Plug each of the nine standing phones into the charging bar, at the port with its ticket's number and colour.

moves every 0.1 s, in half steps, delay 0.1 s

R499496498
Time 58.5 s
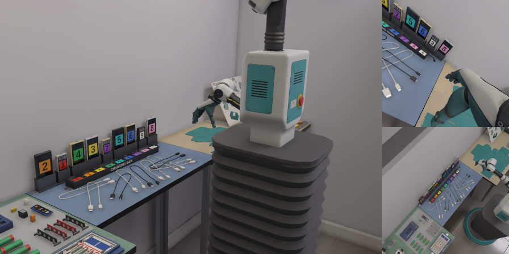C517 R517632694500600500418500557096t515488623i521606624m504606625r487607622l472604602e597617639

Rm500498500
Ri498500500m500481499r500489501l500498501
Ri496500500m500456485r500458494l502476507
Ri495500500m502446462r502437467l506446496
Rm502461457r503452448l507440467
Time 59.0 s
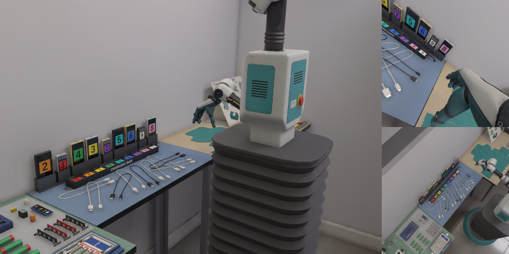C517 R517632694500600500418500557085t515488623i518605624m504570616r487574619l473587608e597617640

Ri498500500m502484471l505464455
Rl501491467
Rm500499494l500501485
Rt500501500i500499500m500500495r500500495
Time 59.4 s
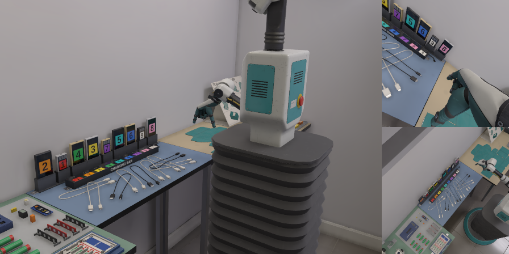C517 R517632694500600500418500557071t515488623i515605624m506543578r490540571l479538564e597617640

R502492495499504503500t500512501i500489501l500501497
R504486491496508504500t500515501i500487501
R507468483491512509500t500513498i500485494
R508448476486516512500t500511492i500486486
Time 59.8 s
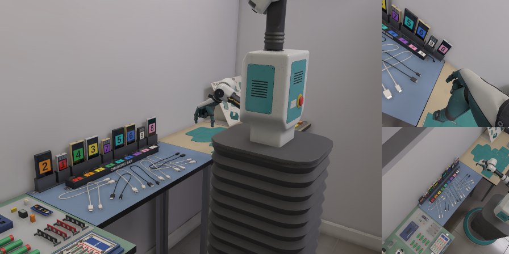C517 R518631693498600498420499560052t515501624i515593625m506543574r490540566l478539559e599617640

R504426464486510512500t501512484i501488484
R498410456489496505500t501510486i501490490
R489402452497478499500t500511491i501490496
R481404454505464493500t501511496i501491499
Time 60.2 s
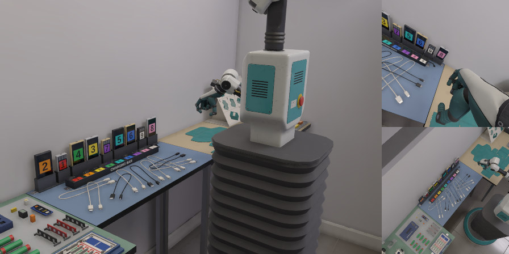C517 R518617686492599491422500562029t516516609i516575608m506543574r490540566l478539559e605611646

R478426464511458490500t501510499
R478452478514458488500t501509499i501495500
R484478490513466491500i500495500
R488488495512474492500t499497499i500496499
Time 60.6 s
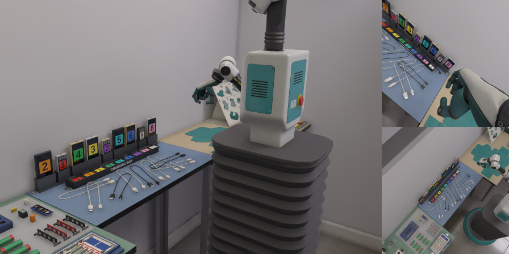C517 R515605680500600497408501540012t517528606i518567608m506543574r490540566l478539559e594609651

R494492496507484496500t500504497i502489495m500500498r500501498l501500498
Rt500501500i500499500m500500501r500501500l501500500
Rm500500501r500500501
Rt501503499i500498500m500501500r499500500
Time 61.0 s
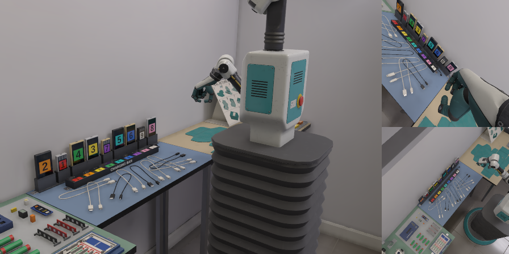C517 R514604680502600501405502531006t517530605i518561606m506543574r490541565l479539559e589610651

Rt501500501i500502501m500501500r499500500
Rt500499501
Rm500500501
R498496496r501500500
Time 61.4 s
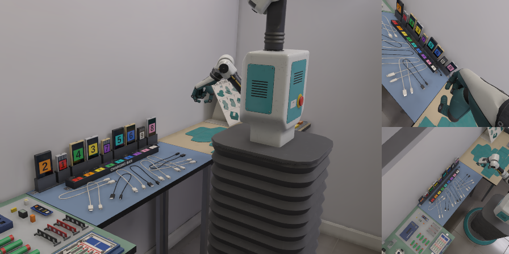C517 R514604680502600501405502531008t518531606i518563608m506544574r489540566l479539559e589610651

R497494495
hold
R498496496502500499500
hold
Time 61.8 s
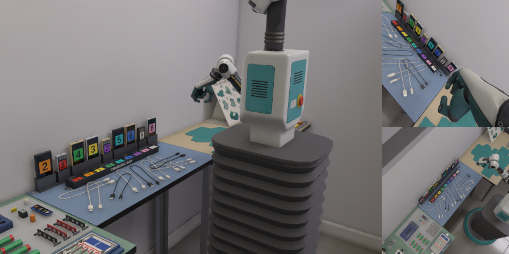C517 R514604680502600501405502531009t518530606i518564608m506544574r490540566l479539559e588610650

hold
B500500501
B500503508
B501507519
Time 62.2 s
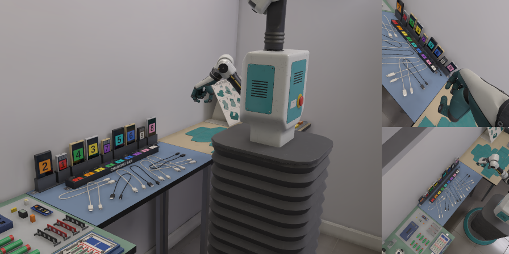C517 R514604680503600502405502531009t518530606i518564608m506544574r491540566l479539559e587610650

B501511533
B502515546
B502519558
B502523566
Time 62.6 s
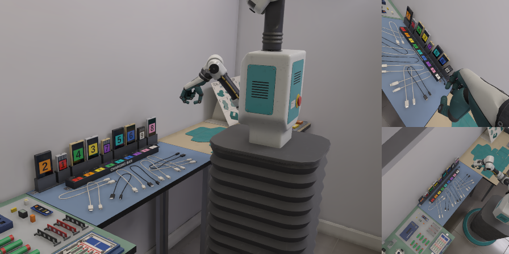C517 R498604670502600502402502521009t518530606i518564608m506544574r491540566l479539559e576610648

B502525573
B502526578
B502526580
B501526578
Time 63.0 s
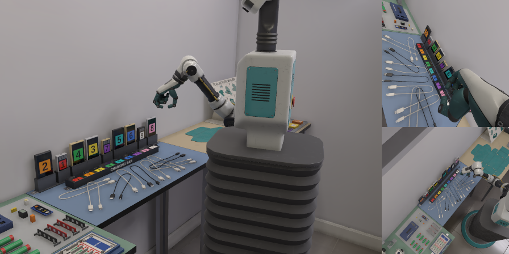C517 R468604645502600502400502499009t518530606i518564608m506544574r491540566l479539559e551610641

B502525574
B502524570
B502521561
B501518553
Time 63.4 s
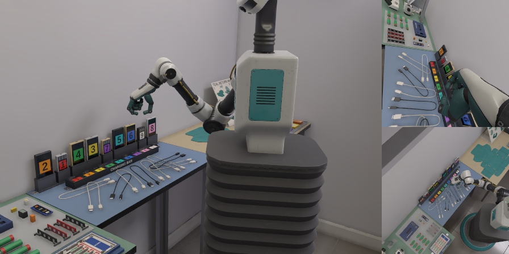C517 R446604615502600503402502478009t518530606i518564608m506544574r491540566l479539559e527610628

B501513540
B501509527
B501505514
hold
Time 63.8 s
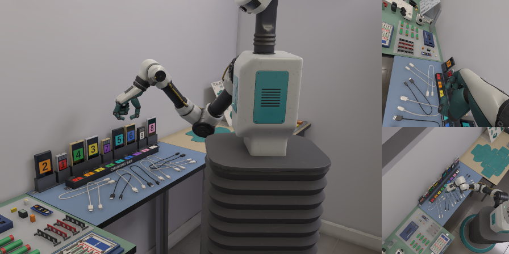C517 R437604598501600503405502468009t518530606i518564608m506544574r491540566l479539559e515610619

hold
hold
hold
hold
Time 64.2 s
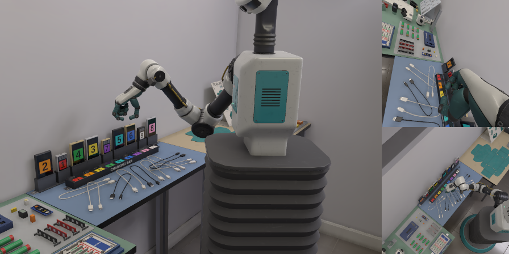C517 R437604598501600503405502468009t518530606i518564608m506544574r491540566l479539559e514610618

R501498496
R500506498e505506509
R500520498e504518511
R500536498e502534513
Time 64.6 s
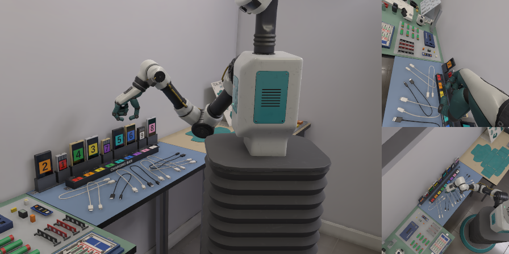C517 R437605598501600503405502468009t518530606i518564608m506544574r491540566l479539559e514610618

R500548498e504544513
R500558498e508550514
R501556496e508548514
R501550496500500500500e505544515
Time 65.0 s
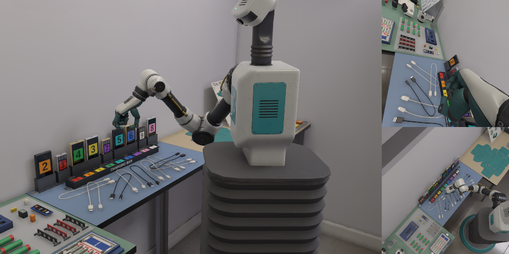C517 R436615598501600503405502468009t518530606i518564608m506544574r491540566l479539559e515619619

R501544496e503540519
R500542498e502538521
R502544498e502538523
R502546498e504538523
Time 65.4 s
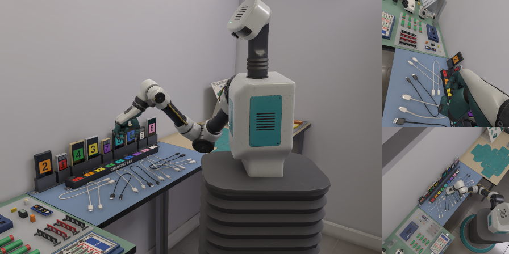C517 R436625598501600503405502468009t518530606i518564608m506544574r491540566l479539559e515628621

R501544496e504538523
R501544496500500500500e504534525
R501540496e503532527
R502542498e507530532
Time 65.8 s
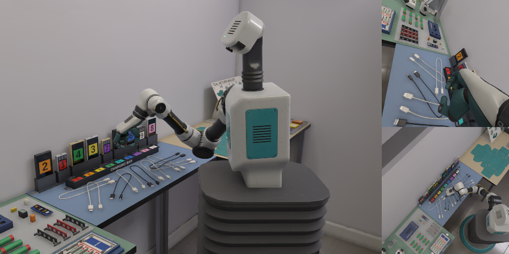C517 R436634597502600503405503468009t518530606i518564608m506544574r491540566l479539559e515636624

R500540498e506526534
R503534496e505520540
R501518496e501508539
hold
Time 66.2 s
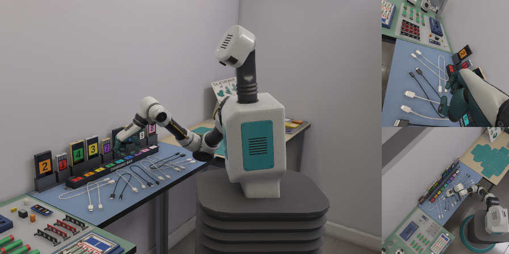C517 R437642598502600503405503468009t518530606i518564608m506544574r491540566l479539559e516642629

hold
hold
R503500496500500500500
hold
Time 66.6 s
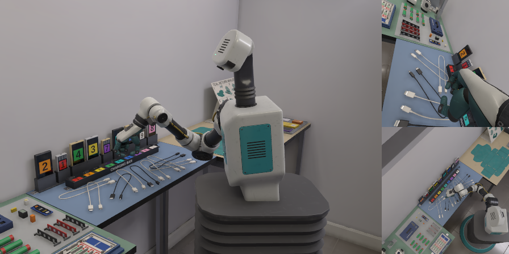C517 R437642597501600503405502468009t518530606i518564608m506544574r491540566l479539559e515642632

hold
E491497
E467488
E434476
E400464
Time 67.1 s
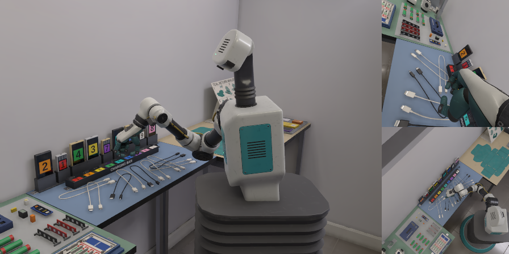C517 R437642598501600503405502468009t518530606i518564608m506544574r491540566l479539559e516642632

E374455
E361451
E363451
E382458
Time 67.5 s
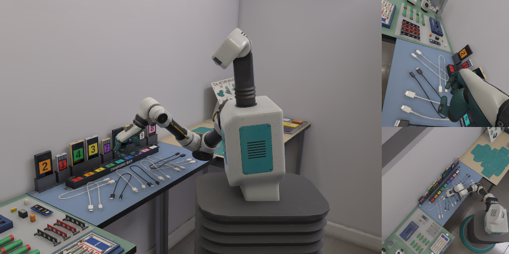C517 R437642597501600503405502468009t518530606i518564608m506544574r491540566l479539559e516642632

E414469
hold
hold
hold
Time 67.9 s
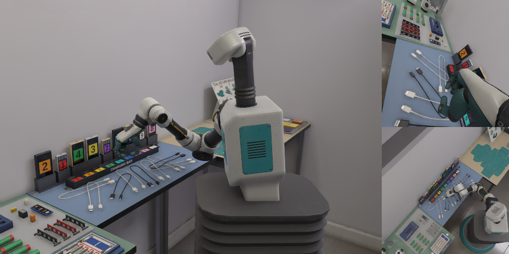C517 R437642597501600503405502468009t518530606i518564608m506544574r491540566l479539559e516642632

hold
hold
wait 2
R503500497496504499500
R504502496492510494500
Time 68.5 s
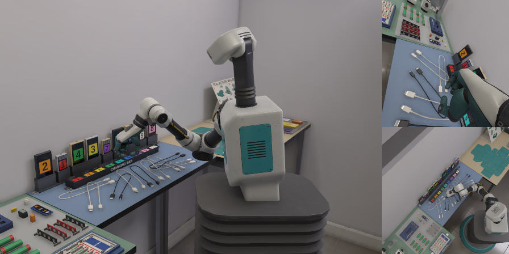C517 R437642597501600503405502468009t518530606i518564608m506544574r491540566l479539559e516642632

R510512493486516488500
R516526485482520484500
R524550473483512483500
R530568462487498484500
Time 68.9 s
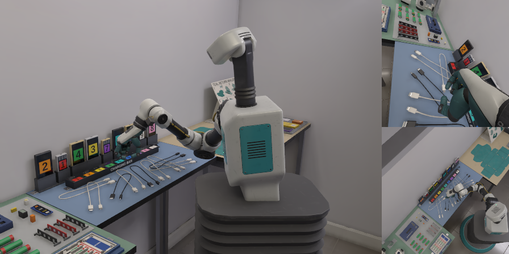C517 R438645596508600494403506476009t518530606i518564608m506544574r491540566l479539559e518641633

R523568464500478492500
R509556472511462500500
R497542480517458506500
R495534486515464507500
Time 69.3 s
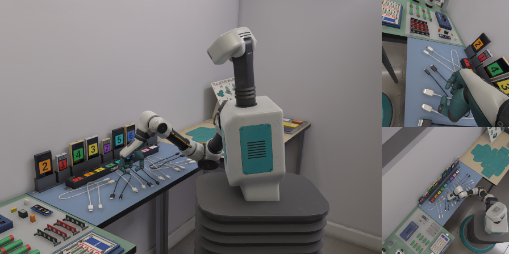C517 R443657590515599494407512466009t518530606i518564608m506544574r491540566l479539559e520652623

R497530491510478504500
R500528497
R503520500
hold
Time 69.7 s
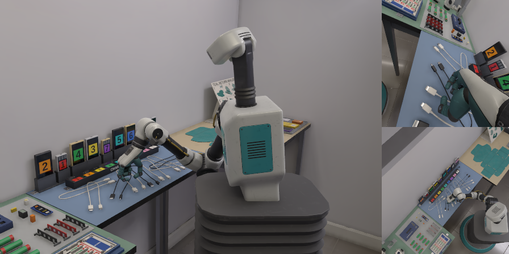C517 R442664589512599503413512452009t518530606i518564608m506544574r491540566l479539559e520658614

hold
R500496497
hold
hold
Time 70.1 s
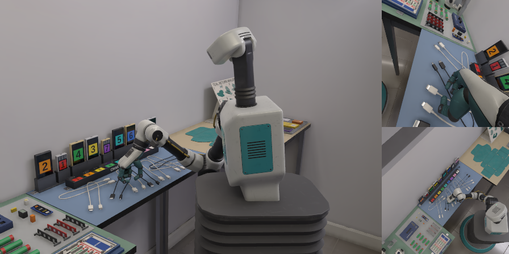C517 R442666589512599503413512452009t518530606i518564608m506544574r491540566l479539559e521659613

hold
R504504496
R506514494
R507528490500502500500
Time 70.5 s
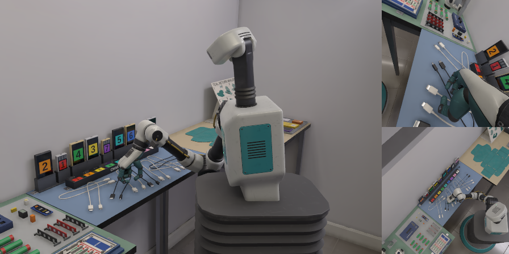C517 R442666589512599503413512452009t518530606i518564608m506544574r491540566l479539559e521659613

R506534492
R504532493
R504524496
R503512497
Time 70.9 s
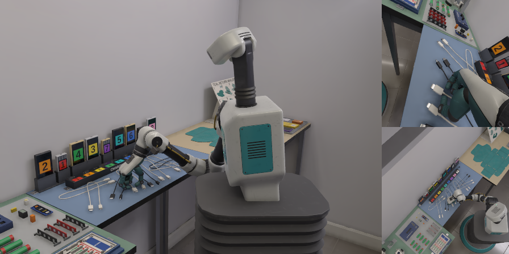C517 R443673588512599503413512453009t518530606i518564608m506544574r491540566l479539559e524662609

hold
hold
Rt500505500i500496501
hold
Ri500496501
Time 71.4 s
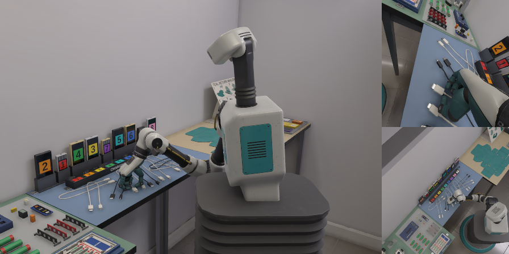C517 R443673588511599502413511453007t518531606i518563607m506544574r491540566l479539559e525662608

Rt500502500i500496501
Ri500496501
Rt500497500i500496501
Ri500496501
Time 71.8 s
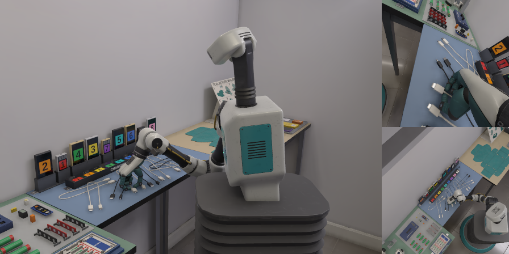C517 R443673588512599503413511453000t517535607i518557607m506544574r491540566l479539559e525662608

Ri500496500
Rt500500499i500500501
Rt501510496i501493496m500500499r500500499l500500499
Rt502519490i503486490m500500497r500500497l500500497
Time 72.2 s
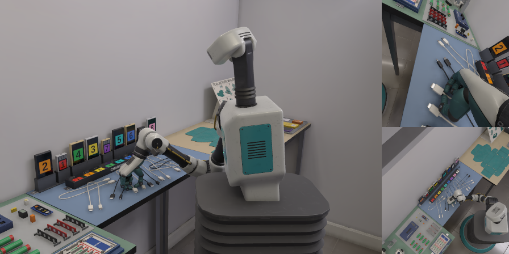C517 R443674588512599503413512453001t517533606i519553607m506544574r491540566l479539559e525662608

Rt503523486i504481485m500500497
R501500499m500500497r500500497l501500497
Rt503521486i505481485m500500497r499500497
R503496497t503522485i504480484m500500497l501501498
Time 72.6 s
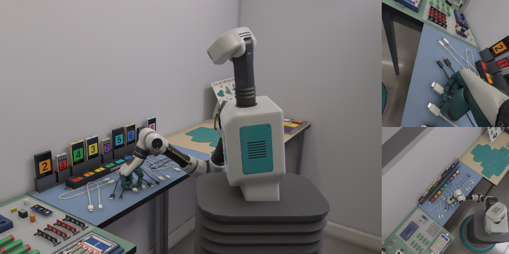C517 R443674588512599503413512453000t518538605i519552607m506544571r491540563l479539556e525662608

R501488499i505480484m500500497r500500497l500500498
R501476499t503523484m500500497l500500498
R501462499i505479483m500500497r500501497l500500498
R503464497
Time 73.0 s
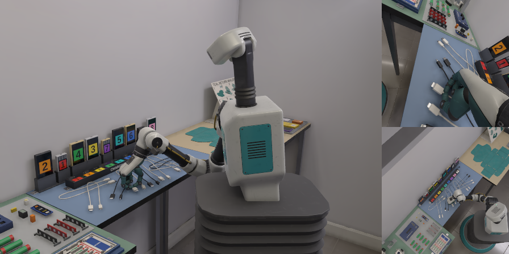C517 R443672588512599503413512453000t517538606i519552608m506544567r490540559l479540553e524662609

R501476496t504523483i506478482m500500497l500501499
Rm500501498r500501498l500501499
hold
hold
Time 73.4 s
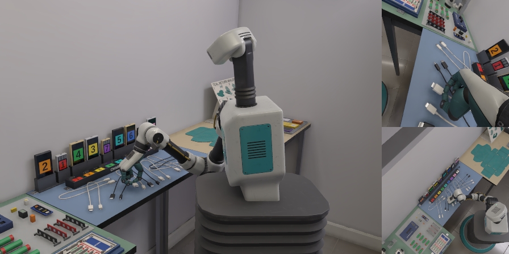C517 R443668588512599503413512453000t517538606i519551608m507544563r490541557l478541552e522661610

R500484500t504524483r499502499l500501499
R497472500501500504500
R487466504505496517500
R477468508511490528500
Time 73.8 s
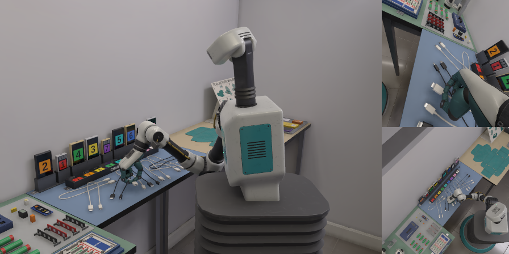C517 R442666588512599503413512453000t517539607i519551608m507545563r490543556l478542551e521660612

R466468517515488541500
R457466519518486550500
R453466523519488554500
R452468525519490554500
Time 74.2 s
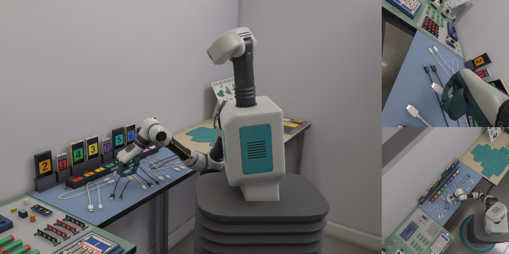C517 R435660592487599511415495447000t517539607i519552609m507545563r490543556l478542551e524658615

R447472526519494554500
R444478529519496554500
R439484532523500553500
R434488533529502550500
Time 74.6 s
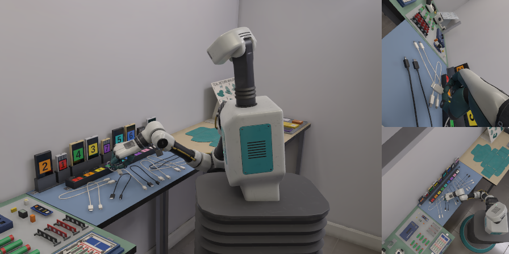C517 R424654597453586521424473441000t517539607i519552609m507545563r490543556l478542551e531658617

R426488530536502543500
R419488529546504533500
R413486523552504519500
R412486516556506506500
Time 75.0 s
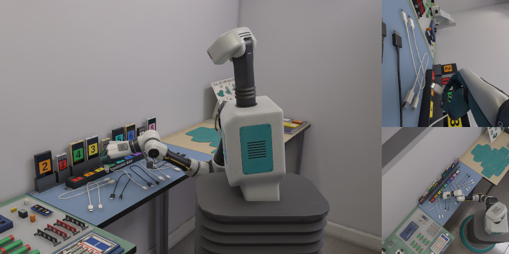C517 R409652604432563538432467434000t517539607i519552609m507545563r490543556l478542551e527664606

R415482510558504497500
R421484507555502491500
R431492509545500489500
R440506510534500489500
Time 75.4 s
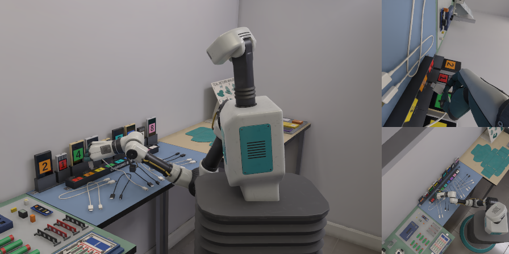C517 R392649608433544560431492428000t517539607i519552609m507545563r490543556l478542551e509664589

R460518511518500493500
R477522511
R491516508
hold
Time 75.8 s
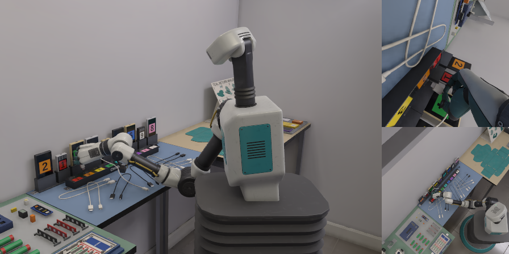C517 R383652611435538566431507428000t517539607i519552609m507545563r490543556l478542551e501661585

hold
hold
hold
hold
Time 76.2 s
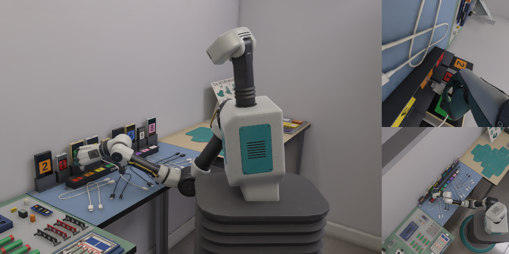C517 R383653611435538566431507428000t517539607i519552609m507545563r490543556l478542551e501661586

hold
hold
hold
R503494497
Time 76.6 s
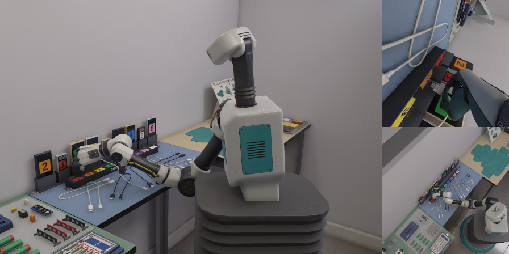C517 R383653611435538566431506428000t517539607i519552609m507545563r490543556l478542551e501661586

hold
hold
hold
R504498499501494501500
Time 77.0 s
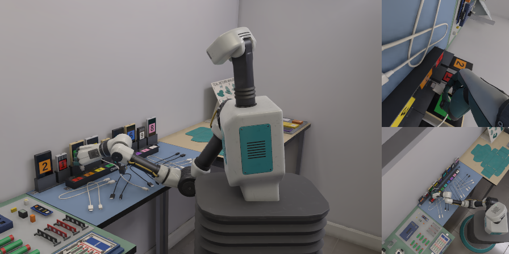C517 R383653611435538566431506428000t517539607i519552609m507545563r490543556l478542551e501661586

R506500497503486500500
R507502496503480500500
R507502496501480499500
R506502497
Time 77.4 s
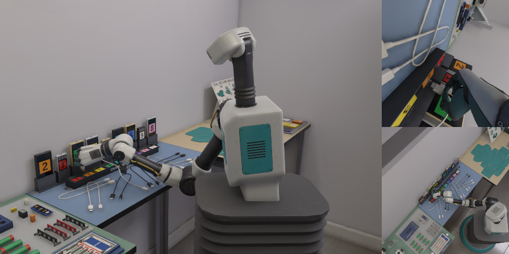C517 R383653611430537562436507423000t517539607i519552609m507545563r490543556l478542551e503662589

R503504497
R503504497
R504502496
R506498497
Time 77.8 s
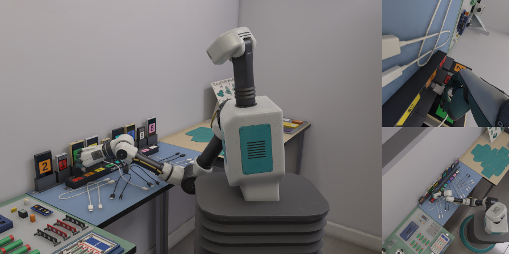C517 R384655610427537558440508420000t517539607i519552609m507545563r490543556l478542551e504662591

R507498496
R510498493t504524482i506477480
R514500492
R516500490
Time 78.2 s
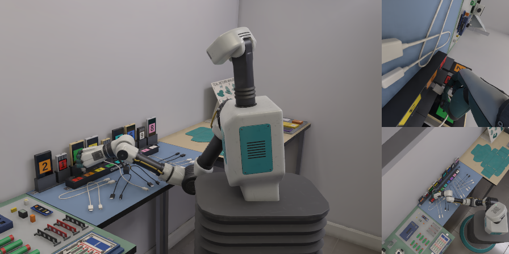C517 R384655610427537558440508420000t517539607i519552609m507545563r490543556l478542551e505662591

R516500490
R516502490
R516502490
R511504492
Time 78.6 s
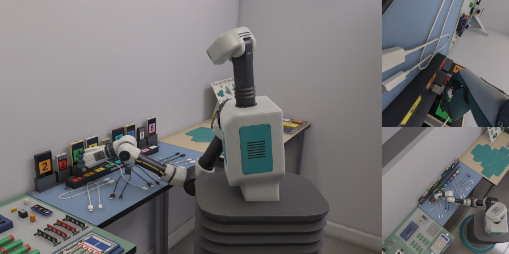C517 R387654609427536558440508420000t517539607i519552610m507545563r490543556l478542551e507663591

hold
hold
hold
hold
R507508499
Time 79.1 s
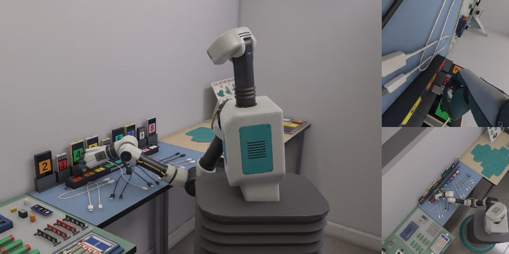C517 R388654608427536558440507420000t517539607i519552610m507545563r490543556l478542551e508664590

R509512497
R509516497
R509518497
R506520497
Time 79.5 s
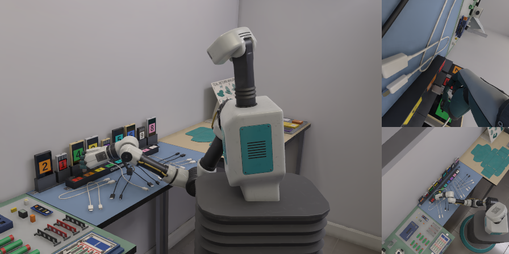C517 R388655608427536558440507420000t517539607i519552610m507545563r490543556l478542551e508664590

R504522499
R503526500
R504526499
R504522499
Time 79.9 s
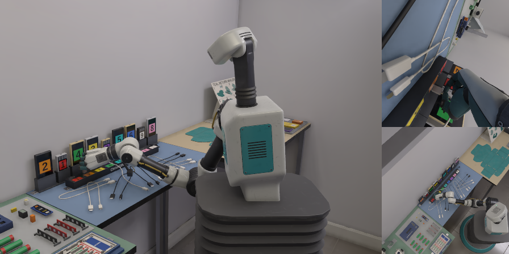C517 R388656608427535558440507420000t517539607i519552610m507545563r490543556l478542551e509664590

R504518499
R504510499
R504502499
R504498499
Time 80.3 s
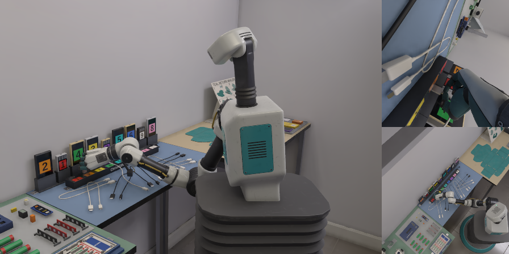C517 R388656608427536558440507420000t517539607i519552610m507545563r490543556l478542551e509664590

hold
R504496499
hold
R506498497
R506500497
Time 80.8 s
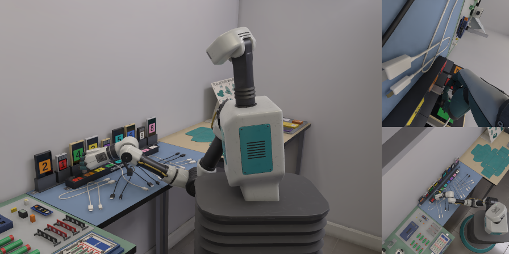C517 R388656608427537558440507420000t517539607i519552610m507545563r490543556l478542551e509664590

hold
hold
R501496499500500500500
hold
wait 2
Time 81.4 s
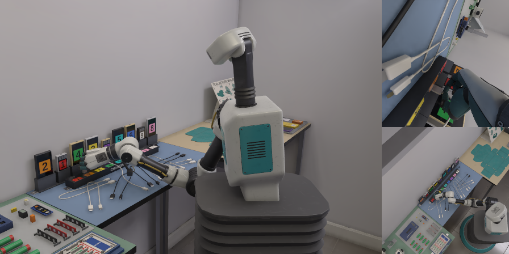C517 R388656608427537558440507420000t517539607i519552610m507545563r490543556l478542551e509664590

R501496499500500500500
hold
hold
hold
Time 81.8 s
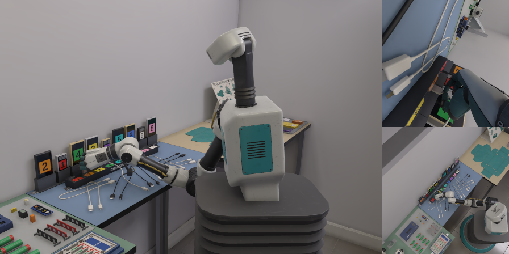C517 R388656608427536558440507420000t517539607i519552610m507545563r490543556l478542551e509664590

hold
Rt504521484i506478480r500500501l500500501
Rt502510494i503490490m500499504r500498504l500500503
Rt501497499i500505496m500499509r500498507l500499505
Rt500491500i499511498m500500507r500498508l501498504
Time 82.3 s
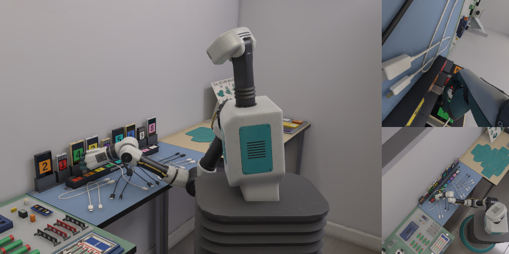C517 R388656608427536558440507420000t517539606i519553609m507544566r490542558l478542553e509664590

Rt500489501i499512499m500500503l501499503
Rt500493501i499507501m500500502r500499503
Rt500498500m500500502r500500502l500500502
Ri500499500m500500503
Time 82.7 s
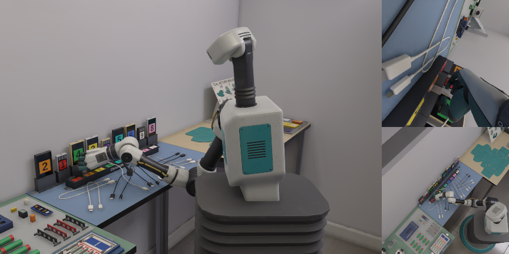C517 R388656608427537558440507420009t518530607i518564608m507544572r490540565l478540557e509664590

R510494493i500499500l500500502
R521494485501498499500
R541490477496498499500
R557488475484498498500l501499501
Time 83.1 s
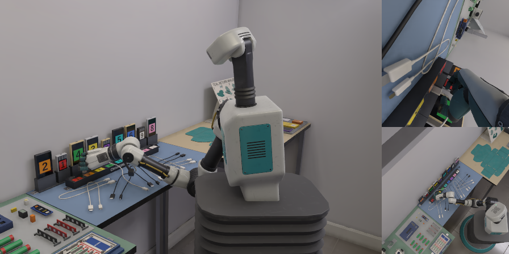C517 R390656607427537557441507420009t518530607i518564608m507544574r490540566l478540559e510664590

R574486481469496500500
R582490490455492497500
R585492493446490491500
R586492491444488482500
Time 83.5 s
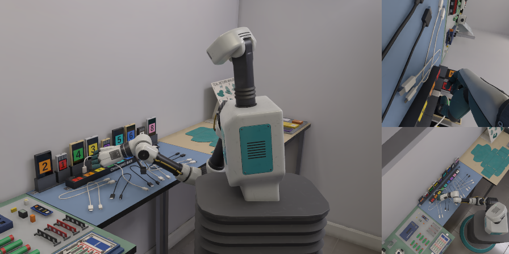C517 R404654603426549545443491418008t518530606i518564608m507544574r490540566l479539560e521666598

R585490484448488470500
R581490477457490458500
R577492470467494449500
R571496467475498443500
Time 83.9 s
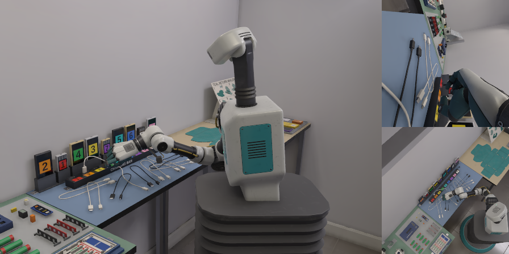C517 R420654600437575521445476420008t518530606i518564608m507544574r490540566l479539560e534651627

R568502470484500440500
R565510473487504440500
R568516475488508439500
R568520478488514442500
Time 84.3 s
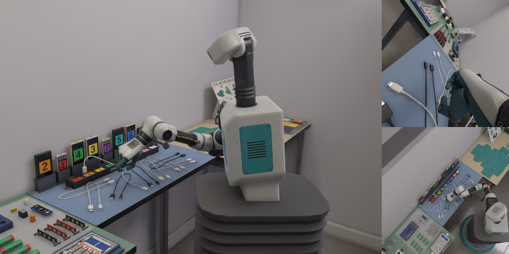C517 R435657594470595512437490423008t518530606i518564608m507544574r490540566l479539560e532640638

R567520480489520446500
R562518481491524453500
R548522484493520465500
R528528489497510480500
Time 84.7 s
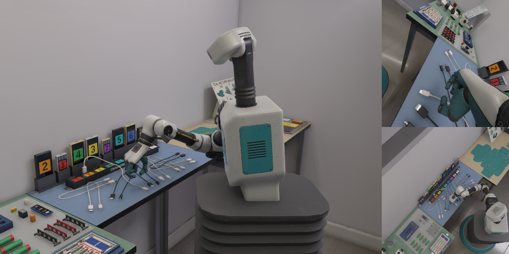C517 R449661591505600507427508432008t518530606i518564608m507544574r490540566l479539560e529642636

R511526494
R503514497
R499502499500500500500
hold
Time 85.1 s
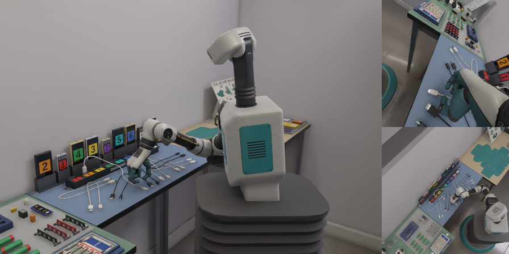C517 R451666590511599506426512434008t518530606i518564608m507544574r490540566l479539560e530646632

hold
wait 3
R500498497
hold
hold
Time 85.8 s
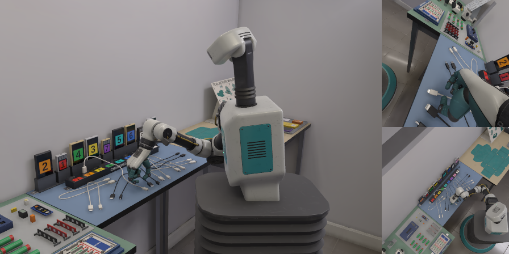C517 R451666590511599506426512434008t518530606i518564608m507544574r490540566l479539560e530646632

hold
R501506496
R504514496500502500500
R507526493
R507532493500504500500
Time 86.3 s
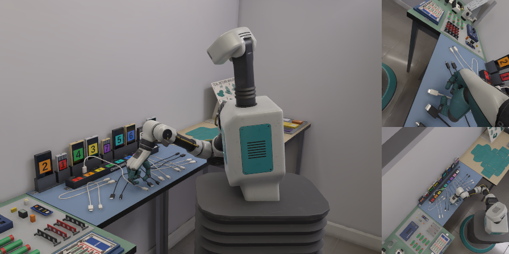C517 R451667590511599505426512434008t518530606i518564608m507544574r490540566l479539560e530648630

R506532494
R503524497
R500512497
R500504497
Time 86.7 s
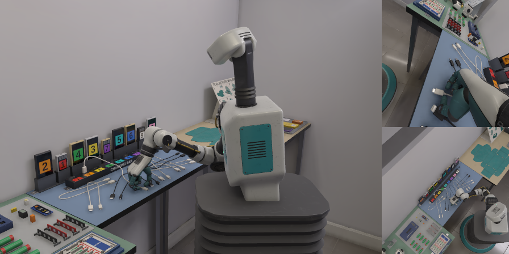C517 R452673589511599505425512435008t518530606i518564608m507544574r490540566l479539560e533652626

hold
hold
Rt500505500i500497502
hold
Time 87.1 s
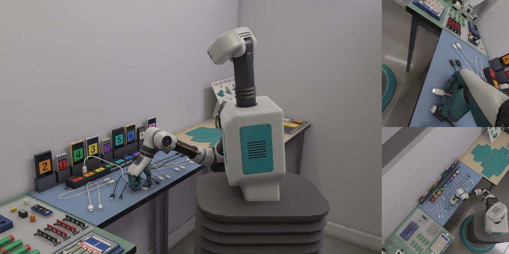C517 R451673589511599505425511435008t518530607i518562606m507544574r490540566l479539560e534653625

Ri500496501
Rt500502500i501496501
Rt500502500i501496501
Rt500497500i500496501
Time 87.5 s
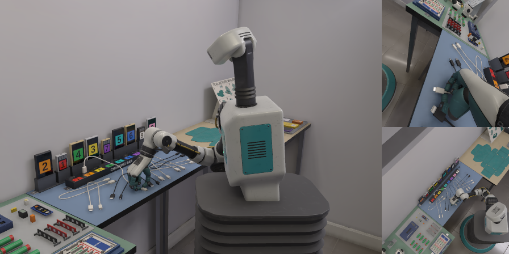C517 R451673589511599505425511435000t518535607i519557607m507544574r490540566l479539560e533653625

Rt501506496i501494497m500500499r500500498l500500499
Rt502516490i503487491m500500497r500500497l500500497
Rt503523485i504483487
Rt503521486i504482487m500500497r500500497l501501497
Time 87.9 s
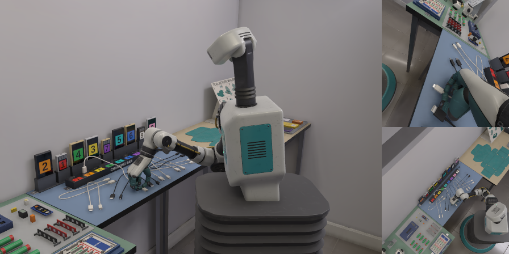C517 R452674589511599505425512435000t518538605i519553606m507544572r490540564l479539558e534653625

R501494499m500500497r500500497
R501486499t503521486i504481487m500500497r500500497l501501498
R501474499t503522485i505480486m500500497r500500497l500500498
R501464499t503520487i504483488m500500497l500500498
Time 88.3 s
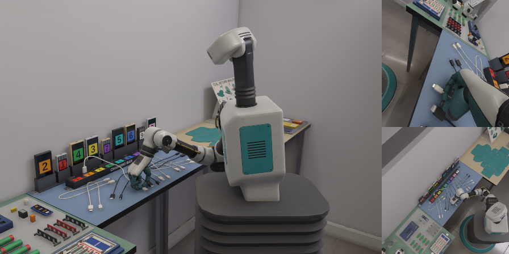C517 R452673589511599505425512435000t518538606i519552607m507544568r490540561l479540555e533652625

R501464499t502517490i503485491m500500497r500501497l500500498
Rt501512493i502489493m500500497l500501498
Rt501512493m500500497r500501497l500501498
Rm500501498r500501498
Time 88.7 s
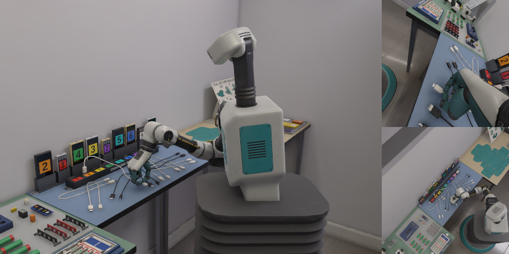C517 R452668589511599505425512435000t518539607i520552608m507544564r490541558l478541552e532648630

hold
hold
R500484497501500501500i502488492r500502499
R493472498501498504500
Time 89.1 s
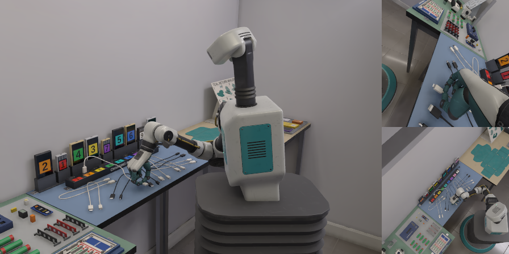C517 R452668589511599505425512435000t518539607i520552608m507545563r490542556l478541551e532648630

R473466501503492517500
R452470505502488531500
R431470509504486547500
R422470512505488554500t502514492i503487492
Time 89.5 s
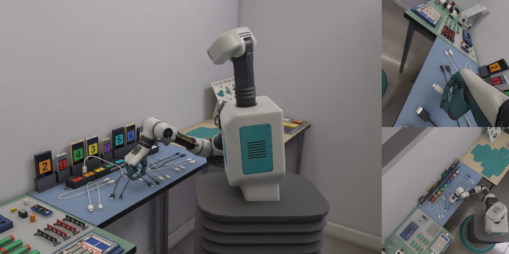C517 R445662590498600507427503431000t517539607i519552608m507545563r490543555l478541551e530646632

R419468512503490558500t502516490i503485490
R418464513503496561500t503518488i504483488
R419462514503502561500t503521486i504481485
R418460513502506559500t504523484i505479483
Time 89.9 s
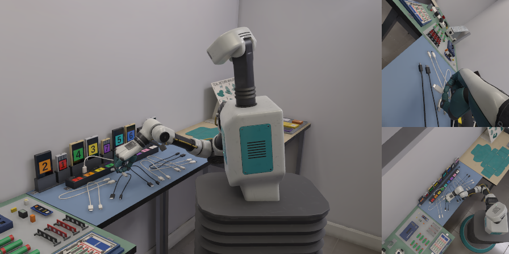C517 R428656593461592508435478428000t518539607i519552609m507545563r490543555l478541551e531646632

R412458510506510558500t504525481i505478481
R407454507509512555500
R402452500518514550500i506477480
R401452493523516541500
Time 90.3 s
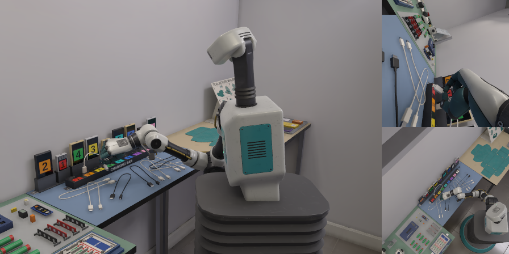C517 R409648596431571514442458430000t518539607i519552609m507545563r490543555l478541551e527656619

R398450484532516530500
R400448477535516519500
R400444472541514510500
R400442469542514503500
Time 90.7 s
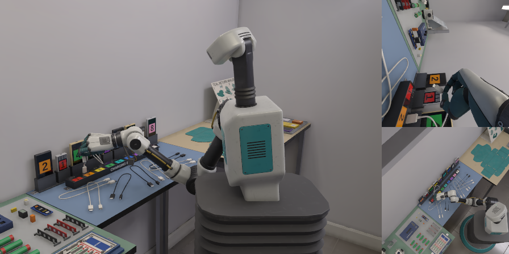C517 R389638594422552534443462427000t517539607i519552609m507545563r490543555l478541551e509663593

R403440466547514496500
R403438463550512491500
R403438460552510488500
R406442463551508487500
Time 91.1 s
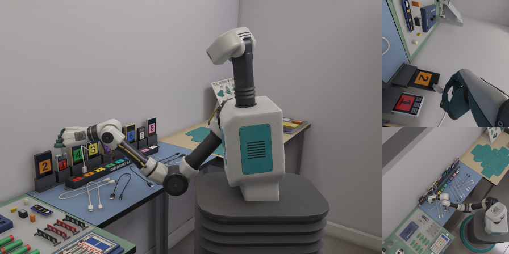C517 R370627589426540555436486424000t517539607i519552609m507545563r490543555l478541551e487654571

R415458476544506488500
R429480491531504489500
R450502506517502495500
R466510514
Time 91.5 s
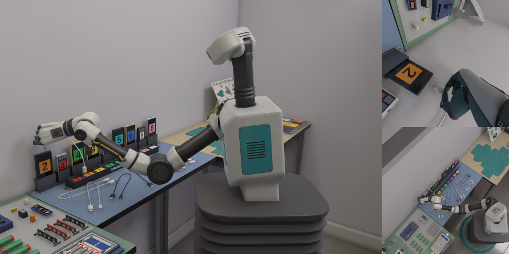C517 R355621585431529567433511426000t517539607i519552609m507545563r490543555l478541551e473638562

R486510511
Rt504521485i505480484m500501499l500501500
Rt503517489i504484488m500501498r499501499l500501499
Rt502513492i503487491
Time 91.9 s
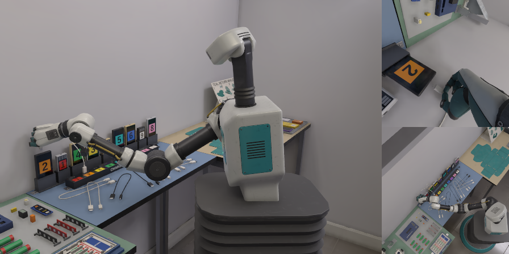C517 R351622587431528567433512427000t517539607i519552609m507545562r490544555l478542551e470635564

Ri503488491
Rm500500501r500499500
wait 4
R503496500
hold
R504496499
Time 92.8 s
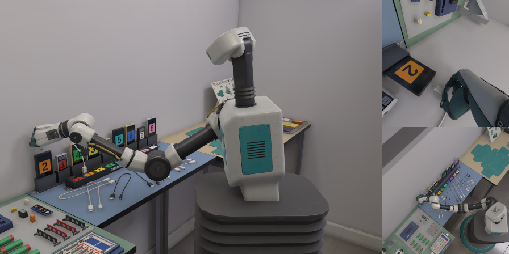C517 R351623587431528567433512427000t517539607i519552609m507546562r490543555l478542550e470635564

hold
hold
hold
R503502497501494499500
R503506497504488499500
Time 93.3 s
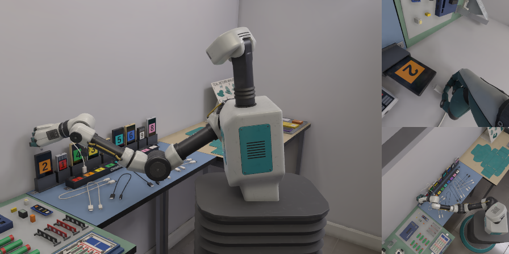C517 R352623587431528567433512427000t517539607i519552609m507546562r490543555l478542550e471636564

R504510499
R504506499
R507502496503498503500
R510498496503498506500
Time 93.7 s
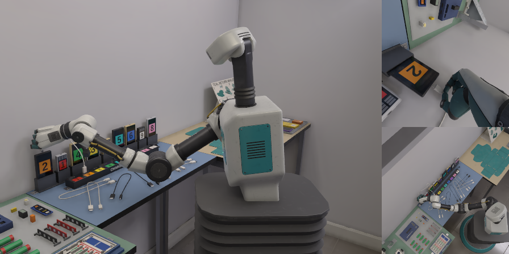C517 R352625587428528564437514423000t517539607i519552609m507546562r490543555l478542550e471637565

R513500493506500511500
R513500493507500516500
R516500490510500521500t502514491i503487491r500500501l501499501
R516500490511500526500t503517489i504484489
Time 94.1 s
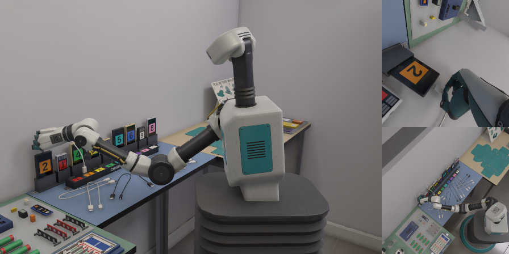C517 R353625587426521564437512423000t517539607i519552609m507546562r490543555l478542550e474641564

R514502492512500527500t503519487i504483486
R510506493511500526500t504521485i505481484
R507508496508500517500t504523483i505479482
R503510497t504525481i506477480
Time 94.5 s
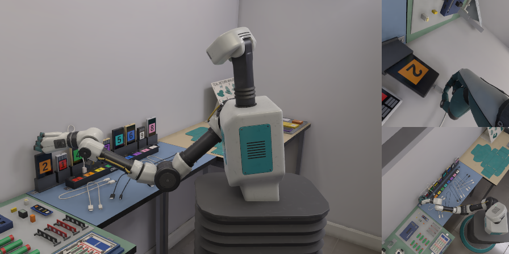C517 R355624586424504565435507424000t517539607i519552609m507546562r490543556l478541551e480646563

hold
R501510499
hold
hold
R503512500499486499500
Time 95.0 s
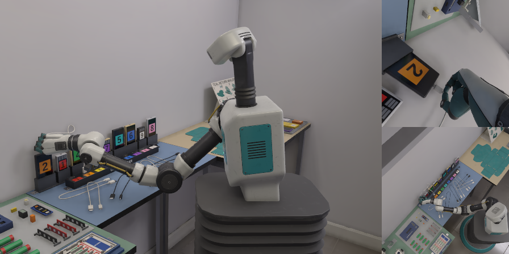C517 R356624585424499565435505424000t517540608i519553609m507546562r490543556l478541551e481647563

R503512500499478499500
R503512500500492497500
R500512497500516497500
R500510494500530497500
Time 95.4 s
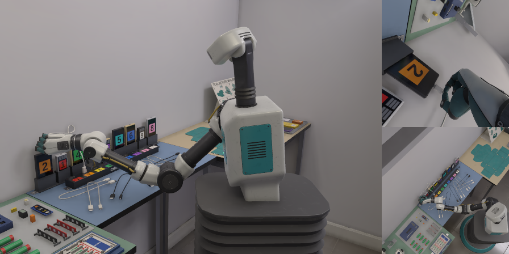C517 R356624586419499559441505419000t517540608i519553609m507546562r490543556l478541551e481648566

R499510493500532497500
R501512496500512497500
R504512499500490497500
R506512500500480500500
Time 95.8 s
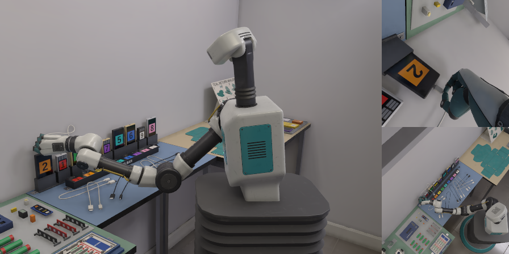C517 R356625585430500571429505430000t517540608i519553609m507546562r490543556l478541551e480646561

hold
hold
hold
hold
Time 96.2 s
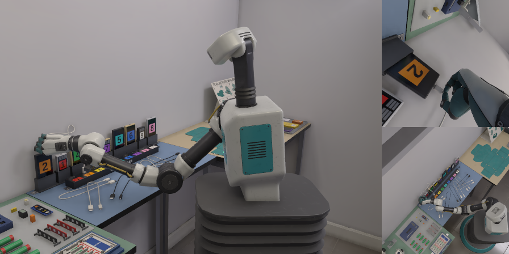C517 R356625585424499565435504424000t517540608i519553609m507546562r490543556l478541551e481648563

R500514497
R500518497
R500520497
R500524497
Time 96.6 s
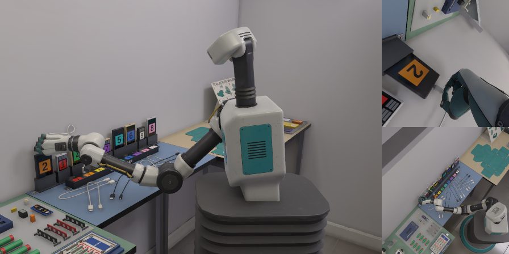C517 R356625585424499565435504424000t517540608i519553609m507546562r490543556l478541551e481648563

R500526497
R501526499
R501522499
R501520496
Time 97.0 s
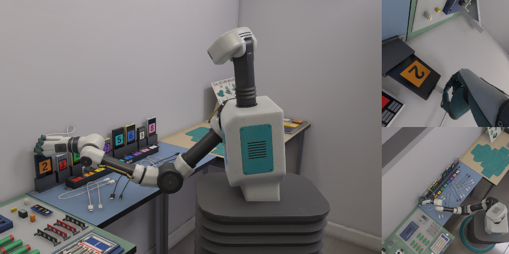C517 R355626585424498565435504424000t516540608i519553609m507546562r490543556l478541551e481648563

R501510496
R500500497
R500496497
R500494497500500497500
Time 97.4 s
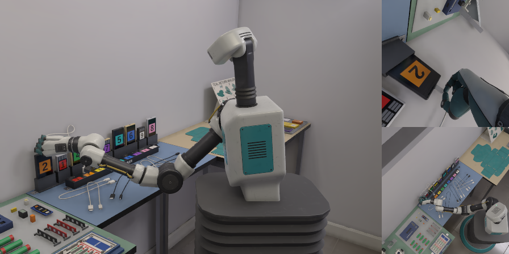C517 R356626585424499565435505424000t516540608i519553609m507546562r490543556l478541551e481648563

hold
hold
R504498496t504521484i505479483l500501499
Rt504517488i504483487m500500499r500501498
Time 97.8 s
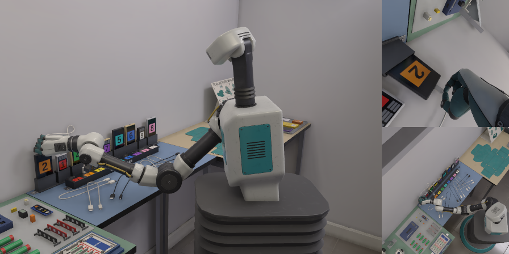C517 R355626585424501565435506424000t516540608i519553609m507546562r490543556l478541551e481648563

Rt503513491i503487490
Ri503487491r500500499
Rt503513492m500500501r500500501
Rt503515491i503486490l500500501
Rt503517489i504484488
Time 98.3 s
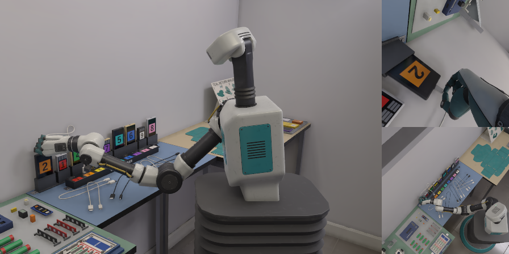C517 R355626585424500565435505424000t517539607i519552609m507546562r490544555l478542550e481648563

Rt504519487i504482486
Rt504517489i504484488m500499501r500499501l501499501
Rt502507494i502495494m500500502r500498503l501498503
Rt501496498i499507498m500497507r500499505l501498504
R501500499t501491501i499511499m499497509r500498505l500498504
Rt501489502i498511500m499499508r500499503l500499503
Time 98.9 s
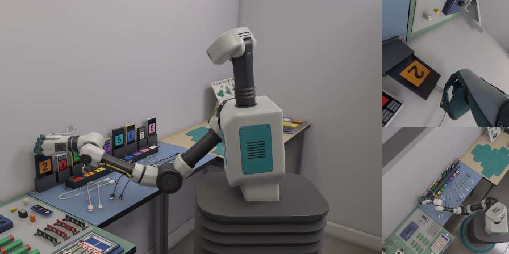C517 R355625585424500565435505424000t517539606i520554607m507544565r490542559l478540554e481648563

Rt500493501i499506501m500501505r500500502
Rt500498499r500500502l501500502
Ri500499500r500500502
R509494494r500500502l501500502
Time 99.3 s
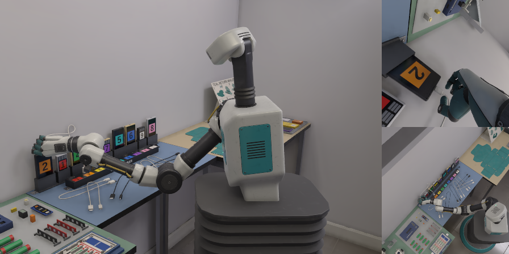C517 R355626585424500565435506424009t518529607i518564608m507543574r490541563l478539557e481648563

R519490488r500500502l500500502
R531480475
R543464467500500503500r500499501
R544444462494502506500r500499501
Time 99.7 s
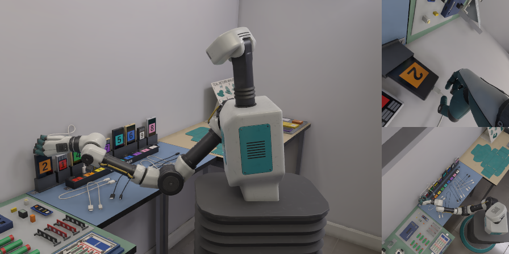C517 R358625583424500565435506424009t518530606i518563608m507543574r490541565l479539559e483649561

R539420465489502508500
R519412485484502510500
R493424515483502508500
R478450532480502505500
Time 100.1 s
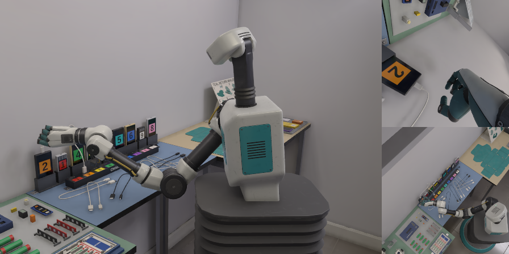C517 R365612577424501565435498424009t518530606i518563608m507543574r490540566l478539559e484648554

R480476528482500504500
R491492514486498503500
R499496501
hold
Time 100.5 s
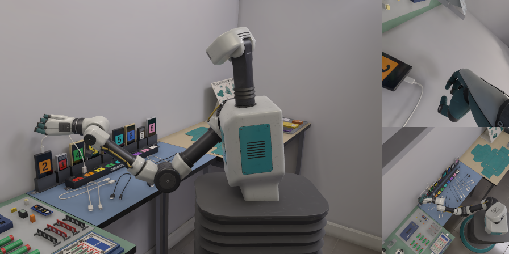C517 R361607583424507565435487425009t518530606i518563608m507543574r490540566l478539559e479645559

hold
R501496499500500500500
B500501500
B503509500
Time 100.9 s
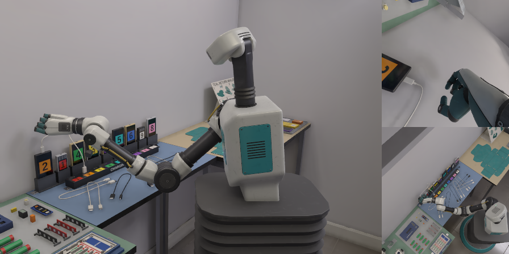C517 R361607583424507565435486425009t518530606i518563608m507543574r490540566l478539559e479645559

B507523500
B512538501
B515549501
B516553501
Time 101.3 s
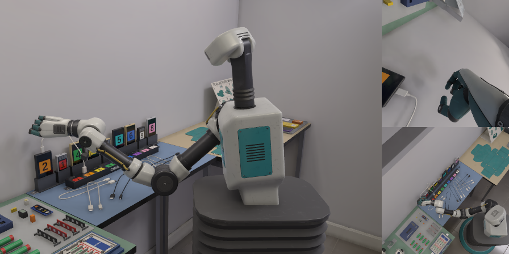C517 R358607572424507565435486425009t518530606i518563608m507543574r490540566l478539559e477645551

B515549501
B513540501
B508525501
hold
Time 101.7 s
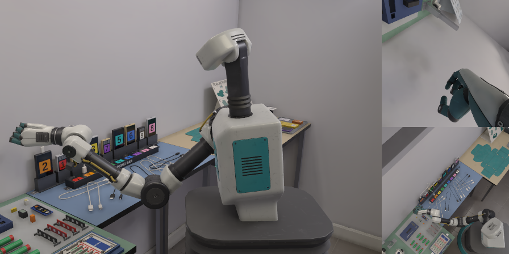C517 R352606551424507565435487425009t518530606i518563608m507543574r490540566l478539559e471645531

hold
hold
hold
hold
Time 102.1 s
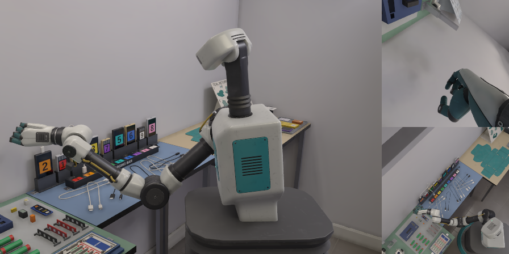C517 R353607552424507565435486425009t518530606i518563608m507543574r490540566l478539559e470645529

hold
hold
hold
hold
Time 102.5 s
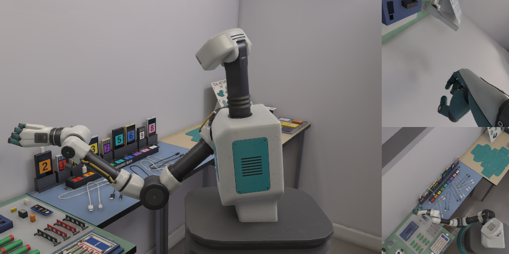C517 R352607551424507564435486425009t518530606i518563608m507543574r490540566l478539559e470645528

hold
hold
R511504503492500500500
R522514509483502500500
R539528521472504499500
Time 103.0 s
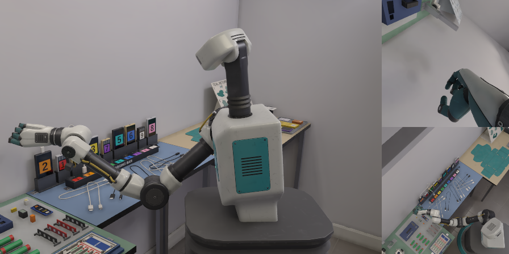C517 R353607551424508564435485425009t518530606i518563608m507543574r490540566l478539559e471645528

R552538528462506498500
R566548537449506496500
R574556540443508496500
R580560542441510493500
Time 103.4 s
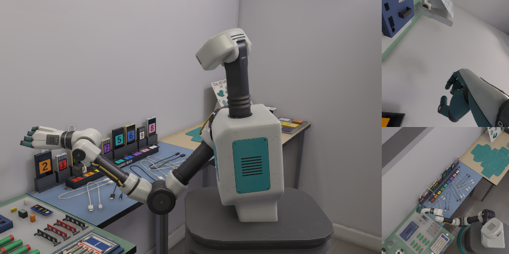C517 R361615556426525563433469433009t518530606i518563608m507543574r490540566l478539559e477652532

R583562543441510490500
R583558540441510488500
R583556537442510483500
R581548533445512478500
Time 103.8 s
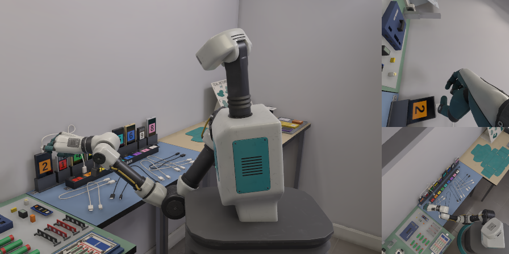C517 R377628564432552552427450453009t518530606i518563608m507543574r490540566l478539559e489661541

R581544530447514474500
R576540527448516472500
R573538524448518472500
R570536524448522472500
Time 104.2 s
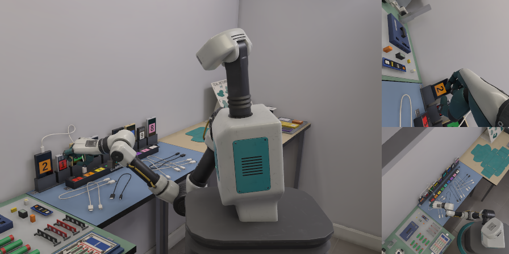C517 R392639570445577534416450478009t518530606i518563608m507543574r490540566l478539559e498664555

R570536521450524471500
R570538518455524465500
R573542516461524460500
R573546510468522453500
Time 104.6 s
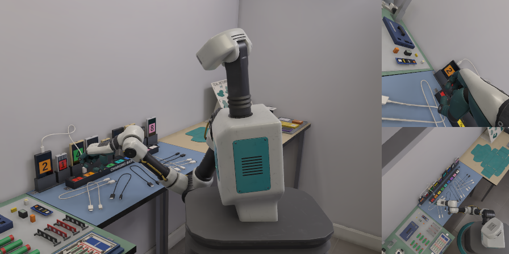C517 R407647574466593512406465505009t518530606i518563608m507543574r490540566l478539559e506662571

R573550507474518450500
R568550504481514449500
R561548503487510454500
R538542499493504470500
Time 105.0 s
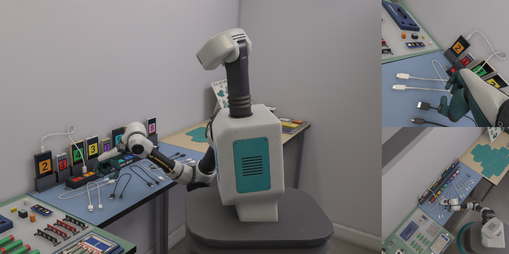C517 R421658576497600497402498521009t518530606i518563608m507543574r490540566l478539559e510658582

R518536499497502486500
R506522497
hold
R500498497
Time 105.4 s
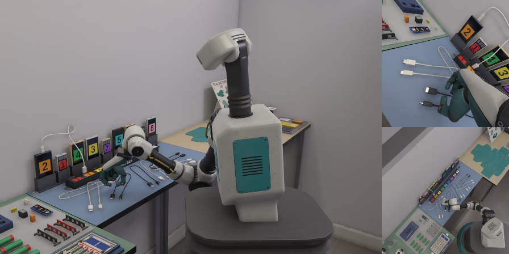C517 R427665576511599494404512523009t518530606i518563608m507543574r490540566l478539559e511658582

hold
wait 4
R500496497
hold
hold
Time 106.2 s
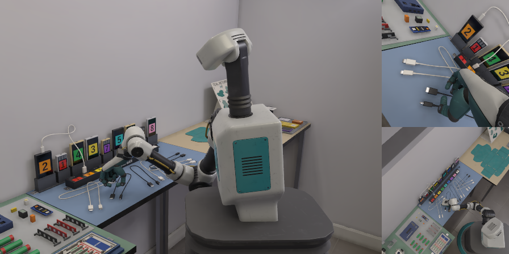C517 R427665576511599494403512523009t518530606i518563608m507543574r490540566l478539559e511659582

hold
R500500497500494500500
R500506497500486500500
R500512494500476500500
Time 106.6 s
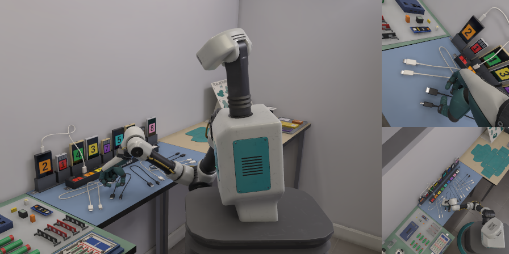C517 R426666575511599494403512521009t518530606i518563608m507543574r490540566l478539559e511659582

R500518494500470500500
R499526493500470500500
R499530496500474500500
R499526496500482500500
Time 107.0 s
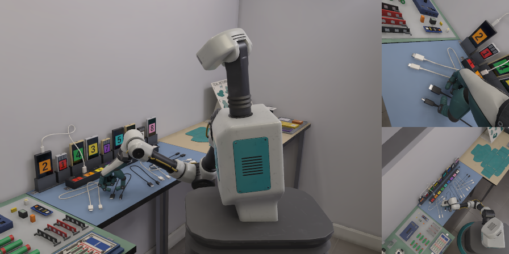C517 R426670575512599496401512503009t518530606i518563608m507543574r490540566l478539559e514657586

R500518497
R501510496
hold
hold
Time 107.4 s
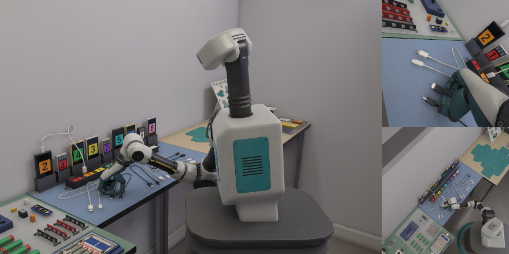C517 R426673575512599497401512497008t518530606i518562607m507543574r490540566l478539559e515657586

Ri500502502
hold
Rt500505500i500497502
Ri500497501
Ri500496501
R504502499t500502500i500496501
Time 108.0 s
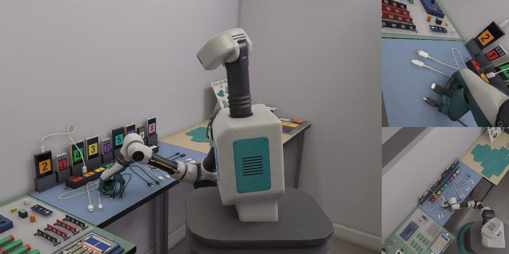C517 R426673575512599497401512497004t518533607i518560607m507543574r490540566l478539559e516657586

Rt500502500i500496501
Rt500497500i501496501
Ri501496501
Ri500496501
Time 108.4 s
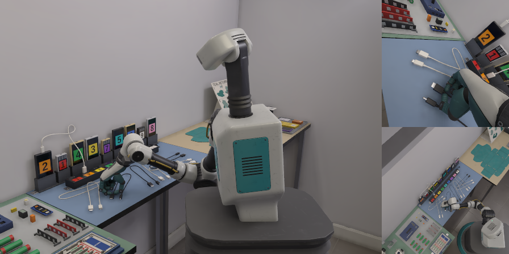C517 R426674575512599497401512497000t518535607i519555607m507543574r490540566l478539559e516657586

Rt500504498i500498499
Rt501515493i502490493m500500498r500500498l501500498
Rt503522487i504484487m500500497r500500497l501500497
Rt503522486i504482486m500500497r500500497
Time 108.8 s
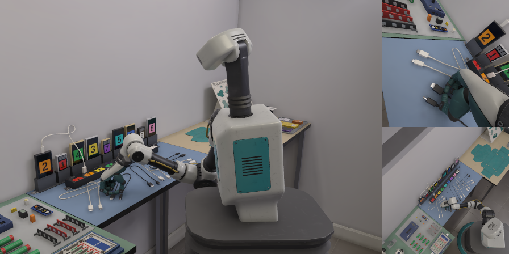C517 R426674575512599497401512497000t518536605i519551606m507543574r490540566l479539559e516657586

R501496499t503522486m500500497r500500497l501500497
R501488499i504481486m500500497r500500497
R501476499t504522485i505480485m500500497r500500497l500500498
R501462499t504523484i505479484m500500497r500500497l500500498
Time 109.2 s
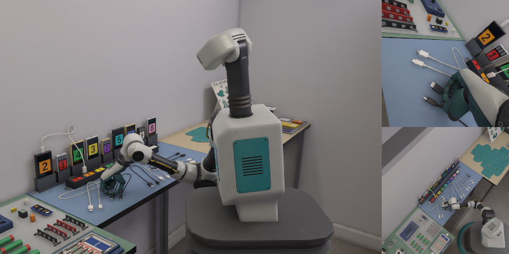C517 R426673575513599497401513497000t518538606i519551607m507544569r490540561l479539555e515657586

R503462497
R503476497t503523484m500500497r500501497l500501498
Rt503519488i504483487m500500497l500501498
Rt502515491i503486490m500500497r500501497l500501498
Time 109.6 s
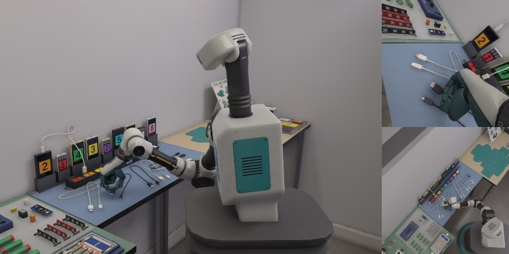C517 R426668575513599497401513497000t518538607i519551608m507544566r491540558l479540553e514655589

Rt502513493i503488492m500501497r499501498
R501494499l500501499
R501482499501500501500r499502500
R499470501501500504500
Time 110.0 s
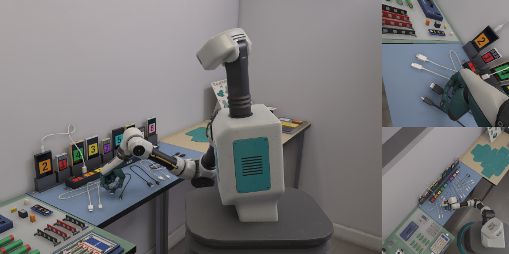C517 R426668575513599497401513497000t517538607i519551608m507545562r490541556l478541551e513655589

R490460507504498518500
R480456517505494531500
R470456521512484541500
R463456522518476544500t502514492i503487491m500500501
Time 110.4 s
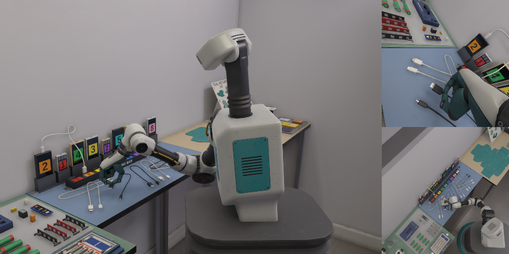C517 R424662576502600499400502496000t517538607i519551608m507545562r490543556l478541551e516650596

R459464518523468541500t502517490i503485489
R457474513528464534500t503519488i504483487
R455486510532462530500t503521486i504481485
R453492509535462528500t504523483i505480482
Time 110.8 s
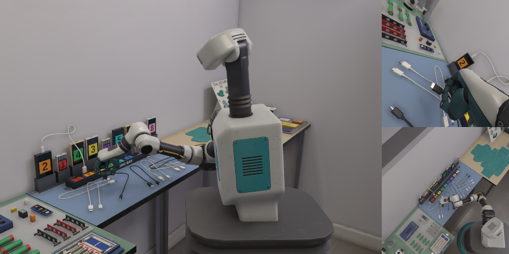C517 R415655581476596510405479476000t517538607i519551608m507545563r490543556l478541551e521642604

R453496509536464526500t504525481i506478480
R455496510539464526500
R455494510541466528500
R453494512542468529500
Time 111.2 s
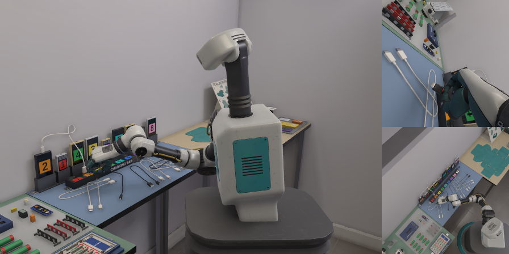C517 R405654584455586524419472448000t517538607i519551608m507545563r490543556l478541551e519646600

R452490513543474528500
R447486515548476524500
R446482516552480519500t504523483i506479482
R443480516555480517500t503519487i504482486m500501499r500501499l500501500
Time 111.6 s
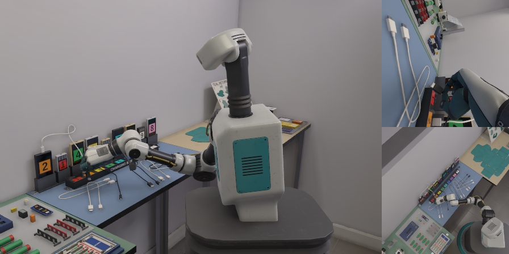C517 R395652587436568535435477427000t517538607i519551608m507545563r490543556l478541551e514651594

R444478520555482514500t502515490i503486489m500501498r500501498l500501499
R446480524554486509500t502513492i503488491m500501499r500501499
R450490526545490506500
R456506526535492505500m500500501l500500501
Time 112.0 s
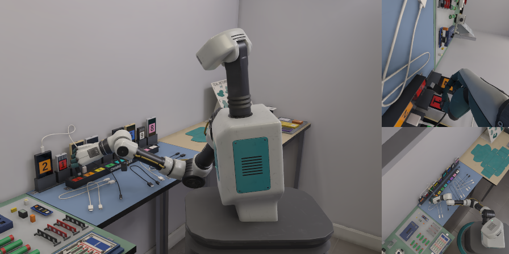C517 R383648592426547548446500416000t518538607i519551608m507546561r490544555l478542550e504653586

R467518521521494502500
R479522515
R490514507
hold
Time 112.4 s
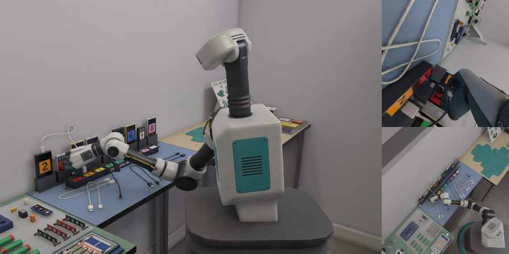C517 R376651596423537552449513415000t517538607i519551608m507546562r490544555l477542550e498653582

hold
hold
hold
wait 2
R501498499499508501500
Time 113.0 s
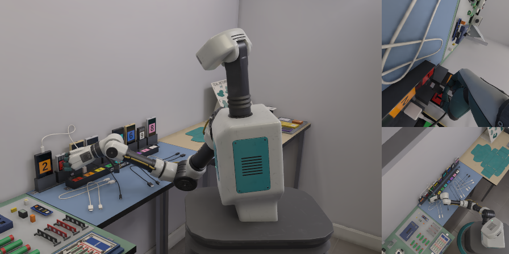C517 R375652597423537552449513415000t517538607i519551608m507546562r490544555l477542550e497653582

R501500501497514503500
R501502501497518503500
R501500501497518503500
R503500500497518503500
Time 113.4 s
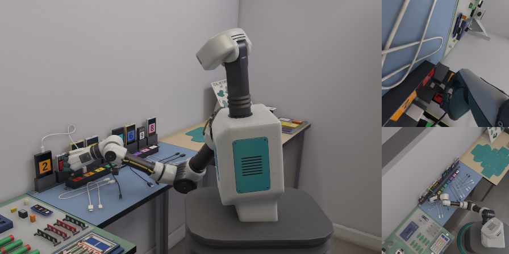C517 R375653597427537558442511419000t517538607i519551608m507546562r490544555l477542550e497655579

R503500500496518504500
R503504500497512503500
R501504499
R504502499
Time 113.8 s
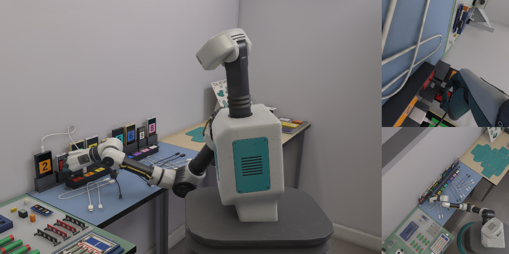C517 R375654598432537563434508425000t517538607i519551608m507546562r490544555l477542550e496657575

R507500496
R509498495
R509500495
R509500495t502514491i503487490r500499501
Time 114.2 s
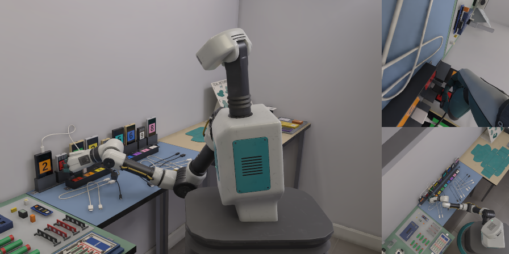C517 R376654598432537563434508425000t517538607i519551609m507546562r490544555l477542550e497658574

R513502493t502517489i503485488
R514502492t503519487i504483486
R514502492t503521485i504481484
R514504492t504523484i505479482
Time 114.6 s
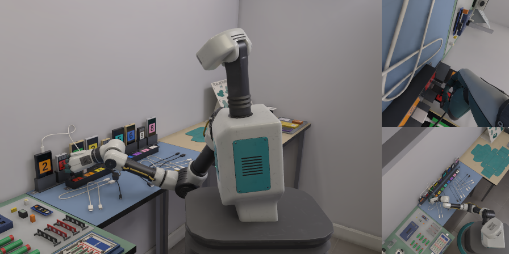C517 R378654597432537563434508425000t517538607i519552609m507546562r490543556l477542551e499658574

R513504490t504525481i506477479
R510506493
hold
hold
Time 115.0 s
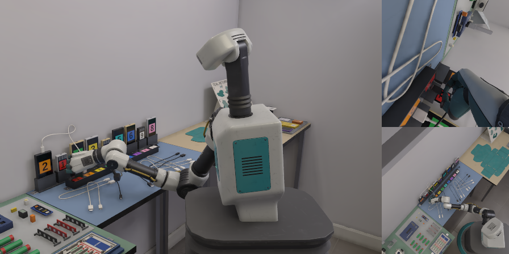C517 R379654596432536564434508425000t517539607i519552609m507546562r490543556l477542551e500659574

hold
hold
hold
hold
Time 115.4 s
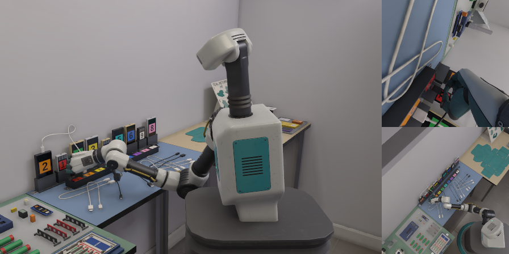C517 R379654596432536564434508425000t517539607i519552609m507546562r490543556l477542551e500659574

hold
R507510499
R509514497
R507518499
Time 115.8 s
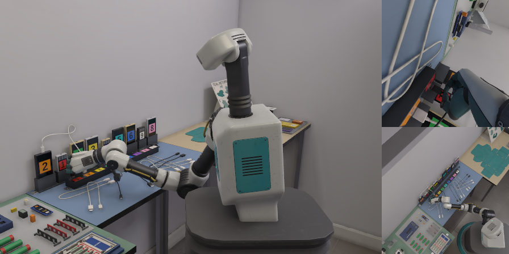C517 R379654596432536564434508425000t517539607i519552609m507546562r490543556l477542551e501659574

R506522500
R504526501
R504528499
hold
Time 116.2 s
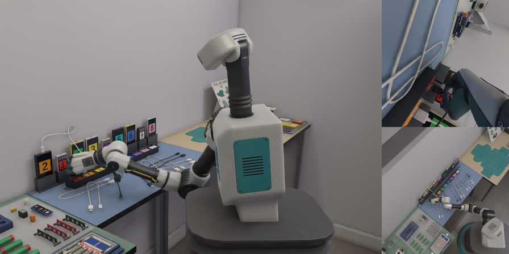C517 R380655595431535563434507425000t517539607i519552609m507546562r490543556l477542551e501659574

hold
R504512501
R504502501
R504496499
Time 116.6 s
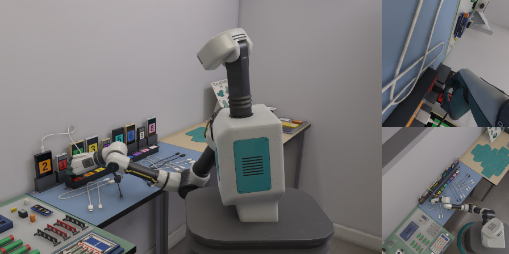C517 R380656596432536563434508425000t516539607i519552609m507546562r490543556l477542551e501659574

hold
R503494497
hold
R506496497
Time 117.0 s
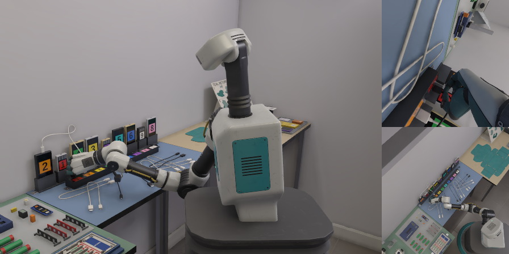C517 R380656596432537563434508425000t516539607i519552609m507546562r490543556l477542551e501659574

R506500497
hold
hold
R503500497
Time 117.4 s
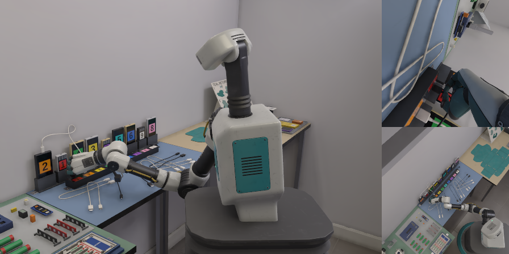C517 R380655596432537564434508425000t516540607i519552609m507546562r490543556l477542551e501659574

hold
hold
R501496499500500500500
hold
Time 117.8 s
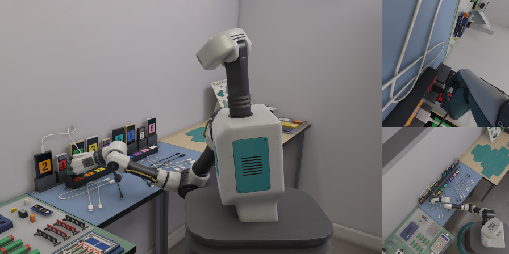C517 R380655596432537564434508425000t516540607i519552609m507546562r490543556l477542551e501659574

hold
hold
hold
Rt504520485i505481483m499499502r500500501l501499501
Rt502507493i502494492m499499503r500497503l501499502
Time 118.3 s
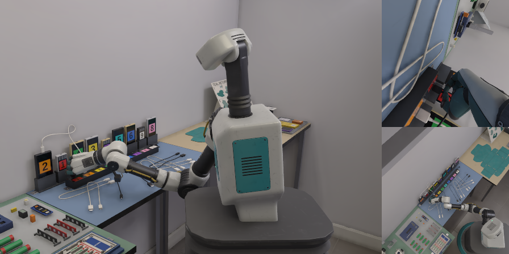C517 R380655596432537564434508425000t516540607i519552609m507546562r490543556l477542551e501659574

Rt501494499i499508498m500499507r500497506l501497506
Rt501490500i499512499m500499509r500499505l501498505
Rt500489502i498512500m500499508r500500504l500499503
Rt500495501i499506500m500499504l500500502
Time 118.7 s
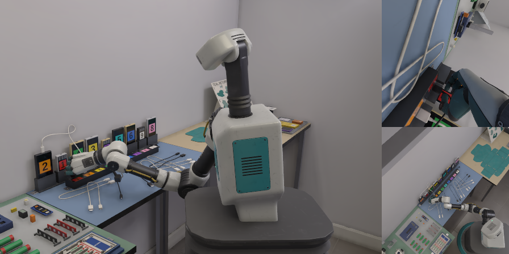C517 R380655596432537564434508425005t518533606i518561607m506544571r490540562l478539556e501659574

Ri500501500m500500502r500500502
Ri500499500r500500502l501500502
R510494493r500500502
R523492483r500500502l500500502
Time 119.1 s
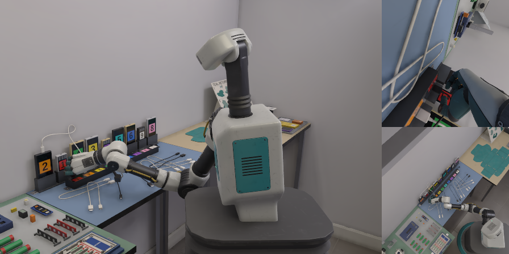C517 R380655596432537563434508425009t518530606i518564608m506543574r490540565l479539558e501659574

R539490474494500500500l500500501
R551486470486500500500
R561488471472498497500
R567492474456496495500
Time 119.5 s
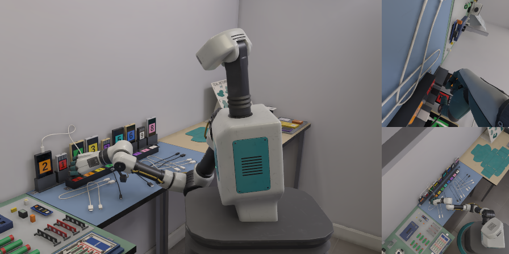C517 R387654591432541561434504425009t518530606i518564608m506543574r490540566l479539560e507661575

R566494476446496491500
R564494474444498485500
R561494471448504478500
R557494470452510471500
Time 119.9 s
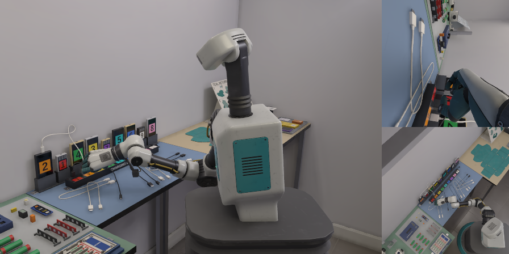C517 R400654586435563542435483426009t518530606i518564608m506543574r490540566l479539560e518654591

R553492471457516467500
R551492475460522464500
R551494481462528464500
R551496484462532467500
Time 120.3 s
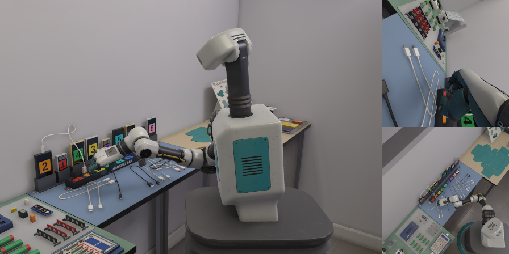C517 R411655581456585528423480439009t518530606i518564607m506543574r490540566l479539560e522645602

R550498485465534467500
R550502485468534467500
R551510484470532463500
R554518481472528460500
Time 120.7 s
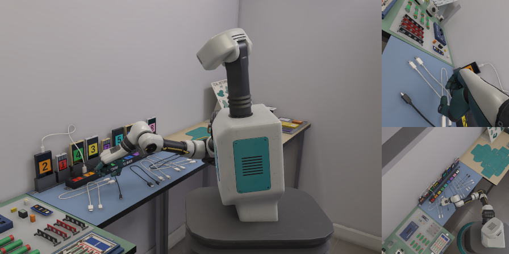C517 R421656578481597514408487462009t518530606i518564607m506543574r490540566l479539560e523637609

R551524481478520457500
R548526481482512459500
R534528486488506470500
R517532492
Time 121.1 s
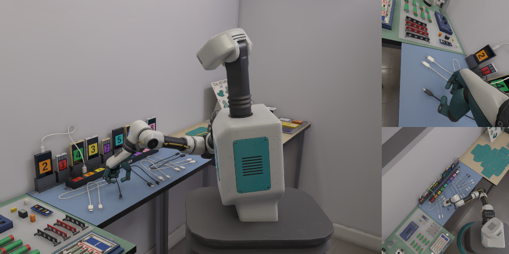C517 R432661575509600501404509474009t518530606i518564607m506543574r490540566l479539560e522633611

R504524496499500496500
R500512497
hold
hold
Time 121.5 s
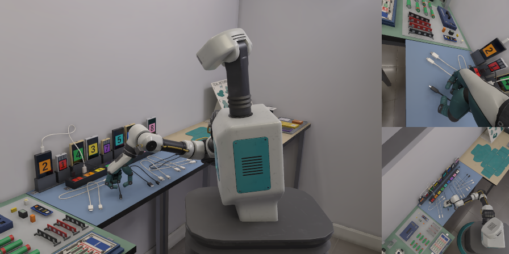C517 R433665574512599499404512474009t518530606i518564607m506543574r490540566l479539560e523637608

hold
R501504496500502500500
R502514493500504500500
R502528490500506500500
R500536489500506500500
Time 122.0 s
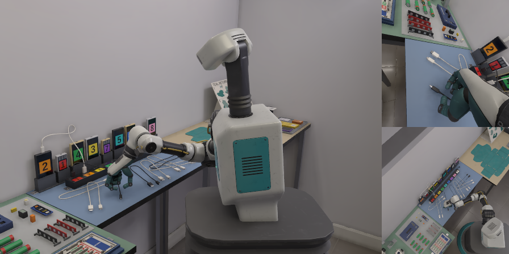C517 R433668574513599499404512476009t518530606i518564607m506543574r490540566l479539560e523640607

R500534492
R500524497
R501512499501502501500
hold
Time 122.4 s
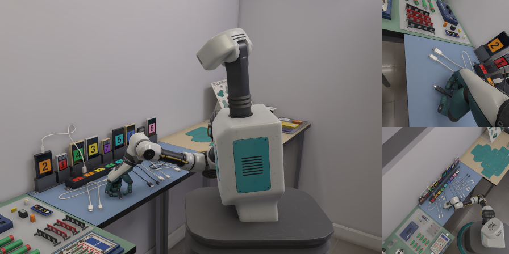C517 R433673573512599499403512478008t518530606i518564607m506543574r490540566l479539560e524648599

hold
Ri500500502
Ri499500502
Rt500505500i500497502
Ri500496501
Ri500496501
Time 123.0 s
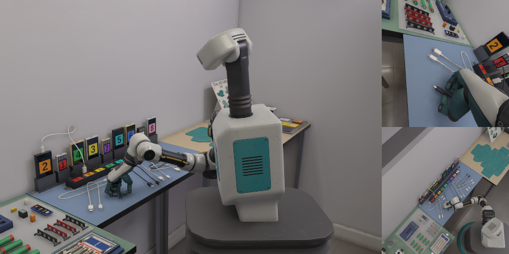C517 R433673573511599499403511479005t518533607i518562607m506543574r490540566l479539560e524649599

Rt500502500i500496501
Ri501496501
Rt500497500i501496501
Ri500496501
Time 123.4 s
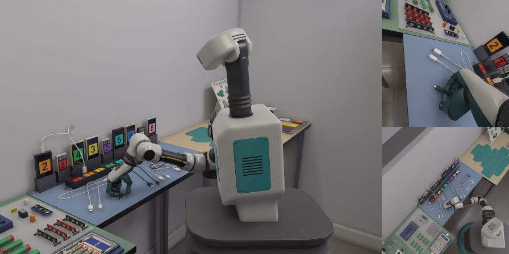C517 R433674573511599499403511479000t518535607i519556607m506543574r490540566l479539560e524649599

Ri500496501
Rt500501500i500501501
Rt501511495i501494496m500500498r500500498l500500499
Rt502520489i503486490m500500497r500500497l501500497
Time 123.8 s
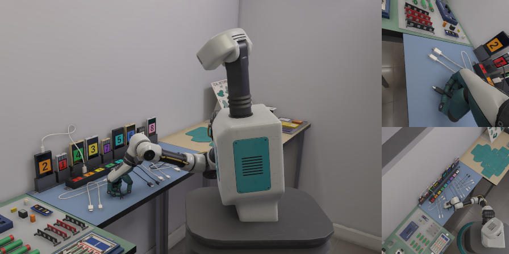C517 R433674573512599499403511479000t518534606i519553607m506543574r490540566l479539560e524649598

Rt503523485i504481486m500500497r500500497
R501496499t503520487i504482487m500500497r500500497l501501497
R501488499t503521486i504481486m500500497r500500497
R503476497t503522485i504480485m500500497r500500497l500500498
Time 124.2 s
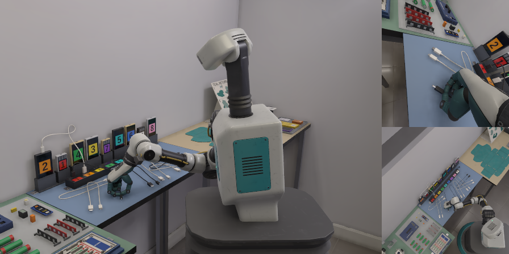C517 R433674573512599499403511479000t518538605i519552607m506544570r490540562l479540556e524649599

R503462497t503519488i504482488m500500497r500500497l500500498
R501462499t502516490i503485490m500500497l500500498
Rt501512493i502489493m500500497r500501497l500501498
Rm500500497l500501498
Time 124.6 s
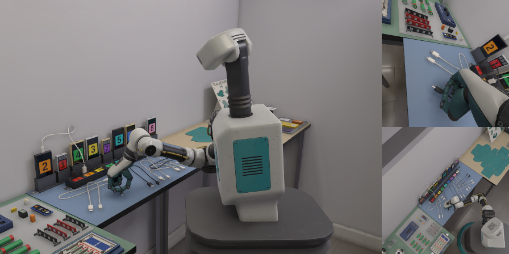C517 R433668573512599499403512479000t518538606i519551608m507544566r490540559l479540553e523644603

Rm500500497r500501498l500501498
hold
R500494497m500501499r500501499l500501499
R499482499
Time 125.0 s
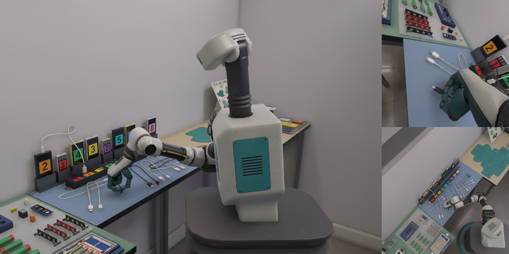C517 R433668573512599499403512479000t518537606i520551608m507544563r490541557l478541551e523644603

R494468500501498504500
R479456510508490517500r499502499
R461456518514482531500
R444458523519474540500
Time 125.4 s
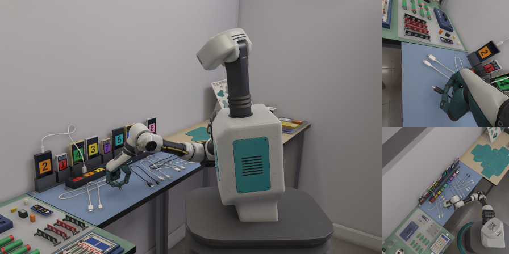C517 R430662574506600502403506475000t518537606i520551608m507545563r490543556l478542551e522640606

R437462524522466543500t502515491i503487491
R435466521526462542500t502517490i503485489
R435470521530458540500t503519488i504483487
R436474520530460537500t503521486i504481485
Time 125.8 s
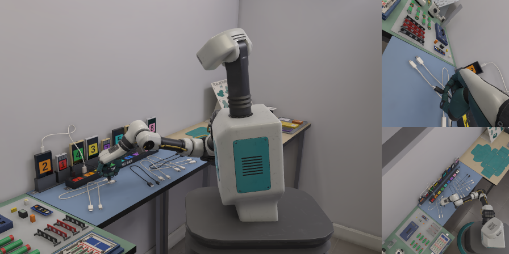C517 R417656580477596515413486454000t518538606i519551608m507545563r490543555l478542551e522635610

R436472523533464537500t503523484i505479483
R434466524535468542500t504524483i505479482
R432456527537472545500
R429446530539478543500
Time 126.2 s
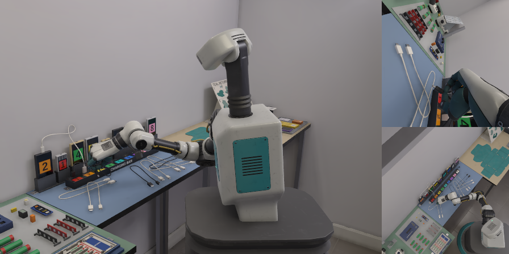C517 R403650585449582526431478431000t518538607i519551608m507545563r490543555l478542551e518639606

R424436531543484542500t503523484i505479483
R419428531546490536500t503521486i504481485
R416426531548496532500
R410430534549500525500t503523483i505479482
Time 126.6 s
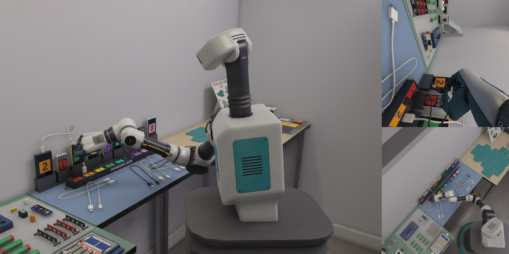C517 R387637592428557539444483419000t518538607i519551608m507545563r490543555l478542551e509644599

R409442535548502521500t504524482i506478481
R413466537539502515500
R423492535528502509500
R441510531517502503500
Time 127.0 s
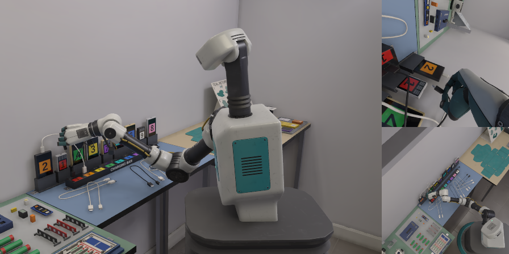C517 R370628599422534552444499417000t518538607i519551608m507545563r490543555l478542551e490647586

R461516523
R484512512
Rt503521486i505481485
R501498499500500503500t502517489i503484488m500501498r500501499l500500499
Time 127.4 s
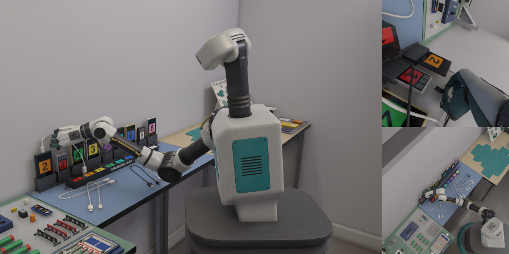C517 R362630604422531554444503418000t518538607i519551608m507545563r490543555l478542551e483644581

Rt502512493i503488492
Rm500500499
Rm500500501l501500500
Rr500499501l501500501
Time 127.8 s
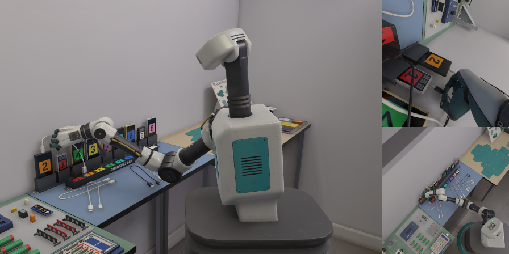C517 R362631604422530554444503418000t518538607i519551608m507545561r490544555l478542550e483645581

hold
hold
hold
hold
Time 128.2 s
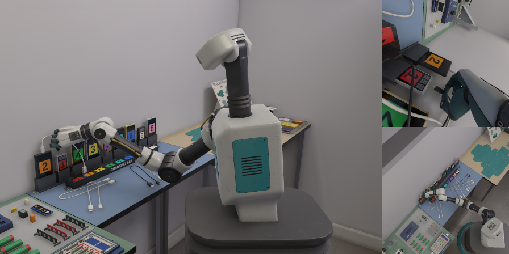C517 R362631604422530554444502418000t518538607i519551608m507546562r490543556l478542551e483645581

R506500500504498496500
R508504500509498495500
R506506500507498496500
R504508499
R506504497501500501500
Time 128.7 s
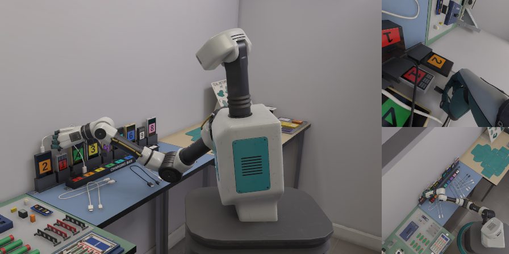C517 R363632604422530555444507417000t518538607i519551608m507546562r490543556l478542551e484645582

R511500495503500506500
R514498495504500513500
R516498493507500519500
R516500493509500524500t502515491i503486490
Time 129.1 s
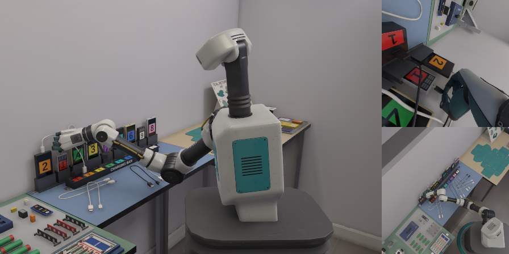C517 R364632603421527555444506417000t518538607i519551608m507546562r490543556l478542551e486646582

R514500492511500528500t503517489i504484488
R514502492511500531500t503520487i504482486
R513504493509500530500t503522485i505480484
R509506495505500520500t504524483i506479482
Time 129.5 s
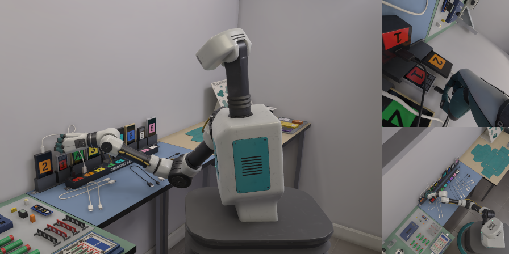C517 R366632603418509556444501417000t517538607i519551608m507546562r490543556l478542551e493651582

R503508497503500509500t504524481i506478480
hold
R501506499
hold
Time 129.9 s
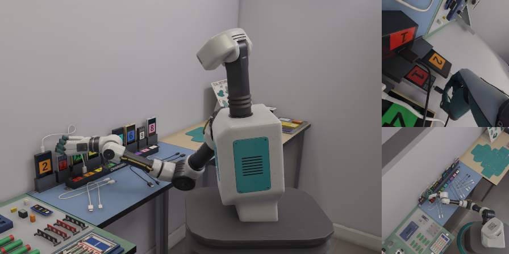C517 R367632602417500556444498417000t517538607i519552609m507546562r490543556l478542551e496653581

hold
R499508499
R497512497
R497516497
R500520497
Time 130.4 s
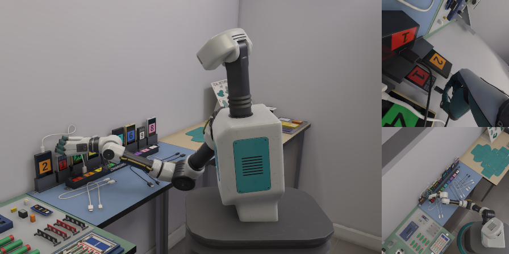C517 R367633602417499556444499417000t517538607i519552609m507546562r490543556l478542551e495653581

R500522497
R500526497
hold
R501516499
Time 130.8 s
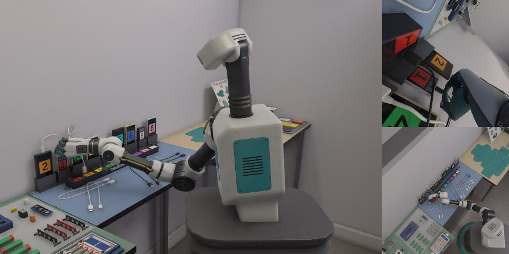C517 R367634602417499556444498417000t517539607i519552609m507546562r490543556l478542551e495653581

R501510499
R501502499
R501498499
R501496499
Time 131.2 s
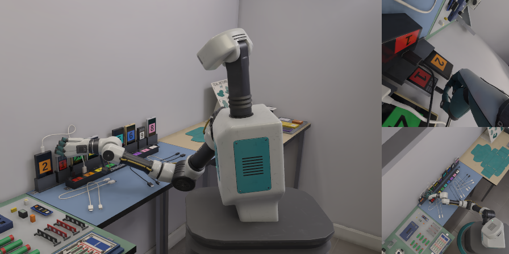C517 R367634602417500556444499417000t517539607i519552609m507546562r490543556l478542551e495653581

hold
hold
hold
R501498496
hold
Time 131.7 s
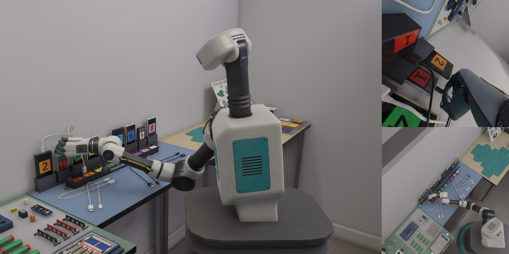C517 R367634602417500556444499417000t517539607i519552609m507546562r490543556l478542551e495653581

hold
R501500499
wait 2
Rt504522484i505480483m500499502r500500501l500499501
Rt502511492i502491491m500499505r500499502l501498502
Rt501498498i500506498m500500506r500499505l500499505
Rt500491501i498512499m500500506r500498505l500499505
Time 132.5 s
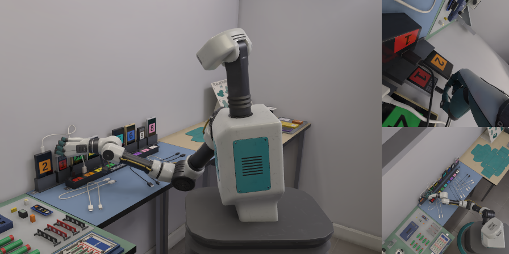C517 R367634602417500556444499417000t518539606i520553608m507544565r490542558l478541552e495653581

Rt500490502i498512500m500500506
Rt500491503m500499505r500500502
Rt500497499i499502500m500499504r500500502l501500502
Rt500501498i500499500r500500502
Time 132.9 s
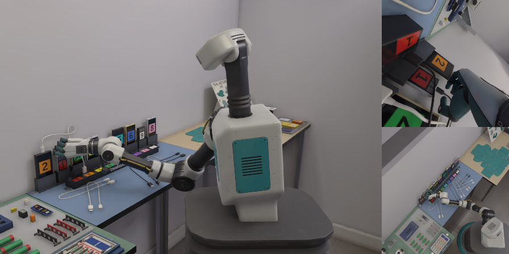C517 R367635602417501556444499417011t517528608i518565607m507544573r490541562l478540557e495653581

R510492493r500500502
R521488485r500500502l500500501
R533486477497502500500
R539486471489506497500r500499501l500499501
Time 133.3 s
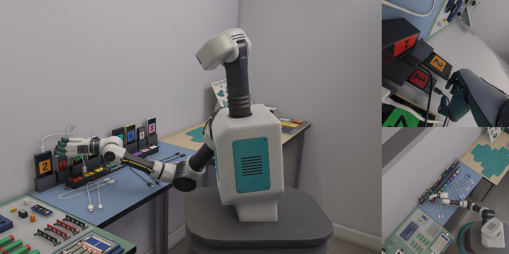C517 R369634601417501556444498417009t517530606i518564607m507543574r490541565l478540559e497654581

R539490471476512495500r500499501
R533494477465520495500
R529498481456528495500
R529502484452532496500
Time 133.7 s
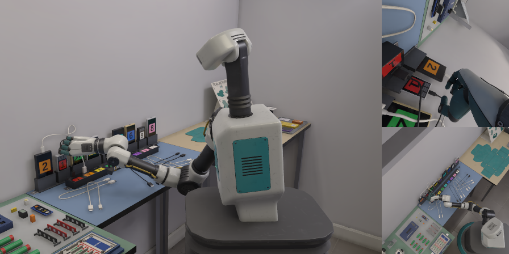C517 R376633597423513562436487424008t517530606i518564607m507543574r490540566l478539560e501657578

R529502484450536500500
R529504486449536505500
R528504489449538508500
R528504492450538509500
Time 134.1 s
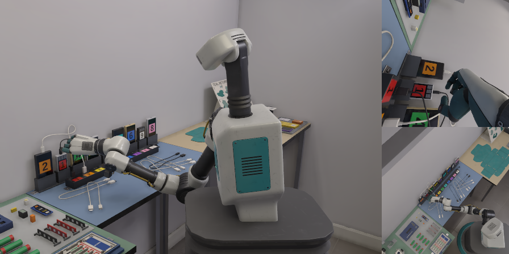C517 R381635594438535570422466448008t517530606i518564607m507543574r490540566l478539560e500661569

R527506493452538513500
R527506496453538518500
R526510498454538519500
R526510498456538520500
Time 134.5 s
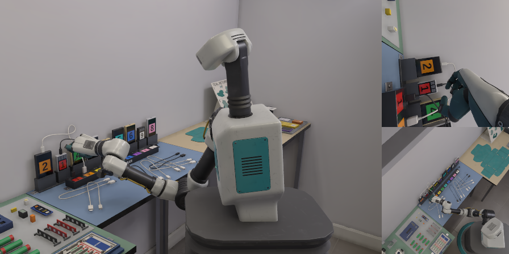C517 R387638594452553569417447483008t517530606i518564607m507543574r490540566l478539560e499663561

R526510498456538520500
R526512498457540519500
R526512498457542519500
R526514498460542519500
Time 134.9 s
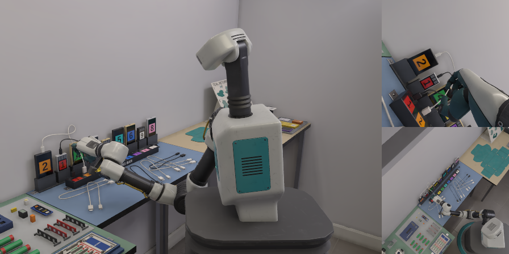C517 R392641594461567563425437520008t517530606i518564607m507543574r490540566l478539560e498664555

R526514498459542520500
R525514500459544518500
R523514500460544516500
R521516502460546516500
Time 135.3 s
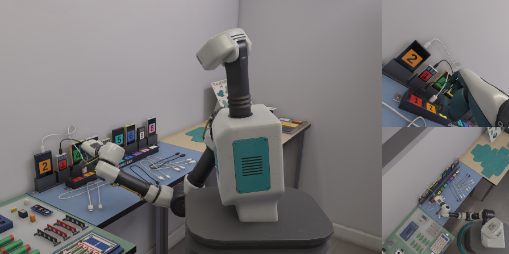C517 R397645593468579552443440556008t517530606i518564607m507543574r490540566l478539560e495663550

R518518505461546518500
R518520507463546516500
R515522510463546516500
R511522512463546516500
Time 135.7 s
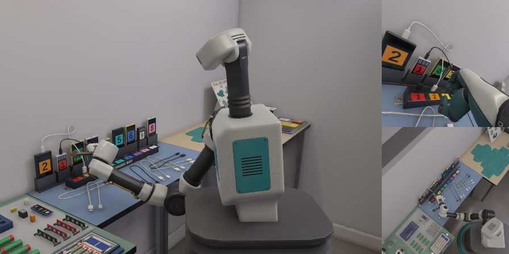C517 R400650594473588540471453583008t517530606i518564607m507543574r490540566l478539560e490661548

R510522513464546515500
R508522514464548515500
R510522516466548514500
R507522516466550514500
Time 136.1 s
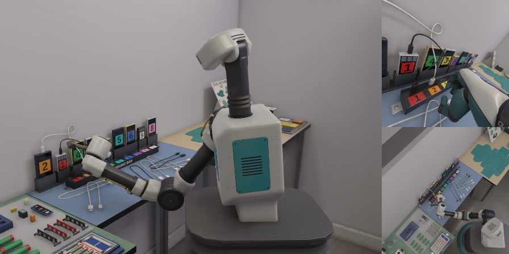C517 R402655597474593526503474596008t517530606i518564607m507543574r490540566l478539560e484657550

R508522514467548512500
R507520513470544512500
R505522509477534508500
R504528504487518504500
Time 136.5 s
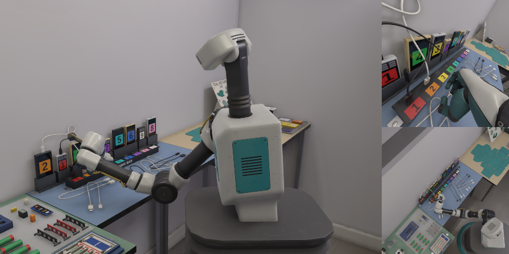C517 R403661599472595514534496594008t517530606i518564607m507543574r490540566l478539560e478653554

R503526500
hold
R501500499
hold
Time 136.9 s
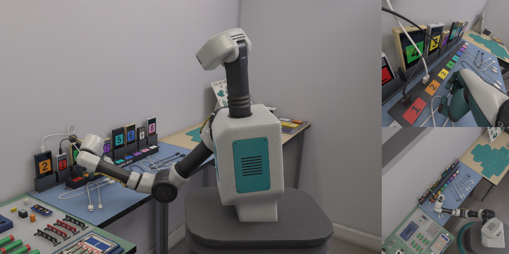C517 R403665600472595512539500592008t517530606i518564607m507543574r490540566l478539560e478652555

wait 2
R501502499
R499508499
R497518500
R497524500
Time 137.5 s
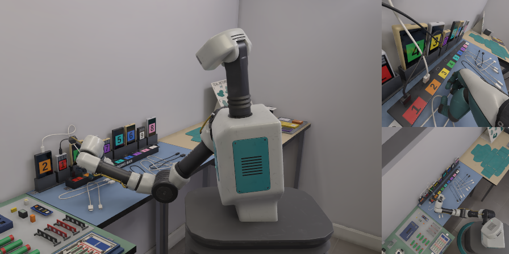C517 R403666600472595512539500592008t517530606i518564607m507543574r490540566l478539560e479652555

R497528500
R499528499
R501522499
R501516499
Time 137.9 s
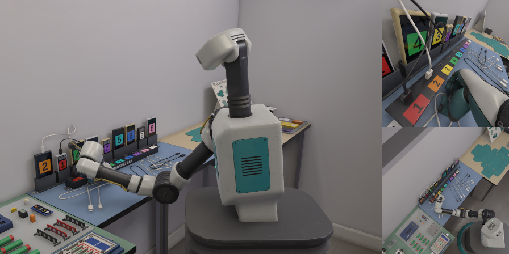C517 R402672600472595512539500592008t517530606i518564607m507543574r490540566l478539560e480653555

R501506499
hold
hold
Rt501500501
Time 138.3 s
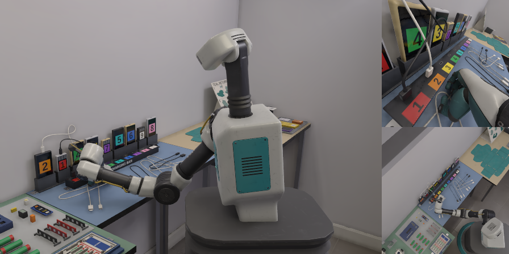C517 R402674600472595512539500592008t517530606i518564607m507543574r490540566l478539560e480654555

Rt500504501i500496500
hold
Ri500496500
R503500500t500503500i501495500
hold
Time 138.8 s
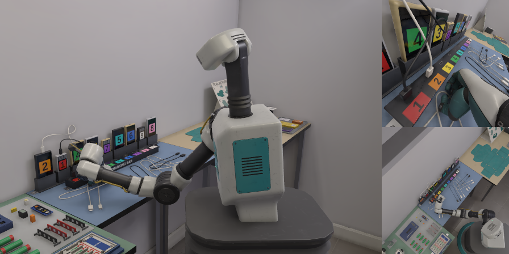C517 R402674600472595512539500592004t517533606i518560607m507543574r490540566l478539560e480654555

Rt500498500i501495500
Ri500495500
Ri500495500
Ri501496500
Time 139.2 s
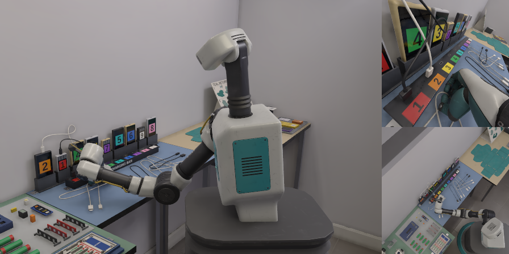C517 R402674600472595512539500592001t518533606i519554608m507543574r490540566l478539560e480654555

Ri501496499
Ri500499500
Rt500509497i501492495m500500498r500500499l501500499
Rt502518491i503485488m500500497r500500497l501500497
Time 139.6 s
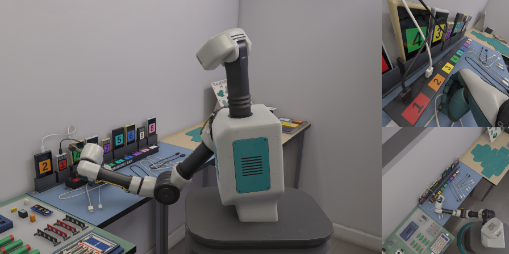C517 R402674600472595512539500592000t518532606i520550607m507543574r490540566l478539560e480654555

Rt503524486i505481483m500500497
Rt503524485i505481483m500500497r500500497l501500497
Ri505480483m500500497r500500497
R503492497503500500500i505480482m500500497r500500497l501500498
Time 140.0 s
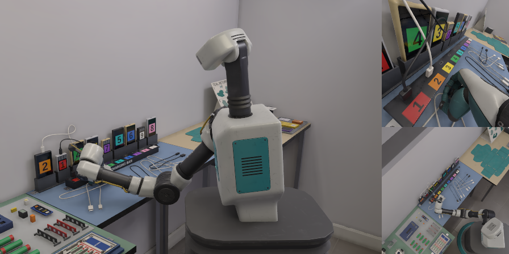C517 R402674600472595512539500592000t518536606i520548607m507544571r490540563l479539556e480654555

R503482492506496497500t503524484m500500497r500500497l500500498
R505464479510492496500i505480481m500500497r500500497l500500498
R508444465514488495500t502521486i504482484m500500497l500500498
R512434449516484493500t502517490i504485488m500500497r500501497l500501498
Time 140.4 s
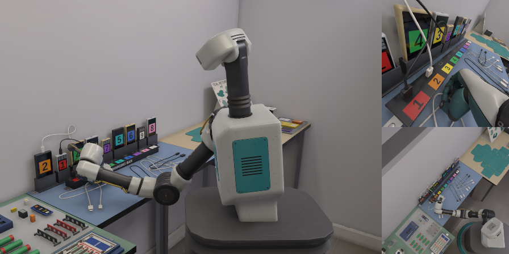C517 R402671599473595514536496593000t518537607i520548608m507544567r490540559l479539554e480654553

R518428435517482492500t501513493i503489491m500500497l500501498
R521424427519480490500t501515491i503487489m500501498
R523422425519482490500t502518489i504485487r499502499l500501499
R520416428517482489500t502520487i504483485
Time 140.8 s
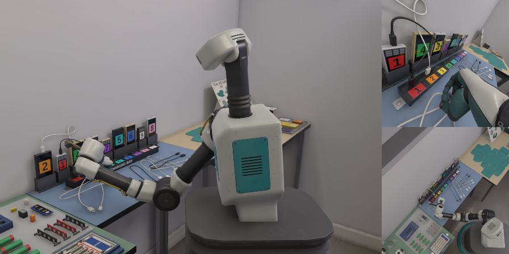C517 R405659588476594522525484595000t518537607i519548608m507544563r491540556l479540551e480655543

R518412435514484489500t503522485i505481483l500501500
R517406445514484489500t503524483i505480481r500501500l500501500
R515402455514484489500t503525482i505479480
R511398468514486489500
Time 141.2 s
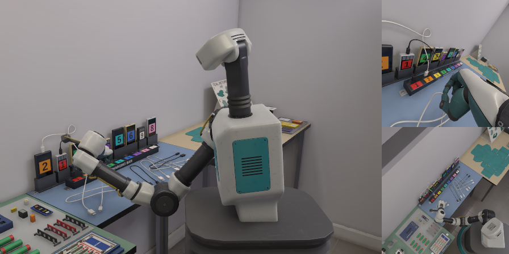C517 R409642576480593529513473595000t518537607i520548608m507545563r490542556l478541551e478653531

R506394477513486490500t503523484i505480482
R503392486516486490500t502519487i504483485m500501499r500501499
R502392493516486490500t501515491i503487489m500501498r500501498l500501499
R501392496517488489500t501513493i503489491m500501499r500501499
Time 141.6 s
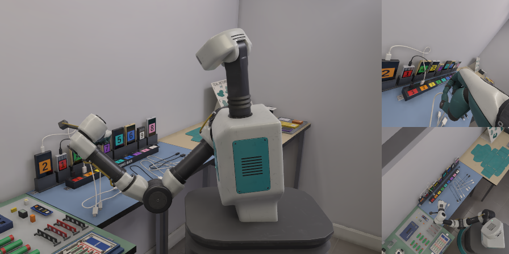C517 R410623571483592536501463593000t518537607i520549608m507545562r490543556l478542551e472645524

R503390497516488490500
R503392497519486490500m500500501l501499501
R503390497520486492500t501514492i503487490
R503398497520486492500t502516490i504485488r500500501
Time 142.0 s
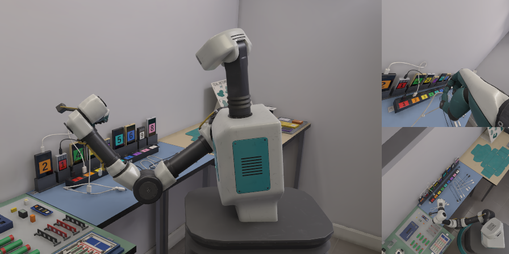C517 R410602571486588545491454588000t518537607i519549608m507546562r490544555l478542550e464636523

R503406497517488492500t502519488i504483486
R503424497514490495500t503521486i505482484
R503442497510492496500t503523483i505480481
R503466497t503522484i505480482
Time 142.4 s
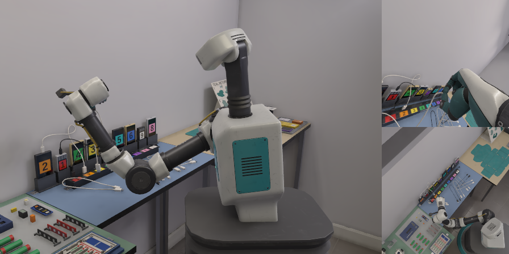C517 R410585572486583554481445581000t518538607i519549608m507546562r490543556l478542551e459627522

R501482499503498500500t502518488i504484486m500500499r499500499l500501499
Rt501514492i503487490
Rt501512492i503488490
Rm500500501
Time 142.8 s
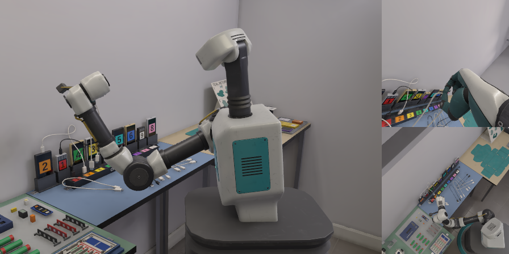C517 R410581572486582555479443579000t518537607i519549608m507546561r490543555l478543550e458625521

Rl500499501
Ri503488491
hold
hold
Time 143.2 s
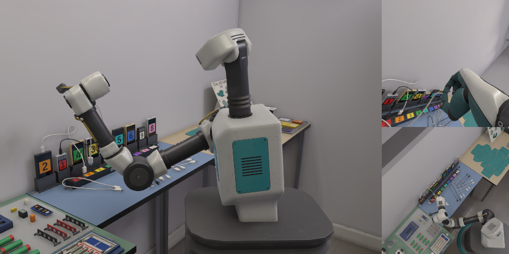C517 R410581572486582556479443579000t518537607i519549608m507546562r489543555l477542551e458625521

Rl501500500
hold
hold
hold
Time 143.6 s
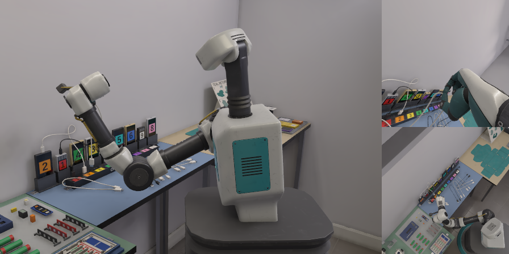C517 R410581572486582556479443579000t518537607i519549608m507546562r489543555l478542551e458625521

hold
hold
hold
hold
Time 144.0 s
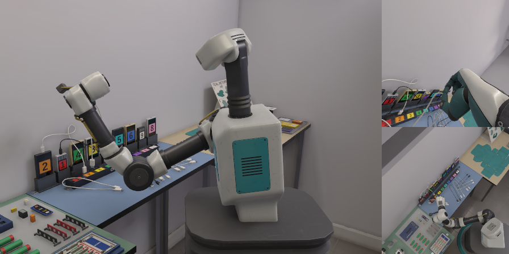C517 R410581572486582556479443579000t518537607i519549608m507546562r489543555l478542551e458625521

R503496497
hold
hold
hold
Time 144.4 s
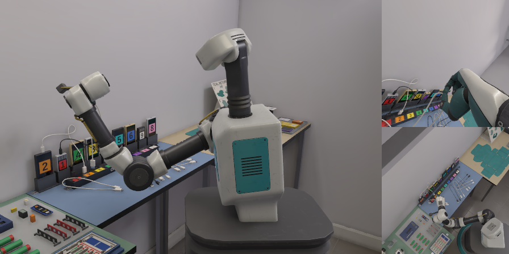C517 R410581572486582556479443579000t518537607i519549608m507546562r489543555l478542551e458625521

hold
hold
hold
hold
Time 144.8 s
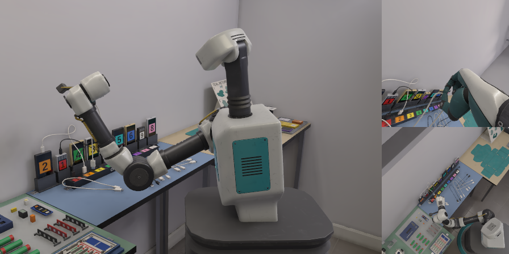C517 R410581572486582556479443579000t518537607i519549608m507546562r489543555l478542551e458625521

hold
hold
hold
hold
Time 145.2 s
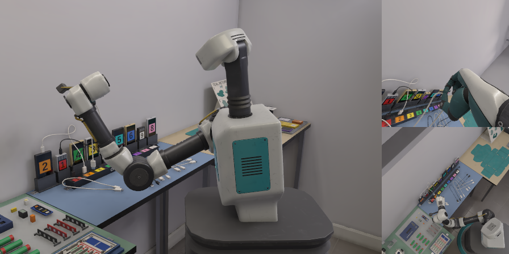C517 R410581572486582556479443579000t518537607i519549608m507546562r489543555l478542551e458625521

hold
hold
B499500500
B494496500
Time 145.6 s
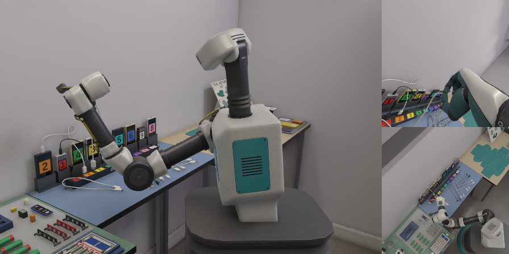C517 R410581572486582556479443579000t518537607i519549608m507546562r489543555l478542551e458625521

R503496497 B485489500
R507494502500500500500 B474481500
B464475500
B460472501
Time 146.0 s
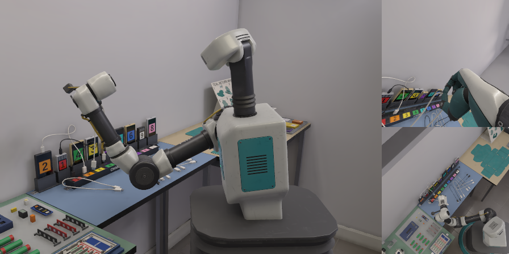C517 R417581576486582556479442579000t518537607i519549608m507546562r489543555l478542551e463625525

B459472501
R496500496 B463474500
B471480500
B482487500
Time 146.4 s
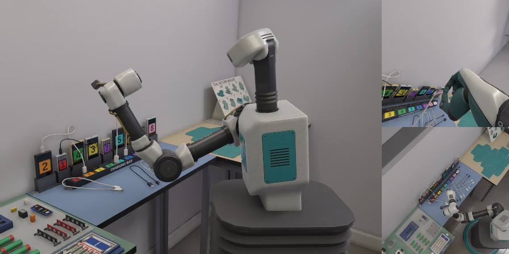C517 R434580589486582555479443579000t518537607i519549608m507546562r489543555l478542551e479625537

B493495500
hold
hold
hold
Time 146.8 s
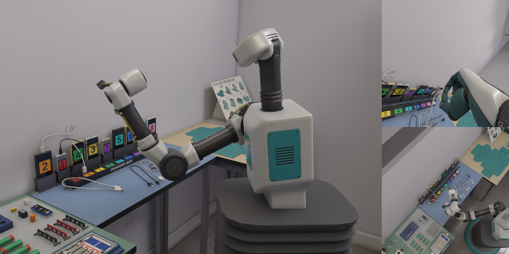C517 R435581591486582556479443579000t518537607i519549608m507546562r489543555l478542551e484625540

hold
hold
hold
hold
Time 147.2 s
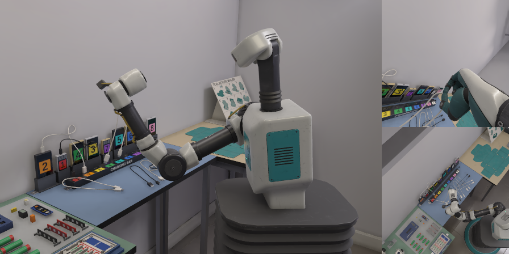C517 R436581591486582555479443579000t518537607i519549608m507546562r489543555l478542551e484625541

hold
R503496497
hold
hold
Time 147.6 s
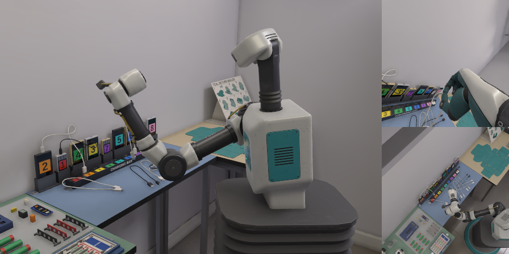C517 R436581591486582556479443579000t518537607i519549608m507546562r489543555l478542551e484625541

hold
R494496494500498500500
R486496491499494499500
R473496484496488499500
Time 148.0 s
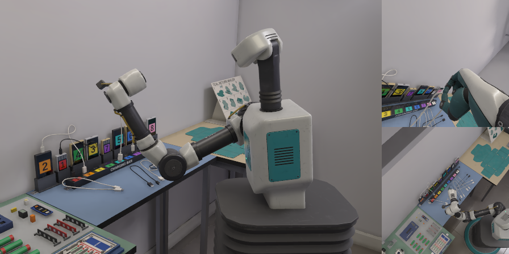C517 R435581591486582555478443579000t518537607i519549608m507546562r489543555l478542551e484625541

R464496479496484499500
R450498471493478498500
R437498463493472498500
R423498457492466497500
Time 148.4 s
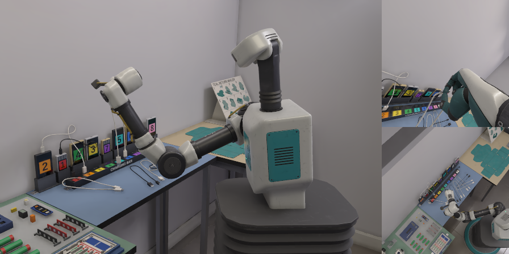C517 R427581587481584550468446578000t518537607i519549608m507546562r489543555l478542551e483622539

R412500452490462496500t501515491i503486489
R403502449487460496500t501514492i503487490
R399506444487458496500t502516490i504485488
R396508444489456497500t502519488i504484486
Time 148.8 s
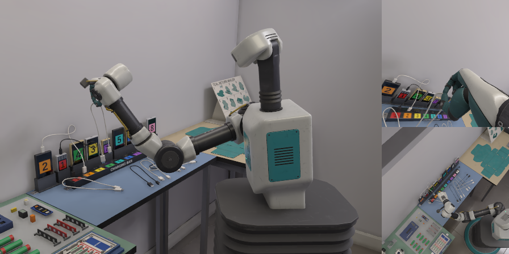C517 R409582577473588539448453571000t518537607i520549608m507546562r489543555l478542551e481616538

R398510443489454497500t503521486i505482484
R401516446489452497500t503523484i505480482
R402520447490452496500t504525482i506479480
R406528449492450494500
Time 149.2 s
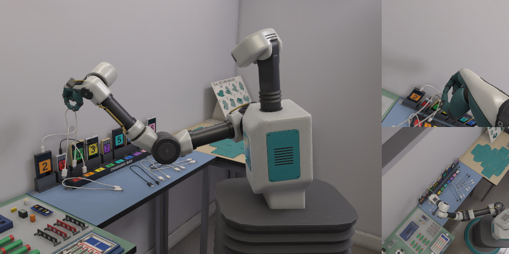C517 R389585566467591523427460556000t518537607i519549608m507546562r489543555l478542551e478609540

R412532452492448494500
R423542457493444496500
R436546465494444497500
R452550474490446498500
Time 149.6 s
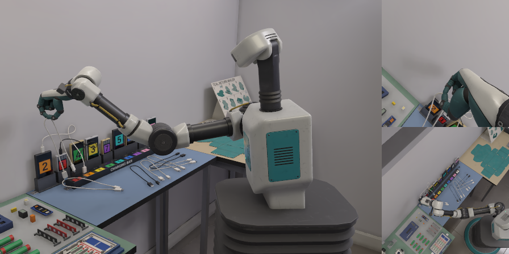C517 R373593557466594507411466529000t518538607i519549608m507546562r489543555l478542551e475603544

R471550484486448500500
R494550497480454502500
R514550506473458504500
R538546516466466505500
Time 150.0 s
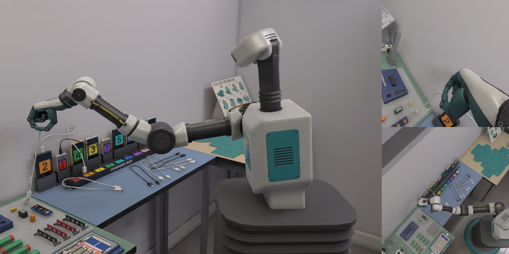C517 R367603553468594487405468503000t518538607i519549608m507546562r489543555l478542551e474604551

R557544525459472506500
R577542534455480508500
R590540539453486506500
R601538539456490503500
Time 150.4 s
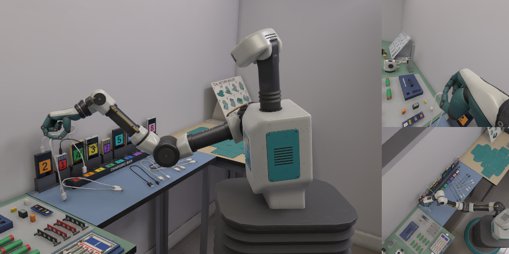C517 R378612557468585458407463496000t518538607i519549608m507546562r489543555l478542551e479622565

R607538539463492502500
R610540539473494501500
R610544539484494498500
R607546536494492497500
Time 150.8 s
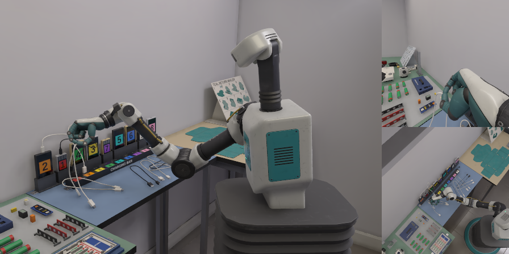C517 R397619564469573439408461501000t518538607i519549608m507546562r489543555l478542551e495641584

R607550533503492494500
R604554530513492493500
R600560529523492492500
R594564526530490491500
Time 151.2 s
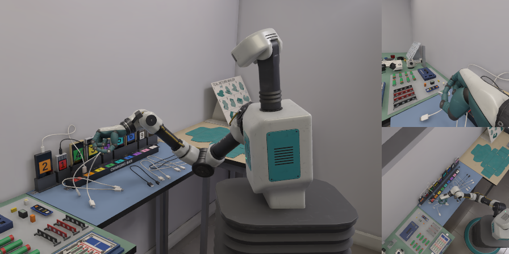C517 R417629571474576441407465495000t518538607i519549608m507546562r489543555l478542551e516648603

R590568524534490489500
R584572521537490487500
R579578519541490485500
R572584517543490484500
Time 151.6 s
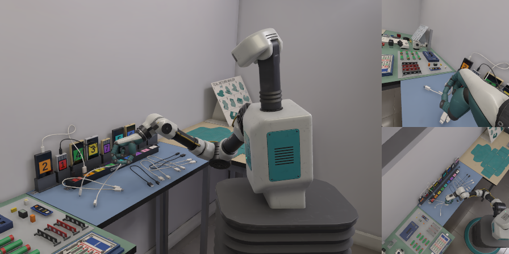C517 R434644577483589458405474482000t518538607i519549608m507546562r489543555l478542551e533645617

R565584515543490484500
R555578511538490485500
R547570508536492488500
R537560506531492489500
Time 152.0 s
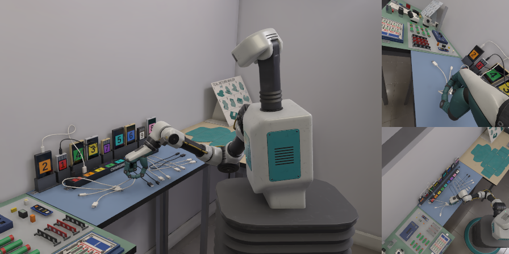C517 R446660581494598483405489471000t518538607i519549608m507546562r489543555l478542551e541649616

R528550503526494492500t503521485i505481483
R518536502519494493500t502517489i504485487m500500499
R513524499511496495500t501512492i503488491l500500499
R507510499
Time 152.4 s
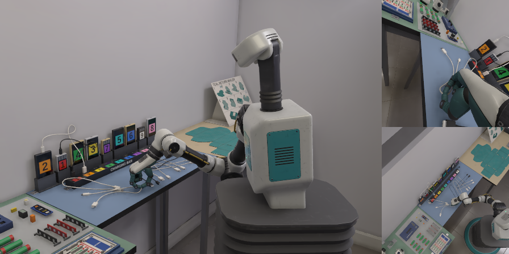C517 R451670583499600498406499466000t518538607i519549608m507546562r489543555l478542551e544658606

Rm500500501l501500500
R501498499503500500500l501500501
hold
hold
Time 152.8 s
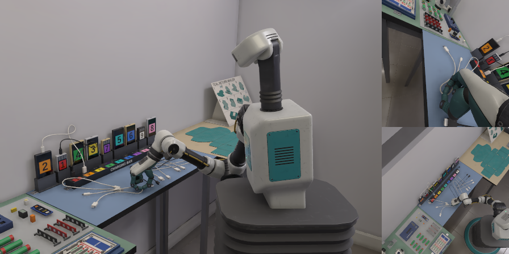C517 R452671583500600500406500466000t518537607i519549608m507546562r489543555l478542550e544659604

hold
Rt501510494i502492493m499499501r500499501l500500501
R500496497t499498499i499507498m499500502r501498504l501499504
R497496497t497484501i497524500m500497507r501497508l501498506
Rt498481500i497526500m500499510r500499505l501498506
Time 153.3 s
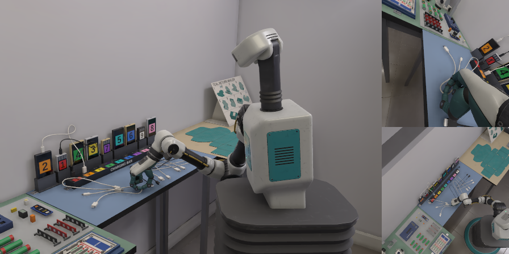C517 R452671583500600500406500466000t517537606i519553607m506545564r490542558l478541553e544659603

Rt498483500i498520500m500499508r500500502l500499504
R500494497t499491499m500501505r500500502l500499503
Rt500496500m500500502l500500502
R499492496r500500502
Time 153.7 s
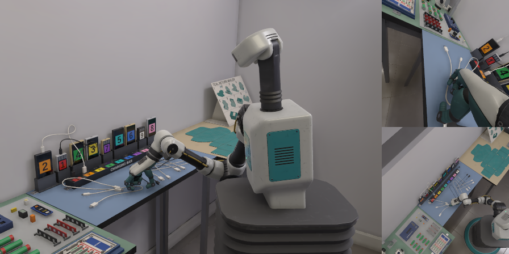C517 R451671583500600500406500466029t515517607i516578607m506544574r490541563l478539559e543660602

Rr500500502
R497492497
R499492499l501500500
R500486497
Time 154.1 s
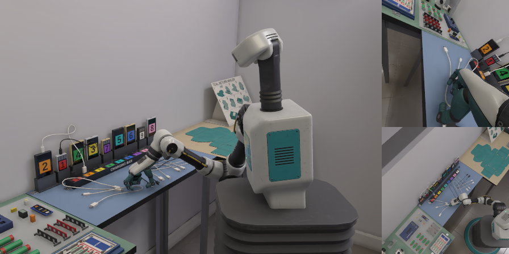C517 R450670582500600500406500466030t515516607i516578607m506543574r490540566l478539560e542660601

R501480499
R501472499
R501464499
R503456497
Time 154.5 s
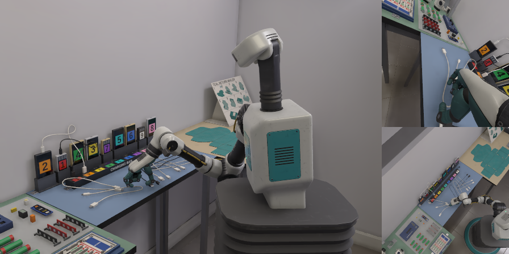C517 R450667583500600500406500466030t515516607i516578607m506543574r490541566l479539560e541659603

R503454497
R501458499
R500474497
R500486497
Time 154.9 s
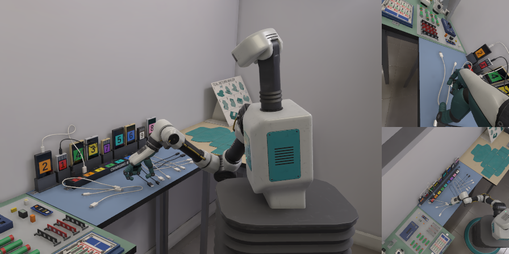C517 R451659583500600500406500466030t515516607i516578607m506543574r490541566l479539560e537656606

hold
hold
R500494497494506500500t502512499i501488500
R497492494490514498500
R493488493484524498500i501489500
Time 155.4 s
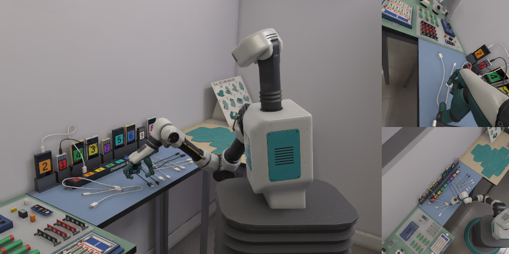C517 R450659582500600500406500467025t516519607i517575608m506543574r490541566l479539560e536655607

R487484490480532497500t501505500
R478480488476542495500i500497500
R466480482475548494500t499495500i500496499
R447482471476552495500t500504497i502490496m500500497r500500498l500500498
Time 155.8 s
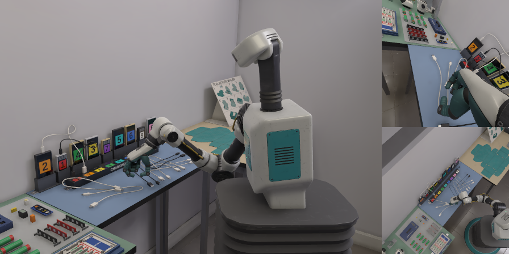C517 R448656581501599487401499486009t518529606i518564608m506543574r490541566l479539560e534656604

R430486459480552494500t500501500i500499500m500501500r500500501l500499500
R419490447487550490500t501508498i501496498m500500499r500500499l500500499
R415496440497546486500t500500501i499505502m500500502r500500501l500500501
R418508435509542483500
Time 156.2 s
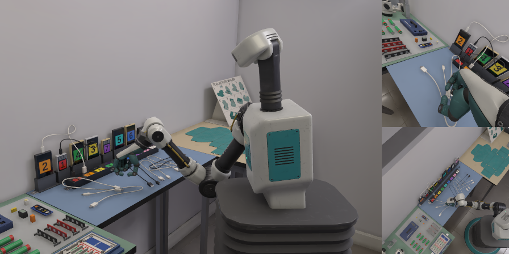C517 R436654574499596473402504520005t518531605i519559606m506544573r490540565l479539559e519661579

R421520432520534481500
R432532435529522481500
R443538441531512484500
R467542460524504491500
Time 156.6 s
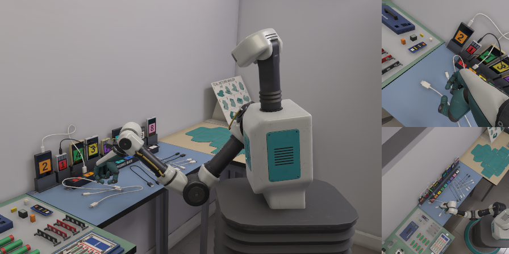C517 R420658562505598481410513543007t517531606i518563607m506544575r490540566l479539560e504653550

R486536480
R500522497
hold
R503500500
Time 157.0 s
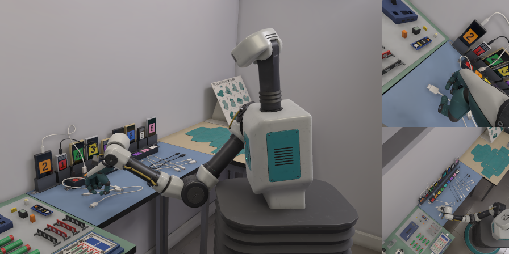C517 R416665557509599491412512545008t517531606i518563607m506544575r490540566l479539560e504650542

hold
hold
hold
hold
R501496499
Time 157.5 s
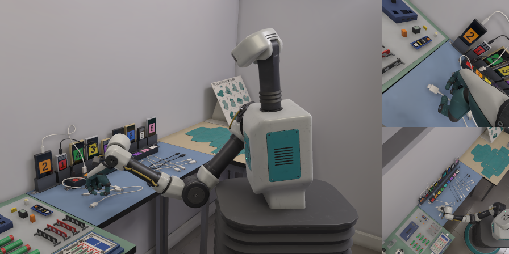C517 R416665557509599491412512545008t517531606i518563607m506544575r490540566l479539560e504651542

R500500497
R500508497
R499520496
R499530496
R499534496
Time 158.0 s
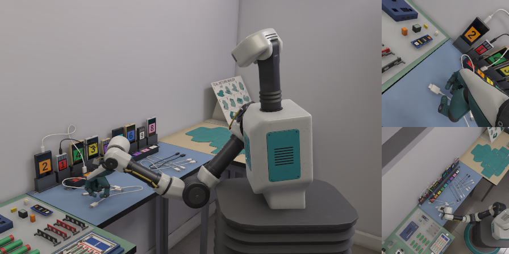C517 R416668557509599491412512545008t517531606i518563607m506544575r490540566l479539560e504651542

R500530497
R501518496
hold
R503500497i500501501
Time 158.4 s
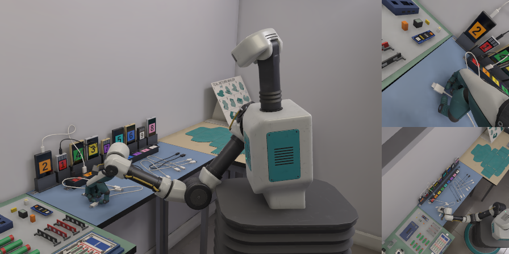C517 R415673557509599491412512545007t517531606i518563607m506544575r490540566l479539560e506653543

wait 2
Rt500505500i500496501
hold
Ri500496500
Rt500502500i500495500
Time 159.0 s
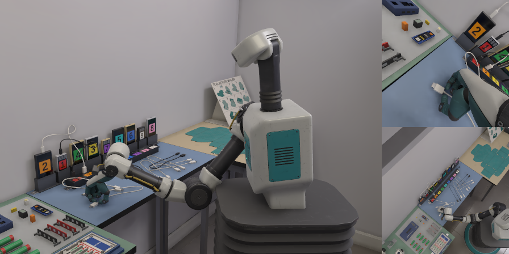C517 R415673557508599491412512545003t517534606i518560608m506544575r490540566l479539560e506653543

hold
Rt500497500i500496501
Rt500496500i500496500
Ri500496500
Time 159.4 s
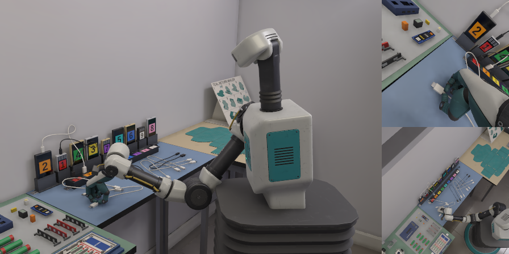C517 R415673557509599491412512545000t517535606i519555607m506543575r490540566l479539560e506653543

Rt501506498i501496498m500500499r500500499l500500499
Rt502515493i502490493m500500497r500500497l500500497
Rt503522487i504484487m500500497l501500497
Rt503521487i504483487m500500497r500500497
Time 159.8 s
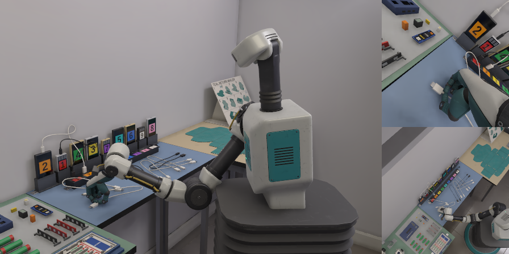C517 R416674557509599491412512545000t518537605i520551606m507543573r490540564l478539558e506653543

R501494499t503522486i504482486m500500497r500500497l501501498
R501486499t503522485i504481485m500500497l500500498
R501472499t504523484i505480484m500500497r500500497l500500498
R501460499i505479484m500500497l500500498
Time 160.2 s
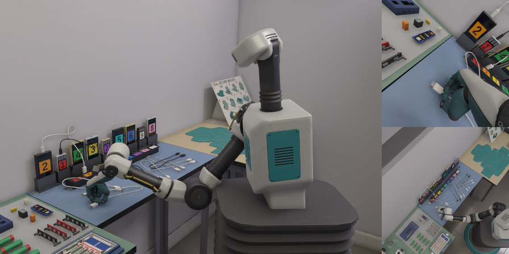C517 R416673557509599491412512545000t518538606i519551607m507544569r490540561l479540555e506653543

R501462499i505479483m500500497r500501497l500501498
R501478499
Rt504524482i505479482m500500497l500501498
Rm500501498r499501499
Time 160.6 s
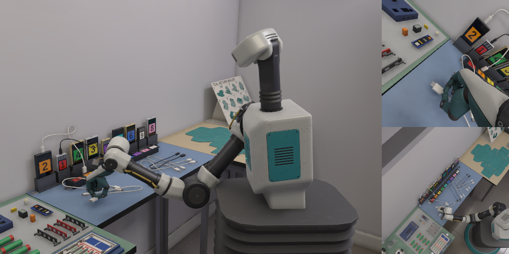C517 R416668557509599491412512545000t518538606i519551608m507544566r491541558l479540553e504651542

hold
hold
Rm500501499r500501499l500501499
hold
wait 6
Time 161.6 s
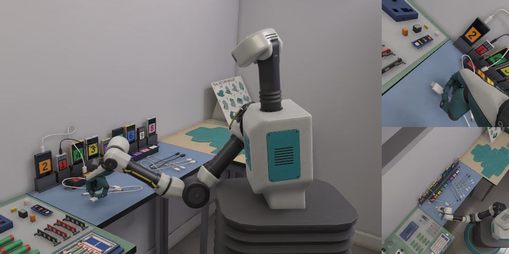C517 R416668557509599491412512545000t518538607i519551608m507545563r490543556l478542551e504651542

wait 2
R500482500
R500468506504500501500
R492456527514494512500
R489458549524486522500
R486460563533474526500
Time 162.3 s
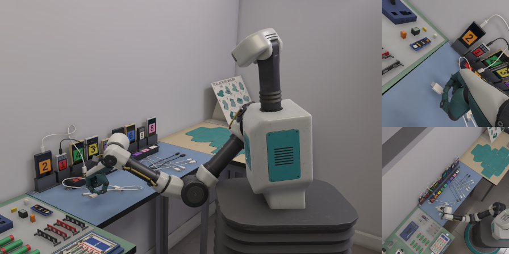C517 R415663558507600494411509545000t518538607i519551608m507545563r490543556l478542551e503650542

R489462563538468525500
R492468558541462522500
R495474552541460519500
R496482551544458516500
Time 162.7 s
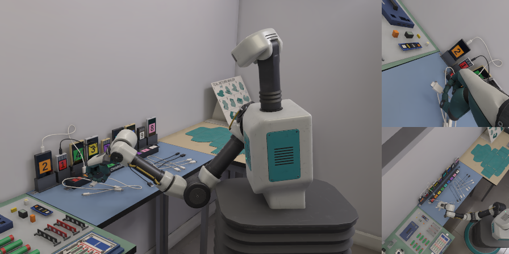C517 R411657571490598517405485526000t518538607i519551608m507545563r490543556l478542551e506654548

R498486549544460516500
R499492551543462519500
R499494554542464521500
R499496562543464522500
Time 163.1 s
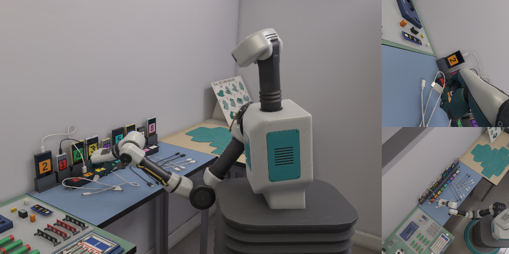C517 R410654582472588538404472494000t518538607i519551608m507545563r490543556l478542551e512659556

R500498566545464521500
R500496572548464518500
R500494572548466512500
R499490574549466502500
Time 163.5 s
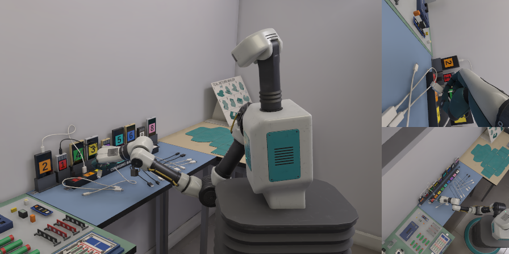C517 R408653595450569552414466462000t518539607i519551608m507545563r490543556l478542551e522664571

R496488571548466495500
R487482565548464490500
R479480559547464488500
R464478552545464490500
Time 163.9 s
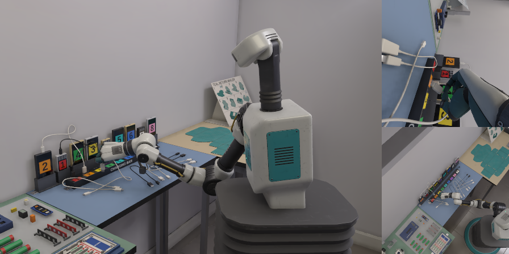C517 R406651609438552559426483435000t518539607i519551608m507545563r490543556l478542551e525660590

R452482543543464490500
R447490534534470492500
R451502527526476495500
R463516519514486497500
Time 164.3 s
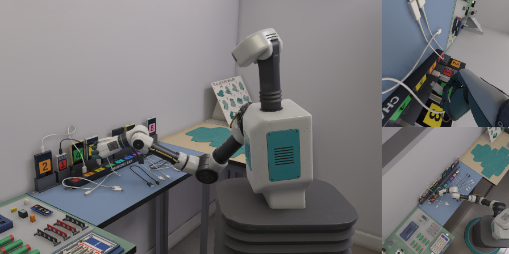C517 R397648618427540556442508419000t518539607i519551608m507545563r490543556l478542551e518652599

R477522514
R489516505
hold
R501496499
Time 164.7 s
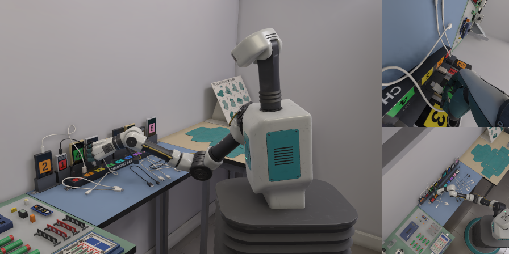C517 R391652622425538554447514416000t518539607i519551608m507545563r490543556l478542551e513650599

hold
hold
hold
hold
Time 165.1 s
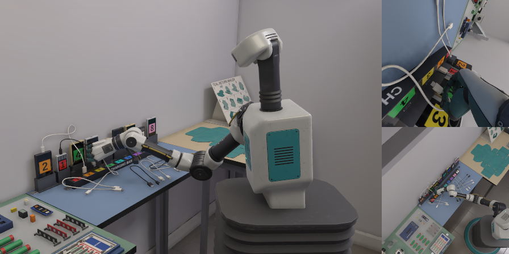C517 R391652622425537554447514416000t518539607i519551608m507545563r490543556l478542551e513650599

hold
hold
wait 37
R501498499501504501500
R503500500501508501500
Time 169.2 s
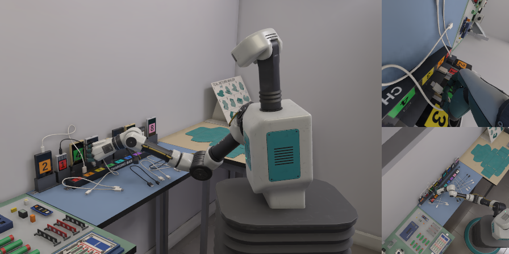C517 R391652622425537554447514416000t518539607i519551608m507545563r490543556l478542551e513650599

R504504501501512501500
R504504501501512499500
R503504500
R503504500
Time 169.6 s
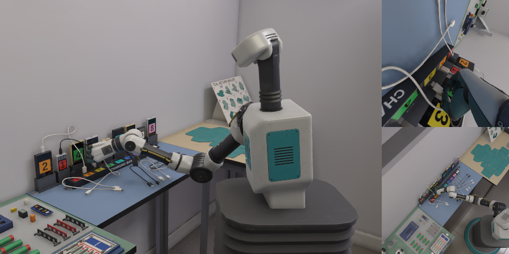C517 R392654623429537559441515420000t518539607i519551608m507545563r490543556l478542551e513651596

R504502499
R506500497
R507498496
R507500496
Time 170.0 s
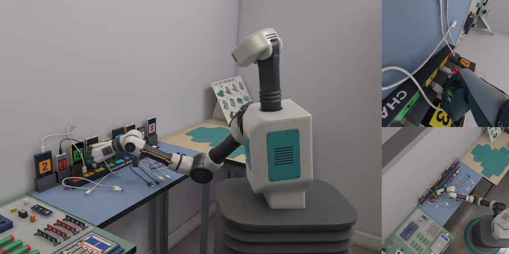C517 R392654623429537560441515421000t518539607i519551608m507545563r490543556l478542551e514651596

R511500495
R513500493
R516502490500500500500
R516502490
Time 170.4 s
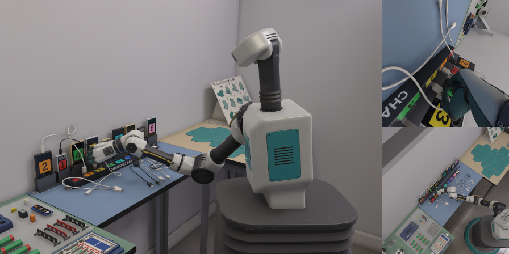C517 R393654622429537560441515421000t518539607i519551608m507545563r490543556l478542551e515652596

R517504489
R516504490
R511506492
hold
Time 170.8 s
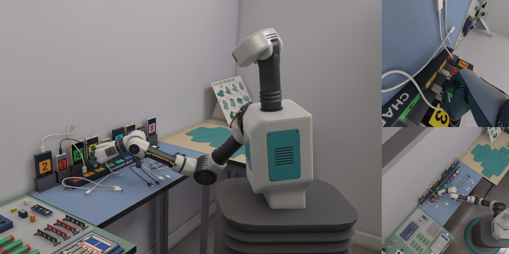C517 R396654621428536560441514421000t518539607i519551608m507545563r490543556l478542551e517653596

hold
hold
hold
hold
hold
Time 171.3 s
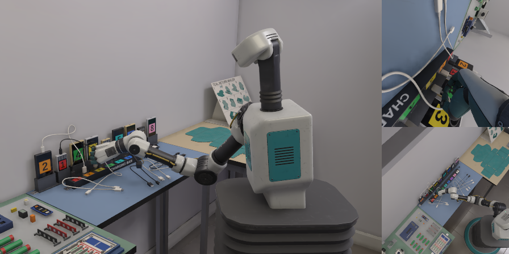C517 R396654620428536560441514421000t518539607i519551608m507545563r490543556l478542551e518654596

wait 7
R504510499
R507514499
R507518499
R506522500
R503524500
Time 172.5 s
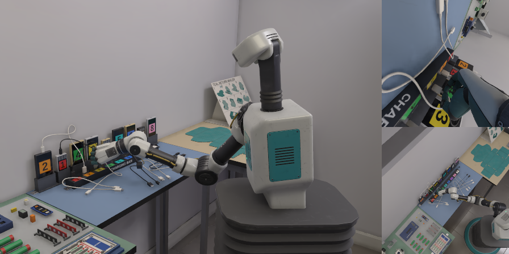C517 R396654620428535560441514421000t518539607i519551608m507545563r490543556l478542551e518654596

R504526499
hold
hold
R504508499
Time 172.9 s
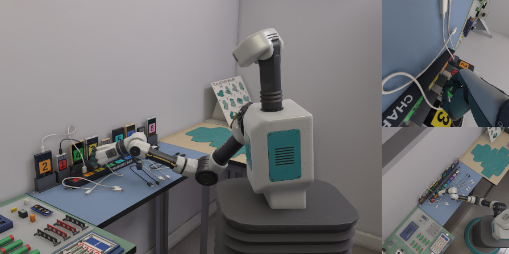C517 R396655621428535560441514421000t518539607i519551608m507545563r490543556l478542551e518654596

R506500497
R506496497
R506494497
hold
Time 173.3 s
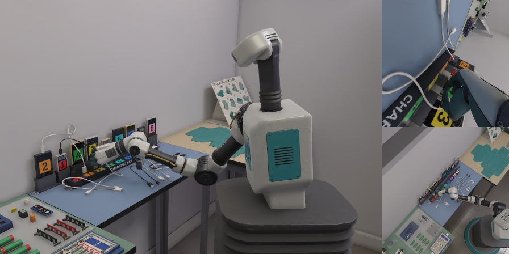C517 R396655621429537560441515421000t518539607i519551608m507545563r490543556l478542551e518654596

Rt504524482i506478481
R506496497
R504498499
Rt504524481i506477480
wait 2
R501496499500500500500
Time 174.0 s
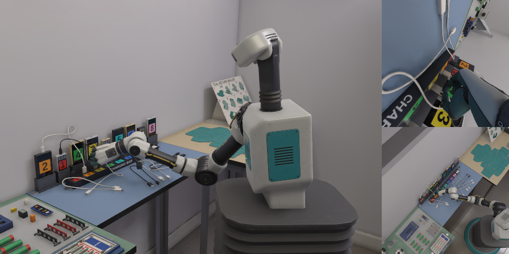C517 R396655621429536560441515421000t518540607i519551609m507545563r490543556l478542551e518654596

hold
hold
hold
R501496499
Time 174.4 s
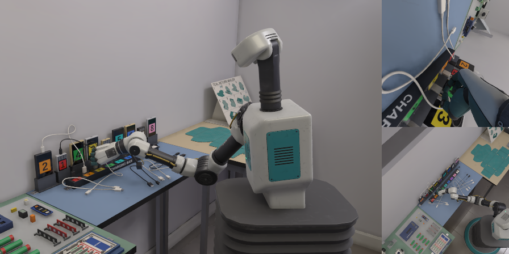C517 R396655621429536560441514421000t518540607i519551609m507545563r490543556l478542551e518654596

hold
hold
R503496497
hold
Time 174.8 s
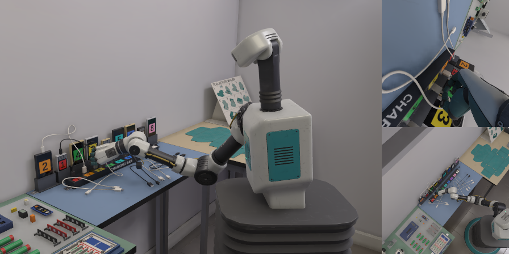C517 R396655621429536560441514421000t518540607i519551609m507545563r490543556l478542551e518654596

Rt503522484i505480483m500499501l500500501
Rt501511491i502492491m500498504r500499502l500500503
Rt500496498i499507498m500500506r500498505l501498506
Rt500491500i498512499m500500506r500498509l501497507
Rt499489502i498512500m499500506l500499503
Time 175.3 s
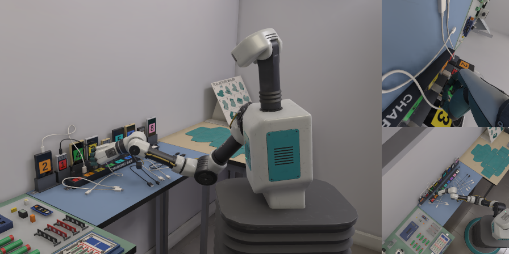C517 R396655621429537560441515421000t518539605i519555607m507544568r490541560l478540555e518654596

Rt500493501i499507501m499501503l500500502
Ri500502501m500500502l500500502
Ri500499500m500500502r500500501
R509494495i500499500m500499503l501500501
R522492485m500500502
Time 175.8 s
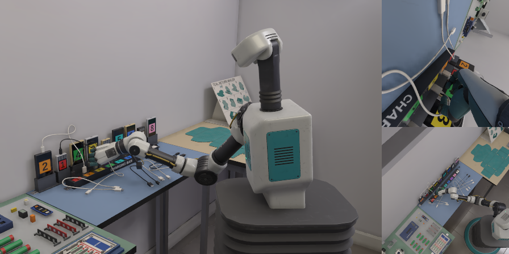C517 R396655621429537560441515421009t518530606i518564608m506544572r490540566l478539559e518654596

R534490475496502501500m500500501
R542486465486506503500
R540484458473510504500t500501500
R532484455460514508500
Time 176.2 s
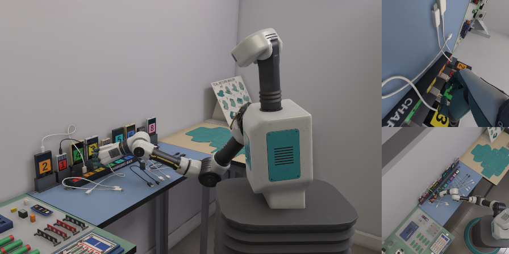C517 R401654617429538560440511421009t518530606i518564608m506544574r490540566l479539559e523656596

R522488457450516509500
R514490456445518509500
R507492455445518506500
R500496453443520505500
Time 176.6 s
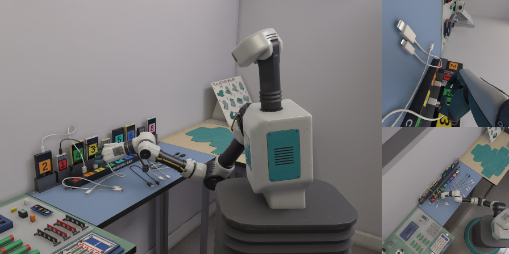C517 R406653609433552553432485428008t518530606i518564608m506544574r490540566l479539559e527659595

R491500453446520496500
R483502453448520486500
R478502451452518474500
R478502449457514464500
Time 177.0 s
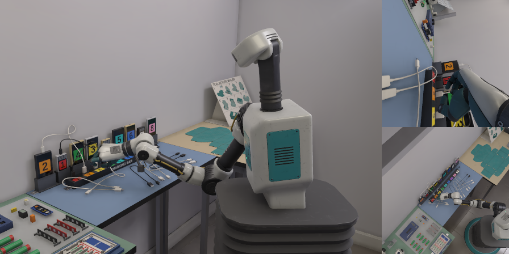C517 R405654600441570539423464447008t518530606i518564608m506544574r490540566l479539559e523660587

R483502450460514461500
R488506453460516461500
R495514460460522464500
R498516466460528469500
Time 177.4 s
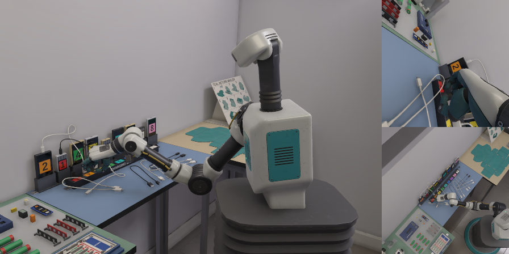C517 R402656590464591521411472465008t518531606i518564608m506544574r490540566l479539559e510655579

R501518472461530474500
R502516476465528478500
R503520483475522483500
R502526490486512491500
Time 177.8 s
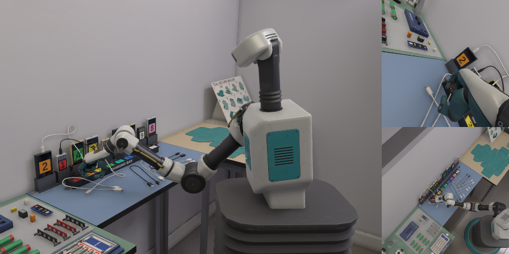C517 R402661584484599501402484488008t518531606i518564608m506544574r490540566l479539559e504652575

R501524496
R503514497
hold
hold
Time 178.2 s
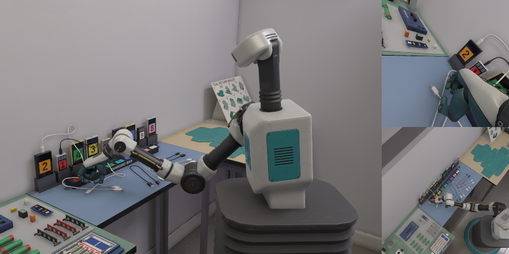C517 R403666582488599496401488494008t518531606i518564608m506544574r490540566l479539559e504652574

hold
hold
R500504497500502500500
R501512496500504500500
R502526493500506500500
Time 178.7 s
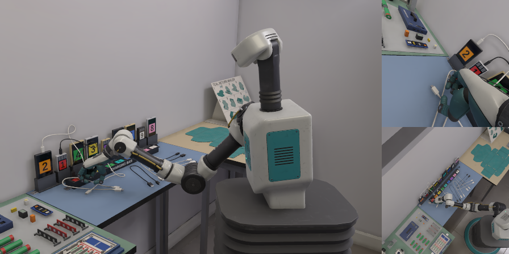C517 R403666582488599496401487495008t518531606i518564608m506544574r490540566l479539559e504653574

R501532496500508500500
R501532496
R501524499
hold
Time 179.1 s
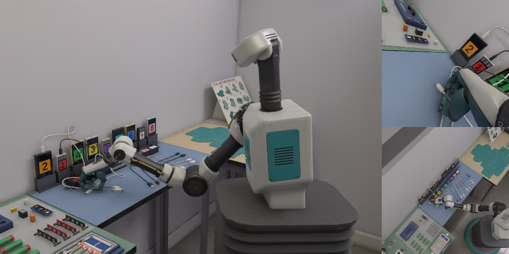C517 R403672581488599496401488499008t518531606i518564608m506544574r490540566l479539559e506654572

R501502499
hold
Rt499499501
hold
Rt500504501i501495500
hold
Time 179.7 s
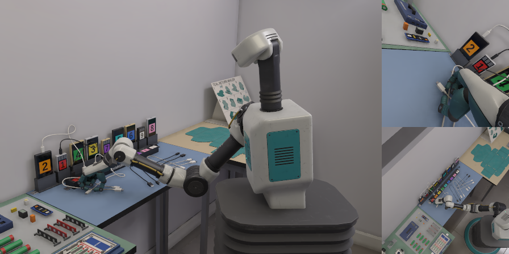C517 R402673581488599496401488499008t518531606i518564608m506544574r490540566l479539559e506655572

Ri500495500
Rt500502500i500495500
Ri501495500
Rt500497500i501495500
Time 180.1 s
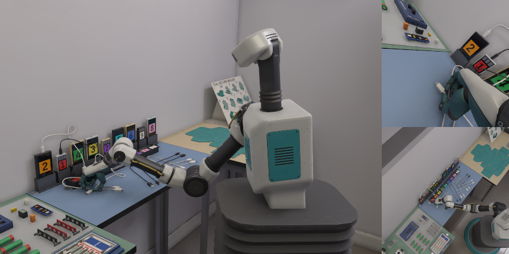C517 R403673582488599496401488499000t518535606i518557608m506544574r490540566l479539559e506655572

Rt500502499i501496498
Rt501512494i502488492m500500497r500500497l500500498
Rt503520488i504482486
Rt503521486i504481485m500500497r500500497l501500497
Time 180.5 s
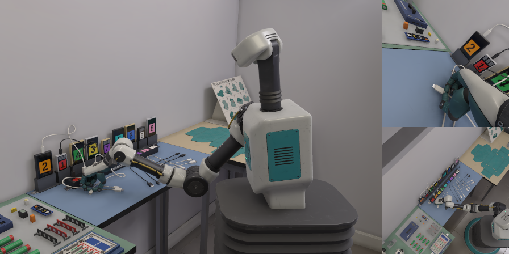C517 R403674582488599496401488499000t518538604i520552606m506544573r490540565l479540558e507655572

R501490499t503520487i504482486m500500497r500500497
R501482499t503518490i504484489m500500497r500500497l501500498
R501470499t502517490m500500497r500500497l500500498
R503462497t503518489i504483488m500500497r500500497l500500498
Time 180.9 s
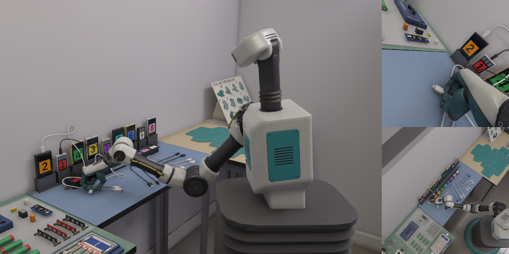C517 R402672582488599496401488499000t517539605i519552607m506544569r490540561l479540555e506654572

R503464497t503519488i504482487m500500497l500500498
hold
Rt503520487i504481486m500501498r500501499l500501499
Rt504521486i505480485m500501498l500501499
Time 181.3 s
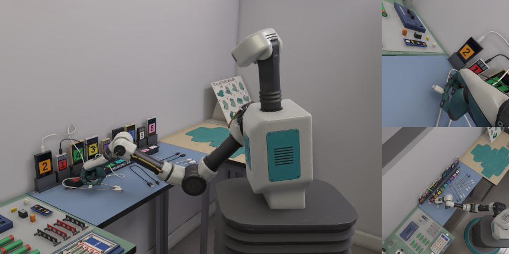C517 R403667581488599496401488499000t517539605i519552607m506544565r490540559l479540553e505653572

hold
R501496499t504522484i505479483m500500499r499501499l500501499
hold
R501494499
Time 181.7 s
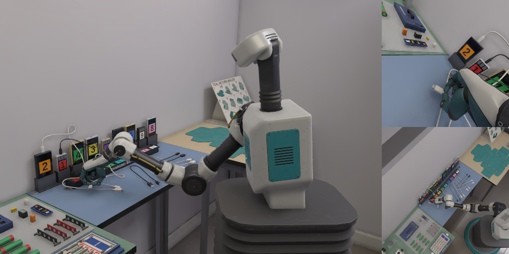C517 R403668581488599496401488499000t517539606i519551608m506545564r490541558l478541552e505653572

R501482499501500501500t504523484m500500499r500501499l500500499
R501470501504496504500
R498466507513488510500
R497470514521480519500
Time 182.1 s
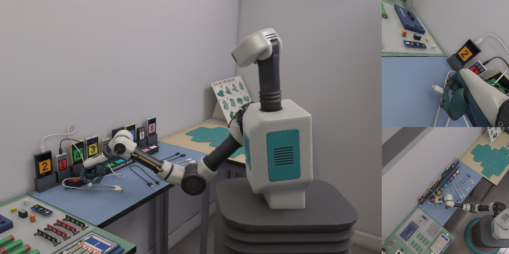C517 R402665582486599498401486497000t517539606i519552608m506545563r490542557l478541551e504653572

R497472520529474527500
R497468525533472535500
R498464532533474540500
R498456538534478545500
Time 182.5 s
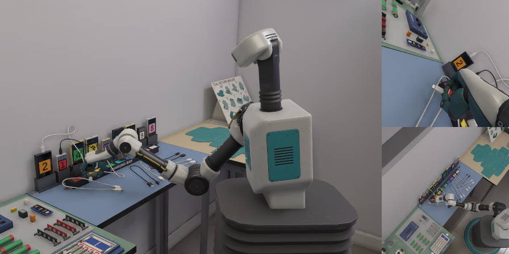C517 R400659587467594512407471477000t517539606i519552608m506545563r490542557l478541551e508655576

R501448544534480545500
R503438550537482542500
R503428561543484536500
R500424569549486528500
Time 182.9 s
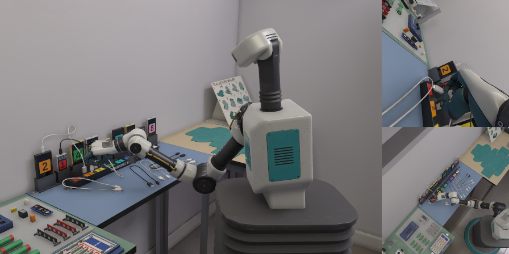C517 R399649596440576526423454456000t517539606i519552608m506545563r490542557l478541551e516657585

R493422579553486518500
R488424583556486510500
R484428585557488504500
R481432584558490503500
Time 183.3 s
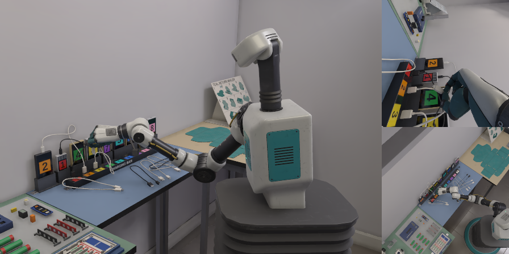C517 R397634612429556543433465435000t517539606i519552608m506545563r490542557l478541551e517652598

R480434586559490501500
R478440587558490500500
R474458577548492498500
R470480564534494498500
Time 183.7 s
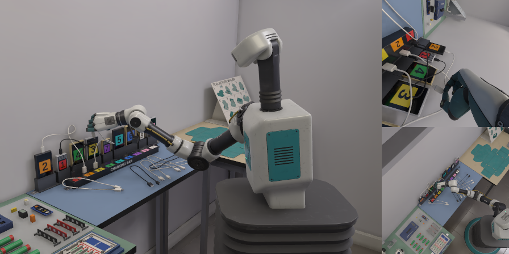C517 R392622630426536556437492422000t517540606i519552608m506545563r490542557l478541551e511642607

R469500543518498499500
R474510525
R484510510501500501500
R496502501
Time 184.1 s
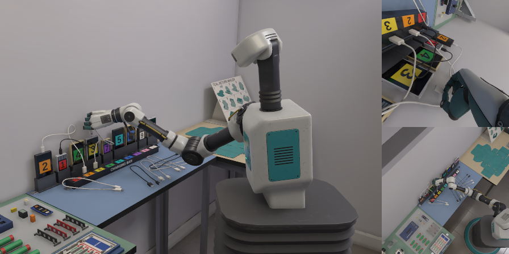C517 R386623638425530559439502421000t517540606i519552608m506545563r490542557l478541551e506637607

hold
hold
hold
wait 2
R504500499500496511500
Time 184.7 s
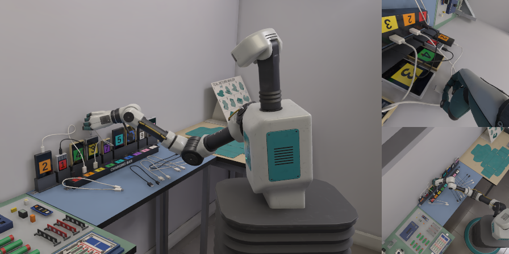C517 R386623638425530559439501421000t517540606i519552608m506545563r490542557l478541551e505637607

R506506500501494521500
R506510503501494518500
R504506499
R506500497501498504500
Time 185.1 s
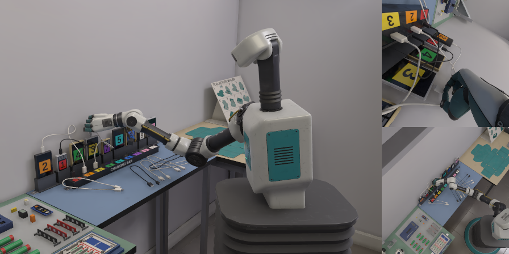C517 R386624639421523556441496419000t517540606i519552608m506545563r490542557l478541551e509639609

R509500495503500506500
R511498495504500510500
R513498493504500513500
R513500493507500516500
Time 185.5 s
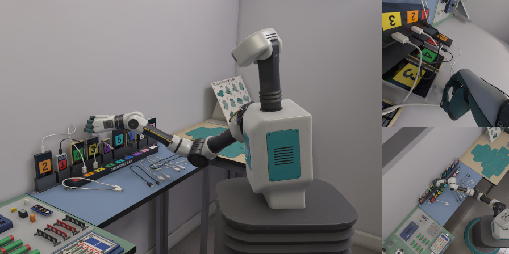C517 R387624638419518557442494419000t517540606i519552608m506545563r490542557l478541551e512640610

R514500492508500520500
R511502492509500521500i505478482r500501499
R509504495508500520500
R504506496505500514500
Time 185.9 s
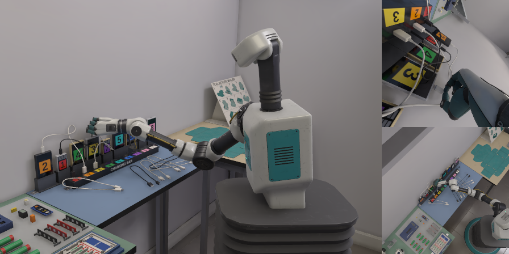C517 R389624637418504557443491418000t517540606i519552608m506545563r490543556l478541551e516643610

R503508497
R503508497t503519487i504481485
Rt503517489i504483487m500500501r500500501l501500501
Rt502514492i503486490m500500502
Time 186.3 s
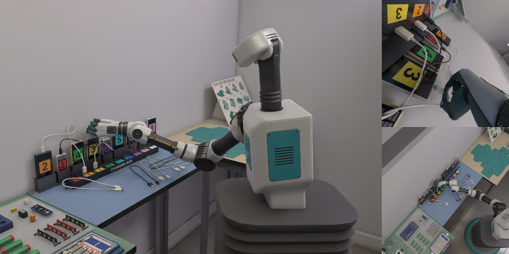C517 R390624637418499557443489418000t517540606i519552608m506545563r490543556l478541551e518644610

Rt502511494i503488492m500499503r500499502l501500502
Rt501508495i502491494m500499503r500499502l500499502
Rt501507496i501492495m500499503r500499503l500499502
hold
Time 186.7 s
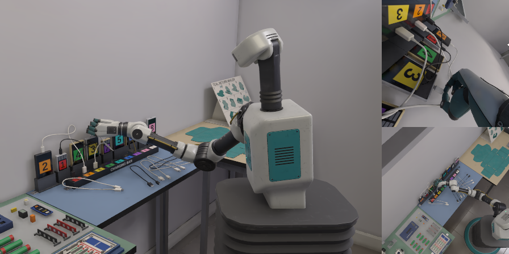C517 R390624637418499557443489418000t517539607i519552609m507544566r490542559l478541553e518644610

Rt502508495i502491494m500500502l501500502
R503506497t502509495
R504510496t502510495i502490493
R504516496t502510494
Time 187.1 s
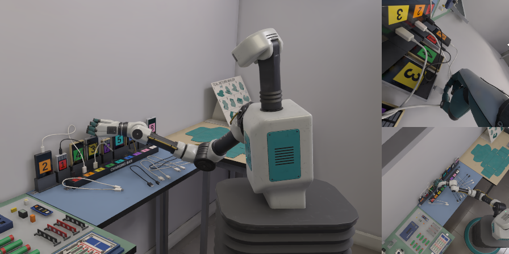C517 R390625637418499557443489418000t517539607i519552609m507543568r490542560l479540555e518644610

R503520497t502511494i502489492
R501522499
R501524499t503512493i502488491l500500499
R501524499
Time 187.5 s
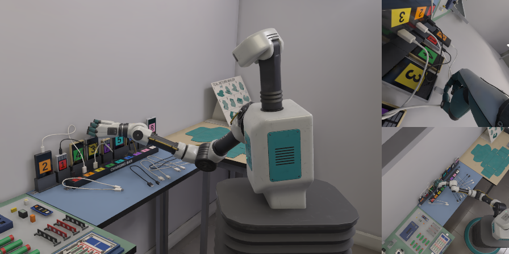C517 R390625637418498557443489418000t516539607i519552609m507544568r490542561l479540555e518645610

Rt504513492i503486491m500500499r500500499
R500512500
R500500500t504514491i503485490
R501494499
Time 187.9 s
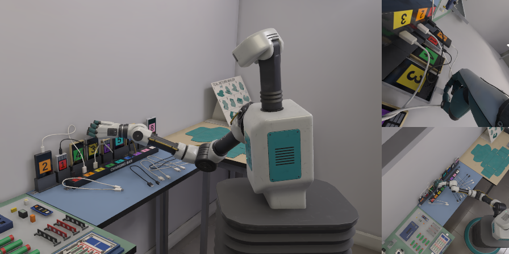C517 R390626637418499557443489418000t516539607i519552609m507544568r490541560l479540554e519645610

R501492499t504516490i504485489m500501499
R503492497i504484488r500500499l500500499
hold
Rt504517489m500500499
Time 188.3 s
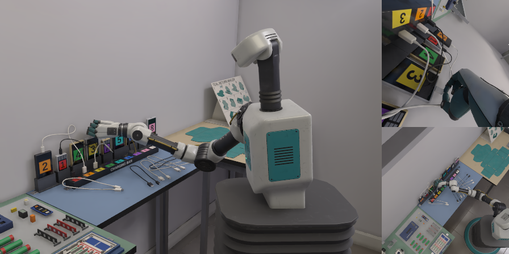C517 R390626637418500557443490418000t516539607i519552609m507544567r490541559l478540554e518645610

R503494497t504518488i504483487
hold
R503496497t504519487i504482486m500500499r500501499l500501499
hold
Rt504520486i504481485
hold
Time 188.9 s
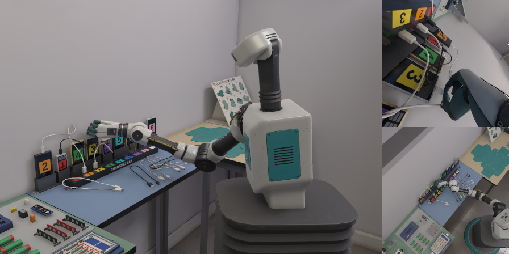C517 R390626637418500557443490418000t516539607i519552609m507544565r490542558l478541552e519645610

Rt505521485i505480484m500500499r499500499
hold
R504496499t505522484i505479483
hold
Rt505523483i505479482m500500499r500501499l500500499
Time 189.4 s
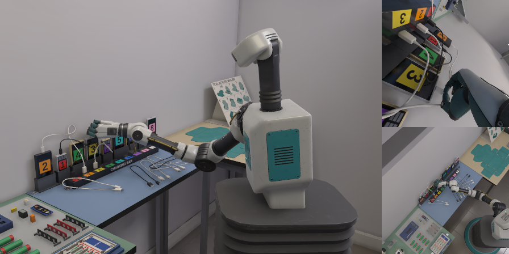C517 R390626637418500557443490418000t516539607i519552609m507544564r490542557l478541552e519645610

Ri505478481
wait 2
Rt504521487i504481485
Rt501504501i500498500m500499504r500498503l501499503
Rt498482509i497523508m500498508r500498507l501497505
Rt498473509i496533508m500499508r500498508l501499504
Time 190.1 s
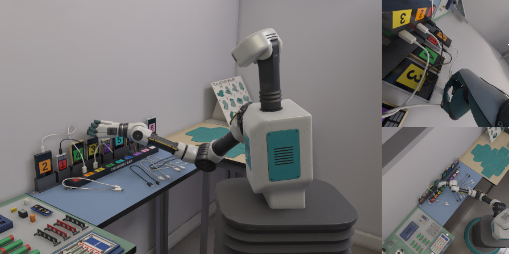C517 R390626637418500557443490418000t516539608i519552609m507544564r490542557l478541552e519645610

Rt498474506i497531506m499500506l500500502
Rt499479502i499514501m499501504l500500502
Rt499485500r500500502
Rt500489500r500500501l501500502
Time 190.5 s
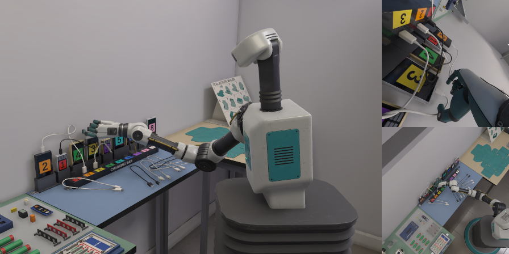C517 R390626637418500557443490418038t514512616i515586618m506543573r490540565l478539557e519645610

R509494495t501493499i500499500l501500502
R517492489t502496499
R530488479t502498500
R543480464500498500500t502500500
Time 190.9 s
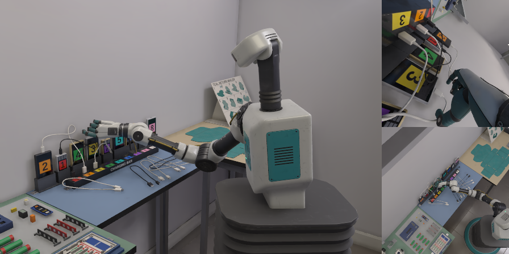C517 R391626636418500557443490418046t515503616i515585618m506544574r490540566l479539559e520645610

R544472441499492501500t501501500
R533460421496484501500t500502500
R507452421491480503500t499502500
R476444434487482504500t499503500
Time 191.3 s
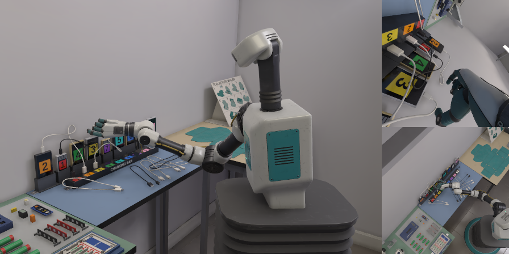C517 R398622627415500553447489416045t516505616i515585618m506544574r490540566l479539559e526648612

R458450457486486503500
R460460472490490501500
R475472485493492501500t500501500
hold
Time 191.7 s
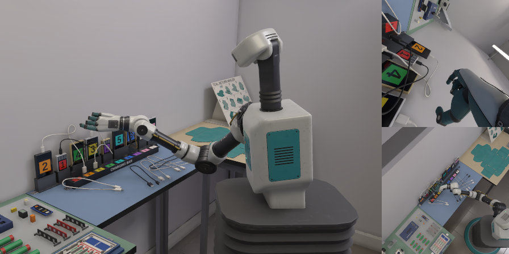C517 R392613617410503544456481412042t516508616i515585618m506544574r490540566l479539559e518646608

hold
hold
hold
R503494497
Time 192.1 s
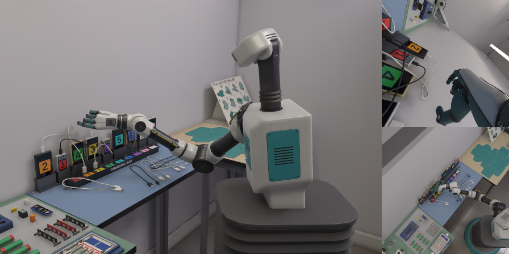C517 R390612616410503543458479412041t516508616i515585618m506544574r490540566l479539559e516645607

R503482497e500488500
R504464499e500470497
R504444499e499452496
R506436497e497444494
R504442496500500500500e499446493
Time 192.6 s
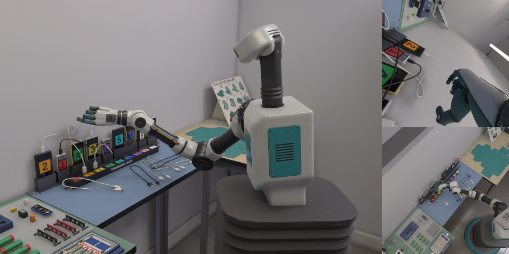C517 R391606617410503543458479412041t516508616i515585618m506544574r490540566l479539559e516641607

R501448496e499446493
R500456497e502448493
R500456497e502448493
R501464499e504450493
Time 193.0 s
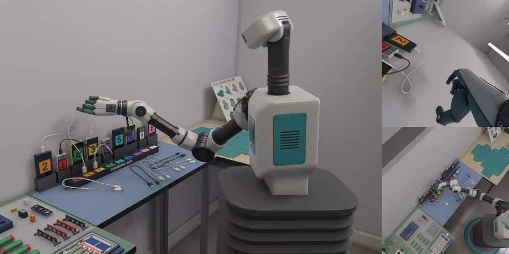C517 R391596616410503543458479412041t516508616i515585618m506544574r490540566l479539559e516630605

R500478497e506462494
hold
R501502496500500497500
hold
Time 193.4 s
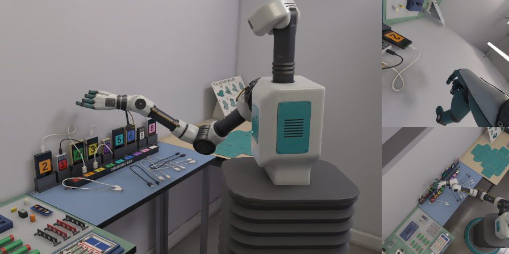C517 R390591616410503543457479412041t516508616i515585618m506544574r490540566l479539559e516623604

hold
hold
B500500499
B503501491
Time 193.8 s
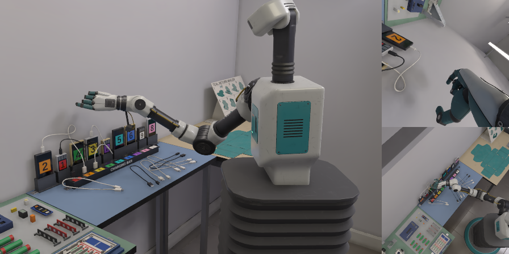C517 R390592616410504543457480412041t516508616i515585618m506544574r490540566l479539559e516624604

B507503478
B513505463
B518507450
R500496497 B522509439
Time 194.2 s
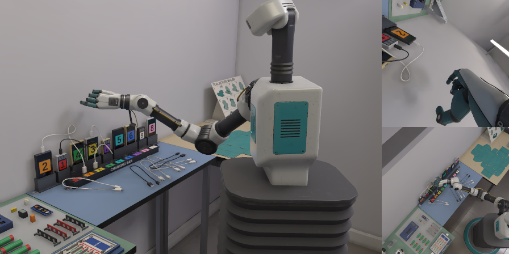C517 R394592625412504548452479414041t516508616i515585618m506544575r490540566l479539559e519624605

B524510431
B526510425
B527510422
B526509424
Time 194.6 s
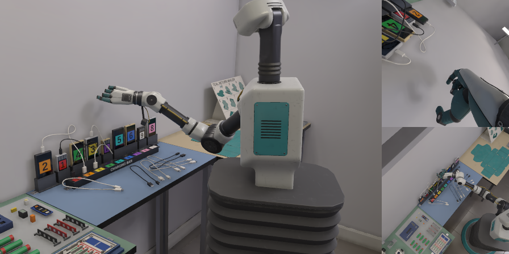C517 R408592652423504564437480425041t516508616i515585618m506544575r490540566l479539559e527623610

B525509429
B523508436
B519507447
B514506458
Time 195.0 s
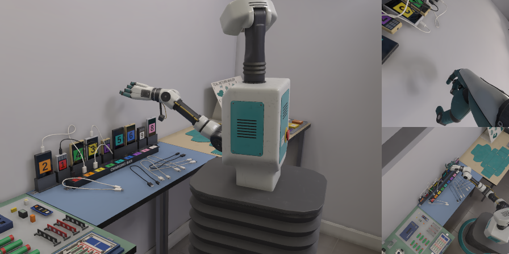C517 R429592679438504578423480440041t516508616i515585618m506544575r490540566l479539559e537623613

B509504473
B504502488
hold
hold
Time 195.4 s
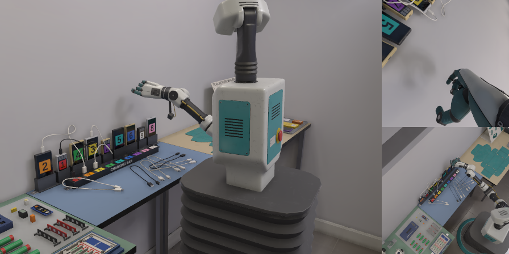C517 R439592689445504583418480447041t516508616i515585618m506544575r490540566l479539559e541623613

hold
hold
E501500
E516504
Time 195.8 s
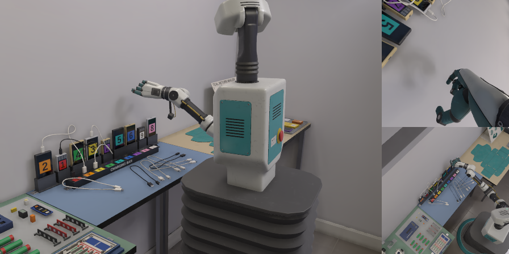C517 R439592689445504583418480447041t516508616i515585618m506544575r490540566l479539559e541623613

E544510
E574516
E590519
E584518
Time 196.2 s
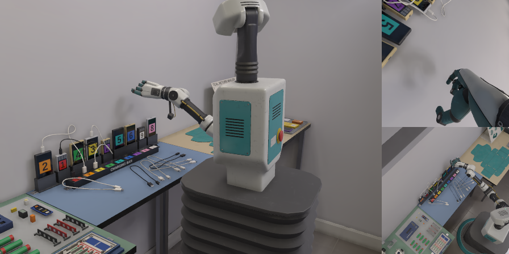C517 R439592689445504583418480447041t516508616i515585618m506544575r490540566l479539559e541623613

E557512
hold
hold
hold
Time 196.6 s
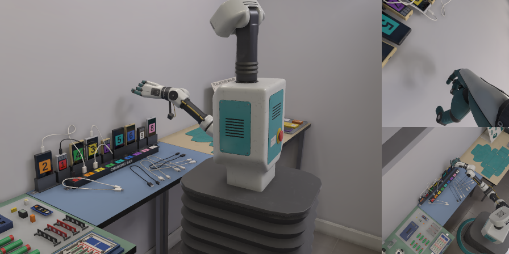C517 R439592689445504583418480447041t516508616i515585618m506544575r490540566l479539559e541623613

hold
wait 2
R497504485500498494500
R492516472496494489500
R483532452494488479500
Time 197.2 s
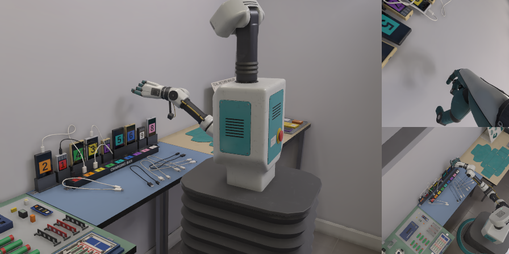C517 R439592688445505583418480446041t516508616i515585618m506544575r490540566l479539559e541624613

R476544438490484471500
R472554422488482464500
R470562412487480460500
R471564407485478459500
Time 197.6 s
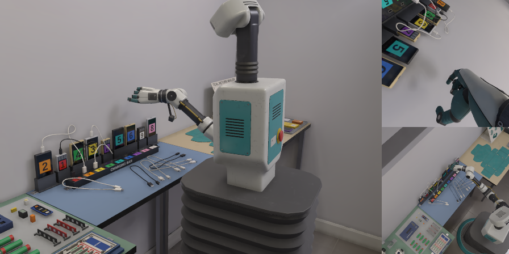C517 R435601678439519577421491440041t516508616i515585618m506544575r490540566l479539559e538626610

R469566406485478459500
R471566407485478459500
R472566406485478459500
R473566404484478457500
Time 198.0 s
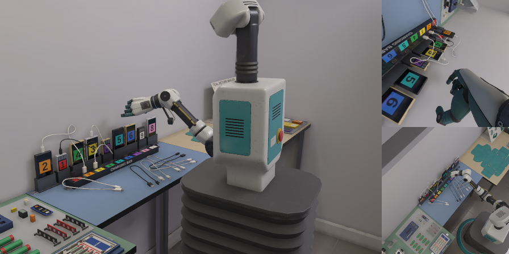C517 R429616660438542566429505429041t516508616i515585618m506544575r490540566l479539559e529629602

R474566403482478459500
R474564403482478459500
R477564403484478457500
R479562401484476457500
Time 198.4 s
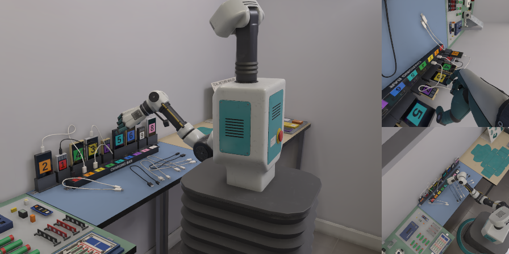C517 R424630641444565551443515419041t516508616i515585618m506544575r490540566l479539559e517629593

R481562401484476457500
R483560399484478460500
R484560398485478459500
R487558395484480457500
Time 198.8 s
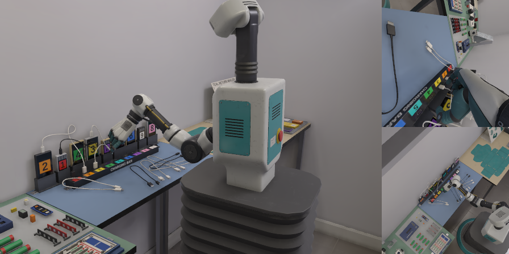C517 R421643622458583536461519410041t516508616i515585618m506544575r490540566l479539559e505625583

R491554393484480457500
R496550390483482455500
R503544390483484455500
R511534397485488456500
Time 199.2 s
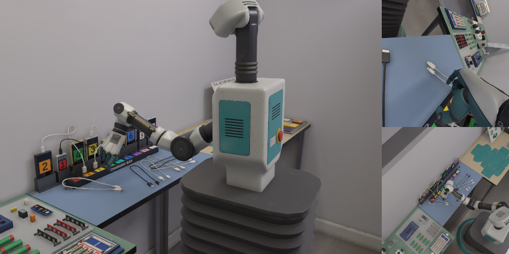C517 R420655602480595522479517404041t516508616i515585618m506544575r490540566l479539559e495619573

R517528408487492460500
R515528439491496474500
R509530471
R504522493
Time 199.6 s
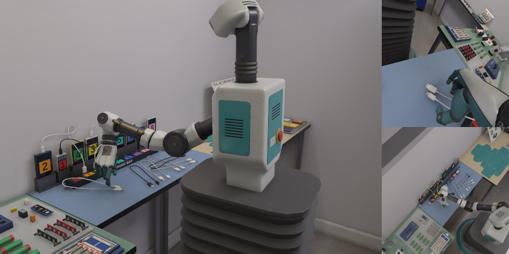C517 R423662584504599513489513401041t516508616i515585618m506544575r490540566l479539559e489614567

R501508498500500500500
hold
hold
hold
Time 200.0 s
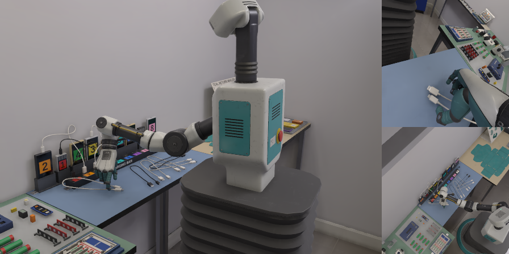C517 R423665584505599512489512401041t516508616i515585618m506544575r490540566l479539559e489614567

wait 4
R505500494
R509502489497498500500
R517506480494498500500
R521508475493498502500
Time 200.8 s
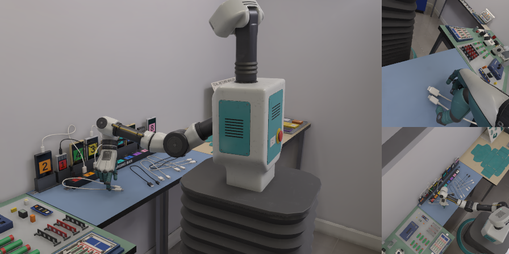C517 R424666583505599511490512401041t516508616i515585618m506544575r490540566l479539559e490615566

R521516475494498500500
R516522477494498500500
R508520475497502500500
R500512469500508500500
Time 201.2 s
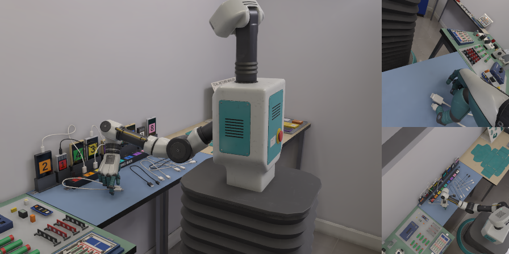C517 R427669579504600507491508401041t516508616i515585618m506544575r490540566l479539559e493619564

R497508466498510499500t500500501
R498508475498508499500t499501501
hold
hold
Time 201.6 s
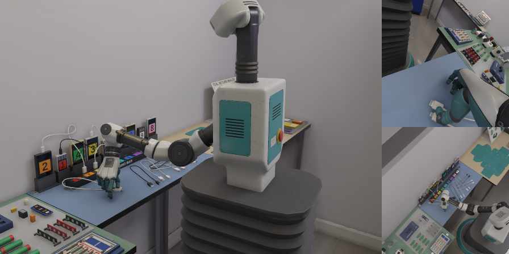C517 R427670574504600508486508401042t516507617i515585618m506544575r490540566l479539559e494621560

hold
R502504494492500494500
R502500488489500488500
R498496480484500484500
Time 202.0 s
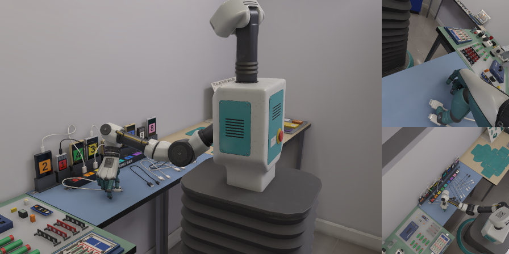C517 R427670574505600507485508401041t515508617i515585618m506544575r490540566l479539559e493621560

R499496470483500483500t500502500
R498496465483500483500
R498494465489500485500t500503500
R498486477
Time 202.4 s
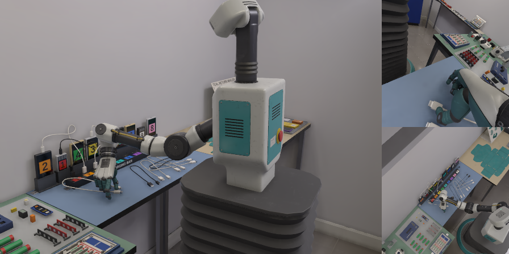C517 R426669570516599498486501401042t515508617i515585618m506544575r490540566l479539559e489615563

R498476493500502500500
R497472510505504507500t500500499
R496478517508504512500
R492486525510500513500t500499500
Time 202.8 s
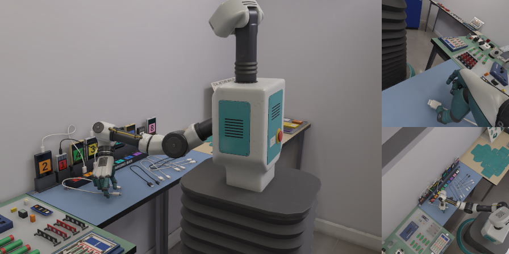C517 R426666568517598497485500401040t515510617i515585618m506544575r490540566l479539559e489614562

R489494525510496513500
R488498527508494512500
R489500525508492509500
R490500521506494508500
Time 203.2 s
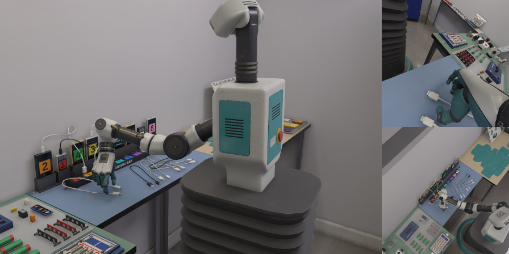C517 R423665573509600503486504401040t515509617i515585618m506544575r490540566l479539559e489615563

R493500515505496507500
R496500507503498505500
hold
hold
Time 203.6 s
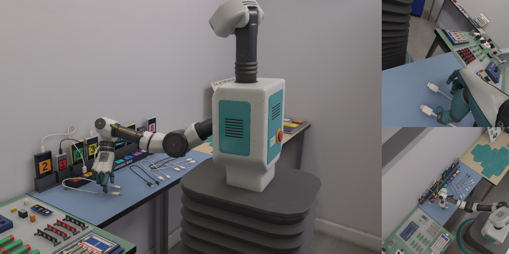C517 R422665577504600506489507401040t515509617i515585618m506544575r490540566l479539559e489614565

hold
hold
Rt500502496i500495493
R503496497t501511489i501488490
Rt502511490i502489492
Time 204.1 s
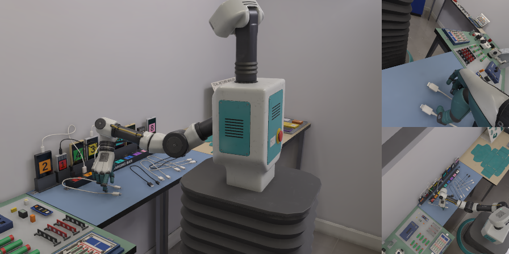C517 R421665577504600507489507401036t515511614i515581613m506544575r490540566l479539559e489614564

Rt502510494i502491497
Rt502510498i501494499
Rt501509500i500495500
Ri500495500
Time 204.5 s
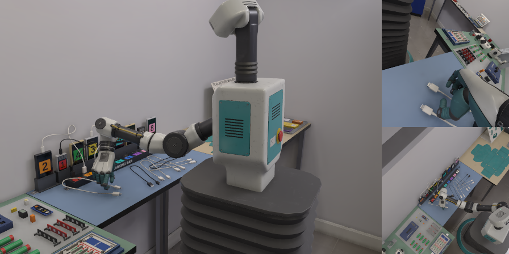C517 R422665577504600507489507401016t517525606i517569608m506544575r490540566l479539559e489614564

Rt500501500i500498500
Rt499499498i501493497m500500499r500500499l500500499
Rt500499500i500497500m501500500r501500500l500500501
Rt500502499i500496499r500500499l501500500
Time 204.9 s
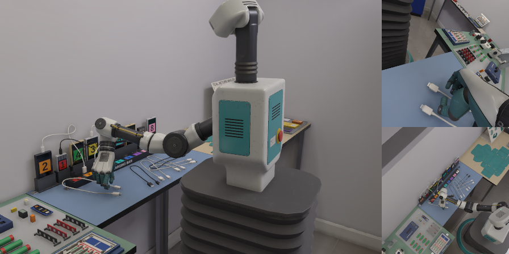C517 R422665577504600507489507401010t517528605i518563607m506543574r490540566l479539559e489614564

Rt502511496i502490496m500500498r500500498l500500498
Rt500502499i500498499m499500500r499500500l500500499
R502502494500498500500t500498502i499504502r500500501l500500501
R504508493500496500500
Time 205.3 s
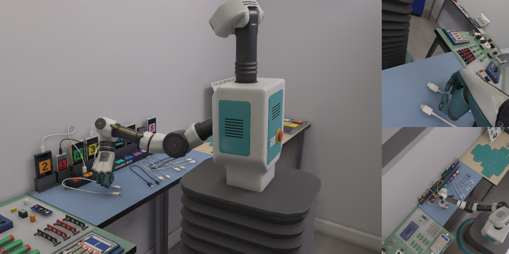C517 R422665577504600507489507401002t518534604i519558605m506543573r490540565l479539558e489614564

R507516488500492500500m500500501
R509522486500490500500
R507526485500492500500
R505526488
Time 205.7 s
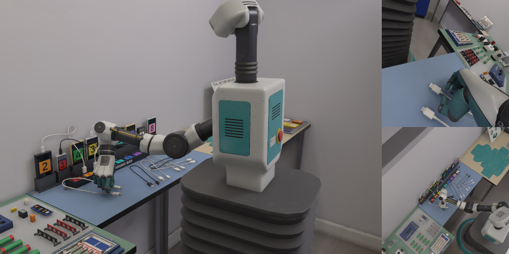C517 R423669575504600507494507400008t518530606i518563608m506543574r490540566l479539560e489615564

R504524493502498501500
R503516497
R501508498
R501500498500500500500
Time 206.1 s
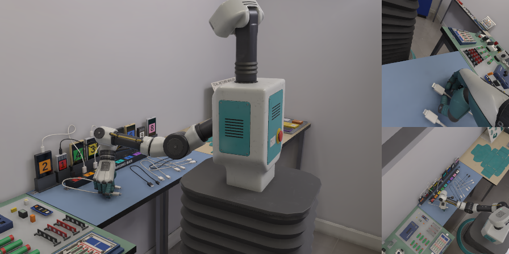C517 R423674574503600507496507400008t518530606i518563607m506543574r490540566l479539560e489615563

Ri500501501
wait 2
Rt500505500i500496501
hold
Ri500495501
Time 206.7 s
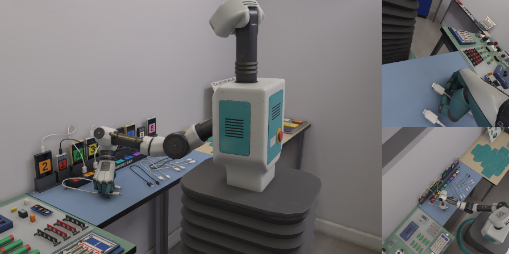C517 R423674574503600507496507400006t518531607i518562607m506543574r490540566l479539560e489615563

Rt500502500i501495500
Ri501495500
Rt500497500i501495500
Ri500496500
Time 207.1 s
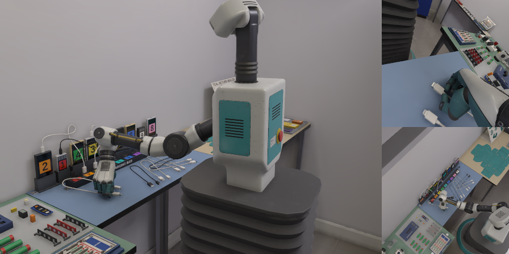C517 R423674574503600507496507400000t518536607i519556608m506543574r490540566l479539560e489615563

Ri500496500
Ri500496500
Ri500500501
Rt501510496i502493496m500500498r500500499l500500499
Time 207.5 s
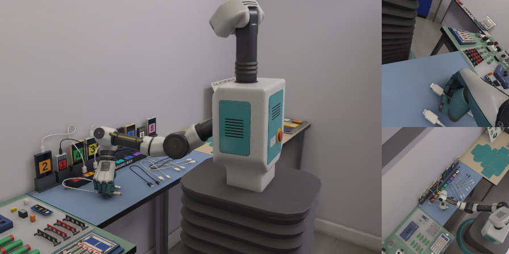C517 R423674574503600507496507400000t518533606i519551607m506543574r490540566l479539560e489615563

Rt502519490i503486490m500500497r500500497l501500497
Rt502521488i502484487m500500497
Rt502518489i500485489m500500497r500500497l501501497
R500492497t502514492i502487491m500500497r500500497
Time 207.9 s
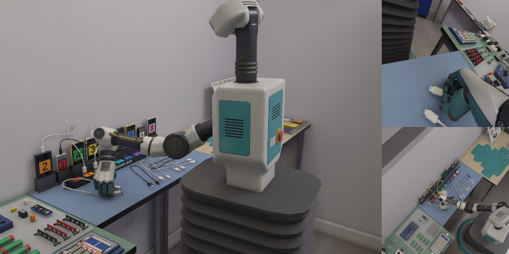C517 R423674575503600507496507400000t517537606i520550607m506543572r490540563l479539557e489615563

R500484497t502511495i502490494m500500497r500500497l500500498
R501474498t502509496i502491495m500500497r500500497l500500498
R501464498t502510495i502490494m500500497l500500498
R501466498t502512494i502490493m500500497r500501498l500501498
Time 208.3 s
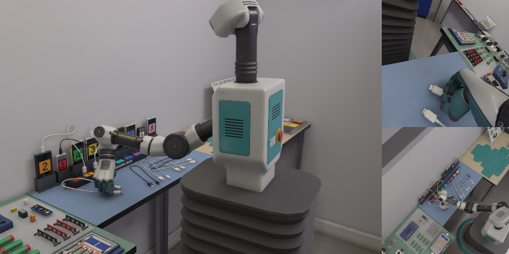C517 R423672575503600507496507400000t517536606i519550608m506543568r490540560l479540554e489615563

R501478498
R501490498t502513493i502489492m500501498r500501498l500501498
hold
hold
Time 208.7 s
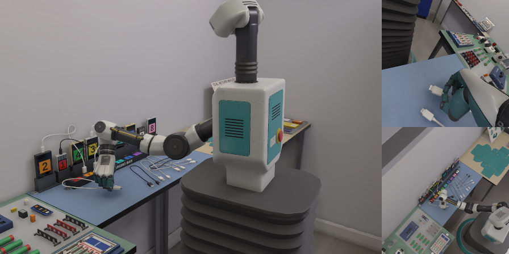C517 R423668575503600507496507400000t517537606i520550608m506544564r490541557l478541552e489615562

R500484500m500501499r499501499l500501499
R498472506500500503500
R485464527500504516500
R474468549501506527500
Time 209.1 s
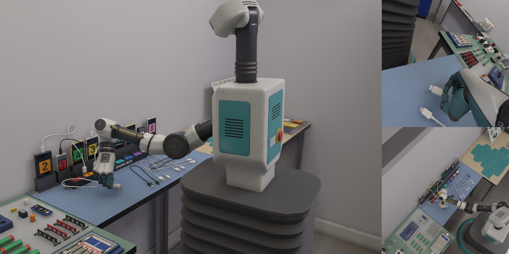C517 R423665576502600507495507400000t517537606i520550608m506545563r490542556l478542551e489615563

R467464574503512539500
R468460585507514545500
R477460596509518549500t502514492i502488491r500501500
R486466598510522550500t502513493i502489492
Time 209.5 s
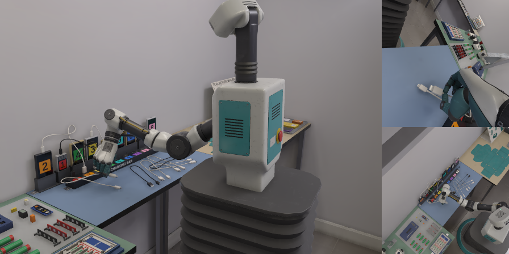C517 R415658590477597510486507401000t517537606i520550608m506545563r490542556l478542551e492617569

R493474599512524552500t502514492i502488491
R497482594514526551500
R499488591516526550500t503516491i503486489
R499490588516528550500t503518489i503484487
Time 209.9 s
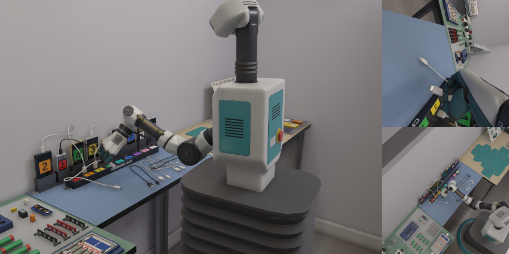C517 R413653610450583523468507406000t517537606i520550608m506545563r490543556l478542551e502626577

R493490583514528551500t504520487i504482485
R484490572513528550500t504522486i505481484
R465490560512528552500t504522485i505480483
R450492544510528550500t504523485l500500501
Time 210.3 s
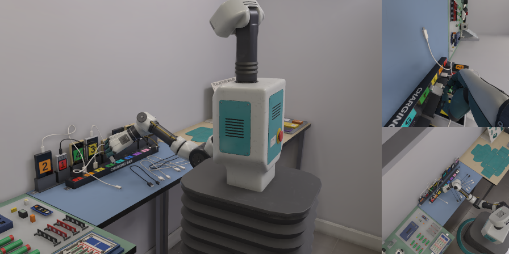C517 R410651626432561541450501414000t517537606i519550608m506545563r490543556l478542551e514633581

R443502531508524540500t504523484i505479482
R446512520506518531500t504524483
R458520512504510517500t505524483i506478481
R474524507
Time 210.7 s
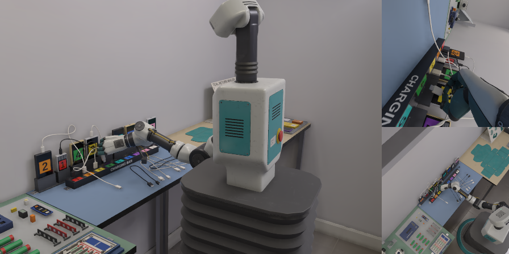C517 R399652633426541553439491422000t516537607i519550608m506545563r490543556l478542551e514633581

R489516501t504523484i505479482l501500499
R496506499500500500500t503520488i504482486m500500499r500501498
Rt503515491i503486489m500501498l500500498
Rm500500499l500500499
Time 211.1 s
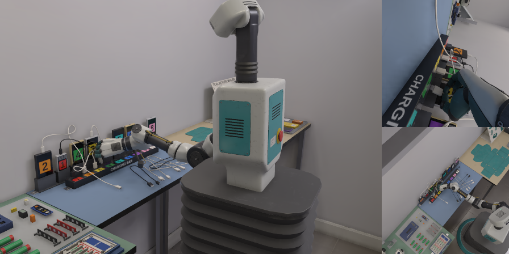C517 R397655634426539554438490422000t516537607i519550608m506545562r490543555l478542550e512631581

Rt504518489i504484487
Rt504520487i504482485r500500501l501500501
Rt504522485i505480483
Rt505524483i506479481m500500501
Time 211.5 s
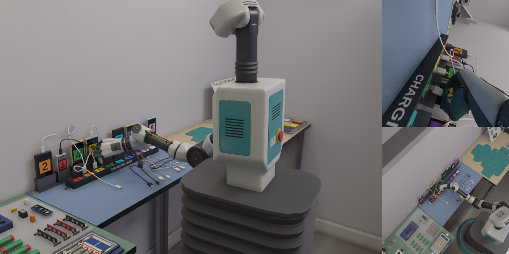C517 R397655634426539554438490422000t516537607i519550608m506545562r490543555l478542550e511631582

Rt505525482i506478480
hold
hold
R507498498500502500500
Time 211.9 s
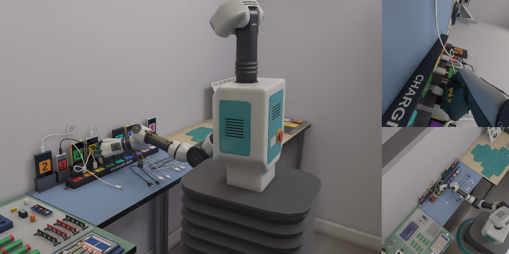C517 R397655634426539554438490422000t516537607i519550608m506545563r490543556l478542551e511631582

R508498499503504500500
R513498500504506498500
R511498499504506498500
R513498500504506498500
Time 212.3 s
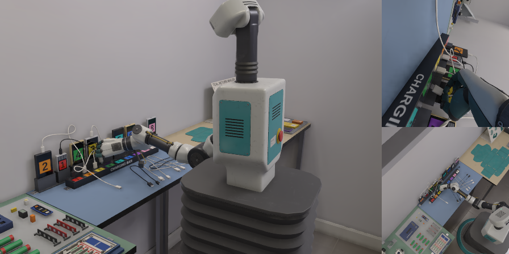C517 R398654635427539557436492424000t516537607i519550608m506545563r490543556l478542551e512632581

R512498502504504498500
R510502501
R506506500503502500500
R505506497t504523484i505479482
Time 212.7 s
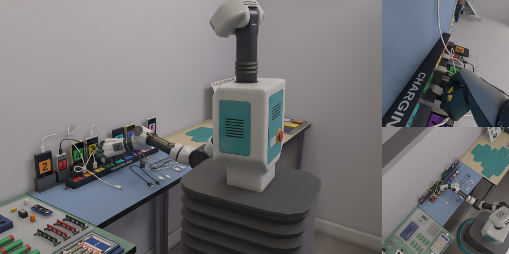C517 R400654636429538559434494425000t516537607i519550608m506545563r490543556l478542551e514634579

R505504494t505525482i506478480
R508504494
R509506492
R512506492
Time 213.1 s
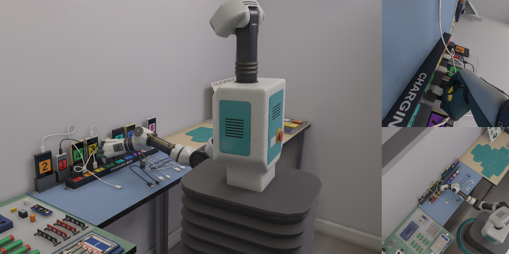C517 R401654635429537560433494426000t516538607i519550609m506545563r490543556l478542551e514634578

R515508489
R517510489
R516508487
R516510487
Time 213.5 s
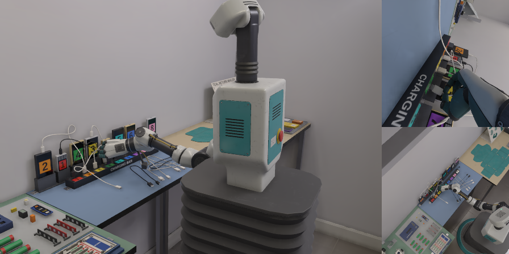C517 R403654634429537560433494426000t516538607i519550609m506545563r490543556l478542551e516636577

R516510487
R513512490
hold
R507514495t505525481i506477478
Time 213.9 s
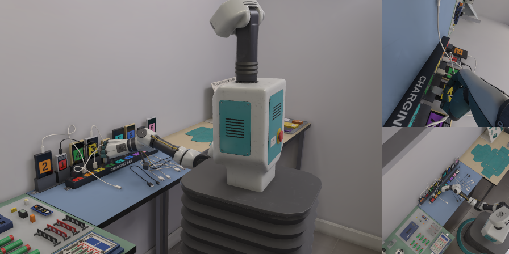C517 R404654633429536560433494426000t516538607i519551609m506545563r490543556l478542551e518637576

hold
hold
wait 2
R507508495
R507504495
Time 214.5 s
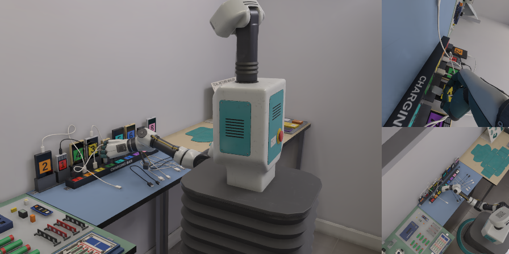C517 R404654633429536560433493426000t516538607i519551609m506545563r490543556l478542551e518637576

R503494497
R494484500
R485484506
R478490508t504522484i505480482m500500499
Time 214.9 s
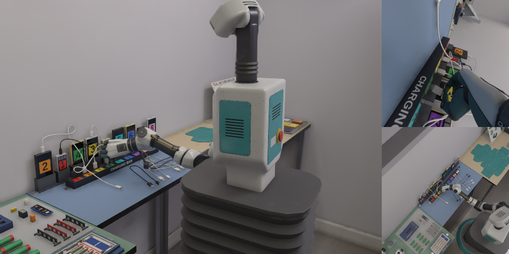C517 R404653633429538560433494426000t516538607i519550609m506545563r490543556l478542551e518637576

R481498507t504518488i504483486r500501499l500500499
R485500506t503513492i503487490
Rr500500499
Rl500500501
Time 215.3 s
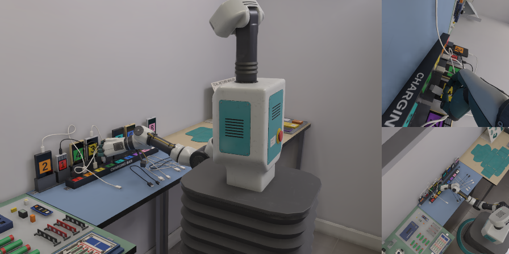C517 R401653635429538560433494426000t516537607i519550609m506545562r490544555l478542550e514634578

hold
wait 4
R503498497501500498500
R507498495503498497500
R508498494504498495500
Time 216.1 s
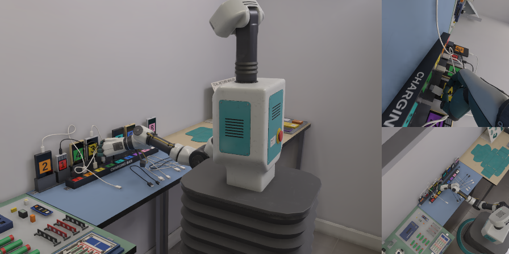C517 R400653635430538560433495426000t516537607i519550609m506545562r490544555l478542551e514634578

R509498495505498497500
R507502495
R504504495
R503502497
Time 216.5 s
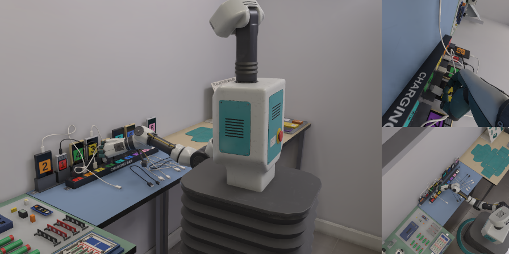C517 R402654635430537560434498425000t516537607i519550609m506545562r490544555l478542551e515635578

R504500495
R507500495
R507500495
R508502494t503516490i503485488m500500501r500500501
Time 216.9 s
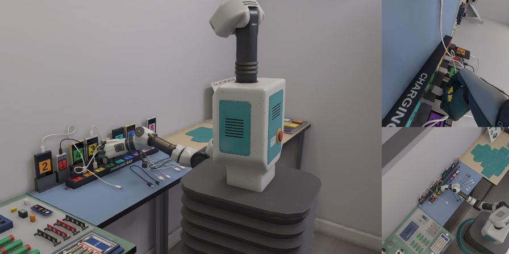C517 R402654635429537560434498425000t516537607i519550609m506545562r490544555l478542551e515635577

R509502492t504518488i504483486
R511502491t504521486i504481484
R513502490t504523484i505479482
R513502490t505525482i506478480
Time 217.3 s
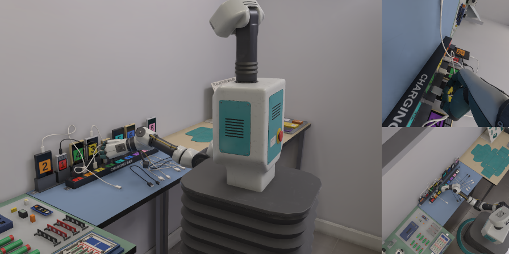C517 R404654634429537560434497425000t516537607i519550609m506545563r490544556l478542551e516636577

R513504490t505525481i506477478
hold
R505506494
hold
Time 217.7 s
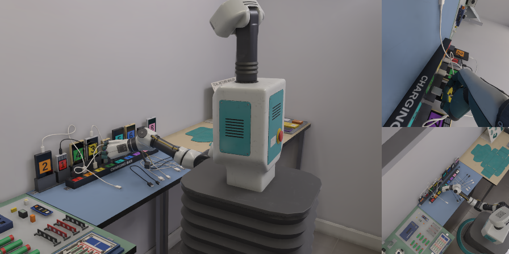C517 R405654633429537560434497425000t516538607i519551609m506545563r490544556l478542551e518637576

hold
hold
R503510497
R503514497
R504516495
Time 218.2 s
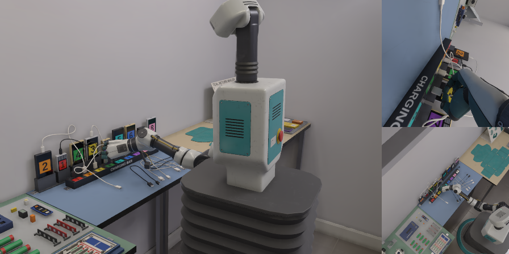C517 R405654633429537560434497425000t516538607i519551609m506545563r490544556l478542551e518637576

R504520495
R504522495
R504524495
R504526495
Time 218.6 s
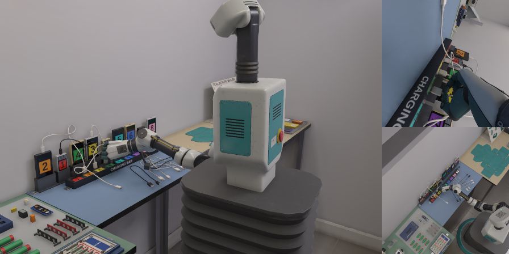C517 R405655633429536561434497425000t516538607i519551609m506545563r490544556l478542551e518637576

R503522497
hold
R507518495
R507510495498500496500
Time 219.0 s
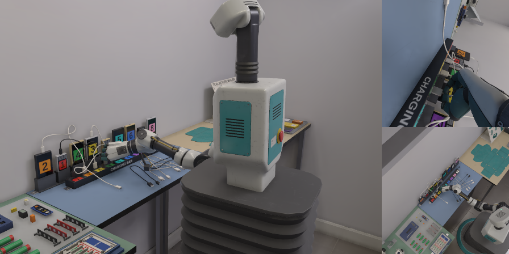C517 R405656633429536561434497425000t515538607i519551609m506545563r490544556l478542551e518637576

R507502495
R504498495
R504496495
hold
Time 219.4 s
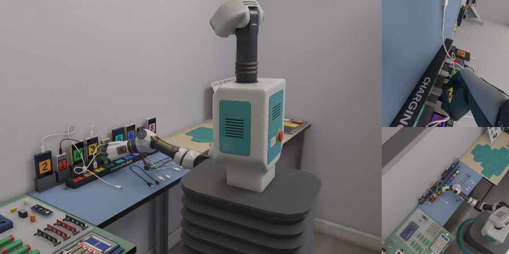C517 R405656633430537561434497425000t515538607i519551609m506545563r490544556l478542551e518637576

hold
R504498495
R504500495
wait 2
R501496498500500500500
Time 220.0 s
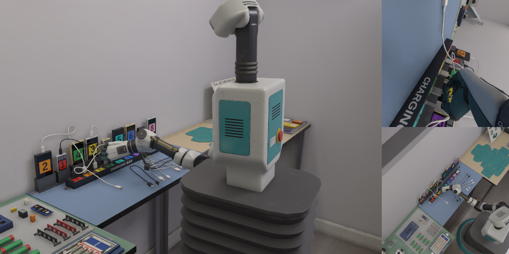C517 R405656633430537561434497425000t515538607i519551610m506545563r490544556l478542551e518638576

hold
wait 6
Ri506477479
Rt505517488i504485487m500499503r500498502l500499501
Rt503503496i500501495m500499504r500499503l501498505
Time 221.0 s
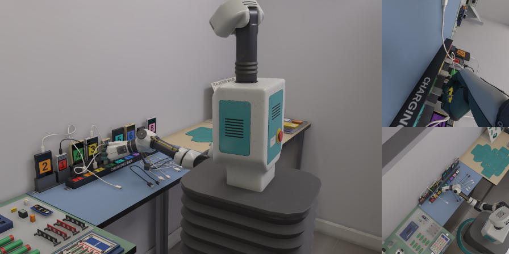C517 R405656633430537560434497425000t515538607i519551609m506545563r490544556l478542551e518637576

Rt503494500i499512498m500499506r500498508l501497506
R501496496t503491501i499513499r500498507l501498506
Rt501491502m500500503
Rt500497500i499503501m500500502r500500502
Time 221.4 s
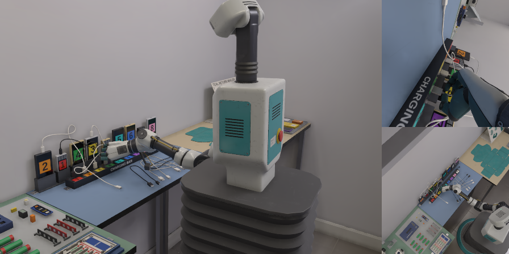C517 R405656633430537561434497425004t518533607i518561607m506544569r490541563l479539557e518638576

Rm500500505r500500502l500500501
R503496497500498500500l500500501
R515494492500492500500m500500502
R530492486498486499500m500500501
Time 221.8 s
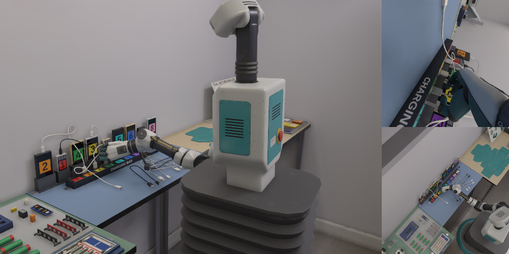C517 R405656633430537560434497425009t518530607i518564608m506543573r490540566l478539559e518637576

R551486483493480496500
R565480484487478494500
R581476490478490486500
R586478497470506480500
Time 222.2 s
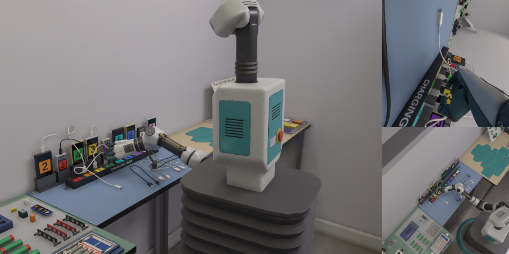C517 R413654630424541550443495418009t518530607i518564608m506543574r490540566l478539559e526640579

R585478501467522477500
R581480503468530479500
R570480501473532480500
R558482502477530484500
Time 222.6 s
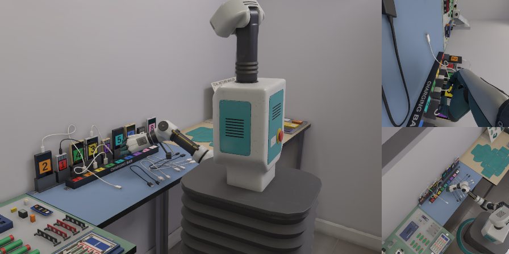C517 R430652630436560547434487426009t518530607i518564608m506543574r490540566l478539559e537643581

R544486500483524486500
R531492500489518491500
R517494499494510495500
hold
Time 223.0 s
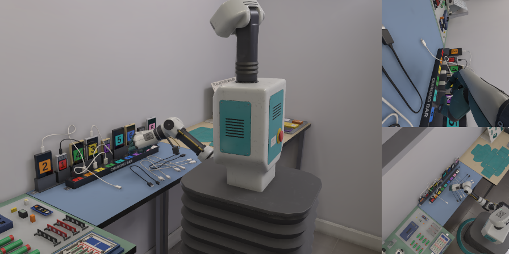C517 R439650630450572548422486440009t518530607i518564608m506543574r490540566l478539559e541644580

hold
hold
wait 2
B500498503
B500494511
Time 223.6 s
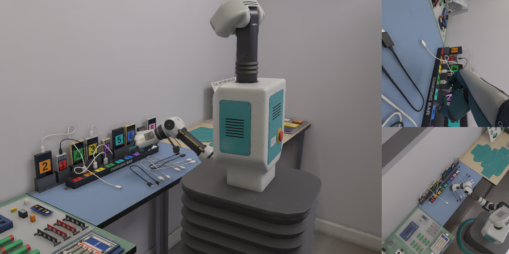C517 R440650631451573548420486441009t518530607i518564608m506543574r490540566l478539559e541645580

B499488521
B499482532
B499476543
B499471553
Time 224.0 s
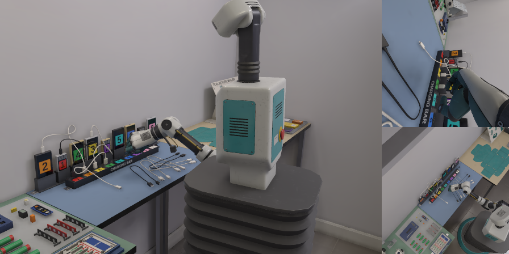C517 R435650628448573545425486436009t518530607i518564608m506543574r490540566l478539559e540645584

R500496500 B499467561
B499462569
B499459575
B499457578
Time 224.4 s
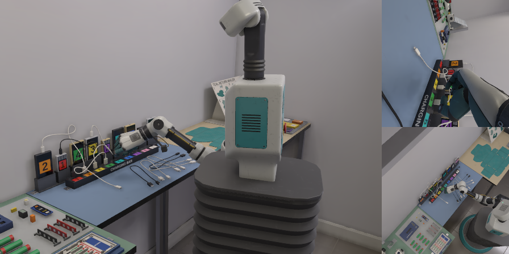C517 R422650619441573534438486423009t518530607i518564608m506543574r490540566l478539559e534644595

B500455582
B500454583
B500455582
B500455581
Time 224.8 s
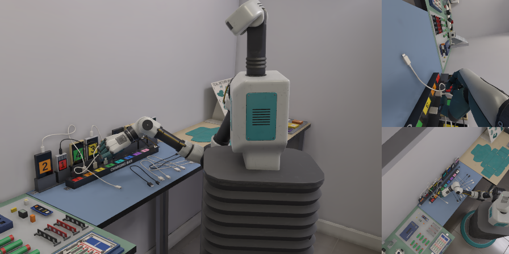C517 R409650606434573520458486411009t518530607i518564608m506543574r490540566l478539559e523645607

B500457578
B499459574
B499463568
B499467561
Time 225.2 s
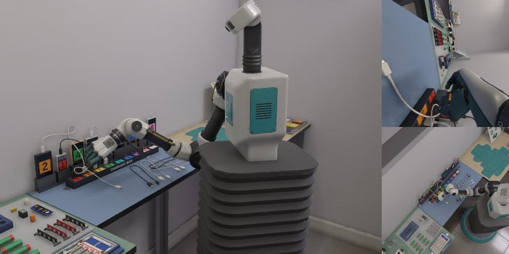C517 R399650590431573505478486403009t518530607i518564608m506543574r490540566l478539559e510645616

B499472552
B499477542
B499482533
B499488521
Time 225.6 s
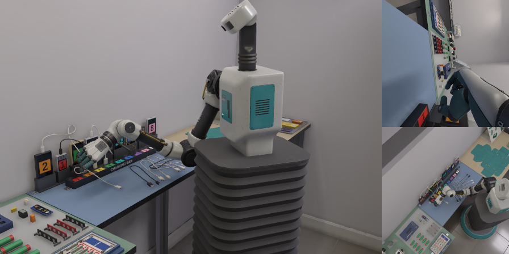C517 R395650578432573495492486401009t518530607i518564608m506543574r490540566l478539559e500645621

B500494510
hold
hold
hold
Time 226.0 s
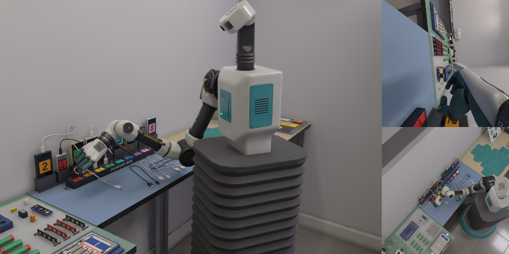C517 R394650576432573493495486401009t518530607i518564608m506543574r490540566l478539559e497645622

hold
hold
E486504
E459511
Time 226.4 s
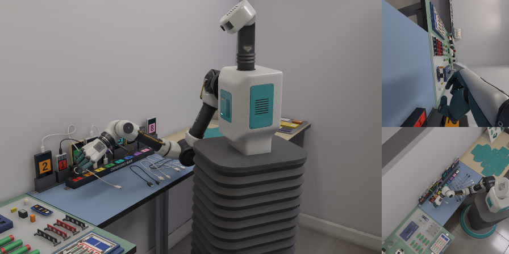C517 R394650576432573493495486401009t518530607i518564608m506543574r490540566l478539559e497645622

E427519
E405525
E404525
E425519
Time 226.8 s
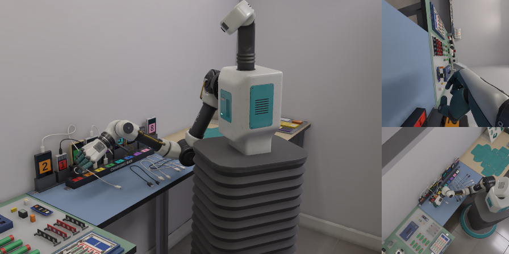C517 R394650576432573493495486401009t518530607i518564608m506543574r490540566l478539559e497645622

hold
hold
hold
hold
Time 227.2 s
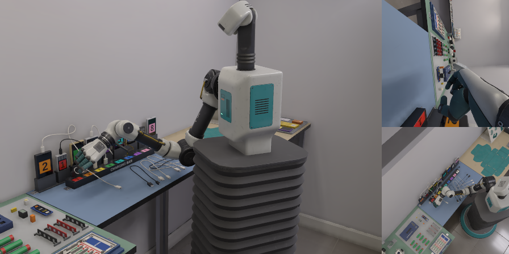C517 R394650576432573493495486401009t518530607i518564608m506543574r490540566l478539559e497645622

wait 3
R508500503495504498500
R513504507487510498500
R522510516478518496500
R527514522470526491500
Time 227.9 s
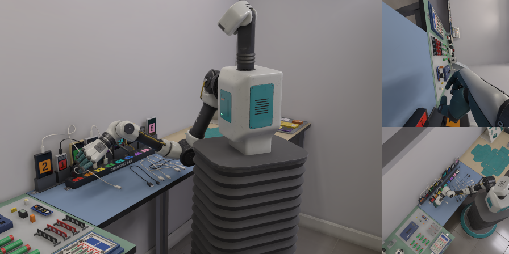C517 R395650577432573492492482402009t518530607i518564608m506543574r490540566l478539559e499645624

R536516531463530486500
R542516532459534478500
R545516535462534470500
R544512533467532463500
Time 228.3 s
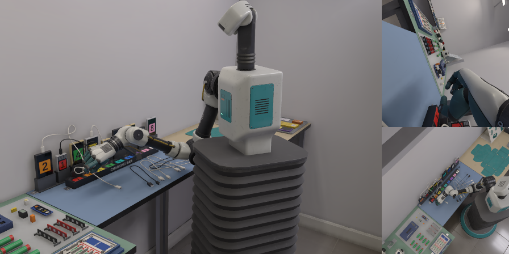C517 R401654582437577487472463412009t518530607i518564608m506543574r490540566l478539559e509647632

R543512530479530455500
R542512523489528449500
R541510517502524444500
R539510514511520444500
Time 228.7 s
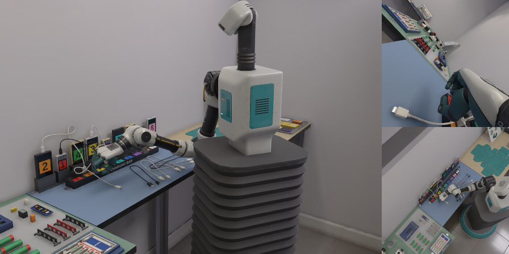C517 R410657588458589485444461426009t518530607i518564608m506543574r490540566l478539559e514647638

R537508510516518444500
R536510508517520446500
R535508506519520450500
R532508506518516457500
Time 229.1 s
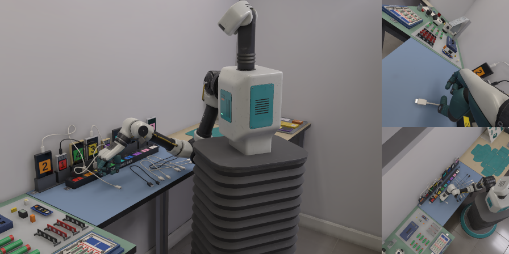C517 R418660591491600496426491433009t518530607i518564608m506543574r490540566l478539559e508647632

R522516502513510473500
R512524501
R504522500
R503508501500500500500
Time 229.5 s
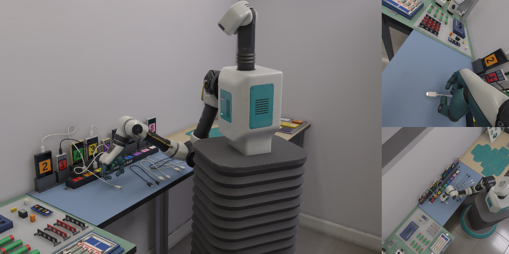C517 R423664592512599504421512440009t518530607i518564608m506543574r490540566l478539559e505647624

hold
hold
hold
R503504496
R503514496
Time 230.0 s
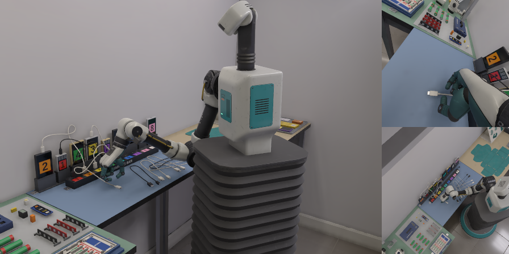C517 R423665592512599504421512440009t518530607i518564608m506543574r490540566l478539559e505647624

R505528497
R505536497
R505534497
R503526496
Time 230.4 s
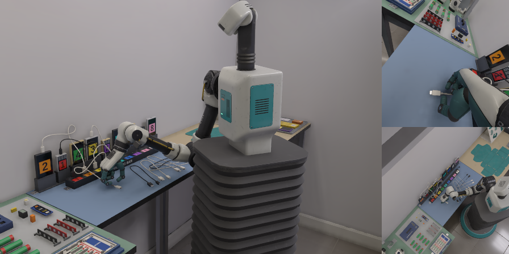C517 R424670592512599504421512440009t518530607i518564608m506543574r490540566l478539559e508648624

R502514499
hold
hold
Rt500505500i501496501
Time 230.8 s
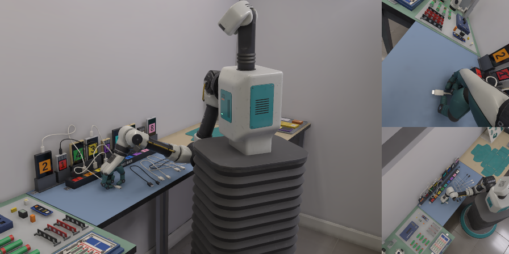C517 R424673592511599504421511440008t518530607i518563607m506543574r490540566l478539559e509648624

hold
Ri500496501
Rt500502499i500496501
Rt500502499i500496501
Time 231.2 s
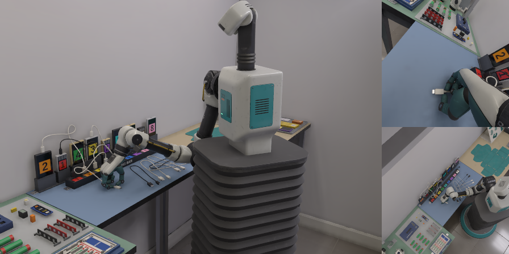C517 R424674592511599504421511440002t518534607i519559607m506543574r490540566l478539559e509648624

Rt500497500i500496501
Ri500496501
Ri500496501
Ri501496501
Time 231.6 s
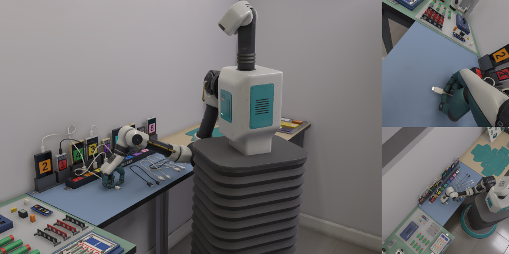C517 R424674592511599504421511440001t518533607i519554607m506543574r490540566l478539559e509648624

Rt500501499i500501500
Rt501511495i501493496m500500498r500500498l501500499
Rt502520490i503486490m500500497r500500497l501500497
Rt503522486i504482486m500500497
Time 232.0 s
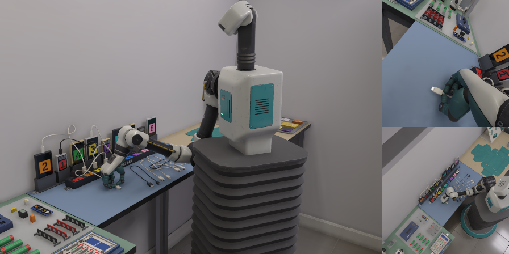C517 R424674592511599504421511440000t518535605i520550606m506543574r490540566l479539559e509648624

R502500499t503523485i505481484m500500497r500500497l501500497
R502498499i505480484m500500497r500500497
R502492499t503523485i505479483m500500497l500500498
R502482499m500500497r499500497l500500498
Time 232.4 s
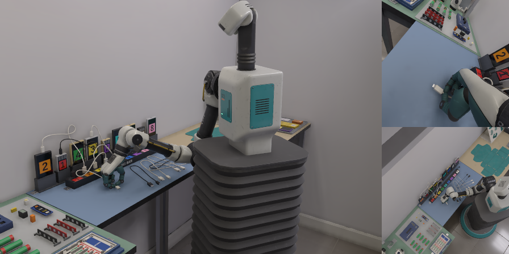C517 R424674592511599504421511440000t518537606i519550607m507544570r491540562l480539555e509648624

R502468499i505480483m500500497l500500498
R501460497t502519488i504482486m500500497r500501497l500501498
R502470499t501515492i503486490m500500497r500501497l500501498
Rt501513493i502488491m500500497l500501498
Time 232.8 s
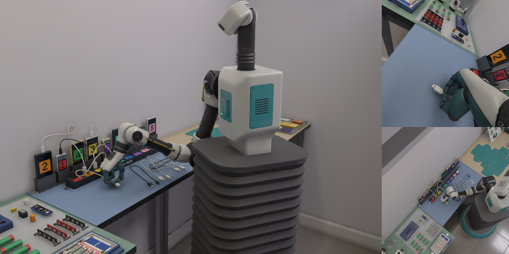C517 R424669592512599504421512440000t518537606i519550608m507544566r490540559l479539553e507648624

Ri503488491m500501498r500501498l500501499
Rl500501499
hold
R501490497r499502500l500501500
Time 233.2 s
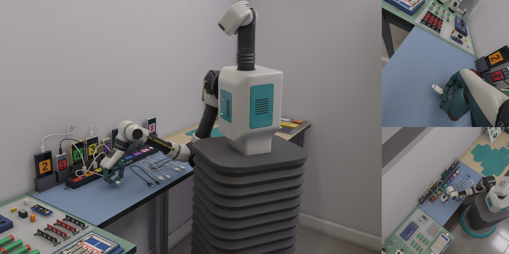C517 R424668592512599504421512440000t518537607i519550609m507545563r490542556l478541551e507648624

R500476500501500502500
R491464505499500512500
R481460515501498527500
R469460523502496542500
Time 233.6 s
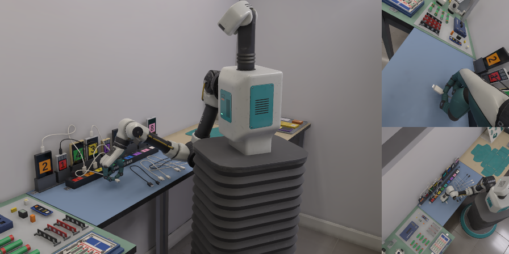C517 R423665592509599504421510440000t518537607i519550609m507545563r490543556l478542551e506647624

R463456528506494554500
R457452529510494558500t502514492i503487490
R456448528513496559500
R452446525517498559500t502516490i504485488
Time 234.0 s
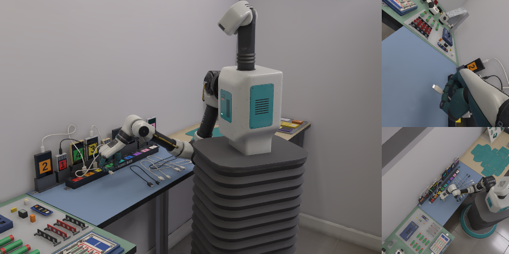C517 R415657597478597507423487437000t518537607i519550609m507545563r489543556l478542551e510647631

R452444525521498557500t502519488i504483486
R450444522526500554500t503521486i505481484
R450442522534500552500t503523484i505479482
R449442520540502547500t504525482i506478479
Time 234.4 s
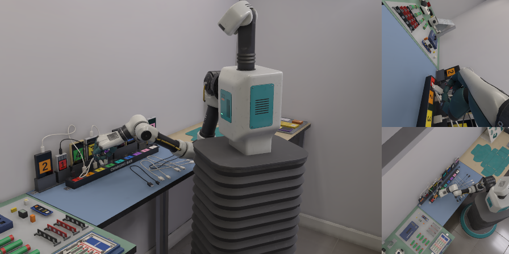C517 R404646603444581518433468433000t518537607i519550609m507545563r489543556l478542551e514648632

R449440520547504538500
R448440521553506531500t503523484i505479481
R449438522555506523500t503519487i505482485m500501499r500500499l500500499
R447438528557508518500t502515491i504485489m500501498r500501498l500501499
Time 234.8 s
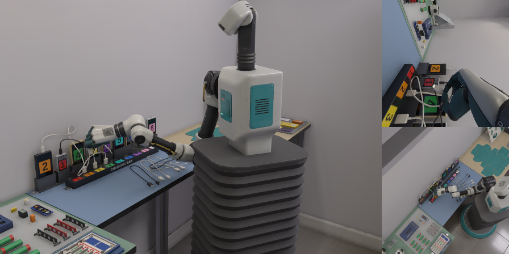C517 R393634608426555539440472425000t518538607i519551609m507545563r489543556l478542551e510648625

R446436535557512510500t502512493i503488491m500501499
R445446538552514504500r500501500l501500500
R446462540541512501500m500500501r500500501
R452486534526508498500t501514492i503487490
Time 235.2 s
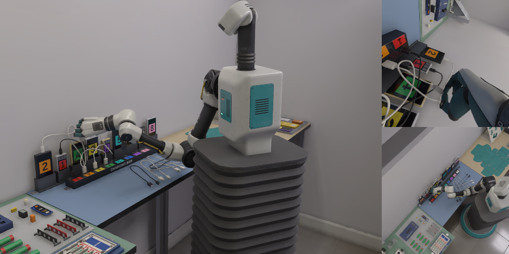C517 R382622615426530560436496423000t518537607i519550609m507546561r490544555l478543550e499645621

R463504528t501513493i503488491r500499500
R478510518503502501500
Rl500500501
hold
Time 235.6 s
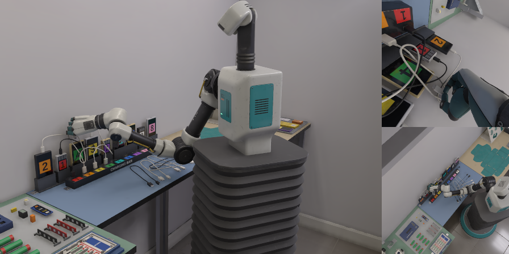C517 R374622621429524566433505426000t518537607i519551609m507546562r490543556l478542550e492642623

hold
hold
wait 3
R503502501500502500500
R503508501502506499500
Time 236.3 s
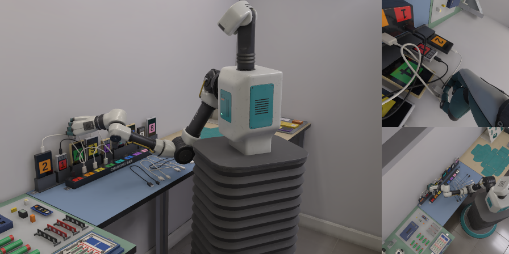C517 R374622621429523566433505426000t518537607i519551609m507546562r490543556l478542551e492642623

R504512500
R504510498
R506504499502500504500
R510500497503500505500
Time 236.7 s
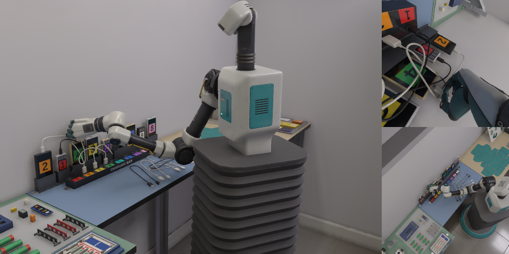C517 R375625622431523568431505428000t518537607i519551609m507546562r490543556l478542551e493643622

R513498495505500509500t502514492i503487490
R512500493507500512500t502516490i504484488
R514500493509500518500t502518488i504483486
R514500493511500521500t503521486i505481484
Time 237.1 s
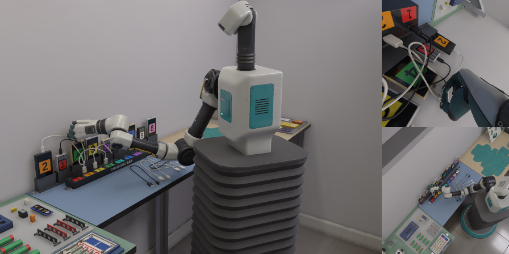C517 R376624621429516569431503428000t518538607i519551609m507546562r490543556l478542551e496644622

R512502493511500521500t503523484i505479482
R509504495511500521500t504524482i506478479
R505508497507500514500
R503510496i506477479
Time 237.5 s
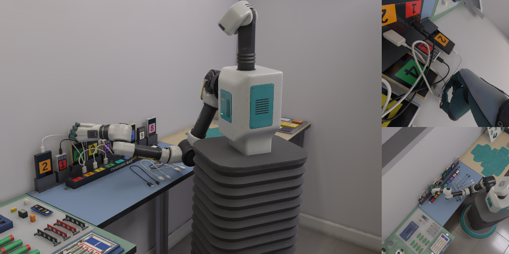C517 R378624620428501570430498428000t518538607i519551609m507546562r490543556l478542551e500645624

hold
R502510499
hold
hold
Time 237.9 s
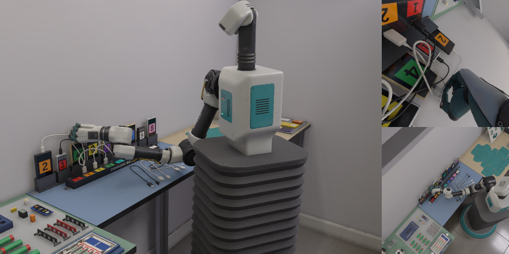C517 R378624620428499569431498428000t517538607i519551609m507546562r490543556l478542551e501645625

hold
hold
hold
R502510499499486498500
R504512498499478498500
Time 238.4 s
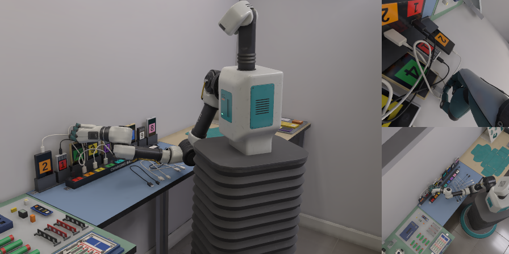C517 R378624620428499569431498428000t517538607i519551609m507546562r490543556l478542551e501646625

R504512498499492498500
R501512497499516498500
R497512495499532498500
R497512495501532497500
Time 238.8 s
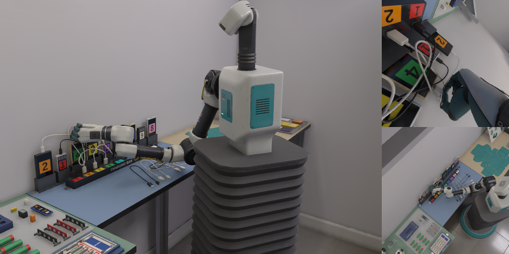C517 R378624620425499566434498425000t517538607i519551609m507546562r490543556l478542551e501646627

R501514497501510497500
R503514501499488498500
R504514503499482498500
hold
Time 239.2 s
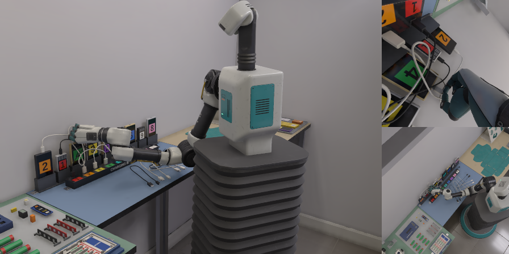C517 R378624619431499572428498431000t517538607i519551609m507546562r490543556l478542551e500646623

hold
hold
hold
R501518497
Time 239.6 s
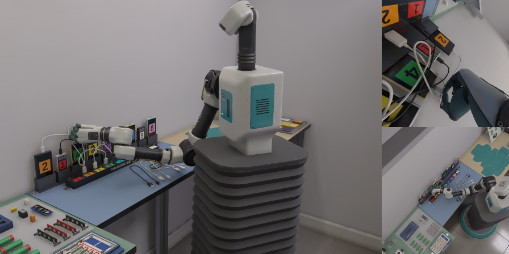C517 R378624619428499569431498428000t517538607i519551609m507546562r490543556l478542551e501646625

R501520497
R501524497
R501526497
R499526498498500496500
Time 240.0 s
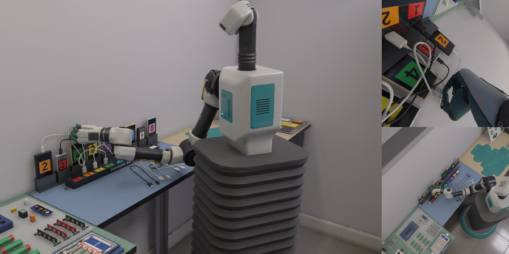C517 R379625619428498569431498428000t516538607i519551610m507546562r490543556l478542551e501646625

hold
R498510501t506525481i506476477
R499500503
R501494502
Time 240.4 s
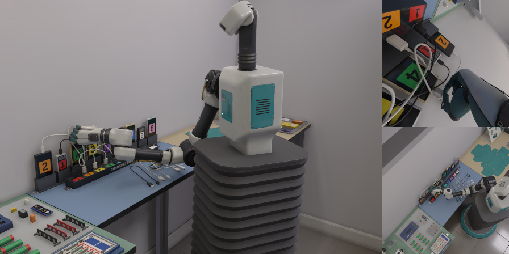C517 R378626618428499569431498428000t515538607i519551610m507546562r490543556l478542551e501646625

R500492500
hold
Rt506524483i506477479
R504496498t505520486i505480483r500501499l500500499
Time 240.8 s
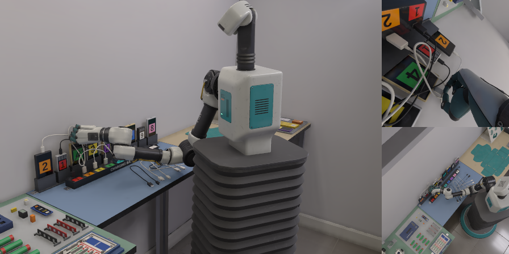C517 R378625619428500569431499428000t515538607i519551610m507546562r490543556l478542551e501646624

R504498498t505516490i504484487m500500499
Rt504513492i503486489
hold
Rt504516490i504484487m500500501
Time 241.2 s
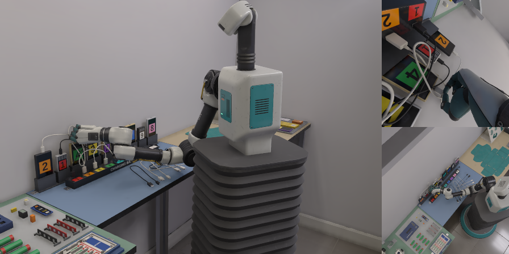C517 R378625619428500569431498428000t515538607i519551609m507546561r490544555l477542550e501646624

Rt504519488i504482485r500500501l501500501
Rt505521486i505480483
R502496499t506524483i506478480
R502490499t506526481i506476478
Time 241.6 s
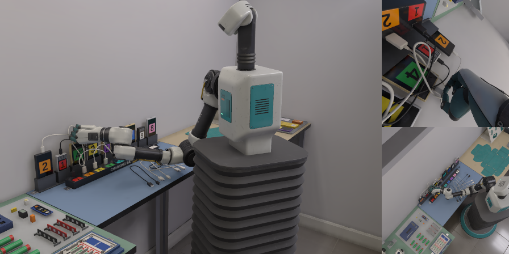C517 R378625619428500569431498428000t515538607i519551609m507546562r490544556l478542551e501646624

R498484501498500496500
R496474505494500489500t505522484i505479481r500500499
R490478507490500481500t504518488i504482485m500500499l500500499
R487484509486500473500t504515491i504485488
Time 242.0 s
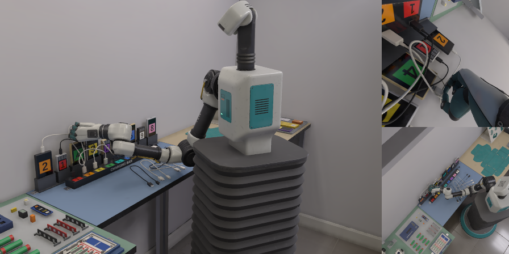C517 R377623620428505569431500428000t515538607i519551609m507546562r490544556l478542551e500645624

R487494509486500473500t503514492i503486489
R490496507489500479500t504515491i504485488m500500501
R496498505493500486500t503514491i503486489
Rt503514492l501500501
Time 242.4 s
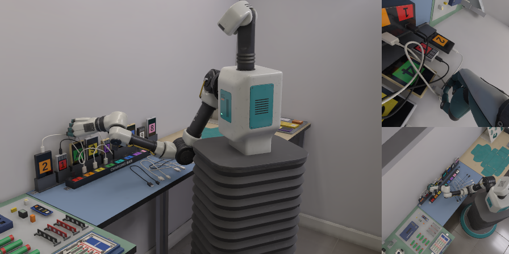C517 R375623621430521568431505428000t516537607i519551609m507546562r490544555l478542550e494643622

hold
Rr500500501
R502496499
hold
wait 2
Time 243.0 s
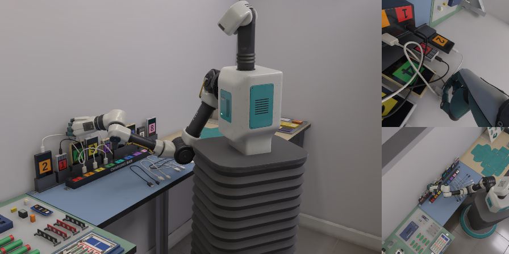C517 R375623622430523568431505428000t516537607i519551609m507546562r490544556l478542551e492642622

R504498498499492498500
R504500495496484497500
R506500495495478496500
R506500495495476496500
R504500495495476496500
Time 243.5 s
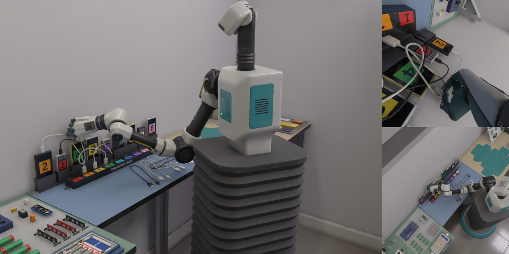C517 R375623621425526562437505422000t516537607i519551609m507546562r490544556l478542551e493642626

R504502495495478496500
R503502496496486497500
R504504498
R506504499500498504500
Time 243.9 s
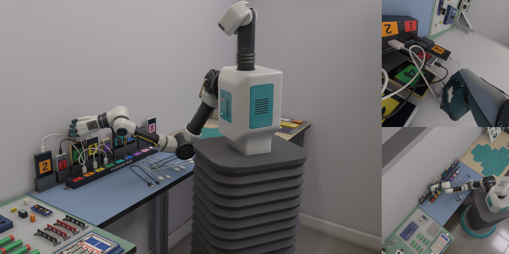C517 R375624620419529550449505414000t516537607i519551609m507546562r490544556l478542551e494641634

R510502497502498508500
R513498495505500513500
R515500494505500518500t503516490i503484487
R515500494506502524500t504519488i504482485
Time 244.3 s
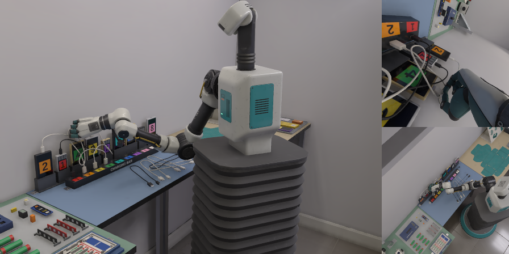C517 R376625620417525549450503414000t516537607i519551609m507546562r490544556l478542551e496642635

R516502496508500528500t504521486i504480483
R514502497509502529500t505523484i505479481
R512504496508500528500t505525482i506477479
R506508495506500520500t505526481i506476478
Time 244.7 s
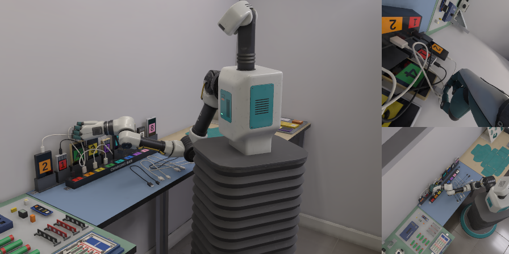C517 R378624619414508551449498414000t516538607i519551609m507546562r490544556l478542551e503645635

R504510495
hold
hold
hold
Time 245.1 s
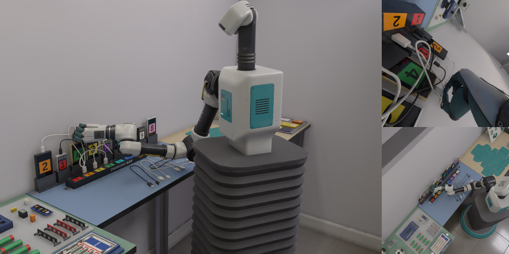C517 R379625619414499550450496414000t516538608i519551610m507546562r490544556l478542551e505645637

R500508500501486497500
R502510499501478497500
R502510499499492498500
R499510498499516498500
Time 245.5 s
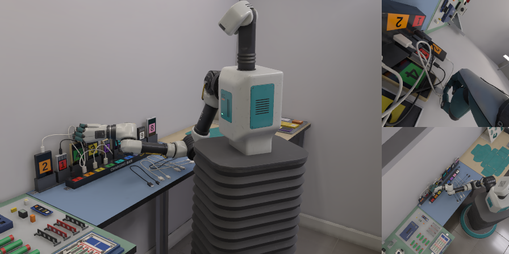C517 R379625618410499544456496410000t515538608i519551610m507546562r490544556l478542551e505644640

R497510495499532498500
R497510495499532498500
R499510498499512498500
R501510502499488498500
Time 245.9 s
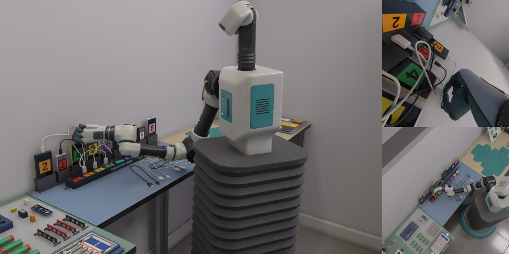C517 R379625618417499556444496417000t515538608i519551610m507546562r490544556l478542551e504645633

R503510501499482498500
R503508501
hold
hold
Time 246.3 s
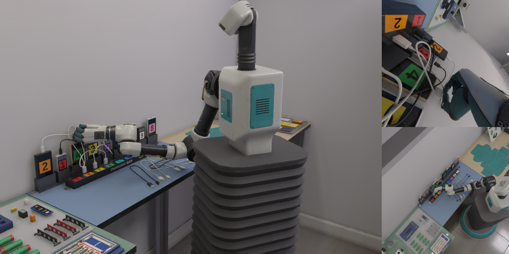C517 R379625618414500550450496414000t515539608i519551610m507546562r490544556l478542551e505645637

R500512500
R499516503
R499518503
R501522502
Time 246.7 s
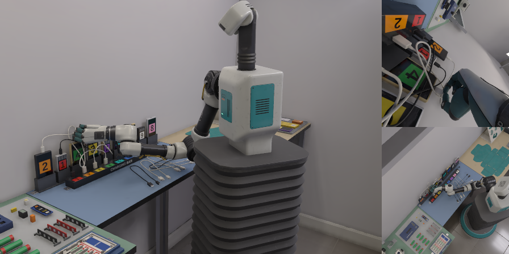C517 R379625618414499550450495414000t515539608i519551610m507546562r490544556l478542551e505645637

hold
R498520501
R496510502
R496500502
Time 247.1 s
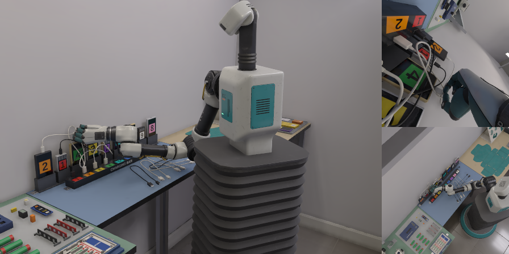C517 R380626618413499550450495413000t514539608i519552610m507546562r490544556l478542551e505645638

R498496501
R500494500
hold
hold
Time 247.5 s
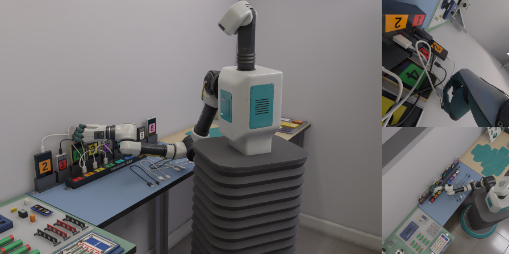C517 R379625619414500550450496414000t515538608i519551610m507546562r490544556l478542551e505645637

R502498499
Rt506524482i506477478
R502500499t505520486i505480482m500500499r499500499l500500499
Rt505518488i505481484
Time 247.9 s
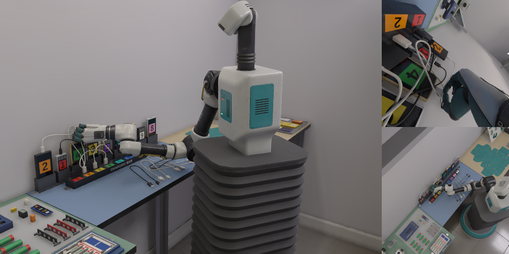C517 R379625619414500550450496414000t515538608i519551610m507546562r490544556l478542551e505645637

Rt505520486i505480482
Rt506522484i506478480m500500501
Rt506524482i506476478l500500501
R502502499t507525480i507476476
R501506497
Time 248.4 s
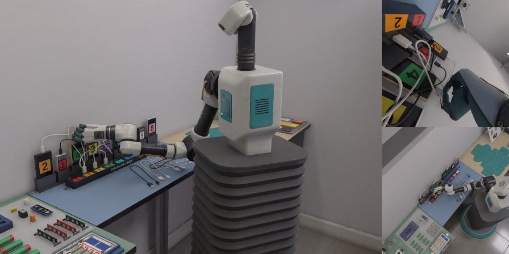C517 R379625619414500550450496414000t515538608i519551610m507546562r489543555l478542550e505645637

R499510498
R499514498
R500518500
R500520500
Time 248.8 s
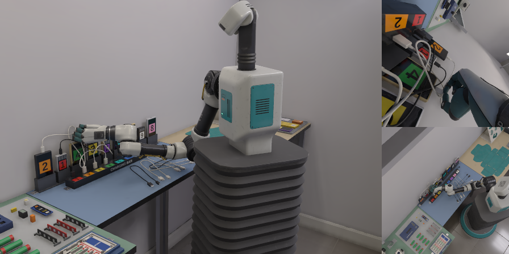C517 R379625618414499550450496414000t515538608i519551610m507546562r489543555l477542551e505645637

R498524501
R498528501
R498528501
hold
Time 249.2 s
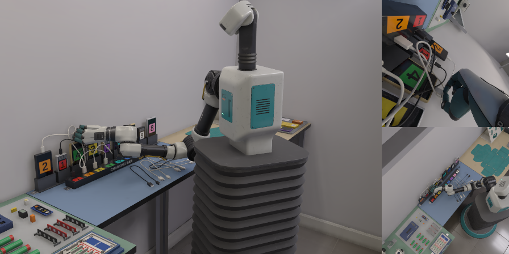C517 R379626618414499550450495414000t514538607i519551610m507546562r489543555l477542551e505645638

R498516501
R498504501
R498496501
R499492498
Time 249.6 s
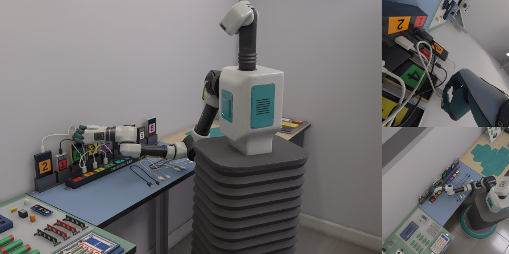C517 R379626618413499550450495414000t514538608i519552610m507546562r489543555l477542551e505645637

R501492497
hold
Rt506524482i506477478
R501496497501500502500t505520486i505480482m500500499l501500499
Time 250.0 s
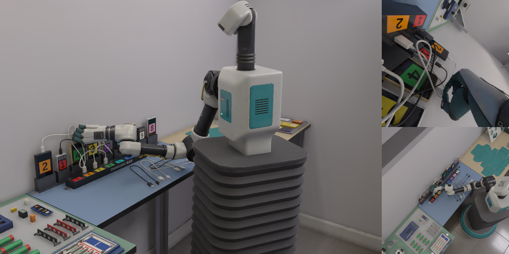C517 R379626619414501551449496414000t515538608i519551610m507546562r489543555l477542551e505645637

Rt504516490i504484487m500500498r500501499
Rt504513492i503486489m500500499r500500499
hold
Rm500500501r500500501l500500501
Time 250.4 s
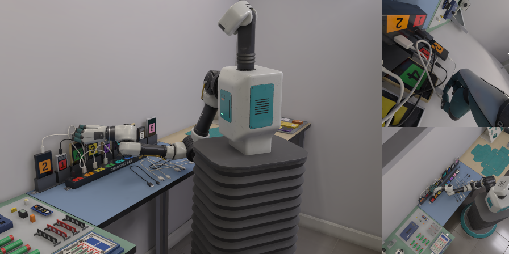C517 R379626619414500551449496414000t515538608i519551610m507546561r489544555l478542550e505645637

hold
hold
hold
R503498496
hold
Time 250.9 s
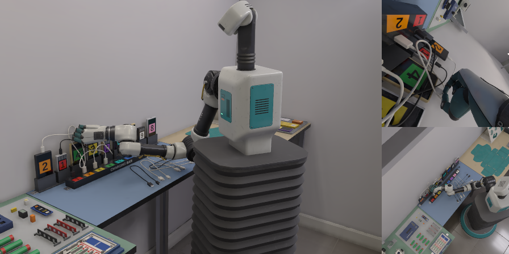C517 R379626619414500551449496414000t516538608i519551610m507546562r490544556l477542551e505645637

hold
Rt504516490i504484487m500499501
Rt504519488i504482485
Rt505521486i505480483
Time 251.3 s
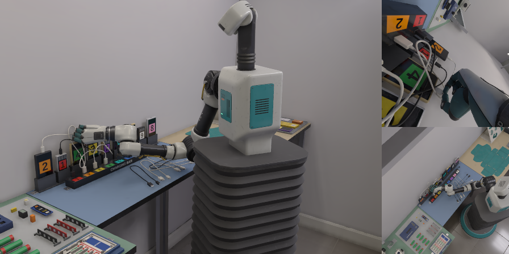C517 R379626619414500551449496414000t515538608i519551610m507545562r490544556l477542551e505645637

Rt506523483i506478480
Rt506525481i506477478
Rt506526480i506476477
hold
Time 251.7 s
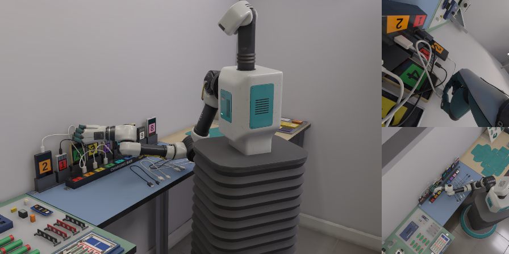C517 R379626619414500551449496414000t515538608i519551610m507545563r490544556l477542551e505645637

hold
hold
hold
R501496497
hold
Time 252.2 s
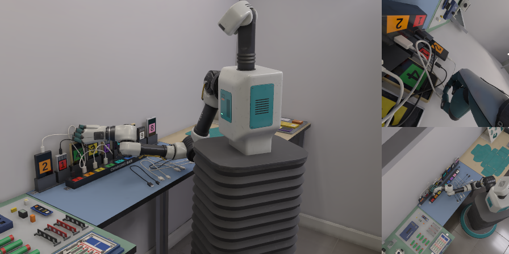C517 R379626618414500551450496414000t515538608i519551610m507545563r490544556l477542551e505645637

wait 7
Rt506525481i506477479r500499500l501499500
Rt504516488i503486487m500499503r500498502l501499501
Rt502502496i500502495m499499508r501496505l501498503
Rt502493500i499512498m499500510r500499506l501498507
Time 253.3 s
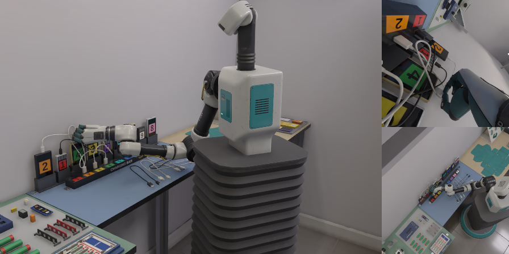C517 R379626618414500551449496414000t515538608i519551610m507544564r490542556l478542551e505645636

Rt502491501i498513499m500500508r500499505l501498507
Rt502490502m500499503
Rt500497500i499503501m500500501r500500502
Rr500500502l500500501
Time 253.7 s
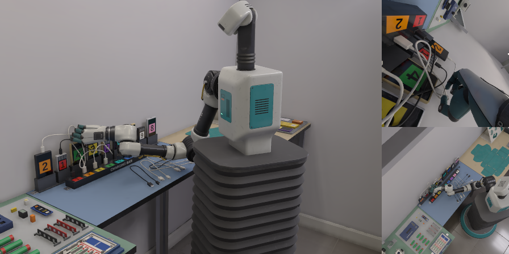C517 R379626618414500551449496414009t518530607i518564607m506543574r490540563l479539559e505645636

R505494497i500499500r500500502
R513492491t500501499r500500502
R525488483
R539480475499500503500
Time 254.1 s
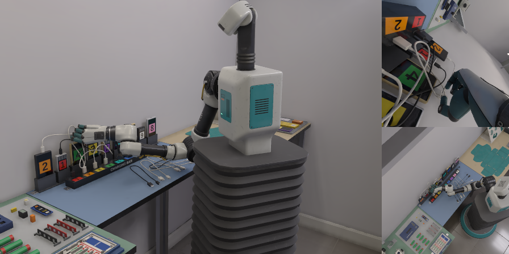C517 R380626618414500551449496414009t517530606i518564608m506543574r490540566l479539560e505645636

R549464472496498505500
R551440478491498509500
R542418485485496515500
R514408493478492518500
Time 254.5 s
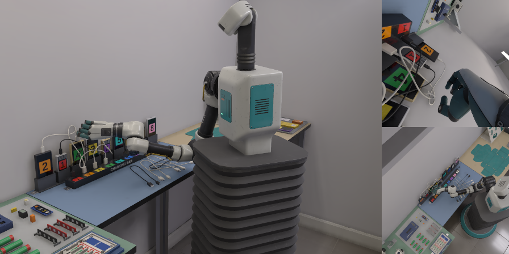C517 R388618613413498550451491414009t517530606i518564608m506543574r490540566l479539560e511647632

R485408497473486517500
R463420499472484515500
R462438500473486509500
R471458501479490507500
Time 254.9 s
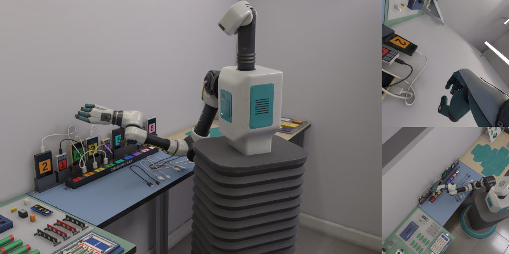C517 R385602613410498543460471413009t517530606i518564608m506543574r490540566l479539560e505645637

R486472498487494505500
R496486497495496503500
R501492497
hold
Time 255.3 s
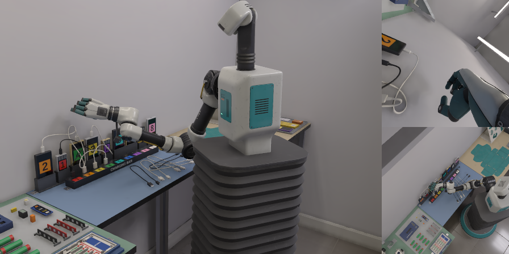C517 R382598613408499539464463414009t517530606i518564608m506543574r490540566l479539560e500643639

hold
B500501498
B502508491
B505519478
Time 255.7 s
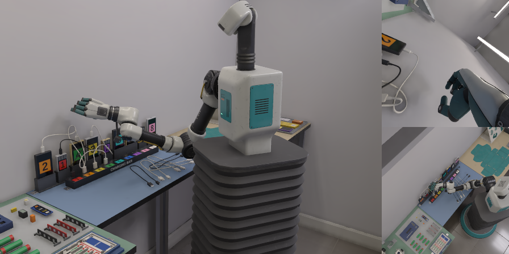C517 R382598613408499539464463414009t517530606i518564608m506543574r490540566l479539560e500642640

B509532464
B513544451
B517553440
B519559433
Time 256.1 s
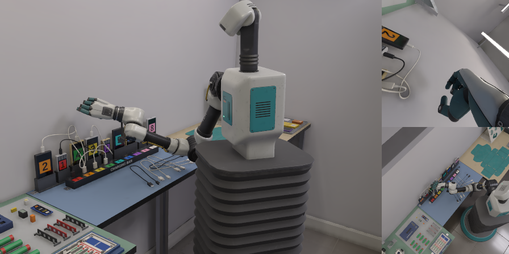C517 R389598617413499549455463419009t517530606i518564608m506543574r490540566l479539560e507643631

B520562428
B521564426
B521563426
B519560431
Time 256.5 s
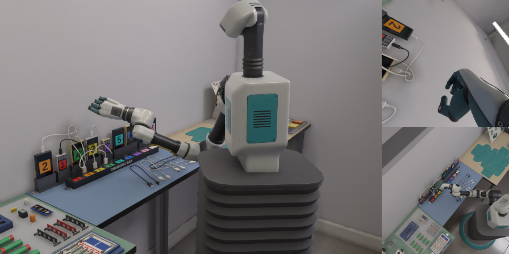C517 R401598623425499566439463430009t517530606i518564608m506543574r490540566l479539560e520643613

B516553439
B514545448
B510534461
B506522474
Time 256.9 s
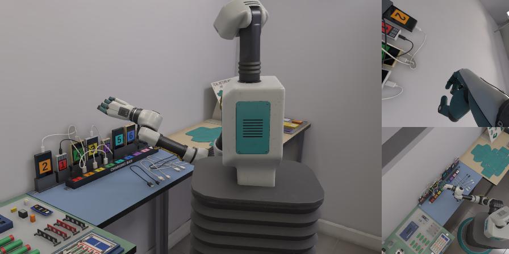C517 R411598624437499578428463441009t517530606i518564608m506543574r490540566l479539560e528642595

B503510488
hold
hold
hold
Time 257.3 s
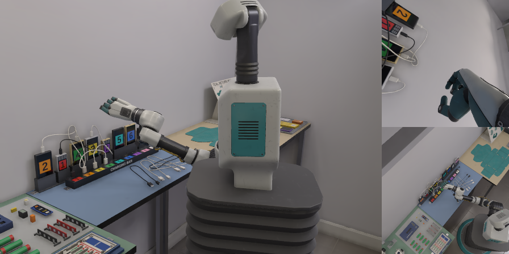C517 R413598626440499580426463444009t517530606i518564608m506543574r490540566l479539560e529642590

hold
hold
hold
hold
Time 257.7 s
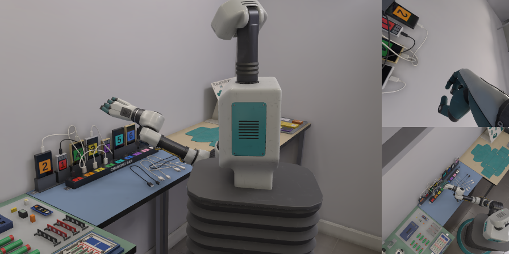C517 R413598625440499580426463444009t517530606i518564608m506543574r490540566l479539560e529643589

hold
R503500502494502501500
R507504504487504501500
R512512510478508505500
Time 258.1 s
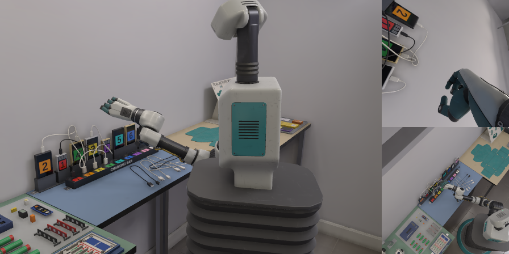C517 R414599626440500580426462445009t517530606i518564608m506543574r490540566l479539560e529642589

R517518515471512508500
R519526522463516510500
R522530528458520514500
R526536533453524518500
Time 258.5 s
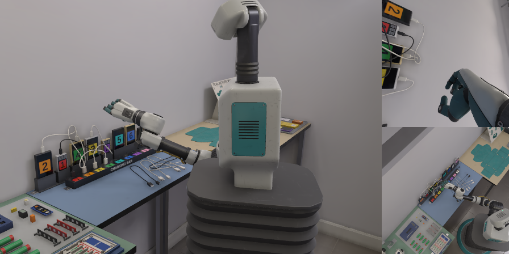C517 R417604630447514583424448461009t517530606i518564608m506543574r490540566l479539560e531642590

R528542534452528520500
R529542532452530520500
R529546532453534518500
R529546532453536518500
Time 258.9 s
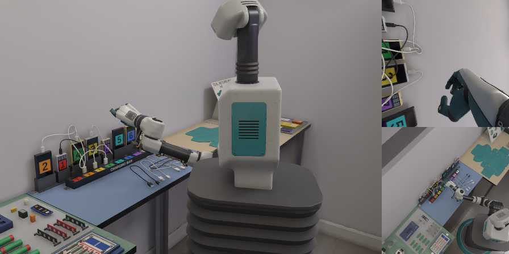C517 R423613637459535584427431493009t517530606i518564608m506543574r490540566l479539560e533643590

R528544531454536516500
R528546531455538515500
R528546531457538513500
R528546531457540513500
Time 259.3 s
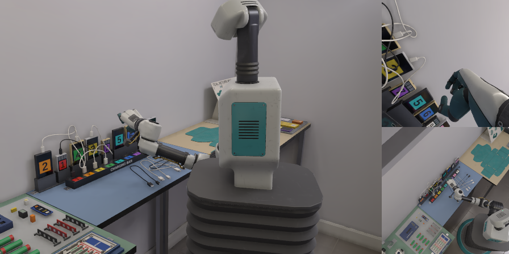C517 R428624643474556578438428531009t517530606i518564608m506543574r490540566l479539560e530644587

R529546530457540513500
R529546530457540513500
R529546530458540511500
R529546530459542509500
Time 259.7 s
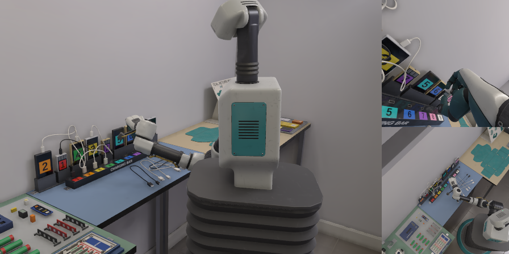C517 R434634649487576564457438565009t517530606i518564608m506543574r490540566l479539560e524643586

R530546528459542509500
R528546527459542509500
R530546528459544509500
R531544526460544508500
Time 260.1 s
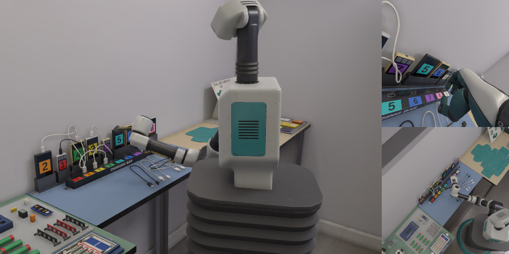C517 R440644654496590543482457589009t517530606i518564608m506543574r490540566l479539560e519640589

R529544525461544506500
R530544524461544506500
R530544524461544506500
R531540522464542505500
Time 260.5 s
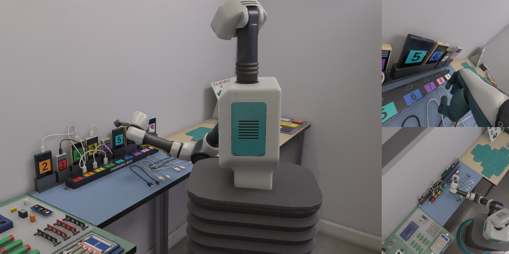C517 R445654658501598518511482598009t517530606i518564608m506543574r490540566l479539560e514635595

R526538519469536504500
R517534511482522503500
R508532503493510500500
R502520497
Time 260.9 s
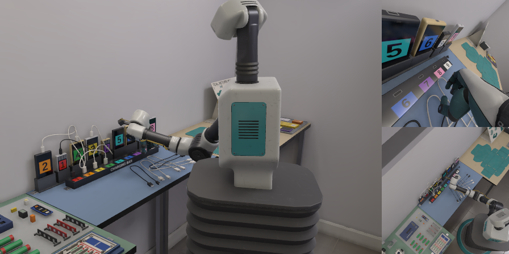C517 R449662661500600500531500595009t517530606i518564608m506543574r490540566l479539560e512631601

hold
R501496498
hold
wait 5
R501504498
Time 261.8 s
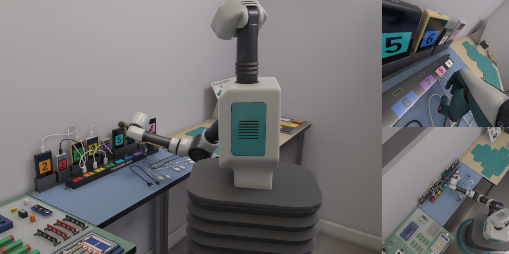C517 R449665661500600500532500595009t517530606i518564608m506543574r490540566l479539560e512632600

R501514498
R498528499
R498534499
R498532499
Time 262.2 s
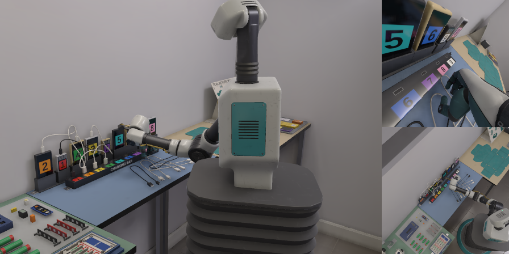C517 R449669661500600500532500595009t517530606i518564608m506543574r490540566l479539560e512632599

R499524497
R502512497
hold
hold
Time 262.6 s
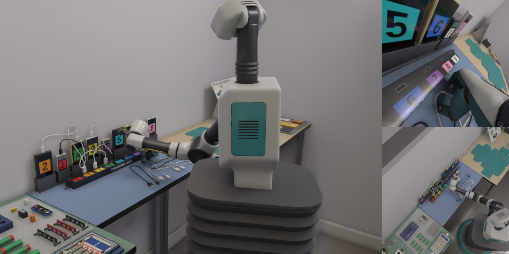C517 R449673661500600500532500595009t517530606i518564608m506543574r490540566l479539560e512633598

hold
R501498498
R501500498
hold
R501498498
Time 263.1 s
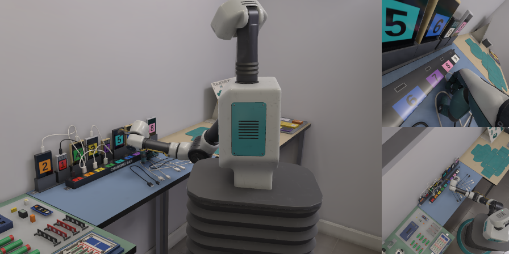C517 R449674661500600500532500595009t517530606i518564608m506543574r490540566l479539560e512633598

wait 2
Rt500504500i500495500
hold
Ri501495500
Rt500502500i501495500
Rt500502500
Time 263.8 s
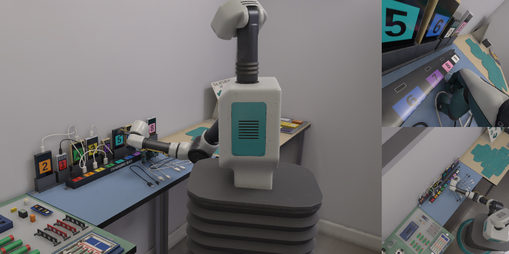C517 R449674661500600500532500595003t517534606i518560608m506543574r490540566l479539560e512633598

Rt500497500i500495500
Ri500495500
Ri500495500
Ri501495500
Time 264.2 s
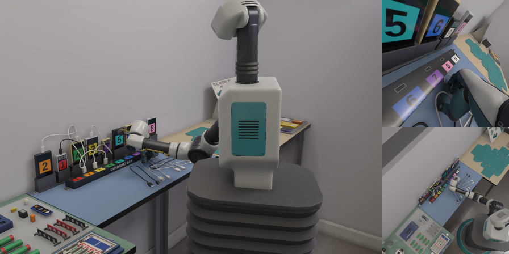C517 R449674661500600500532500595002t517533606i519555608m506544574r490540566l479539560e512633598

Ri501495499
Ri501495499
Rt500502499i500498499
Rt501511496i501492495m500500498r500500498l500500498
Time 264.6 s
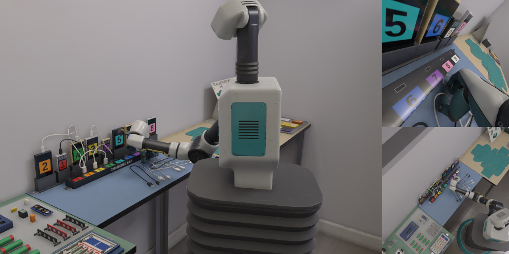C517 R449674661500600500532500595000t517532606i520550607m506544574r490540566l479539560e512633598

Rt502519490i503485488m500500497r500500497l501500497
Rt503523486i504481484m500500497r500500497
Rt503522487i504482485m500500497r500500497l501501497
Ri504481484m500500497r500500497
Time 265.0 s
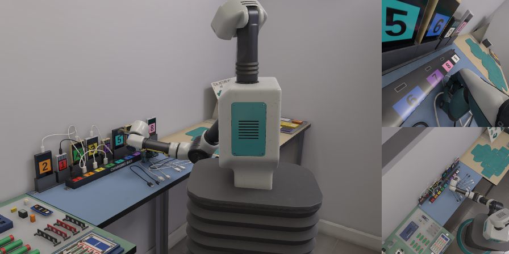C517 R449674661500600500532500595000t518538604i520547606m506544571r490540563l479539557e512633597

Rt503522486i505481483m500500497r500500497l500500498
R501490494502498501500m500500497r500500497l500500498
R502480489504494500500m500500497l500500498
R502464475507490500500m500500497r500501497l500501498
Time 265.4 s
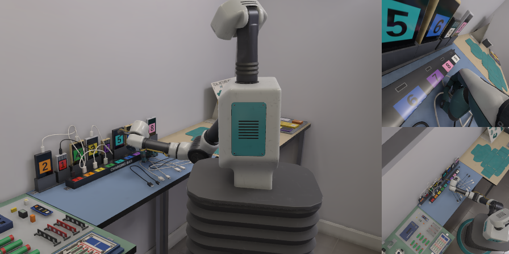C517 R449673661500600500531500595000t518539605i520547607m506544567r490540560l479540554e512633597

R502446459511484497500m500500497l500501498
R502436440511480497500m500501498
R505432425513478499500m500501498r500501499l500501499
R505430413512476500500
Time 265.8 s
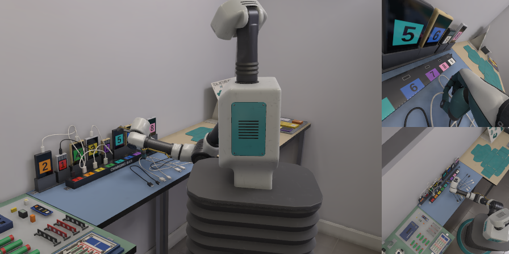C517 R449665655501600507522493597000t517539605i520547607m507544564r490541557l479541552e516636595

R506428412512474500500r499501499
R506424414511474502500r499501499
R507420422511476505500
R506412430511476505500r500501500
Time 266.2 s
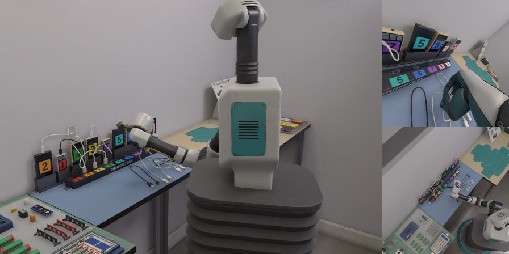C517 R450652639498599515506486599000t517539605i520547607m507545563r490542556l478541551e519641586

R505404439513476506500
R505398451513476506500
R505394465515476507500
R503392480516478508500
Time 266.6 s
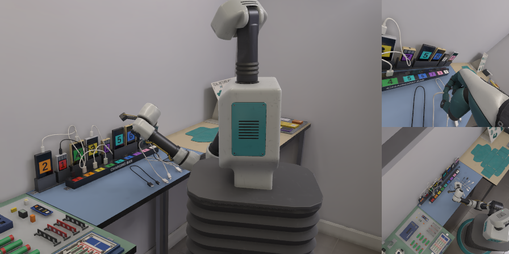C517 R451635627492597522491477597000t517539605i520547607m507545562r490543556l478542551e517644578

R502388489519478507500
R501388494522478507500
R502388497522478507500
R502388497523478505500
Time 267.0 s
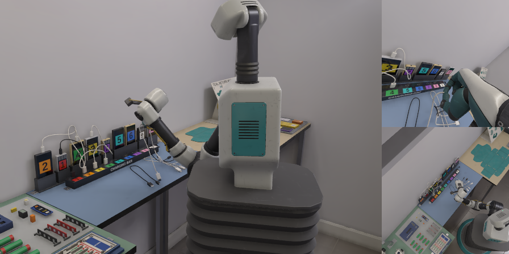C517 R451614625483593532478465591000t517539605i520547607m507545562r490543556l478542551e510641577

R502388497524480503500
R502394497524480503500
R502404497522482502500
R503420495521484501500
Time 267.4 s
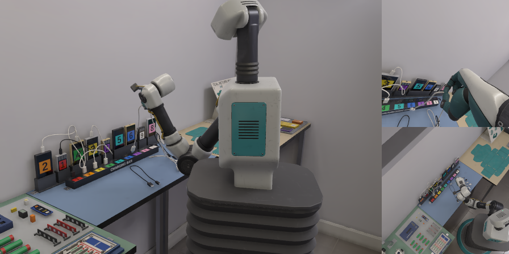C517 R450593626476587542467451581000t517539605i520547607m507545562r490543556l478542551e500635579

R503440495517488499500
R503462495
R502480497506496499500
hold
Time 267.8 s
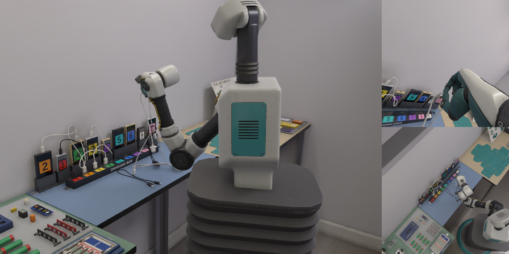C517 R451581626472582550460443572000t517539605i520547607m507545562r490543556l478542551e494631581

hold
hold
hold
hold
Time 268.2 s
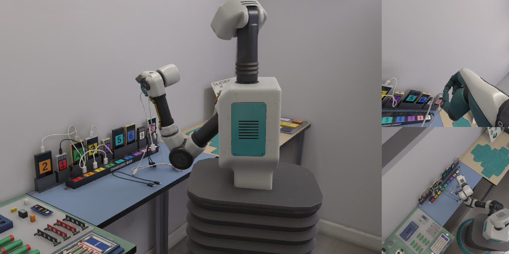C517 R451581626472582550460443571000t517539605i520547607m507545562r490543556l478542551e494630581

hold
hold
hold
R500496496
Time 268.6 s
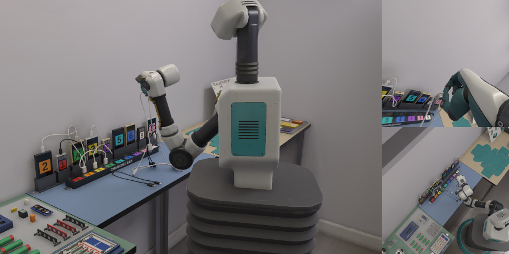C517 R451581626472582550460443571000t517539605i520547607m507545562r490543556l478542551e494630581

hold
hold
R502496497
hold
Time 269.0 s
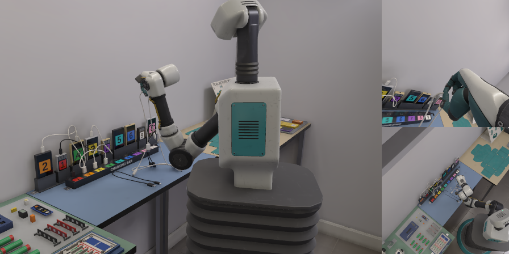C517 R450581626472582550460443571000t517539605i520547607m507545562r490543556l478542551e493630580

hold
hold
hold
hold
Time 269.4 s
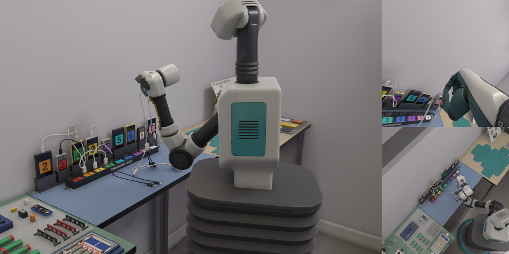C517 R450581626472582550460443571000t517539605i520547607m507545562r490543556l478542551e493631580

hold
hold
hold
hold
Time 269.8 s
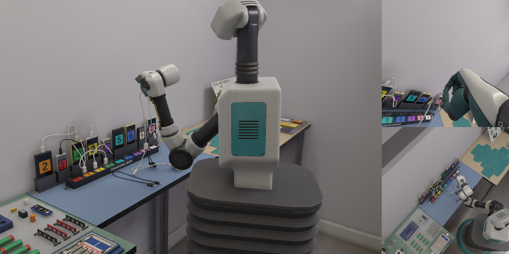C517 R450581626472582550460443571000t517539605i520547607m507545562r490543556l478542551e493631580

hold
hold
hold
hold
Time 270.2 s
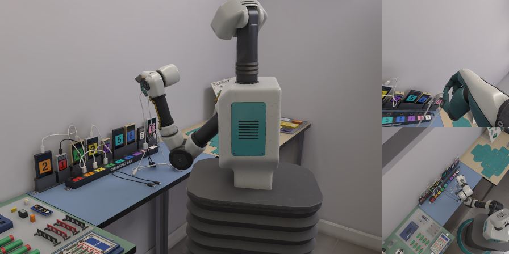C517 R450581626472582550460443571000t517539605i520547607m507545562r490543556l478542551e493631580

hold
hold
hold
hold
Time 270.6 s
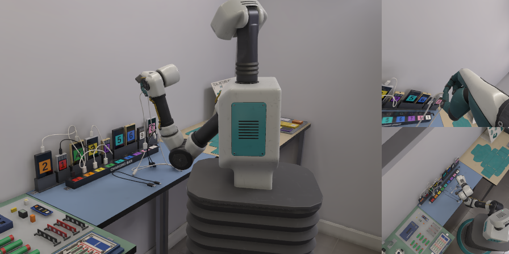C517 R450581626472582550460443571000t517539605i520547607m507545562r490543556l478542551e493631580

hold
hold
R510500506
R521504520
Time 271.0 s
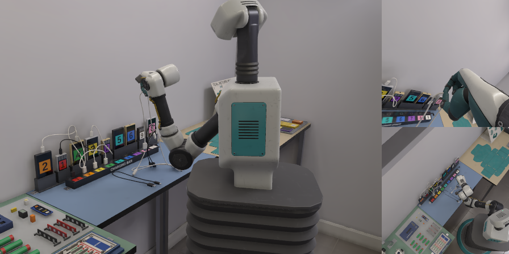C517 R450581626472582550460443571000t517539605i520547607m507545562r490543556l478542551e493631580

R530508535
R537512542
R537512542
R533508535
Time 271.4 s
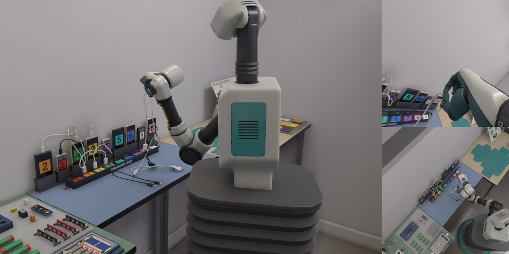C517 R455583632472582550460443571000t517539605i520547607m507545562r490543556l478542551e506630597

R523504524
R514500511e624394615
Re581416574
hold
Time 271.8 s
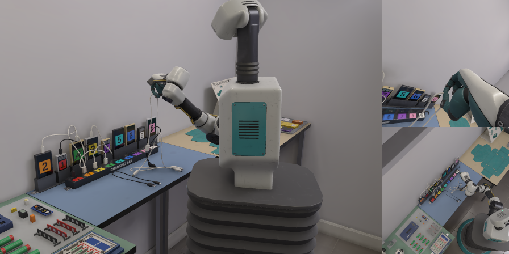C517 R460585638472582550460443571000t517539605i520547607m507545562r490543556l478542551e533616623

hold
hold
hold
hold
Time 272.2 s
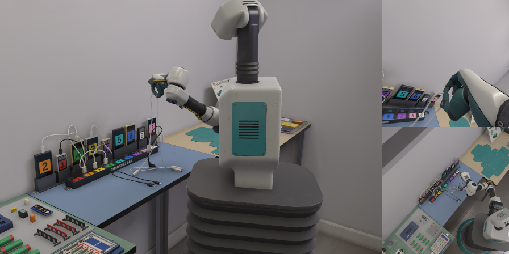C517 R460585638472582550460443571000t517539605i520547607m507545562r490543556l478542551e537611627

R498496496
hold
hold
hold
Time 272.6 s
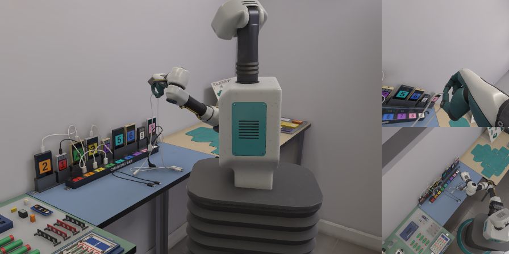C517 R460585638472582550460443571000t517539605i520547607m507545562r490543556l478542551e537610627

hold
hold
hold
hold
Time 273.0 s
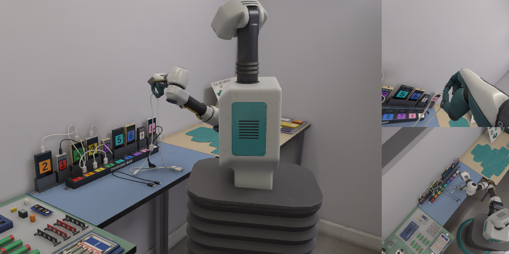C517 R460585638472582550460443571000t517539605i520547607m507545562r490543556l478542551e537610627

hold
hold
hold
hold
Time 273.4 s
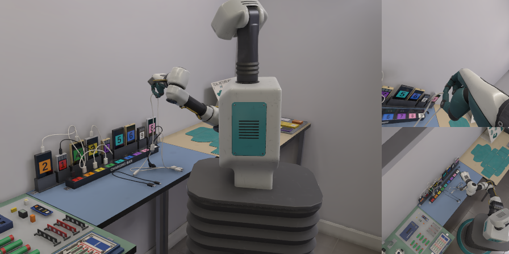C517 R460585638472582550460443571000t517539605i520547607m507545562r490543556l478542551e537610627

hold
hold
hold
hold
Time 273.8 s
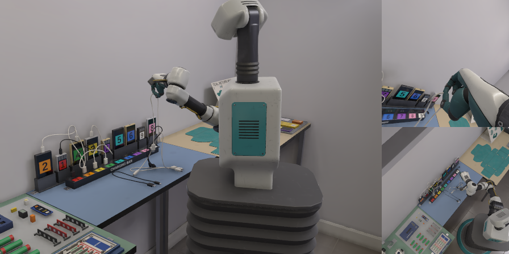C517 R460585638472582550460443571000t517539605i520547607m507545562r490543556l478542551e537610627

hold
hold
B497496500
B493489500
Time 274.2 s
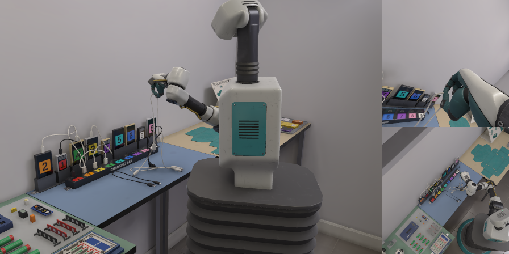C517 R460585638472582550460443571000t517539605i520547607m507545562r490543556l478542551e537610627

B487481500
B483475500
R506498501499500502500 B480470501
B478467501
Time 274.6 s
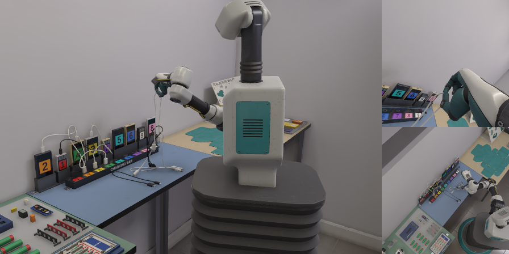C517 R465585644472582550460443571000t517539605i520547607m507545562r490543556l478542551e543610633

B476466500
B477467500
B480470500
B483474500
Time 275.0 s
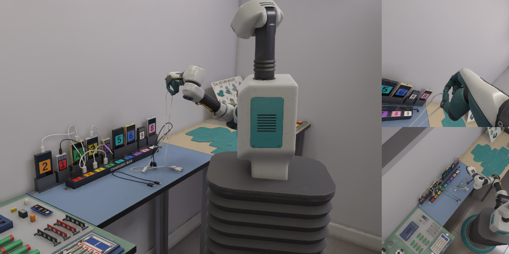C517 R477585657472582550460443572000t517539605i520547607m507545562r490543556l478542551e554610645

B488482500
B493489500
hold
hold
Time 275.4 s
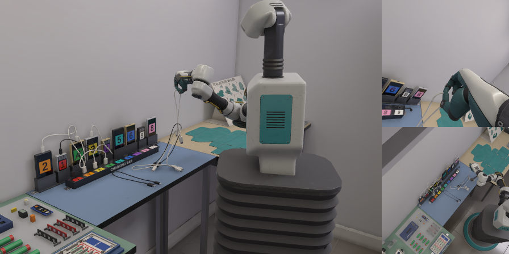C517 R484585664471582550460443572000t517539605i520547607m507545562r490543556l478542551e561610653

hold
hold
hold
hold
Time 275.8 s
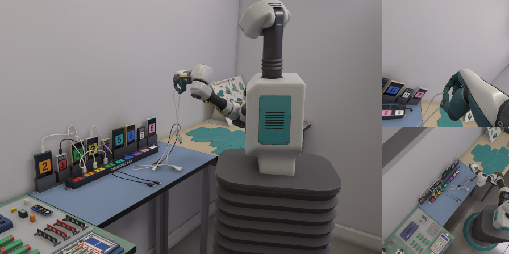C517 R483585663472582550460443571000t517539605i520547607m507545562r490543556l478542551e561610653

hold
hold
hold
E506498
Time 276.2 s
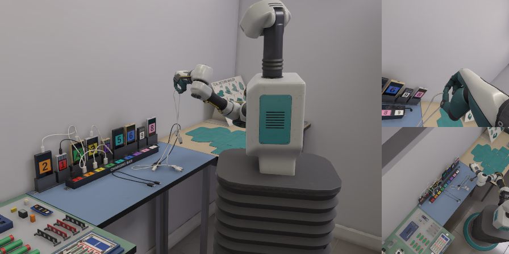C517 R483585664472582550460443571000t517539605i520547607m507545562r490543556l478542551e561610653

E526491
E554481
E575473
E575473
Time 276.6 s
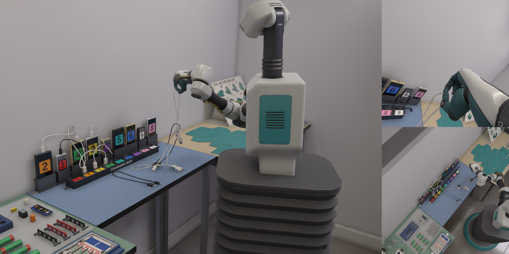C517 R483585664472582550460443571000t517539605i520547607m507545562r490543556l478542551e561610653

E552480
hold
hold
hold
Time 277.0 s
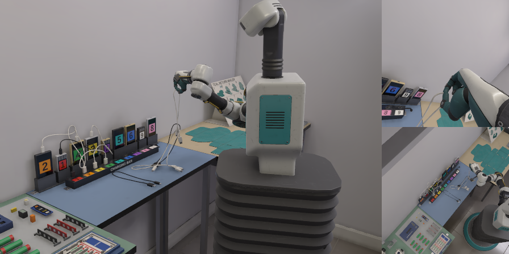C517 R483585664472582550460443571000t517539605i520547607m507545562r490543556l478542551e561610653

hold
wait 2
R495504496
R490514500
R485528504e502530480
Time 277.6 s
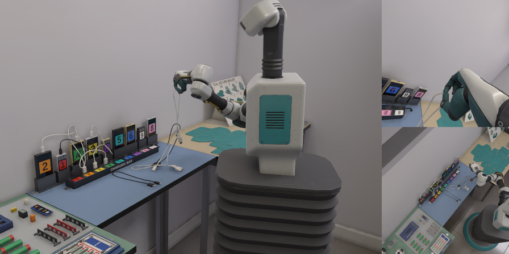C517 R483585664472582550460443571000t517539605i520547607m507545562r490543556l478542551e561610653

R482534503
R484534502
R487518500
R492478499
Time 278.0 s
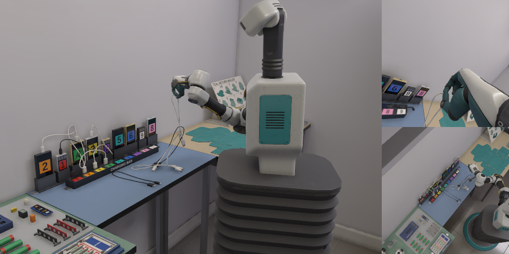C517 R481592665472582550460443572000t517539605i520547607m507545562r490543556l478542551e561617649

R495450496
R496494495
R498572494
R499580496
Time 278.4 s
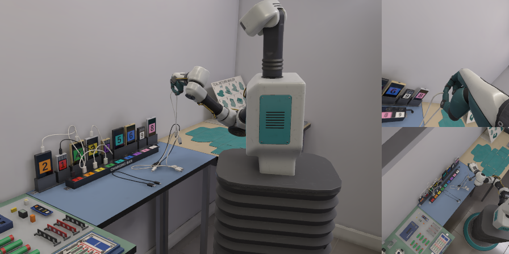C517 R480588666471582550460443572000t517539605i520547607m507545562r490543556l478542551e556618647

R502498496
R499410496
R498436494
R495530494
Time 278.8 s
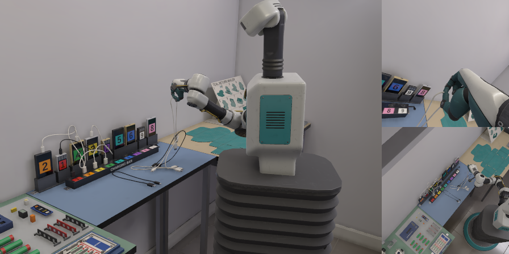C517 R480592666472582550460443571000t517539605i520547607m507545562r490543556l478542551e560618647

R498592494
R500544497
R501472494
R498450494
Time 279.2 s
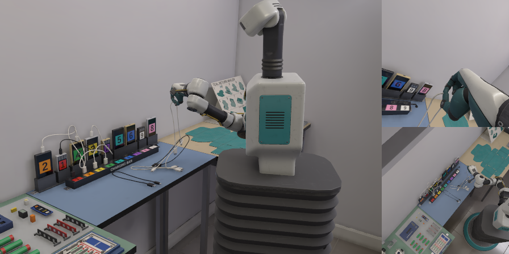C517 R480600666472582550460443572000t517539605i520547607m507545562r490543556l478542551e565621645

R497474492
hold
hold
hold
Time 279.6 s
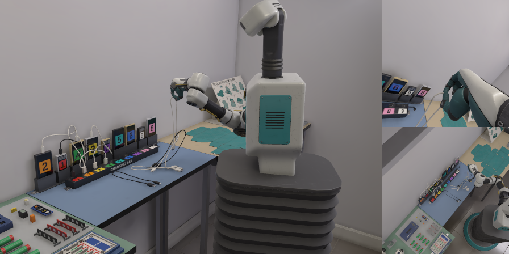C517 R480594666472582550460443571000t517539605i520547607m507545562r490543556l478542551e561619647

hold
R496498495
R495510494
R494526492
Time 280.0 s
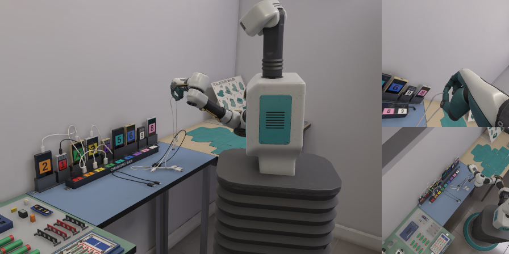C517 R480594666472582550460443571000t517539605i520547607m507545562r490543556l478542551e561619647

R490544490
R486550488
R474546480
R461536469
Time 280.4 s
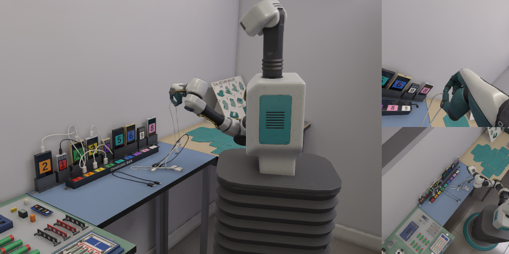C517 R478601665472582550460443572000t517539605i520547607m507545562r490543556l478542551e561628638

R447520460
R438506459
R452492471
R475480484
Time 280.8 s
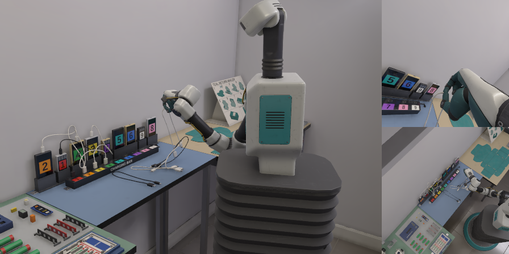C517 R469607659472582550460443572000t517539605i520547607m507545562r490543556l478542551e545641614

R496458495
R506436498
R509420498
R509420498
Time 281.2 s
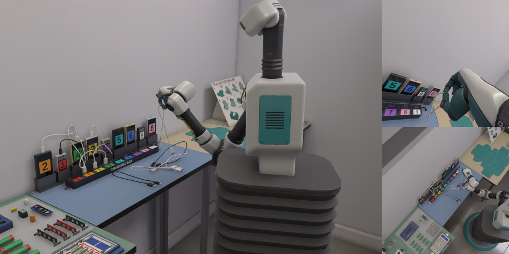C517 R466600657472582550460443572000t517539605i520547607m507545562r490543556l478542551e535639610

R506436498
R505456496
R502478496
hold
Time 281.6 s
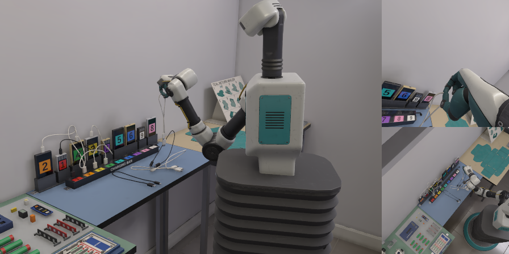C517 R467589658472582550460443571000t517539605i520547607m507545562r490543556l478542551e526634613

hold
hold
hold
hold
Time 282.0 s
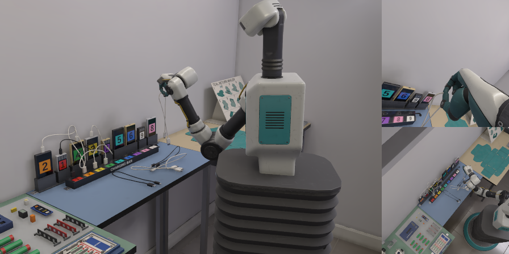C517 R467588658472582550460443572000t517539605i520547607m507545562r490543556l478542551e525633613

hold
hold
hold
hold
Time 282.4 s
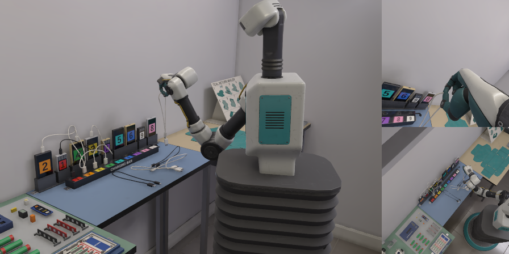C517 R467588658472582550460443572000t517539605i520547607m507545562r490543556l478542551e525633613

hold
hold
hold
hold
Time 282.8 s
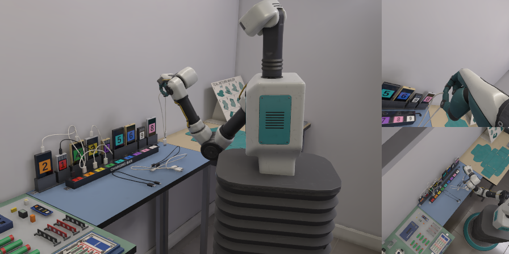C517 R467588658472582550460443572000t517539605i520547607m507545562r490543556l478542551e525633613

hold
hold
hold
hold
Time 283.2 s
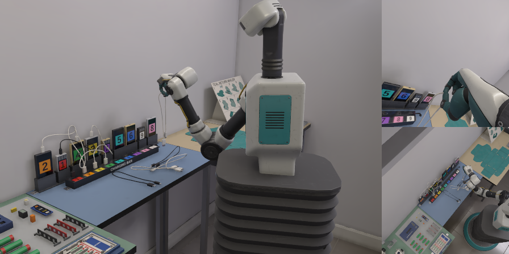C517 R467588658472582550460443572000t517539605i520547607m507545562r490543556l478542551e525633613

hold
hold
hold
hold
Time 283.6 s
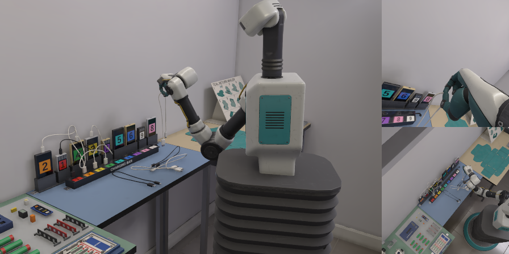C517 R467588658472582550460443572000t517539605i520547607m507545562r490543556l478542551e525633613

hold
hold
hold
B501503500
B504514500
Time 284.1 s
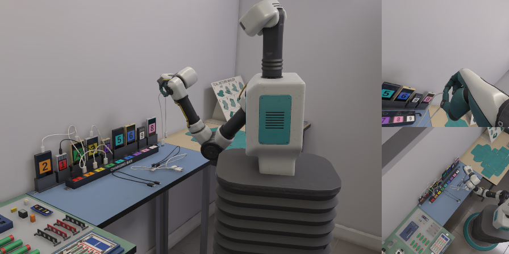C517 R467588658472582550460443572000t517539605i520547607m507545562r490543556l478542551e525633613

B509529500
B514543500
B517551501
B517553501
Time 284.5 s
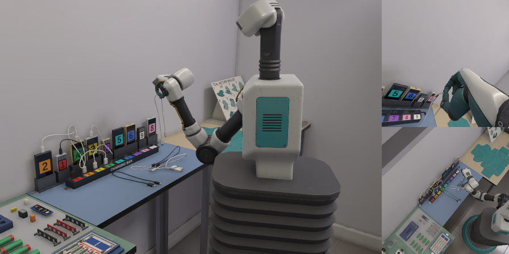C517 R462588645472582550460443572000t517539605i520547607m507545562r490543556l478542551e519633601

B515547501
B512537500
B508522500
hold
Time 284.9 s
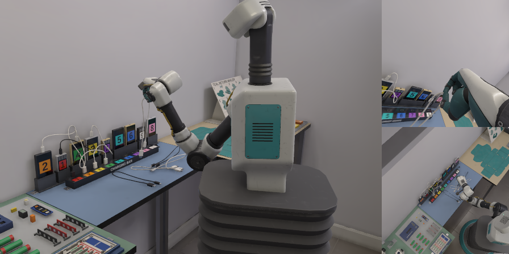C517 R452588627472582550460443571000t517539605i520547607m507545562r490543556l478542551e511633585

R505498506
hold
hold
hold
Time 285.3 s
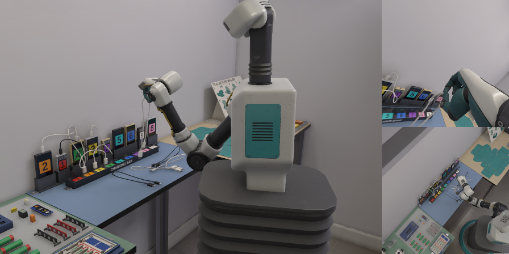C517 R453588629472582550460443572000t517539605i520547607m507545562r490543556l478542551e510633584

hold
hold
hold
hold
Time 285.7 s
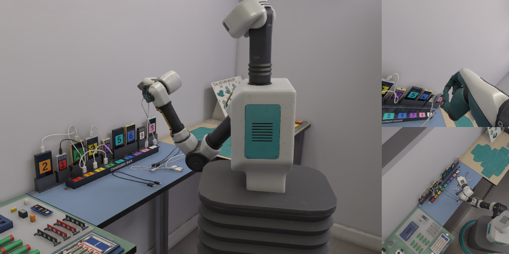C517 R452588627472582550460443571000t517539605i520547607m507545562r490543556l478542551e509633582

hold
hold
hold
hold
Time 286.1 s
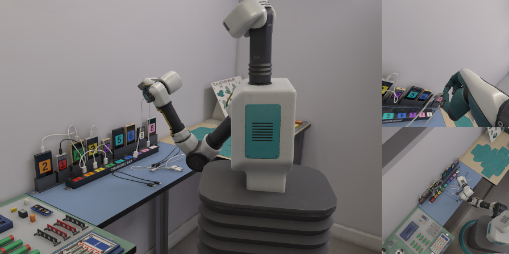C517 R452588627472582550460443571000t517539605i520547607m507545562r490543556l478542551e510633583

R499496496
R494496492498498501500
R486496485497496502500
R476496478492494503500
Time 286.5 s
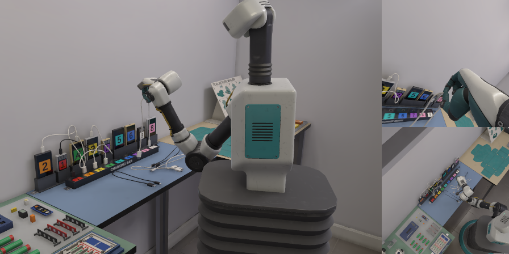C517 R451588627471582549459443571000t517539605i520547607m507545562r490543556l478542551e509633582

R464498470488492504500
R451498462486490505500
R439498454485486507500
R427496445482484506500
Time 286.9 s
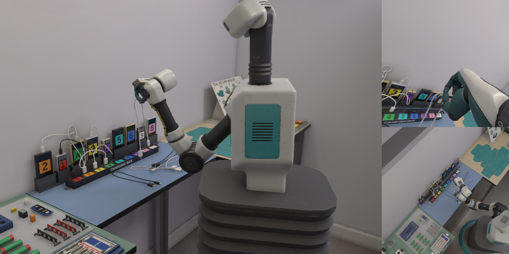C517 R443588621466585541457447573000t517539605i520547607m507545562r490543556l478542551e503632575

R418496437481480505500
R409498431481480505500
R407500428482478503500
R404500428483478501500
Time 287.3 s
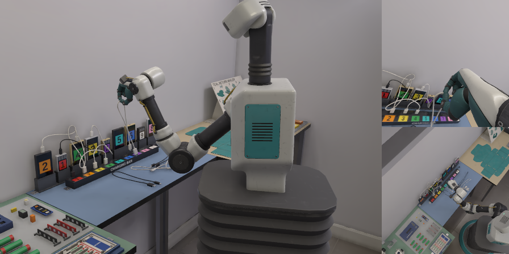C517 R427588609460588526449455574000t517539605i520547607m507545562r490543556l478542551e493627563

R404500428484478499500
R404498428488476497500
R405500427490476497500
R404502425492474496500
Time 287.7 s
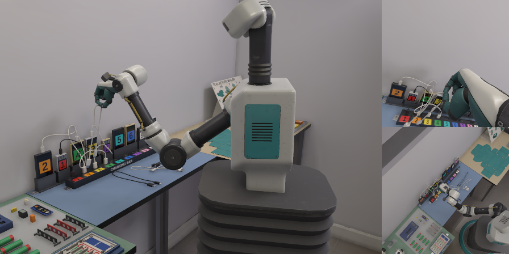C517 R408589595458590511438463569000t517539605i520547607m507545562r490543556l478542551e486620553

R404504425492474496500
R404506428496470495500
R407508428499468496500
R407512428504464495500
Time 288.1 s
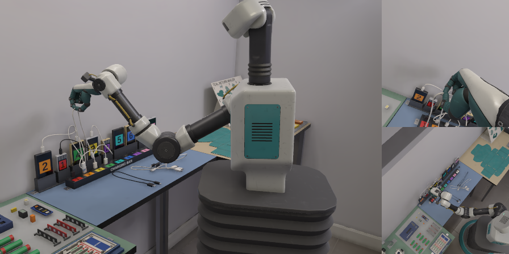C517 R389591580461592500425468558000t517539605i520547607m507545562r490543556l478542551e480612548

R409514429506460495500
R415520432511456494500
R422524439515452496500
R437530448516450501500
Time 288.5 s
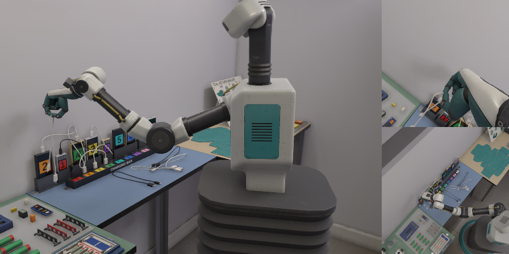C517 R372595567466594494411470535000t517539605i520547607m507545562r490543556l478542551e475602546

R455534461514450505500
R480538475510450510500
R503538488505454514500
R530542502501460517500
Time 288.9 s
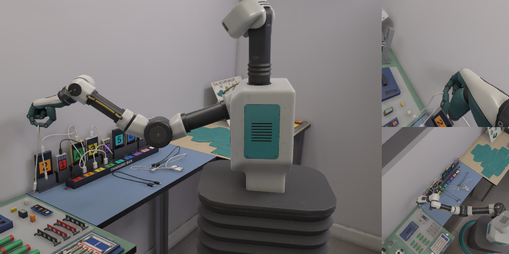C517 R364602560466594491406466501000t517539605i520547607m507545562r490543556l478542551e473598548

R551544514497464520500
R575544525494470522500
R590542531493476523500
R604542536493482521500
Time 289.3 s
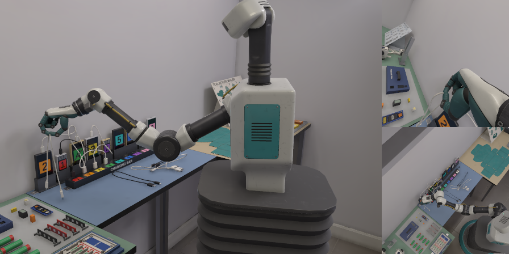C517 R374610562457588481413454482000t517539605i520547607m507545562r490543556l478542551e480613556

R609542537496486518500
R611542536503490513500
R611544536507494509500
R611546536511496504500
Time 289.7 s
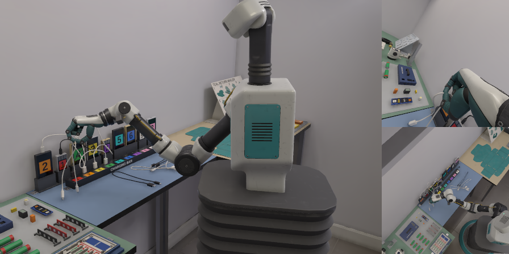C517 R393619569449583476421444475000t517539605i520547607m507545562r490543556l478542551e499631567

R607550534516496501500
R604556533518498494500
R597560531520498490500
R593566529519500485500
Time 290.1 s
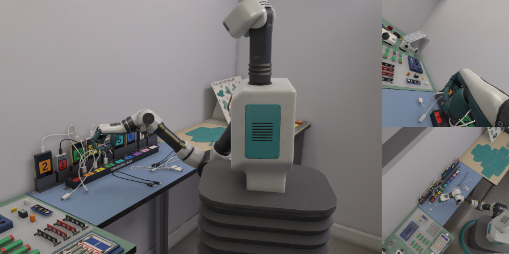C517 R413629577449585484421447469000t517540605i520547607m507545562r490543556l478542551e520641578

R588572526518500481500
R584578526516502475500
R577582524514502469500
R570584522512502466500
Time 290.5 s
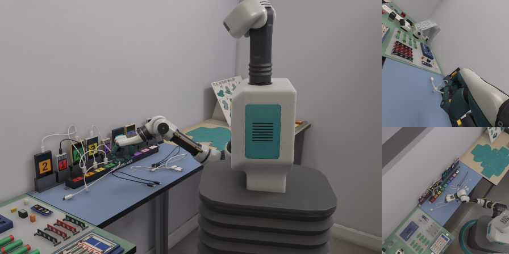C517 R430644583461592495415462464000t517540605i520547607m507545562r490543556l478542551e538642585

R563586519507502464500
R553580517503504465500
R545572516503504468500
R534560511501504472500
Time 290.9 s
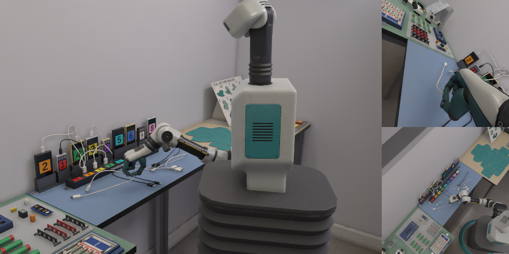C517 R443660587483599499408484464000t517540605i520547607m507545562r490543556l478542551e546642587

R526550508502502476500
R518536504501502482500
R512524503500500487500
R507512499499500493500
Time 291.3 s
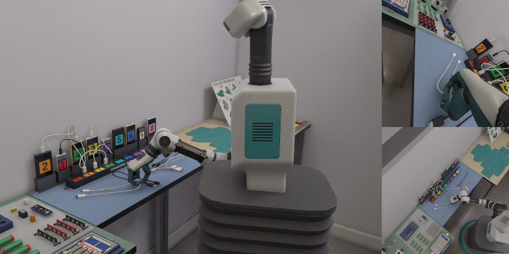C517 R448670589498600500406498466000t517540605i520547607m507545562r490543556l478542551e546643585

R503502498500500497500
hold
hold
hold
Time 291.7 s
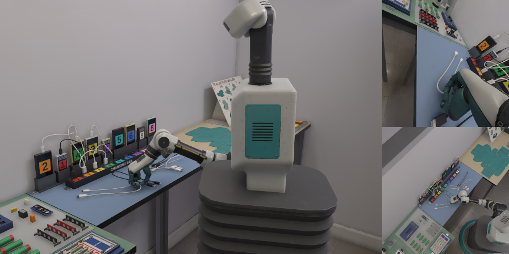C517 R449671589500600500406500466000t517540605i520547607m507545562r490543556l478542551e546643585

hold
R500496500
hold
hold
R499498498
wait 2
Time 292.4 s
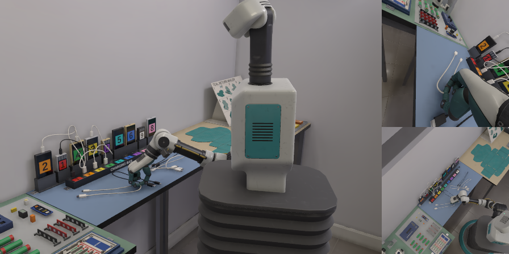C517 R448671589500600500406500466000t517540605i520547607m507545562r490543556l478542551e546643585

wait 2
Ri505481482
R499496498t503512493i503491490m500500502r500499502l500499501
Rt500494501i499513500m500499507r500497504l500499503
R498496497t498480503i497525501m500500507r500498508l501498507
R498496497t498475504i496530502m500499508r500499507
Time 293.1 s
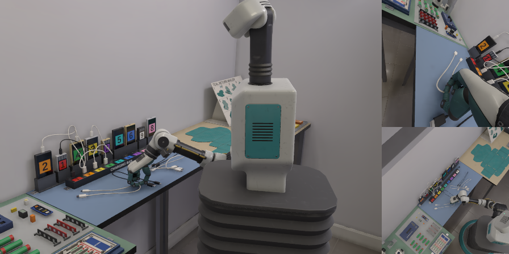C517 R448671589500600500406500466000t516538604i519554606m507544567r490540559l478540553e545643585

R498494497t499482501i497521500
Ri499508500m500500504r500500502l500500502
R499494496t501498500i500501500
R498494497
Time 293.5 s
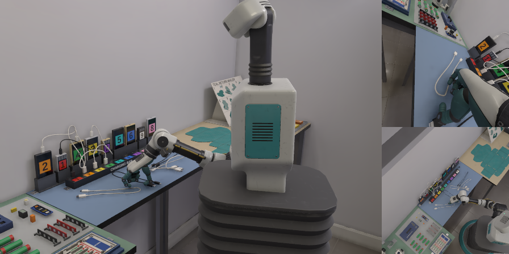C517 R448671589500600500406500466031t515515607i516579608m507544574r490540565l479539559e545643585

R498492497
R499490498
R500488497
R502482499
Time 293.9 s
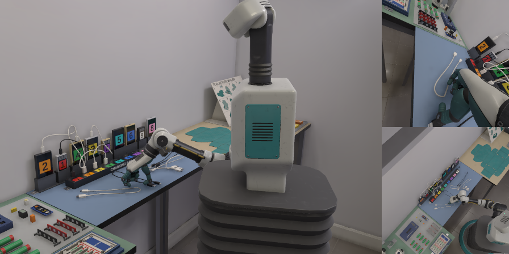C517 R447670589500600500406500466031t516515607i516579608m507544574r490540566l478539559e544643584

R502474499
R502462499
R500456497
R500454497
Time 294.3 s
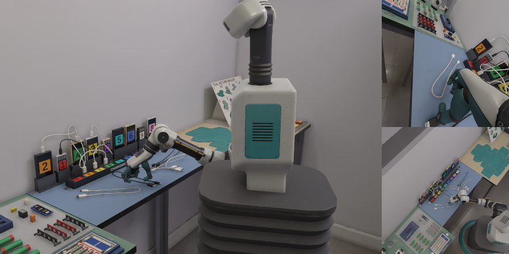C517 R447665589500600500406500466031t516515607i516579608m507544574r490540566l478539559e544643586

R500460497
R500472497
hold
hold
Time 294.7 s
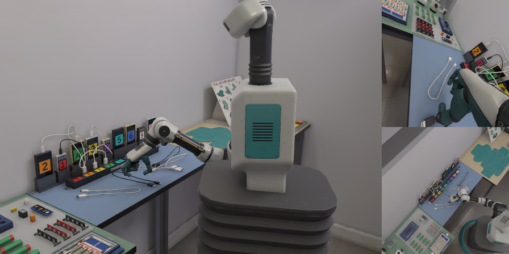C517 R447659589500600500406500466031t516515607i516579608m507544574r490540566l478539559e542641589

hold
R497496500497506500500t500504499i500494500
R494494499493514498500t501512499i501488500
R490490500488526494500i501488500
R487488500484536492500t501510500i500495500
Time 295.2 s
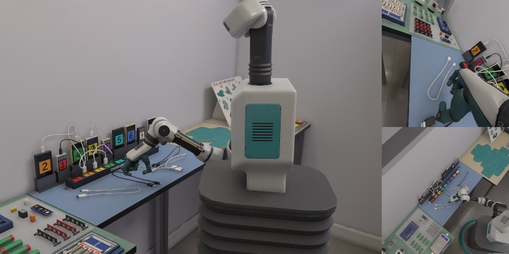C517 R447658589500600498405500469023t516520607i517573608m507544574r490540566l478539559e541641589

R483486501480544490500t501505500i501495500
R480486500477550490500i500499500
R476484501477552490500t499498498i501492497m500500499r500500499l500500499
R472486499477554490500t500498500i500499500m500499500r500500501l501500500
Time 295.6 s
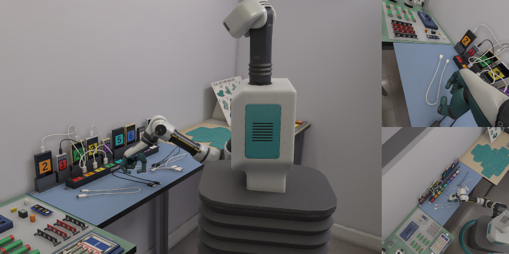C517 R444656589504599484400503496010t518530607i518565608m507544574r490540566l478539559e537642587

R465486497479554489500t500503498i501495498m500500499r500500499
R459488496482556486500t502512496i502490496m500500497r500500497l500500498
R449490494485556484500t500502500i500499500m499500500r500501500l500500501
R444492490489556483500t500497502i499506503r500500502l500500501
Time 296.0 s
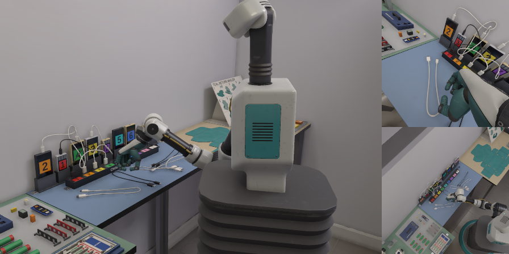C517 R437654588503595469405513530003t518533604i519558605m507544573r490540565l479539558e528642580

R438494485493554481500m500500502r500500502
R436494479498556478500
R438496472504556479500
R442498467509556483500
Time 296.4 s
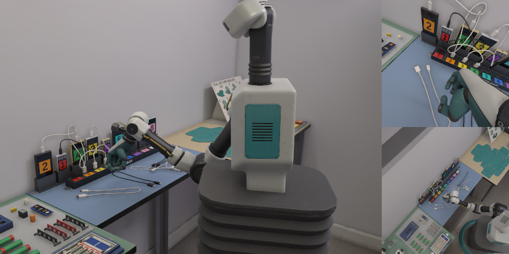C517 R425654586502592462425527561008t518530606i518563608m506544574r490540566l479539559e511639566

R445504462513556485500
R447508458519554485500
R449518454523554487500
R452524451524552489500
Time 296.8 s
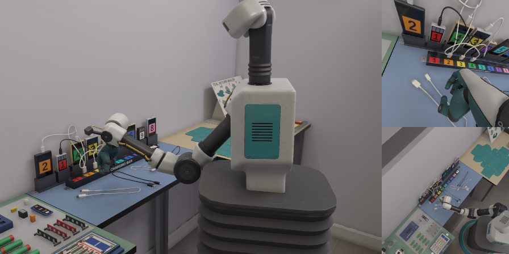C517 R414655579500595468456528585008t518530606i518564608m506544574r490540566l479539559e497631550

R459528453525546493500
R467528460524540494500
R482532473516526498500
R493532488
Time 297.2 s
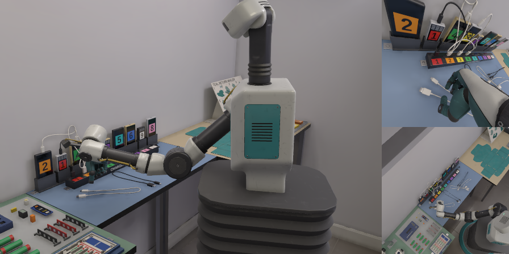C517 R406660571498599484486515598008t518530606i518564608m506544574r490540566l479539559e489622540

R502522496
R502508499
hold
hold
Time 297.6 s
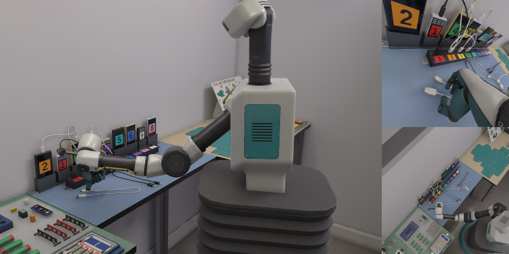C517 R405665570497599487491512599008t518530606i518564608m506544574r490540566l479539559e488621539

hold
R500500497500494500500
R500506497500488500500
R499514496500480500500
R497520492500474500500
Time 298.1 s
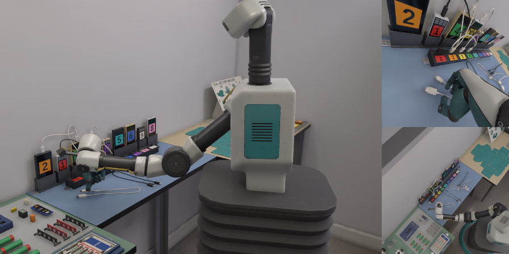C517 R404666570498599487488513598008t518530606i518564608m506544574r490540566l479539559e488622539

R497526492500474500500
R497530492501478502500
R501526494501486502500
R502520496
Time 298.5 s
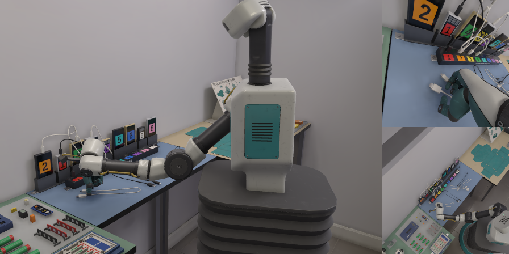C517 R403671569500599487472512595008t518530606i518564608m506544574r490540566l479539559e490624540

hold
R502504499
Ri499501501
hold
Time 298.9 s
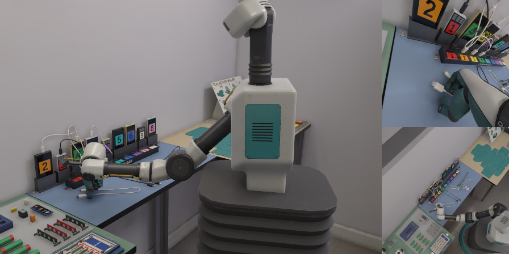C517 R403673569500599488469512594008t518530606i518562607m506544574r490540566l479539559e491625540

Ri499502502
hold
Rt500505500i500497501
hold
Ri500496501
Rt500502500i500496501
Rt500502500
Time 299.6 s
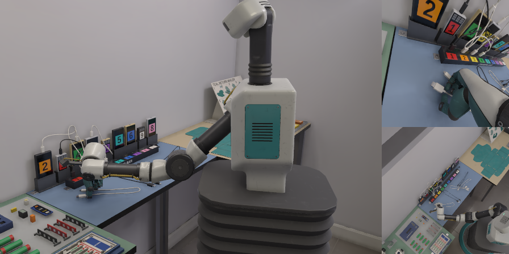C517 R403674569500599488469511595002t518535606i518559607m506544574r490540566l479539559e491625540

Rt500497500i500496501
Ri500496501
Ri500496501
Rt500500499i500501501
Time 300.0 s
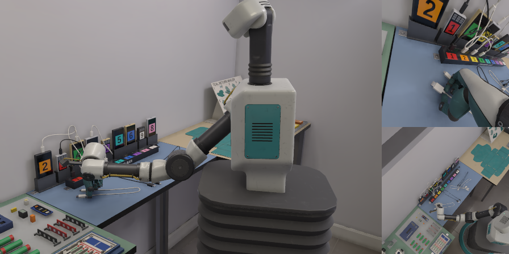C517 R403674569500599488469512595000t518534606i519554607m506544574r490540566l479539559e491625540

Rt501507497i501496497m500500499r500500499l500500499
Rt501516493i502489493m500500497r500500497l500500497
Rt503521488i504483488l501500497
Rt503521487i504482487m500500497r500500497
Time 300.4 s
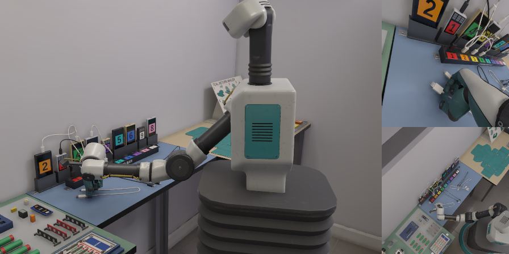C517 R403674569500599488469512594000t518537605i520551606m506544573r490540565l479539558e491625540

Rt503521485i504481485m500500497r500500497l501501498
R502496496t503522485i505480485m500500497l500500498
R504488495m500500497r500500497l500500498
R502476496t503523484i505480484m500500497l500500498
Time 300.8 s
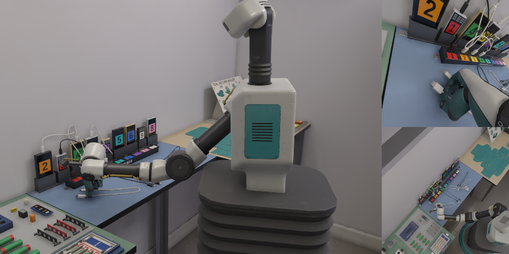C517 R403674569500599488469512594000t518538606i519551607m507544569r490540561l479540555e491625540

R502462499t503522484i505480484m500500497r500501497l500501498
R502462499t502519488i504483488m500500497l500501498
Rt502515491i503487491m500500497r500501497l500501498
Rt501513493i502489492l500501498
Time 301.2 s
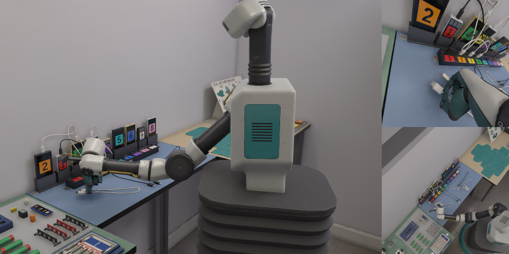C517 R403669569500599487469512594000t518538607i519551608m507544565r490541558l479540552e491624539

Rm500501498r499501499
Rr499502499l500501499
hold
R502494499
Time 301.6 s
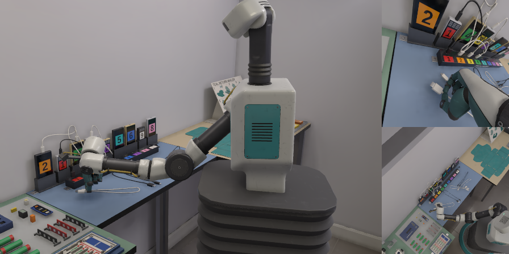C517 R404668569500599487470512594000t518538607i520551608m507545562r490542556l478542550e491624539

R503482500
R502470506502496499500
R503462523507482499500
R505464546514468499500
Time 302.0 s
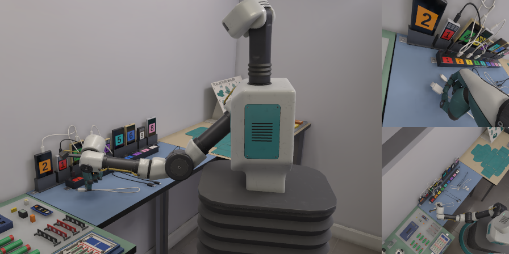C517 R404666569500599487469512594000t518538607i520551608m507545562r490543555l478542550e491624539

R510464565520456500500
R513464576523450500500
R515466575524448499500t501514492i502487491m500500501l500500501
R515468575527446499500t502516490i503485489
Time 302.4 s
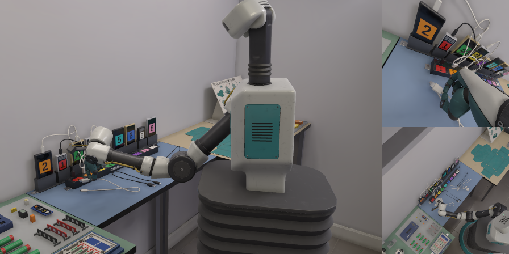C517 R405659581502600499446502584000t518538607i520551608m507545562r490543555l478542550e494628544

R518474569530448500500t502518488i503483487
R520482565530448500500t503521486i504481485
R522488558530448500500t503523484i505480483
R523490556530448500500t504525481i506478480
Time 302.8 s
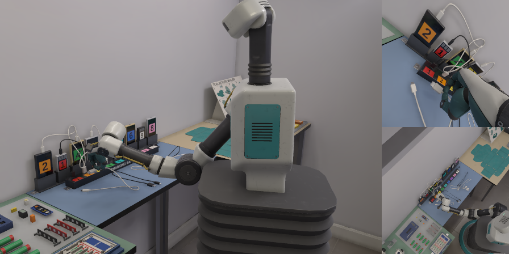C517 R408655596500598518421489560000t518539607i519551608m507545563r490543556l478542551e500634552

R525494552532450498500
R525494546533450497500
R527496545533450497500
R529496544534452499500
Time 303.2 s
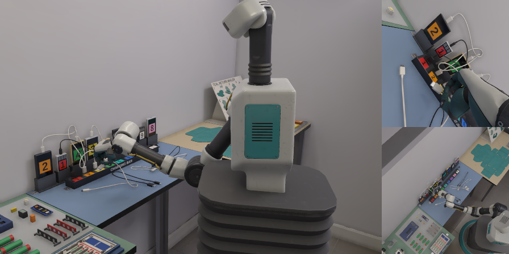C517 R412654607492593536406481527000t518539607i519551608m507545563r490543556l478542551e509639560

R531498547536452500500
R532498548537454502500
R534498550538454501500
R535496551538454501500
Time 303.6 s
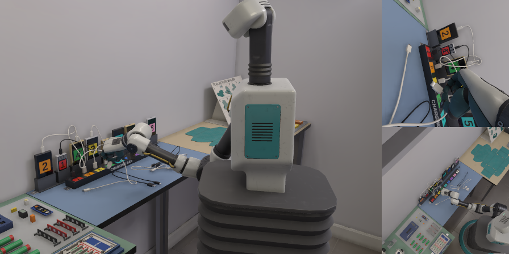C517 R416653617478582552402480491000t518539607i519551608m507545563r490543556l478542551e521643571

R533494553540456499500t503522483i505479482l501500500
R530492555539456498500t503520485i505481484m500500499
R520488558540456497500t502517489i504484488m500501499l500500499
R508486559539456495500t502513492i503488491r500501499
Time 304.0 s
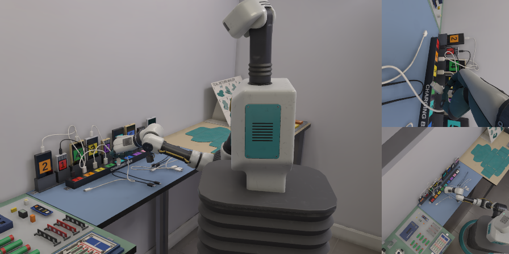C517 R422652627461567563410487459000t518539607i519551608m507545563r490543556l478542551e535641586

R492484559540458497500
R479484554539462498500l501500500
R465484547537466502500
R457484539532468503500
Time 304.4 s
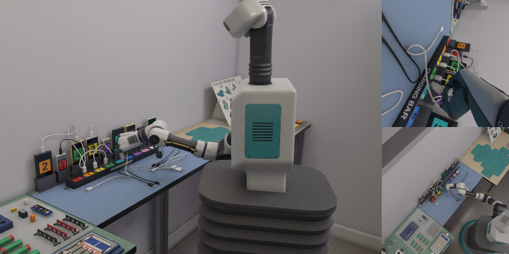C517 R420650639445551566425503434000t518539607i519551608m507546562r490544555l478542550e538634599

R456496531527474502500
R460506526520482503500t502514491i503487490m500499501r500500501l500500501
R468518517511490501500t502513492i503487491
R477522510i503488491
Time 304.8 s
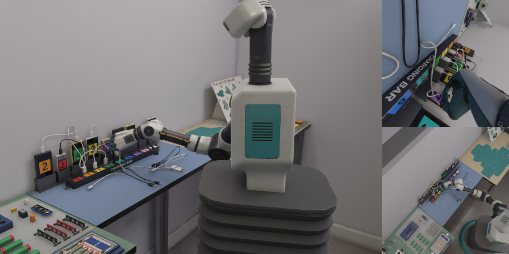C517 R412649646433539563437515424000t518539607i519551608m507545562r490544555l478542550e531631602

R490516503
hold
hold
R502494499
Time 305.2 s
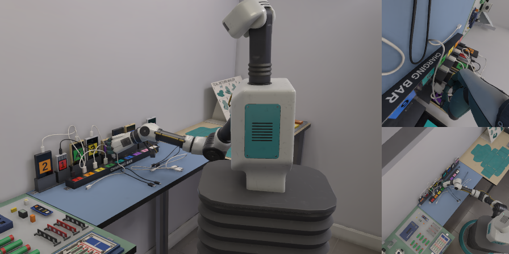C517 R408653648431537563438516423000t518539607i519551608m507545563r490544556l478542551e526630601

hold
hold
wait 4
R503494498
hold
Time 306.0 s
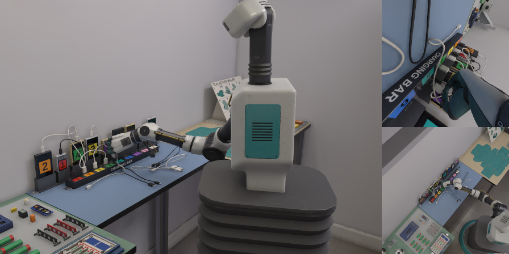C517 R408652648431537563438516423000t518539607i519551608m507545563r490544556l478542551e526630601

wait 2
R505500496503500500500
R506504495504498499500
R506508495
R503506498
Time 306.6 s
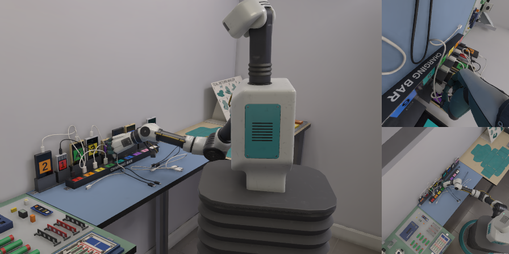C517 R409653648431537563439517423000t518539607i519551608m507545563r490544556l478542551e527630601

R503504498
R505500496
R506498495
R509498495
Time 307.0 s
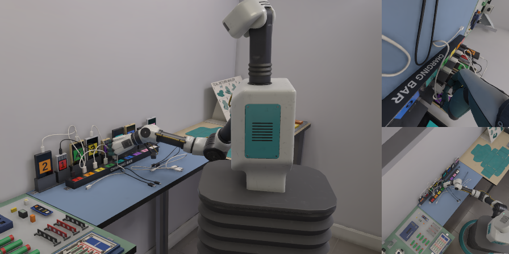C517 R409654648431536563439518423000t518539607i519551608m507545563r490544556l478542551e527631601

R511500494
R514500492t502515490i503486489
R514502489t502517488i504484487
R514502489t503520486i505482485
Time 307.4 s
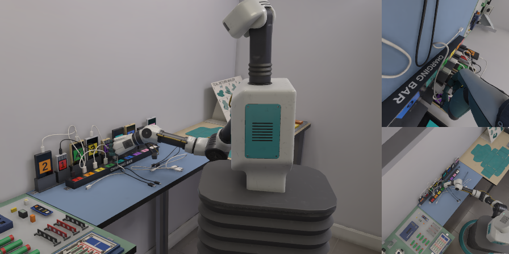C517 R411654647431536563439518423000t518539607i519551609m507545563r490544556l478542551e529631601

R514504489t503522484i505480483
R515502491t504524482i506478481
R512502493t504524481i506478480
hold
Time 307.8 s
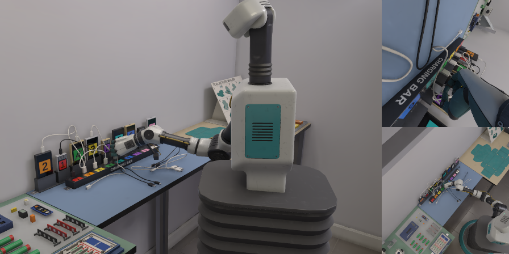C517 R413654646431536563439518423000t518539607i519551609m507545563r490544556l478542551e532632601

hold
hold
hold
R503508498
R503512498
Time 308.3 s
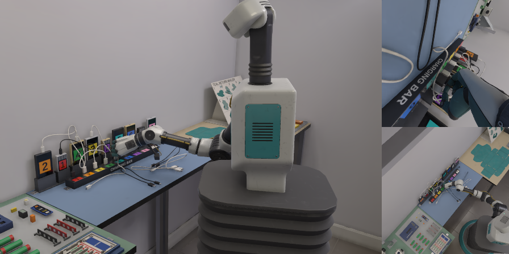C517 R413654645431536563439518423000t518539607i519551609m507545563r490544556l478542551e533632601

R503516498
R502516496t504524481
R502518496
R504520495
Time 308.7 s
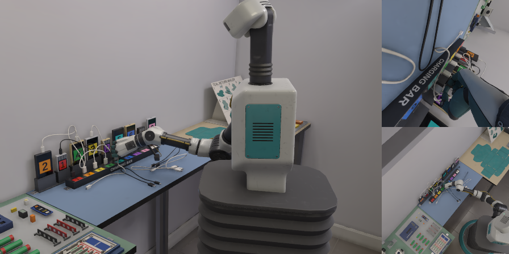C517 R413655645431535563439518423000t518539607i519551609m507545563r490544556l478542551e532632601

R505520496
R505518496
R505510496
R505502496
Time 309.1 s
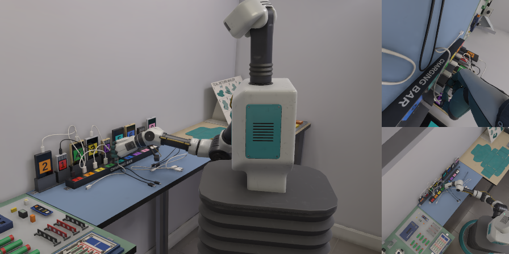C517 R413655645431535563439518423000t518539607i519551609m507545563r490544556l478542551e532632601

R505498496
R505496496
hold
hold
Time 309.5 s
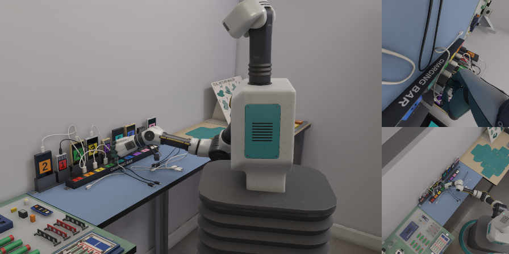C517 R413655645431536563439518423000t518539607i519551609m507545563r490544556l478542551e532632601

hold
R505498496
hold
hold
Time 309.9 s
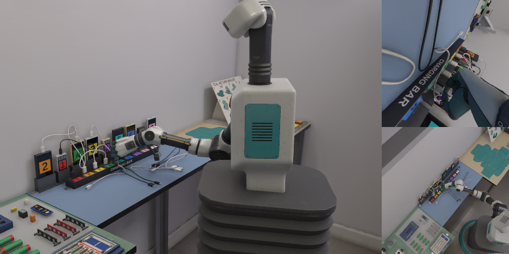C517 R413655645431536563439518423000t518539607i519551609m507545563r490544556l478542551e533632601

R502496499
hold
hold
hold
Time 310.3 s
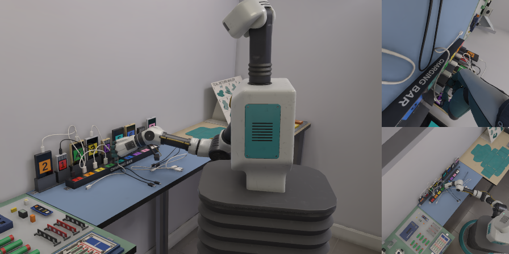C517 R413655645431536563439518423000t518539607i519551609m507545563r490544556l478542551e532632601

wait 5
Rt503522484i505480483m500500501r500499500l501499501
Rt501510493i502492491m500499505r500498503l500500502
Rt500497499i499507498m499499510r500497507l501497505
Rt500491500i499512499m499500507r500498508l501498504
Rt499489501i498512500m500500506
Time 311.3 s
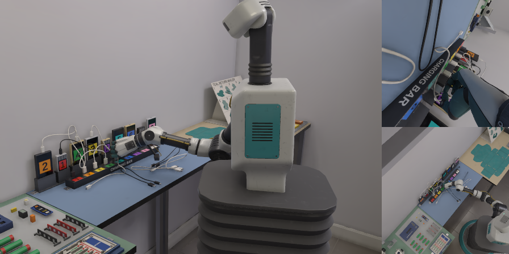C517 R413655646431536563439518423000t518540606i519554608m506543568r490541559l478541553e532632601

R500494497t500493501i499507501m500500502r500500502l500500502
Rt500498500i499502500m500500502r500500502
Ri500499500l500500502
R509494493
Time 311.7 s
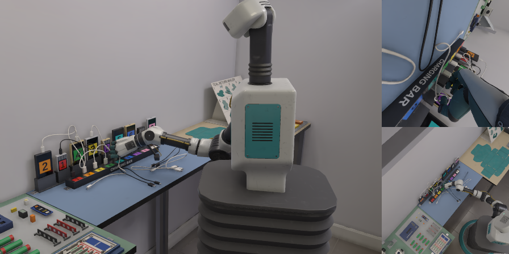C517 R413655646431536563439518423009t518530607i518565608m506544574r490540565l478540557e532632601

R522492486l501500502
R531488468499500498500
R534486446494498495500
R522482420487496490500
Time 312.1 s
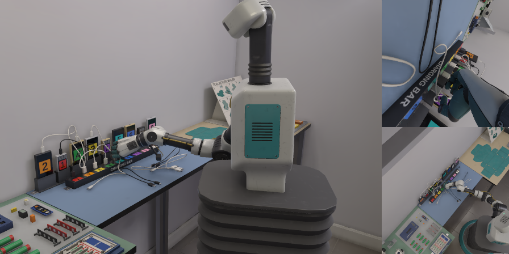C517 R416655643431537563439518423009t518530607i518564608m506544574r490540566l479539559e536632601

R501484400478494484500
R476484390473492481500
R456486390468494479500
R442488396467496477500
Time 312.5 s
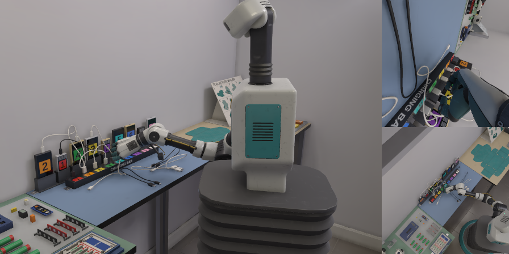C517 R417653626433550555443513419009t518530607i518564608m506544574r490540566l479540559e536636596

R433492400466498476500
R429502405466498473500
R431514407467500470500
R436526413470502468500
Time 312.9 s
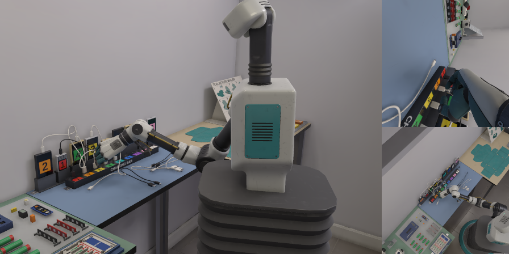C517 R405653606442571540446504416009t518530607i518564608m506544574r490540566l479540559e516637583

R446534423474504467500
R463538443480504475500
R483538468489504486500
R499530488
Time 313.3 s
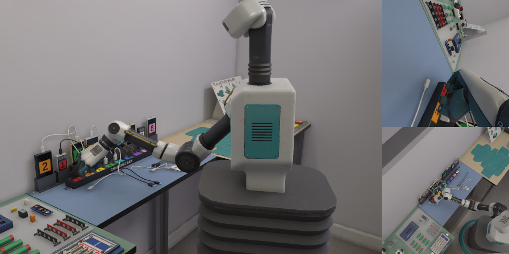C517 R395660591459587527445500417009t518530607i518564608m506544574r490540566l479540559e499629572

hold
hold
R500496500
hold
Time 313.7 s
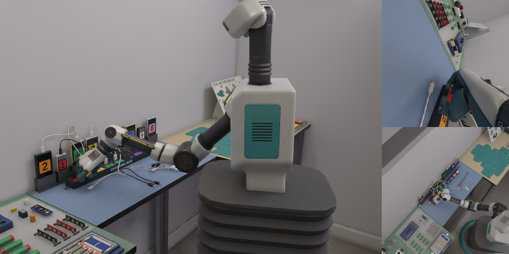C517 R395665590461588526444500417009t518530607i518564608m506544574r490540566l479540559e498629571

hold
hold
R511500494t500505500i501495500
R518504491
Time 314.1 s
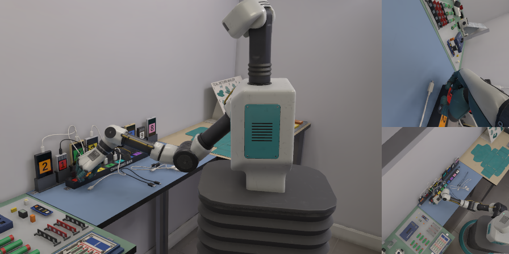C517 R394665590461588526444500417008t518530607i518564608m506544574r490540566l479540559e498629571

R517510492i500495500
R508512497i500495500
R497516500t500501500i500495500
R496516501t500502500i501495500
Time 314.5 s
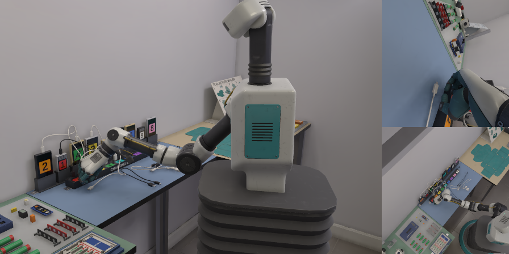C517 R397667589461588526444500417000t518535607i518557608m506544574r490540566l479540559e500631571

R497516500t500503500i501495500
R502514499t500503500
R503512498t500503500
R503510498t500504500
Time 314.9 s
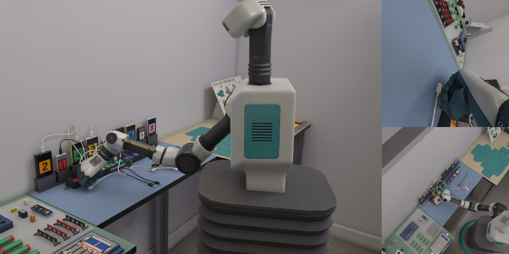C517 R396671590461588526444500417000t518538607i519552608m506544574r490540566l479540559e500631571

R502506499t500505499
Rt500503498i500496498
R509500493i500496498m500500497r500500497l500500498
R519498485
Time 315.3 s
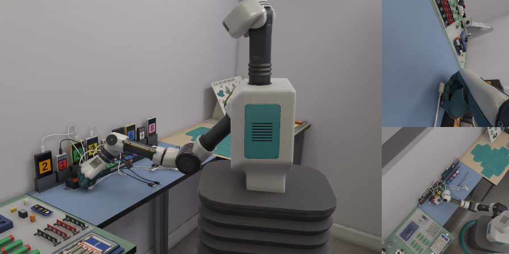C517 R396673590461588526444500417000t517540607i519551608m506544574r490540566l479540559e500631571

R525498480m500500497r500500497l500500497
R527496482m500500497r500500497
R527496482r500501498l500500498
R522496483t501502499i501498499r500501498
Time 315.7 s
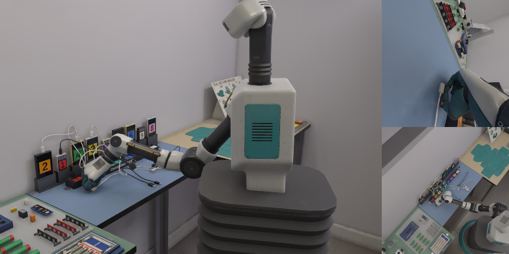C517 R401673587461588526444500417000t517540606i519551608m506544570r490540562l479540556e504634569

R514494489m500500499
R504488495i500499499
R500478500
R500470500
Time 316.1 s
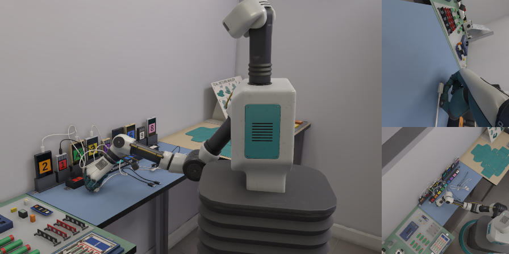C517 R403672585461588526444500417000t518539606i519551608m506544568r490541561l478540555e507636568

R502462499t500501499
R500460497
R500468497
Rt500502499
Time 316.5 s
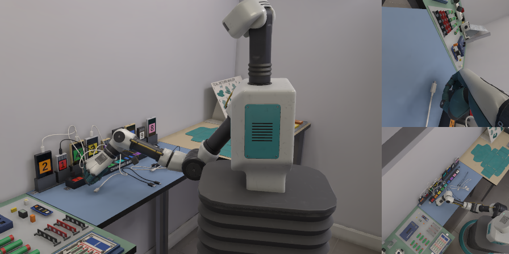C517 R402665585461588526444500417000t518539606i519551608m506544568r490541561l478540555e506636569

hold
hold
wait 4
B499499501
hold
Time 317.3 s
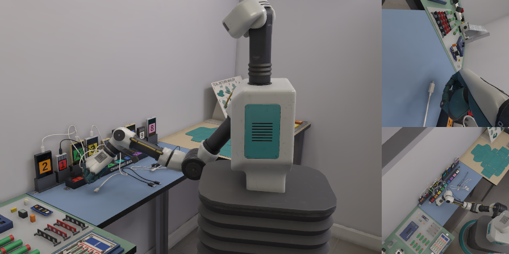C517 R402665585461588526444500417000t517539606i519551608m506544568r490541561l478540555e506635569

R502496499 B499498502
R500496500500502500500 B498497503
B497496504
R500496500 B497496504
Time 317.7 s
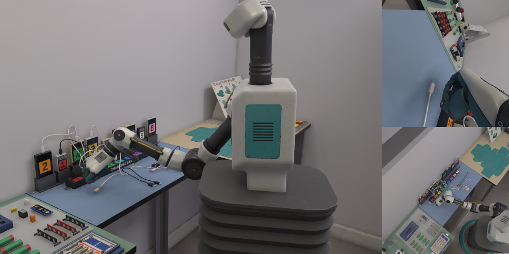C517 R402665585461588526444500417000t517539606i519551608m506544568r490541561l478540555e506635569

R500496500501502502500 B497496504
R497496500 B497495505
R497498500500504500500 B496494506
R497496500 B496493506
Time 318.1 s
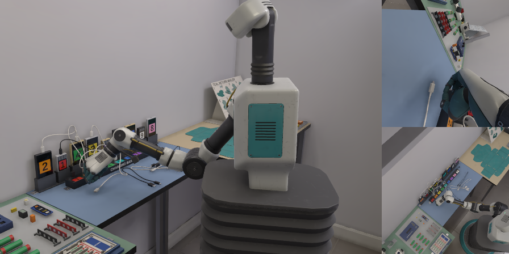C517 R403665585461588526444500417000t517539606i519551608m506544568r490541561l478540555e506635570

R498496501500504500500i501498499 B495493507
R498496501 B495493508
R497498500500504500500 B494492508
R496496501 B494492508
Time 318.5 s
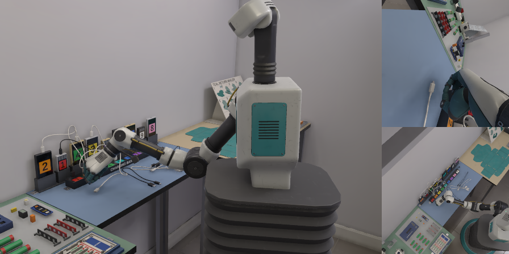C517 R403665585461588526444500417000t517539606i520551608m506544568r490541561l478540555e507635571

R496496501500504500500 B494491509
R497494502i500498499 B494491510
R496496501500504500500 B493490510
R495496503500506500500 B493489510
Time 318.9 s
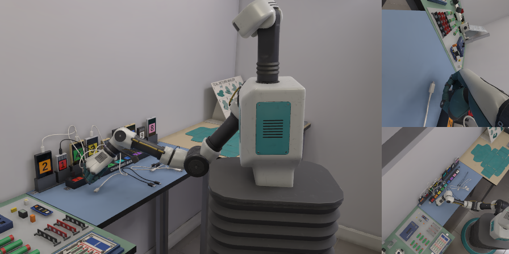C517 R403665585461588526445500417000t517539606i520551608m506544568r490541561l478540555e507635573

R497496502 B493489511
R495496503501506502500 B492489512
R495496503 B492488512
R496496500502506499500 B491487512
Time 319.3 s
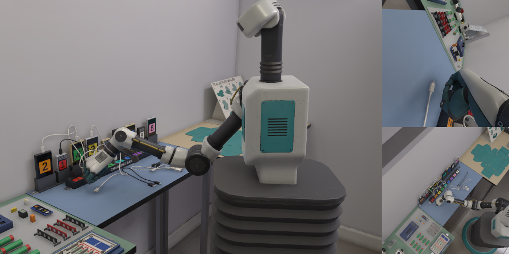C517 R403665585461588526444500417000t517539606i520551608m506544568r490541561l478540555e508634575

R495496503502506499500 B492488512
R495498503500506500500 B491488513
R494496501500506500500 B491487513
R494496501500506500500 B491486513
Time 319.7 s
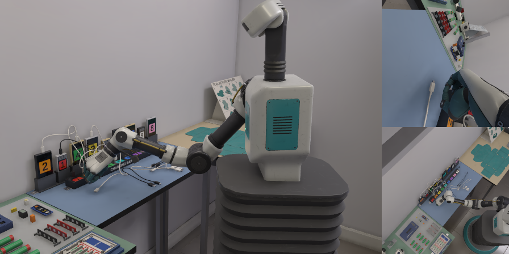C517 R403665586461588526444500417000t517539606i520551608m506544568r490541561l478540555e509633578

R493494504501506502500 B491486514
R493496504501506502500 B490486514
R495496503500506500500 B490486514
R495496503500506500500 B490485514
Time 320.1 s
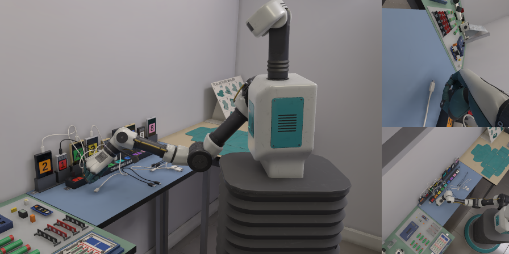C517 R403665586461588527444500417000t517539606i520551608m506544568r490541561l478540555e510633581

R493496504500506500500 B490485515
R493498504500506500500 B490485515
R495496503500506500500 B490485515
R495496503500506500500 B490485515
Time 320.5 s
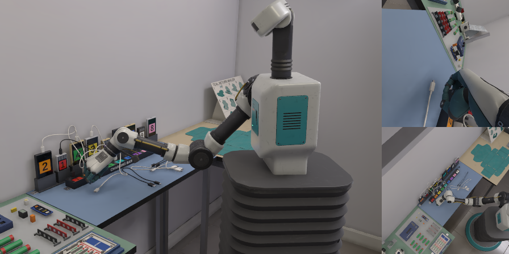C517 R403665586461588526444500417000t517539606i520551608m506544568r490541561l478540555e510632584

R493496503500508500500 B490485515
R493496503501508502500 B490485515
R493496503501506502500 B489485515
R493496505500506500500 B489485516
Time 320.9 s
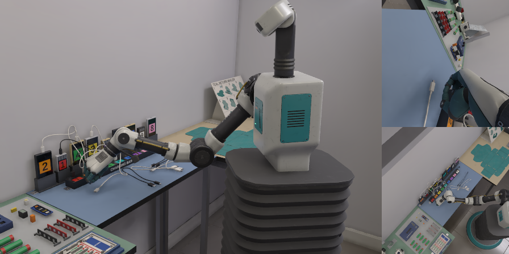C517 R403665586461588526444500417000t517539606i520551608m506544568r490541561l478540555e511631587

R493496505500506500500 B490485516
R493496505500508500500 B490485515
R493498503500508500500 B490485515
R493496503500506500500 B490484515
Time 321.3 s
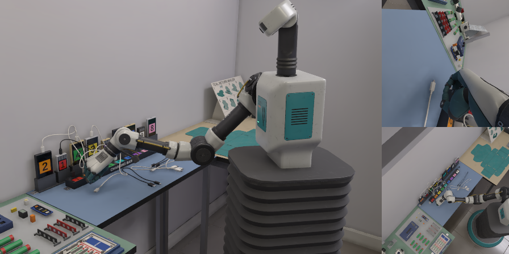C517 R403665586461588526444500417000t517539606i520551608m506544568r490541561l478540555e511630591

R495494504501506502500 B490485515
R496496506500506500500 B490485514
R495496504500506500500 B490485515
R493496504500506500500 B490485515
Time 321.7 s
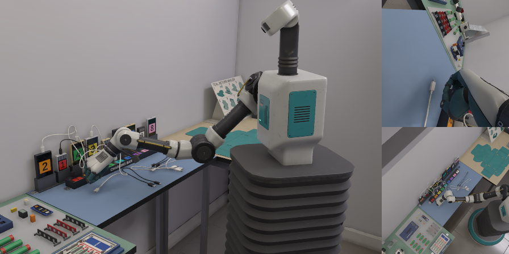C517 R403665586461588526444500417000t517539606i520551608m506544568r490541561l478540555e512629594

R493496504501506502500 B490486514
R495496504502506499500 B490486514
R495494504502506499500 B491487514
R494496502500506500500 B491487514
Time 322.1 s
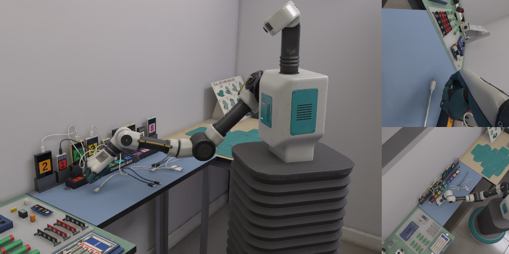C517 R403665587461588526444500417000t517539606i520551608m506544568r490541561l478540555e512628598

R494498502501506502500 B491487513
R497498503500506500500 B491487512
R497494505500506500500 B492488512
R495494503500506500500 B492488512
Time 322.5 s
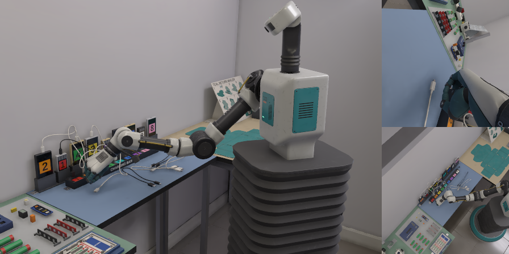C517 R403665587461588526444500417000t517539606i520551608m506544568r490541561l478540555e512627600

R494496501 B492488512
R496496501500504500500 B492489511
R497496505500506502500 B493490511
R496496503 B493490510
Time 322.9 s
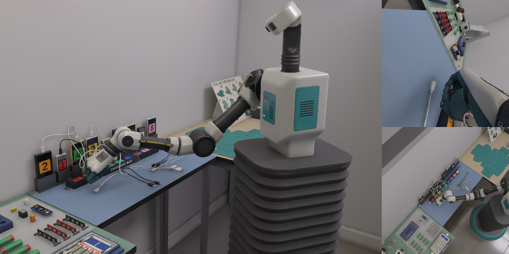C517 R403665587461588526444500417000t517539606i520551608m506544568r490541561l478540555e512626603

R496496501500504500500 B493490510
R496496503500504500500 B493490509
R498496502500504500500 B494491509
R498496502500504500500 B495492508
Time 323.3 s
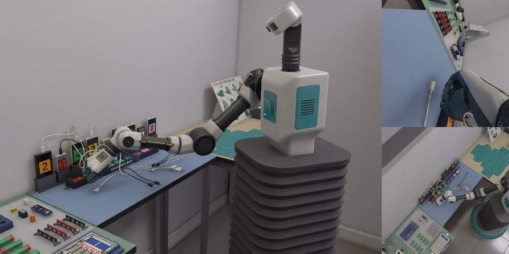C517 R403665587461588526444500417000t517539606i520551608m506544568r490541561l478540555e512626605

R498496500 B495492508
R498496500500504500500 B495492508
R498496502 B495493507
B496494506
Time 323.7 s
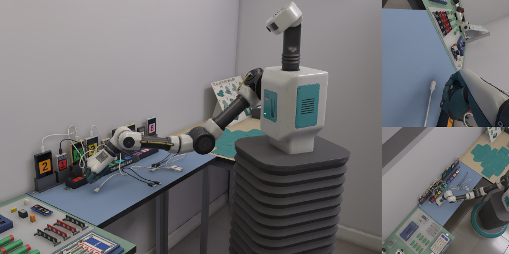C517 R403665587461588526444500417000t517539606i520551608m506544568r490541561l478540555e512625607

R500496500500502502500i500499499 B496495505
R500496500 B497495505
R500496500500502500500 B497496504
R500496502500502500500 B497496504
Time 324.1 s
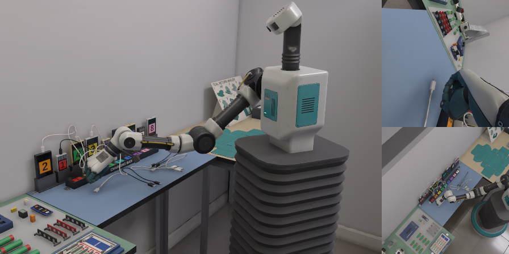C517 R403665587461588526444500417000t517539606i520551608m506544568r490541561l478540555e512625608

R500496502 B498497503
R502496500i500498499 B498497503
hold
hold
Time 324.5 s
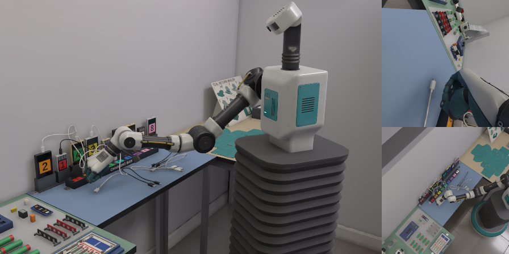C517 R403665587461588526444500417000t517539606i519551608m506544568r490541561l478540555e512624609

R502496500 B500500501
hold
R502496500500502500500
hold
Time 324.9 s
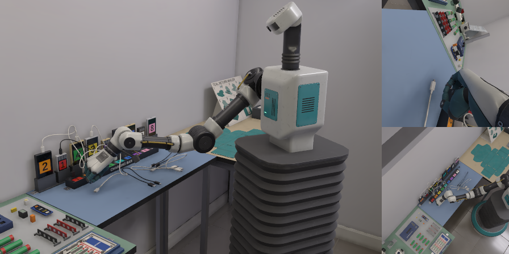C517 R403665587461588526445500417000t517539606i519551608m506544568r490541561l478540555e512624609

hold
R502494500
R498488498496504504500t500500499i500500499m500500501
R492478497493508511500t500496500i499506500m500500502r500500502l501500502
R483464494486516516500t500492501i499511500m500500502r500498503l501500504
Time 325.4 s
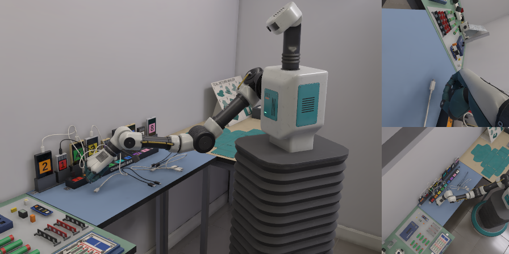C517 R403664587461588526443499418000t517539606i519551608m506544568r490541561l478540555e512624609

R479452492480522516500t500491502i498512501m500500502r500498503
R481448494475532509500t500494500m500500502r500500502l500500502
R489454495472540499500m500500502r500500502
R498466496471548493500m500500502
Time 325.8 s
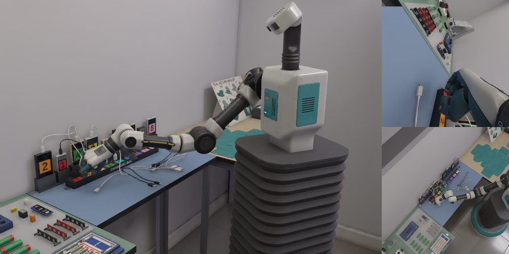C517 R399657586456587521433484427008t517530607i518564608m506544571r490539564l479539559e512625609

R504482498473550491500m500500502r500500501
R508494499475550489500t500501500i500499499m500500502r500501501
R508496499475550489500
R510496499477550489500
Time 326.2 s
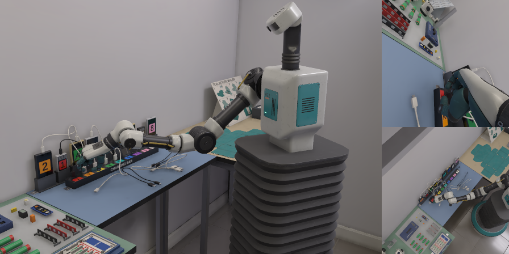C517 R399654585468593517413478456009t517530606i517565608m506543574r490540566l479539559e512624606

R512498499477552489500i500499500
R516498500478550484500
R521504504477548479500
R525512507478544470500
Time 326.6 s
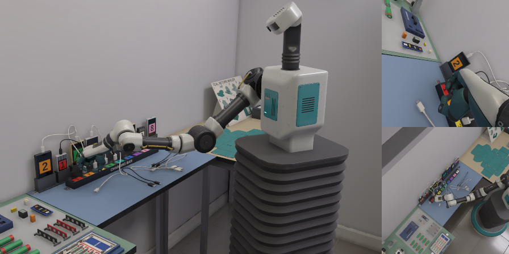C517 R401654585480597510402481490008t517531606i518564608m506543574r490540566l479539559e511622602

R529522511480538466500
R532530512482530466500
R532534512484522470500
R521536508489512479500
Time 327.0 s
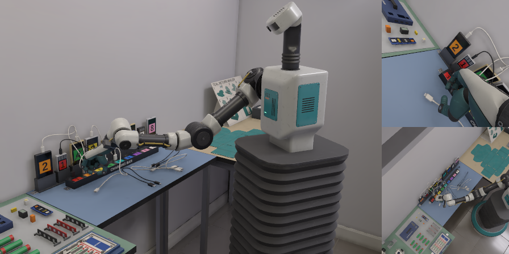C517 R407658587502600499401502517008t517531606i518564608m506543574r490540566l479539559e508617602

R510530503
R504518500
hold
hold
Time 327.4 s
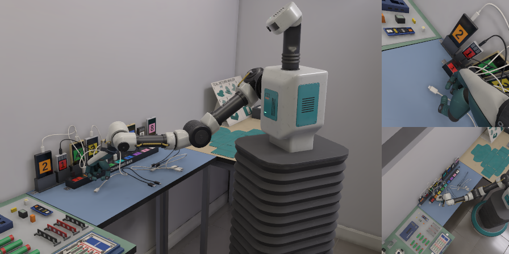C517 R410665587511599494403512522008t517531606i518564608m506543574r490540566l479539559e507617603

hold
hold
R502506498500502500500
R502516496500504500500
R501528492500506500500
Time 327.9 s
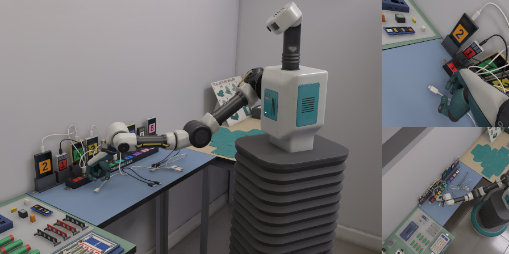C517 R410666587511599494403512522008t517531606i518564608m506543574r490540566l479539559e507617602

R501534492500506500500
R504532496
R504524498
hold
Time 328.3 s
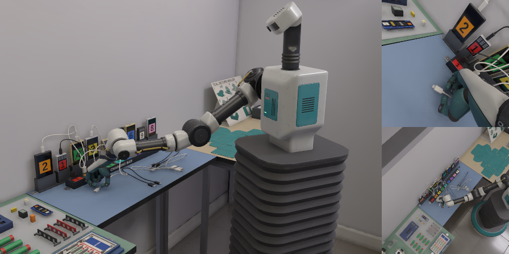C517 R410672586511599494404513525008t517531606i518564608m506543574r490540566l479539559e506615601

R504504498
R504502500500500500500
Ri500501501
hold
Rt500504500i500497501
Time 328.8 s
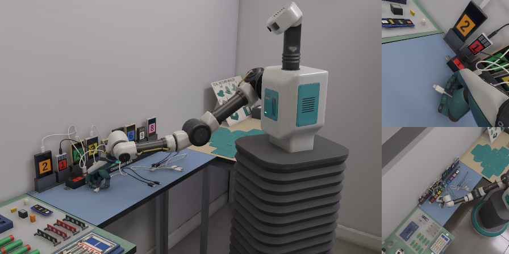C517 R409673586510599493404512526007t517531606i518562607m506543574r490540566l479539559e506615601

Rt500505500
R506502497i500496501
Ri500496501
Rt500501500i500496501
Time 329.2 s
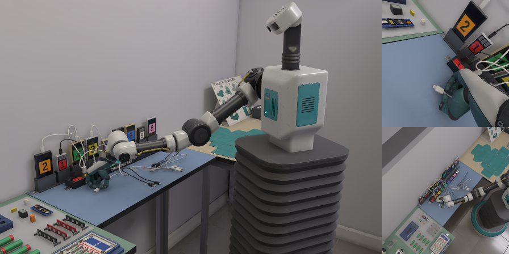C517 R409673586510599493404512526001t517535606i518559607m506543574r490540566l479539559e506615601

Rt500497500i500496501
Ri500496501
Ri500496500
Rt501504498i501497498r500500499
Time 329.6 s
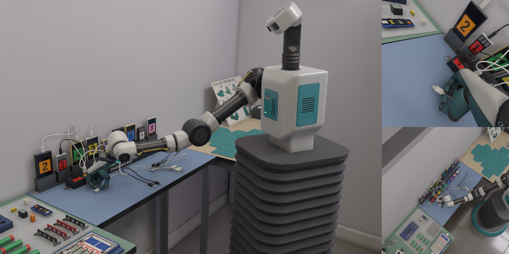C517 R409673586510599493404512526000t517533606i519554607m506543574r490540566l479539559e506615601

Rt502515493i502490493m500500497r500500497l500500498
Rt503522487i504484488
Rt503522486i504482486m500500497r500500497l501500497
R504496500t503522485i504481485m500500497r500500497
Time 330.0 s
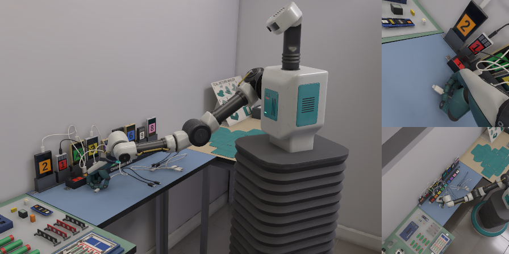C517 R409674586510599493404512526000t518537605i519552606m507544571r490540564l479540557e506615601

R504488502t503522485m500500497r500500497l501501498
R504476502t503523484i505480484m500500497r500500497l500500498
R504462500t503519488i504482487m500500497r500500497l500500498
R504462498t502515491i503485490m500500497l500500498
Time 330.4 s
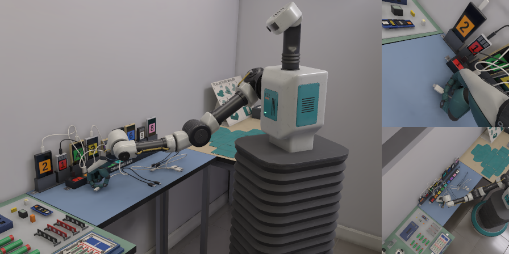C517 R409671586511599493404512526000t518539606i519552608m507544568r491540560l479540554e506615601

R504476498t501511494i502488493m500500497r500501497l500501498
Rm500500497l500501498
hold
Rt501512493m500501498r499501499l500501499
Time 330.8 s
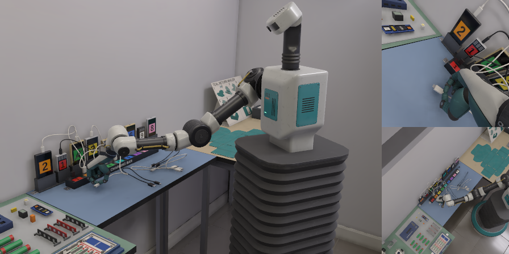C517 R410668586511599493404512526000t518538606i520552608m507544564r491541557l479541552e507616601

R502492500
R502480502502500502500
R503466508505500505500i502488492r500502499
R507458527516498514500
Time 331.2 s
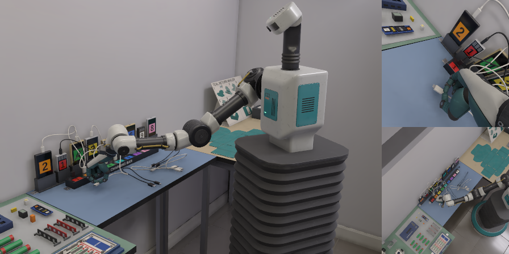C517 R409666587510599494404512526000t518538607i520552608m507545562r490542556l478542551e507615601

R512454549529496525500
R518448570540494534500t502513492i503487491
R523442580545492537500t502516490i503485489
R526438588547488539500t503518488i504483487
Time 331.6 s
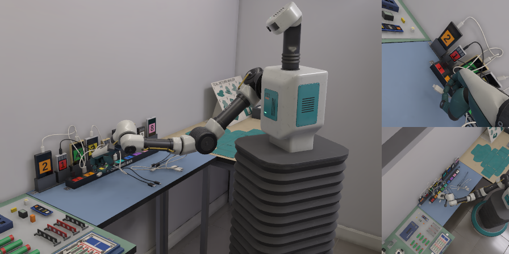C517 R411658597494599513403491523000t517538607i519552608m507545562r490543556l478542551e513624604

R525438592549486539500t503520486i504481485
R519440594550482534500t503522484i505480483
R515442597552480528500t504524482i506478481
R511444593552474518500
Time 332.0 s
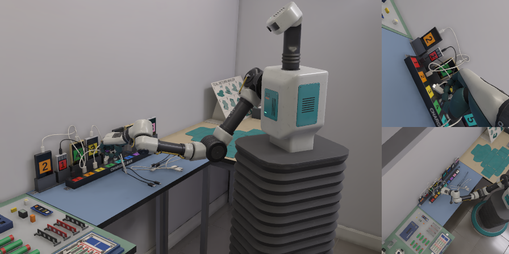C517 R414646616468586541407463506000t518538606i519552608m507545562r490543556l478542551e524636612

R506448586553470508500
R503452576554466498500t503523484i505479482
R504456568553466490500t503519487i504482486m500501499l500501499
R504458566553466488500t502515491i503486490r500501499
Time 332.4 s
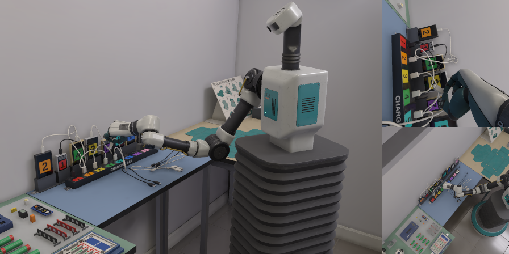C517 R414636633455566559411463474000t517539607i519552609m507545562r490543556l478542551e529640627

R504458570551466488500t502512493i503488492
R505458578551466490500
R507454590551466492500m500500501l500499500
R508454600550468494500
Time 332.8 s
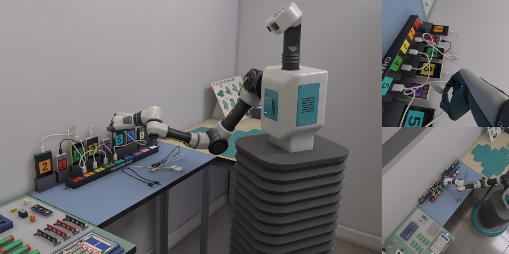C517 R414628647444548568418483445000t517538607i519552609m507546561r490544555l478543550e530638644

R508454606548470496500r499499501
R497466597540476497500
R485482580530484498500
R476502555516492498500
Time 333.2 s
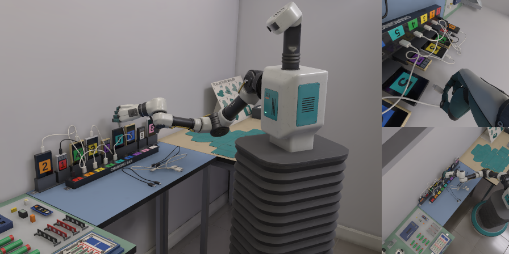C517 R413621666433529568430504429000t517538607i519552609m507546562r489543556l478542550e534627672

R475512531
R483512512
R494504503500500502500
hold
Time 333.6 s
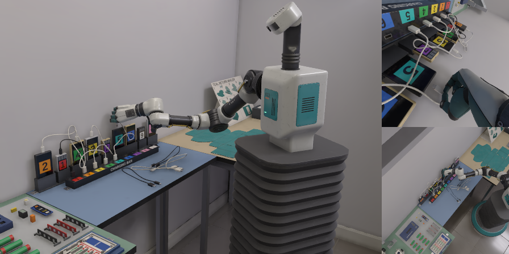C517 R409623673431527568431508428000t517538607i519552609m507546562r489543556l478542550e533623677

hold
hold
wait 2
R502498498500490498500
R504498498500480498500
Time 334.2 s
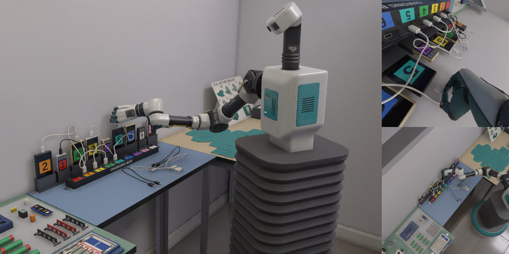C517 R409623673431526568431507428000t517538607i519552609m507546562r489543556l478542550e533623677

R504500498500472498500
R506502497498474498500
R504504498498482498500
R504504498500492500500
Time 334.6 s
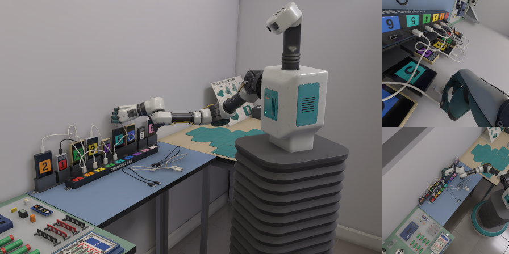C517 R409624672422527557443508418000t517538607i519552609m507546562r489543556l478542550e535617684

R504502498502498504500
R508500497503500506500
R512498499503502512500
R514496496504500518500
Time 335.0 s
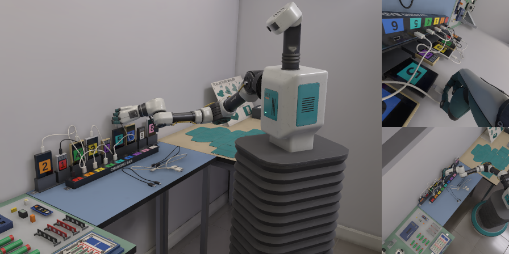C517 R409625672420526554446508416000t518538607i519552609m507546562r489543556l478542550e537616686

R515498494506500519500
R513498494506500519500t502514492i503487491l501500501
R511498493506500519500t502513493i503488492
R507498493506500519500t502514492i503487491
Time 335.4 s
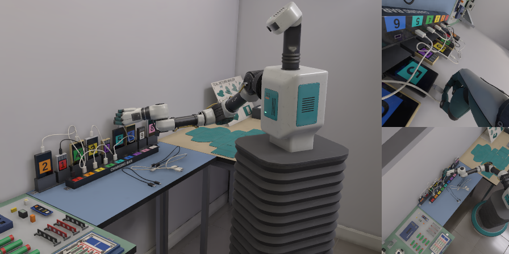C517 R412624671418515555445504417000t518538607i519552609m507546562r489543556l478542550e540617687

R505500493506500517500t502513492
R504500496506500517500i503488491
R504504496503498512500t502514491i503486490
R502506496t502517489i504484488
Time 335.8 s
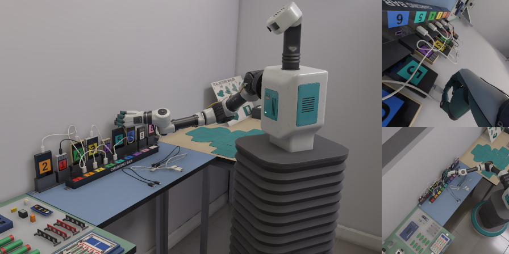C517 R413624671417502556444501417000t518538607i519552609m507546562r489543556l478542551e541615688

R502506496t503519488i504482486
Rt504521485i505480483
Rt504523483i505478481
Rt505524482i506477480
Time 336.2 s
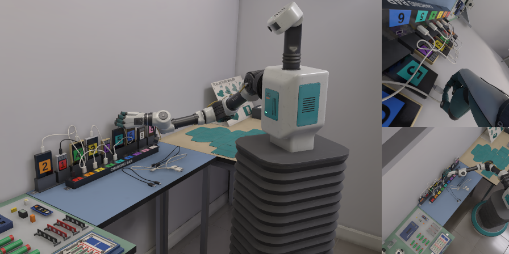C517 R413624670416500555445500416000t517539607i519552609m507546562r489543556l478542551e540614689

hold
hold
R502504498500492500500i506477479
R502506496500484500500
R500506498500480500500
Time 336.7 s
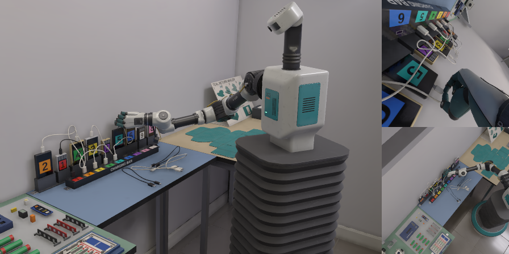C517 R413624670416500554446500416000t517539607i519552609m507546562r489543556l478542551e540613690

R500506498500490500500
R500506496500506498500
R501506494498518498500
R501506494500524498500
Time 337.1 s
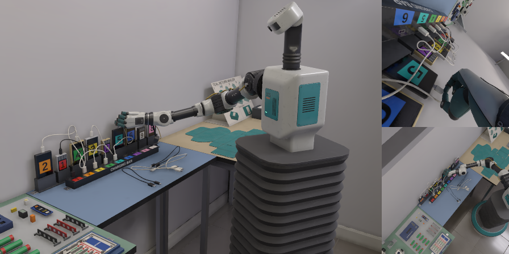C517 R413624670413499549451500413000t517539607i519552609m507546562r489543556l478542551e539607693

R500506496500526500500
R500508496500526500500
R500508496500510500500
R502508498500490500500
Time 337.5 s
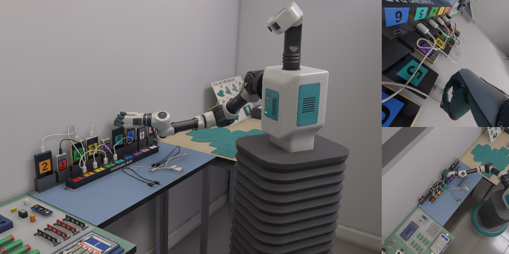C517 R413624671421499561439499421000t517539607i519552609m507546562r489543556l478542551e540621684

R502510500500480498500
R502510500
hold
hold
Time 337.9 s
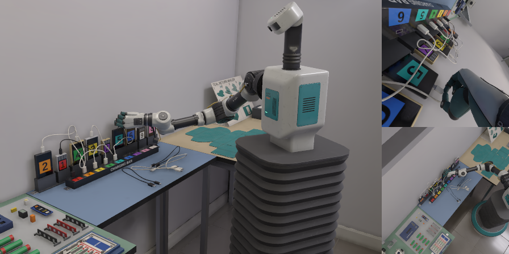C517 R413624670417499555445499417000t517539607i519552609m507546562r489543556l478542551e540615688

R502506496
R502500498
R500490498500500496500
R498480498499500494500
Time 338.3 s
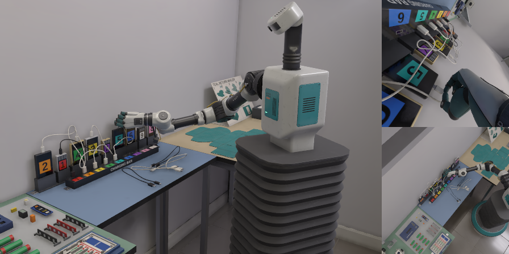C517 R413624670417500555445500417000t517539607i519552609m507546562r489543556l478542551e540615689

R496476498497500490500
R494478497496500486500t504521485i505480483
R494484499494502485500t503517489i504483487m500500499r500501498l500501499
R492492499494500483500t502513492i503486490
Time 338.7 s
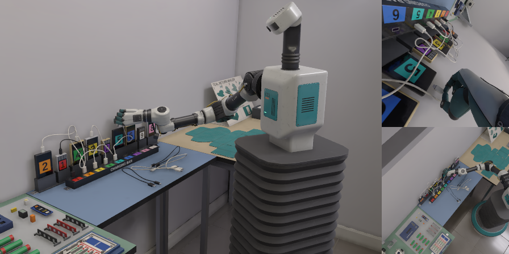C517 R412622671417506555445502417000t517539607i519552609m507546562r489543556l478542551e540615689

R490496501493500479500i503487491r500500499
R488500501493500475500t502512492
R490498501495500476500t502514492i503486490m500500501r500500501l501499501
R494498501496500482500
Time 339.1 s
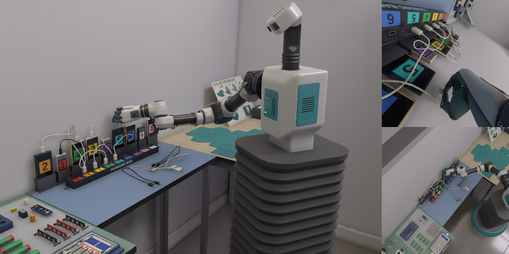C517 R410622671419520555445505416000t517539607i519552609m507546561r490543555l478543550e538616686

R498498500497500490500
Rt502513492i503487490
R502496500500500498500
Ri503487491
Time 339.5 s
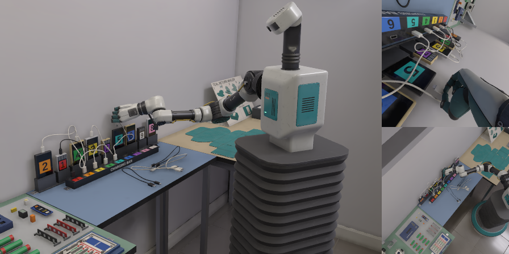C517 R409623672420528554446508416000t517539607i519552609m507546562r490544556l478542551e536615686

hold
hold
R502496498
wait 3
R500498498501498508500
R498500498504496516500
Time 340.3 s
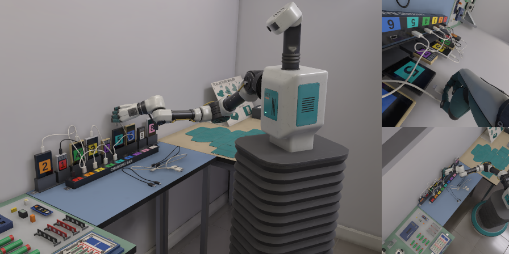C517 R409623672421528554446508416000t517539607i519552609m507546562r490544556l478542551e535615686

R498504498505496522500
R498504496505496522500
R500506496504496514500
R502506496
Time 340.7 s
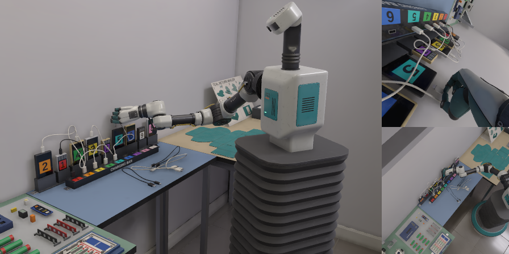C517 R408623672417517553447504415000t517539607i519552609m507546562r490544556l478542551e537618684

R506502497500498504500
R508498499501500506500
R510494499501500508500
R511496495503500510500
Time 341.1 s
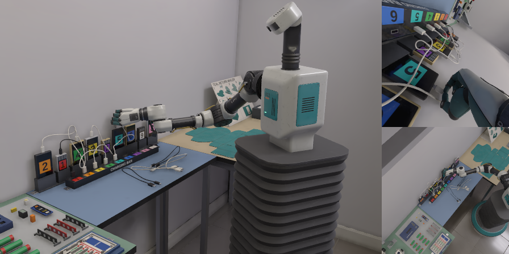C517 R408624671416514552448503415000t517539607i519552609m507546562r490544556l478542551e538618685

R511496493503500510500
R509496491503500512500
R507498493503498512500
R505500493504498514500
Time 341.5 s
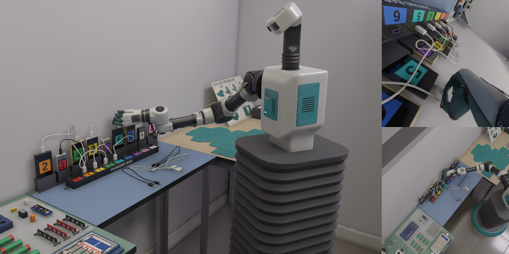C517 R410624671415507552448501415000t517539607i519552609m507546562r490544556l478542551e539615688

R505500493503498512500
R505504493t503515491i504485489
R505506493500498502500t503517489i504483487
Rt504520487i505481485
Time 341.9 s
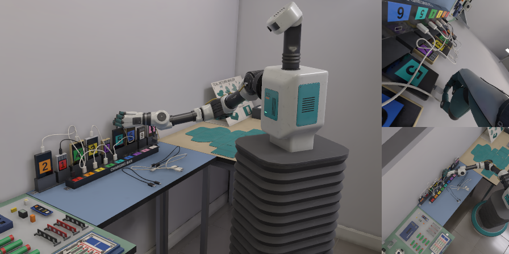C517 R411624671414499552448499414000t517539607i519552609m507546562r490544556l478542551e538612690

Rt504522484i505479482
Rt505523482i506478480
Rt505524481i506477479
hold
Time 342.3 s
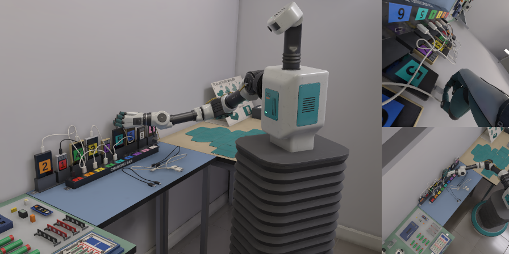C517 R411624670414499551449499414000t516539607i519552609m507546562r490544556l478542551e538611690

hold
R505504495500492500500
R509506495500484500500
R512506497500478498500
R509506495498490498500
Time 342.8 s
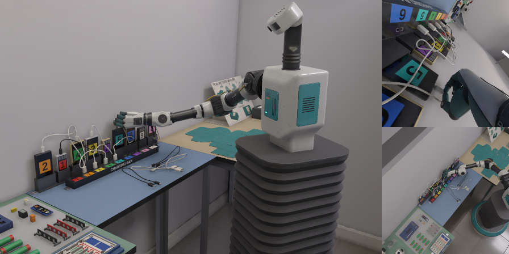C517 R411624670412498547453499412000t516539607i519552609m507546562r490544556l478542551e538607693

R505506493500506498500
R503506492500520498500
R503504494500524498500
R503506494498524498500
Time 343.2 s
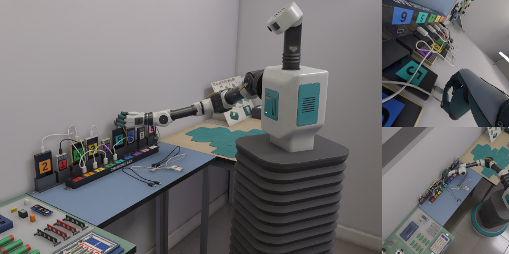C517 R412624670412499548452499412000t516539607i519552609m507546562r490544556l478542551e538607693

R502506496500524498500
R502506496500514498500
R504508496500498500500
R504508498500484500500
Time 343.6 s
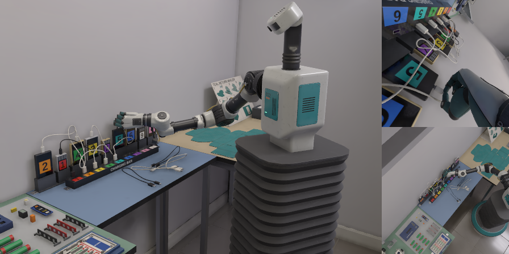C517 R412624670419499559441499419000t516539607i519552609m507546562r490544556l478542551e540619685

R504510500500482498500
hold
R502510498
hold
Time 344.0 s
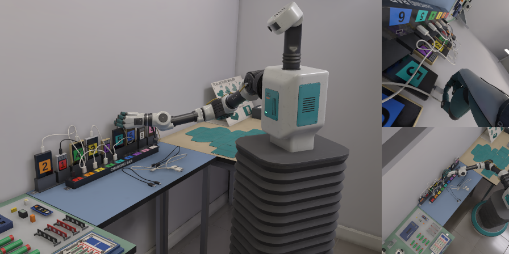C517 R412625670414499552448499414000t516539607i519552609m507546562r490544556l478542551e539611691

hold
hold
hold
hold
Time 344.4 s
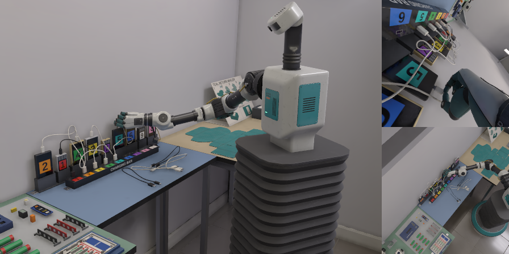C517 R412625670414499552448499414000t515539607i519552609m507546562r490544556l478542551e539611691

hold
hold
hold
R502510498
R502514498
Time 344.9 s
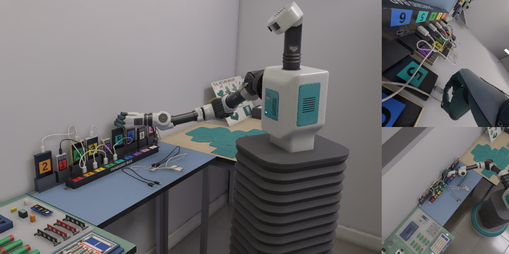C517 R412625670414499552448499414000t515539607i519552609m507546562r490544556l478542551e539611691

R502518498
R502520498
hold
R500518498
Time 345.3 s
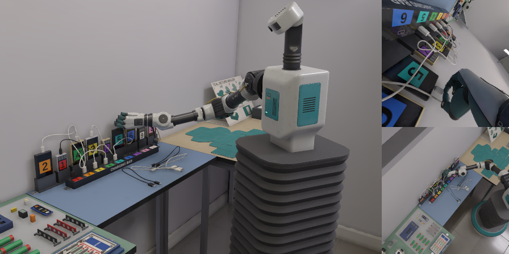C517 R413625670414499552448498414000t515539607i519552609m507546562r490544556l478542551e539611691

R500506498
R502494498
R502490496
R502490496
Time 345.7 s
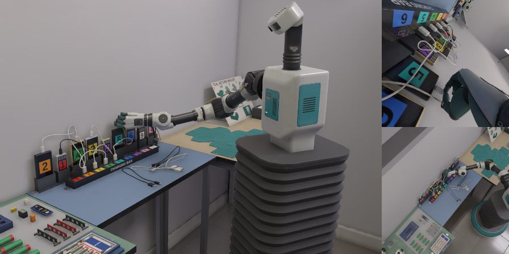C517 R412625671414500552448499414000t515539607i519552609m507546562r490544556l478542551e539611691

hold
Rt505521485i505479483
Rt504517489i504483487m500500499r500500498l500501499
R504496496t503513492i503487490
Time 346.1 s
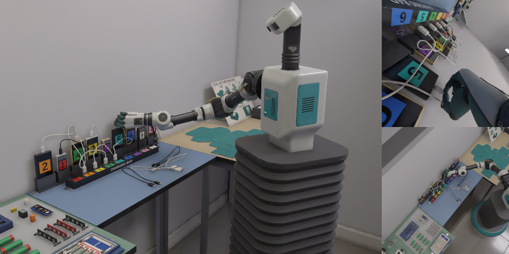C517 R412625671414500552448499414000t516539607i519552609m507546562r490544556l478542551e539610691

Rr500500499
Rt503513492r500500501l500500501
hold
hold
R502502496
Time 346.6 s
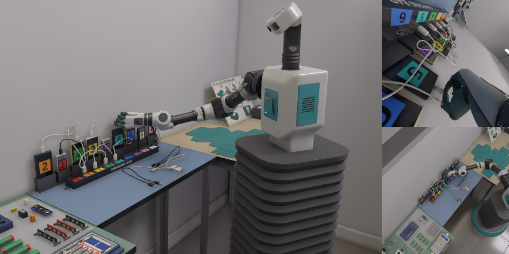C517 R412625670414500552448499414000t516539607i519552609m507546561r490544556l477543550e539611691

R502506496t503514491i503486489m500500501l501499500
R502510498t504516490i504484488
R502514498t504518488i504482486
R502518498t505521485i505480483
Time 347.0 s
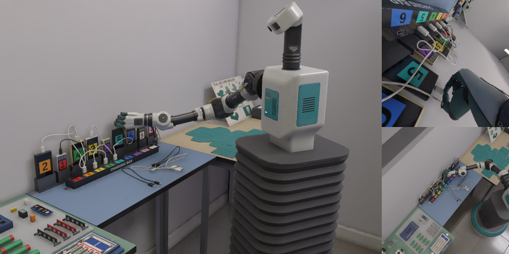C517 R412625670414499552448499414000t515539607i519552609m507546562r490544556l478542550e539611691

R502520498t506523483i506478481
R502524500t506524482i506477479
R502526500
hold
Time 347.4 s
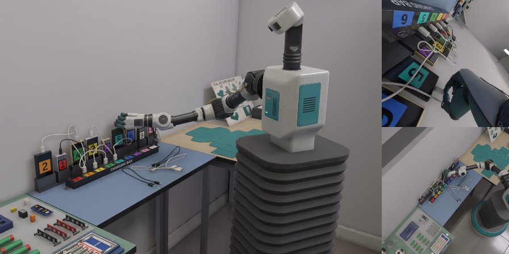C517 R413626670414499552448498414000t515539607i519552609m507546562r490544556l478542550e539611690

hold
R500508498
R500498498
R500494498
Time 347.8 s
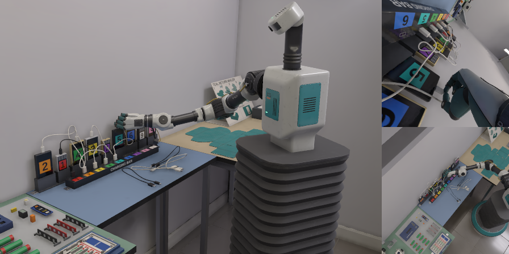C517 R412626670414500552448498414000t515539607i519552609m507546562r490544556l478542550e539612690

R502492498
R504492496
hold
R504494496t506523483i506478480
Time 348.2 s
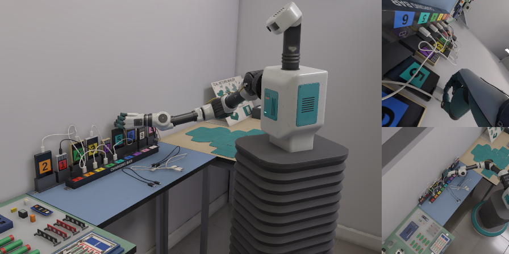C517 R412626671414500552448499414000t515539607i519552609m507546562r490544556l478542550e539611691

R504496496t505519487i505481485m500500499r500500499l500501500
Rt504515491i504485489r500501498l500501499
Rt504513492i503487490r500500499
Rl501500500
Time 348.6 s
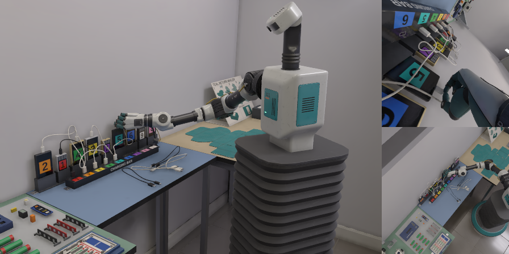C517 R412626670414500552448499414000t516539607i519552609m507546561r490544555l478543550e539611691

Rm500500501r500500501
Ri503486489r500500501l501499501
Rt503512493i503488491m500499502r500499501
Rt503504497i501497495m500499505r500499502l501498502
Rt502495500i499508498m500498506r500496506l501498505
Rt502491500i499511499m499499506r500498509l500498506
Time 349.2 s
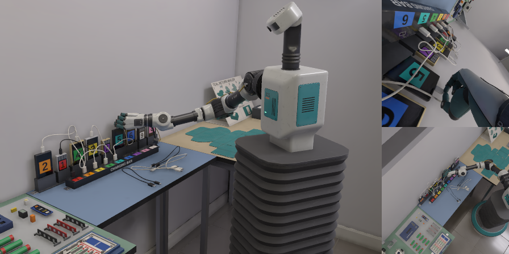C517 R412626670414500552448499414000t516539606i519553608m507544565r490542557l479541552e539611691

Rt501490500i499511500r500499507
Rm500500502r500500504
Rt500499500i500501500m500500502l501500502
Rm500500504
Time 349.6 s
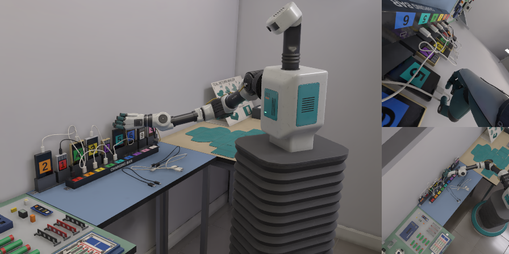C517 R412626670414500552448499414010t518529606i518564607m506543570r490540565l478539557e539611691

R507492493l500500502
R514488486500498502500
R525480477l500500501
R538472467503500506500
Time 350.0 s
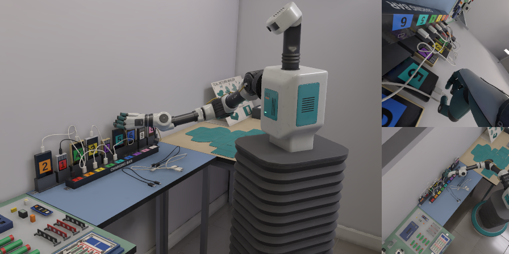C517 R414626669414500551449499414008t518530607i518564607m506543574r490540566l478539559e540611691

R541452457504502514500
R536428449507502527500
R526406447510502537500
R524398445511502539500
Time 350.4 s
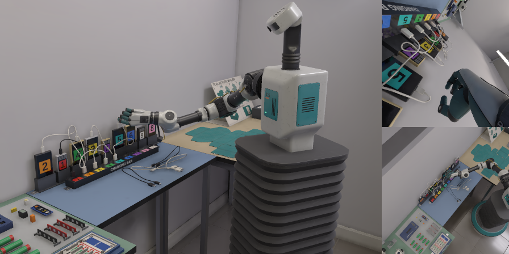C517 R421615661415488551449495414008t518530607i518564607m506543574r490540566l479539559e543610693

R526396445511502539500
R528394446511500539500
R528396448511500539500
R530396448511500539500
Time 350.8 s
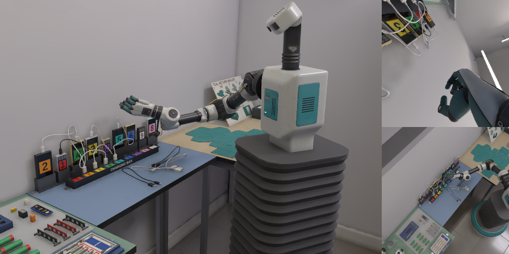C517 R425595651422464550450488414008t518530607i518564607m506543574r490540566l479539559e542612691

R530398450510500537500
R532394450510500537500
R533394452510500537500
R535394452512500537500
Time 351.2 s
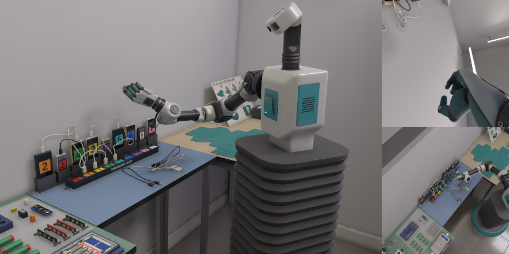C517 R432575642433443548454482413008t518530607i518564607m506543574r490540566l479539559e538615688

R535396454512500535500
R537396455512500533500
R539396455510500533500
R539394455512500533500
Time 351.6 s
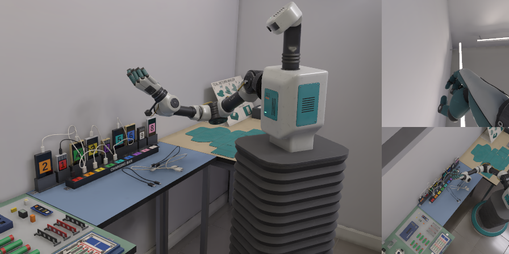C517 R439555634448426543458478412008t518530607i518564607m506543574r490540566l479539559e533616684

R537398457512500533500
R536406462511502529500
R531426470509502521500
R524442479506500515500
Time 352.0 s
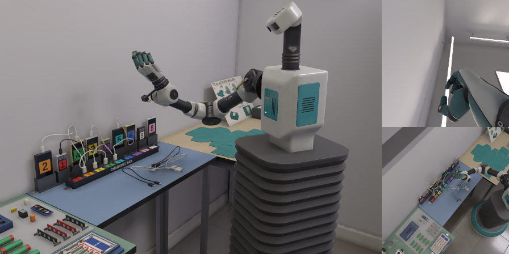C517 R446536626465414538462476411008t518530607i518564607m506543574r490540566l479539559e525615679

R516464486503500510500
R509480493
hold
hold
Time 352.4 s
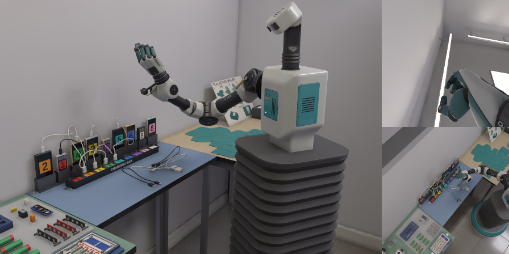C517 R448530624470412536463476410008t518530607i518564607m506543574r490540566l479539559e522615676

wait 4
R504498498
hold
hold
R504496498
hold
B501501497
B504505489
B508511477
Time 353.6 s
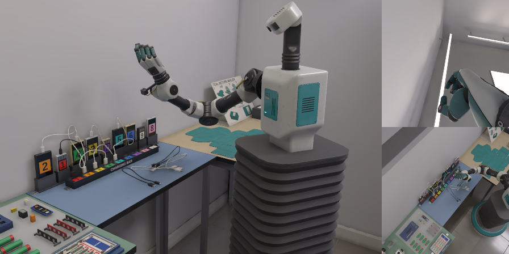C517 R448531624470412536463476410008t518530607i518564607m506543574r490540566l479539559e522615676

B513518465
B518523453
B523527443
B526531433
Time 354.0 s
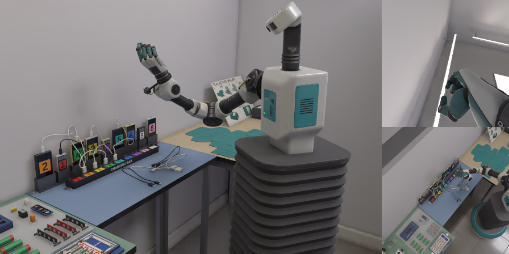C517 R451530629474412539455476414008t518530607i518564607m506543574r490540566l479539559e528615674

B528534427
B530536423
B532537420
B532537418
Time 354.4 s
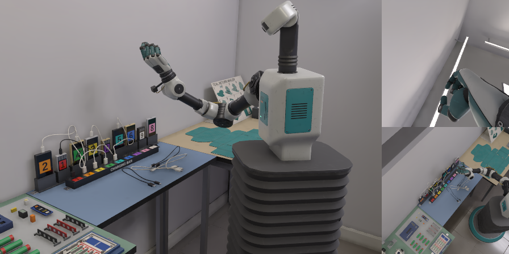C517 R456530640482412543438476425008t518530607i518564607m506543574r490540566l479539559e542615669

B531536420
B530535423
B528533430
B525530437
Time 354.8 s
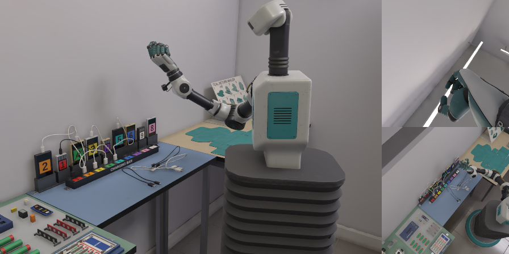C517 R465530652492412546423476441008t518530607i518564607m506543574r490540566l479539559e555615660

B520525446
B516521455
B512515468
B508510480
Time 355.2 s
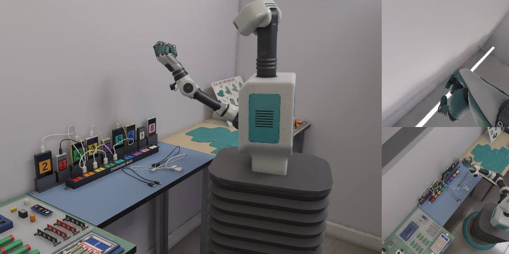C517 R472531658500412547414476455008t518530607i518564607m506543574r490540566l479539559e563614652

B503504492
hold
hold
hold
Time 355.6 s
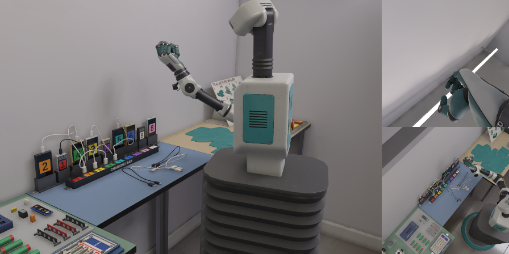C517 R474531660502412547413476458008t518530607i518564607m506543574r490540566l479539559e565614650

hold
hold
hold
hold
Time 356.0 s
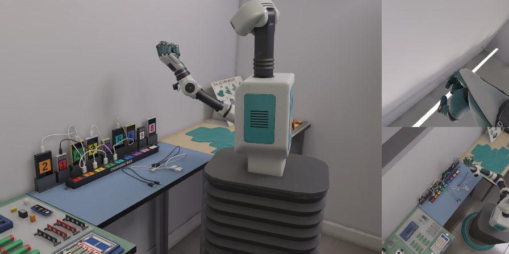C517 R474531660502412547413476458008t518530607i518564607m506543574r490540566l479539559e564615650

hold
R501496496
R495498493499496499500
R486502485497490495500
R476506479492484491500
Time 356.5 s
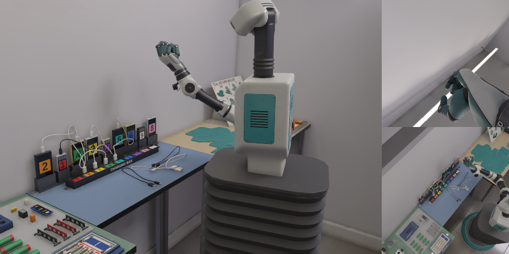C517 R473531659501412548413476457008t518530607i518564607m506543574r490540566l479539559e564615649

R469510472491476486500
R460516464486470482500
R453522456484464478500
R449526447480460474500
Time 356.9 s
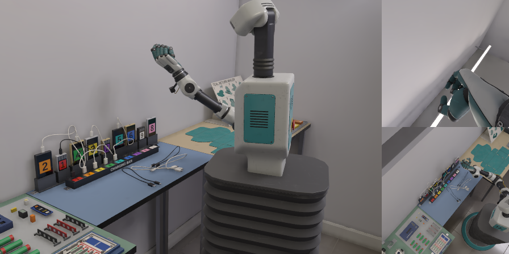C517 R466534654484417553419480445008t518530607i518564607m506543574r490540566l479539559e562617648

R445530438478456470500
R446536428475454468500
R448540422472452465500
R454544416469452462500e478518480
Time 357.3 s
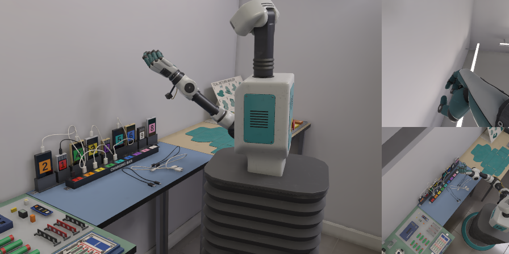C517 R454542643454431556434485426008t518530607i518564607m506543574r490540566l479539559e557622644

R461546412471452461500e479512481
R469548406470454458500
R477550405469458457500
R486548407469462457500
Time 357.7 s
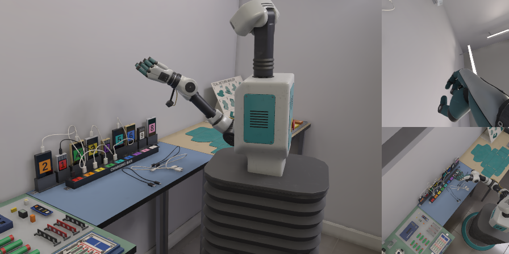C517 R445552626423458548455483412008t518530607i518564607m506543574r490540566l479539559e551626638

R493550411472464456500
R501548418473468458500
R505544425475472459500
R510538434478478462500
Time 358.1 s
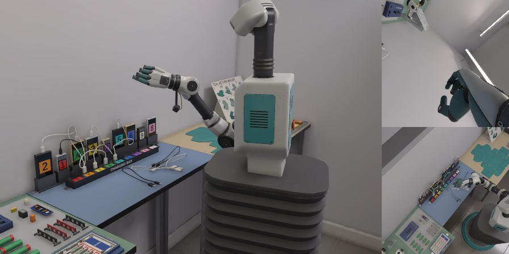C517 R444564610406490534469476408008t518530607i518564607m506543574r490540566l479539559e545629632

R512534441482482466500
R514528451484486470500
R514522459487490475500
R512516468490492481500
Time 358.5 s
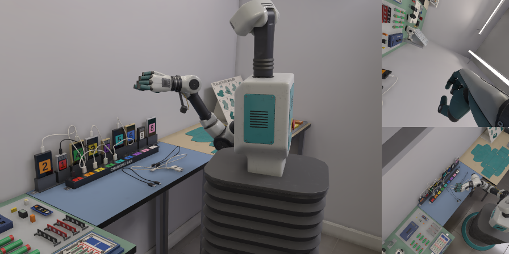C517 R446572599404515523474471408008t518530607i518564607m506543574r490540566l479539559e540631628

R509510478493494486500
R506504487
hold
R501498496
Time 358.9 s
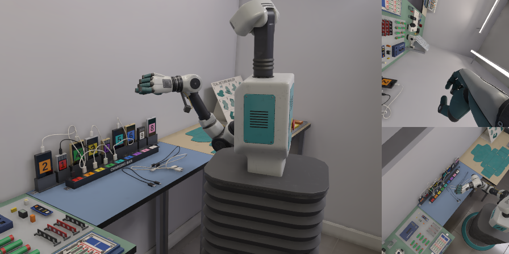C517 R447574596405523519474469408008t518530607i518564607m506543574r490540566l479539559e538631626

hold
hold
R501510499498500493500
R501526499498500485500
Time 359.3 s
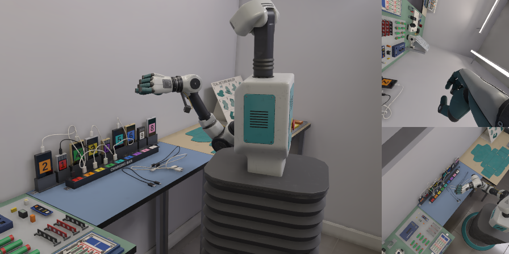C517 R447574596405523519474469408008t518530607i518564607m506543574r490540566l479539559e538632626

R503550500496502475500
R503568500495502466500
R501588501492504458500
R503600503490504451500
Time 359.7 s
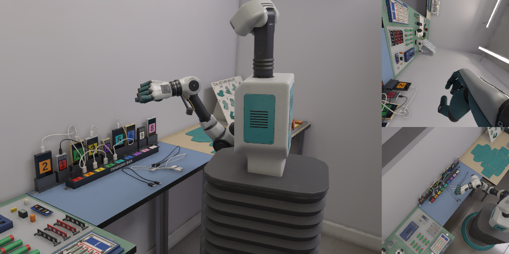C517 R447586596410540519468472410008t518530607i518564607m506543574r490540566l479539559e539633625

R503608503490504448500
R504608504490504445500
R504610504490506445500
R506608505490508445500
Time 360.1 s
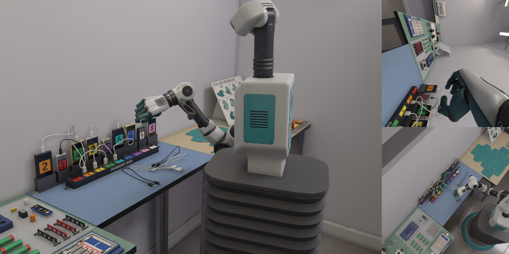C517 R449608597430569518456478413008t518530607i518564607m506543574r490540566l479539559e540636621

R507608504488508447500
R507608504488508447500
R507608504490508445500
R507610504491508444500
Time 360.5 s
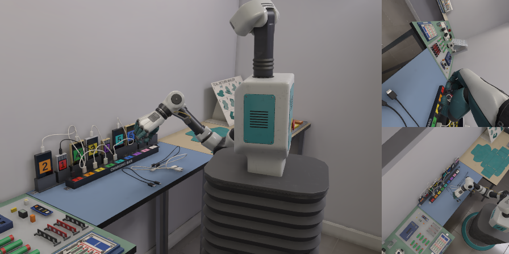C517 R451630599459590514446489416008t518530607i518564607m506543574r490540566l479539559e539638615

R509610502490508445500
R510610501491508447500
R510602501493508451500
R510588501496506459500
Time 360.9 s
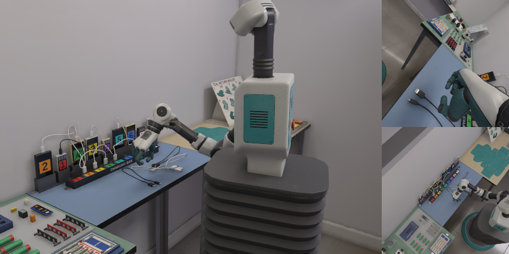C517 R454653599495599509441505420008t518530607i518564607m506543574r490540566l479539559e536639609

R507564501497504476500
R503544500
R501522499
R500508497500500500500
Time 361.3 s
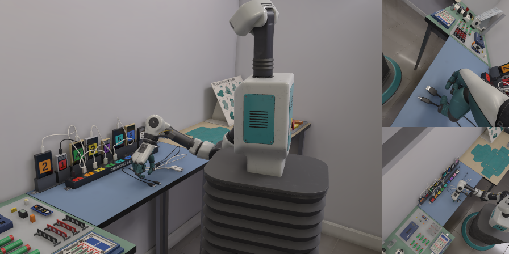C517 R455665600510599507440512421008t518530607i518564607m506543574r490540566l479539559e534640606

hold
hold
hold
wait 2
R501496499
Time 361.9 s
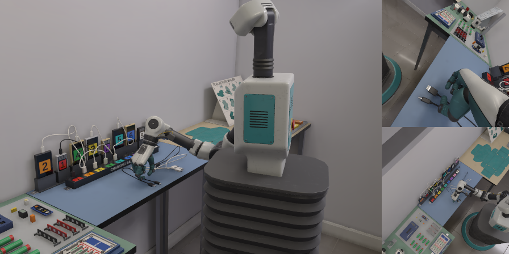C517 R455666599510599507440512421008t518530607i518564607m506543574r490540566l479539559e534640606

R503496500
hold
R501496499
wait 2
R503506497500504500500
R504514498500508500500
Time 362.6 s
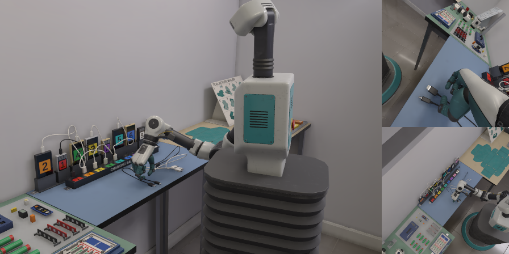C517 R455665600510599507440512421008t518530607i518564607m506543574r490540566l479539559e534640606

R505528497500512500500
R505536497501512501500
R504534496
R503524497
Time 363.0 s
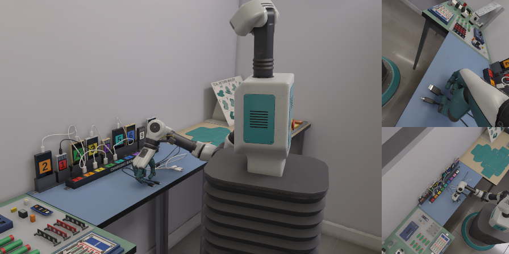C517 R456670600511599506435512425008t518530607i518564607m506543574r490540566l479539559e537641605

R501512499
hold
hold
Ri499501502
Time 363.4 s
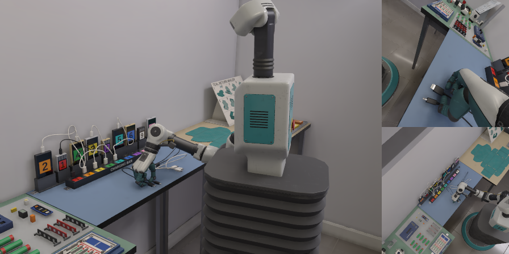C517 R456674599510599506434512426008t518530607i518563607m506543574r490540566l479539559e538642605

Rt500505500i500497502
Ri500496501
Ri500496501
Rt500502500i500496501
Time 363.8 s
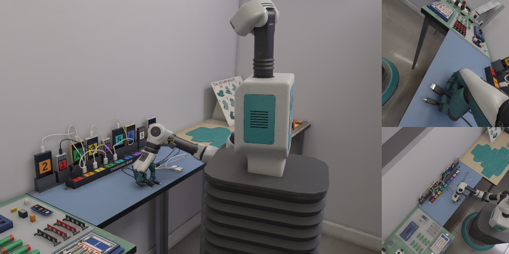C517 R456673599510599506434511426003t518534607i518561607m506543574r490540566l479539559e538642605

Ri501496501
Rt500502500i501496501
Rt500497500i500496501
Ri500496501
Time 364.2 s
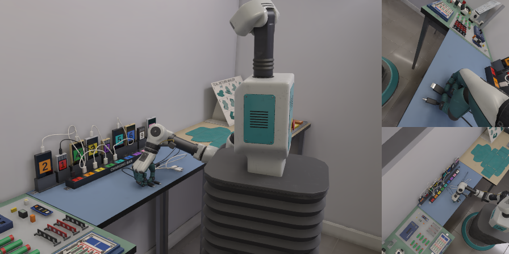C517 R456674599510599506434511426000t518536607i519556607m506543574r490540566l479539559e538642605

Rt500503498i500497499
Rt501514493i502490493m500500498r500501498l500500498
Rt503522487i504484487m500500497r500500497l501500497
Ri504484488m500500497r500500497
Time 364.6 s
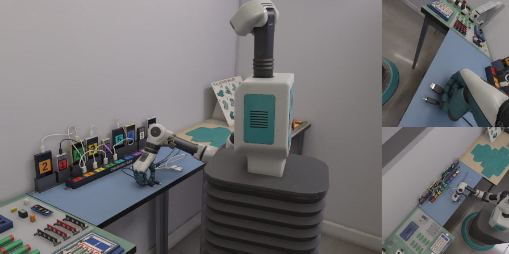C517 R456674599510599506434512426000t518537605i519552607m506543573r490540565l479539559e538642605

R501498499t503520488m500500497r500500497l501501497
R501490499t503520487i504483487m500500497r500500497
R501482499t503521486i504482486m500500497r500500497l500500498
R500468497t503520487i504482487m500500497r500500497l500500498
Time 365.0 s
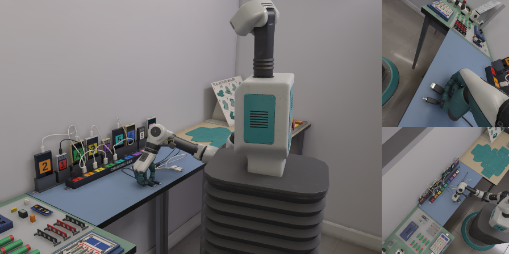C517 R456674599511599506434512426000t517538606i519552607m506543569r490540561l479540555e538642605

R500462497t502516490i503485490m500500497l500500498
R501470499t502512493i503488493m500500497r500501497l500501498
R501484499i502489493m500500497l500501498
Rt502512493m500501498
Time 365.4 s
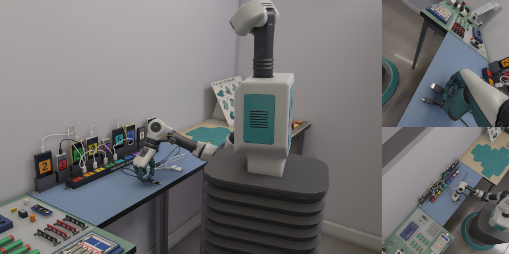C517 R456668599510599507434512426000t517538606i519552608m506544565r490540558l479540552e537641606

Rr499501499l500501499
hold
R501490499
R500476500m500501499r500502499
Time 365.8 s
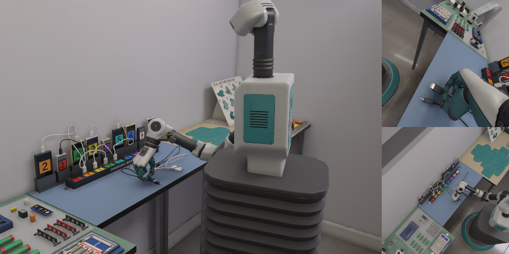C517 R456668600511599507434512426000t518538606i520552608m506544563r490542556l478541551e537641606

R495464514503498508500
R487458536508494518500
R478456564513490530500
R471454581518488537500
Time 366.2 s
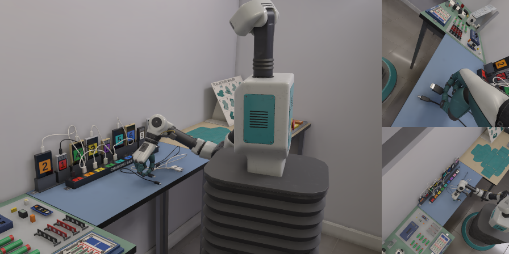C517 R455663603506599509435510425000t518538606i520552608m506545562r490543556l478542551e537640609

R469458590521488543500
R466462596524486545500
R466470598526486547500t502513492i502488492
R465478600526488547500t502516490i503486490
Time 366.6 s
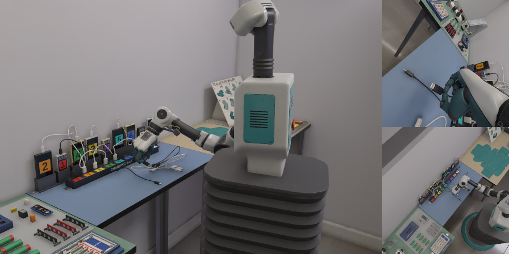C517 R448655620478595520439503420000t518538606i520552608m506545562r490543556l478542551e541636620

R467484601528490546500t502518489i503484489
R467486601530492545500t503520487i504482487
R467488601531496546500t504522484i505480484
R467488601531498546500t504524482i505478482
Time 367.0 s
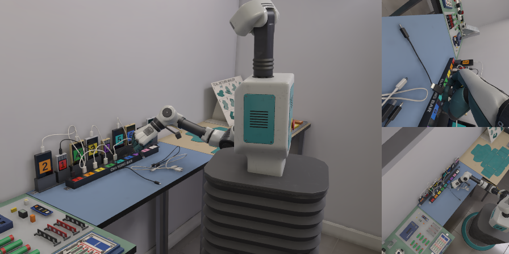C517 R440651640450580533445500416000t517539607i519552608m506545562r490543556l478542551e547633629

R468488600535502545500
R468486597535504542500
R470492585532508536500
R472502568524508527500
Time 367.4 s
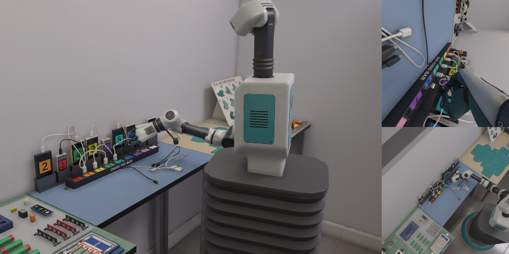C517 R432648660430553547445502417000t517539607i519552608m506545562r490543556l478542551e549631631

R475516547517506517500
R477524525
R484520510
R492510501t503521485i504481484
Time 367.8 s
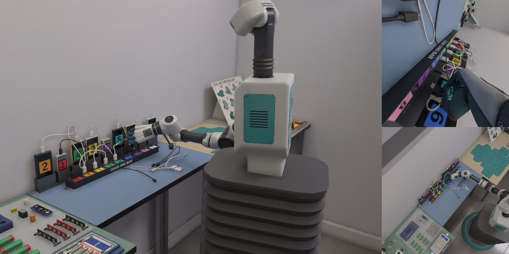C517 R427651672426538555441504419000t517539607i519552608m506545562r490543556l478542551e544631630

Rt502517489i503484488m500500499r500501499l500501499
Rt502513492i503488492
Ri502488492
Rl500500501
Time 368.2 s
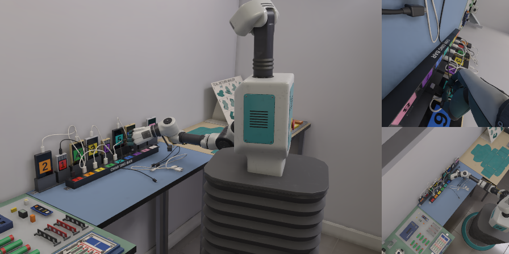C517 R426652672426538556441504419000t517539607i519552608m506545562r490544555l478542550e542631629

hold
Rm500500501r500499501
hold
hold
R503498500499508501500
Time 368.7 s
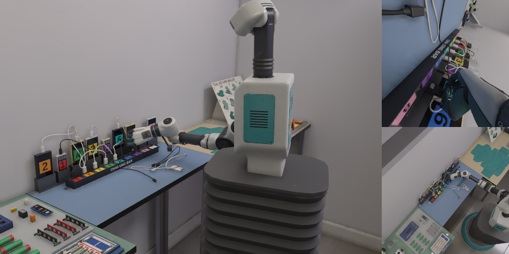C517 R426652672426538556441504419000t518538607i520552608m506545562r490543556l478542551e542631629

R504500501496516504500
R504504501495520506500
R503502500495518506500
R503504500497512503500
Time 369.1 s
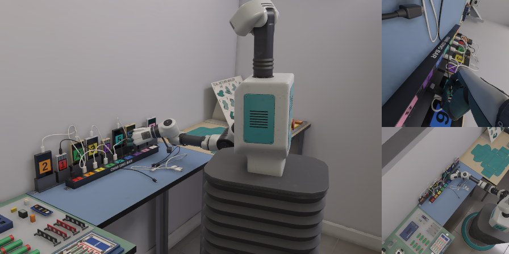C517 R426653673430538560435501424000t518538607i520552608m506545562r490543556l478542551e543633627

R501504499
R503502497
R504500496
R507498495
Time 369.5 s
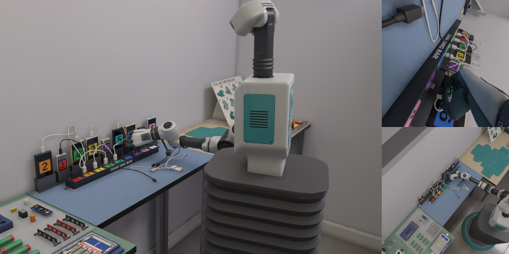C517 R427655673432537563431499427000t518538607i520552608m506545562r490543556l478542551e544634626

R508498494
R509500492
R511500491t502515491i503486490
R512500489t502518489i503484488
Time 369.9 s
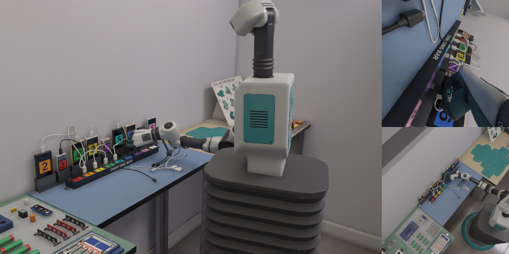C517 R428655673432537564431499427000t518538607i519552609m506545562r490543556l478542551e545634626

R513500488t503520487i504482486
R513502488t504522485i505480484
R513502488t504524482i505478481
R511504491t505525481i506477480
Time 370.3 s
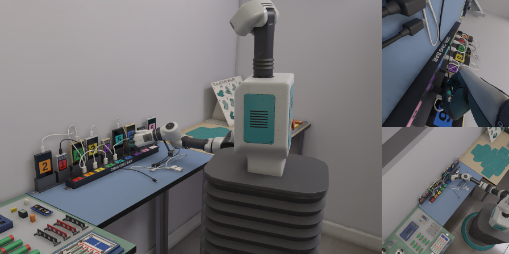C517 R429654671432537564431499427000t517539607i519552609m506545562r490543556l478542551e548635626

hold
hold
hold
hold
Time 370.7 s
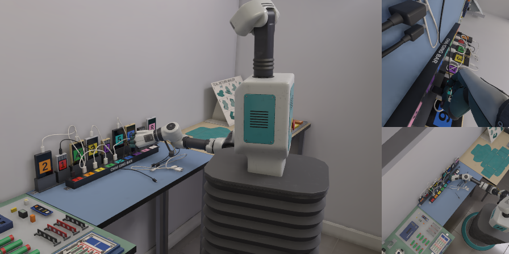C517 R430655671432537564431499427000t517539607i519552609m506545562r490543556l478542551e549635626

R502508494
R504512493
R504514493
R504516496
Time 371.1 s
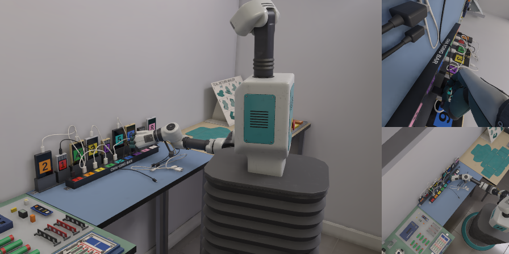C517 R430655670432537564431499427000t517539607i519553609m506545562r490543556l478542551e549635625

R503520497
R503522497
hold
R503514497
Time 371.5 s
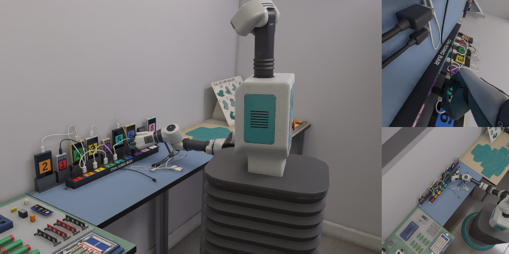C517 R430656670432536564431499427000t516539608i519553609m506545562r490543556l478542551e548636625

R503506497
R503498497
R503494497
R503492497
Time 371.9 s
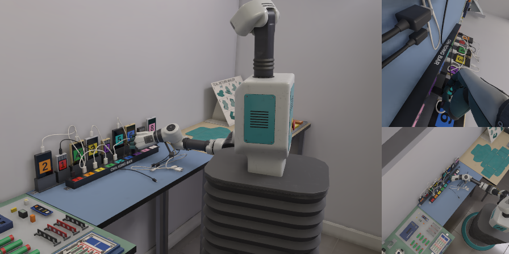C517 R430656670432537563431499427000t516539608i519552610m506545562r490543556l478542551e549636625

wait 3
R503494497
hold
hold
Rl500499500
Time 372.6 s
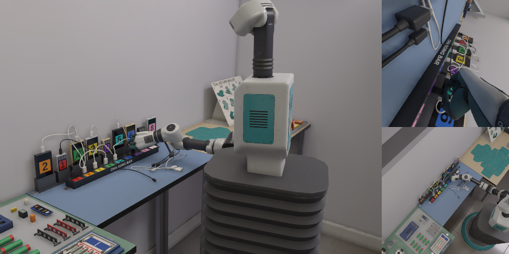C517 R430656670432537563431499427000t516539608i519552610m506545562r490543556l478542551e549636625

Rt504518487i504484486m500499503r500499502l501499501
Rt502504496i501499494m500497505r500499504l501498503
Rt501493500i499510498m500500507r500497507l501497506
Rt500490501i498512500m500500509r500498507l501498507
R500498497t500490502r500499505
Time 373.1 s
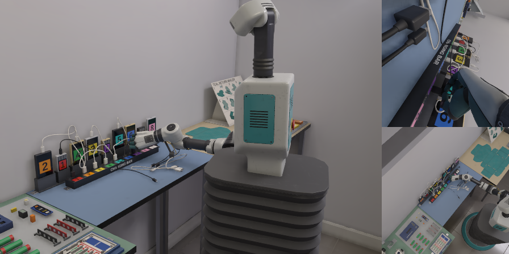C517 R431656670432537564431499427000t518537606i519558607m506544569r490540562l478539556e549636625

Rt500496499i500503500
Rr500500502
R504496496i500499500
R514492491
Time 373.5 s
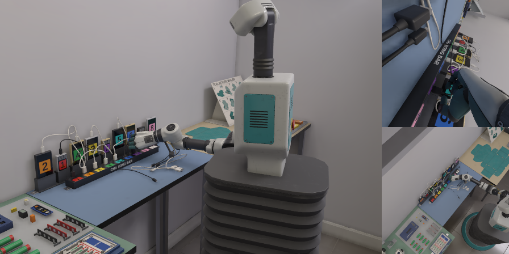C517 R430656670432537563431499427009t518530606i518564607m506544574r490540566l479539559e549636625

R523490483
R535486469496500496500
R538484457490496494500
R536484444479492484500
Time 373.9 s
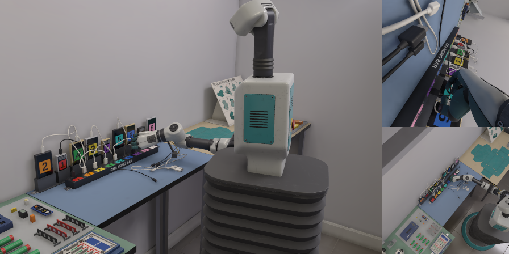C517 R435655666433539563431499427008t518530606i518564608m506544574r490540566l479539559e554636626

R530490436470490476500
R527492430464492468500
R527492425461496463500
R528488420461500460500
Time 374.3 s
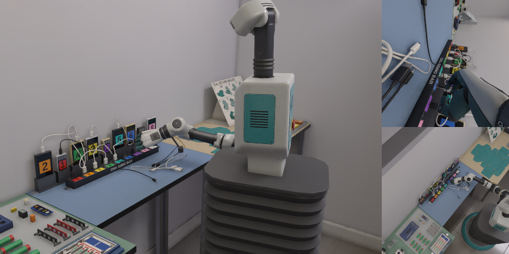C517 R441654654438561550435495424008t518530606i518564608m506544574r490540566l479539559e559635629

R529488419461504457500
R530490417462508456500
R533492417463512454500
R533498417466514454500
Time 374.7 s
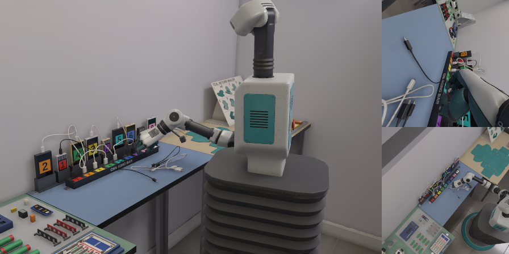C517 R448654638460585533431496428008t518530606i518564608m506544574r490540566l479539559e555634630

R532504419469516454500
R530514417469516454500
R530524420470516455500
R529530427475516459500
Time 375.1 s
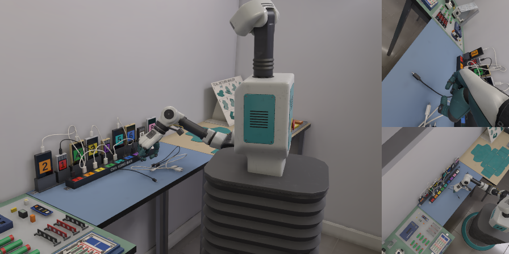C517 R455657622491598517423504436008t518530606i518563608m506544574r490540566l479539559e548636624

R525532439481514464500
R516532461489508477500
R507530483
R503520497499500499500
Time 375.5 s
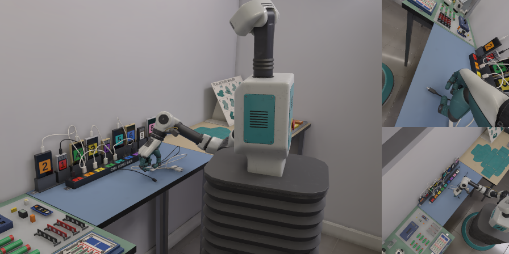C517 R460663612512599505420513441008t518530606i518564608m506544574r490540566l479539559e543639617

R501508499
hold
hold
hold
R501504496
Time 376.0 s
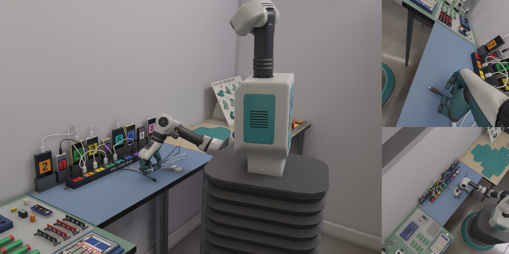C517 R460665612512599505420513441008t518530606i518564608m506544574r490540566l479539559e544639616

R502514494
R505528494
R505536494500498500500
R504536496
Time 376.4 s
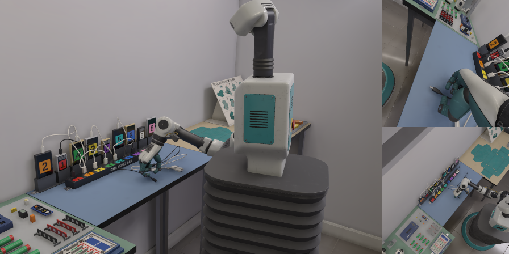C517 R460669612512599505420512441008t518530606i518564608m506544574r490540566l479539559e545640615

R501524496
R501512499
hold
Ri500501501
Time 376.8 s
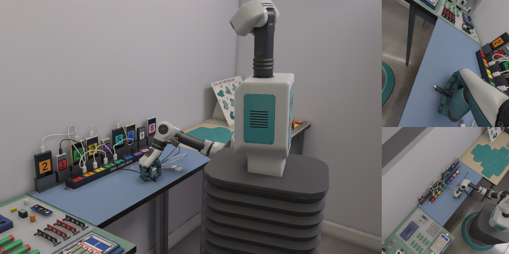C517 R460673611511599505421512440008t518530606i518563607m506544574r490540566l479539559e546641614

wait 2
Rt500505500i500497501
hold
Ri500496501
Rt500502500i500496501
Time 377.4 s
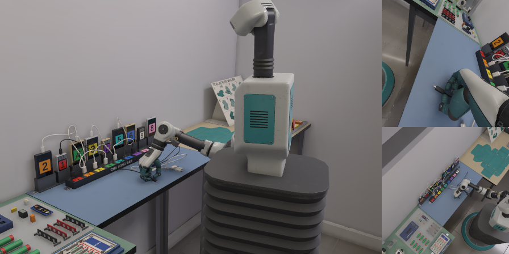C517 R460674611511599504421512440003t518534606i518560607m506544574r490540566l479539559e546641614

Ri500496501
Rt500497500i500496501
Ri500496501
Ri500496501
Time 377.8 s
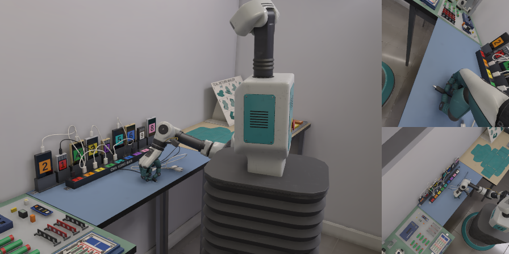C517 R460674611511599505421512440000t517534606i519555607m506544574r490540566l479539559e546641614

Rt500501500i500501501
Rt501510496i501493496m500500499r500500498l500500499
Rt502519490i503486490m500500497r500500497l500500498
Rt503523485i504481485r500500497l501500497
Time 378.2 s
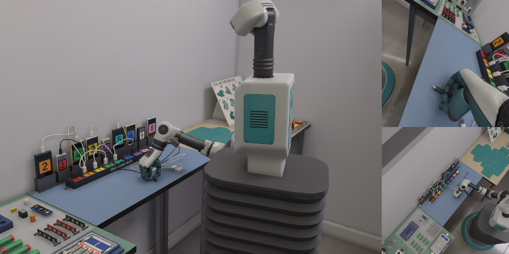C517 R460674611512599505421512440000t518537605i519552606m507544573r490540565l479539559e546641614

R503496497t503521487i504482487m500500497r500500497
R503488497t503521486i504481486m500500497r500500497l501501497
R503476497t503522485i504480485m500500497r500500497
R501462499t503519487i504482487m500500497r500500497l500500498
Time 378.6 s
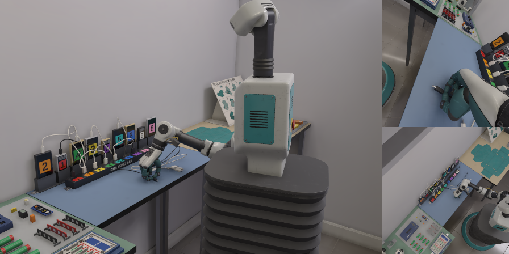C517 R460673611512599505421512440000t518538606i519551607m507544569r490540561l479540555e546641614

R501464499t502516491i503485490m500500497r500500497l500500498
Rt501512493i502489493m500500497l500500498
R500490497m500500497r500501497l500501498
Rm500500497
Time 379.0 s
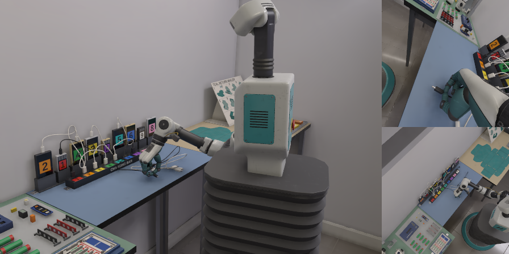C517 R460668611512599505421512440000t517538606i519551608m507544565r491540558l479540552e545640615

hold
Rm500501499r499502499l500501499
hold
R498498496 B500500498
R495498490500498500500 B500500495
R489496485500496500500 B499500490
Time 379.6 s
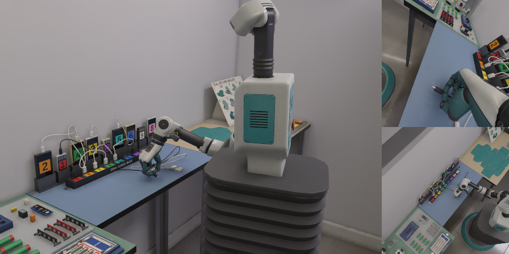C517 R460668611512599505421512440000t517537606i519551608m507545563r490542556l478541551e545640615

R486496480500494500500 B499501486
R482496474500492500500 B499501483
R478496471502490501500 B499501481
R474496468502490501500 B499501479
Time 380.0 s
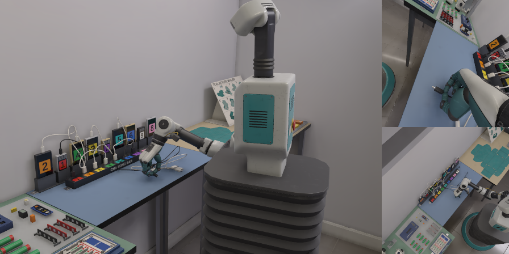C517 R461668611512599505421512440000t517537606i519551608m507545563r490542556l478541551e544640612

R475498467500490500500 B499501478
R476498466500492500500 B499501478
R475496469500492500500 B499501479
R478496472500492500500 B499501480
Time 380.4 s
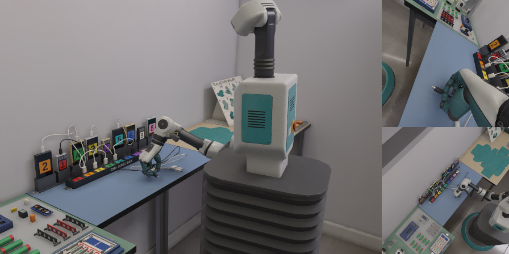C517 R460668611512599505421512440000t517537606i519551608m507545563r490542556l478541551e543640607

R479496474500492500500 B499501482
R482496476500492500500 B499501484
R486496481 B499501488
R491496487502496501500 B499500492
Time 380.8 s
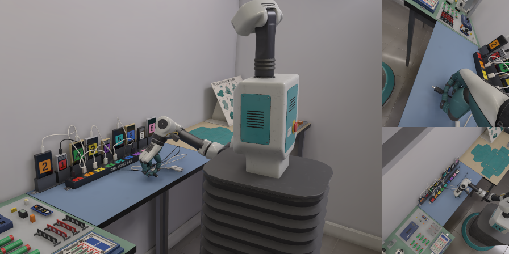C517 R460668611512599505421513440000t517537606i519551608m507545563r490542556l478541551e542640604

hold
hold
R501498498
hold
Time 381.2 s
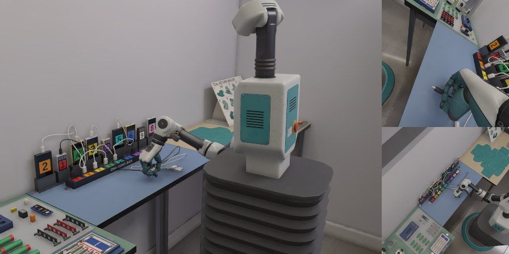C517 R461668611512599505421513440000t517537606i519551608m507545563r490542556l478541551e542640603

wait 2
E501500
E514501
E539502
E565503
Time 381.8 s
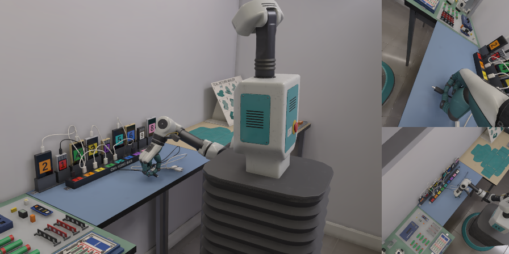C517 R460668611512599505421513440000t517537606i519551608m507545563r490542556l478541551e542640603

E576503
E564503
hold
hold
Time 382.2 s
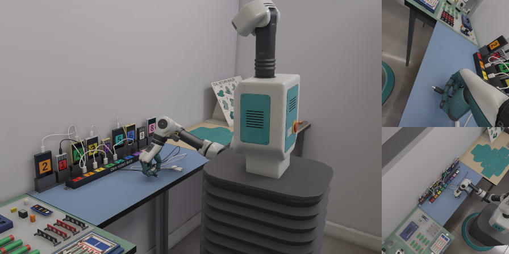C517 R460668611512599505421513440000t517537606i519551608m507545563r490542556l478541551e542640603

hold
hold
hold
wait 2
R499482498501500502500
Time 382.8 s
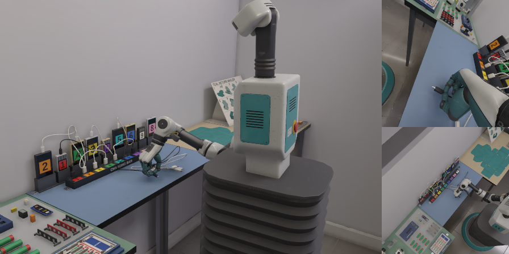C517 R460668611512599505421513440000t517537606i519551608m507545563r490542556l478541551e542640603

R494468502504498505500
R475454517510492515500
R455452531515486529500
R437446545522482541500
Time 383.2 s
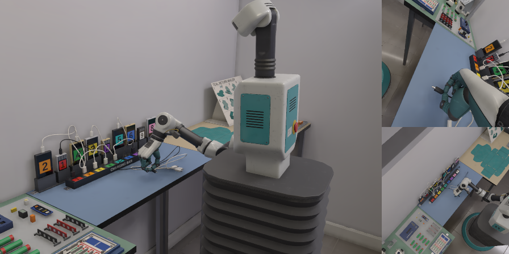C517 R457662613505599509422510438000t517537606i519551608m507545563r490542556l478541551e541639604

R427442550526480546500
R423436554530480550500
R423436554533480551500
R424438555534480549500t502514493i503488492r500501500
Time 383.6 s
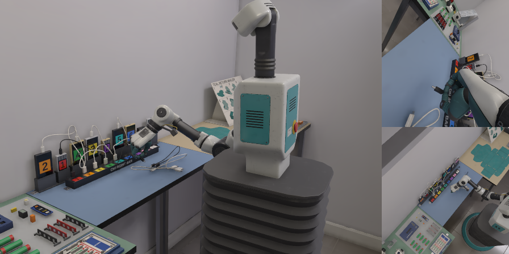C517 R442652624474593524430499429000t518537606i519551608m507545563r490542556l478541551e538635608

R423436554533482548500t502516491i503486490
R423436554533484548500t503518489i504484488
R423438554536486548500t503520487i504482486
R420438554537490547500t504522485i505480484
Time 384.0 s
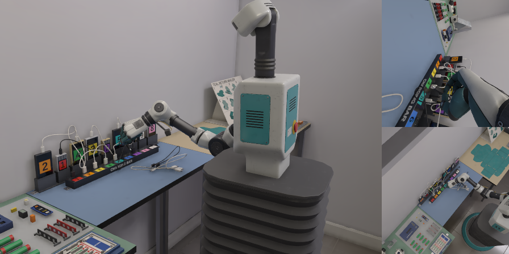C517 R426639635443573538440494420000t517538607i519551608m507545563r490543556l478541551e534631612

R420442554539492546500t504524483i506478482
R417450553539496543500
R417464553537500537500t504522485i505480484
R427486546526504526500t503520487i504482486l500500501
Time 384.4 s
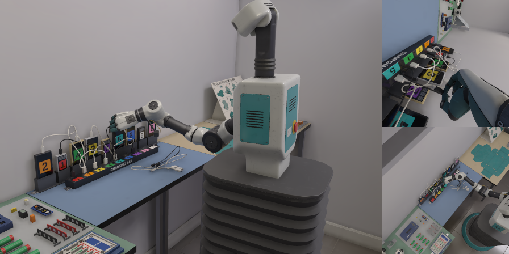C517 R409628647424543549445498417000t517538607i519551608m507545563r490543556l478541551e528625614

R439506536517504515500t503517489i504484488m500500501r500500501
R457518524t502514492i503487491m500500502r500499502l501500502
R473518514t501512493i502489492m500499503r500499502l501499502
R488510504t502512493r500499502
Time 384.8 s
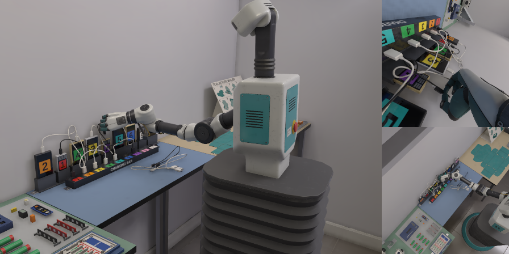C517 R398629655422531554443501418000t517538607i519551609m507545564r490542557l478541552e519617615

Rt502513492i503488491
R502496496m500501499r500500499l500501499
Rm500501498r500501498
hold
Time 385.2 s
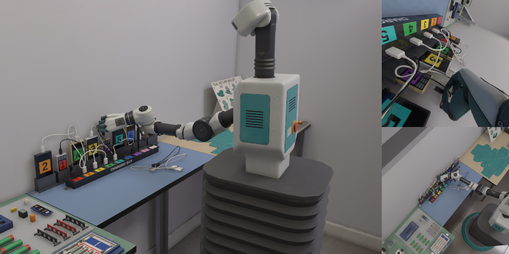C517 R397630655422531554443501418000t517538607i519551609m507544565r490542558l478541552e517614615

Rm500500498r500501498l500500499
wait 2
R502502496506498498500
R501508494510496497500
R501512494510496497500
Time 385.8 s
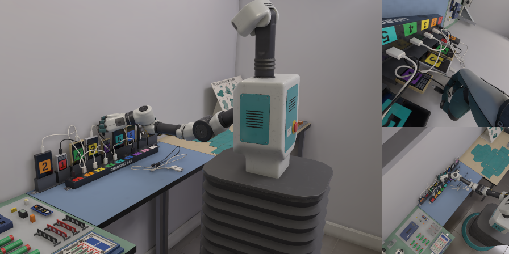C517 R397631655422531554444502417000t517538607i519551609m507545563r490543556l478541551e517614615

R501508494
R505502496502500503500
R509500495503500508500
R513500494504500512500t502515491i503486490
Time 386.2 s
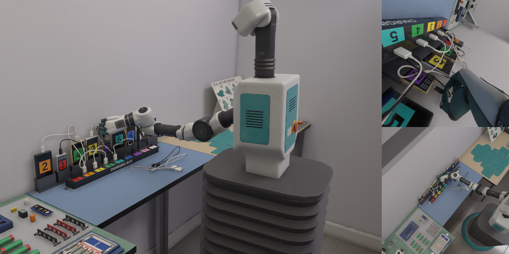C517 R397633655421529554445506417000t517538607i519551609m507545563r490543556l478541551e517615615

R515502493505500516500t503518489i504484488
R515502490507500522500t503520487i504482486
R515502490510500528500t504522485i505480483
R513502490511500530500
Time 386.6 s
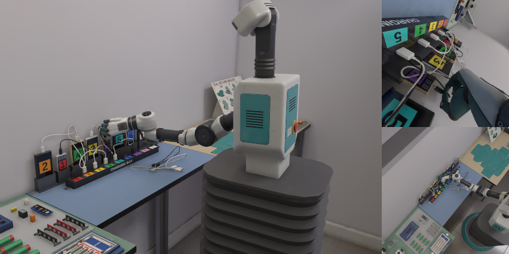C517 R399633654419519555445503417000t517538607i519551609m507545563r490543556l478541551e520620612

R511504491510502528500t504523484i505479482
R508508494507502518500
R505510496t504524483i505478481
hold
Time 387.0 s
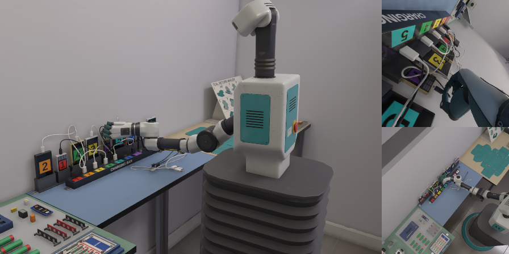C517 R401632653417501556444499417000t517538607i519551609m507545563r490543556l478541551e521624607

Rt505525482i506477480
R502506496500500500500
hold
hold
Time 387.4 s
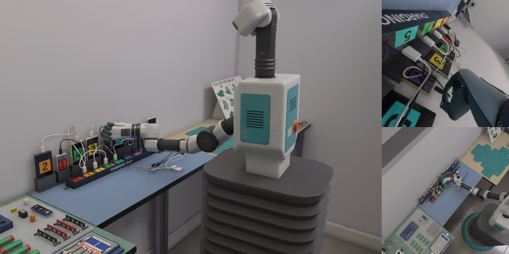C517 R401633653417500556444499417000t517538607i519552609m507545563r490543556l478541551e521623607

hold
R502508496
R505512496
R505516496
R505520496
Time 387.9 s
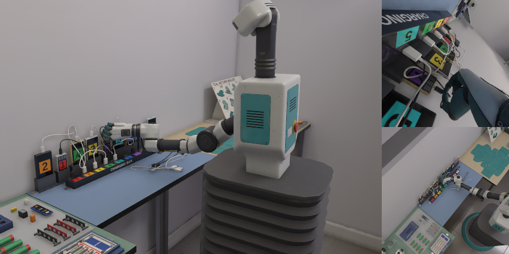C517 R401633653417499556444499417000t517538607i519552609m507545563r490543556l478541551e521623607

R502522496
R502524496
hold
hold
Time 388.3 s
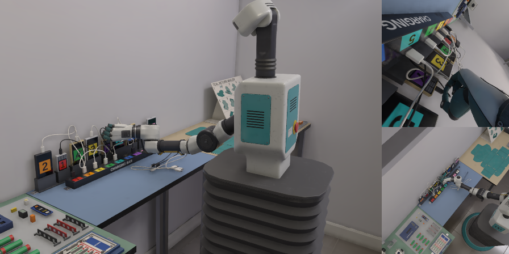C517 R401634653417499556444499417000t517539607i519552609m507545563r490543556l478541551e520623607

R505508496
R505500496
R503496498
R502494496
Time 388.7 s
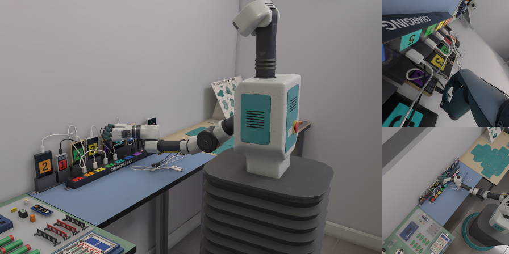C517 R402634653417500556444499417000t517539607i519552609m507545563r490543556l478541551e521624607

R502494496
Rt504523483i505478481
R502496496t504519487i505481485m500501499r499501499l500501499
Rt503515490i504485488m500501498r499501498
R500498497t502513492i503487490m500501499
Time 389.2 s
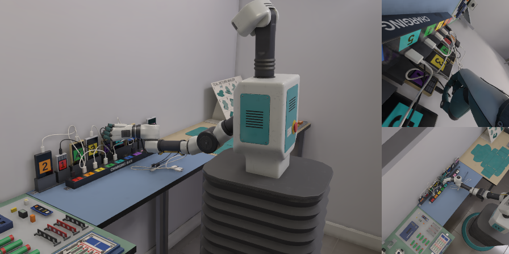C517 R402634653417500556444499417000t517539607i519552609m507545562r490543556l478542551e521624607

Rr500500499
Rm500500501r500500501
R503498498
hold
hold
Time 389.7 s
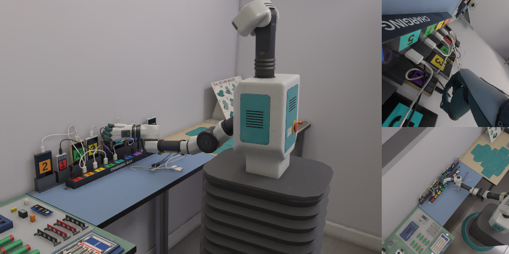C517 R402634653417500556444499417000t517538607i519552609m507546562r490544555l478542550e521624607

Rt502511493i503489491m500499501r500499501l500499501
Rt501504496i501498495m500499504r500499502l501498503
Rt501495499i499508498m500498508r501496506l501497505
Rt501492501i499511499m499499510r500498509l501498508
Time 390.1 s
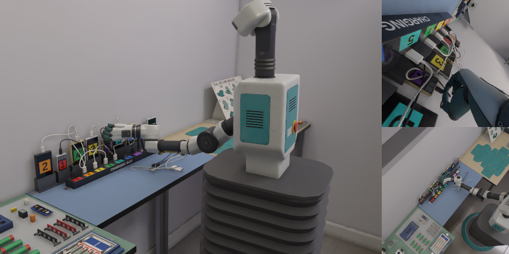C517 R402634653417500556444499417000t517538606i519553608m507544565r490542557l478541552e521624607

Rt500491502i498511501r500499507
Rt500495501i499505501m500500504
Rt500499499
Rt500500499m500500501r500500501
R505494493
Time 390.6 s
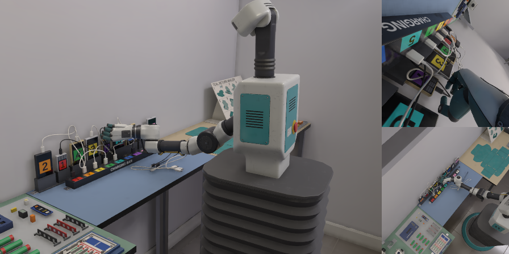C517 R402634653417500556444499417009t517530607i518564608m506543574r490540566l478539559e522624607

R513490487
R529488482497500500500
R544486478492500499500
R554490485482500497500
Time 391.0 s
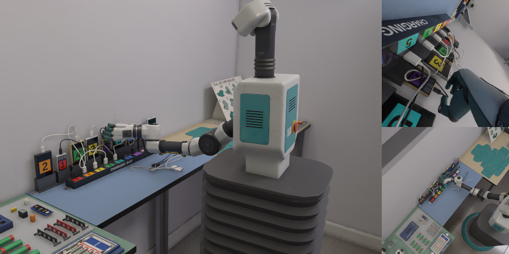C517 R404633652417501556444498417008t517530606i518564608m506543574r490540566l478539559e524627606

R554496498471502492500
R554502510462502487500
R557506516455504485500
R561508518452504487500
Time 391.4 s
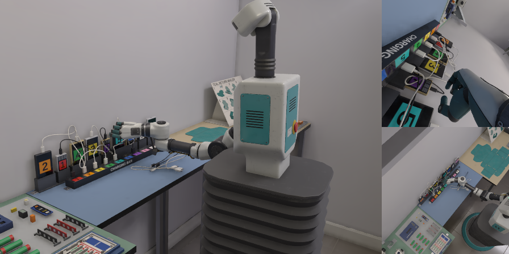C517 R414634651418514556443487419008t517530606i518564608m506543574r490540566l478539559e534634607

R565510517449506487500
R571510518448508486500
R575510520446508484500
R579514522443510484500
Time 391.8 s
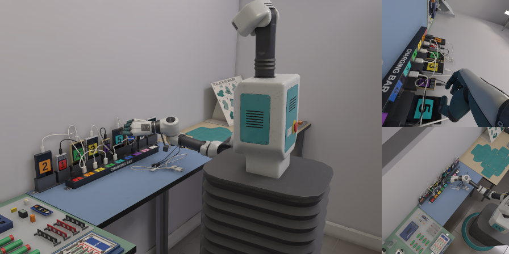C517 R427637655423539550438468429008t517530606i518564608m506543574r490540566l478539559e545637613

R581516522442512482500
R581514522441514481500
R583514521443514479500
R582514519443516479500
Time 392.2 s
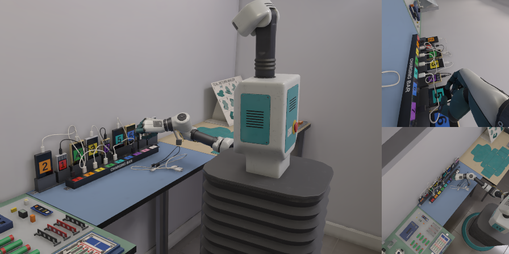C517 R442642659432564536428453449008t517530606i518564608m506543574r490540566l478539559e558637620

R581514518444518478500
R581514518444520475500
R581514518446520474500
R581514518446522474500
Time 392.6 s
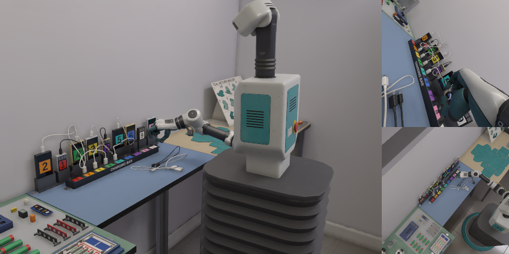C517 R458646662446583515417450476008t517530606i518564608m506543574r490540566l478539559e571633628

R579512516449524474500
R578512514450524473500
R580512513449526471500
R577512513450528473500
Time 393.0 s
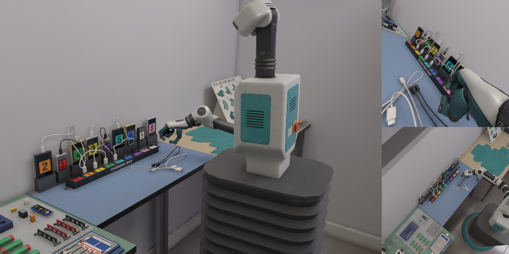C517 R474649665462592492408462505008t517530606i518564608m506543574r490540566l478539559e583627635

R576512511452528472500
R572512509455526472500
R566510509460526473500
R549516507470520478500
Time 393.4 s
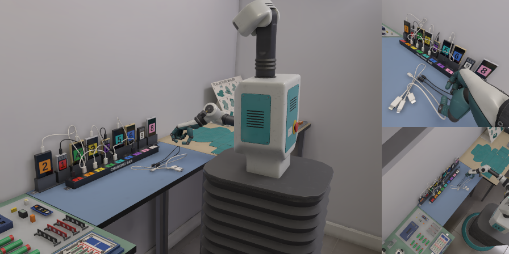C517 R489652667475591468406485531008t517530606i518564608m506543574r490540566l478539559e593619640

R527524502483512488500
R510526500
R500516497
hold
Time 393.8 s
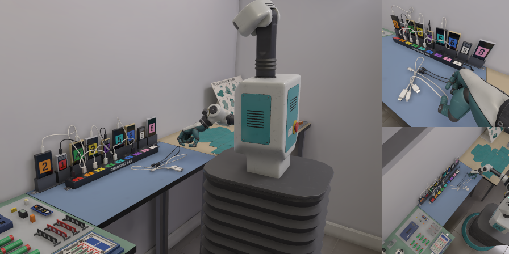C517 R496657667480588457409500541008t517530606i518564608m506543574r490540566l478539559e596617641

hold
hold
hold
R500504497
R501514494
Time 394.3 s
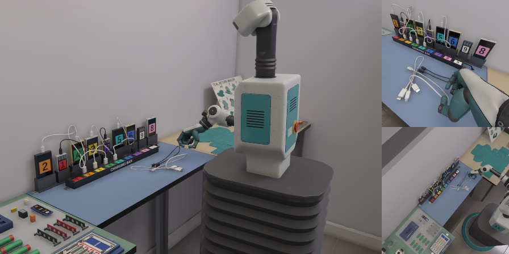C517 R496658667481588457409500541008t517530606i518564608m506543574r490540566l478539559e595618640

R501528492
R501536492
R499534493
R499526496
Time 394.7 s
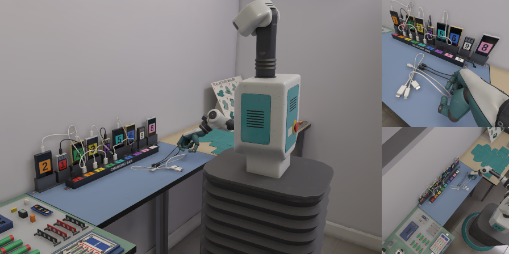C517 R496663667481588457409500541008t517530606i518564608m506543574r490540566l478539559e595620638

R500514497
hold
hold
hold
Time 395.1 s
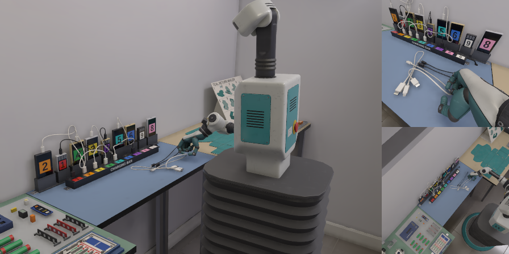C517 R496666666480588457409500541008t517530606i518564608m506543574r490540566l478539559e594622637

R500498497
R500500497
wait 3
Rt500505500i501495500
hold
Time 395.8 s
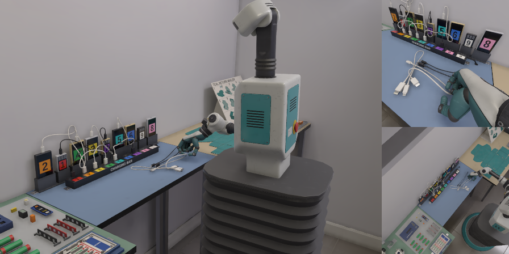C517 R496667666481588457409500541008t517530606i518564608m506543574r490540566l478539559e594623637

Ri501495500
Ri500495500
Rt500501500i500495500
Rt500501500i500495499
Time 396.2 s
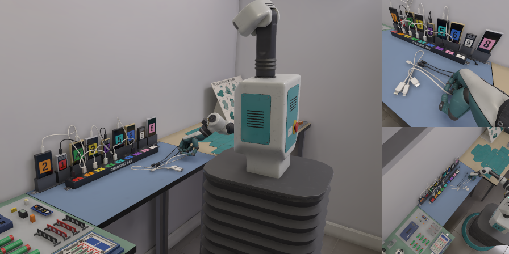C517 R496667666481588457409500541000t517535606i518557608m506543574r490540566l478539559e594623637

Rt500502500i501495499
Rt500503500i501495499
Rt500503500i501495499
Rt500504500i500495499
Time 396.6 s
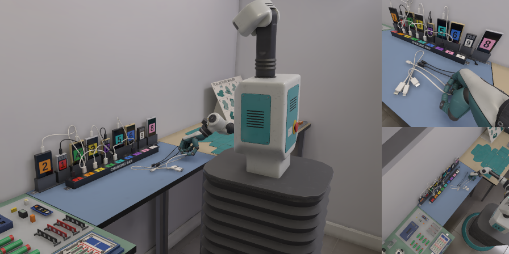C517 R496667666481588457409500541000t517537607i519552608m506543574r490540566l478539559e594623637

Rt500505499
Rt500501499i500498499
Rt501510494i502490493m500500498r500500498l501500499
Rt503519487i504482486m500500497r500500497l501500497
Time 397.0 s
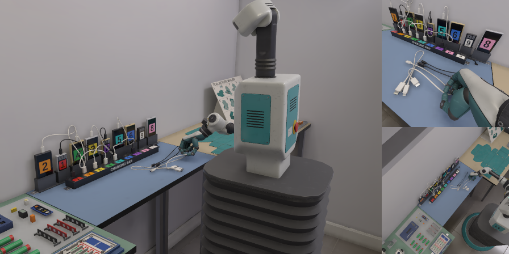C517 R496667666481588457409500541000t517538607i519551609m506543574r490540566l478539559e594623637

Rt504525482i505478481m500500497r500500497
Ri505480482m500500497r500500497l501500497
R499496498t504522484m500500497r500500497
R494488492501496502500m500500497r500500497l500500498
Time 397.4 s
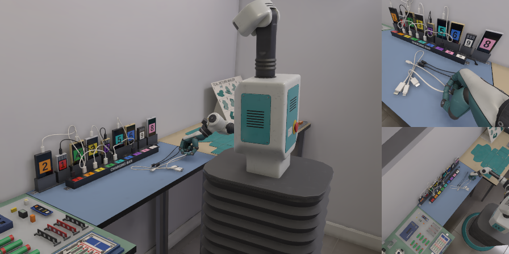C517 R496667666481588457409500541000t517541605i520549607m506543570r490540562l479539556e594623637

R485476484502494503500m500500497r500500497l500500498
R471462467504488505500m500500497l500500498
R459454451505486506500m500500497r500501497l500501498
R446454436507482509500m500500497
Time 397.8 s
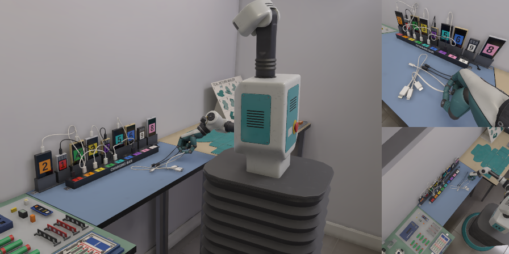C517 R493663663481589458407497536000t517541605i520549607m506544566r490540559l479539553e593623637

R436458426507482512500m500501498l500501499
R431462420507482515500m500501498r500501499l500501499
R430464418507484515500
R431464417508484514500r499501499l500501499
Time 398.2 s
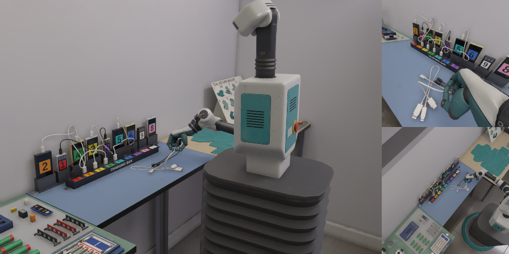C517 R480655649478589460404488525000t517541605i520549607m507545563r490541557l478541552e586628634

R432464418508486514500r499501499
R431462417508486514500
R430460418508486514500r500501499
R431458420508486514500
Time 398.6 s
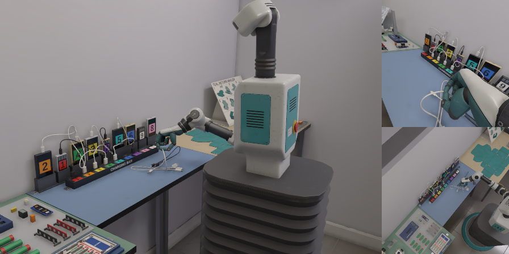C517 R467649634474589462403478515000t517541605i520549607m507545563r490542556l478542551e574635626

R432454421510488515500
R435452421510488515500
R438448422510488515500
R439444423508488514500
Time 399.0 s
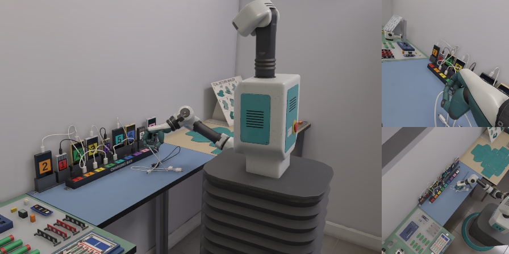C517 R454641619469588465405469505000t517541605i520549607m507545563r490543556l478542551e560639617

R440438428508490514500
R445426434510490515500
R454416442511492517500
R467404455512492516500
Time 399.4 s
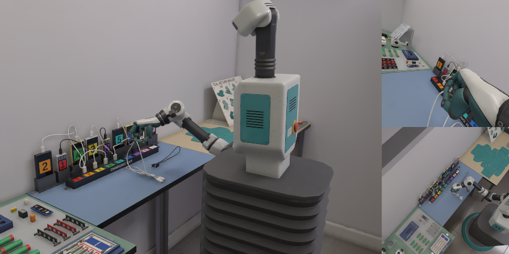C517 R442629606463587468409460496000t517541605i520549607m507545563r490543556l478542551e546640607

R477394467512492516500
R488388482514492514500
R497388490515494516500
R501386494515496516500
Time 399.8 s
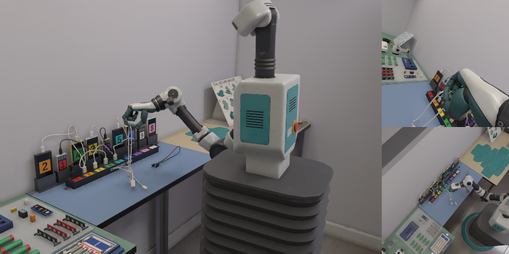C517 R438610601456586474413452488000t517541605i520549607m507545563r490543556l478542551e535635604

R502388496515496516500
R502396496514496514500
R503408495514498512500
R503428495510498510500
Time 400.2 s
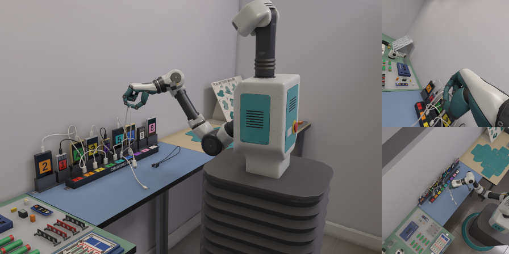C517 R438589601448583481419445480000t517541605i520549607m507545563r490543556l478542551e526627609

R502450496507498505500
R500472497502498503500
R500486497501500502500
hold
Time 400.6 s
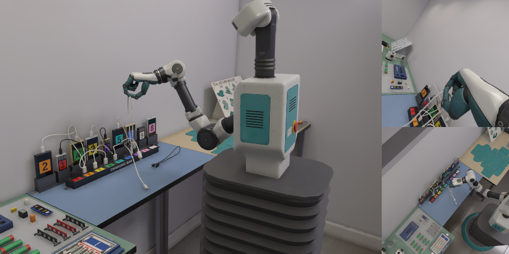C517 R438581601445582484421443477000t517541605i520549607m507545563r490543556l478542551e522622611

hold
hold
hold
hold
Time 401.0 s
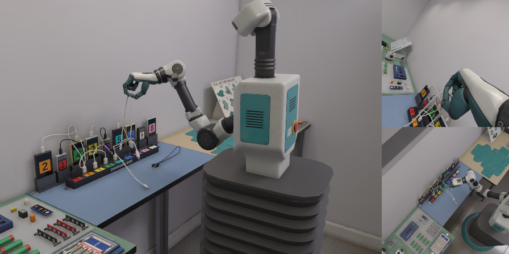C517 R438581601445582484421442477000t517541605i520549607m507545563r490543556l478542551e522622611

hold
hold
R502498496
hold
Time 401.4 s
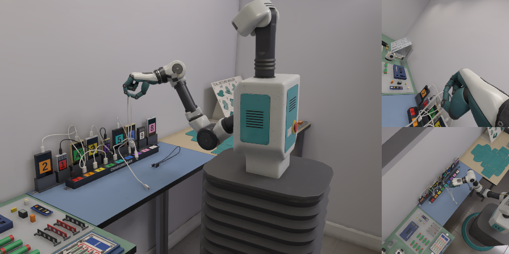C517 R438581601445582484421442477000t517541605i520549607m507545563r490543556l478542551e522622611

hold
hold
hold
hold
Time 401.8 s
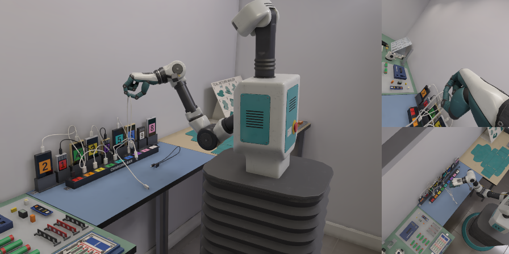C517 R438581601445582484421442477000t517541605i520549607m507545563r490543556l478542551e522622611

hold
hold
hold
hold
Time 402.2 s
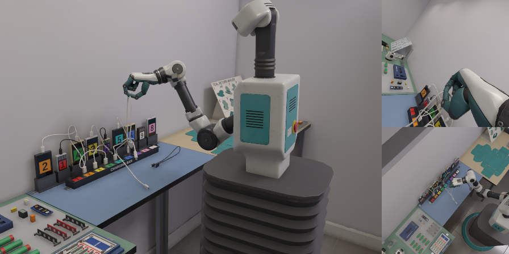C517 R438581601445582484421442477000t517541605i520549607m507545563r490543556l478542551e522622611

hold
hold
hold
hold
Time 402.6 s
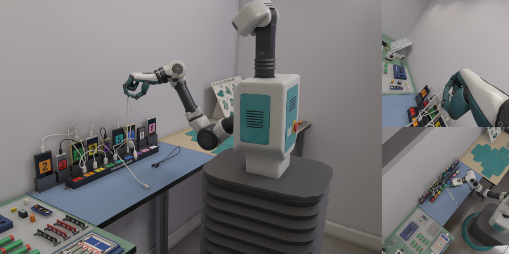C517 R438581601445582484421442477000t517541605i520549607m507545563r490543556l478542551e522622611

hold
hold
R502498499
R509500508
R518504519
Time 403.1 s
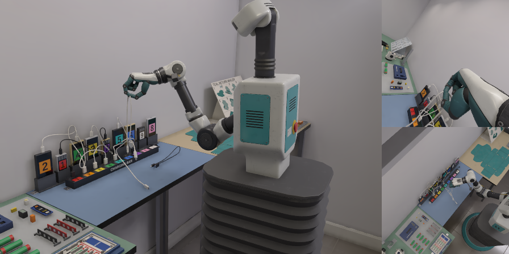C517 R438581601445582484421442477000t517541605i520549607m507545563r490543556l478542551e522622611

R531508536
R540514547
R545522553
R545530553
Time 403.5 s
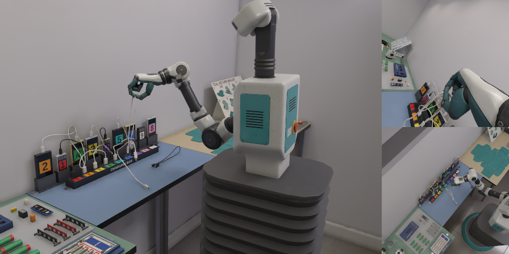C517 R443583608445582484421442478000t517541605i520549607m507545563r490543556l478542551e529623618

R543538550
R541544549
R539550546
R536552543
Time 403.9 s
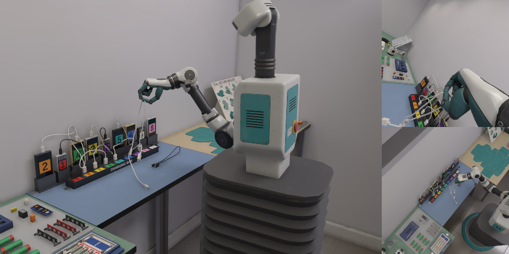C517 R451591618445582484421442477000t517541605i520549607m507545563r490543556l478542551e544626628

R534556539
R531558536
R527560527
R517558515
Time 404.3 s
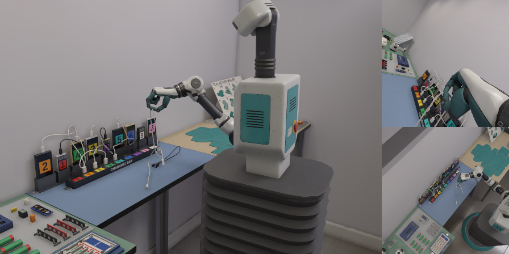C517 R458602627445582484421442477000t517541605i520549607m507545563r490543556l478542551e559628633

R493540485
R468520457
R452496436
R450480435
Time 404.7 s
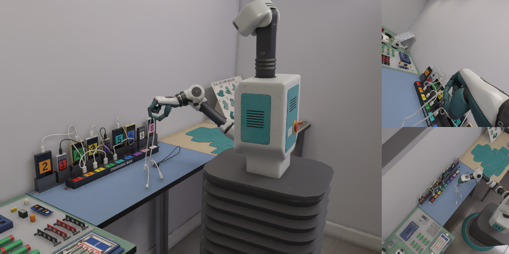C517 R457610626445582484421442477000t517541605i520549607m507545563r490543556l478542551e562632629

R459458448
R469440464
R477426477
R482420484
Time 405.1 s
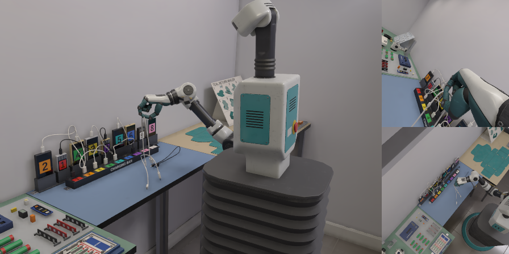C517 R449604616445582484421442477000t517541605i520549607m507545563r490543556l478542551e548633621

R488418489
R494422492
R496434495
R498450497
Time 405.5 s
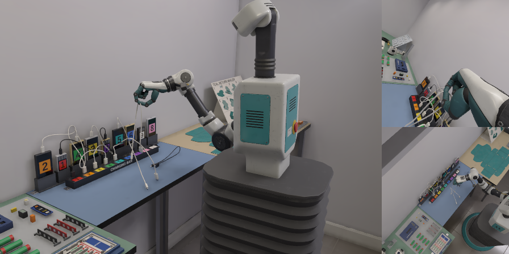C517 R446590614445582484421443477000t517541605i520549607m507545563r490543556l478542551e537626623

R499472498
R500488497
hold
hold
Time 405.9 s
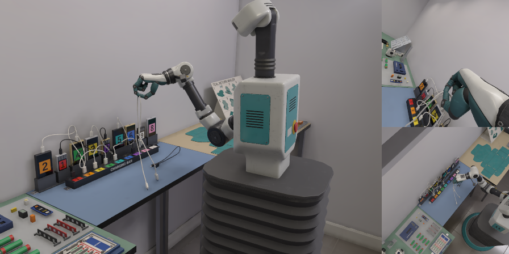C517 R445584614445582484421443477000t517541605i520549607m507545563r490543556l478542551e533622625

hold
hold
hold
hold
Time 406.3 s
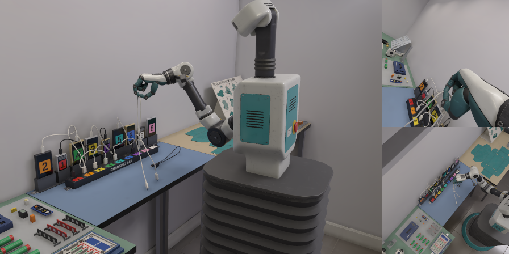C517 R445584614445582484421442477000t517541605i520549607m507545563r490543556l478542551e533622624

hold
hold
hold
hold
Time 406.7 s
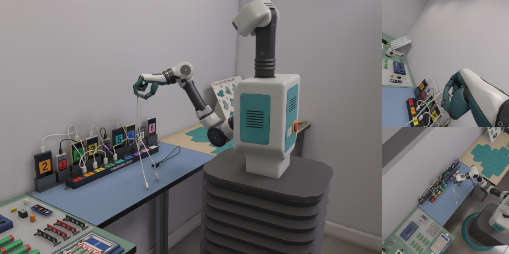C517 R445584614445582484421442477000t517541605i520549607m507545563r490543556l478542551e533622624

hold
hold
hold
hold
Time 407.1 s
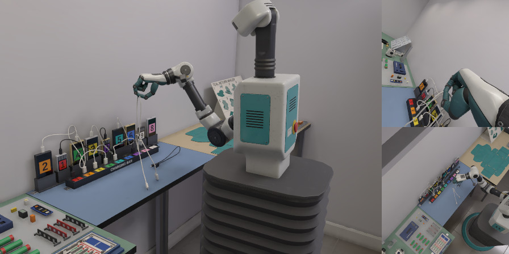C517 R445584614445582484421442477000t517541605i520549607m507545563r490543556l478542551e533622624

hold
hold
hold
hold
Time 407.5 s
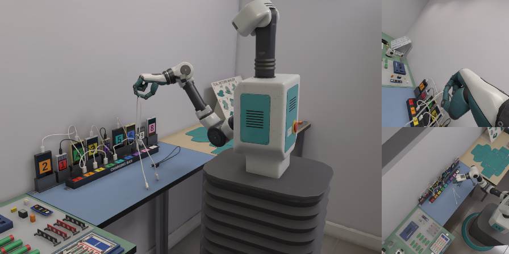C517 R445584614445582484421442477000t517541605i520549607m507545563r490543556l478542551e533622624

hold
hold
hold
hold
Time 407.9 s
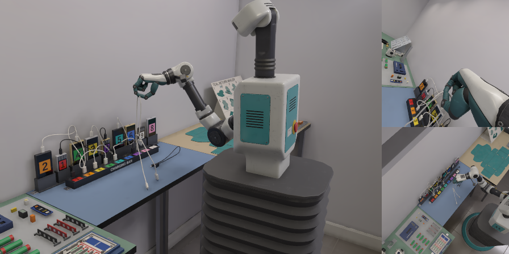C517 R445584614445582484421442477000t517541605i520549607m507545563r490543556l478542551e533622624

R490502490
R478510482
R459524471
R446532464
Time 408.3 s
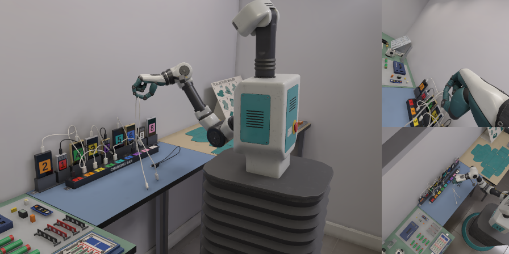C517 R444585613445582484421442478000t517541605i520549607m507545563r490543556l478542551e532623622

R438536460
R439534459
R451530467
R464514475
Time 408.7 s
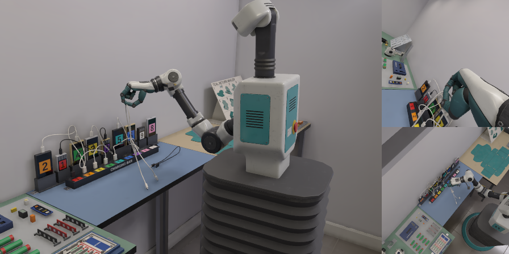C517 R432592606445582484421443477000t517541605i520549607m507545563r490543556l478542551e526626611

R476472476
R485446478
R500510497
R514590517
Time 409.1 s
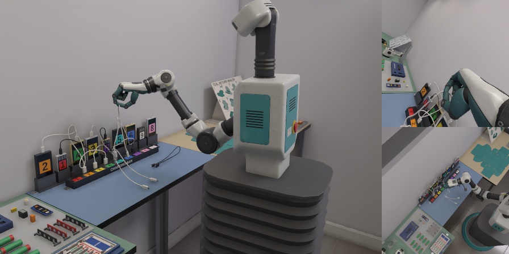C517 R427589602445582484421442477000t517541605i520549607m507545563r490543556l478542551e520624606

R508540507
R493434485
R496458488
R508562507
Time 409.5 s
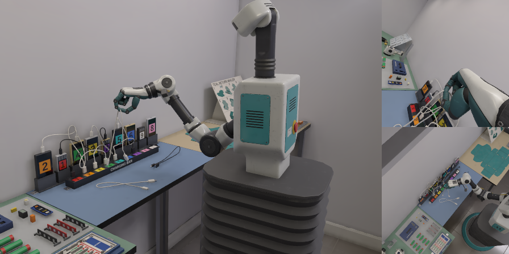C517 R427593603444581484422442478000t517541605i520549607m507545563r490543556l478542551e522626605

R505538503
R491426482
hold
R496472485
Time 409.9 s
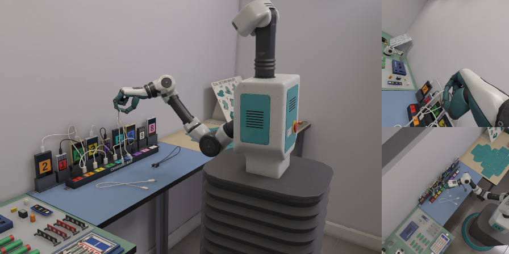C517 R427593603444581484422442478000t517541605i520549607m507545563r490543556l478542551e522625605

R503518498
hold
hold
hold
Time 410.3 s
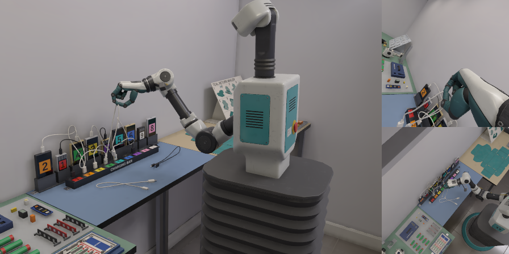C517 R426590601445582484421442478000t517541605i520549607m507545563r490543556l478542551e520624605

hold
hold
hold
hold
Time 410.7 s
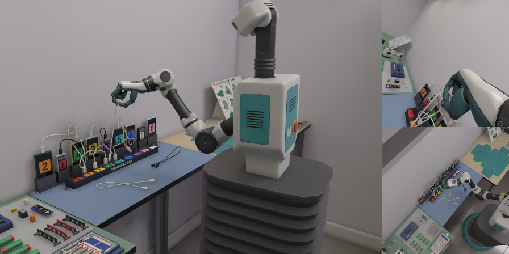C517 R426590601445582484421442477000t517541605i520549607m507545563r490543556l478542551e520624605

hold
hold
hold
hold
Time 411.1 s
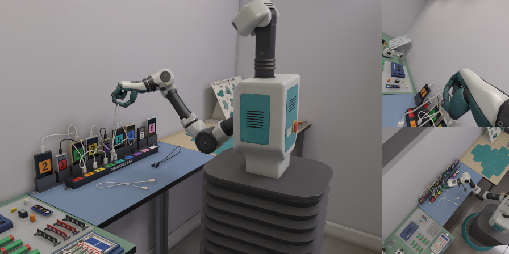C517 R426590601445582484421442477000t517541605i520549607m507545563r490543556l478542551e520624605

hold
hold
hold
hold
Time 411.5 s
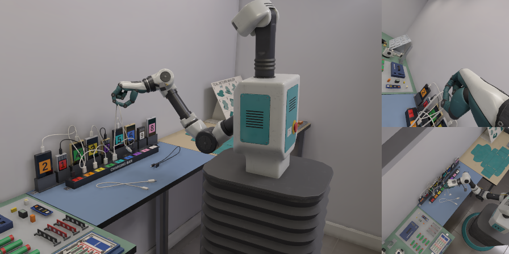C517 R426590601445582484421442477000t517541605i520549607m507545563r490543556l478542551e520624605

hold
hold
hold
hold
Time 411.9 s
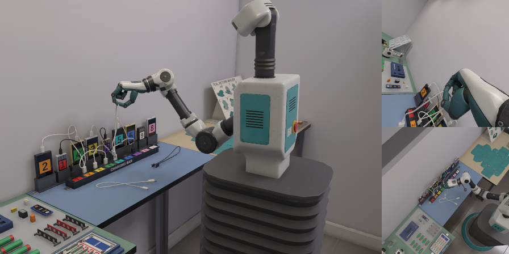C517 R426590601445582484421442477000t517541605i520549607m507545563r490543556l478542551e520624605

hold
hold
hold
hold
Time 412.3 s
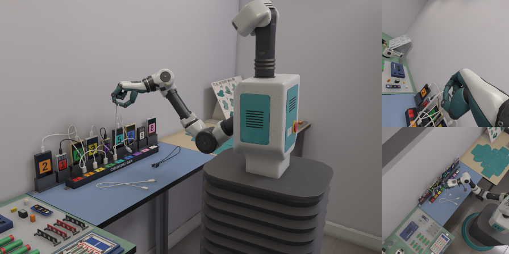C517 R426590601445582484421442477000t517541605i520549607m507545563r490543556l478542551e520624605

hold
hold
hold
hold
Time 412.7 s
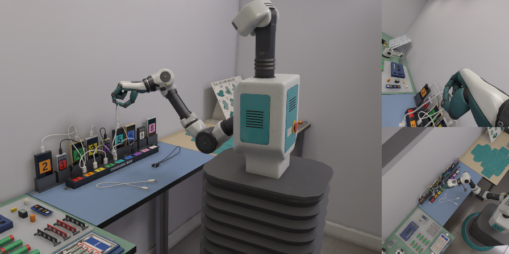C517 R426590601445582484421442477000t517541605i520549607m507545563r490543556l478542551e520624605

hold
hold
hold
hold
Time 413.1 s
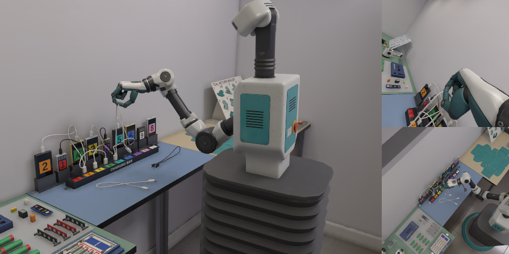C517 R426590601445582484421442477000t517541605i520549607m507545563r490543556l478542551e520624605

hold
hold
hold
hold
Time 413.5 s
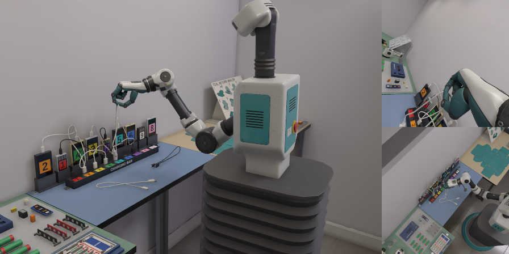C517 R426590601445582484421442477000t517541605i520549607m507545563r490543556l478542551e520624605

hold
hold
hold
hold
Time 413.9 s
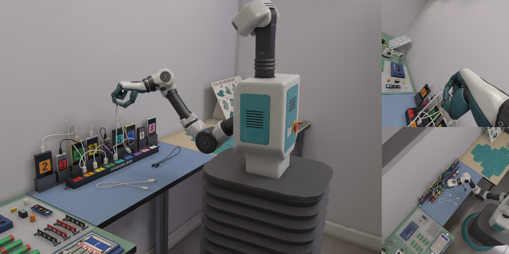C517 R426590601445582484421442477000t516541605i520549607m507545563r490543556l478542551e520624605

hold
hold
hold
hold
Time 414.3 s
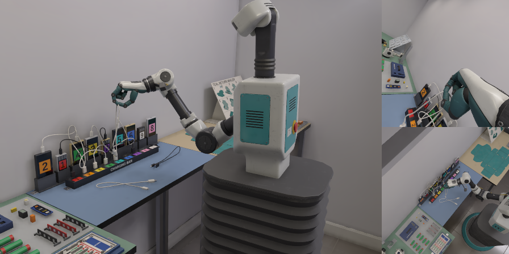C517 R426590601445582484421442477000t517541605i520549607m507545563r490543556l478542551e520624605

hold
hold
hold
hold
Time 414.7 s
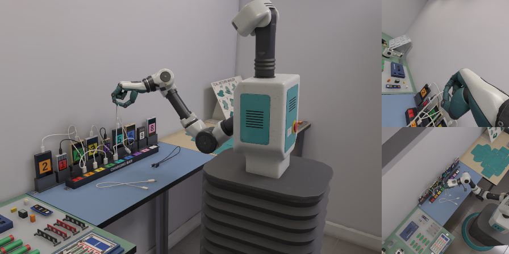C517 R426590601445582484421442477000t517541605i520549607m507545563r490543556l478542551e520624605

hold
hold
hold
hold
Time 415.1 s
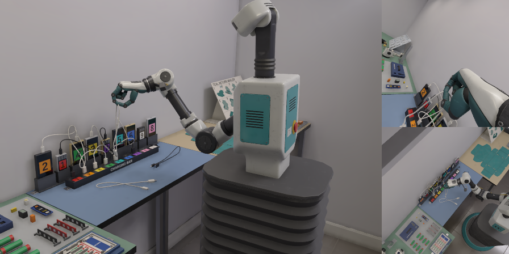C517 R426590601445582484421442477000t517541605i520549607m507545563r490543556l478542551e520624605

hold
hold
hold
hold
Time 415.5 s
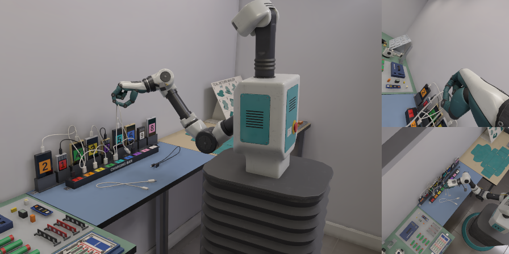C517 R426590601445582484421442477000t516541605i520549607m507545563r490543556l478542551e520624605

hold
hold
hold
hold
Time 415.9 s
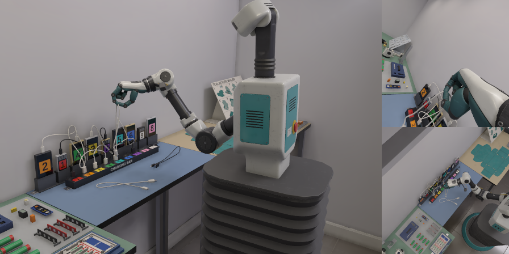C517 R426590601445582484421442477000t517541605i520549607m507545563r490543556l478542551e520624605

hold
hold
hold
hold
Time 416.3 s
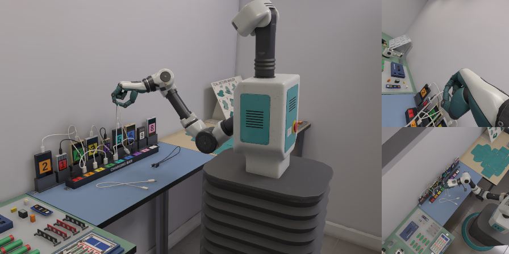C517 R426590601445582484421442477000t516541605i520549607m507545563r490543556l478542551e520624605

hold
hold
hold
hold
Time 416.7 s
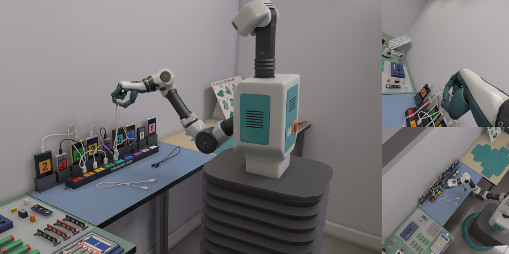C517 R426590601445582484421442477000t516541605i520549607m507545563r490543556l478542551e520624605

hold
hold
hold
hold
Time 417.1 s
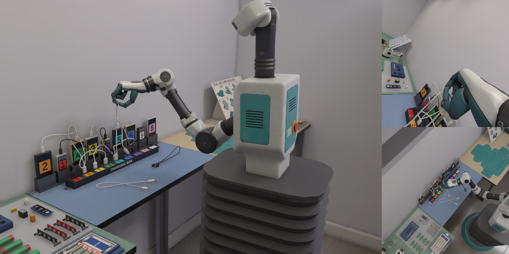C517 R426590601445582484421442477000t516541605i520549607m507545563r490543556l478542551e520624605

hold
hold
hold
hold
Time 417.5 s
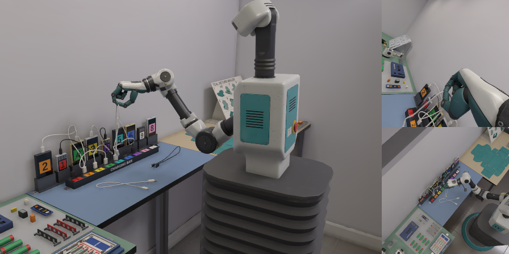C517 R426590601445582484421442477000t516541605i520549607m507545563r490543556l478542551e520624605

hold
hold
hold
hold
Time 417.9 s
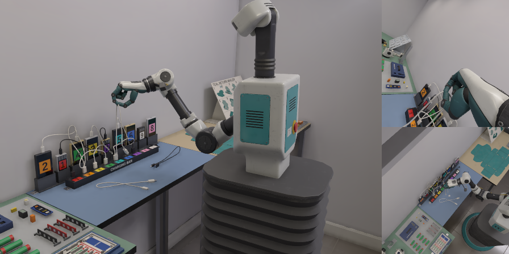C517 R426590601445582484421442477000t516541605i520549607m507545563r490543556l478542551e520624605

hold
hold
hold
hold
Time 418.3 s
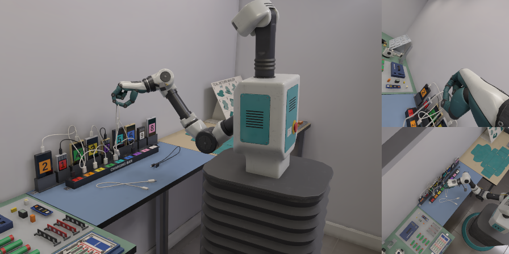C517 R426590601445582484421442477000t516541605i520549607m507545563r490543556l478542551e520624605

hold
hold
hold
hold
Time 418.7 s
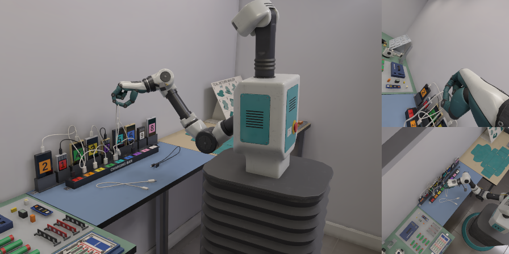C517 R426590601445582484421442477000t516541605i520549607m507545563r490543556l478542551e520624605

hold
hold
hold
hold
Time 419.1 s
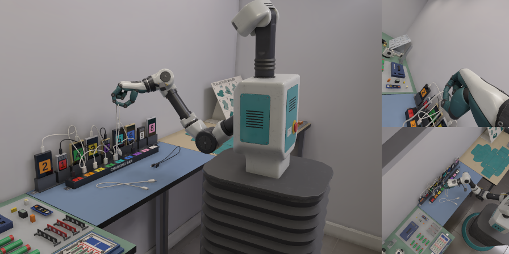C517 R426590601445582484421442477000t516541605i520549607m507545563r490543556l478542551e520624605

hold
hold
hold
hold
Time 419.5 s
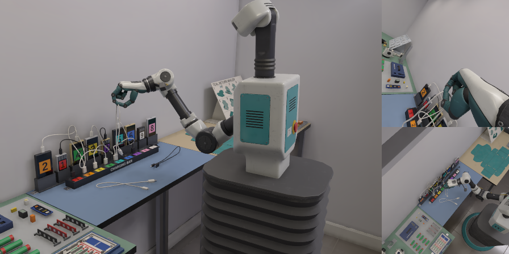C517 R426590601445582484421442477000t516541605i520549607m507545563r490543556l478542551e520624605

hold
hold
hold
B500503497
B501515487
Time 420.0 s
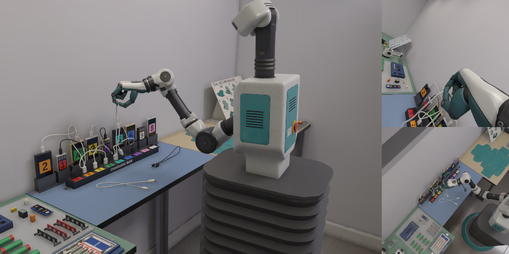C517 R426590601445582484421442477000t516541605i520549607m507545563r490543556l478542551e520624605

B502531473
B503545460
B504553454
B504552455
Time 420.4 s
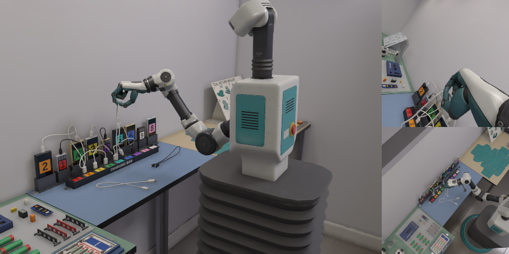C517 R426590602444582487420442483000t516541605i520549607m507545563r490543556l478542551e518624597

B503544461
B502530473
B501513488
hold
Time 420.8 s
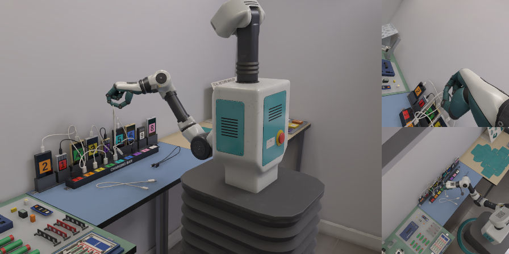C517 R422590599443582495418443492000t517541605i520549607m507545563r490543556l478542551e516624587

hold
hold
hold
hold
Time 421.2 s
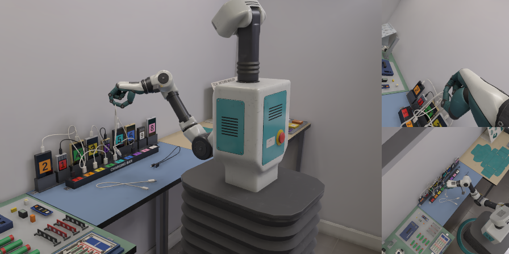C517 R424590601443582494419442492000t517541605i520549607m507545563r490543556l478542551e516624587

hold
hold
hold
hold
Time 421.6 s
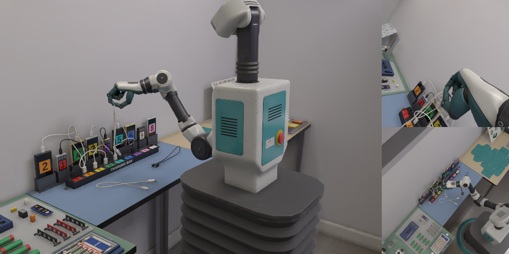C517 R423590600443582494419443492000t517541605i520549607m507545563r490543556l478542551e516624587

hold
R507496498501498498500
R517496502
R532496509503496497500
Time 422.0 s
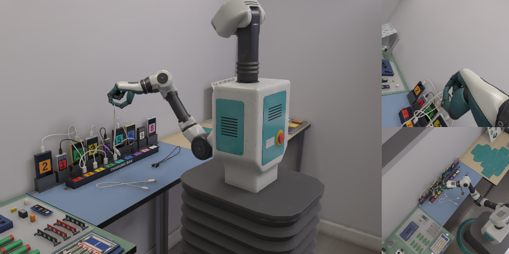C517 R423590600443582494418443492000t517541605i520549607m507545563r490543556l478542551e516624587

R545498515502494494500
R560498520504492493500
R571498525505490491500
R586500529505490488500
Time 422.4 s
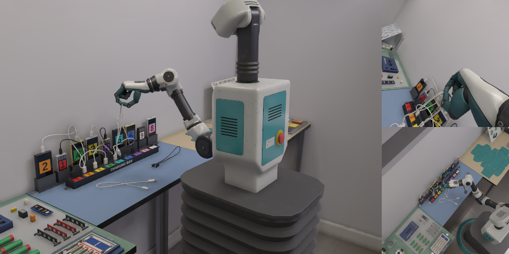C517 R431590603446584494417445488000t517541605i520549607m507545563r490543556l478542551e521624593

R596500533505488485500
R605500535506488484500
R609500536507486482500
R609500536507488482500
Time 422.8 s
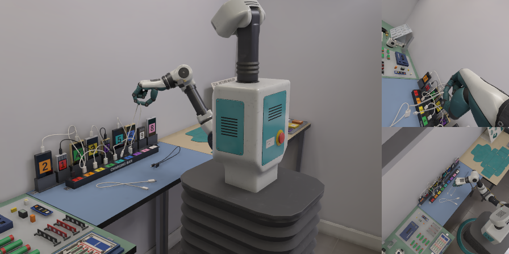C517 R449591610453588493414453480000t516541605i520549607m507545563r490543556l478542551e535622606

R608502538507488482500
R606502537507488482500
R608504538507488480500
R609506536506490478500
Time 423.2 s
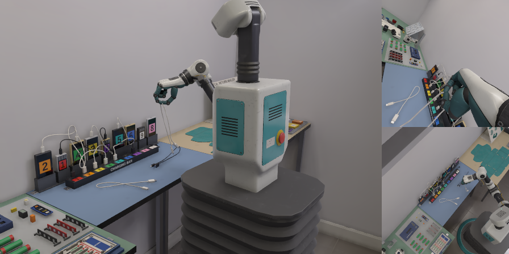C517 R471592618464593494411464471000t516541605i520549607m507545563r490543556l478542551e554616617

R608510538507490477500
R606516537505490476500
R600520534505492476500
R583528530503498476500
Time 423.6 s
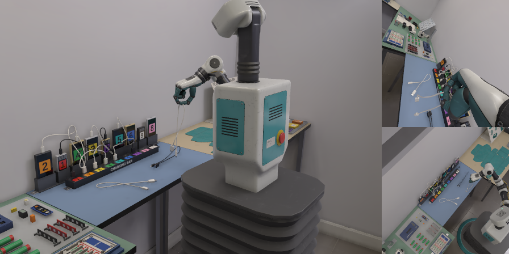C517 R492594626478597496410478464000t516541605i520549607m507545563r490543556l478542551e574607622

R561534524501502480500
R532540518499508483500
R508542512498512487500
R478544504495514490500
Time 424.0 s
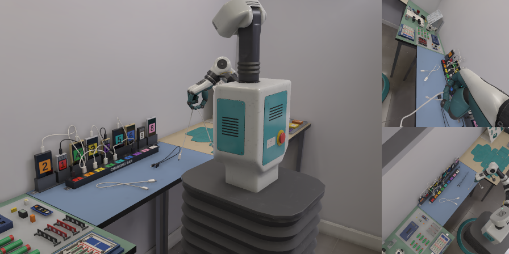C517 R505601631491600497407490464000t516541605i520549607m507545563r490543556l478542551e588601622

R453546496494516495500
R425546488492518501500
R405544484493518505500
R394540479493514508500
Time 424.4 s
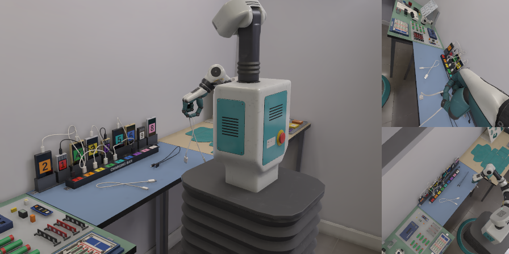C517 R498610631494600494404493474000t516541605i520549607m507545563r490543556l478542551e580609620

R389538478496510507500
R391538476496506507500
R392542478498504506500
R395544478
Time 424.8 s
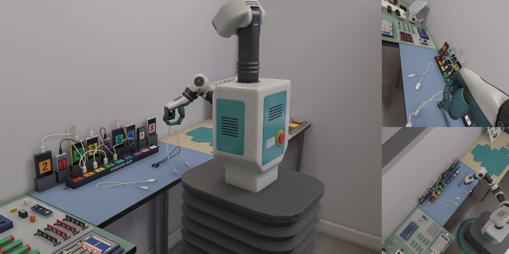C517 R477619628490599490402488482000t516541605i520549607m507545563r490543556l478542551e560621613

R398548477
R398552477
R401558477
R405564478503500497500
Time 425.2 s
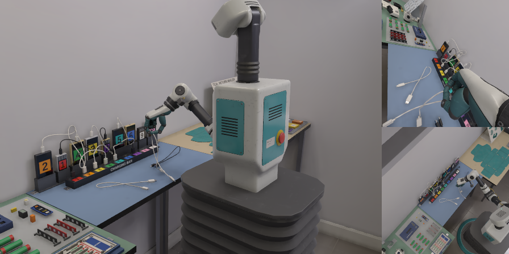C517 R457629624489599489402487483000t516541605i520549607m507545563r490543556l478542551e542627604

R409570479504500495500
R415576482504500495500
R419580483507500495500
R428584482508500494500
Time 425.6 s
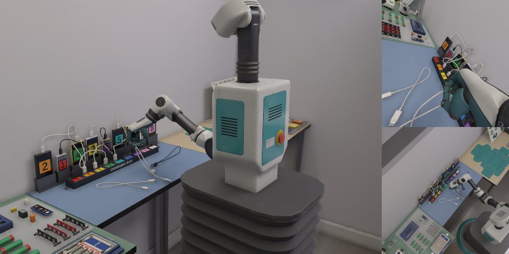C517 R439642620491599490402490482000t516541605i520549607m507545563r490543556l478542551e528627595

R435584483509500492500
R445580487508500494500
R454572489510500495500
R465560491508500497500
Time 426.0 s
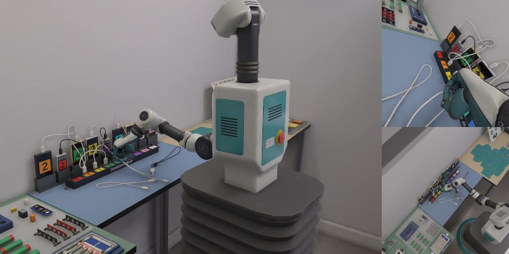C517 R427659617497600495402496481000t516541605i520549607m507545563r490543556l478542551e519624590

R474548493508500497500
R483534496
R490524496504502498500
R495512496
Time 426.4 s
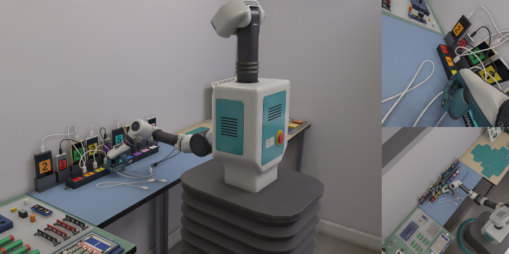C517 R421669616499600499402499481000t516541605i520549607m507545563r490543556l478542551e514621589

hold
hold
hold
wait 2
R501496498t504518488i504483486m500500501r500500501l500500501
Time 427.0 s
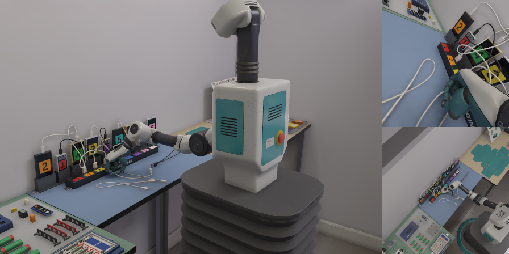C517 R420671616500600500402500481000t516541605i520549607m507545563r490543556l478542551e514621588

Rt502504498i501500496m500499505r500499504l500500503
R504496498t500483503i497521501m500499510r500498508l501498506
R504496498t498475503i496525500m500501508r500499505l501498506
R504494498t499474502i496527500m500500506l500499503
Rt499487501i498513500r500500502l500500502
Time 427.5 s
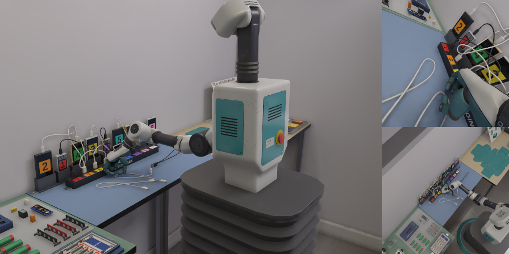C517 R421671616500600500402500481013t516527608i517567608m507544572r490541562l478540556e514621588

R503494497t501496499i500504500
R504494498t501500499i500499500r500500502
Rr500500502l501500501
R504492498
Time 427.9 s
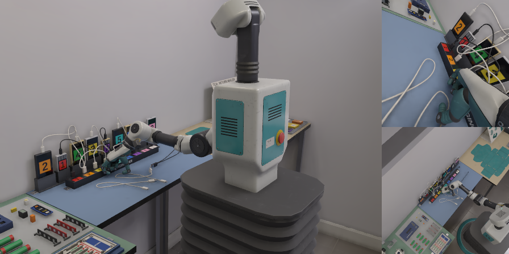C517 R421671616500600500402500481031t516515607i516579607m507543574r490541564l478540558e514621588

R503492497r500499501l500499501
R501488498
R500482497
R500472497
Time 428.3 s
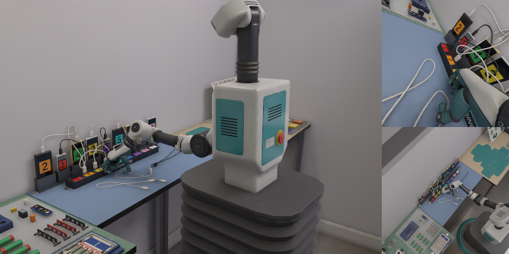C517 R422670616500600500402500481031t516515607i516579607m507543574r490540566l478539560e515622588

R500462497
R501456498l501500500
R501454498
R501458498
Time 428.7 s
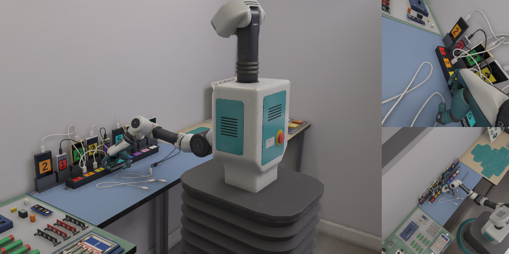C517 R422664616500600500402500481031t516515607i516579607m507543574r490540566l478539560e515621588

R500472497
hold
hold
hold
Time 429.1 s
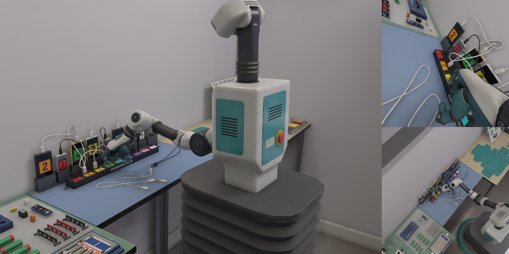C517 R422659616500600500402500481031t516515607i516579607m507543574r490540566l479539560e514621589

R508488497502496501500t501512499i501488500
R518480497502490501500
R535472496503484503500t501510499i501488500
R549470498505478504500t501506500i501495500
R562476496506474505500i500497500
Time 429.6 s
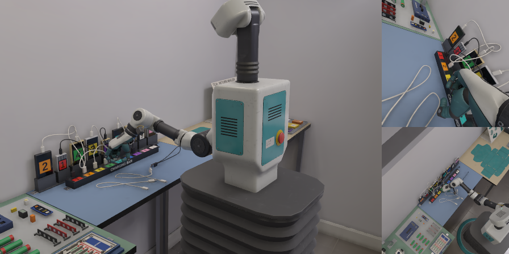C517 R424656616499600501403499476013t517526606i517567608m507543574r490540566l479539560e516622589

R565484495507472504500t499496500i500497499
R555494495506476502500t500502497i502490496m500500498r500500498l500501498
R538496496506482502500t500500499i500499500m499500500r500500501l500501500
R520496496t501508498i501495498m500500499r500500499l500500499
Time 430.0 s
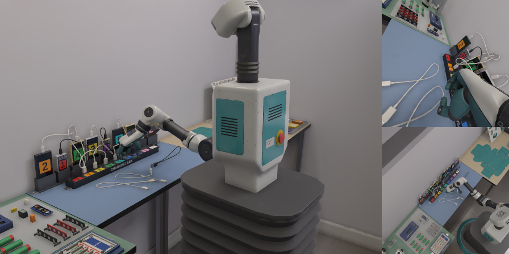C517 R436653616495600505408497460009t517528606i518560606m507543574r490540565l479539559e524628590

R507496495500496500500t500501501i499505502m500500501r500500501l500499501
hold
Rl500500501
hold
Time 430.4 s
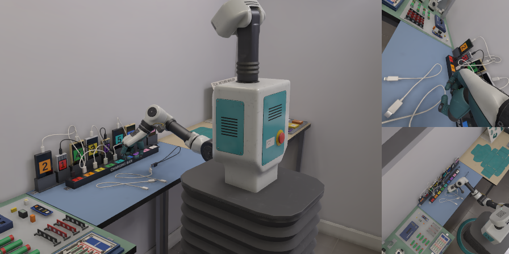C517 R438653616494600505410497456006t517532605i518562607m506543574r490540566l479539559e525629590

Rt500499501
hold
R500496500
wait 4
B499496505
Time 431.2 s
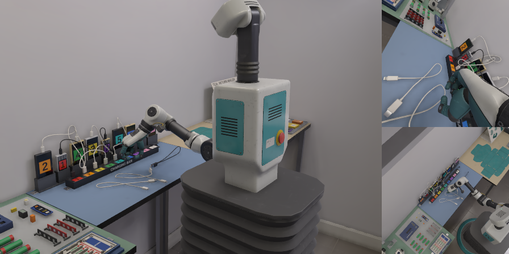C517 R438653616494600505410497456008t517530607i518563607m506543574r490540566l478539560e525628590

B499489514
B498481524
B497473534
B496466542
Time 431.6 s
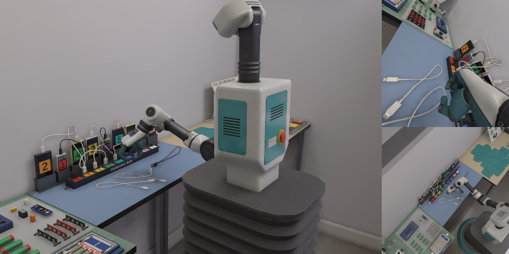C517 R437653615494600505412497453008t517530607i518563607m506543574r490540566l478539560e525628593

B496459551
B496454557
B496451562
B496447567
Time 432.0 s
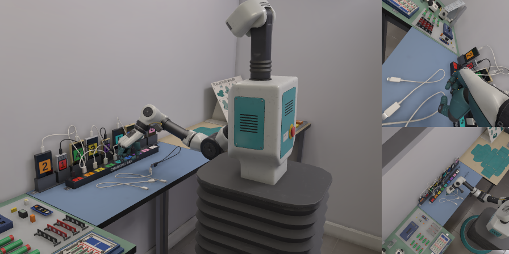C517 R435653611494600504419497441008t517530607i518563607m506543574r490540566l478539560e525628601

B496445570
B496443571
B496443572
B496445570
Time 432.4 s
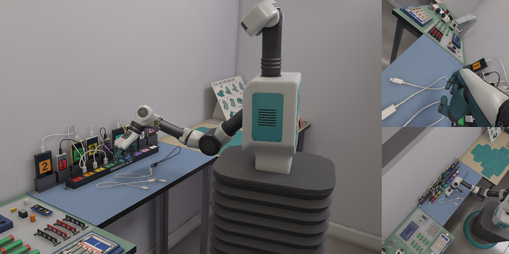C517 R432653605493600503433497426008t517530607i518563607m506543574r490540566l478539560e523628614

B496448566
B496450562
B496455556
B497461549
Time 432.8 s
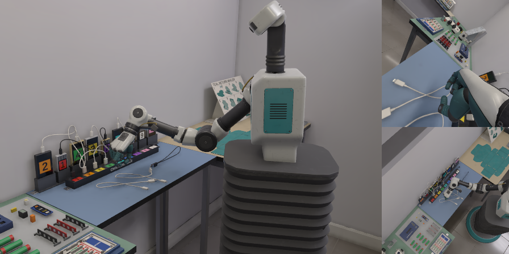C517 R431653599492600501448497415008t517530607i518563607m506543574r490540566l478539560e518628624

B497468541
B497475532
B498483522
B499491512
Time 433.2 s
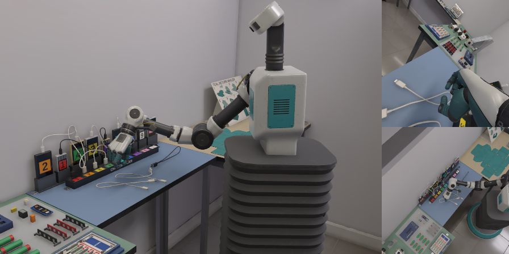C517 R430653595492600500459497409008t517530607i518563607m506543574r490540566l478539560e513628631

hold
hold
hold
hold
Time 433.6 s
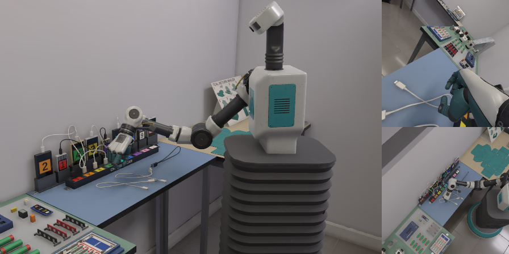C517 R430653594492600500461497408008t517530607i518563607m506543574r490540566l478539560e513628632

hold
R515502504502494498500
R529508506503486495500
R550516513507476493500
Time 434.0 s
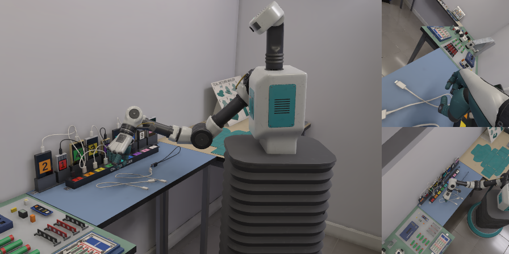C517 R431653595493600500462498408008t517530607i518563607m506543574r490540566l478539560e513629632

R566522521509468491500
R583528529512458488500
R587528530512452488500
R576524526512452488500
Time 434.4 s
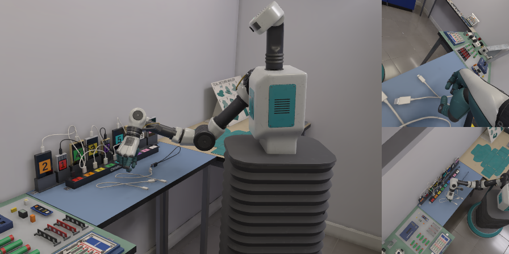C517 R442658599498600505481504402008t517530607i518563607m506543574r490540566l478539560e517632634

R557520520510458488500
R530522510507474493500
R512526502503488495500
R504520499
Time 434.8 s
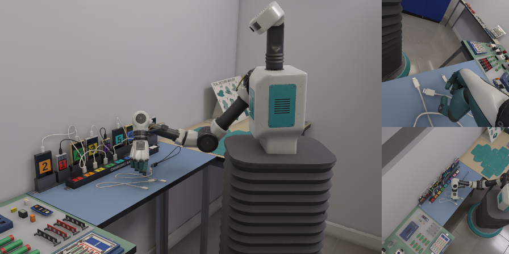C517 R454662603502599512508511401008t517530607i518563607m506543574r490540566l478539560e520634635

hold
hold
hold
hold
R504506497
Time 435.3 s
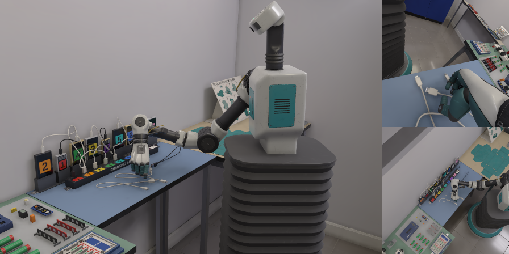C517 R454665604502599512510512401008t517530607i518563607m506543574r490540566l478539560e520634635

R504514497
R506528497
R506534499
R506534499
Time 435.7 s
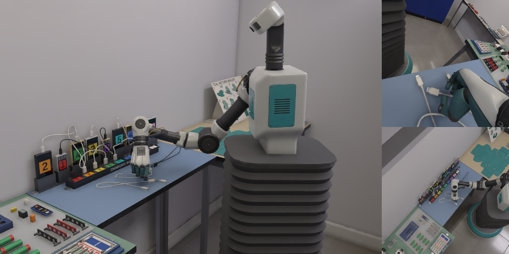C517 R454668603502599512510512401008t517530607i518563607m506543574r490540566l478539560e521635635

R504524497
R502512498
hold
R502502500
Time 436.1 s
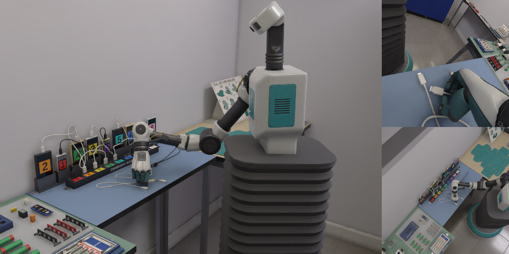C517 R455674603502599512510512401007t517530607i518562607m506543574r490540566l478539560e522636635

Ri499502502
hold
Rt500505500i500497502
hold
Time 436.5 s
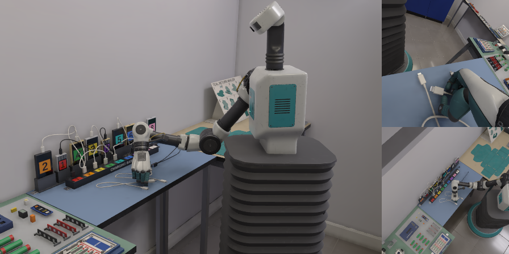C517 R455674603502599512510511401007t517530607i518562606m506543574r490540566l478539560e522636635

Ri500496501
Rt500502500i500496501
Rt500502500i500496501
Rt500497500i500496501
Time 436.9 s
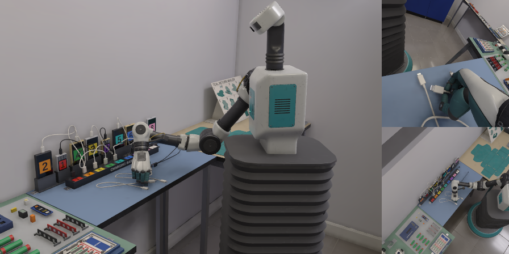C517 R455674603502599511510511401000t517535607i518558607m506543574r490540566l478539560e522636635

Ri500496501
Ri500496501
Ri500496500
Ri500496500
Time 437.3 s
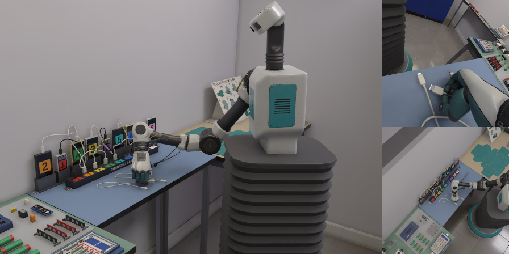C517 R455674603502599512510511401000t517533607i519553607m506543574r490540566l478539560e522636635

Rt501505498i501497499
Rt502515493i502490493m500500498r500500497l501500498
Rt503523486i504483486m500500497
Rt503524484i504481484m500500497r500500497l501500497
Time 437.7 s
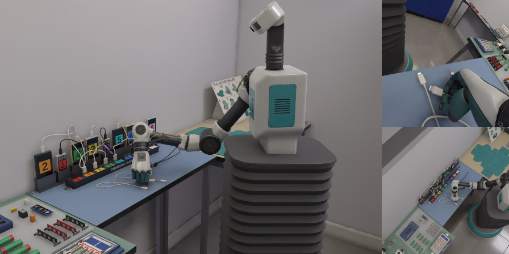C517 R455674603502599512510511401000t518535606i520550606m506543573r490540565l479539559e522636635

R504494499m500500497r500500497
R502486500t503521487i504482487m500500497r500500497l501500497
R502474500t502518489i503484489m500500497r500500497
R502462498t502515492i503487491m500500497r500500497l500500498
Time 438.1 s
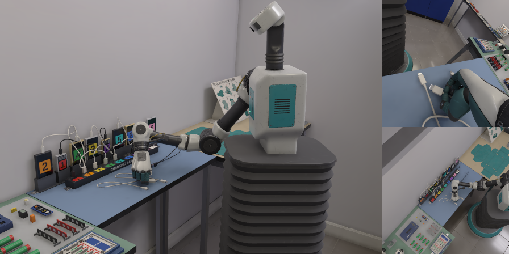C517 R455673603503599512510512401000t517537606i520549607m507543569r490540561l479539556e522636635

R502464498t501512494i502490493m500500497r500501497l500500498
Rt501509496i501492496m500500497l500501498
Rt501506497i501495497m500501498r500502499l500501499
R502496500t501505497m500501501r499501501l500501501
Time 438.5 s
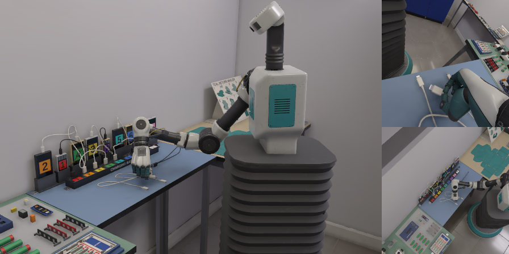C517 R455668603502599512509512401000t517536607i520549608m507543565r490540558l479540553e521635635

Rm500500503r499500502l500500502
hold
Ri501495497m500500502r500500502l500500501
R502494498
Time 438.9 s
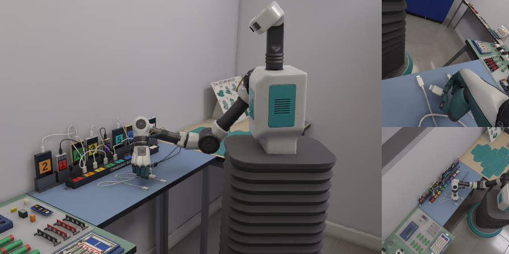C517 R455668604502599512510512401000t517536607i519550608m507544567r490541560l478540554e521635635

R502484498
R500468498501502504500
R498452502502512512500
R495442509503524522500
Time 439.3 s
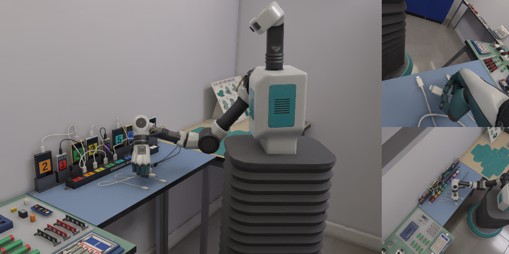C517 R455665603502599512509512401000t517536607i520550608m507544568r490541561l478540555e521635635

R494440515505530534500
R495446519508530543500
R495462523513528549500m500500501r500500501l501500501
R495480523515526548500
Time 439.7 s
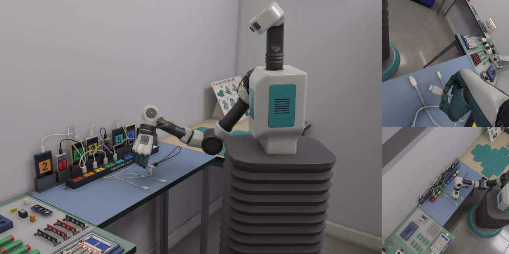C517 R453655606484597516489515402000t517536607i520550608m507544568r490541561l478540555e526638639

R497492521515522546500m500500501
R499496520514518540500
R500498516510514531500
R499498510507510521500
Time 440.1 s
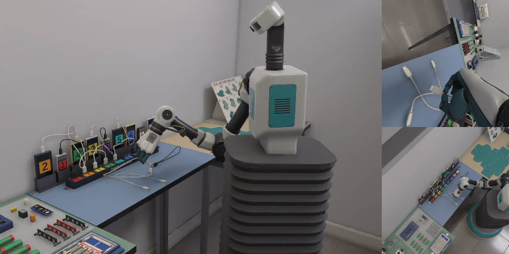C517 R451652611460587529470517406000t517536607i520550608m507544569r490541562l479540556e538643641

R501498504504506512500
hold
R502496498500500502500
hold
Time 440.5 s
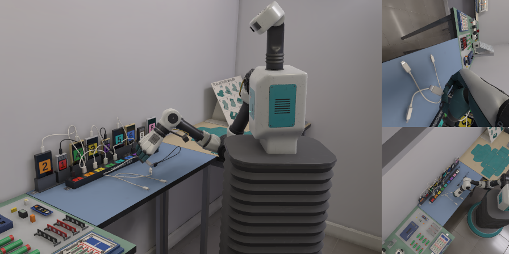C517 R450652613453581534463517408000t517536607i520550608m507544569r490541562l479540556e543645642

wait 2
B500501499
R502498500 B501502499
B501503498
R502498500500498500500 B501504498
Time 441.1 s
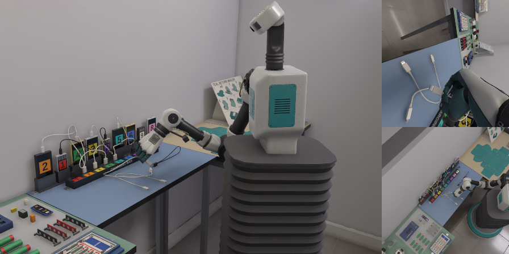C517 R450652613453581534463516408000t517536607i520550608m507544569r490541562l479540556e543645642

R502496502 B501504497
R505496503 B502505496
R505496503500498500500 B502506495
R503498504 B502507494
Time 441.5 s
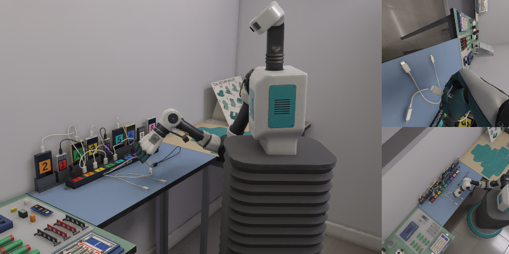C517 R450652613453581533463516408000t517536607i520550608m507544569r490541562l479540556e543645641

R503496504502496500500 B502508494
R505496505 B503509493
R505496505500496500500 B503510493
R505498505 B503510492
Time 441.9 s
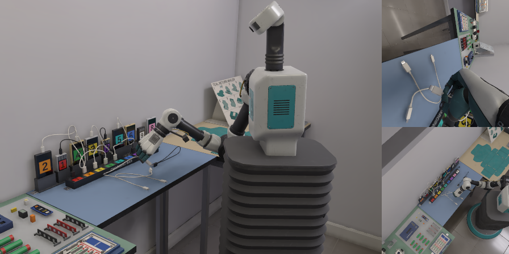C517 R450652613453581534464517408000t517536607i520550608m507544569r490541562l479540556e543644640

R503498508500496500500 B504511492
R505498507 B504512491
R503498507500496500500 B504513491
R505496507500496500500 B504513490
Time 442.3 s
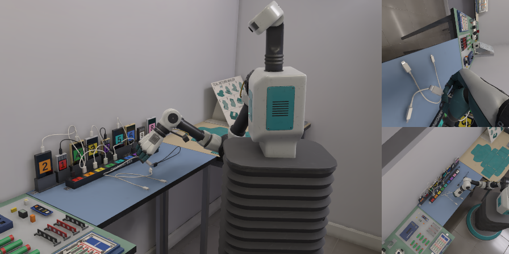C517 R450652613453581534464517408000t517536607i520550608m507544569r490541562l479540556e544644640

R506496507500496500500 B504513490
R506496509500496500500 B505514489
R504498509500494500500 B505515489
R504498509 B505515489
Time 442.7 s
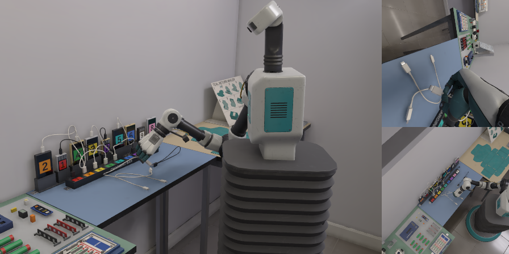C517 R450652613453582534463516408000t517536607i520550608m507544569r490541562l479540556e545643638

R504498509500494500500 B505516488
R507496511500494502500 B505516488
R507496511500494502500 B505516488
R506496509500496500500 B505516488
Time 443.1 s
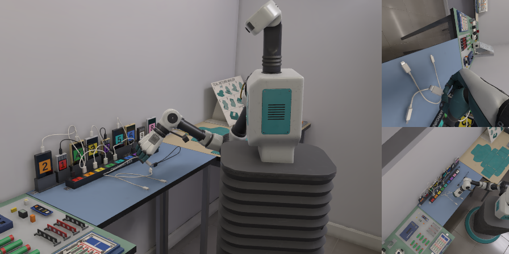C517 R450652613453582533464517408000t517536607i520550608m507544569r490541562l479540556e546642636

R505496511500494500500 B506517487
R505496509500494500500 B505517487
R505498511502494499500 B505517487
R508498512502496499500 B505517487
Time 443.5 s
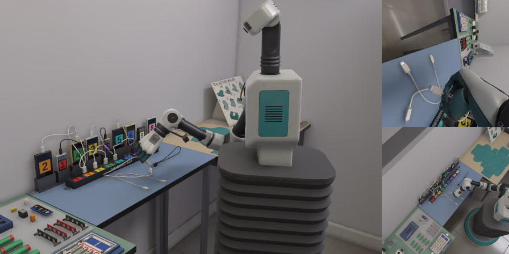C517 R450652613452581533464516408000t517536607i520550608m507544569r490541562l479540556e547641634

R508498512500494500500 B506518486
R506498511500494500500 B506517487
R504498511500494500500 B506518487
R503496509500494500500 B506517487
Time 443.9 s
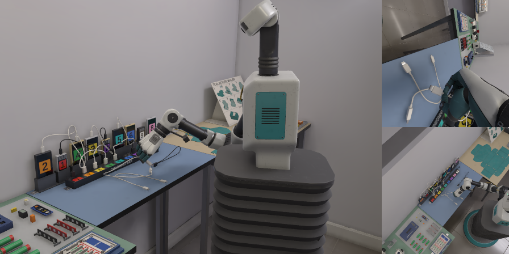C517 R451652613453581534464517408000t517536607i520550608m507544569r490541562l479540556e548639631

R506496511500494500500 B505517487
R505496509 B505516487
R507498512500496500500 B505517487
R506496510500494500500 B506517487
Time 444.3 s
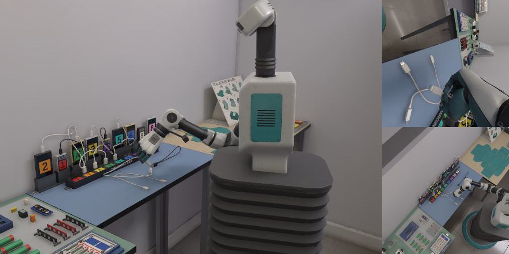C517 R450652613453582534464517408000t517536607i520550608m507544569r490541562l479540556e549638628

R506496509500494500500 B505516488
R506496509500494500500 B505516489
R505498511 B505515489
R504498509501496502500 B505515489
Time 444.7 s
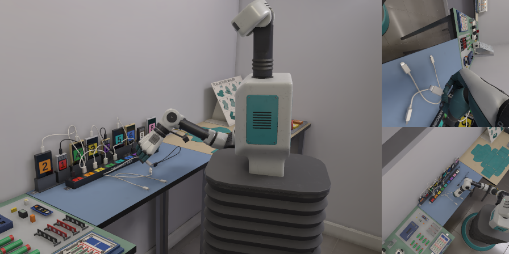C517 R450652613453582533464516408000t517536607i520550608m507544569r490541562l479540556e550636625

R504498509501496502500 B504514489
R506496508502494499500 B504513490
R505496506 B504513490
R503496507500496500500 B504513490
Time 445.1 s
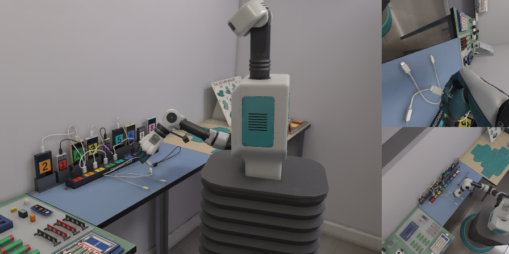C517 R450652613453581534463517408000t517536607i520550608m507544569r490541562l479540556e551635622

R503498505500496500500 B504512491
R504496505500496500500 B504511492
R505496506500496500500 B503510493
R504496507 B503509493
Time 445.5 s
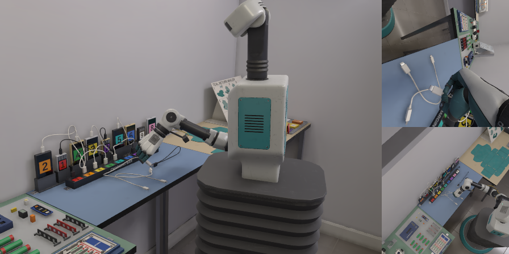C517 R450652612453581534464517408000t517536607i520550607m507544569r490541562l479540556e551634619

R503496505 B503508493
R504498503500498500500 B503508494
R503496501 B502507495
R503496501500498500500 B502506495
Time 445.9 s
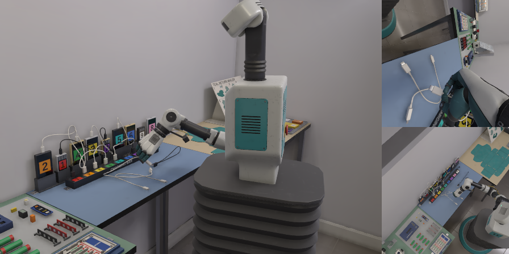C517 R450652613453581534463517409000t517536607i520549607m507544569r490541562l479540556e551633618

R502496504501498502500 B501505496
B501505497
R503498501500498500500 B501504498
B501503498
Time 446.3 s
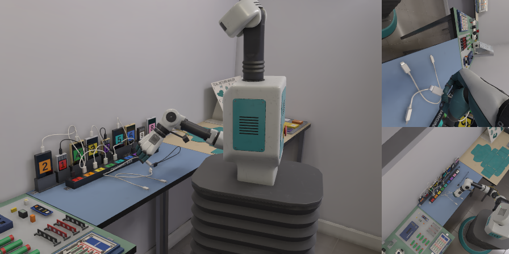C517 R450652613452581534463517408000t517536607i520549607m507544569r490541562l479540556e552632616

hold
B500501499
R502496499
hold
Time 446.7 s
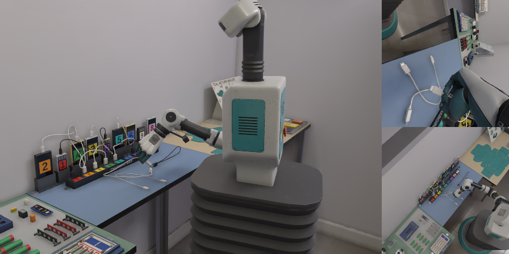C517 R450652612453581533464516408000t517536607i520549607m507544569r490541562l479540556e551632616

hold
E499500
E485499
E460499
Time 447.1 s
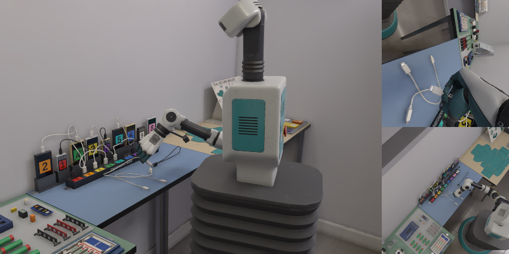C517 R451652612453581534463516408000t517536607i520549607m507544569r490541562l479540556e552632616

E435498
E428498
E443499
hold
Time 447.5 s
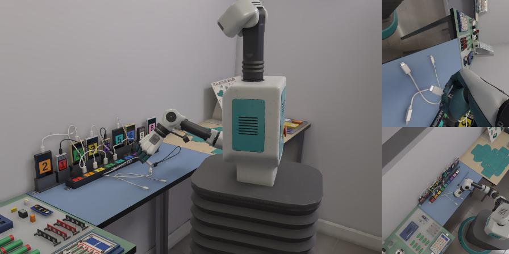C517 R450652612453581534463516408000t517536607i520549607m507544569r490541562l479540556e552632616

hold
hold
hold
hold
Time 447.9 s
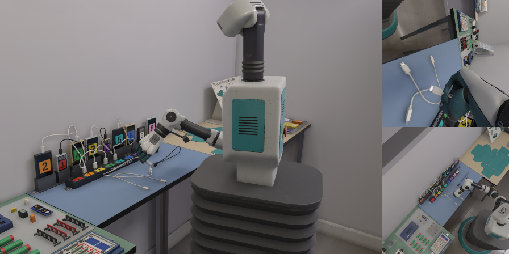C517 R450652612453581534463516408000t517536607i520549607m507544569r490541562l479540556e552632616

hold
R500484500
R499472504500500503500
R487470526502504510500
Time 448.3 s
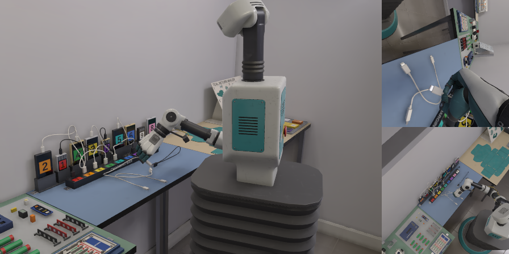C517 R450652612453582533463516408000t517536607i520549607m507544569r490541562l479540556e551632616

R473482552504508520500
R463488578504512528500
R456490591505514535500
R455488598508516538500
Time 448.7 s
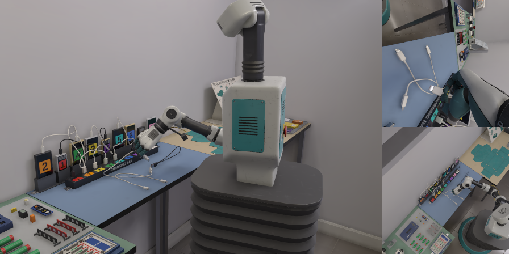C517 R446648621446576536458513410000t517536607i520549607m507544569r490541562l479540556e552629620

R452488598508518538500m500500501
R452488595508522538500
R447490592508524541500r500500501
R438498587510528539500l500499501
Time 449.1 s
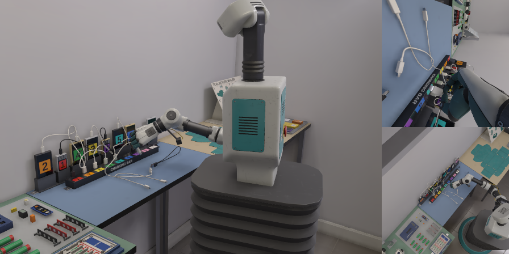C517 R436646641434560546446505416000t517536607i520549607m507544570r490541562l479540556e552627621

R429506576510528536500
R431520556509526528500m500500501
R442530539508518518500
R461530521503510508500
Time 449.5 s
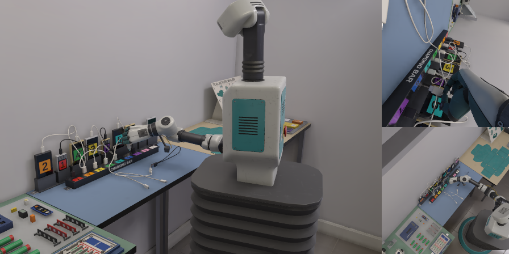C517 R424646657432541560432495427000t517536607i520549607m507544570r490541563l478539557e542631615

R476524511502504504500
R490512502
hold
hold
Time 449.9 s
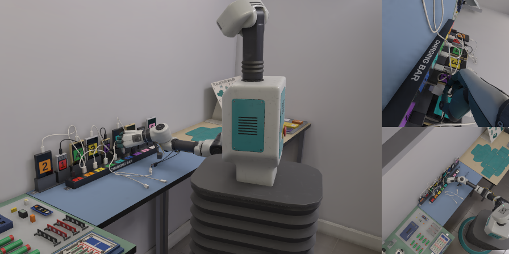C517 R418652660433537564429493430000t517536607i520549607m507544571r490541563l478539557e535633611

hold
hold
hold
hold
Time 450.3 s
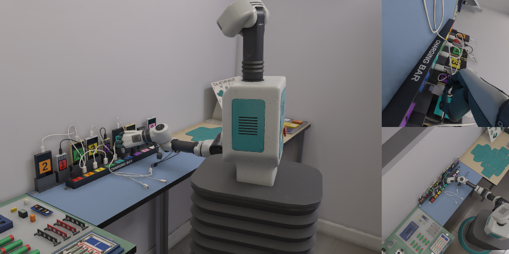C517 R418652660433537564429493430000t517536607i520549607m507544571r490541563l478539557e534633611

hold
hold
R501496496
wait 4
R503496497500508500500
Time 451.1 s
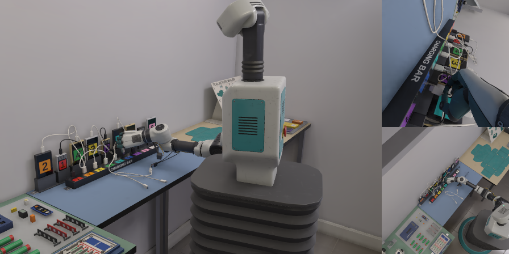C517 R418652660433537564429493430000t517536607i520549607m507544571r490541563l478539557e535633611

R503500497500516500500
R503502497500522500500
R503502497500522500500
R501502496500516500500
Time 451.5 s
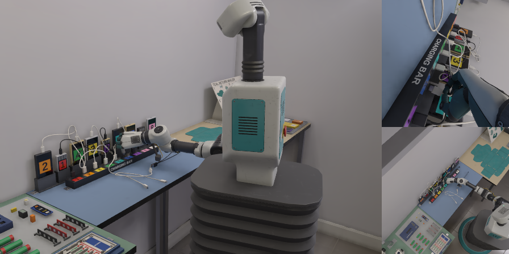C517 R418653661440538571422493437000t517536607i520549607m507544571r490541563l478539557e535634609

R501504496
R504504496
hold
R507498496
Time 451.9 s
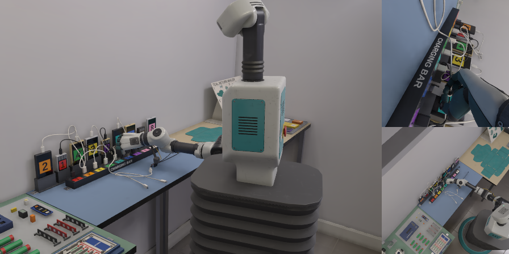C517 R419654660444538573419493442000t517536607i520549607m507544571r490541563l478539557e536635609

R505498494
R508498491
R508498488
R511500488
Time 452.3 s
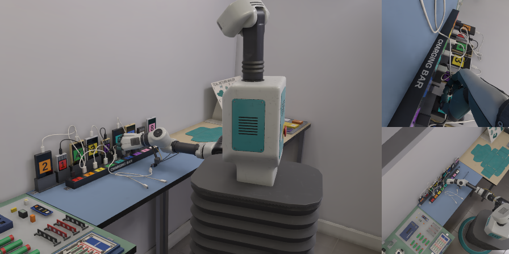C517 R420654660444537574419493441000t517536607i520550607m507544571r490541563l478539557e537635608

R511500488
R510504490t501508496i501494496
R504506493
Rt501509496i501492495m500500499r500500499l501501499
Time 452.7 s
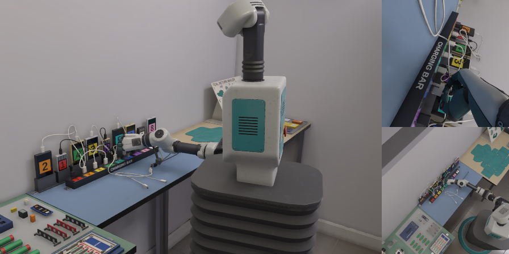C517 R421655658443537574419493441000t517536607i520550608m507544571r490541563l478539557e539635608

hold
Rt502510495i501491494
hold
Rt503511494i502490493m500500499r500500499
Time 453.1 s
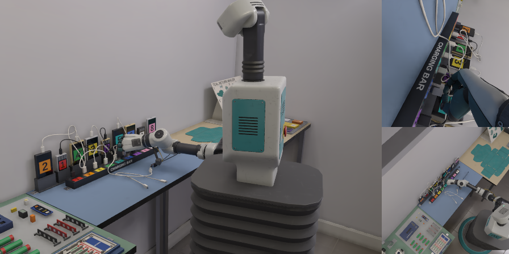C517 R421655658443537574419493441000t516536607i520550608m507544570r490541562l479540556e539636608

hold
Rt503512494i502489493m500500499l500500499
R503502497t503513493i502488492r500500499
R504506498
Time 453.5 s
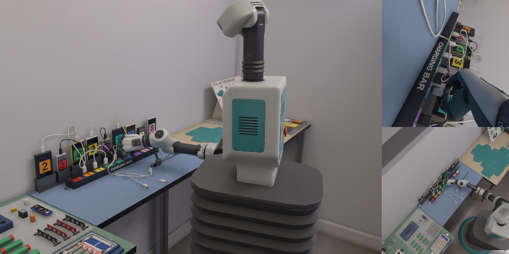C517 R421655658443537574419493441000t516536607i519550608m507544569r490541561l479540555e539636608

R504510498t503514493i502487491m500500499
R504514498
R504516496t504515492i503486490m500500499r500500499l500500499
R503518497
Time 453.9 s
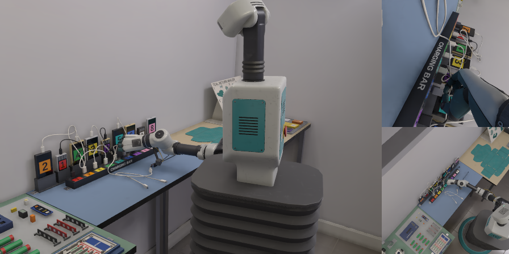C517 R421655658443537574419493442000t515537607i520551608m507544568r490541560l479540555e539636608

R503520497t504516491i503485489m500500499r500501499
R503522497
R504524496t505517490i504484488m500500499
hold
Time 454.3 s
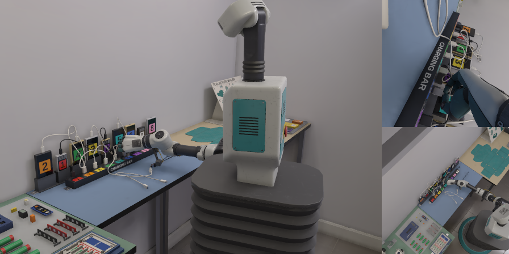C517 R421656658443536574419492442000t515537607i519551608m507544567r490542559l478540554e538636607

R504518498t505518489i504483487m500500499r500500499l500501499
R503504497
R503496497t505519488i504482486
R503492497
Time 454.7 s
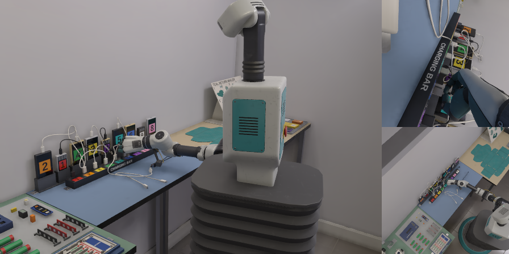C517 R421657658443537574419493442000t515537607i519551608m507544566r490542559l478541553e538636607

Rt505520487i504481485m500501499r500500499
hold
Rt505521486i505480484l501500499
R501494496
Rt505522484i505479482m500500499r499501499
R503496497
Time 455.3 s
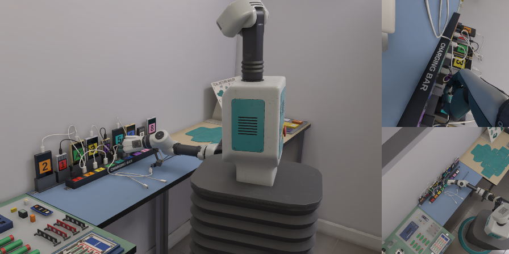C517 R421657658444538574419493442000t515537607i519550608m507545565r490542558l479541552e539636608

Rt506523483i506479481
hold
Rt506524482i506478480m500500499l500501499
Rr500500499
Rt504515493i503487492m499499502r500500501l500500501
Rt501494506i498512506m499499505r500499505l501498504
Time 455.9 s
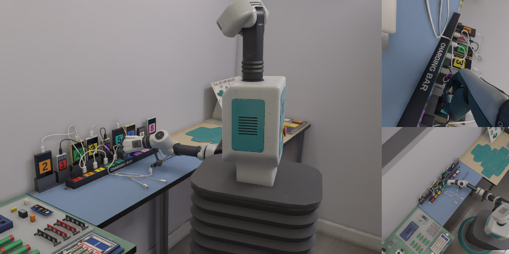C517 R421657658443537574419493442000t515537607i519550608m507545564r490543557l478542551e539636607

Rt499475510i496531509m500499509r500498508l501498506
Rt499472508i496536508m500500507l500499503
R499496499t498479504i498524503m500500505r500499504l500500502
Ri499513500l500500502
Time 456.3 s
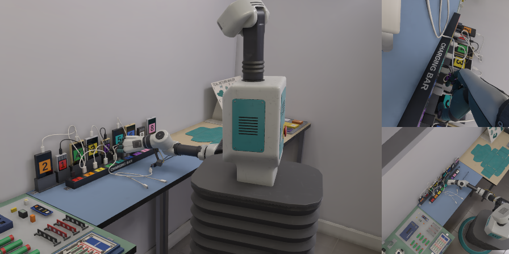C517 R422657658444538574419493442033t514514617i515580618m506544573r490540564l478540557e539636607

R507490490t500497500i500508500
R516486482i500507500r500500501
R530476471500498503500t502499500
R537462463499498507500t501500500l501499501
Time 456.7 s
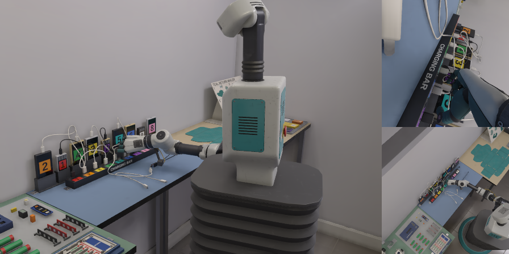C517 R423656657443538573419493441043t514509617i515589618m506543574r490540566l478540559e541636608

R533430462496494513500i500500499
R520402461494490521500i500498500
R511386461491488527500i500498500
R507384460490486529500i500497500
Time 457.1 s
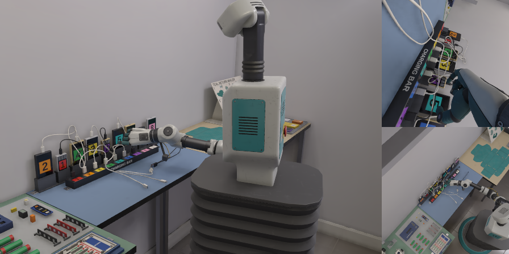C517 R428642650436534570423483438042t515509617i515589618m506543574r490540566l479539560e551635612

R507382460491486527500i500497500
R507380460491488527500
R509384462490488526500
R509384462490488526500i500499500
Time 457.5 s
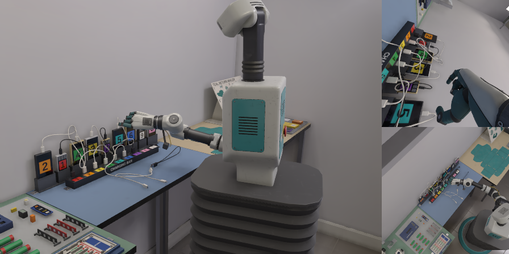C517 R429620643426526562433466434041t515509617i515586618m506543574r490540566l479539560e555632615

R510382460490488526500
R511382459491488527500
R513382460490486529500
R511384461490486529500
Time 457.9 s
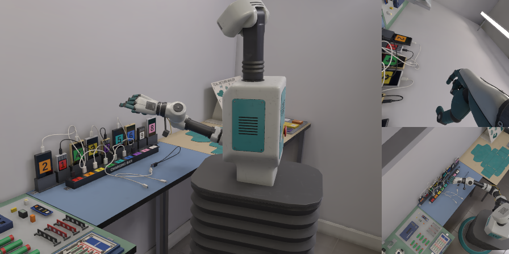C517 R431599636417516554446451432041t515509617i515585618m506543574r490540566l479539560e556629619

R513384463490488526500
R514384461490488526500
R517382461490488529500
R518384460490486529500
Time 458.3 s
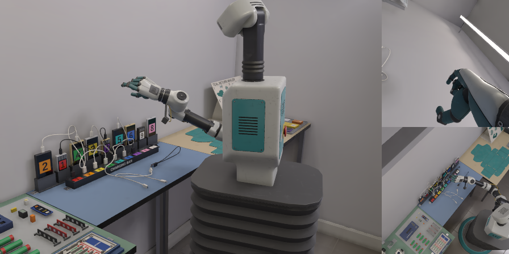C517 R433577629411505545462437432041t515509617i515585618m506543574r490540566l479539560e553627622

R520384461490488529500
R520384461490488529500
R524384462488488530500
R526388464488488530500
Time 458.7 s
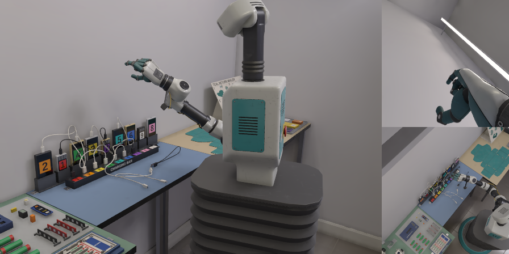C517 R437555622408491538480427435041t515509617i515585618m506543574r490540566l479539560e547625622

R529396466488488530500
R526408469491490527500
R522428477494494521500
R516448482495496514500
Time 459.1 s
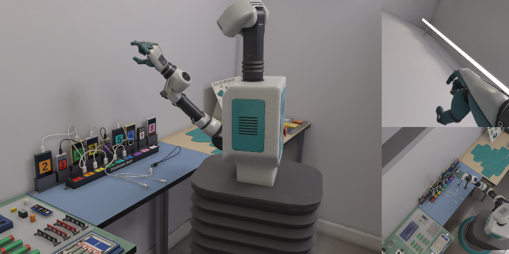C517 R442536617408477532499421439041t515509617i515585618m506543574r490540566l479539560e537625621

R510470490497498509500
hold
R501494493
R501496493500500500500
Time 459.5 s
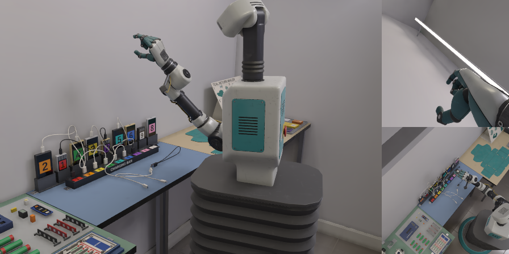C517 R444531616409472531504419441041t515509617i515585618m506543574r490540566l479539560e533625620

hold
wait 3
R500496494
R498496493
hold
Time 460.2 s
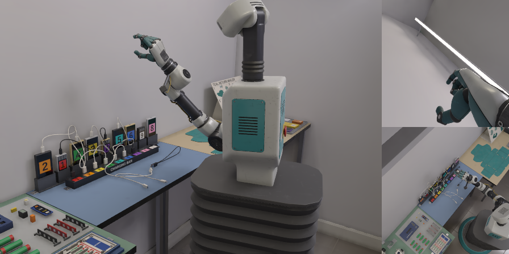C517 R444531616409472531504419441041t515509617i515585618m506543574r490540566l479539560e533625619

hold
hold
R501494496
R503490497499502501500
R504478504495502506500
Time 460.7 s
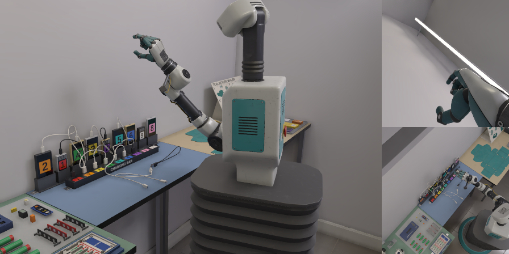C517 R444531615409472531504419441041t515509617i515585618m506543574r490540566l479539560e533625619

R506460514488506513500
R509442525481508520500
R514428532474510525500
R518416542467512529500
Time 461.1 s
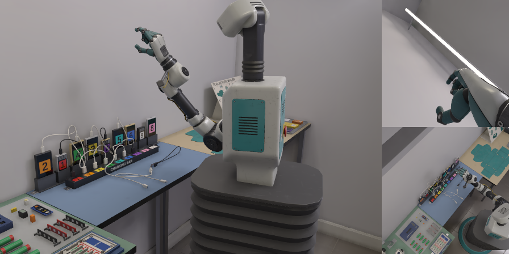C517 R445524620413467538510415448041t515509617i515585618m506543574r490540566l479539560e528625617

R524408547461512532500
R530402550455512537500
R533404550450510538500
R534406546446506537500
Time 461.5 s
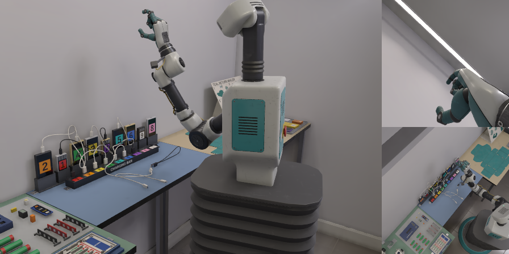C517 R450507631424462553526408471041t515509617i515585618m506543574r490540566l479539560e513621612

R533414541445502536500
R528422532442498533500
R522430520443496529500
R516436507446490526500
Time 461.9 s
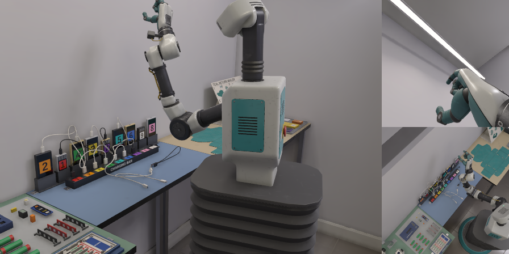C517 R455492640433468567547412505041t515509617i515585618m506543574r490540566l479539560e494609602

R510440493450488522500
R505446480454484517500
R500454470459482511500
R500458465465482508500
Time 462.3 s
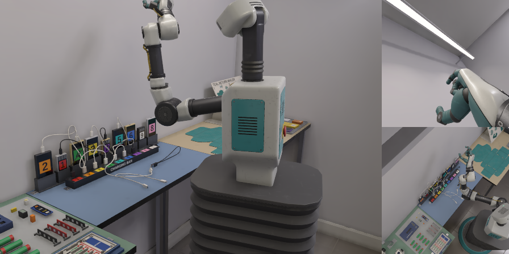C517 R456483639430481569556425536041t515509617i515585618m506543574r490540566l479539560e480591590

R499464463472484507500
R499468463477486504500
R499476469485488502500
R501482476490492502500
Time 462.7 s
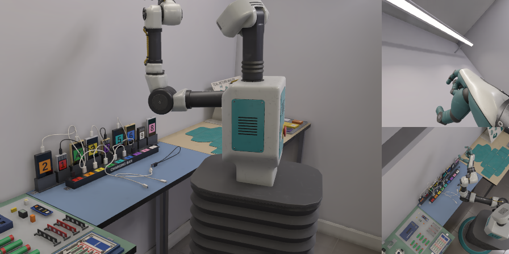C517 R455477632423491564553436555041t515509617i515585618m506543574r490540566l479539560e474577581

hold
hold
R503496497500500500500
hold
hold
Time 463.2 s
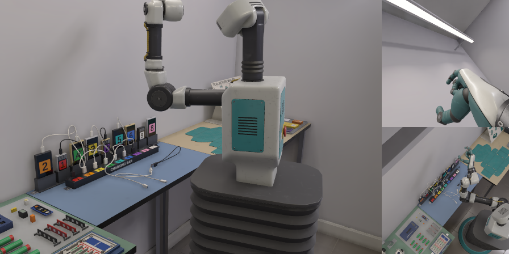C517 R455476631422492562552438558041t515509617i515585618m506543574r490540566l479539560e473574578

hold
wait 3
R500512497497500497500
R496530499491500495500
R490556499485500489500
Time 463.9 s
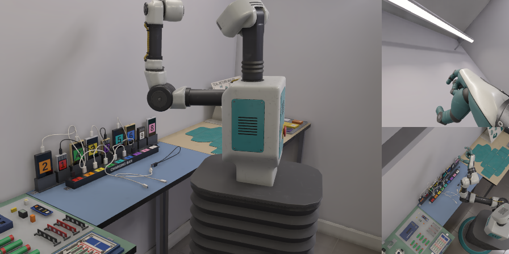C517 R455477631422494562552438559041t515509617i515585618m506543574r490540566l479539560e473574578

R484576499481500485500
R482594499478500482500
R480606501474500481500
R479614502471498478500
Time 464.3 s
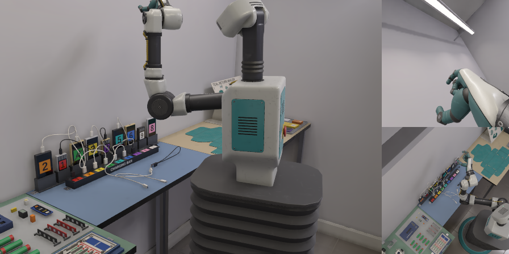C517 R452493631422509562546441567041t515509617i515585618m506543574r490540566l479539560e474581574

R480614501471498478500
R479614499472498477500
R479614499472500477500
R479614499472500477500
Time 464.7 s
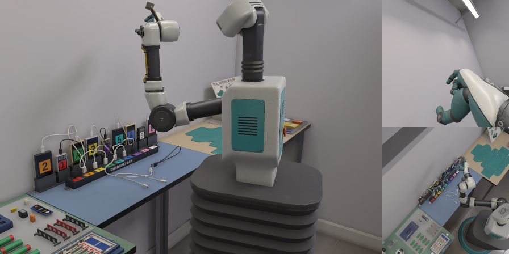C517 R447517632424531557537449577041t515509617i515585618m506543574r490540566l479539560e476591570

R482614499472500477500
R481614496472500477500
R481614496474500475500
R481614494474498475500
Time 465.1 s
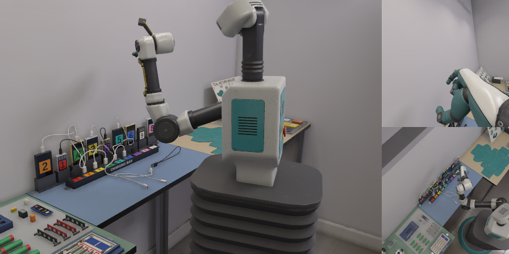C517 R444540632430552550530459586041t515509617i515585618m506543574r490540566l479539560e479601568

R481616494475498477500
R481614491475500477500
R483616489475500477500
R483616486475500477500
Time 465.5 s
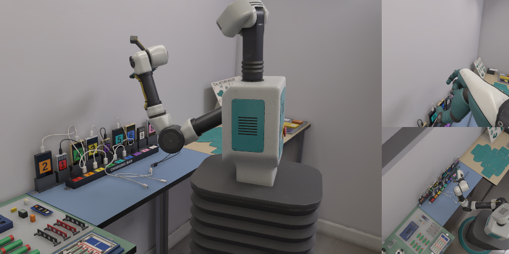C517 R440564631440569539524469592041t515509617i515585618m506543574r490540566l479539560e484610566

R483616486478500477500
R483614486478500477500
R484614485478500477500
R485614484478500477500
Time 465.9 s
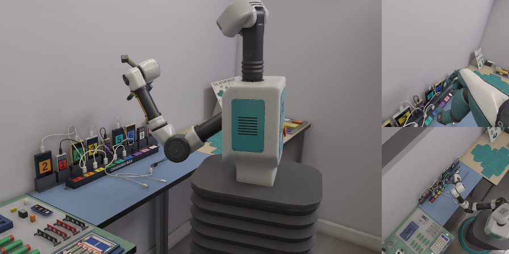C517 R437587628451583527520480596041t515509617i515585618m506543574r490540566l479539560e489618564

R487616482481500477500
R485616481481500477500
R487618479479500478500
R487616479479500478500
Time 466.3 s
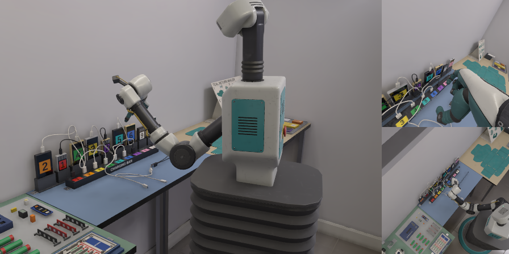C517 R435611625465592516518490598041t515509617i515585618m506543574r490540566l479539560e494624563

R489616479481500479500
R488618478482500478500
R489616479481498479500
R491616478481498479500
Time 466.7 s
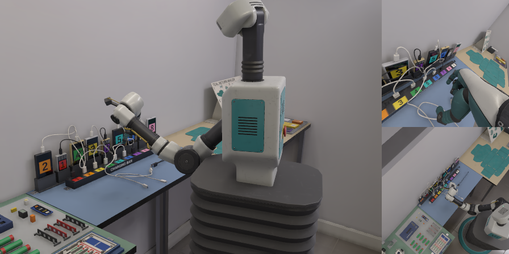C517 R433634621479598504517500598041t515509617i515585618m506543574r490540566l479539560e499629562

R492614479481498479500
R494608478484500482500
R494594480487500485500
R497572486491500492500
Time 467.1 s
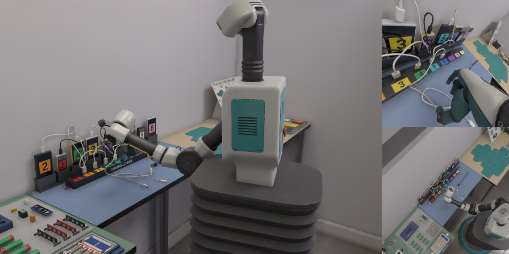C517 R431656616491599492517510598041t515509617i515585618m506543574r490540566l479539560e501630563

R501548493
R503524497
R503508497500500500500
hold
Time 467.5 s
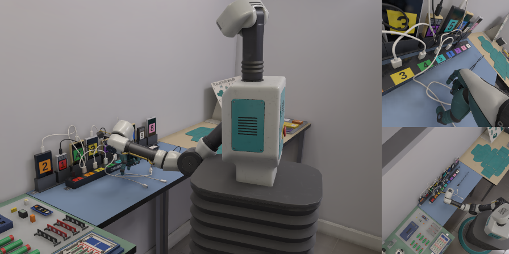C517 R431665615494599489518512598041t515509617i515585618m506543574r490540566l479539560e502631564

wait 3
R500496500
R499496501
hold
hold
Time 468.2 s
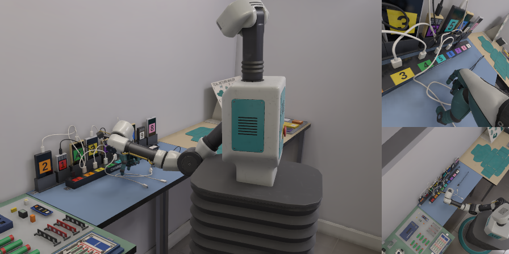C517 R431666615494599489518512598041t515509617i515585618m506543574r490540566l479539560e502631564

R501496499
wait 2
R501486499t501509492i501488490
R500472497t501511490
R499452499t501509491i501491492
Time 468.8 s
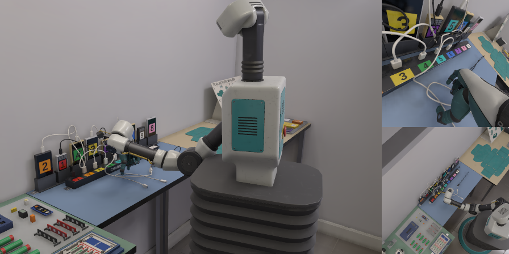C517 R431665616494599489517512598035t515512615i515581615m506543574r490540566l479539560e502631564

R497440497t501507496i501493498
R499432499501502501500t502510499
R500436497t501509500i500495500
R503448497500500500500i501495500
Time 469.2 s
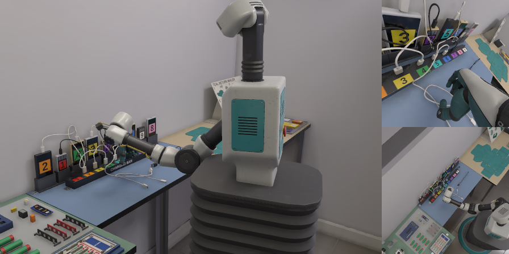C517 R431655616494599489518512598017t517524607i517569608m506543574r490540566l479539560e499629564

R506462497499498499500t499496499i500496499r500500499
R506480497t500504497i502489496m500500498r500500497l500501498
Rt500501500i500499500m500500501r501500500l500501500
Rt501502501m500500501r500500501l500500501
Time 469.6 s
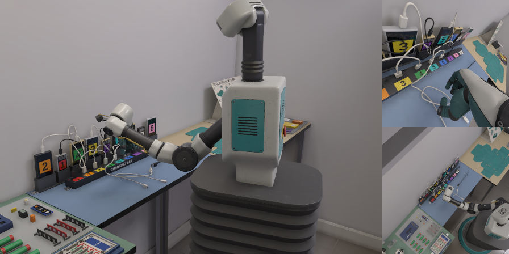C517 R431648616494599488517512598010t517528606i518562606m506543573r490540565l479539559e497627565

Rt501502499i500499500m500500501r500500501l500500501
Rt501500500i499501501
Rt500500501i500502501 B499498501
B496494503
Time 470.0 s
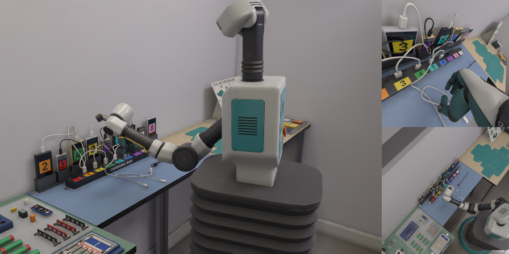C517 R431648616494599488518512598006t518531606i518562607m506543574r490540566l478539559e497627565

Ri500501500 B492486506
B488478510
B484471513
B480466515
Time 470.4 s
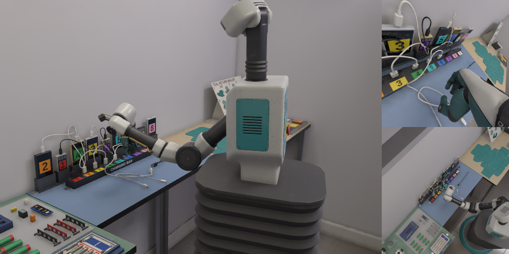C517 R434648618495599489515512598008t518531607i518564608m506543574r490540566l478540559e501627568

B478461518
B476458520
B475456520
B474455520
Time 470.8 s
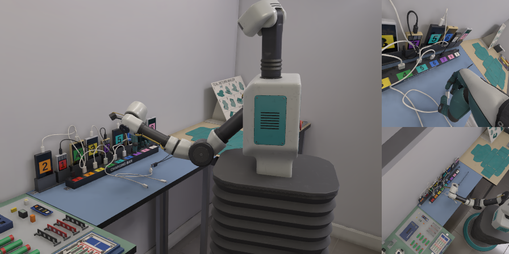C517 R444648625495599488510512599008t518531607i518564608m506543574r490540566l478540559e511627577

B475455520
B477457520
B478460518
B480465516
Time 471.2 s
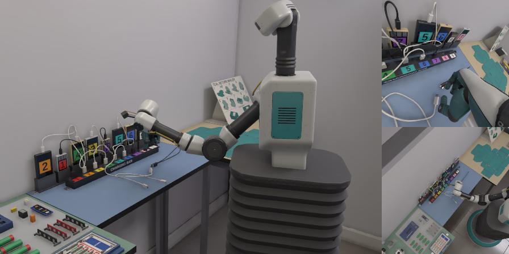C517 R453648633496599488505512599008t518531607i518564608m506543574r490540566l478540559e523627590

B483471513
B487477511
B491484508
B495492504
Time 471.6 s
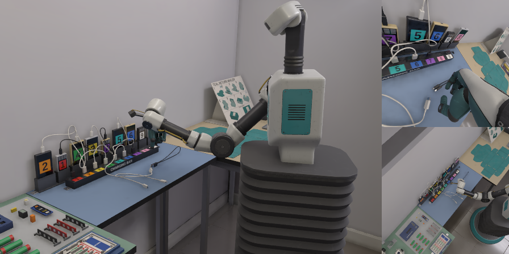C517 R459648638496599488501513599008t518531607i518564608m506543574r490540566l478540559e531627598

hold
hold
hold
R503496500
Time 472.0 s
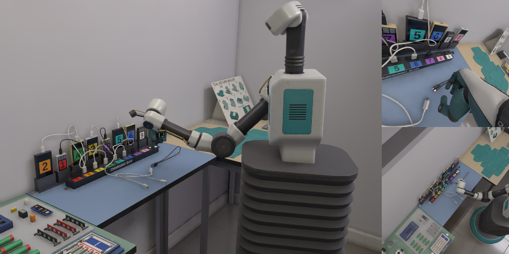C517 R459648638497599488501512599008t518531607i518564608m506543574r490540566l478540559e533627600

hold
hold
hold
hold
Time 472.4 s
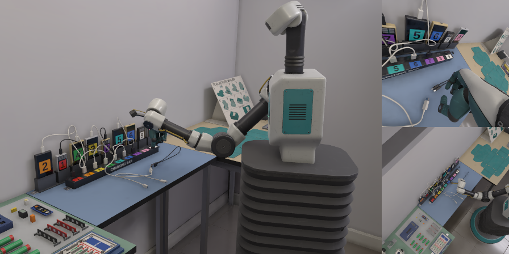C517 R459648639496599488501512599008t518531607i518564608m506543574r490540566l478540559e533627600

R502496499
R507498512500494503500
R512502529496488505500
R523508553493478510500
R529510571491470514500
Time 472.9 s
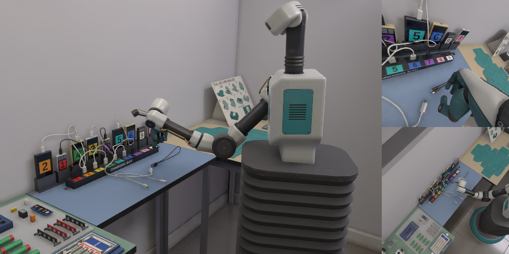C517 R460649642495599486495514599008t518531607i518564608m506543574r490540566l478540559e534628602

R539512591493458518500
R545512599496452521500
R550512603500448523500
R552510599503448523500
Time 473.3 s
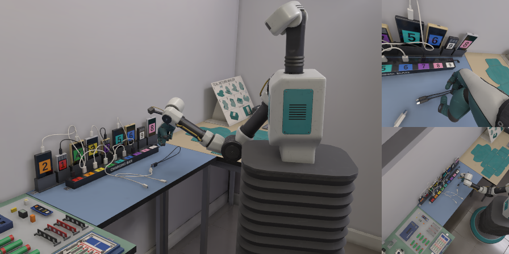C517 R467652660488597479467516593008t518531607i518564608m506543574r490540566l478540559e546637619

R554508595503448520500
R555506589504448519500
R555502586505450516500
R556502583504452515500
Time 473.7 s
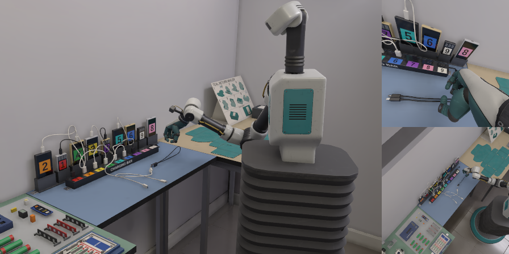C517 R477654678483596477435507576008t518531607i518564608m506543574r490540566l478540559e570638648

R552500576503458510500
R547500565503464510500
R530510540502478506500
R514522519
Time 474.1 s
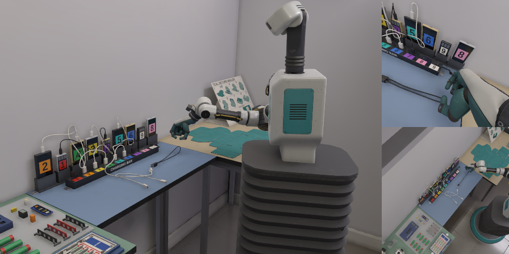C517 R486655692483595475417500556008t518531607i518564608m506543574r490540566l478540559e593619674

R502522503
hold
hold
hold
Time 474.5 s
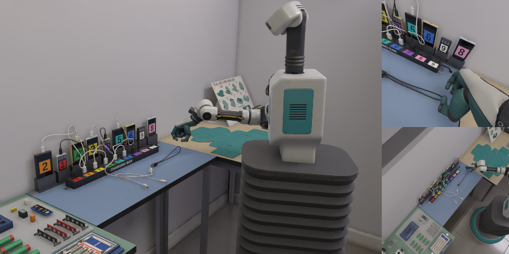C517 R487658693483595474416500554008t518531607i518564608m506543574r490540566l478540559e595617675

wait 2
R500506497
R500516497
R502528496
R502534496
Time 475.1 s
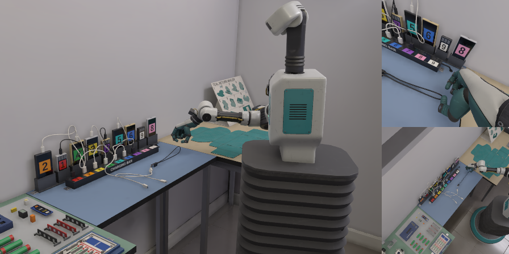C517 R487660693484595474416500555008t518531607i518564608m506543574r490540566l478540559e595618674

R500534497
R500526497
hold
hold
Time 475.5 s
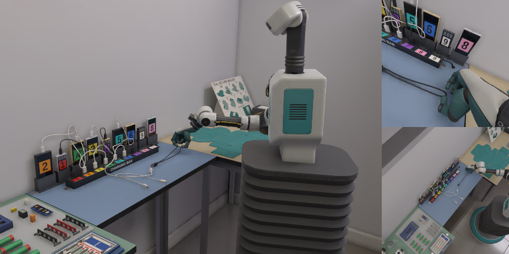C517 R487667693484595474416500555008t518531607i518564608m506543574r490540566l478540559e594623671

hold
R502498499
R500502500
hold
hold
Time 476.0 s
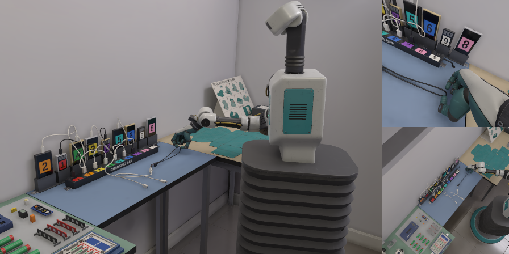C517 R487668693484595474416500555008t518531607i518564608m506543574r490540566l478540559e594623670

R500496497
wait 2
Rt500505499i501495500
hold
Rt500504500i500495500
Ri500495500
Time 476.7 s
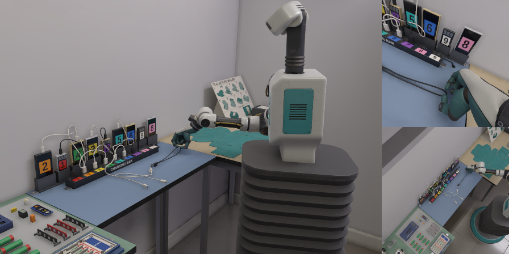C517 R487668693483595474416500555002t518534606i519560608m506543574r490540566l478540559e594624670

Ri500495500
Rt500501500i501495500
Rt500503500i501495500
Rt500503500i501495499
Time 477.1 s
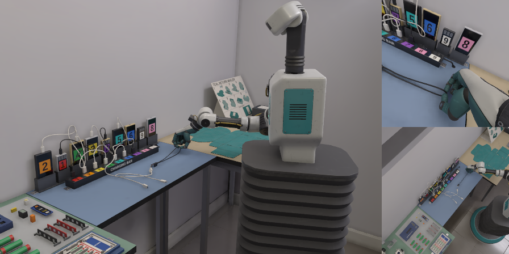C517 R487668693483595474416500555000t518536607i519554608m506543574r490540566l478540559e594624670

Rt500504500i501495499
Rt500505499
R499490496501500502500t500505497i500495497
R500478493506500501500t501515491i502486490m500500497r500501498l500500498
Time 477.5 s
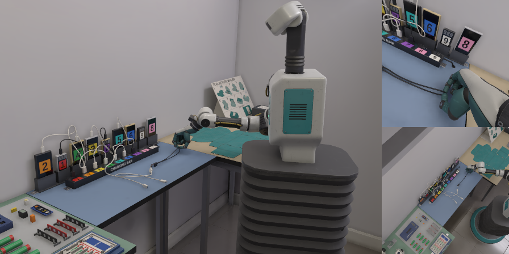C517 R487668693483595474416500555000t518537608i520552609m506543574r490540566l478540559e594624670

R495460484510498500500t503523484i505480483r500500497
R491444472514498502500t504524482i506478481m500500497r500500497l501500497
R483432455516498505500t504522484i505480483m500500497r500500497
R479426438519498508500m500500497r500500497l501501498
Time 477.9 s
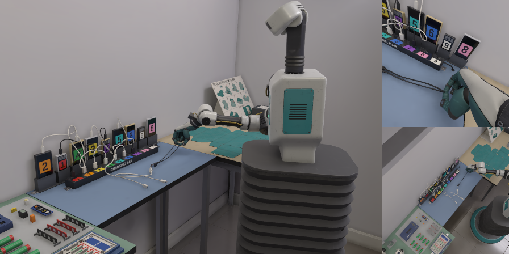C517 R486662691483596479416497554000t518541605i520549607m507543571r490540563l479540557e594623670

R474422429518498511500m500500497r500500497l501501498
R476418428517500512500m500500497r500500497l500500498
R478414434518502514500m500500497l500500498
R481410442518502517500m500500497r500501497l500500498
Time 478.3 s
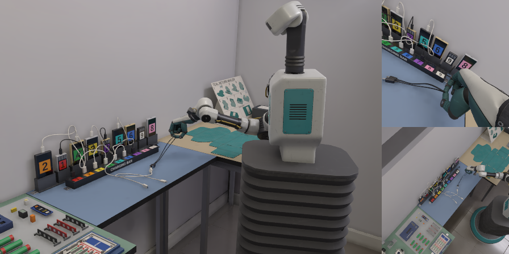C517 R482648679477597491416485552000t518541605i520549607m507543567r490540560l479540554e590630664

R483406450518504517500l500501498
R487400460519504518500m500501498
R491396469519506518500r499501499l500501499
R497396480520508517500m500501499l500501499
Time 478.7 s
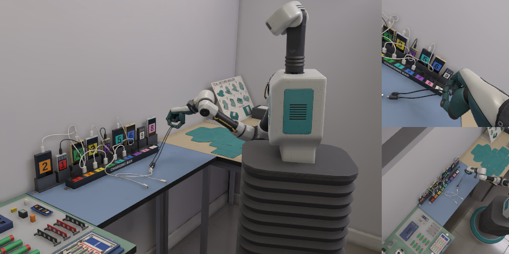C517 R478630670466594503420469551000t518541605i520549607m507544564r490541557l479541552e581638652

R499394488521508514500r500501499
R501394492522508513500r500502499
R501396494522508513500
R501408494521508512500
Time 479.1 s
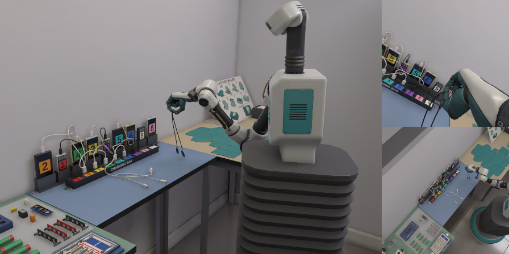C517 R477610668457588517426454550000t518541605i520549607m507545563r490543556l478542551e568639644

R502426496519506508500
R502444496516504505500
R502464496
R502480496506502501500
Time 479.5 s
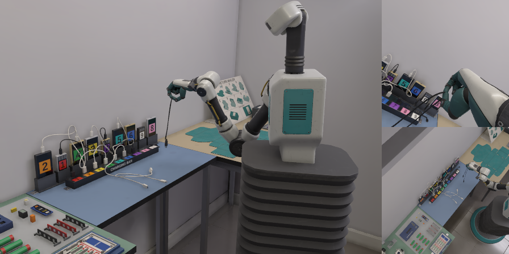C517 R477595669452583530432444546000t518541605i520549607m507545563r490543556l478542551e556638637

hold
hold
hold
hold
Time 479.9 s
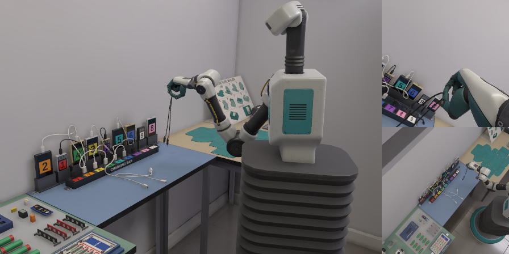C517 R477593669453582533432442546000t518541605i520549607m507545563r490543556l478542551e554637635

hold
hold
hold
hold
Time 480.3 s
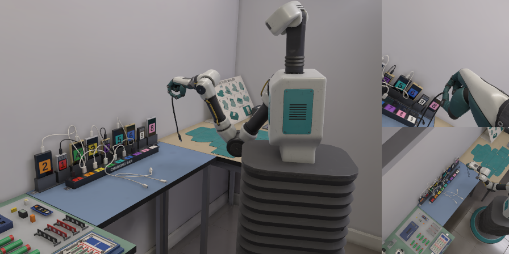C517 R477593669452582532432442546000t518541605i520549607m507545563r490543556l478542551e554637635

R502498496
hold
hold
hold
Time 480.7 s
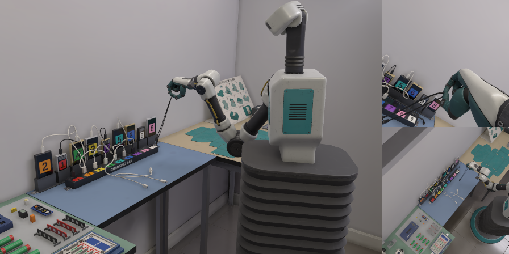C517 R477594668452582532432442546000t518541605i520549607m507545563r490543556l478542551e554637635

hold
hold
hold
hold
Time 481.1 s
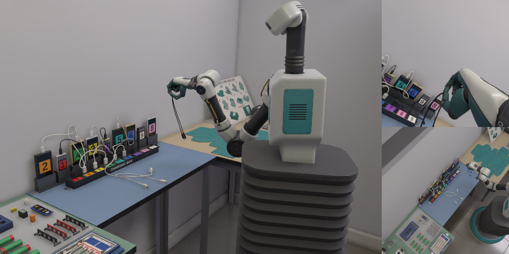C517 R477594668452582532432442546000t518541605i520549607m507545563r490543556l478542551e554637635

hold
hold
hold
hold
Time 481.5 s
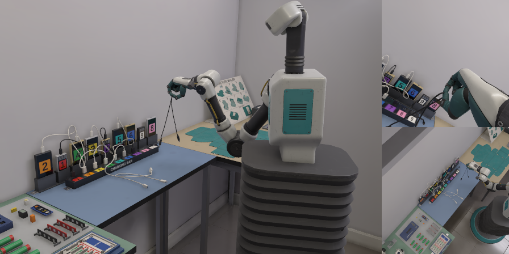C517 R477594668452582532432442546000t518541605i520549607m507545563r490543556l478542551e554637635

hold
hold
hold
hold
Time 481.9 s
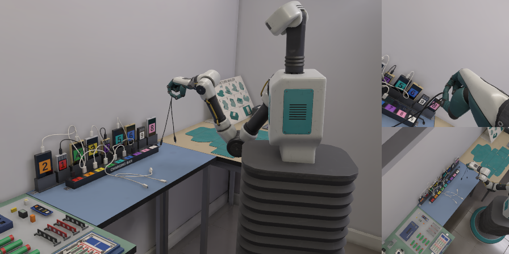C517 R477594668452582532432442546000t518541605i520549607m507545563r490543556l478542551e554637635

hold
hold
hold
hold
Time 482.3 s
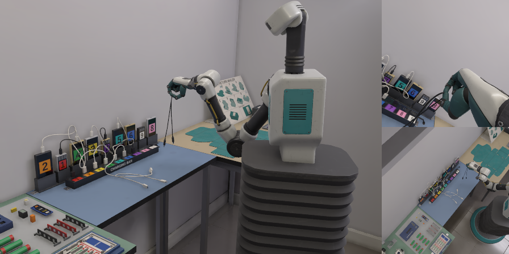C517 R477594668452582532432442546000t518541605i520549607m507545563r490543556l478542551e554637635

hold
hold
hold
hold
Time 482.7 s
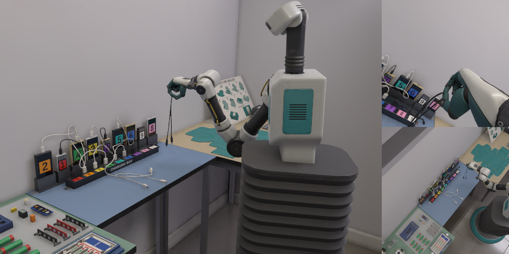C517 R477594668452582532432442546000t518541605i520549607m507545563r490543556l478542551e554637635

hold
hold
hold
hold
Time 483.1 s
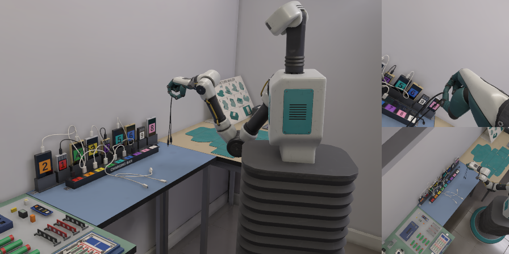C517 R477594668452582532432442546000t518541605i520549607m507545563r490543556l478542551e554637635

hold
hold
hold
hold
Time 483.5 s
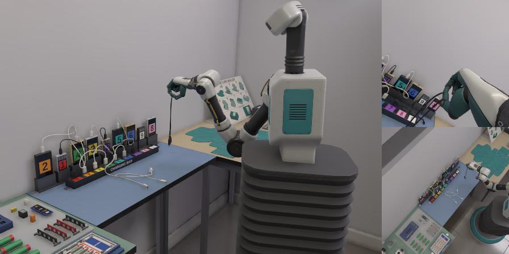C517 R477594668452582532432442546000t518541605i520549607m507545563r490543556l478542551e554637635

hold
hold
hold
hold
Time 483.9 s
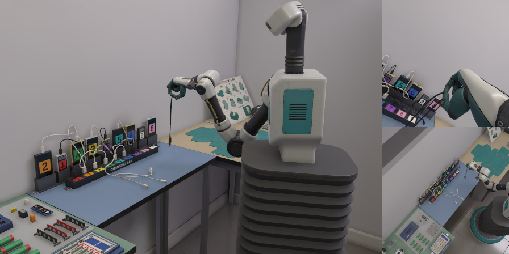C517 R477594668452582532432442546000t518541605i520549607m507545563r490543556l478542551e554637635

hold
hold
hold
hold
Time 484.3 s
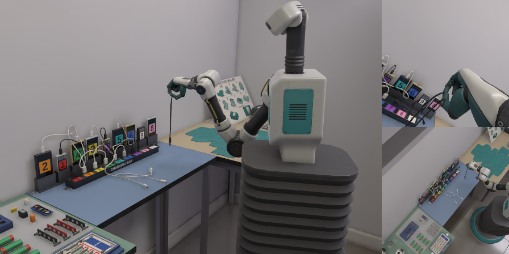C517 R477594668452582532432442546000t518541605i520549607m507545563r490543556l478542551e554637635

hold
B503505500
B508515502
B513525503
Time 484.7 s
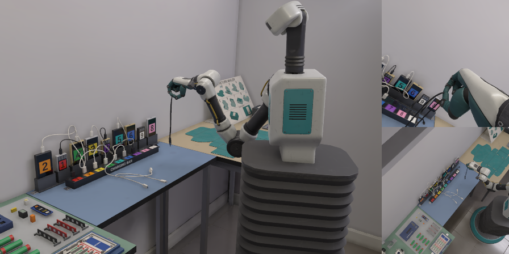C517 R477594668452582532432442546000t518541605i520549607m507545563r490543556l478542551e553637634

B515526503
B510517502
hold
hold
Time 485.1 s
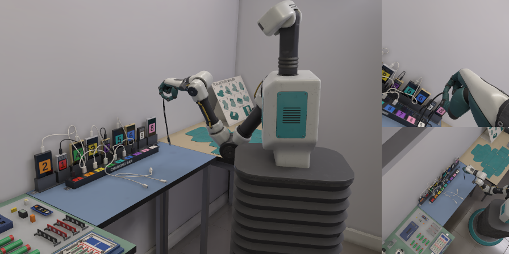C517 R468594656453582532432443545000t518541605i520549607m507545563r490543556l478542551e546638625

hold
hold
hold
hold
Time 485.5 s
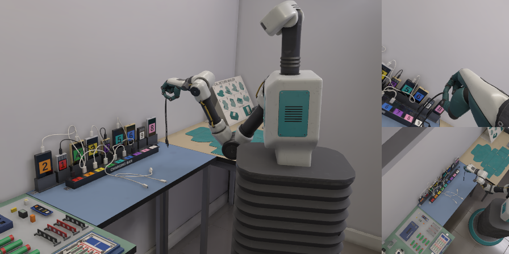C517 R471594660452582532432442545000t518541605i520549607m507545563r490543556l478542551e547637627

hold
hold
hold
R503496498
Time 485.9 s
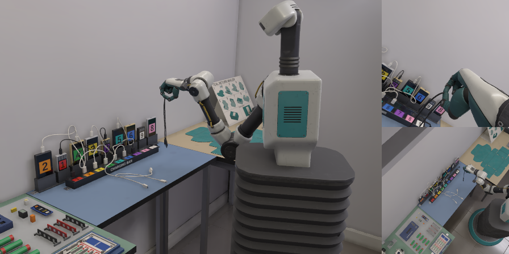C517 R470594659452582532432442545000t518541605i520549607m507545563r490543556l478542551e547637626

R502496496
hold
hold
hold
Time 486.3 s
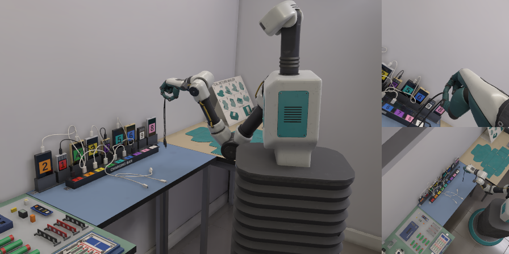C517 R470594659452582532432442545000t518541605i520549607m507545563r490543556l478542551e547637626

hold
hold
R500496493498496501500
R496496485494494502500
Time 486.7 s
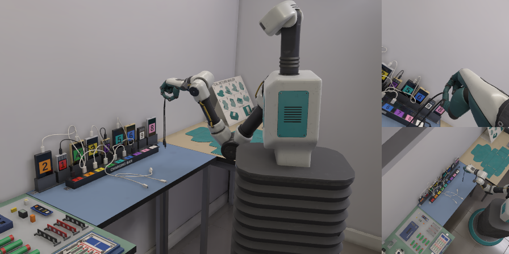C517 R470594659452582532432442545000t518541605i520549607m507545563r490543556l478542551e547637626

R493496478489488506500
R489496468485482506500
R485498459482474506500
R480498450479468506500
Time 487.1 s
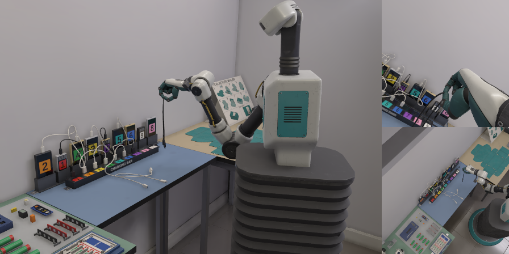C517 R468594654447582521430444543000t518541605i520549607m507545563r490543556l478542551e548637628

R473502438475460506500
R471502427473454508500
R467504419475450506500
R468506417481448504500
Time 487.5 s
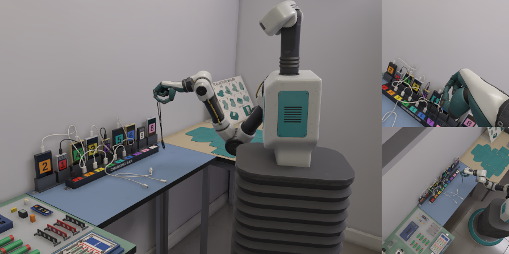C517 R462595642442581494421447532000t518541605i520549607m507545563r490543556l478542551e552636636

R466510418490446503500
R467512419498444504500
R471514427508446507500
R476516438514448509500
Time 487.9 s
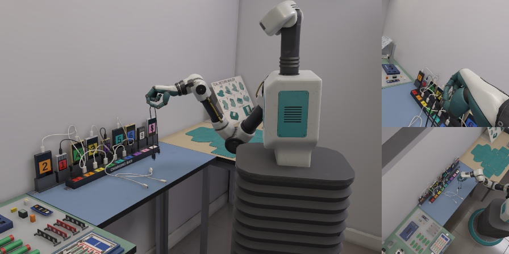C517 R456597626448580469415447506000t518541605i520549607m507545563r490543556l478542551e552635638

R483518453522450513500
R491522467528452517500
R501524484528456521500
R510526500527460522500
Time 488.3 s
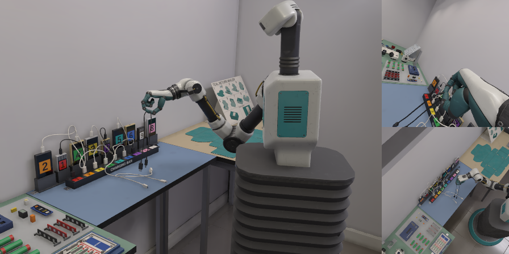C517 R453602618452580465424442471000t518541605i520549607m507545563r490543556l478542551e550634638

R522528519526462521500
R528528531524464519500
R537530547523466518500
R546532558521468514500
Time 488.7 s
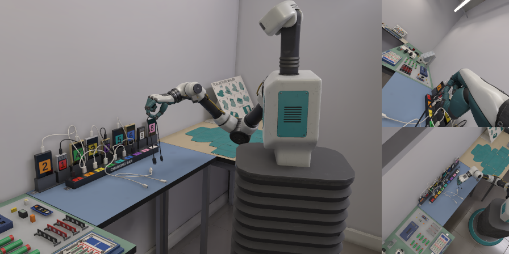C517 R457608622449579466442440445000t518541605i520549607m507545563r490543556l478542551e559628651

R551532569519474508500
R556532575518478501500
R557534580519482496500
R559536583520486490500
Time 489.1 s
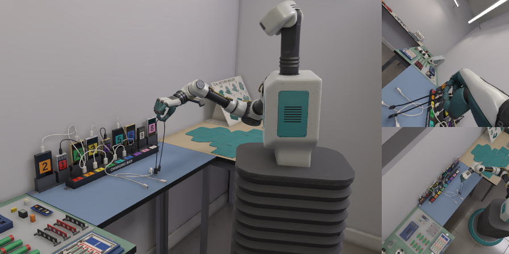C517 R467615636451581469456446429000t518541605i520549607m507545563r490543556l478542551e574612670

R560538585521492484500
R559542586522496479500
R558546584522498476500
R555550581521500474500
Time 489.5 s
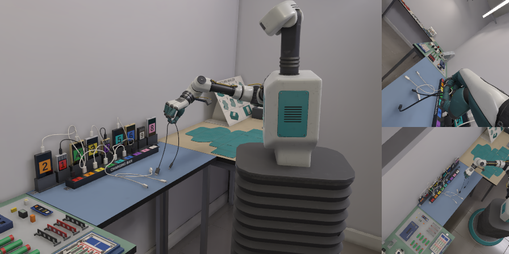C517 R478623653461590478455461420000t518541605i520549607m507545563r490543556l478542551e584593679

R556556578521502474500
R555562577519506476500
R552568573518508477500
R550570570516510478500
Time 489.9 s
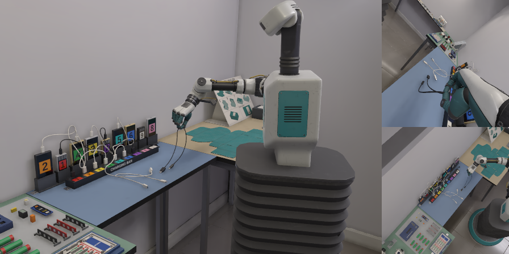C517 R489635669476597491448479417000t518541605i520549607m507545563r490543556l478542551e588582682

R546576565513514478500
R544580562512520479500
R539584556507526482500
R537580550504530485500
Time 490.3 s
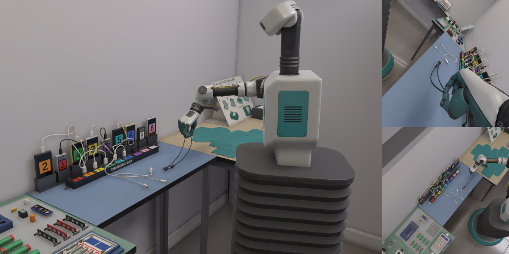C517 R498651683489599500438493422000t518541605i520549607m507545563r490543556l478542551e589583682

R531574542500532487500
R525564534500532490500
R518554524500528493500
R515542516498526494500
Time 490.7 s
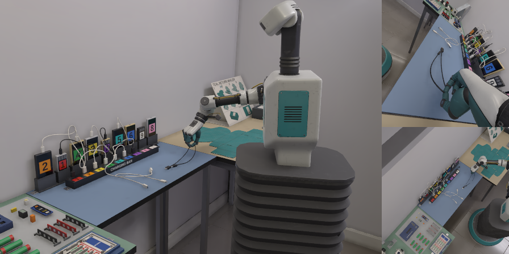C517 R503665691497600501423499436000t518541605i520549607m507545563r490543556l478542551e592590680

R511528512498520497500
R508516507498514497500
R503506500499508498500
R500500497
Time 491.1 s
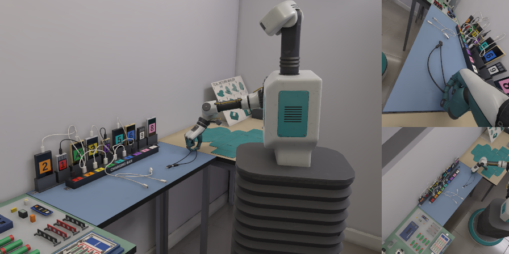C517 R505671693500600500416500446000t518541605i520549607m507545563r490543556l478542551e593594678

hold
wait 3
R500496497t502512492i502490491m500500502r500499502l500499501
R499496496t498493501i498512500m500499507r500497506l501498505
Rt498478503i496526501r500498508l501497506
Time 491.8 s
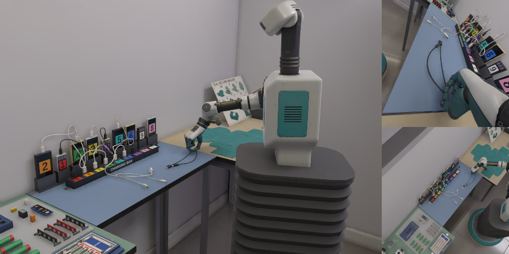C517 R505671693500600500415500447000t517541605i520550606m507545564r490542557l478541552e593595678

R499494496t498473503i496526502m499499508r500499507l501498506
R499494496t500481500i498519500
R499494496i499507500r500500502
R499494496t501499500i500502500l500500501
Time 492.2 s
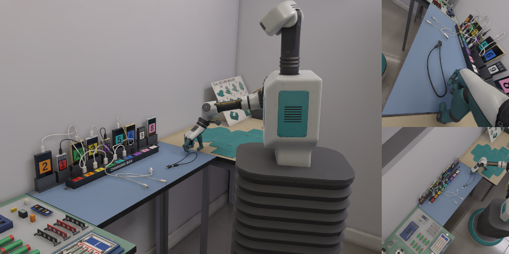C517 R505671693500600500415500447030t516516607i516578608m506543574r490541565l479539559e593595678

R499492496
R499492496
R499490496
R500488497
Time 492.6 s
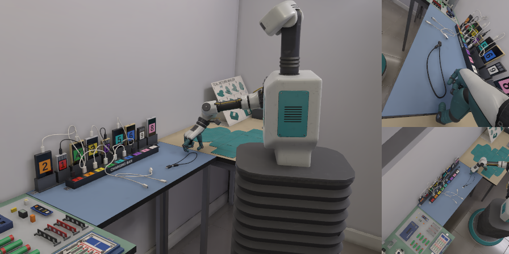C517 R505670692500600500415500447030t516516608i516579608m506543574r490541565l479539559e593594678

R500480497
R502472499
R502462499
R503456498
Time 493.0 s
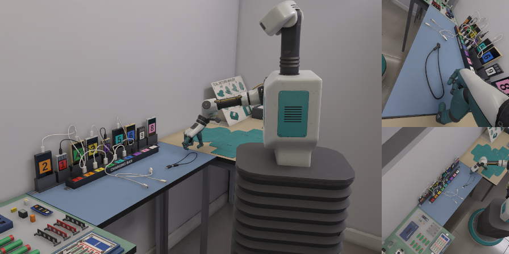C517 R505667692500600500415500447030t516516608i516579608m506543574r490541565l479539559e593590680

R502454496
R500458497
R500472497
hold
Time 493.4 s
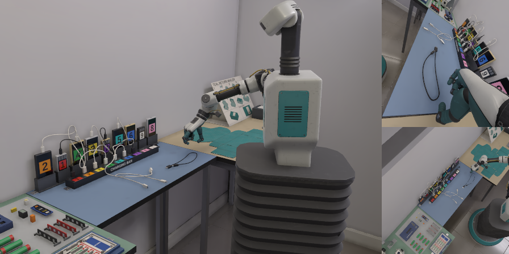C517 R504659692500600500415500447030t516516608i516579608m506543574r490541565l479539559e589573683

hold
hold
hold
hold
R494492492497504502500t499497504i499504507
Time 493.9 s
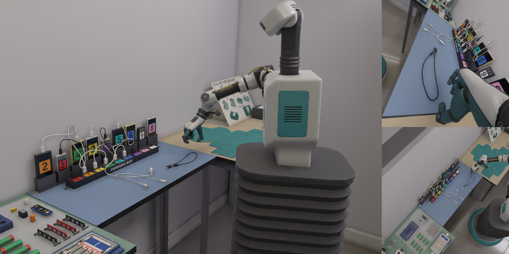C517 R504659692500600500415500447030t516516608i516579608m506543574r490541565l479539559e588570683

R482488483490508503500t499494509i499506510
R466482471484516502500
R454480462484524499500
R449478455486530495500t500498502
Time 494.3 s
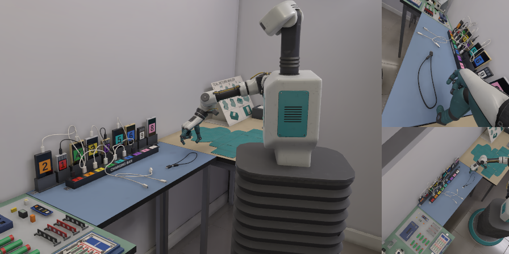C517 R500657689499600493412495453039t515510616i515585617m506543574r490541565l479539559e590577682

R454480452488536491500
R461484451492538489500
R471488454495542486500
R478492457499544488500
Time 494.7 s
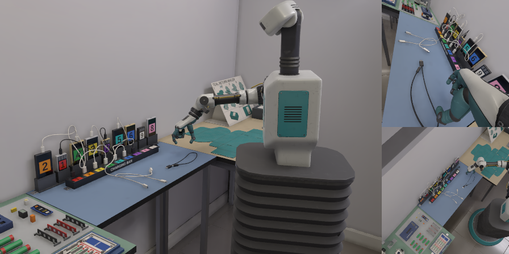C517 R492654680502599486403499475041t515508617i515585618m506543574r490541565l479539559e591590680

R482492456500548490500
R483494450501550492500
R481496444502554493500
R480502440506552495500
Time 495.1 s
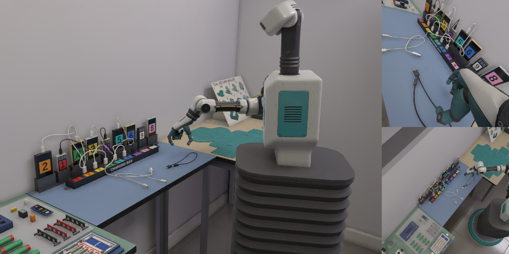C517 R488653671504599484400506506041t515508617i515585618m506543574r490541565l479539559e591602675

R479508438508548497500
R479516438509544496500
R479524441508540491500
R480530440507536490500
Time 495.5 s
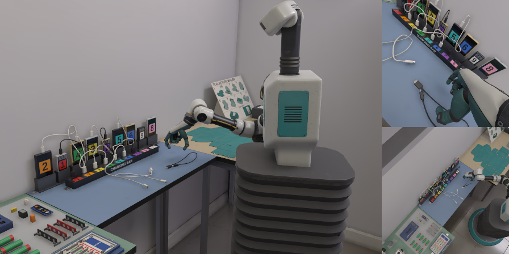C517 R484655660502599487407507537041t515508617i515585618m506543574r490541565l479539559e584629656

R483532443508532487500
R488534454506526488500
R494536472504514492500
R500530490
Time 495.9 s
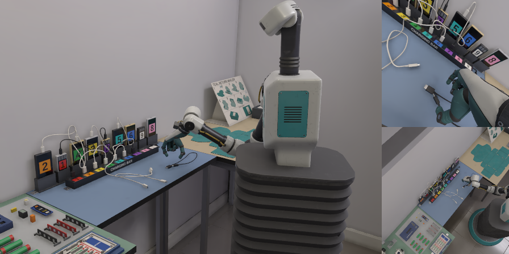C517 R481662650507599490418512555041t515508617i515585618m506543574r490541565l479539559e569645627

R502518499502500499500
hold
hold
hold
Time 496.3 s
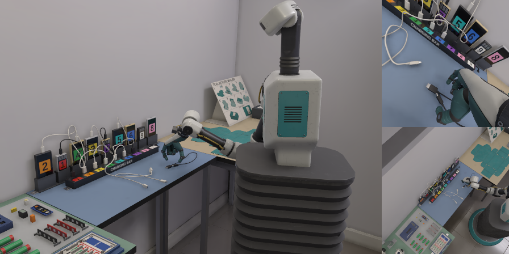C517 R481665650508599490418512556041t515508617i515585618m506543574r490541565l479539559e569646623

hold
hold
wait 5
R493498498
R486502495501500502500
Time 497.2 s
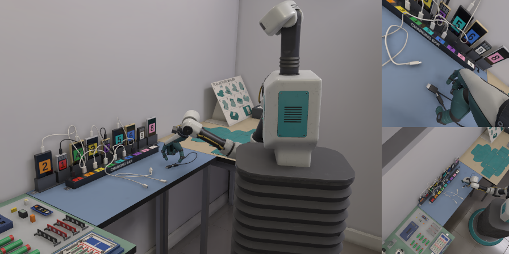C517 R481665650508599490418512556041t515508617i515585618m506543574r490541565l479539559e569646623

R473506490504500505500
R467510489505498506500
R467518489505498506500
R474524495
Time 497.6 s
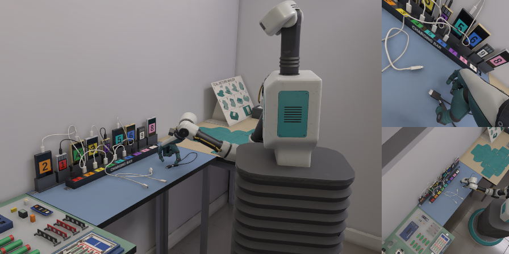C517 R476667649505600492417509556041t515508617i515585618m506543574r490541565l479539559e565646619

R475520504501506502500
R473508518501512502500
R469504525500518500500i500502501
R469502528500520500500i500503501
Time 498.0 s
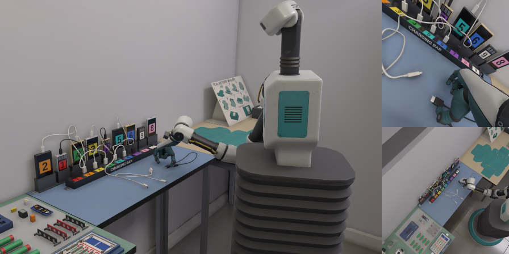C517 R470670651503600493420507559039t515508617i515582617m506543574r490541565l479539559e562646617

R474492525500518500500t500500499i500505501
R484484519499514498500i499506501
R506476508498510497500
R526474498i499500500
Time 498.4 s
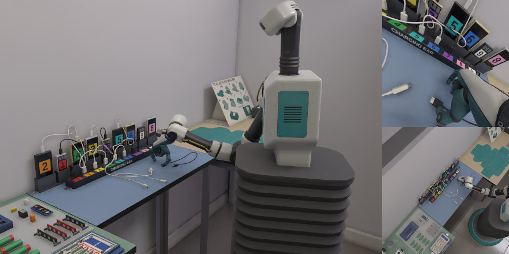C517 R466669655503600492427507568042t515508617i515587618m506543574r490541565l479539559e556644618

R540478490498502497500i500498500
R543484491496500495500
R536488491496500495500
R525492494
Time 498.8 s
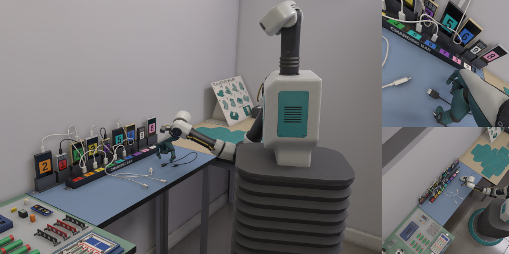C517 R473666654505599490428510569041t515508616i515585618m506543574r490541565l479539559e559644620

R514494495499500498500
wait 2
R502496499
hold
Rt501510492i502489489
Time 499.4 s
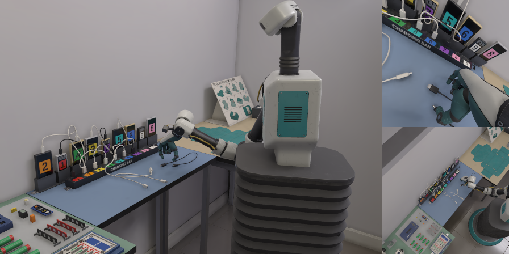C517 R475665654506599489428512568041t515508616i515585618m506543574r490541565l479539559e561645620

Rt501512490i502488489
Rt501510492i501491492
Rt501507496i501493498
Rt501510499
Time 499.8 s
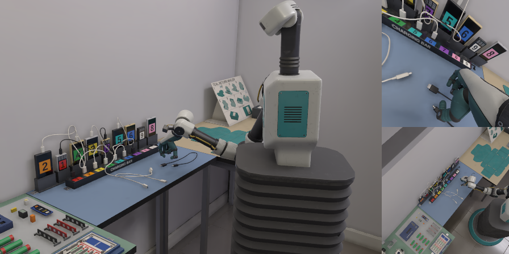C517 R475665654506599489428512568022t516520607i517572608m506543574r490541565l479539559e561645621

Ri501495500
Ri500495500
Rt500498500
Rt500499500i500497500
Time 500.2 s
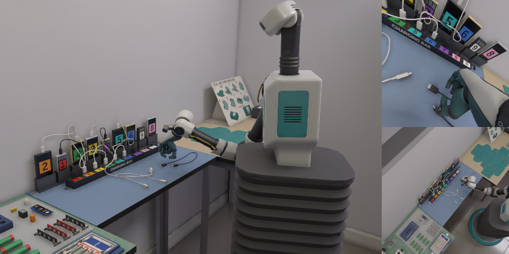C517 R475665654506599489428512568010t517529606i517566608m506543574r490541565l479539559e561645621

Rt500501500
Rt500500499i500498499
Rt500505498i501493498m500500498r500500498l500501499
R500500497t500502500i500498500m500501500r500499500l500501500
R500508497500498500500t501505499i501496499m500501499r500500499l500500499
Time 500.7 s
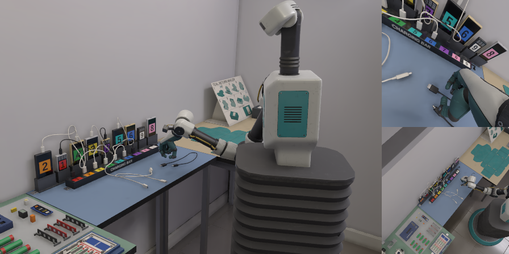C517 R475665654506599489428512568008t517530606i518562607m506543573r490541565l479539559e561645621

R498520497t500499501i499503501m500500502r500500502l500500501
R498532497m500500502r500500501
R498536497
R500530497i500501500
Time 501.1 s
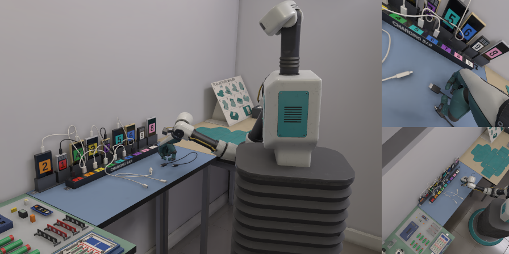C517 R474669653506599489427512568006t517531606i518562607m506543574r490540566l478539559e562645620

R500518497
hold
hold
R502502496
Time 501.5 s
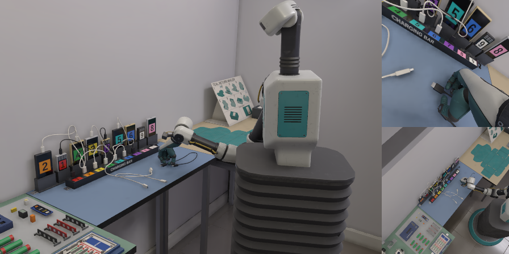C517 R474673653506599489427512568008t517531606i518563607m506543574r490540566l478539560e563646619

Ri499501501
Rt500505500i500497501
hold
Ri500496501
Ri500496501
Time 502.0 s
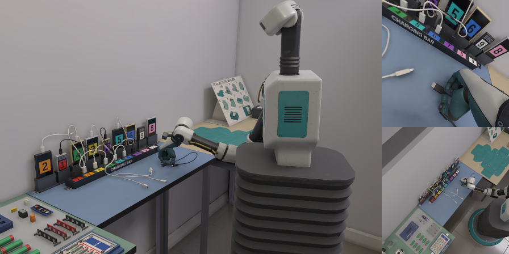C517 R474673653506599490427511568003t517534607i518561607m506543574r490540566l478539560e563646619

Rt500502500i500496501
Rt500502500i500496501
Rt500497500i500495500
Ri500495500
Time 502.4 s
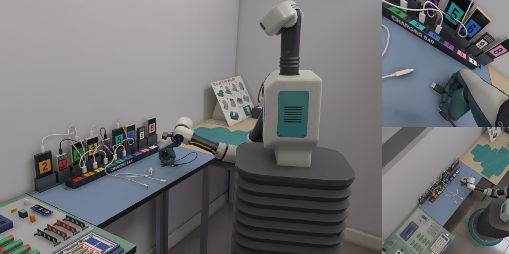C517 R474673653506599490427511568000t517536606i519556608m506543574r490540566l478539560e563646619

Rt500498500i500498500
Rt501506497i501496498m500500499r500500499l501500499
Rt502515492i502490493m500500497r500500497l501500497
Rt503522487i504483487m500500497
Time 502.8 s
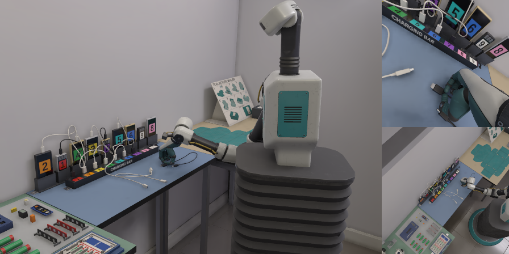C517 R474674653506599489427512568000t518537605i520552606m506543573r490540565l479539559e563646619

R502498496t502519488i503484488m500500497r500500497l500500497
R502492496t503520488i504483488m500500497r500500497
R502482499t503520487i504482487m500500497r500500497l500500498
R502468499t503519487m500500497r500500497l501501498
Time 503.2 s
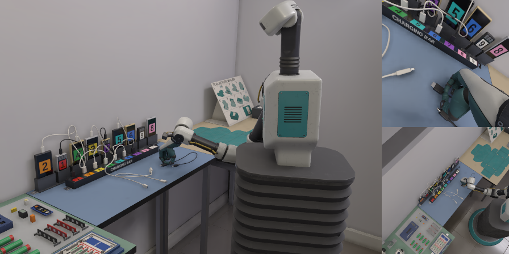C517 R474673653506599489427512568000t518538606i519552607m506543569r490540561l479540555e563646619

R502460499t502516490i503485489m500500497r500501497l501501498
R500470497t502512494i503488493m500500497l500501498
R502484499t501511494i502489493m500500497r500501498l500500498
Rm500500497l500501498
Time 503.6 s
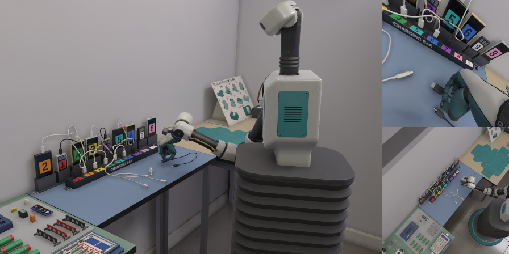C517 R474668653506599489427512568000t517538606i519552608m506543565r490541558l479541553e561645620

Rt502512494m500501498r499501498
hold
R500488497500498500500
R500476500
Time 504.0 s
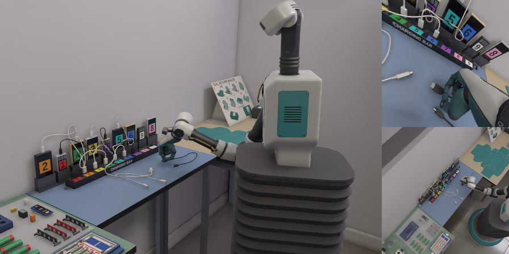C517 R474668653506599489427512568000t518538607i520552608m506544563r490542556l478542551e561645620

R495464506505490506500
R487462520512480513500
R480464530519468518500
R475464536524460522500
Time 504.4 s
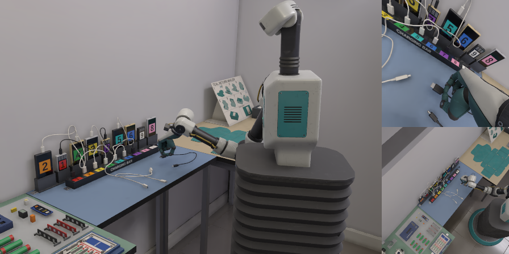C517 R472662656502600494421505561000t518538607i520552608m506544563r490542556l478542551e561644623

R471466539527454522500t502514491i503486490m500501500r500501500
R471468534529450519500t502517489i503484488
R473474530531450515500t503519488i504483487
R473478528534450512500t504521486i505481485
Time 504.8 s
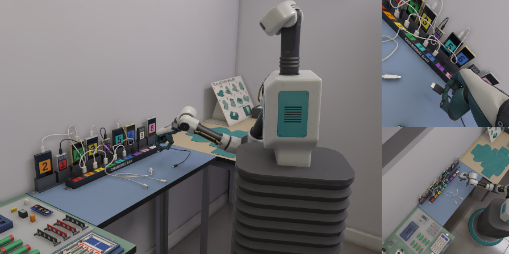C517 R466657664489599510407486534000t517539607i519552608m506545563r490542556l478542551e566642632

R474484525534452509500t504523483i505479482
R474488525536452508500t504524482i505478481
R476490525538454507500
R478492527539454509500
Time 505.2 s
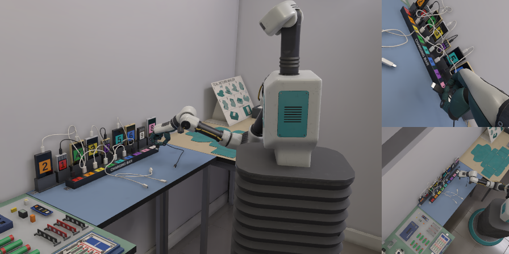C517 R461654670477594527403477498000t517539607i519552608m506545563r490542556l478542551e568639639

R477492530540456510500
R478492531540458513500
R478490534541458512500
R480488537543460511500
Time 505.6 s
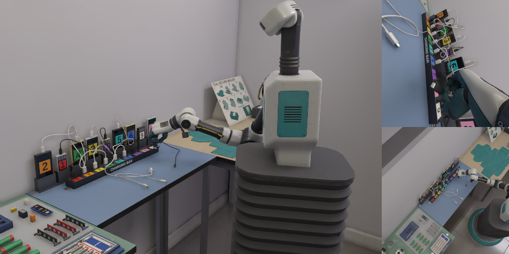C517 R455653676461582541410475465000t517539607i519552608m506545563r490542556l478542551e569637644

R480488537544460509500
R483488538546462511500
R483486538546464511500
R483486538546466511500
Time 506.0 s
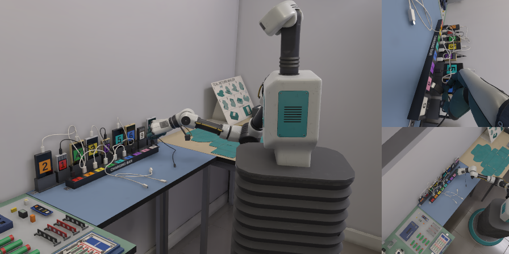C517 R451651684444566551424484437000t517539607i519552608m506545563r490542556l478542551e569633650

R485486536544468509500t504522484i505479483
R486488535544470509500t503519487i504482486m500500499r500501499l500501499
R487492532540474510500t502514491i503486490m500501498r500501498
R483502530532480509500t502512493i503488492m500500499
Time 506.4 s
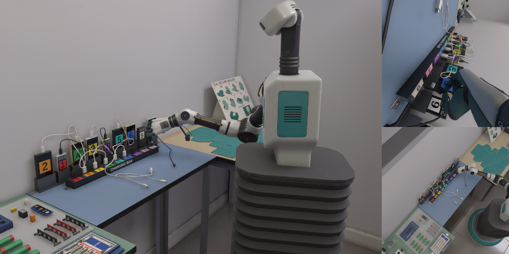C517 R447648692430546554439500421000t517539607i519552608m506545562r490543556l478542551e568628655

R481514524519488506500
R479524516510494503500r500500501l500499500
R485520506
R494508502
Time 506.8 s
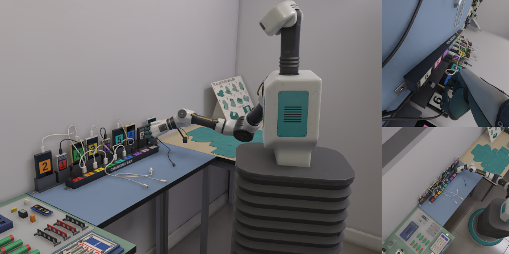C517 R443652697424537553445508417000t517539607i519552609m506545562r490543555l478542550e563626655

hold
hold
hold
hold
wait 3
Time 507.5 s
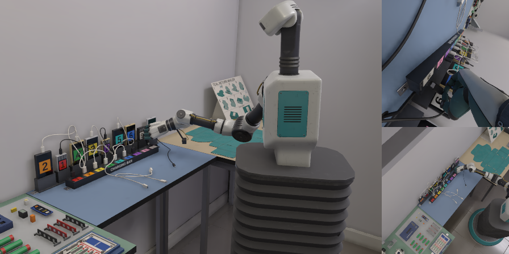C517 R442652697424537553445508417000t517539607i519552609m506545562r490543556l478542550e562626655

hold
R502494496
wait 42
R503498500500506500500
R503502500498512501500
R504504499497516502500
R504504499497514502500
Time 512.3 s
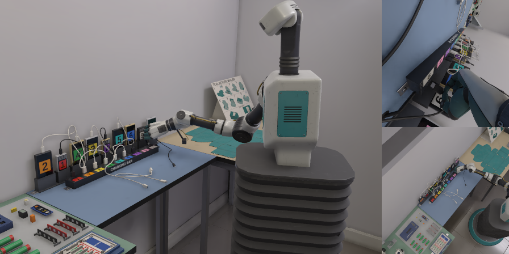C517 R442653697426537556442508419000t517539607i519552609m506545562r490543556l478542550e562627654

R504504499
R503504498500504500500
R504502499
R505500496
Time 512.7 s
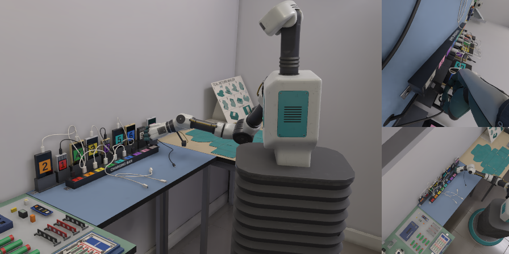C517 R443654698429538560437506422000t517539607i519552609m506545562r490543556l478542550e562629652

R508498497
R508498494
R511500494t502515491i503486490m500500501l501500501
R513500490t503517489i504484488
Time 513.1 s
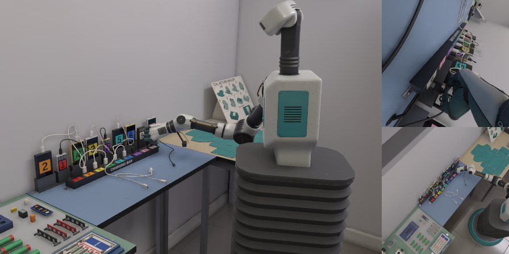C517 R444655697430537560437506423000t517539607i519552609m506545562r490543556l478542550e563629652

R514502489t503519487i504482486
R514502489t504521485i505480484
R514502489t504523483i505478481
R516504491t504524482i506477480
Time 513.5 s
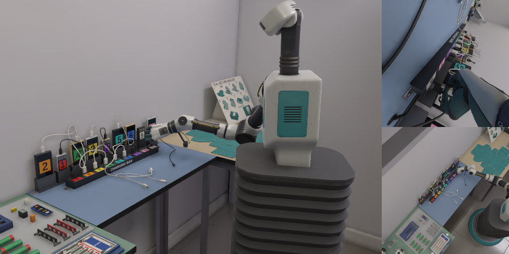C517 R445654696429537560437506423000t517539607i519552609m506545562r490543556l478542551e566630652

Ri506477479
R508506494
hold
hold
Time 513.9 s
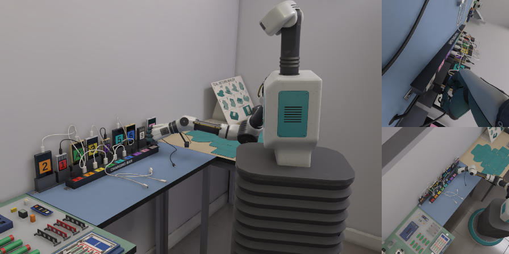C517 R447654695429537560437506423000t517540607i519553610m506545562r490543556l478542551e567630652

hold
R508510497
R510516497
R510520497
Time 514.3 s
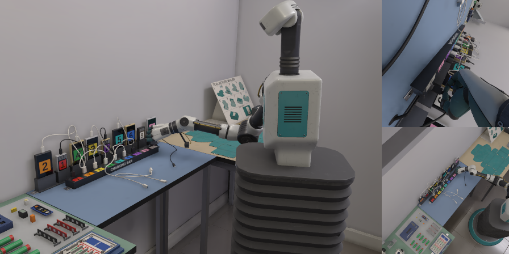C517 R447654695429536560437506423000t517540607i519553610m506545562r490543556l478542551e568630652

R510524497
R506524498
R506528498
hold
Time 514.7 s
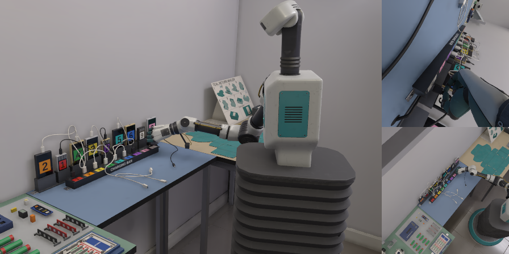C517 R447655695429536560437505423000t516540606i519553610m506545562r490543556l478542551e568631652

R507524500
R507514500
R507504500
R504496499
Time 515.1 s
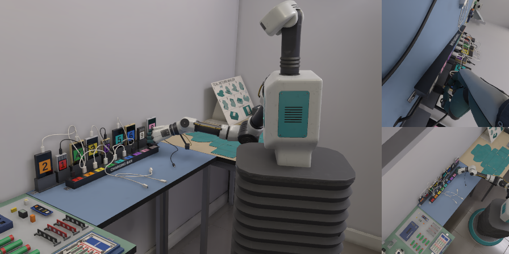C517 R447656695429537560437505423000t515541606i518554611m506545563r490543556l478542551e568631652

R504494499
hold
hold
R505498496
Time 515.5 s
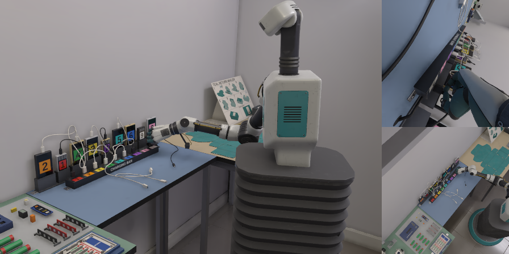C517 R447656695429537560437505423000t516541606i518554610m506545563r490543556l478542551e568631652

hold
hold
Rt505520485i506478480m500499501r500500501
Rt504509493i503490490m500498504r500500503l501498502
Rt502495499i500504496m500500506r500496506l500499505
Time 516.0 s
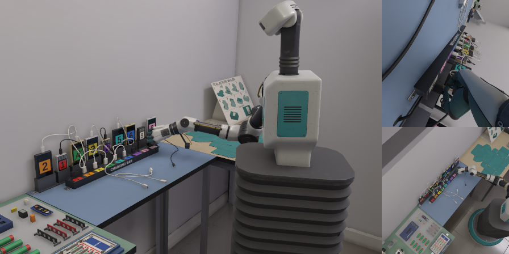C517 R447656695429537560437506423000t516541606i518554610m506545563r490543556l478542551e568631652

Rt502490502i499510498m500499506r500497508l500499505
Rt501488503i499510499m500500504l500499503
Rt500493501l500500502
Rt500498499i500502500m500500502r500500502l500500502
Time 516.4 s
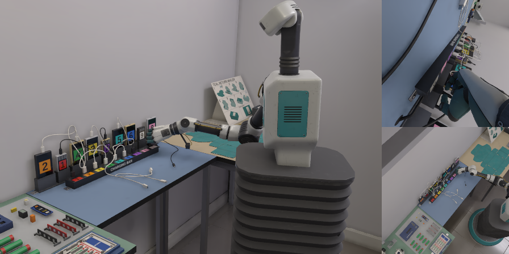C517 R448656695430538560437506423006t518532607i518562608m506543570r490540564l478540556e569631652

Rm500500504
R510494493
R522492486i500499500l501500501
R534486475496502498500
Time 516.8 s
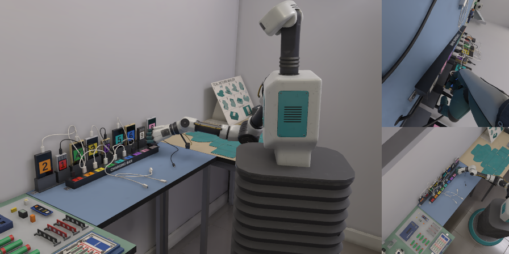C517 R448656695430538560437506423009t518530606i518564608m506543573r490540566l478540558e569631652

R541482465488504497500
R541482457475508494500l500499501
R538486454463514490500
R534488452454520485500
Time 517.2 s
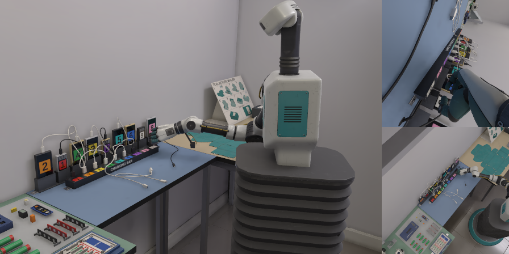C517 R455654689432544559435502424009t518530606i518564608m506544574r490540566l479539559e577631653

R532490449448524484500
R533490448448528484500
R535492447447530482500
R534492445450532480500
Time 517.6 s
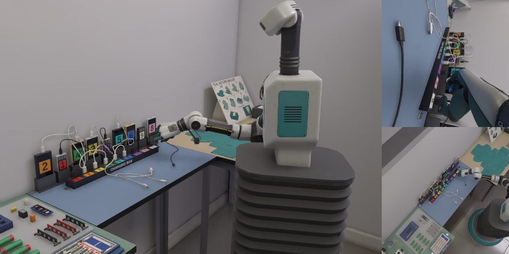C517 R462654680445567550424486436009t518530606i518564608m506544574r490540566l479539560e582631654

R532496446452532476500
R529502449457532472500
R527508453461532467500
R527512455464534465500
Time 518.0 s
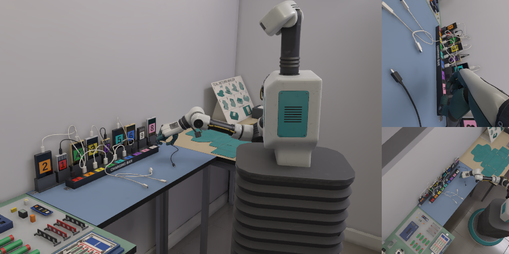C517 R469654670466588535411482459009t518530606i518564608m506544574r490540566l479539560e583632652

R527514460464538465500
R527514465466540468500
R527514470466542471500
R527514472468542474500
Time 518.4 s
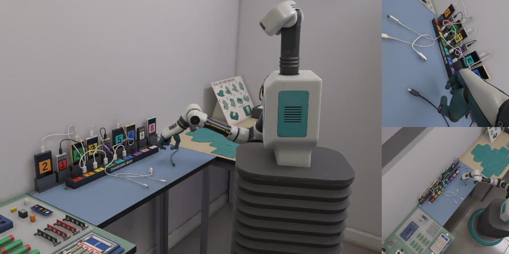C517 R475658662494598517401496485009t518530606i518564608m506544574r490540566l479539560e576636646

R526514475472542479500
R521518482481532484500
R513526488488518491500
R505526494
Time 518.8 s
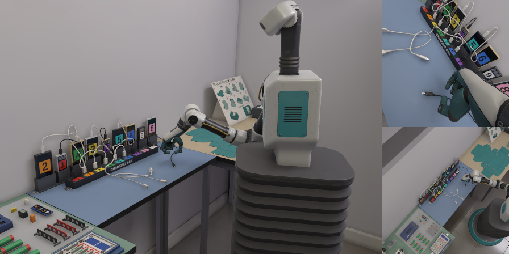C517 R480662656510599497401510510009t518530606i518564608m506544574r490540566l479539560e573638643

R500516497
hold
hold
hold
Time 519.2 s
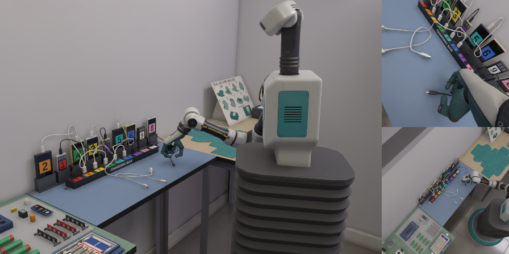C517 R481665656512599495402512513009t518530606i518564608m506544574r490540566l479539560e574639641

hold
R502504496500502500500
R502514493
R503526490500504500500
R501532492
R502532493
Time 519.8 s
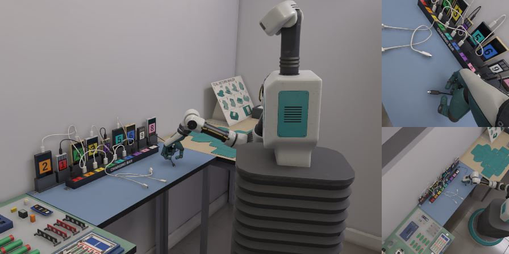C517 R481668655512599495402512514009t518530606i518564608m506544574r490540566l479539560e574640639

R502524496
R500512497
hold
hold
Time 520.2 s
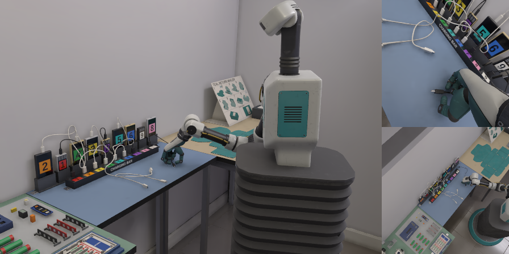C517 R481673655511599495402512514009t518530606i518563607m506544574r490540566l479539560e575642637

Rt500505500i500496501
hold
Ri500496501
Rt500502500i501496500
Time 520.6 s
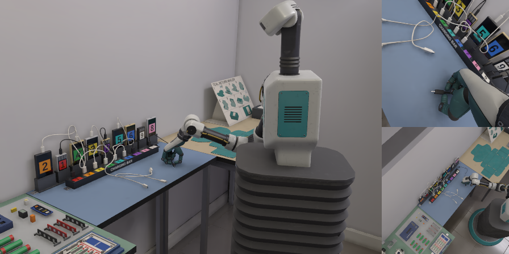C517 R481673655511599495402512515003t518534606i518560607m506544574r490540566l479539560e575642636

Ri501496500
Rt500502500i500496500
Rt500503500i500496501
Rt500503500i500496501
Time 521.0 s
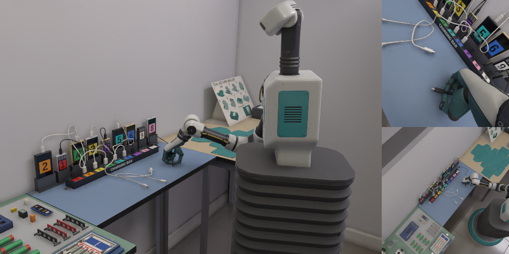C517 R481673655511599495402512515000t518536606i519555607m506544574r490540566l479539560e575642636

Rt500503500i500496500
Rt500500499i500499500
R502498499t501504497i501496498m500500499r500501499l500500499
R502490499m500500498r500501498l500501498
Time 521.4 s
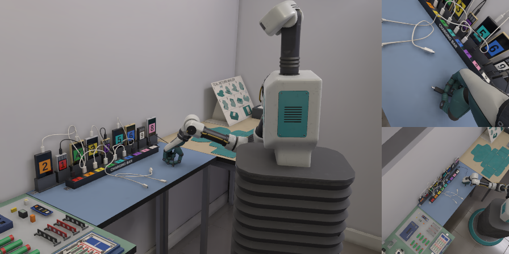C517 R481673655511599495402512515000t517537607i519553608m506544574r490540566l479539560e575642636

R502480499r500500498
R500466497r500500498
R500462497m500500499l501500499
R500470497
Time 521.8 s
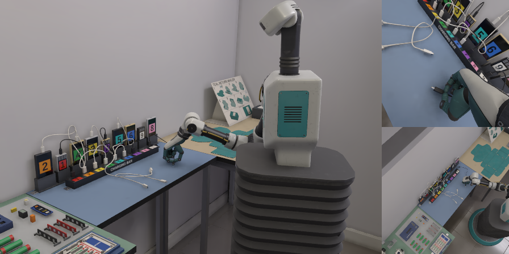C517 R481670655511599495402512515000t518538606i519552608m506544572r490540564l478540558e575641638

hold
hold
R499496498
hold
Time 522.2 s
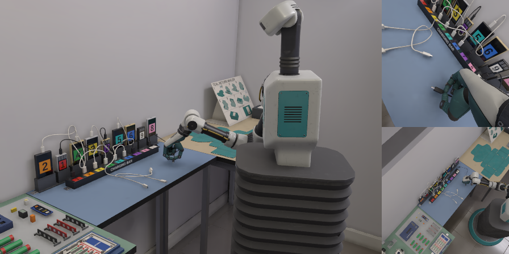C517 R481668655511599495402512515000t518538606i519552608m506544571r490540563l479540557e574640639

R499488498
R500476500
R495468504506492505500
R486470511513480510500
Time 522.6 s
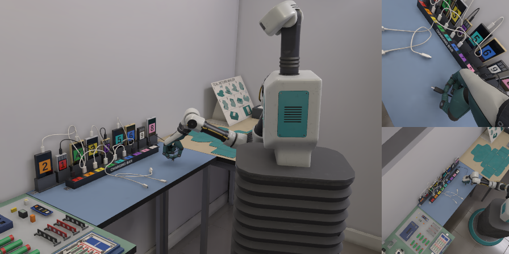C517 R481665655511599495402512514000t518538606i519552608m506544571r490540563l479540557e574640639

R476474521520466517500
R469474528527460522500
R465472531532458526500
R465470533533458531500
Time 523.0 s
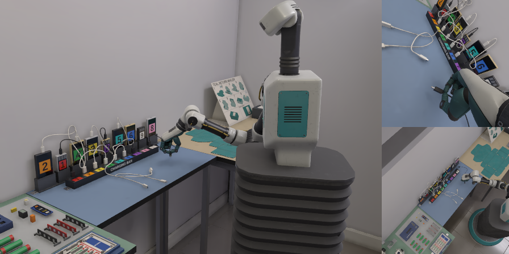C517 R475660660499599510400500493000t518538606i519552608m506544571r490540563l479540557e574638643

R465466536532460533500
R465462543532464536500
R461454549535466537500
R459446555536468535500
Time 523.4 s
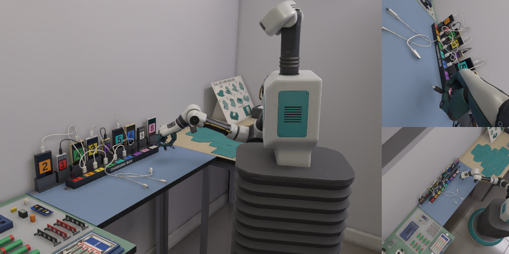C517 R467654668473592528407483466000t518538606i519552608m506544571r490540563l479540557e577634650

R454438559539468533500
R448430564541470529500
R443428565545470527500
R445432563545472524500t500505498i500496498m500500499r500500499
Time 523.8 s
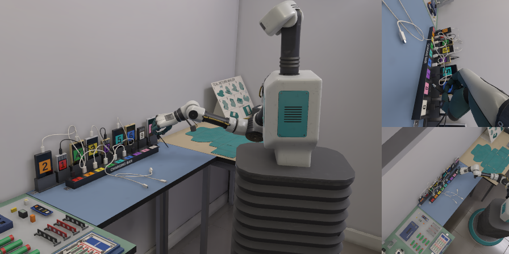C517 R457642681448575541421477443000t518538606i519552608m506544571r490540563l479540557e577627658

R448438561544474522500t500506497i501495497l500500499
R450444557543478521500m500500498r500501498
R450452557543480521500t500507497i501494497m500500497r500501498l500501498
R449464553539484519500t501508496i501493496r500501497
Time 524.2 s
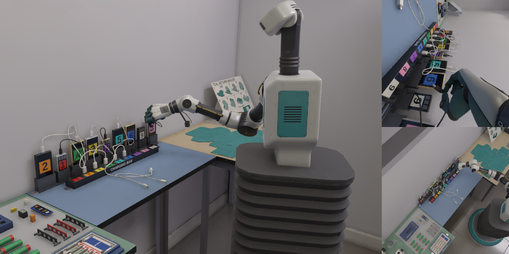C517 R446630693431553550435485426000t518538606i520552608m507544570r490541562l479540556e568622661

R451480551532488516500m500500497l500501498
R453500547524494512500t501509495i502491495r499501498l500500498
R457514537516496508500
R465518523t501511495i502490494m500501498r500501498l500500498
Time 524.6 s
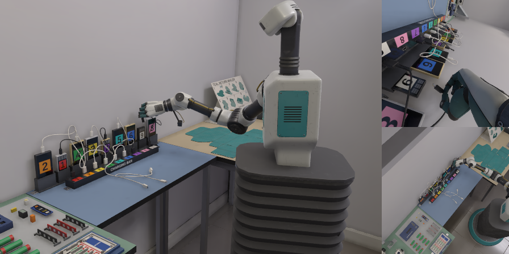C517 R436628704423536553441494419000t518538606i519552608m507544566r490542559l478541554e557619660

R477512510t501511494i502490493
R491504502500500500500t501512493i502489492l500501499
Rm500500499r500500499
R503496498t501512493m500500499l500501499
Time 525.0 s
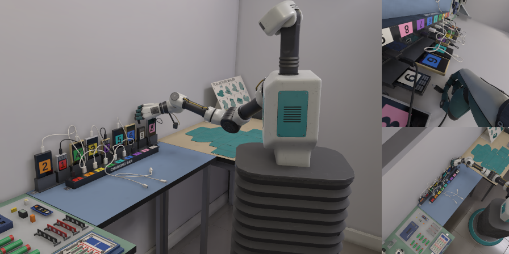C517 R431630706423534553442495419000t518539607i520552608m507545564r490543557l478541552e550617658

Rm500500499r499500499
hold
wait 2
R502498496509498496500
R502500496520494493500
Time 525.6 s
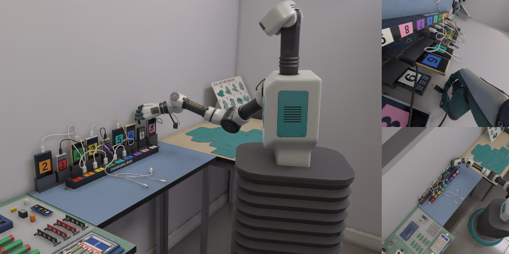C517 R432631706423534553442495419000t518539607i520552608m507545563r489543557l478542551e550617658

R499502496526492491500
R499502496523492490500
R500504497515496494500
R502504496508498497500
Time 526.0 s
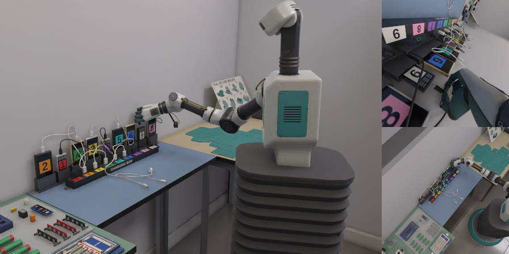C517 R431632706422531554446511417000t518539607i520552608m507545563r489543557l478542551e548617657

R506502495502500503500
R511498494503500508500
R515498494505500514500m500500499r500501499
R515498494506500518500t501515491i502486490
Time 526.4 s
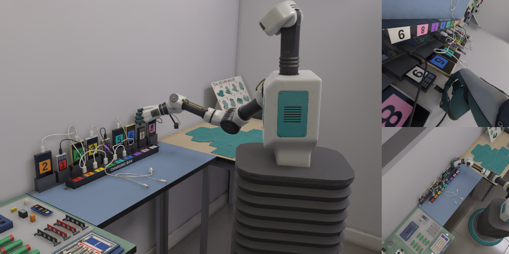C517 R432632706421527555446512417000t518539607i520552609m507545563r489543556l478542551e549618657

R517498492508500524500t501513492i502487491
R517500492509500528500t502516490i503485489
R516500491511498532500t503518488i504483487
R512502493510500530500t503520486i504481485
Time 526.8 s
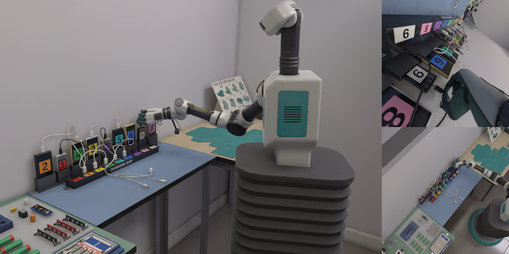C517 R434632705418512556444507417000t517539607i519552609m507545562r490543556l478542551e556620658

R509504496506500521500t504522484i505480483
R505506496t504524482i506478481
hold
hold
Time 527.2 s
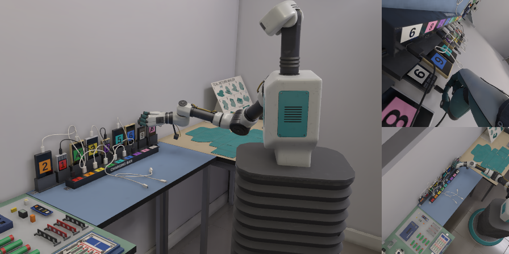C517 R436632704417500556444503417000t517539607i519552609m507545562r490543556l478542551e560620660

hold
hold
hold
hold
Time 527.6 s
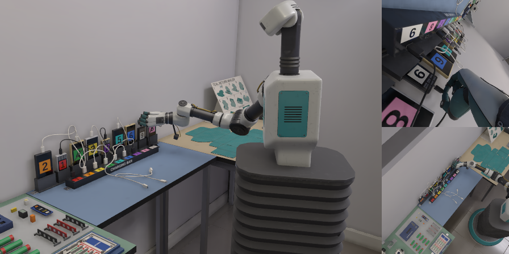C517 R436632704417500556444503417000t517539607i519552609m507545562r490543556l478542551e560620660

R500506497
R500510497
R499514496
R499518496
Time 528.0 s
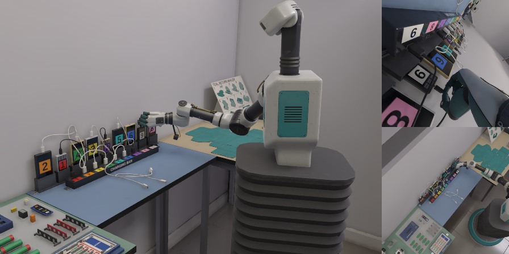C517 R435633704417500556444503417000t517539607i519552609m507545562r490543556l478542551e559620660

R500520497
R500516497
R502516496
hold
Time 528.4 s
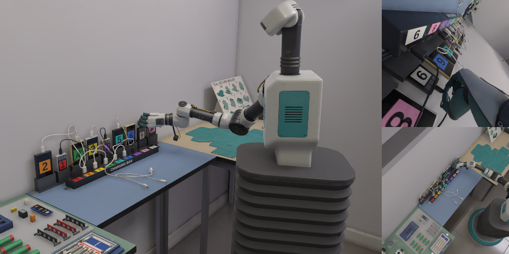C517 R435634705417499556444503417000t517539607i519552609m507545562r490543556l478542551e558620659

R502506496
R502500496
R499496496
R499494496
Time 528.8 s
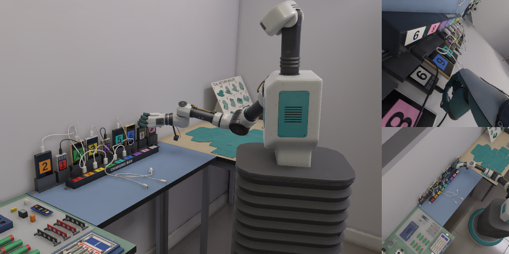C517 R435634704417500556444503417000t517539607i519552609m507545562r490543556l478542551e559620660

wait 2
Rt504523483i505478482
R502496496t503519487i504482486m500501499r500500499l500500499
Rt502515491i503485490m500501498r500501498
Rt502512492i503488491m500501499r500501499
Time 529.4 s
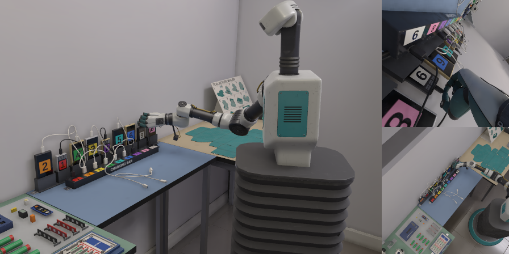C517 R435634704417500556444503417000t517539607i519552609m507545562r490543555l478542550e559620660

hold
Rm500500501r500500501l501500501
Rt502515491i503486490r500499501
Rt502513492i503488491m500500502r500499501
Rt501505496i501497495r500498503l500500503
Rt500495499i499507498m500498506r500499505l501498504
Rt501491501i499511499m500498507r500498506l501498505
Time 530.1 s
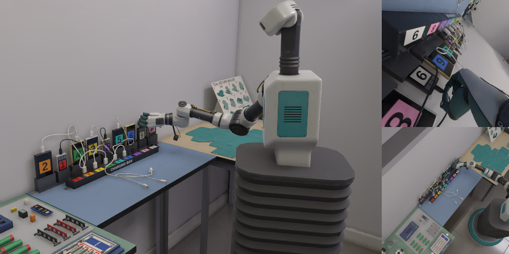C517 R435634704417500556444503417000t517539606i519553608m507546563r490542558l478542552e559620660

Rt501490502i499511501r500499503l500499503
Rt500495500i499505501r500500502
Rm500500505r500500502l500500502
hold
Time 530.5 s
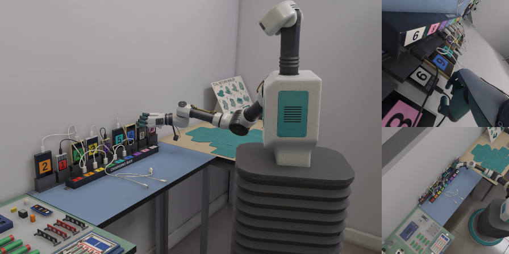C517 R435634704417500556444503417009t518530607i518564608m507544570r490541562l478540556e559620660

R508494494r500500502
R519492488r500500502l501500501
R529480476501498502500
R536464458501494502500r500499501
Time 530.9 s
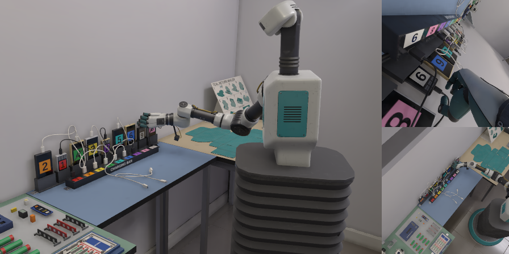C517 R437634703417500556444503417009t518530606i518564608m507544574r490541565l478540558e561621660

R533444438498486504500l500499501
R523428423498476507500
R514416415496470508500
R510412413496468508500
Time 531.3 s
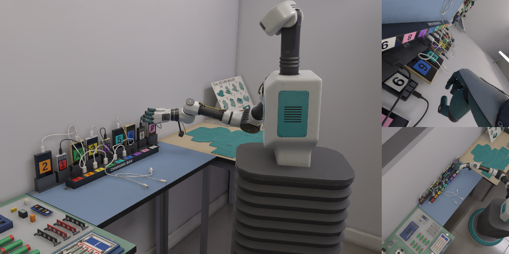C517 R442623692412498547453501412009t518530606i518564608m507544574r490540566l478539559e572619664

R510410413496468508500
R511410414496470508500
R513410413496470508500
R514410412496470508500
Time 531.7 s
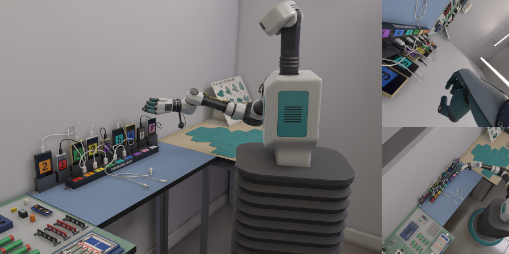C517 R444607675404495528472496404009t518530606i518564608m507544574r490540566l478539559e575612670

R516412414497470510500
R517414415497472510500
R520414416496472511500
R520412416493472510500
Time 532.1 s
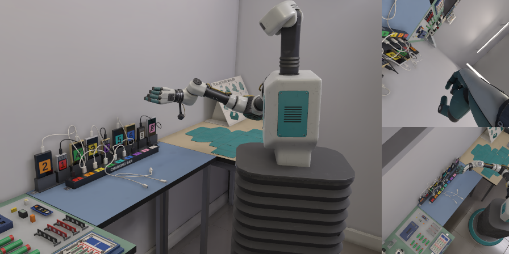C517 R447591658401490510491493401009t518530606i518564608m507544574r490540566l478539559e576606673

R522414416493472510500
R525414416494472512500
R528416417495472514500
R529414419494472515500
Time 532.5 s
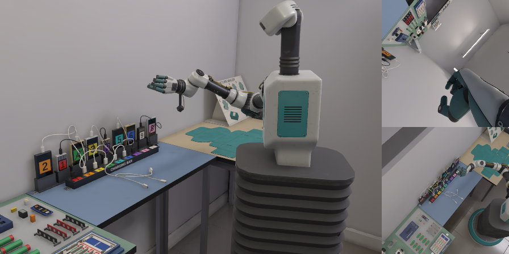C517 R452575642402483493509488401009t518530606i518564608m507544574r490540566l478539559e574603675

R531416417492470516500
R535416419492470516500
R536418418490472517500
R537416420490472517500
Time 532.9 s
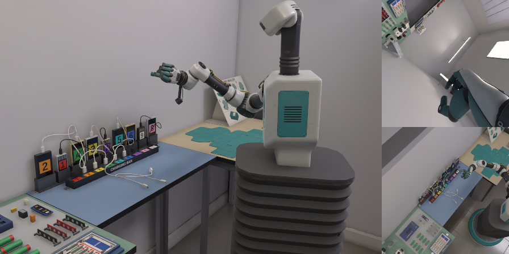C517 R458559627407472476529485406009t518530606i518564608m507544574r490540566l478539559e569603674

R538422424490472517500
R537428433492474516500
R531442445492480513500
R523456458493484510500
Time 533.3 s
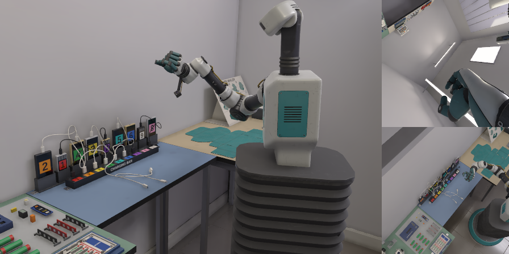C517 R466544613416461462547484413009t518530606i518564608m507544574r490540566l478539559e561606671

R516472471495490506500
R508484484
hold
hold
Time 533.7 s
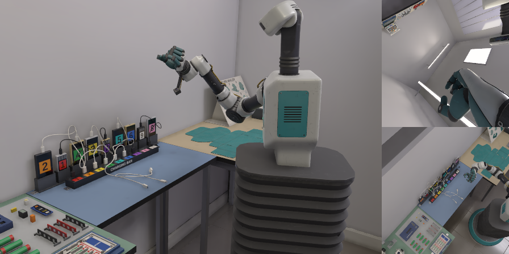C517 R468540608420457459552483416009t518530606i518564608m507544574r490540566l478539559e556607668

hold
hold
hold
R501498494
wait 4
R500498497
R498500497499500498500
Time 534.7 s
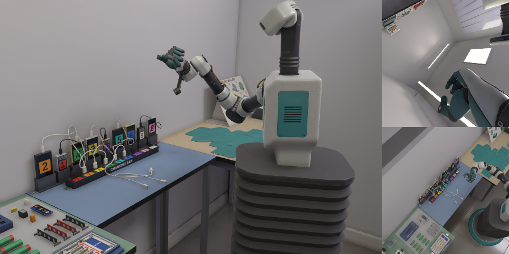C517 R468540608420457459552483416009t518530606i518564608m507544574r490540566l478539559e556608668

R498500497498498497500
R496502495497498492500
R495504496496498491500
R492506496493498488500
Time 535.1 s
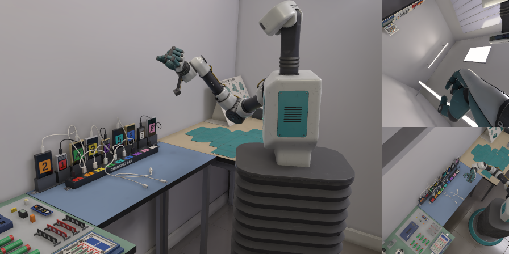C517 R467541608419459459552480417009t518530606i518564608m507544574r490540566l478539559e556608667

R492508496492498486500
R490510497491496484500
R490512497490496483500
R489514498487496482500
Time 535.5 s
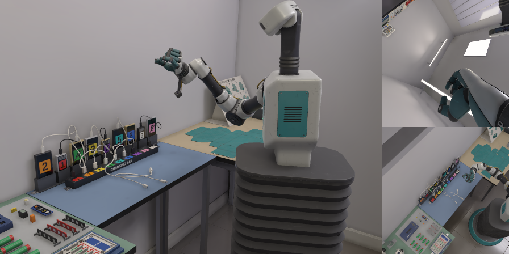C517 R465543609416464459552470420009t518530606i518564608m507544574r490540566l478539559e556610666

R488514497486496481500
R486516495486496478500
R485518496484496475500
R485520496481494474500
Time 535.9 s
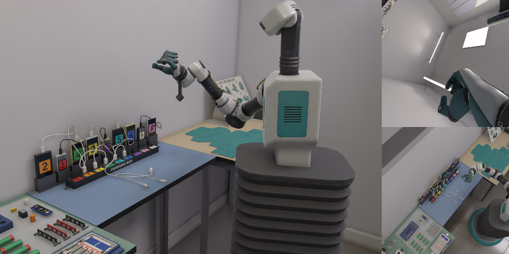C517 R463547609413472460549456424009t518530606i518564608m507544574r490540566l478539559e556613664

R486522498480492473500
R484522499479492471500
R486524498476492471500
R485524496473492470500
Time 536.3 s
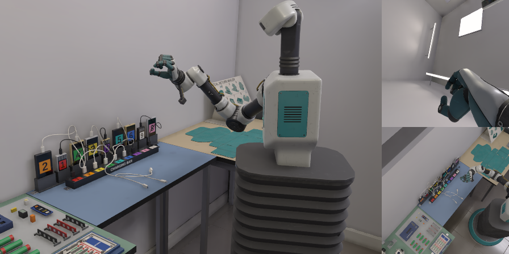C517 R459553609411483458542438434009t518530606i518564608m507544574r490540566l478539559e556616661

R485524496473492470500
R485526496472492469500
R486528498469490468500
R486526498466490468500
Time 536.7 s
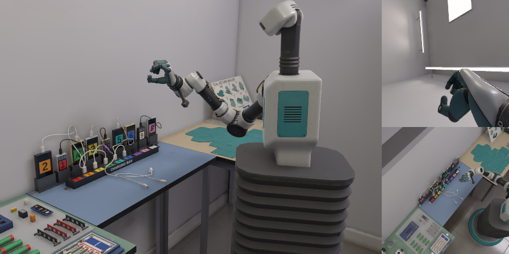C517 R456559609411493456531419450009t518530606i518564608m507544574r490540566l478539559e556621657

R487528500465488466500
R487528500462488466500
R490528500461488467500
R490526500459488468500
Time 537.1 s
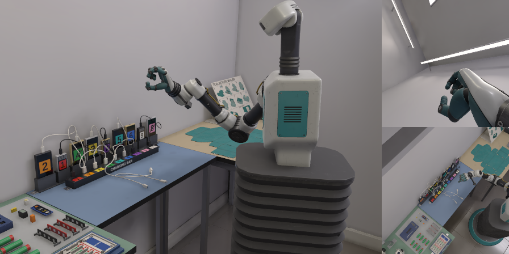C517 R454565609414501449514405473009t518530606i518564608m507544574r490540566l478539559e558626653

R491528502456486468500
R492528503452486469500
R495528504450486470500
R495526504450486473500
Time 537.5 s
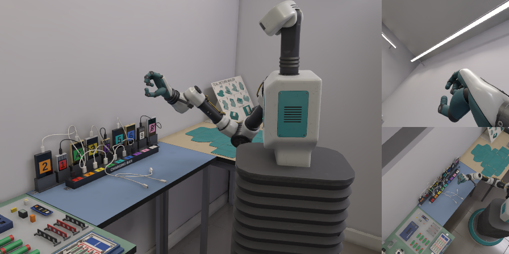C517 R452571610419502441495400503009t518530606i518564608m507544574r490540566l478539559e560632647

R496526505448484474500
R499526508446484475500
R500526510445484476500
R504528512443484477500e522526456
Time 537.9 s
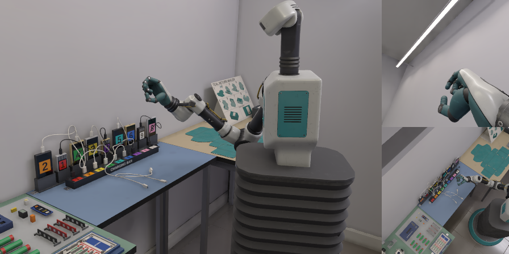C517 R451577612426494433476410535009t518530606i518564608m507544574r490540566l478539559e563637641

R505526514442484479500e521528454
R508526517440484483500e525524454
R509526518439486485500e525522459
R512526523439488488500e526520458
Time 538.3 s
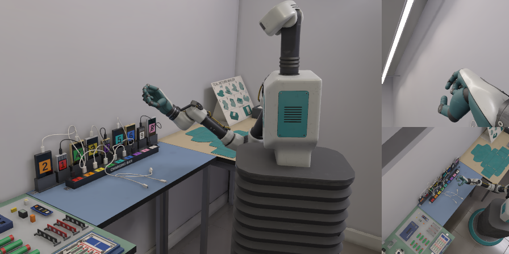C517 R452582615431477431460434563009t518530606i518564608m507544574r490540566l478539559e567642632

R516524528441490491500e526518458
R521520539443496497500e529518459
R531510549454506505500e527516462
R541496559468518514500e527514470
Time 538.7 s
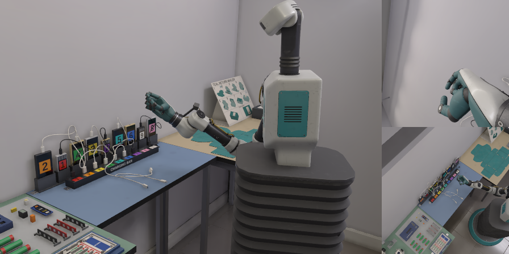C517 R455586622433455441454463581009t518530606i518564608m507544574r490540566l478539559e572646624

R552476556486526521500e522508479
R559460549501530524500e518506487
R567448537510532527500
R574442525515532531500
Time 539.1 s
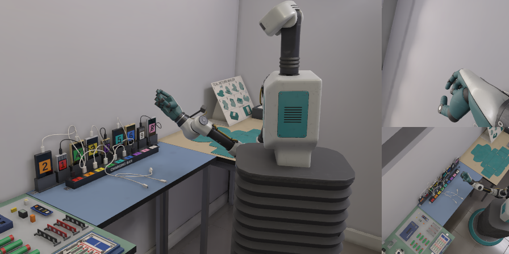C517 R465582634431442456472465589009t518530606i518564608m507544574r490540566l478539559e576648620

R581438512521530534500
R585438497522524536500
R587438483526520538500
R589444469530518537500
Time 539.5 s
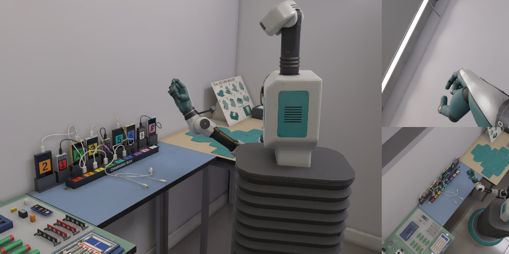C517 R481571636437433460497450587009t518530606i518564608m507544574r490540566l478539559e579648618

R590448453533514538500
R590454440536510535500
R586462428539506536500
R582472419542502533500
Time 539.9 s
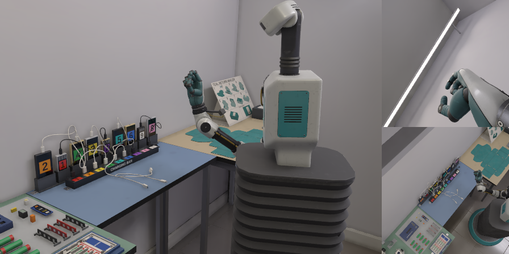C517 R498562627450430450518434573009t518530606i518564608m507544574r490540566l478539559e582649616

R577484413545500531500
R574492405548498527500
R569504401551496525500
R562514399552494519500
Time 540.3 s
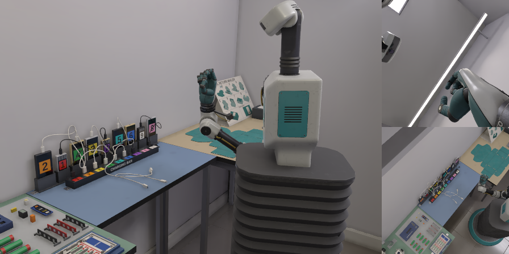C517 R514560610462439430532421552009t517530606i518564608m507544574r490540566l478539559e584649615

R556526398554492515500
R550534400554490512500
R544542405554490509500
R538550410555490507500
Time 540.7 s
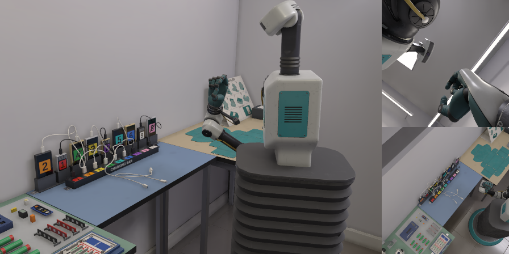C517 R525566590472463411538411525009t517530606i518564608m507544574r490540566l478539559e587649613

R532558416554492502500
R527564422554492499500
R523570428554494495500
R519572436554494492500
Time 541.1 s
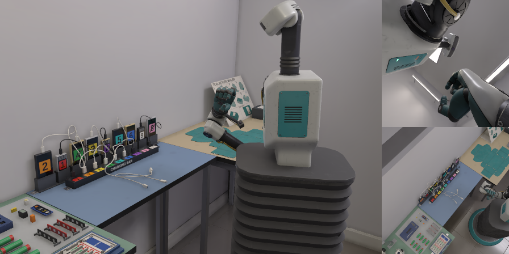C517 R531579575477496403538408495009t517530606i518564608m507544574r490540566l478539559e589649612

R517574442553494491500
R514574452552496489500
R512574459548498487500
R511572467546498485500
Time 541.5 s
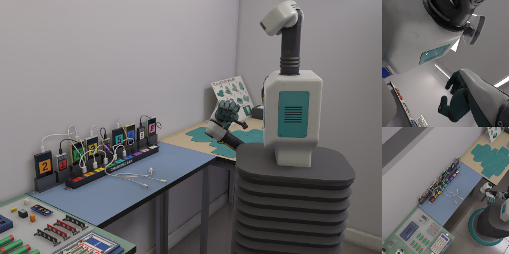C517 R535595564481530406532412465009t517530606i518564608m507544574r490540566l478539559e591649612

R508572474544498485500
R507568480542500483500
R505566484540502483500
R506562488540504483500
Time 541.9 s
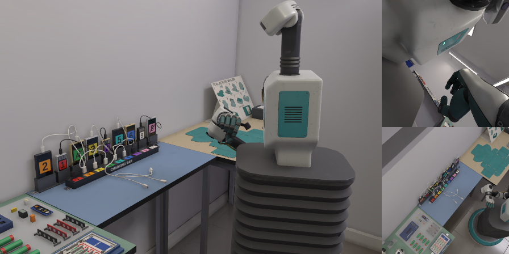C517 R536610560486556419524422442009t517530606i518564608m507544574r490540566l478539559e593649611

R507558492537504483500
R505554496534504482500
R504550499531504485500
R506544501528504484500
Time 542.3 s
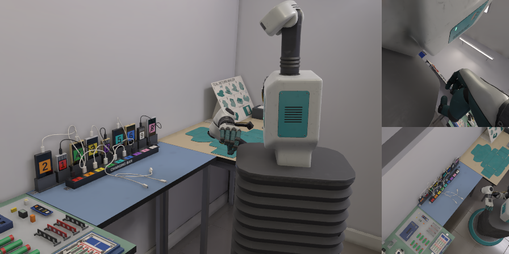C517 R538622560492575434514436425009t517530606i518564608m507544574r490540566l478539559e594649611

R507540502526506485500
R505536504525506486500
R504532505523506488500
R504528505519504488500
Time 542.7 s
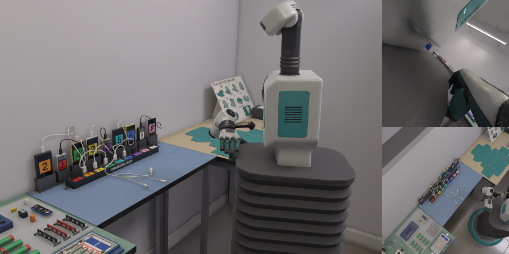C517 R539631561497586449506449414009t517530606i518564608m507544574r490540566l478539559e596649611

R504524505517504490500
R504522505516504491500
R502516503512504493500
R501512502510502493500
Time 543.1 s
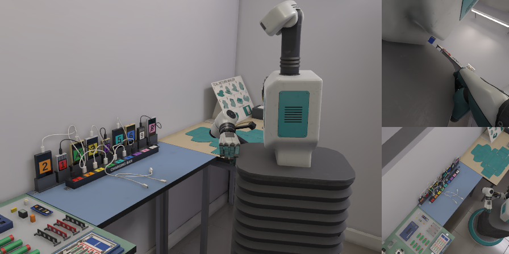C517 R540636563502591458500458409009t517530606i518564608m507544574r490540566l478539559e596649610

R501508502506502495500
R500506500505502496500
R500502500
hold
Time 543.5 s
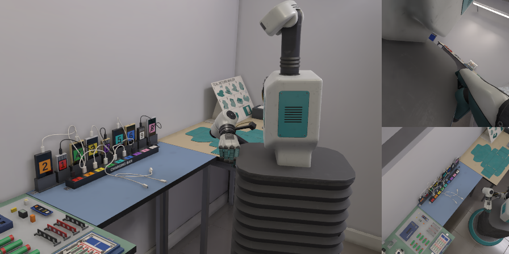C517 R541638564504592462497462407009t517530606i518564608m507544574r490540566l478539559e596649610

hold
hold
hold
R499500498
R497500500
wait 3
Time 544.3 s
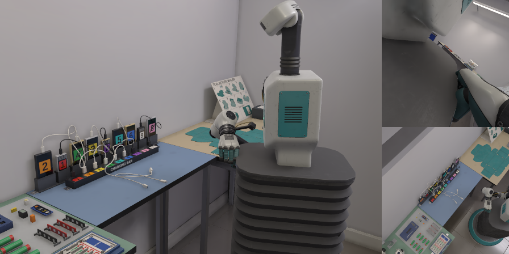C517 R540638564504593462497462407009t517530606i518564608m507544574r490540566l478539559e596649611

R488502504504502499500
R474506512507504500500
R452514523512508499500
R435520533513512498500
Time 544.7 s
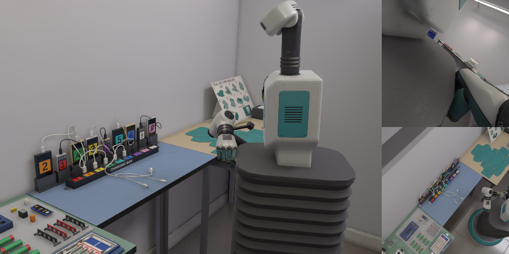C517 R538639566504594465496465406009t517530606i518564608m507544574r490540566l478539559e594649612

R418526544518516497500
R409528548519518496500
R404528552519518496500
R402528553519518496500
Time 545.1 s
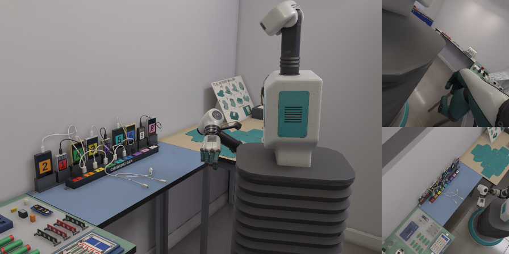C517 R522645575503597475485476404009t517530606i518564608m507544574r490540566l478539559e584648619

R402528556520518497500
R405526556520520497500
R404526559520520497500
R404526559519520496500
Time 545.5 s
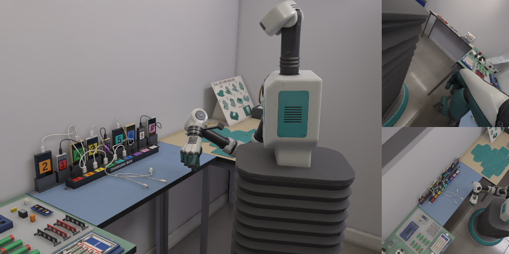C517 R503651586504599487473488404009t517530606i518564608m507544574r490540566l478539559e571646625

R406526558519520496500
R406526558519522496500
R406524558520522497500
R406524558520520497500
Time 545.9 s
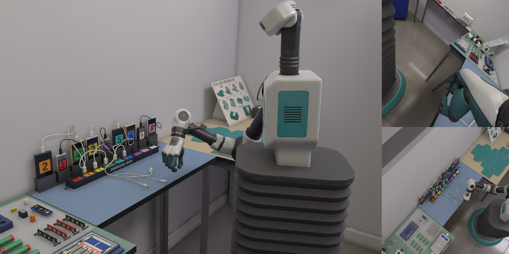C517 R485656598507600498460501408009t517530606i518564608m507544574r490540566l478539559e559642628

R415522553518518497500
R429522543513516498500
R458526527510510500500
R483530510
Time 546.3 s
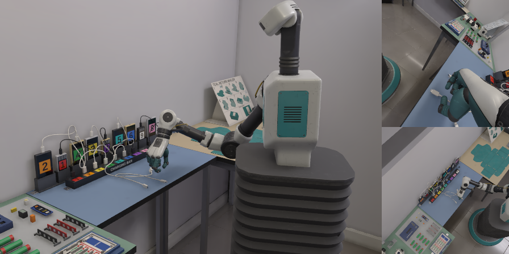C517 R469661609510599508450511414009t517530606i518564608m507544574r490540566l478539559e547637628

R498520501
hold
hold
hold
hold
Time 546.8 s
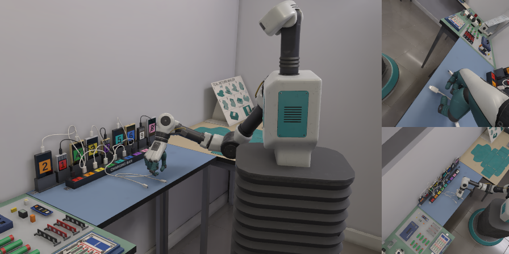C517 R468665610509599509449512415009t517530606i518564608m507544574r490540566l478539559e547637628

hold
hold
R505496496
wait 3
R500502497
R502508496500498500500
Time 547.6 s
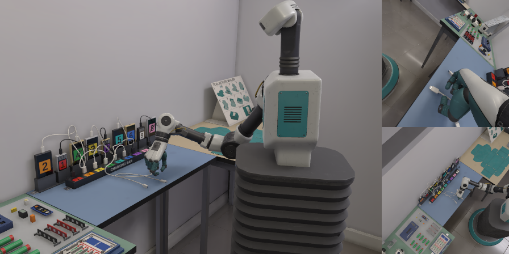C517 R468665609509599509449512415009t517530606i518564608m507544574r490540566l478539559e547637628

R502518493500496500500
R503524490500494500500
R503530490500494500500
R502530493
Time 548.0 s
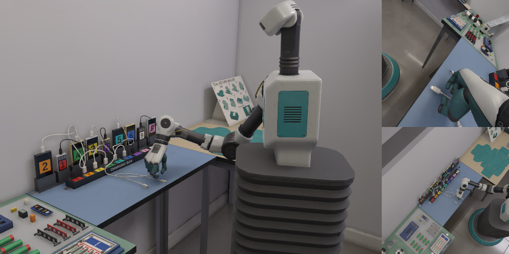C517 R469668609509599509451512414009t517530606i518564608m507544574r490540566l478539559e548638627

R502524496
R502514499
R502506499
hold
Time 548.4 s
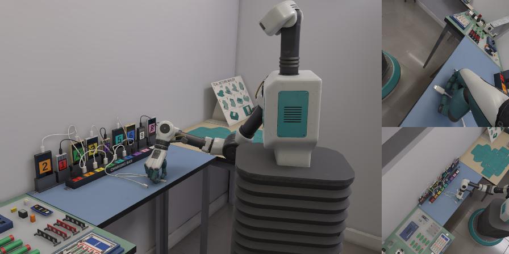C517 R469673608509599509453512413008t517530606i518563607m507544574r490540566l478539559e548638625

hold
Rt500505500i500496501
hold
Ri500496501
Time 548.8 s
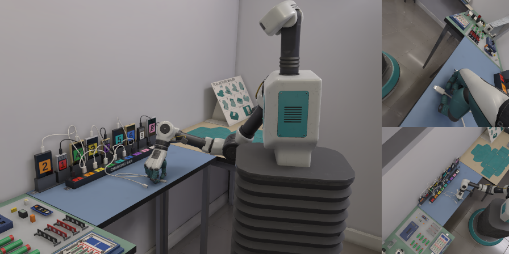C517 R469673608508599509453512413005t517533606i518561607m507544574r490540566l478539559e548638625

Rt500502500i500496501
Ri500496501
Rt500498500i500501500
Rt501507496i501493496m500500499r500500499l501500499
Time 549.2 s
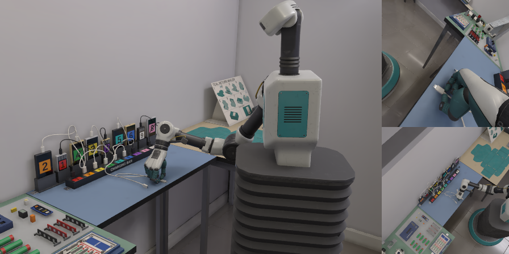C517 R468673608508599509453512413001t517535607i518557608m507544574r490540566l478539559e548638625

Rt502517490i503484490m500500497r500500497l501500497
Rt503522486i504480487
Ri504482488m500500497r500500497l501500497
R502494499t503520486i504482487m500500497r500500497
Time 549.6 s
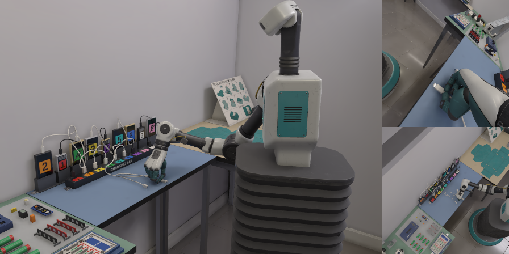C517 R469674608509599509453512413000t518539605i519553606m507544571r490540563l479539557e549639625

R502486499t503521485i504481486m500500497l500500498
R502474499t503522485i504480486m500500497r500500497l500500498
R500462497t502518488i504482488m500500497l500501498
R500464497t502515491i503485491m500500497r500501497l500501498
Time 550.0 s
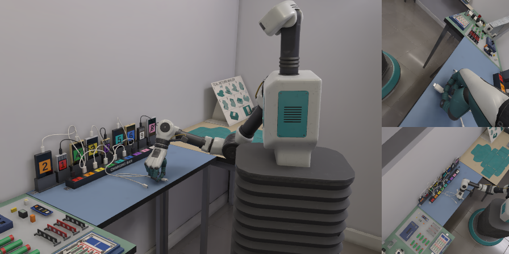C517 R469671608509599509453512413000t518540606i519553607m507544567r490540560l479539554e548638626

Rt501511494i502489493m500500497r500501497l500501498
Rm500500497l500501498
R503496498i502489493m500501498r500501499
hold
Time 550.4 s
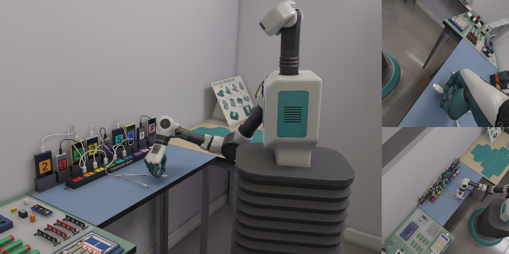C517 R469668608509599509453512413000t518539606i519553608m507544563r490541557l478541551e547638626

hold
Rr499502499l500501500
hold
hold
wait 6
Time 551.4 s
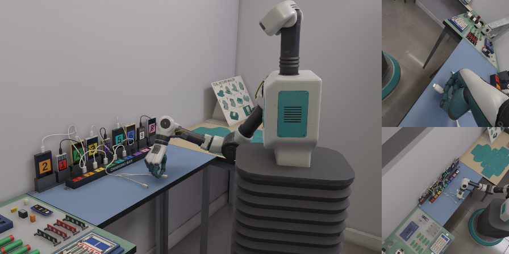C517 R469668608509599509453512413000t518539606i519553608m507545563r490543556l478542551e547638626

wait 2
R500484500
R499470506502498503500
R495462531506498511500
R491464559507498520500
R488464584509498526500
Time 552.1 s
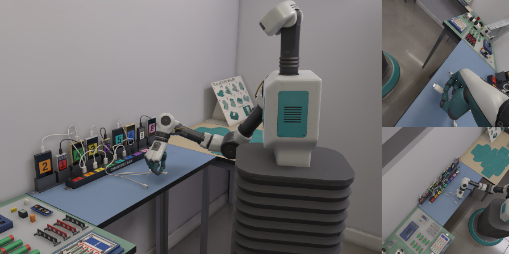C517 R468664610506599511453512413000t518539606i519553608m507545563r490543556l478542551e547637628

R486462598511496529500
R485460601514496532500
R486458602515496534500
R486458602515498534500
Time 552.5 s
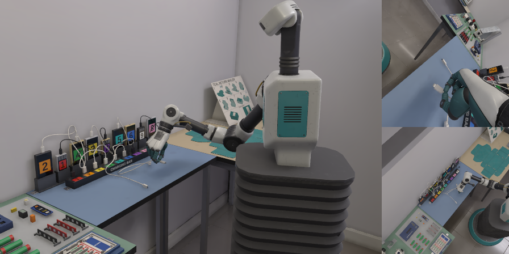C517 R465657628488598517453510412000t518539606i519553608m507545563r490543556l478542551e551632641

R486456602517498532500
R485456601517498532500
R485456601517500532500
R488458601517500532500
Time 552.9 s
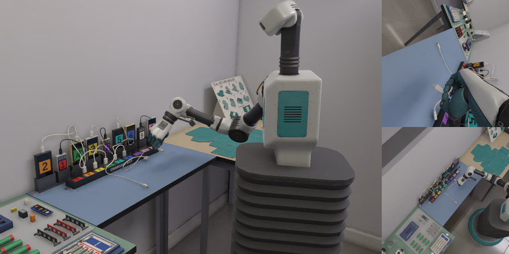C517 R461649648467590526452508412000t518539606i519553608m507545563r490543556l478542551e559625654

R488456601518502531500
R488454601521502532500
R487452600521504532500
R490454600521504532500t501513492i502488492
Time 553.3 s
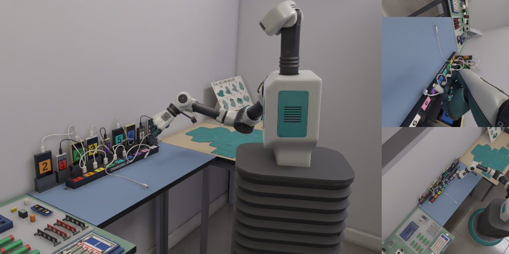C517 R457641668449578536450508414000t518539606i519553608m507545563r490543556l478542551e565618664

R490454600522506533500
R490454600522508533500t502515491i503485490
R490452600522510533500t502517489i503483488
R488452598524512532500t503520487i504482486
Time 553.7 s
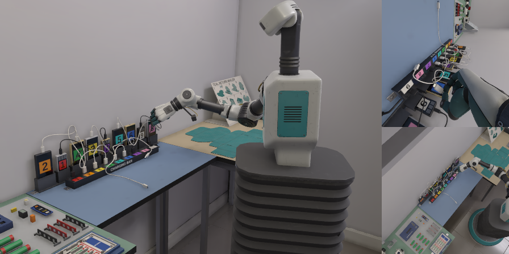C517 R454632689436560548445508417000t518539606i519553608m507545563r490543556l478542551e570612669

R488452598524516532500t503522484i505480483
R486452595527518532500t504524482i505478481
R485454594525520531500
R478472581521518524500
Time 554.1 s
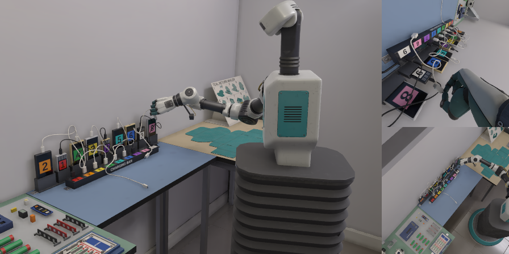C517 R451623709431538561436508423000t518540607i519552608m507545563r490543556l478542551e570610670

R473490568515516516500
R469508543509508508500
R472512519
R482510503501500502500
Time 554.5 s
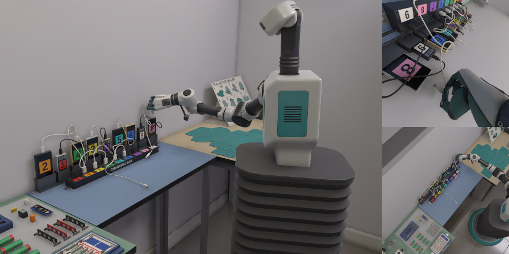C517 R446620723434522571428507431000t518540607i519552608m507545563r490543556l478542551e561612667

Rt503520486i504481485m500501499
Rt502516489i503484488m500501498r500501499l500501499
Rt501512493i502488492
hold
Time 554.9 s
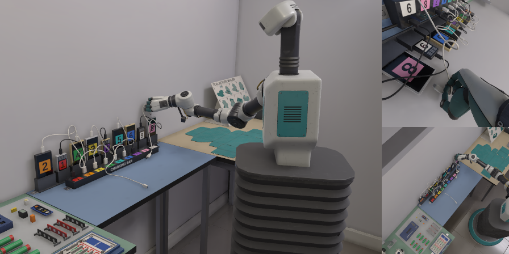C517 R444621724433522571428507431000t518540607i519552608m507546562r490543556l478542551e558613665

Ri502488492m500500501l501499500
hold
hold
hold
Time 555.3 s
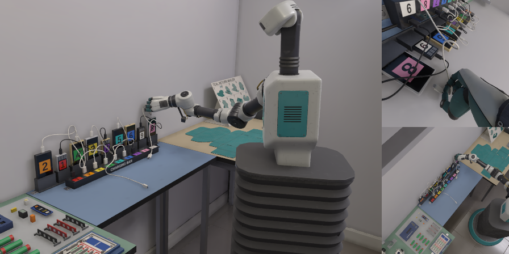C517 R444622724433522571428507431000t518539607i519552609m507546562r490544555l478542550e558613665

hold
R502494496
hold
R502494496
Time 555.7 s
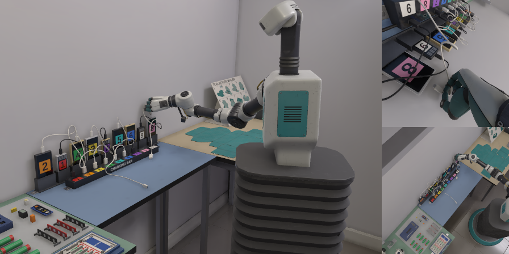C517 R444621724433522571428507431000t518539607i519552609m507546562r490544555l478542550e558613665

R502494496
hold
hold
hold
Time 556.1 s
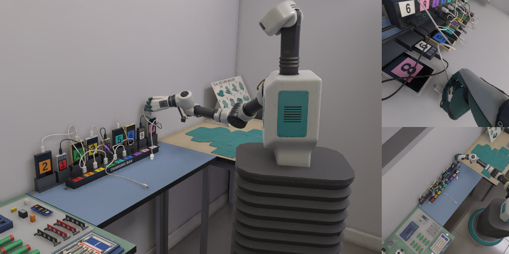C517 R444621724433522571428507431000t518539607i519552609m507546562r490544555l478542550e558613665

hold
hold
hold
hold
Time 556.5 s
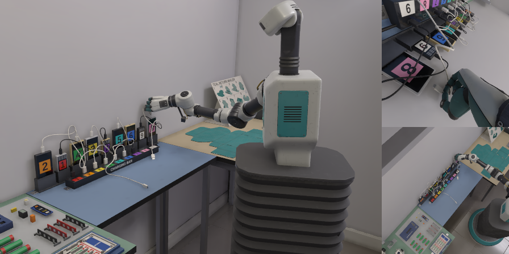C517 R444621724433522571428507431000t518539607i519552609m507546562r490544555l478542550e558613665

hold
hold
hold
hold
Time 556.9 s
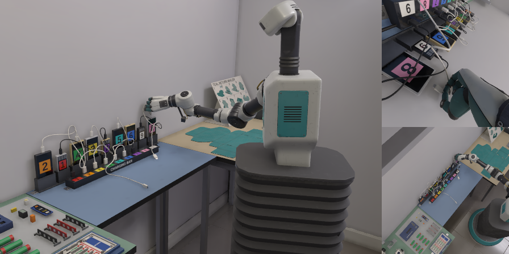C517 R444621724433522571428507431000t518539607i519552609m507546562r490544555l478542550e558613665

hold
hold
hold
hold
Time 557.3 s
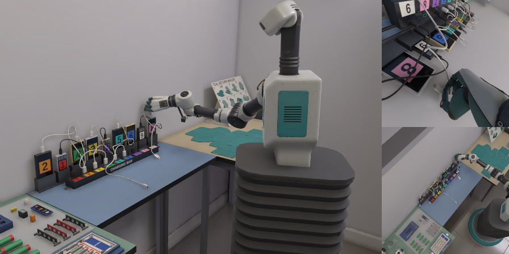C517 R444621724433522571428507431000t518539607i519552609m507546562r490544555l478542550e558613665

hold
hold
hold
hold
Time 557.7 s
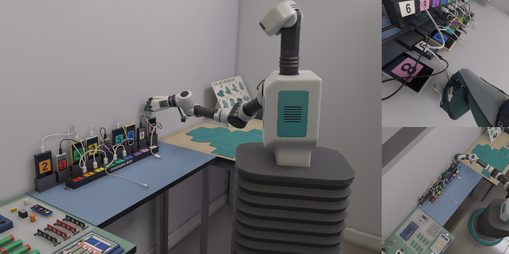C517 R444621724433522571428507431000t518539607i519552609m507546562r490544555l478542550e558613665

R503500498500506503500
R503506498498512504500
R502510496498516504500
R500508497498516504500
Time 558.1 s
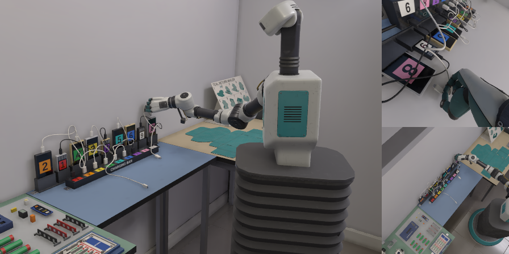C517 R444623724437521574425506434000t518539607i519552609m507546562r490544555l478542550e558614664

R502506496
R503506498501504502500
R506502495502502503500
R508500494504500505500
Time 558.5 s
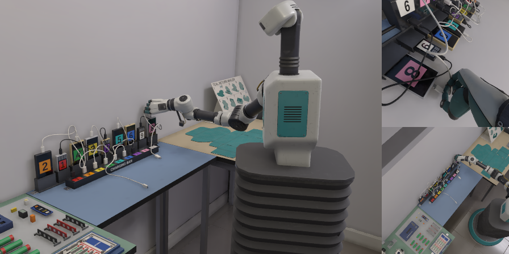C517 R444625724441520578421504439000t518539607i519552609m507546562r490544555l478542550e559616663

R510496490506500508500
R512496489507500510500t502515491i503486490r500500501l500500501
R512498489510500513500t503517489i504484488
R512498489512500516500t503519487i504482486
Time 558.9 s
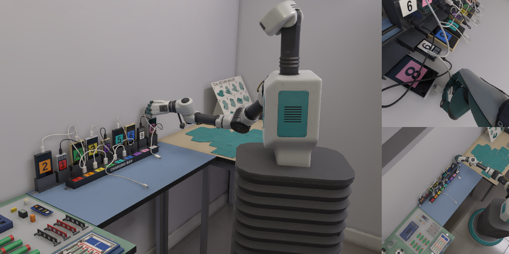C517 R446625723440514579421502439000t518540607i519552609m507546562r490543556l478542551e561618662

R510500490513500518500t504521485i505480484
R507502492513502518500t504523483i505478482
R505506496t504524482i506478481
R502508496
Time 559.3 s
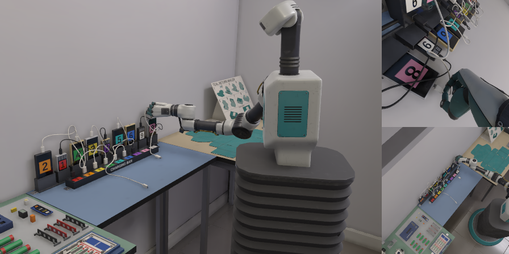C517 R447624722439501579421498439000t517540607i519552609m507546562r490543556l478542551e562624657

R503508498503500500500i506477481
hold
hold
hold
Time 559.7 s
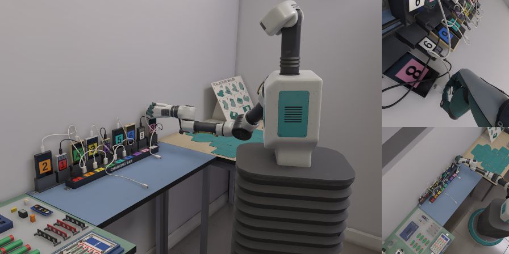C517 R447624722439499579421498439000t517540607i519552609m507546562r490543556l478542551e561625656

hold
R503508498499488498500
R506510495499478498500
R506510495499492498500
R504508495500514500500
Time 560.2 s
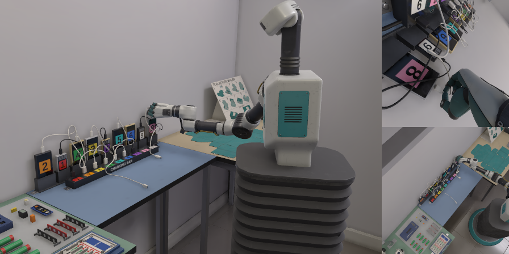C517 R448625722433499574426498433000t517540607i519552609m507546562r490543556l478542551e562623658

R499506496500528500500
R500504497500530500500t504525481i506477480
R500506497
R500506497499502498500
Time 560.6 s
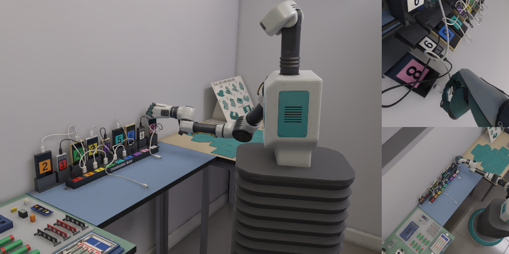C517 R448624722445499583417498445000t517540608i519552609m507546562r490543556l478542551e562627655

R502510499499486498500
R502510499498482497500
R502512499499486498500
R502510499499494498500
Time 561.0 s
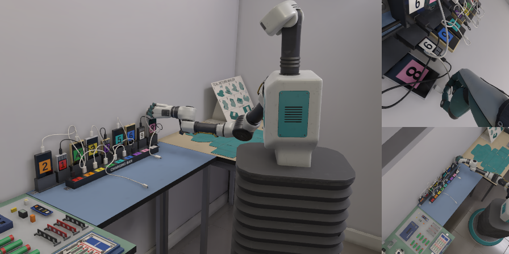C517 R448625722439499579421498439000t517540608i519553610m507546562r490543556l478542551e562626656

R500510497
R500504497
hold
hold
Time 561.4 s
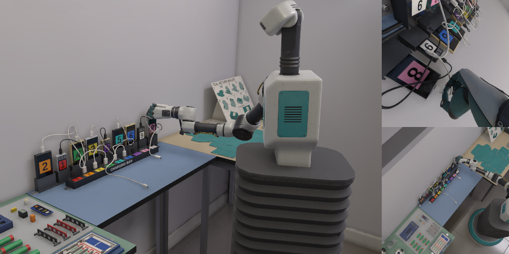C517 R448625722438500578422498438000t517540608i519553610m507546562r490543556l478542551e562625656

R502500496
R504496495
R504492495
R502490496
hold
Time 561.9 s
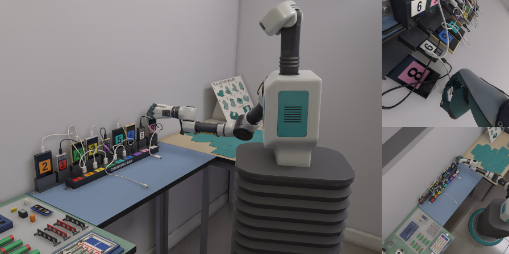C517 R448625722438500578422498438000t517540608i519553610m507546562r490543556l478542551e563625657

Rt504522484i505479483r500500499
R502492496t504521484i505480483
R503496498t504523482i505478481
Rt504525480i506476479
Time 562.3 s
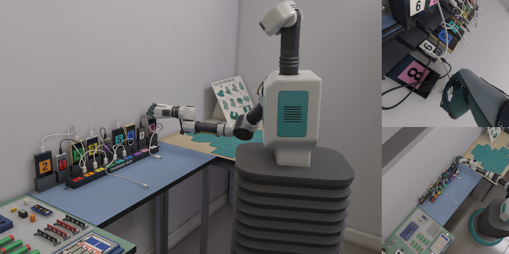C517 R448625721438500578422498438000t517540608i519553609m507546562r490543556l478542551e563625657

Rt504523482i505478481
Rt503520486i504481485l500500499
Rt502515489i503485488m500500499r500501499
R502494496t502514491i503486490
Rt501512492i502488491m500499501r500500501l500500501
Rt501503496i501497495m500499505r500497503l501500503
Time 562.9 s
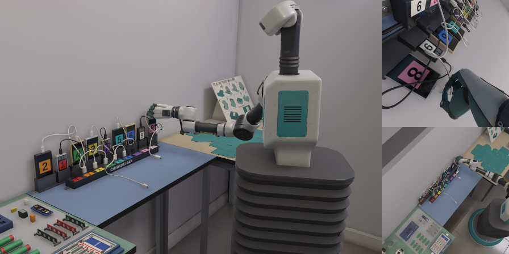C517 R448625721438500578422498438000t518540608i519553609m507546561r490544555l478542550e563625657

Rt500494500i499507498m500497508r500497507l502497507
Rt500491500i499511499m499499506r500496507l501498505
Rt499490501i498511501m499500506r500499507
Rt500495499i499505500m500501506l500500502
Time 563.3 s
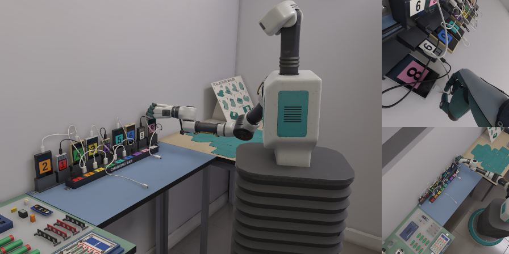C517 R448625721438500578422498438001t518535607i519559607m507543569r490540562l479540556e563625657

Rr500500502
Rm500500502r500500501l500500502
R505496494501498502500
R513496490504494502500
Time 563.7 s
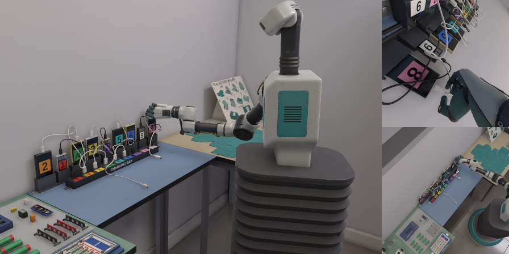C517 R448625721438500578422498438008t518530606i518564607m506544574r490540566l478540558e563625657

R524496482510488503500
R538494474515484506500l501499501
R549492466518480511500
R558492457522478516500
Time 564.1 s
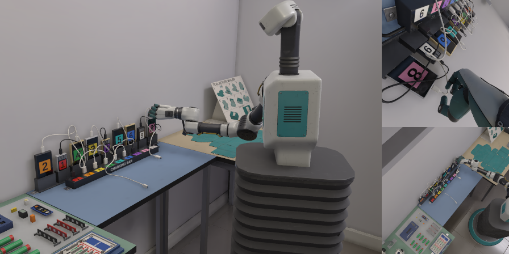C517 R452625719433495574426500433008t518530606i518564607m506544574r490540566l478539559e569626658

R561492452522478519500
R565496449520482520500
R556500451511484512500
R535508457500482497500
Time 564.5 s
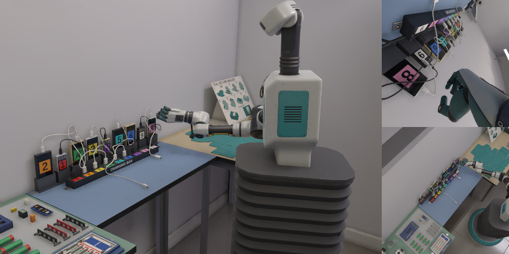C517 R463624710425478562436502423008t518530606i518564607m506544574r490540566l479539560e585624661

R514516462491482482500
R502520469485484474500
R498520474484486472500
R495520476483488470500
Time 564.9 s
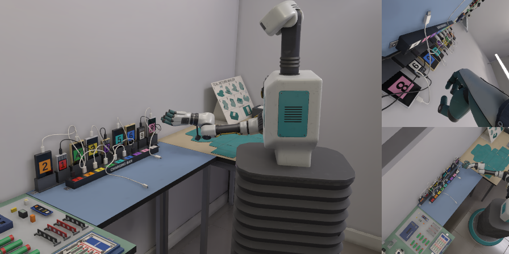C517 R467627702417486554445503416008t518530606i518564607m506544574r490540566l479539560e591620664

R495518476481490472500
R496514478481494472500
R498514477480494473500
R497512480481496472500
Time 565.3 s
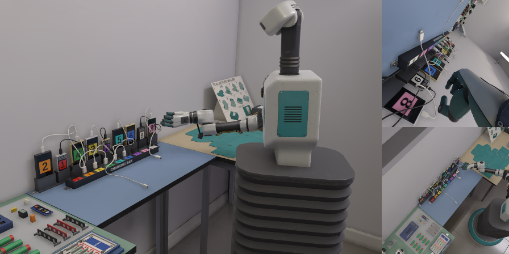C517 R465632698413508549451503413008t518530606i518564607m506544574r490540566l479539560e591618666

R496512478480496473500
R496512478481496472500
R496516475480496470500
R496518475479498466500
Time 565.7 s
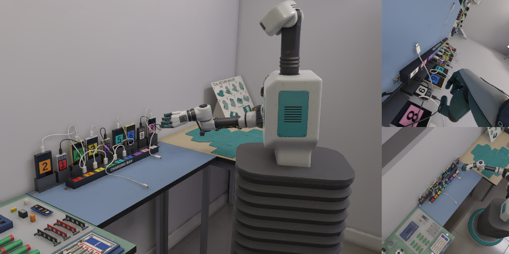C517 R465636694415529544454501411008t518530606i518564607m506544574r490540566l479539560e589615668

R497522470477500462500
R497526465477500460500
R496532461478502454500
R495534456477504450500
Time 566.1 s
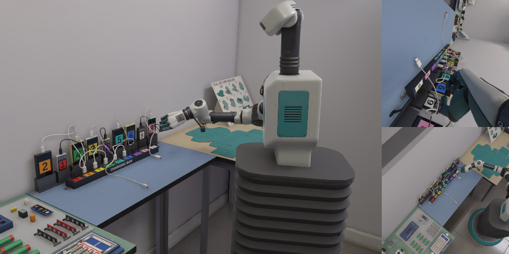C517 R464642689425554538455500411008t518530606i518564607m506544574r490540566l479539560e583613670

R494534455477508445500
R494534452480512443500
R493532453481514442500
R491534454484516442500
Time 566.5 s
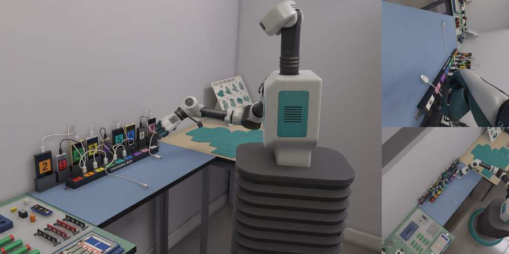C517 R464650680449580531451503413008t518530606i518564607m506544574r490540566l479539560e571616666

R480538473489514456500
R464546502494510475500
R460544520
R466538518499500498500
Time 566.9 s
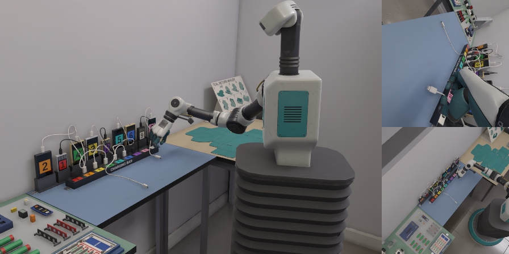C517 R461659676478594528446512417008t518530606i518564607m506544574r490540566l479539560e554618659

R479522508
hold
hold
R503496498
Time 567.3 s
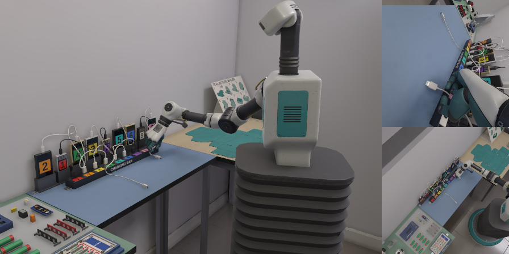C517 R456665678479594527446512417008t518530606i518564607m506544574r490540566l479539560e547617656

hold
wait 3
R502496499
R501496502
hold
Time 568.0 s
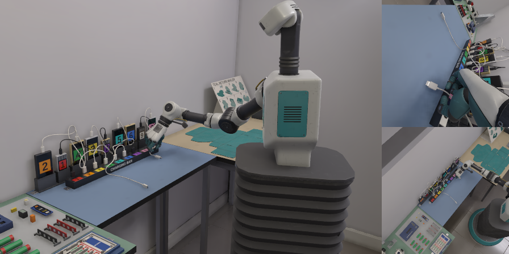C517 R456665678479594527446512417008t518530606i518564607m506544574r490540566l479539560e547617656

R502496499
hold
hold
R502498496499494496500
R502502493497488492500
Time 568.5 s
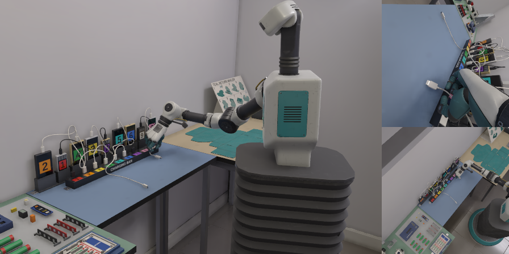C517 R456665679479594527446512417008t518530606i518564607m506544574r490540566l479539560e547617656

R500506490496480488500
R502512489494476485500
R503518488492474483500
R503522488492476486500
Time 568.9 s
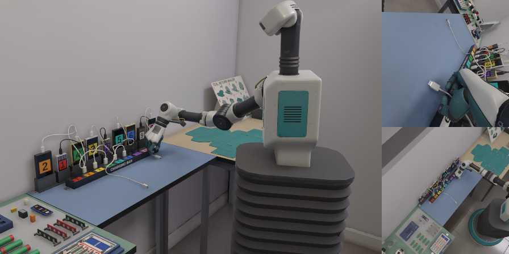C517 R456667677484596521458513410008t518530606i518564607m506544574r490540566l479539560e540613655

R504522489496484491500
R504516492
R505508496
hold
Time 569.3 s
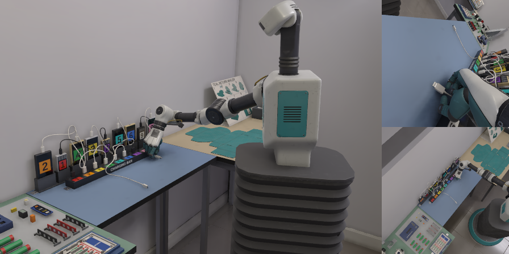C517 R456672676488598517468512406008t518530606i518564607m506544574r490540566l479539560e532606653

hold
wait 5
Rt500505500i501496500
hold
Ri500495500
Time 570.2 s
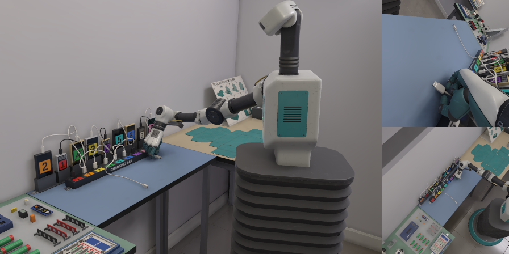C517 R456672676487598517468512406007t518531606i518563607m506544574r490540566l479539560e532606653

Ri500495500
Rt500501500i500495500
Rt500497500i501495500
Rt500496500i501495500
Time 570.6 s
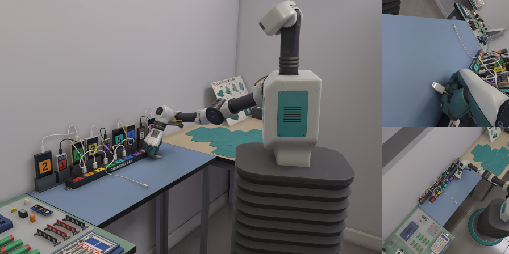C517 R456672676487598517468512406000t518535606i518557608m506543574r490540566l479539560e532606653

Rt500499500i500499500
Rt501510496i501493495m500500499r500501499l500500499
Rt500504500i500498500m500500501r500501500l500501500
Rt500503501m500500501l500500501
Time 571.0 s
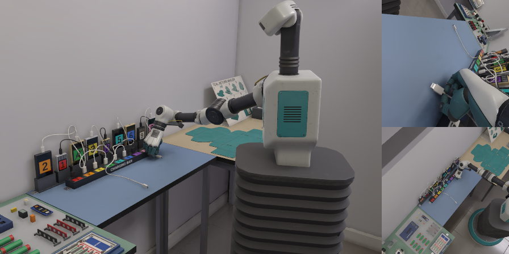C517 R456672676487598517468512406000t518536605i519552607m506543574r490540566l479539559e532606653

Rt500506497i501494497m500500499r500500499l500500499
Rt502515490i503486489m500500497r500500497l500500497
Rt503522484i505480483m500500497l501500497
R504490495m500500497r500500497l501501497
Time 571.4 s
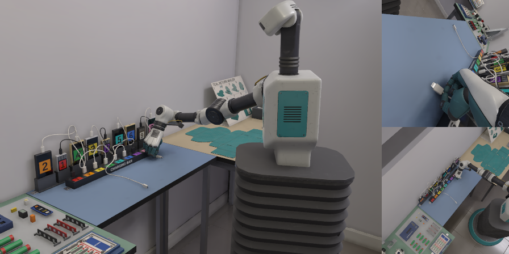C517 R456672676487598517468512406000t518537606i519552608m506543573r490540564l479539558e532606653

R504482495t503523484i505478483m500500497r500500497
R502472496i505478482m500500497l500500498
R503462498t503524483m500500497r500500497l500500498
R503464498i506478480m500500497l500500498
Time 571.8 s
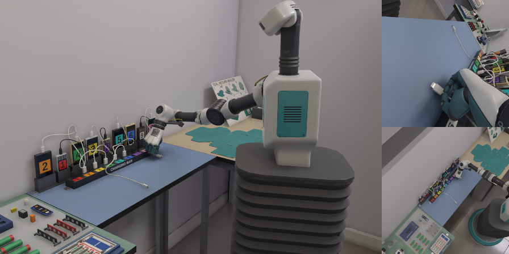C517 R456670676487598517468512406000t518538607i519551609m507543569r490540561l479540555e533607654

Rt504525482m500500497r500501497l500501498
hold
Rm500501497l500501498
Ri506477480r499501499
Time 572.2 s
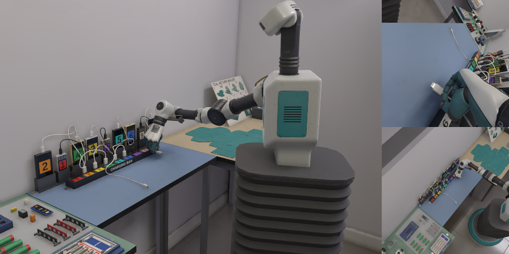C517 R456666676487598517467512406000t518538607i519551609m507544565r491541557l479541552e534607654

R502492496
R502482496
R502472499501504502500m500501499r500501499
R500468497503512508500
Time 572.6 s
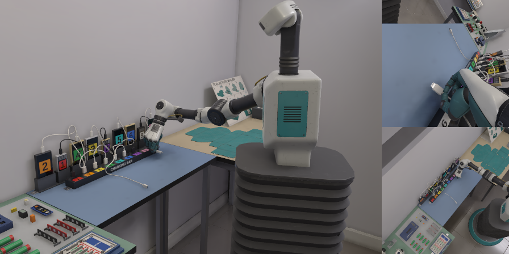C517 R456665675487598517468512406000t518538607i519551609m507545563r490542557l478541551e534607654

R499470496506522515500
R500468490510528523500
R499460486513530530500
R495450486517524540500
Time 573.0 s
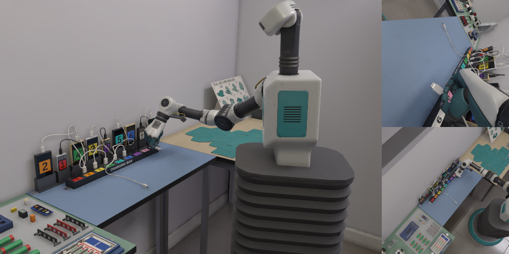C517 R456659675480595524453512413000t518538607i519551609m507545562r490543556l478541551e542613656

R488444491522516546500
R480442503527506550500
R473448508530498547500
R466458515535496547500
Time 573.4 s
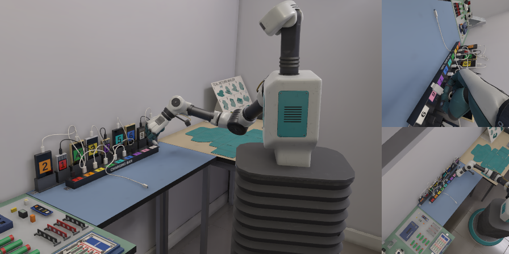C517 R452649675456581540442509419000t518538607i519551609m507545562r490543556l478541551e557620659

R462468519536496545500
R457492522538500544500
R452514523538504541500
R452534523531506532500
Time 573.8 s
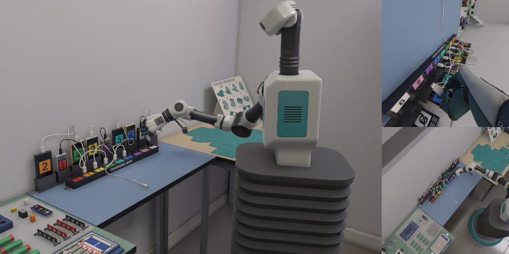C517 R443644680436554555440510420000t518538607i519551609m507545562r490543556l478541551e562622659

R458540521523506520500
R470538517
R482530509505502504500
R492514503
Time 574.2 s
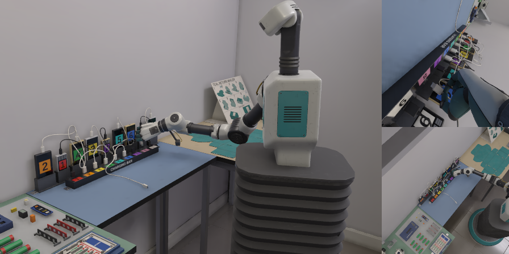C517 R435651684432538563437513424000t518538607i519551609m507545562r490543556l478541551e557628651

hold
hold
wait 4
R499502498498500501500
R497508500500498503500
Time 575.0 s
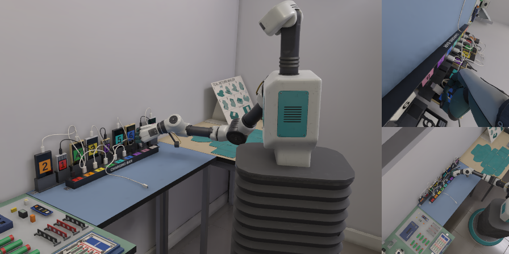C517 R434652685432537563436513424000t518538607i519551609m507545562r490543556l478541551e555628650

R499510498
R500508497
R503502498500500500500
R505500496
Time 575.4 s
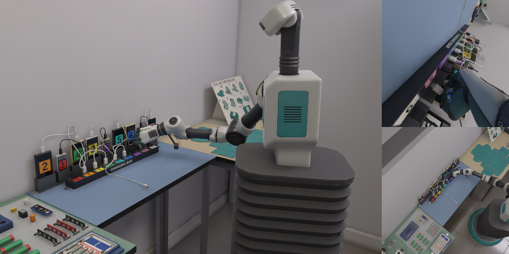C517 R434655685431537562437512423000t518538607i519551609m507545562r490543556l478541551e554629648

R508496497
R509498496
R511498494
R510498493
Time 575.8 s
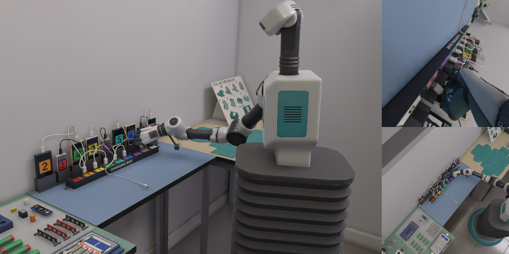C517 R435655685431537562437512423000t518538608i519551609m507545562r490543556l478541551e555629648

R510498490
R510498490
R513498490
R511496492
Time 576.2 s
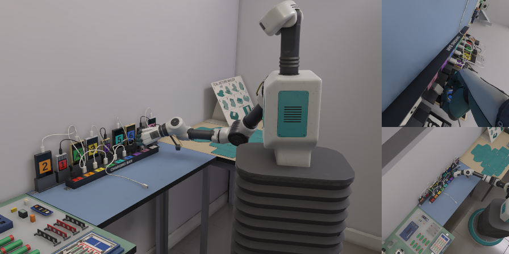C517 R436656684431537562437512423000t518538608i519551609m507545562r490543556l478541551e557630649

R511496492
R510496490
R508496494
hold
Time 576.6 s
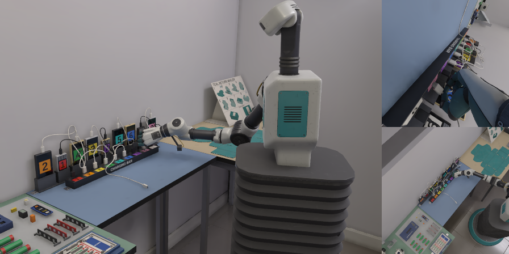C517 R438656683431537562437512423000t518538608i519551609m507545562r490543556l478541551e559630649

hold
hold
hold
hold
R502490496
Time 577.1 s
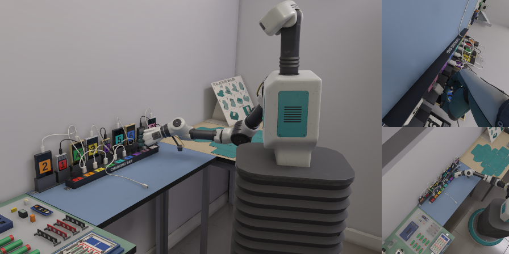C517 R438656682431537562437512423000t518538608i519551609m507545562r490543556l478541551e560630649

R500484497
R497478500
R492474503
R485480506
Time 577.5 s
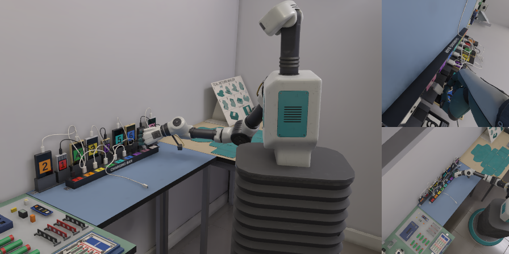C517 R438654682431537562437512423000t518538608i519551609m507545562r490543556l478541551e560630650

R480492510
R480500507
R485498506
hold
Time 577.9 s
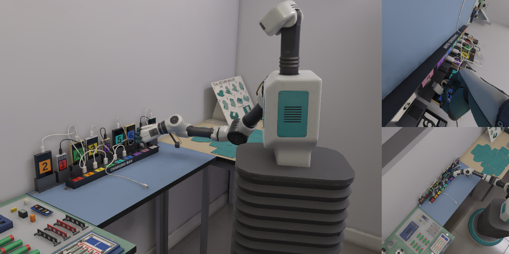C517 R435653684431537562437512423000t518538608i519551609m507545562r490543556l478541551e555628649

hold
hold
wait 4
R497500500500504500500
R492504503502508499500
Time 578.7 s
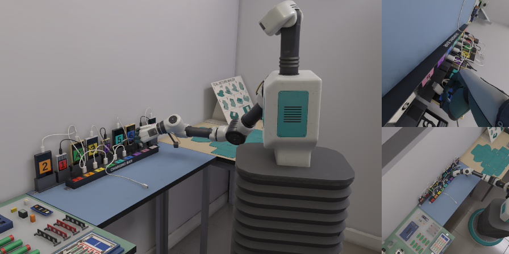C517 R434653685431537562437512423000t518538608i519551609m507545562r490543556l478541551e554628649

R489508506502510499500
R492506506503510498500
R497508502
R500504500
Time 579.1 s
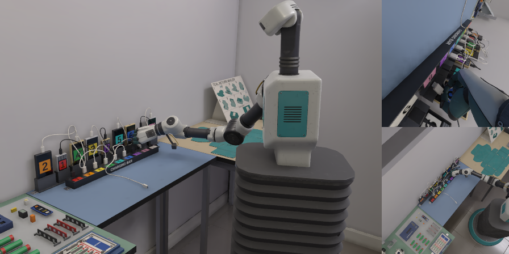C517 R432655686435537566433513427000t518538608i519551609m507545562r490543556l478541551e552628648

R503502498
R505498496
R506498495
R508498494
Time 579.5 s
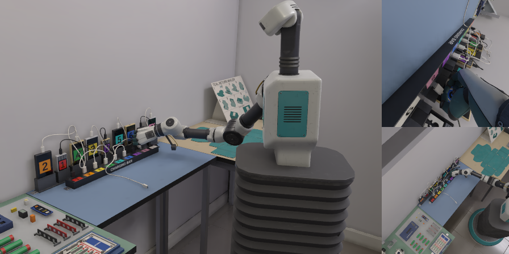C517 R432656687436537567432514428000t518538608i519551609m507545562r490543556l478541551e551628647

R510498493t503522484i505480483l500501500
R512498489t502518488i504483487r500501499
R512496489t501514491i503487490m500500499l500501499
R512496489t501511493i503490492m499500500
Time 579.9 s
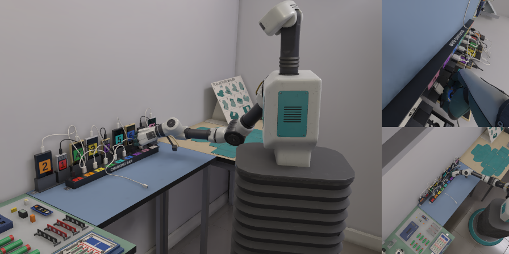C517 R433657686436537567432514428000t518539607i519550608m507545562r490543556l478542551e553629647

R513496490t501508495i502493494m500499502r500500501l501499501
R514496489t500506497i501494496m500499504r500499503l501498503
R513494490m500499505r500498504l501498504
R512494489
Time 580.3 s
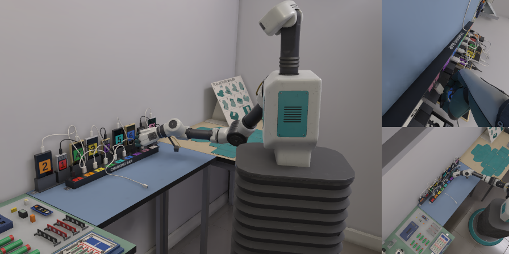C517 R435657684436537567432514428000t518538607i519550608m506544564r490543557l479541552e556630648

R512496489m500500503r500499502l500500502
R512494489r500500502
R508490491m500500502l500500501
R505486494
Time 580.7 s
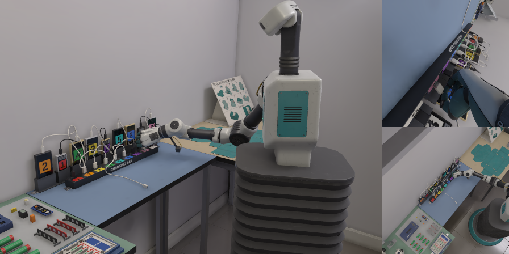C517 R437657683436537567432514428000t518538608i519550609m506544568r490541560l478540555e558630648

hold
hold
R502494499
hold
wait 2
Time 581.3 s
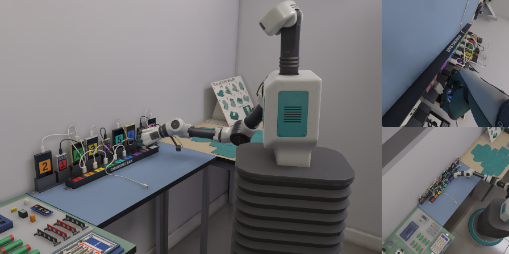C517 R438655683436537567432514428000t518538608i519550609m506544569r490541561l478540555e559630649

R502488496
R500482497
R494478502
R487480510
R480490513
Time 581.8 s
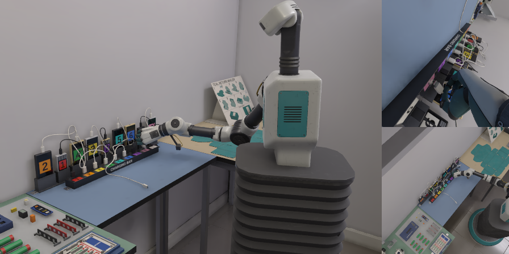C517 R437653683436537567432514428000t518538608i519550609m506544569r490541561l478540555e559629650

R476500515
R480506513
R484502509
hold
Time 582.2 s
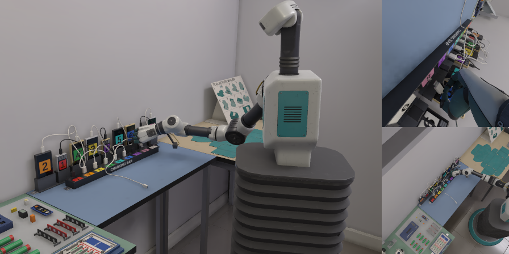C517 R433654686436537567432514428000t518538608i519550609m506544569r490541561l478540555e553628649

hold
hold
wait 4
R497500500502496499500
R496504501505492496500
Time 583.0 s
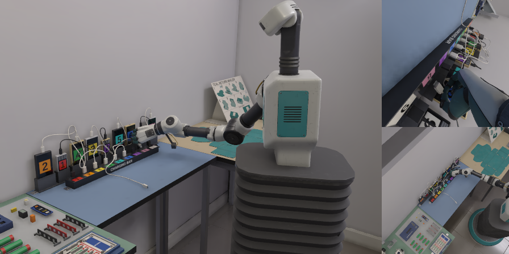C517 R432654687436537567432514428000t518538608i519550609m506544569r490541561l478540555e552628648

R493506500506488495500
R492504499506486495500
R494504499
R499504498
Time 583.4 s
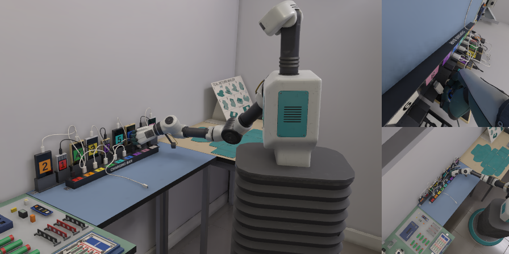C517 R430656687432537564438518424000t518538608i519550609m506544569r490541561l478540555e549626648

R505504496
R506500495
R506498495
R508498497
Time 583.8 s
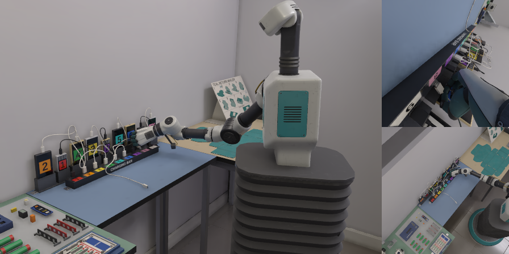C517 R430657687431537563439519423000t518538608i519550609m506544569r490541561l478540555e548626647

R510498493
R513500490l501500501
R515500486m500500501r500499501
R516504485
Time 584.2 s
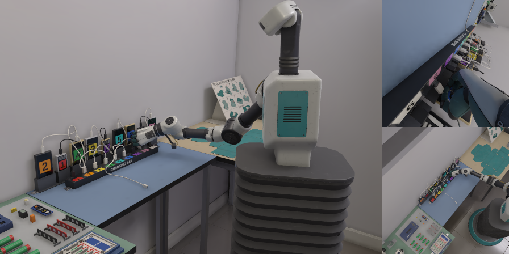C517 R431656687431536563439519423000t518538608i519550609m506544569r490541561l479540556e550627647

R516502485
R519506486m500500501l500499501
R521508484
R522510486
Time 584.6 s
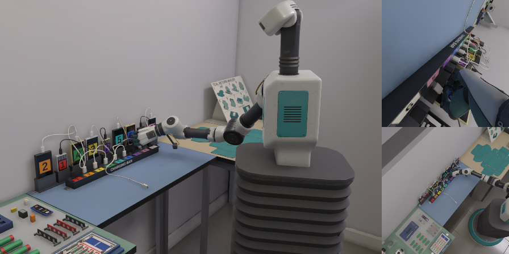C517 R432655685431536563439518423000t517539608i519550609m507543570r490541562l479540556e552628648

R520510487r500500501
R520514487t501506496
R520516487i502493494
R520516490t501506497i502492494r500500499l500501499
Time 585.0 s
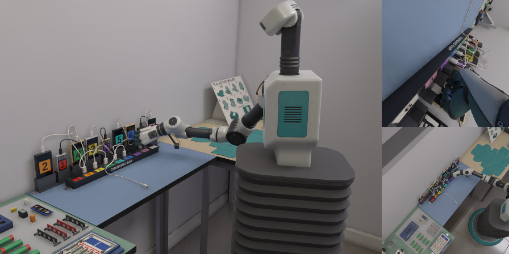C517 R434655683431535563439518423000t517540607i519550609m507543570r490540563l479539557e555629649

R517510492t501506497
R510496497t503507497i502491494m500500499
R502492499t504507497
Rt503508496i502491494r500501499
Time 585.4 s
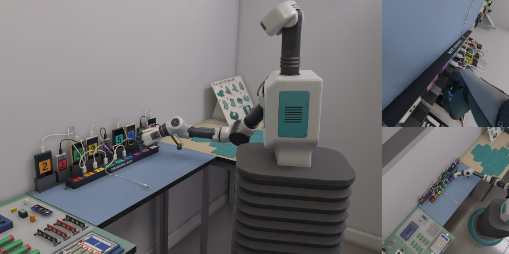C517 R437656682431537563439518423000t515541606i519550608m507543570r490540562l478540556e558629649

Ri502491493
Rt503509495i502490493l501500499
Rm500500499
Rt503506497i502492495l500500499
Rt503504498i501495496m500501500l500499500
Rm500500501r499500501l500500501
Rm500500502
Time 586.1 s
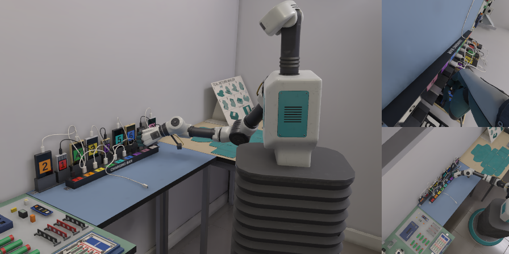C517 R437656682432537563439519423000t515540606i519549608m507544569r490541561l479540555e558629650

Rl500500501
R502500499
R500504497
R500506497
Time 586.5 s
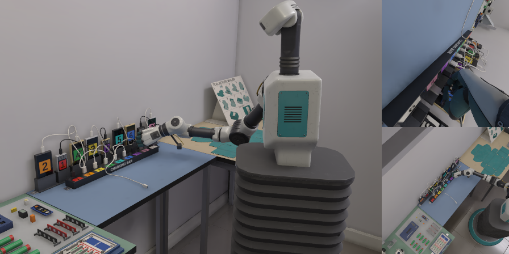C517 R437655682431537563439519423000t516540605i520550608m507544570r490541562l478540557e558629650

Rr500499501
R500498500t503504499
R500494500
R500492500
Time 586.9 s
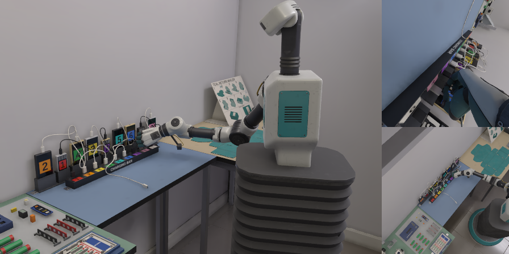C517 R437656682432537563439519423000t515540605i520549607m507544570r490540563l478540557e558630649

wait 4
R499496498
hold
hold
Ri500495497
Rt502501500i500499498m500500501r500500501l501500501
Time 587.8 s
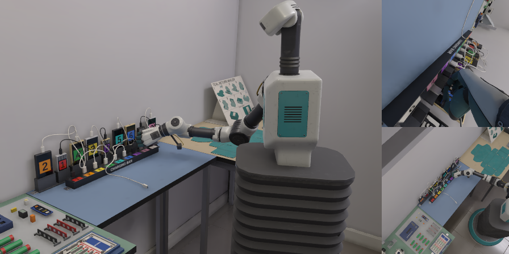C517 R437655682432537563439519423000t516540605i520549607m507544570r490540563l478540557e558629649

Rt502495501i499508500m500500502r500500502l500500502
Rt502491501i498513500l500499502
Rt501490502i498512501m499500502r500500502l500500502
Rt501491502m499500502l501500501
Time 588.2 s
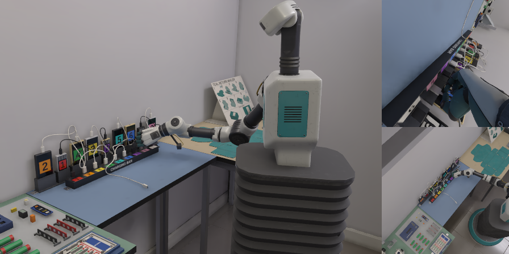C517 R437655682432537563439519423000t517537605i519557607m507544572r490540565l478539558e558629649

Rt502493502
Rm500500501
R506496498t501495502
R518496494t501496502
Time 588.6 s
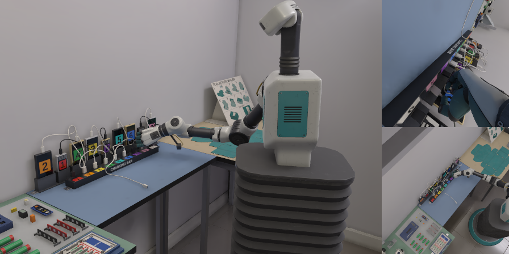C517 R437655682432537563439519423009t517530606i518564608m506543574r490540566l479539559e558629649

R532494486502500499500
R553488468t500501500
R566484448499500498500t499503499
R559486421487500492500t499503499
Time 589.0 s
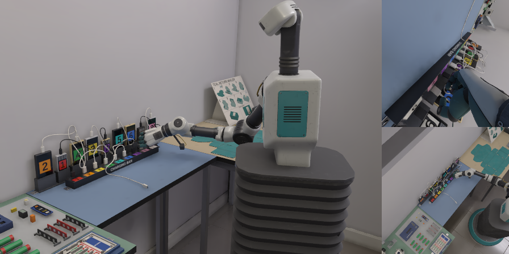C517 R442655680432537563439519423012t518527608i518564608m506543574r490540566l479539559e564630652

R538488400475498484500
R511490384464500472500
R496490378457502465500t500501500
R490490376453506460500
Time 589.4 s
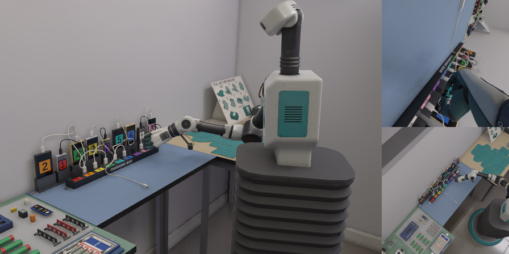C517 R451654663436551557441515421009t517530607i518564608m506543574r490540566l479539559e571631653

R490490376455508459500
R491490377457512459500
R492490376459514458500
R495494376459516455500
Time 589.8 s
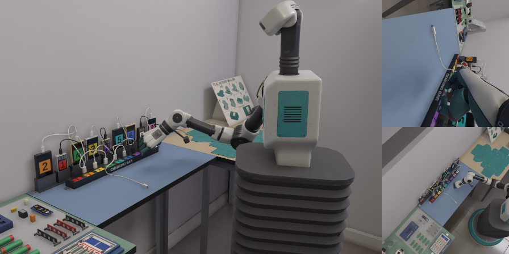C517 R449654639456580541439507421008t517530607i518564608m506543574r490540566l479539559e557634642

R495500376461516454500
R498512380464516455500
R498522384468516457500
R500528393473516460500
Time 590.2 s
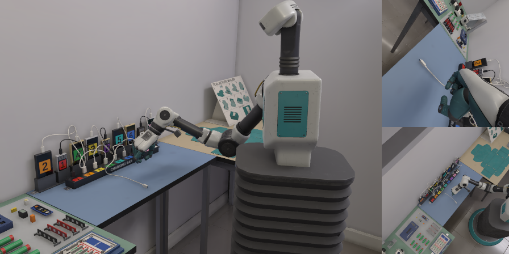C517 R449655615485597522433506426008t517530607i518564608m506543574r490540566l479539559e543635627

R501528407477514465500
R501532442486508478500
R501534472493504490500
R502522493
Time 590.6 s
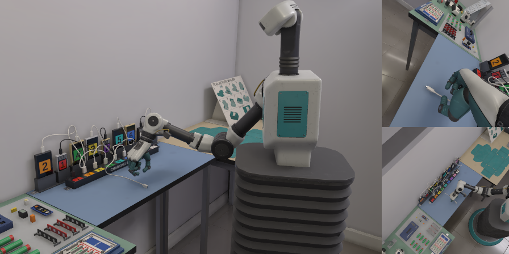C517 R450662597510599506429512431008t517530607i518564608m506543574r490540566l479539559e535633615

R503508498
R502498499500500500500
hold
hold
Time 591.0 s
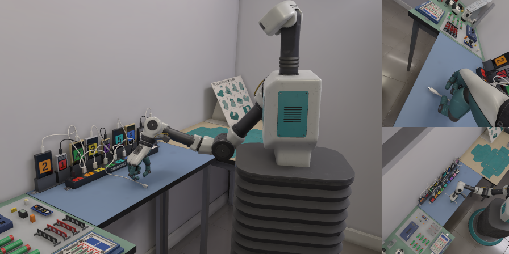C517 R450665596511599506428512431008t517530607i518564608m506543574r490540566l479539559e536634615

hold
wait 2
R500498500
hold
hold
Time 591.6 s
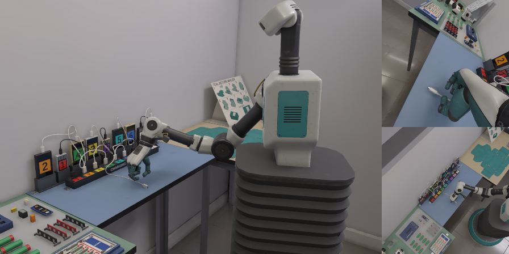C517 R450665596511599506428512431008t517530607i518564608m506543574r490540566l479539559e536634615

hold
R503504498
R505514496500502500500
R506530495500504500500
R506536495
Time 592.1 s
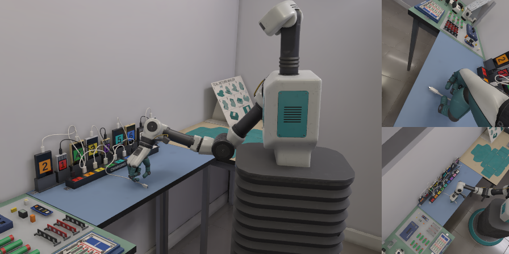C517 R450667596511599505428512432008t517530607i518564608m506543574r490540566l479539559e536634615

R505534496
R503524498
R503514498
hold
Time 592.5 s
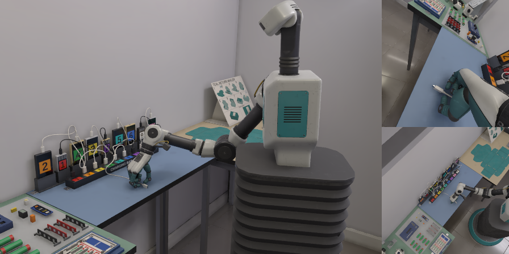C517 R451673596511599505427512433008t517530607i518563608m506543574r490540566l479539559e538636614

hold
R502502499502502499500t500504500i500496501
hold
Rt500504500i500496501
R506502501i500495500
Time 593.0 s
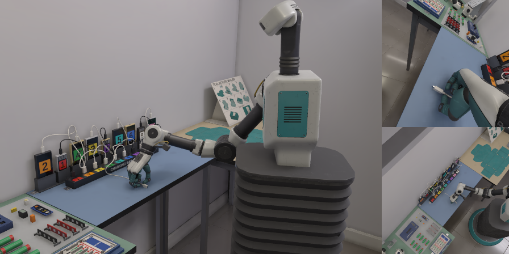C517 R451673596511599505426511433004t517533607i518561608m506543574r490540566l479539559e538636614

hold
Rt500502500i500495501
Rt500497500i500496501
Ri500496501
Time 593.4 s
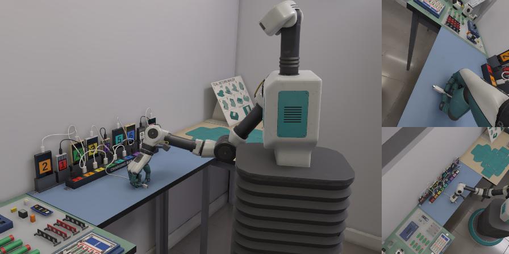C517 R451674596511599505426512433000t517536607i519556607m506543574r490540566l479539559e538636614

Ri500496500
Rt501504498i501497498
Rt502515493i503489493m500500497r500500498l500500498
Rt503523487i504483487r500500497
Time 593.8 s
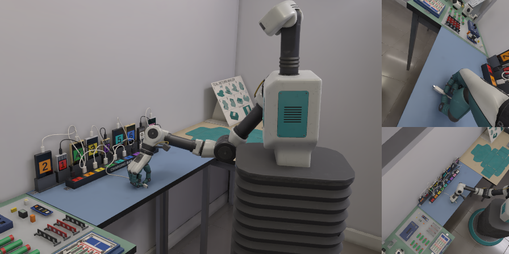C517 R451674596511599505426512433000t517534606i519551607m506543574r490540566l479539559e538636614

R502496499t503523485i504481485m500500497r500500497l501500497
R502490499m500500497r500500497
R502480499t503522485m500500497r500500497l501501498
R502468499t503519488i504483488m500500497r500500497l500500498
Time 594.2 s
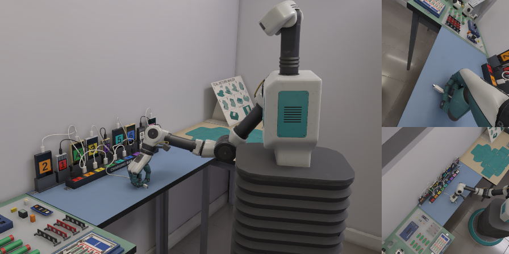C517 R451674596511599505426512433000t518538605i520550606m506543570r490540562l479539556e538636614

R502462499t503515492i503487491m500500497r500500497l500500498
R502470499t502511495i502490494m500500497r500501497l500500498
Rt502509496i502491495m500500497r500501497l500501498
R500494497i502492495l500501498
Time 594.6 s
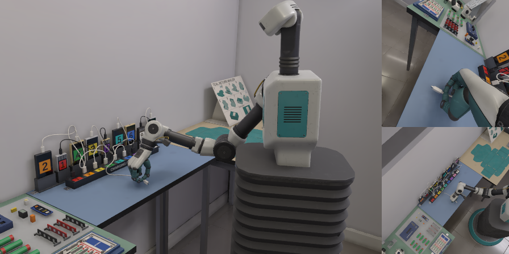C517 R451668596511599506426512433000t517538606i519550607m506544566r490540559l479540554e537635614

R500496497t501506497i501495497m500501499r500502499l500501499
Rt501505497i501496497m500501502r500501501l500500501
Rm500500503r500500503l501500502
R503494498m500500503l501499503
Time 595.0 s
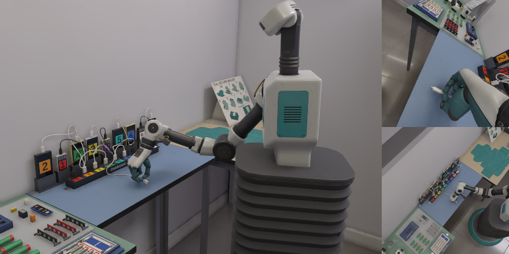C517 R451668596511599506426512433000t517537607i519550608m506544565r490542557l478541552e537635614

R510486493m500500503r500500502
R517476492r500500502
R528466511498496501500
R539462539497492502500
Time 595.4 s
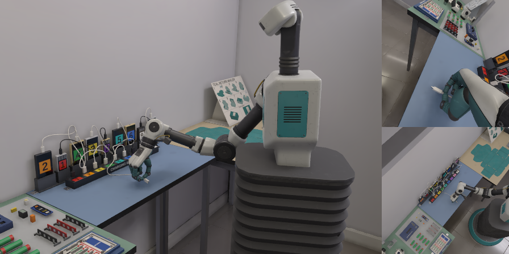C517 R452666595511599506426512433000t517537607i520550608m506544569r490541561l479540555e538636614

R549458566494488502500
R555458581492486503500
R560462590492486503500l500500501
R564470592492486503500m500500501
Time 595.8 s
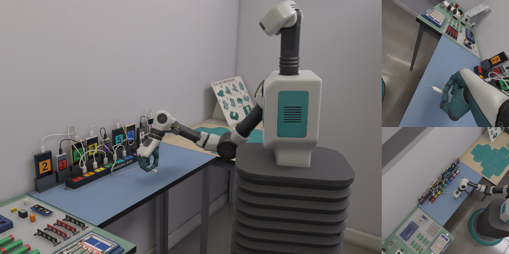C517 R460659606509600503431508428000t517537607i520550608m506544569r490541561l479540555e543636625

R565478591494488502500
R566486593494488502500r500499501
R566494593497490502500
R565506594497490502500m500500501
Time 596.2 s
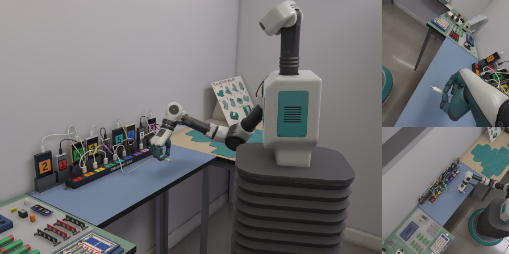C517 R472655624506600499437503422000t517537607i520550608m506544570r490541562l479540556e554632644

R564518592500492503500
R563530588500494503500
R562540583500494503500m500500499
R561550579500496503500r500501499
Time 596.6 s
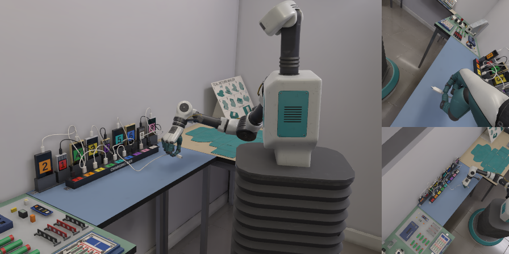C517 R484658642504600498441501419000t517537607i520550608m506544570r490540562l479540556e568625658

R551554565500496503500
R539554549
R521548524
R509538508
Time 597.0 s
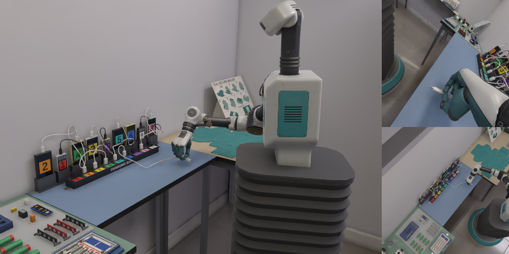C517 R494668655503600497444499417000t517537607i520550608m507544569r490541562l479540556e579621663

R502522496
hold
hold
R502500499
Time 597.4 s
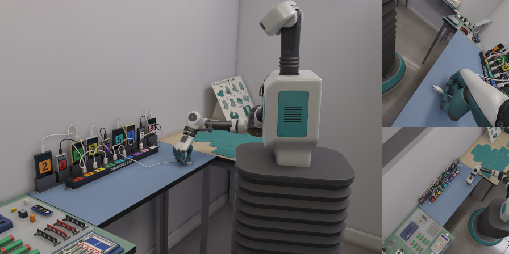C517 R495673656503600497444499417000t517537606i520551608m507544569r490541562l479540556e579622662

hold
Rm500500501r500500501
hold
hold
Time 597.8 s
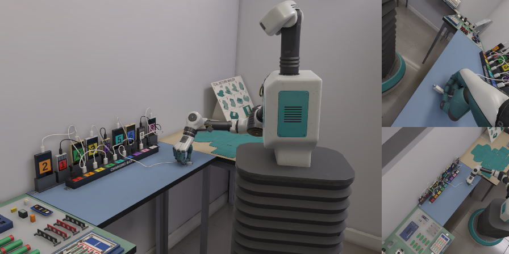C517 R495673656503600497444499417000t517537606i519551608m507544570r490541562l479540556e579623662

Rt501503499i500497498l500500501
Rt500494502i499509500m500500502r499499502
Rt498484502i497522501m500499503r499500502l500499502
R500498497501500502500t497480501i497523500m500500503r500500502l501499503
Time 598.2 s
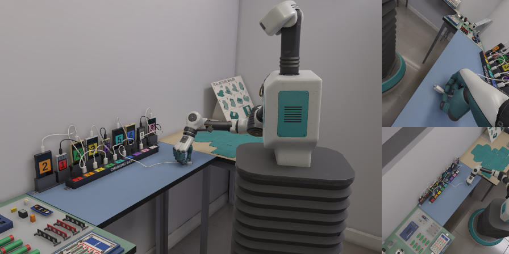C517 R495674656503600497444500417000t517535607i519556607m507544572r490541564l478540557e579623662

Rt497482500i498517499r500500502l500500502
R502498499t499486499i499509499l500500501
Rt500491499i500504500
R502498499t502494498i500501500
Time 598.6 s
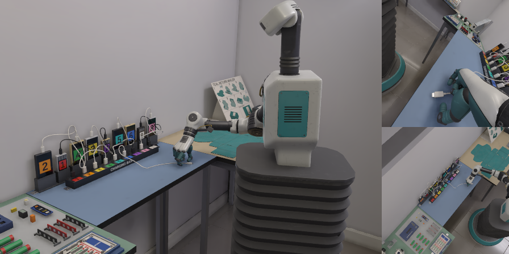C517 R495673656502600498444500417032t514514607i516578607m507544574r490541566l478539560e579623662

Rt502496498
hold
Rt503497498
R502498499t503498498
R502496499
R502494499t502499498
R500492497t501499498
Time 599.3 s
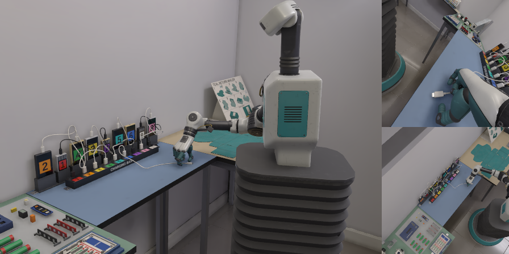C517 R495673656502600498444500417033t516513608i516579607m507544574r490541566l478539560e580622662

R500490497t500501498
R500486497t499501499
R502484499
R500480497t499500500
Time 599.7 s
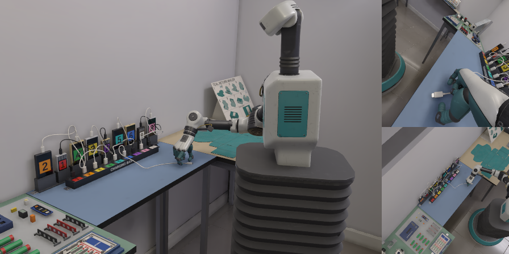C517 R495672656502600498444500417031t517515607i516579607m507544574r490541566l478539560e580622663

R500476497
R500472497
R502470499
R502476499
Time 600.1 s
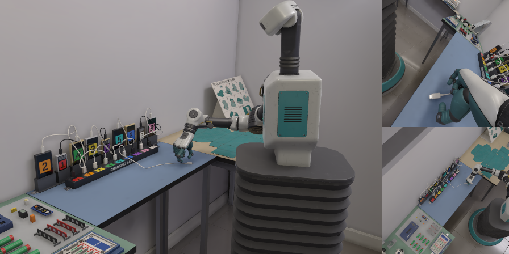C517 R495668656502600498444500417031t516515607i516579607m507544574r490541566l478539560e580620664

hold
R500494497
hold
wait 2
Rt501512499i501488500
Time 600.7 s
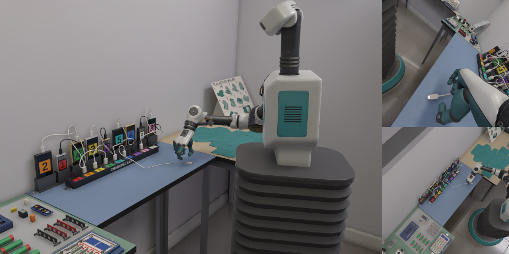C517 R495666656502600498444500417031t516515607i516579607m507544574r490541566l478539560e580619665

hold
Rt501510499i501488500
Rt501506500i501495500
Ri500497500
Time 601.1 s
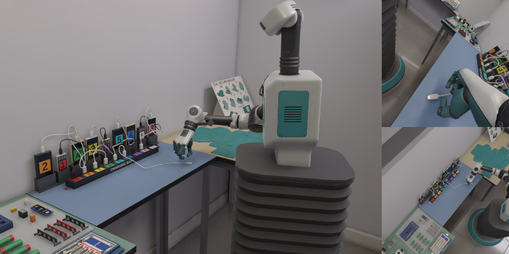C517 R495666656502600498444500417012t517527606i517565608m507544574r490541566l478539560e580619665

Rt499496500i500497499
Rt500502497i502490496m500500498r500500498l501500498
Rt500500499i500499500m500500501r500499500l501500500
Rt501508497i501495498m500500499r500500499l500500499
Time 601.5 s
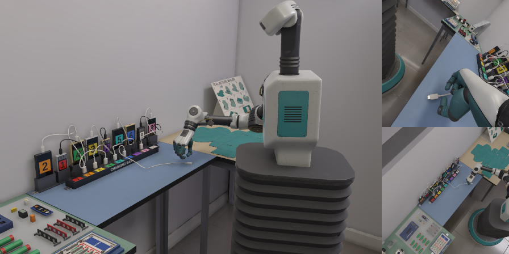C517 R495666656502600498444500417007t517529605i519558605m507544573r490541565l479539559e580619665

Rt500501501i499505502m500500501r500500501l500500501
R500498497502496499500
R500500497503490498500i499505502
R499506498508482497500
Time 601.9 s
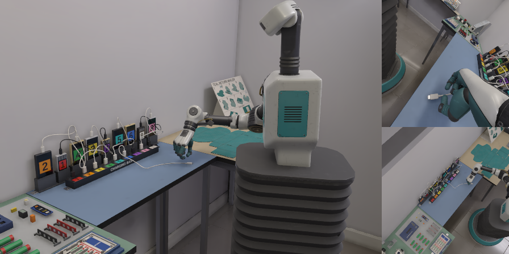C517 R495666656503600498445500416007t517531606i518562607m507544574r490540566l479539560e580619665

R499512498511472494500t500499501
R499518498512466493500
R500524497512464493500
R502526496511472494500
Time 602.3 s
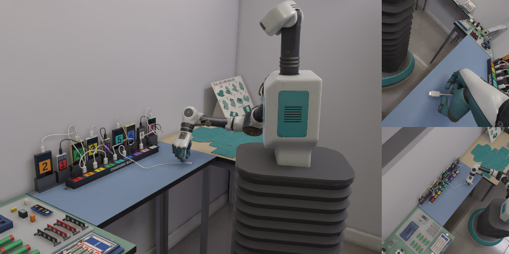C517 R495669656506600506461508408008t517530606i518564608m507544574r490540566l479539560e574622662

R502524496508484497500
R502516499
R502508499
hold
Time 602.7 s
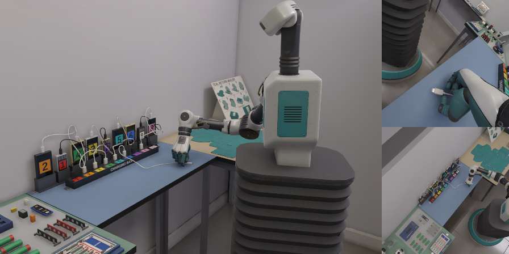C517 R495673656507599510471512405008t517530607i518563607m507544574r490540566l479539560e570625659

hold
Rt500505500i500496501
hold
Ri500496501
Rt500502500i500496501
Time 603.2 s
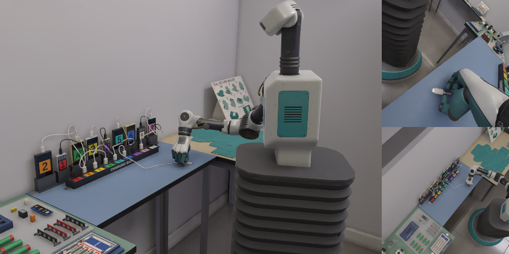C517 R495673656507599510471512405003t517534607i518560607m507544574r490540566l479539560e570625659

Ri500496501
Rt500497500i500496501
Ri500496501
Ri500496501
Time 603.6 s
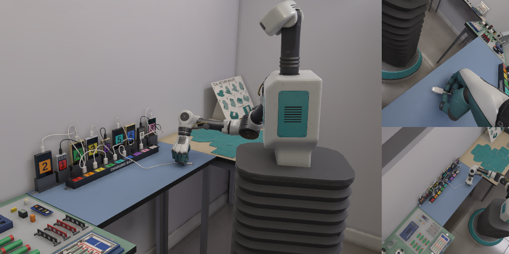C517 R495673656507599510471512405000t517535607i519555607m507544574r490540566l479539560e570625659

Rt501505498i501497498
Rt502516492i503490492m500500497r500500498l500501498
Rt503523486i504483486r500500497l501500497
Rt503522486i504482487m500500497r500500497l501501497
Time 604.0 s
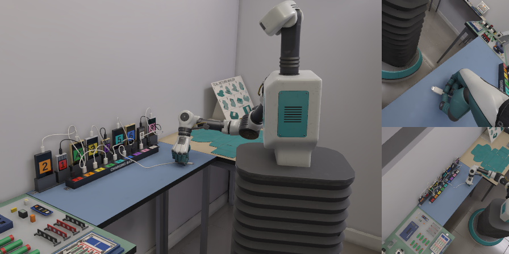C517 R495674656507599510471512405000t518537605i519551606m507544573r490540565l478539559e570625659

R502494499i504481486m500500497r500500497l501501497
R502486499t503523485i505480485m500500497r500500497
R502474499t503524483i505479483m500500497r500500497l500500498
R500462497t503521486i504482486m500500497r500501497l500500498
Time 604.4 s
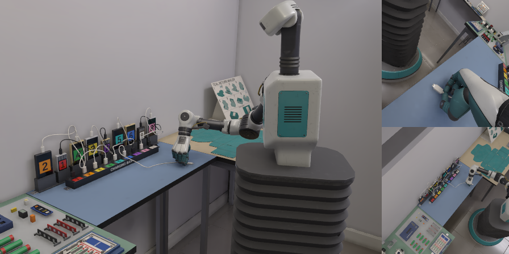C517 R495673657507599510471512405000t518538606i519551608m507544569r490540561l479540555e570625659

R500464497t502517490i503484489m500500497l500500498
R500476497t502513493i503488492m500500497r500501497l500501498
Rm500500497l500501498
Rr500501498l500501498
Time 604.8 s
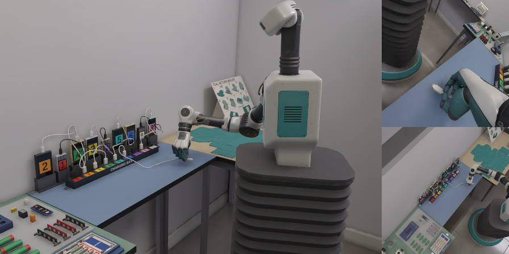C517 R495668657507599511471512405000t518538607i519551609m507544565r490541558l478541553e570623661

Rm500501498
R502494499
R502482499
R496470501501502504500
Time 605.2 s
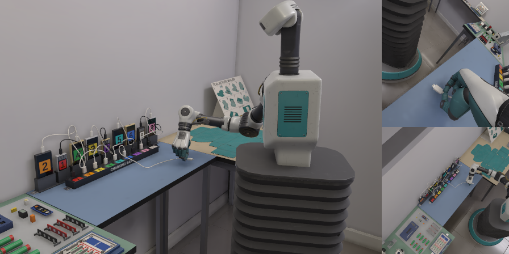C517 R495667657507599511471512405000t517538607i519551609m507545562r490542556l478542551e570623661

R476460508506504515500
R454454515512508526500
R434448525516508535500
R424444529515506541500
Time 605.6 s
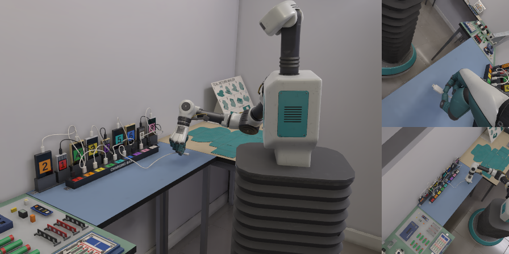C517 R489660659496599515466513407000t517538607i519551609m507545562r490542556l478542551e570620663

R418442534516502545500
R416440535519502546500t502514492i503487491r499501500
R416442535519500546500t502516490i503485489
R416440535519500546500t503519488i504483487
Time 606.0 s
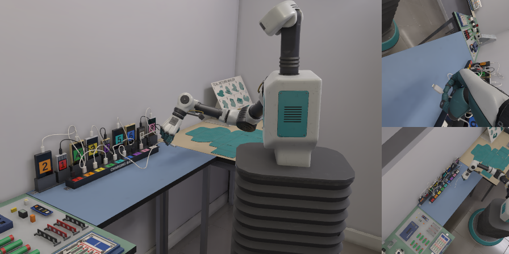C517 R472650666469591526461513409000t517538607i519551609m507545562r490543556l478542551e568617665

R418442534519498546500t503521486i504481485
R417442537521500544500t504523483i505479482
R418442534521500544500t504525481i506478480
R418442534521502544500
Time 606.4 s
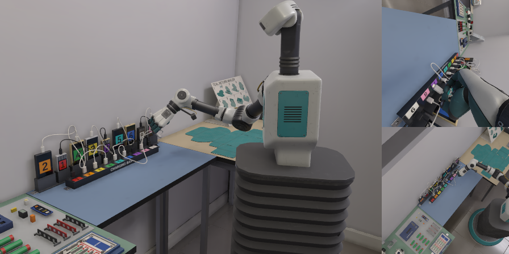C517 R455639674445575536458512410000t518539607i519552609m507545562r489543556l478542551e563616664

R417440532523502545500
R418440531523504545500
R417440529525506544500
R417444529523508540500
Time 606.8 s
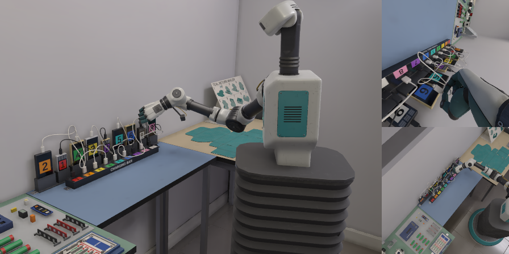C517 R438627681427550546453512413000t517539607i519552609m507545562r489543556l478542551e555617661

R425462531519508533500
R437484529514506522500
R452504523508504511500
R468512514
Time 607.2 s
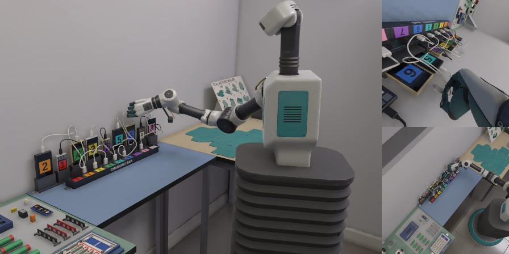C517 R423621687422530554447512416000t517539607i519552609m507545562r489543556l478542551e545616655

R485510506
Rt503521485i505480484r500501499
Rt503517489i504484488m500501499r500501498l500501499
Rt502513492i503487491
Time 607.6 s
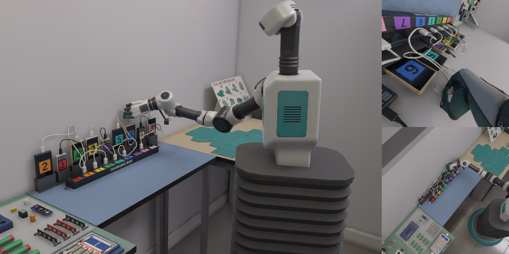C517 R420623689421529555446512417000t517539607i519552609m507545562r490543556l478542551e540615653

Ri503488491
Rm500499501r500500501l501500501
hold
R502496496
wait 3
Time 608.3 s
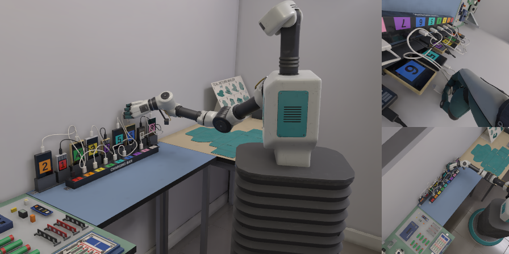C517 R420623689422529555446512417000t517539607i519552609m507545562r490544556l478543551e540615653

hold
hold
R503494498
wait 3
R504500495500500503500
R502504493501500504500
R502508493
R502506496
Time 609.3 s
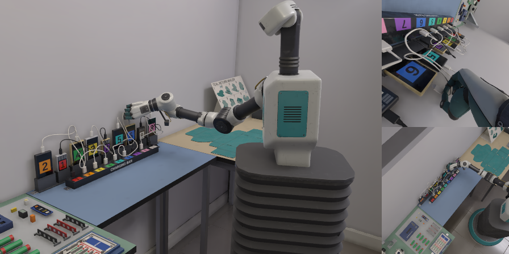C517 R420624689421528555446511417000t517539607i519552609m507545562r490544556l478543551e541616653

R506502495502500503500
R509498496502500506500
R512496493504500512500
R515496494506500518500
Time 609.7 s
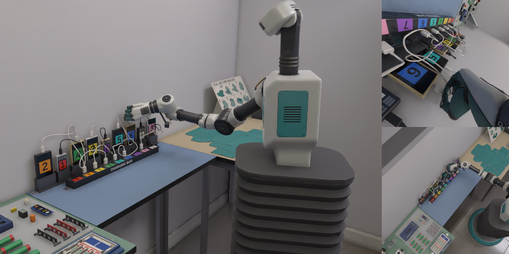C517 R421625688420525555446510417000t517539607i519552609m507545562r490544556l478543551e542617652

R516498491507500522500
R516500491508500527500t502515490i503486489l500499500
R514502492509500528500t503517488i504484487
R511504494509500526500t503520486i504482485
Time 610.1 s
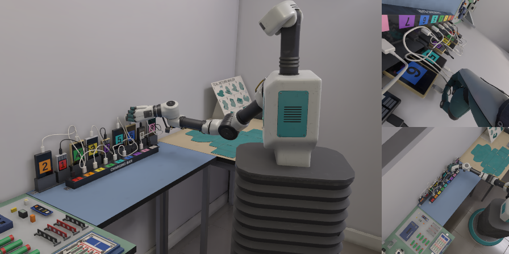C517 R424624687417510555445506417000t517539607i519552609m507545562r490544556l478542551e546622650

R508506497506500518500t504522484i505480483
R505508496t504524482i506478481
R502508496501502502500t504525481i506477480
hold
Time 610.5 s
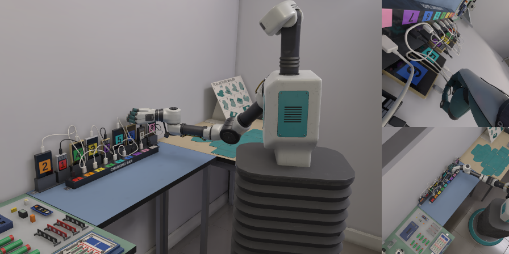C517 R425624687417500555445503417000t517539607i519552609m507545562r490544556l478542551e547626647

hold
hold
hold
hold
R503508498500486500500
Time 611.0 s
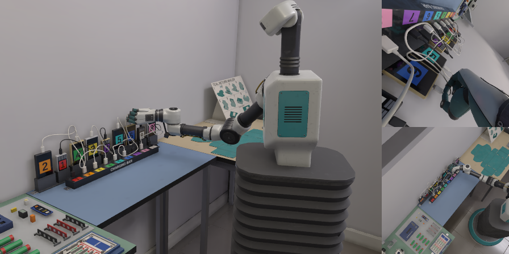C517 R425624687417499556444503417000t517539608i519552609m507545562r490544556l478542551e547626646

R504508499500478500500
R504508499499490498500
R500508497499514498500
R501508494499532498500
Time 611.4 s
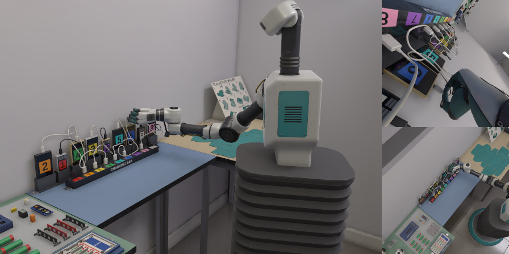C517 R425624687414499550450503414000t517539608i519552609m507545562r490544556l478542551e546625648

R501508494499532498500
R502510496499510498500
R502512499500488500500
R503512500502482499500
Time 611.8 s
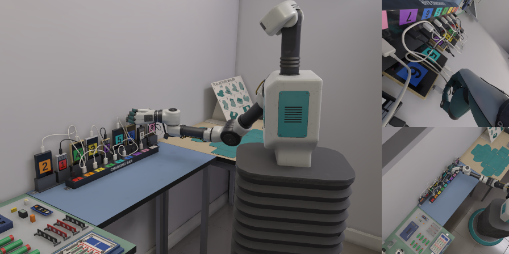C517 R425624687421500561439503421000t517539608i519552609m507545562r490544556l478542551e548628645

hold
hold
R502508496499500498500
hold
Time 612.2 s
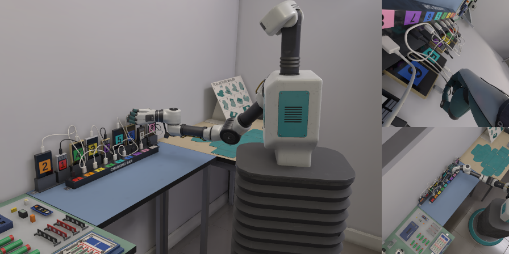C517 R425625687417499556444503417000t517539608i519552609m507545562r490544556l478542551e547627646

hold
R502512499
R502516499
R503520498
R503522498
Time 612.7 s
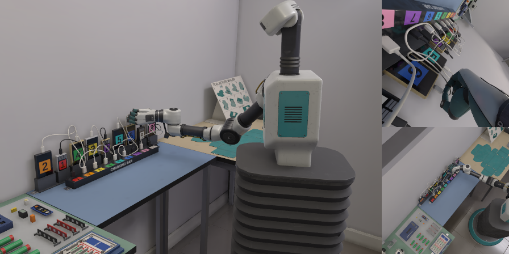C517 R425625687417499556444503417000t517539608i519552609m507545562r490544556l478542551e547627646

R502524499
R502526499
R502526499
R502522499
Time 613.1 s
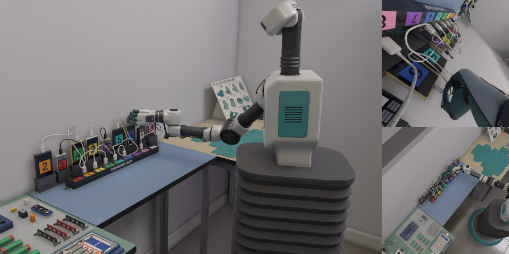C517 R425625687417498556444503417000t516539607i519552609m507545562r490544556l478542551e547627646

R500506497
R500496497
R500492497
R502490499
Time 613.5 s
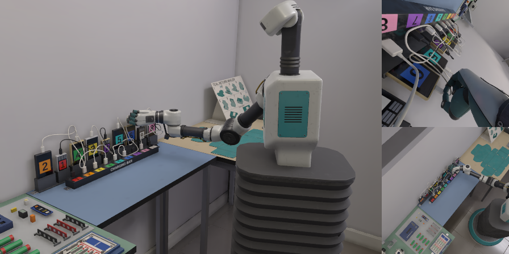C517 R425626687417500556444503417000t515539607i519552609m507545562r490544556l478542551e547627646

Rt506523482i506478480
Rt505519486i505481484m500501499r500500499l500501499
Rt504515490i504485488r500501498
R502494496t503514491i503486489r500500499
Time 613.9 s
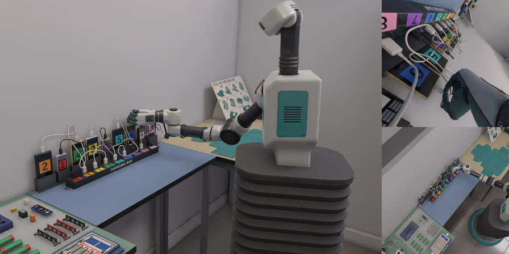C517 R425626687417500556444503417000t516539607i519552609m507545562r490543556l478542550e548627646

Rl501500500
Rt504517489i504484488m500499501l501499501
Rt503516490
Rt503514491i503486490
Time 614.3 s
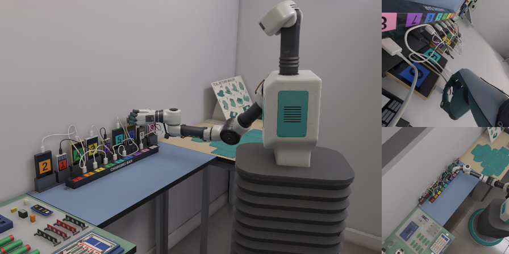C517 R425626687417500556444503417000t516539607i519552609m507545562r490543555l478542550e548627646

Rt504517489i504484488
Rt503515490i503486489m499500501r500500501l500500501
Rt502506496i501496494m499500502r500497503
Rt501495499i499507498m500499507r500496506l501498504
Rt501491499i499511499m500499510r500498509l501498505
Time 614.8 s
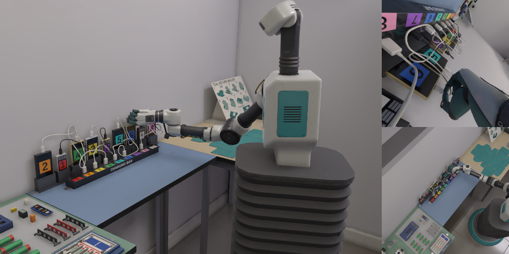C517 R425625687417500556444503417000t517539607i519553608m506545564r490541557l478541551e548627646

Rt500490501i498512501
Rt500495501i499506501m500500505l500500502
Rr500500502l500500502
hold
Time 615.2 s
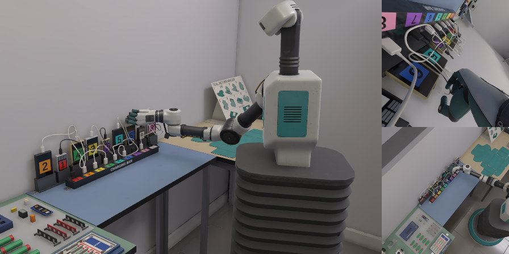C517 R425625687417500556444503417009t517530607i518564608m506543574r490540565l478540557e548627646

R510494493i500499500l500500502
R521490484
R533490478502500503500
R540490473506500508500l501500501
R540496473511500512500
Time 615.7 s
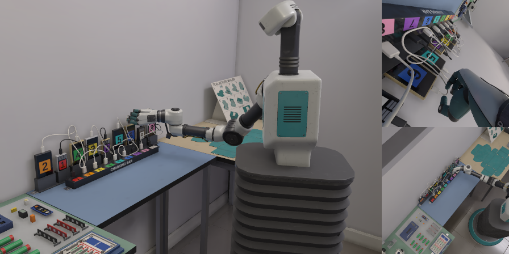C517 R428625685417499556444503417008t517530607i518564608m507543574r490540566l478540558e552628647

R534502479516502515500
R541510482518502517500
R563514481515504516500
R591508475506502508500
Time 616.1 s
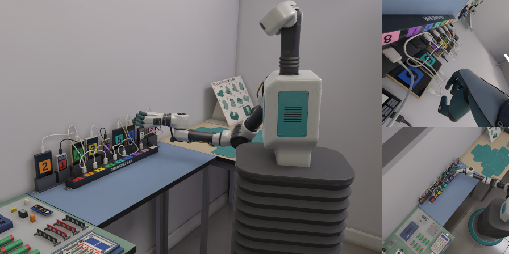C517 R435625681418487556443505418008t517530607i518564608m507543574r490540566l479540559e560634644

R610502470496500498500
R606492471489498488500
R586490476485498484500
R554488482485498484500
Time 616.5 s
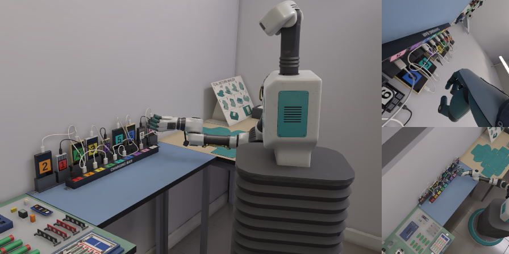C517 R454627677418487556443505418008t517530607i518564608m507543574r490540566l479540559e582635648

R530490487488500487500
R513492490492500493500
R504494495498500497500
hold
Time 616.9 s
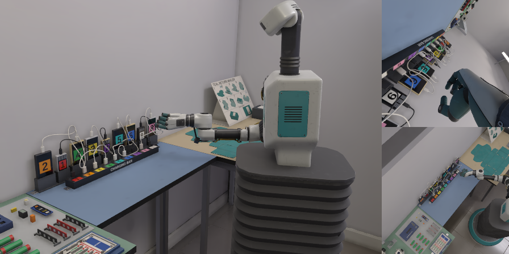C517 R462626674417499556444503417008t517530607i518564608m507543574r490540566l479540559e592628656

hold
hold
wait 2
R496498498
hold
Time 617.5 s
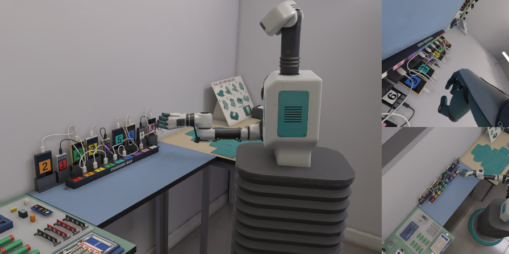C517 R462625674417500556444503417008t517530607i518564608m507543574r490540566l479540559e592628657

hold
hold
Rt499494500i499506500
Rt498483504i497517503
Rt498482511i497524515
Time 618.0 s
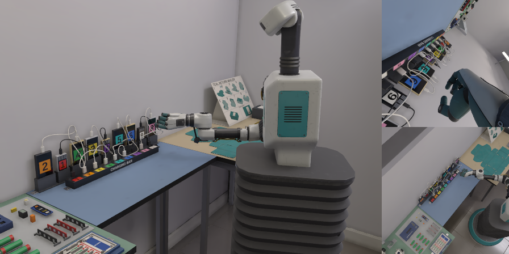C517 R461626674417500556444503417010t517529607i517565608m507543574r490540566l479540559e592628656

Rt499476516i499533515
Rt501473511i500525508
Ri501512500
Rt500490499
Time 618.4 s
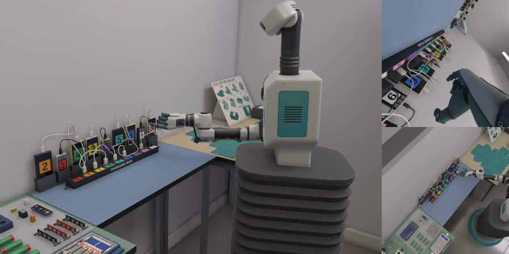C517 R461626674417500556444503417060t516499624i515603624m507543574r490540566l479540559e592628656

Rt499497499
hold
hold
hold
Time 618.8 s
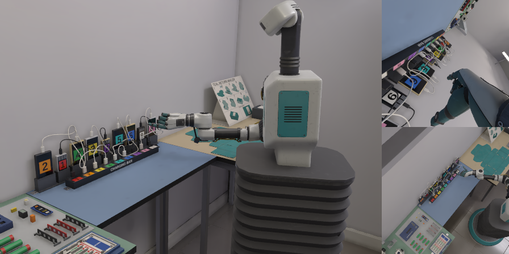C517 R461626674417500556444503417071t516488623i515606624m507543574r490540566l479540559e592628656

hold
hold
hold
hold
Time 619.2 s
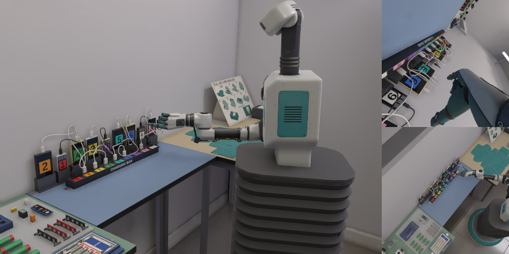C517 R461626674417500556444503417071t516488623i515606624m507543574r490540566l479540559e592628656

hold
hold
hold
hold
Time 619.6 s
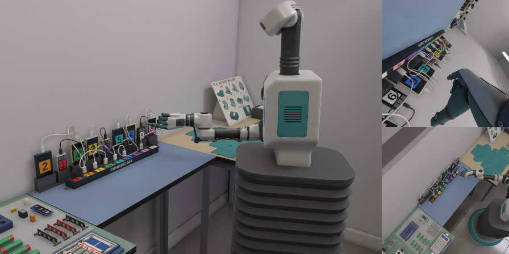C517 R461626674417500556444503417071t516488623i515606624m507543574r490540566l479540559e592628656

done
